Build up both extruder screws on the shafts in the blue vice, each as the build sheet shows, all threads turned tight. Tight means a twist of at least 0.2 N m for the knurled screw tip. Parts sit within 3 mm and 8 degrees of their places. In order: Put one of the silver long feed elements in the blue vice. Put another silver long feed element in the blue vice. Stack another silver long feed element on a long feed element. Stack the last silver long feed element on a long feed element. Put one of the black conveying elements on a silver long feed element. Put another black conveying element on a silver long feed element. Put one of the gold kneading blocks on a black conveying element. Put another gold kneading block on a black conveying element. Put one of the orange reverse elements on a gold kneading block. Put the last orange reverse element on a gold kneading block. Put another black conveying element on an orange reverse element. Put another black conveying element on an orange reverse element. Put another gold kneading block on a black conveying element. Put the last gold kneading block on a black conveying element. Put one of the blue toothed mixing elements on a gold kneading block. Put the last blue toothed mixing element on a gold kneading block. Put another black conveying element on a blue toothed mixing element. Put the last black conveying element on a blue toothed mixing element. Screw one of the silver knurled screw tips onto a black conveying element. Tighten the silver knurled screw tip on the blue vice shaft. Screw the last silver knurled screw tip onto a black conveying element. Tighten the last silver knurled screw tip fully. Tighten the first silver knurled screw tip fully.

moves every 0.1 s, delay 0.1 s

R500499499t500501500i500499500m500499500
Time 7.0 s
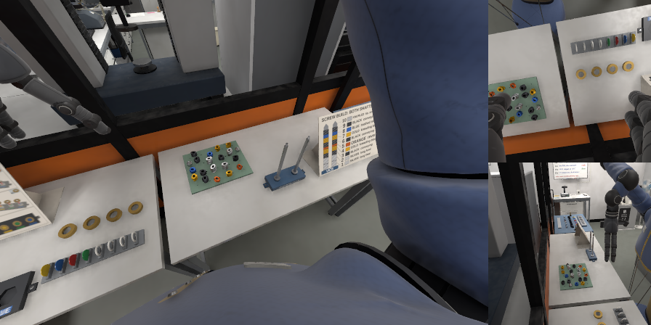C551 R398557321500600500401500485152t500408677i515590678m485590678e508453333

Rt500509500i500491500m500491500
Rt500512500i500488500m500488500
Rt500511499i500489499m500489499
Rt500508499i500490499m500490499
Rt500506500i500489500m500489500
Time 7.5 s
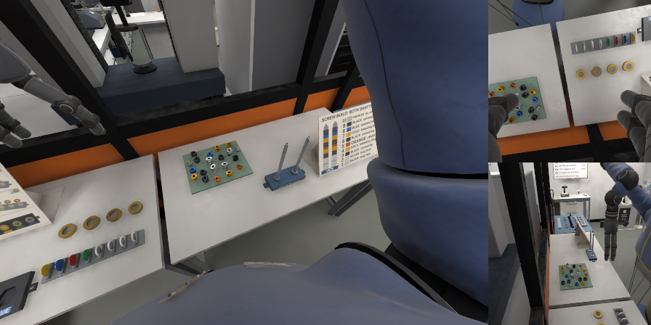C551 R398557321500600500401500485135t500420677i515578678m485578678e508453333

Rt500506500i500488500m500488500
Rt500506500i500488500m500488500
Rt500507500i500488500m500488500
R500499498t500508500i500488500m500488500
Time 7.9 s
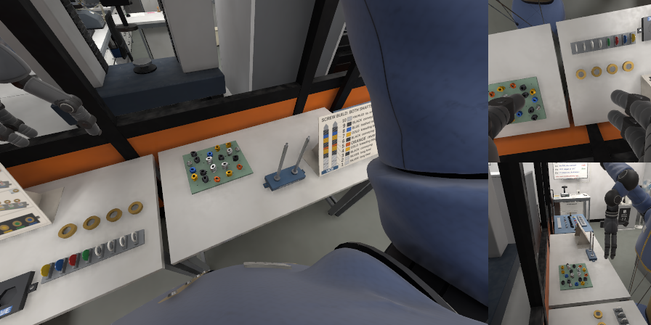C551 R398557321500600500401500485115t500428677i515565678m485565678e508453333

R500498497t500509500i500488500m500488500
Rt500509500i500488500m500488500
Rt500509500i500488500m500488500
Rt500510500i500488500m500488500
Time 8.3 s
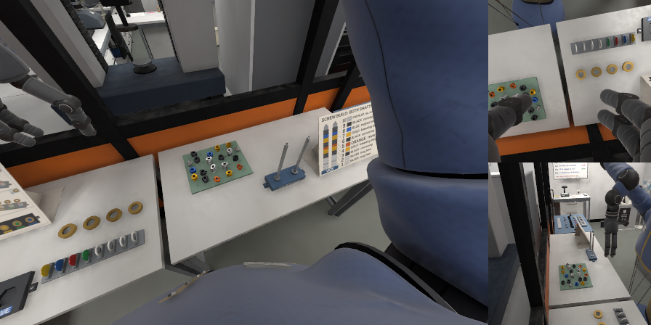C551 R398556321500600500401500485088t500439677i515549678m485549678e508453333

Rt500510500i500488500m500488500
Rt500511500i500488500m500488500
Rt500512500i500495500m500495500 B495504495
Rt500512500i500495500m500495500 B485513486
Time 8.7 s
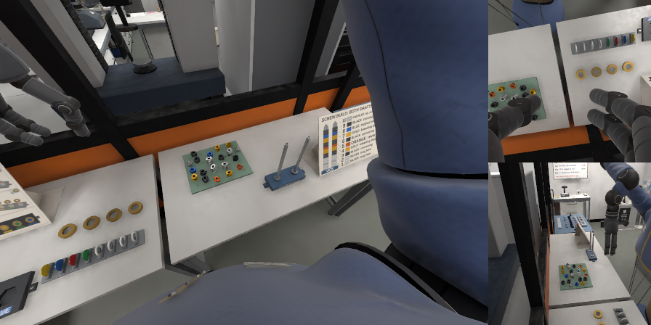C551 R398556321500600500401500485060t500451677i515534678m485534678e508453333

Rt500512500 B474523476
Rt500501500i500498500m500498500 B465531468
Rt500508498i500492498m500492498 B461536464
Rt500506500i500499500m500499500 B460537463
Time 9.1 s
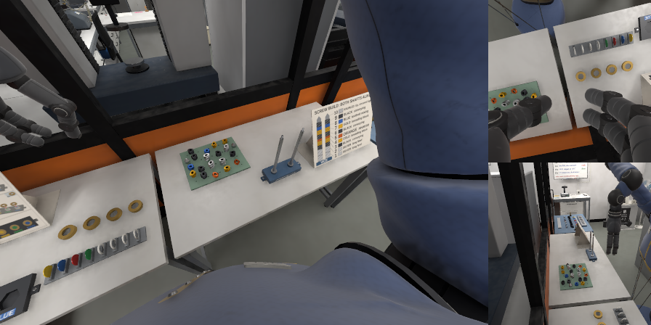C551 R397556319499600500401499485043t500464677i515530678m485530678e506453331

R500500503500501500500t500510498i500495499m500495499 B464532467
Rt500500501i500503501m500503501 B471526473
R502500502t500499501 B482516484
Rt500498501
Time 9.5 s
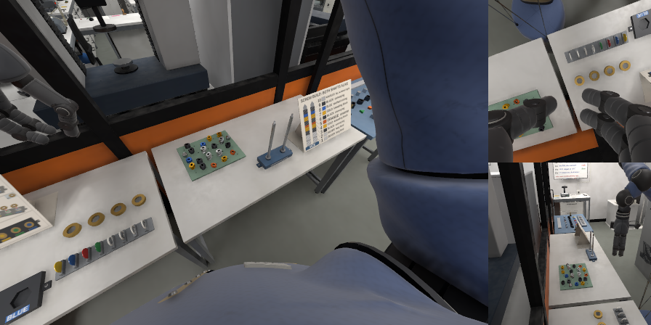C550 R398556321500600501401500486032t500472676i515526677m485526677e508453334

hold
hold
hold
hold
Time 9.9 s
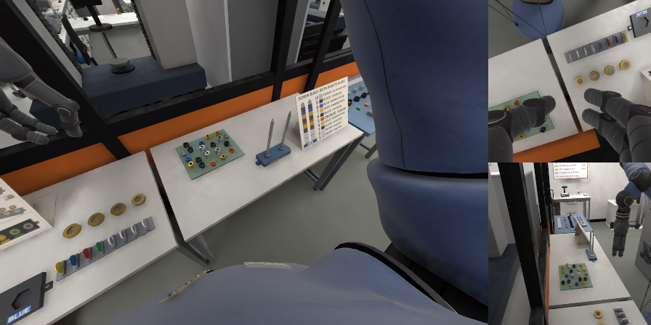C551 R398557321499600500401499486037t500469677i515529678m485529678e508453333

hold
hold
hold
hold
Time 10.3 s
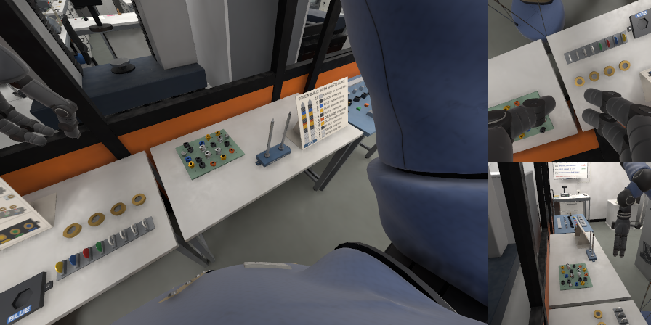C551 R398556321500600500401500486037t500469677i515529678m485529678e508453334

hold
R504507506t500498500i500503500m500503500
R508517515500501500500
R513527525500502500500
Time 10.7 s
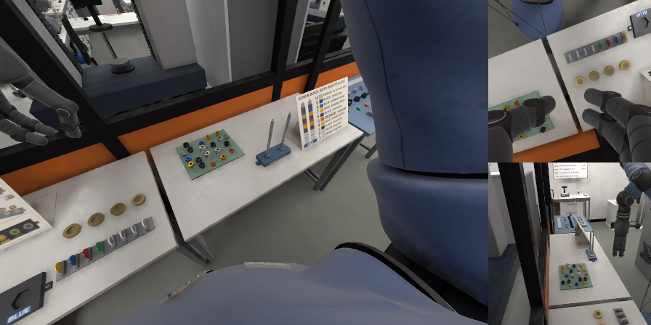C551 R398558322500600500401500486038t500469677i515529678m485529678e508454334

R517533532500503500500
R518535534500503500500e514519525
R518536534500503500500e514519523
R518536532501503500500
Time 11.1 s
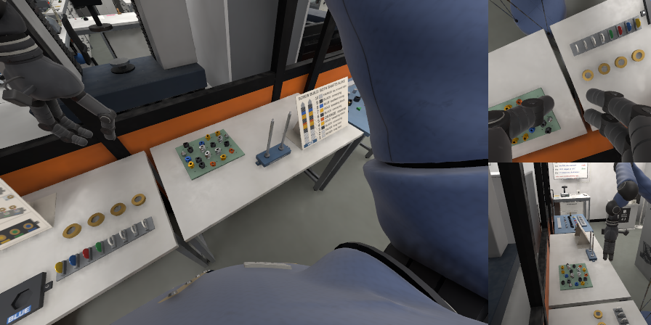C551 R404569333500600500401500489041t500468677i515531678m485531678e513461344

R518536532501502500500
R518536534501502500500
R517536534500503500500e513522521
R517536533500503500500e512521519
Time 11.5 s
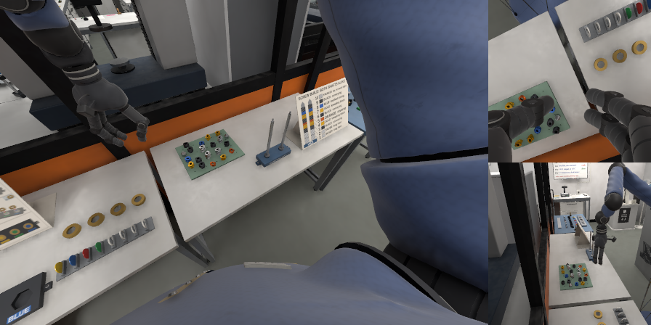C551 R413588350500600500400500493042t500468677i515531678m485531678e519471354

R517535534501503500500e512523519
R517535533501503500500e511524518
R517536534e511524517
R517536534501502500500e511524517
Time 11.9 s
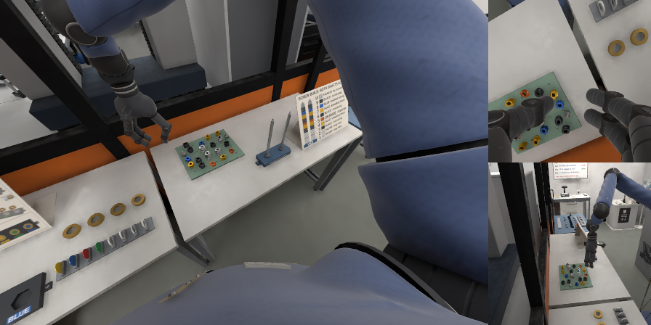C551 R420604365500600499400500498042t500467677i515531678m485531678e524480361

R517536533501503500500e510525516
R517536534501503500500e510525515
R517535534501503500500e509525514
R517536534501503500500e509526514
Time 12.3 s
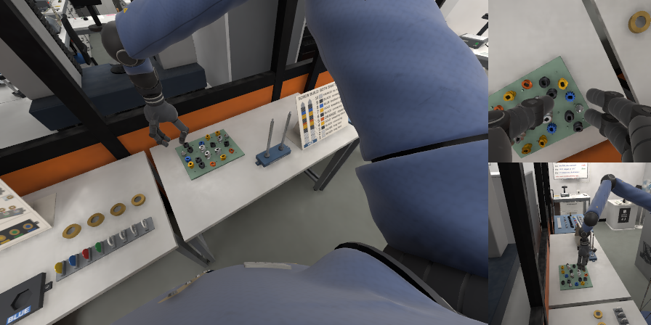C551 R427618378500600500400500501042t500467677i515531678m485531678e528490368

R516536533501503500500e508527513
R516536533501502500500e507527512
R517535534501502500500e506527511
R515532531501503501500e506525510
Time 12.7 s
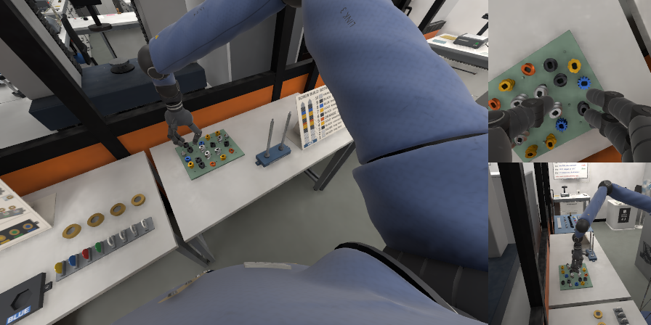C551 R436636395500600500400500505042t500467677i515531678m485531678e532501373

R514530528
R511523521501502500500
R507515514
R502506507
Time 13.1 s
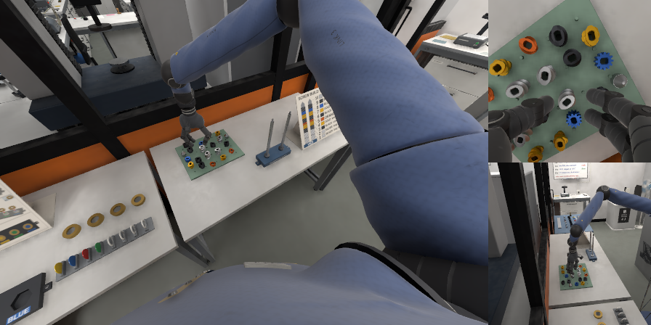C551 R442649408500600499400500509042t500467677i515531678m485531678e534510377

R500501501
hold
hold
hold
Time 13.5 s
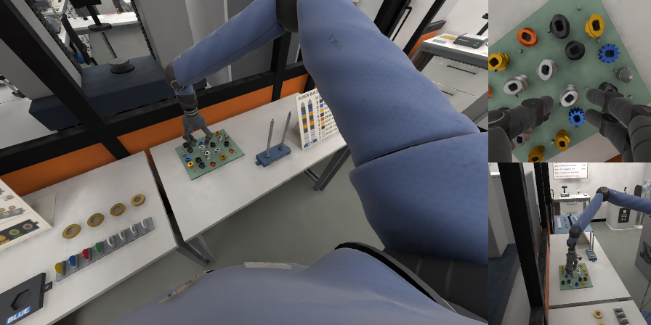C551 R443651410500600500400500509042t500467677i515531678m485531678e534512377

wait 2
R498498498
hold
R499499499
hold
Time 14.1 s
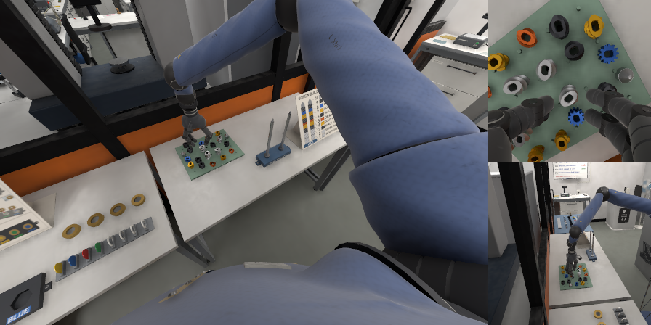C551 R443651410500600500400500509042t500467677i515531678m485531678e534512377

hold
R501505500t500502500i500498500m500498500
R503512501t500508498i500494499m500494499
R502518501t500503499i500497499m500497499
R500518500t500499500i500499500m500499500e496515503
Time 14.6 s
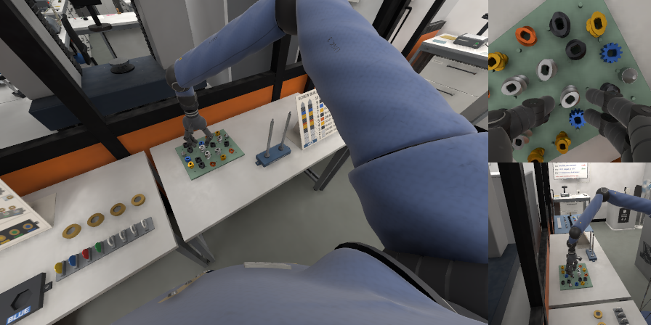C551 R443654410500600500400500509037t500470676i515529678m485529678e534514378

R499516499500500500500t500497501e494512502
R499510499i500501501m500501501
R499505499
hold
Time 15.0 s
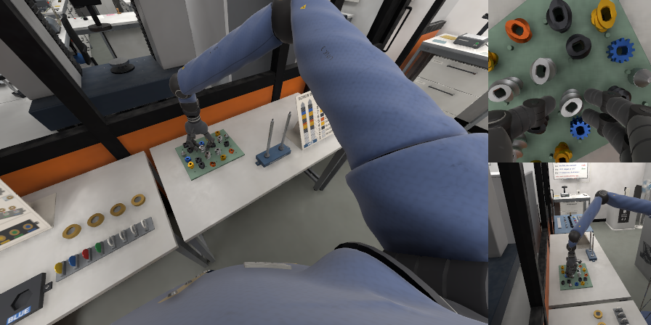C551 R444661410500600500400500509036t500470676i515528678m485528678e533518378

hold
hold
Rt500505500i500494500m500494500
hold
Rt500505500i500494500m500494500
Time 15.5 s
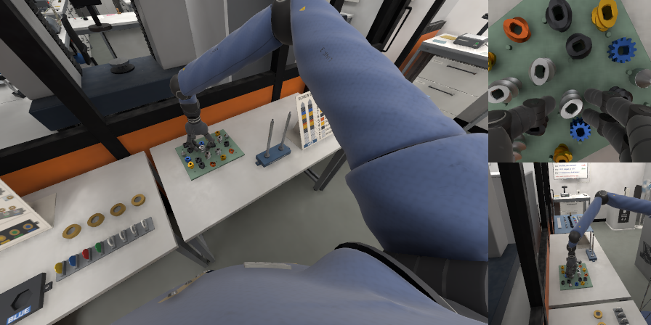C551 R444662410500600500400500509035t500471677i515528678m485528678e533519379

Rt500505500i500494500m500494500
Rt500505500i500494500m500494500
Rt500501500i500499500m500499500
Rt500504498i500496498m500496498
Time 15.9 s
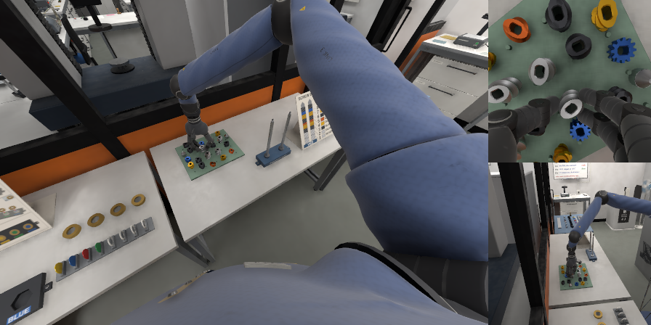C551 R444662410500600500400500509023t500476677i515521679m485521679e533519379

Rt500508497i500493497m500493497
Rt500512495i500491496m500491496
Rt500511496i500492497
R500492498t500511496i500492497m500491497
R499481499
R502467499
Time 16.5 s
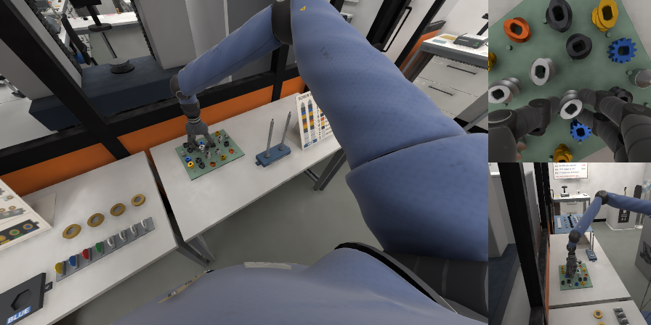C551 R444662410500600500400500509020t500477676i515520678m485520678e533518379

R507455498e512472494
R518453497500501500500e520469494
R529457496500502500500e531472495
R537463495499503500500e538476496
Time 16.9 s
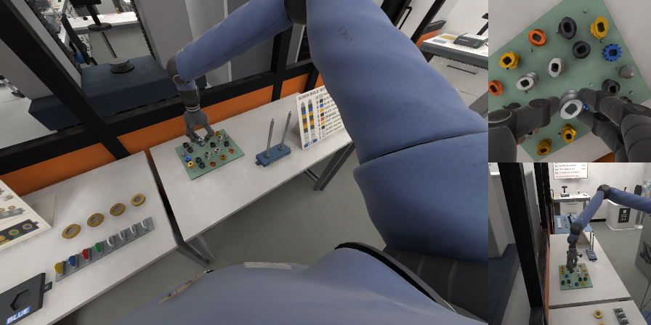C551 R448644410500600501400500510020t500477676i515520678m485520678e540506376

R542466495499503499500e541478495
R543469494499503499500e542479493
R544470493e543480491
R543469493499502499500e543481490
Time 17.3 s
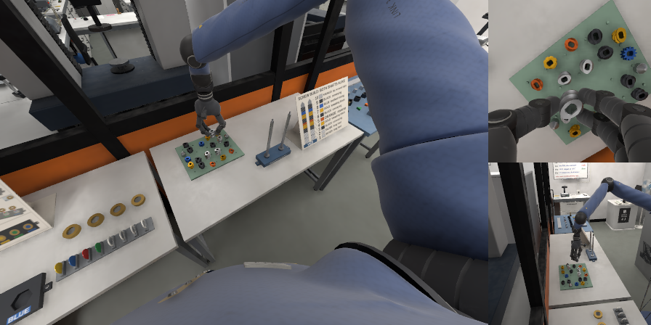C551 R463631408499600500401499513020t500477676i515520678m485520678e558495373

R544468494500503499500e543482488
R544470494500503499500e542482486
R544470494499503499500e542483485
R543469494499503499500e541484483
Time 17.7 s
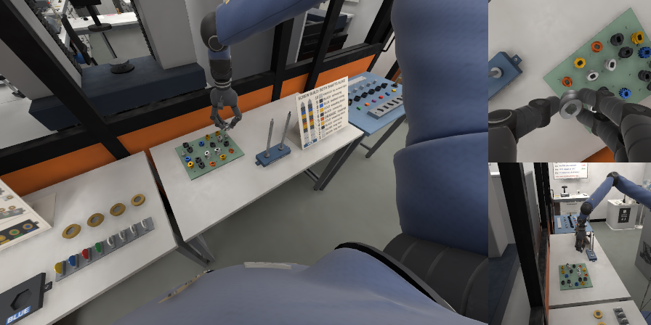C551 R482618405499600501401499517020t500477676i515520678m485520678e578486367

R543470494499503499500e541486482
R543470493e541487480
R543469494499502499500e539486479
R544469494500503499500e539487477
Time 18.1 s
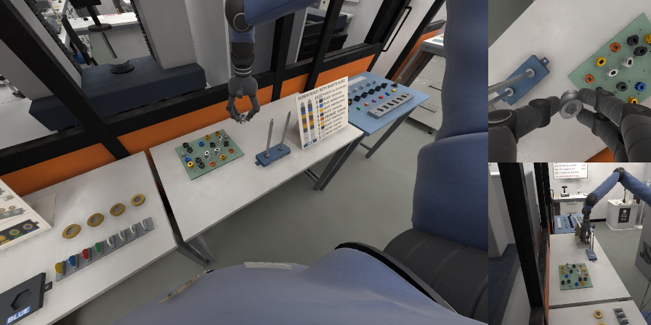C551 R503605402499600500402499521020t500477676i515520678m485520678e597479359

R544469494500503499500e539489476
R542471494499503499500e535491476
R539472495499503499500e531492477
R532477496e525494481
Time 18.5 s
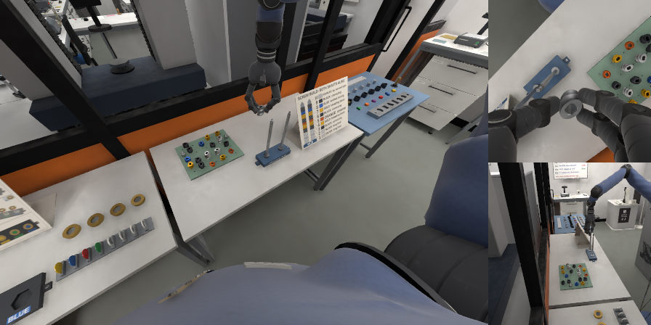C551 R522592400499600500403499525020t500477676i515520678m485520678e614474347

R522483497500501499500e517497487
R513489497e510499493
Re503500498
hold
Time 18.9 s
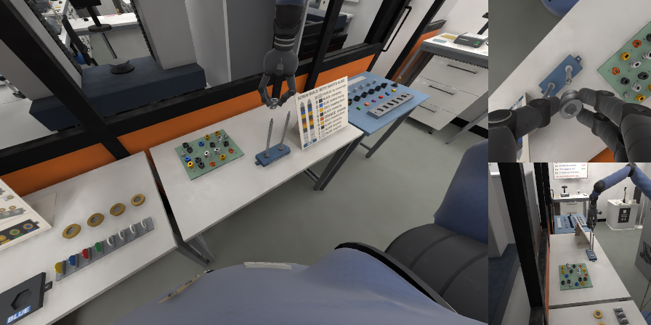C551 R533585399499600500404499527020t500477676i515520678m485520678e622472340

hold
hold
R499506495
R498514492499500500500
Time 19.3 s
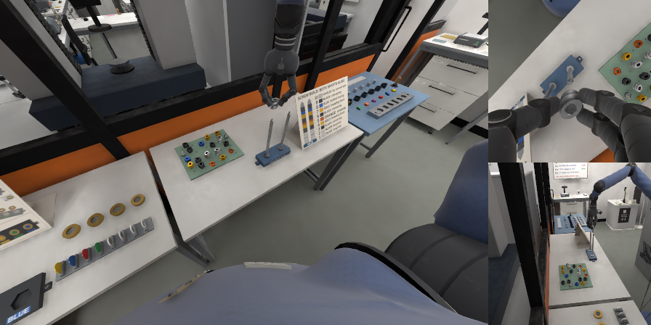C551 R533585399500600500404500527020t500477676i515520678m485520678e622471340

R498519491
R498519492
R498517494e503510506
R499515496e502509505
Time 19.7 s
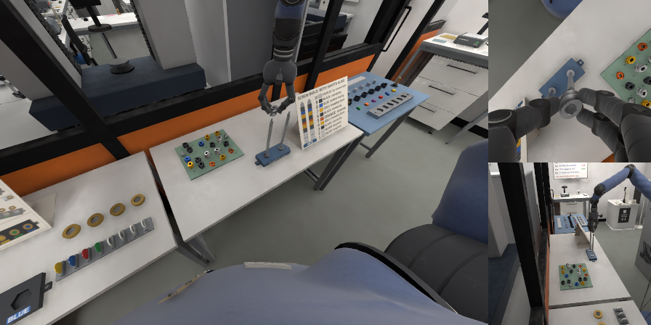C551 R532593396500600499404500527020t500477676i515520678m485520678e623475343

R499515498e502509505
R499517499e502511507
R499522499e502514509
R499528498502500500500e506523512
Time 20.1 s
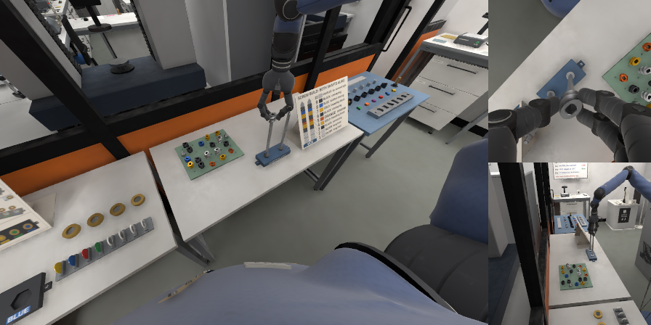C551 R532599395500600499404500527020t500477676i515520678m485520678e622478345

R499528497508500498500e509528513
R499526496514499497500
R499524495517500496500
R498525494519500495500
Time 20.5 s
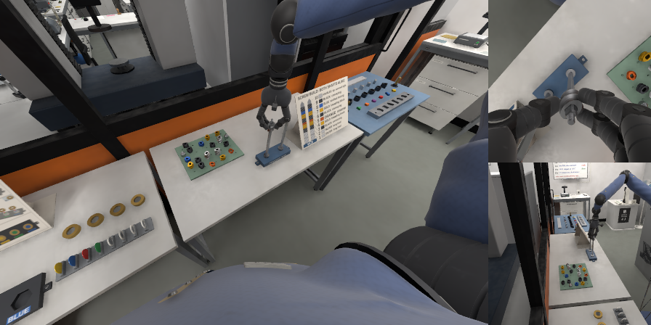C551 R532613395502600509404500527020t500477676i515520677m485520678e624487350

R498526495519500495500
R499528495517500495500e477509517
R499536496512500497500e478517520
R499544497507500498500e483527522
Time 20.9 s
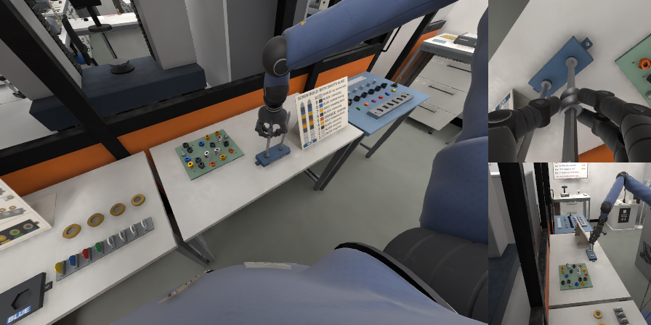C551 R532624395509593534404500527020t500477676i515519677m485521678e616490356

R500548497t500512496i500494499e488534521
R500547498e492537519
R500537498e502539514
R500528498e510539510
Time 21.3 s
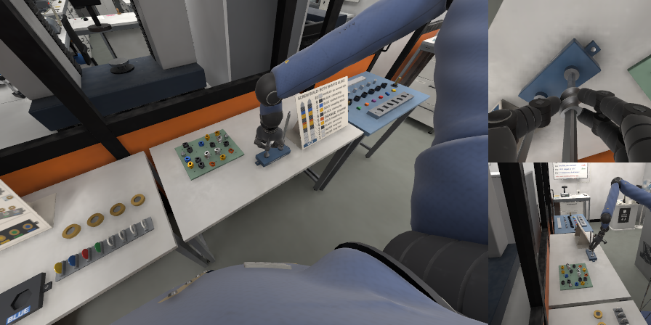C551 R532642395511591540404500527020t500477676i515519677m485521678e609502365

R500520498e507531507
R499514498
R499507498
R499502498
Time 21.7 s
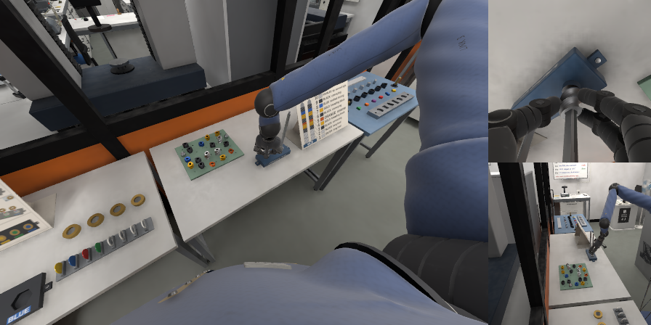C551 R532654394511591540404500527020t500478676i515520677m485521678e610514369

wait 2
Rt500508497i500495499m500492497
R499499498t500503499i500498500m500497499
Rt500499500i500501500m500501500
R499497496t500498500i500502500m500502500
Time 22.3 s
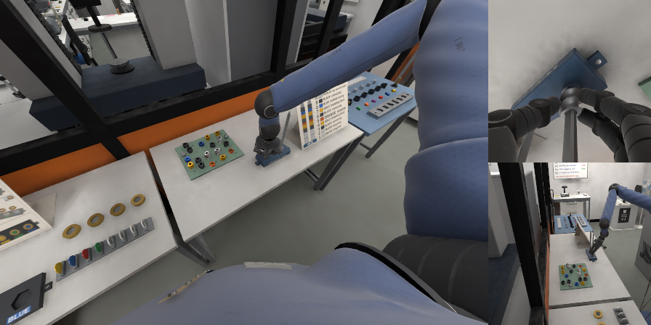C551 R532655395511591540404499527021t500477676i515520677m485521678e610515369

R497490489t500497500i500504500m500503500
R492482480t500496500i500504500m500503500
R482475471499501500500t500493500i500508500m500507499e483481501
R471473471498502501500t500494500i500507500e471478503
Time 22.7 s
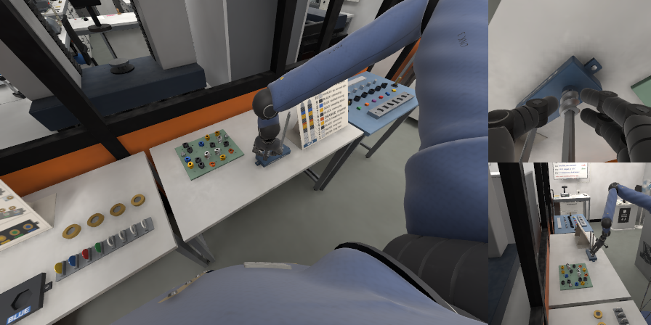C551 R530650389511591540404499527030t500473676i515524677m485526679e608512369

R458480484495504501500m500504499e463483507
R448490500492505501500i500503501m500501500e460495511
R444497510491506502500e461504512
R444499512491506503500e464508511
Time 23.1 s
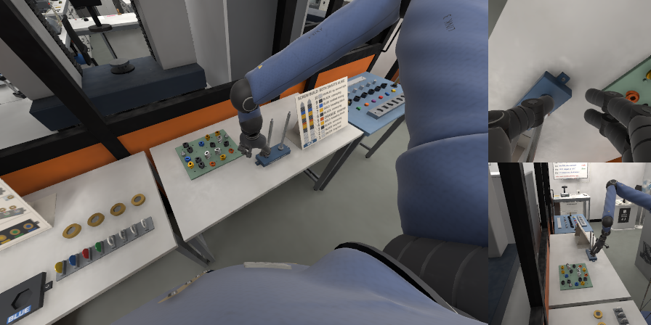C551 R511644384511594532405500533041t500468676i515531678m485532678e593505372

R444499512492506503500e465510510
R444499512492506504500e465511509
R445499512493506504500e467513508
R445500513493506504500e468515508
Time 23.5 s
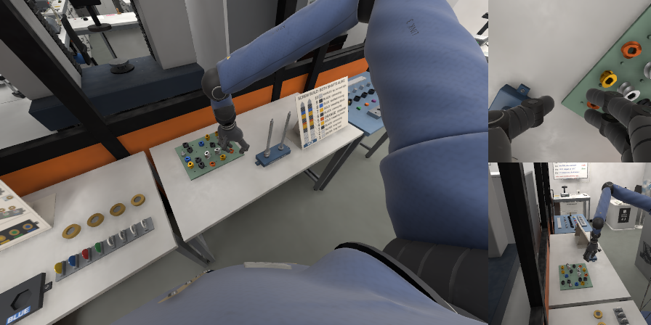C551 R487644390509598519409500542041t500468676i515531678m485532678e575507377

R446504512492506504500e467519508
R447507512493506505500e468521507
R451513511494506505500e472526507
R457516510494506505500e475527506
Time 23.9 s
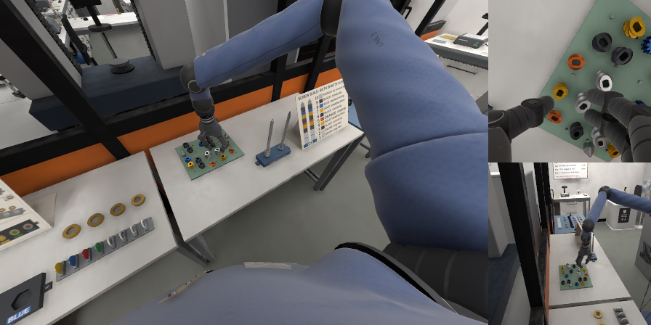C551 R467646395505600508413501549041t500468676i515531678m485532678e560514380

R468515507495504504500e481521504
R480512504497503503500e488517503
R490506501e496511502
Re500506501
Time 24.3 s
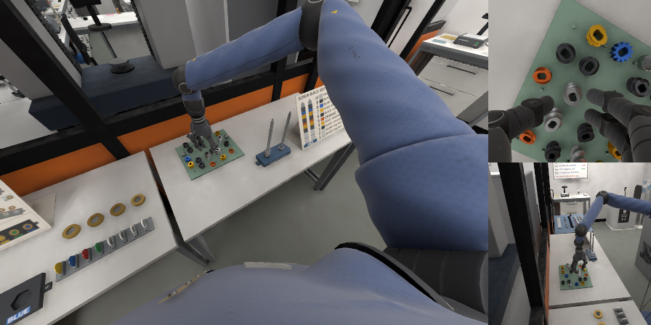C551 R453653398500600499417501555041t500468676i515531678m485532678e551523381

hold
hold
R500508499i500499500
R500517500t500503499i500497499m500497499
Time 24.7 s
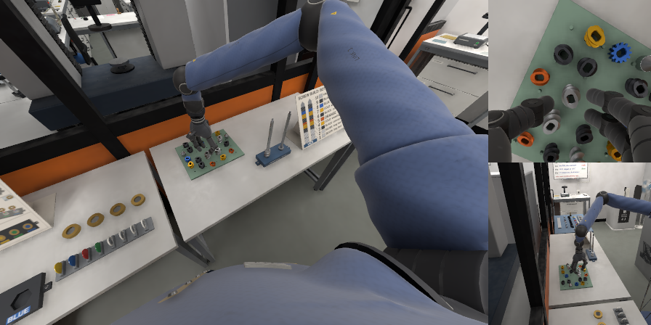C551 R452653398500600500417500555041t500468676i515531678m485532678e550523382

R500520500t500502500i500498500m500497500
R499515499t500503499i500497499m500497499
R499509498t500500501i500499500m500499500
Rt500503500i500497500m500498500
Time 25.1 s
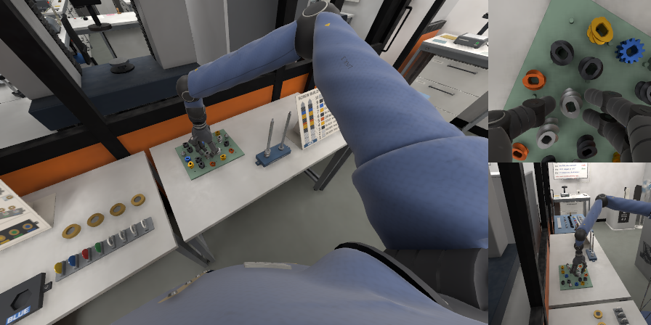C551 R452661398500600499417500555036t500470676i515528678m485529678e550529382

Rt500498501i500501501m500501501
Rt500499500m500501500
Rt500503500i500496500m500496500
Ri500494500m500495500
Rt500504500
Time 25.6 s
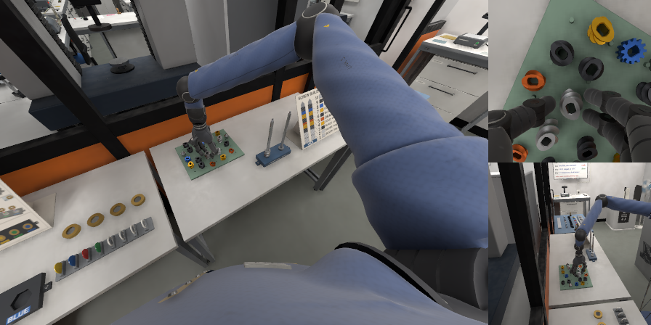C551 R452661398500600500417500555035t500470676i515528678m485528678e549529383

Rt500504500i500495500m500495500
Rt500504500i500494500m500495500
Rt500504500i500494500m500495500
Rt500499500i500499499m500499500
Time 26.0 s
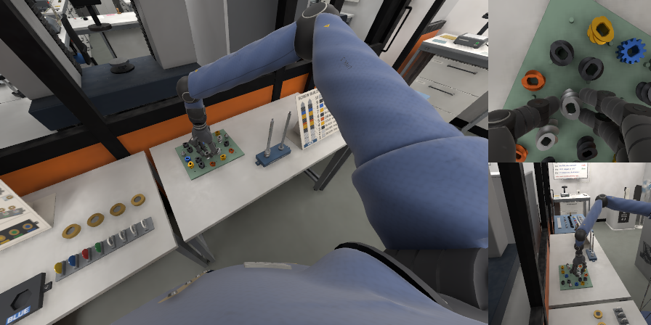C551 R452661398500600500417500555024t500476676i515521679m485522678e550529383

Rt500504499i500496498m500497499
Rt500509497i500493497m500494498
Rt500512496i500491497m500492497
R500496499i500491497m500492497
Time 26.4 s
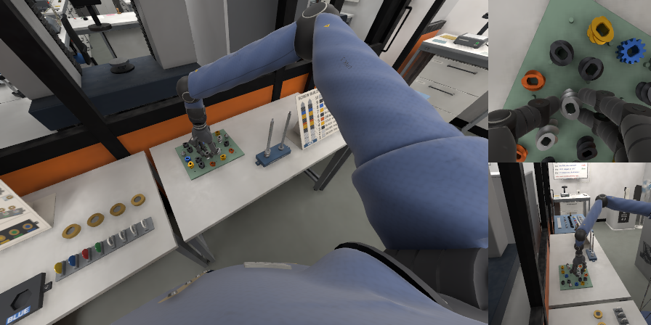C551 R452661398500600500417500555022t500476676i515520678m485521678e550529383

R500485499t500511496i500490497m500491497
R500472499e502481497
R507458500500498500500
R516450502500497500500
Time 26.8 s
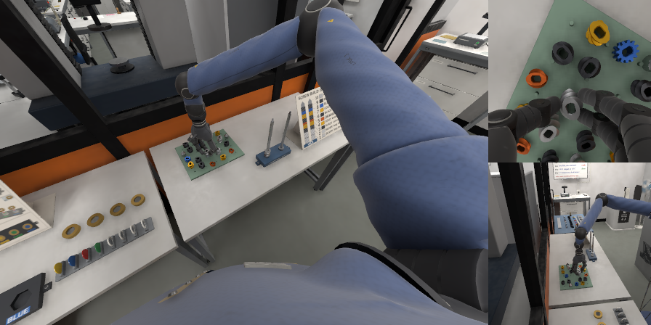C551 R452657398500600500417500555020t500477676i515520678m485520678e551525382

R529453504500494500500
R539461506500492500500e537474493
R546468507499491499500e541475491
R548469508499490499500e543478490
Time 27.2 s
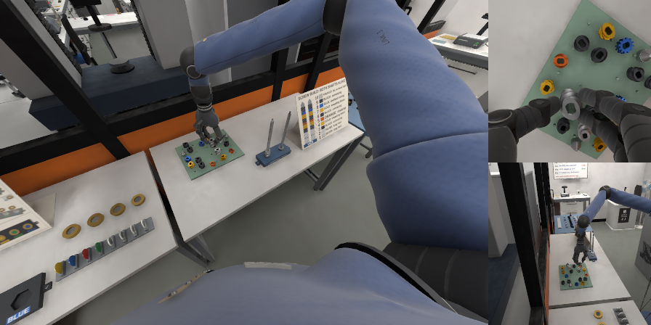C551 R462639400499600501413499549020t500477676i515520678m485520678e564512379

R548470507500490499500e544480488
R547470508500490499500e544479486
R548470508500490499500e542481485
R547470507499490499500e541483484
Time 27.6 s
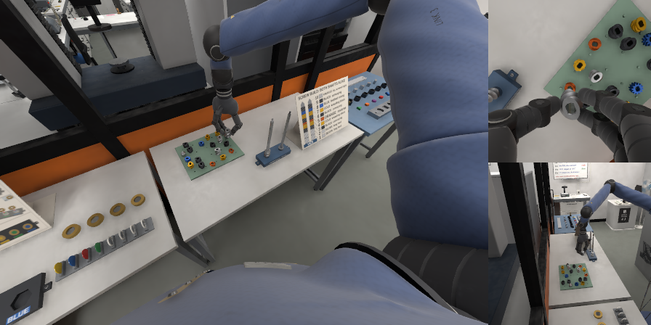C551 R485624403499600501406499534020t500477676i515520678m485520678e584502373

R548470507499490499500e541484482
R548470507500490500500e539484480
R547470508500490500500e538485479
R547470508500490499500e535487479
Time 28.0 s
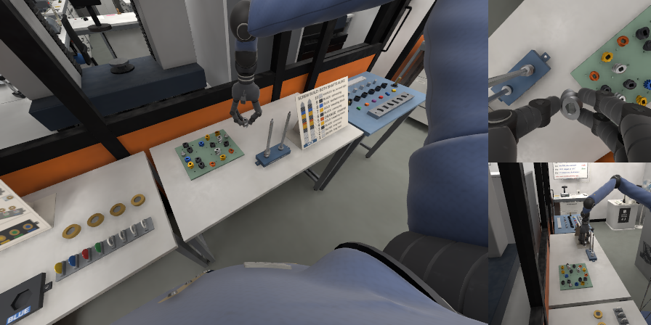C551 R504614406499600500402499521020t500477676i515520678m485520678e602494364

R547470507500490499500e533488479
R548469507500490499500e532489478
R547469507500490499500e530490478
R547470508500491499500e528491478
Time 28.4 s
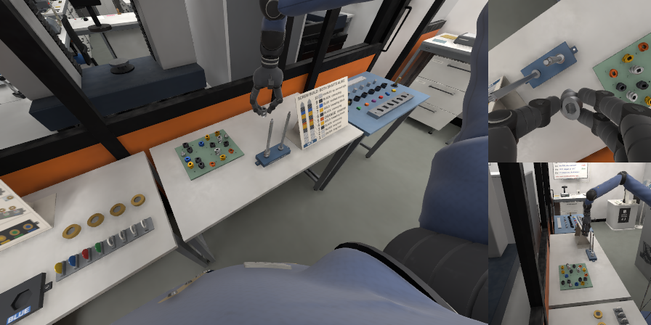C551 R527600410499600500400499504020t500477676i515520678m485520678e618488354

R545471507500491499500e525491479
R541474506500492499500e517485479
R531480504500493499500e508480481
R520485503500495499500e502485488
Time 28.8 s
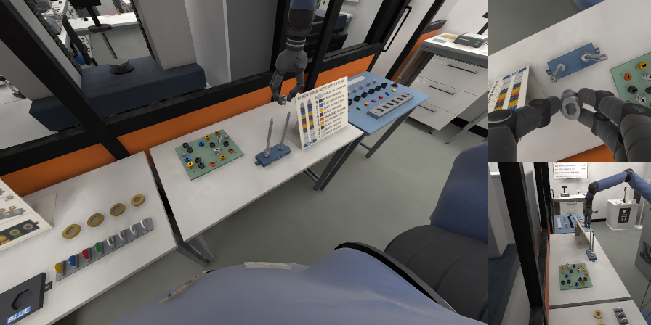C551 R545590413499600500400499492020t500477676i515520678m485520678e629483343

R509491501
R503496500
hold
hold
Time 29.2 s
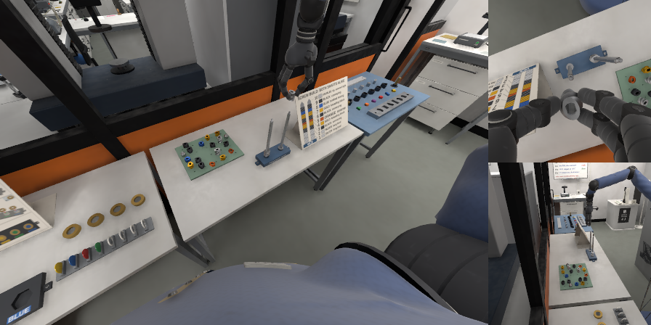C551 R553585415499600500401499486020t500477676i515520678m485520678e631479340

hold
hold
R498498498
R498497498
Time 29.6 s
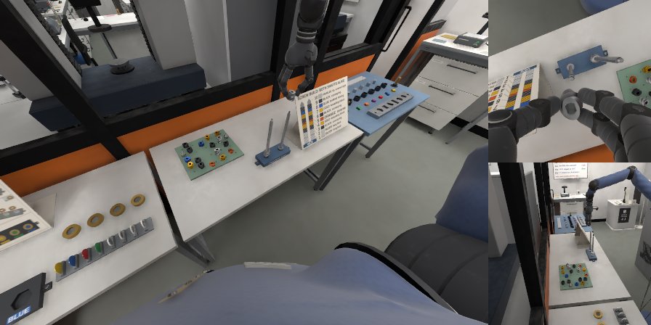C551 R553585414500600500401500486020t500477676i515520678m485520678e630478340

hold
hold
hold
R499506494
R500514489500499500500
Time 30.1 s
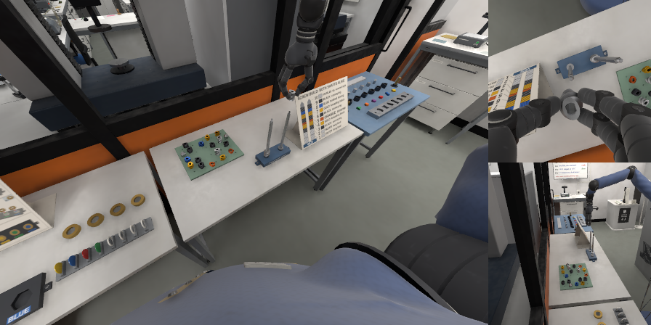C551 R553585414500600500401500486020t500477676i515520678m485520678e630478340

R501518487499498500500
R501518487
R500517491500499500500
R499515495e503508503
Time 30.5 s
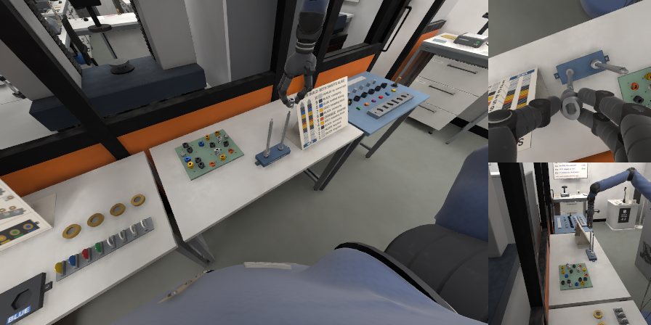C551 R553592410500600499401500484020t500477676i515520678m485520678e633482340

R499515497e501507504
R499516498
R500521498
R500527498501500501500
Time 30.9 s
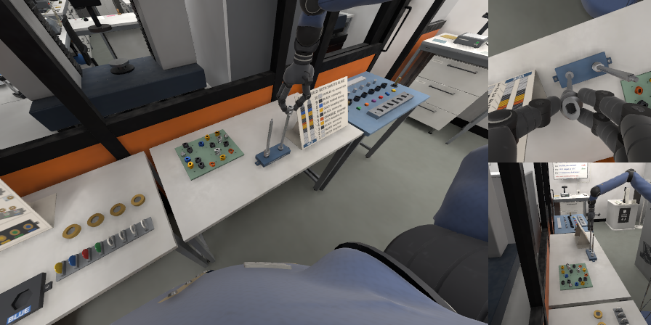C551 R553600409500600499401500484020t500477676i515520678m485520678e634485342

R499529497506500502500
R499527496513500502500e526528495
R499525494517500503500e534536491
R499525494519500504500e536544490
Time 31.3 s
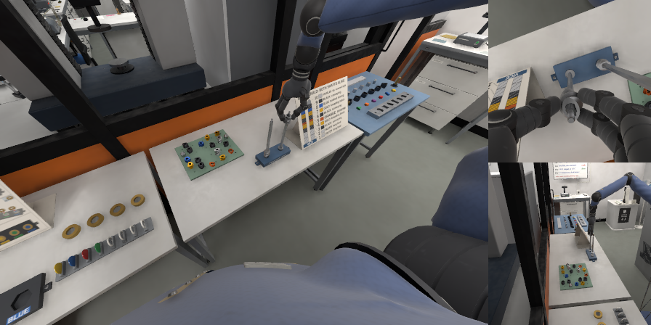C551 R553612409499600508401500484020t500477676i515520678m485520678e640494342

R499527495520500504500e536547489
R499529495519500504500
R499535496514500503500
R498542497508499502500
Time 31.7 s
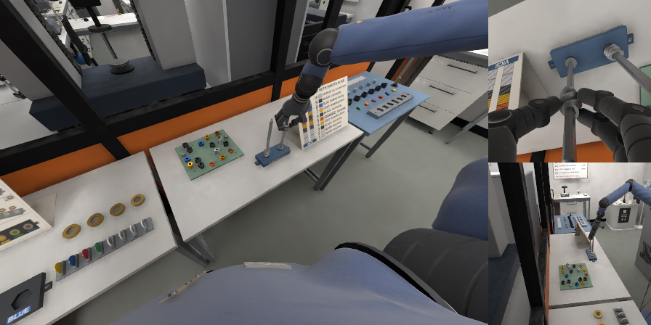C551 R553624408494594535401500484020t500477676i515519677m485520678e652510339

R498548498e502530507
R499547498i500493498m500492497
R499538498501500500500e502530506
R499529497e505533503
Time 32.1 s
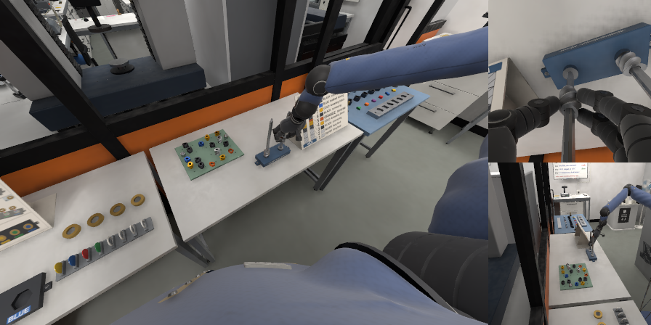C551 R553641408493591540401500484021t500476676i515518677m485520678e653522342

R499520497
R499515498
R499507498
hold
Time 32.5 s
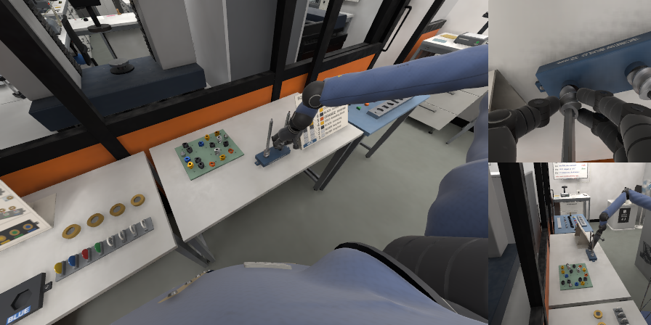C551 R553654408493591541401500484021t500476676i515518677m485520678e653531343

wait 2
Rt500506498i500497499m500496498
Rt500499500i500499500m500499500
R499499498t500498500i500501500m500501500
R499497496t500498500i500503500m500503500
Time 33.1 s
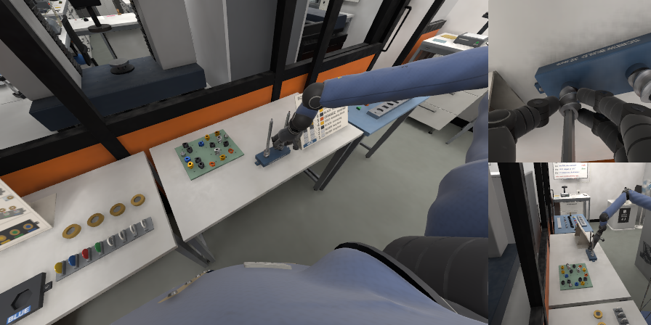C551 R553655408493591541401500484023t500474676i515519677m485521678e654531343

R501492487t500497500i500504500m500504500
R503486475t500493500i500510501m500510500
R505480461t500494500i500510501m500510500
R505476452t500497500m500506499e517492480
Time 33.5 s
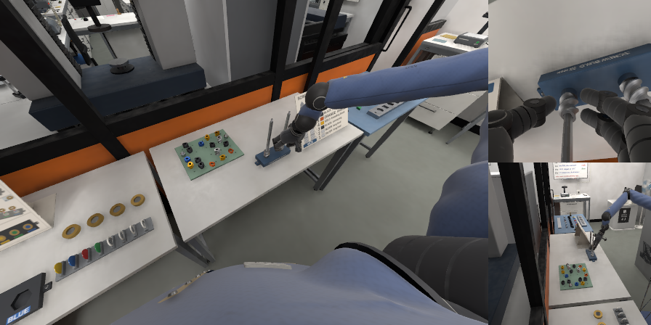C551 R554651400493591541401500484036t500469677i515526678m485528678e656531341

R501477447498501500500e511488485
R494480448497502499500m500499500e500486497
R481486455494504498500i500501500e479482518
R467491466492505498500
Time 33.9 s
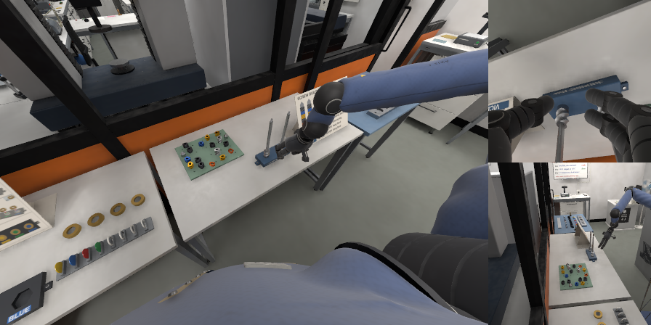C551 R553642379493592540401499486041t500467677i515531678m485532678e660526336

R455497487492506498500e446486546
R449499503492505498500
R447501513492505498500
R447500518493505499500
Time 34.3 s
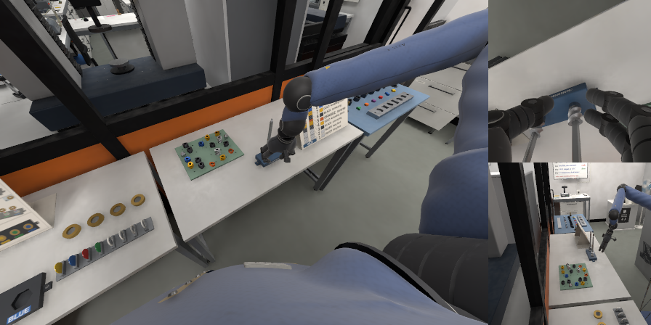C551 R537642374497595531400500493041t500467677i515531678m485531678e638519354

R446500520494505500500e447496529
R446501521494504500500e450497525
R446501522494504500500e450503523
R446501522494505501500e450506520
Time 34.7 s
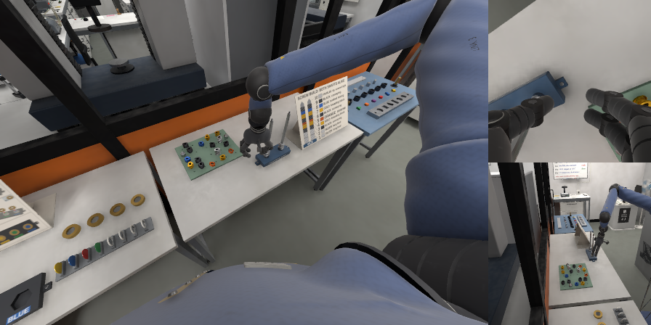C551 R512643384501598520400500501041t500467677i515531678m485531678e613516368

R446502522494505501500e453505517
R446502522495504501500
R447504522495504501500
R447507522494505501500
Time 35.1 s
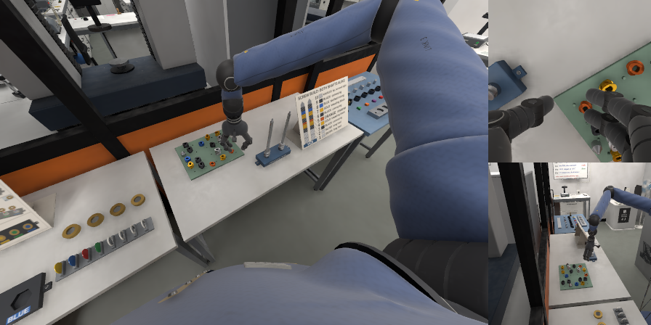C551 R490644394501599510400500508041t500467677i515531678m485531678e590517376

R451512520494505501500e454517511
R457516517496504501500e458517508
R467516513497503501500
R478514508498502501500
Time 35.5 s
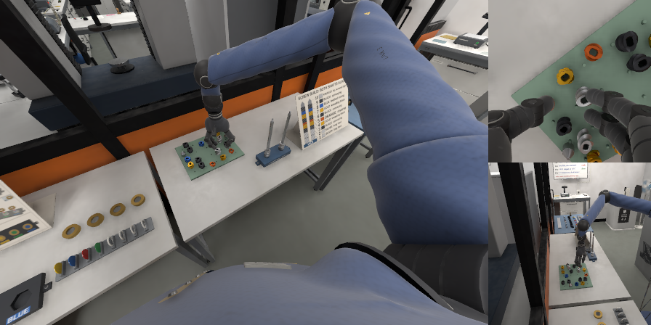C551 R470650403501600501401501514041t500467677i515531678m485531678e570523381

R488507504
hold
hold
hold
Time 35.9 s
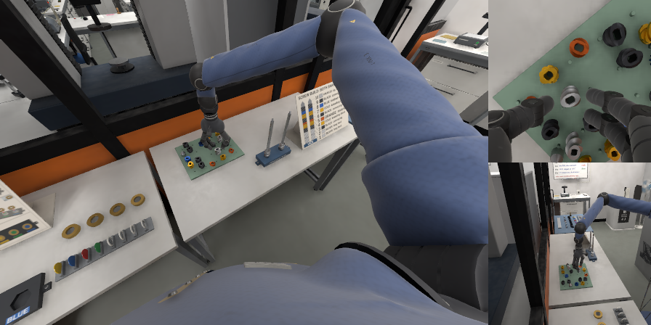C551 R466653404500600500401500516041t500467677i515531678m485531678e564527382

hold
R499499499500501500500
R500502500t500501500i500499500m500499500
R501511501500500500500t500505499i500496499m500496499
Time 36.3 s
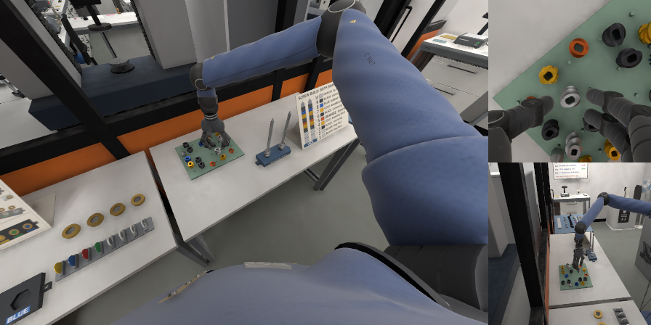C551 R466653404500600500401500516041t500467677i515531678m485531678e564528382

R501518501t500501500i500499500m500499500
R500518500t500505499i500496499m500496499
R499513499t500499500i500500501m500500501
R499506499
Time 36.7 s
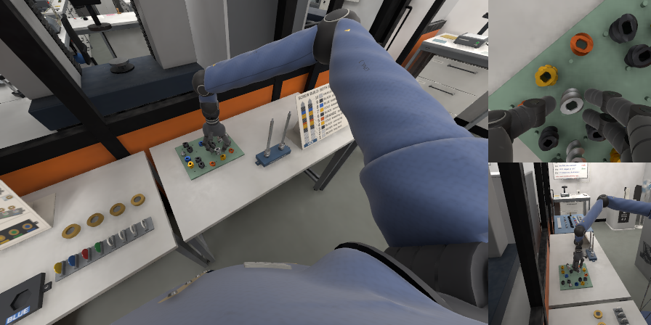C551 R466660405500600500401500516034t500471676i515528678m485528678e564532383

R499500499i500501500m500501500
hold
hold
hold
hold
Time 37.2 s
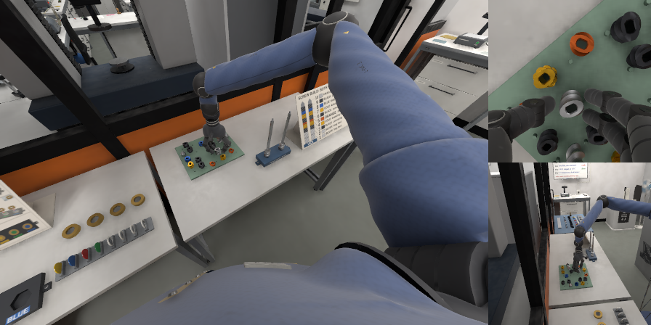C551 R466661405500600500401500516037t500469676i515529678m485529678e563533383

R500499500
hold
R500499499
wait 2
Rt500501500i500498500m500498500
Rt500504500i500496500m500496500
Ri500496500
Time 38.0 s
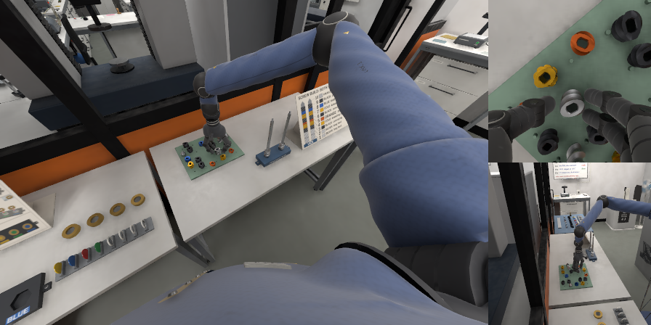C551 R466661405500600500401500516036t500470676i515528678m485528678e564533383

Rt500504500i500496500m500496500
Rt500504500i500496500m500496500
Ri500496500m500496500
Rt500504500i500501500m500496500
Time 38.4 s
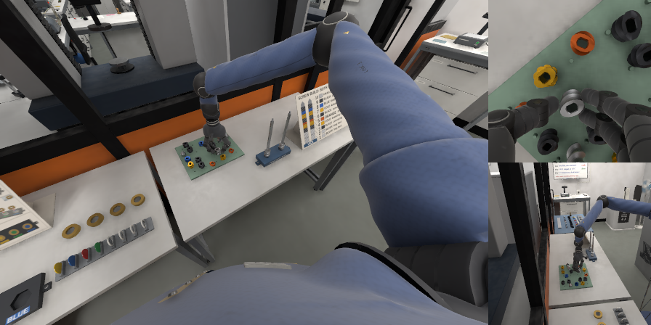C551 R466661405500600500401500516026t500475676i515524678m485523678e564533383

Ri500501500m500496500
Rt500499500i500499500m500501500
Rt500503499i500496499m500498499
Rt500507497i500492498m500494498
Rt500510497i500492498m500492498
Rt500506498i500494498m500495498
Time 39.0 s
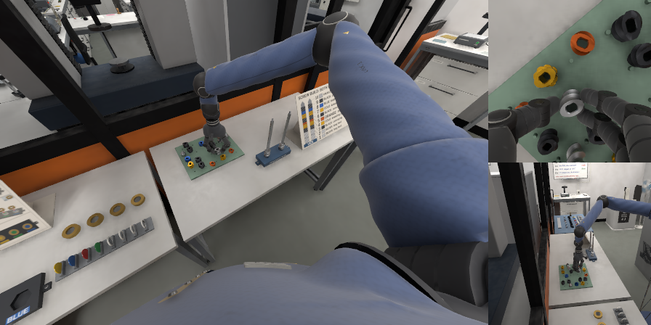C551 R466661405500600500401500516021t500478676i515522678m485520678e564533383

R499489499t500507498e500492499
R500475499
R503460499
R509451498i500494498m500495499
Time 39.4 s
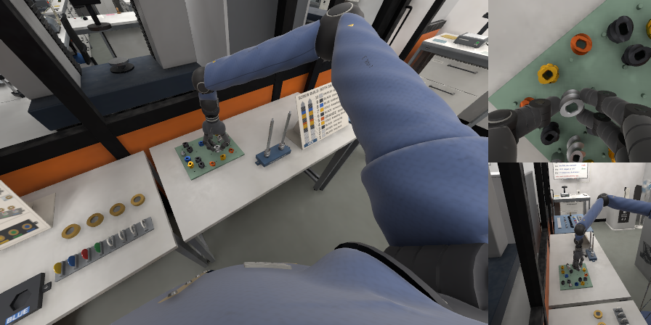C551 R467654405500600500401500516021t500478676i515522678m485520677e564529382

R518449498500499500500t500508497i500493498m500494498e522470493
R526451498499498500500t500509497i500492498m500493498e528469491
R532454497499497499500t500510497i500491498m500492498e532473490
R535457496499497499500e536475488
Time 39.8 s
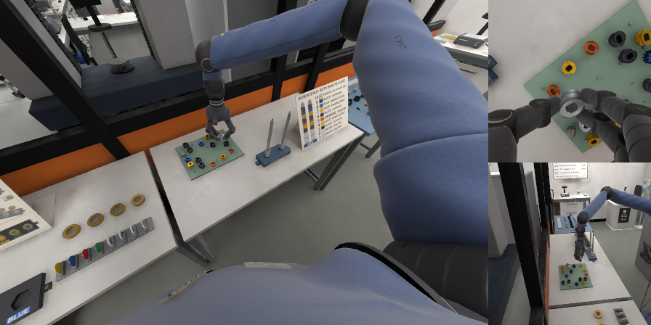C551 R476634405499600500401499514021t500478676i515522678m485520677e574517379

R536457496499497500500i500491497e537476486
R537457496500497499500e537477485
R537457496500497499500e535477483
R537457496499497499500e534478482
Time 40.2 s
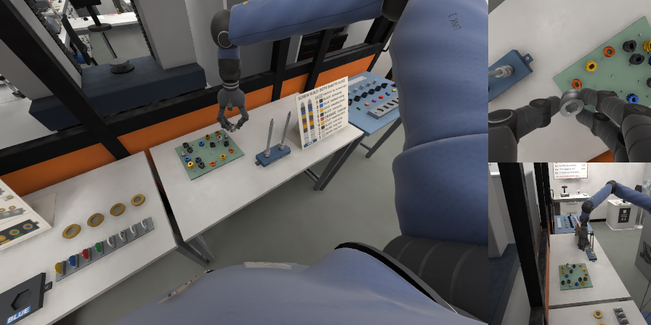C551 R491616403499600501400499510020t500478676i515522678m485520678e590506373

R537459496499497499500e534480481
R539460497499498499500e535482480
R542463496499497499500e538485478
R545468496499497499500e538488477
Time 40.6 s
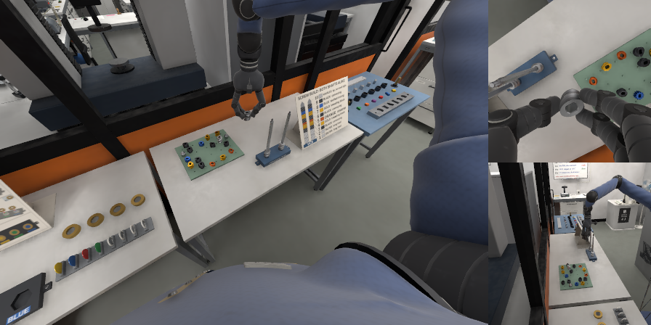C551 R508599402499600500400499506020t500478676i515522678m485520678e606496364

R546475496500497499500e535479472
R545482495e528467467
R535488496499498499500e519467470
R524493497e511477479
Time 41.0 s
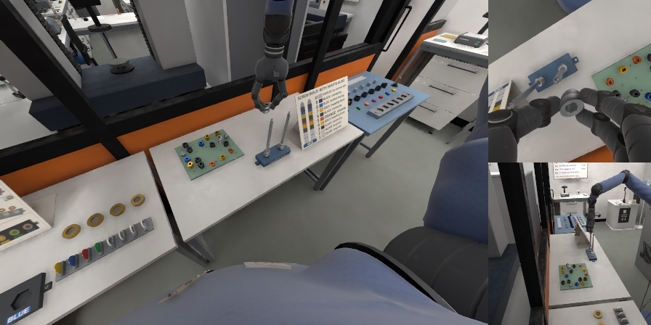C551 R527590400500600500400499502020t500478676i515522678m485519678e621486351

R513497498e506488488
R505498499e503496496
Re502501500
hold
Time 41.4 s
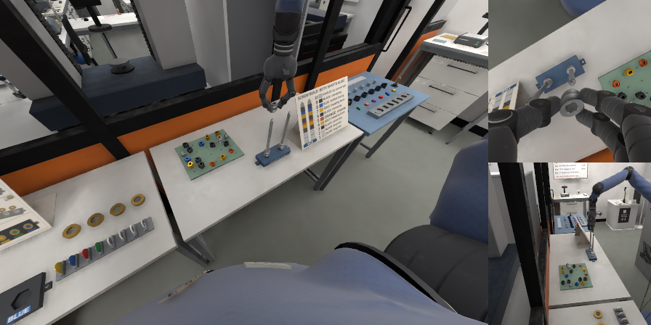C551 R533589400500600500400500501020t500478676i515522678m485519678e624479345

hold
hold
hold
R498498498
hold
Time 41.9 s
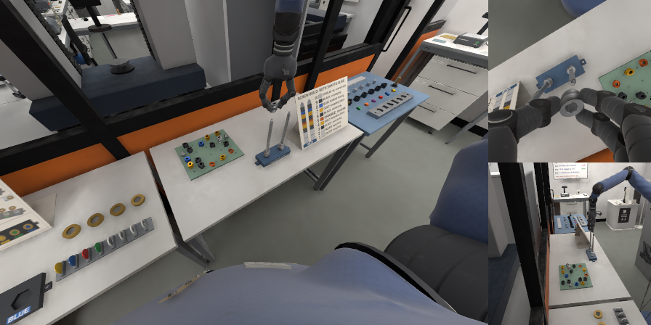C551 R533589400500600500400500501020t500478676i515522678m485519678e624479345

hold
hold
R499505493
R499512487500501501500
R499515489
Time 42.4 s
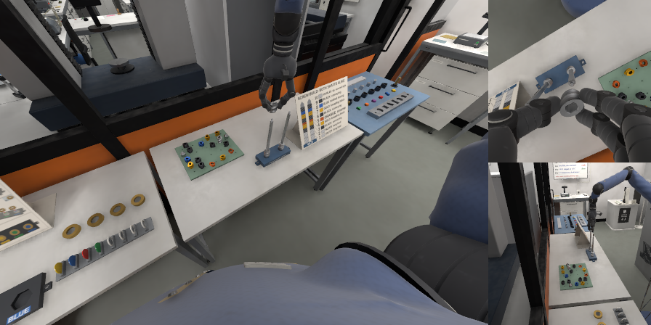C551 R533590399500600499400500501020t500478676i515522678m485519678e624480345

R499515494
R499516496e501509505
R499517498e500509505
R499521498e501513507
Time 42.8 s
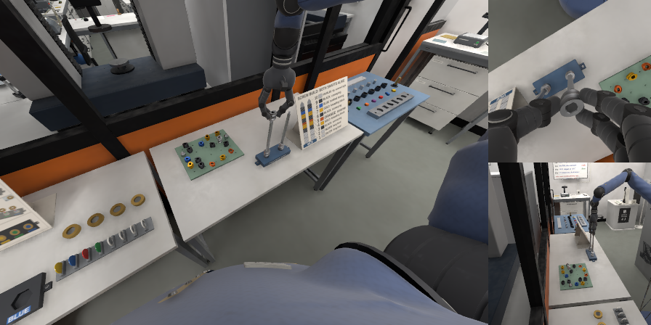C551 R532598396499600499400499502020t500478676i515522678m485519678e625484347

R499527498501500500500e502517509
R499529498507500500500e506516506
R499528496513500500500e510514502
R500526494518500500500e510514501
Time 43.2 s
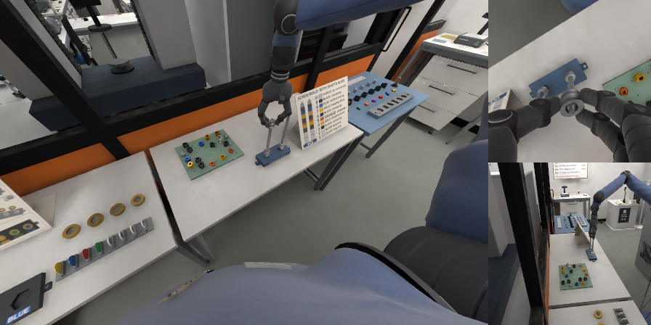C551 R532607396500600501400500502020t500478676i515522678m485519678e626489350

R499526495520500500500e508514503
R499527495520500500500e504515506
R499530495519500500500e502527512
R499537495513500500500e500534516
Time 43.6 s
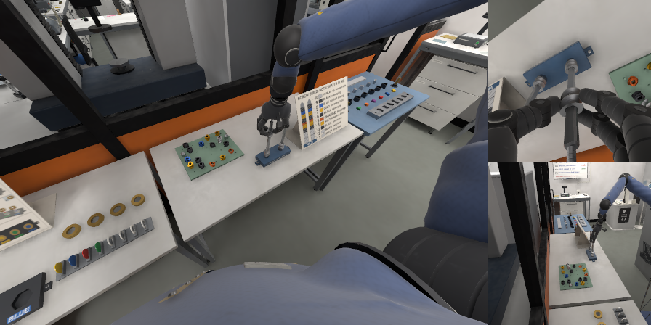C551 R532620396500597526400500502020t500478676i515521677m485519678e627494352

R499544497507500500500
R499540497e501539515
R499531497e504533510
R500522498t500511496i500493499
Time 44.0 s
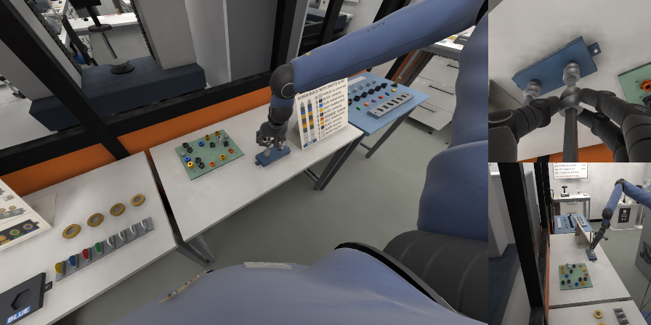C551 R532638395501591541400500502021t500477676i515521677m485520678e626508359

R499516498e506523504
R499508498e507519502
Re506511500
hold
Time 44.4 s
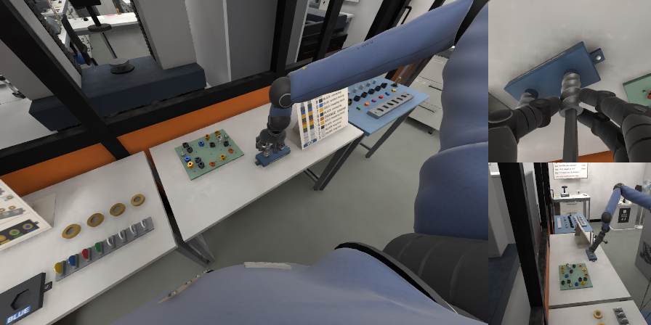C551 R532645395500591541400499502021t500478676i515521677m485520678e627516361

R499501498500500500500
Rt500508497i500495499m500494498
R500500498t500503499i500498500m500498499
Rt500499500i500501500m500501500
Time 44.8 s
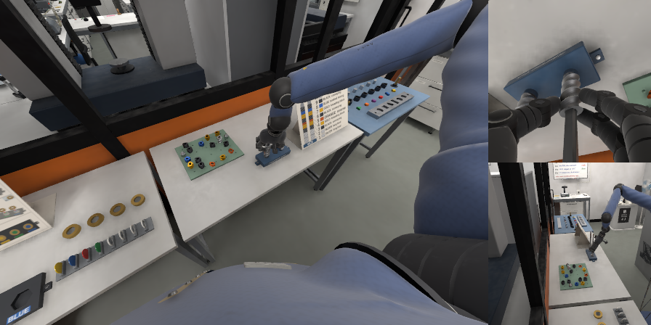C551 R532645395500591541400499502021t500477676i515521677m485520678e627516361

R499499498t500498500i500502500m500502500
R499497496t500497500i500503500m500503500
R499492487t500496500i500504500m500504500
R499486474t500492500i500507500m500510499e500490497
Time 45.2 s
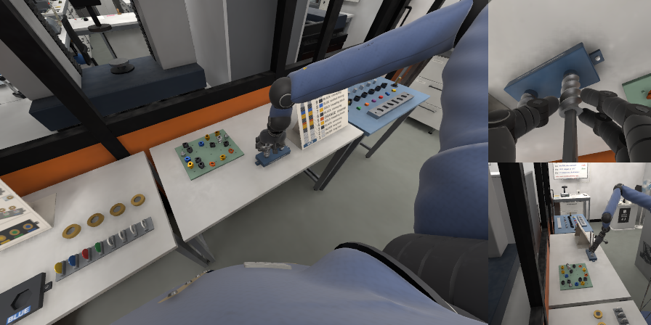C551 R532645394500591541400499502028t500474677i515524678m485524679e627516361

R497480461t500494500i500506500m500509499e496483497
R493477456m500506499e491479499
R478482474496501499500i500502500m500501500
R463490499493501499500
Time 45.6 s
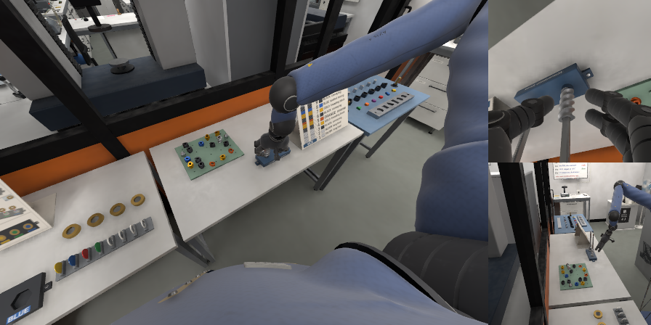C551 R530637379500591541400499502042t500468677i515530678m485533678e624509360

R455499521491501499500m500498500
R455505533491502500500e467504516
R457506537492502501500e468507515
R458505536493501501500e468510515
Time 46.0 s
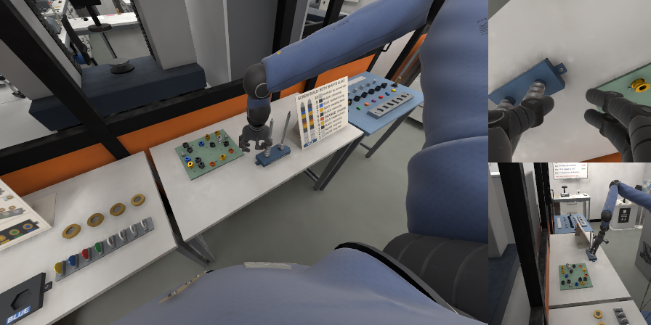C551 R514637387501595531400500504041t500467677i515531678m485532678e608506368

R457505536493501501500e466512515
R456506537493501501500e462514515
R456506538493501501500e461515514
R456507538493501501500e458517514
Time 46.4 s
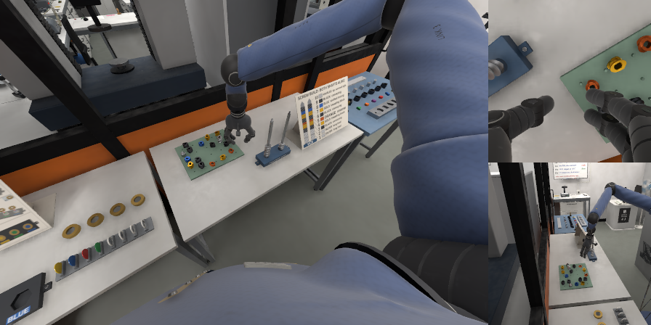C551 R494641405501598518400500506041t500467677i515531678m485531678e591510374

R457509536493501501500e458517512
R458512535494501501500
R462516533494501501500
R467519529495501501500
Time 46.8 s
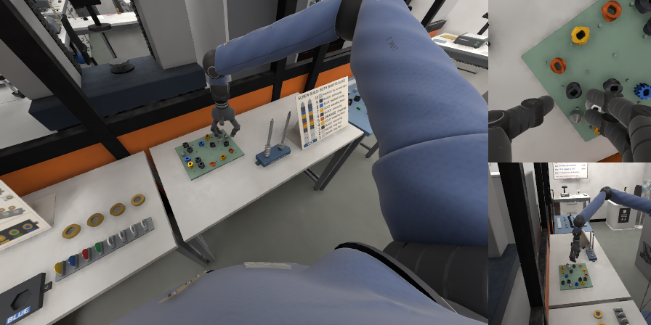C551 R478645419501600507400500508041t500467677i515531678m485531678e572517380

R475517521496501501500
R484512513498501500500
R492506506
hold
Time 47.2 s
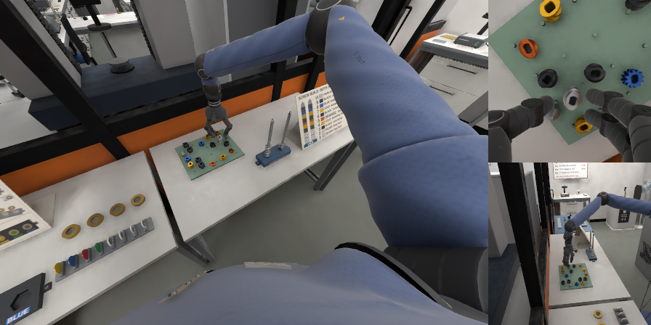C551 R467653429500600499400501510041t500467677i515531678m485531678e557526382

R500499499501500501500
hold
R500501499t500502500i500498500m500498500
R499508500t500503499
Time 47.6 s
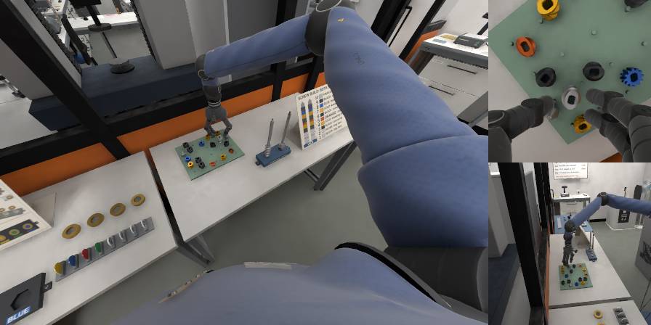C551 R467653429500600500400500510041t500468677i515531678m485531678e557526382

R499516500t500502500m500498500e493512502
R499518500t500504500i500498500m500498500e492513502
R499515499t500499500i500501500m500501500e494512502
R500508499t500499500i500500501m500500501
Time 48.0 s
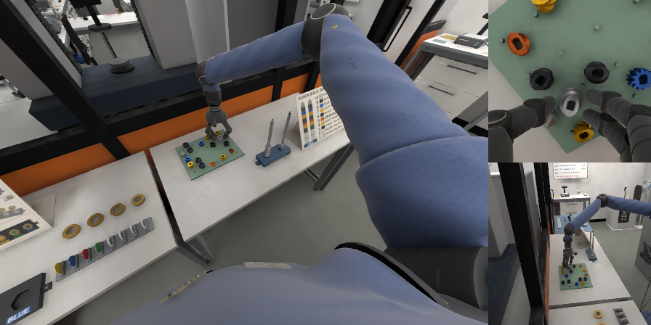C551 R467660430500600500400500510035t500471676i515528678m485529678e556530383

hold
Rm500499500
hold
Ri500500499
hold
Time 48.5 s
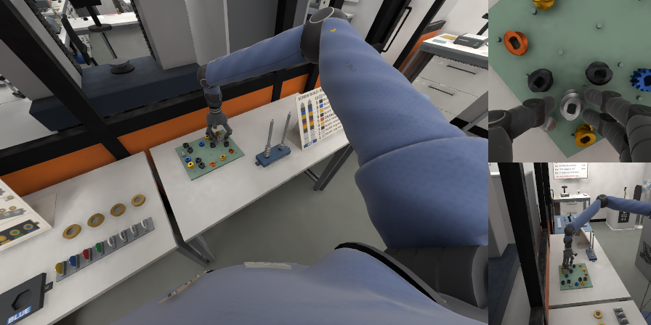C551 R467662430500600500400500510037t500470676i515529678m485529678e556531383

hold
R500499499
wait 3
Rt500504500i500496500m500495500
hold
Rt500504500i500496500m500495500
Rt500504500i500496500m500495500
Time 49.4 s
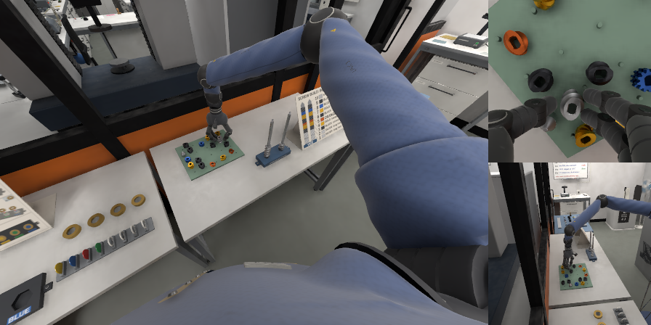C551 R467662430500600500400500510031t500473676i515526678m485525678e556532383

Rt500504500i500496500m500495500
Rt500504500i500496500m500499500
Rt500501500i500496500
Rt500502499i500499499m500497499
Rt500506498i500496499m500493498
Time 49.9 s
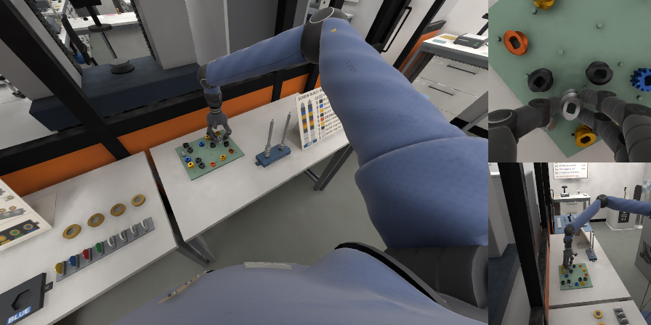C551 R467662430500600500400500510023t500477676i515522678m485522678e556532383

Rt500508497i500495498m500492497
R500492499m500493498
R500479499i500495498
R503465499500499500500
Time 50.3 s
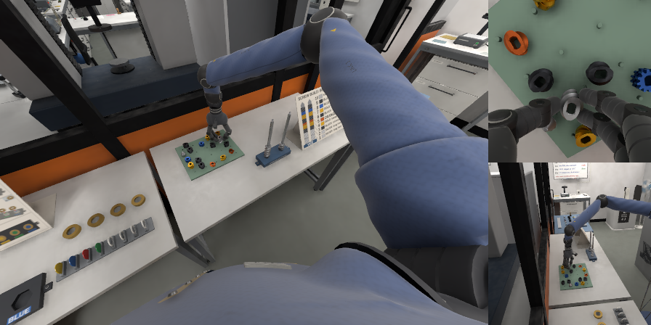C551 R467661430500600500400500510021t500478676i515522678m485520678e556531383

R509452497500497500500i500494499m500493498e510472495
R519450494500494500500t500509497i500494498m500492497e520467493
R532455493500491500500t500510497i500493498m500491497e530469492
R542463491499489499500i500492497e538474491
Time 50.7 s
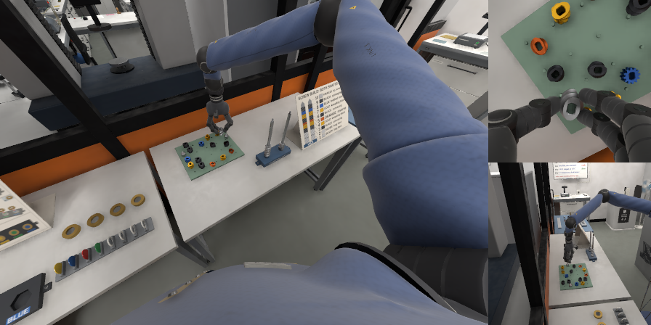C551 R471643429499600501400499505021t500478676i515521678m485520678e563519380

R545468491499488499500e541477489
R546468490499488500500e542477487
R546468490499488500500i500493498e541478486
R546468490499487499500e540479484
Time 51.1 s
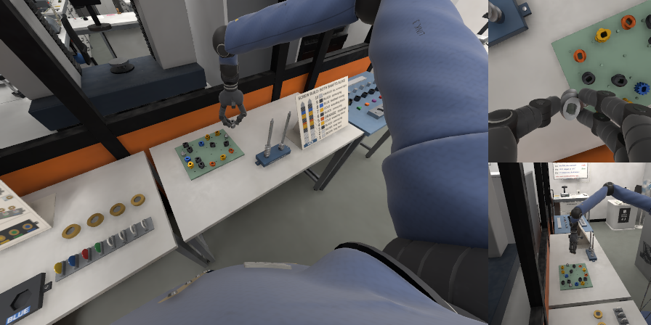C551 R490629425499600501401499488020t500478676i515521677m485520678e581506375

R546469489499487499500e539480482
R546469489499487499500e539482481
R546469490499487499500e539482479
R546469490500488499500e539482477
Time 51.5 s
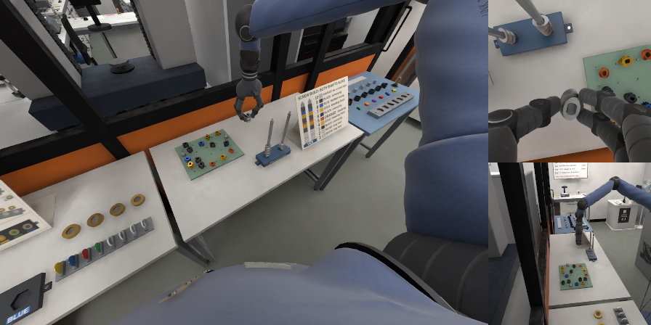C551 R510616421499600500405499469020t500478676i515521677m485520678e600497367

R546469490500488499500e538483476
R545468490499487500500e535485476
R546468490499487499500e535487474
R545470491499488499500e532489474
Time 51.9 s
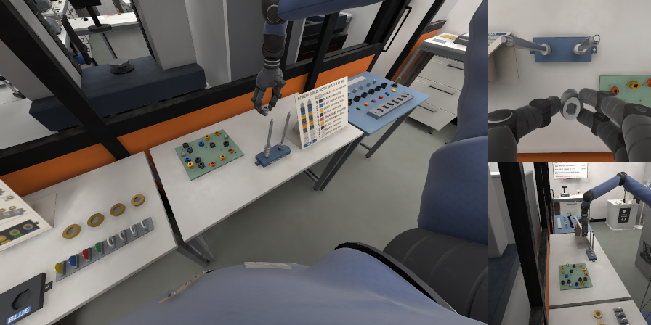C551 R530603417499600501413499452020t500478676i515521677m485520678e617489355

R541472491499489499500e529490476
R534475492500491499500e523492480
R525482494500493499500e516495485
R515489496499496499500
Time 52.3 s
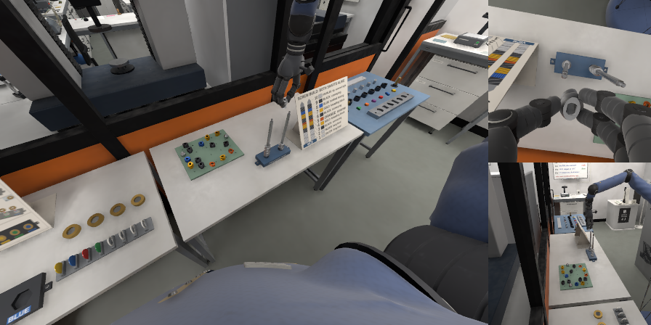C551 R547592413499600501421500438020t500478676i515521677m485520678e630485344

R505494498499498499500
hold
hold
hold
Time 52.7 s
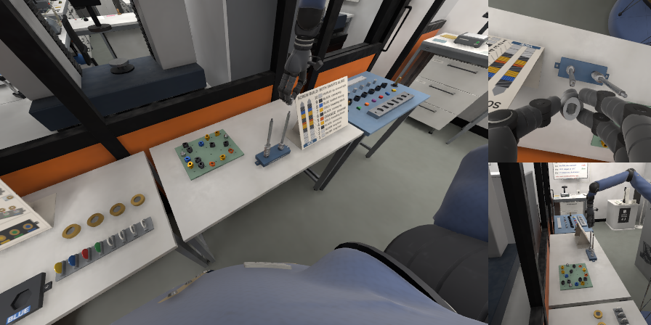C551 R551589412499600500424499435020t500478676i515521677m485520678e632483342

R503505493
R505512489500499500500
R505516491
R502515495
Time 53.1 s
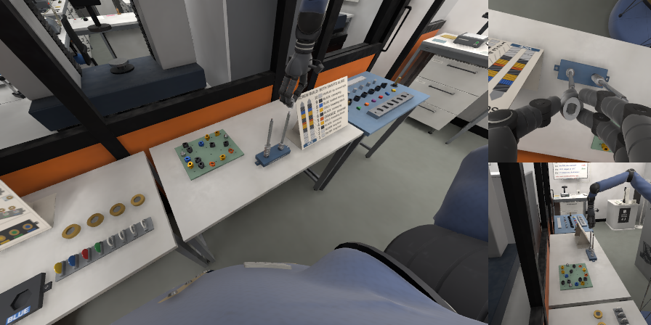C551 R553592410500600500424500434020t500478676i515521677m485520678e634485341

R499515497
R498516498
R499522498e501511506
R500528498501500501500e505515505
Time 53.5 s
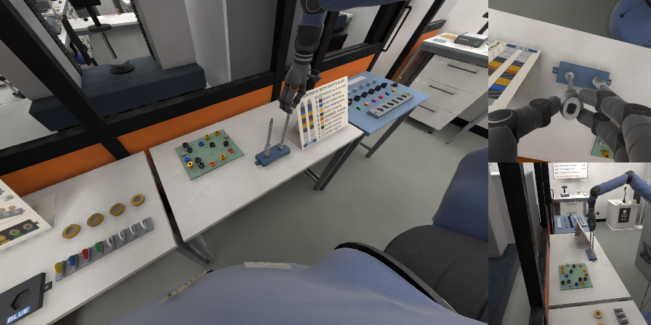C551 R553600409500600499425500434020t500478676i515521677m485520678e636489343

R500529497505499505500e522524496
R501527496510500509500e539531485
R502526495514500512500e549537476
R502526495515500514500e551542471
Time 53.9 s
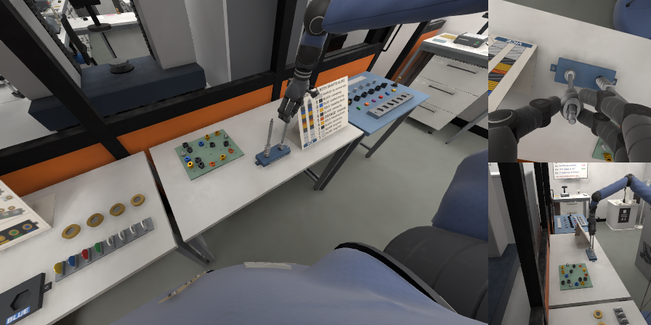C551 R554613409494600506425500434020t500478676i515521677m485520678e643497341

R501527495515500515500e551546467
R501530495514500514500e547547467
R500536496510500509500e531541480
R499543497505500505500e515533494
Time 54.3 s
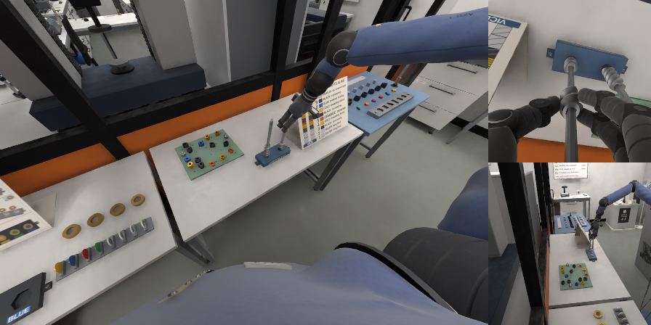C551 R554625409476593527425499434020t500478676i515520677m485520678e662514330

R498540498e509532500
R498530498e508532500
R499521498e507530499
R499515497e506525498
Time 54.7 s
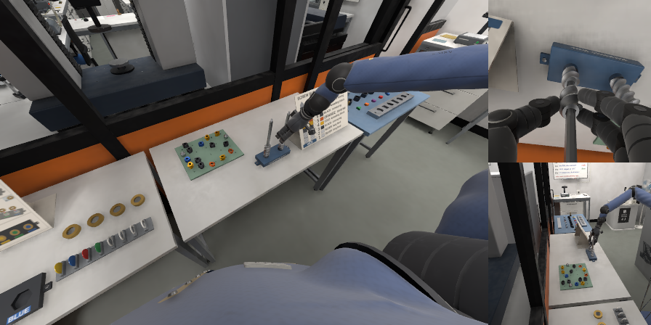C551 R554642409472591530425499434020t500477676i515520677m485520678e665526330

R499508497t500512496i500495499e504517498
R499503498501500500500
hold
hold
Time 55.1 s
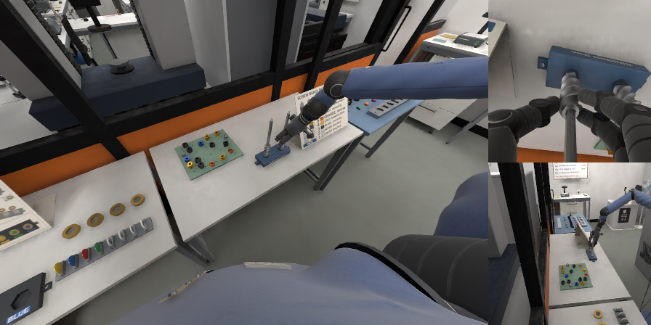C551 R554646409472591531425499434020t500477676i515520677m485520678e666532330

R499500498t500509497i500496499m500494498
Rt500503499i500499500m500498499
R499499498t500499500i500501500m500501500
R500497497t500498500i500502500m500502500
R504488493t500497500i500503500m500503500
R508476487t500496500i500504500m500504500
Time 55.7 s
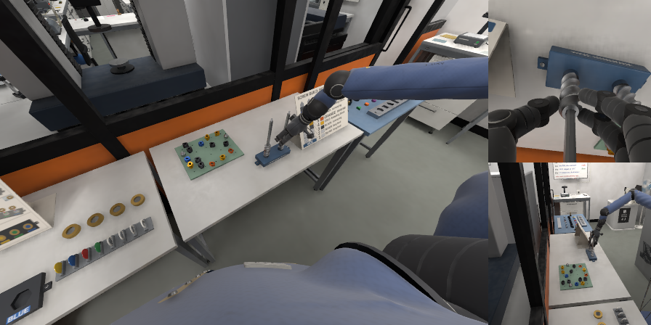C551 R554645409472591531425499434024t500475677i515521677m485522678e666532329

R513463482t500492500i500508501m500509500
R516455478t500494500i500507501e520491469
R515450480499499499500i500505501m500505500e518489471
R512447485499498499500e512489477
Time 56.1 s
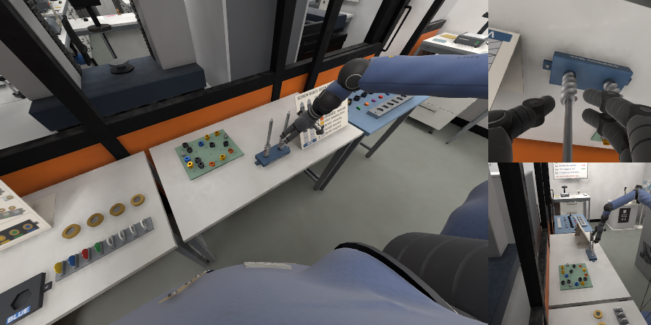C551 R559632401472591531425500434039t500468677i515528677m485530679e673530319

R507445491498497498500i500502500e504484487
R501443497497495497500
R493443500496494496500i500501500
R485446501496494496500
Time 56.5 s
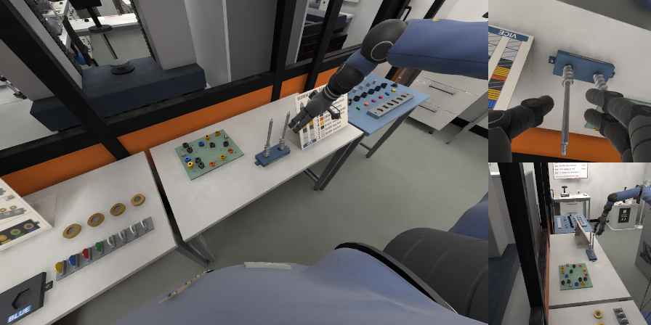C551 R563609397472592529428500430042t500467677i515531678m485532679e676524313

R470455501496493495500e473462525
R457467501496493495500
R447479501496493495500
R443490501496494496500e455472540
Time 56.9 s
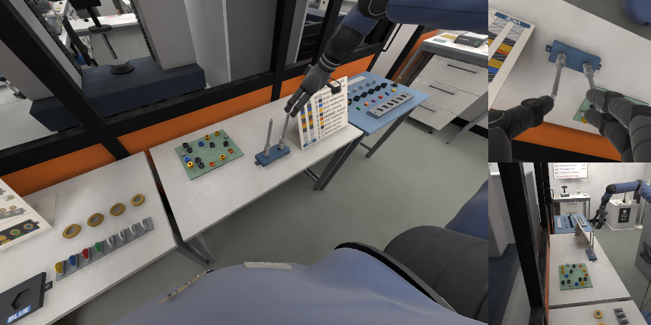C551 R552591398475595521435500424042t500467677i515531678m485532679e664508323

R444499501497494497500e454478538
R445504502498494497500e452484538
R446511503498494497500e452490537
R447518505498494497500e450496537
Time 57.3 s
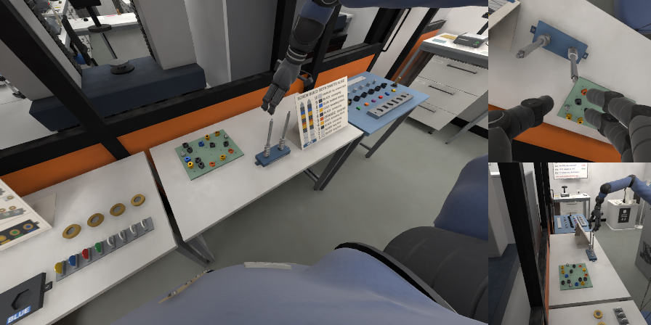C551 R531589399479597515442499419042t500467677i515531678m485532679e644497341

R451526507498494497500e450502536
R455531509498495497500e451508534
R460535510499495497500e454513531
R463538510499494497500e456516529
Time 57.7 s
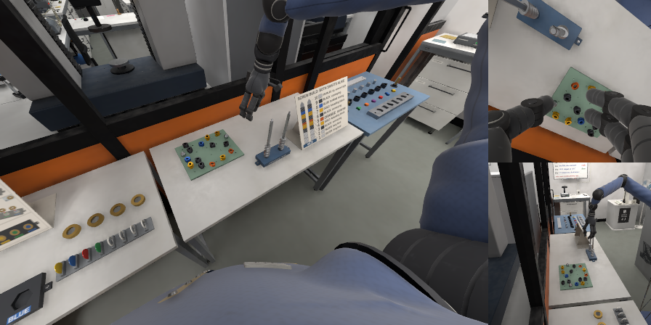C551 R510599402483598509449499414042t500467677i515531678m485532679e621496357

R463539511499494497500e455517527
R464540511500495497500e454519525
R464540511500495497500e454521523
R464540511499495497500e452524522
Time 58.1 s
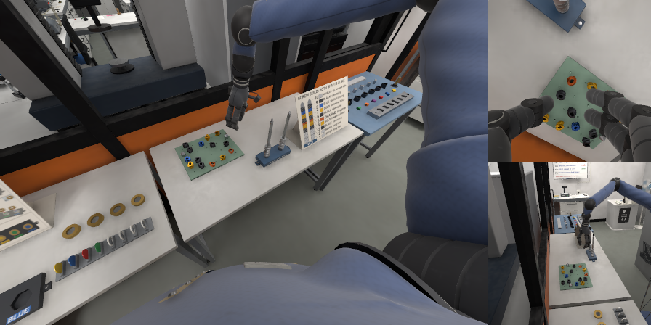C551 R492618408488599505457499410042t500467677i515531678m485532679e600502369

R464540512499495497500e451523519
R464541512500495497500
R463539512500495497500
R463537511500494497500
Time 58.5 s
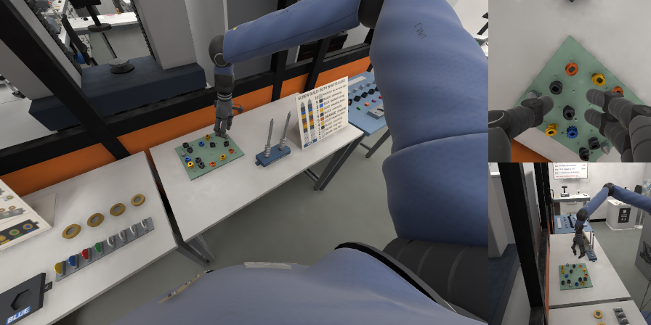C551 R477636413493600501464499407042t500467677i515531678m485532679e578511377

R464534511501495497500
R467531510501496497500
R474522508501497497500
R482514505501497498500e471511501
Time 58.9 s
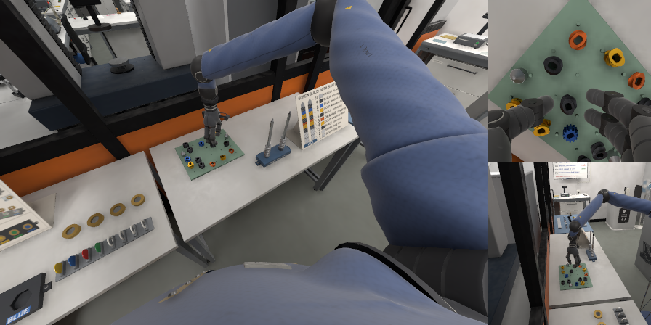C551 R462652418498600499471499404042t500467677i515531678m485532679e556522381

R491506502e485505500
hold
hold
hold
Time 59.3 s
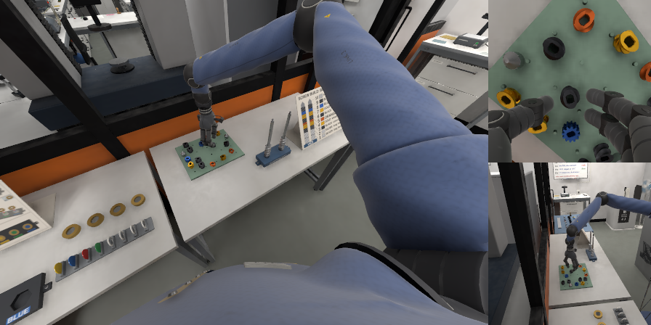C551 R457656420500600500474500403042t500467677i515531678m485532679e549524382

R499507500t500503500i500498500m500497499
R498515501t500503499m500496499
R499517501t500502500m500498500
R499512500t500504499i500498499m500497499
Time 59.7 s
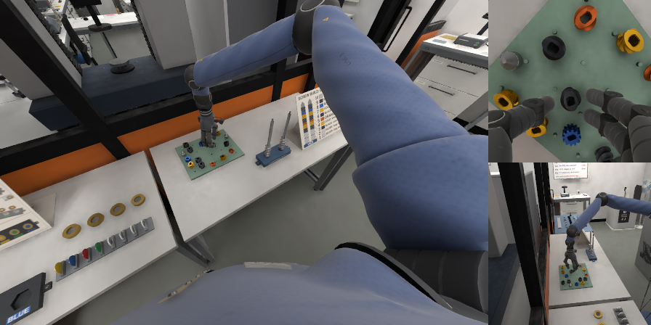C551 R457658420500600500474500404039t500468677i515530678m485530678e548526382

R500506498t500499500i500501500m500501500
Rt500499500i500500501m500501500
Ri500500501
R499499499
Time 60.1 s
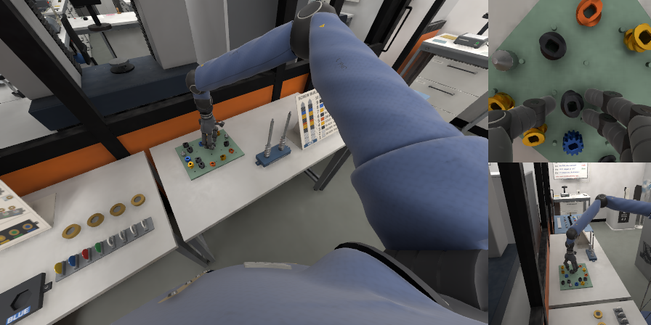C551 R457663420500600500474500404037t500470676i515530678m485529678e547529382

Rt500503501i500496500m500497501
Rt500504501i500495500m500496501
Rt500505500i500495500m500495500
Rt500506500i500495500m500494500
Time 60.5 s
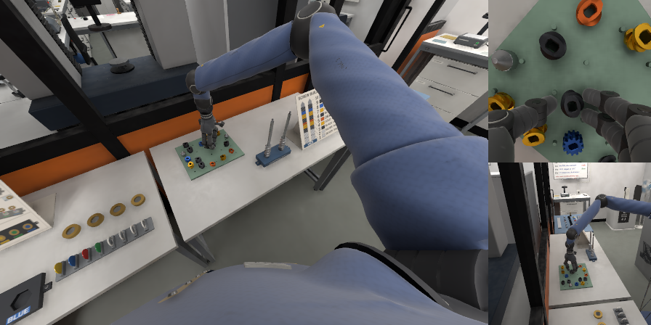C551 R457663420500600500474500404031t500473677i515526678m485526679e547529382

Rt500506500i500495500m500494500
Rt500505500i500498500m500494500
Rt500501499m500498499
Rt500505498i500495498m500496498
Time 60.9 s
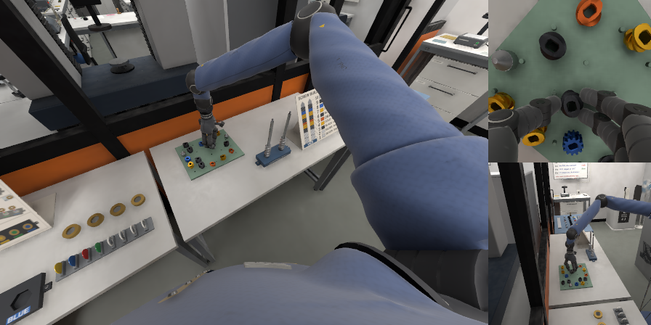C551 R457663420500600500474500404023t500477677i515523679m485522679e547529382

Rt500509496i500492497m500493497
Rt500509497
R499496499
R499486499
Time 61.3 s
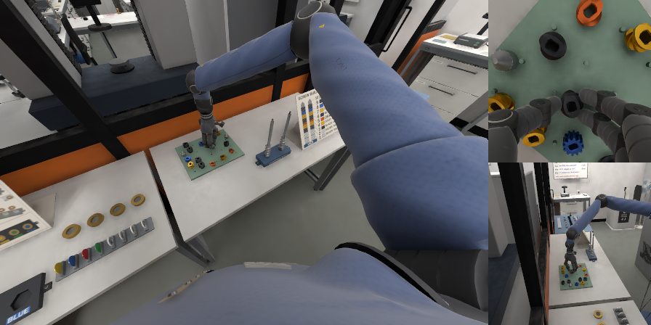C551 R457663420500600500474500404021t500478676i515522678m485521678e547529382

R501473499
R506460498500502500500e510478497
R513452498500505500500t500509497i500493498m500493498e517471495
R526455497499508500500t500510496i500492497m500492497
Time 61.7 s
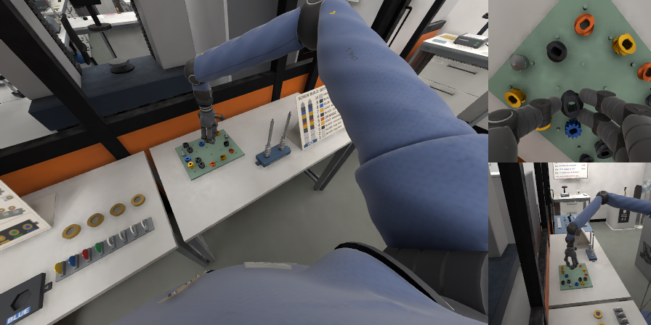C551 R459651420500600501472500404021t500478676i515522678m485521678e551523381

R537462497499511500500t500511496i500491497m500491497
R544468497499513500500
R546471496499515499500e544485493
R547472496499515499500
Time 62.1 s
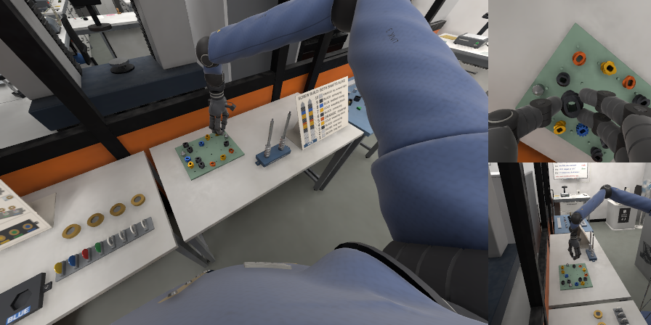C551 R475635419499600500456500410020t500478676i515522678m485521678e567512379

R546472495500514499500
R546472495500514499500
R547472496499515499500e542490487
R547472496499515499500e538479482
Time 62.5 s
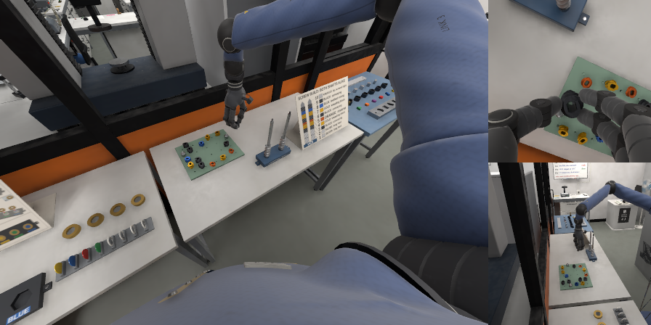C551 R495623417499600501438500422020t500478676i515522678m485521678e588506374

R547472496499515499500e535473479
R546471496499514499500e536479479
R547471496499514499500e538488480
R548472495499515499500e540492479
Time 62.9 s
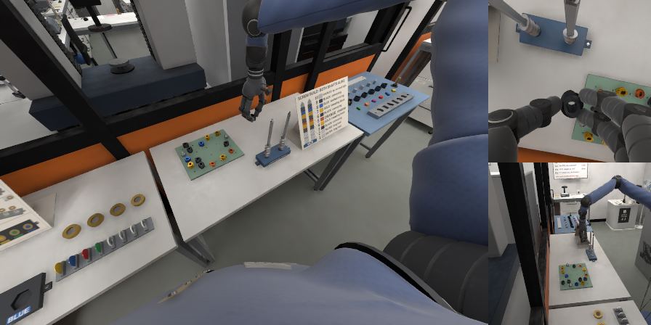C551 R513613416499600501424500435020t500478676i515522678m485521678e605496365

R546472496500515500500e534484476
R547472496500515499500e531478472
R545471496499514499500e529484474
R542473496499513499500e530493477
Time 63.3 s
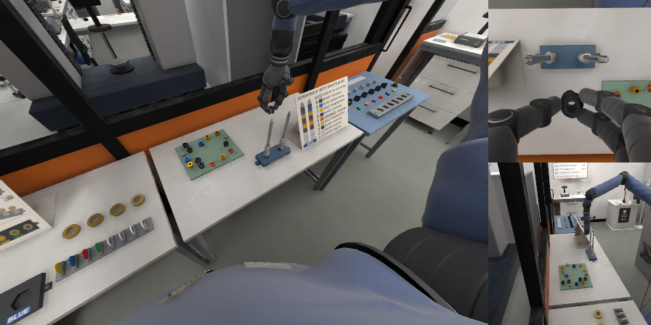C551 R534602414499600501411500454020t500478676i515522678m485521678e621489353

R538476496500512499500e527497480
R530482497500509499500e519497485
R520487498499506499500e509493489
R509492499499503499500e501493495
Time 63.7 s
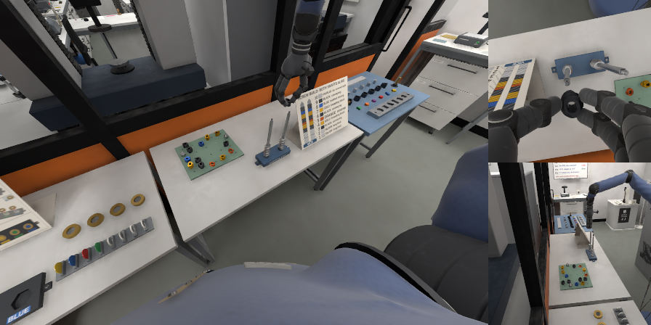C551 R550592413499600500405499470020t500478676i515522678m485521678e633486343

R501496499500501499500e499497499
hold
hold
R501505493500501500500
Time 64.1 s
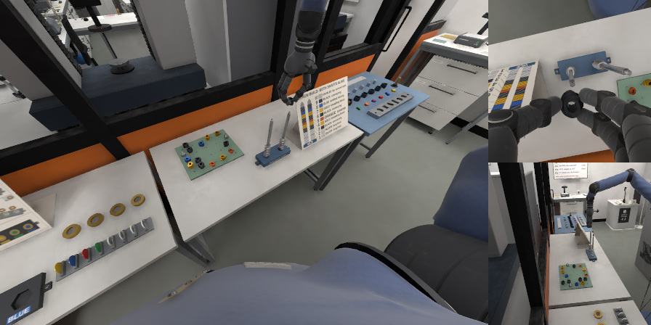C551 R553591413500600500404500472020t500478676i515522678m485521678e633484342

R502511488
R501514489500501501500
R500514492
R500514496
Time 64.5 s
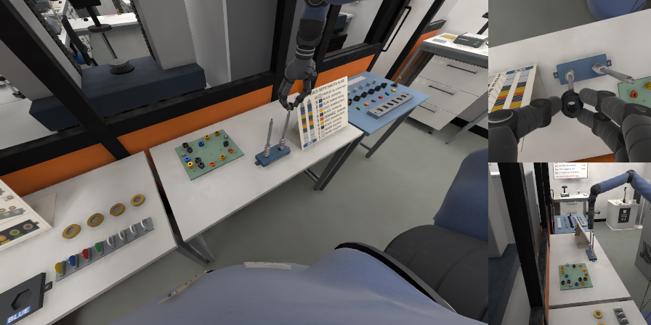C551 R553596410499600500404499474020t500478676i515522678m485521678e636487341

R499514498
R499517498e502509504
R499521498501500501500e504511503
R499523497506500502500
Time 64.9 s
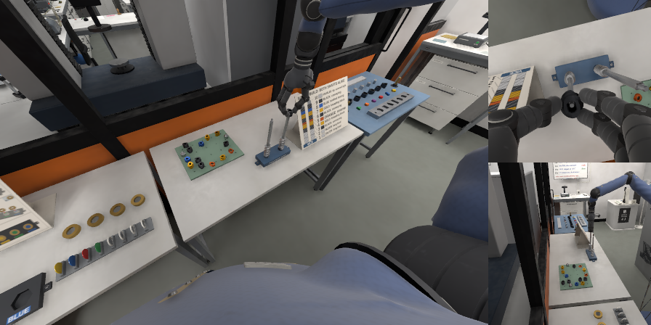C551 R554604409499600500404499474020t500478676i515522678m485521678e637490343

R500524496511500503500
R501524495515500504500
R500526495517500505500e536536486
R500527495518500506500e538545485
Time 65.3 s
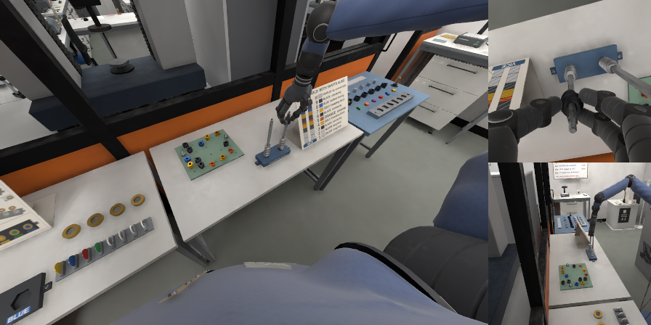C551 R554613409496599513404499474020t500479676i515521677m485521678e644497340

R499528495518500506500e535545485
R499530495515500505500e529547488
R499531496510500503500e520544494
R499529497506500502500e512532497
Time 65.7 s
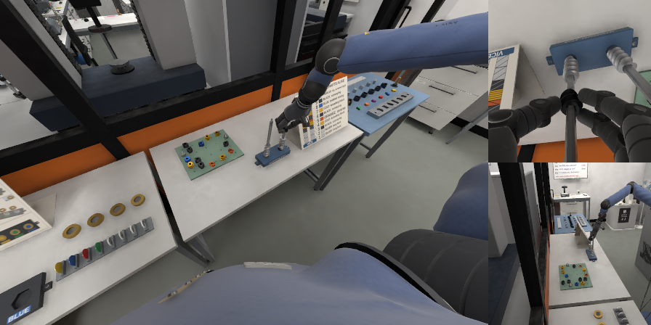C551 R554628409489592538404499474020t500478676i515520677m485521678e657515336

R499524498
R499518498
R499514498
R499508498t500512496i500494499
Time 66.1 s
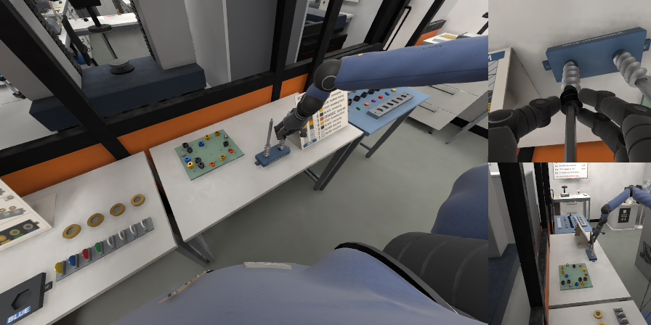C551 R554637408488591541404499473020t500478676i515520677m485521678e659524336

R499503498
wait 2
R499500498t500506498i500497499m500495498
Rt500499500i500499500m500499500
R499499498t500498500i500501500m500502500
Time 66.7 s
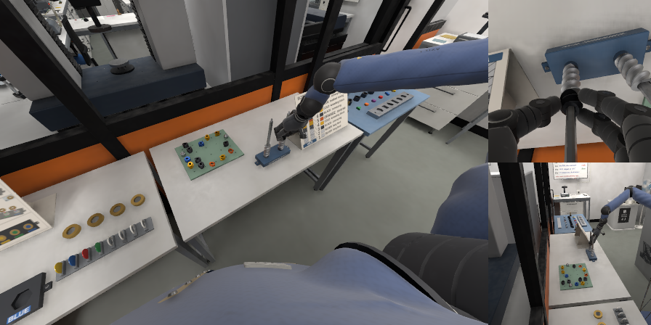C551 R554638408488590541404499473021t500477676i515521677m485521678e659525336

R500498496t500498500i500503500m500503500
R502493488t500497500i500504500m500504500
R505487477t500493500i500509501m500509500
R507480464t500493500i500507501m500508499e516496479
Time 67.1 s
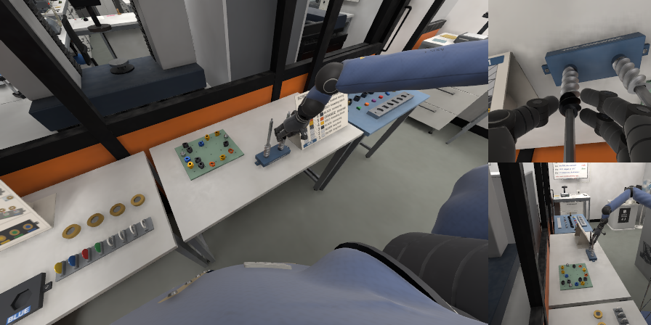C551 R554637405487590541404499473029t500473677i515524677m485526679e660525335

R507477456499500500500i500505501e519494475
R498478453497500499500m500501500e509490486
R486481453495500498500i500502500e493485503
R470487460492501496500e473475526
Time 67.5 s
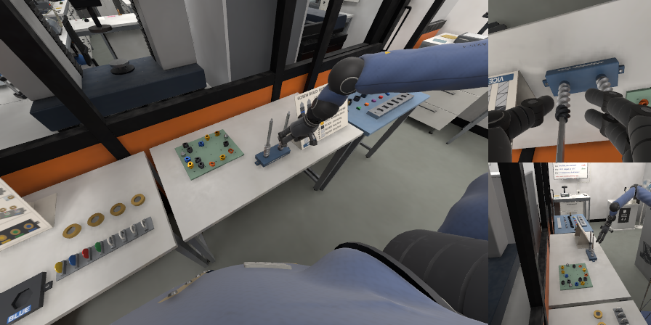C551 R555629387487591539404498473041t500467677i515530678m485532678e666522327

R459492467489500496500e455470539
R452495470488500496500e445471544
R451496472488499496500e444474541
R450499478490497496500e443482539
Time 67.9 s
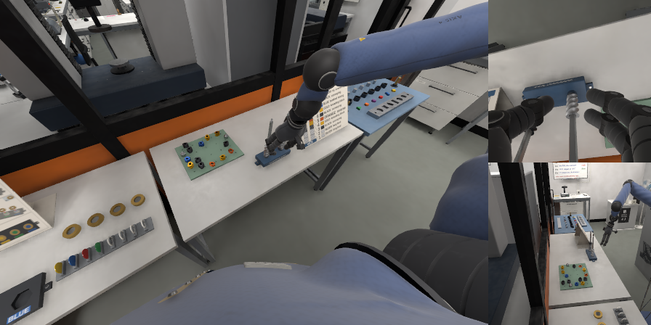C551 R538626372492596526403499474042t500467677i515531678m485531678e649509342

R448502483491494497500e443488536
R446507490492492497500e444496535
R445508497493491498500e445500531
R446512501495489499500e448505527
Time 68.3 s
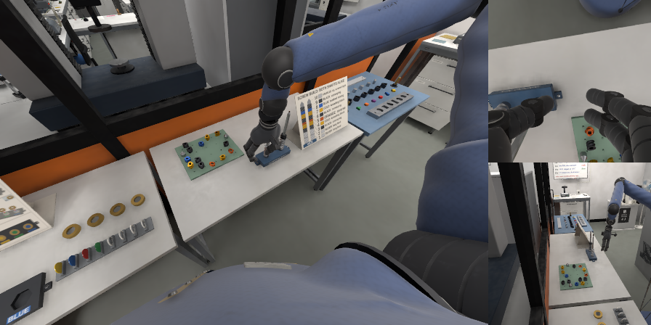C551 R516628367496599514406501465042t500467677i515531678m485531678e622502359

R447513505496488499500
R448514509497487499500
R449515512498487500500e453512519
R449516512498486500500
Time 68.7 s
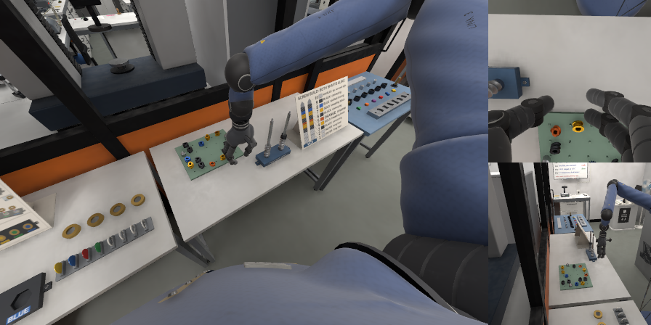C551 R494634370496600507414500449042t500467677i515531678m485531678e598504370

R449516512499486499500
R449516513499486499500e450514513
R449516512499486499500e450513510
R451518512499486499500e450514508
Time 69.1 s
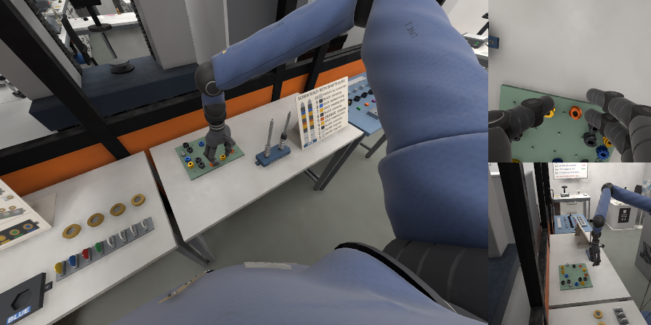C551 R472642376497600502427500432042t500467677i515531678m485531678e575509377

R452520512499487499500e450515506
R456521511500487500500e453516504
R461521509500488500500e458516502
R471517506500491500500
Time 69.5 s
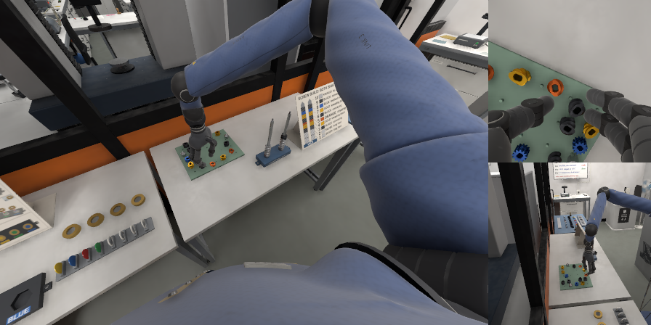C551 R455650381499600500440500420042t500467677i515531678m485531678e553515380

R481513505501494500500
R491506502501497500500
hold
hold
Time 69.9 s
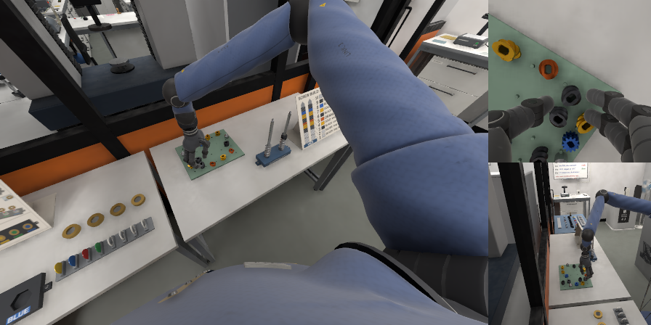C551 R446656383500600499448500414042t500467677i515531678m485531678e542519380

hold
R499507499t500502500i500497500m500498500
R499516499t500503499i500498499m500497499
R500518499t500502500i500498500m500498500
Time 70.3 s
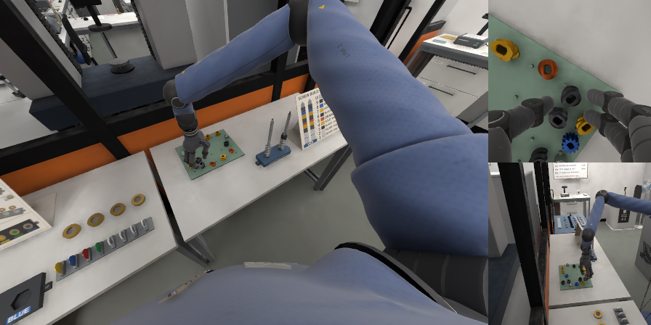C551 R446658383500600500448500415040t500468676i515530678m485530678e542520380

R499513499t500503499i500498499m500497499
R499506498t500499500i500501500m500501500
Rt500499500i500500501m500500501
R500499499t500499501i500500501m500501501
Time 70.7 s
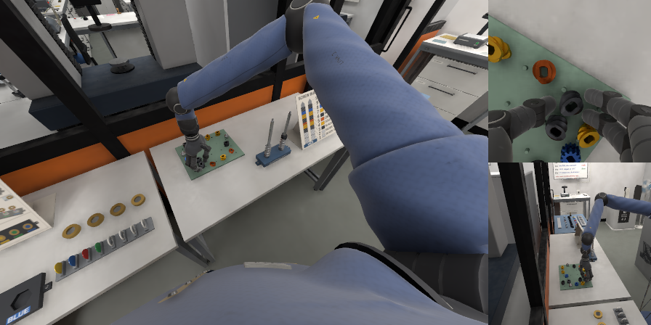C551 R446663383500600500448500415037t500470676i515529677m485529678e541524381

hold
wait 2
Rt500505500i500495500m500494500
hold
Rt500505500i500495500m500494500
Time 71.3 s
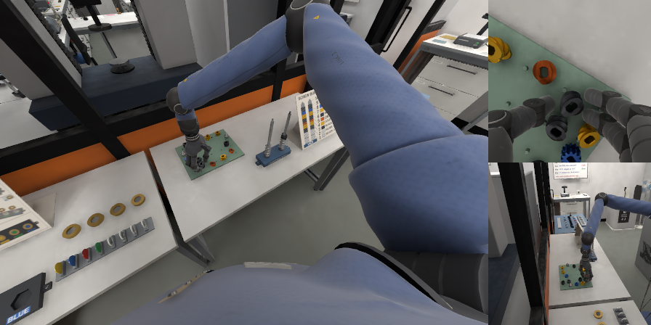C551 R446663383500600500448500415035t500471677i515528678m485528679e541524381

Rt500505500i500495500m500494500
Rt500505500i500495500m500494500
Rt500505500i500495500m500499499
Rt500503499i500498499m500497498
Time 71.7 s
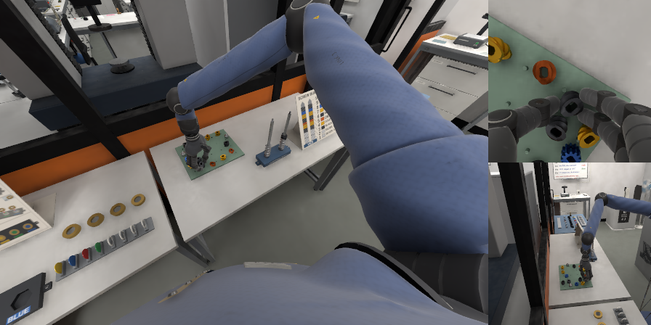C551 R446663383500600500448500415024t500476677i515522678m485522679e541524381

Rt500507497i500495498m500493497
R499499499t500509496i500494497m500491497
Rt500508497i500494498m500492498
R499492499
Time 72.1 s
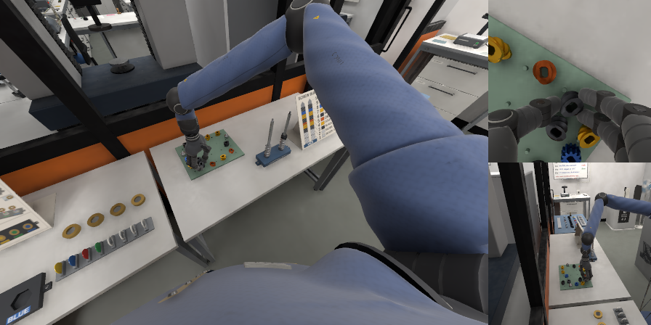C551 R446663383500600500448500415021t500478676i515521678m485521678e541524381

R499481499
R502468500500501500500e508480497
R507456500500503500500e513472495
R516451502500507500500t500509497i500493498m500491498e524471495
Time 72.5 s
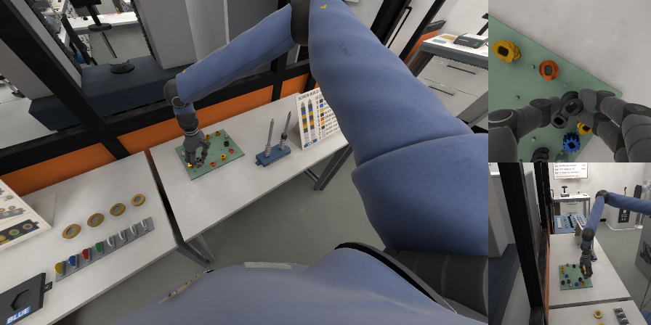C551 R447654383499600500447500415021t500478676i515521678m485521678e543520380

R526455504500512499500t500510496i500492497m500490497e532477496
R534461506499515499500t500511496i500491497e539480496
R538465507499517499500e543482495
R540466507500518500500e544484493
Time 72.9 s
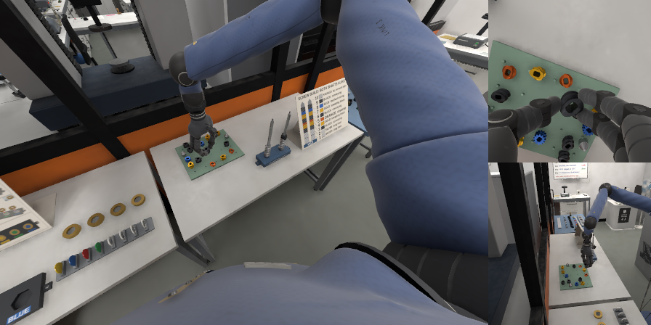C551 R459636385499600500433500426020t500478676i515521678m485521678e557508378

R541467507500518499500e545485492
R540467507499518499500e543485490
R541467507499519499500
R541466507500518499500
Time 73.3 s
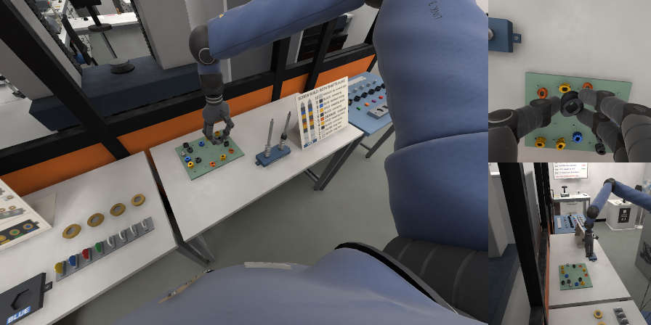C551 R477622389499600500415499447020t500478676i515521678m485521678e576500374

R541466507500518499500e538478482
R540466507499518499500e534469477
R539467507499518499500e534476479
R541468508500518499500e538487481
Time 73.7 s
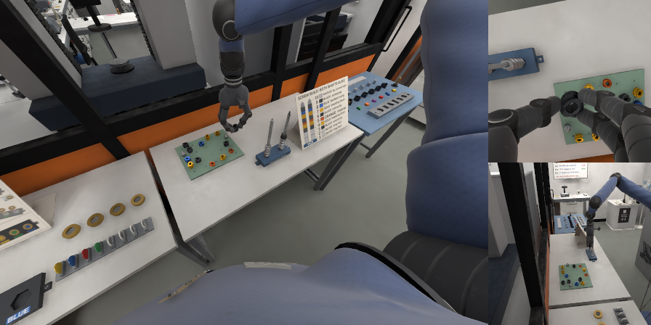C551 R495607392499600500404499472020t500478676i515521678m485521678e594490366

R543470508500518499500e535483477
R544473507499519499500e532477473
R544476507499519499500e532485476
R543481507500517499500e533496481
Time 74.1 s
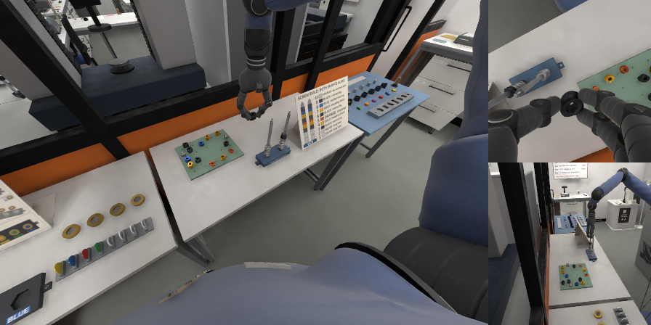C551 R514596395499600500400499499020t500478676i515521678m485521678e609482355

R541487508500516499500e532503484
R535491507500513499500e526505488
R526495504500510499500e519505492
R514497501500506499500e510503496
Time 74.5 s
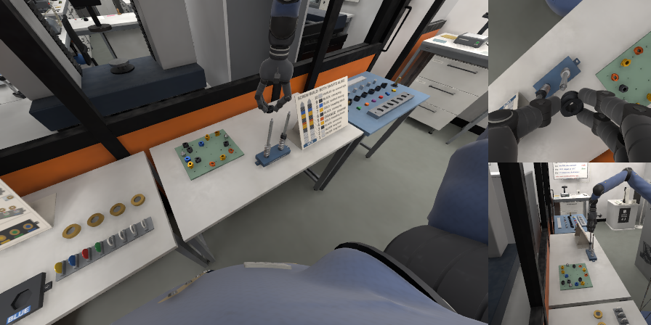C551 R531591399499600500402499521020t500478676i515521678m485521678e623481347

R504498500
R500498499
hold
hold
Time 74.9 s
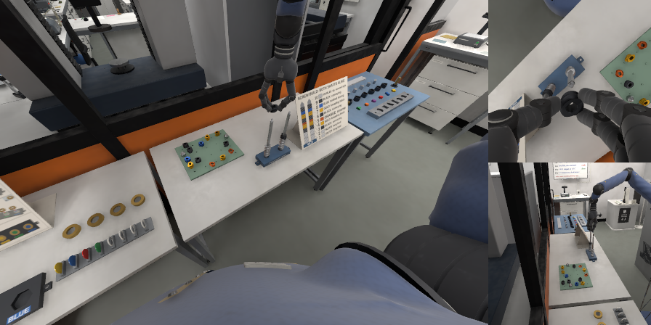C551 R533591399500600500403500525020t500478676i515521678m485521678e626482345

R498505493502500500500
R497511488503499501500
R497514489
R498514493501500501500
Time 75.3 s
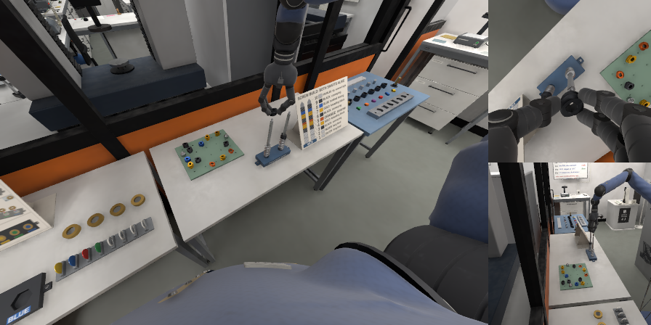C551 R533594396499600502403498524020t500478676i515521678m485521678e627483345

R498514496501500501500
R499514497
R499517498e502510504
R499520499501500500500e500510505
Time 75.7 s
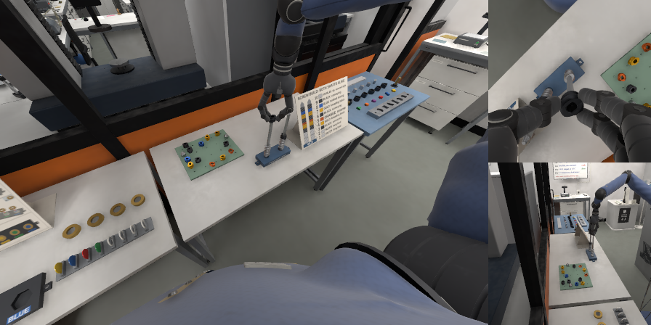C551 R532601395498600503403497524020t500478676i515521678m485521678e629487347

R499523498506500499500e500511506
R499525496511500498500e500510506
R499525495515500497500
R499526495517500496500
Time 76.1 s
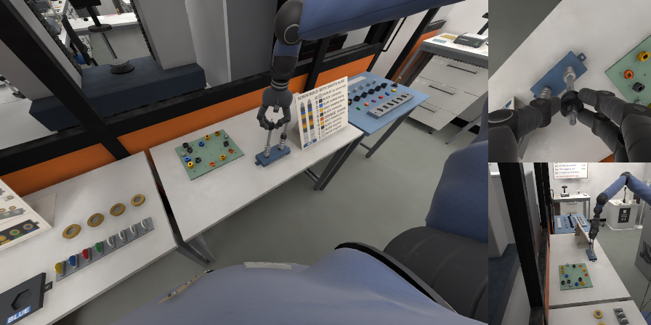C551 R532612395500599514403497524020t500478676i515521677m485521678e628491349

R499527495518500496500
R499528495517500496500e482509515
R499530496514500497500
R499532496510500497500i500493498m500488496
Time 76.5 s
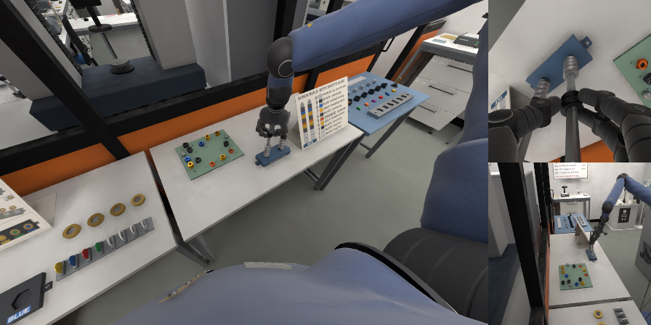C551 R532624395506593537403497523020t500478676i515520677m485521679e622493355

R499529497506500498500
R500524498
R500518498e499515507
R500514498e500511505
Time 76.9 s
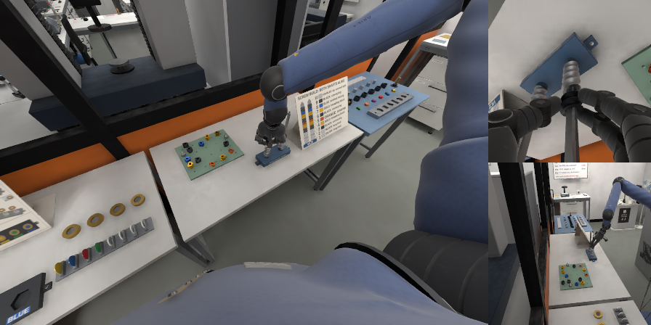C551 R532636394508590544403498523020t500478676i515520677m485522679e616500361

R500508498e503506502
hold
hold
hold
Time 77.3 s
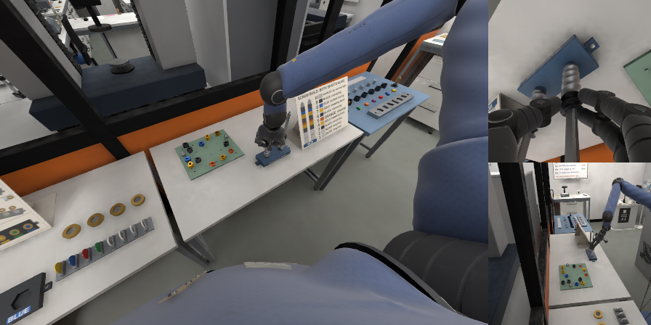C551 R532639395508590544403497523020t500478676i515520677m485522679e615502363

Rt500506499i500497500m500494498
R500499498t500499500i500499500m500499500
Rt500498500i500501500m500501500
R499497497t500497500i500503500m500502500
R497491490t500497500i500504500m500503500
R493483481t500493500i500508500m500508499
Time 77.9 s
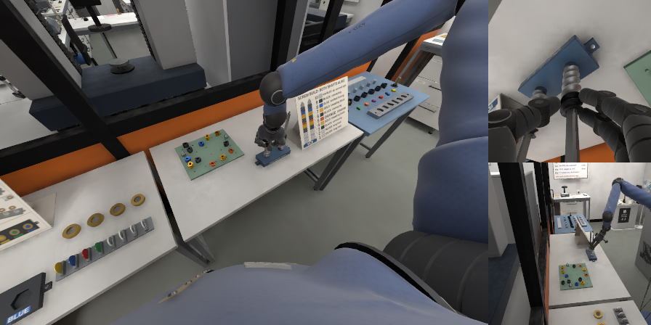C551 R532638394508590544403498523025t500476676i515522677m485525680e615502363

R483477474499500500500t500493500m500508498
R472476476497500500500i500505501m500505499e477480502
R461488495495500500500t500497500i500503501m500501499e471488508
R455502516493500501500e470504513
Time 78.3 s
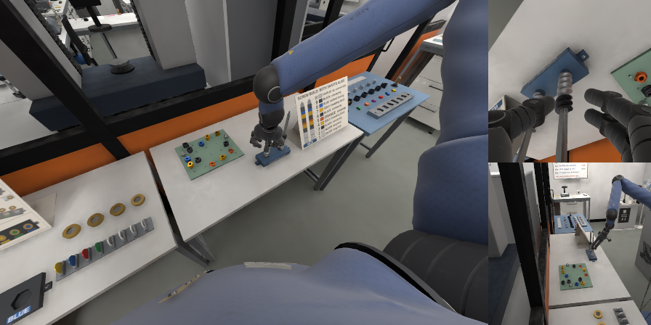C551 R525630385507590543403497523040t500469677i515529677m485533678e607495363

R453510528492500501500e472514516
R455511530493500502500e472516515
R456510529494500502500e472515514
R455509528494500502500e470517514
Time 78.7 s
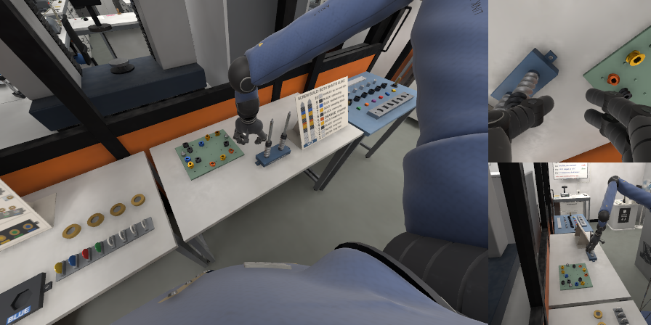C551 R507634395507594532403499523042t500467677i515531678m485532678e593497369

R454510528493500502500e468519514
R455511529493499502500e467520513
R456511530494499502500e466521512
R456511530494500502500e463521511
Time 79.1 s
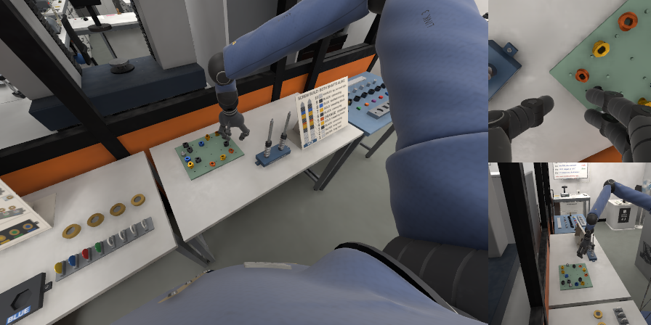C551 R490638406505597523403499524042t500467677i515531678m485532678e577504375

R455512529494500502500e460522510
R455512529495500502500e458522508
R456514529494500502500
R458516527494500502500
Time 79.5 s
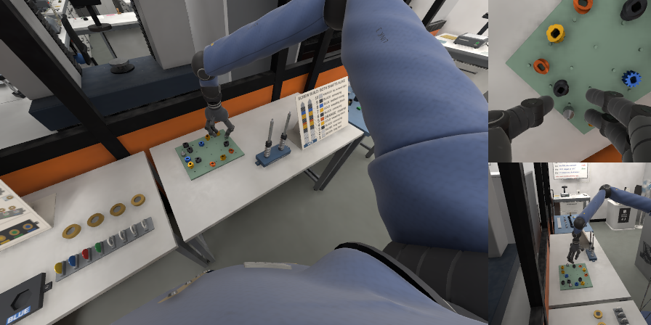C551 R471644419503599513403500523042t500467677i515531678m485532678e559512379

R462518525495500501500
R466519522496500501500
R474517516497499501500
R483512510498499501500
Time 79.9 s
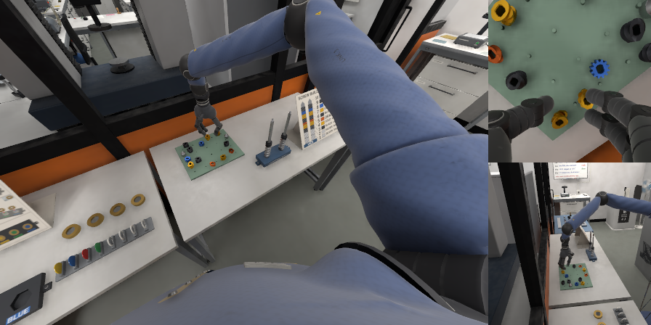C551 R452652432501600502403501524042t500467677i515531678m485532678e540524381

R492506505
hold
hold
hold
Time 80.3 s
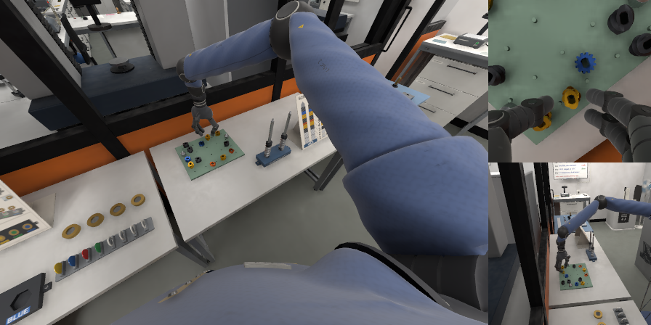C551 R448656435500600499403500523042t500467677i515531678m485532678e534528380

R499507499t500502500i500498500m500497500e496506500
R499514499t500503499m500498499e495512501
R499516499t500502500m500498500e495514501
R499512500t500504499i500497499m500498500e496510500
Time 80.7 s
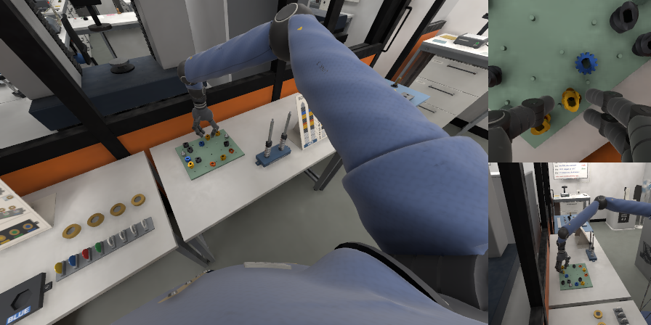C551 R448660435500600500403500523039t500469676i515530678m485530678e534530381

R499506499t500500501i500499500m500499501e497508500
Re497505500
Ri500501500
Ri500501500
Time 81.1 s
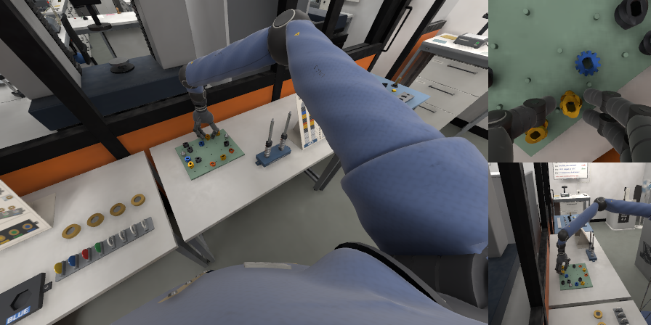C551 R448663435500600500403500523036t500470677i515528678m485529678e533532381

Rt500505500i500496500m500495500
Rt500506500
Rt500506500i500496501m500494500
Rt500506500i500495500m500494500
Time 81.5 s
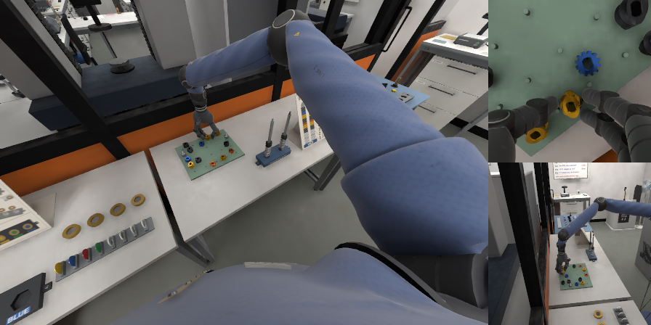C551 R448663435500600500403500523028t500474677i515525678m485525678e533532381

Rt500506500i500495500m500494500
Rt500501500i500494500m500499500
Rt500503499i500499500m500498499
Rt500507497i500496498m500494498
Rt500512496i500494497m500491497
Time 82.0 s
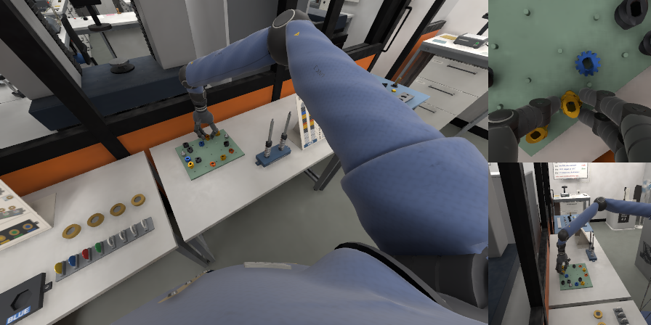C551 R448663435500600500403500523023t500477678i515522679m485522679e533532381

Rt500511496m500492497
R500497499t500510497
R500486499
R500474498i500493498
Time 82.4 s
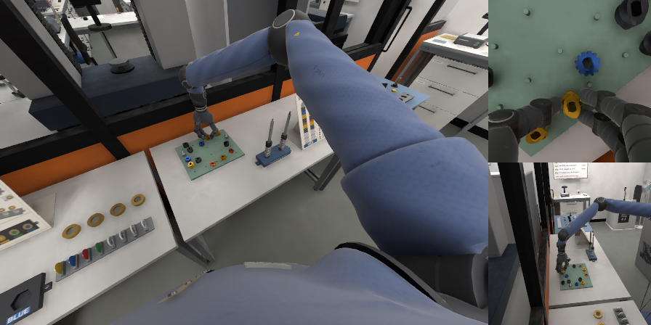C551 R448663435500600500403500523021t500478677i515522678m485521678e533532381

R505460498
R513453496500499500500t500510496m500491497e517470497
R526455494500497500500t500511496i500492497m500490497
R537463491499495500500t500513495i500491497
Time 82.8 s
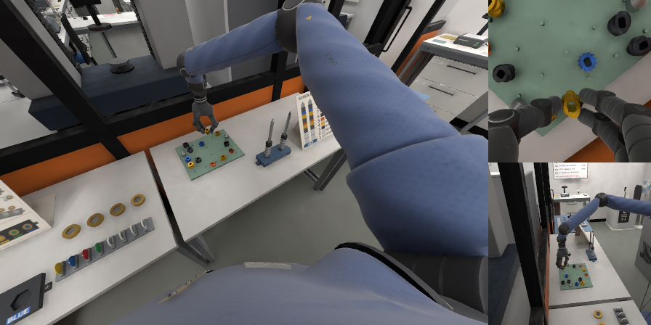C551 R451648434500600501402500522021t500478677i515522678m485521678e539522380

R544471490499495500500
R547473490499495500500e544478496
R547474490499494499500e543479494
R546474489499494499500e542479492
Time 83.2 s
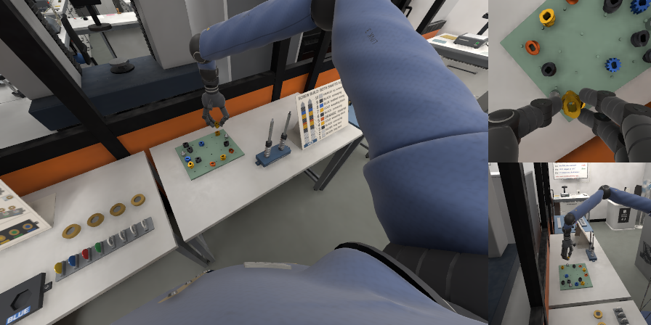C551 R468635431499600501401499515020t500479677i515522678m485521678e558510378

R547474489499495499500e543480490
R547474489499495499500e543481488
R547474489499494500500e543483487
R547474489499494500500e542484485
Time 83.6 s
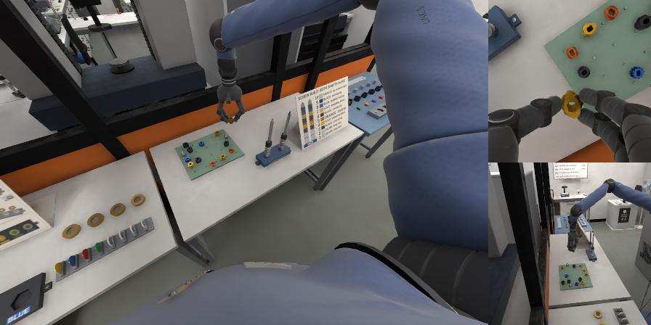C551 R488624426499600501400499507020t500479677i515522678m485521678e578500373

R547474490499494499500e540485484
R546475489499494499500e539486483
R546474489499494499500e539486481
R547474490500495499500e539487479
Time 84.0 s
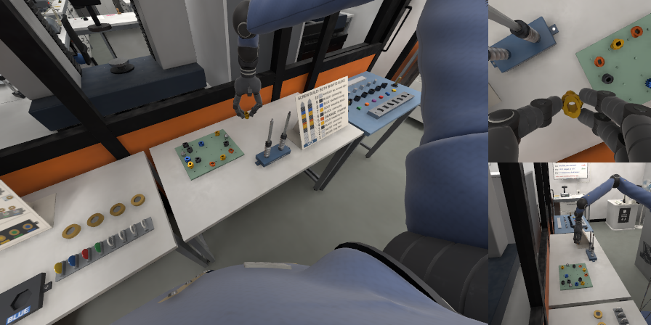C551 R508614422499600500400499498020t500479677i515522678m485521678e597492366

R547474490500495499500e539488478
R547474489499494499500e537489477
R546474489499494499500e535489476
R545474490499495499500e534491476
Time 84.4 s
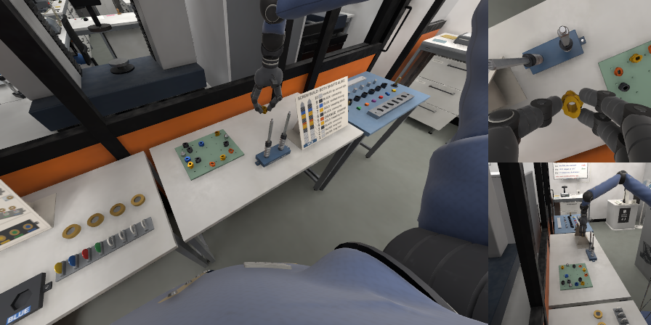C551 R526605418499600501400499490020t500479677i515522678m485521678e614486355

R543475491499495499500e532492476
R538478491499495499500e528495478
R528483493500496499500e520497484
R520488495500498499500e513499490
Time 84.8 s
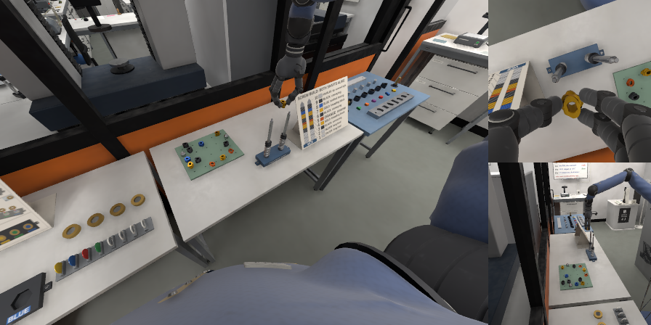C551 R546595414499600500402499483020t500479677i515522678m485521678e629483344

R509493497e505500496
R502497499
hold
hold
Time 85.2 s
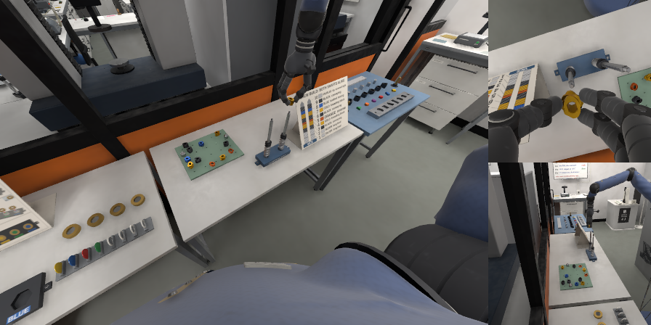C551 R553591412499600500402499480020t500479677i515522678m485521678e632482340

R500505493500499501500
R502511488
R502514490500499501500
R500514494500499501500
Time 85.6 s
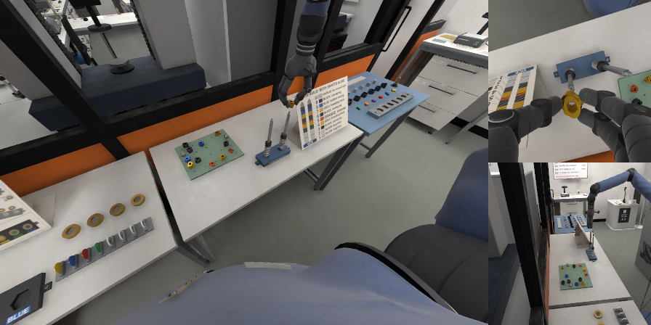C551 R554593410499600500402499479020t500479677i515522678m485521678e635483340

R499515496
R499515498e503508503
R499518498501500501500e502509504
R499522498502500501500
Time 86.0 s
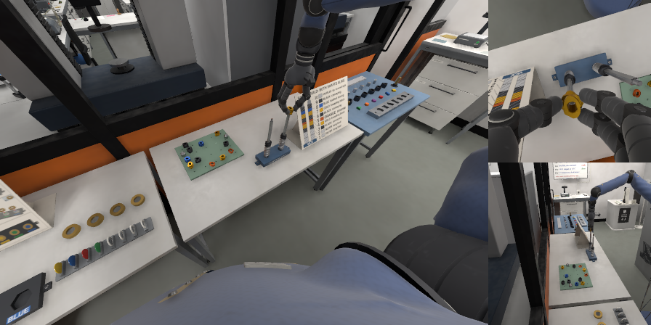C551 R554601409498600500402498478020t500479677i515522678m485521678e636487341

R500525497507500502500
R499527496513500503500e528532494
R500527495516500504500e535541491
R500529495517500505500e538548489
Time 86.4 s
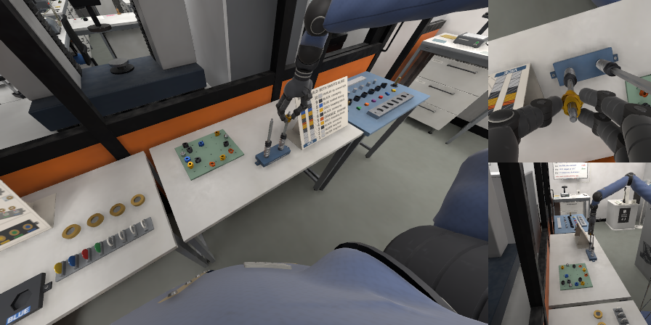C551 R554610409496600507403498478020t500479677i515522678m485521678e642495340

R499529495518500505500e537549487
R499527495517500504500e529542488
R498523496511500503500
R498520497506500502500
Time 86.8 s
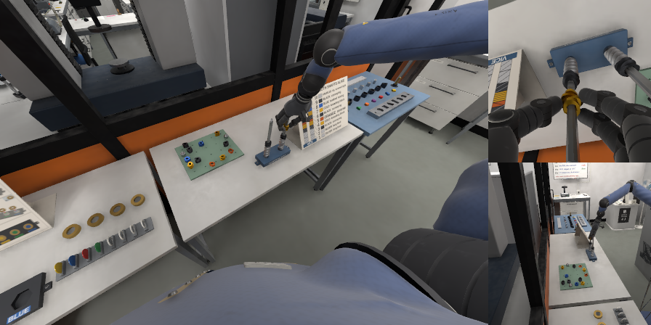C551 R554624409491594533403498478020t500479677i515521677m485521679e655512337

R498518497
R498514498
R499509498
hold
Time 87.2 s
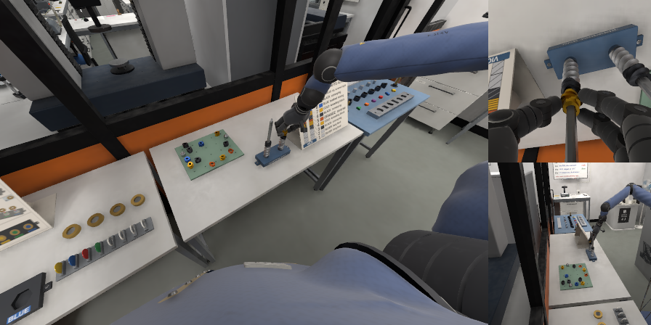C551 R554632408489592538403498478020t500478677i515521677m485521679e657518337

hold
R499500498t500506498i500496499m500494498
Rt500501500i500499500m500499500
R499499498t500499500i500501500m500502500
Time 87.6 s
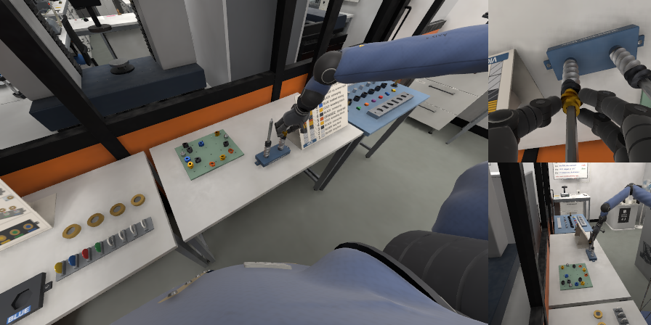C551 R554632409489592538403498478021t500478677i515521677m485521679e657519337

R499497496t500498500i500503500m500503500
R501492487t500497500i500504500m500504500
R504487476t500492499i500508500m500508499e513497485
R507480463t500492500m500509499e519495477
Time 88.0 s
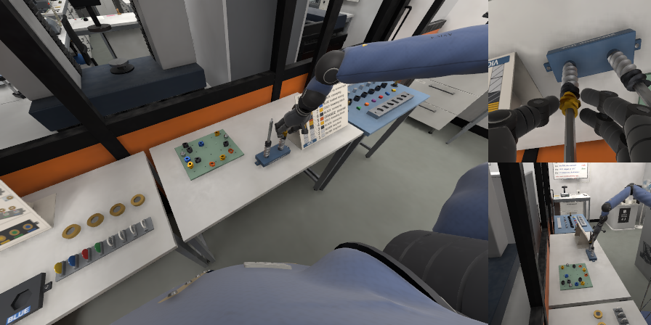C551 R554631405489592538403498478029t500474677i515525677m485526679e658518335

R508476454499500499500i500505501m500506499e520495475
R506476452494500497500t500498500m500502500e510490484
R500480458488500496500m500499500e496482497
R488489472484503495500
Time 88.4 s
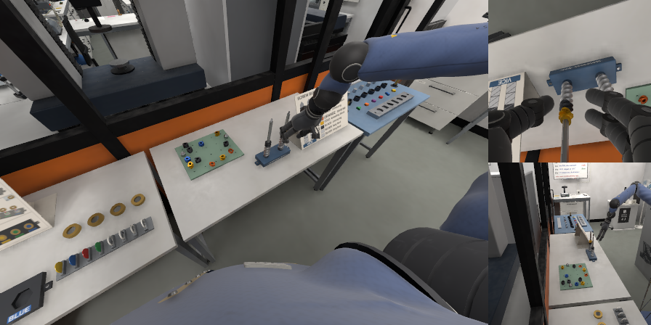C551 R557622387490593534403498477042t500467677i515531678m485532678e664515327

R476498485482506495500
R462508497485510496500
R451514503489513497500e440488551
R446518505493515498500e438494549
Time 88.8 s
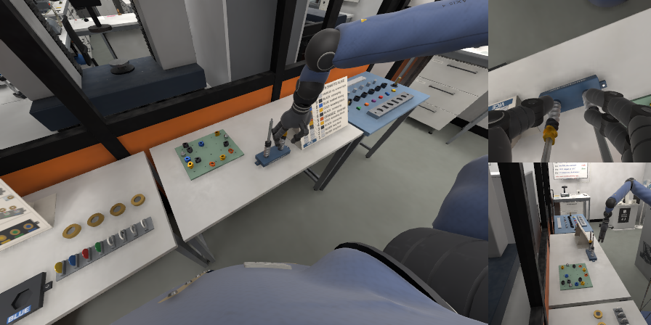C551 R546623381498599514401499489042t500467677i515531678m485532678e649505340

R446518507496515499500e443501542
R448519508497515500500e447508537
R449519509498515501500e450511532
R449519509498515501500e451514529
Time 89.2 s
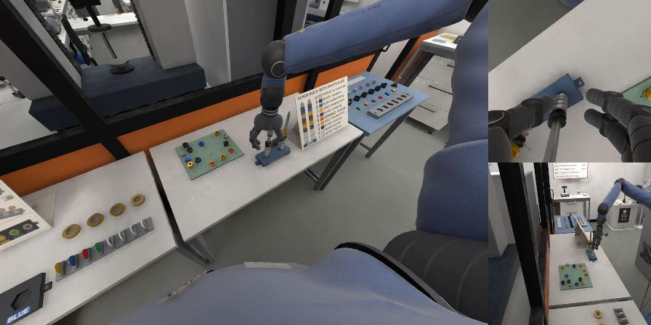C551 R523632384502600507401501512042t500467677i515531678m485531678e622504359

R447519509498515501500e451517527
R447519509499515501500e453517524
R448519509499515501500e453518521
R449520509499515502500
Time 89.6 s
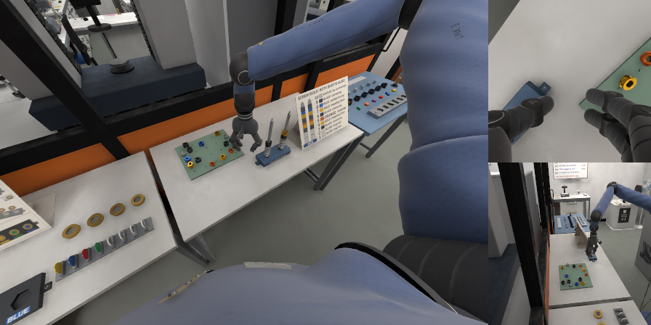C551 R501641389502600503406501534042t500467677i515531678m485531678e599509372

R450522509499515502500
R456523508499514501500
R460523507500513501500e464523511
R469519505500510502500
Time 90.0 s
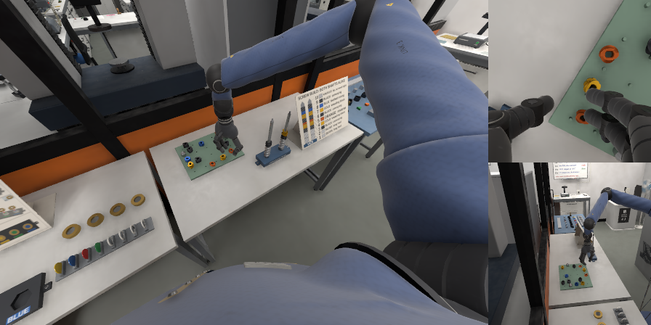C551 R483649393501600500414501552042t500467677i515531678m485531678e579519379

R480513503500506501500
R491506501501503501500
R497501499501501501500
hold
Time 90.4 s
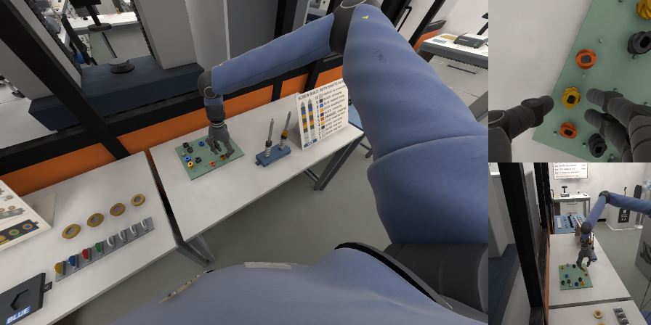C551 R473656394500600500421500561042t500467677i515531678m485531678e571525381

hold
R499507501
R500515501t500504499i500497499m500497499
R500517500t500502500i500498500m500497500
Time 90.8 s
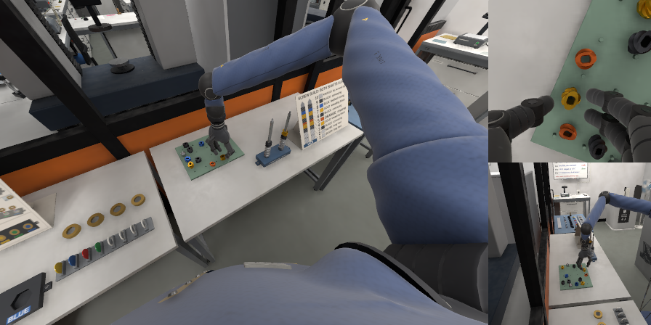C551 R473658395500600500421500561041t500467677i515531678m485531678e571526382

R500513499t500504499i500497499m500497499
R500507499t500500501i500499500m500499500
hold
hold
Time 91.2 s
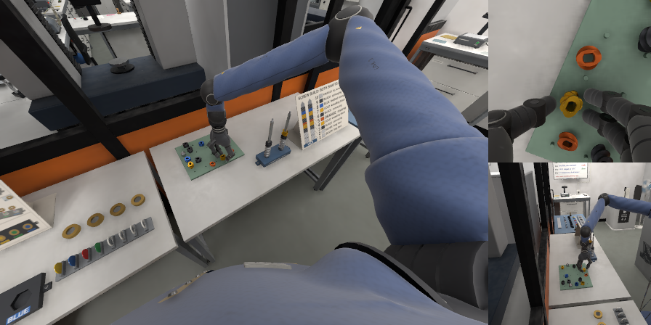C551 R474663395500600500421500561036t500470677i515528678m485529677e570531382

hold
Rt500505499i500497500m500497500
R499499499t500506499i500496500m500496500
Rt500506499i500496500
Rt500505500i500496500m500496500
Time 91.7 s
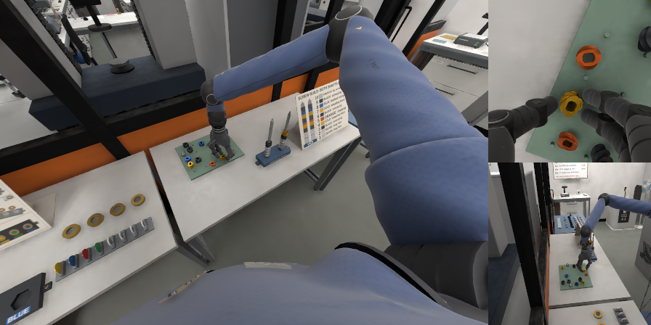C551 R474663395500600500421500561029t500474676i515526678m485526678e571531382

Rt500504500i500496500m500496500
Rt500499500i500496500
Ri500501500m500496500
Rt500503499i500499500m500499500
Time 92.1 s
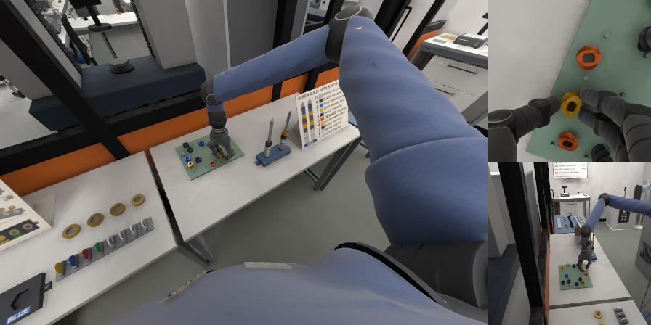C551 R474663395500600500421500561024t500476677i515522678m485522678e571531382

Rt500508498i500496499m500497499
Rt500510497i500494498m500496498
R499497499t500507498i500495498e499498500
R499487499t500507498i500494498m500494498e500492499
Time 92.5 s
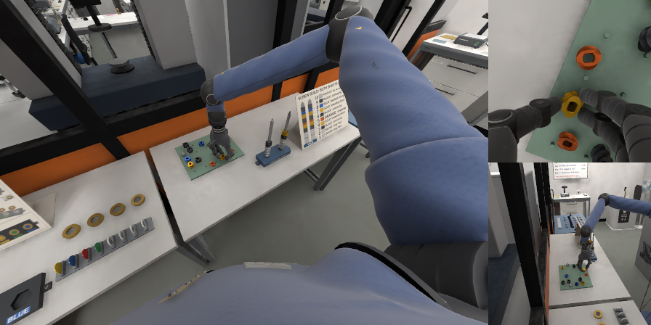C551 R474663395500600500421500561021t500478676i515522678m485522677e570531382

R500473499e504484497
R503460499e509476495
R508451499e515472493
R516449501t500509497i500493498m500493498e522471491
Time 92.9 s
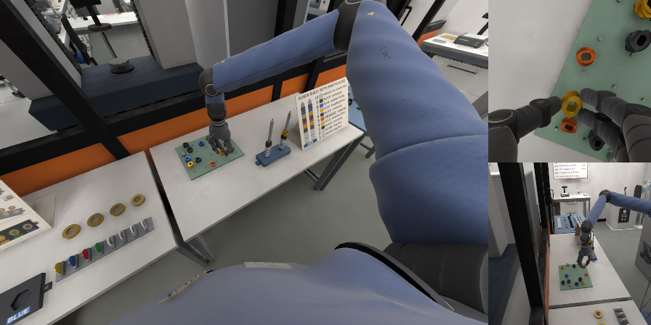C551 R475651395500600500420499561021t500478676i515522678m485522677e573524381

R524452501t500510497i500492498m500492498e528472489
R529454501t500510496e532473487
R532456501499501499500t500511496i500491497e534476486
R533457501e534478485
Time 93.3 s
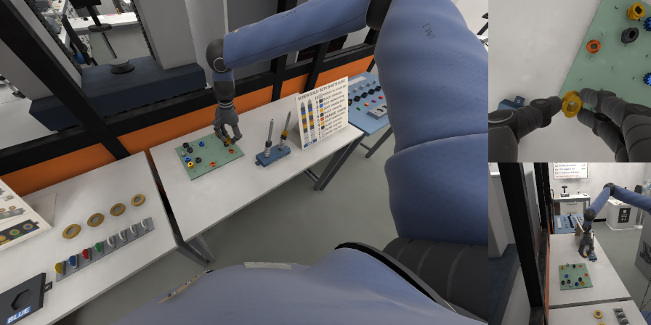C551 R486631396499600501421499561021t500479676i515522678m485521678e584510376

R532457502e533479484
R533456502e533478482
R533457501500501499500e533477480
R535458501
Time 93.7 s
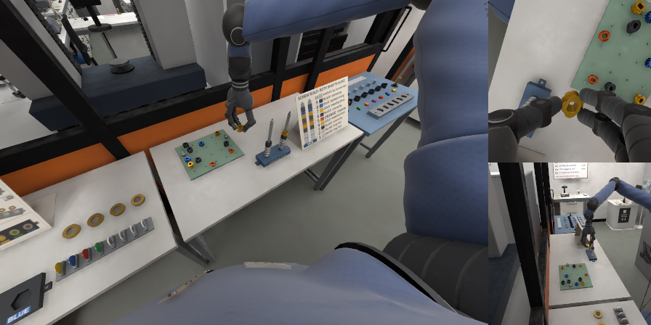C551 R498615396499600500421499561021t500479676i515522678m485522678e599500368

R537461501
R540465502499501499500
R543469502e535487476
R543477502e529475471
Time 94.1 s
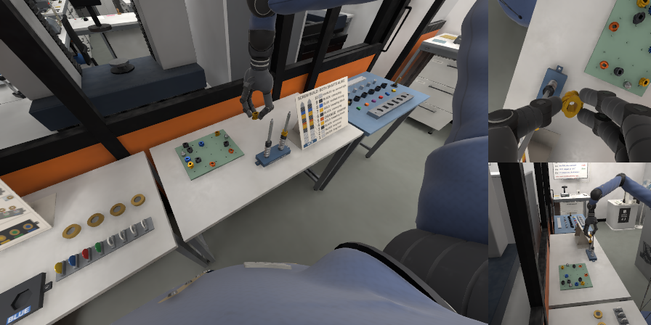C551 R517597397499600500422499562020t500479676i515522678m485522678e615493359

R541483502500501499500e522467468
R531490500e517478476
R522494500
R511498500
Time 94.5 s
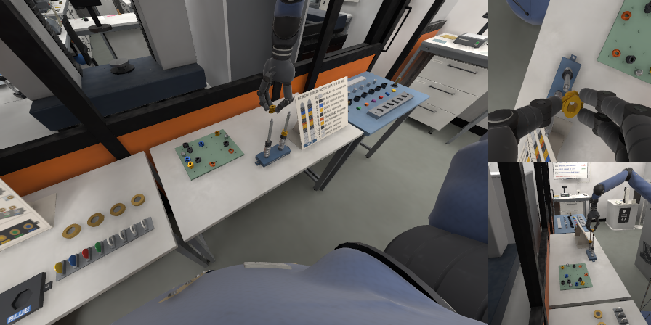C551 R533591398499600500422499563020t500479676i515522678m485522678e625482346

hold
hold
hold
hold
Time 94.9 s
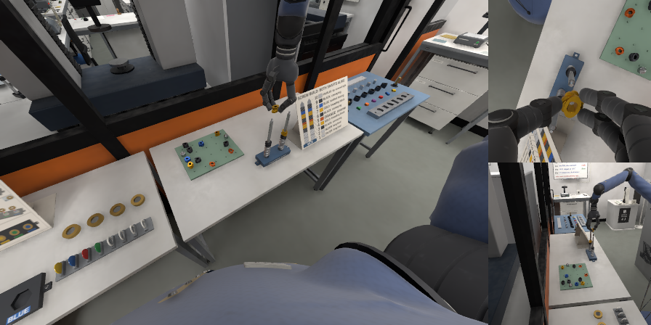C551 R535591398500600500422500563020t500479676i515522678m485522678e627482345

hold
R496504494
R493511490501500501500
R493514491
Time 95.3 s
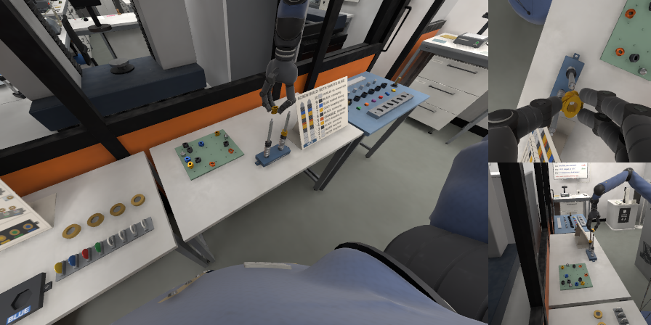C551 R534592397500600500423500563020t500479676i515522678m485522678e627482345

R496515493501500501500
R497514496
R499515498e502508504
R499518498e500509505
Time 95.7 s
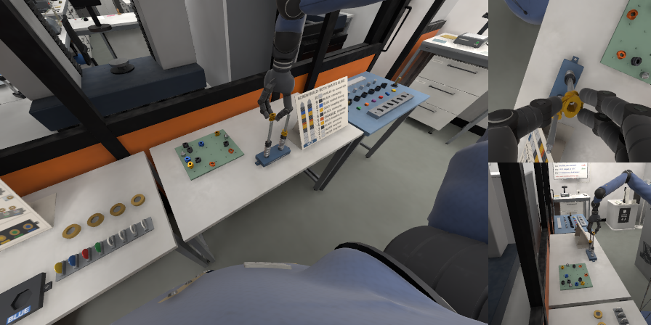C551 R532599395499600501423498563020t500479676i515522678m485522678e628486347

R498521498501500499500e499511507
R498524498506500496500e492509510
R498527497510500492500e483504514
R497528496513500490500e473501517
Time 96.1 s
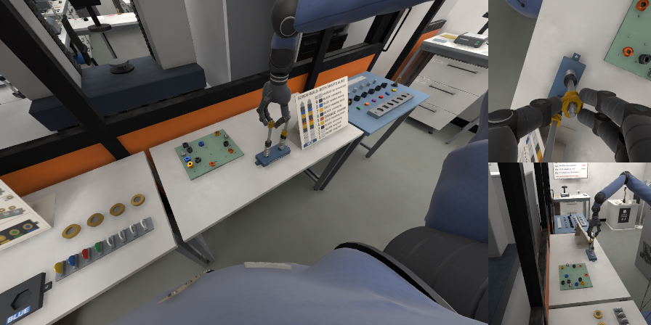C551 R532610395503600506423498563020t500479676i515522678m485521678e625489350

R497528496514500489500e466501519
R498529496514500489500e461503521
R498527496513500490500i500492498m500491496e460505521
R498524496509500493500e468509518
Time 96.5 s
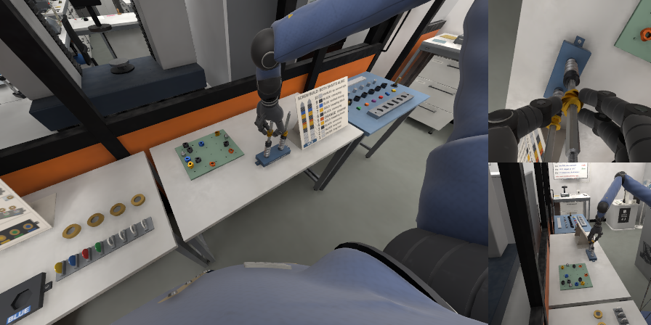C551 R532622395518595525422498563020t500479676i515521677m485522678e611489358

R499521497505500496500e480513514
R500517498e490512509
R500514498
R500508498
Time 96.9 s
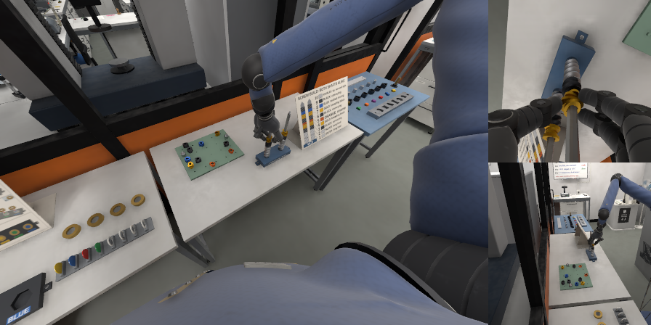C551 R532631394523592531422498563020t500479676i515521677m485522678e601492364

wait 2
Rt500507498i500495499m500492498
R500499498t500502499i500498499m500497499
Rt500499500i500501500m500501500
R499497498t500498500i500502500m500502500
R494491492t500497500i500503500m500503500
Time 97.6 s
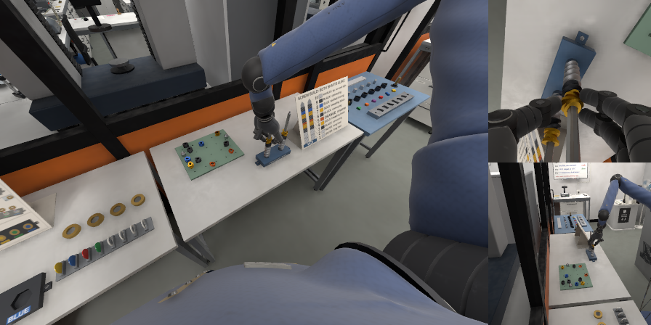C551 R532632394523592531422498563023t500478676i515522677m485524678e601493365

R486484485t500496500i500504500m500503499
R475479477t500492500i500506500m500506499
R466479475499500501500t500493500i500506501m500505500e473484500
R459492481496500502500t500495500
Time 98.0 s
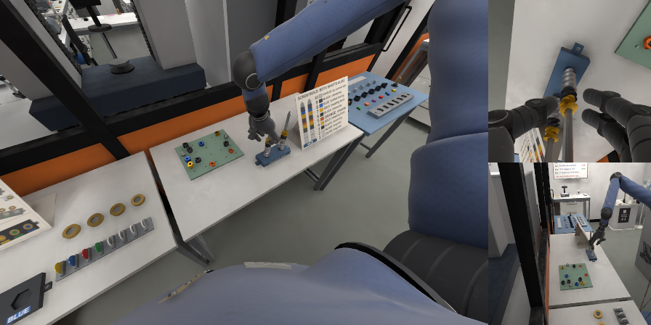C551 R524626387523592531422498563035t500471676i515528677m485529678e596489365

R453506489494499503500
R453518497493499504500
R452522501493500506500t500499500e477524516
R453523501493500506500e478524515
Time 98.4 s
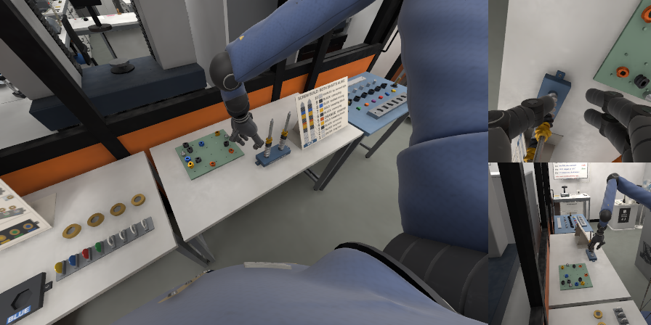C551 R505630384518596523422499562041t500468676i515531678m485531678e582491369

R453522500493499506500e479526514
R453523500493499506500e479528513
R453523501494499506500e478528512
R454524501494499506500e479531512
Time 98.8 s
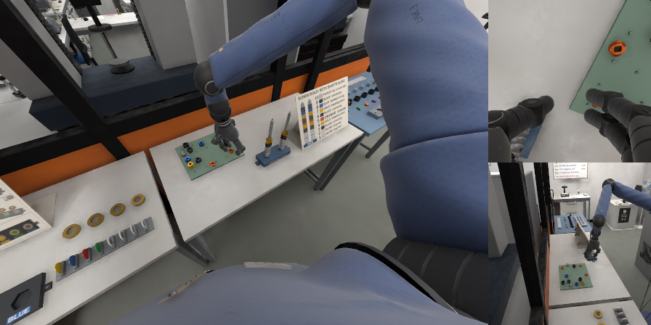C551 R485640384511599513422500562041t500467676i515531678m485531678e571501375

R456525501493499506500e480532511
R459525501493499506500e483532510
R464523501495499505500e483528508
R473518500496500504500
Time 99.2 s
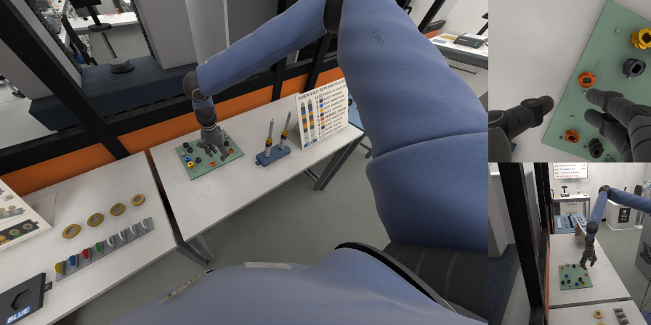C551 R469650385504600504421501561042t500467676i515531678m485531678e560513379

R482512499498500503500
R491505500
hold
R499499499500500501500
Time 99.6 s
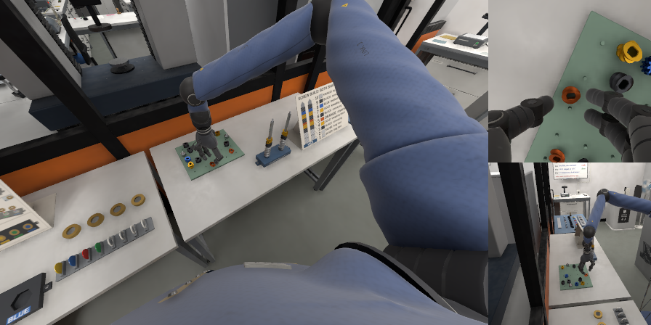C551 R460656385500600500421500561042t500467676i515531678m485531678e556519381

hold
R500501499t500502500i500498500m500498500
R500509499t500503500
R500517499t500502500m500498500
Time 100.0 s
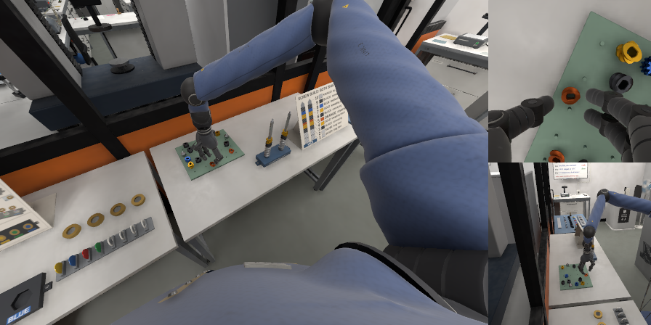C551 R460657385500600500421500561040t500468676i515530678m485531678e556520381

R500520499t500503499i500497499m500497499
R499516500t500499500i500501500m500499500e496511502
R499509499t500500501i500501500
Rt500499501i500501501
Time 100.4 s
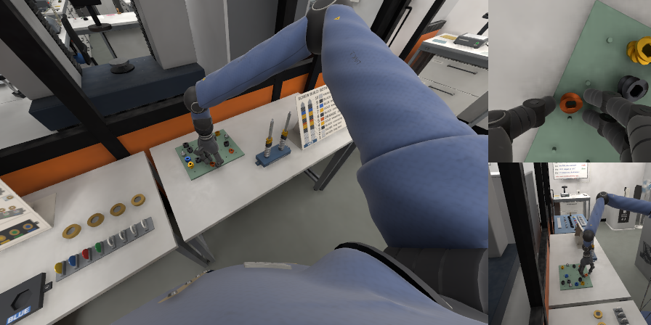C551 R460665385500600500421500561036t500470676i515528677m485528677e555525382

Rm500501501
Rm500501501
Rt500505500i500497501m500497501
Ri500495500m500496500
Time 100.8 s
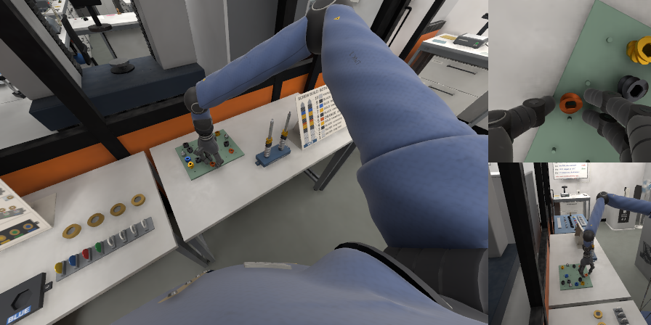C551 R460665385499600500421499561036t500470677i515528678m485528678e555525382

Rt500505500i500495500m500495500
Rt500501500i500494500m500495500
Ri500494500m500495500
Rm500495500
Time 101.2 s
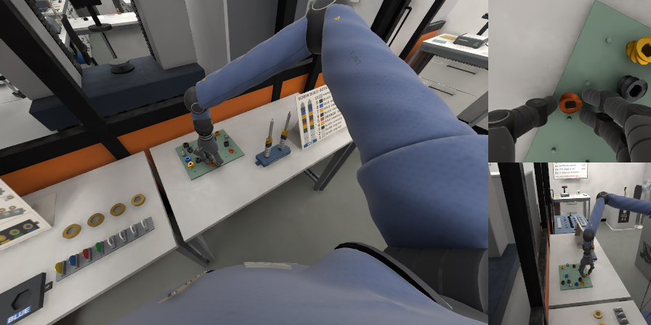C551 R460665385499600500421499561030t500472677i515526679m485523678e555525382

Ri500493499m500495500
Rm500495500
Rm500495500
Ri500493499m500499499
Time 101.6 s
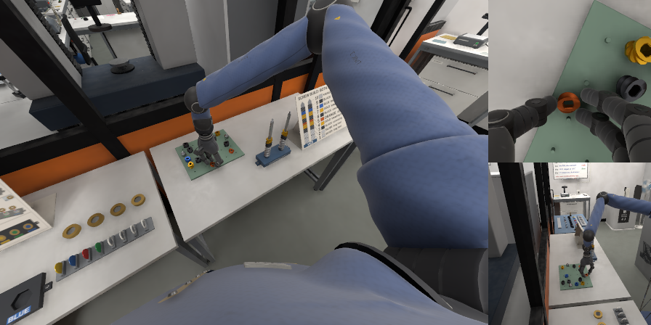C551 R460665385499600500421499561027t500472677i515524679m485519678e555525382

Ri500495500m500499500
Ri500495500
Rt500504499i500499500m500498500
Rt500509497i500496498m500495498
Rt500513496i500493497m500491497
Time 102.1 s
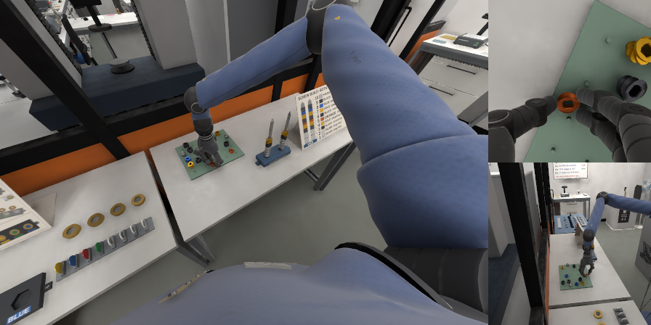C551 R460665385499600500421499561024t500472677i515518678m485519678e555525382

Rt500514496i500492497
R499498499
R499489500t500512496
R500476500500499500500
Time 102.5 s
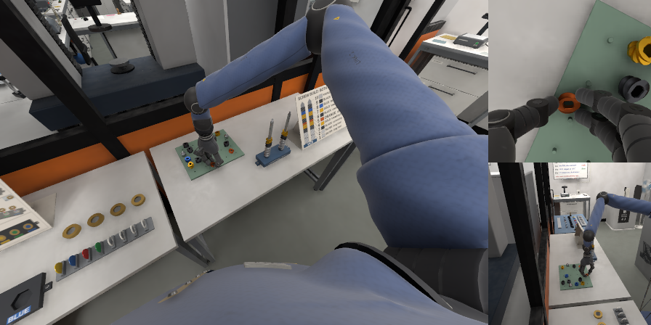C551 R460665385500600500421500561021t500474677i515517677m485517678e555525382

R503461500500498500500m500492497e510475495
R508453500500496500500e515469493
R517451502500492500500e522466491
R525455504499489499500e528468490
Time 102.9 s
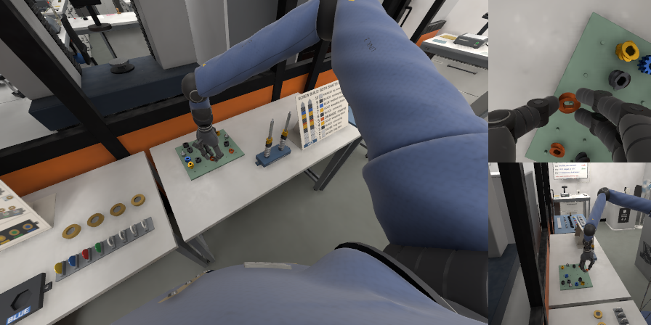C551 R462650385499600500419499558020t500475676i515517678m485518678e559515380

R531459507499486499500e533469488
R534461507500484500500
R536462507500483500500
R536462506499483499500
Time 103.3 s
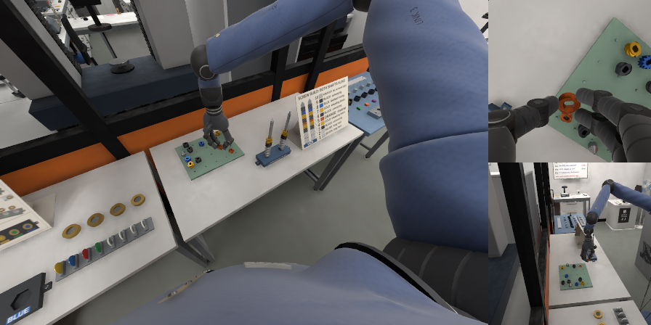C551 R475632388499600500409499541020t500475676i515517678m485518678e574501374

R536462506499484499500e533473482
R535462506500484499500
R535461507500484499500
R536462507500484499500
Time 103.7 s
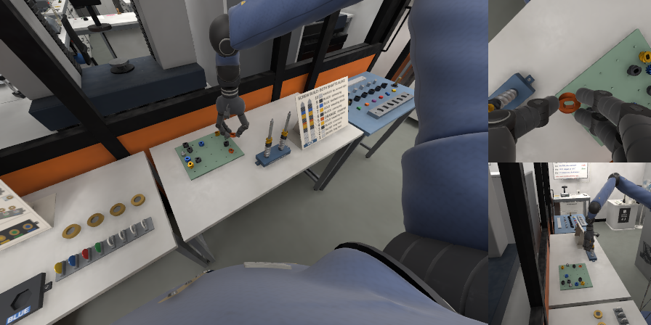C551 R491616391499600500401499517020t500475676i515517678m485518678e589489366

R537465507499483499500e532480479
R539466507499483499500e532481477
R541469508500483499500e533485477
R542475508500483499500e533489478
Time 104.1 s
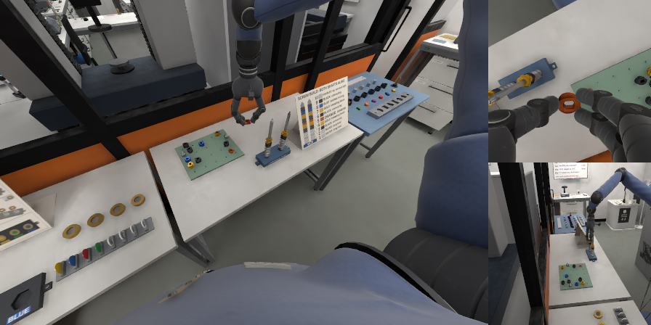C551 R507601394499600500400499492020t500475676i515517678m485518678e604480356

R541481508500484499500e530492480
R538487507500486499500e527497483
R530492506500489499500e520500488
R520496504500493499500e513501493
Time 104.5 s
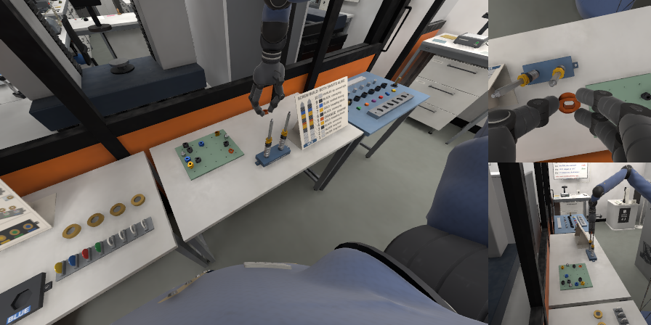C551 R525593398499600500405499468020t500475676i515517678m485518678e618476347

R509498501e506501498
R502498499500499499500
hold
hold
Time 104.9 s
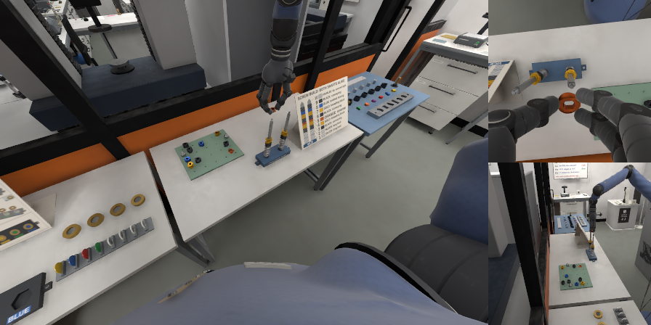C551 R531592399500600500408499462020t500475676i515517678m485518678e621476344

R500505493500498500500
R501512488501497501500
R501515489501497502500
R500515492
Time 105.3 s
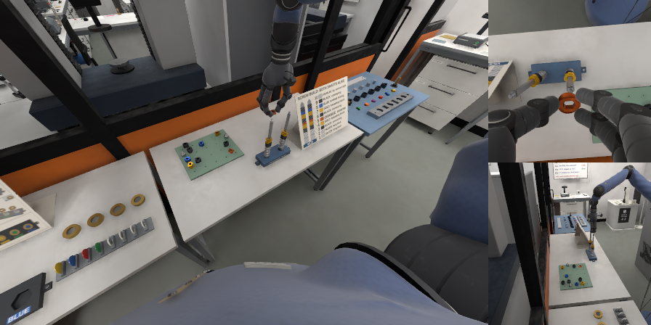C551 R532595397499600500409499460020t500475676i515517678m485518678e623477344

R499515496
R498515498e500508505
R499520499e499510507
R499527498500499500500e500515510
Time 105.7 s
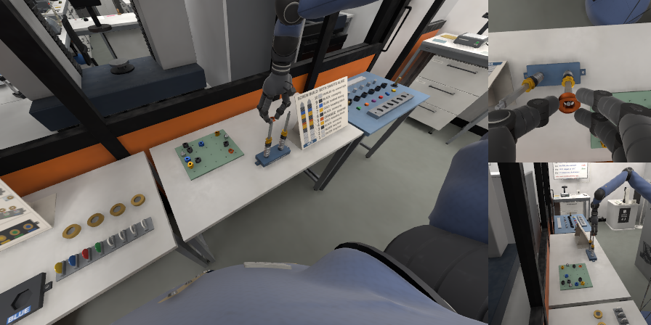C551 R531601395498600500409498458020t500475676i515517678m485518678e624481346

R499536498e500523514
R499540498e500526515
R499536498e504530514
R499528498e508534513
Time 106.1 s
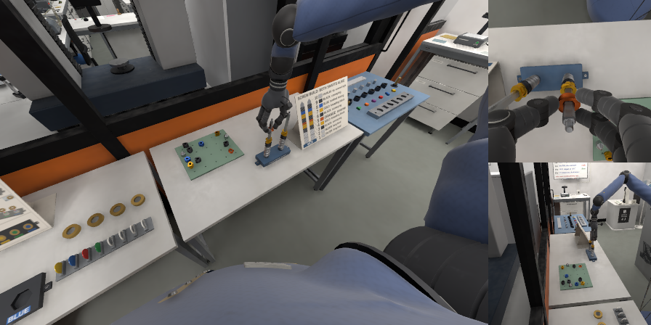C551 R531617396498600500410498457020t500475676i515517678m485517678e623489351

R499520498
R499514498
R499506498
hold
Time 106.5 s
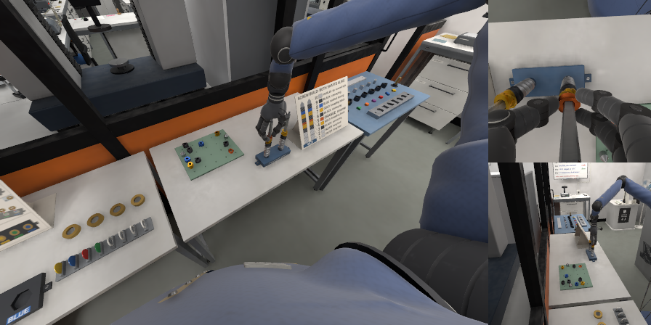C551 R531627395498600500410498457020t500475676i515517678m485517678e624498355

R499500498
hold
Rt500509497i500495498m500494498
Rt500503499i500498499m500498499
R499499498t500499500i500501500m500501500
Rt500498500i500502500m500502500
R498497500t500497500i500504500m500503500
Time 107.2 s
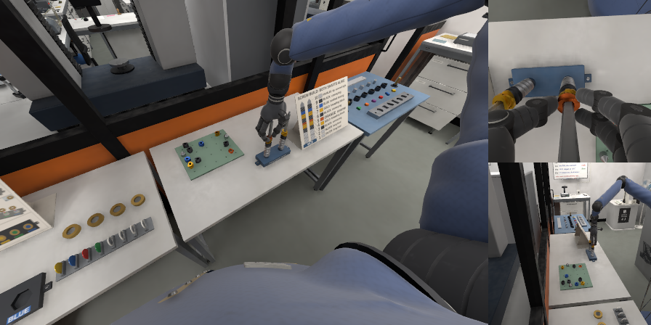C551 R532627395498600500410498457023t500473677i515517677m485518678e625498356

R494490508t500496500i500505500m500504500
R488483518t500492500i500512501m500511501
R477482527t500495500
R468488530500501499500t500499500e465495516
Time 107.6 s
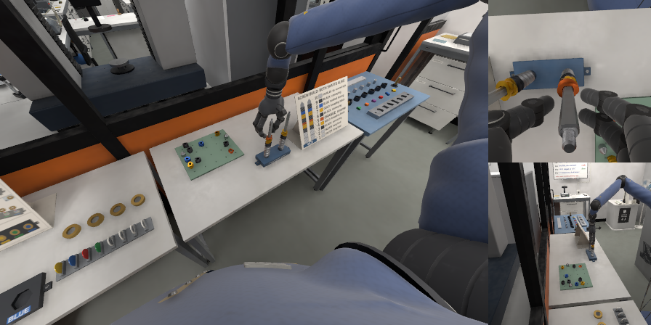C551 R528623401498600500410498457038t500466677i515526678m485526678e622497357

R462508520t500502500m500504500e460504521
R459527508e461516524
R460538500501501500500i500501500e463524524
R460541498501502500500e463527523
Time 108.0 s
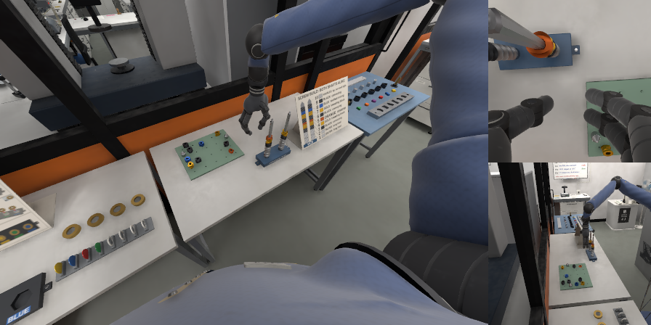C551 R512629409499600499409499458041t500467677i515530678m485531678e606498365

R460540497e461529522
R459538498501501500500e462529520
R460536498e463527517
R464531498501501500500e465526514
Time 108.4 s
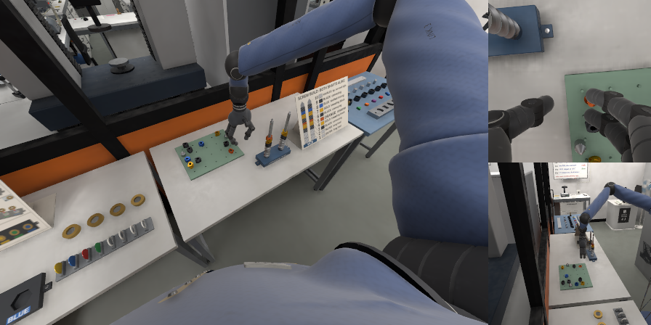C551 R495647409500600499408500460042t500467677i515531678m485532678e588509375

R471523497e473521510
R480515497e483515506
R490507498e492508503
hold
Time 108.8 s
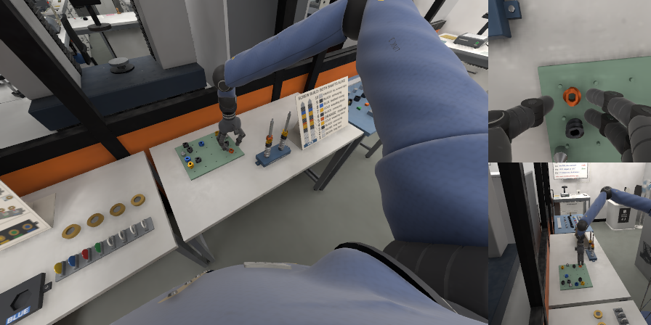C551 R485656408500600500408500461042t500467677i515531678m485532678e576516379

hold
hold
R499508501i500499500m500499500
R499518502t500504499i500497499m500497499
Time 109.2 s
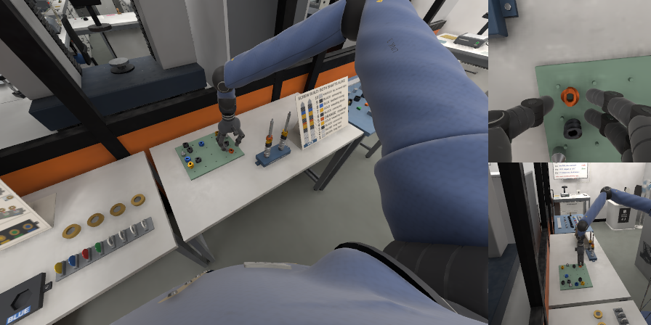C551 R484656409500600500408500461042t500467677i515531678m485532678e575517379

R500520501t500502500i500498500m500497500
R500515500t500504499i500497499m500497499
R500508499t500499500i500501500m500501500
Rt500500501i500500501m500500501
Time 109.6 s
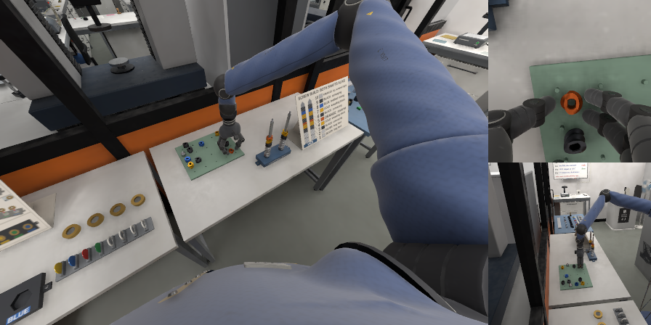C551 R484664409500600500408500461037t500470676i515529678m485529678e574523380

Rt500499501i500501501m500500501
Rt500501500i500499500m500499500
Rt500506499i500495499m500496499
Rt500510497i500492498m500493498
R499498498t500512497i500491498m500491498
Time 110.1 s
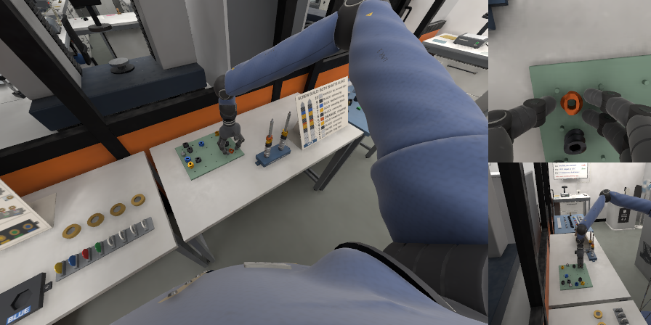C551 R484664409500600500408500461035t500470676i515528678m485528678e574523381

R498487498t500510497i500493498m500493498
R500472499t500505499i500495499m500495499e504483496
R504457500t500505499i500495499e509474493
R510449500m500495499e516469490
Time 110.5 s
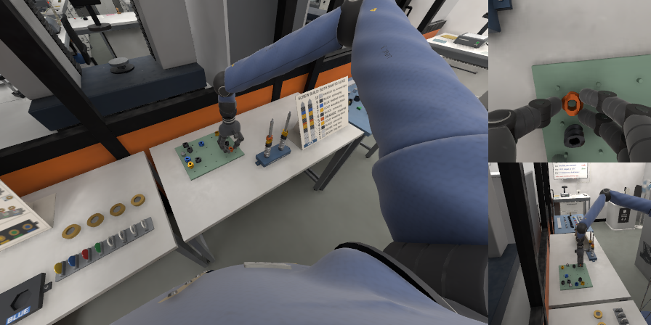C551 R484659409500600500408500461021t500478675i515522677m485522676e575519379

R520449500500499500500t500507498i500495499m500495499e524470488
R529451501t500508498i500494499m500494499e531470485
R535455501499498500500i500494498
R537457501499497499500t500509497i500492498m500493498
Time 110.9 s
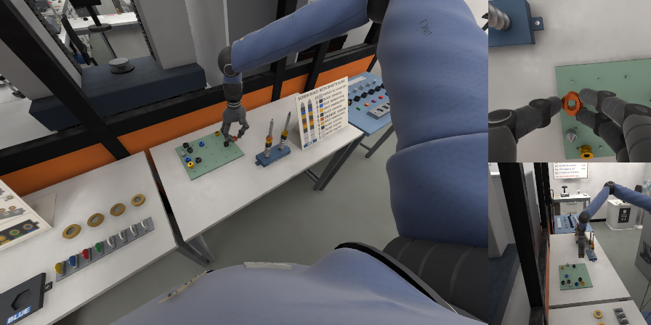C551 R493639410499600501408500460021t500479675i515522677m485522677e585505374

R537457502m500492498
R536457501499498499500e532477480
R537457502499498499500e532478479
R538457501500498499500e531479478
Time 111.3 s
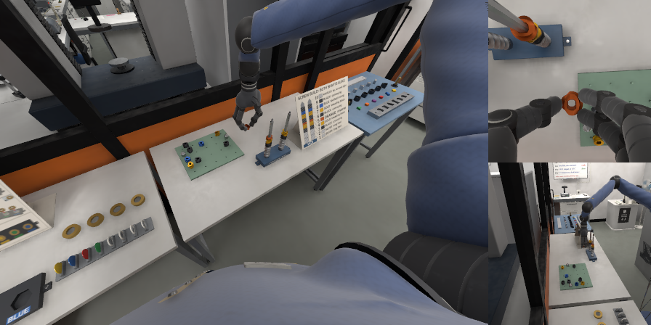C551 R506623410499600501409499458020t500479675i515521677m485521677e601495365

R539459501500497499500e530481477
R541460502e530483477
R543464502499498499500e530487477
R545469502499498499500e530490477
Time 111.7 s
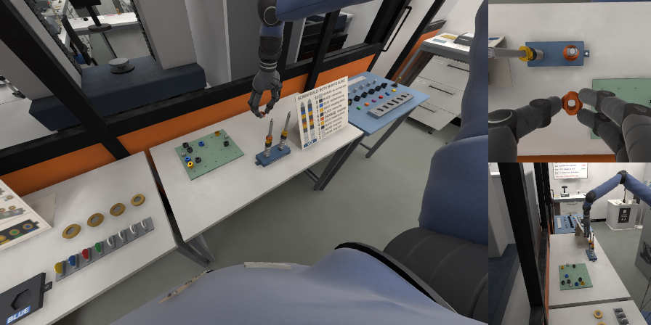C551 R524605411499600501411500454020t500479676i515521677m485521677e615486354

R545477502499498499500e529495479
R543483502500498499500e527498481
R535490502500498499500e521501486
R523496500e513502492
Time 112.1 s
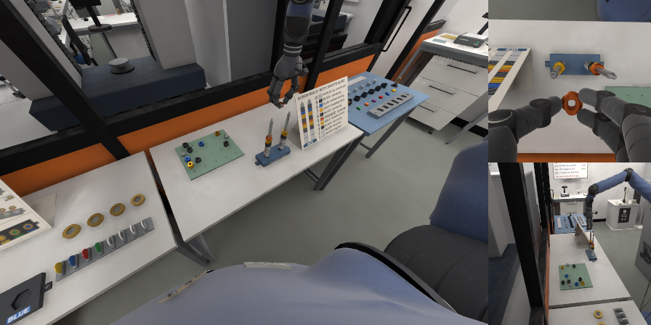C551 R545593412499600500413499451020t500479676i515521677m485521677e628482344

R510498500
hold
hold
hold
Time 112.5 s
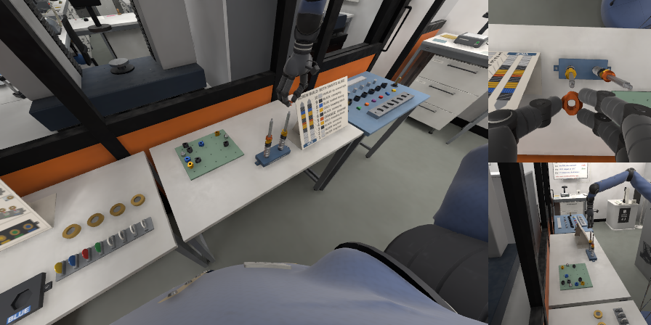C551 R552592413499600500413499450020t500479676i515521677m485521677e632483341

R503504493500501499500
R505511488501502499500
R504515489
R502514493501501500500
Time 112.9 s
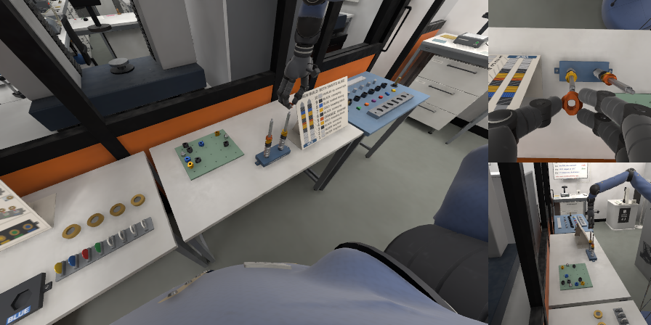C551 R553595410501600500412501452020t500479676i515521677m485521677e634484341

R500514497
R499515498
R499520498e499510507
R499527498e499513508
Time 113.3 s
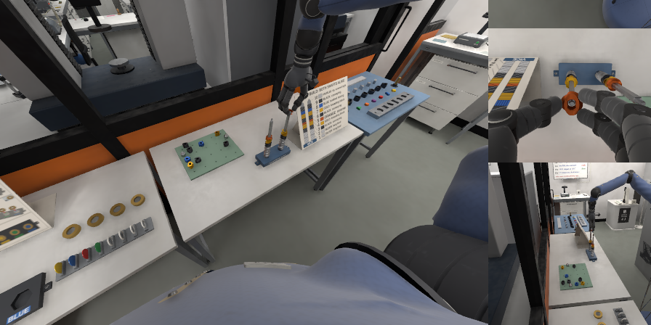C551 R554602409501600501412501452020t500479676i515521677m485521677e635488342

R499535498500500500500e500519511
R500541498e500523513
R500536498
R499528498
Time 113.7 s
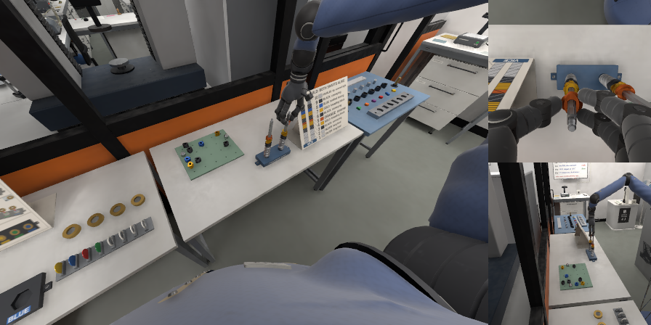C551 R554617409501600501412501452019t500479675i515520677m485521677e634494347

R499520498t500503500i500495499
R499517498t500502501e504519506
R500517498t500502501e505519505
Rt500503500i500495499m500494499
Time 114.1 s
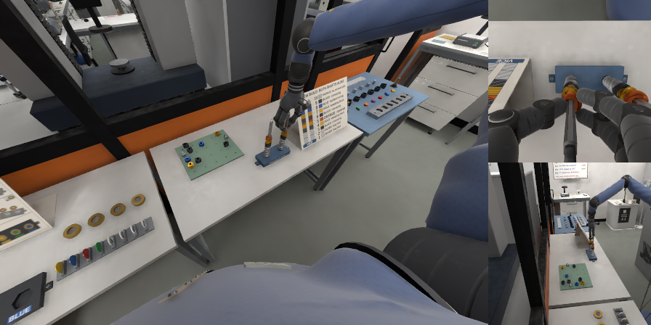C551 R553624410501600502412502452011t500485672i515518677m485520677e635500350

hold
R499506499
Ri500497499m500496499
Rt500501500i500499500m500499500
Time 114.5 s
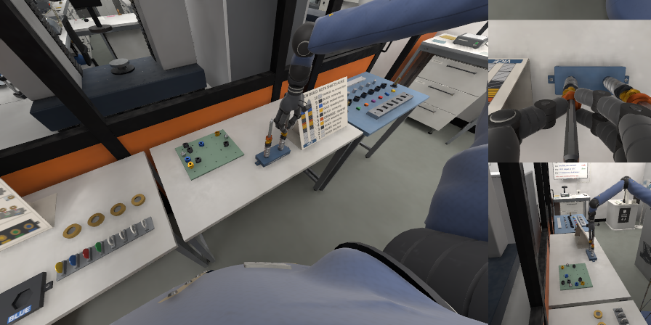C551 R554626410501600501412501452008t500487672i515516677m485519677e635501350

R499505499t500499500i500501500m500501500
R499504499t500498500i500503500m500502500
R498502501t500496500i500504500m500504500
R494495508t500494501i500505500m500505500
R487487517t500483504i500514501m500512501
R475481525t500484504i500515501m500509501
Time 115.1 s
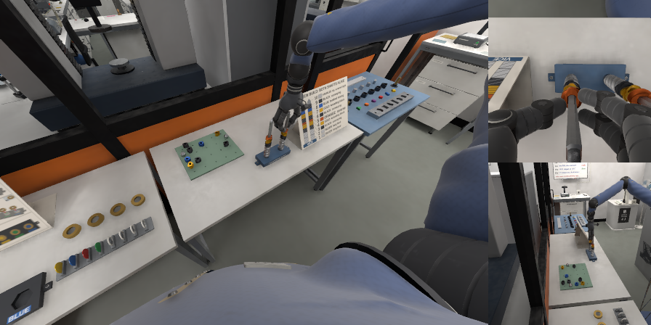C551 R552625412501600501412501452017t500482672i515521676m485523676e634501350

R465481527t500489503i500510501m500506501e463491519
R455494519t500495502i500503501m500502501e458497523
R450510508i500499501e460506524
R449520502501501500500e462513524
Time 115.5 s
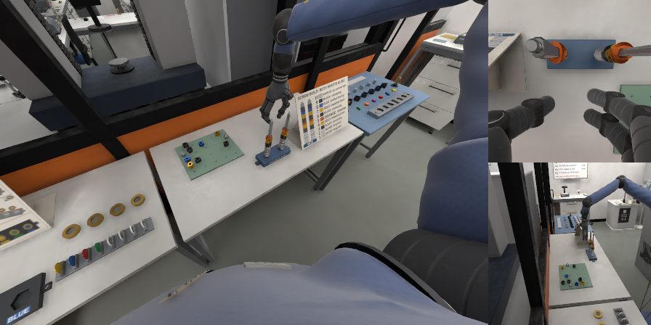C551 R537621421501600500412501452041t500468676i515533678m485531678e620497358

R450524499e462517524
R450524498500501501500e462517522
R449524497e461519521
R449525498e459521520
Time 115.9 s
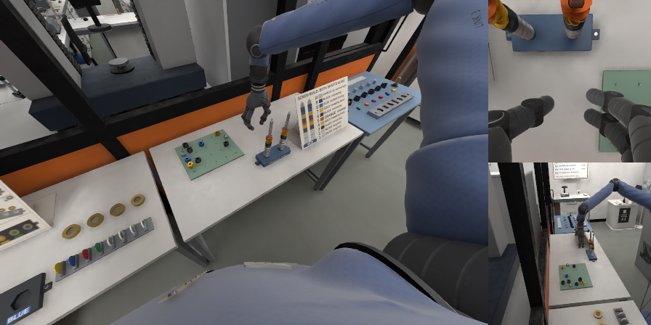C551 R515632422501600500411501454041t500468676i515531678m485531678e602502368

R450525498e459520518
R450525498501501501500e459521516
R451526497e459522514
R455526498
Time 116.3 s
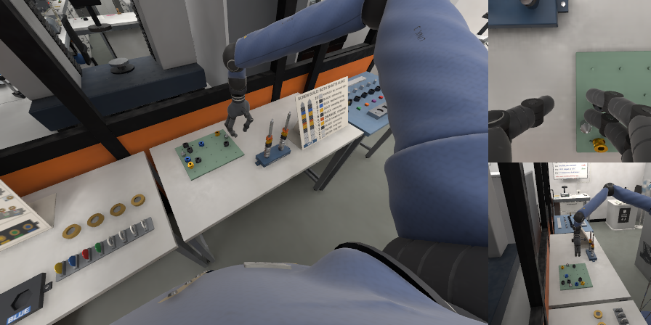C551 R496642422501600500411500454041t500468676i515531678m485531678e584510376

R460524499
R470519498500501501500
R480513498
R490505499501500501500
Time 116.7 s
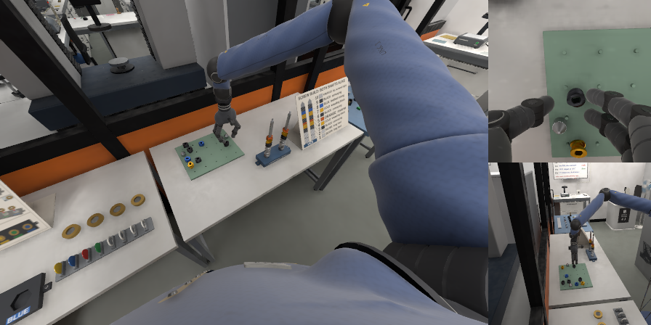C551 R479653421500600499411500455041t500468676i515531678m485531678e569519380

R496501498
R499499498
hold
R499501499i500499500
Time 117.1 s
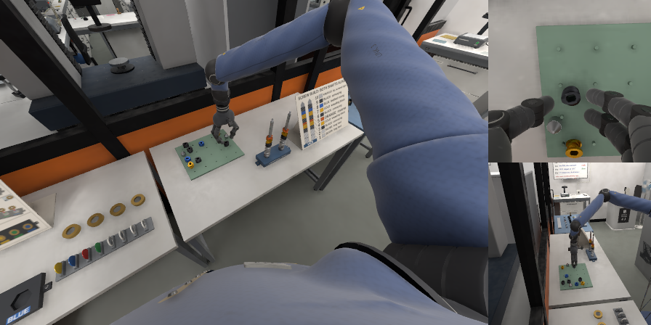C551 R477654421500600500411500455041t500468676i515531678m485531678e567520381

R499508500t500503499i500497499m500497499
R499516500t500502500i500498500m500498500e493512503
R499518500t500504499i500497499m500497499
R499514500t500500501i500499500m500499500
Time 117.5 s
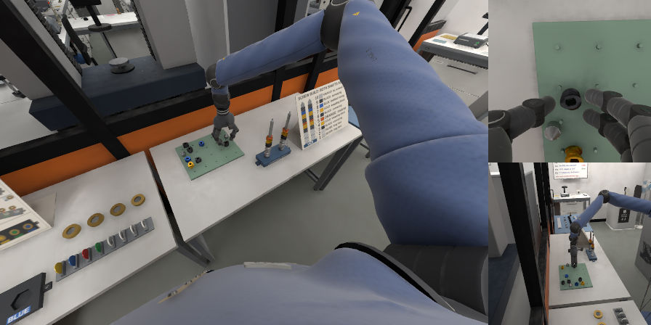C551 R477659422500600500411500455038t500469676i515529678m485530678e566523381

R500508499t500503500i500497500m500498500
R500502498t500499501i500500501m500500501
hold
hold
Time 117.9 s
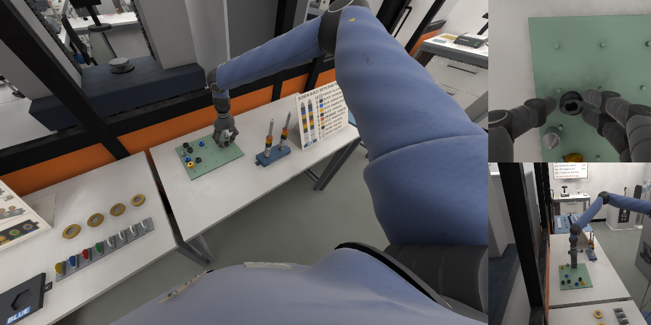C551 R477663422500600500411500455035t500471677i515528678m485528678e565526382

Rt500504500i500495500m500496500
Rt500506500i500494500m500495500
Ri500494500m500495500
Rt500505500i500494500m500495500
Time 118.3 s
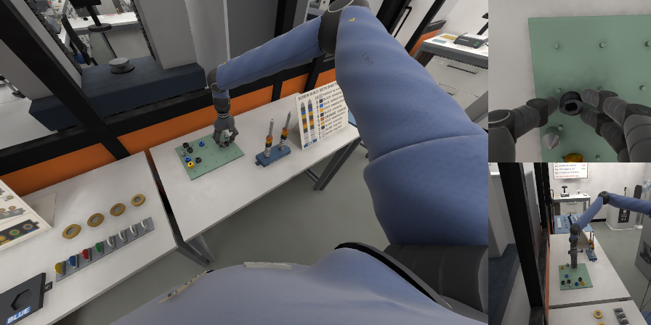C551 R477663422500600500411500455027t500475677i515524678m485525678e565526382

Rt500505500i500494500m500495500
Rt500501500i500499500m500495500
Rt500503499i500497499m500498499
Rt500508497i500493497m500495498
Rt500512496i500491497m500493497
Rt500509497i500493498m500494498
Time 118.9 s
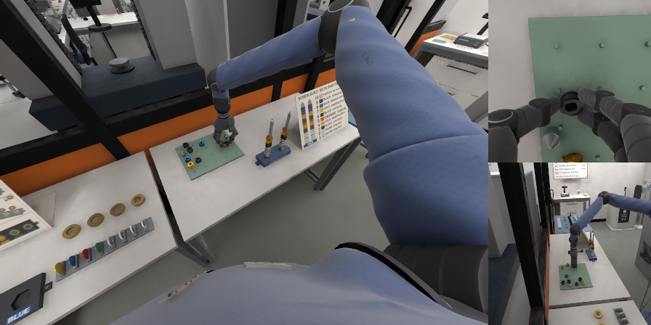C551 R477663422500600500411500455022t500477677i515520679m485522678e565526382

R499497499t500509497i500493498
R499486499m500493498
R500473499
R504459499500497500500e508474494
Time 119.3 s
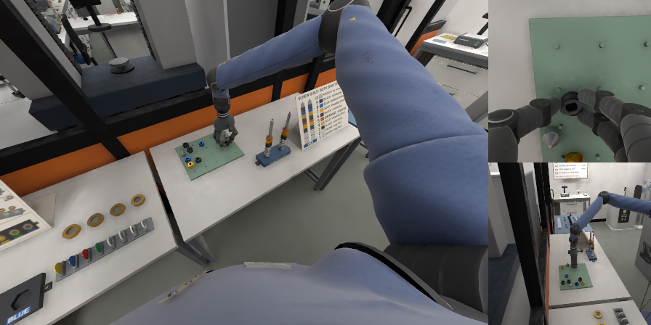C551 R477661422500600500411500455021t500478677i515520678m485521678e566525382

R510451497500494500500t500510496i500492497e511468492
R519450495500489500500t500511496i500491497m500492497e519467490
R527455495500485500500t500512496i500490497m500491497e525469488
R532461494499482500500
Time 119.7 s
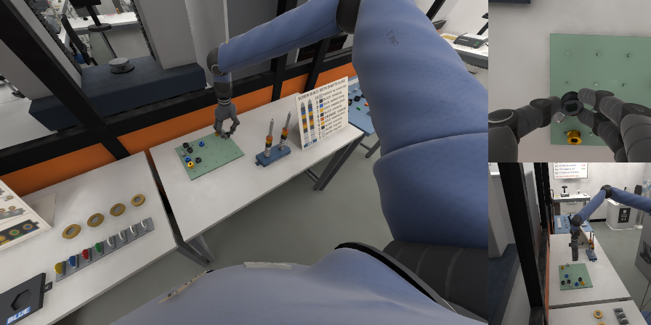C551 R481643421499600501415500447020t500478677i515520678m485521678e572511378

R533465494499481499500
R532466493499481499500
R532466493500481499500
R533466493500481500500e528474482
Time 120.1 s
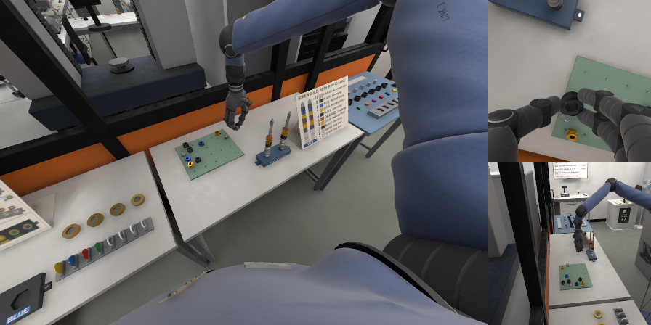C551 R495627418499600500433500426020t500478677i515520678m485521678e585498371

R533466493499481500500
R533466494499481499500
R533466494500481499500
R533467493500481499500
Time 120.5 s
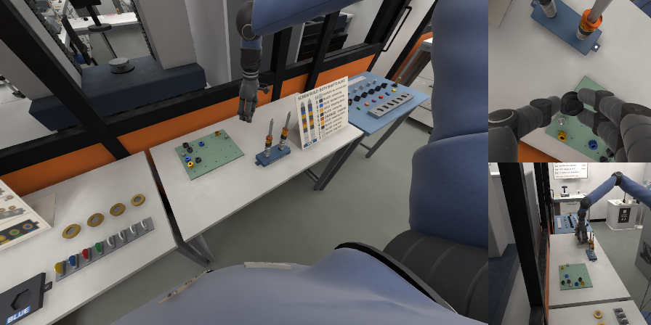C551 R510613416499600500456500410020t500478677i515520678m485521678e598487363

R534468493499481500500e525480478
R534471493499482500500
R535473493500482499500
R536477492500481499500e532503485
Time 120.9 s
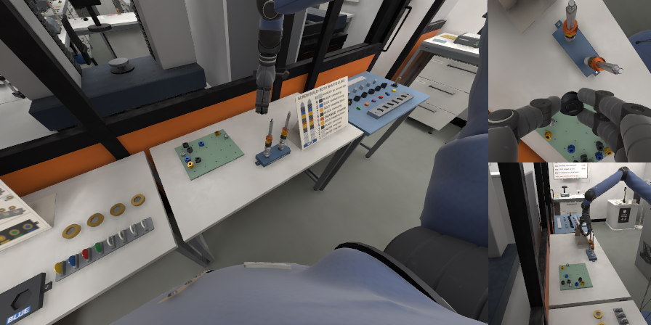C551 R523601413499600500480500402020t500478677i515520678m485521678e610478352

R538480492499481499500e535507485
R537486493499483500500e529503484
R534490493500485499500e524499483
R526494494500488499500e518500488
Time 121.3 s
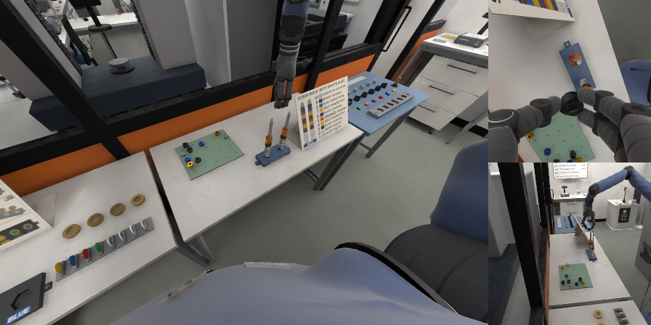C551 R541592410499600500511500401020t500478677i515520678m485521678e624478343

R517496496500492499500e511500492
R508498498500496499500
hold
hold
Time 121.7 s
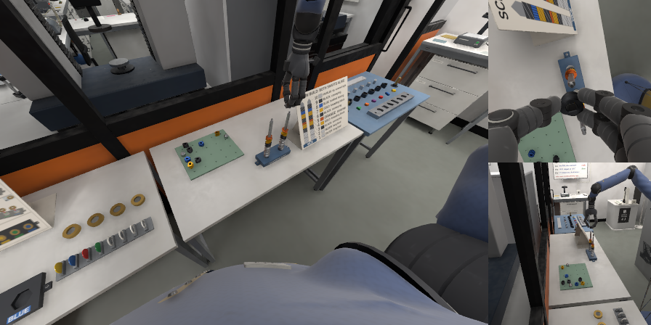C551 R550591409499600500524500403020t500478677i515520678m485521678e630477339

R499498498
hold
hold
R499498498
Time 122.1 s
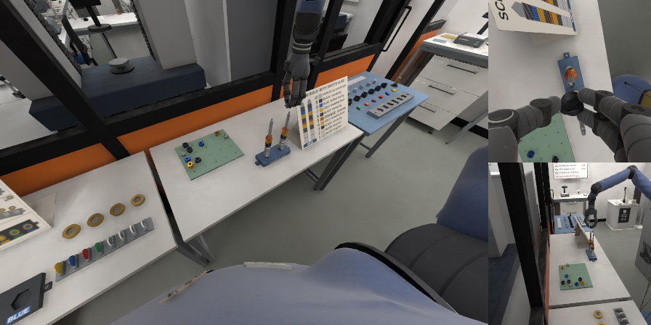C551 R550591409500600500524500403020t500478677i515520678m485521678e630477339

hold
hold
R504504500499500500500
R508510502
R507514502499501500500
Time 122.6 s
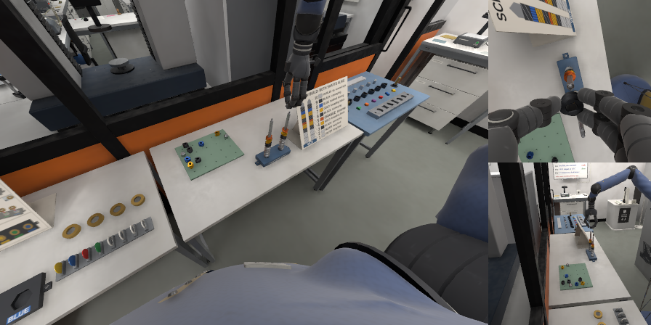C551 R551592409500600499524499403020t500478677i515520678m485521678e630477339

R504514501
R501514499
R499514498
R499517498
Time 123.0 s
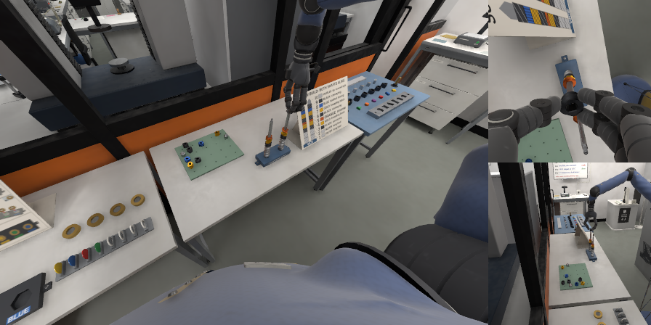C551 R553599409500600498523498403020t500478677i515520678m485521678e631481341

R499523498
R499531499e505527513
R499536498e506533515
R499533498
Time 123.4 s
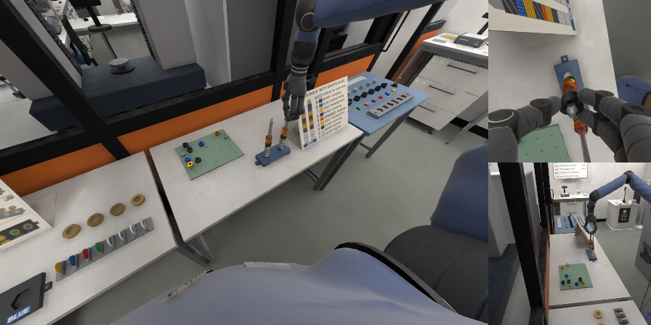C551 R553609410500600498523498403020t500478677i515520678m485521678e633488345

R498524498
R498516498
R499512498
R499507498
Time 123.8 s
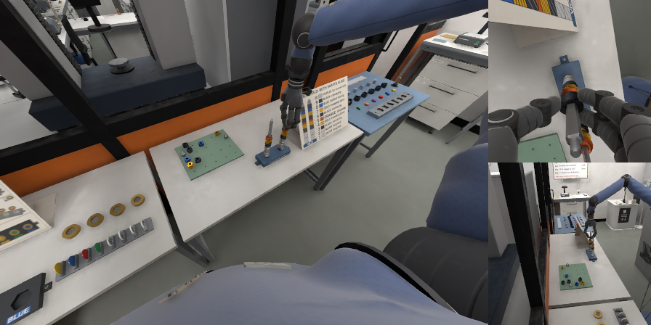C551 R553622410500600498523498403020t500478677i515520678m485521678e633496348

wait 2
Rt500509497i500492497m500493498
R499499498t500503499i500497499m500498499
R499498498t500499500i500501500m500501500
R500497499t500498500i500502500m500502500
R508490501t500497500i500503500m500503500
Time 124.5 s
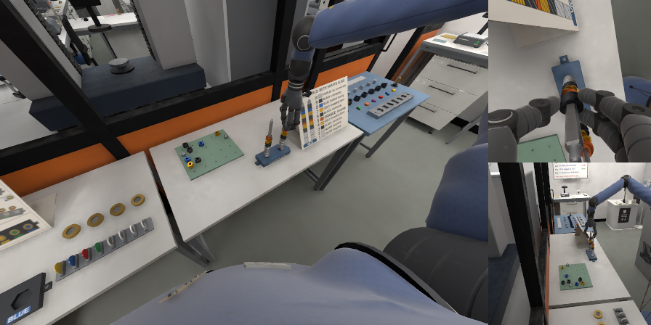C551 R553623410500600499523499403023t500476677i515521678m485522678e634497349

R519482503t500496500i500504500m500504500
R528470505t500492500i500510500m500509500
R530461505500499500500m500507500e515486480
R523451504m500504500e509480481
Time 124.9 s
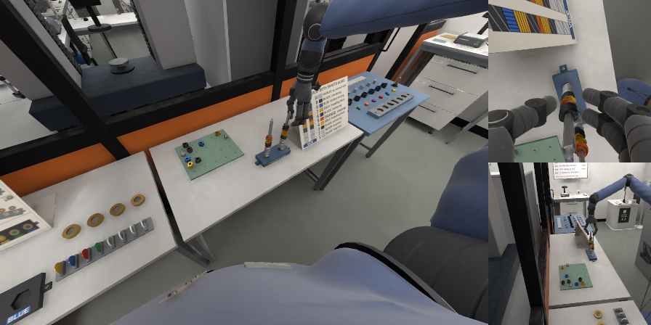C551 R562614411500600499523499403036t500470677i515528679m485530678e639495344

R510447501500498499500i500502500e501478486
R489451495500497499500e491478493
R470460489500497499500e482479501
R457473484500497499500e477483508
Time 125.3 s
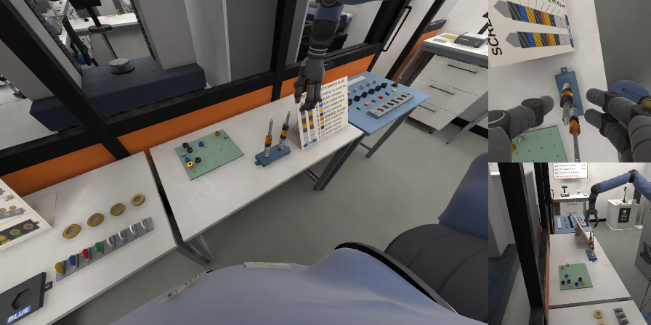C551 R563593411499600499527499404042t500467677i515532679m485532678e640486337

R450485481e475488512
R447494479499497500500e473492515
R448498480499497500500e473494516
R447501480500498500500e471496517
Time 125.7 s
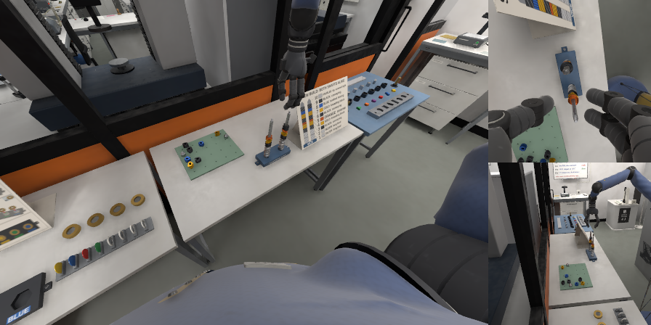C551 R545588405501600499530499405042t500467677i515532679m485532678e630479341

R447504481500498501500e470498518
R448509483500497501500e469502520
R449514486500497501500e467505522
R450521489e464509523
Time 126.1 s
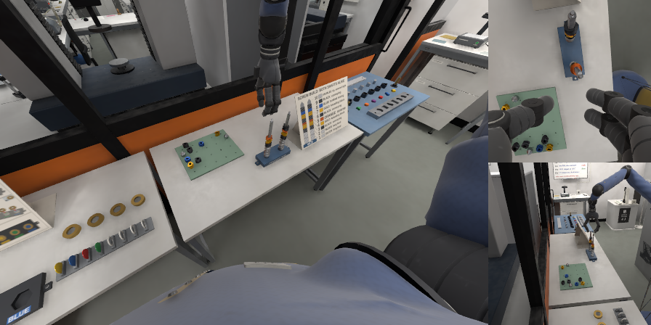C551 R520591397501600500534499406042t500467677i515532679m485532678e615477349

R451526491500498501500e463513524
R454530494500497501500e464517525
R457532496500497501500e465519524
R457535497500498501500e463522524
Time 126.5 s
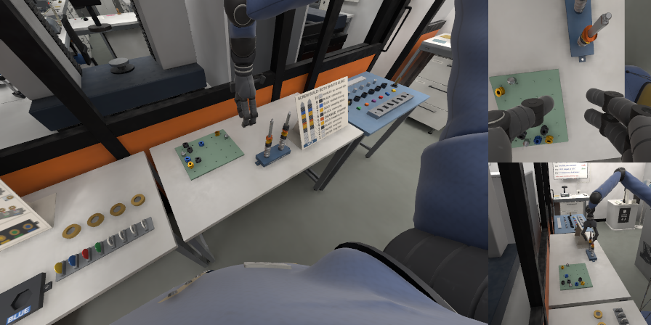C551 R500603394501600499537499407042t500467677i515532679m485532678e598480359

R458536498501498501500e462524522
R458536498501498501500e462524520
R458536498501497501500e461525519
R458536498501497501500e460526518
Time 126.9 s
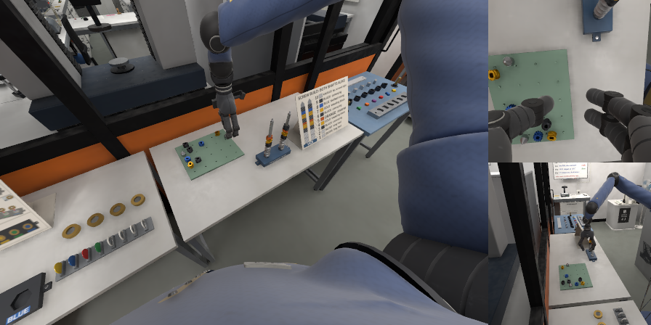C551 R482619393501600499540499409042t500467677i515532679m485532678e581489368

R459535498501498501500e460527516
R458536498501498501500e459528514
R458536498501498501500e458530512
R458536498501498501500e459530510
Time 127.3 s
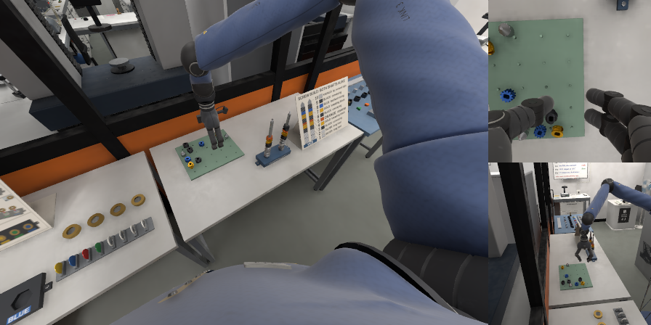C551 R464635393500600499544499410042t500467677i515532679m485532678e562499375

R459534498501498501500e458529507
R460532498501498501500e459527505
R463529498501498501500
R472521499501498501500
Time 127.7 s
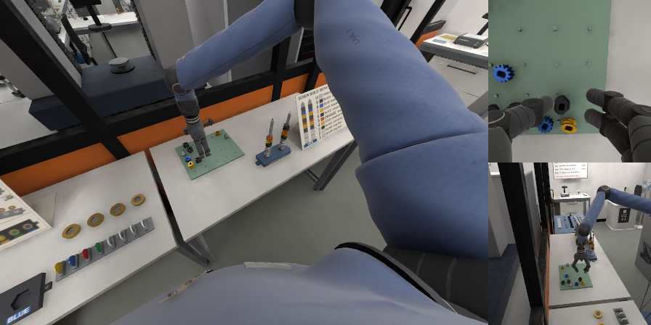C551 R448649392500600499546499411042t500467677i515532679m485532678e543511378

R481514499
R491506500
R497501499
R499499499501500500500
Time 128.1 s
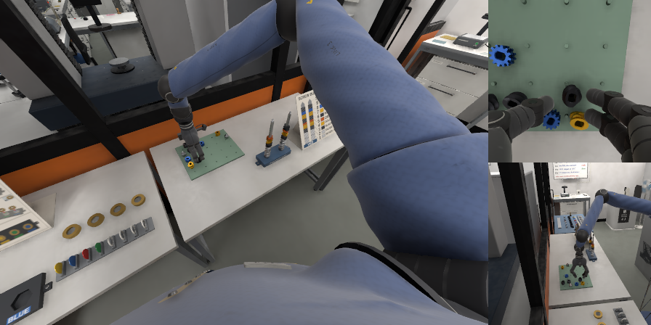C551 R440656392500600499548499412042t500467677i515532679m485532678e535517379

hold
R499500499t500501500i500499500m500499500
R500507499t500504499i500496499m500497499
R501514499t500502500i500497500m500497500
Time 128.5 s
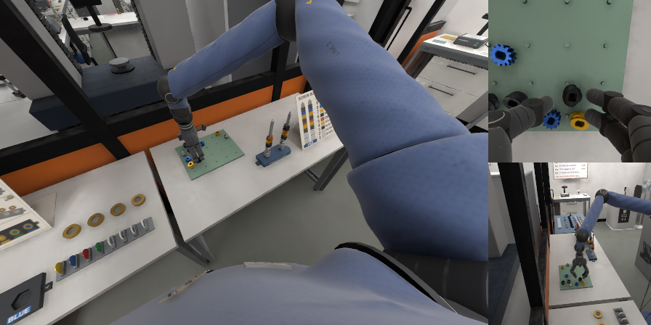C551 R440656392500600500548500412041t500468677i515531678m485531678e534517379

R501516498t500505499i500496499m500496499
R500513498t500499500i500499500m500499500
R499507499t500499500i500501500
hold
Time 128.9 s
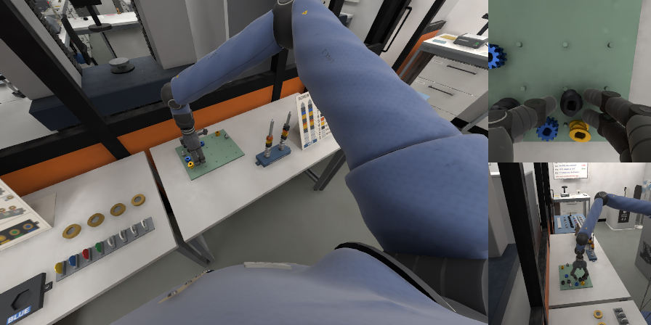C551 R440663392500600500548500412035t500471676i515528678m485528678e534521379

Ri500501500
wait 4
R500500500
hold
hold
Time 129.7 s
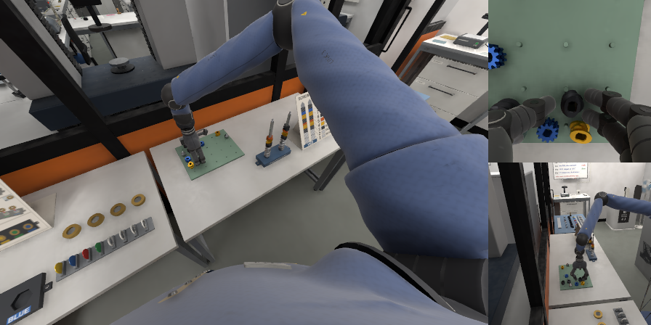C551 R440663392500600500548500412036t500470676i515529678m485528678e534522380

hold
Rt500504500i500495500m500496500
hold
Rt500504500i500495500m500496500
Rt500504500i500495500m500496500
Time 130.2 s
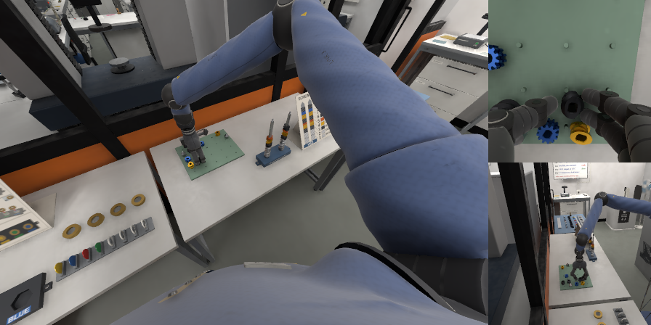C551 R440663393500600500548500412030t500473676i515525678m485525678e534522380

Rt500504500i500495500m500496500
Rt500504500i500495500m500495500
Rt500499500i500499500m500500501
Rt500504499i500497499m500497499
R499499499t500508497i500494498m500494498
Rt500512496i500492497m500491497
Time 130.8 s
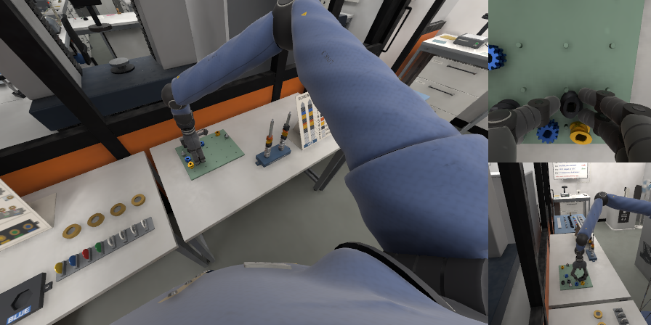C551 R440663393500600500548500412023t500476677i515521678m485523679e534522380

R499491499i500492497
R499479499i500491497m500491497
R503465499e508477496
R511454499500499500500e516470495
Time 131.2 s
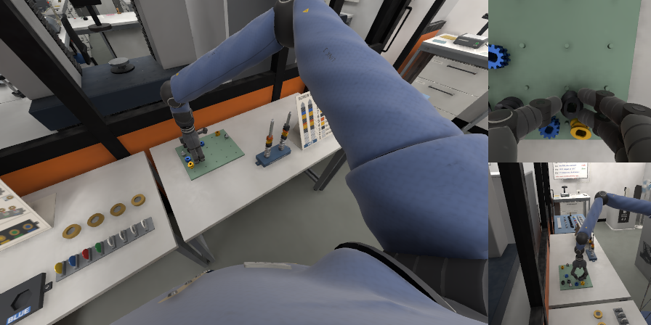C551 R440659392500600500548500412020t500478676i515520678m485522678e534520379

R522451500e527468495
R534457500499498500500e536470495
R543464501
R547468501500498499500
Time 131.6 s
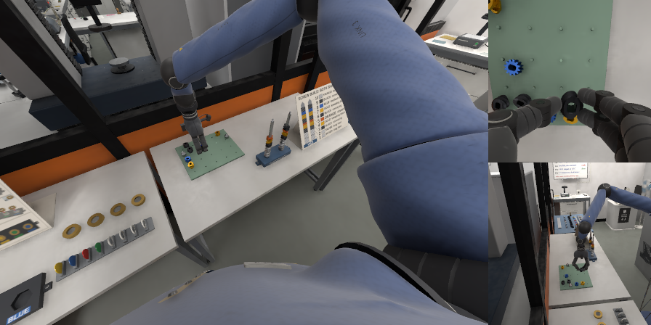C551 R449641393499600500549501413020t500478676i515520678m485522678e546505377

R548469501500497499500
R548469501e547478490
R548469501499498499500e547479488
R548469501499497499500e546481486
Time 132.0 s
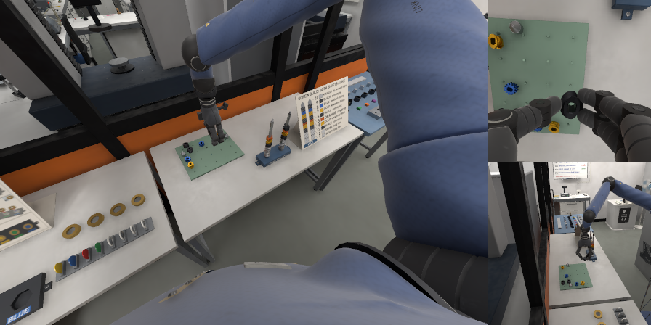C551 R467629393499600501552501415020t500478676i515520678m485522678e567495373

R548469501e546482484
R547470501499498499500e545483482
R547470501499497499500e544484480
R547469501e544485479
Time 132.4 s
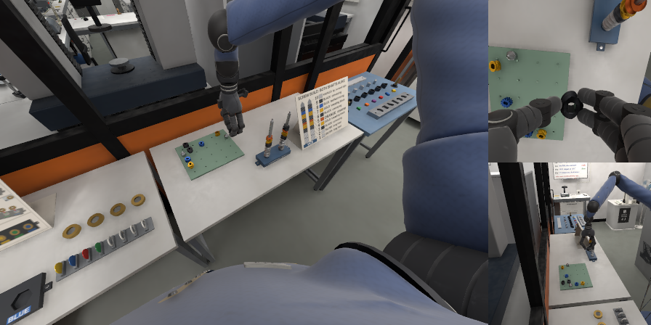C551 R491614394499600500555501417020t500478676i515520678m485522678e588486365

R548468501500498499500e544486477
R548469500500497499500e542488476
R546470501e540490475
R543471501499498499500e537491476
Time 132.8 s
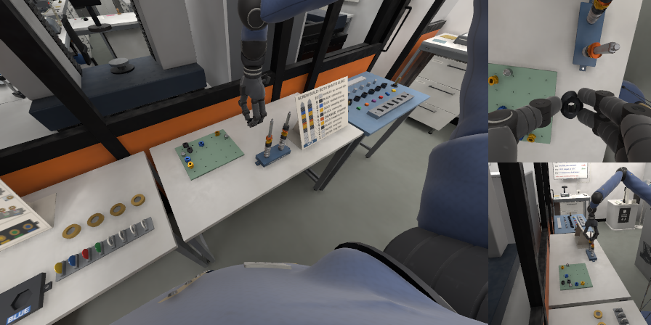C551 R511602394499600501559501419020t500478676i515520678m485522678e607479354

R536477501e529494480
R526483500500499499500e520496486
R514489500500499499500e511498492
R505494500
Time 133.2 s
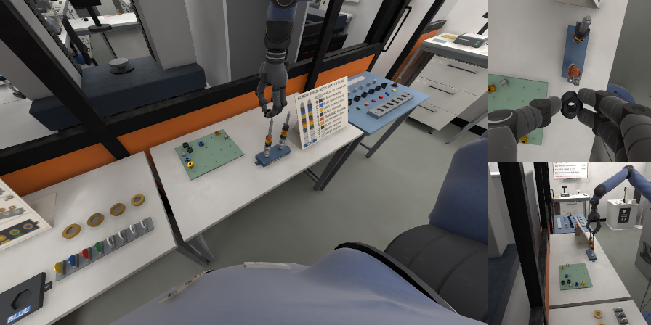C551 R527592395499600500560501420020t500478676i515520678m485522678e620476345

hold
hold
hold
R504505500
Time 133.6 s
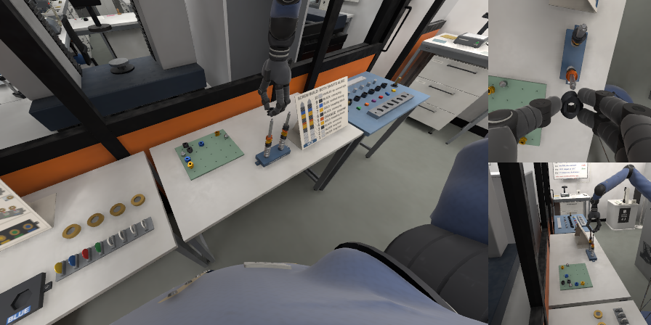C551 R529591395500600500561500421020t500478676i515520678m485522678e621475344

R507511502499499499500
R506514503
R503514502499500500500
R501514499
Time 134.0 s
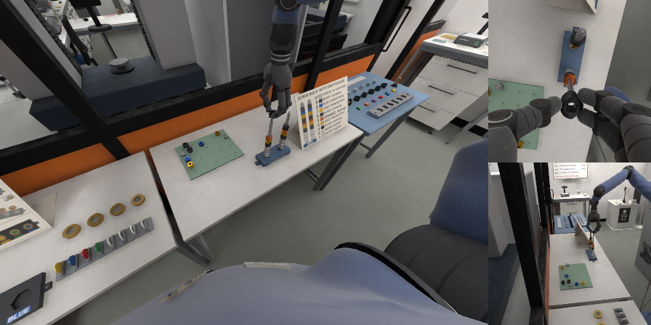C551 R531595396500600499561499421020t500478676i515520678m485522678e622478345

R500514498
R499517498e500509506
R499524498e499512508
R499532498e499518512
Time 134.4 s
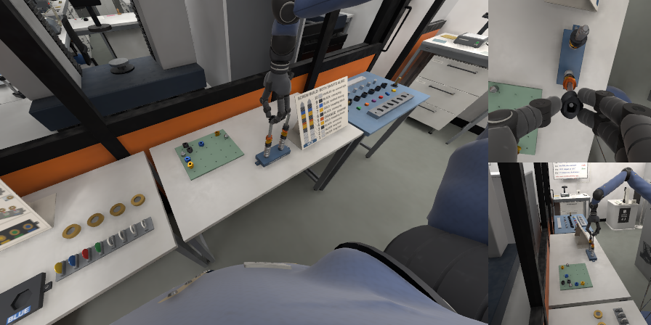C551 R532601396500600498561498421020t500478676i515520678m485522678e622481348

R499536498
R499532498e504529514
R499524498e508532512
R499517498e507525509
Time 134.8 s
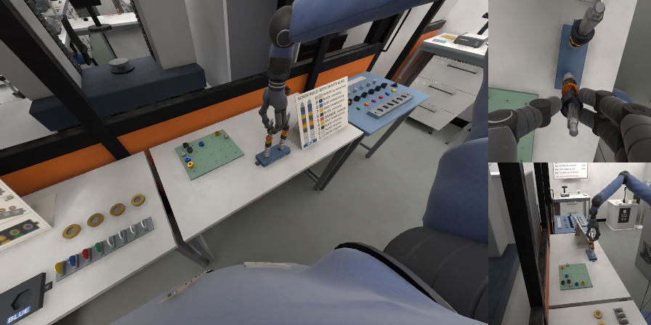C551 R532617396500600498561498421020t500478676i515520678m485521678e622490353

R500512498
R499506498
hold
hold
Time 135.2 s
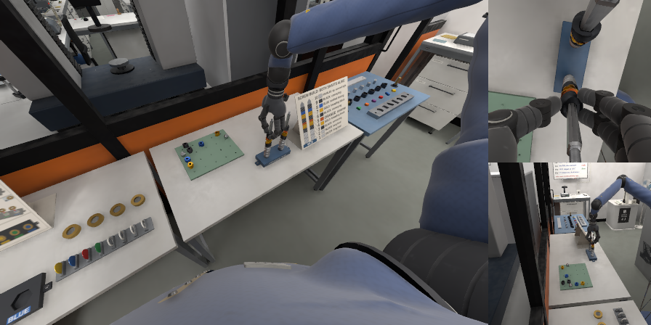C551 R532623396500600498561499421020t500478676i515519678m485521678e623496355

Rt500508498i500494499m500493498
R499499499t500503499i500498499m500498499
Rt500499500i500501500m500501500
R498497497t500498500i500502500m500502500
R491490492t500497500i500503500m500503500
R482483486t500496500i500504500m500504500
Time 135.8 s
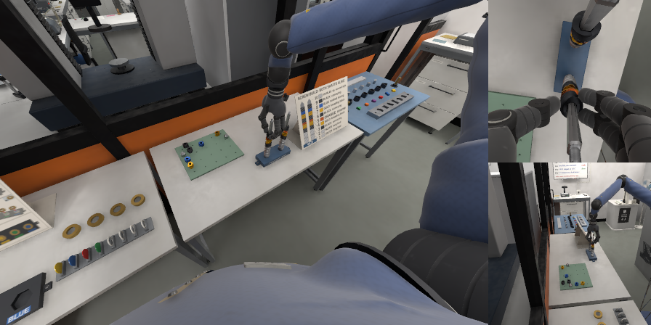C551 R532623396500600498561499421024t500476676i515521678m485523678e623496356

R469479485500501500500t500492500i500509499m500507500
R458481489500502500500i500508499m500506500e470488510
R455496506500504500500t500496500i500505500e461496517
R457512523500506500500m500502500
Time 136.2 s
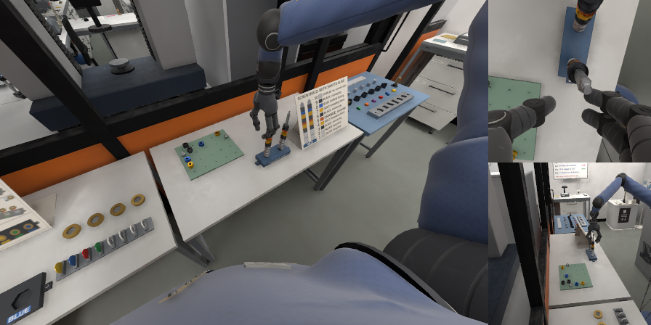C551 R522617392500600498560499420036t500470676i515528678m485528678e614492358

R461521532500506500500
R464523534501506500500
R464523534501507501500
R463523533502507501500e459521519
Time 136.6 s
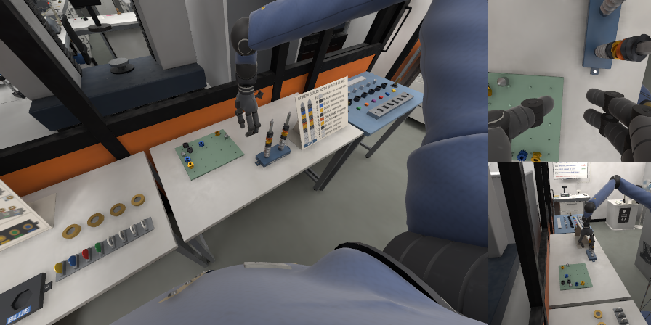C551 R505622402501600498554498416041t500468676i515532678m485531678e596497368

R462523534502506500500e456521517
R462523534502506500500e456523516
R464524534502506500500e458525514
R464524535502507501500e456527513
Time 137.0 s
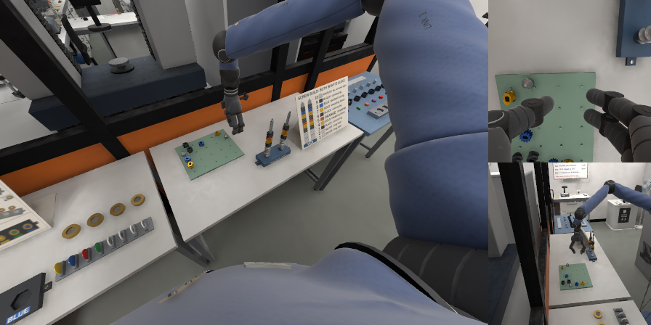C551 R487634419500600498544498410041t500468676i515532678m485531678e577505376

R463525534502507501500
R464525533502506500500
R467526531502506500500
R470525527502505500500
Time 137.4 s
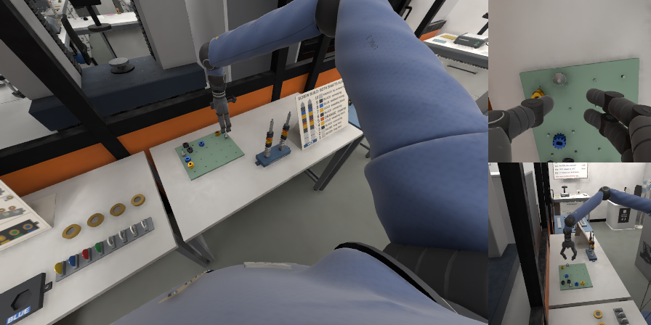C551 R471645434500600498535498406041t500468676i515532678m485531678e557516380

R478520520502504500500
R485514514502503501500
R494506507
hold
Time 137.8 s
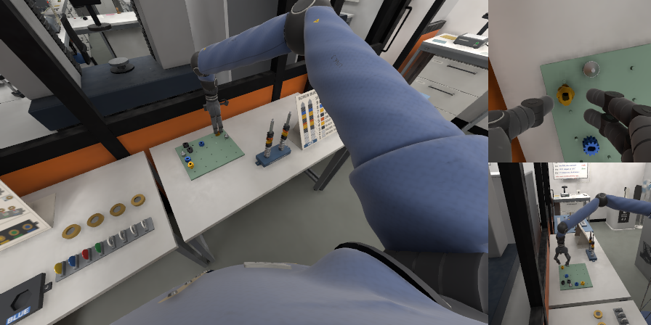C551 R462653442500600499530498405041t500468676i515532678m485531678e543526381

hold
hold
R499508501t500502500i500497500m500498500
R499517502t500503500i500498500
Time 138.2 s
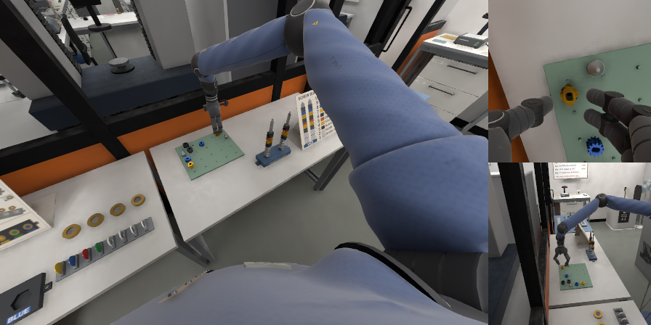C551 R461655444499600500529500404041t500468676i515532678m485531678e543527382

R499520500t500502500i500498500
R499515500t500503499i500498499m500497499
R499507499t500499500i500499500m500499500
Rt500499500
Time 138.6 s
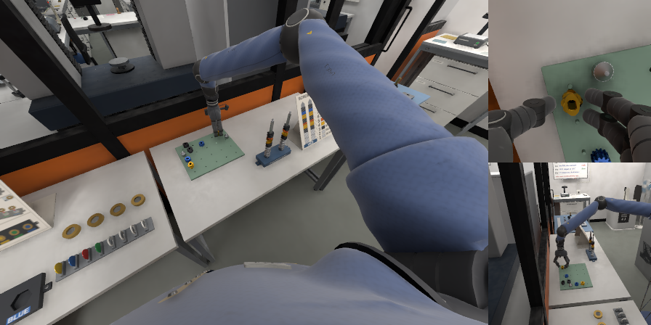C551 R461662445500600500529500404036t500470676i515529678m485529678e541532382

Rm500501501
hold
Rt500503500i500497500m500496500
Rt500504501i500496501m500494500
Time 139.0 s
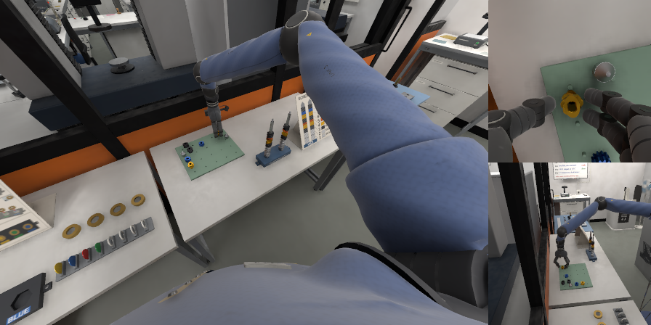C551 R461663445499600500529500404037t500470676i515529678m485529678e541533382

Ri500496501
Rt500504500i500495500m500495500
Rt500506500i500494500m500494500
Rt500506500i500494500m500499500
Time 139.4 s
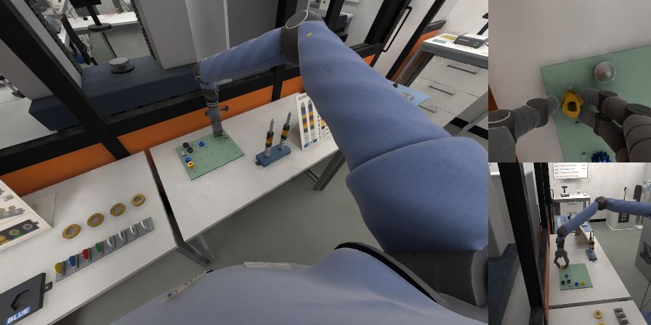C551 R461663445499600500529500404026t500475677i515523678m485523678e541533382

Rt500501500i500494500
Rt500504498i500496498m500495498
Rt500507497i500494497m500492497
Rt500506498i500497498m500494499
R499496499t500507498i500496499m500495499
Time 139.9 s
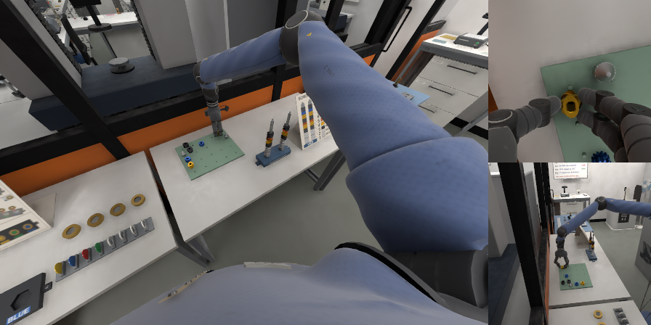C551 R461663445499600500529500404021t500477677i515520678m485520678e541533382

R500486499t500508497i500495498m500494498
R501473498i500494498m500493498e498485498
R504458495e504475497
R509449491t500508497e513469496
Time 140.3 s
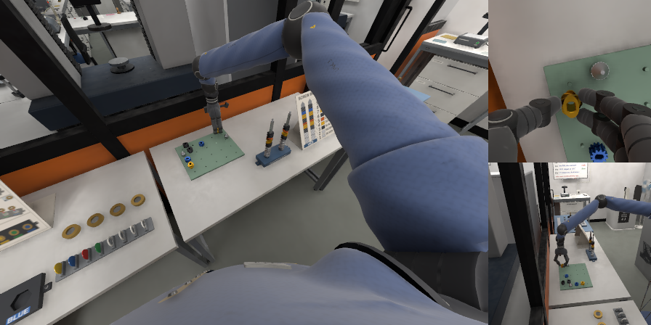C551 R462655444500600500529500404021t500478676i515521678m485520678e542528381

R520450486t500510496i500493497m500492497
R528456480t500511496i500492497m500491497
R533460476499499499500i500491497
R534462474499499499500
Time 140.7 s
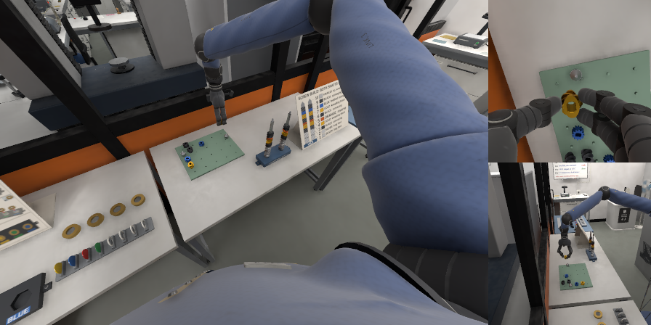C551 R471635438499600501529501404020t500478676i515520678m485520678e555514379

R534464474
R534463474499499499500e539474488
R534463474e537475486
R535463473e539477485
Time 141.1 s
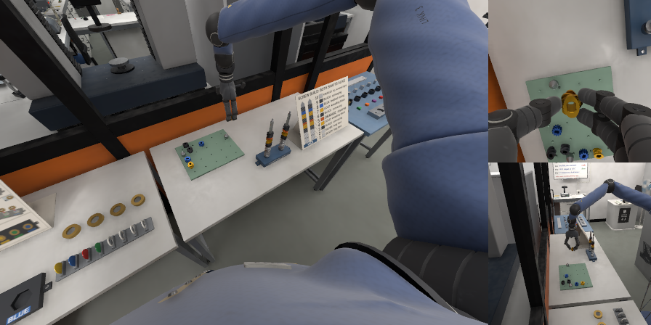C551 R485620427500600501531501405020t500478676i515520678m485520678e574501374

R535464474498499500500e538480484
R535463474e538480482
R536465473499499499500e538481480
R537466472499499499500
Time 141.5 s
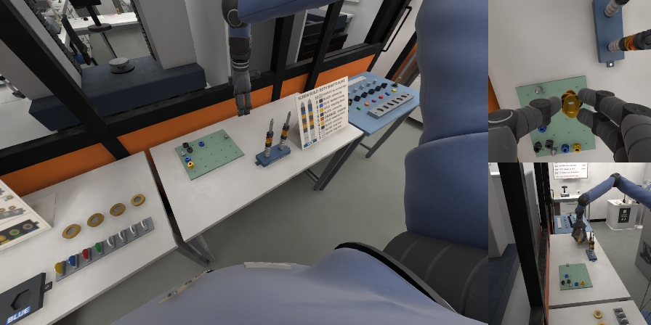C551 R500605416499600501532501405020t500478676i515520678m485520678e592491366

R538469471
R539474471499499499500e540487476
R539480471499499499500e535477470
R536486472e531481472
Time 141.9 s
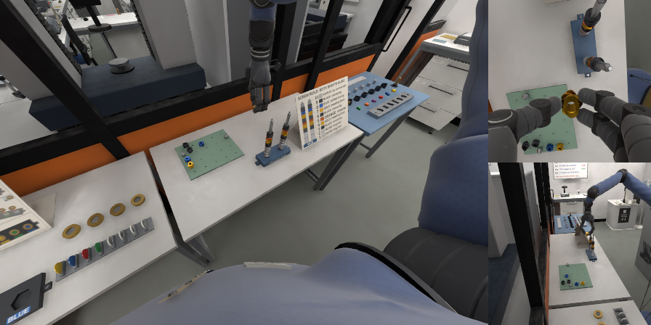C551 R517593404499600501533501406020t500478676i515520678m485520678e610483356

R528491478499499499500e526493481
R519496485e519501489
R509498493
hold
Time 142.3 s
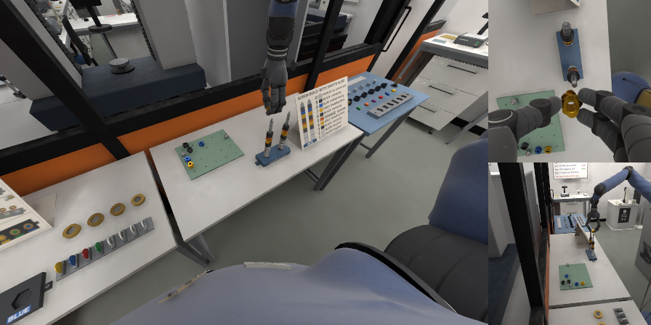C551 R528590396500600501534501406020t500478676i515520678m485520678e621478346

R498498498499500500500
hold
R501500498
R505506499498499501500
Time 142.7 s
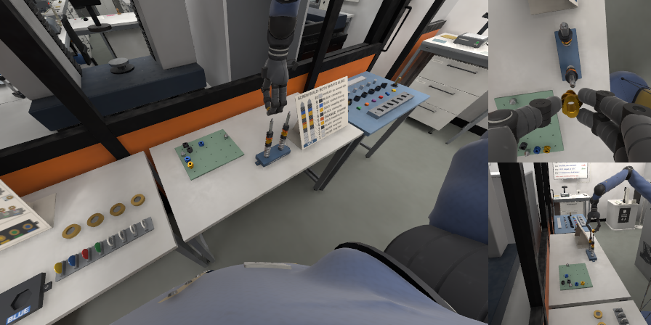C551 R528590395500600500534500406020t500478676i515520678m485520678e622478346

R508512500497497502500
R507515501497498502500
R504516500
R501515499
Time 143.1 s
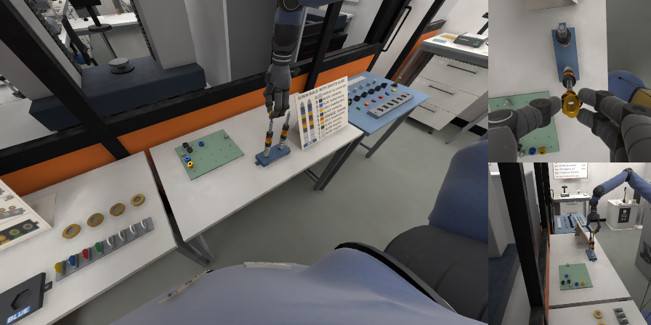C551 R531596396497600496536497407020t500478676i515520678m485520678e625482346

R499514498
R499521498e501511507
R499528498e501514508
R499529498e501516509
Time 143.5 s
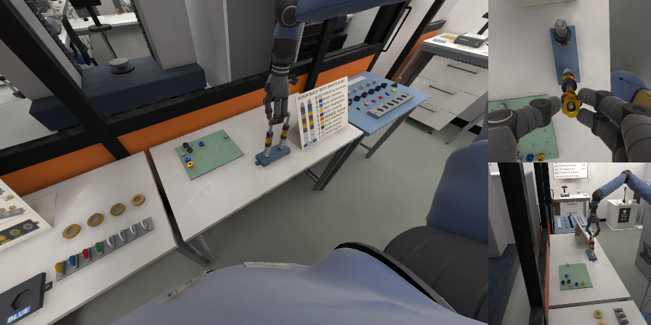C551 R532605396498600496536497407020t500478676i515520678m485520678e625487349

R499526497500499500500
R499520497
R499514497
R499507498
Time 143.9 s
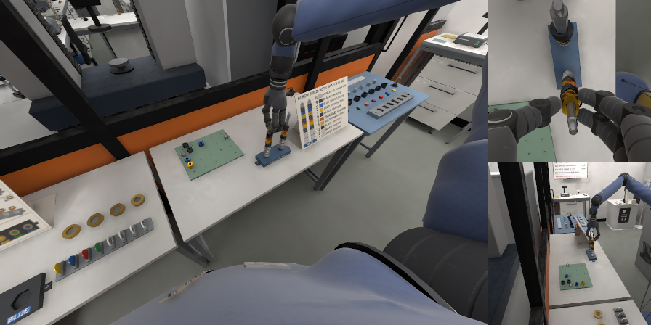C551 R532615396498600496537497407020t500478676i515520678m485520678e625492352

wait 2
Rt500508497i500494498m500493497
R499499498t500503499i500498499m500498499
Rt500499500i500501500m500501500
R498497497t500498500i500502500m500502500
R490491494t500497500i500503500m500503500
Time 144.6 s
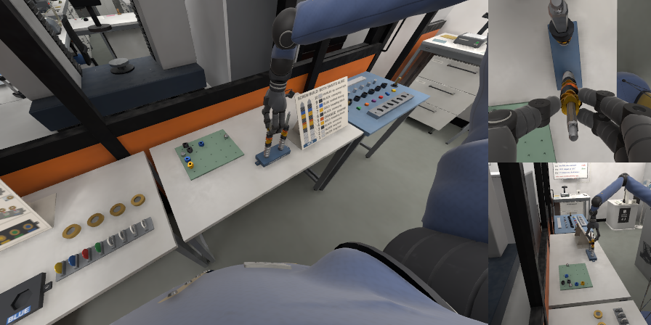C551 R532617396497600496537497407022t500477676i515521678m485521678e625493353

R480484490t500497500i500504500m500505500
R466479486500501500500t500492500i500509500m500509500e480487505
R456480485500503500500t500494500i500508500e471486509
R450494487500505500500i500505500e463495516
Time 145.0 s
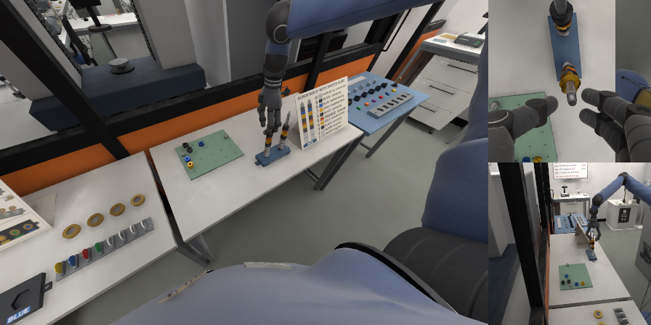C551 R523612393497600496537498407032t500471676i515526678m485526678e619490354

R450510490500507500500t500499500
R451520493501508500500
R451525494501509500500
R451526495501509500500e455517522
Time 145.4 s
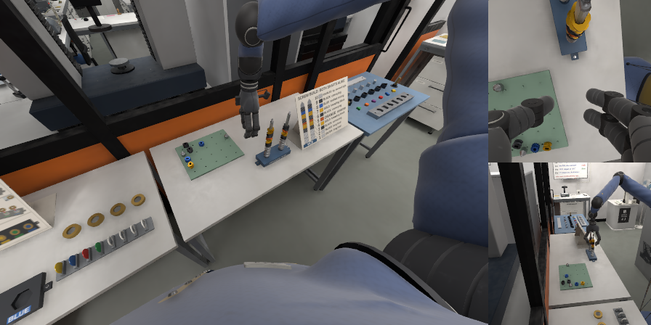C551 R503614389498600497527498404041t500468676i515531678m485531678e602490363

R451525494501509500500e453517520
R451524494501509500500e454519518
R452525494501509500500e455522517
R452526496501509500500e454523515
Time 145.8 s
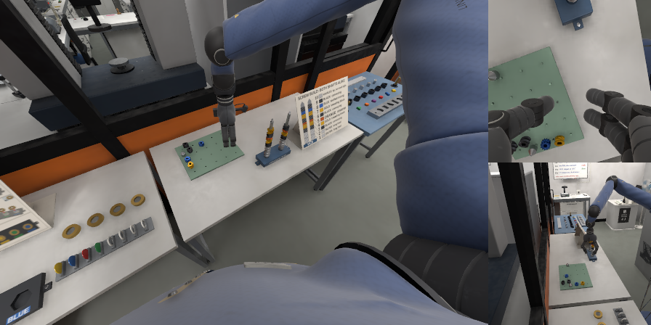C551 R481626387499600498514498401041t500468676i515531678m485531678e581496372

R452526495501509500500e453524513
R452525495501509500500e453525511
R452525495501509500500e453526509
R452526495501509500500e452525506
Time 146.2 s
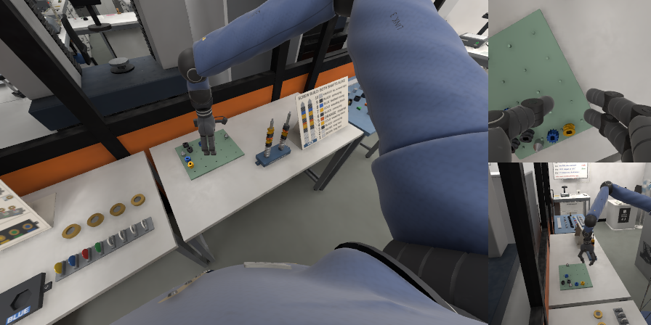C551 R461637386499600498500498400041t500468676i515531678m485531678e560506377

R453527494502509500500
R456527495502508500500
R461525496501507500500
R471519497501506500500
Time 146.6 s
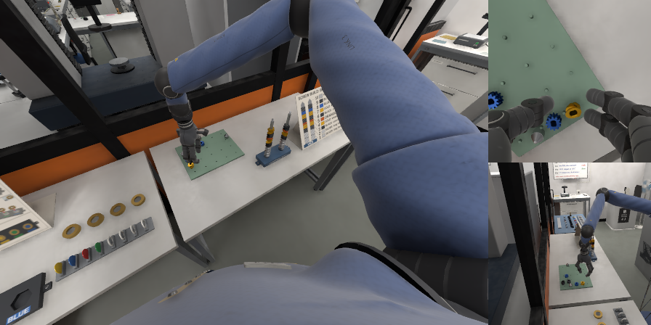C551 R441649384500600499487499401041t500468676i515531678m485531678e539516379

R481513497501504500500
R491506498501502501500
hold
hold
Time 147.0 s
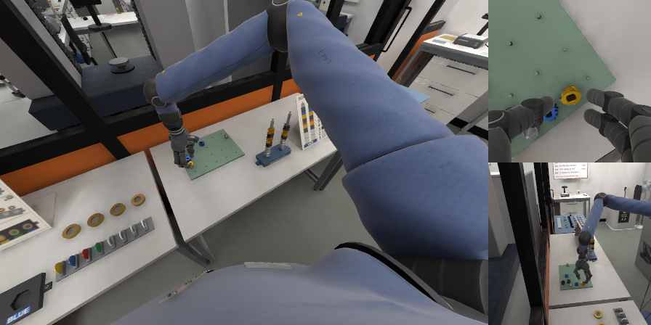C551 R432656383500600500481500402041t500468676i515531678m485531678e530523379

hold
hold
R499507499t500501500i500499500m500499500
R500515499t500505499i500496499m500496499
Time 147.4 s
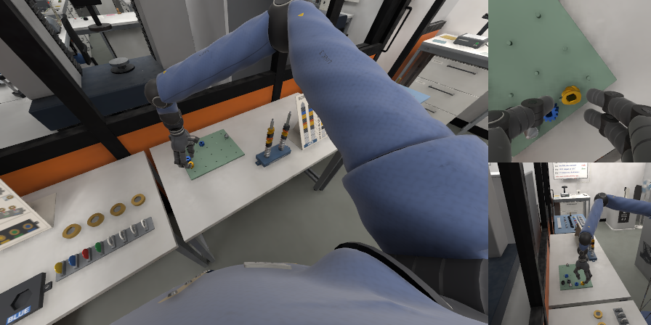C551 R432656383500600500480500402041t500468676i515531678m485531678e530523379

R501516499t500502500i500498500m500499500
R500512499t500505499i500495499m500496499e495507500
R499506498t500501500i500499500m500499500e496505500
Rt500499501i500501501m500500501e498503500
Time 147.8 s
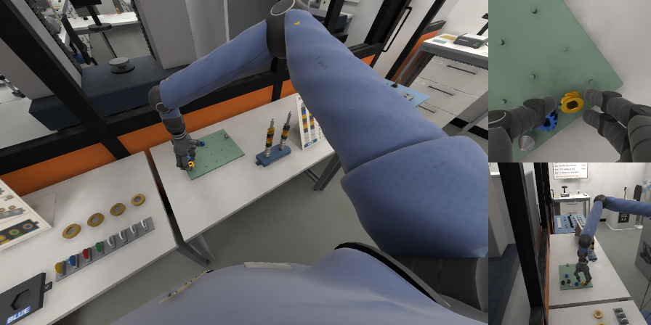C551 R433662383500600500480500402036t500471676i515529678m485529678e529527380

Ri500502501
hold
Rt500504500i500495500m500496500
Rt500505500m500494500
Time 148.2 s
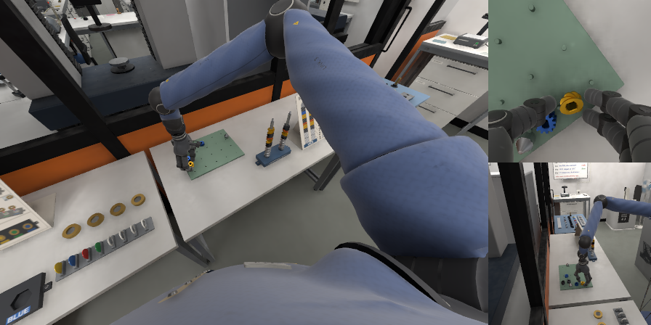C551 R432663383500600500481500402036t500470677i515529678m485529678e529527380

Rt500505500i500494500m500494500
Rt500505500i500494500m500494500
Rt500505500i500495500m500494500
Rt500501500i500499500m500499500
Rt500505498i500496498m500496498
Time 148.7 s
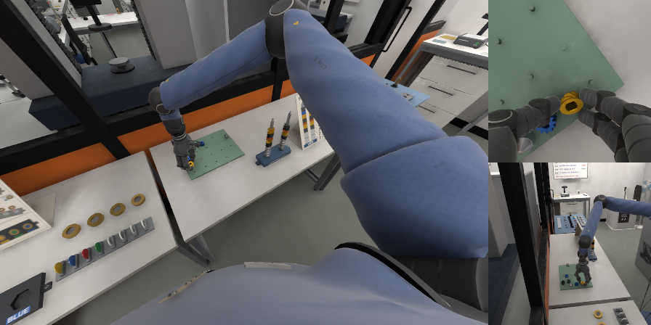C551 R432663383500600500481500402023t500477677i515522679m485522679e529527380

Rt500509496i500493497m500493497
R500497499t500512495i500491496m500491496
R499487499i500491497m500491497
R500474500
R505461501
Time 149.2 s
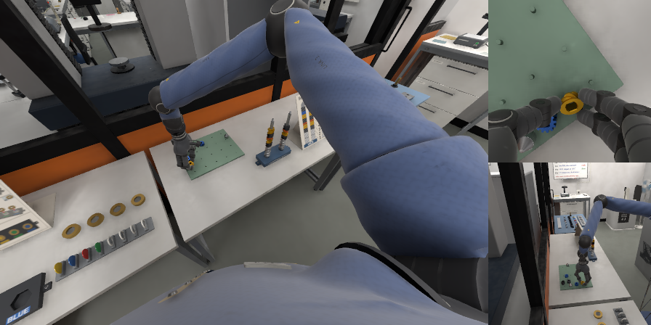C551 R433662383500600500480500402020t500478676i515521678m485521678e530526379

R513452502500499500500
R525455505500498499500e527468497
R535461508500497499500e536472498
R541468509499497500500e542477498
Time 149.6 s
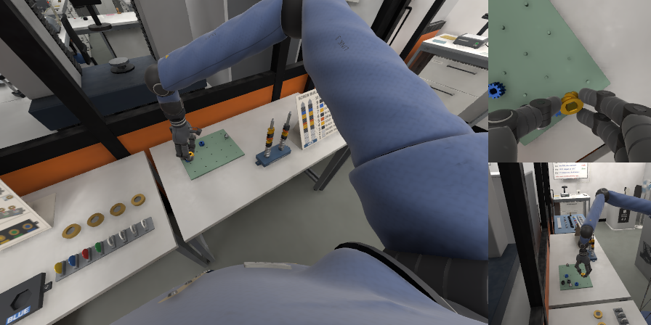C551 R439643385500600501482501402020t500478676i515521678m485521678e538513378

R545470510499497500500
R545472509499496499500
R545471510500496499500
R545471510500497499500e543480491
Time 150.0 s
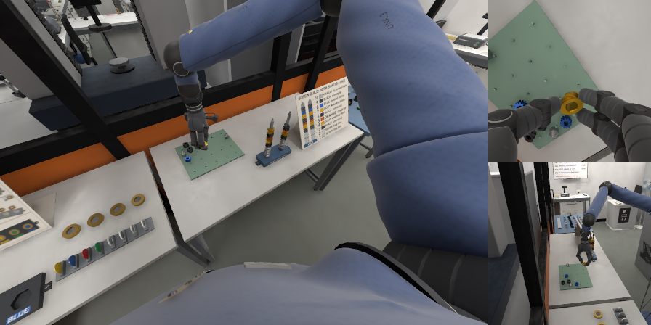C551 R457630389499600500487500401020t500478676i515521678m485521678e558503376

R545471509499497499500e543480489
R545470509499497499500e542482488
R544471510500497499500e541484487
R544472510500496499500e541486486
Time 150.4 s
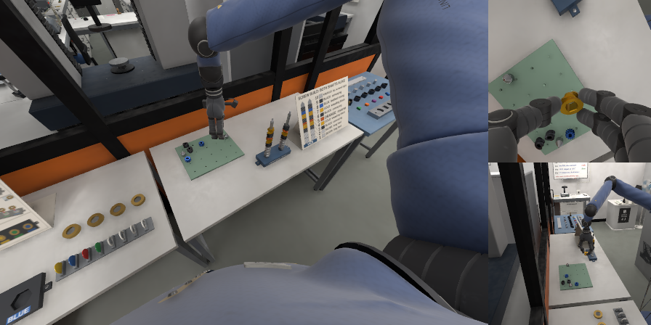C551 R475620393499600500491500400020t500478676i515521678m485521678e577494371

R544472510500496499500e540486484
R545471510500497499500e540486482
R545471509500497499500e538487481
R545472509499497499500e537489481
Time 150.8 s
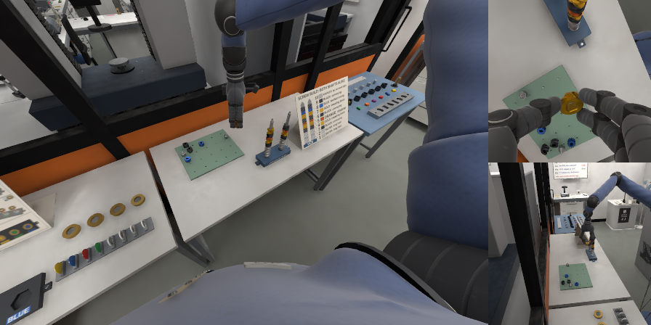C551 R497606398499600501497501400020t500478676i515521678m485521678e596488364

R545474510499496499500e536491481
R547478511500496499500e536494481
R548481511500497499500e535495480
R549484511500497499500e534499481
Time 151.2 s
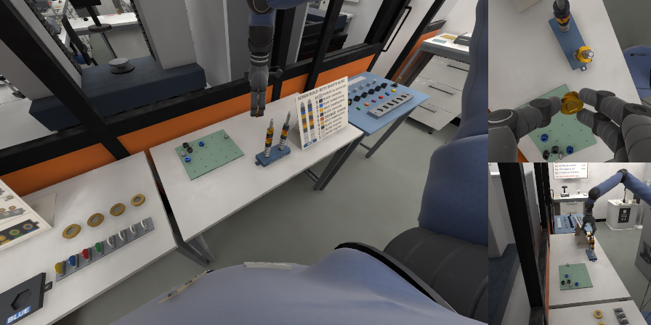C551 R517596402499600500503500400020t500478676i515521678m485521678e612483355

R550487511500496499500e534501481
R548491510500497499500e530503483
R543494509500497499500e526504485
R532497506e519505490
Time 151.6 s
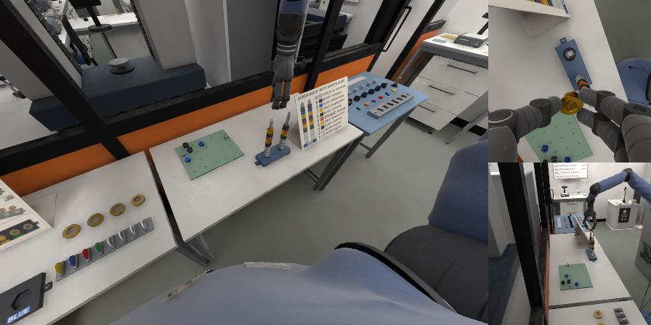C551 R536591407499600500507500400020t500478676i515521678m485521678e627483346

R521498504e512504494
R510498502500499499500
hold
hold
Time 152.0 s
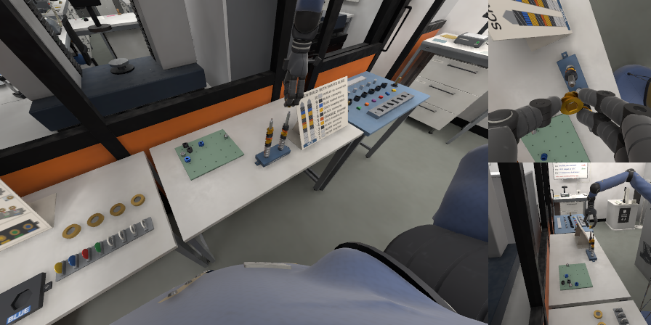C551 R549590410499600499510499401020t500478676i515521678m485521678e632484342

hold
hold
hold
R505505498
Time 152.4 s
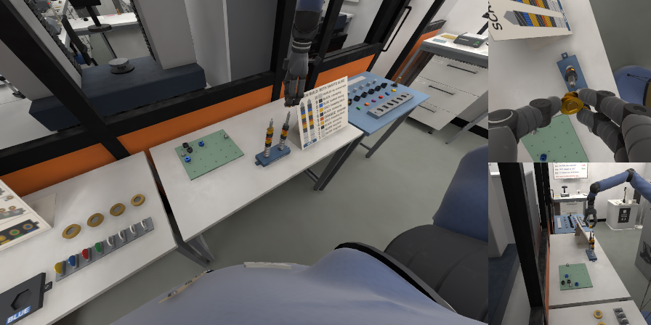C551 R549590410500600499510500401020t500478676i515521678m485521678e632484342

R509512499499500500500
R508516499
R504516499
R501515498
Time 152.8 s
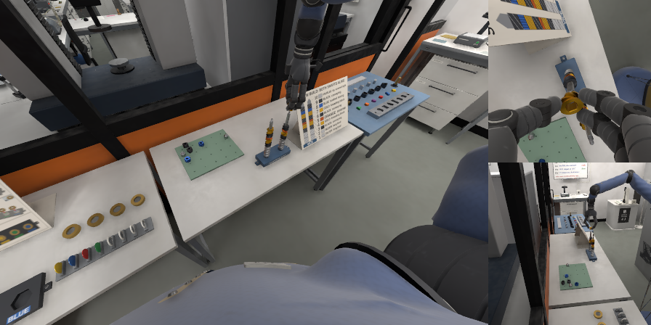C551 R553596410500600498511498401020t500478676i515521678m485521678e634487342

R500515498
R499521498e501511506
R499528498e501514507
R499529499e501516508
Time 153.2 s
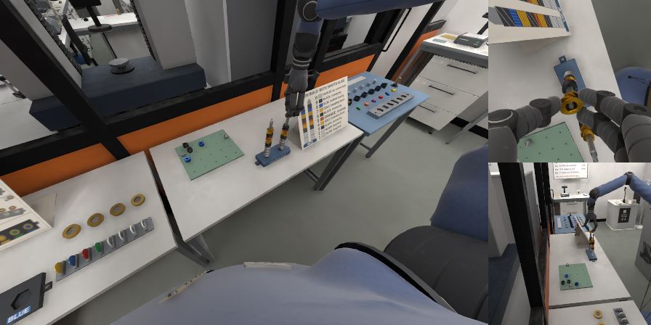C551 R553603409500600498510498401020t500478676i515521678m485521678e635491344

R499526498e502516507
R499519498e501512506
R499514498
R500506498
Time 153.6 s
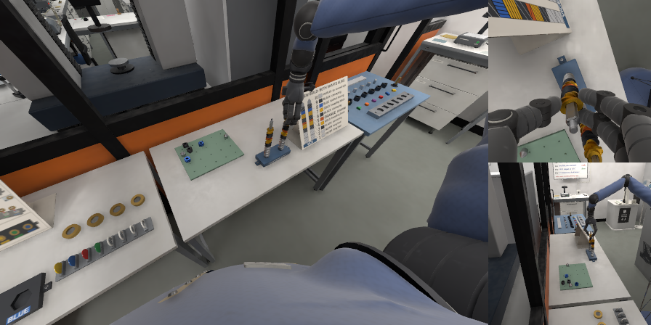C551 R553616409500600498510498401020t500478676i515521678m485521678e635496347

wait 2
Rt500508497i500494498m500493498
R499499499t500503499i500498499m500498499
Rt500499500i500501500m500501500
R501496499t500498500i500502500m500502500
R507487499t500497500i500503500m500503500
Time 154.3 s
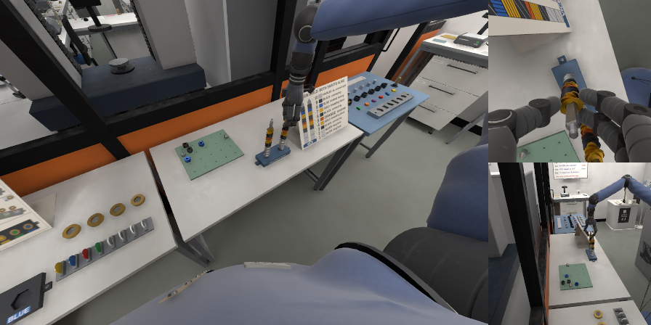C551 R553617410500600499510499401022t500477676i515522678m485521678e635497348

R514475500t500496500i500504500m500504500
R522462500t500492500i500508500m500508500
R523455500e513484480
R502458498m500505500e499480489
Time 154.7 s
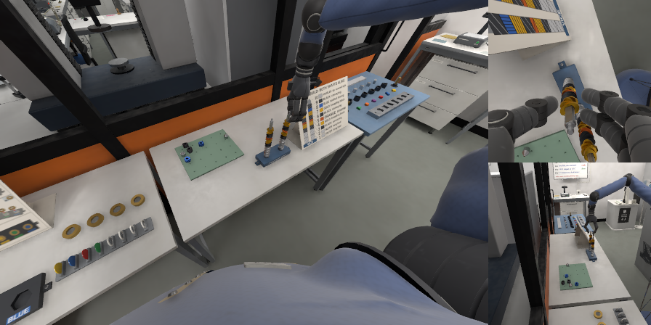C551 R559608410500600499510499401033t500472676i515526678m485527678e640494342

R477467496
R455482494
R445493493
R442499491500500500500e465493521
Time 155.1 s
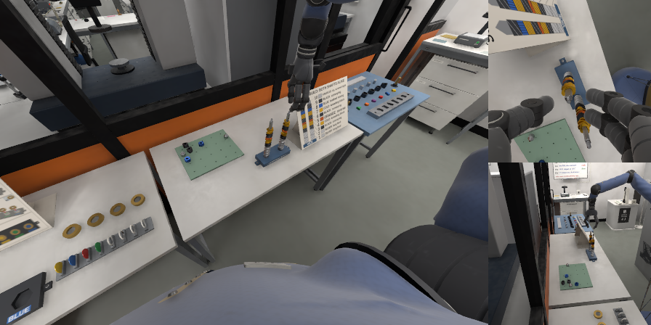C551 R555594409499600499510499401041t500467676i515531678m485532678e634486342

R443499491e464493520
R444498491e463496520
R443499491e461498520
R443502492501501500500e460500520
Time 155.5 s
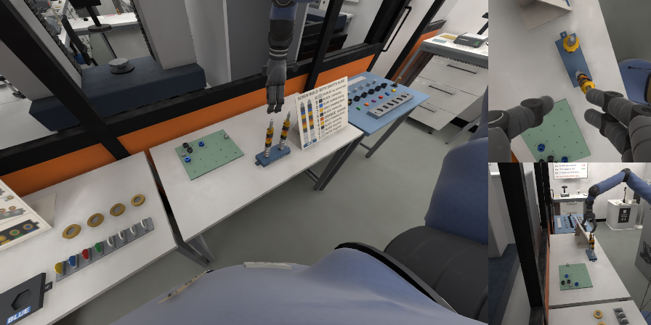C551 R528594406500600499510499401042t500467676i515531678m485532678e618483351

R443505492501502500500e459503520
R444511492501504501500e459507520
R445515492500505501500e460510520
R447520491500506501500e459514521
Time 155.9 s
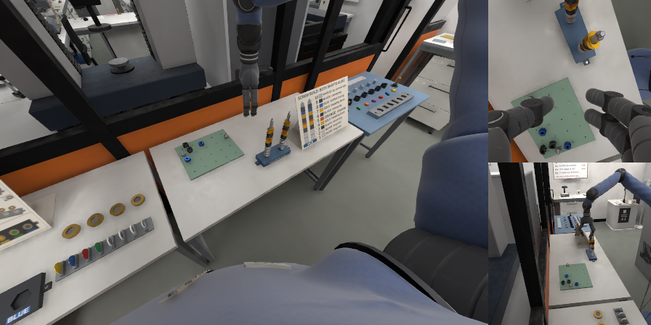C551 R504597403501600500507500400042t500467676i515531678m485532678e599482360

R449524492501508501500e459518520
R452529492501509501500e460522520
R453532492500510501500e460525519
R455534493500511500500
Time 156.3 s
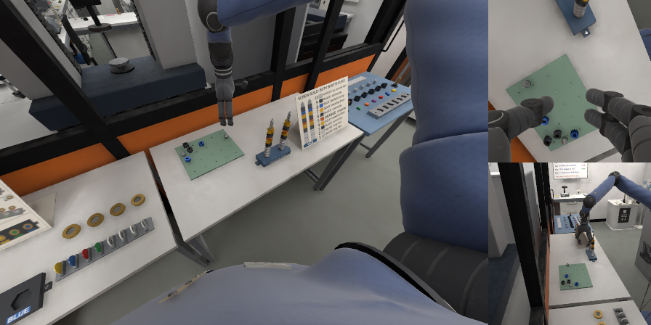C551 R482608400500600500496500400042t500467676i515531678m485532678e580489368

R457535494501511500500
R457536494501511501500
R457536493501511501500
R457536493501511501500e459530510
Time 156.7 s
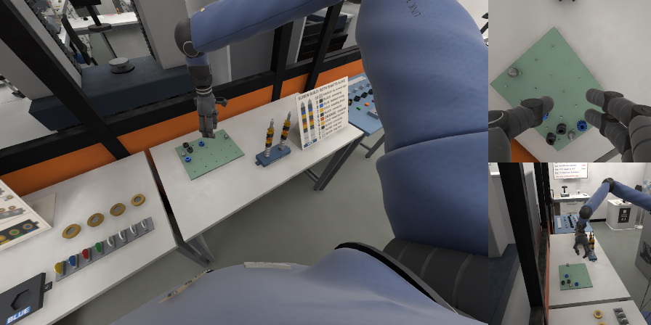C551 R463623398501600499479499402042t500467676i515531678m485532678e562500375

R457536493501511501500
R456536493501512500500
R456535494501512500500
R458533494501511501500
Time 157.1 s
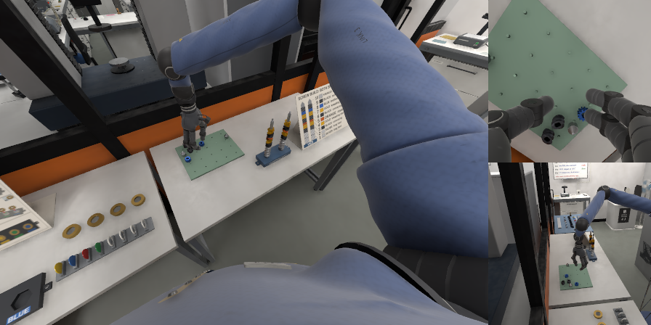C551 R444640396501600499463500407042t500467676i515531678m485532678e543513379

R463530495501509501500e465529500
R472522495501507500500e471521498
R481514496501505500500e480515498
R490506498
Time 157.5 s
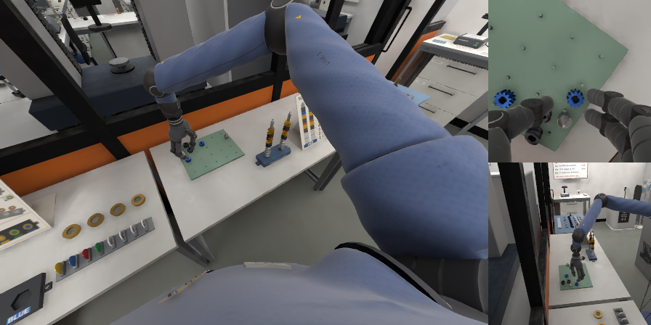C551 R429653394501600499450500413042t500467676i515531678m485532678e528525379

hold
hold
hold
R500510499t500502500i500498500m500497500
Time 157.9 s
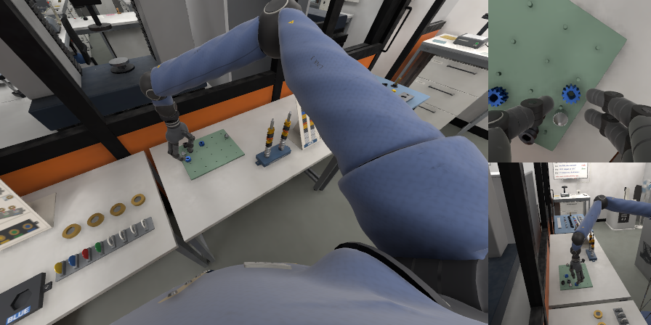C551 R426654394500600500448500414042t500467676i515531678m485532678e525526379

R500521499
R500524498
R500518499t500503500i500498500m500497500
R500509498t500499500i500501500m500499500
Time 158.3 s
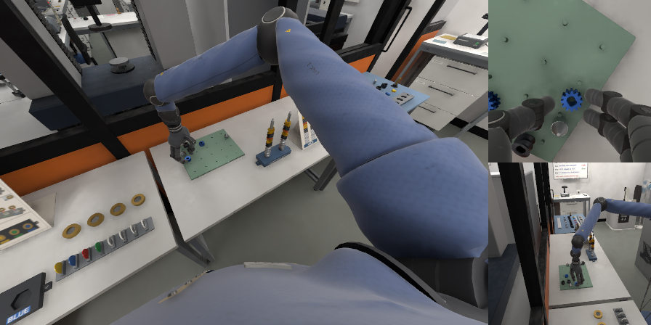C551 R426662394500600500448500414038t500469676i515529678m485529678e525531379

Rt500500501i500500501m500501500
hold
Rm500501500
Rt500504500i500495500m500496500
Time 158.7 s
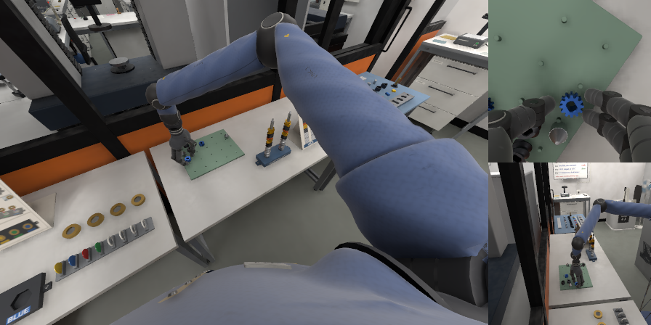C551 R426664394500600500448500414037t500469677i515529678m485528678e524533379

Rt500506500i500494500m500495500
Rt500506500i500494500m500495500
Rt500506500i500494500m500495500
Rt500506500i500494500m500495500
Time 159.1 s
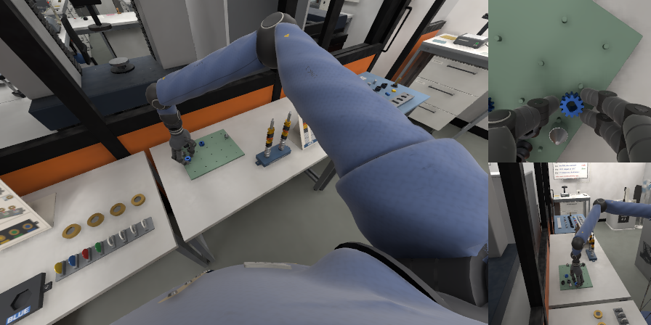C551 R426664394500600500448500414026t500475677i515523679m485524678e524533379

Rt500503500i500498500m500495500
Rt500504498i500497498m500498499
Rt500508497i500493497m500495498
Rt500512495i500490496m500492497
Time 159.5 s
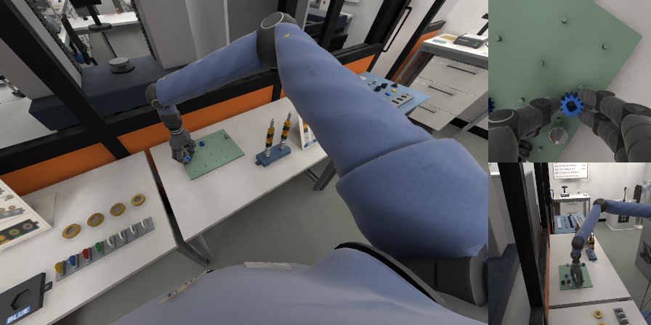C551 R426664394500600500448500414022t500478677i515521678m485522678e524533379

hold
R499497499t500512496i500490497m500491497
R499486499
R501472499e505483499
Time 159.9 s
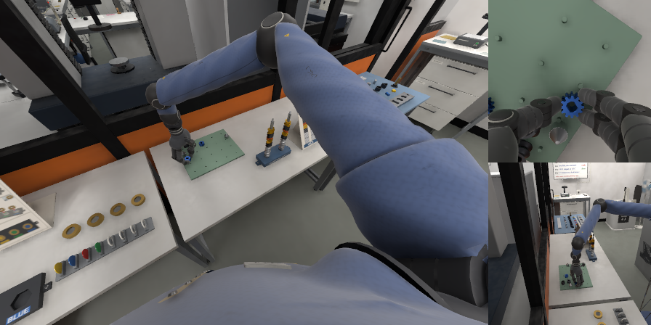C551 R426663394500600500448500414020t500479676i515521678m485522678e524533379

R507459500e512474499
R516452500500498500500e520469499
R529455500500496500500e532469500
R540463501500494500500e541473501
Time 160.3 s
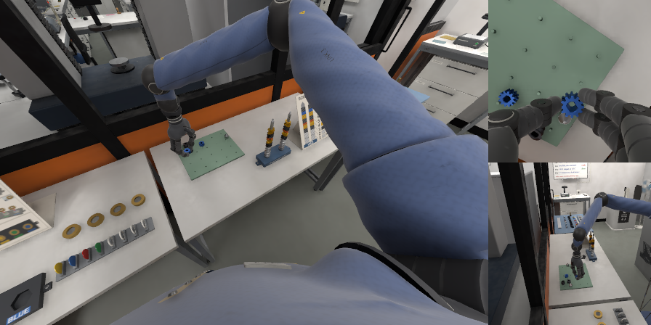C551 R432646394500600501450500413020t500479676i515521678m485522678e530522379

R547469501499493500500e546475500
R550472501499493500500
R549473501499493499500
R549472501499493499500
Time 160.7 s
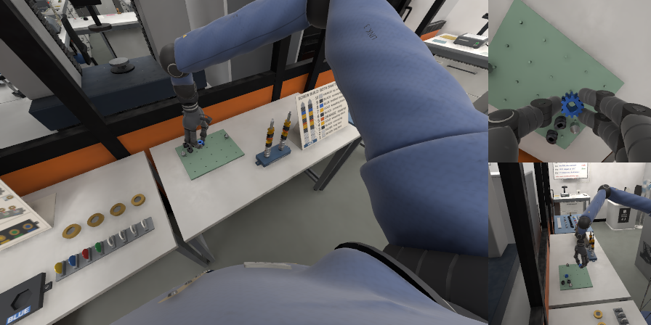C551 R452633394499600501459500409020t500479676i515520678m485522678e551510378

R548472500499493499500
R549472500499493499500e547480490
R549473501500493499500e546480488
R550473501500493499500e547482486
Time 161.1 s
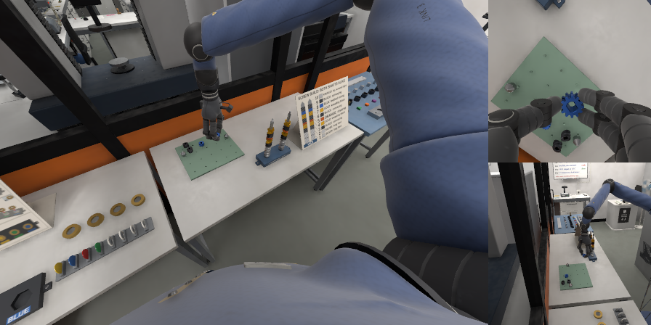C551 R473622395499600500469500405020t500479676i515520678m485522678e572501375

R549473501499493499500e546483484
R549472501499492499500
R549472501499492499500
R549472501500493499500
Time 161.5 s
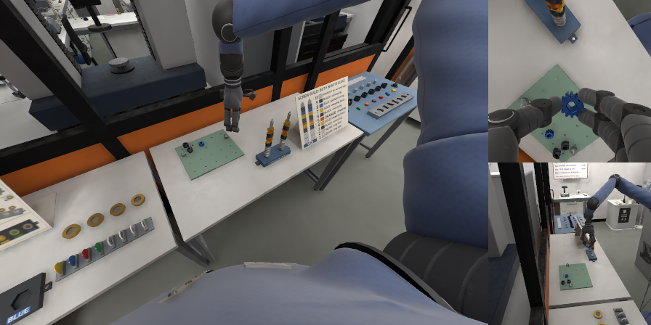C551 R492612395499600501478500402020t500479676i515520678m485522678e592493367

R550472501500493499500e544487477
R548473501499493499500e541488476
R546473501499493499500e539490476
R541476501500494499500e533492478
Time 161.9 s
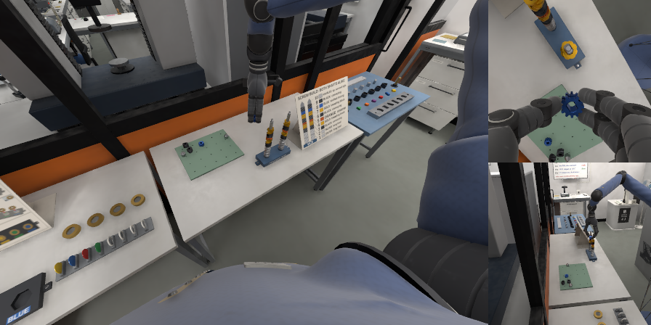C551 R513600396499600501489500401020t500479676i515520678m485522678e612487357

R532481501500496499500e522487480
R521487500499497499500e511483483
R509492499e503487490
R502497499
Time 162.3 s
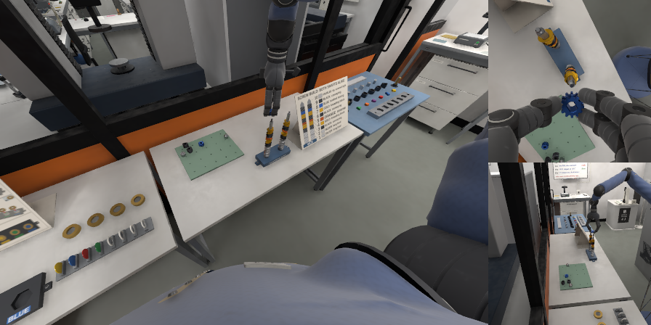C551 R528592397499600500496500400020t500479676i515520678m485522678e622482348

hold
hold
R506505499500500500500
R510512499499499501500
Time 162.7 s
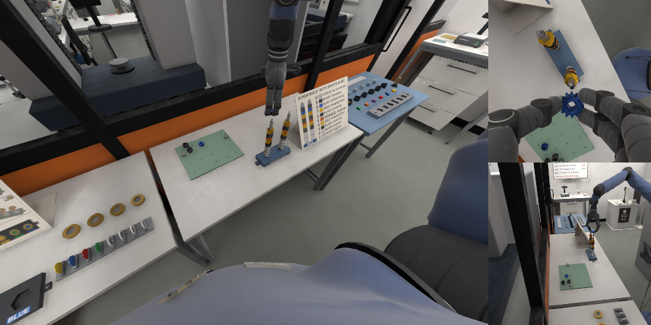C551 R529592397500600500497500400020t500479676i515520678m485522678e622480347

R509516498
R504516499
R500515499
R499517498
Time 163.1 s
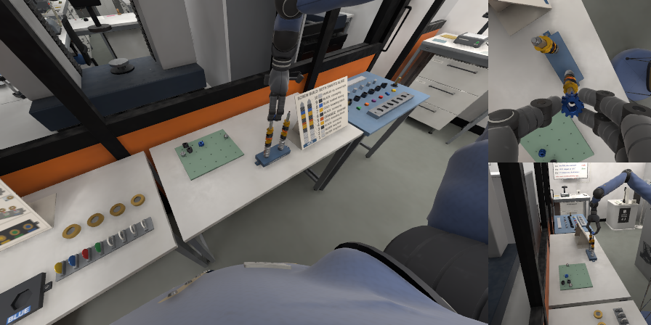C551 R532600397499600499497499400020t500479676i515520678m485522678e625485347

R499520498e500511506
R499523498e499511507
R499520499
R500515499
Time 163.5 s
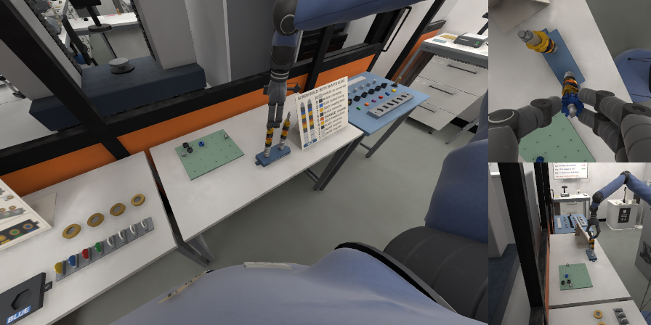C551 R532609396499600498497498400020t500479676i515520678m485522678e625489350

R500507499
hold
hold
R499500499t500508497i500493498m500492497
Rt500503499i500498499m500497499
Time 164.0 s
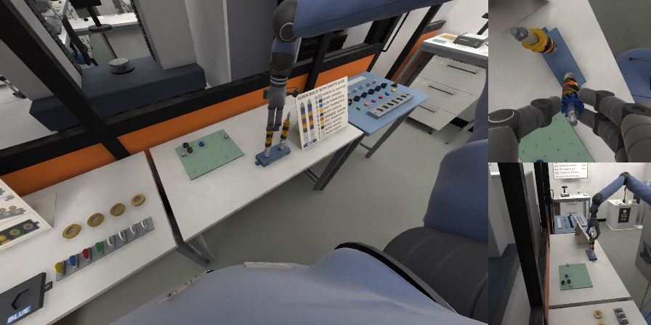C551 R532612397499600499497499400020t500479676i515520678m485522678e625491352

R499499499t500499500i500501500m500501500
R498497498t500498500i500502500m500502500
R490491498t500497500i500503500m500503500
R479484499t500496500i500504500m500504500
R464480500500501500500t500490500i500509499m500508500
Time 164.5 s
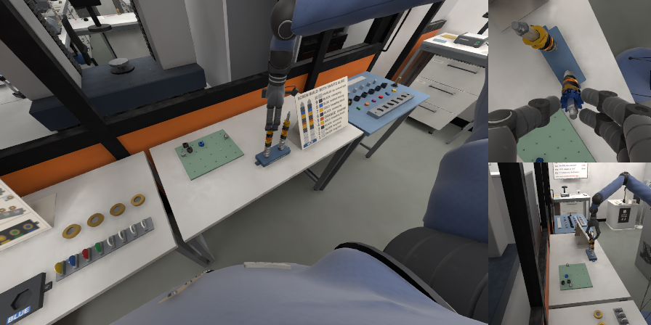C551 R529610396499600499497499400027t500476677i515526679m485525678e624490352

R454481502500503500500t500492500i500508499m500506500e463488513
R451496505500507499500i500505500
R451511510500510500500i500501500m500501500
R454523512500512500500i500499500
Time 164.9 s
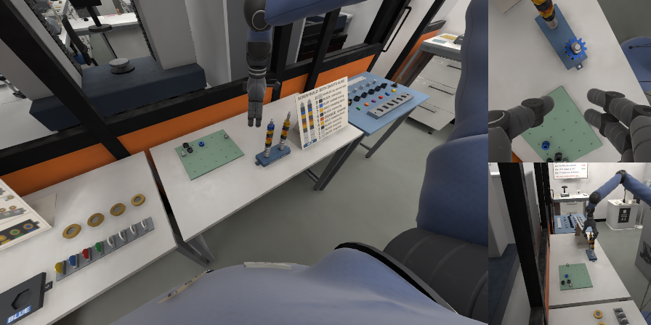C551 R511606399500600498490498401042t500467677i515533678m485531678e609486358

R457527513501512500500e460520524
R456529513501513500500e459521522
R456528512501513501500e460523520
R457528512502512501500
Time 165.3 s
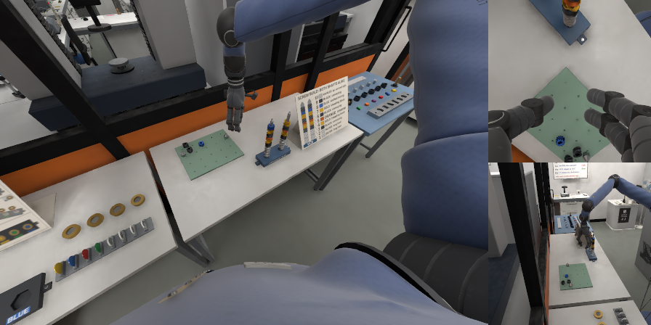C551 R492618405500600498471498404042t500467677i515532678m485531678e590493368

R457529513502512500500
R456530514501513500500
R456529514501513500500
R456529513502513501500e457527511
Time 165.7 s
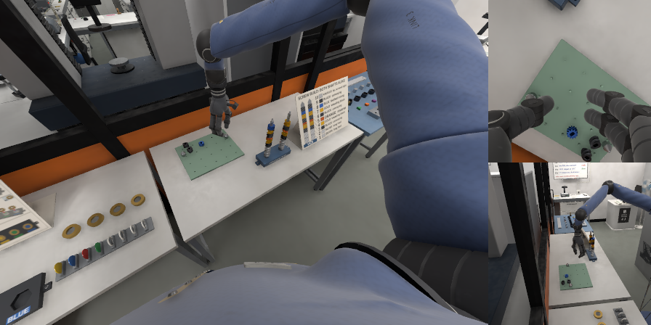C551 R474631411500600498454499411042t500467677i515532678m485531678e571504376

R456529513502513501500
R457529513501513500500
R458530513501512500500
R460529513502512500500
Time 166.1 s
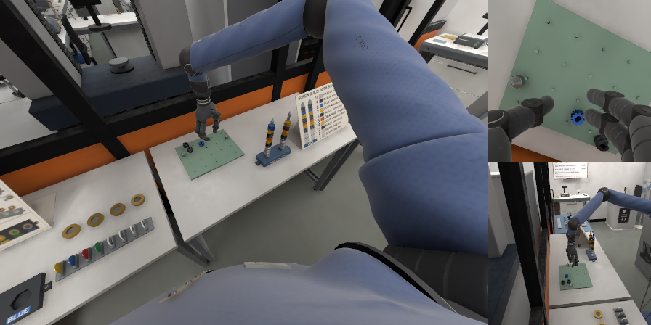C551 R455644417500600499438499422042t500467677i515532678m485531678e552516380

R464526511502511500500
R473519508501508500500
R482513505501505501500
R492506502502503501500
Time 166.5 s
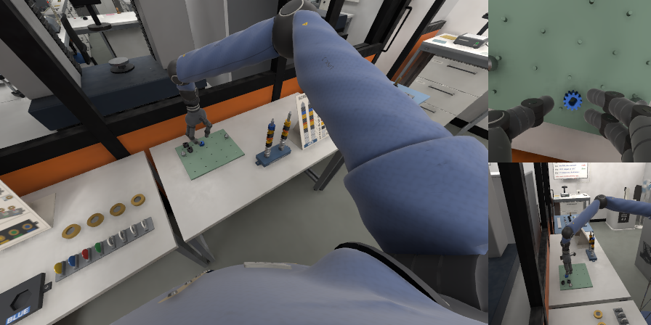C551 R442655422501600499428500431042t500467677i515532678m485531678e535527381

hold
R500498500
hold
R499500499t500502500i500497500m500498500
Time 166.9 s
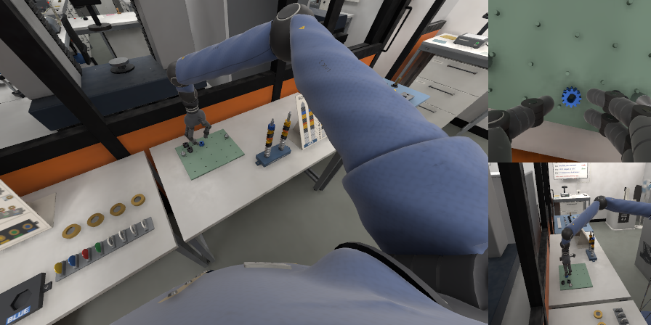C551 R441656423500600500426500432042t500467677i515532678m485531678e534529381

R498508500t500503499i500498499e494507500
R498515500t500502500i500498500m500498500e491511500
R499517499t500504499i500498499m500497499
R499514499500500500500t500500501i500499500m500499500
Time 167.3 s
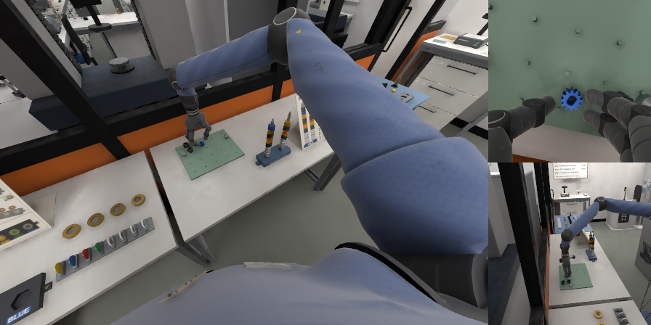C551 R440661423500600500426500432037t500470676i515530677m485529678e532531381

R499508499
Ri500500501
hold
hold
Rt500505499i500496500m500496500
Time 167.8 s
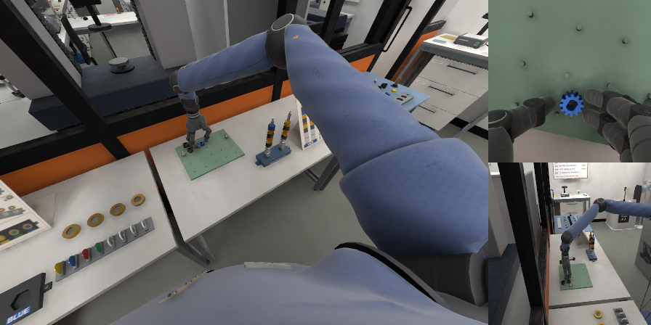C551 R440664423500600500426500432037t500470677i515529678m485529678e532534381

Rt500506499i500495500m500495500
Rt500506500i500495500
Rt500505500i500495500m500495500
Rt500504500i500495500m500495500
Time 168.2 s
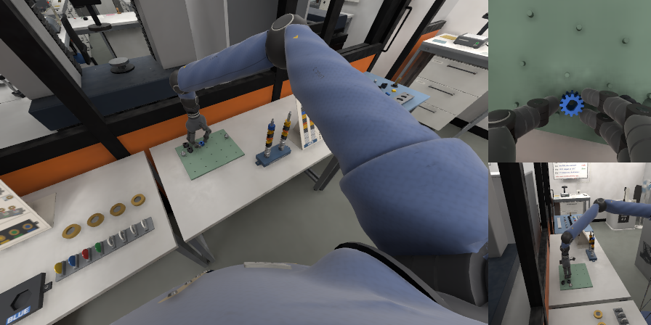C551 R440664423500600500426500432026t500476677i515524678m485524678e532534381

Rt500505500i500499500m500495500
Rt500499500m500495500
Rt500503499i500496499m500498499
Rt500508497i500492498m500496498
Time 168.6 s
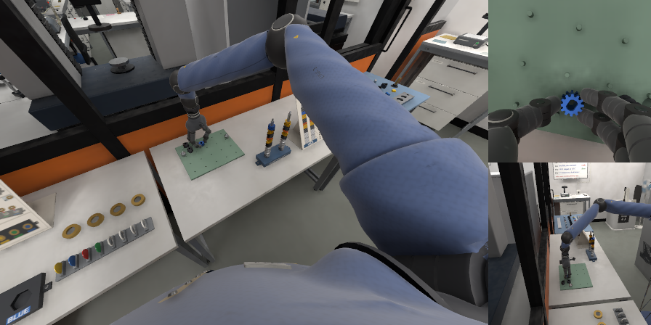C551 R440664423500600500426500432023t500477677i515523678m485520678e532534381

Rt500510497m500496498
R499497498t500509497m500495498
R499486498t500509497i500493498m500494498
R501473499i500492497
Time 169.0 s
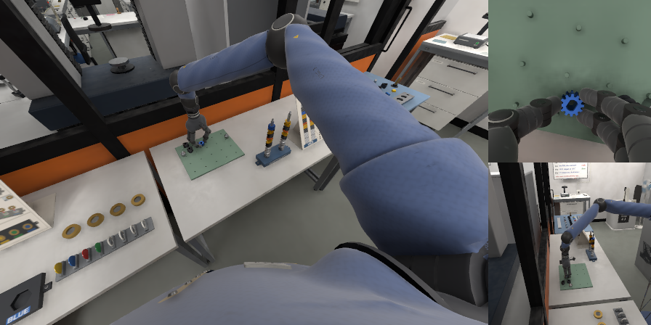C551 R440664423500600500426500432021t500478677i515522678m485520678e532534381

R506460499500499500500
R515454497t500510496i500491497m500493498e516471498
R528456497500498500500t500511496i500490497m500492498e528470499
R539464496499497500500t500512496e538474499
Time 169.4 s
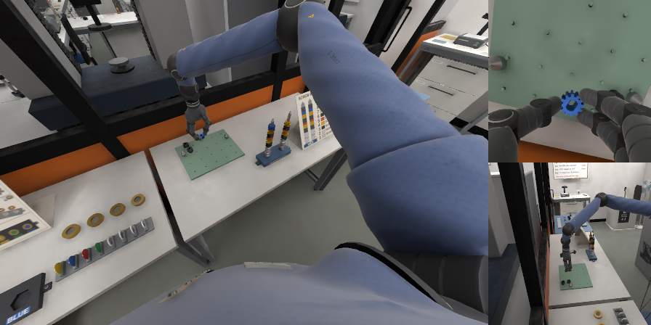C551 R445647422500600501427500431020t500479676i515522678m485520678e538524380

R546470495499496500500m500492497
R548473494499496499500
R549474494499496499500
R549475494499496499500
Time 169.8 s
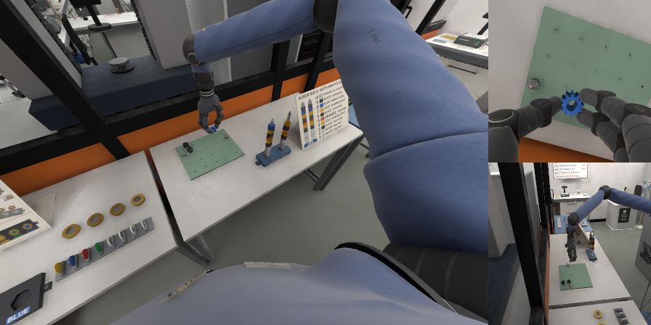C551 R464634420499600501431500427020t500479676i515522678m485520678e557512379

R549474494499496500500e545480491
R548474494499496500500
R549474494499496499500
R549475495499496499500
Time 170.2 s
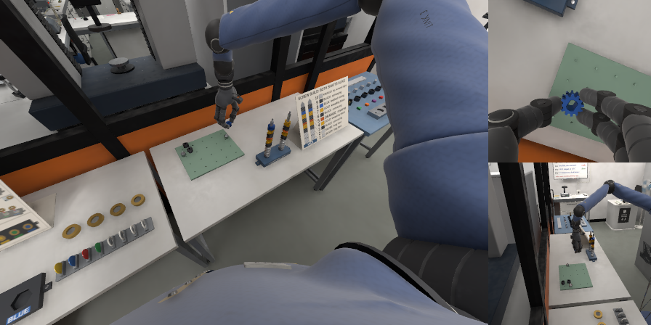C551 R485624418499600501436500423020t500479676i515522678m485520678e578504375

R549475495500496499500
R548476494500496499500e541486483
R548475494499496499500e539485481
R548474495499496499500e540487480
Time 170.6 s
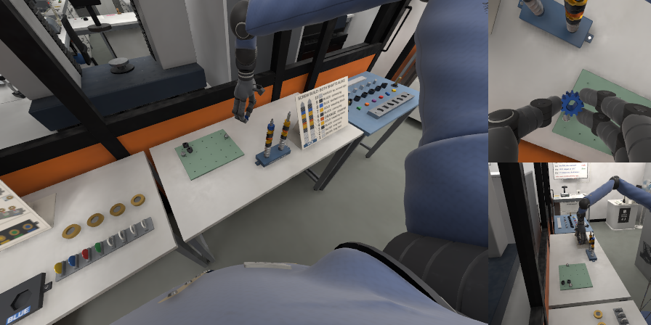C551 R506614416499600501441500419020t500479676i515522678m485520678e597497368

R548474495499496499500e540489479
R549474495499496499500e539490478
R548474494500496499500e538492477
R547474494500496499500e535490475
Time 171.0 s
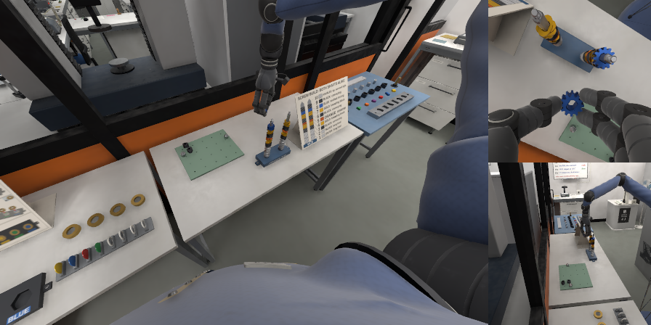C551 R527603414499600500446500416020t500479676i515522678m485520678e615491358

R545476495499497499500e527480472
R541478496499497499500e522480474
R530482496500497499500e518489481
R520488497e513498489
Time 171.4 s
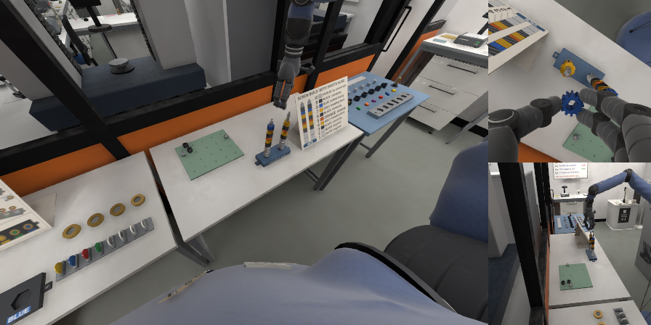C551 R546594412499600500450500413020t500479676i515522678m485520678e628484345

R510494498e506501496
Re501501500
hold
hold
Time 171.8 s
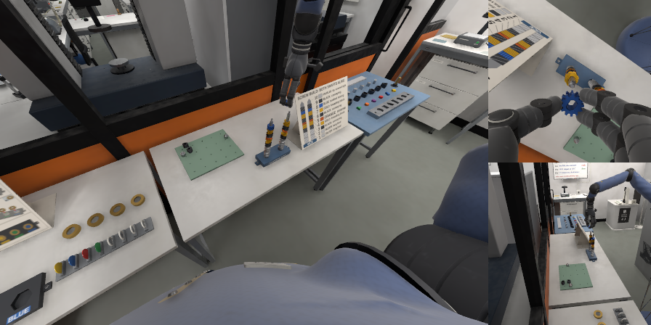C551 R550592411500600500451500413020t500479676i515522678m485520678e631483342

hold
hold
hold
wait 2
R504505496499499500500
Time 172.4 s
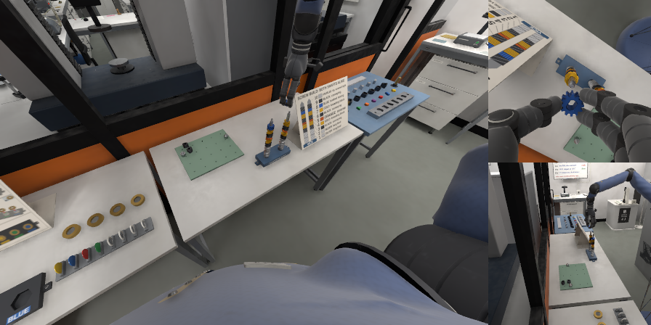C551 R550592411500600500451500413020t500479676i515522678m485520678e631483342

R508512493
R507516494
R503516496
R500516498
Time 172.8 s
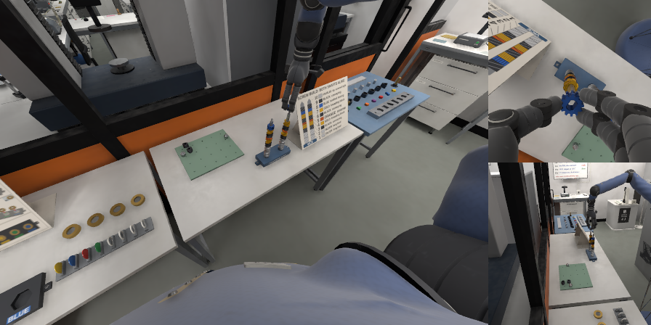C551 R553597410500600499452499412020t500479676i515522678m485520678e634486342

R499516498e501509505
R499519498e501510505
R499523498e501513507
R499522498e501514507
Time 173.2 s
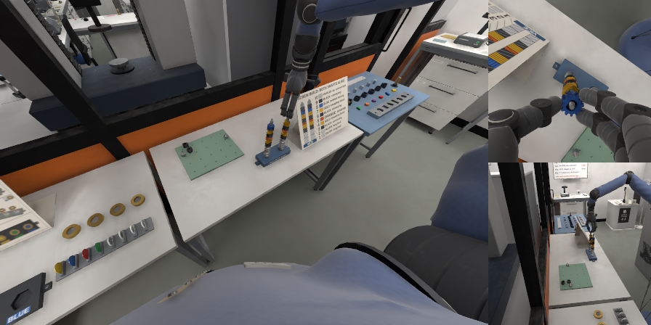C551 R553606410500600499452499412020t500479676i515522678m485520678e634489344

R499515499e501510505
R499507498
hold
hold
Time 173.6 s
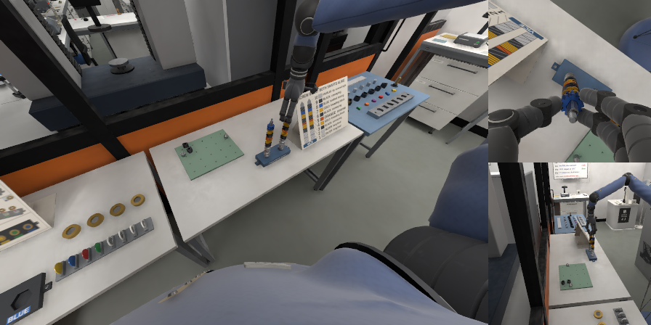C551 R553612410500600499452499412020t500479676i515522678m485520677e634492346

hold
Rt500506498i500495499m500496499
R499498499t500499500i500499500m500499500
Rt500498500i500501500m500501500
R497497499t500498500i500503500m500503500
R489493503t500497500i500504500m500504500
R478487509t500492500i500508500m500508500
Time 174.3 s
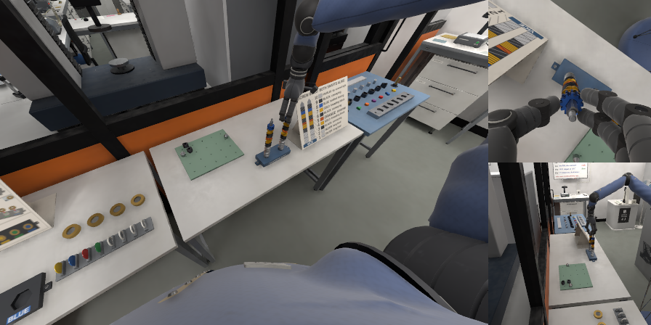C551 R553612410500600499452499412024t500476677i515524678m485521678e634492346

R466481515t500492500i500509499m500508500
R458479518i500505499m500506500e462489518
R452484518500501500500i500501500e457491520
R448492514e456496521
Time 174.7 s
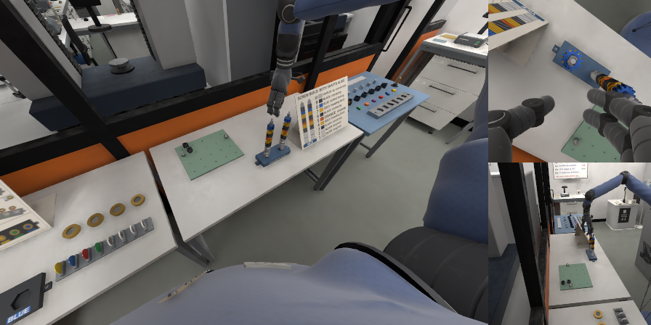C551 R537604417500600499452499412041t500468677i515533678m485530678e622488352

R448504507500501500500m500501500e459504522
R449514501501502500500e462510522
R449519499501502500500e463513521
R449520498501502501500e462515520
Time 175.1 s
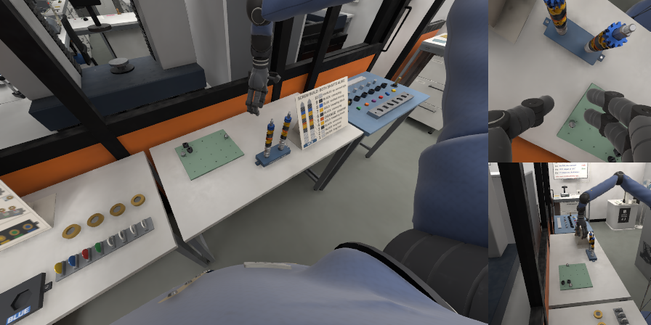C551 R516608420501600499450499414042t500467677i515532678m485531678e603488361

R449521498501503501500e461516519
R449521497
R449521497501502501500
R450520498501502501500
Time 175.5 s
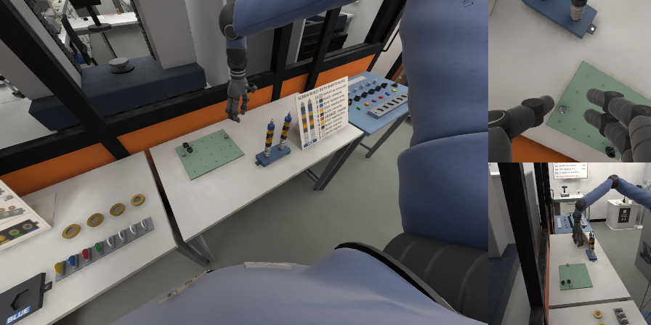C551 R493617420500600499447499415042t500467677i515532678m485531678e586494369

R450520498501502500500e455519514
R449521498501502500500e453518512
R448521498501502501500e453520510
R449521498500503501500e454521508
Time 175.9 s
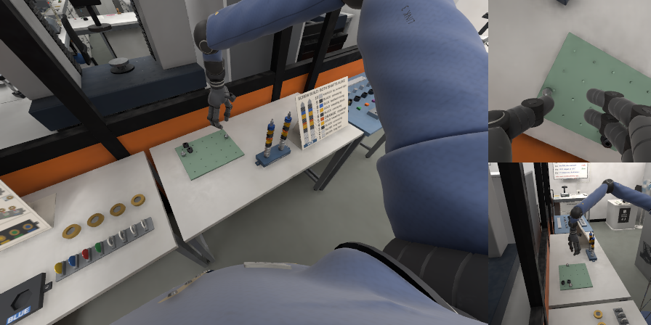C551 R472627420501600499444500417042t500467677i515532678m485531678e566501375

R449521498
R450520498501502500500
R450521497502503500500
R449521498
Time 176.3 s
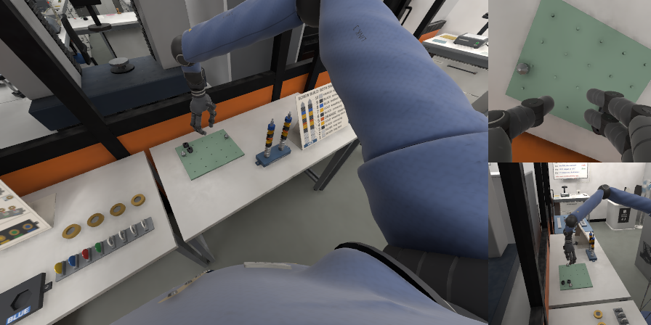C551 R450636420500600499441499419042t500467677i515532678m485531678e546509378

R450522498501502501500e451525498
R451523498501502501500e451524495
R456524498501502500500
R461524498501502500500
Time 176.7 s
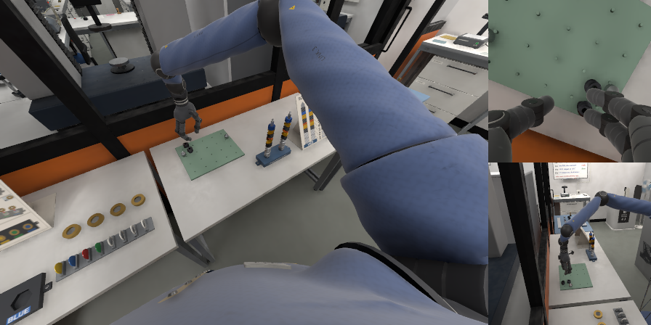C551 R429646420500600499438499421042t500467677i515532678m485531678e525519377

R470518499
R480513499501501501500
R491505499
R498501498
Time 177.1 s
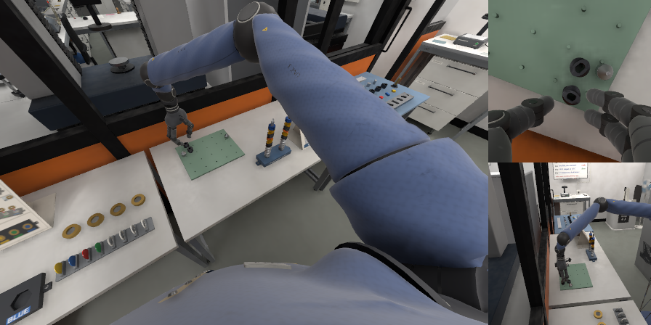C551 R419654420500600499437500422042t500467677i515532678m485531678e511528374

hold
hold
hold
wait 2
R500499500
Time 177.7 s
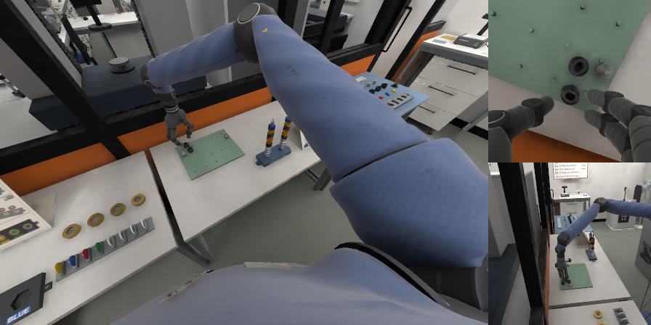C551 R418654420500600500437500422042t500467677i515532678m485531678e511528375

hold
hold
hold
R500509498t500502500i500498500m500499500
R501518498t500506498i500495499m500496499
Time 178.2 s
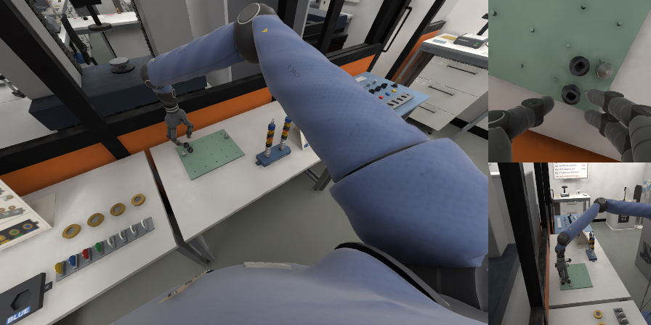C551 R418654420500600500437500422042t500467677i515532678m485531678e511528375

R501520498t500503500i500498500m500499500
R500515499t500506499i500495499m500495499
R500508498t500498501i500500501m500500501
Ri500501500
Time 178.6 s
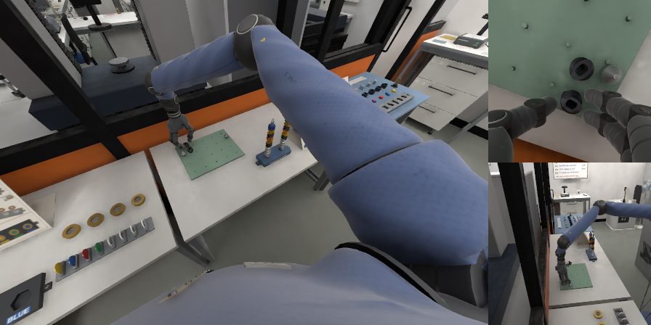C551 R418662420500600500437499423034t500472676i515528678m485529677e510534375

R500498499
hold
Rt500505500i500496500m500495500
Rm500494500
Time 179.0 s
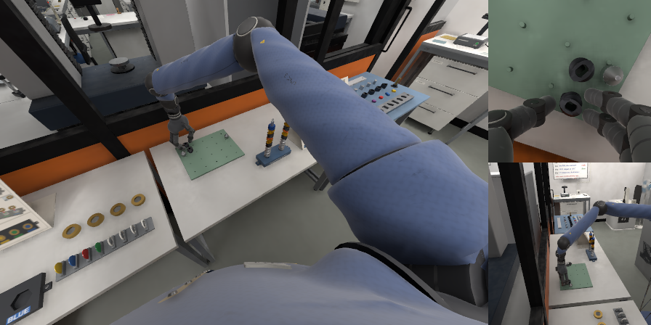C551 R418663420500600500437500422036t500470677i515529678m485529678e510534375

Rt500505500i500495500m500494500
Rt500505500i500495500m500494500
Rt500505500i500495500m500494500
Rt500501500i500495500m500498500
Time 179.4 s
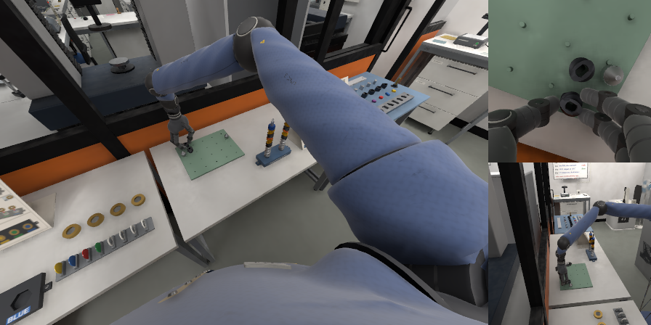C551 R418663420500600500437500422024t500476677i515523678m485522679e510534375

Rt500502499i500499500m500498499
Rt500506498i500497499m500495498
Rt500511496i500494498m500492497
Rt500514495i500492497m500489496
R500497499i500492497
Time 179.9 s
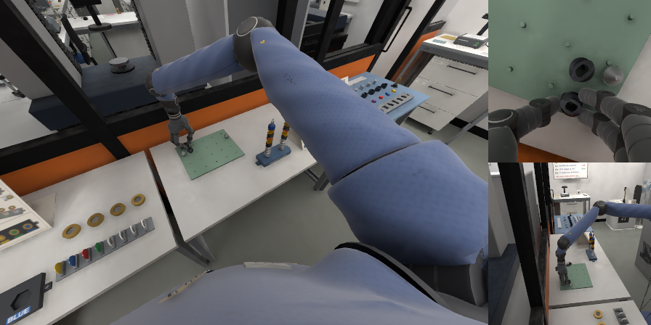C551 R418663420500600500437500422021t500478677i515521678m485521678e510534375

R500486499t500512496
R501473499i500492497e501483498
R507459498
R515453495
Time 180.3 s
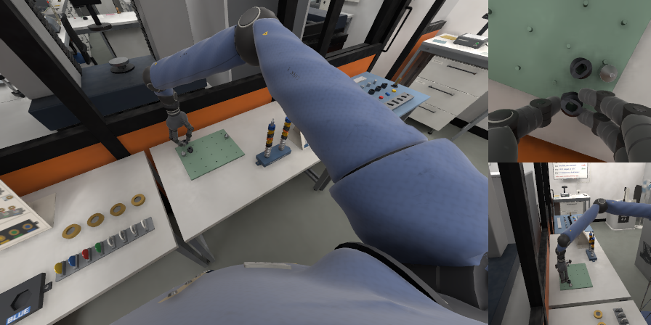C551 R419655420500600500437500422020t500478676i515521678m485521678e511530375

R528457494500499500500
R540465492500498500500
R548470491499498500500e548473505
R549474490499498499500e547476503
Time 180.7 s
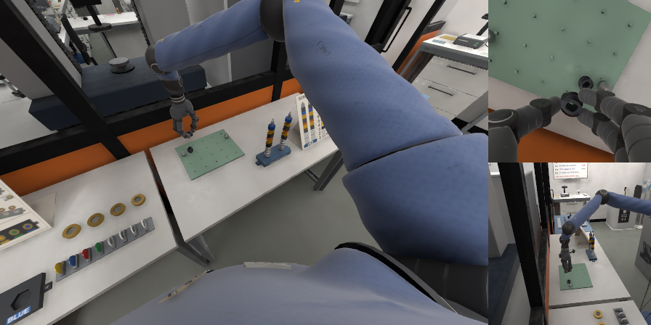C551 R432638417499600501438500421020t500478676i515521678m485521678e526516377

R550474490499498499500e548480502
R549475490499498499500e548482500
R549476489499498499500e547481497
R549475489499497500500e548481495
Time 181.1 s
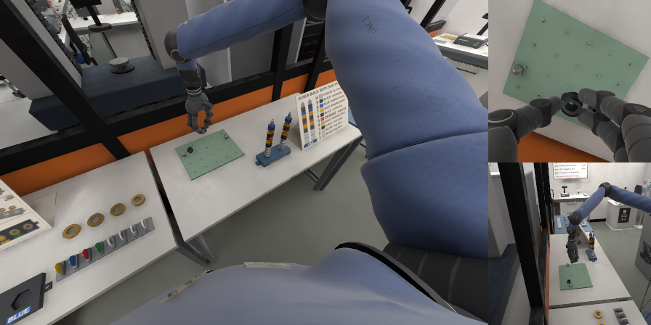C551 R451629413500600501440501420020t500478676i515521678m485521678e548506377

R549474489
R549474490499498499500
R549475490499498499500
R549475490498498499500e546484487
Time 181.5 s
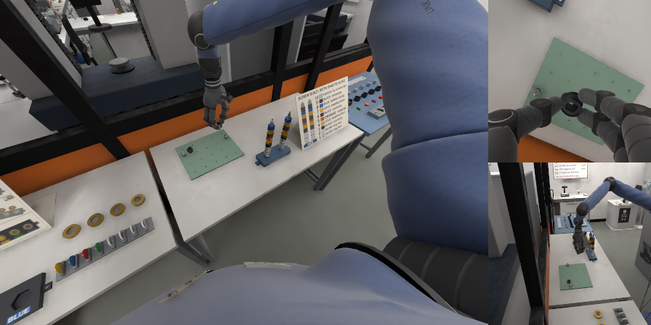C551 R475618409499600501444501417020t500478676i515521678m485521678e570497373

R549475489499497499500e545484485
R548474490e545486483
R549474490499498499500e546488481
R549475490499498499500e545489480
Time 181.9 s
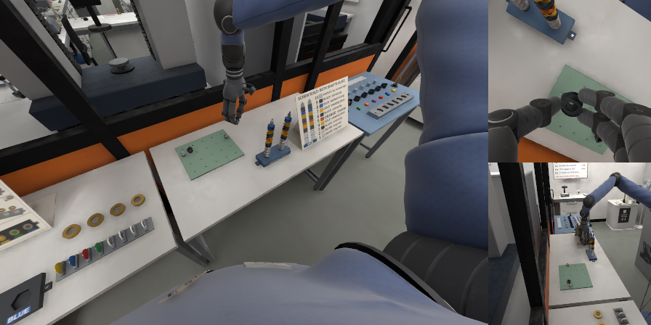C551 R496607404499600501446501416020t500478676i515521678m485521678e591489366

R548475490499498499500e544490479
R547475490499498499500e543491477
R546476490499498499500e541492476
R541478491499498500500e536494478
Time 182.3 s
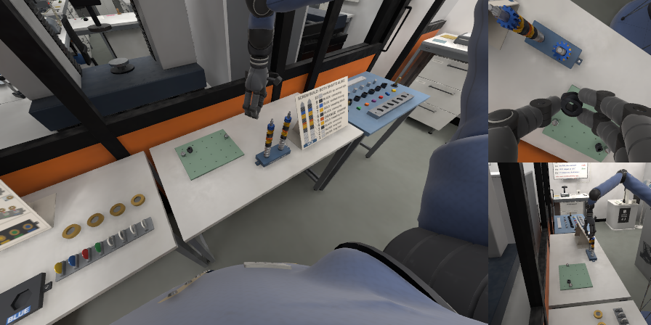C551 R517597400499600501449500414020t500478676i515521678m485521678e611484356

R531483493e526496483
R521488495499499499500e514492486
R510494497e504492492
hold
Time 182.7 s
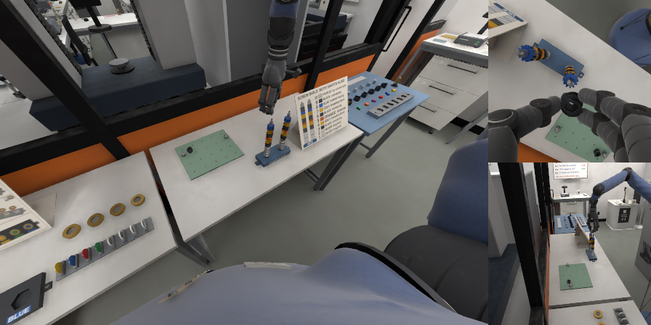C551 R529591398499600500451499413020t500478676i515521678m485521678e622481347

R499499499500500499500
hold
R500499498
R504504496
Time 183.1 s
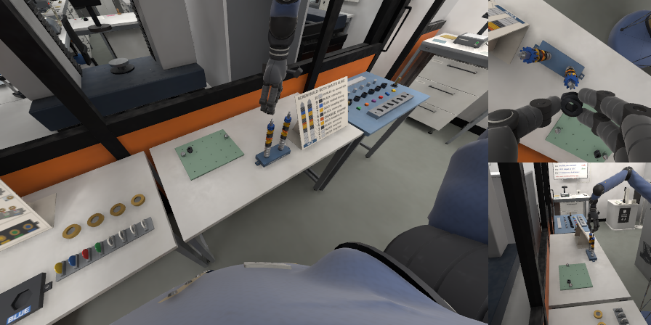C551 R529591398500600500451500413020t500478676i515521678m485521678e622480346

R508509494499500501500
R507513495
R504514497
R501514498
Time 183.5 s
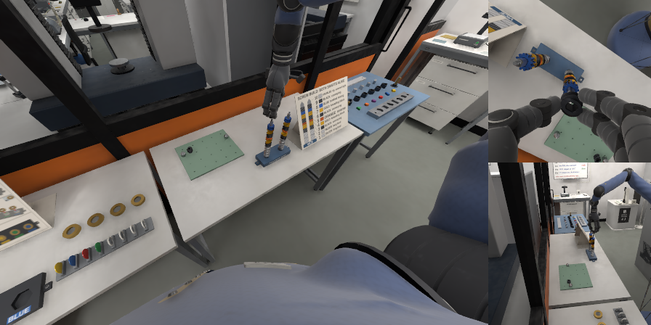C551 R532595397499600499451498413020t500478676i515521678m485521678e625483346

R499513498
R499513498
R499513498
R500512498e502507503
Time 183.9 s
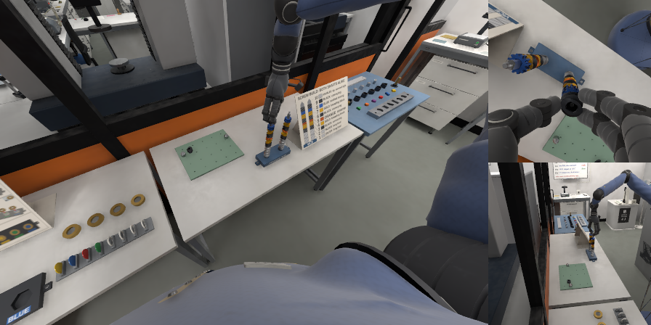C551 R532602396499600499451498413020t500478676i515521678m485521678e626486348

R500511499e502505502
R499506499
hold
hold
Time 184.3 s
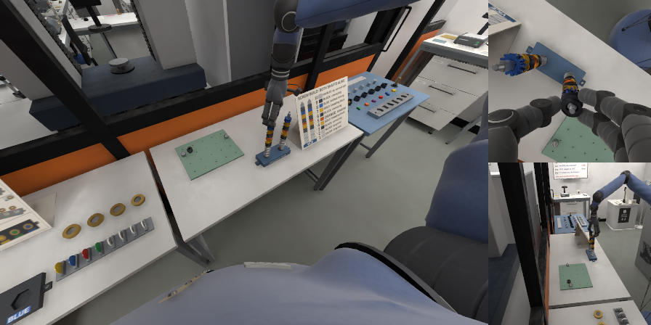C551 R532606396499600499451498413020t500478676i515521677m485521678e626488350

Rt500508497i500494498m500492498
Rt500503499i500498499m500497499
R500498498t500499500i500501500m500501500
R500495499t500498500i500502500m500502500
R499485499t500497500i500503500m500503500
R494475499500498500500t500496500i500504500m500503500
R478477501500494500500t500492500i500509500m500508499
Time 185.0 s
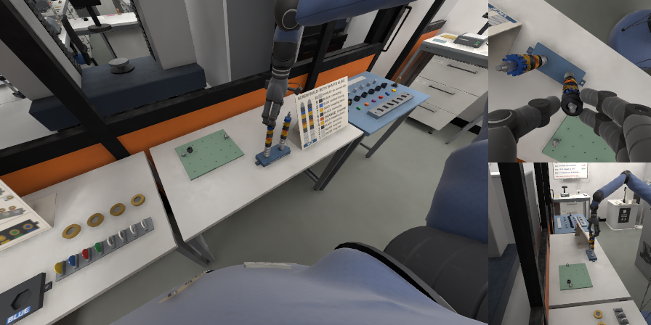C551 R533605396499600499451498413025t500476677i515523678m485524679e626487349

R462488503500490500500t500493500i500507500m500507499e468490513
R452506505500487500500e458496521
R449519506501486500500t500498500
R450526505501486500500
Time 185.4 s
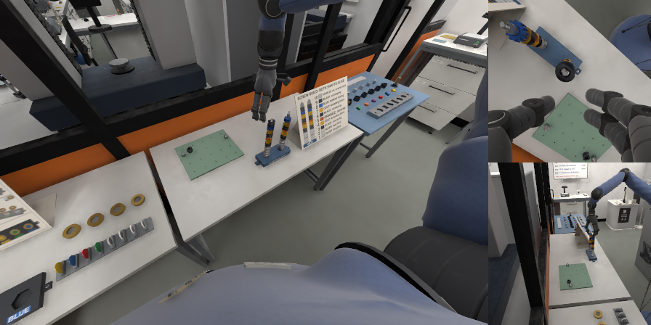C551 R519600398499600498463498407040t500468677i515531678m485531678e613482354

R451527504501486500500
R451526504501486501500e454513522
R451526504501486501500e453513520
R450526505501486501500e451515519
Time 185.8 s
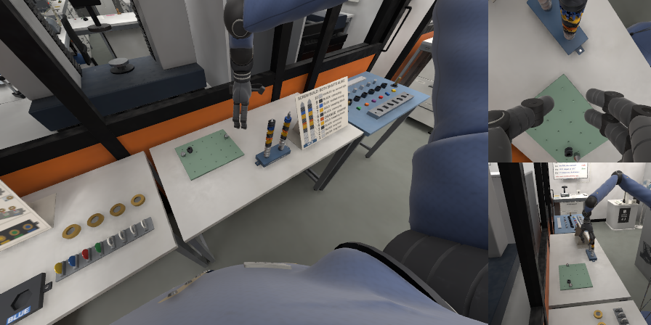C551 R500610400500600498481499402042t500467677i515531678m485532678e593487364

R450527505501486501500e452517517
R450527505501486501500e451519515
R450527504501486501500e450520513
R451526504501486501500e450520511
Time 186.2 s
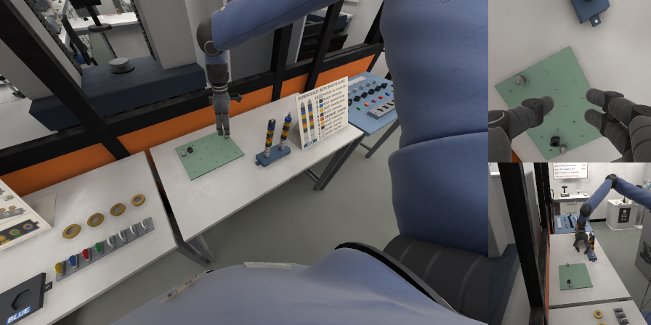C551 R476623404500600499505499400042t500467677i515531678m485532678e571492371

R451526505501486501500e450521509
R450527505501486501500e449523507
R449527505501486501500e447523504
R450528505501486501500e448522501
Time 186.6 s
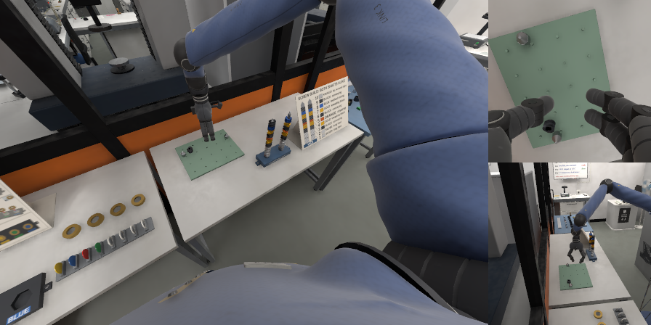C551 R458634406500600499523498403042t500467677i515531678m485532678e548500375

R452528505502486501500e448523499
R455528505502486501500e452526498
R460526504501488501500
R470521503501491501500
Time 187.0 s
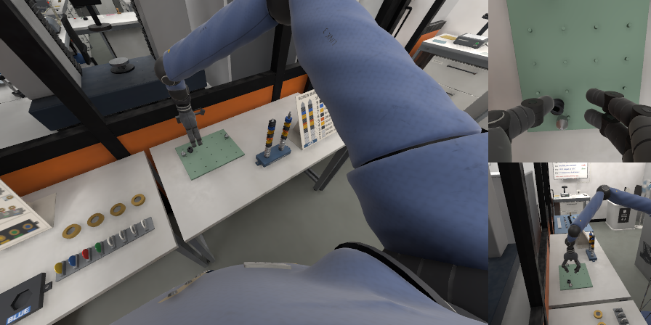C551 R435647409501600499545499411042t500467677i515531678m485532678e526509375

R479514502502494501500
R490506500501497501500
hold
R500499500
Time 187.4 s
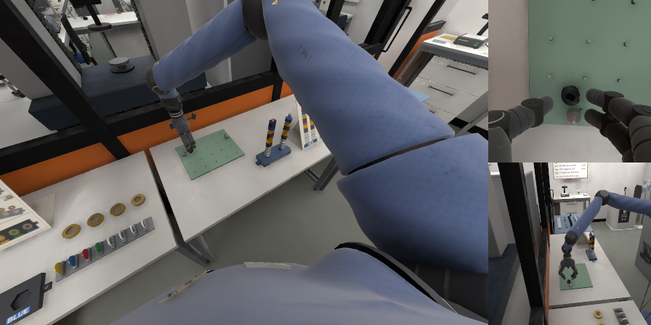C551 R426654410500600499554499416042t500467677i515531678m485532678e516515373

R500499499501500500500
hold
R499501499t500502500i500498500m500497500
R499508500t500503499m500499500
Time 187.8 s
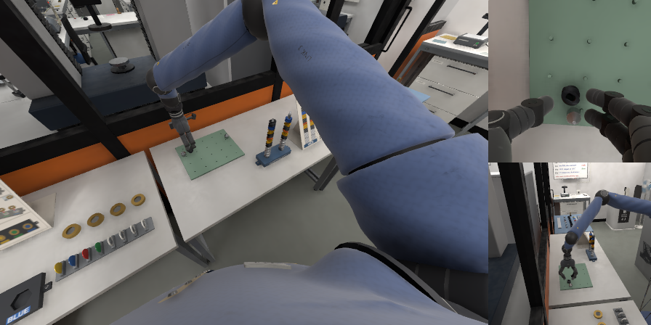C551 R425654410500600500554500416042t500467677i515531678m485532678e516515374

R499517499t500502500m500498500
R500519498t500503499i500498500
R500516499t500507498i500495499m500495499
R500508499t500501500i500499500m500499500
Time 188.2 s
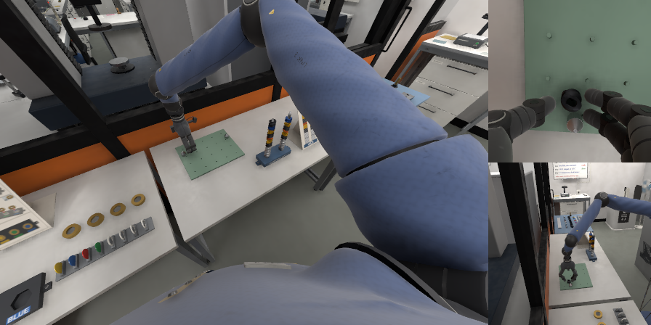C551 R425660411500600500554500416037t500470676i515529678m485530678e515520374

Rt500497501i500501501m500500501
R499498499
hold
hold
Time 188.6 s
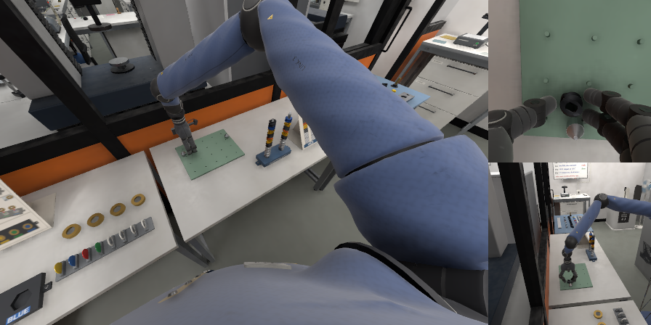C551 R425663411500600500554500416036t500470676i515528678m485529678e515521375

hold
Rt500504500i500494500m500494500
hold
Rt500504501i500494500m500494500
Rt500504501i500494500m500494500
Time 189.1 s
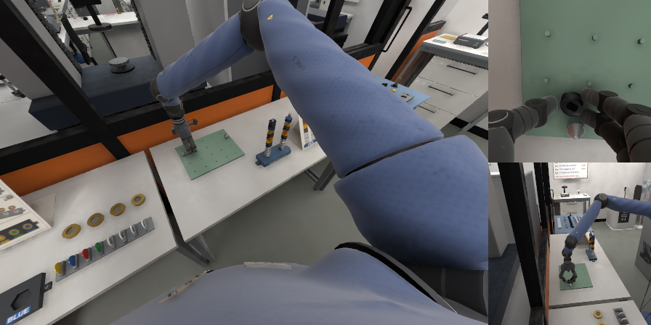C551 R425663411500600500554500416028t500473676i515524678m485524678e515521375

Rt500505500i500494500m500494500
Rt500506500i500494500m500494500
Rt500504499i500497499m500497499
Rt500508497i500494497m500494497
Rt500512495i500491496m500491496
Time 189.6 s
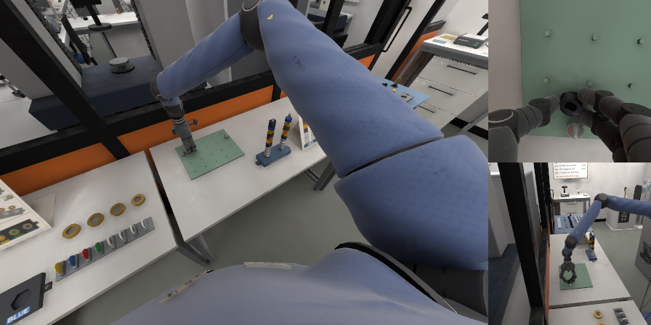C551 R425663411500600500554500416022t500476678i515520679m485520679e515521375

Rt500513495
R500492499t500513495i500490496m500490496
R500479499m500490497
R504465499500499500500e505476496
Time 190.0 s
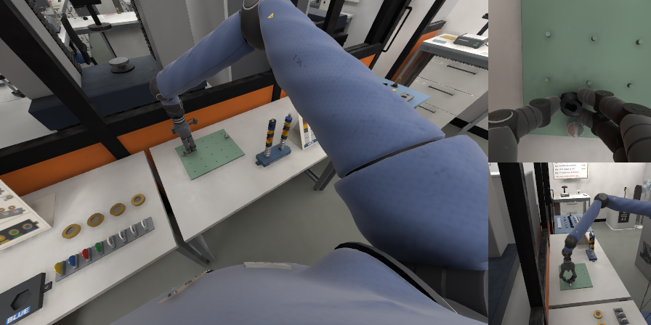C551 R426661411500600500554500416020t500477677i515520678m485520678e515521374

R510454498
R522453498500498500500
R536460498500496500500
R545468499499495500500
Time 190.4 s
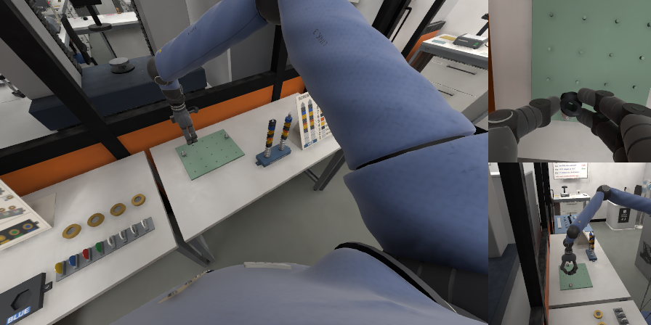C551 R431645410500600501555501417020t500477677i515520678m485520678e522507373

R548472499499495499500
R549474498499495499500
R549474497499495500500e543475495
R549473498499495500500
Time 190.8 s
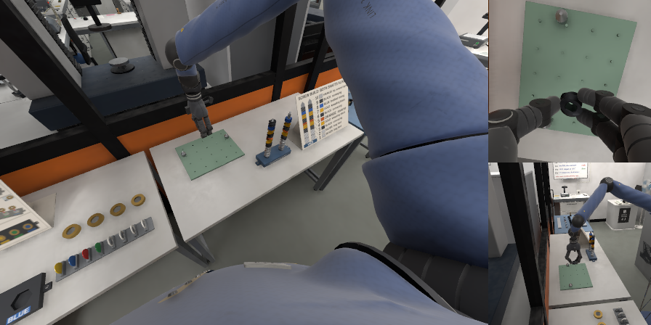C551 R453631410499600501562501422020t500477677i515520678m485520678e542495372

R550473498499495499500
R549474498499495499500
R548474498500495499500e547489492
R549474498500495499500e551495493
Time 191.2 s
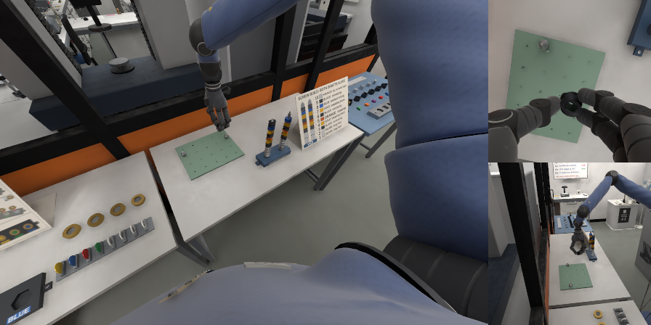C551 R474620409499600501568501427020t500477677i515520678m485520678e562484368

R550474498499494499500
R550473499499494499500
R549474498499495499500e547495487
R548473497499495499500e550502488
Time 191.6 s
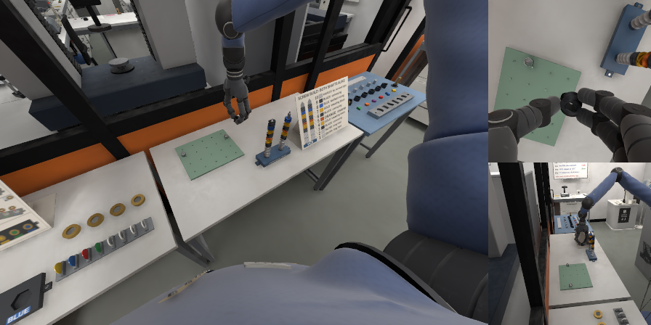C551 R493611408499600501573501432020t500477677i515520678m485520678e584479362

R548474498500495499500
R549475498500495499500
R550476498499495499500
R550478498499495499500e537492477
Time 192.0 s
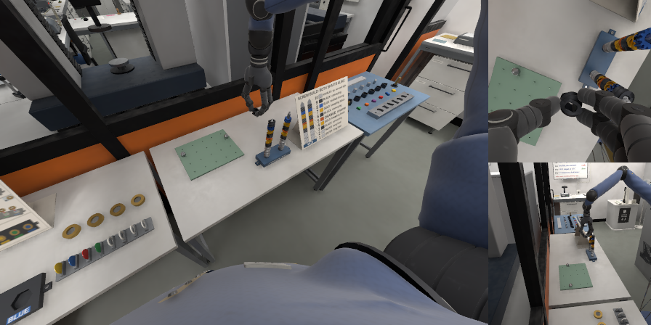C551 R517599407499600501579501438020t500477677i515520678m485520678e605477354

R552480498500495499500e537493475
R551483498500495499500e536497476
R549488498499495499500e533501479
R541492498499496499500e526502484
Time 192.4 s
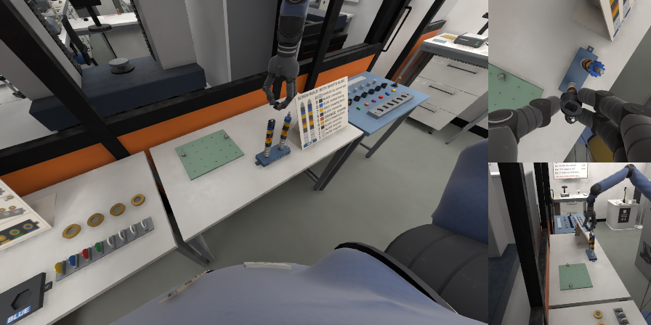C551 R540591407499600501583501445020t500477677i515520678m485520678e622474343

R528495499500497499500e519502489
R516498499e510503495
Re504502498
hold
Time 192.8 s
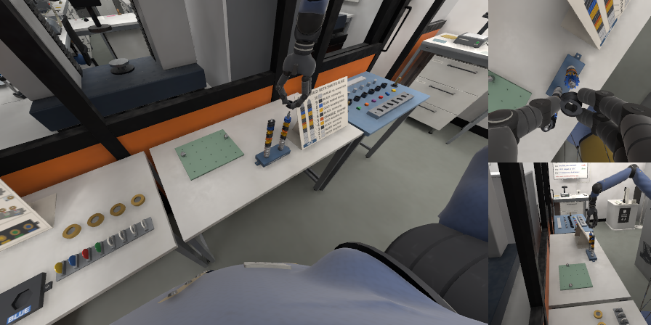C551 R551590407499600500585501448020t500477677i515520678m485520678e631475337

hold
hold
R503505502499500499500
R505511506497500499500
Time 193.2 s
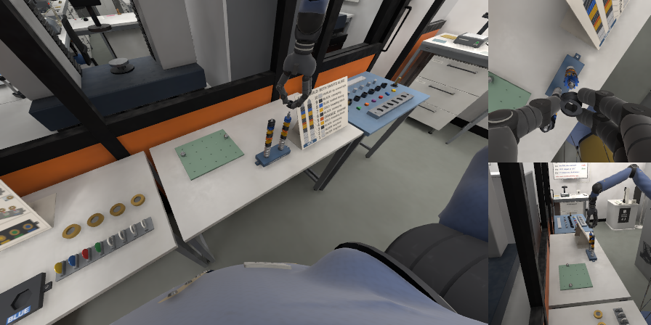C551 R551590407500600500585500448020t500477677i515520678m485520678e631475337

R504515506
R501515504499500500500t500512496i500490497m500489496
R500514500
R499513498e505516508
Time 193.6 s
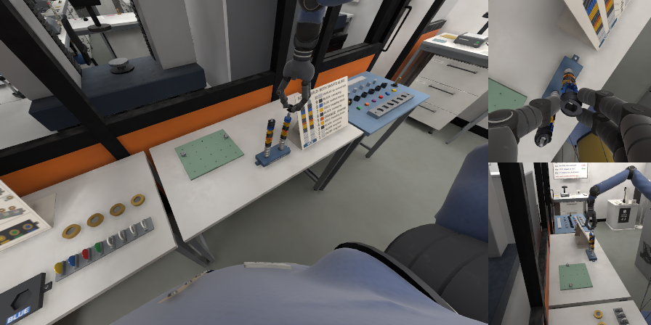C551 R553598409500600497585498448020t500477677i515520678m485520678e629478340

R499513498e508523510
R499513499e506520509
R499513499
R499511498
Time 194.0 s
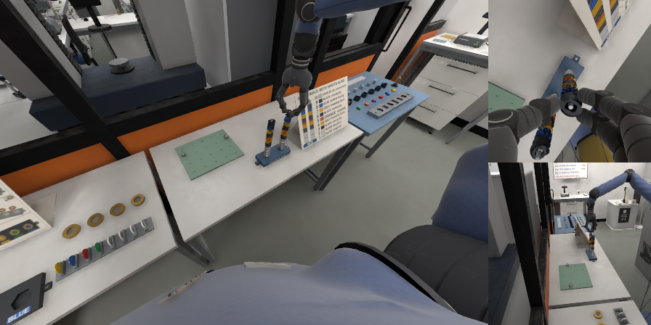C551 R553604409500600497585498448020t500477677i515520678m485520678e631485343

R499506498
hold
hold
Rt500509497i500493498m500492497
R500499499t500503499i500498499m500497499
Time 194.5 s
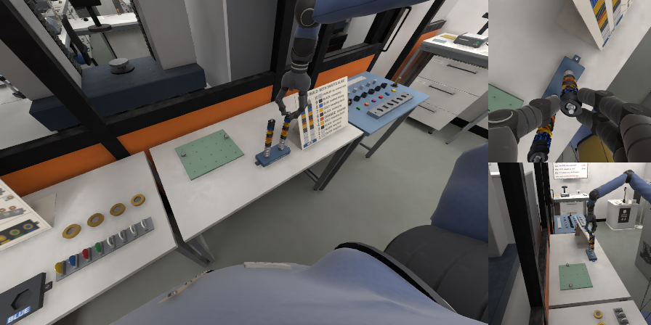C551 R553606409500600497585498448020t500477677i515519678m485520678e632487344

R500498499t500499500i500501500m500501500
R499496499t500498500i500502500m500502500
R499486499t500497500i500503500m500503500
R498473499t500496500i500504500m500504500
R495460500t500492500i500510500m500509500
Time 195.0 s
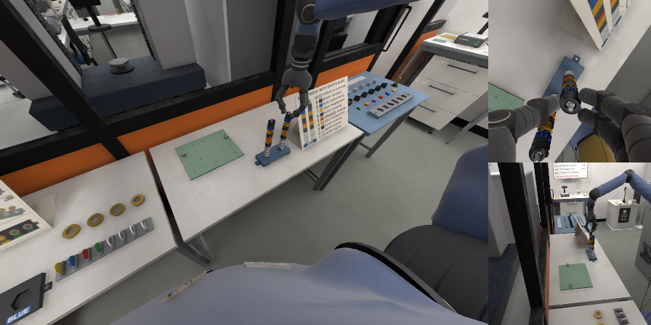C551 R553603409500600497585498448026t500474677i515522678m485523678e632486343

R489457502500499500500t500494500e488480495
R474477507500496500500e475486508
R460504512500495499500e465499523
R455523515500495499500e462509530
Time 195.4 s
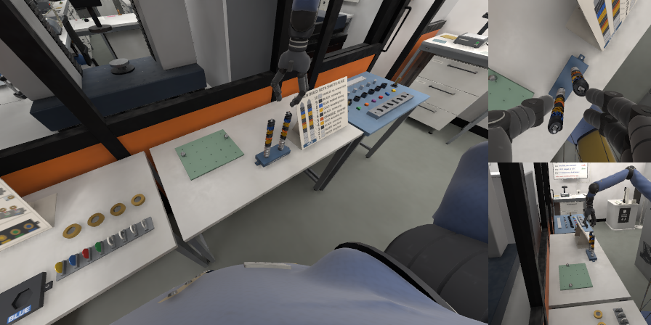C551 R545591412500600497587499451041t500467677i515531678m485531678e626478343

R455528515500495500500e464513529
R458529512501494501500e466515527
R458528512501494501500e466516526
R457528512501495501500e464518525
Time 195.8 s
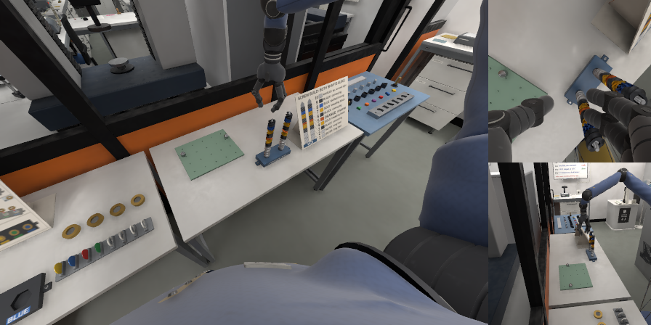C551 R527603418501600497591498458042t500467677i515532678m485531678e610482354

R456529513502495501500e463519524
R457530513502495501500
R457529513501495501500
R458529513501495501500
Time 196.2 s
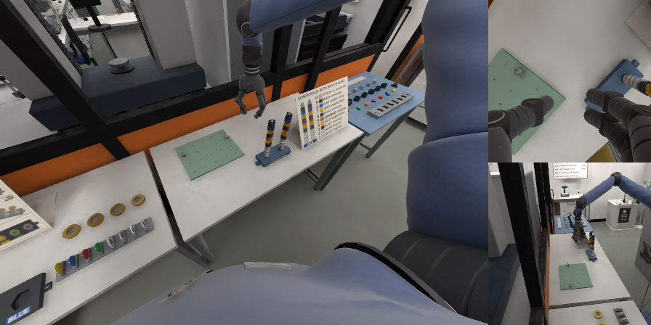C551 R509616425501600498594498465042t500467677i515532678m485531678e593489365

R457528513502494501500
R457530513502494501500
R459532512502495501500
R463535511502495501500e461526513
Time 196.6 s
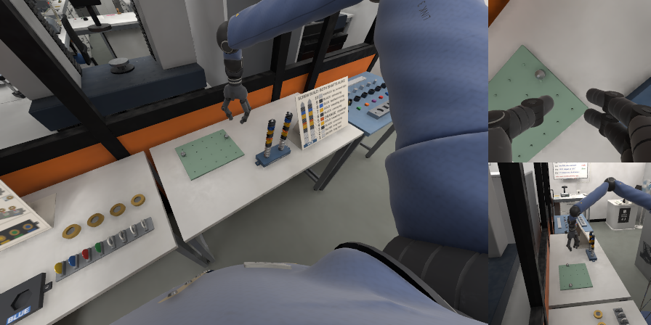C551 R491630431501600498596499473042t500467677i515532678m485531678e575498373

R467539510501494501500e464530512
R472540508501494501500e476543514
R480539506502495501500e484544513
R488530504502497501500
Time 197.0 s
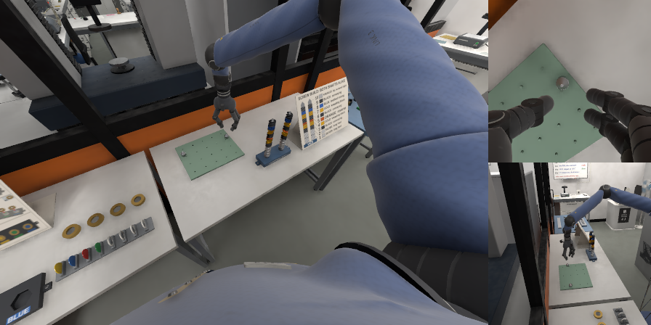C551 R479644436500600498598499481042t500467677i515532678m485531678e560511379

R492520501502498500500
R497509499501499500500
R499502499
hold
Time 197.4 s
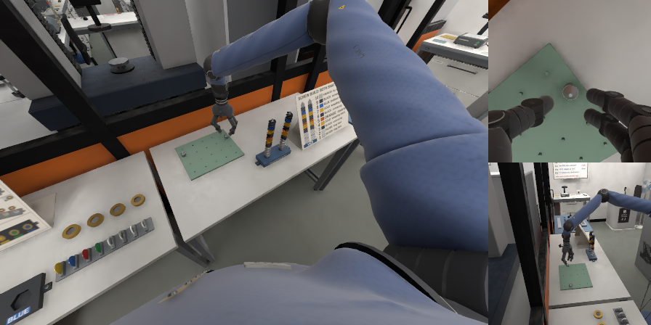C551 R475655437500600500599500484042t500467677i515532678m485531678e556519381

hold
R499510502t500501500i500499500m500499500
R499520504t500505499i500497499m500496499
R499523502t500502500i500497500m500498500
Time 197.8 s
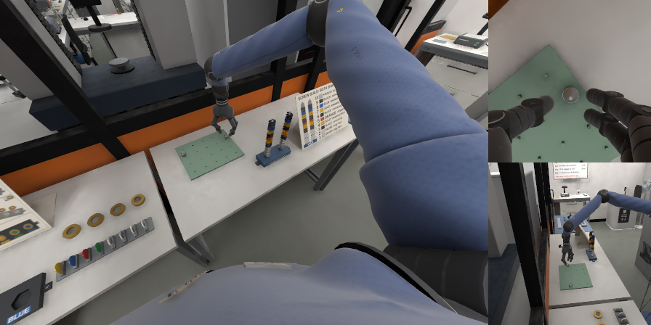C551 R475658438500600500599500484041t500468677i515531678m485531678e556521381

R499517500t500505499i500496499m500496499
R499510498t500499500i500499500m500500501
Rt500499500m500501500
Rm500501500
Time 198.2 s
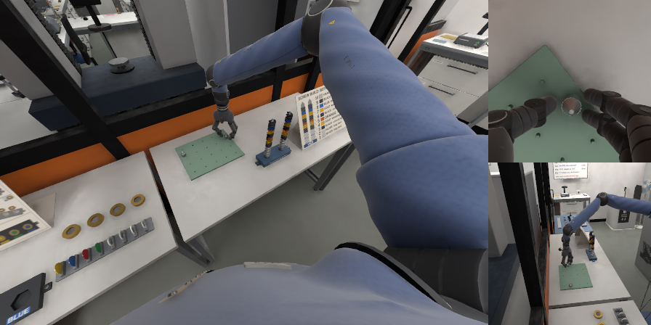C551 R475664438500600500599500484035t500471676i515528678m485528678e554526382

hold
Rt500503500i500497500m500496500
Rt500504500i500496500
Rt500504500i500496500m500495500
Rt500505500i500496500m500495500
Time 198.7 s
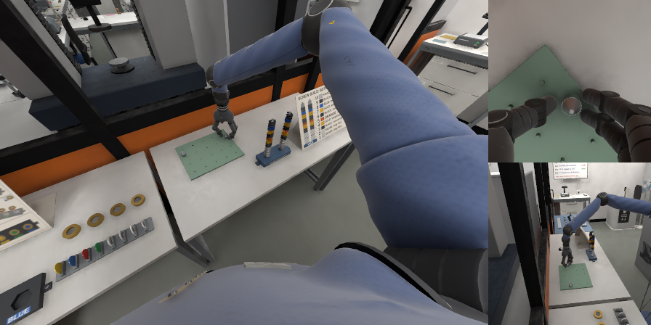C551 R475664438500600500599500484031t500472676i515525678m485525678e554526382

Rt500505500i500496500m500495500
Rt500505500i500496500m500495500
Rt500505500i500496500m500495500
Rt500505500i500496500m500499500
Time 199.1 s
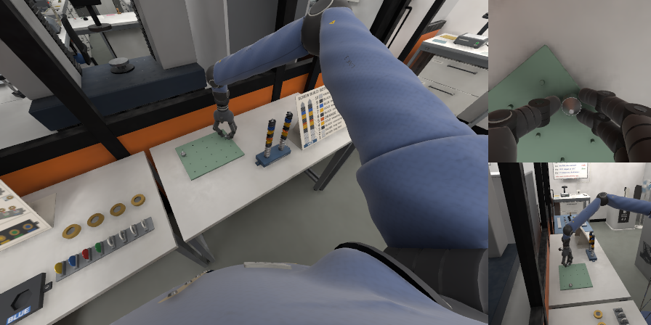C551 R475664438500600500599500484022t500476677i515521678m485521678e555526382

Rt500502500i500496501m500501500
Rt500500499i500496500
Rt500505498i500498499m500495499
Rt500510496i500495497m500492497
R499497499t500512496i500495497m500491497
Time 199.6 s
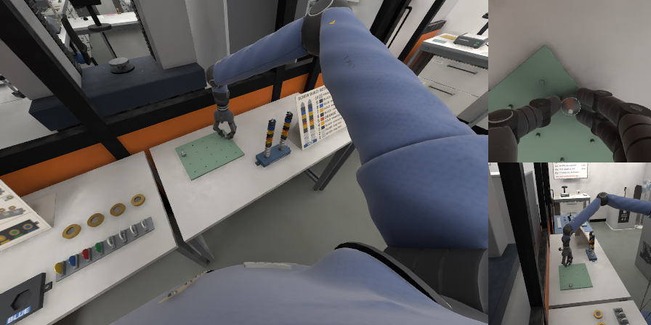C551 R475664438500600500599500484019t500478677i515518678m485520678e555526382

R500487499t500512496i500494497
R500474498t500510497i500494498
R503460496500498500500t500510496i500493498m500491497
R507453493500495500500t500511496
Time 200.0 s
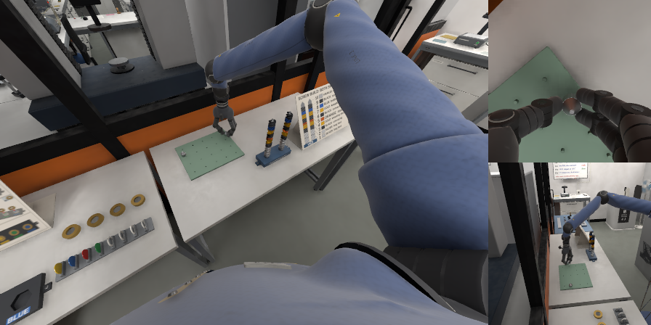C551 R475657438500600500599500484016t500480676i515518677m485519678e556523381

R515451488500490500500
R522455483500485500500
R528458480500482500500e528463487
R530461477499480499500
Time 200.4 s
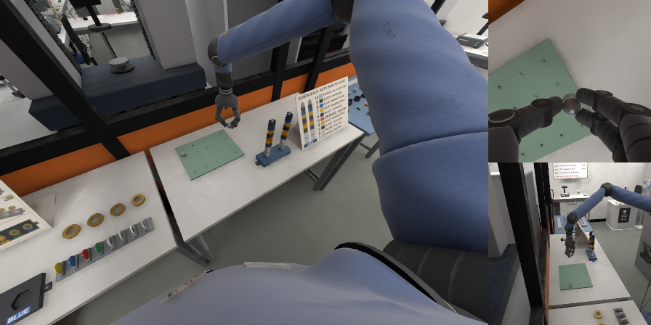C551 R483638432499600501600501502016t500480676i515518677m485519678e566508377

R531462476499480499500
R531462476499480500500e540483487
R531461477499479500500e541486486
R532462477499479500500
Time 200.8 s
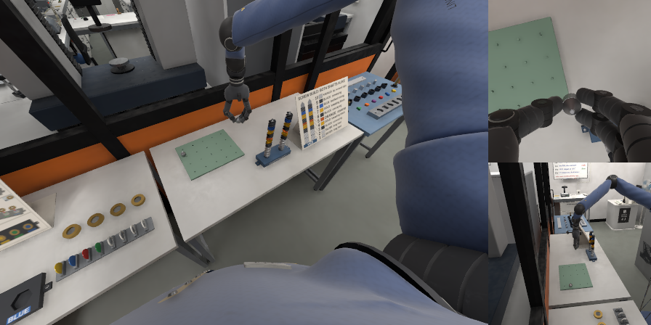C551 R496622423499600501595500531016t500480676i515518677m485519678e581494370

R530462476499479499500
R530462475499479499500
R531464475499479499500
R534466475499479499500
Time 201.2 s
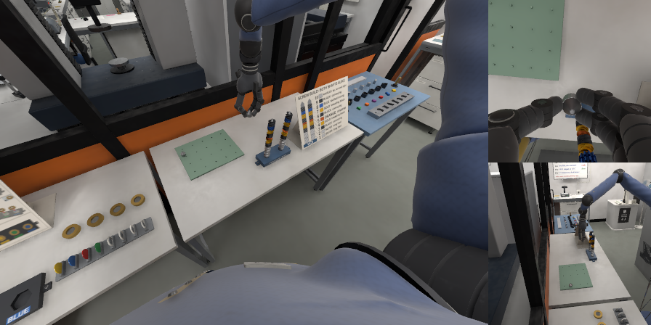C551 R509606413499600501581500559016t500480676i515518677m485519678e597483361

R536470474499479499500
R537474473498479500500
R536480473498480500500e534487473
R533486474499482499500
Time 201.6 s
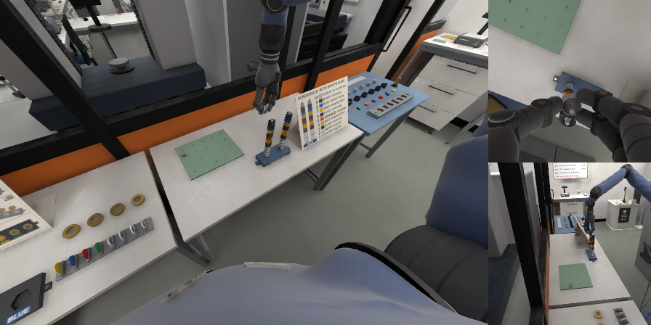C551 R525594402499600501559500581016t500480676i515518677m485519678e613474348

R525492479499486499500
R517496486499491499500
R509498493
hold
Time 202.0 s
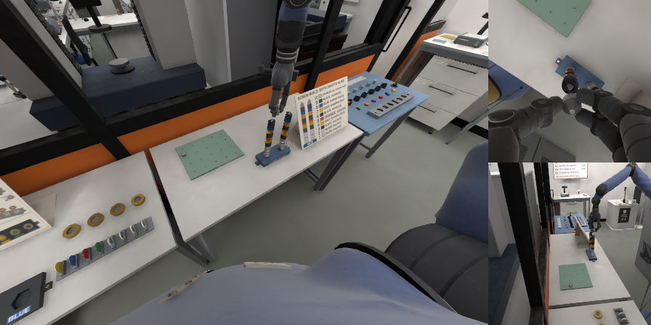C551 R534592395499600500544500590016t500480676i515518677m485519678e623471340

R499498498500499500500
hold
hold
R499499499
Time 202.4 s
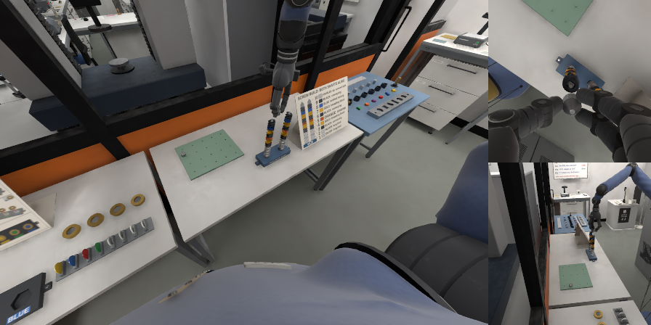C551 R535592394500600500542500591016t500480676i515518677m485519678e624471339

hold
Rt500510497i500492497m500490497
R498498499
hold
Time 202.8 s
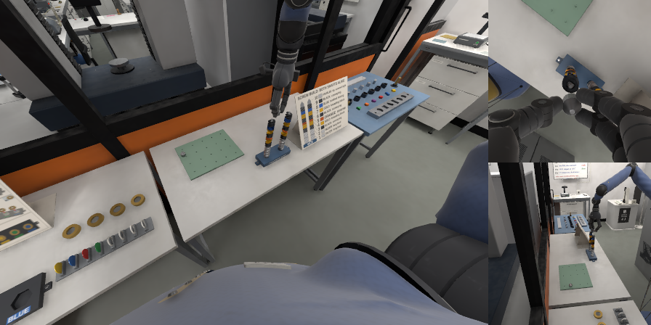C551 R535592394500600500543500590016t500480676i515518677m485519678e624471339

hold
hold
R494504500500498500500t500513495i500491497m500489496
R490510502500495500500i500490497
R491513502500495499500t500514495m500488496
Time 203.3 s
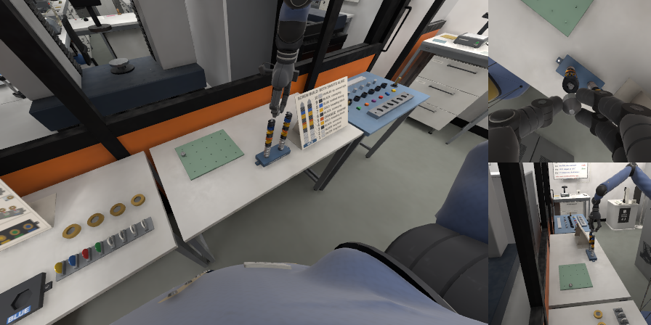C551 R535592394500600500542500591016t500480677i515518677m485518678e623472340

R494513500i500490496
R496511499500499500500
R498509498500503501500m500487495
R499505498501520500500e511523510
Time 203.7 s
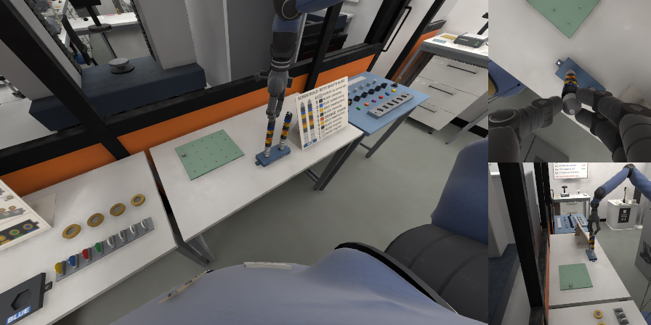C551 R532599395500600500537500593015t500480677i515517677m485518678e620474344

R499501499501538500500
R499500500500547500500
R498500499500549500500
R498500499500548499500e503510505
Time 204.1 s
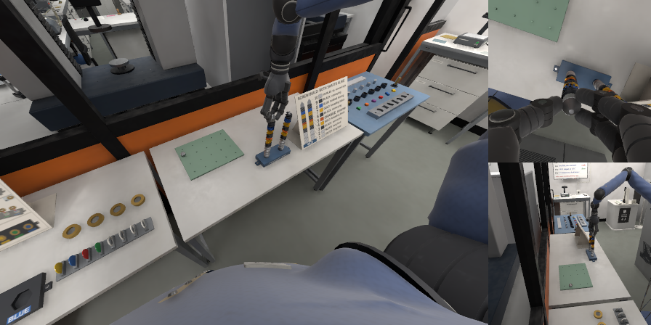C551 R531601395500600500575500566015t500480677i515517677m485518678e623481347

R499500499500546499500e499501501
R499500499500546500500e499501500
R499500499500547500500
R499500500500549500500
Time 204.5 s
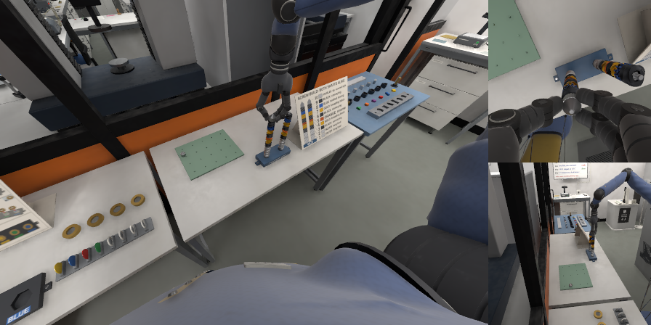C551 R531600396500600500600500503015t500480677i515517677m485518678e624482347

R499500500500549499500e503509504
R499500499500549499500
R499500499500548499500
R499500499500548500500e504509503
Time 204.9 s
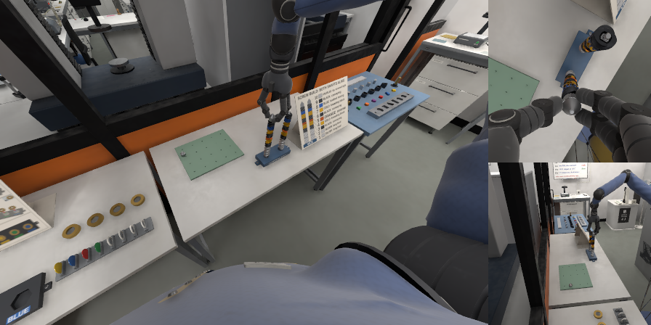C551 R531600396500600500576500435015t500480677i515517677m485518678e625486349

R500500499500549500500
R499500499500549499500
R499500499500550499500e502510504
R499500499500549500500
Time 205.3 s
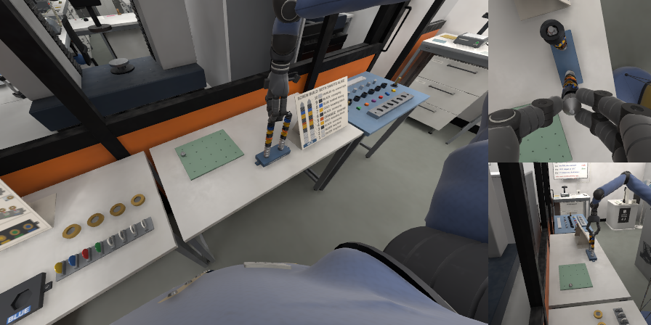C551 R532601396500600500515500401015t500480677i515517677m485518678e626490350

R499500498500549500500e504509502
R499500498500550499500
R499500498500549499500
R499500498500549500500e505508501
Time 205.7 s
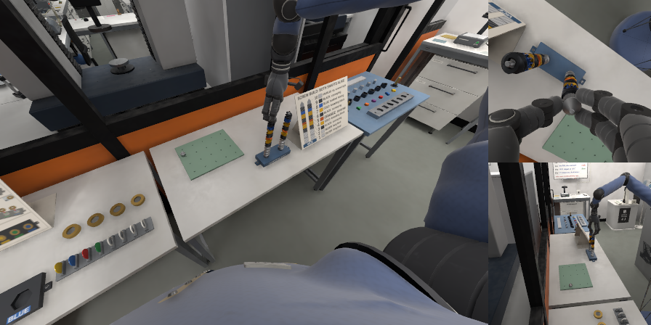C551 R532601396500600500445500417015t500480677i515517677m485518678e627492351

R499500498500549500500
R499500498500549500500
R498500499500547500500e500502501
R498500499500546499500e499497500
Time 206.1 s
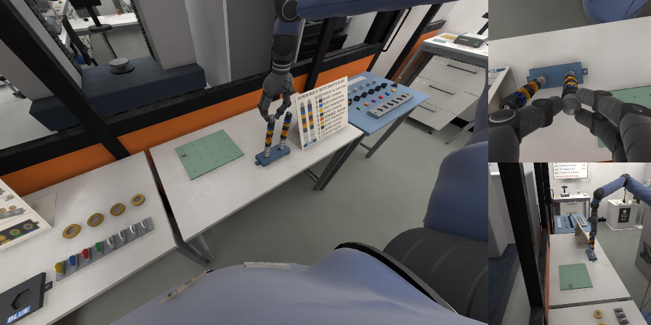C551 R532601396500600500403500474015t500480677i515517677m485518678e629496351

R498500498500545499500
R498500499500546500500e503507501
R499500499500545500500e500495497
R499500498500547500500e498491496
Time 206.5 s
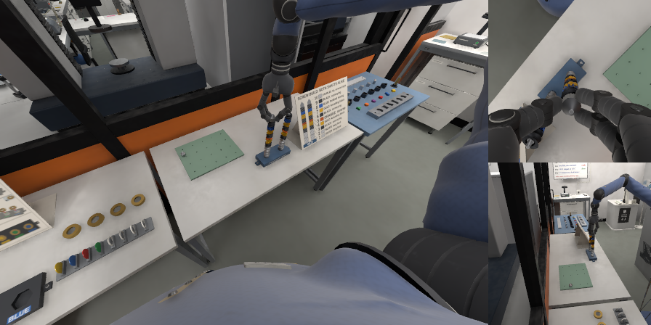C551 R532601396500600500409500541015t500480677i515517677m485518677e629495352

R498500499500548500500
R498500499500548500500e503507502
R498500499500549500500
R498500499501543500500
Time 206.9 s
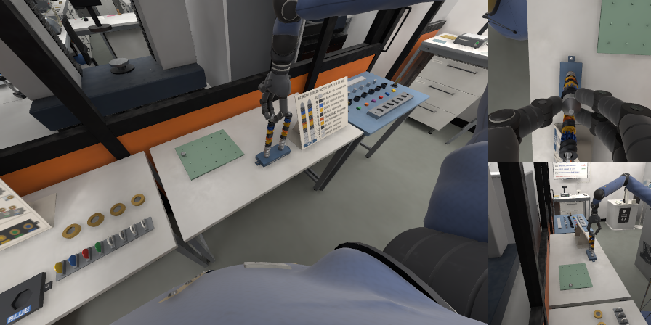C551 R532601395500600500457500590015t500480677i515517677m485518677e628493351

R499500499500525500500e502505501
R499500499500508500500
hold
hold
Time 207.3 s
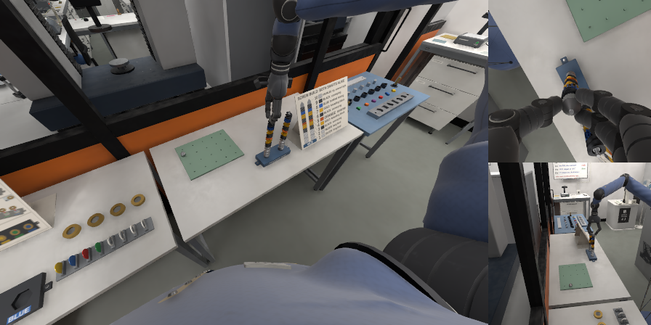C551 R532601395500600500496500600015t500480677i515517677m485518677e628495351

Rt500509497i500494499m500493498e500498499
Rt500502499i500499499m500498499e498494498
R499500499500499500500t500499500i500501500m500501500e498492497
R499500499500495500500t500498500i500502500m500502500e498493497
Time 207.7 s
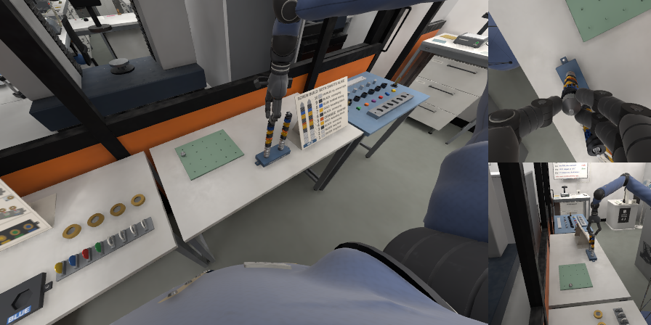C551 R532601395500600500496500600016t500479677i515517677m485518678e628493351

R500500499500479500500t500497500i500503500m500503500e498494497
R500499499500462500500t500495500i500505500m500505500
R500498499500453500500i500506500m500505500e499495498
R500498499500451500500i500504501
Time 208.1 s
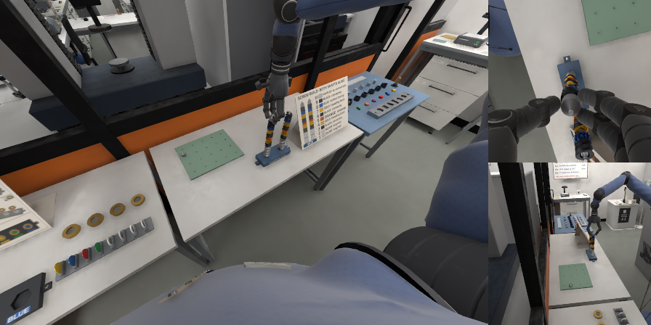C551 R532601395500600500466500594023t500475677i515521677m485522678e627489349

R500498499500451500500e498494498
R500499499500453500500i500501501
R500499500500452501500e499494497
R499499500500451501500
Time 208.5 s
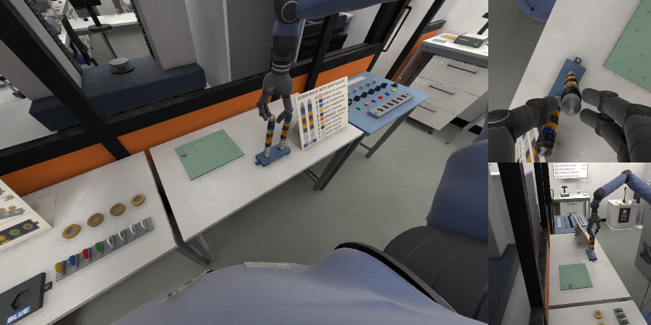C551 R532601395500600500417500556030t500473677i515525678m485525678e626486348

R499499500501452500500e497494498
R499499500501454500500e499500500
R498498500500455500500
R499499499500455500500
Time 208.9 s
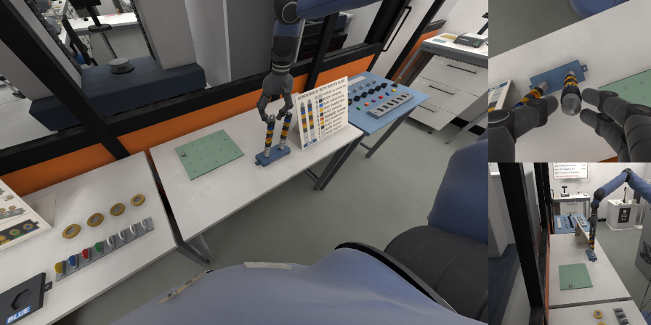C551 R532601396500600500402500479030t500473677i515525678m485525678e625483347

R499499499500454500500
R498499499500452500500e497494499
R498498500500452500500
R498498499500453500500e496493498
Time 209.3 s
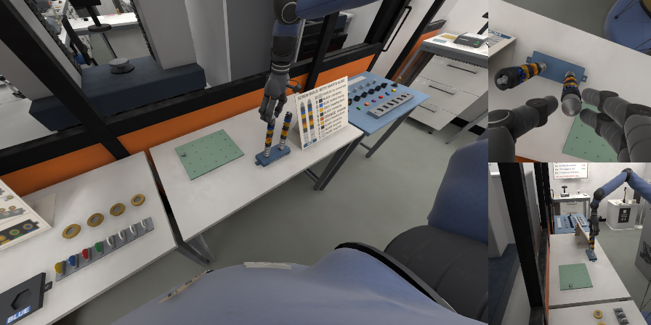C551 R532602396500600500439500421030t500473677i515525678m485525678e623482347

R498499499500452501500
R498499498500452501500e497493497
R499499498500451500500
R498498498500451500500
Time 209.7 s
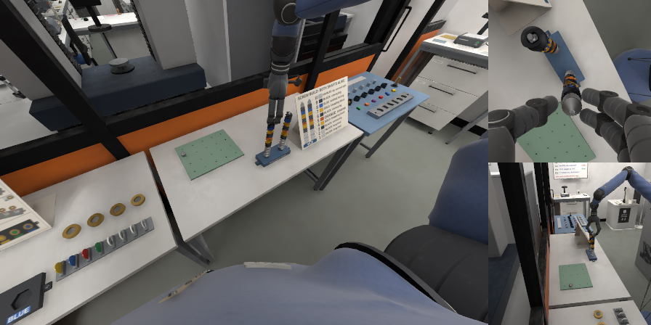C551 R532602396500600500506500400030t500473677i515525678m485525678e622478346

R498499498500452500500e496493497
R498499499500452501500
R498498498500452501500e496492496
R499499498500452500500
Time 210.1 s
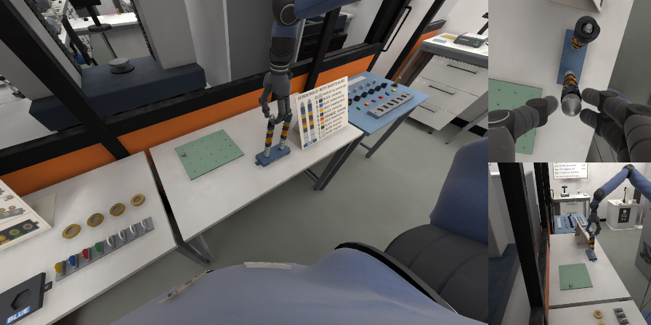C551 R531602396500600500564500423030t500473677i515525678m485525678e619474345

R499499497501452500500e495492497
R499499497500453501500
R499498497500452501500e496492496
R500499498500451500500
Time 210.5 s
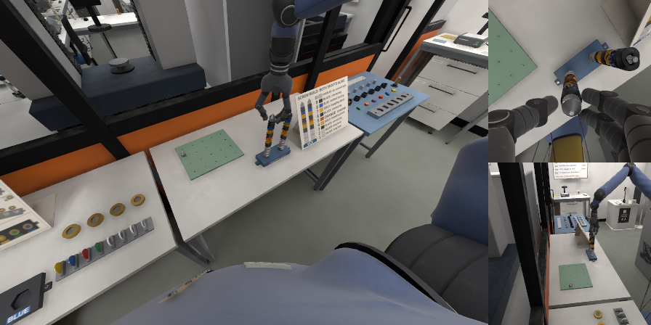C551 R531602396500600500600500493030t500473677i515525678m485525678e617470343

R499498498500452500500
R499498498500452500500e495492496
R500499498500451501500
R500499498500452501500e494491496
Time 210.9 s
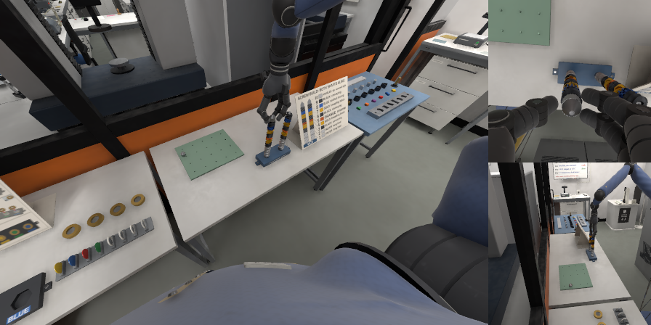C551 R531602395500600500584500554030t500473677i515525678m485525678e613466341

R500498499500465500500
R499498499500484500500
hold
hold
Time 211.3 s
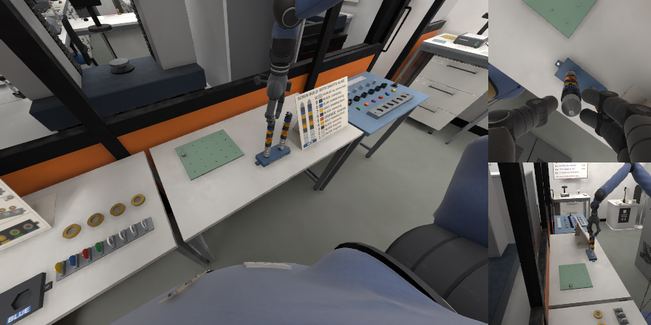C551 R531602395500600500539500592030t500473677i515525678m485525678e611462340

hold
hold
R499498498
R499497497
hold
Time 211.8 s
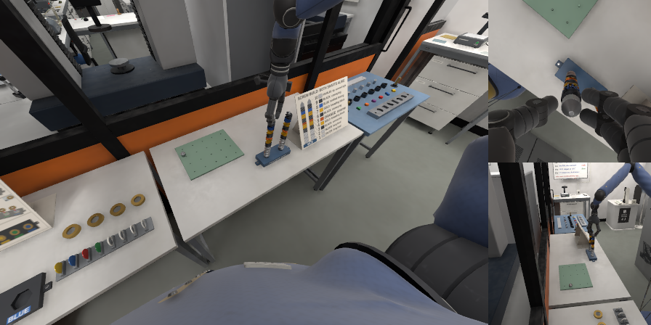C551 R531602395500600500540500592030t500473677i515525678m485525678e611462339

hold
Rt500502500i500499500
R499499499500499500500t500506500i500495500m500496501e504506503
Ri500495500e507510505
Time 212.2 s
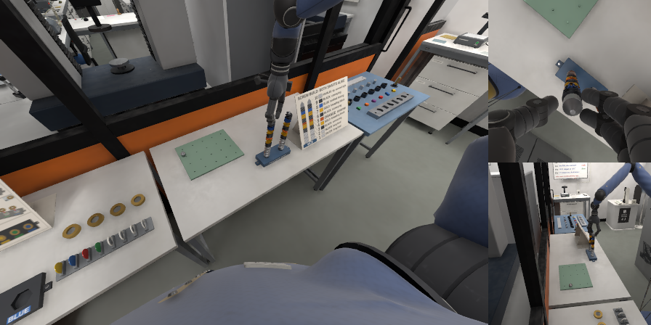C551 R531601395500600500540500592028t500474677i515525678m485525678e612462339

R500499499500499500500t500506500i500494500m500495500e508512506
R500499499t500501500i500499500m500498500e508512506
R499499499501499500500t500506497i500496498m500495498e507512506
Rt500511495i500492497m500492497e507513506
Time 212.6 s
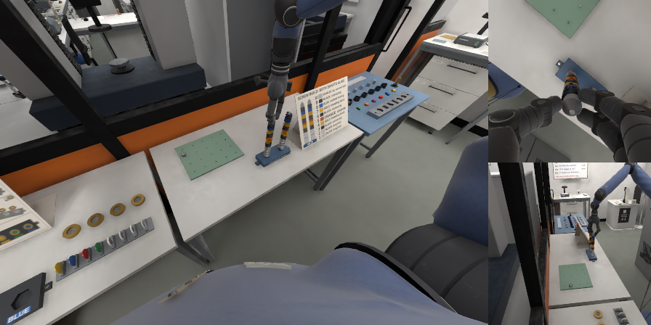C551 R532602395500600500538501592019t500479677i515521679m485521678e615466341

R499499499500499500500t500509497i500494498m500494498e507513506
R499499499500502500500t500511496i500492497m500493498e510520509
R499499500500520500500t500514494i500489496m500491496e512523510
R499499500500538499500t500516493i500487496m500489496
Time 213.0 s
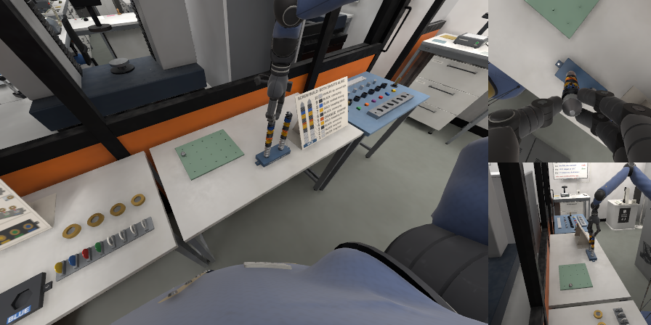C551 R532602395500600500542500591016t500480676i515519678m485518677e618471343

R498499500500547499500t500518492i500486495m500488495
R498499500500549499500t500521490i500485494m500487495
R499498500500550500500e505511504
R499499500500549500500m500486495
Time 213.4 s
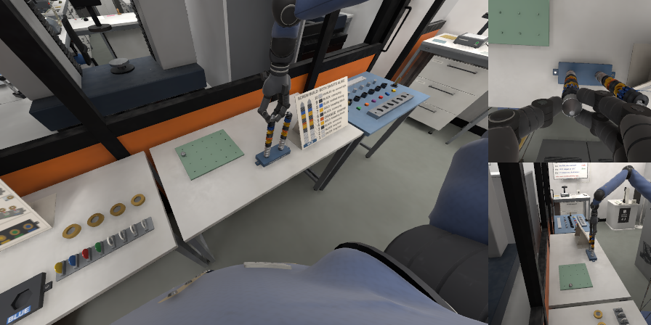C551 R531602395500600500590500544015t500481676i515518677m485518677e621477346

R499498500501549499500t500521490i500485494
R500498500500549499500e504509504
R500499500500550500500
R500498500500549500500
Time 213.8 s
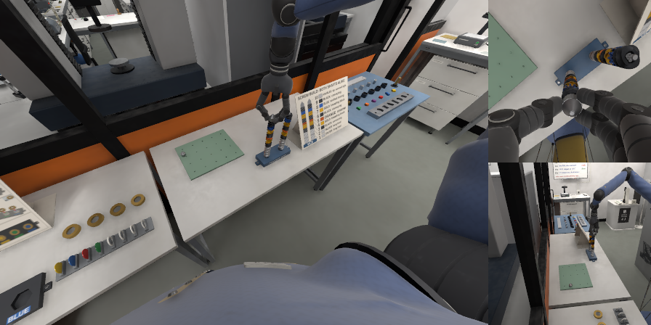C551 R531602396500600500596500472014t500481676i515518677m485518677e622481347

R500498500500549499500e504509503
R500499499500548499500
R500498499500548499500e504508503
R501498499500549499500
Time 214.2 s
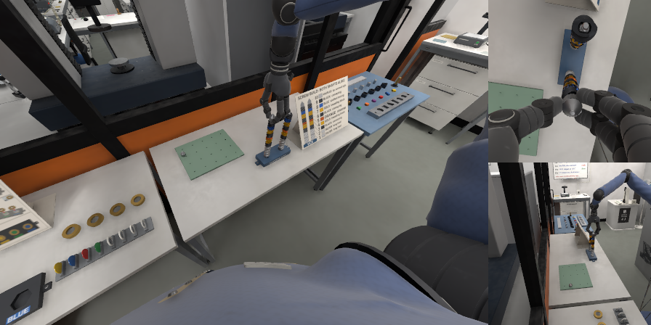C551 R531602396500600500553500415014t500481676i515518677m485518677e624484348

R501499499501549499500e504509503
R500498498501548499500
R500498498500548500500e505509502
R500499498500549500500
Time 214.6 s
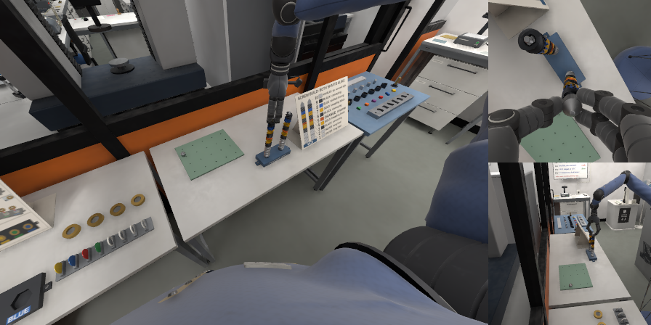C551 R532602396500600500483500401014t500481675i515518677m485518677e626488349

R500498498500548499500
R500498498500548499500e504508502
R499499497500548500500
R499498497500548500500e504508502
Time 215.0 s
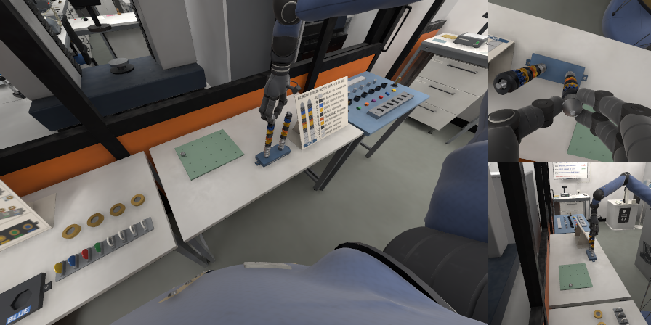C551 R532602396500600500422500438014t500481675i515518677m485518677e627491350

R499498497500548499500
R499499497500549499500e502507502
R498498497500549499500
R498498498500548499500t500521491m500485494
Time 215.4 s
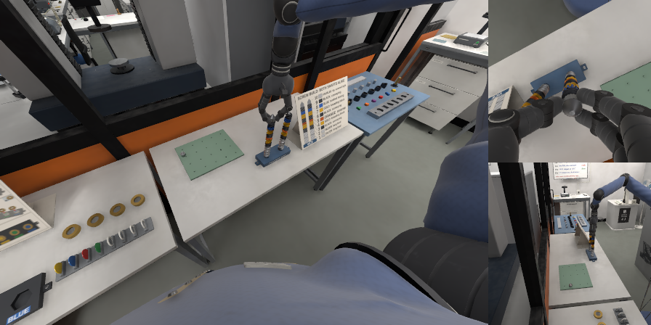C551 R533602396500600500400500506014t500481675i515518677m485518677e628494351

R498499498500549500500e503508502
R498498498500548500500e500496498
R498498498500546500500e497490497
R497499498500546499500
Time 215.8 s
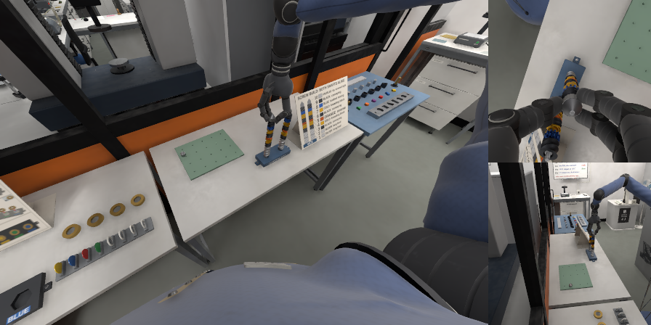C551 R532602395500600500428500570015t500481676i515518677m485518677e629495351

R498499499500546499500e501505502
R498498499500547500500
R498498499500536500500
R498499499500517500500
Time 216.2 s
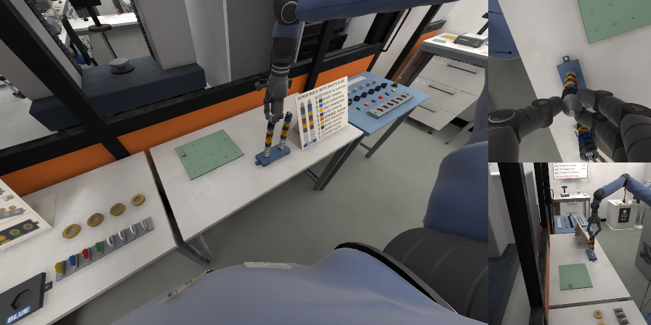C551 R532602395500600500488500599015t500481676i515518677m485518677e628495351

hold
hold
Rt500514494i500490496m500490496e499495498
R499498499500499500500t500504498i500497499m500497499e498490496
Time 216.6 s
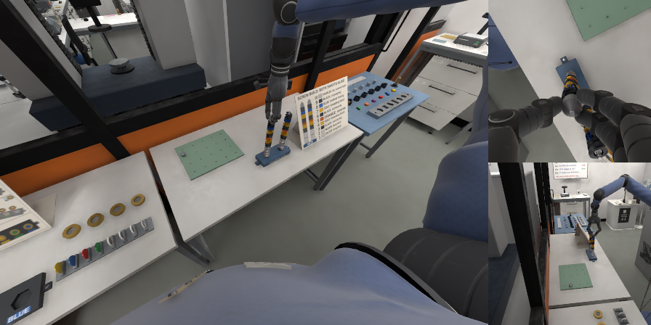C551 R532602395500600500496500600015t500481676i515518677m485518677e628496352

R499498499500498500500t500499500i500501500m500501500e498490496
R499499499500495500500t500498500i500502500m500502500e498492497
R499499499500479500500t500497500i500503500m500503500e499493497
R500499499500462500500t500497500i500504500m500504500
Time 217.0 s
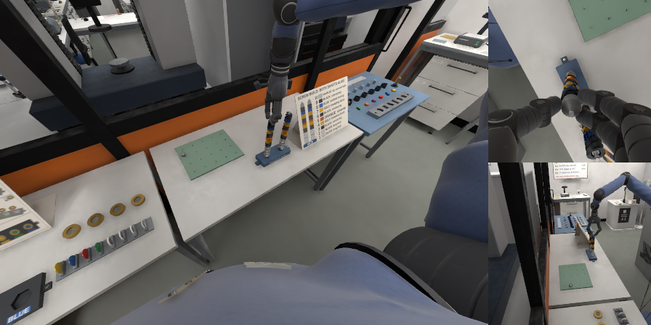C551 R532602395500600500489500599020t500478676i515520677m485520677e627491350

R500498500500453500500i500502500e500494497
R500498500500452501500t500498500i500502500m500503500
R500498499500452501500t500498500i500502500e500495497
R500499499500452500500
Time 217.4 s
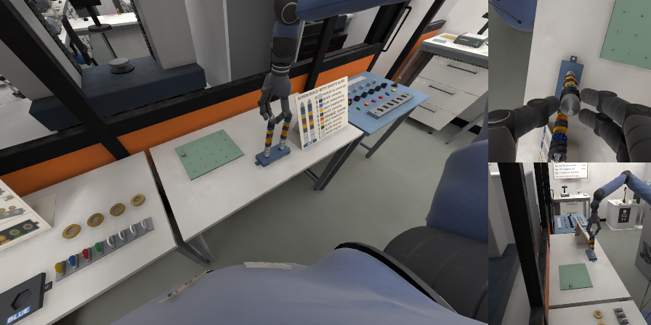C551 R532602395500600500428500570026t500475676i515523677m485523677e626488349

R499498500500453500500i500501501m500501501e497494498
R499499500500454500500i500501501m500501501
R499498500500455500500
R499498500500454500500
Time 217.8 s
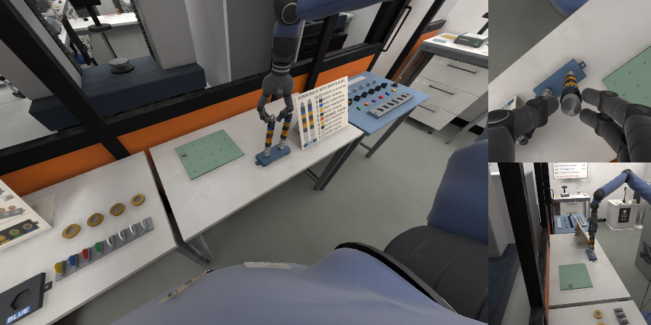C551 R532602396500600500400500506029t500474676i515525678m485525678e625484348

R499499500500454500500
R498499499500453501500
R498499499500452501500
R498498499501452500500e497493498
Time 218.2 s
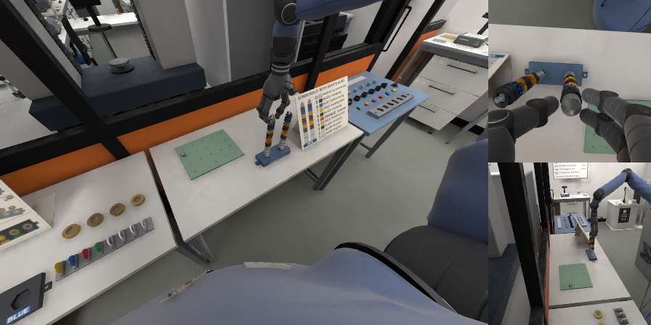C551 R532602396500600499420499441029t500474676i515525678m485525678e624483348

R498498499501452500500
R498498499500451500500e496492498
R498499498500452500500
R498498498500452500500e496492497
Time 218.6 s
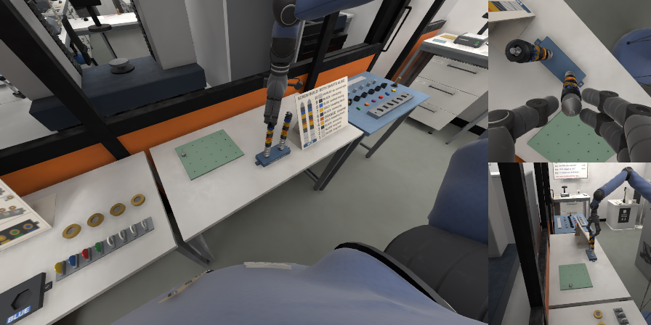C551 R532602396500600500479500402029t500474676i515525678m485525678e622480347

R498499498500452501500
R498498498500452501500e496492497
R499499498500452500500
R499498498500451500500
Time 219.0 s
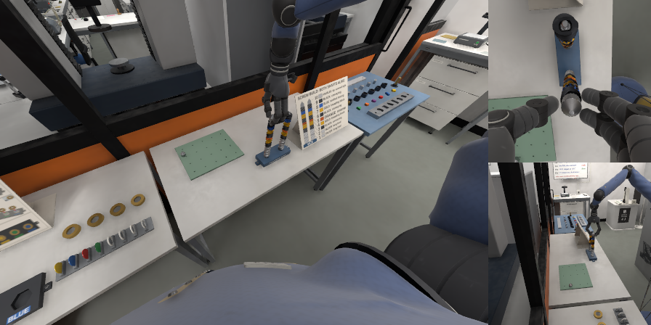C551 R531602396500600500549500413029t500474676i515525678m485525678e620476345

R499498498500452500500e496493497
R499498498500453501500
R499499497500453501500e495491496
R499499497500452501500
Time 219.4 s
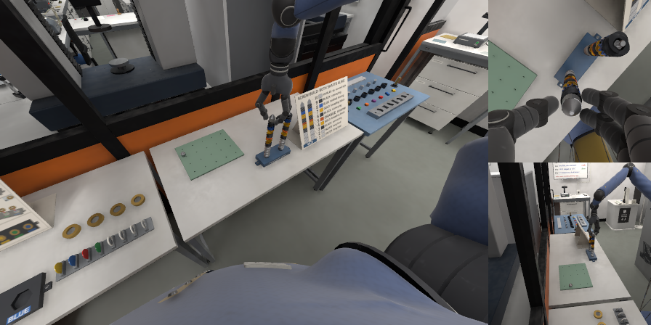C551 R531602396500600500591500459029t500474676i515525678m485525678e618472344

R499498497501452500500
R500499498500452500500e495492496
R500498498500452500500
R500498498500452501500e494491496
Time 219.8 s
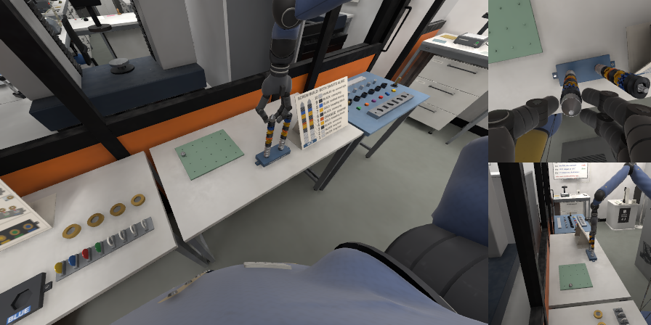C551 R531602395500600500593500538029t500474676i515525678m485525678e615467342

R500498498500451501500
R500498499500452500500
R500498499500465500500
R499499499500484500500
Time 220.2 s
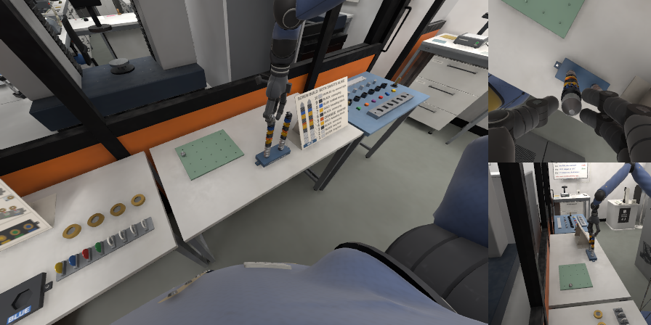C551 R532602395500600500546500589029t500474676i515525678m485525678e612463340

hold
hold
Ri500499500m500499500
R499498498500500500500t500504501i500494500m500495500
R499498498500499500500m500495500e507508503
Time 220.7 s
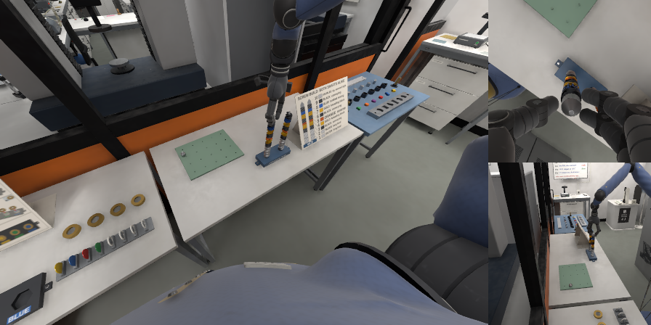C551 R532602395500600500539500592029t500474676i515525678m485525678e611462340

Rt500505500i500494500m500495500e510512505
R500499499500499500500t500501499i500499499m500499499e509513506
Rt500506498i500495498m500496499e508512505
R499499499500499500500t500512495i500490496m500492497e508512505
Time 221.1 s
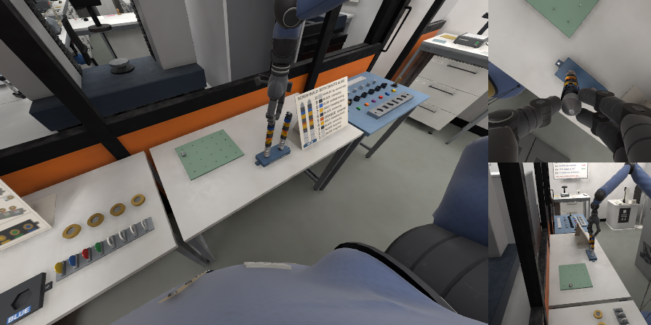C551 R532602395500600500538500593020t500478676i515521678m485520678e614466341

Rt500510497i500492498m500494498e507512506
R498498499500503500500t500510496i500491497m500494498e509515507
R498498499500520499500t500512495i500490496m500493497e512520509
R498499499500538499500t500515493i500487495m500490496
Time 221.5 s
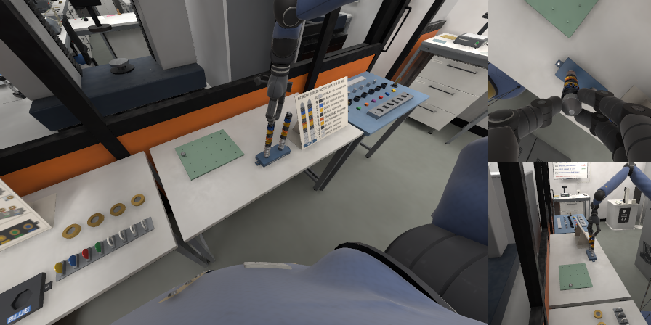C551 R532602395500600500542500591016t500480676i515519678m485517677e617470343

R498498499501546499500t500517493i500486495m500489496
R498498499501548500500t500520491i500484494m500487495e506510504
R498498500500549500500t500521491i500483494m500486495
R498498500500549500500t500522490i500482493
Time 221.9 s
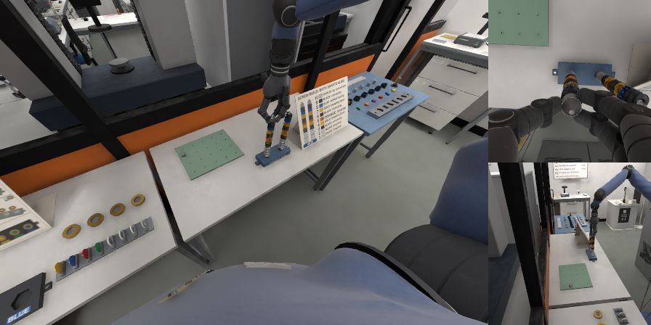C551 R531602395500600500590500543015t500480676i515519677m485516677e621476345

R498498500500548499500m500485494e504510504
R499498500500549499500
R499498500500548500500e505511504
R499498500501549500500
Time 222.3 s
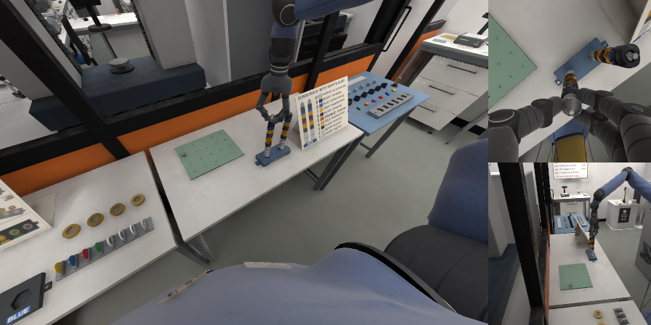C551 R531602396500600500596500472014t500481675i515519677m485516677e622480347

R500498500501548499500e503509504
R500498500500548499500
R500498500500549500500e506509502
R500498500500548500500
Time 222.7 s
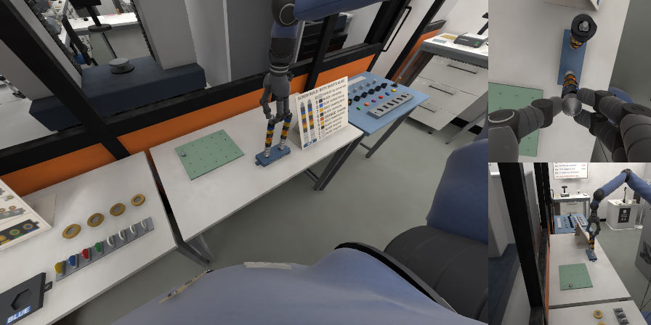C551 R531602396500600500560500420014t500481676i515519677m485516677e624484348

R500498499500548500500
R500498499500548499500t500521491e504509503
R501498499500549499500
R500498498500548499500e504508502
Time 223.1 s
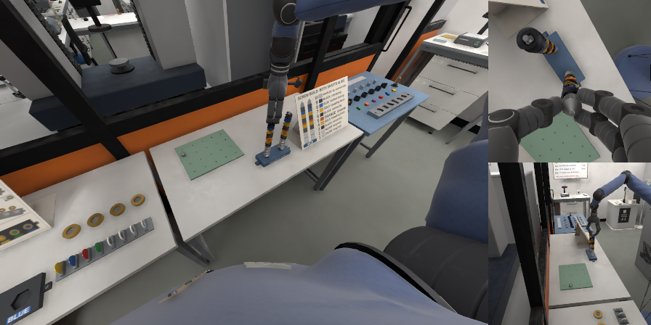C551 R532602396500600500483500401014t500481676i515519678m485516677e625488349

R501498498500549499500
R500498498500549499500e504508502
R500498498501549500500t500520491i500483494
R500498497501549499500e504508502
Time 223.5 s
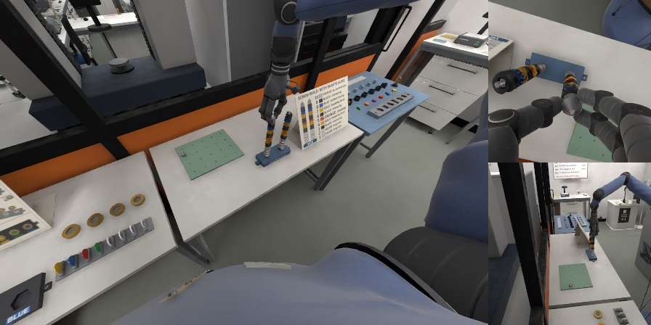C551 R532602396500600500422500438014t500481676i515519678m485516677e627490350

R500498497500548499500
R499498497500548499500e502507503
R499498497500548500500
R499498497500549500500e503507502
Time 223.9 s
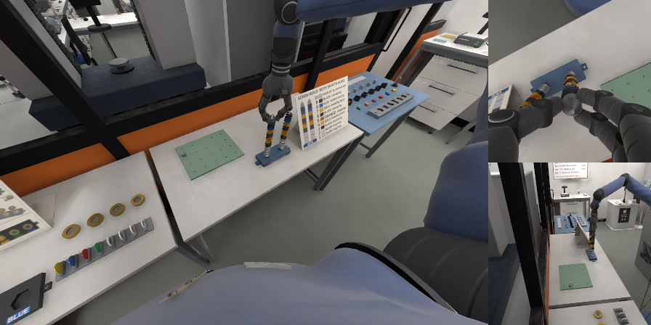C551 R532602396500600500400500505014t500481676i515519678m485516677e628494351

R499498497500549500500t500519492i500484494m500486495
R498498497500548499500e502506502
R498498498500546500500e498495498
R498498498500546500500e497491497
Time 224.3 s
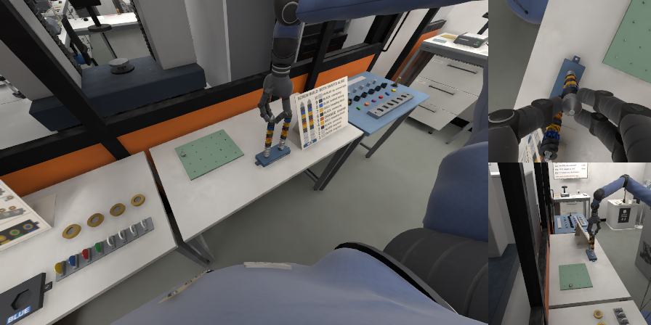C551 R532602395500600500429500570015t500481676i515519678m485516677e629496351

R498498498500545500500
R498498498499547500500t500518492i500485494m500488494e501505502
R498499498499536500500t500518493
R498498498500517500500t500517493m500488495
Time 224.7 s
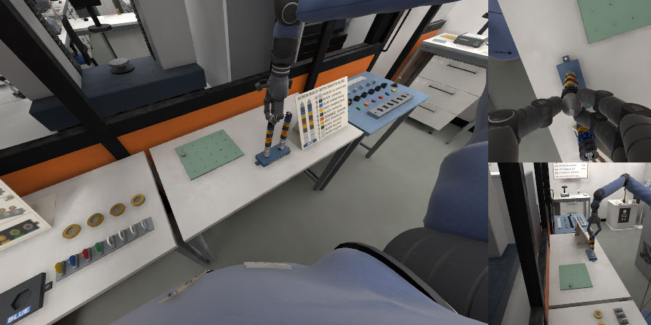C551 R532603395500600500488500599015t500480676i515519678m485516677e629495351

Rt500518492
Rt500519492i500484494m500486495
Ri500485494
Rt500509497i500493498m500494498
Rt500499500i500501500m500501500e497494498
R498498499500499500500t500498500i500501500m500502500e496490497
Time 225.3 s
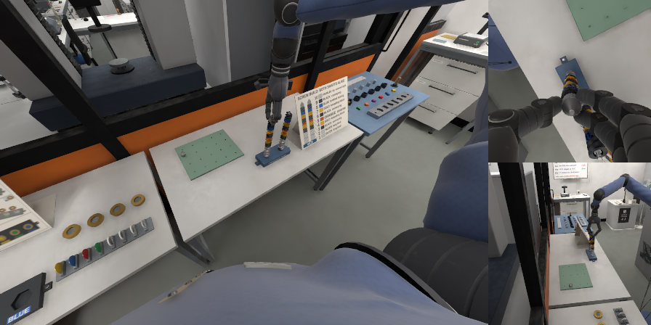C551 R532603395500600500496500600015t500480676i515519678m485517677e629495351

Rt500497500i500502500m500503500e495488496
R499499499500486500500t500497500i500503500m500504500
R500499499500467500500t500497500i500503500e499495498
R501499499500455500500t500499500
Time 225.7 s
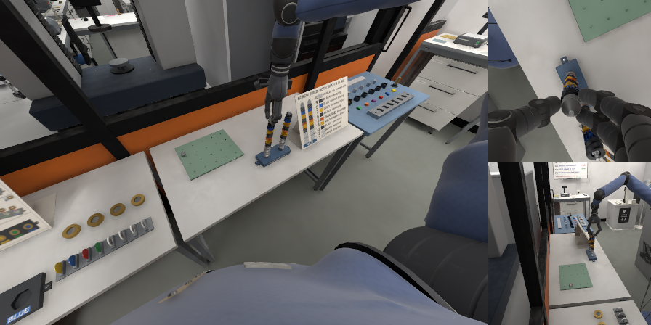C551 R532602395500600500488500599022t500477676i515521678m485520677e627490350

R500498499500452500500t500499500i500502500m500502500e499493497
R500499499500453500500t500499500i500502500m500503500
R500498500500452500500m500503501e498494497
R499498500500452500500t500499500
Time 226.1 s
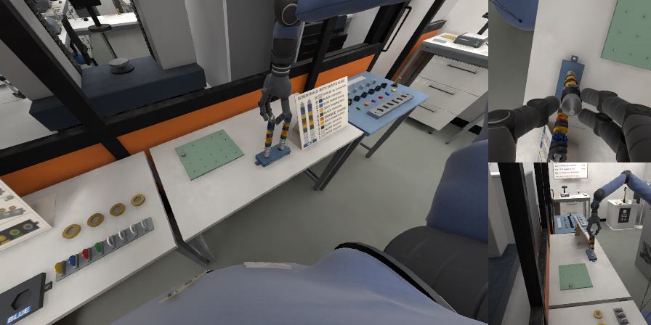C551 R532603395500600500427500569027t500475676i515524678m485523677e626487349

R499498500500453500500e498494498
R499499500500454500500t500499500
R499499500500454500500e502502501
R499499499500454501500
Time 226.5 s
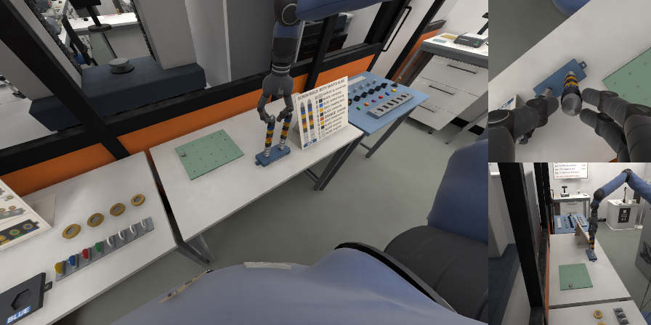C551 R532602396500600500401500514029t500474676i515525678m485525678e624484348

R499498499500453501500e499498499
R498498499500452500500
R498498499501452500500e494494499
R498498500501452500500
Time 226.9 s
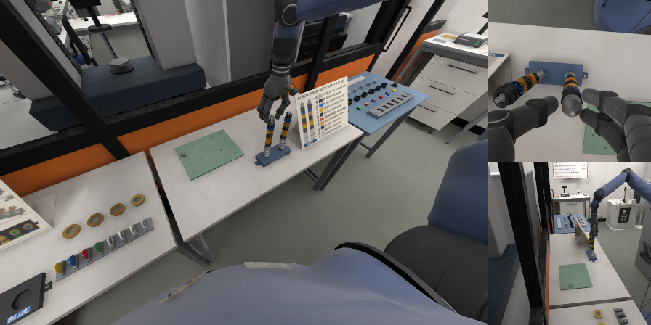C551 R532602396500600500421500439029t500473676i515525678m485525678e624483347

R498498499500452500500e496492498
R498499499500452500500
R498499499500452500500e496492497
R498499498500452501500
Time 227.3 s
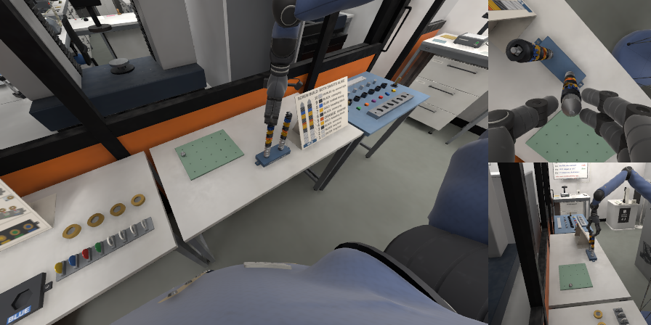C551 R532603396500600500481500402029t500473676i515525678m485525678e622479347

R498498498500452500500e496492497
R499498498500452500500
R498498498500452500500e495492497
R499499498500452501500
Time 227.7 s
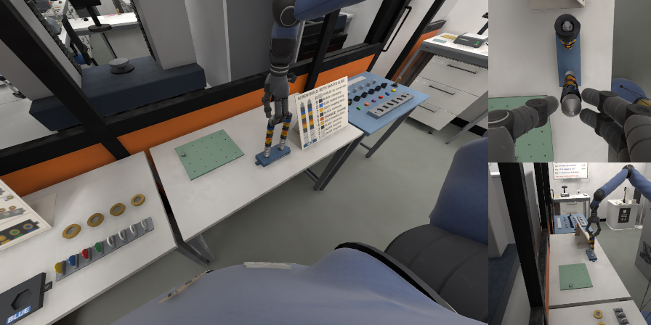C551 R531602396500600500551500414029t500473676i515525678m485525678e619475345

R499498498500452501500e496492497
R499498497500453500500
R498498497500452500500e494491497
R499499497500452500500
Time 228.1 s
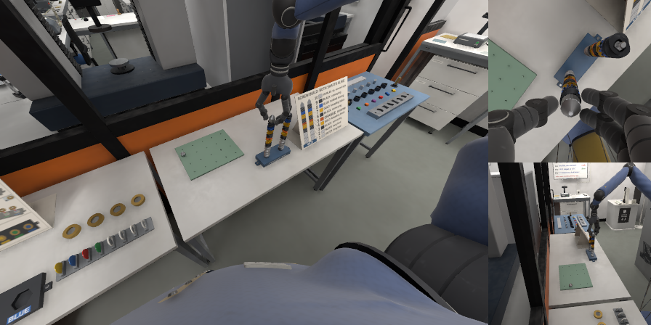C551 R531603396500600500592500461029t500473676i515525678m485525678e616471343

R500499498500453501500e496492496
R500498498500452501500
R500498498500452501500
R500499498500452500500e493492496
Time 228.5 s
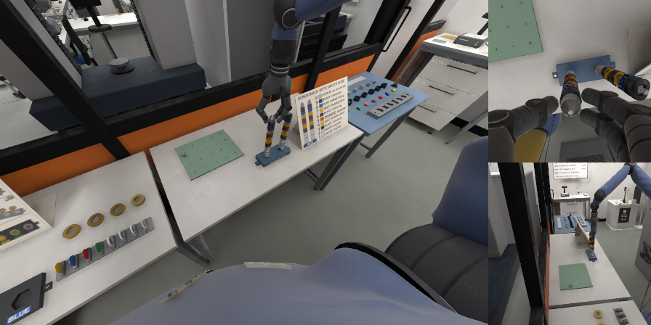C551 R532603395500600500595500531029t500473676i515525678m485525678e614466341

R500499498500452500500
R499498499500458500500
R499498499500476500500
hold
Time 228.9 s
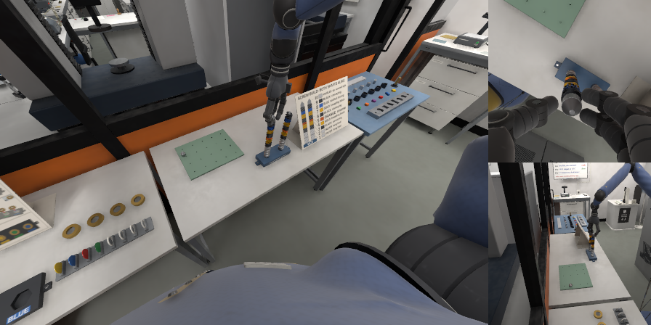C551 R532602395500600500545500589029t500473676i515525678m485525678e611462339

hold
R500499498500500500500t500501500i500498500m500498500
Rt500504500i500495500m500495500e508508503
R499498499500499500500i500495500m500495500e510511505
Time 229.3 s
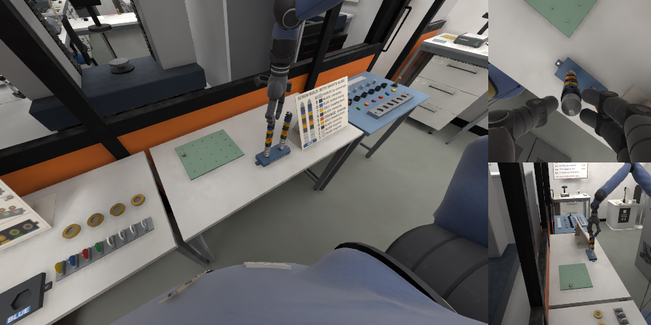C551 R532602395500600500539500592029t500473676i515525678m485525678e611462339

Rt500504500i500495500m500495500e511514507
R499499499500499500500t500504500i500495500m500496500e510513506
Rt500504500i500499500m500497500e508512505
R499499498501499500500t500506498i500494498m500495498e508512505
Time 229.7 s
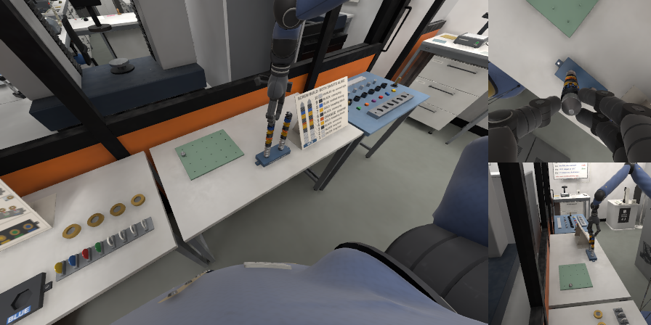C551 R532602395500600500538500593019t500478676i515520679m485519678e614466341

R498499499501502500500t500513494i500488495m500490495e510516507
R498499499500520500500m500490496e512520509
R498499499500538500500t500513495i500488496
R498498499500547499500t500516494i500486495m500488496
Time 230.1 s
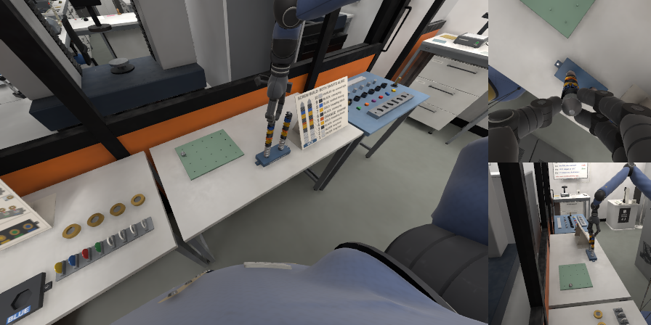C551 R532602395500600500548500588016t500480676i515519678m485517677e618472343

R498498500500549499500t500520491i500483493m500486494
R498499500500549500500e505511505
R498498500500549500500
R499498500500549500500m500487495
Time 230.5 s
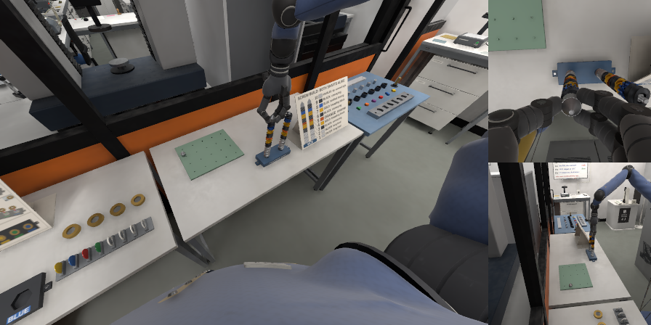C551 R531602395500600500590500543015t500480676i515518678m485516677e621477345

R499498501500549500500e505511504
R499498501500548499500
R499498500500548499500
R500498500501549500500e506511503
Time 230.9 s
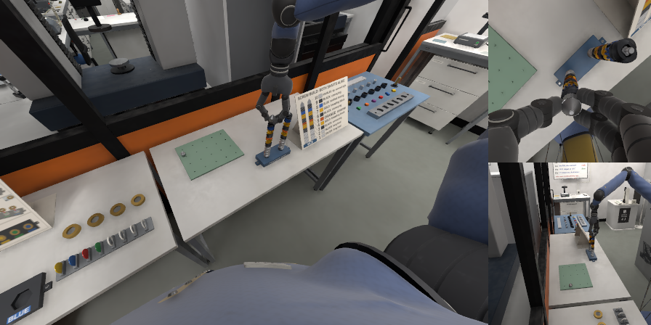C551 R531603396500600500593500464015t500480676i515518678m485516677e622481347

R500498500501549500500
R501498500500548499500e504509503
R501498500500548499500
R500498500500549499500e504509503
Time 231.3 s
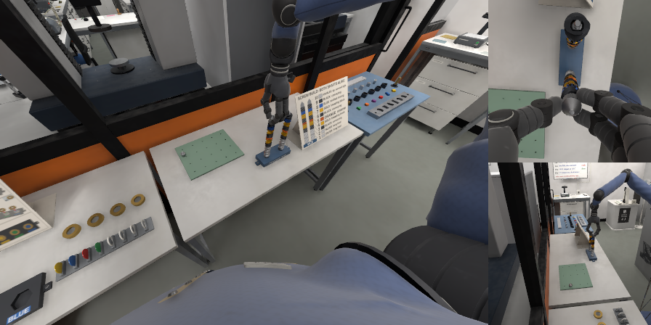C551 R531603396500600500553500415015t500480675i515518678m485516677e624484348

R501498499501549500500
R501498499501548500500e505509502
R501498498500548499500
R501498498500549499500e503508503
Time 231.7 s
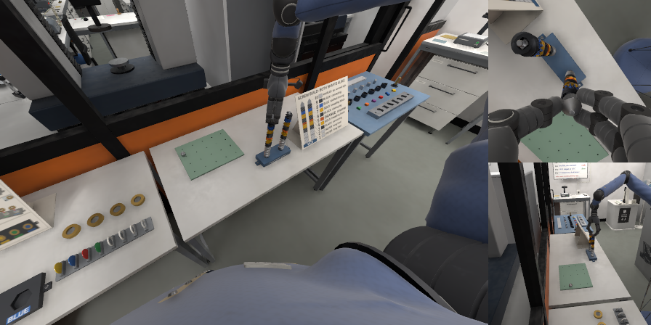C551 R532602396499600500474500403015t500480675i515518678m485516677e626488349

R501498498500549499500
R500498498500548500500e504508502
R500499497500548500500
R500498497500549499500
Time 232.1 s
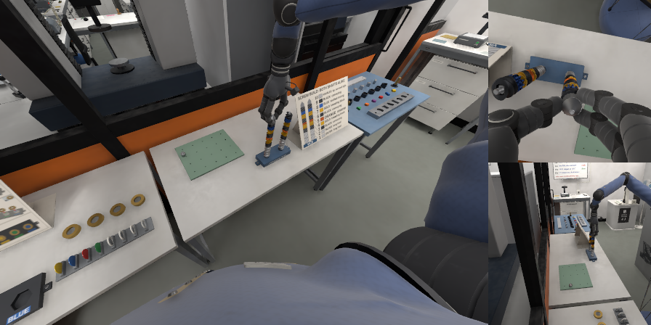C551 R532603396500600500417500445015t500480675i515518678m485516677e628491350

R500498497500548499500e502508502
R499499497500548499500
R499498497500548499500e503507502
R499498497500549500500
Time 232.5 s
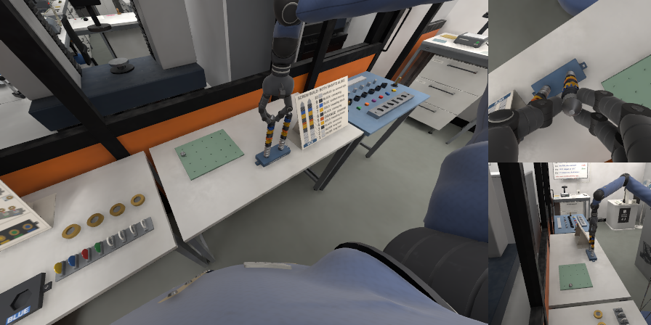C551 R533602396500600500401500514015t500480675i515518678m485516677e628494351

R499499497500549500500e503507502
R498498497500549500500
R498498497500549499500e500506503
R498498498500546499500e497494499
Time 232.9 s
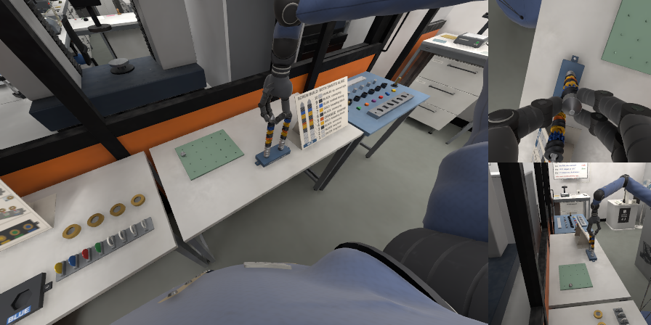C551 R532603395500600501436499577015t500480675i515518678m485516677e630497352

R497498498500545500500e496490497
R498498498500533500500
R498498499499516500500
hold
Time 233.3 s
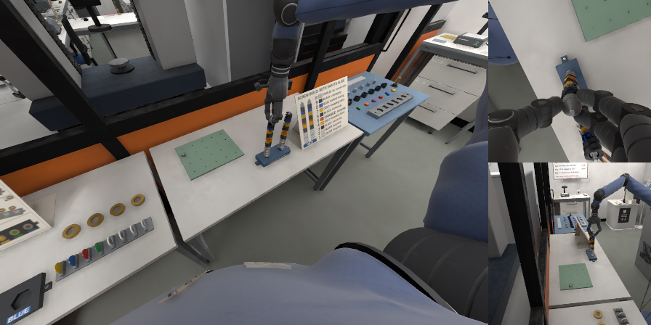C551 R532603395500600501493499600015t500480675i515518678m485516677e628494351

Rt500514494i500487495m500490496
Rt500515494
R499498499500499500500t500507497i500494498m500495498e501497498
Rt500501500i500500501m500501500e500494497
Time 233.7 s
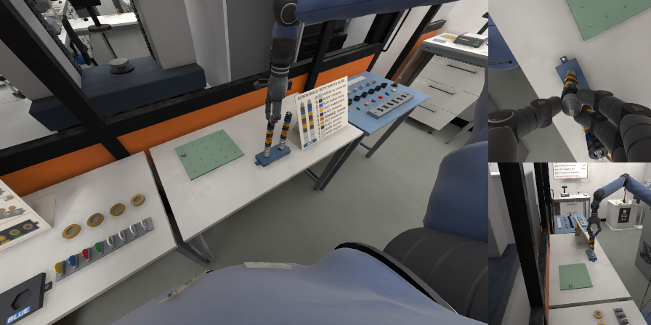C551 R532603395500600500496500600015t500480675i515518678m485516677e628494351

R498498498500499500500t500499500i500502500m500502500e499493497
R498499498500498500500t500498500i500503500m500503500e499492497
R499499499500486500500t500497500i500503499m500503500e499492497
R500499500500468500500t500497500i500503500m500503500
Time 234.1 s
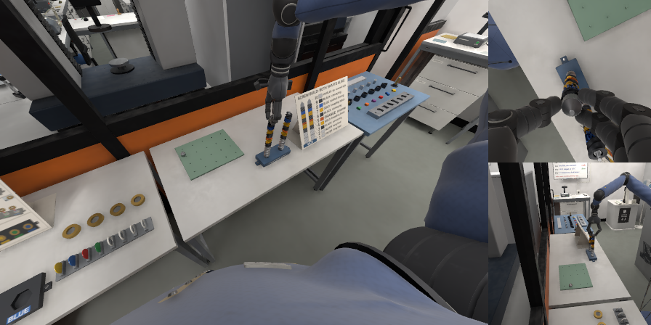C551 R532603395500600500495500600020t500478676i515521678m485519677e627490350

R500498500500456501500t500499500i500502500e500495497
R500498500500452501500t500499500i500502500m500504500
R500498499500452500500t500499500e498494498
R499499499500451500500t500498500
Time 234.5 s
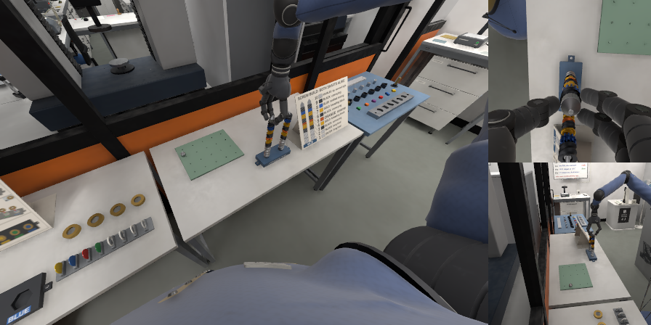C551 R532603395500600500448500586025t500476676i515523678m485522677e626487349

R499499500500452500500i500501500e497494498
R499499500500453500500e500499499
R498498500500455500500
R499499500500455500500
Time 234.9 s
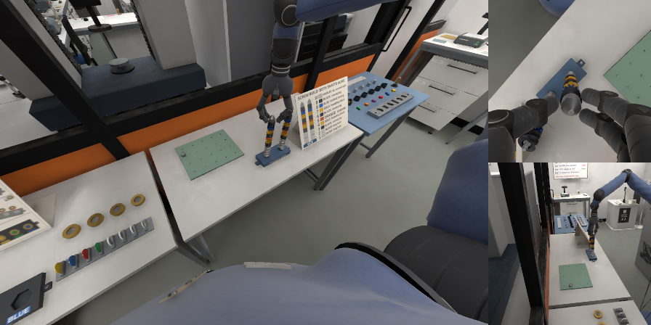C551 R532603396500600500405500530028t500474676i515525678m485524678e625485348

R498498500500454501500
R498498499500452501500m500501500e498495498
R498498499501452500500
R498498499501453500500e496492498
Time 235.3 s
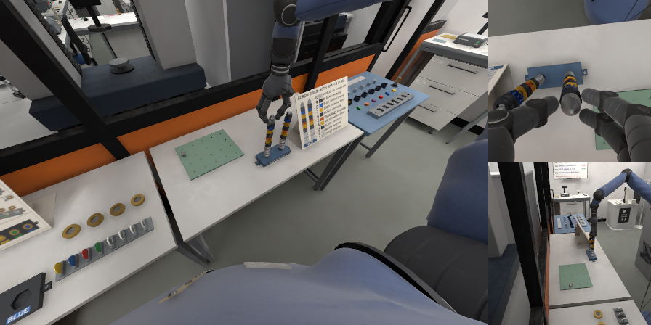C551 R532603396500600499411499454029t500474676i515525678m485525678e624483348

R498499499500452500500
R498499499500451500500e496493498
R498499498500451500500
R498498498500452500500e496492497
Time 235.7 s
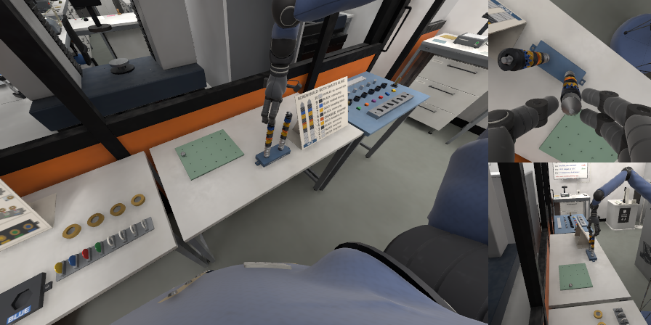C551 R532603396500600500464500407029t500474676i515525678m485525678e621479347

R498498498500452501500
R499498498500453501500e497493497
R499499497500452500500
R499498497500451500500e495491497
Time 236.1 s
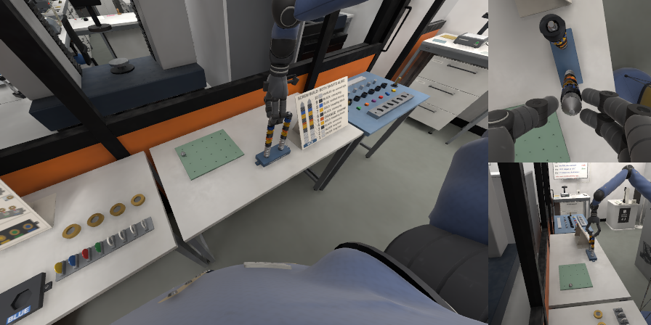C551 R531603396500600500534500406029t500474676i515525678m485525678e619475345

R499499497500452501500
R499498498500453501500e496492496
R499498498500452500500
R499498497501452500500
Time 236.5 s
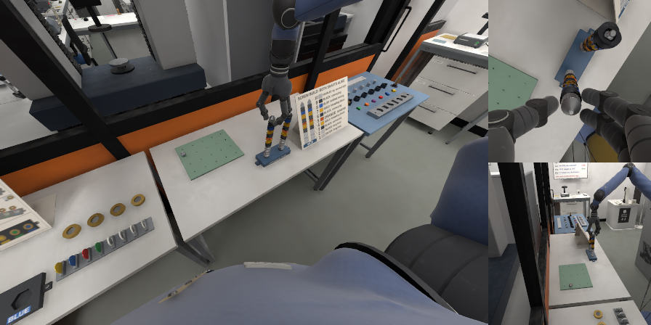C551 R531603396500600500588500453029t500474676i515525678m485525678e617471344

R500499497500452501500e496493496
R501498498500453501500
R500498498500452500500
R500499498500452500500e493491497
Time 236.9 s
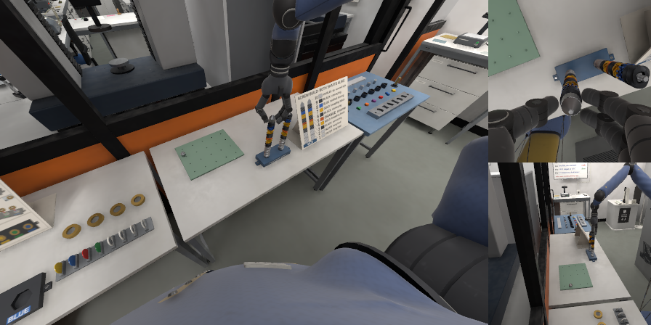C551 R531603395500600500599500514029t500474676i515525678m485525678e614467341

R500499499500452500500
R500498499500452501500
R501498498500458501500e495493496
R501498499500476500500
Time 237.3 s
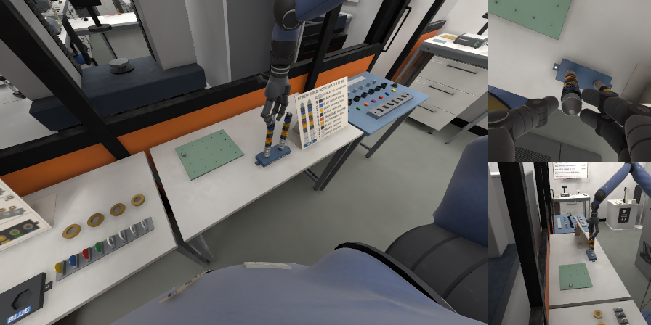C551 R532603395500600500558500581029t500474676i515525678m485525678e611463340

R499498499500492500500
hold
hold
Rt500504500i500496500m500496500e505507503
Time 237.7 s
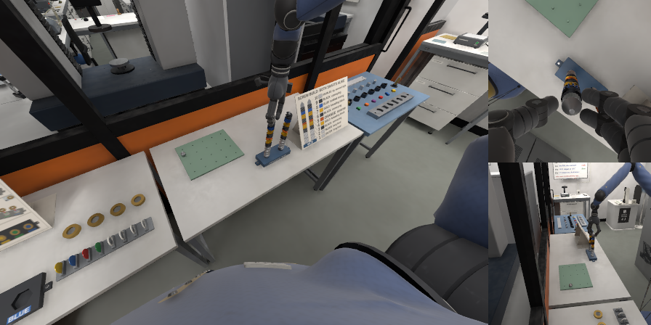C551 R532603395500600500539500592029t500474676i515525678m485525678e610461339

Re508510505
R499499498501499500500i500496500e509512506
Rt500504500i500496500m500496500e508512506
R499499499500499500500i500500501e507512506
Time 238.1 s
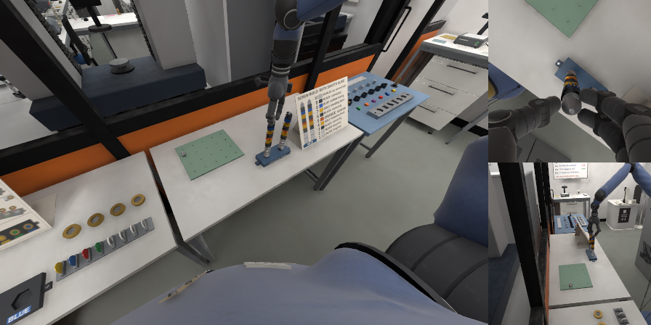C551 R532603395500600500538500592022t500477676i515522678m485522678e612463340

Rt500500501i500501500m500496501e507512506
R499499499500499500500t500498501m500496501e508513506
R499499499500502500500t500499500m500495500e510516507
R498499499500520499500m500494500e511520509
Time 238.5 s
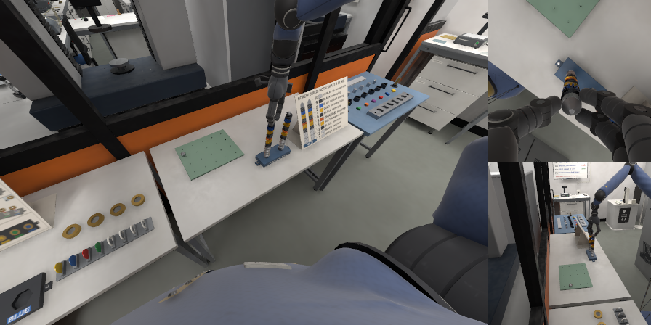C551 R532603395500600500537500593020t500478677i515522678m485518679e616467341

R498499498500538499500t500505498i500497499m500496498
R498499498500547499500t500512496i500492497m500492496
R497498499500548500500t500518493i500487495m500487494e505511506
R497499500500548500500t500524490i500483494m500483493
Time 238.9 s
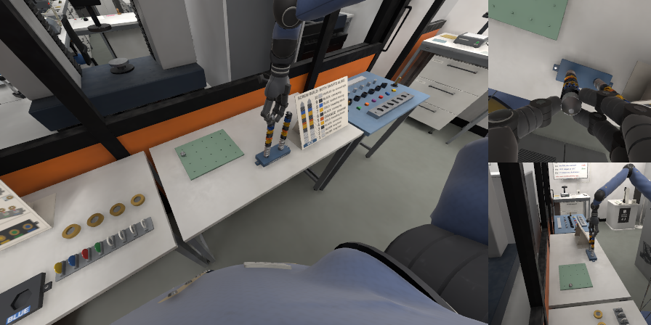C551 R532603395500600500575500566016t500479676i515521677m485515678e619474344

R498498500501549499500i500483494
R498498501501548499500e504510504
R498499501500549500500i500483494
R499498501500549500500e506511503
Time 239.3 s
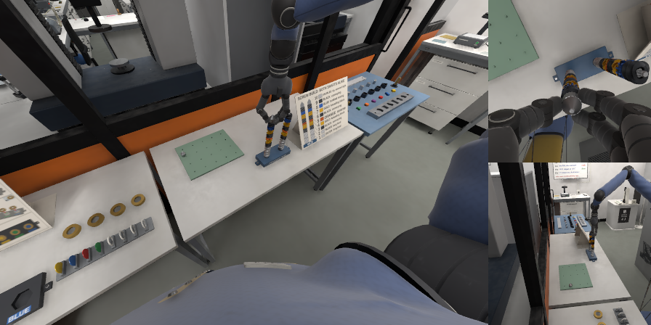C551 R531603395500600500600500509014t500481676i515520677m485514677e621478346

R500498501501549500500
R500499501501549500500e505511504
R500499501500549500500
R500498501500549499500e504509504
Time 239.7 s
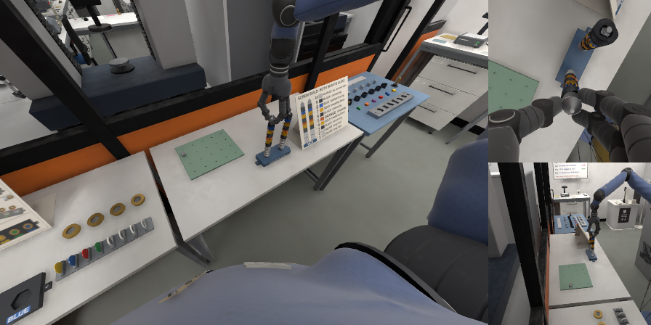C551 R531603396500600500574500433014t500481676i515520677m485514678e623482348

R500499500501549499500
R501499500501548499500e505509503
R501498500500549500500
R501499500500550500500e504509502
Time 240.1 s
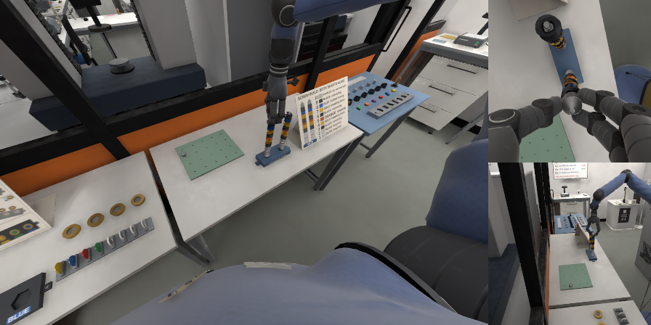C551 R531603396500600500511500401014t500481676i515520678m485514678e624486349

R501499499501549499500
R501498499501549499500
R501499499500549499500e504510503
R501499499500549499500
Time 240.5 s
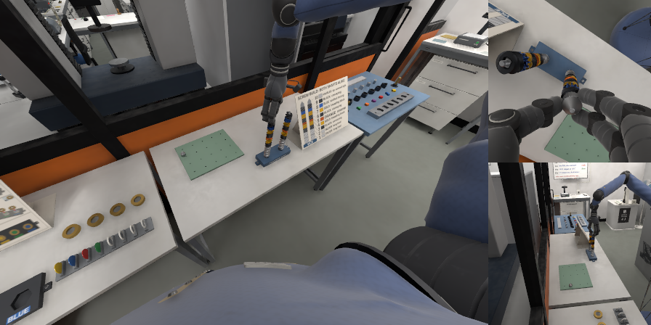C551 R532603397500600500442500418013t500481676i515520678m485514678e626489350

R501499498500549499500e503508503
R501499498500550500500
R500499498500549499500e502508503
R500499498500549499500
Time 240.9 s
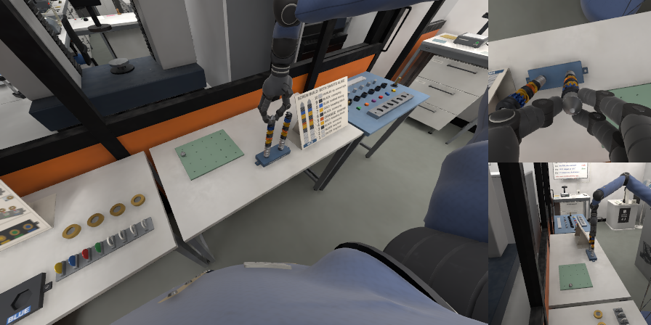C551 R532603397500600500405500469014t500481676i515520678m485514678e628493351

R500499498500543499500i500482493e500498499
R500499498500535499500e497489496
R500498497500530499500i500481492m500487494
R500499497500529500500e502501499
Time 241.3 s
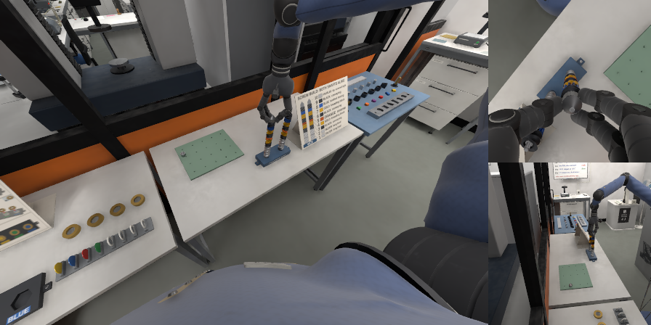C551 R533603396500600500408500539013t500481676i515520678m485513677e627491350

R500499498500529500500e499494498
R499498498500529500500e496489497
R499498498500529499500
R499498498500529500500e501503500
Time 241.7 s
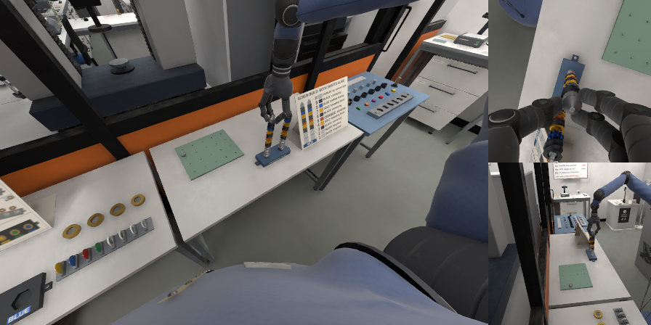C551 R533603396500600500432500573013t500481676i515521678m485512677e627488349

R499499497500529500500
R498498497500529500500i500478491m500497499
R498498497500528500500t500521490i500477491m500501501
R497499497500528500500e502505502
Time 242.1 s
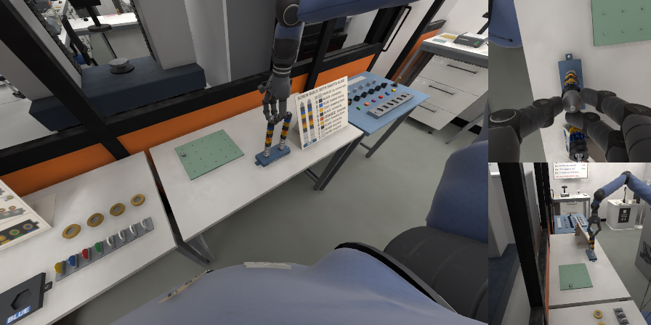C551 R533603395500600500463500593009t500482676i515522678m485505674e627489349

R497498498500520500500
R497498499500509500500
hold
hold
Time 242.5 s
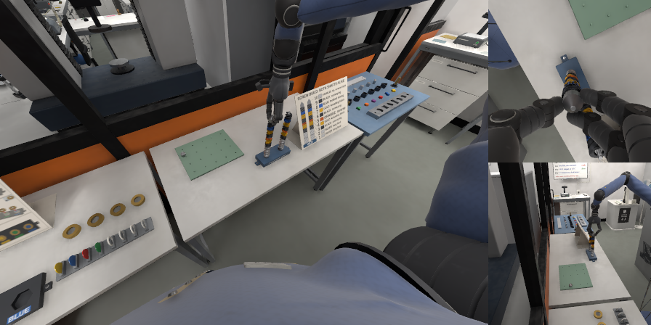C551 R533603395500600500495500600010t500483676i515522678m485507675e628490349

R498499500500495500500t500514494i500485495
R498499500500491500500t500503499i500496499m500499500
R498498499500489500500t500499500i500501500m500501500
R498498499500488500500t500498500i500502500m500503500
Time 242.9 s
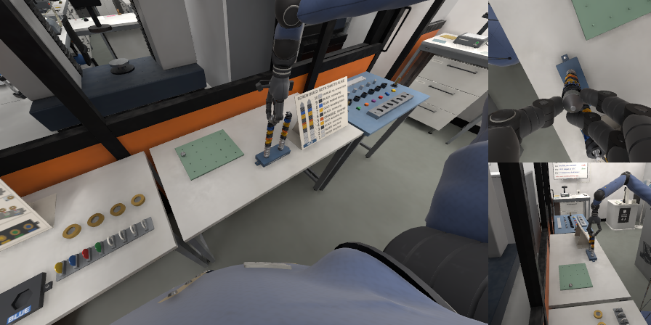C551 R533603395500600500489500599010t500482676i515523678m485506675e628490349

R498499499500488500500t500497500i500503500m500505501
R496497498500489500500t500495500i500504500m500510501
R488491496500492500500t500488501i500512500m500521503e493494501
R478484494t500490500i500510500m500526503e486489502
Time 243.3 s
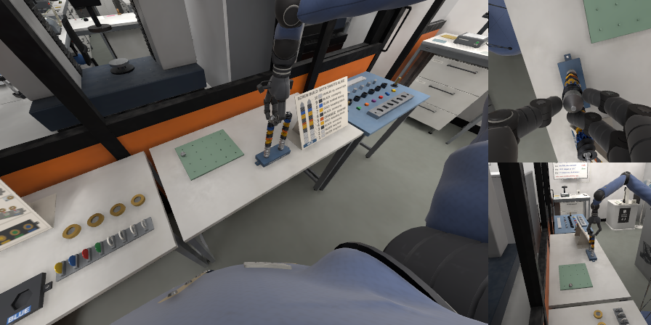C551 R533603395500600500475500597015t500479676i515526678m485507674e628490349

R462478491500495500500t500493500i500504500m500528502e476486507
R453480490500491500500i500497500m500517501e468486511
R451494495500484500500m500502501e462492516
R451509499500477500500m500494500e459500520
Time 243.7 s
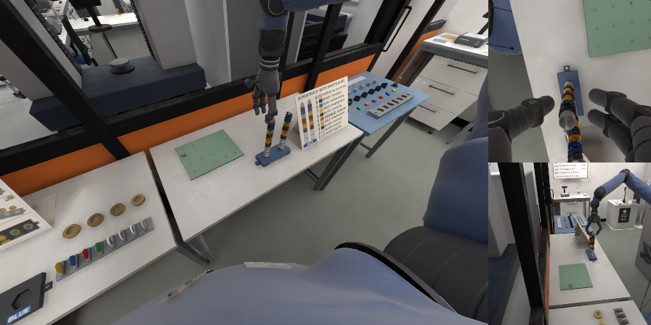C551 R520596392500600500465500594046t500468676i515534678m485539678e617483352

R453520503500472501500m500492500e457507522
R454525504500470501500e457508521
R454526503500470501500e456509520
R453525503501470501500e456510518
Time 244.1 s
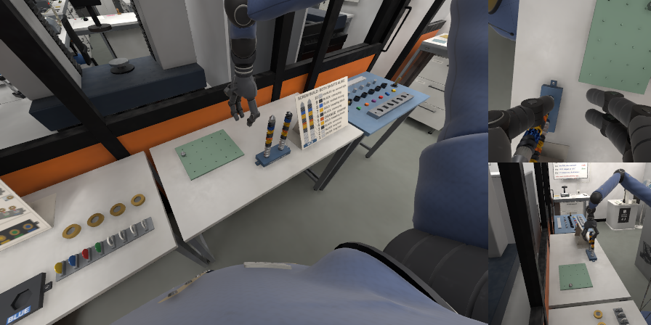C551 R500604394501600500432501573042t500468676i515532678m485532678e597484361

R453526503501469501500e454512517
R454526504500469501500e455513515
R455526504500470501500e454513513
R454526504501470501500e453513511
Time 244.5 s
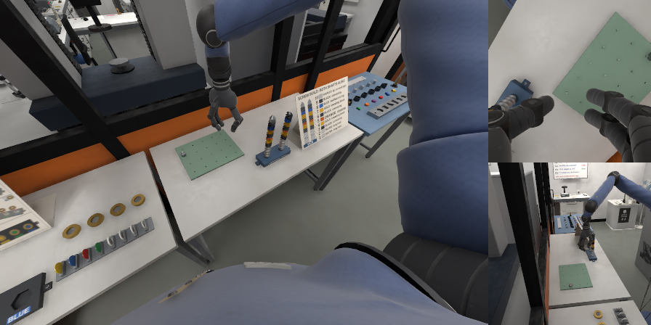C551 R480615396501600499407501535042t500468676i515531678m485532678e576487368

R454526503501470501500e452513509
R453526503501469501500e451514507
R454526504501470501500e451515505
R455526504501470501500e451515502
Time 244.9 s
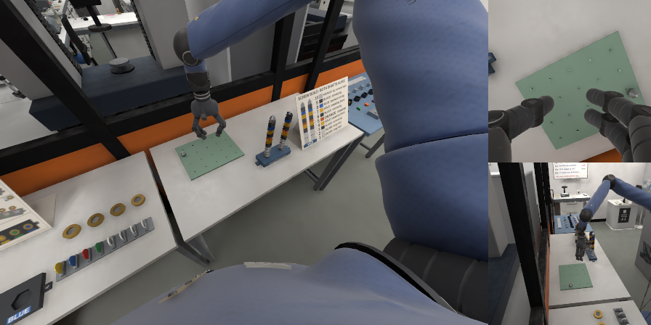C551 R460627398501600499400501490042t500468676i515531678m485532678e554492372

R454526504500470501500e450515500
R453526504500469501500e448517498
R454526505501469501500e449517496
R456527504501470501500e453522496
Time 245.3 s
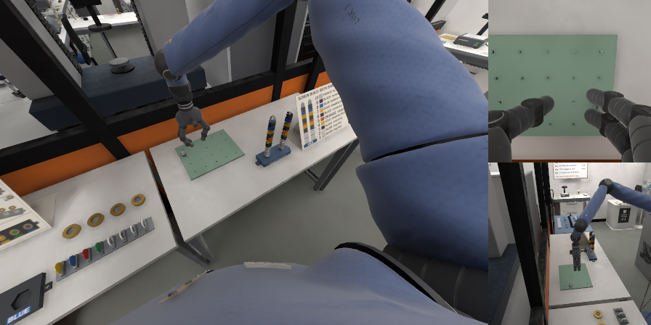C551 R440639400501600499415500448042t500468676i515531678m485532678e531498372

R460526504501473501500e461532500
R463524504501475501500e469537502
R473519503501481501500e479533503
R482513501501487501500e485522501
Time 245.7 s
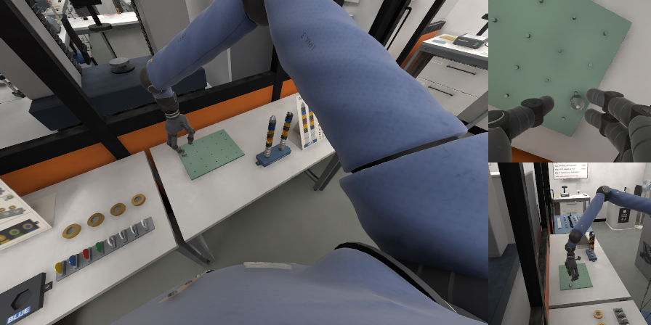C551 R425650403501600499440500420042t500468676i515531678m485532678e514510371

R491506500501493501500
hold
hold
hold
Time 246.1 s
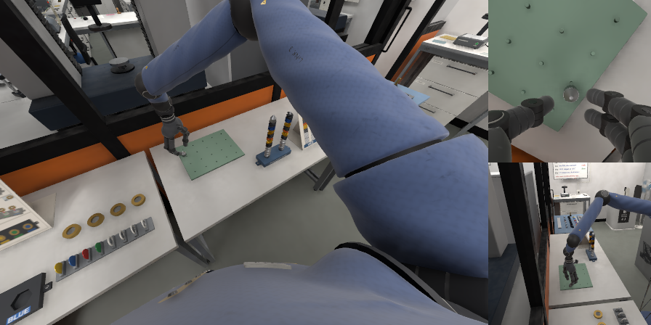C551 R418655403500600500454500411042t500468676i515531678m485532678e510515371

hold
hold
R500499499
R501499500
hold
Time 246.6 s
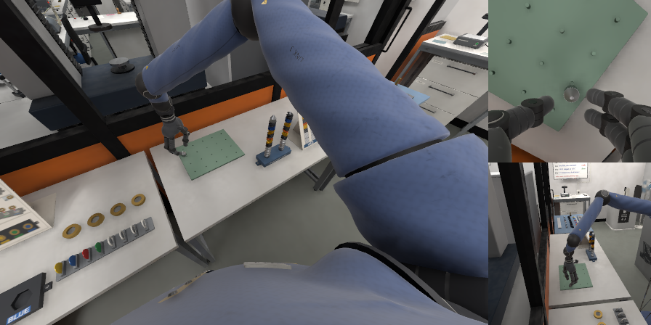C551 R418655403500600500454500411042t500468676i515531678m485532678e510515371

hold
hold
R499510497t500502500i500498500m500499500e499517504
R499520496t500508498i500493498m500494498e502530508
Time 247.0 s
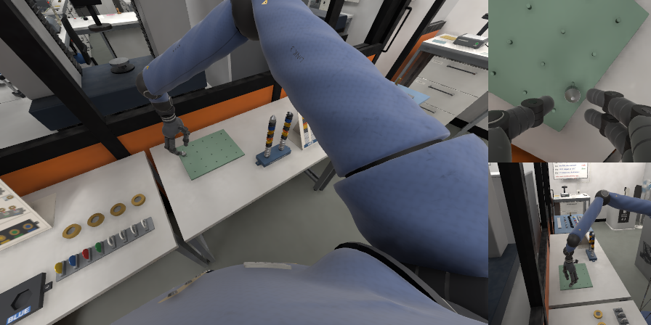C551 R419655404500600500454500411042t500468676i515531678m485532678e510515371

R500524497t500503500i500498500m500498500e500530507
R500518499t500508498i500493499m500493499
R500510498t500497501i500502501m500501501
hold
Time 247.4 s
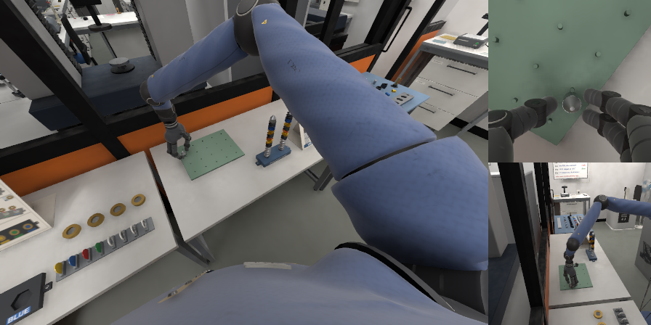C551 R418664403500600500454500411032t500473675i515527677m485528677e511524374

hold
hold
Rt500503500i500496500m500496500
R499499499t500504500i500495500
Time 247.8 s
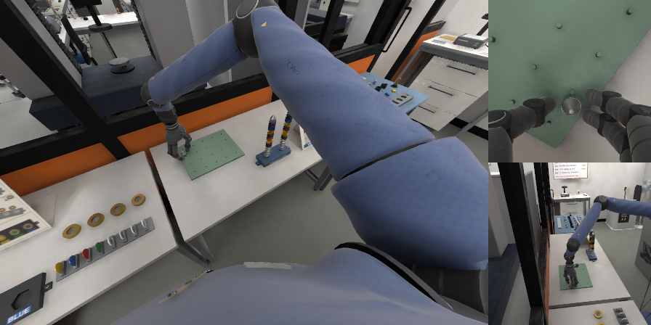C551 R419665403500600500454500411036t500470676i515529678m485529678e511525374

Rt500504500i500495500m500495500
Rt500504500i500495500m500495500
Rt500504500i500495500m500495500
Rt500504500i500495500m500495500
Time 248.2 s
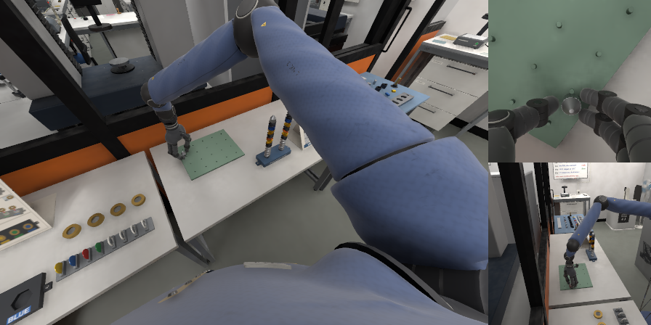C551 R418664403500600500454500411025t500475676i515523678m485522678e511525374

Rt500504500i500495500m500495500
Rt500505500i500495500m500495500
Rt500499500i500498500m500501500
Rt500504499i500497499m500497499
Rt500509496i500494497m500494497
Rt500512495i500492496m500491496
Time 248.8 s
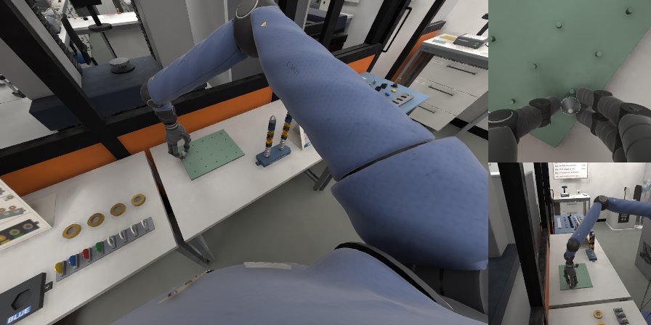C551 R418664403500600500454500411019t500477677i515518679m485519678e511525374

R500497499i500492497m500492497
R500486499m500492497
R501472499500499500500
R507457499500495500500i500492497
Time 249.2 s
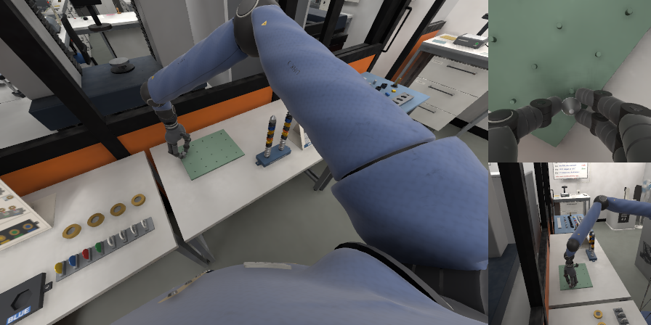C551 R419663403500600500454500411016t500479676i515517678m485518677e511523374

R514449500500490500500e515461495
R527452501500482500500
R538459501500475500500
R545463501499471500500
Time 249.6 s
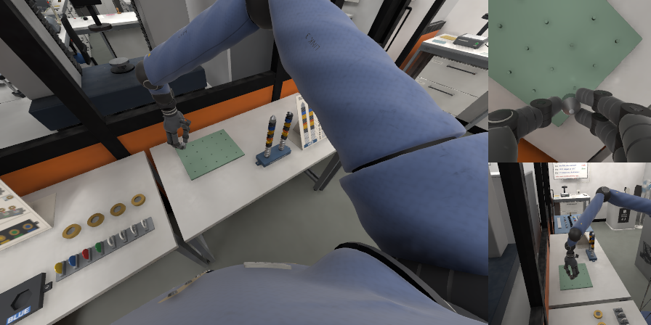C551 R425644403500600501468501405016t500479676i515517678m485518677e519507372

R547466501499469499500
R547467501499468499500e535460489
R546467500499469500500e536463488
R546466501499469500500e543475493
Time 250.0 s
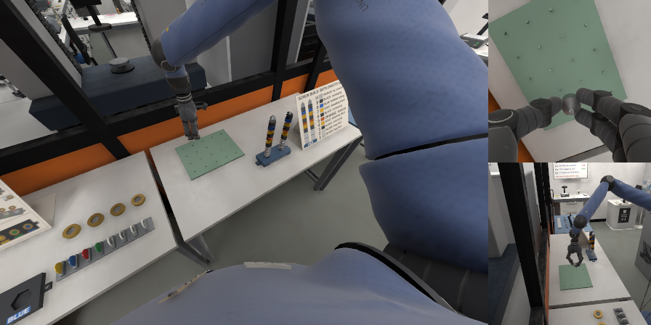C551 R445629403500600501514501401016t500479676i515517678m485518677e536489368

R548466502500469499500e545478493
R547468501500469499500e544482492
R546466501499468499500e545484491
R546467501499469499500e547489491
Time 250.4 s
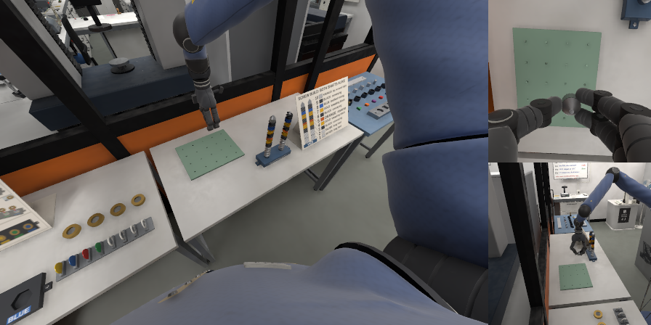C551 R465615404499600501557501418016t500479676i515517678m485518677e556477364

R547466501499469499500e547488489
R546467501499469499500e546492489
R547468501500468499500e546493488
R549472500500468499500e548497488
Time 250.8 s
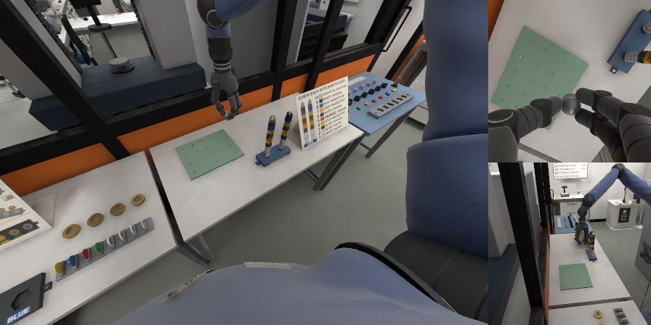C551 R483603405500600500585501447016t500479676i515517678m485518677e577471359

R551476501499468499500e547500487
R553482502499467499500e544499485
R554486502499467499500e547506486
R556491501500467499500e546507486
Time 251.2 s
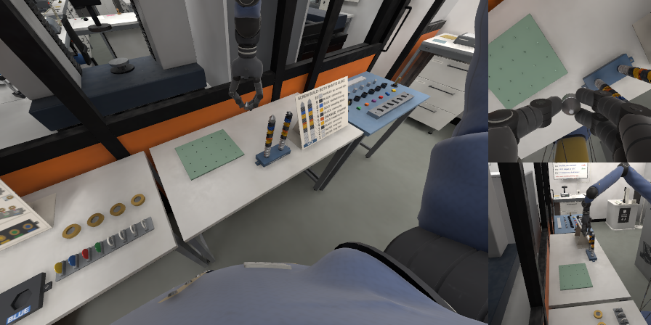C551 R507591405499600500600501499016t500479676i515517678m485518677e598470352

R556497501500468499500e541504483
R555500501500468499500e538503482
R553503500499469499500e542516486
R552503501500470499500e541518487
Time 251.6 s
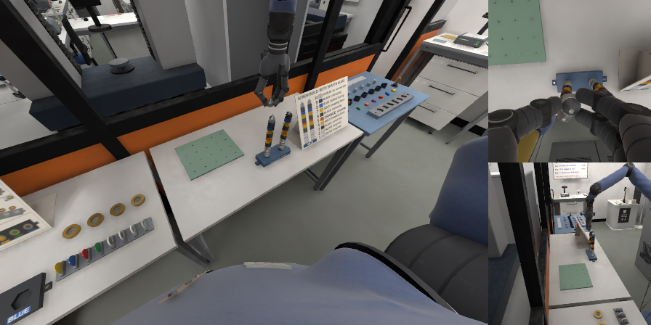C551 R532590406499600501589500546016t500479676i515517678m485518677e617472343

R548503501500474500500e533511485
R536502500500480499500
R524501499500486499500
R511499500500492499500
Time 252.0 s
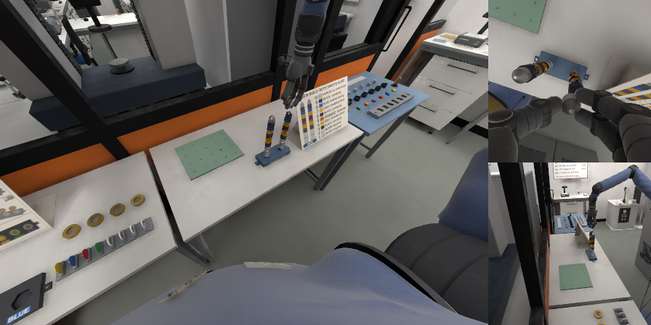C551 R552592406499600500564501577016t500479676i515517678m485518677e632476337

hold
hold
hold
R499498498
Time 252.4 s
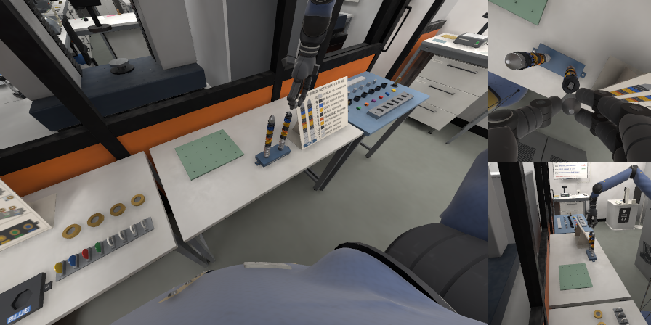C551 R555592407500600500559500581016t500479676i515517678m485518677e634477336

hold
hold
R498497498
hold
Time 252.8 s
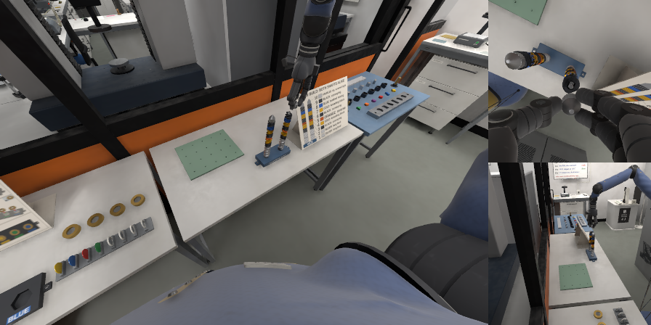C551 R555592407500600500559500581016t500479676i515517678m485518677e634477335

R498498498
hold
hold
R495504502500499500500t500512496i500490497m500490497
R492510505500498500500t500513496m500489497
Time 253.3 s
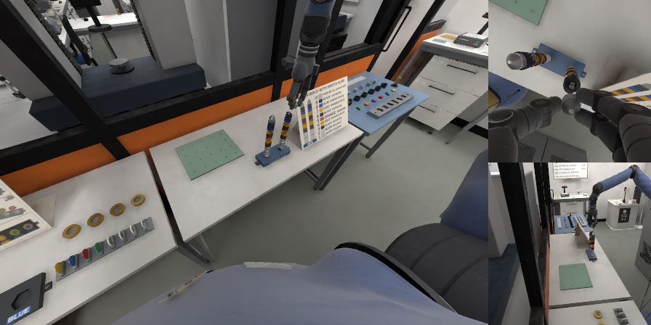C551 R555592406500600500559500581016t500479676i515517678m485518677e634476335

R492513504500498500500i500489496
R495512502m500489496
R498511500501499500500
R499509499501503500500t500513495
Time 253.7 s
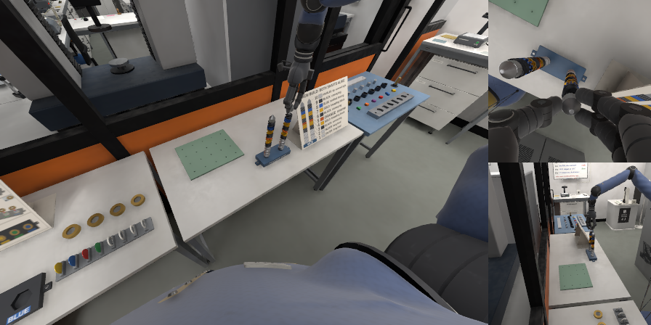C551 R553598408500600499557500582016t500479676i515517678m485518678e631479339

R499505498500520500500e506516506
R498501499500538500500e507518507
R499499499500547500500
R499499499500549499500
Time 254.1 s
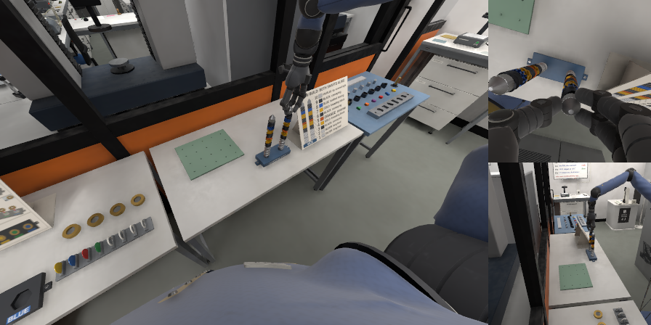C551 R552600409500600500578500563015t500479676i515516677m485518678e633483341

R499499499500549499500e503510504
R498499499500549500500
R499499499500549500500
R499499499500548500500e503510503
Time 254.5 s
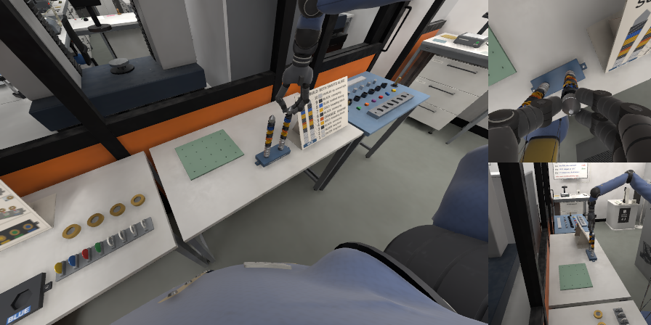C551 R552600409500600500600500495015t500480676i515517677m485518678e635488343

R499499499500548499500
R499499499500549499500
R499499499501548500500e504510503
R499499499501548500500
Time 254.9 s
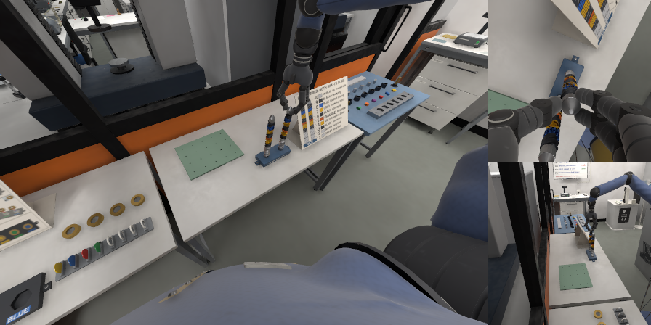C551 R553600409500600500577500436015t500479676i515517677m485518678e636491344

R499499499500549500500
R499499499500549500500e502509503
R498499499500549499500
R498499498500548499500
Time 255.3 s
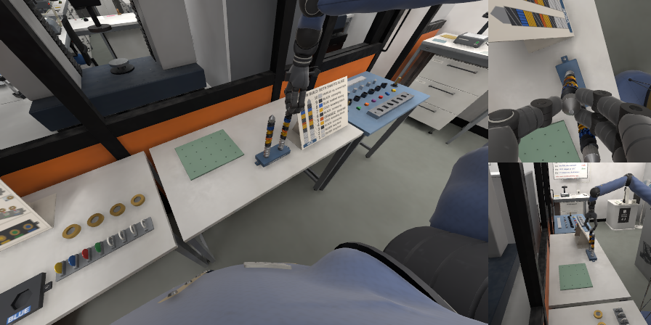C551 R553601409500600500515500401015t500480676i515517677m485518678e637494344

R499499499500548500500e503509502
R499499499500549500500
R498499498500548500500
R498499499500548500500e503508502
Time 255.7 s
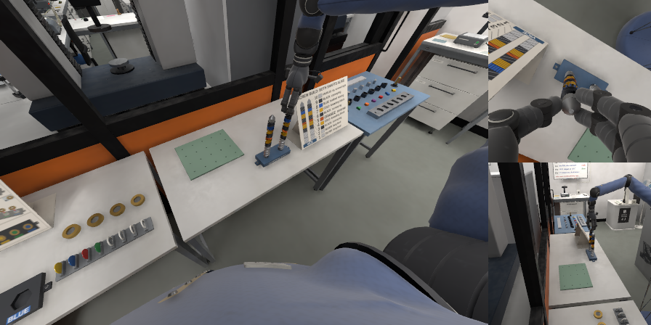C551 R553600409500600500446500416015t500479676i515517677m485518678e638497345

R498499499500548500500e500500500
R498499499500546499500
R498499499500545499500i500491497e501504501
R498499499500545500500
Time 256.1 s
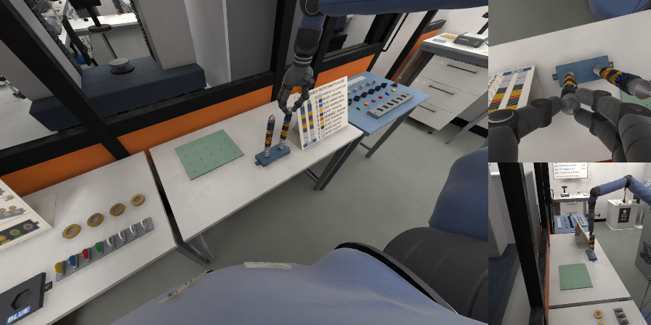C551 R553601409500600500404500472015t500479676i515516677m485517677e638498346

R498499499501545500500e500496498
R498499499501546500500e498491497
R498499499500546500500
R498499499500548500500e502506502
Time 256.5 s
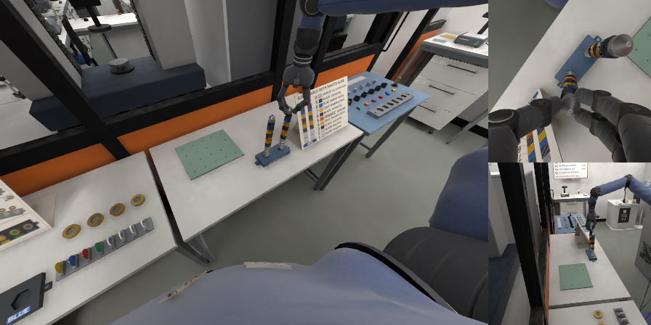C551 R553601409500600500408500539015t500479676i515516677m485517677e638496345

R498499499500549500500
R498499499500548500500e502507502
R498499499500549500500
R498499499500549499500e501508503
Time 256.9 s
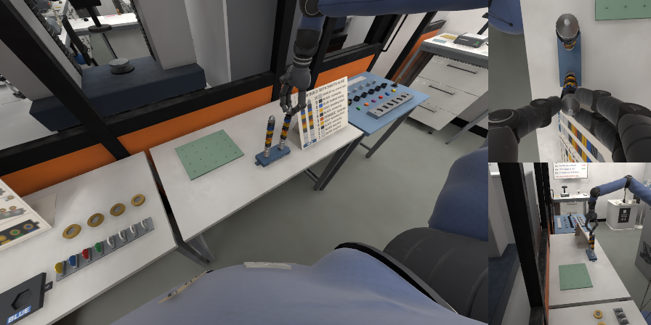C551 R553601409500600500464500593015t500479676i515516677m485517677e639499345

R498499499500539500500
R498499499500520500500
hold
hold
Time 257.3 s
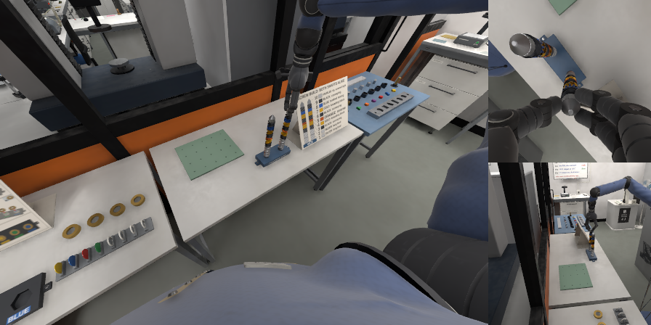C551 R553601408500600500518500598015t500479676i515516677m485517677e639501346

Rt500511496i500494498m500492497e500497499
R499499499500499500500t500504498i500498499m500497499e499492497
Rt500499500i500501500m500501500e498492497
R499499499500495500500t500498500i500502500m500502500e498493498
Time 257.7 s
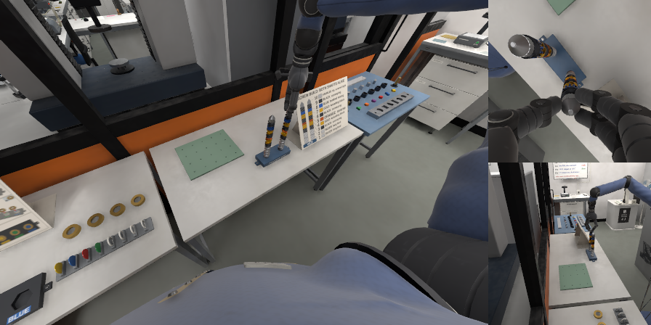C551 R553601409500600500518500598016t500478676i515516677m485518677e639499346

R499499499500479500500t500497500i500503500m500503500e499494498
R499499499500461500500t500496500i500504500m500504500
R500499499500453500500t500496500i500506500m500505500e500496498
R500499499500452500500t500498500i500505500
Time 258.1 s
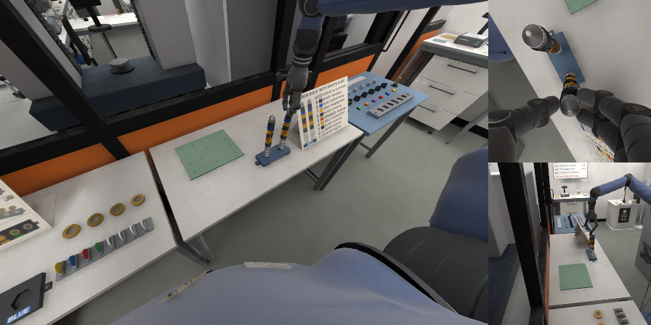C551 R553601409500600500496500600022t500475676i515519678m485521678e638495345

R500498499500453501500i500504500e499495498
R500498500500452501500
R500498500501452500500e498494498
R499499499501452500500
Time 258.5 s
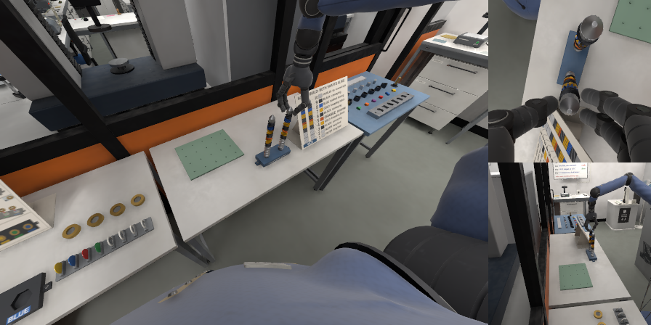C551 R553601409500600500425500566030t500473676i515525678m485525678e637492344

R498499499500452500500e497494499
R498499499500452500500
R499498499500452500500e496494499
R499499499500454500500
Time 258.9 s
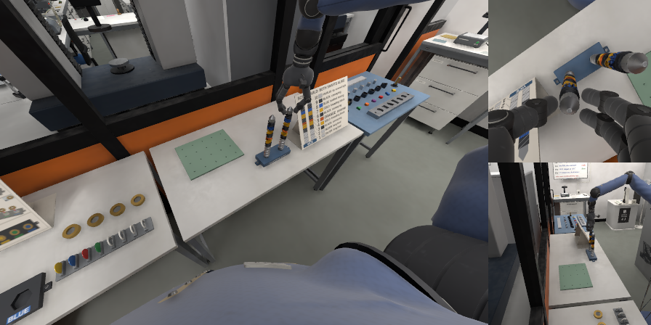C551 R553601409500600500400500499030t500473676i515525678m485525678e635489343

R498498499500455500500
R499499499500455500500
R499499499500455500500
R498499499500453500500
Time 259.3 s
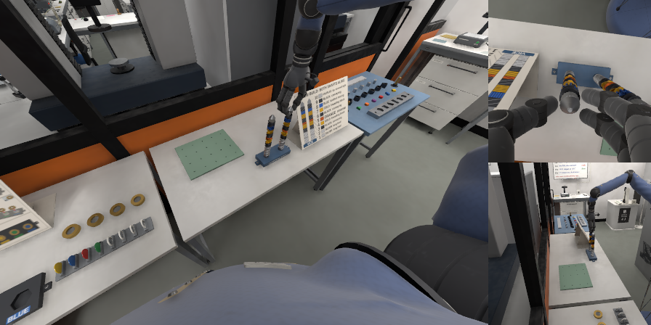C551 R553601409500600500418500442030t500473676i515525678m485525678e634486342

R498498499500452501500e497495499
R498498498500452501500
R499498498500452500500e496493499
R499499498501452500500
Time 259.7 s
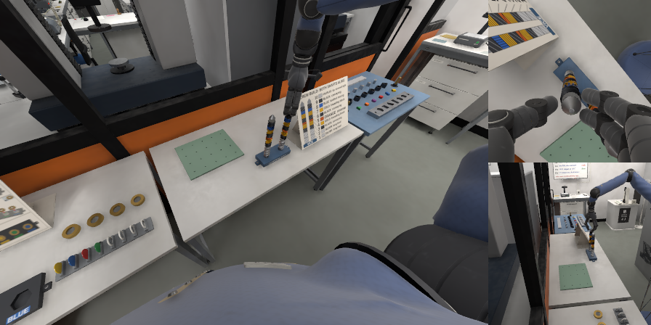C551 R552601409500600500484500401030t500473676i515525678m485525678e633484342

R498499498501452500500e496492498
R499499498500452500500
R499498498500452500500e495492498
R499498498500453501500
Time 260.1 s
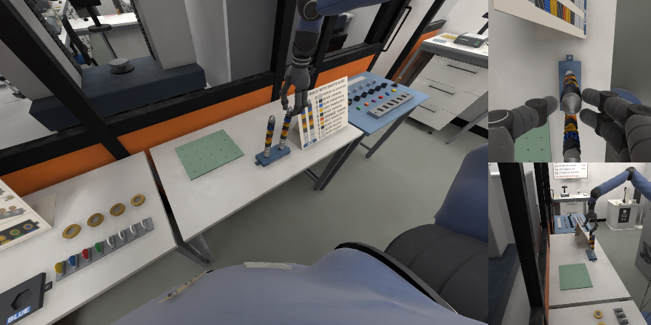C551 R552601409500600500554500416030t500473676i515525678m485525678e630480341

R499498498500452501500e495492497
R500498498500452500500
R499499498500452500500
R500499498500453500500e494491498
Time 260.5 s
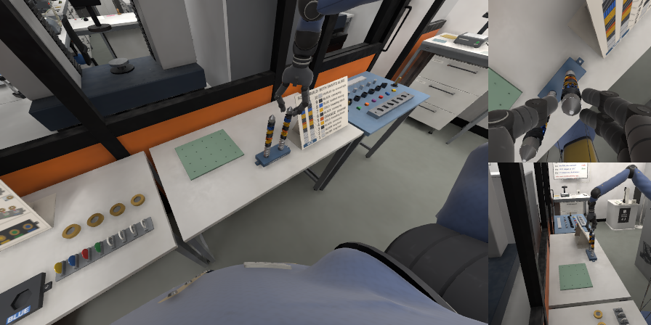C551 R552601409500600500593500464030t500473676i515525678m485525678e628475339

R500499498500452501500
R500498498500452501500e494490497
R500499498500451500500
R500498498500452500500
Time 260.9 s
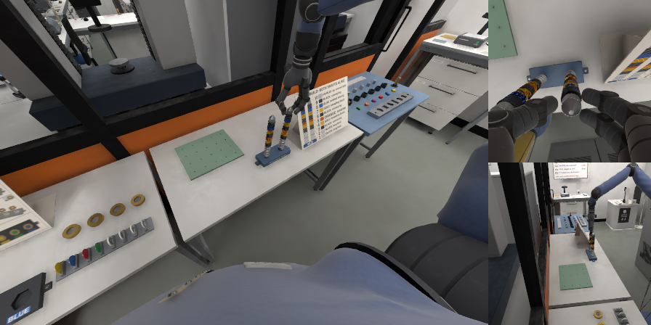C551 R553602409500600500590500543030t500473676i515525678m485525678e625471338

R499498498500465500500
R500498499500484500500
hold
R499499499
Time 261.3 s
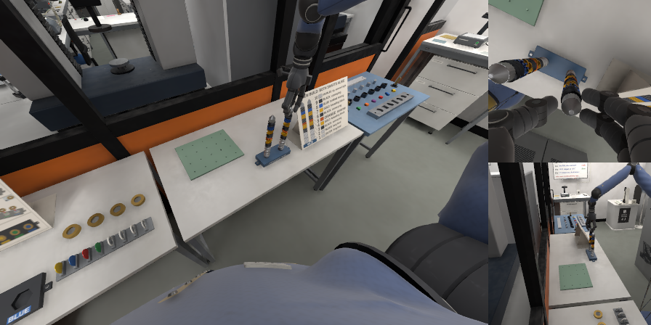C551 R553602409500600500559500581030t500473676i515525678m485525678e623467337

hold
hold
R499498498500499500500t500504500i500496500m500496500
Re506508502
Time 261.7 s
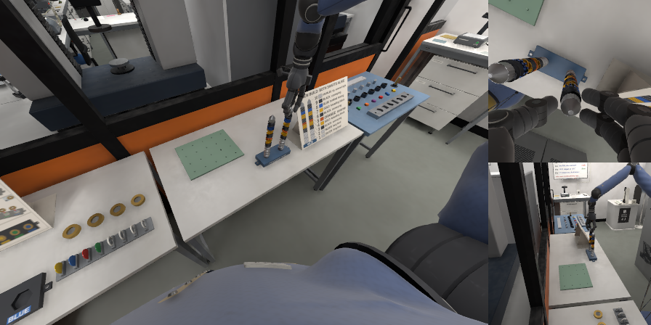C551 R553602409500600500559500581030t500473676i515525678m485525678e622468337

R499498499501499500500t500504500m500496500e509512503
R499499499t500504500i500496500m500496500e509513504
R499499498500499500500t500504500i500496500m500496500e508512505
Rt500499500i500496500e507511505
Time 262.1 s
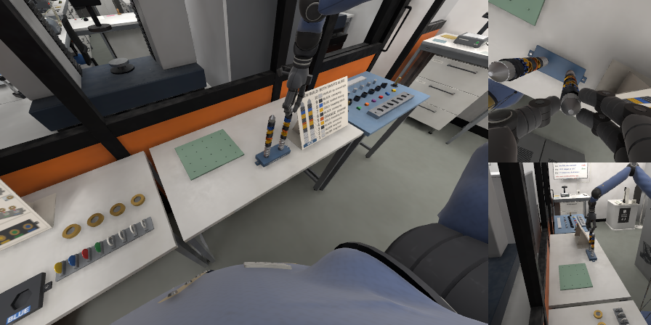C551 R553601408500600500557500582020t500478677i515520678m485520678e625470337

Rt500507497i500495498m500495498
R499499499500502500500t500517493i500489495m500489495
R499498499500519500500t500524489i500484493m500484493
R498498499500538500500t500522490m500485494
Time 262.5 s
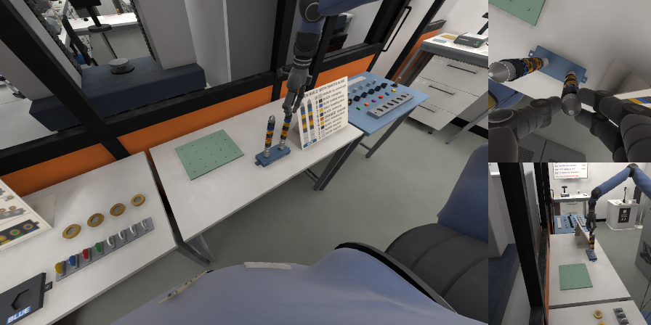C551 R553602408500600500561500579015t500480676i515518677m485517677e627473338

R499498499500547499500i500484494m500485494
R499498499500549499500t500521491e505511505
R499498499500549500500
R499498499500549500500
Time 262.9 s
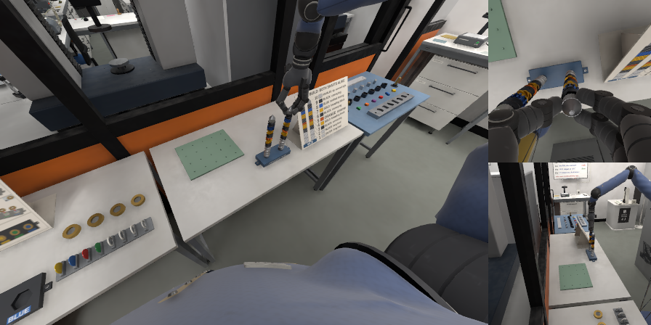C551 R552602408500600500598500522014t500481675i515518677m485517677e629478340

R499498499500548499500e504511504
R499498499500549499500
R499498499500549500500e504510504
R499498499500548500500
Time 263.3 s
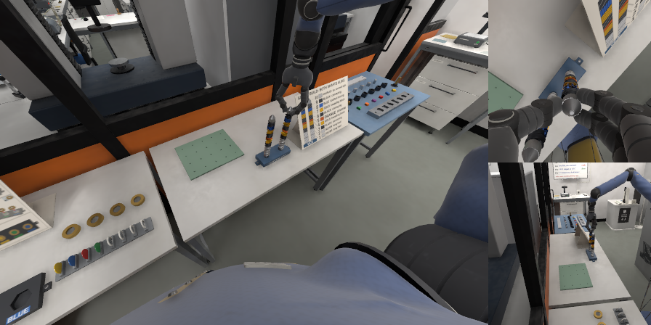C551 R552602409500600500587500452014t500481675i515518677m485517677e632482341

R499498498500548500500
R499498498500548500500e504511504
R499498498500549499500
R499498498500549499500
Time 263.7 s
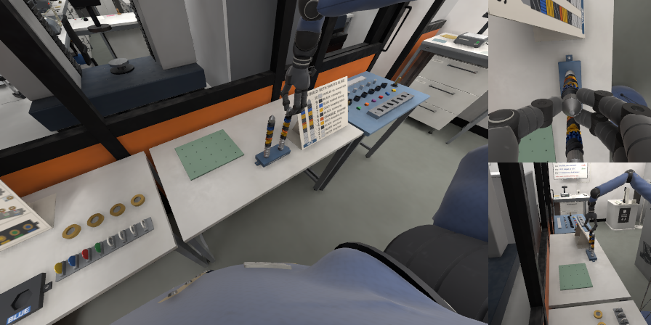C551 R552602409500600500533500406014t500481675i515518677m485517677e634486342

R499498498500549500500e504511503
R499498498500549500500
R499498498500548500500
R498498498500547500500e503509503
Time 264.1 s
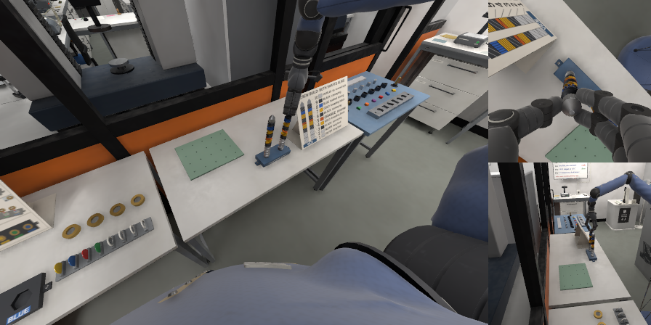C551 R553602409500600500462500408014t500480676i515518677m485517677e635490343

R498498498500549500500
R498498498500549499500
R498498498500548500500e502509503
R498498498500548500500
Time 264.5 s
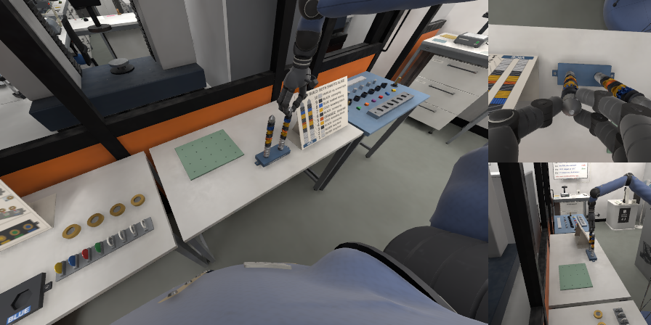C551 R553602409500600500410500456014t500480676i515517677m485516676e637493344

R498498498500548500500e503508502
R498498499500549500500
R498498499500548499500
R498498498500549499500e502508502
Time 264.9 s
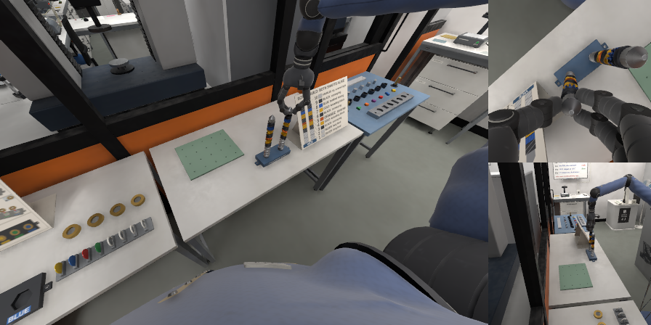C551 R553602409500600500404500527014t500480676i515517677m485516676e638496345

R497498499500549500500
R498498499501548500500e503507501
R498498499500548499500
R498498499500548499500e501507503
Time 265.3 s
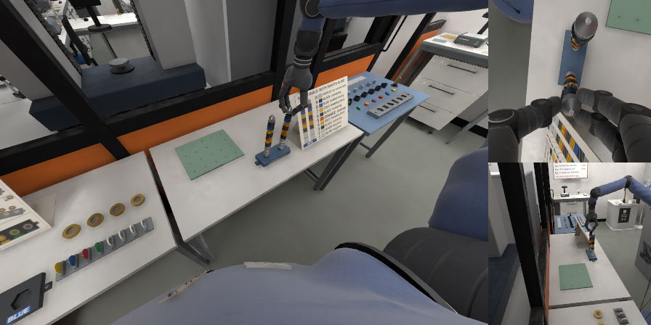C551 R553602409500600500446500584014t500480676i515517677m485516676e639499345

R498498499500547500500e500500500
R498498499501546500500e498491497
R498498499500533500500t500522490m500487495
R498498499500515500500
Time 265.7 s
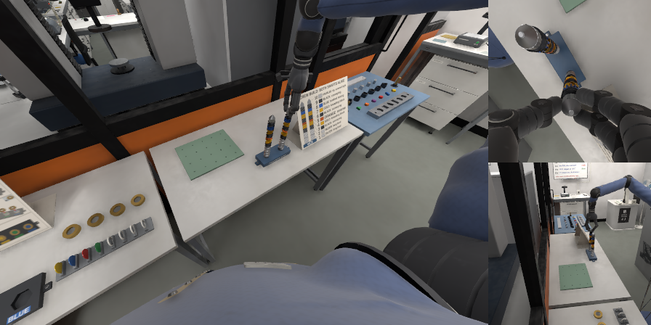C551 R553602408500600500511500599014t500480676i515517677m485516676e639498345

hold
hold
Rt500516494i500489496m500490497e498495499
Rt500505498i500497499m500497499e497491498
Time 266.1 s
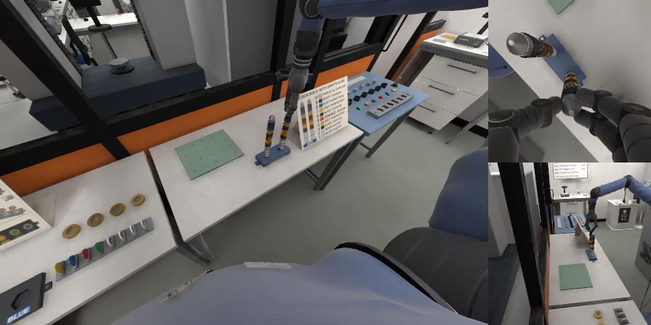C551 R553602408500600500518500598014t500480676i515517677m485516676e639498345

R499498499500499500500t500499500i500501500m500501500e497491498
R499498499500495500500t500498500i500502500m500502500e497492498
R499498499500479500500t500497500i500503500m500503500e497493498
R500498499500461500500t500497500i500503500m500503500
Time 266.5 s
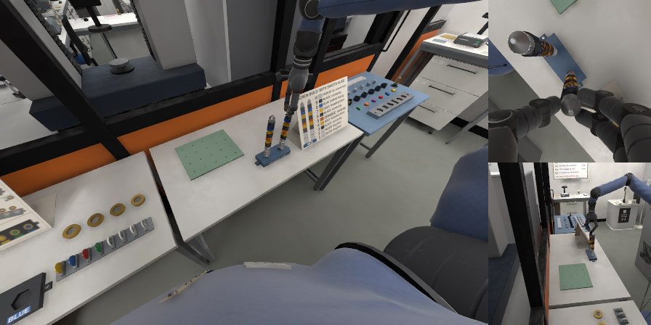C551 R553602408500600500511500599019t500477676i515519677m485519677e637494344

R499498499500453500500e498495499
R499499499500452500500i500503500m500503500
R499499499500452500500t500499500i500503500m500503500e497493498
R500499499500452500500t500499500m500503501
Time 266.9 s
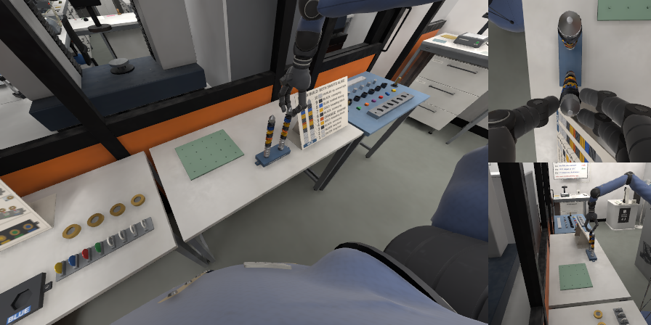C551 R553602409500600500446500584025t500475676i515523677m485522677e636491343

R499498500500452501500e497493498
R499498500500453501500i500501501m500502501e499498500
R499498499500455500500t500499500
R499499499500455500500
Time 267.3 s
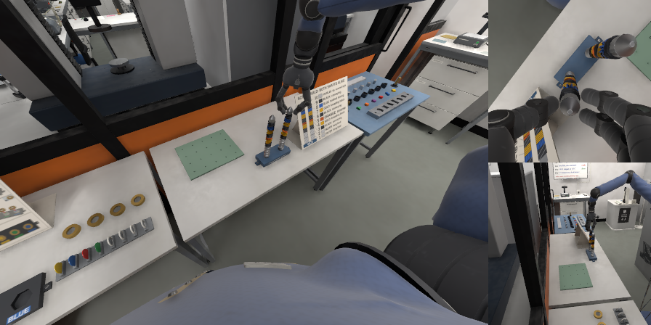C551 R553602409500600500404500528028t500474676i515525678m485525678e635487342

R499498500500453500500
R498498499500452500500e497495499
R498498499500452500500
R499498499500452500500e496492498
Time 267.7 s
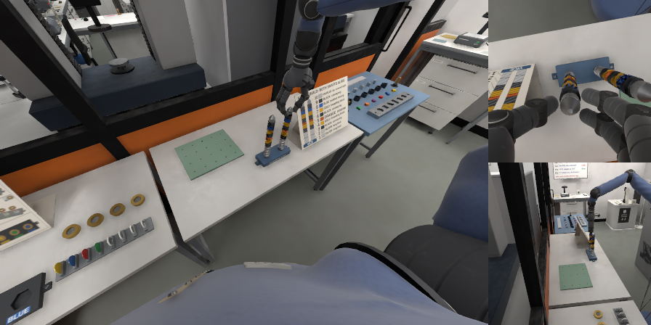C551 R553602409500600500409500460029t500473676i515525678m485525678e633485342

R498498499500452501500
R498499498500451501500e496492498
R499499498501452500500
R499498499501452500500e495491498
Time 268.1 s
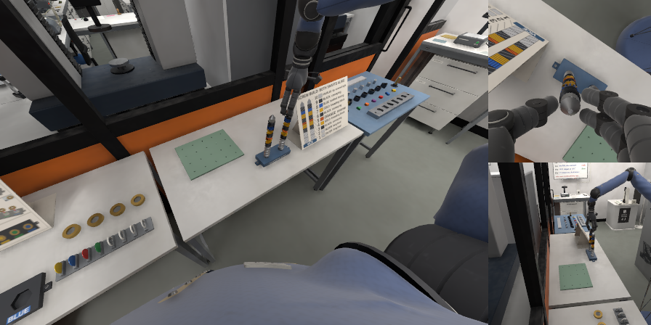C551 R553602409500600500458499409029t500473676i515525678m485525678e631482341

R498498499500451500500
R498498498500452500500e494492498
R498498498500452501500
R499498498500452501500e495491497
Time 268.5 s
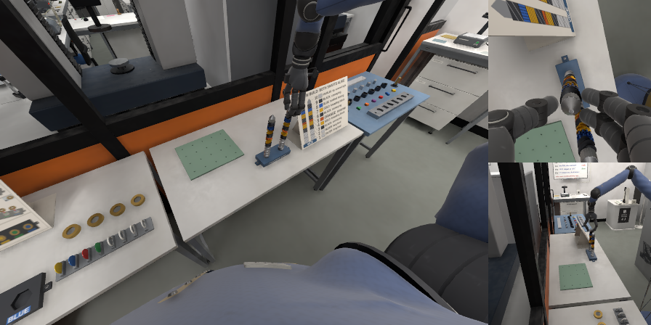C551 R552602409500600500529500404029t500473676i515525678m485525678e628477340

R499499498500452500500
R499499498500452500500e493490498
R499498498500452500500
R499497498500452501500e494491496
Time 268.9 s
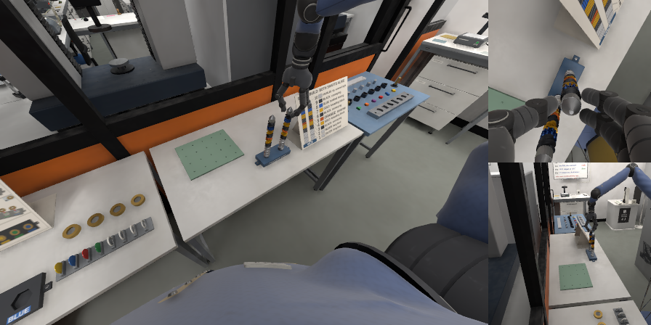C551 R552602409500600500585500448029t500473676i515525678m485525678e625472339

R500498497500453501500
R500498498500452501500
R500499498500452500500
R499499499501451500500e497497500
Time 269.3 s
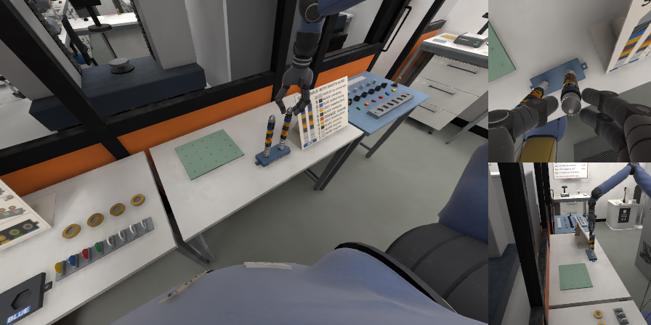C551 R552602409500600500599500516029t500473676i515525678m485525678e622468337

R500498498500452500500e502501501
R500498498500453501500e503503501
R500499499500464501500
R499499499500484500500
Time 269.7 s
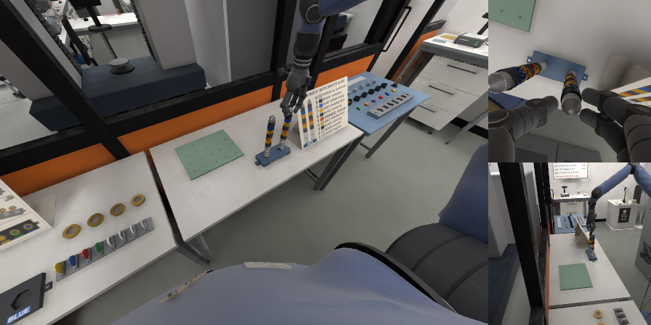C551 R553602408500600500565500576029t500473676i515525678m485525678e622466336

Re501504503
hold
Ri500498500m500499500
R500498499500500500500t500504500i500494500m500495500
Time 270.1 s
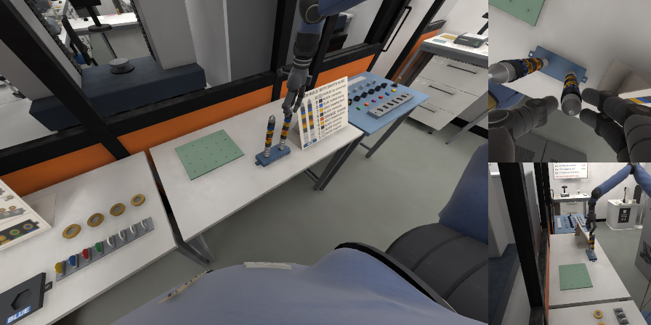C551 R553602408500600500559500581029t500473676i515525678m485525678e622467336

R499498498500499500500e506508503
R499498498t500504500i500494499m500495500e509513505
R500499499500499500500t500504500m500496500e509513505
R499499499500499500500t500504500i500499499m500497500e507512505
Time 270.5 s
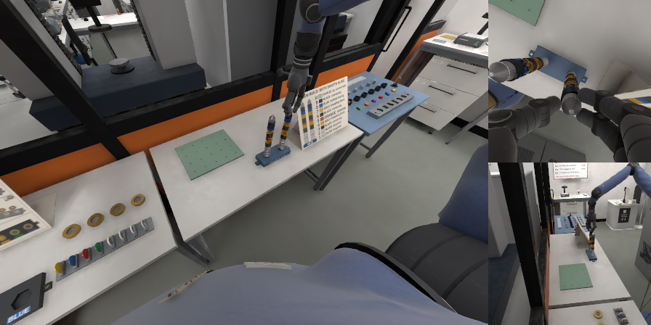C551 R553602408500600500558500582020t500477676i515520678m485520678e624469337

Rt500503499i500497499m500498499e507512505
R499498499500499500500t500510496i500491497m500492497e507512504
Rt500515493i500486495m500488495e507512505
R499499499500512499500t500514494i500488496e510518507
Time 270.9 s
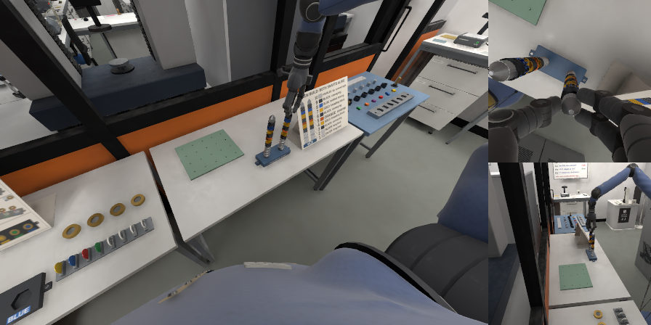C551 R553602408499600500557501582016t500479676i515518678m485517677e627473338

R499498499500532499500t500514495i500488496
R499498499500545500500t500515494i500487495m500489496
R498498499501548500500t500518493i500485495m500488496
R498498499500548499500t500520492i500484494m500486495e504511505
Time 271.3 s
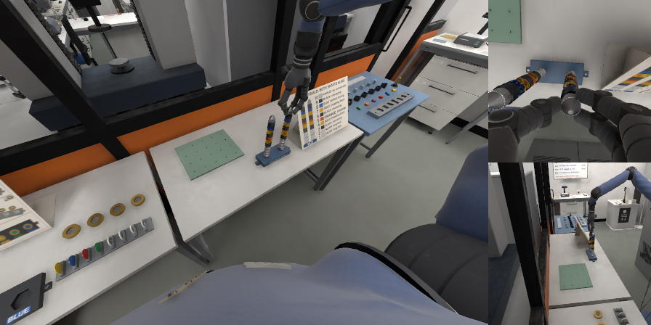C551 R553602408500600500585501553015t500480676i515517678m485516677e631479340

R498498499500548499500t500520491
R498498499500549499500t500519492
R499498499500549500500t500518492i500485494m500487495e505511504
R499498499500548500500
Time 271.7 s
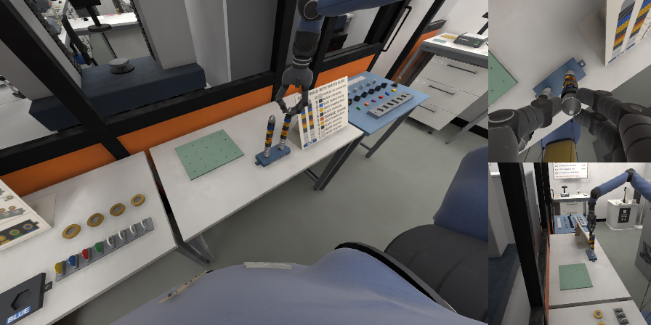C551 R552602409500600500597500475014t500480676i515517678m485516677e633484342

R499498499500548500500t500517493i500486495m500488495
R499498499500548500500t500516493e503510503
R499498499500549499500
R499498499500548499500m500489496
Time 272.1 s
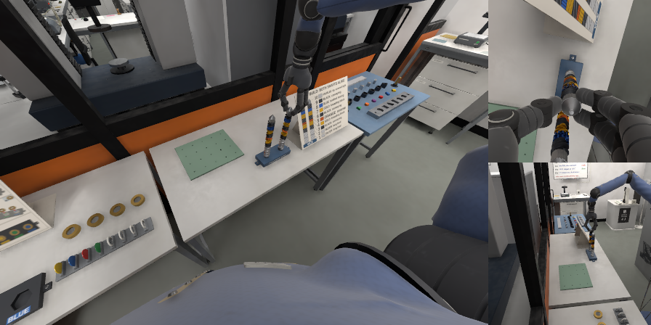C551 R552602409500600500556500417015t500480676i515517678m485516677e634487343

R499498499500548500500e504510503
R499498499501549500500
R499498499500549499500
R499498499500549499500e503509503
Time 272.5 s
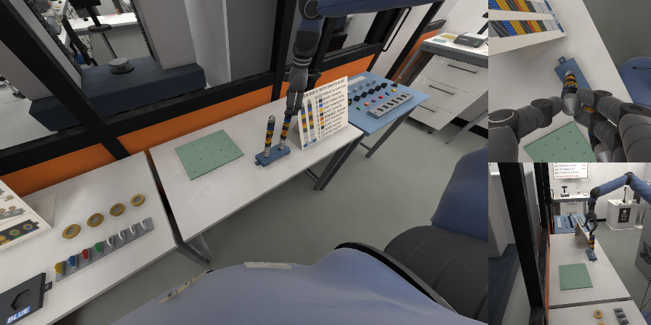C551 R553602409500600500496500400015t500480676i515517678m485516677e636491343

R499499499500548500500
R499498499500548500500e504509502
R499498499500548500500
R499498499500549499500e503508502
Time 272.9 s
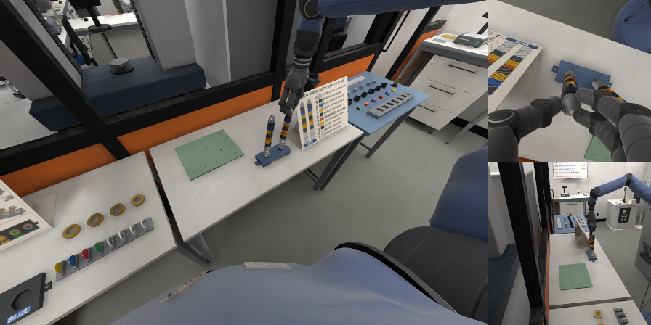C551 R553602409500600500424500435015t500480676i515517678m485516677e637495344

R499498499500548499500
R499498499500549499500e503508502
R499498499500549500500
R498498498501549500500e503507501
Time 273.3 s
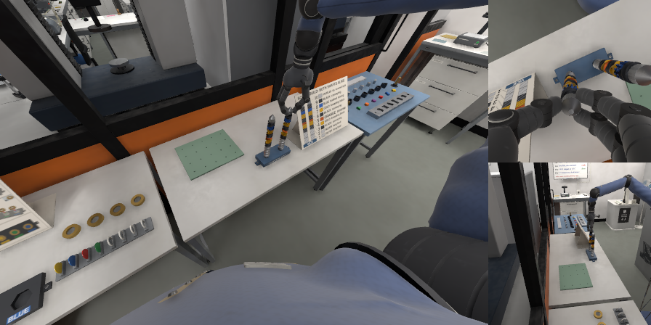C551 R553602409500600500400500502015t500480676i515517678m485516677e638497345

R499499499501548499500
R498498499500546499500
R498498499500546500500e499497499
R499499499500546500500e499491497
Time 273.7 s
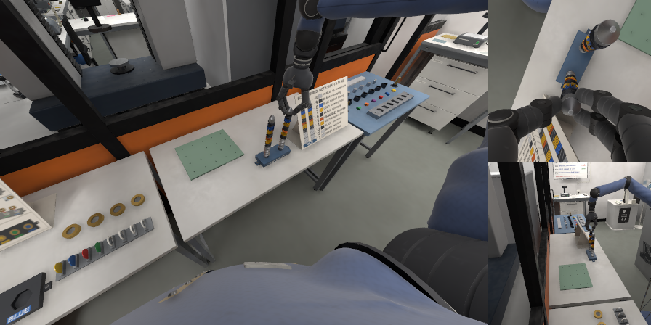C551 R553602409500600500426500567015t500479676i515517678m485516677e639500346

R499498498500547500500
R498498499500549500500e502506501
R498499499500549500500
R498498498500542499500e501506502
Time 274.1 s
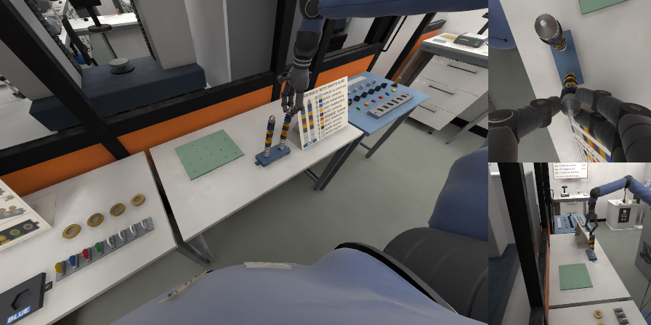C551 R553602409500600500488500599015t500479676i515516678m485516677e639499345

R499498499500524499500
R499498499500508500500
Rt500515495i500489496m500491497
Rt500517493i500488495m500490496
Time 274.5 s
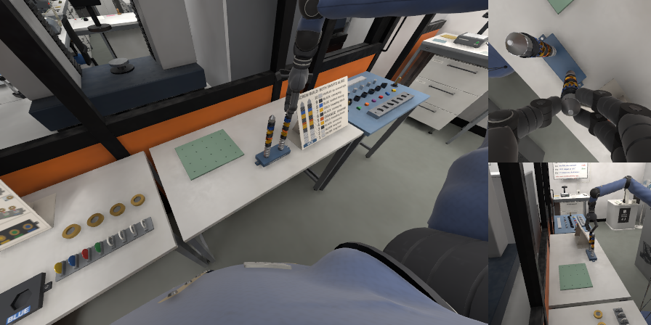C551 R553602408500600500518500598015t500479676i515517678m485516677e639500346

Rt500511496i500492497m500493498
Rt500503499i500498499m500498499e499496499
R499499499500499500500t500499500i500501500m500501500e498492498
Rt500498500i500502500m500503500e497491498
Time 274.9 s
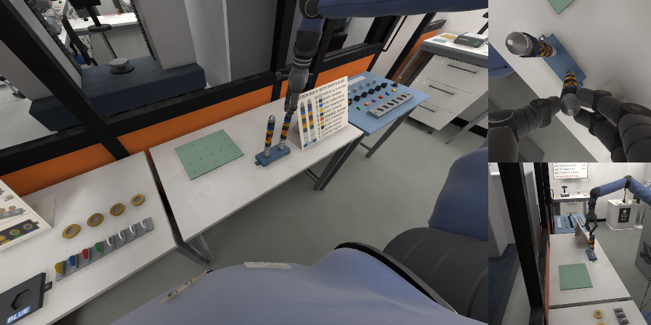C551 R553602408500600500518500598017t500478676i515517678m485516678e639499345

R499498499500493500500t500497500i500503500m500504500
R499498499500475500500t500496500i500506500m500507500e498494498
R500499499500459500500t500496500i500506500m500507500
R499498499501453500500t500498500m500504500e498494498
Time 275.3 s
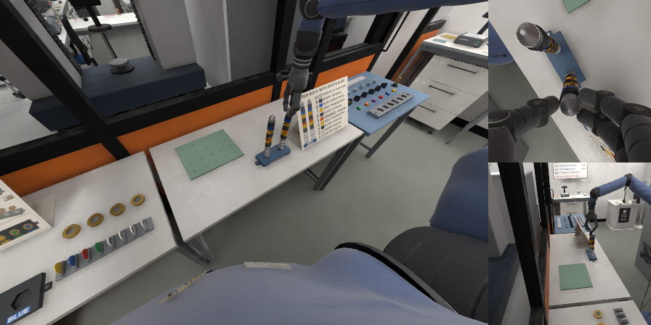C551 R553602409500600500493500600026t500474676i515522678m485522678e638495344

R500498499501452500500
R500498499500452500500e498494499
R499499499500452500500
R499499500500452500500e497494499
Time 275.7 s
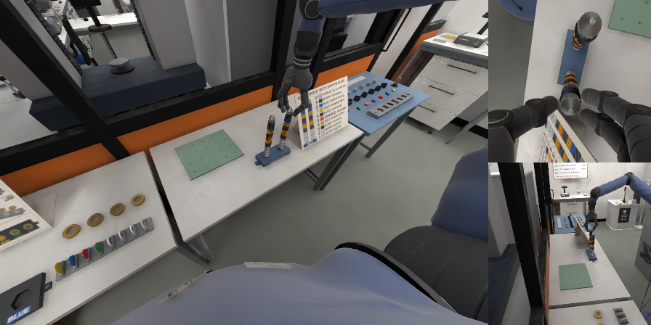C551 R553602409500600500429500570030t500473676i515525678m485525678e637492343

R499498499500452500500
R499498499500452500500e496494499
R498498499500454500500
R498498499500456500500
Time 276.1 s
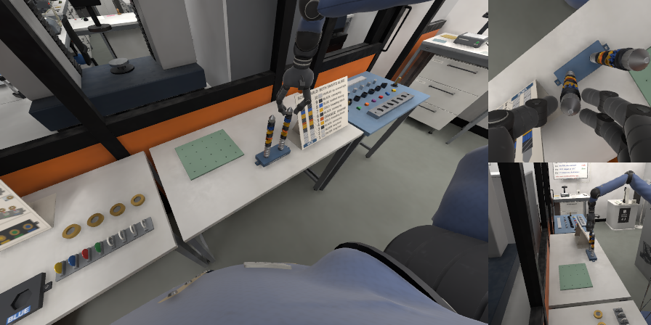C551 R553602409500600500400500506030t500473676i515525678m485525678e635488343

R499498500500454500500
R499499500500453500500
R498499499500453501500
R498499498500453501500e497495499
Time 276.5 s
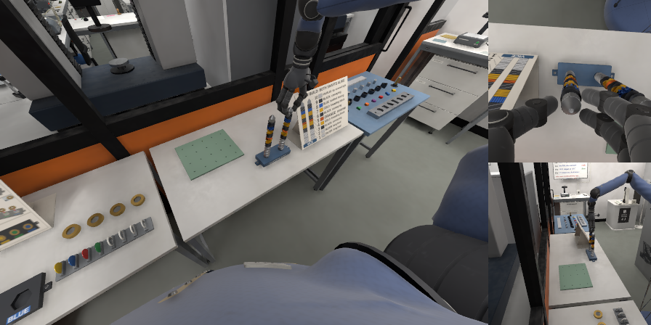C551 R553602410500600500415500447030t500473676i515525678m485525678e634487342

R499498498500452500500
R498497498500452500500
R498498498500452500500e495492499
R498499499500452500500
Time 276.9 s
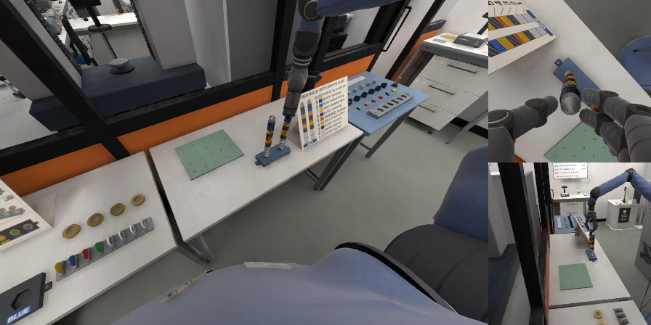C551 R553602409500600500479500402030t500473676i515525678m485525678e632484342

R498499498501451500500e495492498
R499499498501452501500
R499497498500452501500e495491497
R499498498500452500500
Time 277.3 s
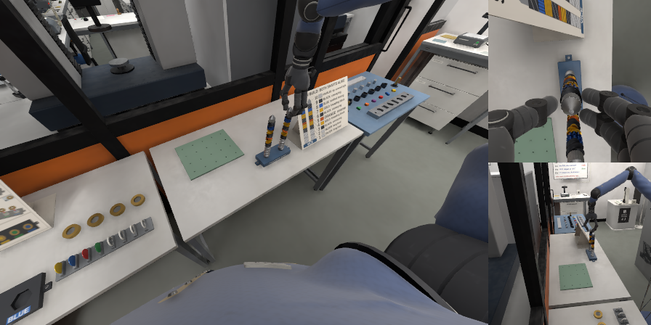C551 R552602409500600500540500409030t500473676i515525678m485525678e630479340

R499498498500452500500
R499498498500452500500e495492497
R500498498500452500500
R499498498500451501500e493490497
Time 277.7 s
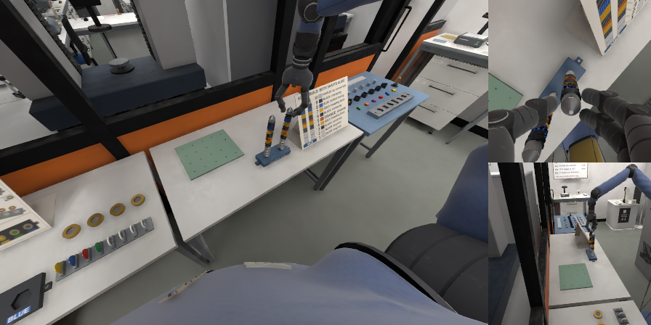C551 R552602409500600500594500466030t500473676i515525678m485525678e627474339

R500498498500451501500
R500499498500452500500
R500499498500452500500e492491498
R499498498500452501500
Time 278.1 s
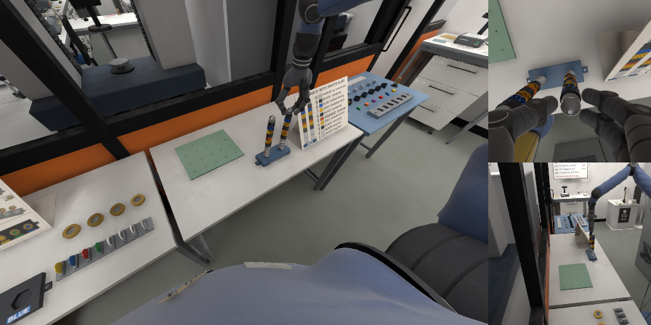C551 R553602409500600500596500529030t500473676i515525678m485525678e624470338

R499498498500453501500e497496499
R500499498500468500500
R500498499500487500500
hold
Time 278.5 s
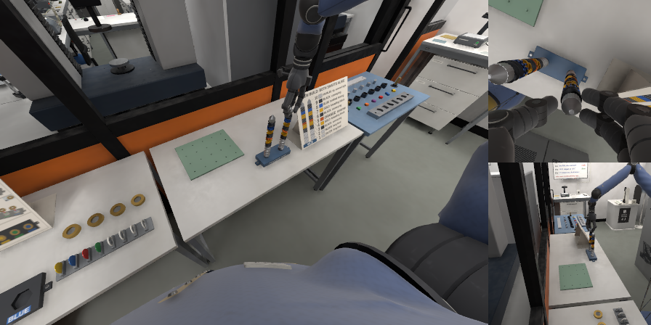C551 R553602408500600500559500581030t500473676i515525678m485525678e622466336

hold
Rt500502500i500497500m500498500e505508503
R499499499501499500500t500505500i500495500m500496500e508512505
R499499499i500495500e508513505
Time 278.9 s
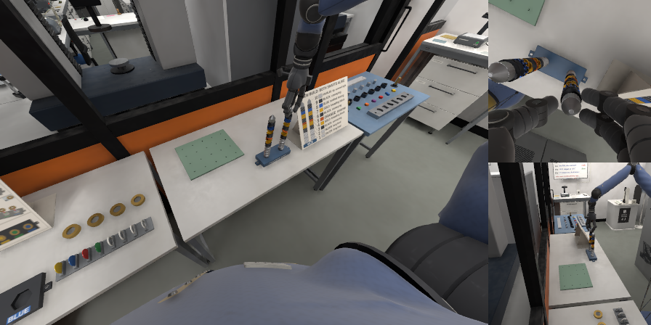C551 R553602409500600500558500581028t500474676i515524678m485524678e622467336

R499499499500499500500t500505500i500495500m500496500e507512505
Rt500505500i500496500m500496500e507512505
Rt500501500i500499500m500501500e507512505
R499499499500499500500t500508496i500494497m500495498e507512505
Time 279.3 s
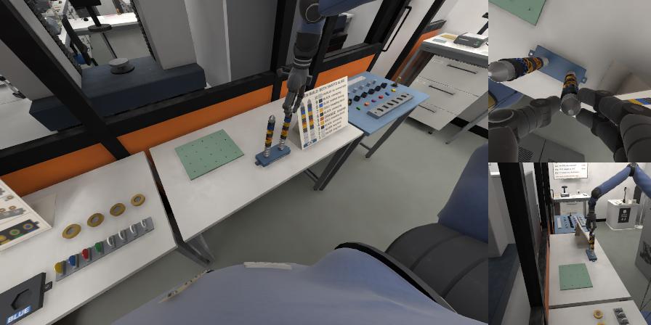C551 R553602409500600500557500582019t500478677i515519678m485519678e626471338

R499499499500502500500t500517493i500487495m500489496e509516506
R499498499500520499500t500522490i500483493m500485494e511520507
R499498499500539499500m500486494
R498498499500547500500t500522490i500483493m500485494
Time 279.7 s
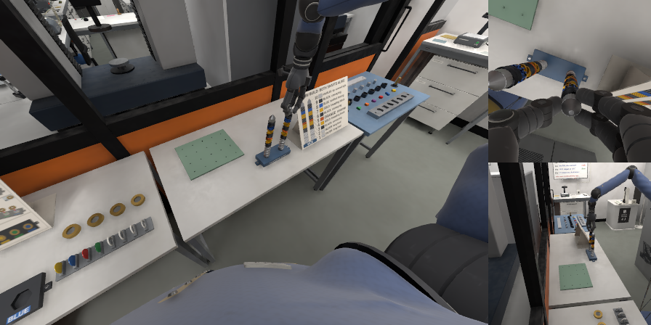C551 R553602408500600500572500570015t500480676i515517677m485517677e629477339

R498498499500549500500e505511505
R499498499500549499500
R498498499500549499500
R499498499500548500500e506512503
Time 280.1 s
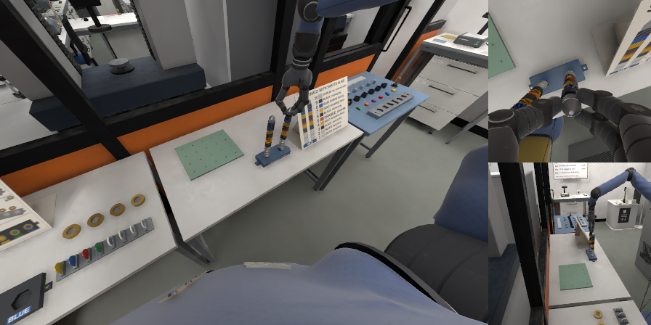C551 R552602409500600500600500504014t500480676i515517677m485517677e632482341

R499498499500548500500
R499498499500548500500
R498498499500549500500e503510504
R499498499500549499500
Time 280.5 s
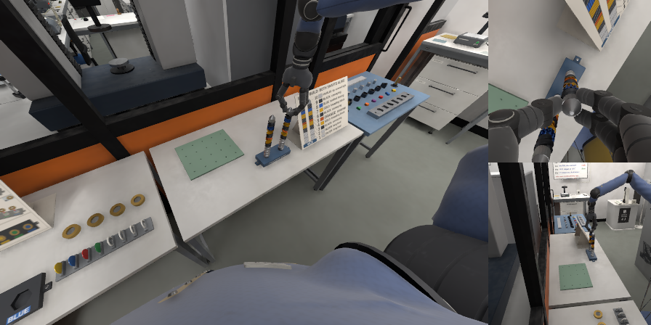C551 R552602409500600500577500436014t500481676i515517677m485517677e634487342

R498498499500548499500
R499498499501548500500e504511503
R499498499501548500500
R498498498500548500500
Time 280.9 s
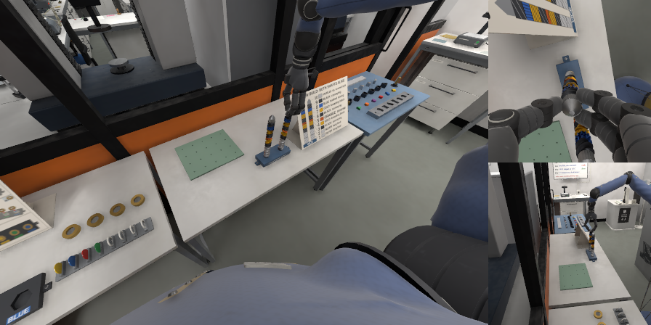C551 R553602409500600500516500401014t500481676i515517677m485517677e635490343

R498498499500549500500e503509503
R498498499500549500500
R498498499500549500500
R498498499500548500500e503509502
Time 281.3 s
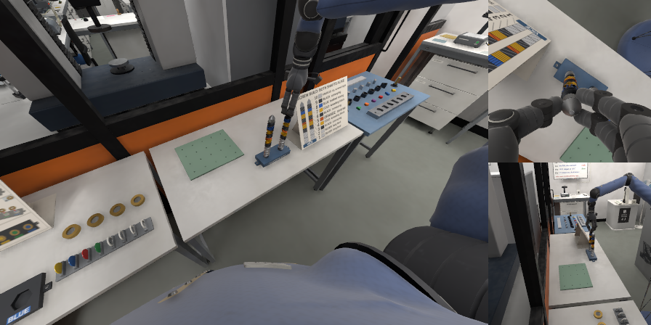C551 R553603409500600500446500416014t500480676i515517677m485517677e637493344

R498498499500548499500
R498498499500549499500
R498498499501548500500e503508502
R498498499501548500500
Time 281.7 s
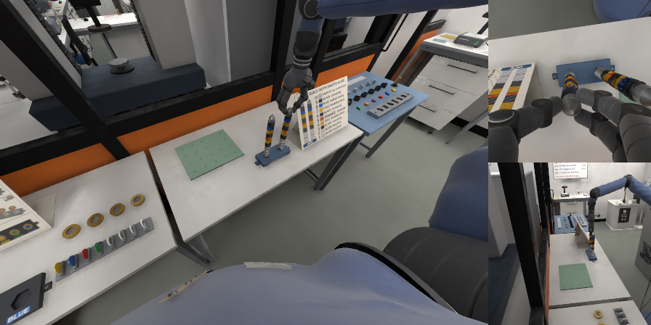C551 R553602409500600500406500465014t500480676i515517677m485517677e638497345

R498498499500548500500
R498498499500549500500e501507502
R498498499500548499500
R498498499500546499500e500503501
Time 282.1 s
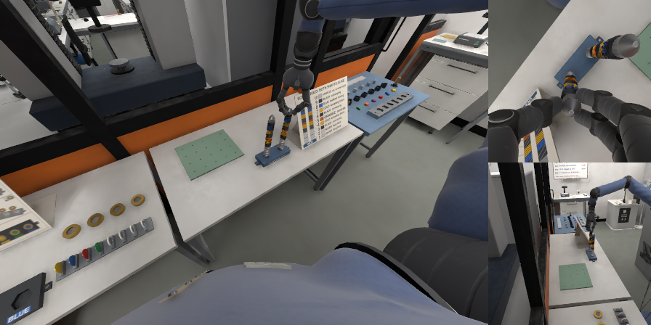C551 R553603409500600500407500536014t500480676i515517677m485517677e639500346

R498498500500545500500e498493498
R498498499500546500500e499493498
R498498499500548500500
R498498500500549499500e502507502
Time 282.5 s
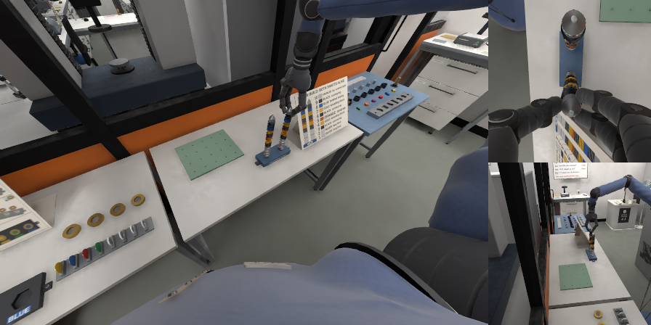C551 R553603409500600500451500587014t500480676i515517677m485517677e639498345

R498498499500549499500
R498498499500536500500
R499498500500516500500
R499498500500504500500
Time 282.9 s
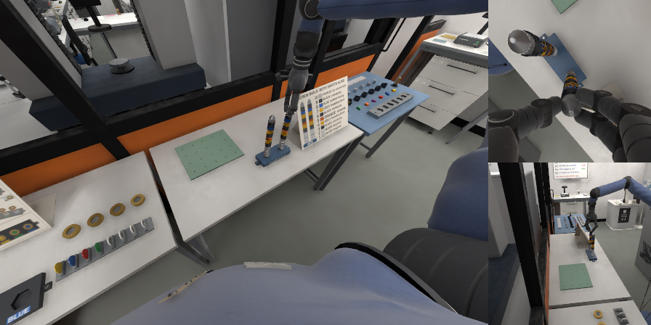C551 R553603408500600500517500599014t500480676i515517677m485517677e640501346

hold
Rt500521491i500484494
Rt500510497i500492498m500493498e499496499
Rt500499500i500501500m500501500e498492498
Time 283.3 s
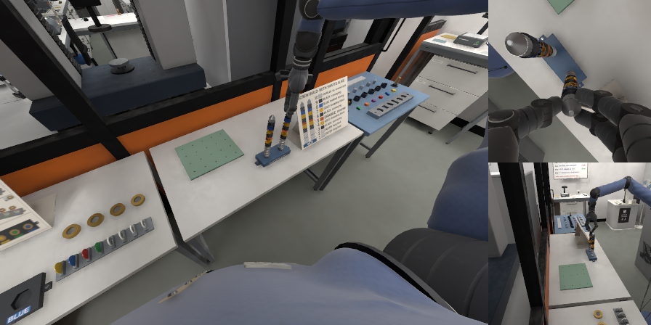C551 R553603408500600500518500598014t500480676i515517677m485517677e640501346

R499498499500499500500t500499500i500502500m500502500e497491498
R499498499500498500500t500498500i500503500m500503500e497492498
R499498499501486500500t500497499i500504500m500504500e498493498
R500499499501467500500
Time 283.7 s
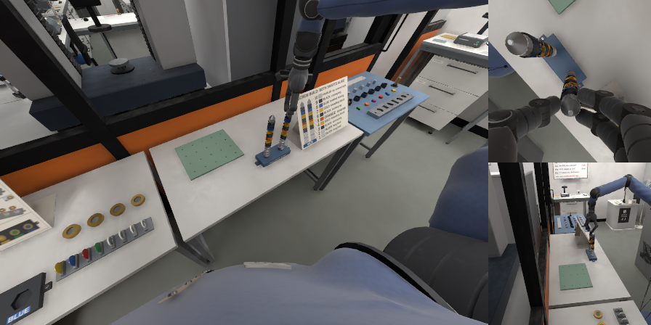C551 R553602409500600500515500599021t500477676i515520678m485519677e638497345

R500499500500455500500e498495499
R500498500500452500500i500502500
R499498500500452500500t500499501i500502500m500502501e496493499
R499498500500451500500i500502500
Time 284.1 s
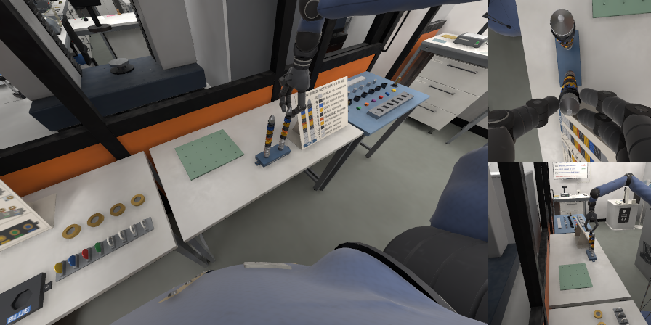C551 R553602409500600500452500588025t500475676i515523678m485522677e637494344

R499498500500452500500e497494499
R499498500500452500500m500501500
R498498499500452500500i500501500m500502500e496494499
R498499499500453500500
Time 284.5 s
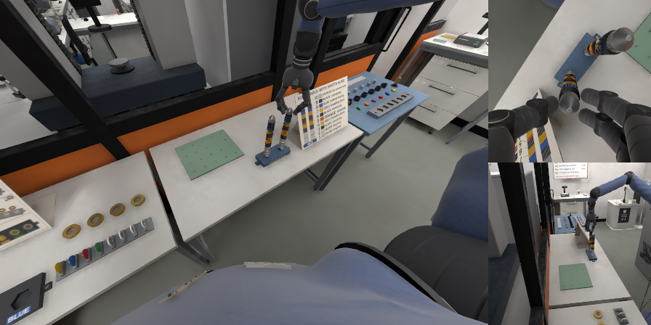C551 R553602410500600500409500542028t500474676i515524678m485523678e636490343

R498498499500455500500t500499500
R498498499500456500500
R498499499500454501500
R498499499500453501500
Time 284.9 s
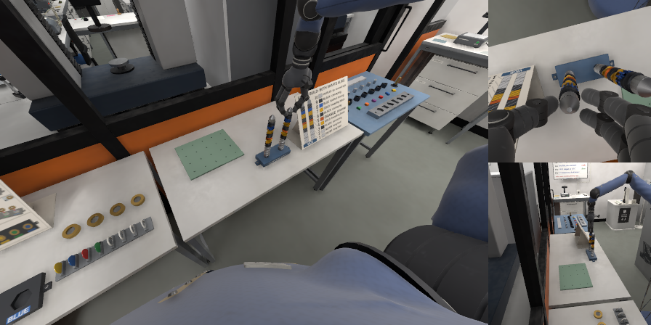C551 R553602410500600500406500466030t500473676i515525678m485525678e634488343

R498498499500452500500e496494500
R498498498500452500500
R498498498500451500500e495492499
R498499498500452500500
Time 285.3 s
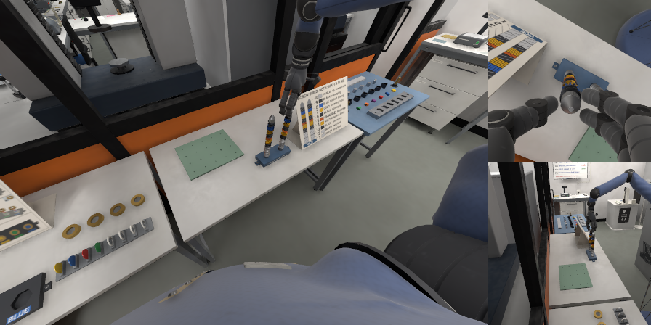C551 R552603410500600499452500412030t500473676i515525678m485525678e633485343

R498498498501452501500e496491497
R499498497500453501500
R499498497500452500500
R499498498500452500500e495492498
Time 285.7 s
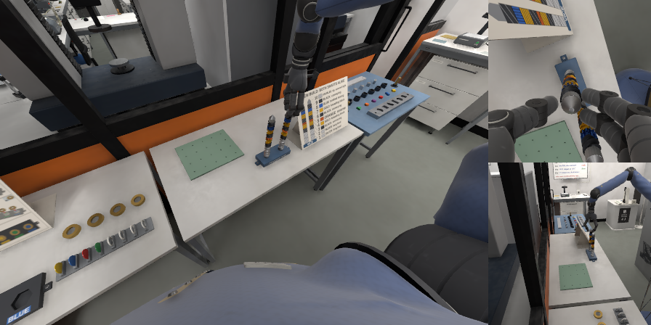C551 R552603409500600500522500402030t500473676i515525678m485525678e630481341

R499499498500452501500
R499498497500452501500e496491496
R500498497501453500500
R500498497501452500500
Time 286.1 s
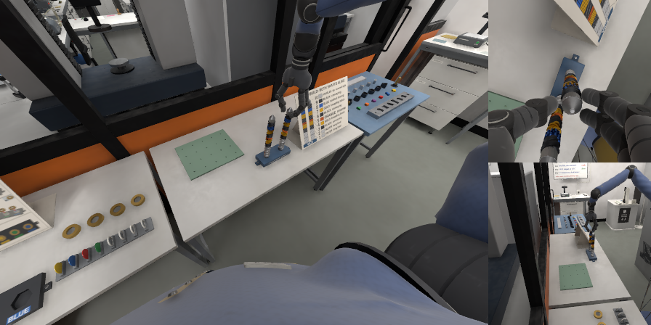C551 R552602409500600500581500442030t500473676i515525678m485525678e628476340

R500499498500452500500e494492498
R500498498500452500500
R500498498500452501500e493490497
R501499498500452501500
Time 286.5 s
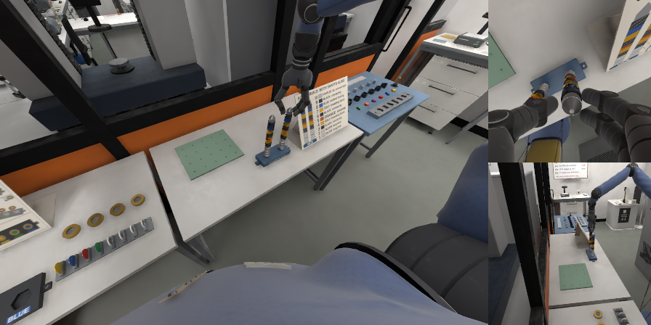C551 R552602408500600500600500510030t500473676i515525678m485525678e625471338

R501498498500452500500
R501498498500452500500
R500498499500458500500e498499500
R500499499500476500500
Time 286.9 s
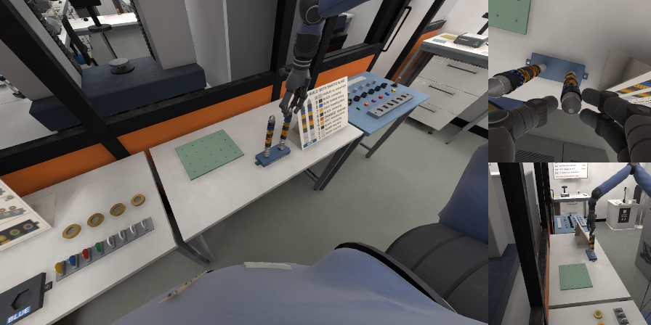C551 R553602408500600500569500573030t500473676i515525678m485525678e622467337

hold
R499498499
hold
hold
R499499499500500500500t500501500i500499500m500499500e504506503
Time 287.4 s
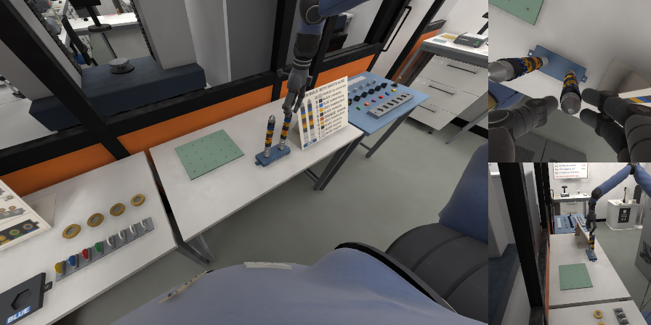C551 R553602408500600500559500581030t500473676i515525678m485525678e622467336

R499499499500499500500t500505500i500496500m500496500e507510504
Re508512505
R499499498500499500500t500505500i500496500m500496500e508512505
R499498498500499500500t500505500i500496500m500496500e507512505
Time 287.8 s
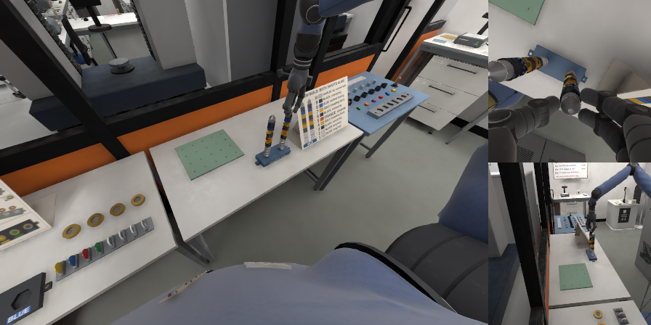C551 R553602408500600500558500582023t500477676i515522678m485522678e624470337

R499498499500499500500t500499500i500496500m500496500e507512504
Ri500501500m500496500e507512504
R499499499500502500500i500501500m500496501e509516506
R498499498500519500500m500496500e515527510
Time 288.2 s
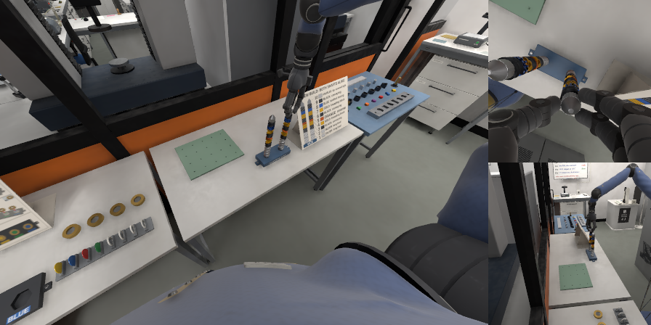C551 R553602408500600500557500582020t500477677i515520678m485518678e627473338

R498499498500538499500t500504499i500497499m500498499
R498499499500548499500t500510496i500492497m500493496
R497498499500549499500t500517493i500486495m500488495
R497498499501548500500t500523490i500482493m500483493
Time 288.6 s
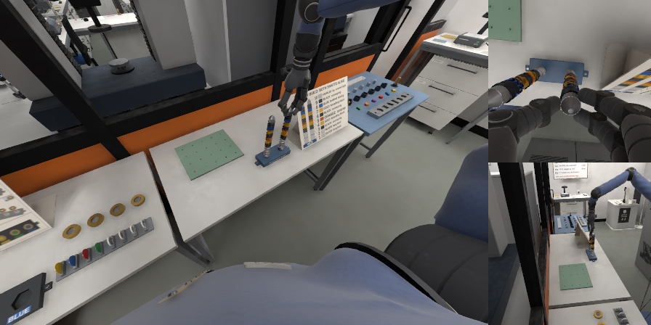C551 R553603408500600500588500547017t500478676i515520678m485515678e632482341

R497498499501548500500m500484493e504511503
R498498500500549500500
R497498500500549500500
R498498500500548499500i500482493e503509504
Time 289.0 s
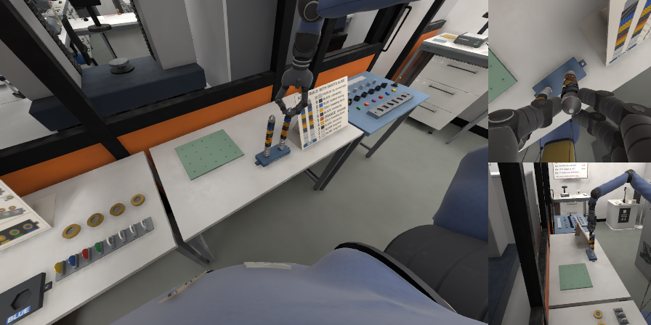C551 R552602408500600500597500477014t500480675i515519677m485514677e634486342

R498498500500546499500e499501502
R498498500500546500500e500501501
R499498500501547500500
R499498500501548500500e504510503
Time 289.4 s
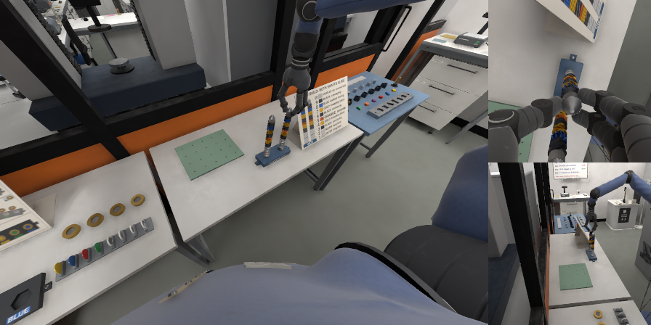C551 R552603409500600499560500420014t500481675i515519677m485514677e634488343

R499498500500549500500
R499498500500550499500e504510503
R499498500500549499500
R499498500501549499500e503509503
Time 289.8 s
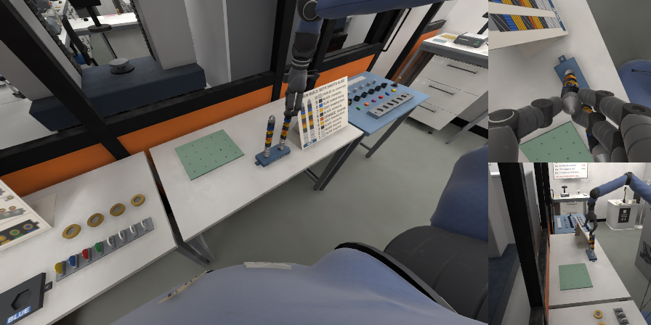C551 R552603409500600500500500400013t500481675i515519677m485514677e635491344

R499498500501549500500
R499498500500549500500e503509502
R500498499500549499500i500481493m500488495
R500498499500550499500
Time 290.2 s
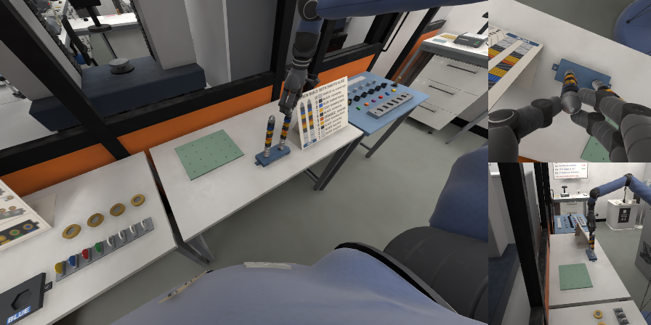C551 R552603410499600500427499431013t500480675i515519677m485513676e637495345

R500498499500550499500e504509502
R500498499500550500500
R500498499500549499500e503507502
R500498498500549499500
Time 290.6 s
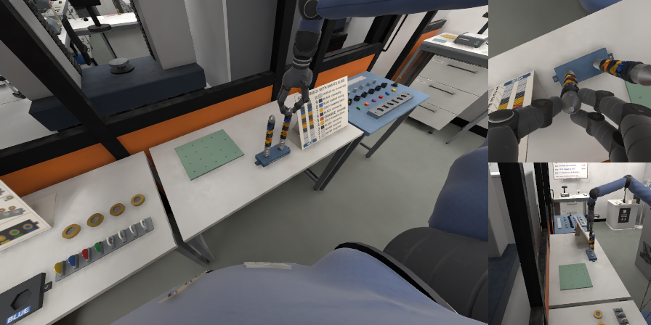C551 R553603410500600500401500489013t500480676i515519678m485512676e638498345

R499498498500544499500e501499499
R499498499500536500500e496486496
R499498499500531500500e493479494
R499498498500529499500
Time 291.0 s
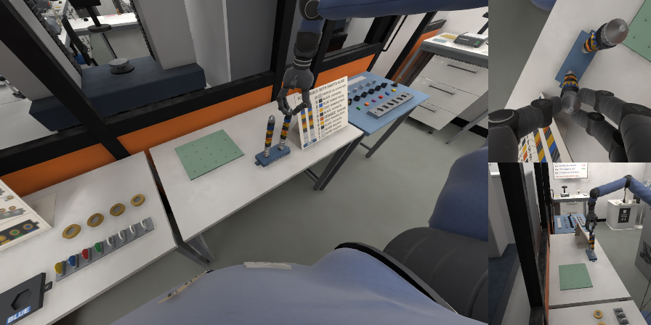C551 R554603410500600500418500557013t500480676i515519678m485512676e638497345

R499498498500528499500e500500500
R499498498500528500500t500522490m500490496
R499498498500529500500i500480492m500493497
R498498497500529500500e502505501
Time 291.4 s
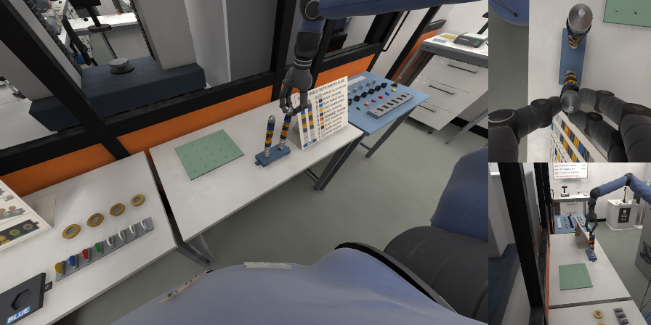C551 R554603409500600500449500586012t500480676i515520678m485509675e637494344

R498498497500529500500
R498498497500529500500m500496498
R498498498500529499500e500500500
R498498498500528499500e498496500
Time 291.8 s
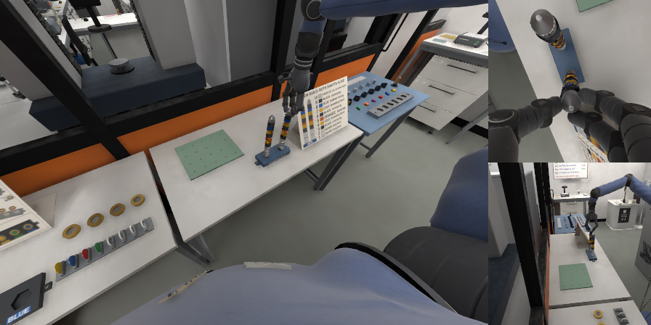C551 R554603409499600500483500599011t500480676i515520678m485508675e639496344

R498498498500521500500
R498499499500510500500
R498499499i500478491m500496499
hold
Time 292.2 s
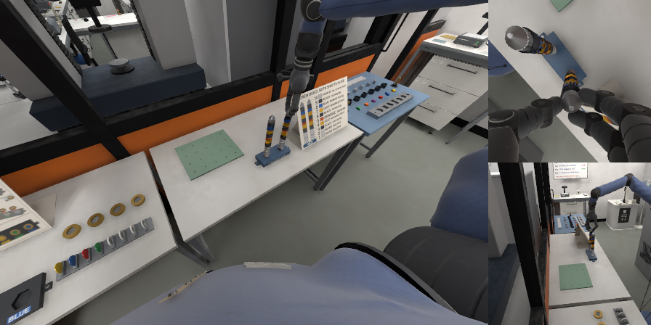C551 R554603408500600500517500598012t500481675i515520678m485509675e638495344

Rt500520491i500479491
Rt500510496i500490496m500498499
Rt500499500i500500501m500500499
Rt500498500i500501500m500502500
Rt500498500i500503500m500503500
Rt500497500i500504500m500504501
Rt500494500i500506500m500513502
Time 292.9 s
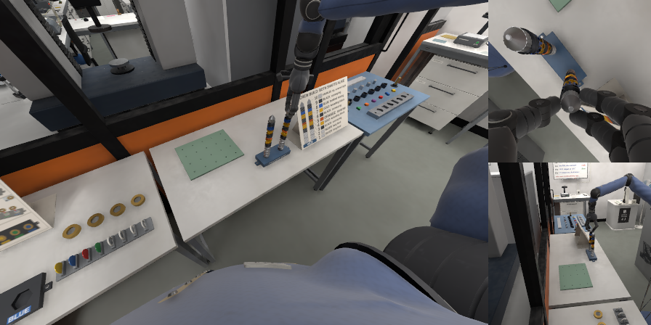C551 R554603408500600500518500598017t500477676i515523678m485511675e638495344

Rt500494500i500503500m500516502
Rt500497501m500514502
Rm500506501
Rm500501501
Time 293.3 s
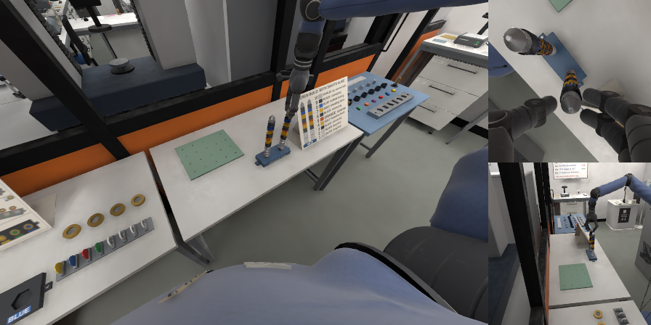C551 R554603408500600500518500598033t500472676i515527678m485527678e638495344

hold
R499498499
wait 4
R499498498500499500500
hold
R499499499500496500500
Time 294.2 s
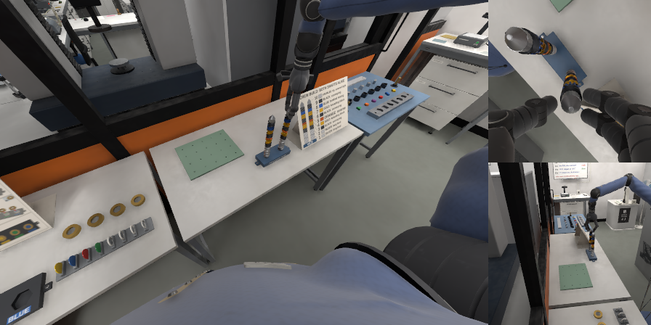C551 R554603408500600500517500599032t500472677i515527678m485527678e638495344

R499499500500483500500
R499499500500468500500e498496499
R499498500501461500500
R499498500501459500500e498495499
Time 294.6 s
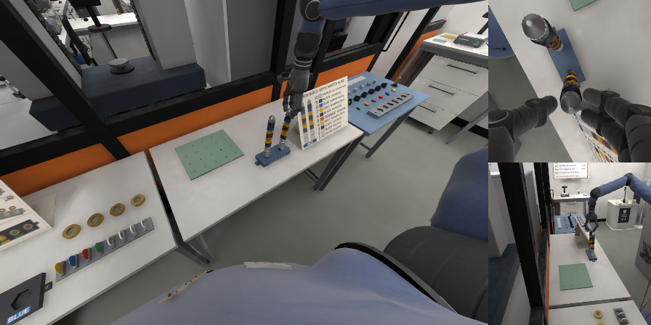C551 R554603409500600500484500599032t500472677i515527678m485527678e638494344

R499499500500460500500
R498498501500460500500e496495500
R498498501500459500500
R498498500500463500500e496495500
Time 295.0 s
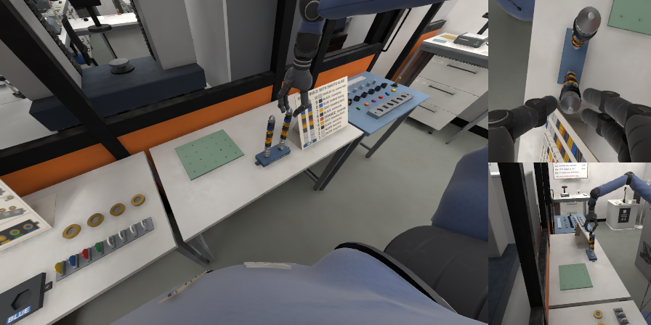C551 R554603409500600500431500572032t500472677i515527678m485527678e636491343

R498499499500477500500
R498498498500492500500
hold
R500498499500500500500
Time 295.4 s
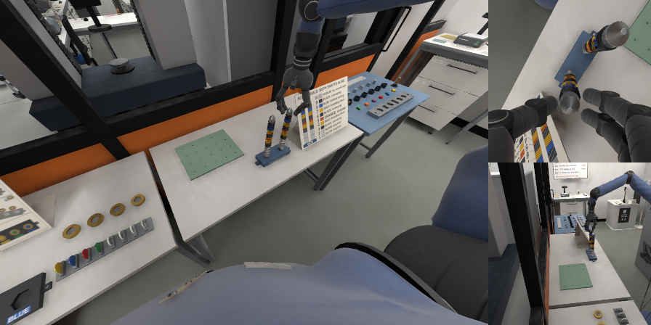C551 R553603410500600500413500550032t500472677i515527678m485527678e635489343

hold
hold
R499499498500500500500t500505500i500495500m500495500
R499499498500499500500t500506500i500494500
Rt500506500i500494500m500495500
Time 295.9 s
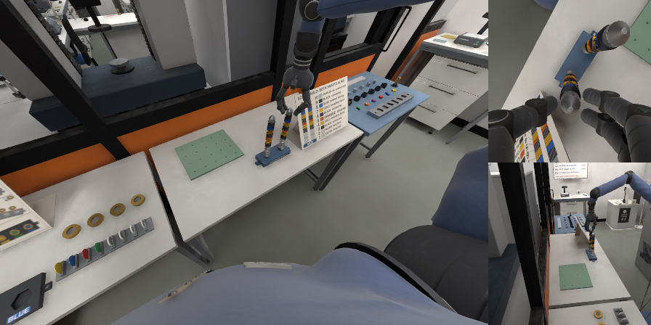C551 R554603410500600500413500550030t500473677i515526678m485526678e635489343

R499498499500499500500t500506500i500494500m500495500
Rt500501500i500494500m500495500
R498498499500499500500i500499500m500494500
Rt500500499i500500499m500494500
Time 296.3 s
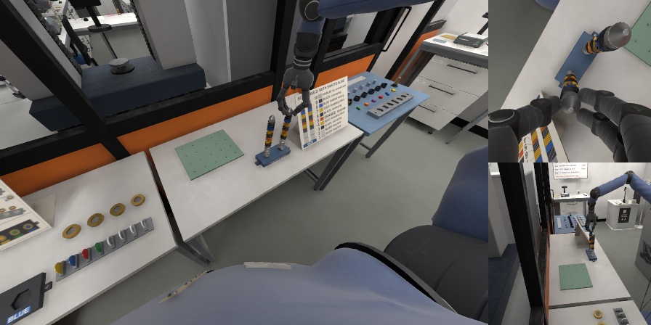C551 R554603410500600500412500548020t500478677i515521679m485520678e635489343

R499499499500501500500m500494500
R500499498500511500500m500494500
R500498498500522500500t500502499i500499499m500499499
R499498497500527500500t500511496i500492497m500493496e502505501
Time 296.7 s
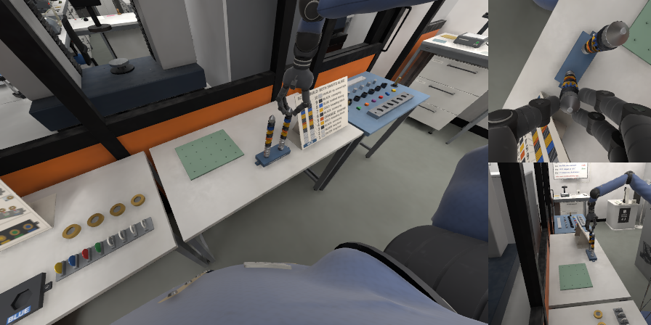C551 R553603410500600500413500550018t500477677i515521678m485514679e636489343

R499499497500528499500t500519492i500484494m500486493
R499498497501528499500t500525489i500480493m500481492
R499498497501528500500
R499498497500528500500i500481493e503506501
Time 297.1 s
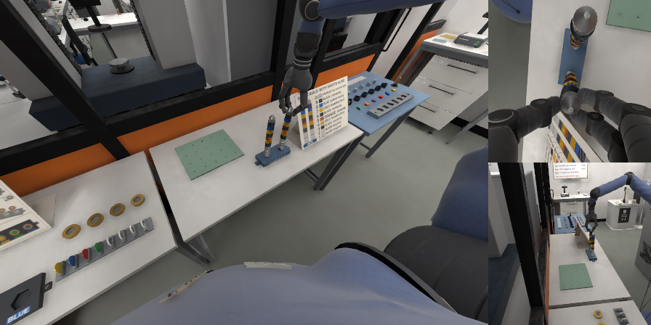C551 R554603409500600500444500583013t500479676i515519677m485511677e636491343

R499498498499528500500m500483492
R498498498500528500500
R498498497500529500500e503506501
R499498497500529500500
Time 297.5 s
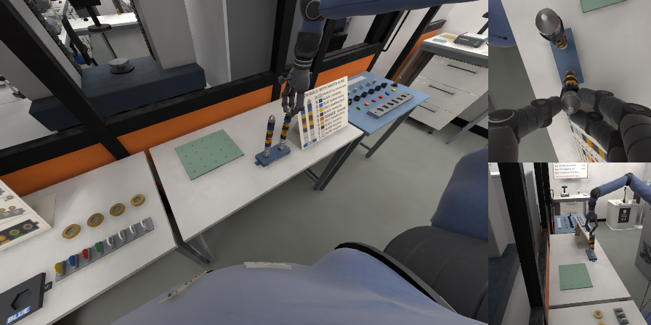C551 R554603409500600500482500598013t500480676i515519678m485511677e638493343

R498498497499527500500
R498498498499517500500
R497498499500506500500i500477490m500494497
Ri500475490m500500501
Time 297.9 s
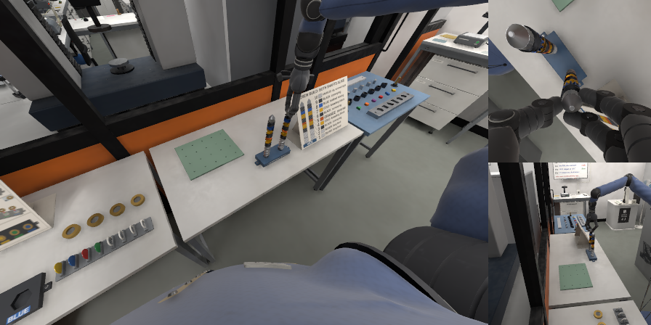C551 R554603408500600500515500599008t500481676i515521678m485502674e638495344

hold
Rt500517493i500481493
Rt500506498i500493498m500500499
Rt500499500i500501500
R497498499500499500500t500498500i500502500m500502500
Rt500497500i500503500m500503500
R497498499500499500500t500496499i500504499m500505500
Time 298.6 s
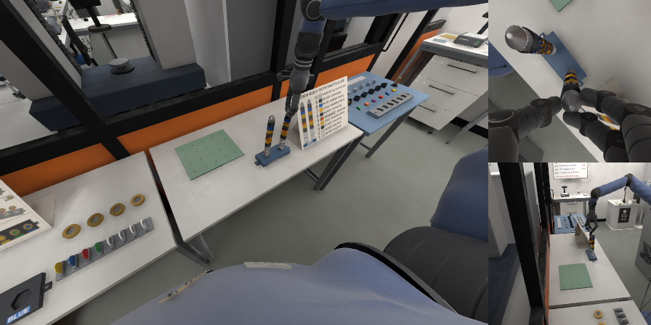C551 R554603408500600500517500599011t500479676i515523679m485502673e638495344

R497496499t500489500i500510499m500519502
R497487500t500492500i500508499m500525504e498494498
R496476500500497500500t500495501i500503500m500531505e497488496
R492469496500487500500i500499500m500520503e495482494
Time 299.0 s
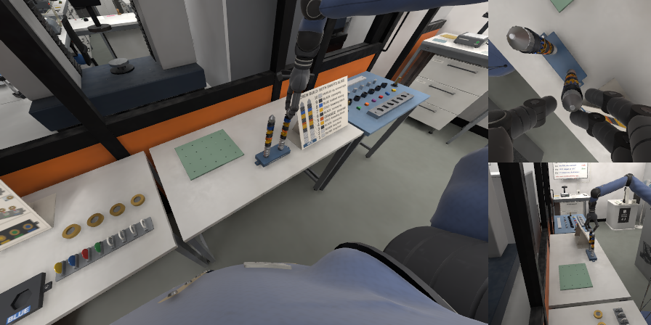C551 R554601408500600500517500599032t500470676i515531678m485517675e638494343

R487469491500476500500m500505501e488470491
R482479488500465500500m500497500e484471494
R477491486500457500500e484481500
R476499486500454500500e486491504
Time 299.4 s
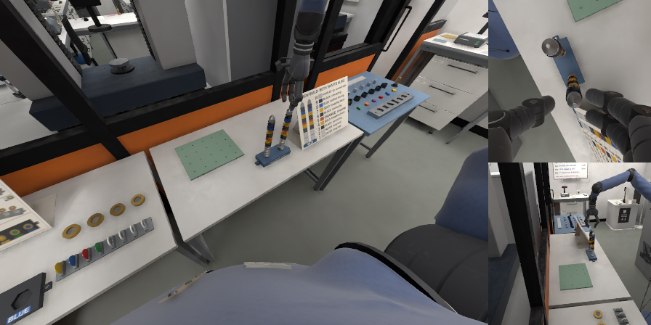C551 R550590406500600500491500600041t500469677i515530678m485533678e633482340

R476500487500453500500e486492504
R475499486500453500500e486491504
R476499485500455500500e487494505
R479506487499462501500e493505509
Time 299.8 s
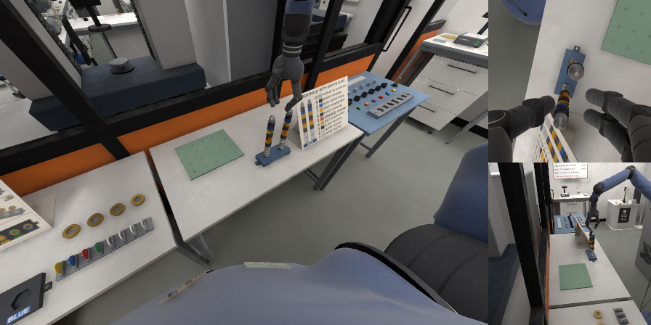C551 R540590401500600500429500571039t500469677i515530678m485530677e627477341

R485515490499471501500
R492520495500485500500
R497521498500495500500
R498519498
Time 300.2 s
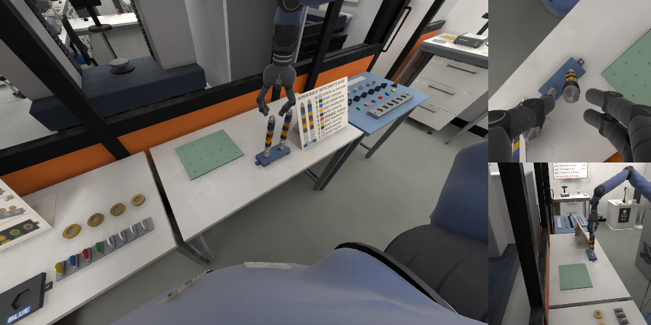C551 R532596397501600500404501527039t500469677i515530678m485530677e623479345

R499515498
R499508498
hold
hold
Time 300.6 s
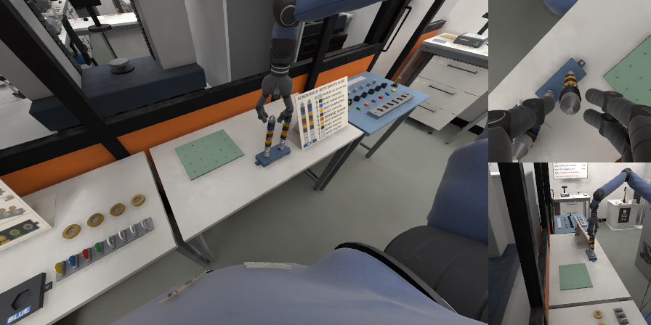C551 R532603396500600500403500526039t500469677i515530678m485530677e623483348

hold
hold
R500499499
R500499500
hold
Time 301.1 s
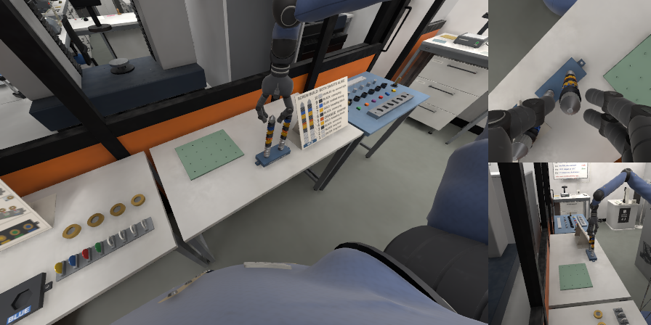C551 R532603396500600500403500526039t500469677i515530678m485530677e624483348

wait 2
Rt500505500i500496500m500496500
hold
R499498498500499500500t500505500i500496500
Rt500505500i500496500m500496500
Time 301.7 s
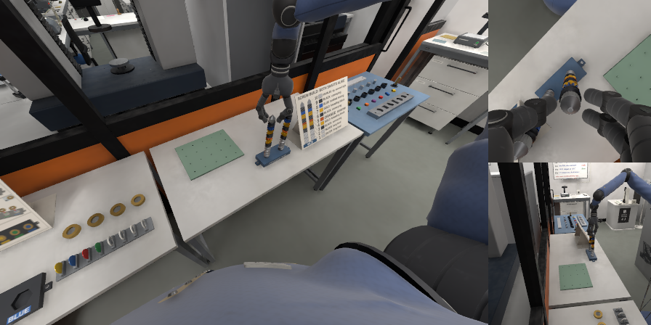C551 R532603397500600500403500526033t500472677i515528678m485528677e624483348

Rt500505500i500496500
Rt500505500i500496500m500496500
Rt500502500i500496500m500496500
Rt500499500i500496501m500496501
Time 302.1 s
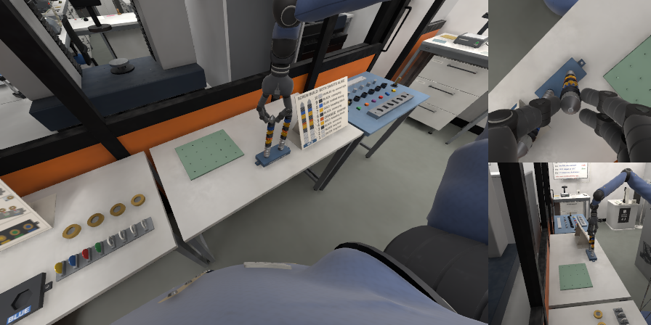C551 R532603396500600500403500525024t500478677i515523678m485524677e624483348

R498498498i500496501m500496501
Ri500501500m500496500
R499499498500501500500m500494500
R499499498500503500500m500495500e501500499
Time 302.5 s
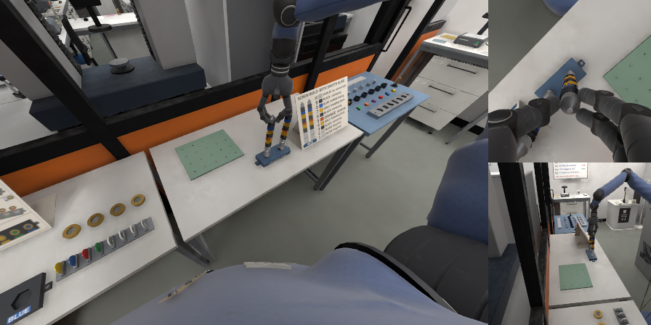C551 R532603396500600500403500525021t500476677i515520679m485519678e624483348

R499498498501512500500m500495500e502501499
R500498498501522500500t500501500i500499500m500499500
R500499498500527500500t500510497i500493498m500494497
R500499498500528500500t500518492i500486495m500488494e503507502
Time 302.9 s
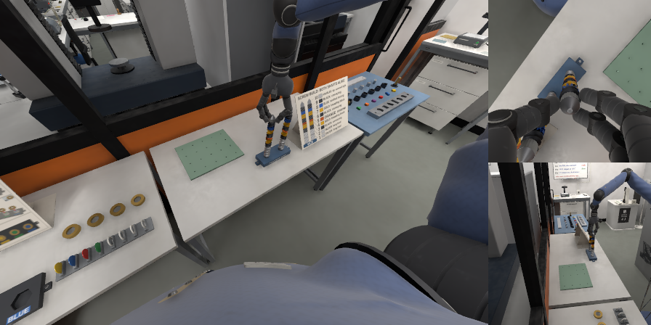C551 R532603396500600500409500542020t500476677i515522678m485515679e624483347

R499499498500528500500t500525488i500481492m500481491
R499498498500528500500t500521491i500484494m500485494
R499498498500528500500t500516494i500488496m500488496e502506502
R499498498500528499500t500518492i500486495m500487494
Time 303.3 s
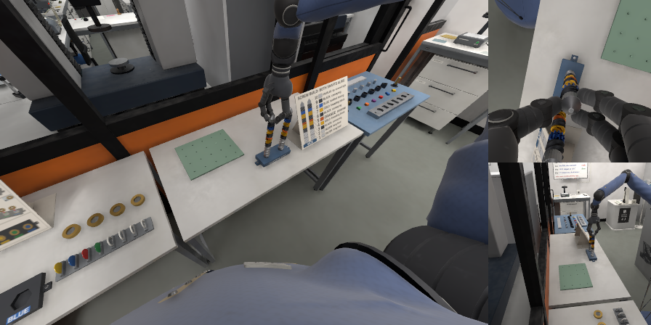C551 R533603396500600500434499575013t500480676i515519677m485513677e626486348

R499498498500528499500t500521491i500484494m500486494
R499498498500529500500t500522490i500483493m500485493
R499498498500529500500i500482493m500486494e504505501
R497498497500526500500t500522490i500481492m500491496
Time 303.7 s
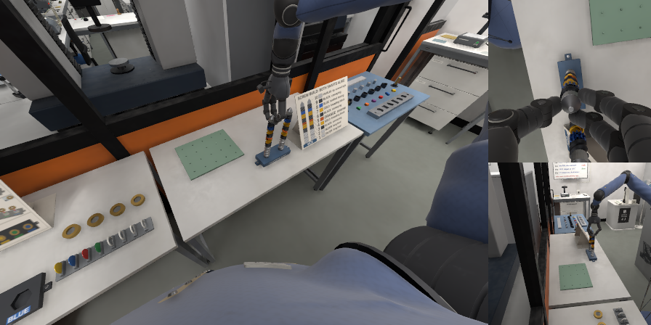C551 R533603396500600501465500594012t500480676i515520677m485510676e627488349

R497498498500516500500i500479492m500498499
hold
R497498499500502500500
hold
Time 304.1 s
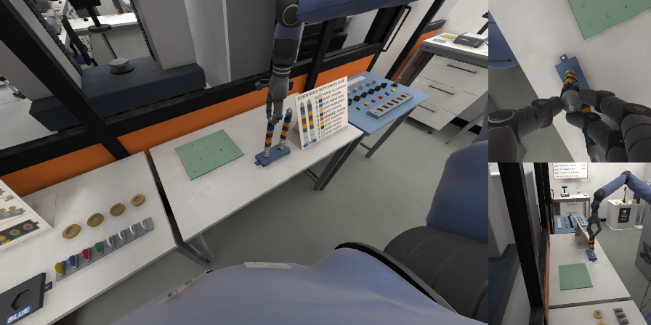C551 R533603395500600500494500600010t500481675i515521678m485506674e627489349

hold
R497498499500495500500t500516493i500484494m500497499
R497498499500490500500t500506498i500494498m500499500
R497498499500488500500t500499500i500501500m500501500
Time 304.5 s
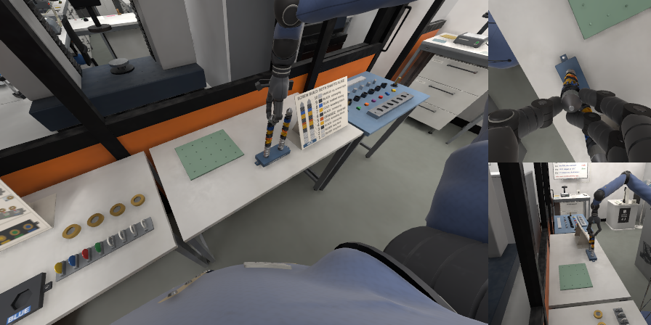C551 R533603395500600500493500600010t500481675i515521678m485506675e626488349

R497498499500488500500t500498500i500501500m500503500e500499499
R497498499500488500500t500497500i500502500m500504500
R497497498500488500500t500496500i500503500m500506501
R497488498500490501500t500487501i500512500m500520503
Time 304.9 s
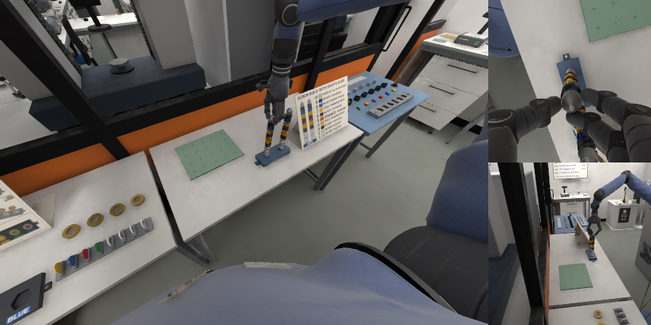C551 R533603395501600500476500597015t500478676i515524678m485506674e626487349

R497476499500491501500t500480501i500520500m500534504e502490493
R497462498500490500500t500475501i500524500m500543502e500481488
R498454494500489500500t500473500i500526500m500536501e500478485
R498452485500487500500t500482500i500516500m500521500e503479483
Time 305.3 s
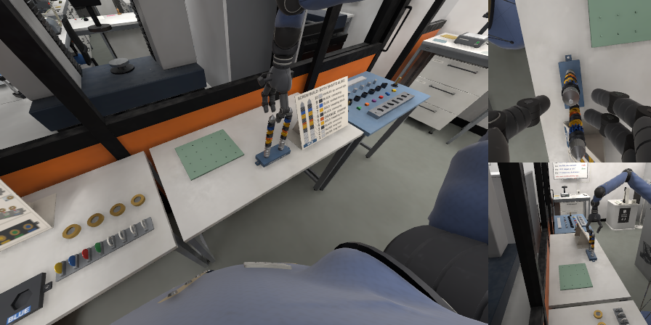C551 R533594395500600500462500593060t500458677i515542678m485538678e626482345

R496456477500486500500m500508500e503477481
R495467470499488499500e499471478
R494476468499490499500e498473478
R494483473499492499500e501484485
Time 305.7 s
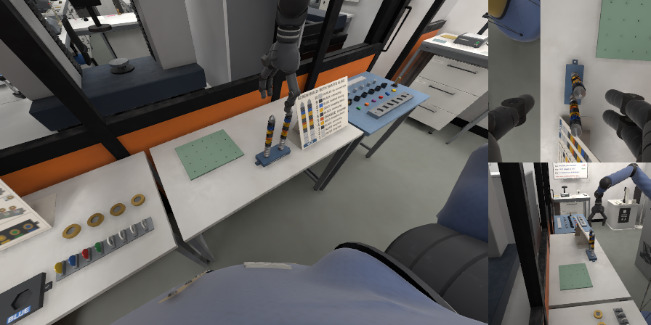C551 R531576387500600501446499584095t500440677i515558678m485558678e627471336

R495489480499494500500e503494492
R497495490
R499498497
hold
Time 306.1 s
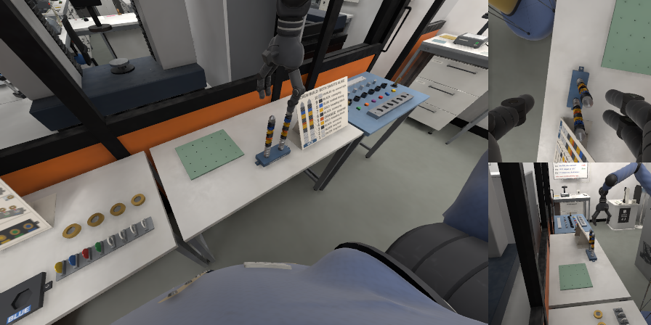C551 R530571379500600500439500579096t500440677i515558678m485558678e627466332

R499499498
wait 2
R499499498
R498499498
hold
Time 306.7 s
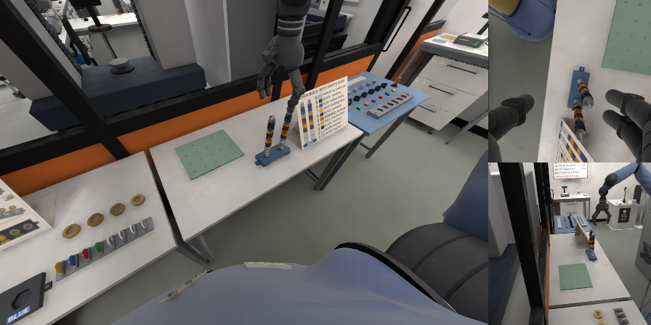C551 R530571378500600500439500579096t500440677i515558678m485558678e627466332

R499499498
hold
hold
hold
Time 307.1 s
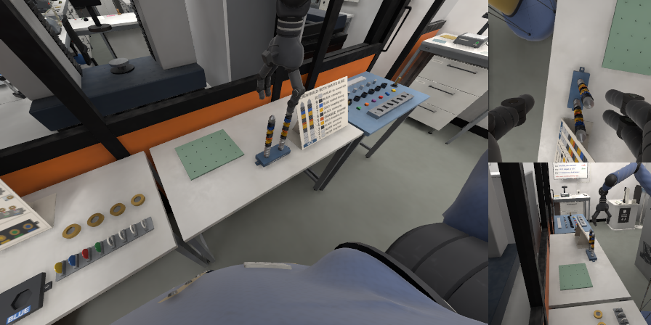C551 R530572378500600500439500579096t500440677i515558678m485558678e627466332

hold
hold
hold
hold
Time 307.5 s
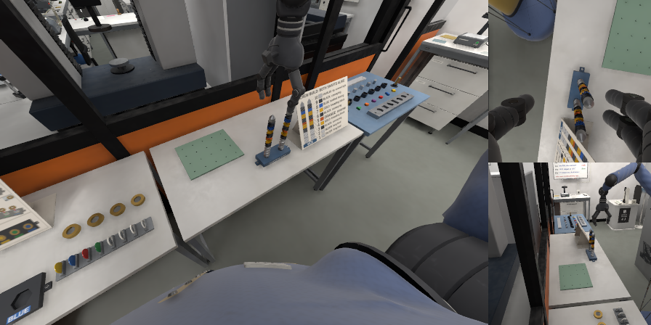C551 R530572378500600500439500579096t500440677i515558678m485558678e627466332

done
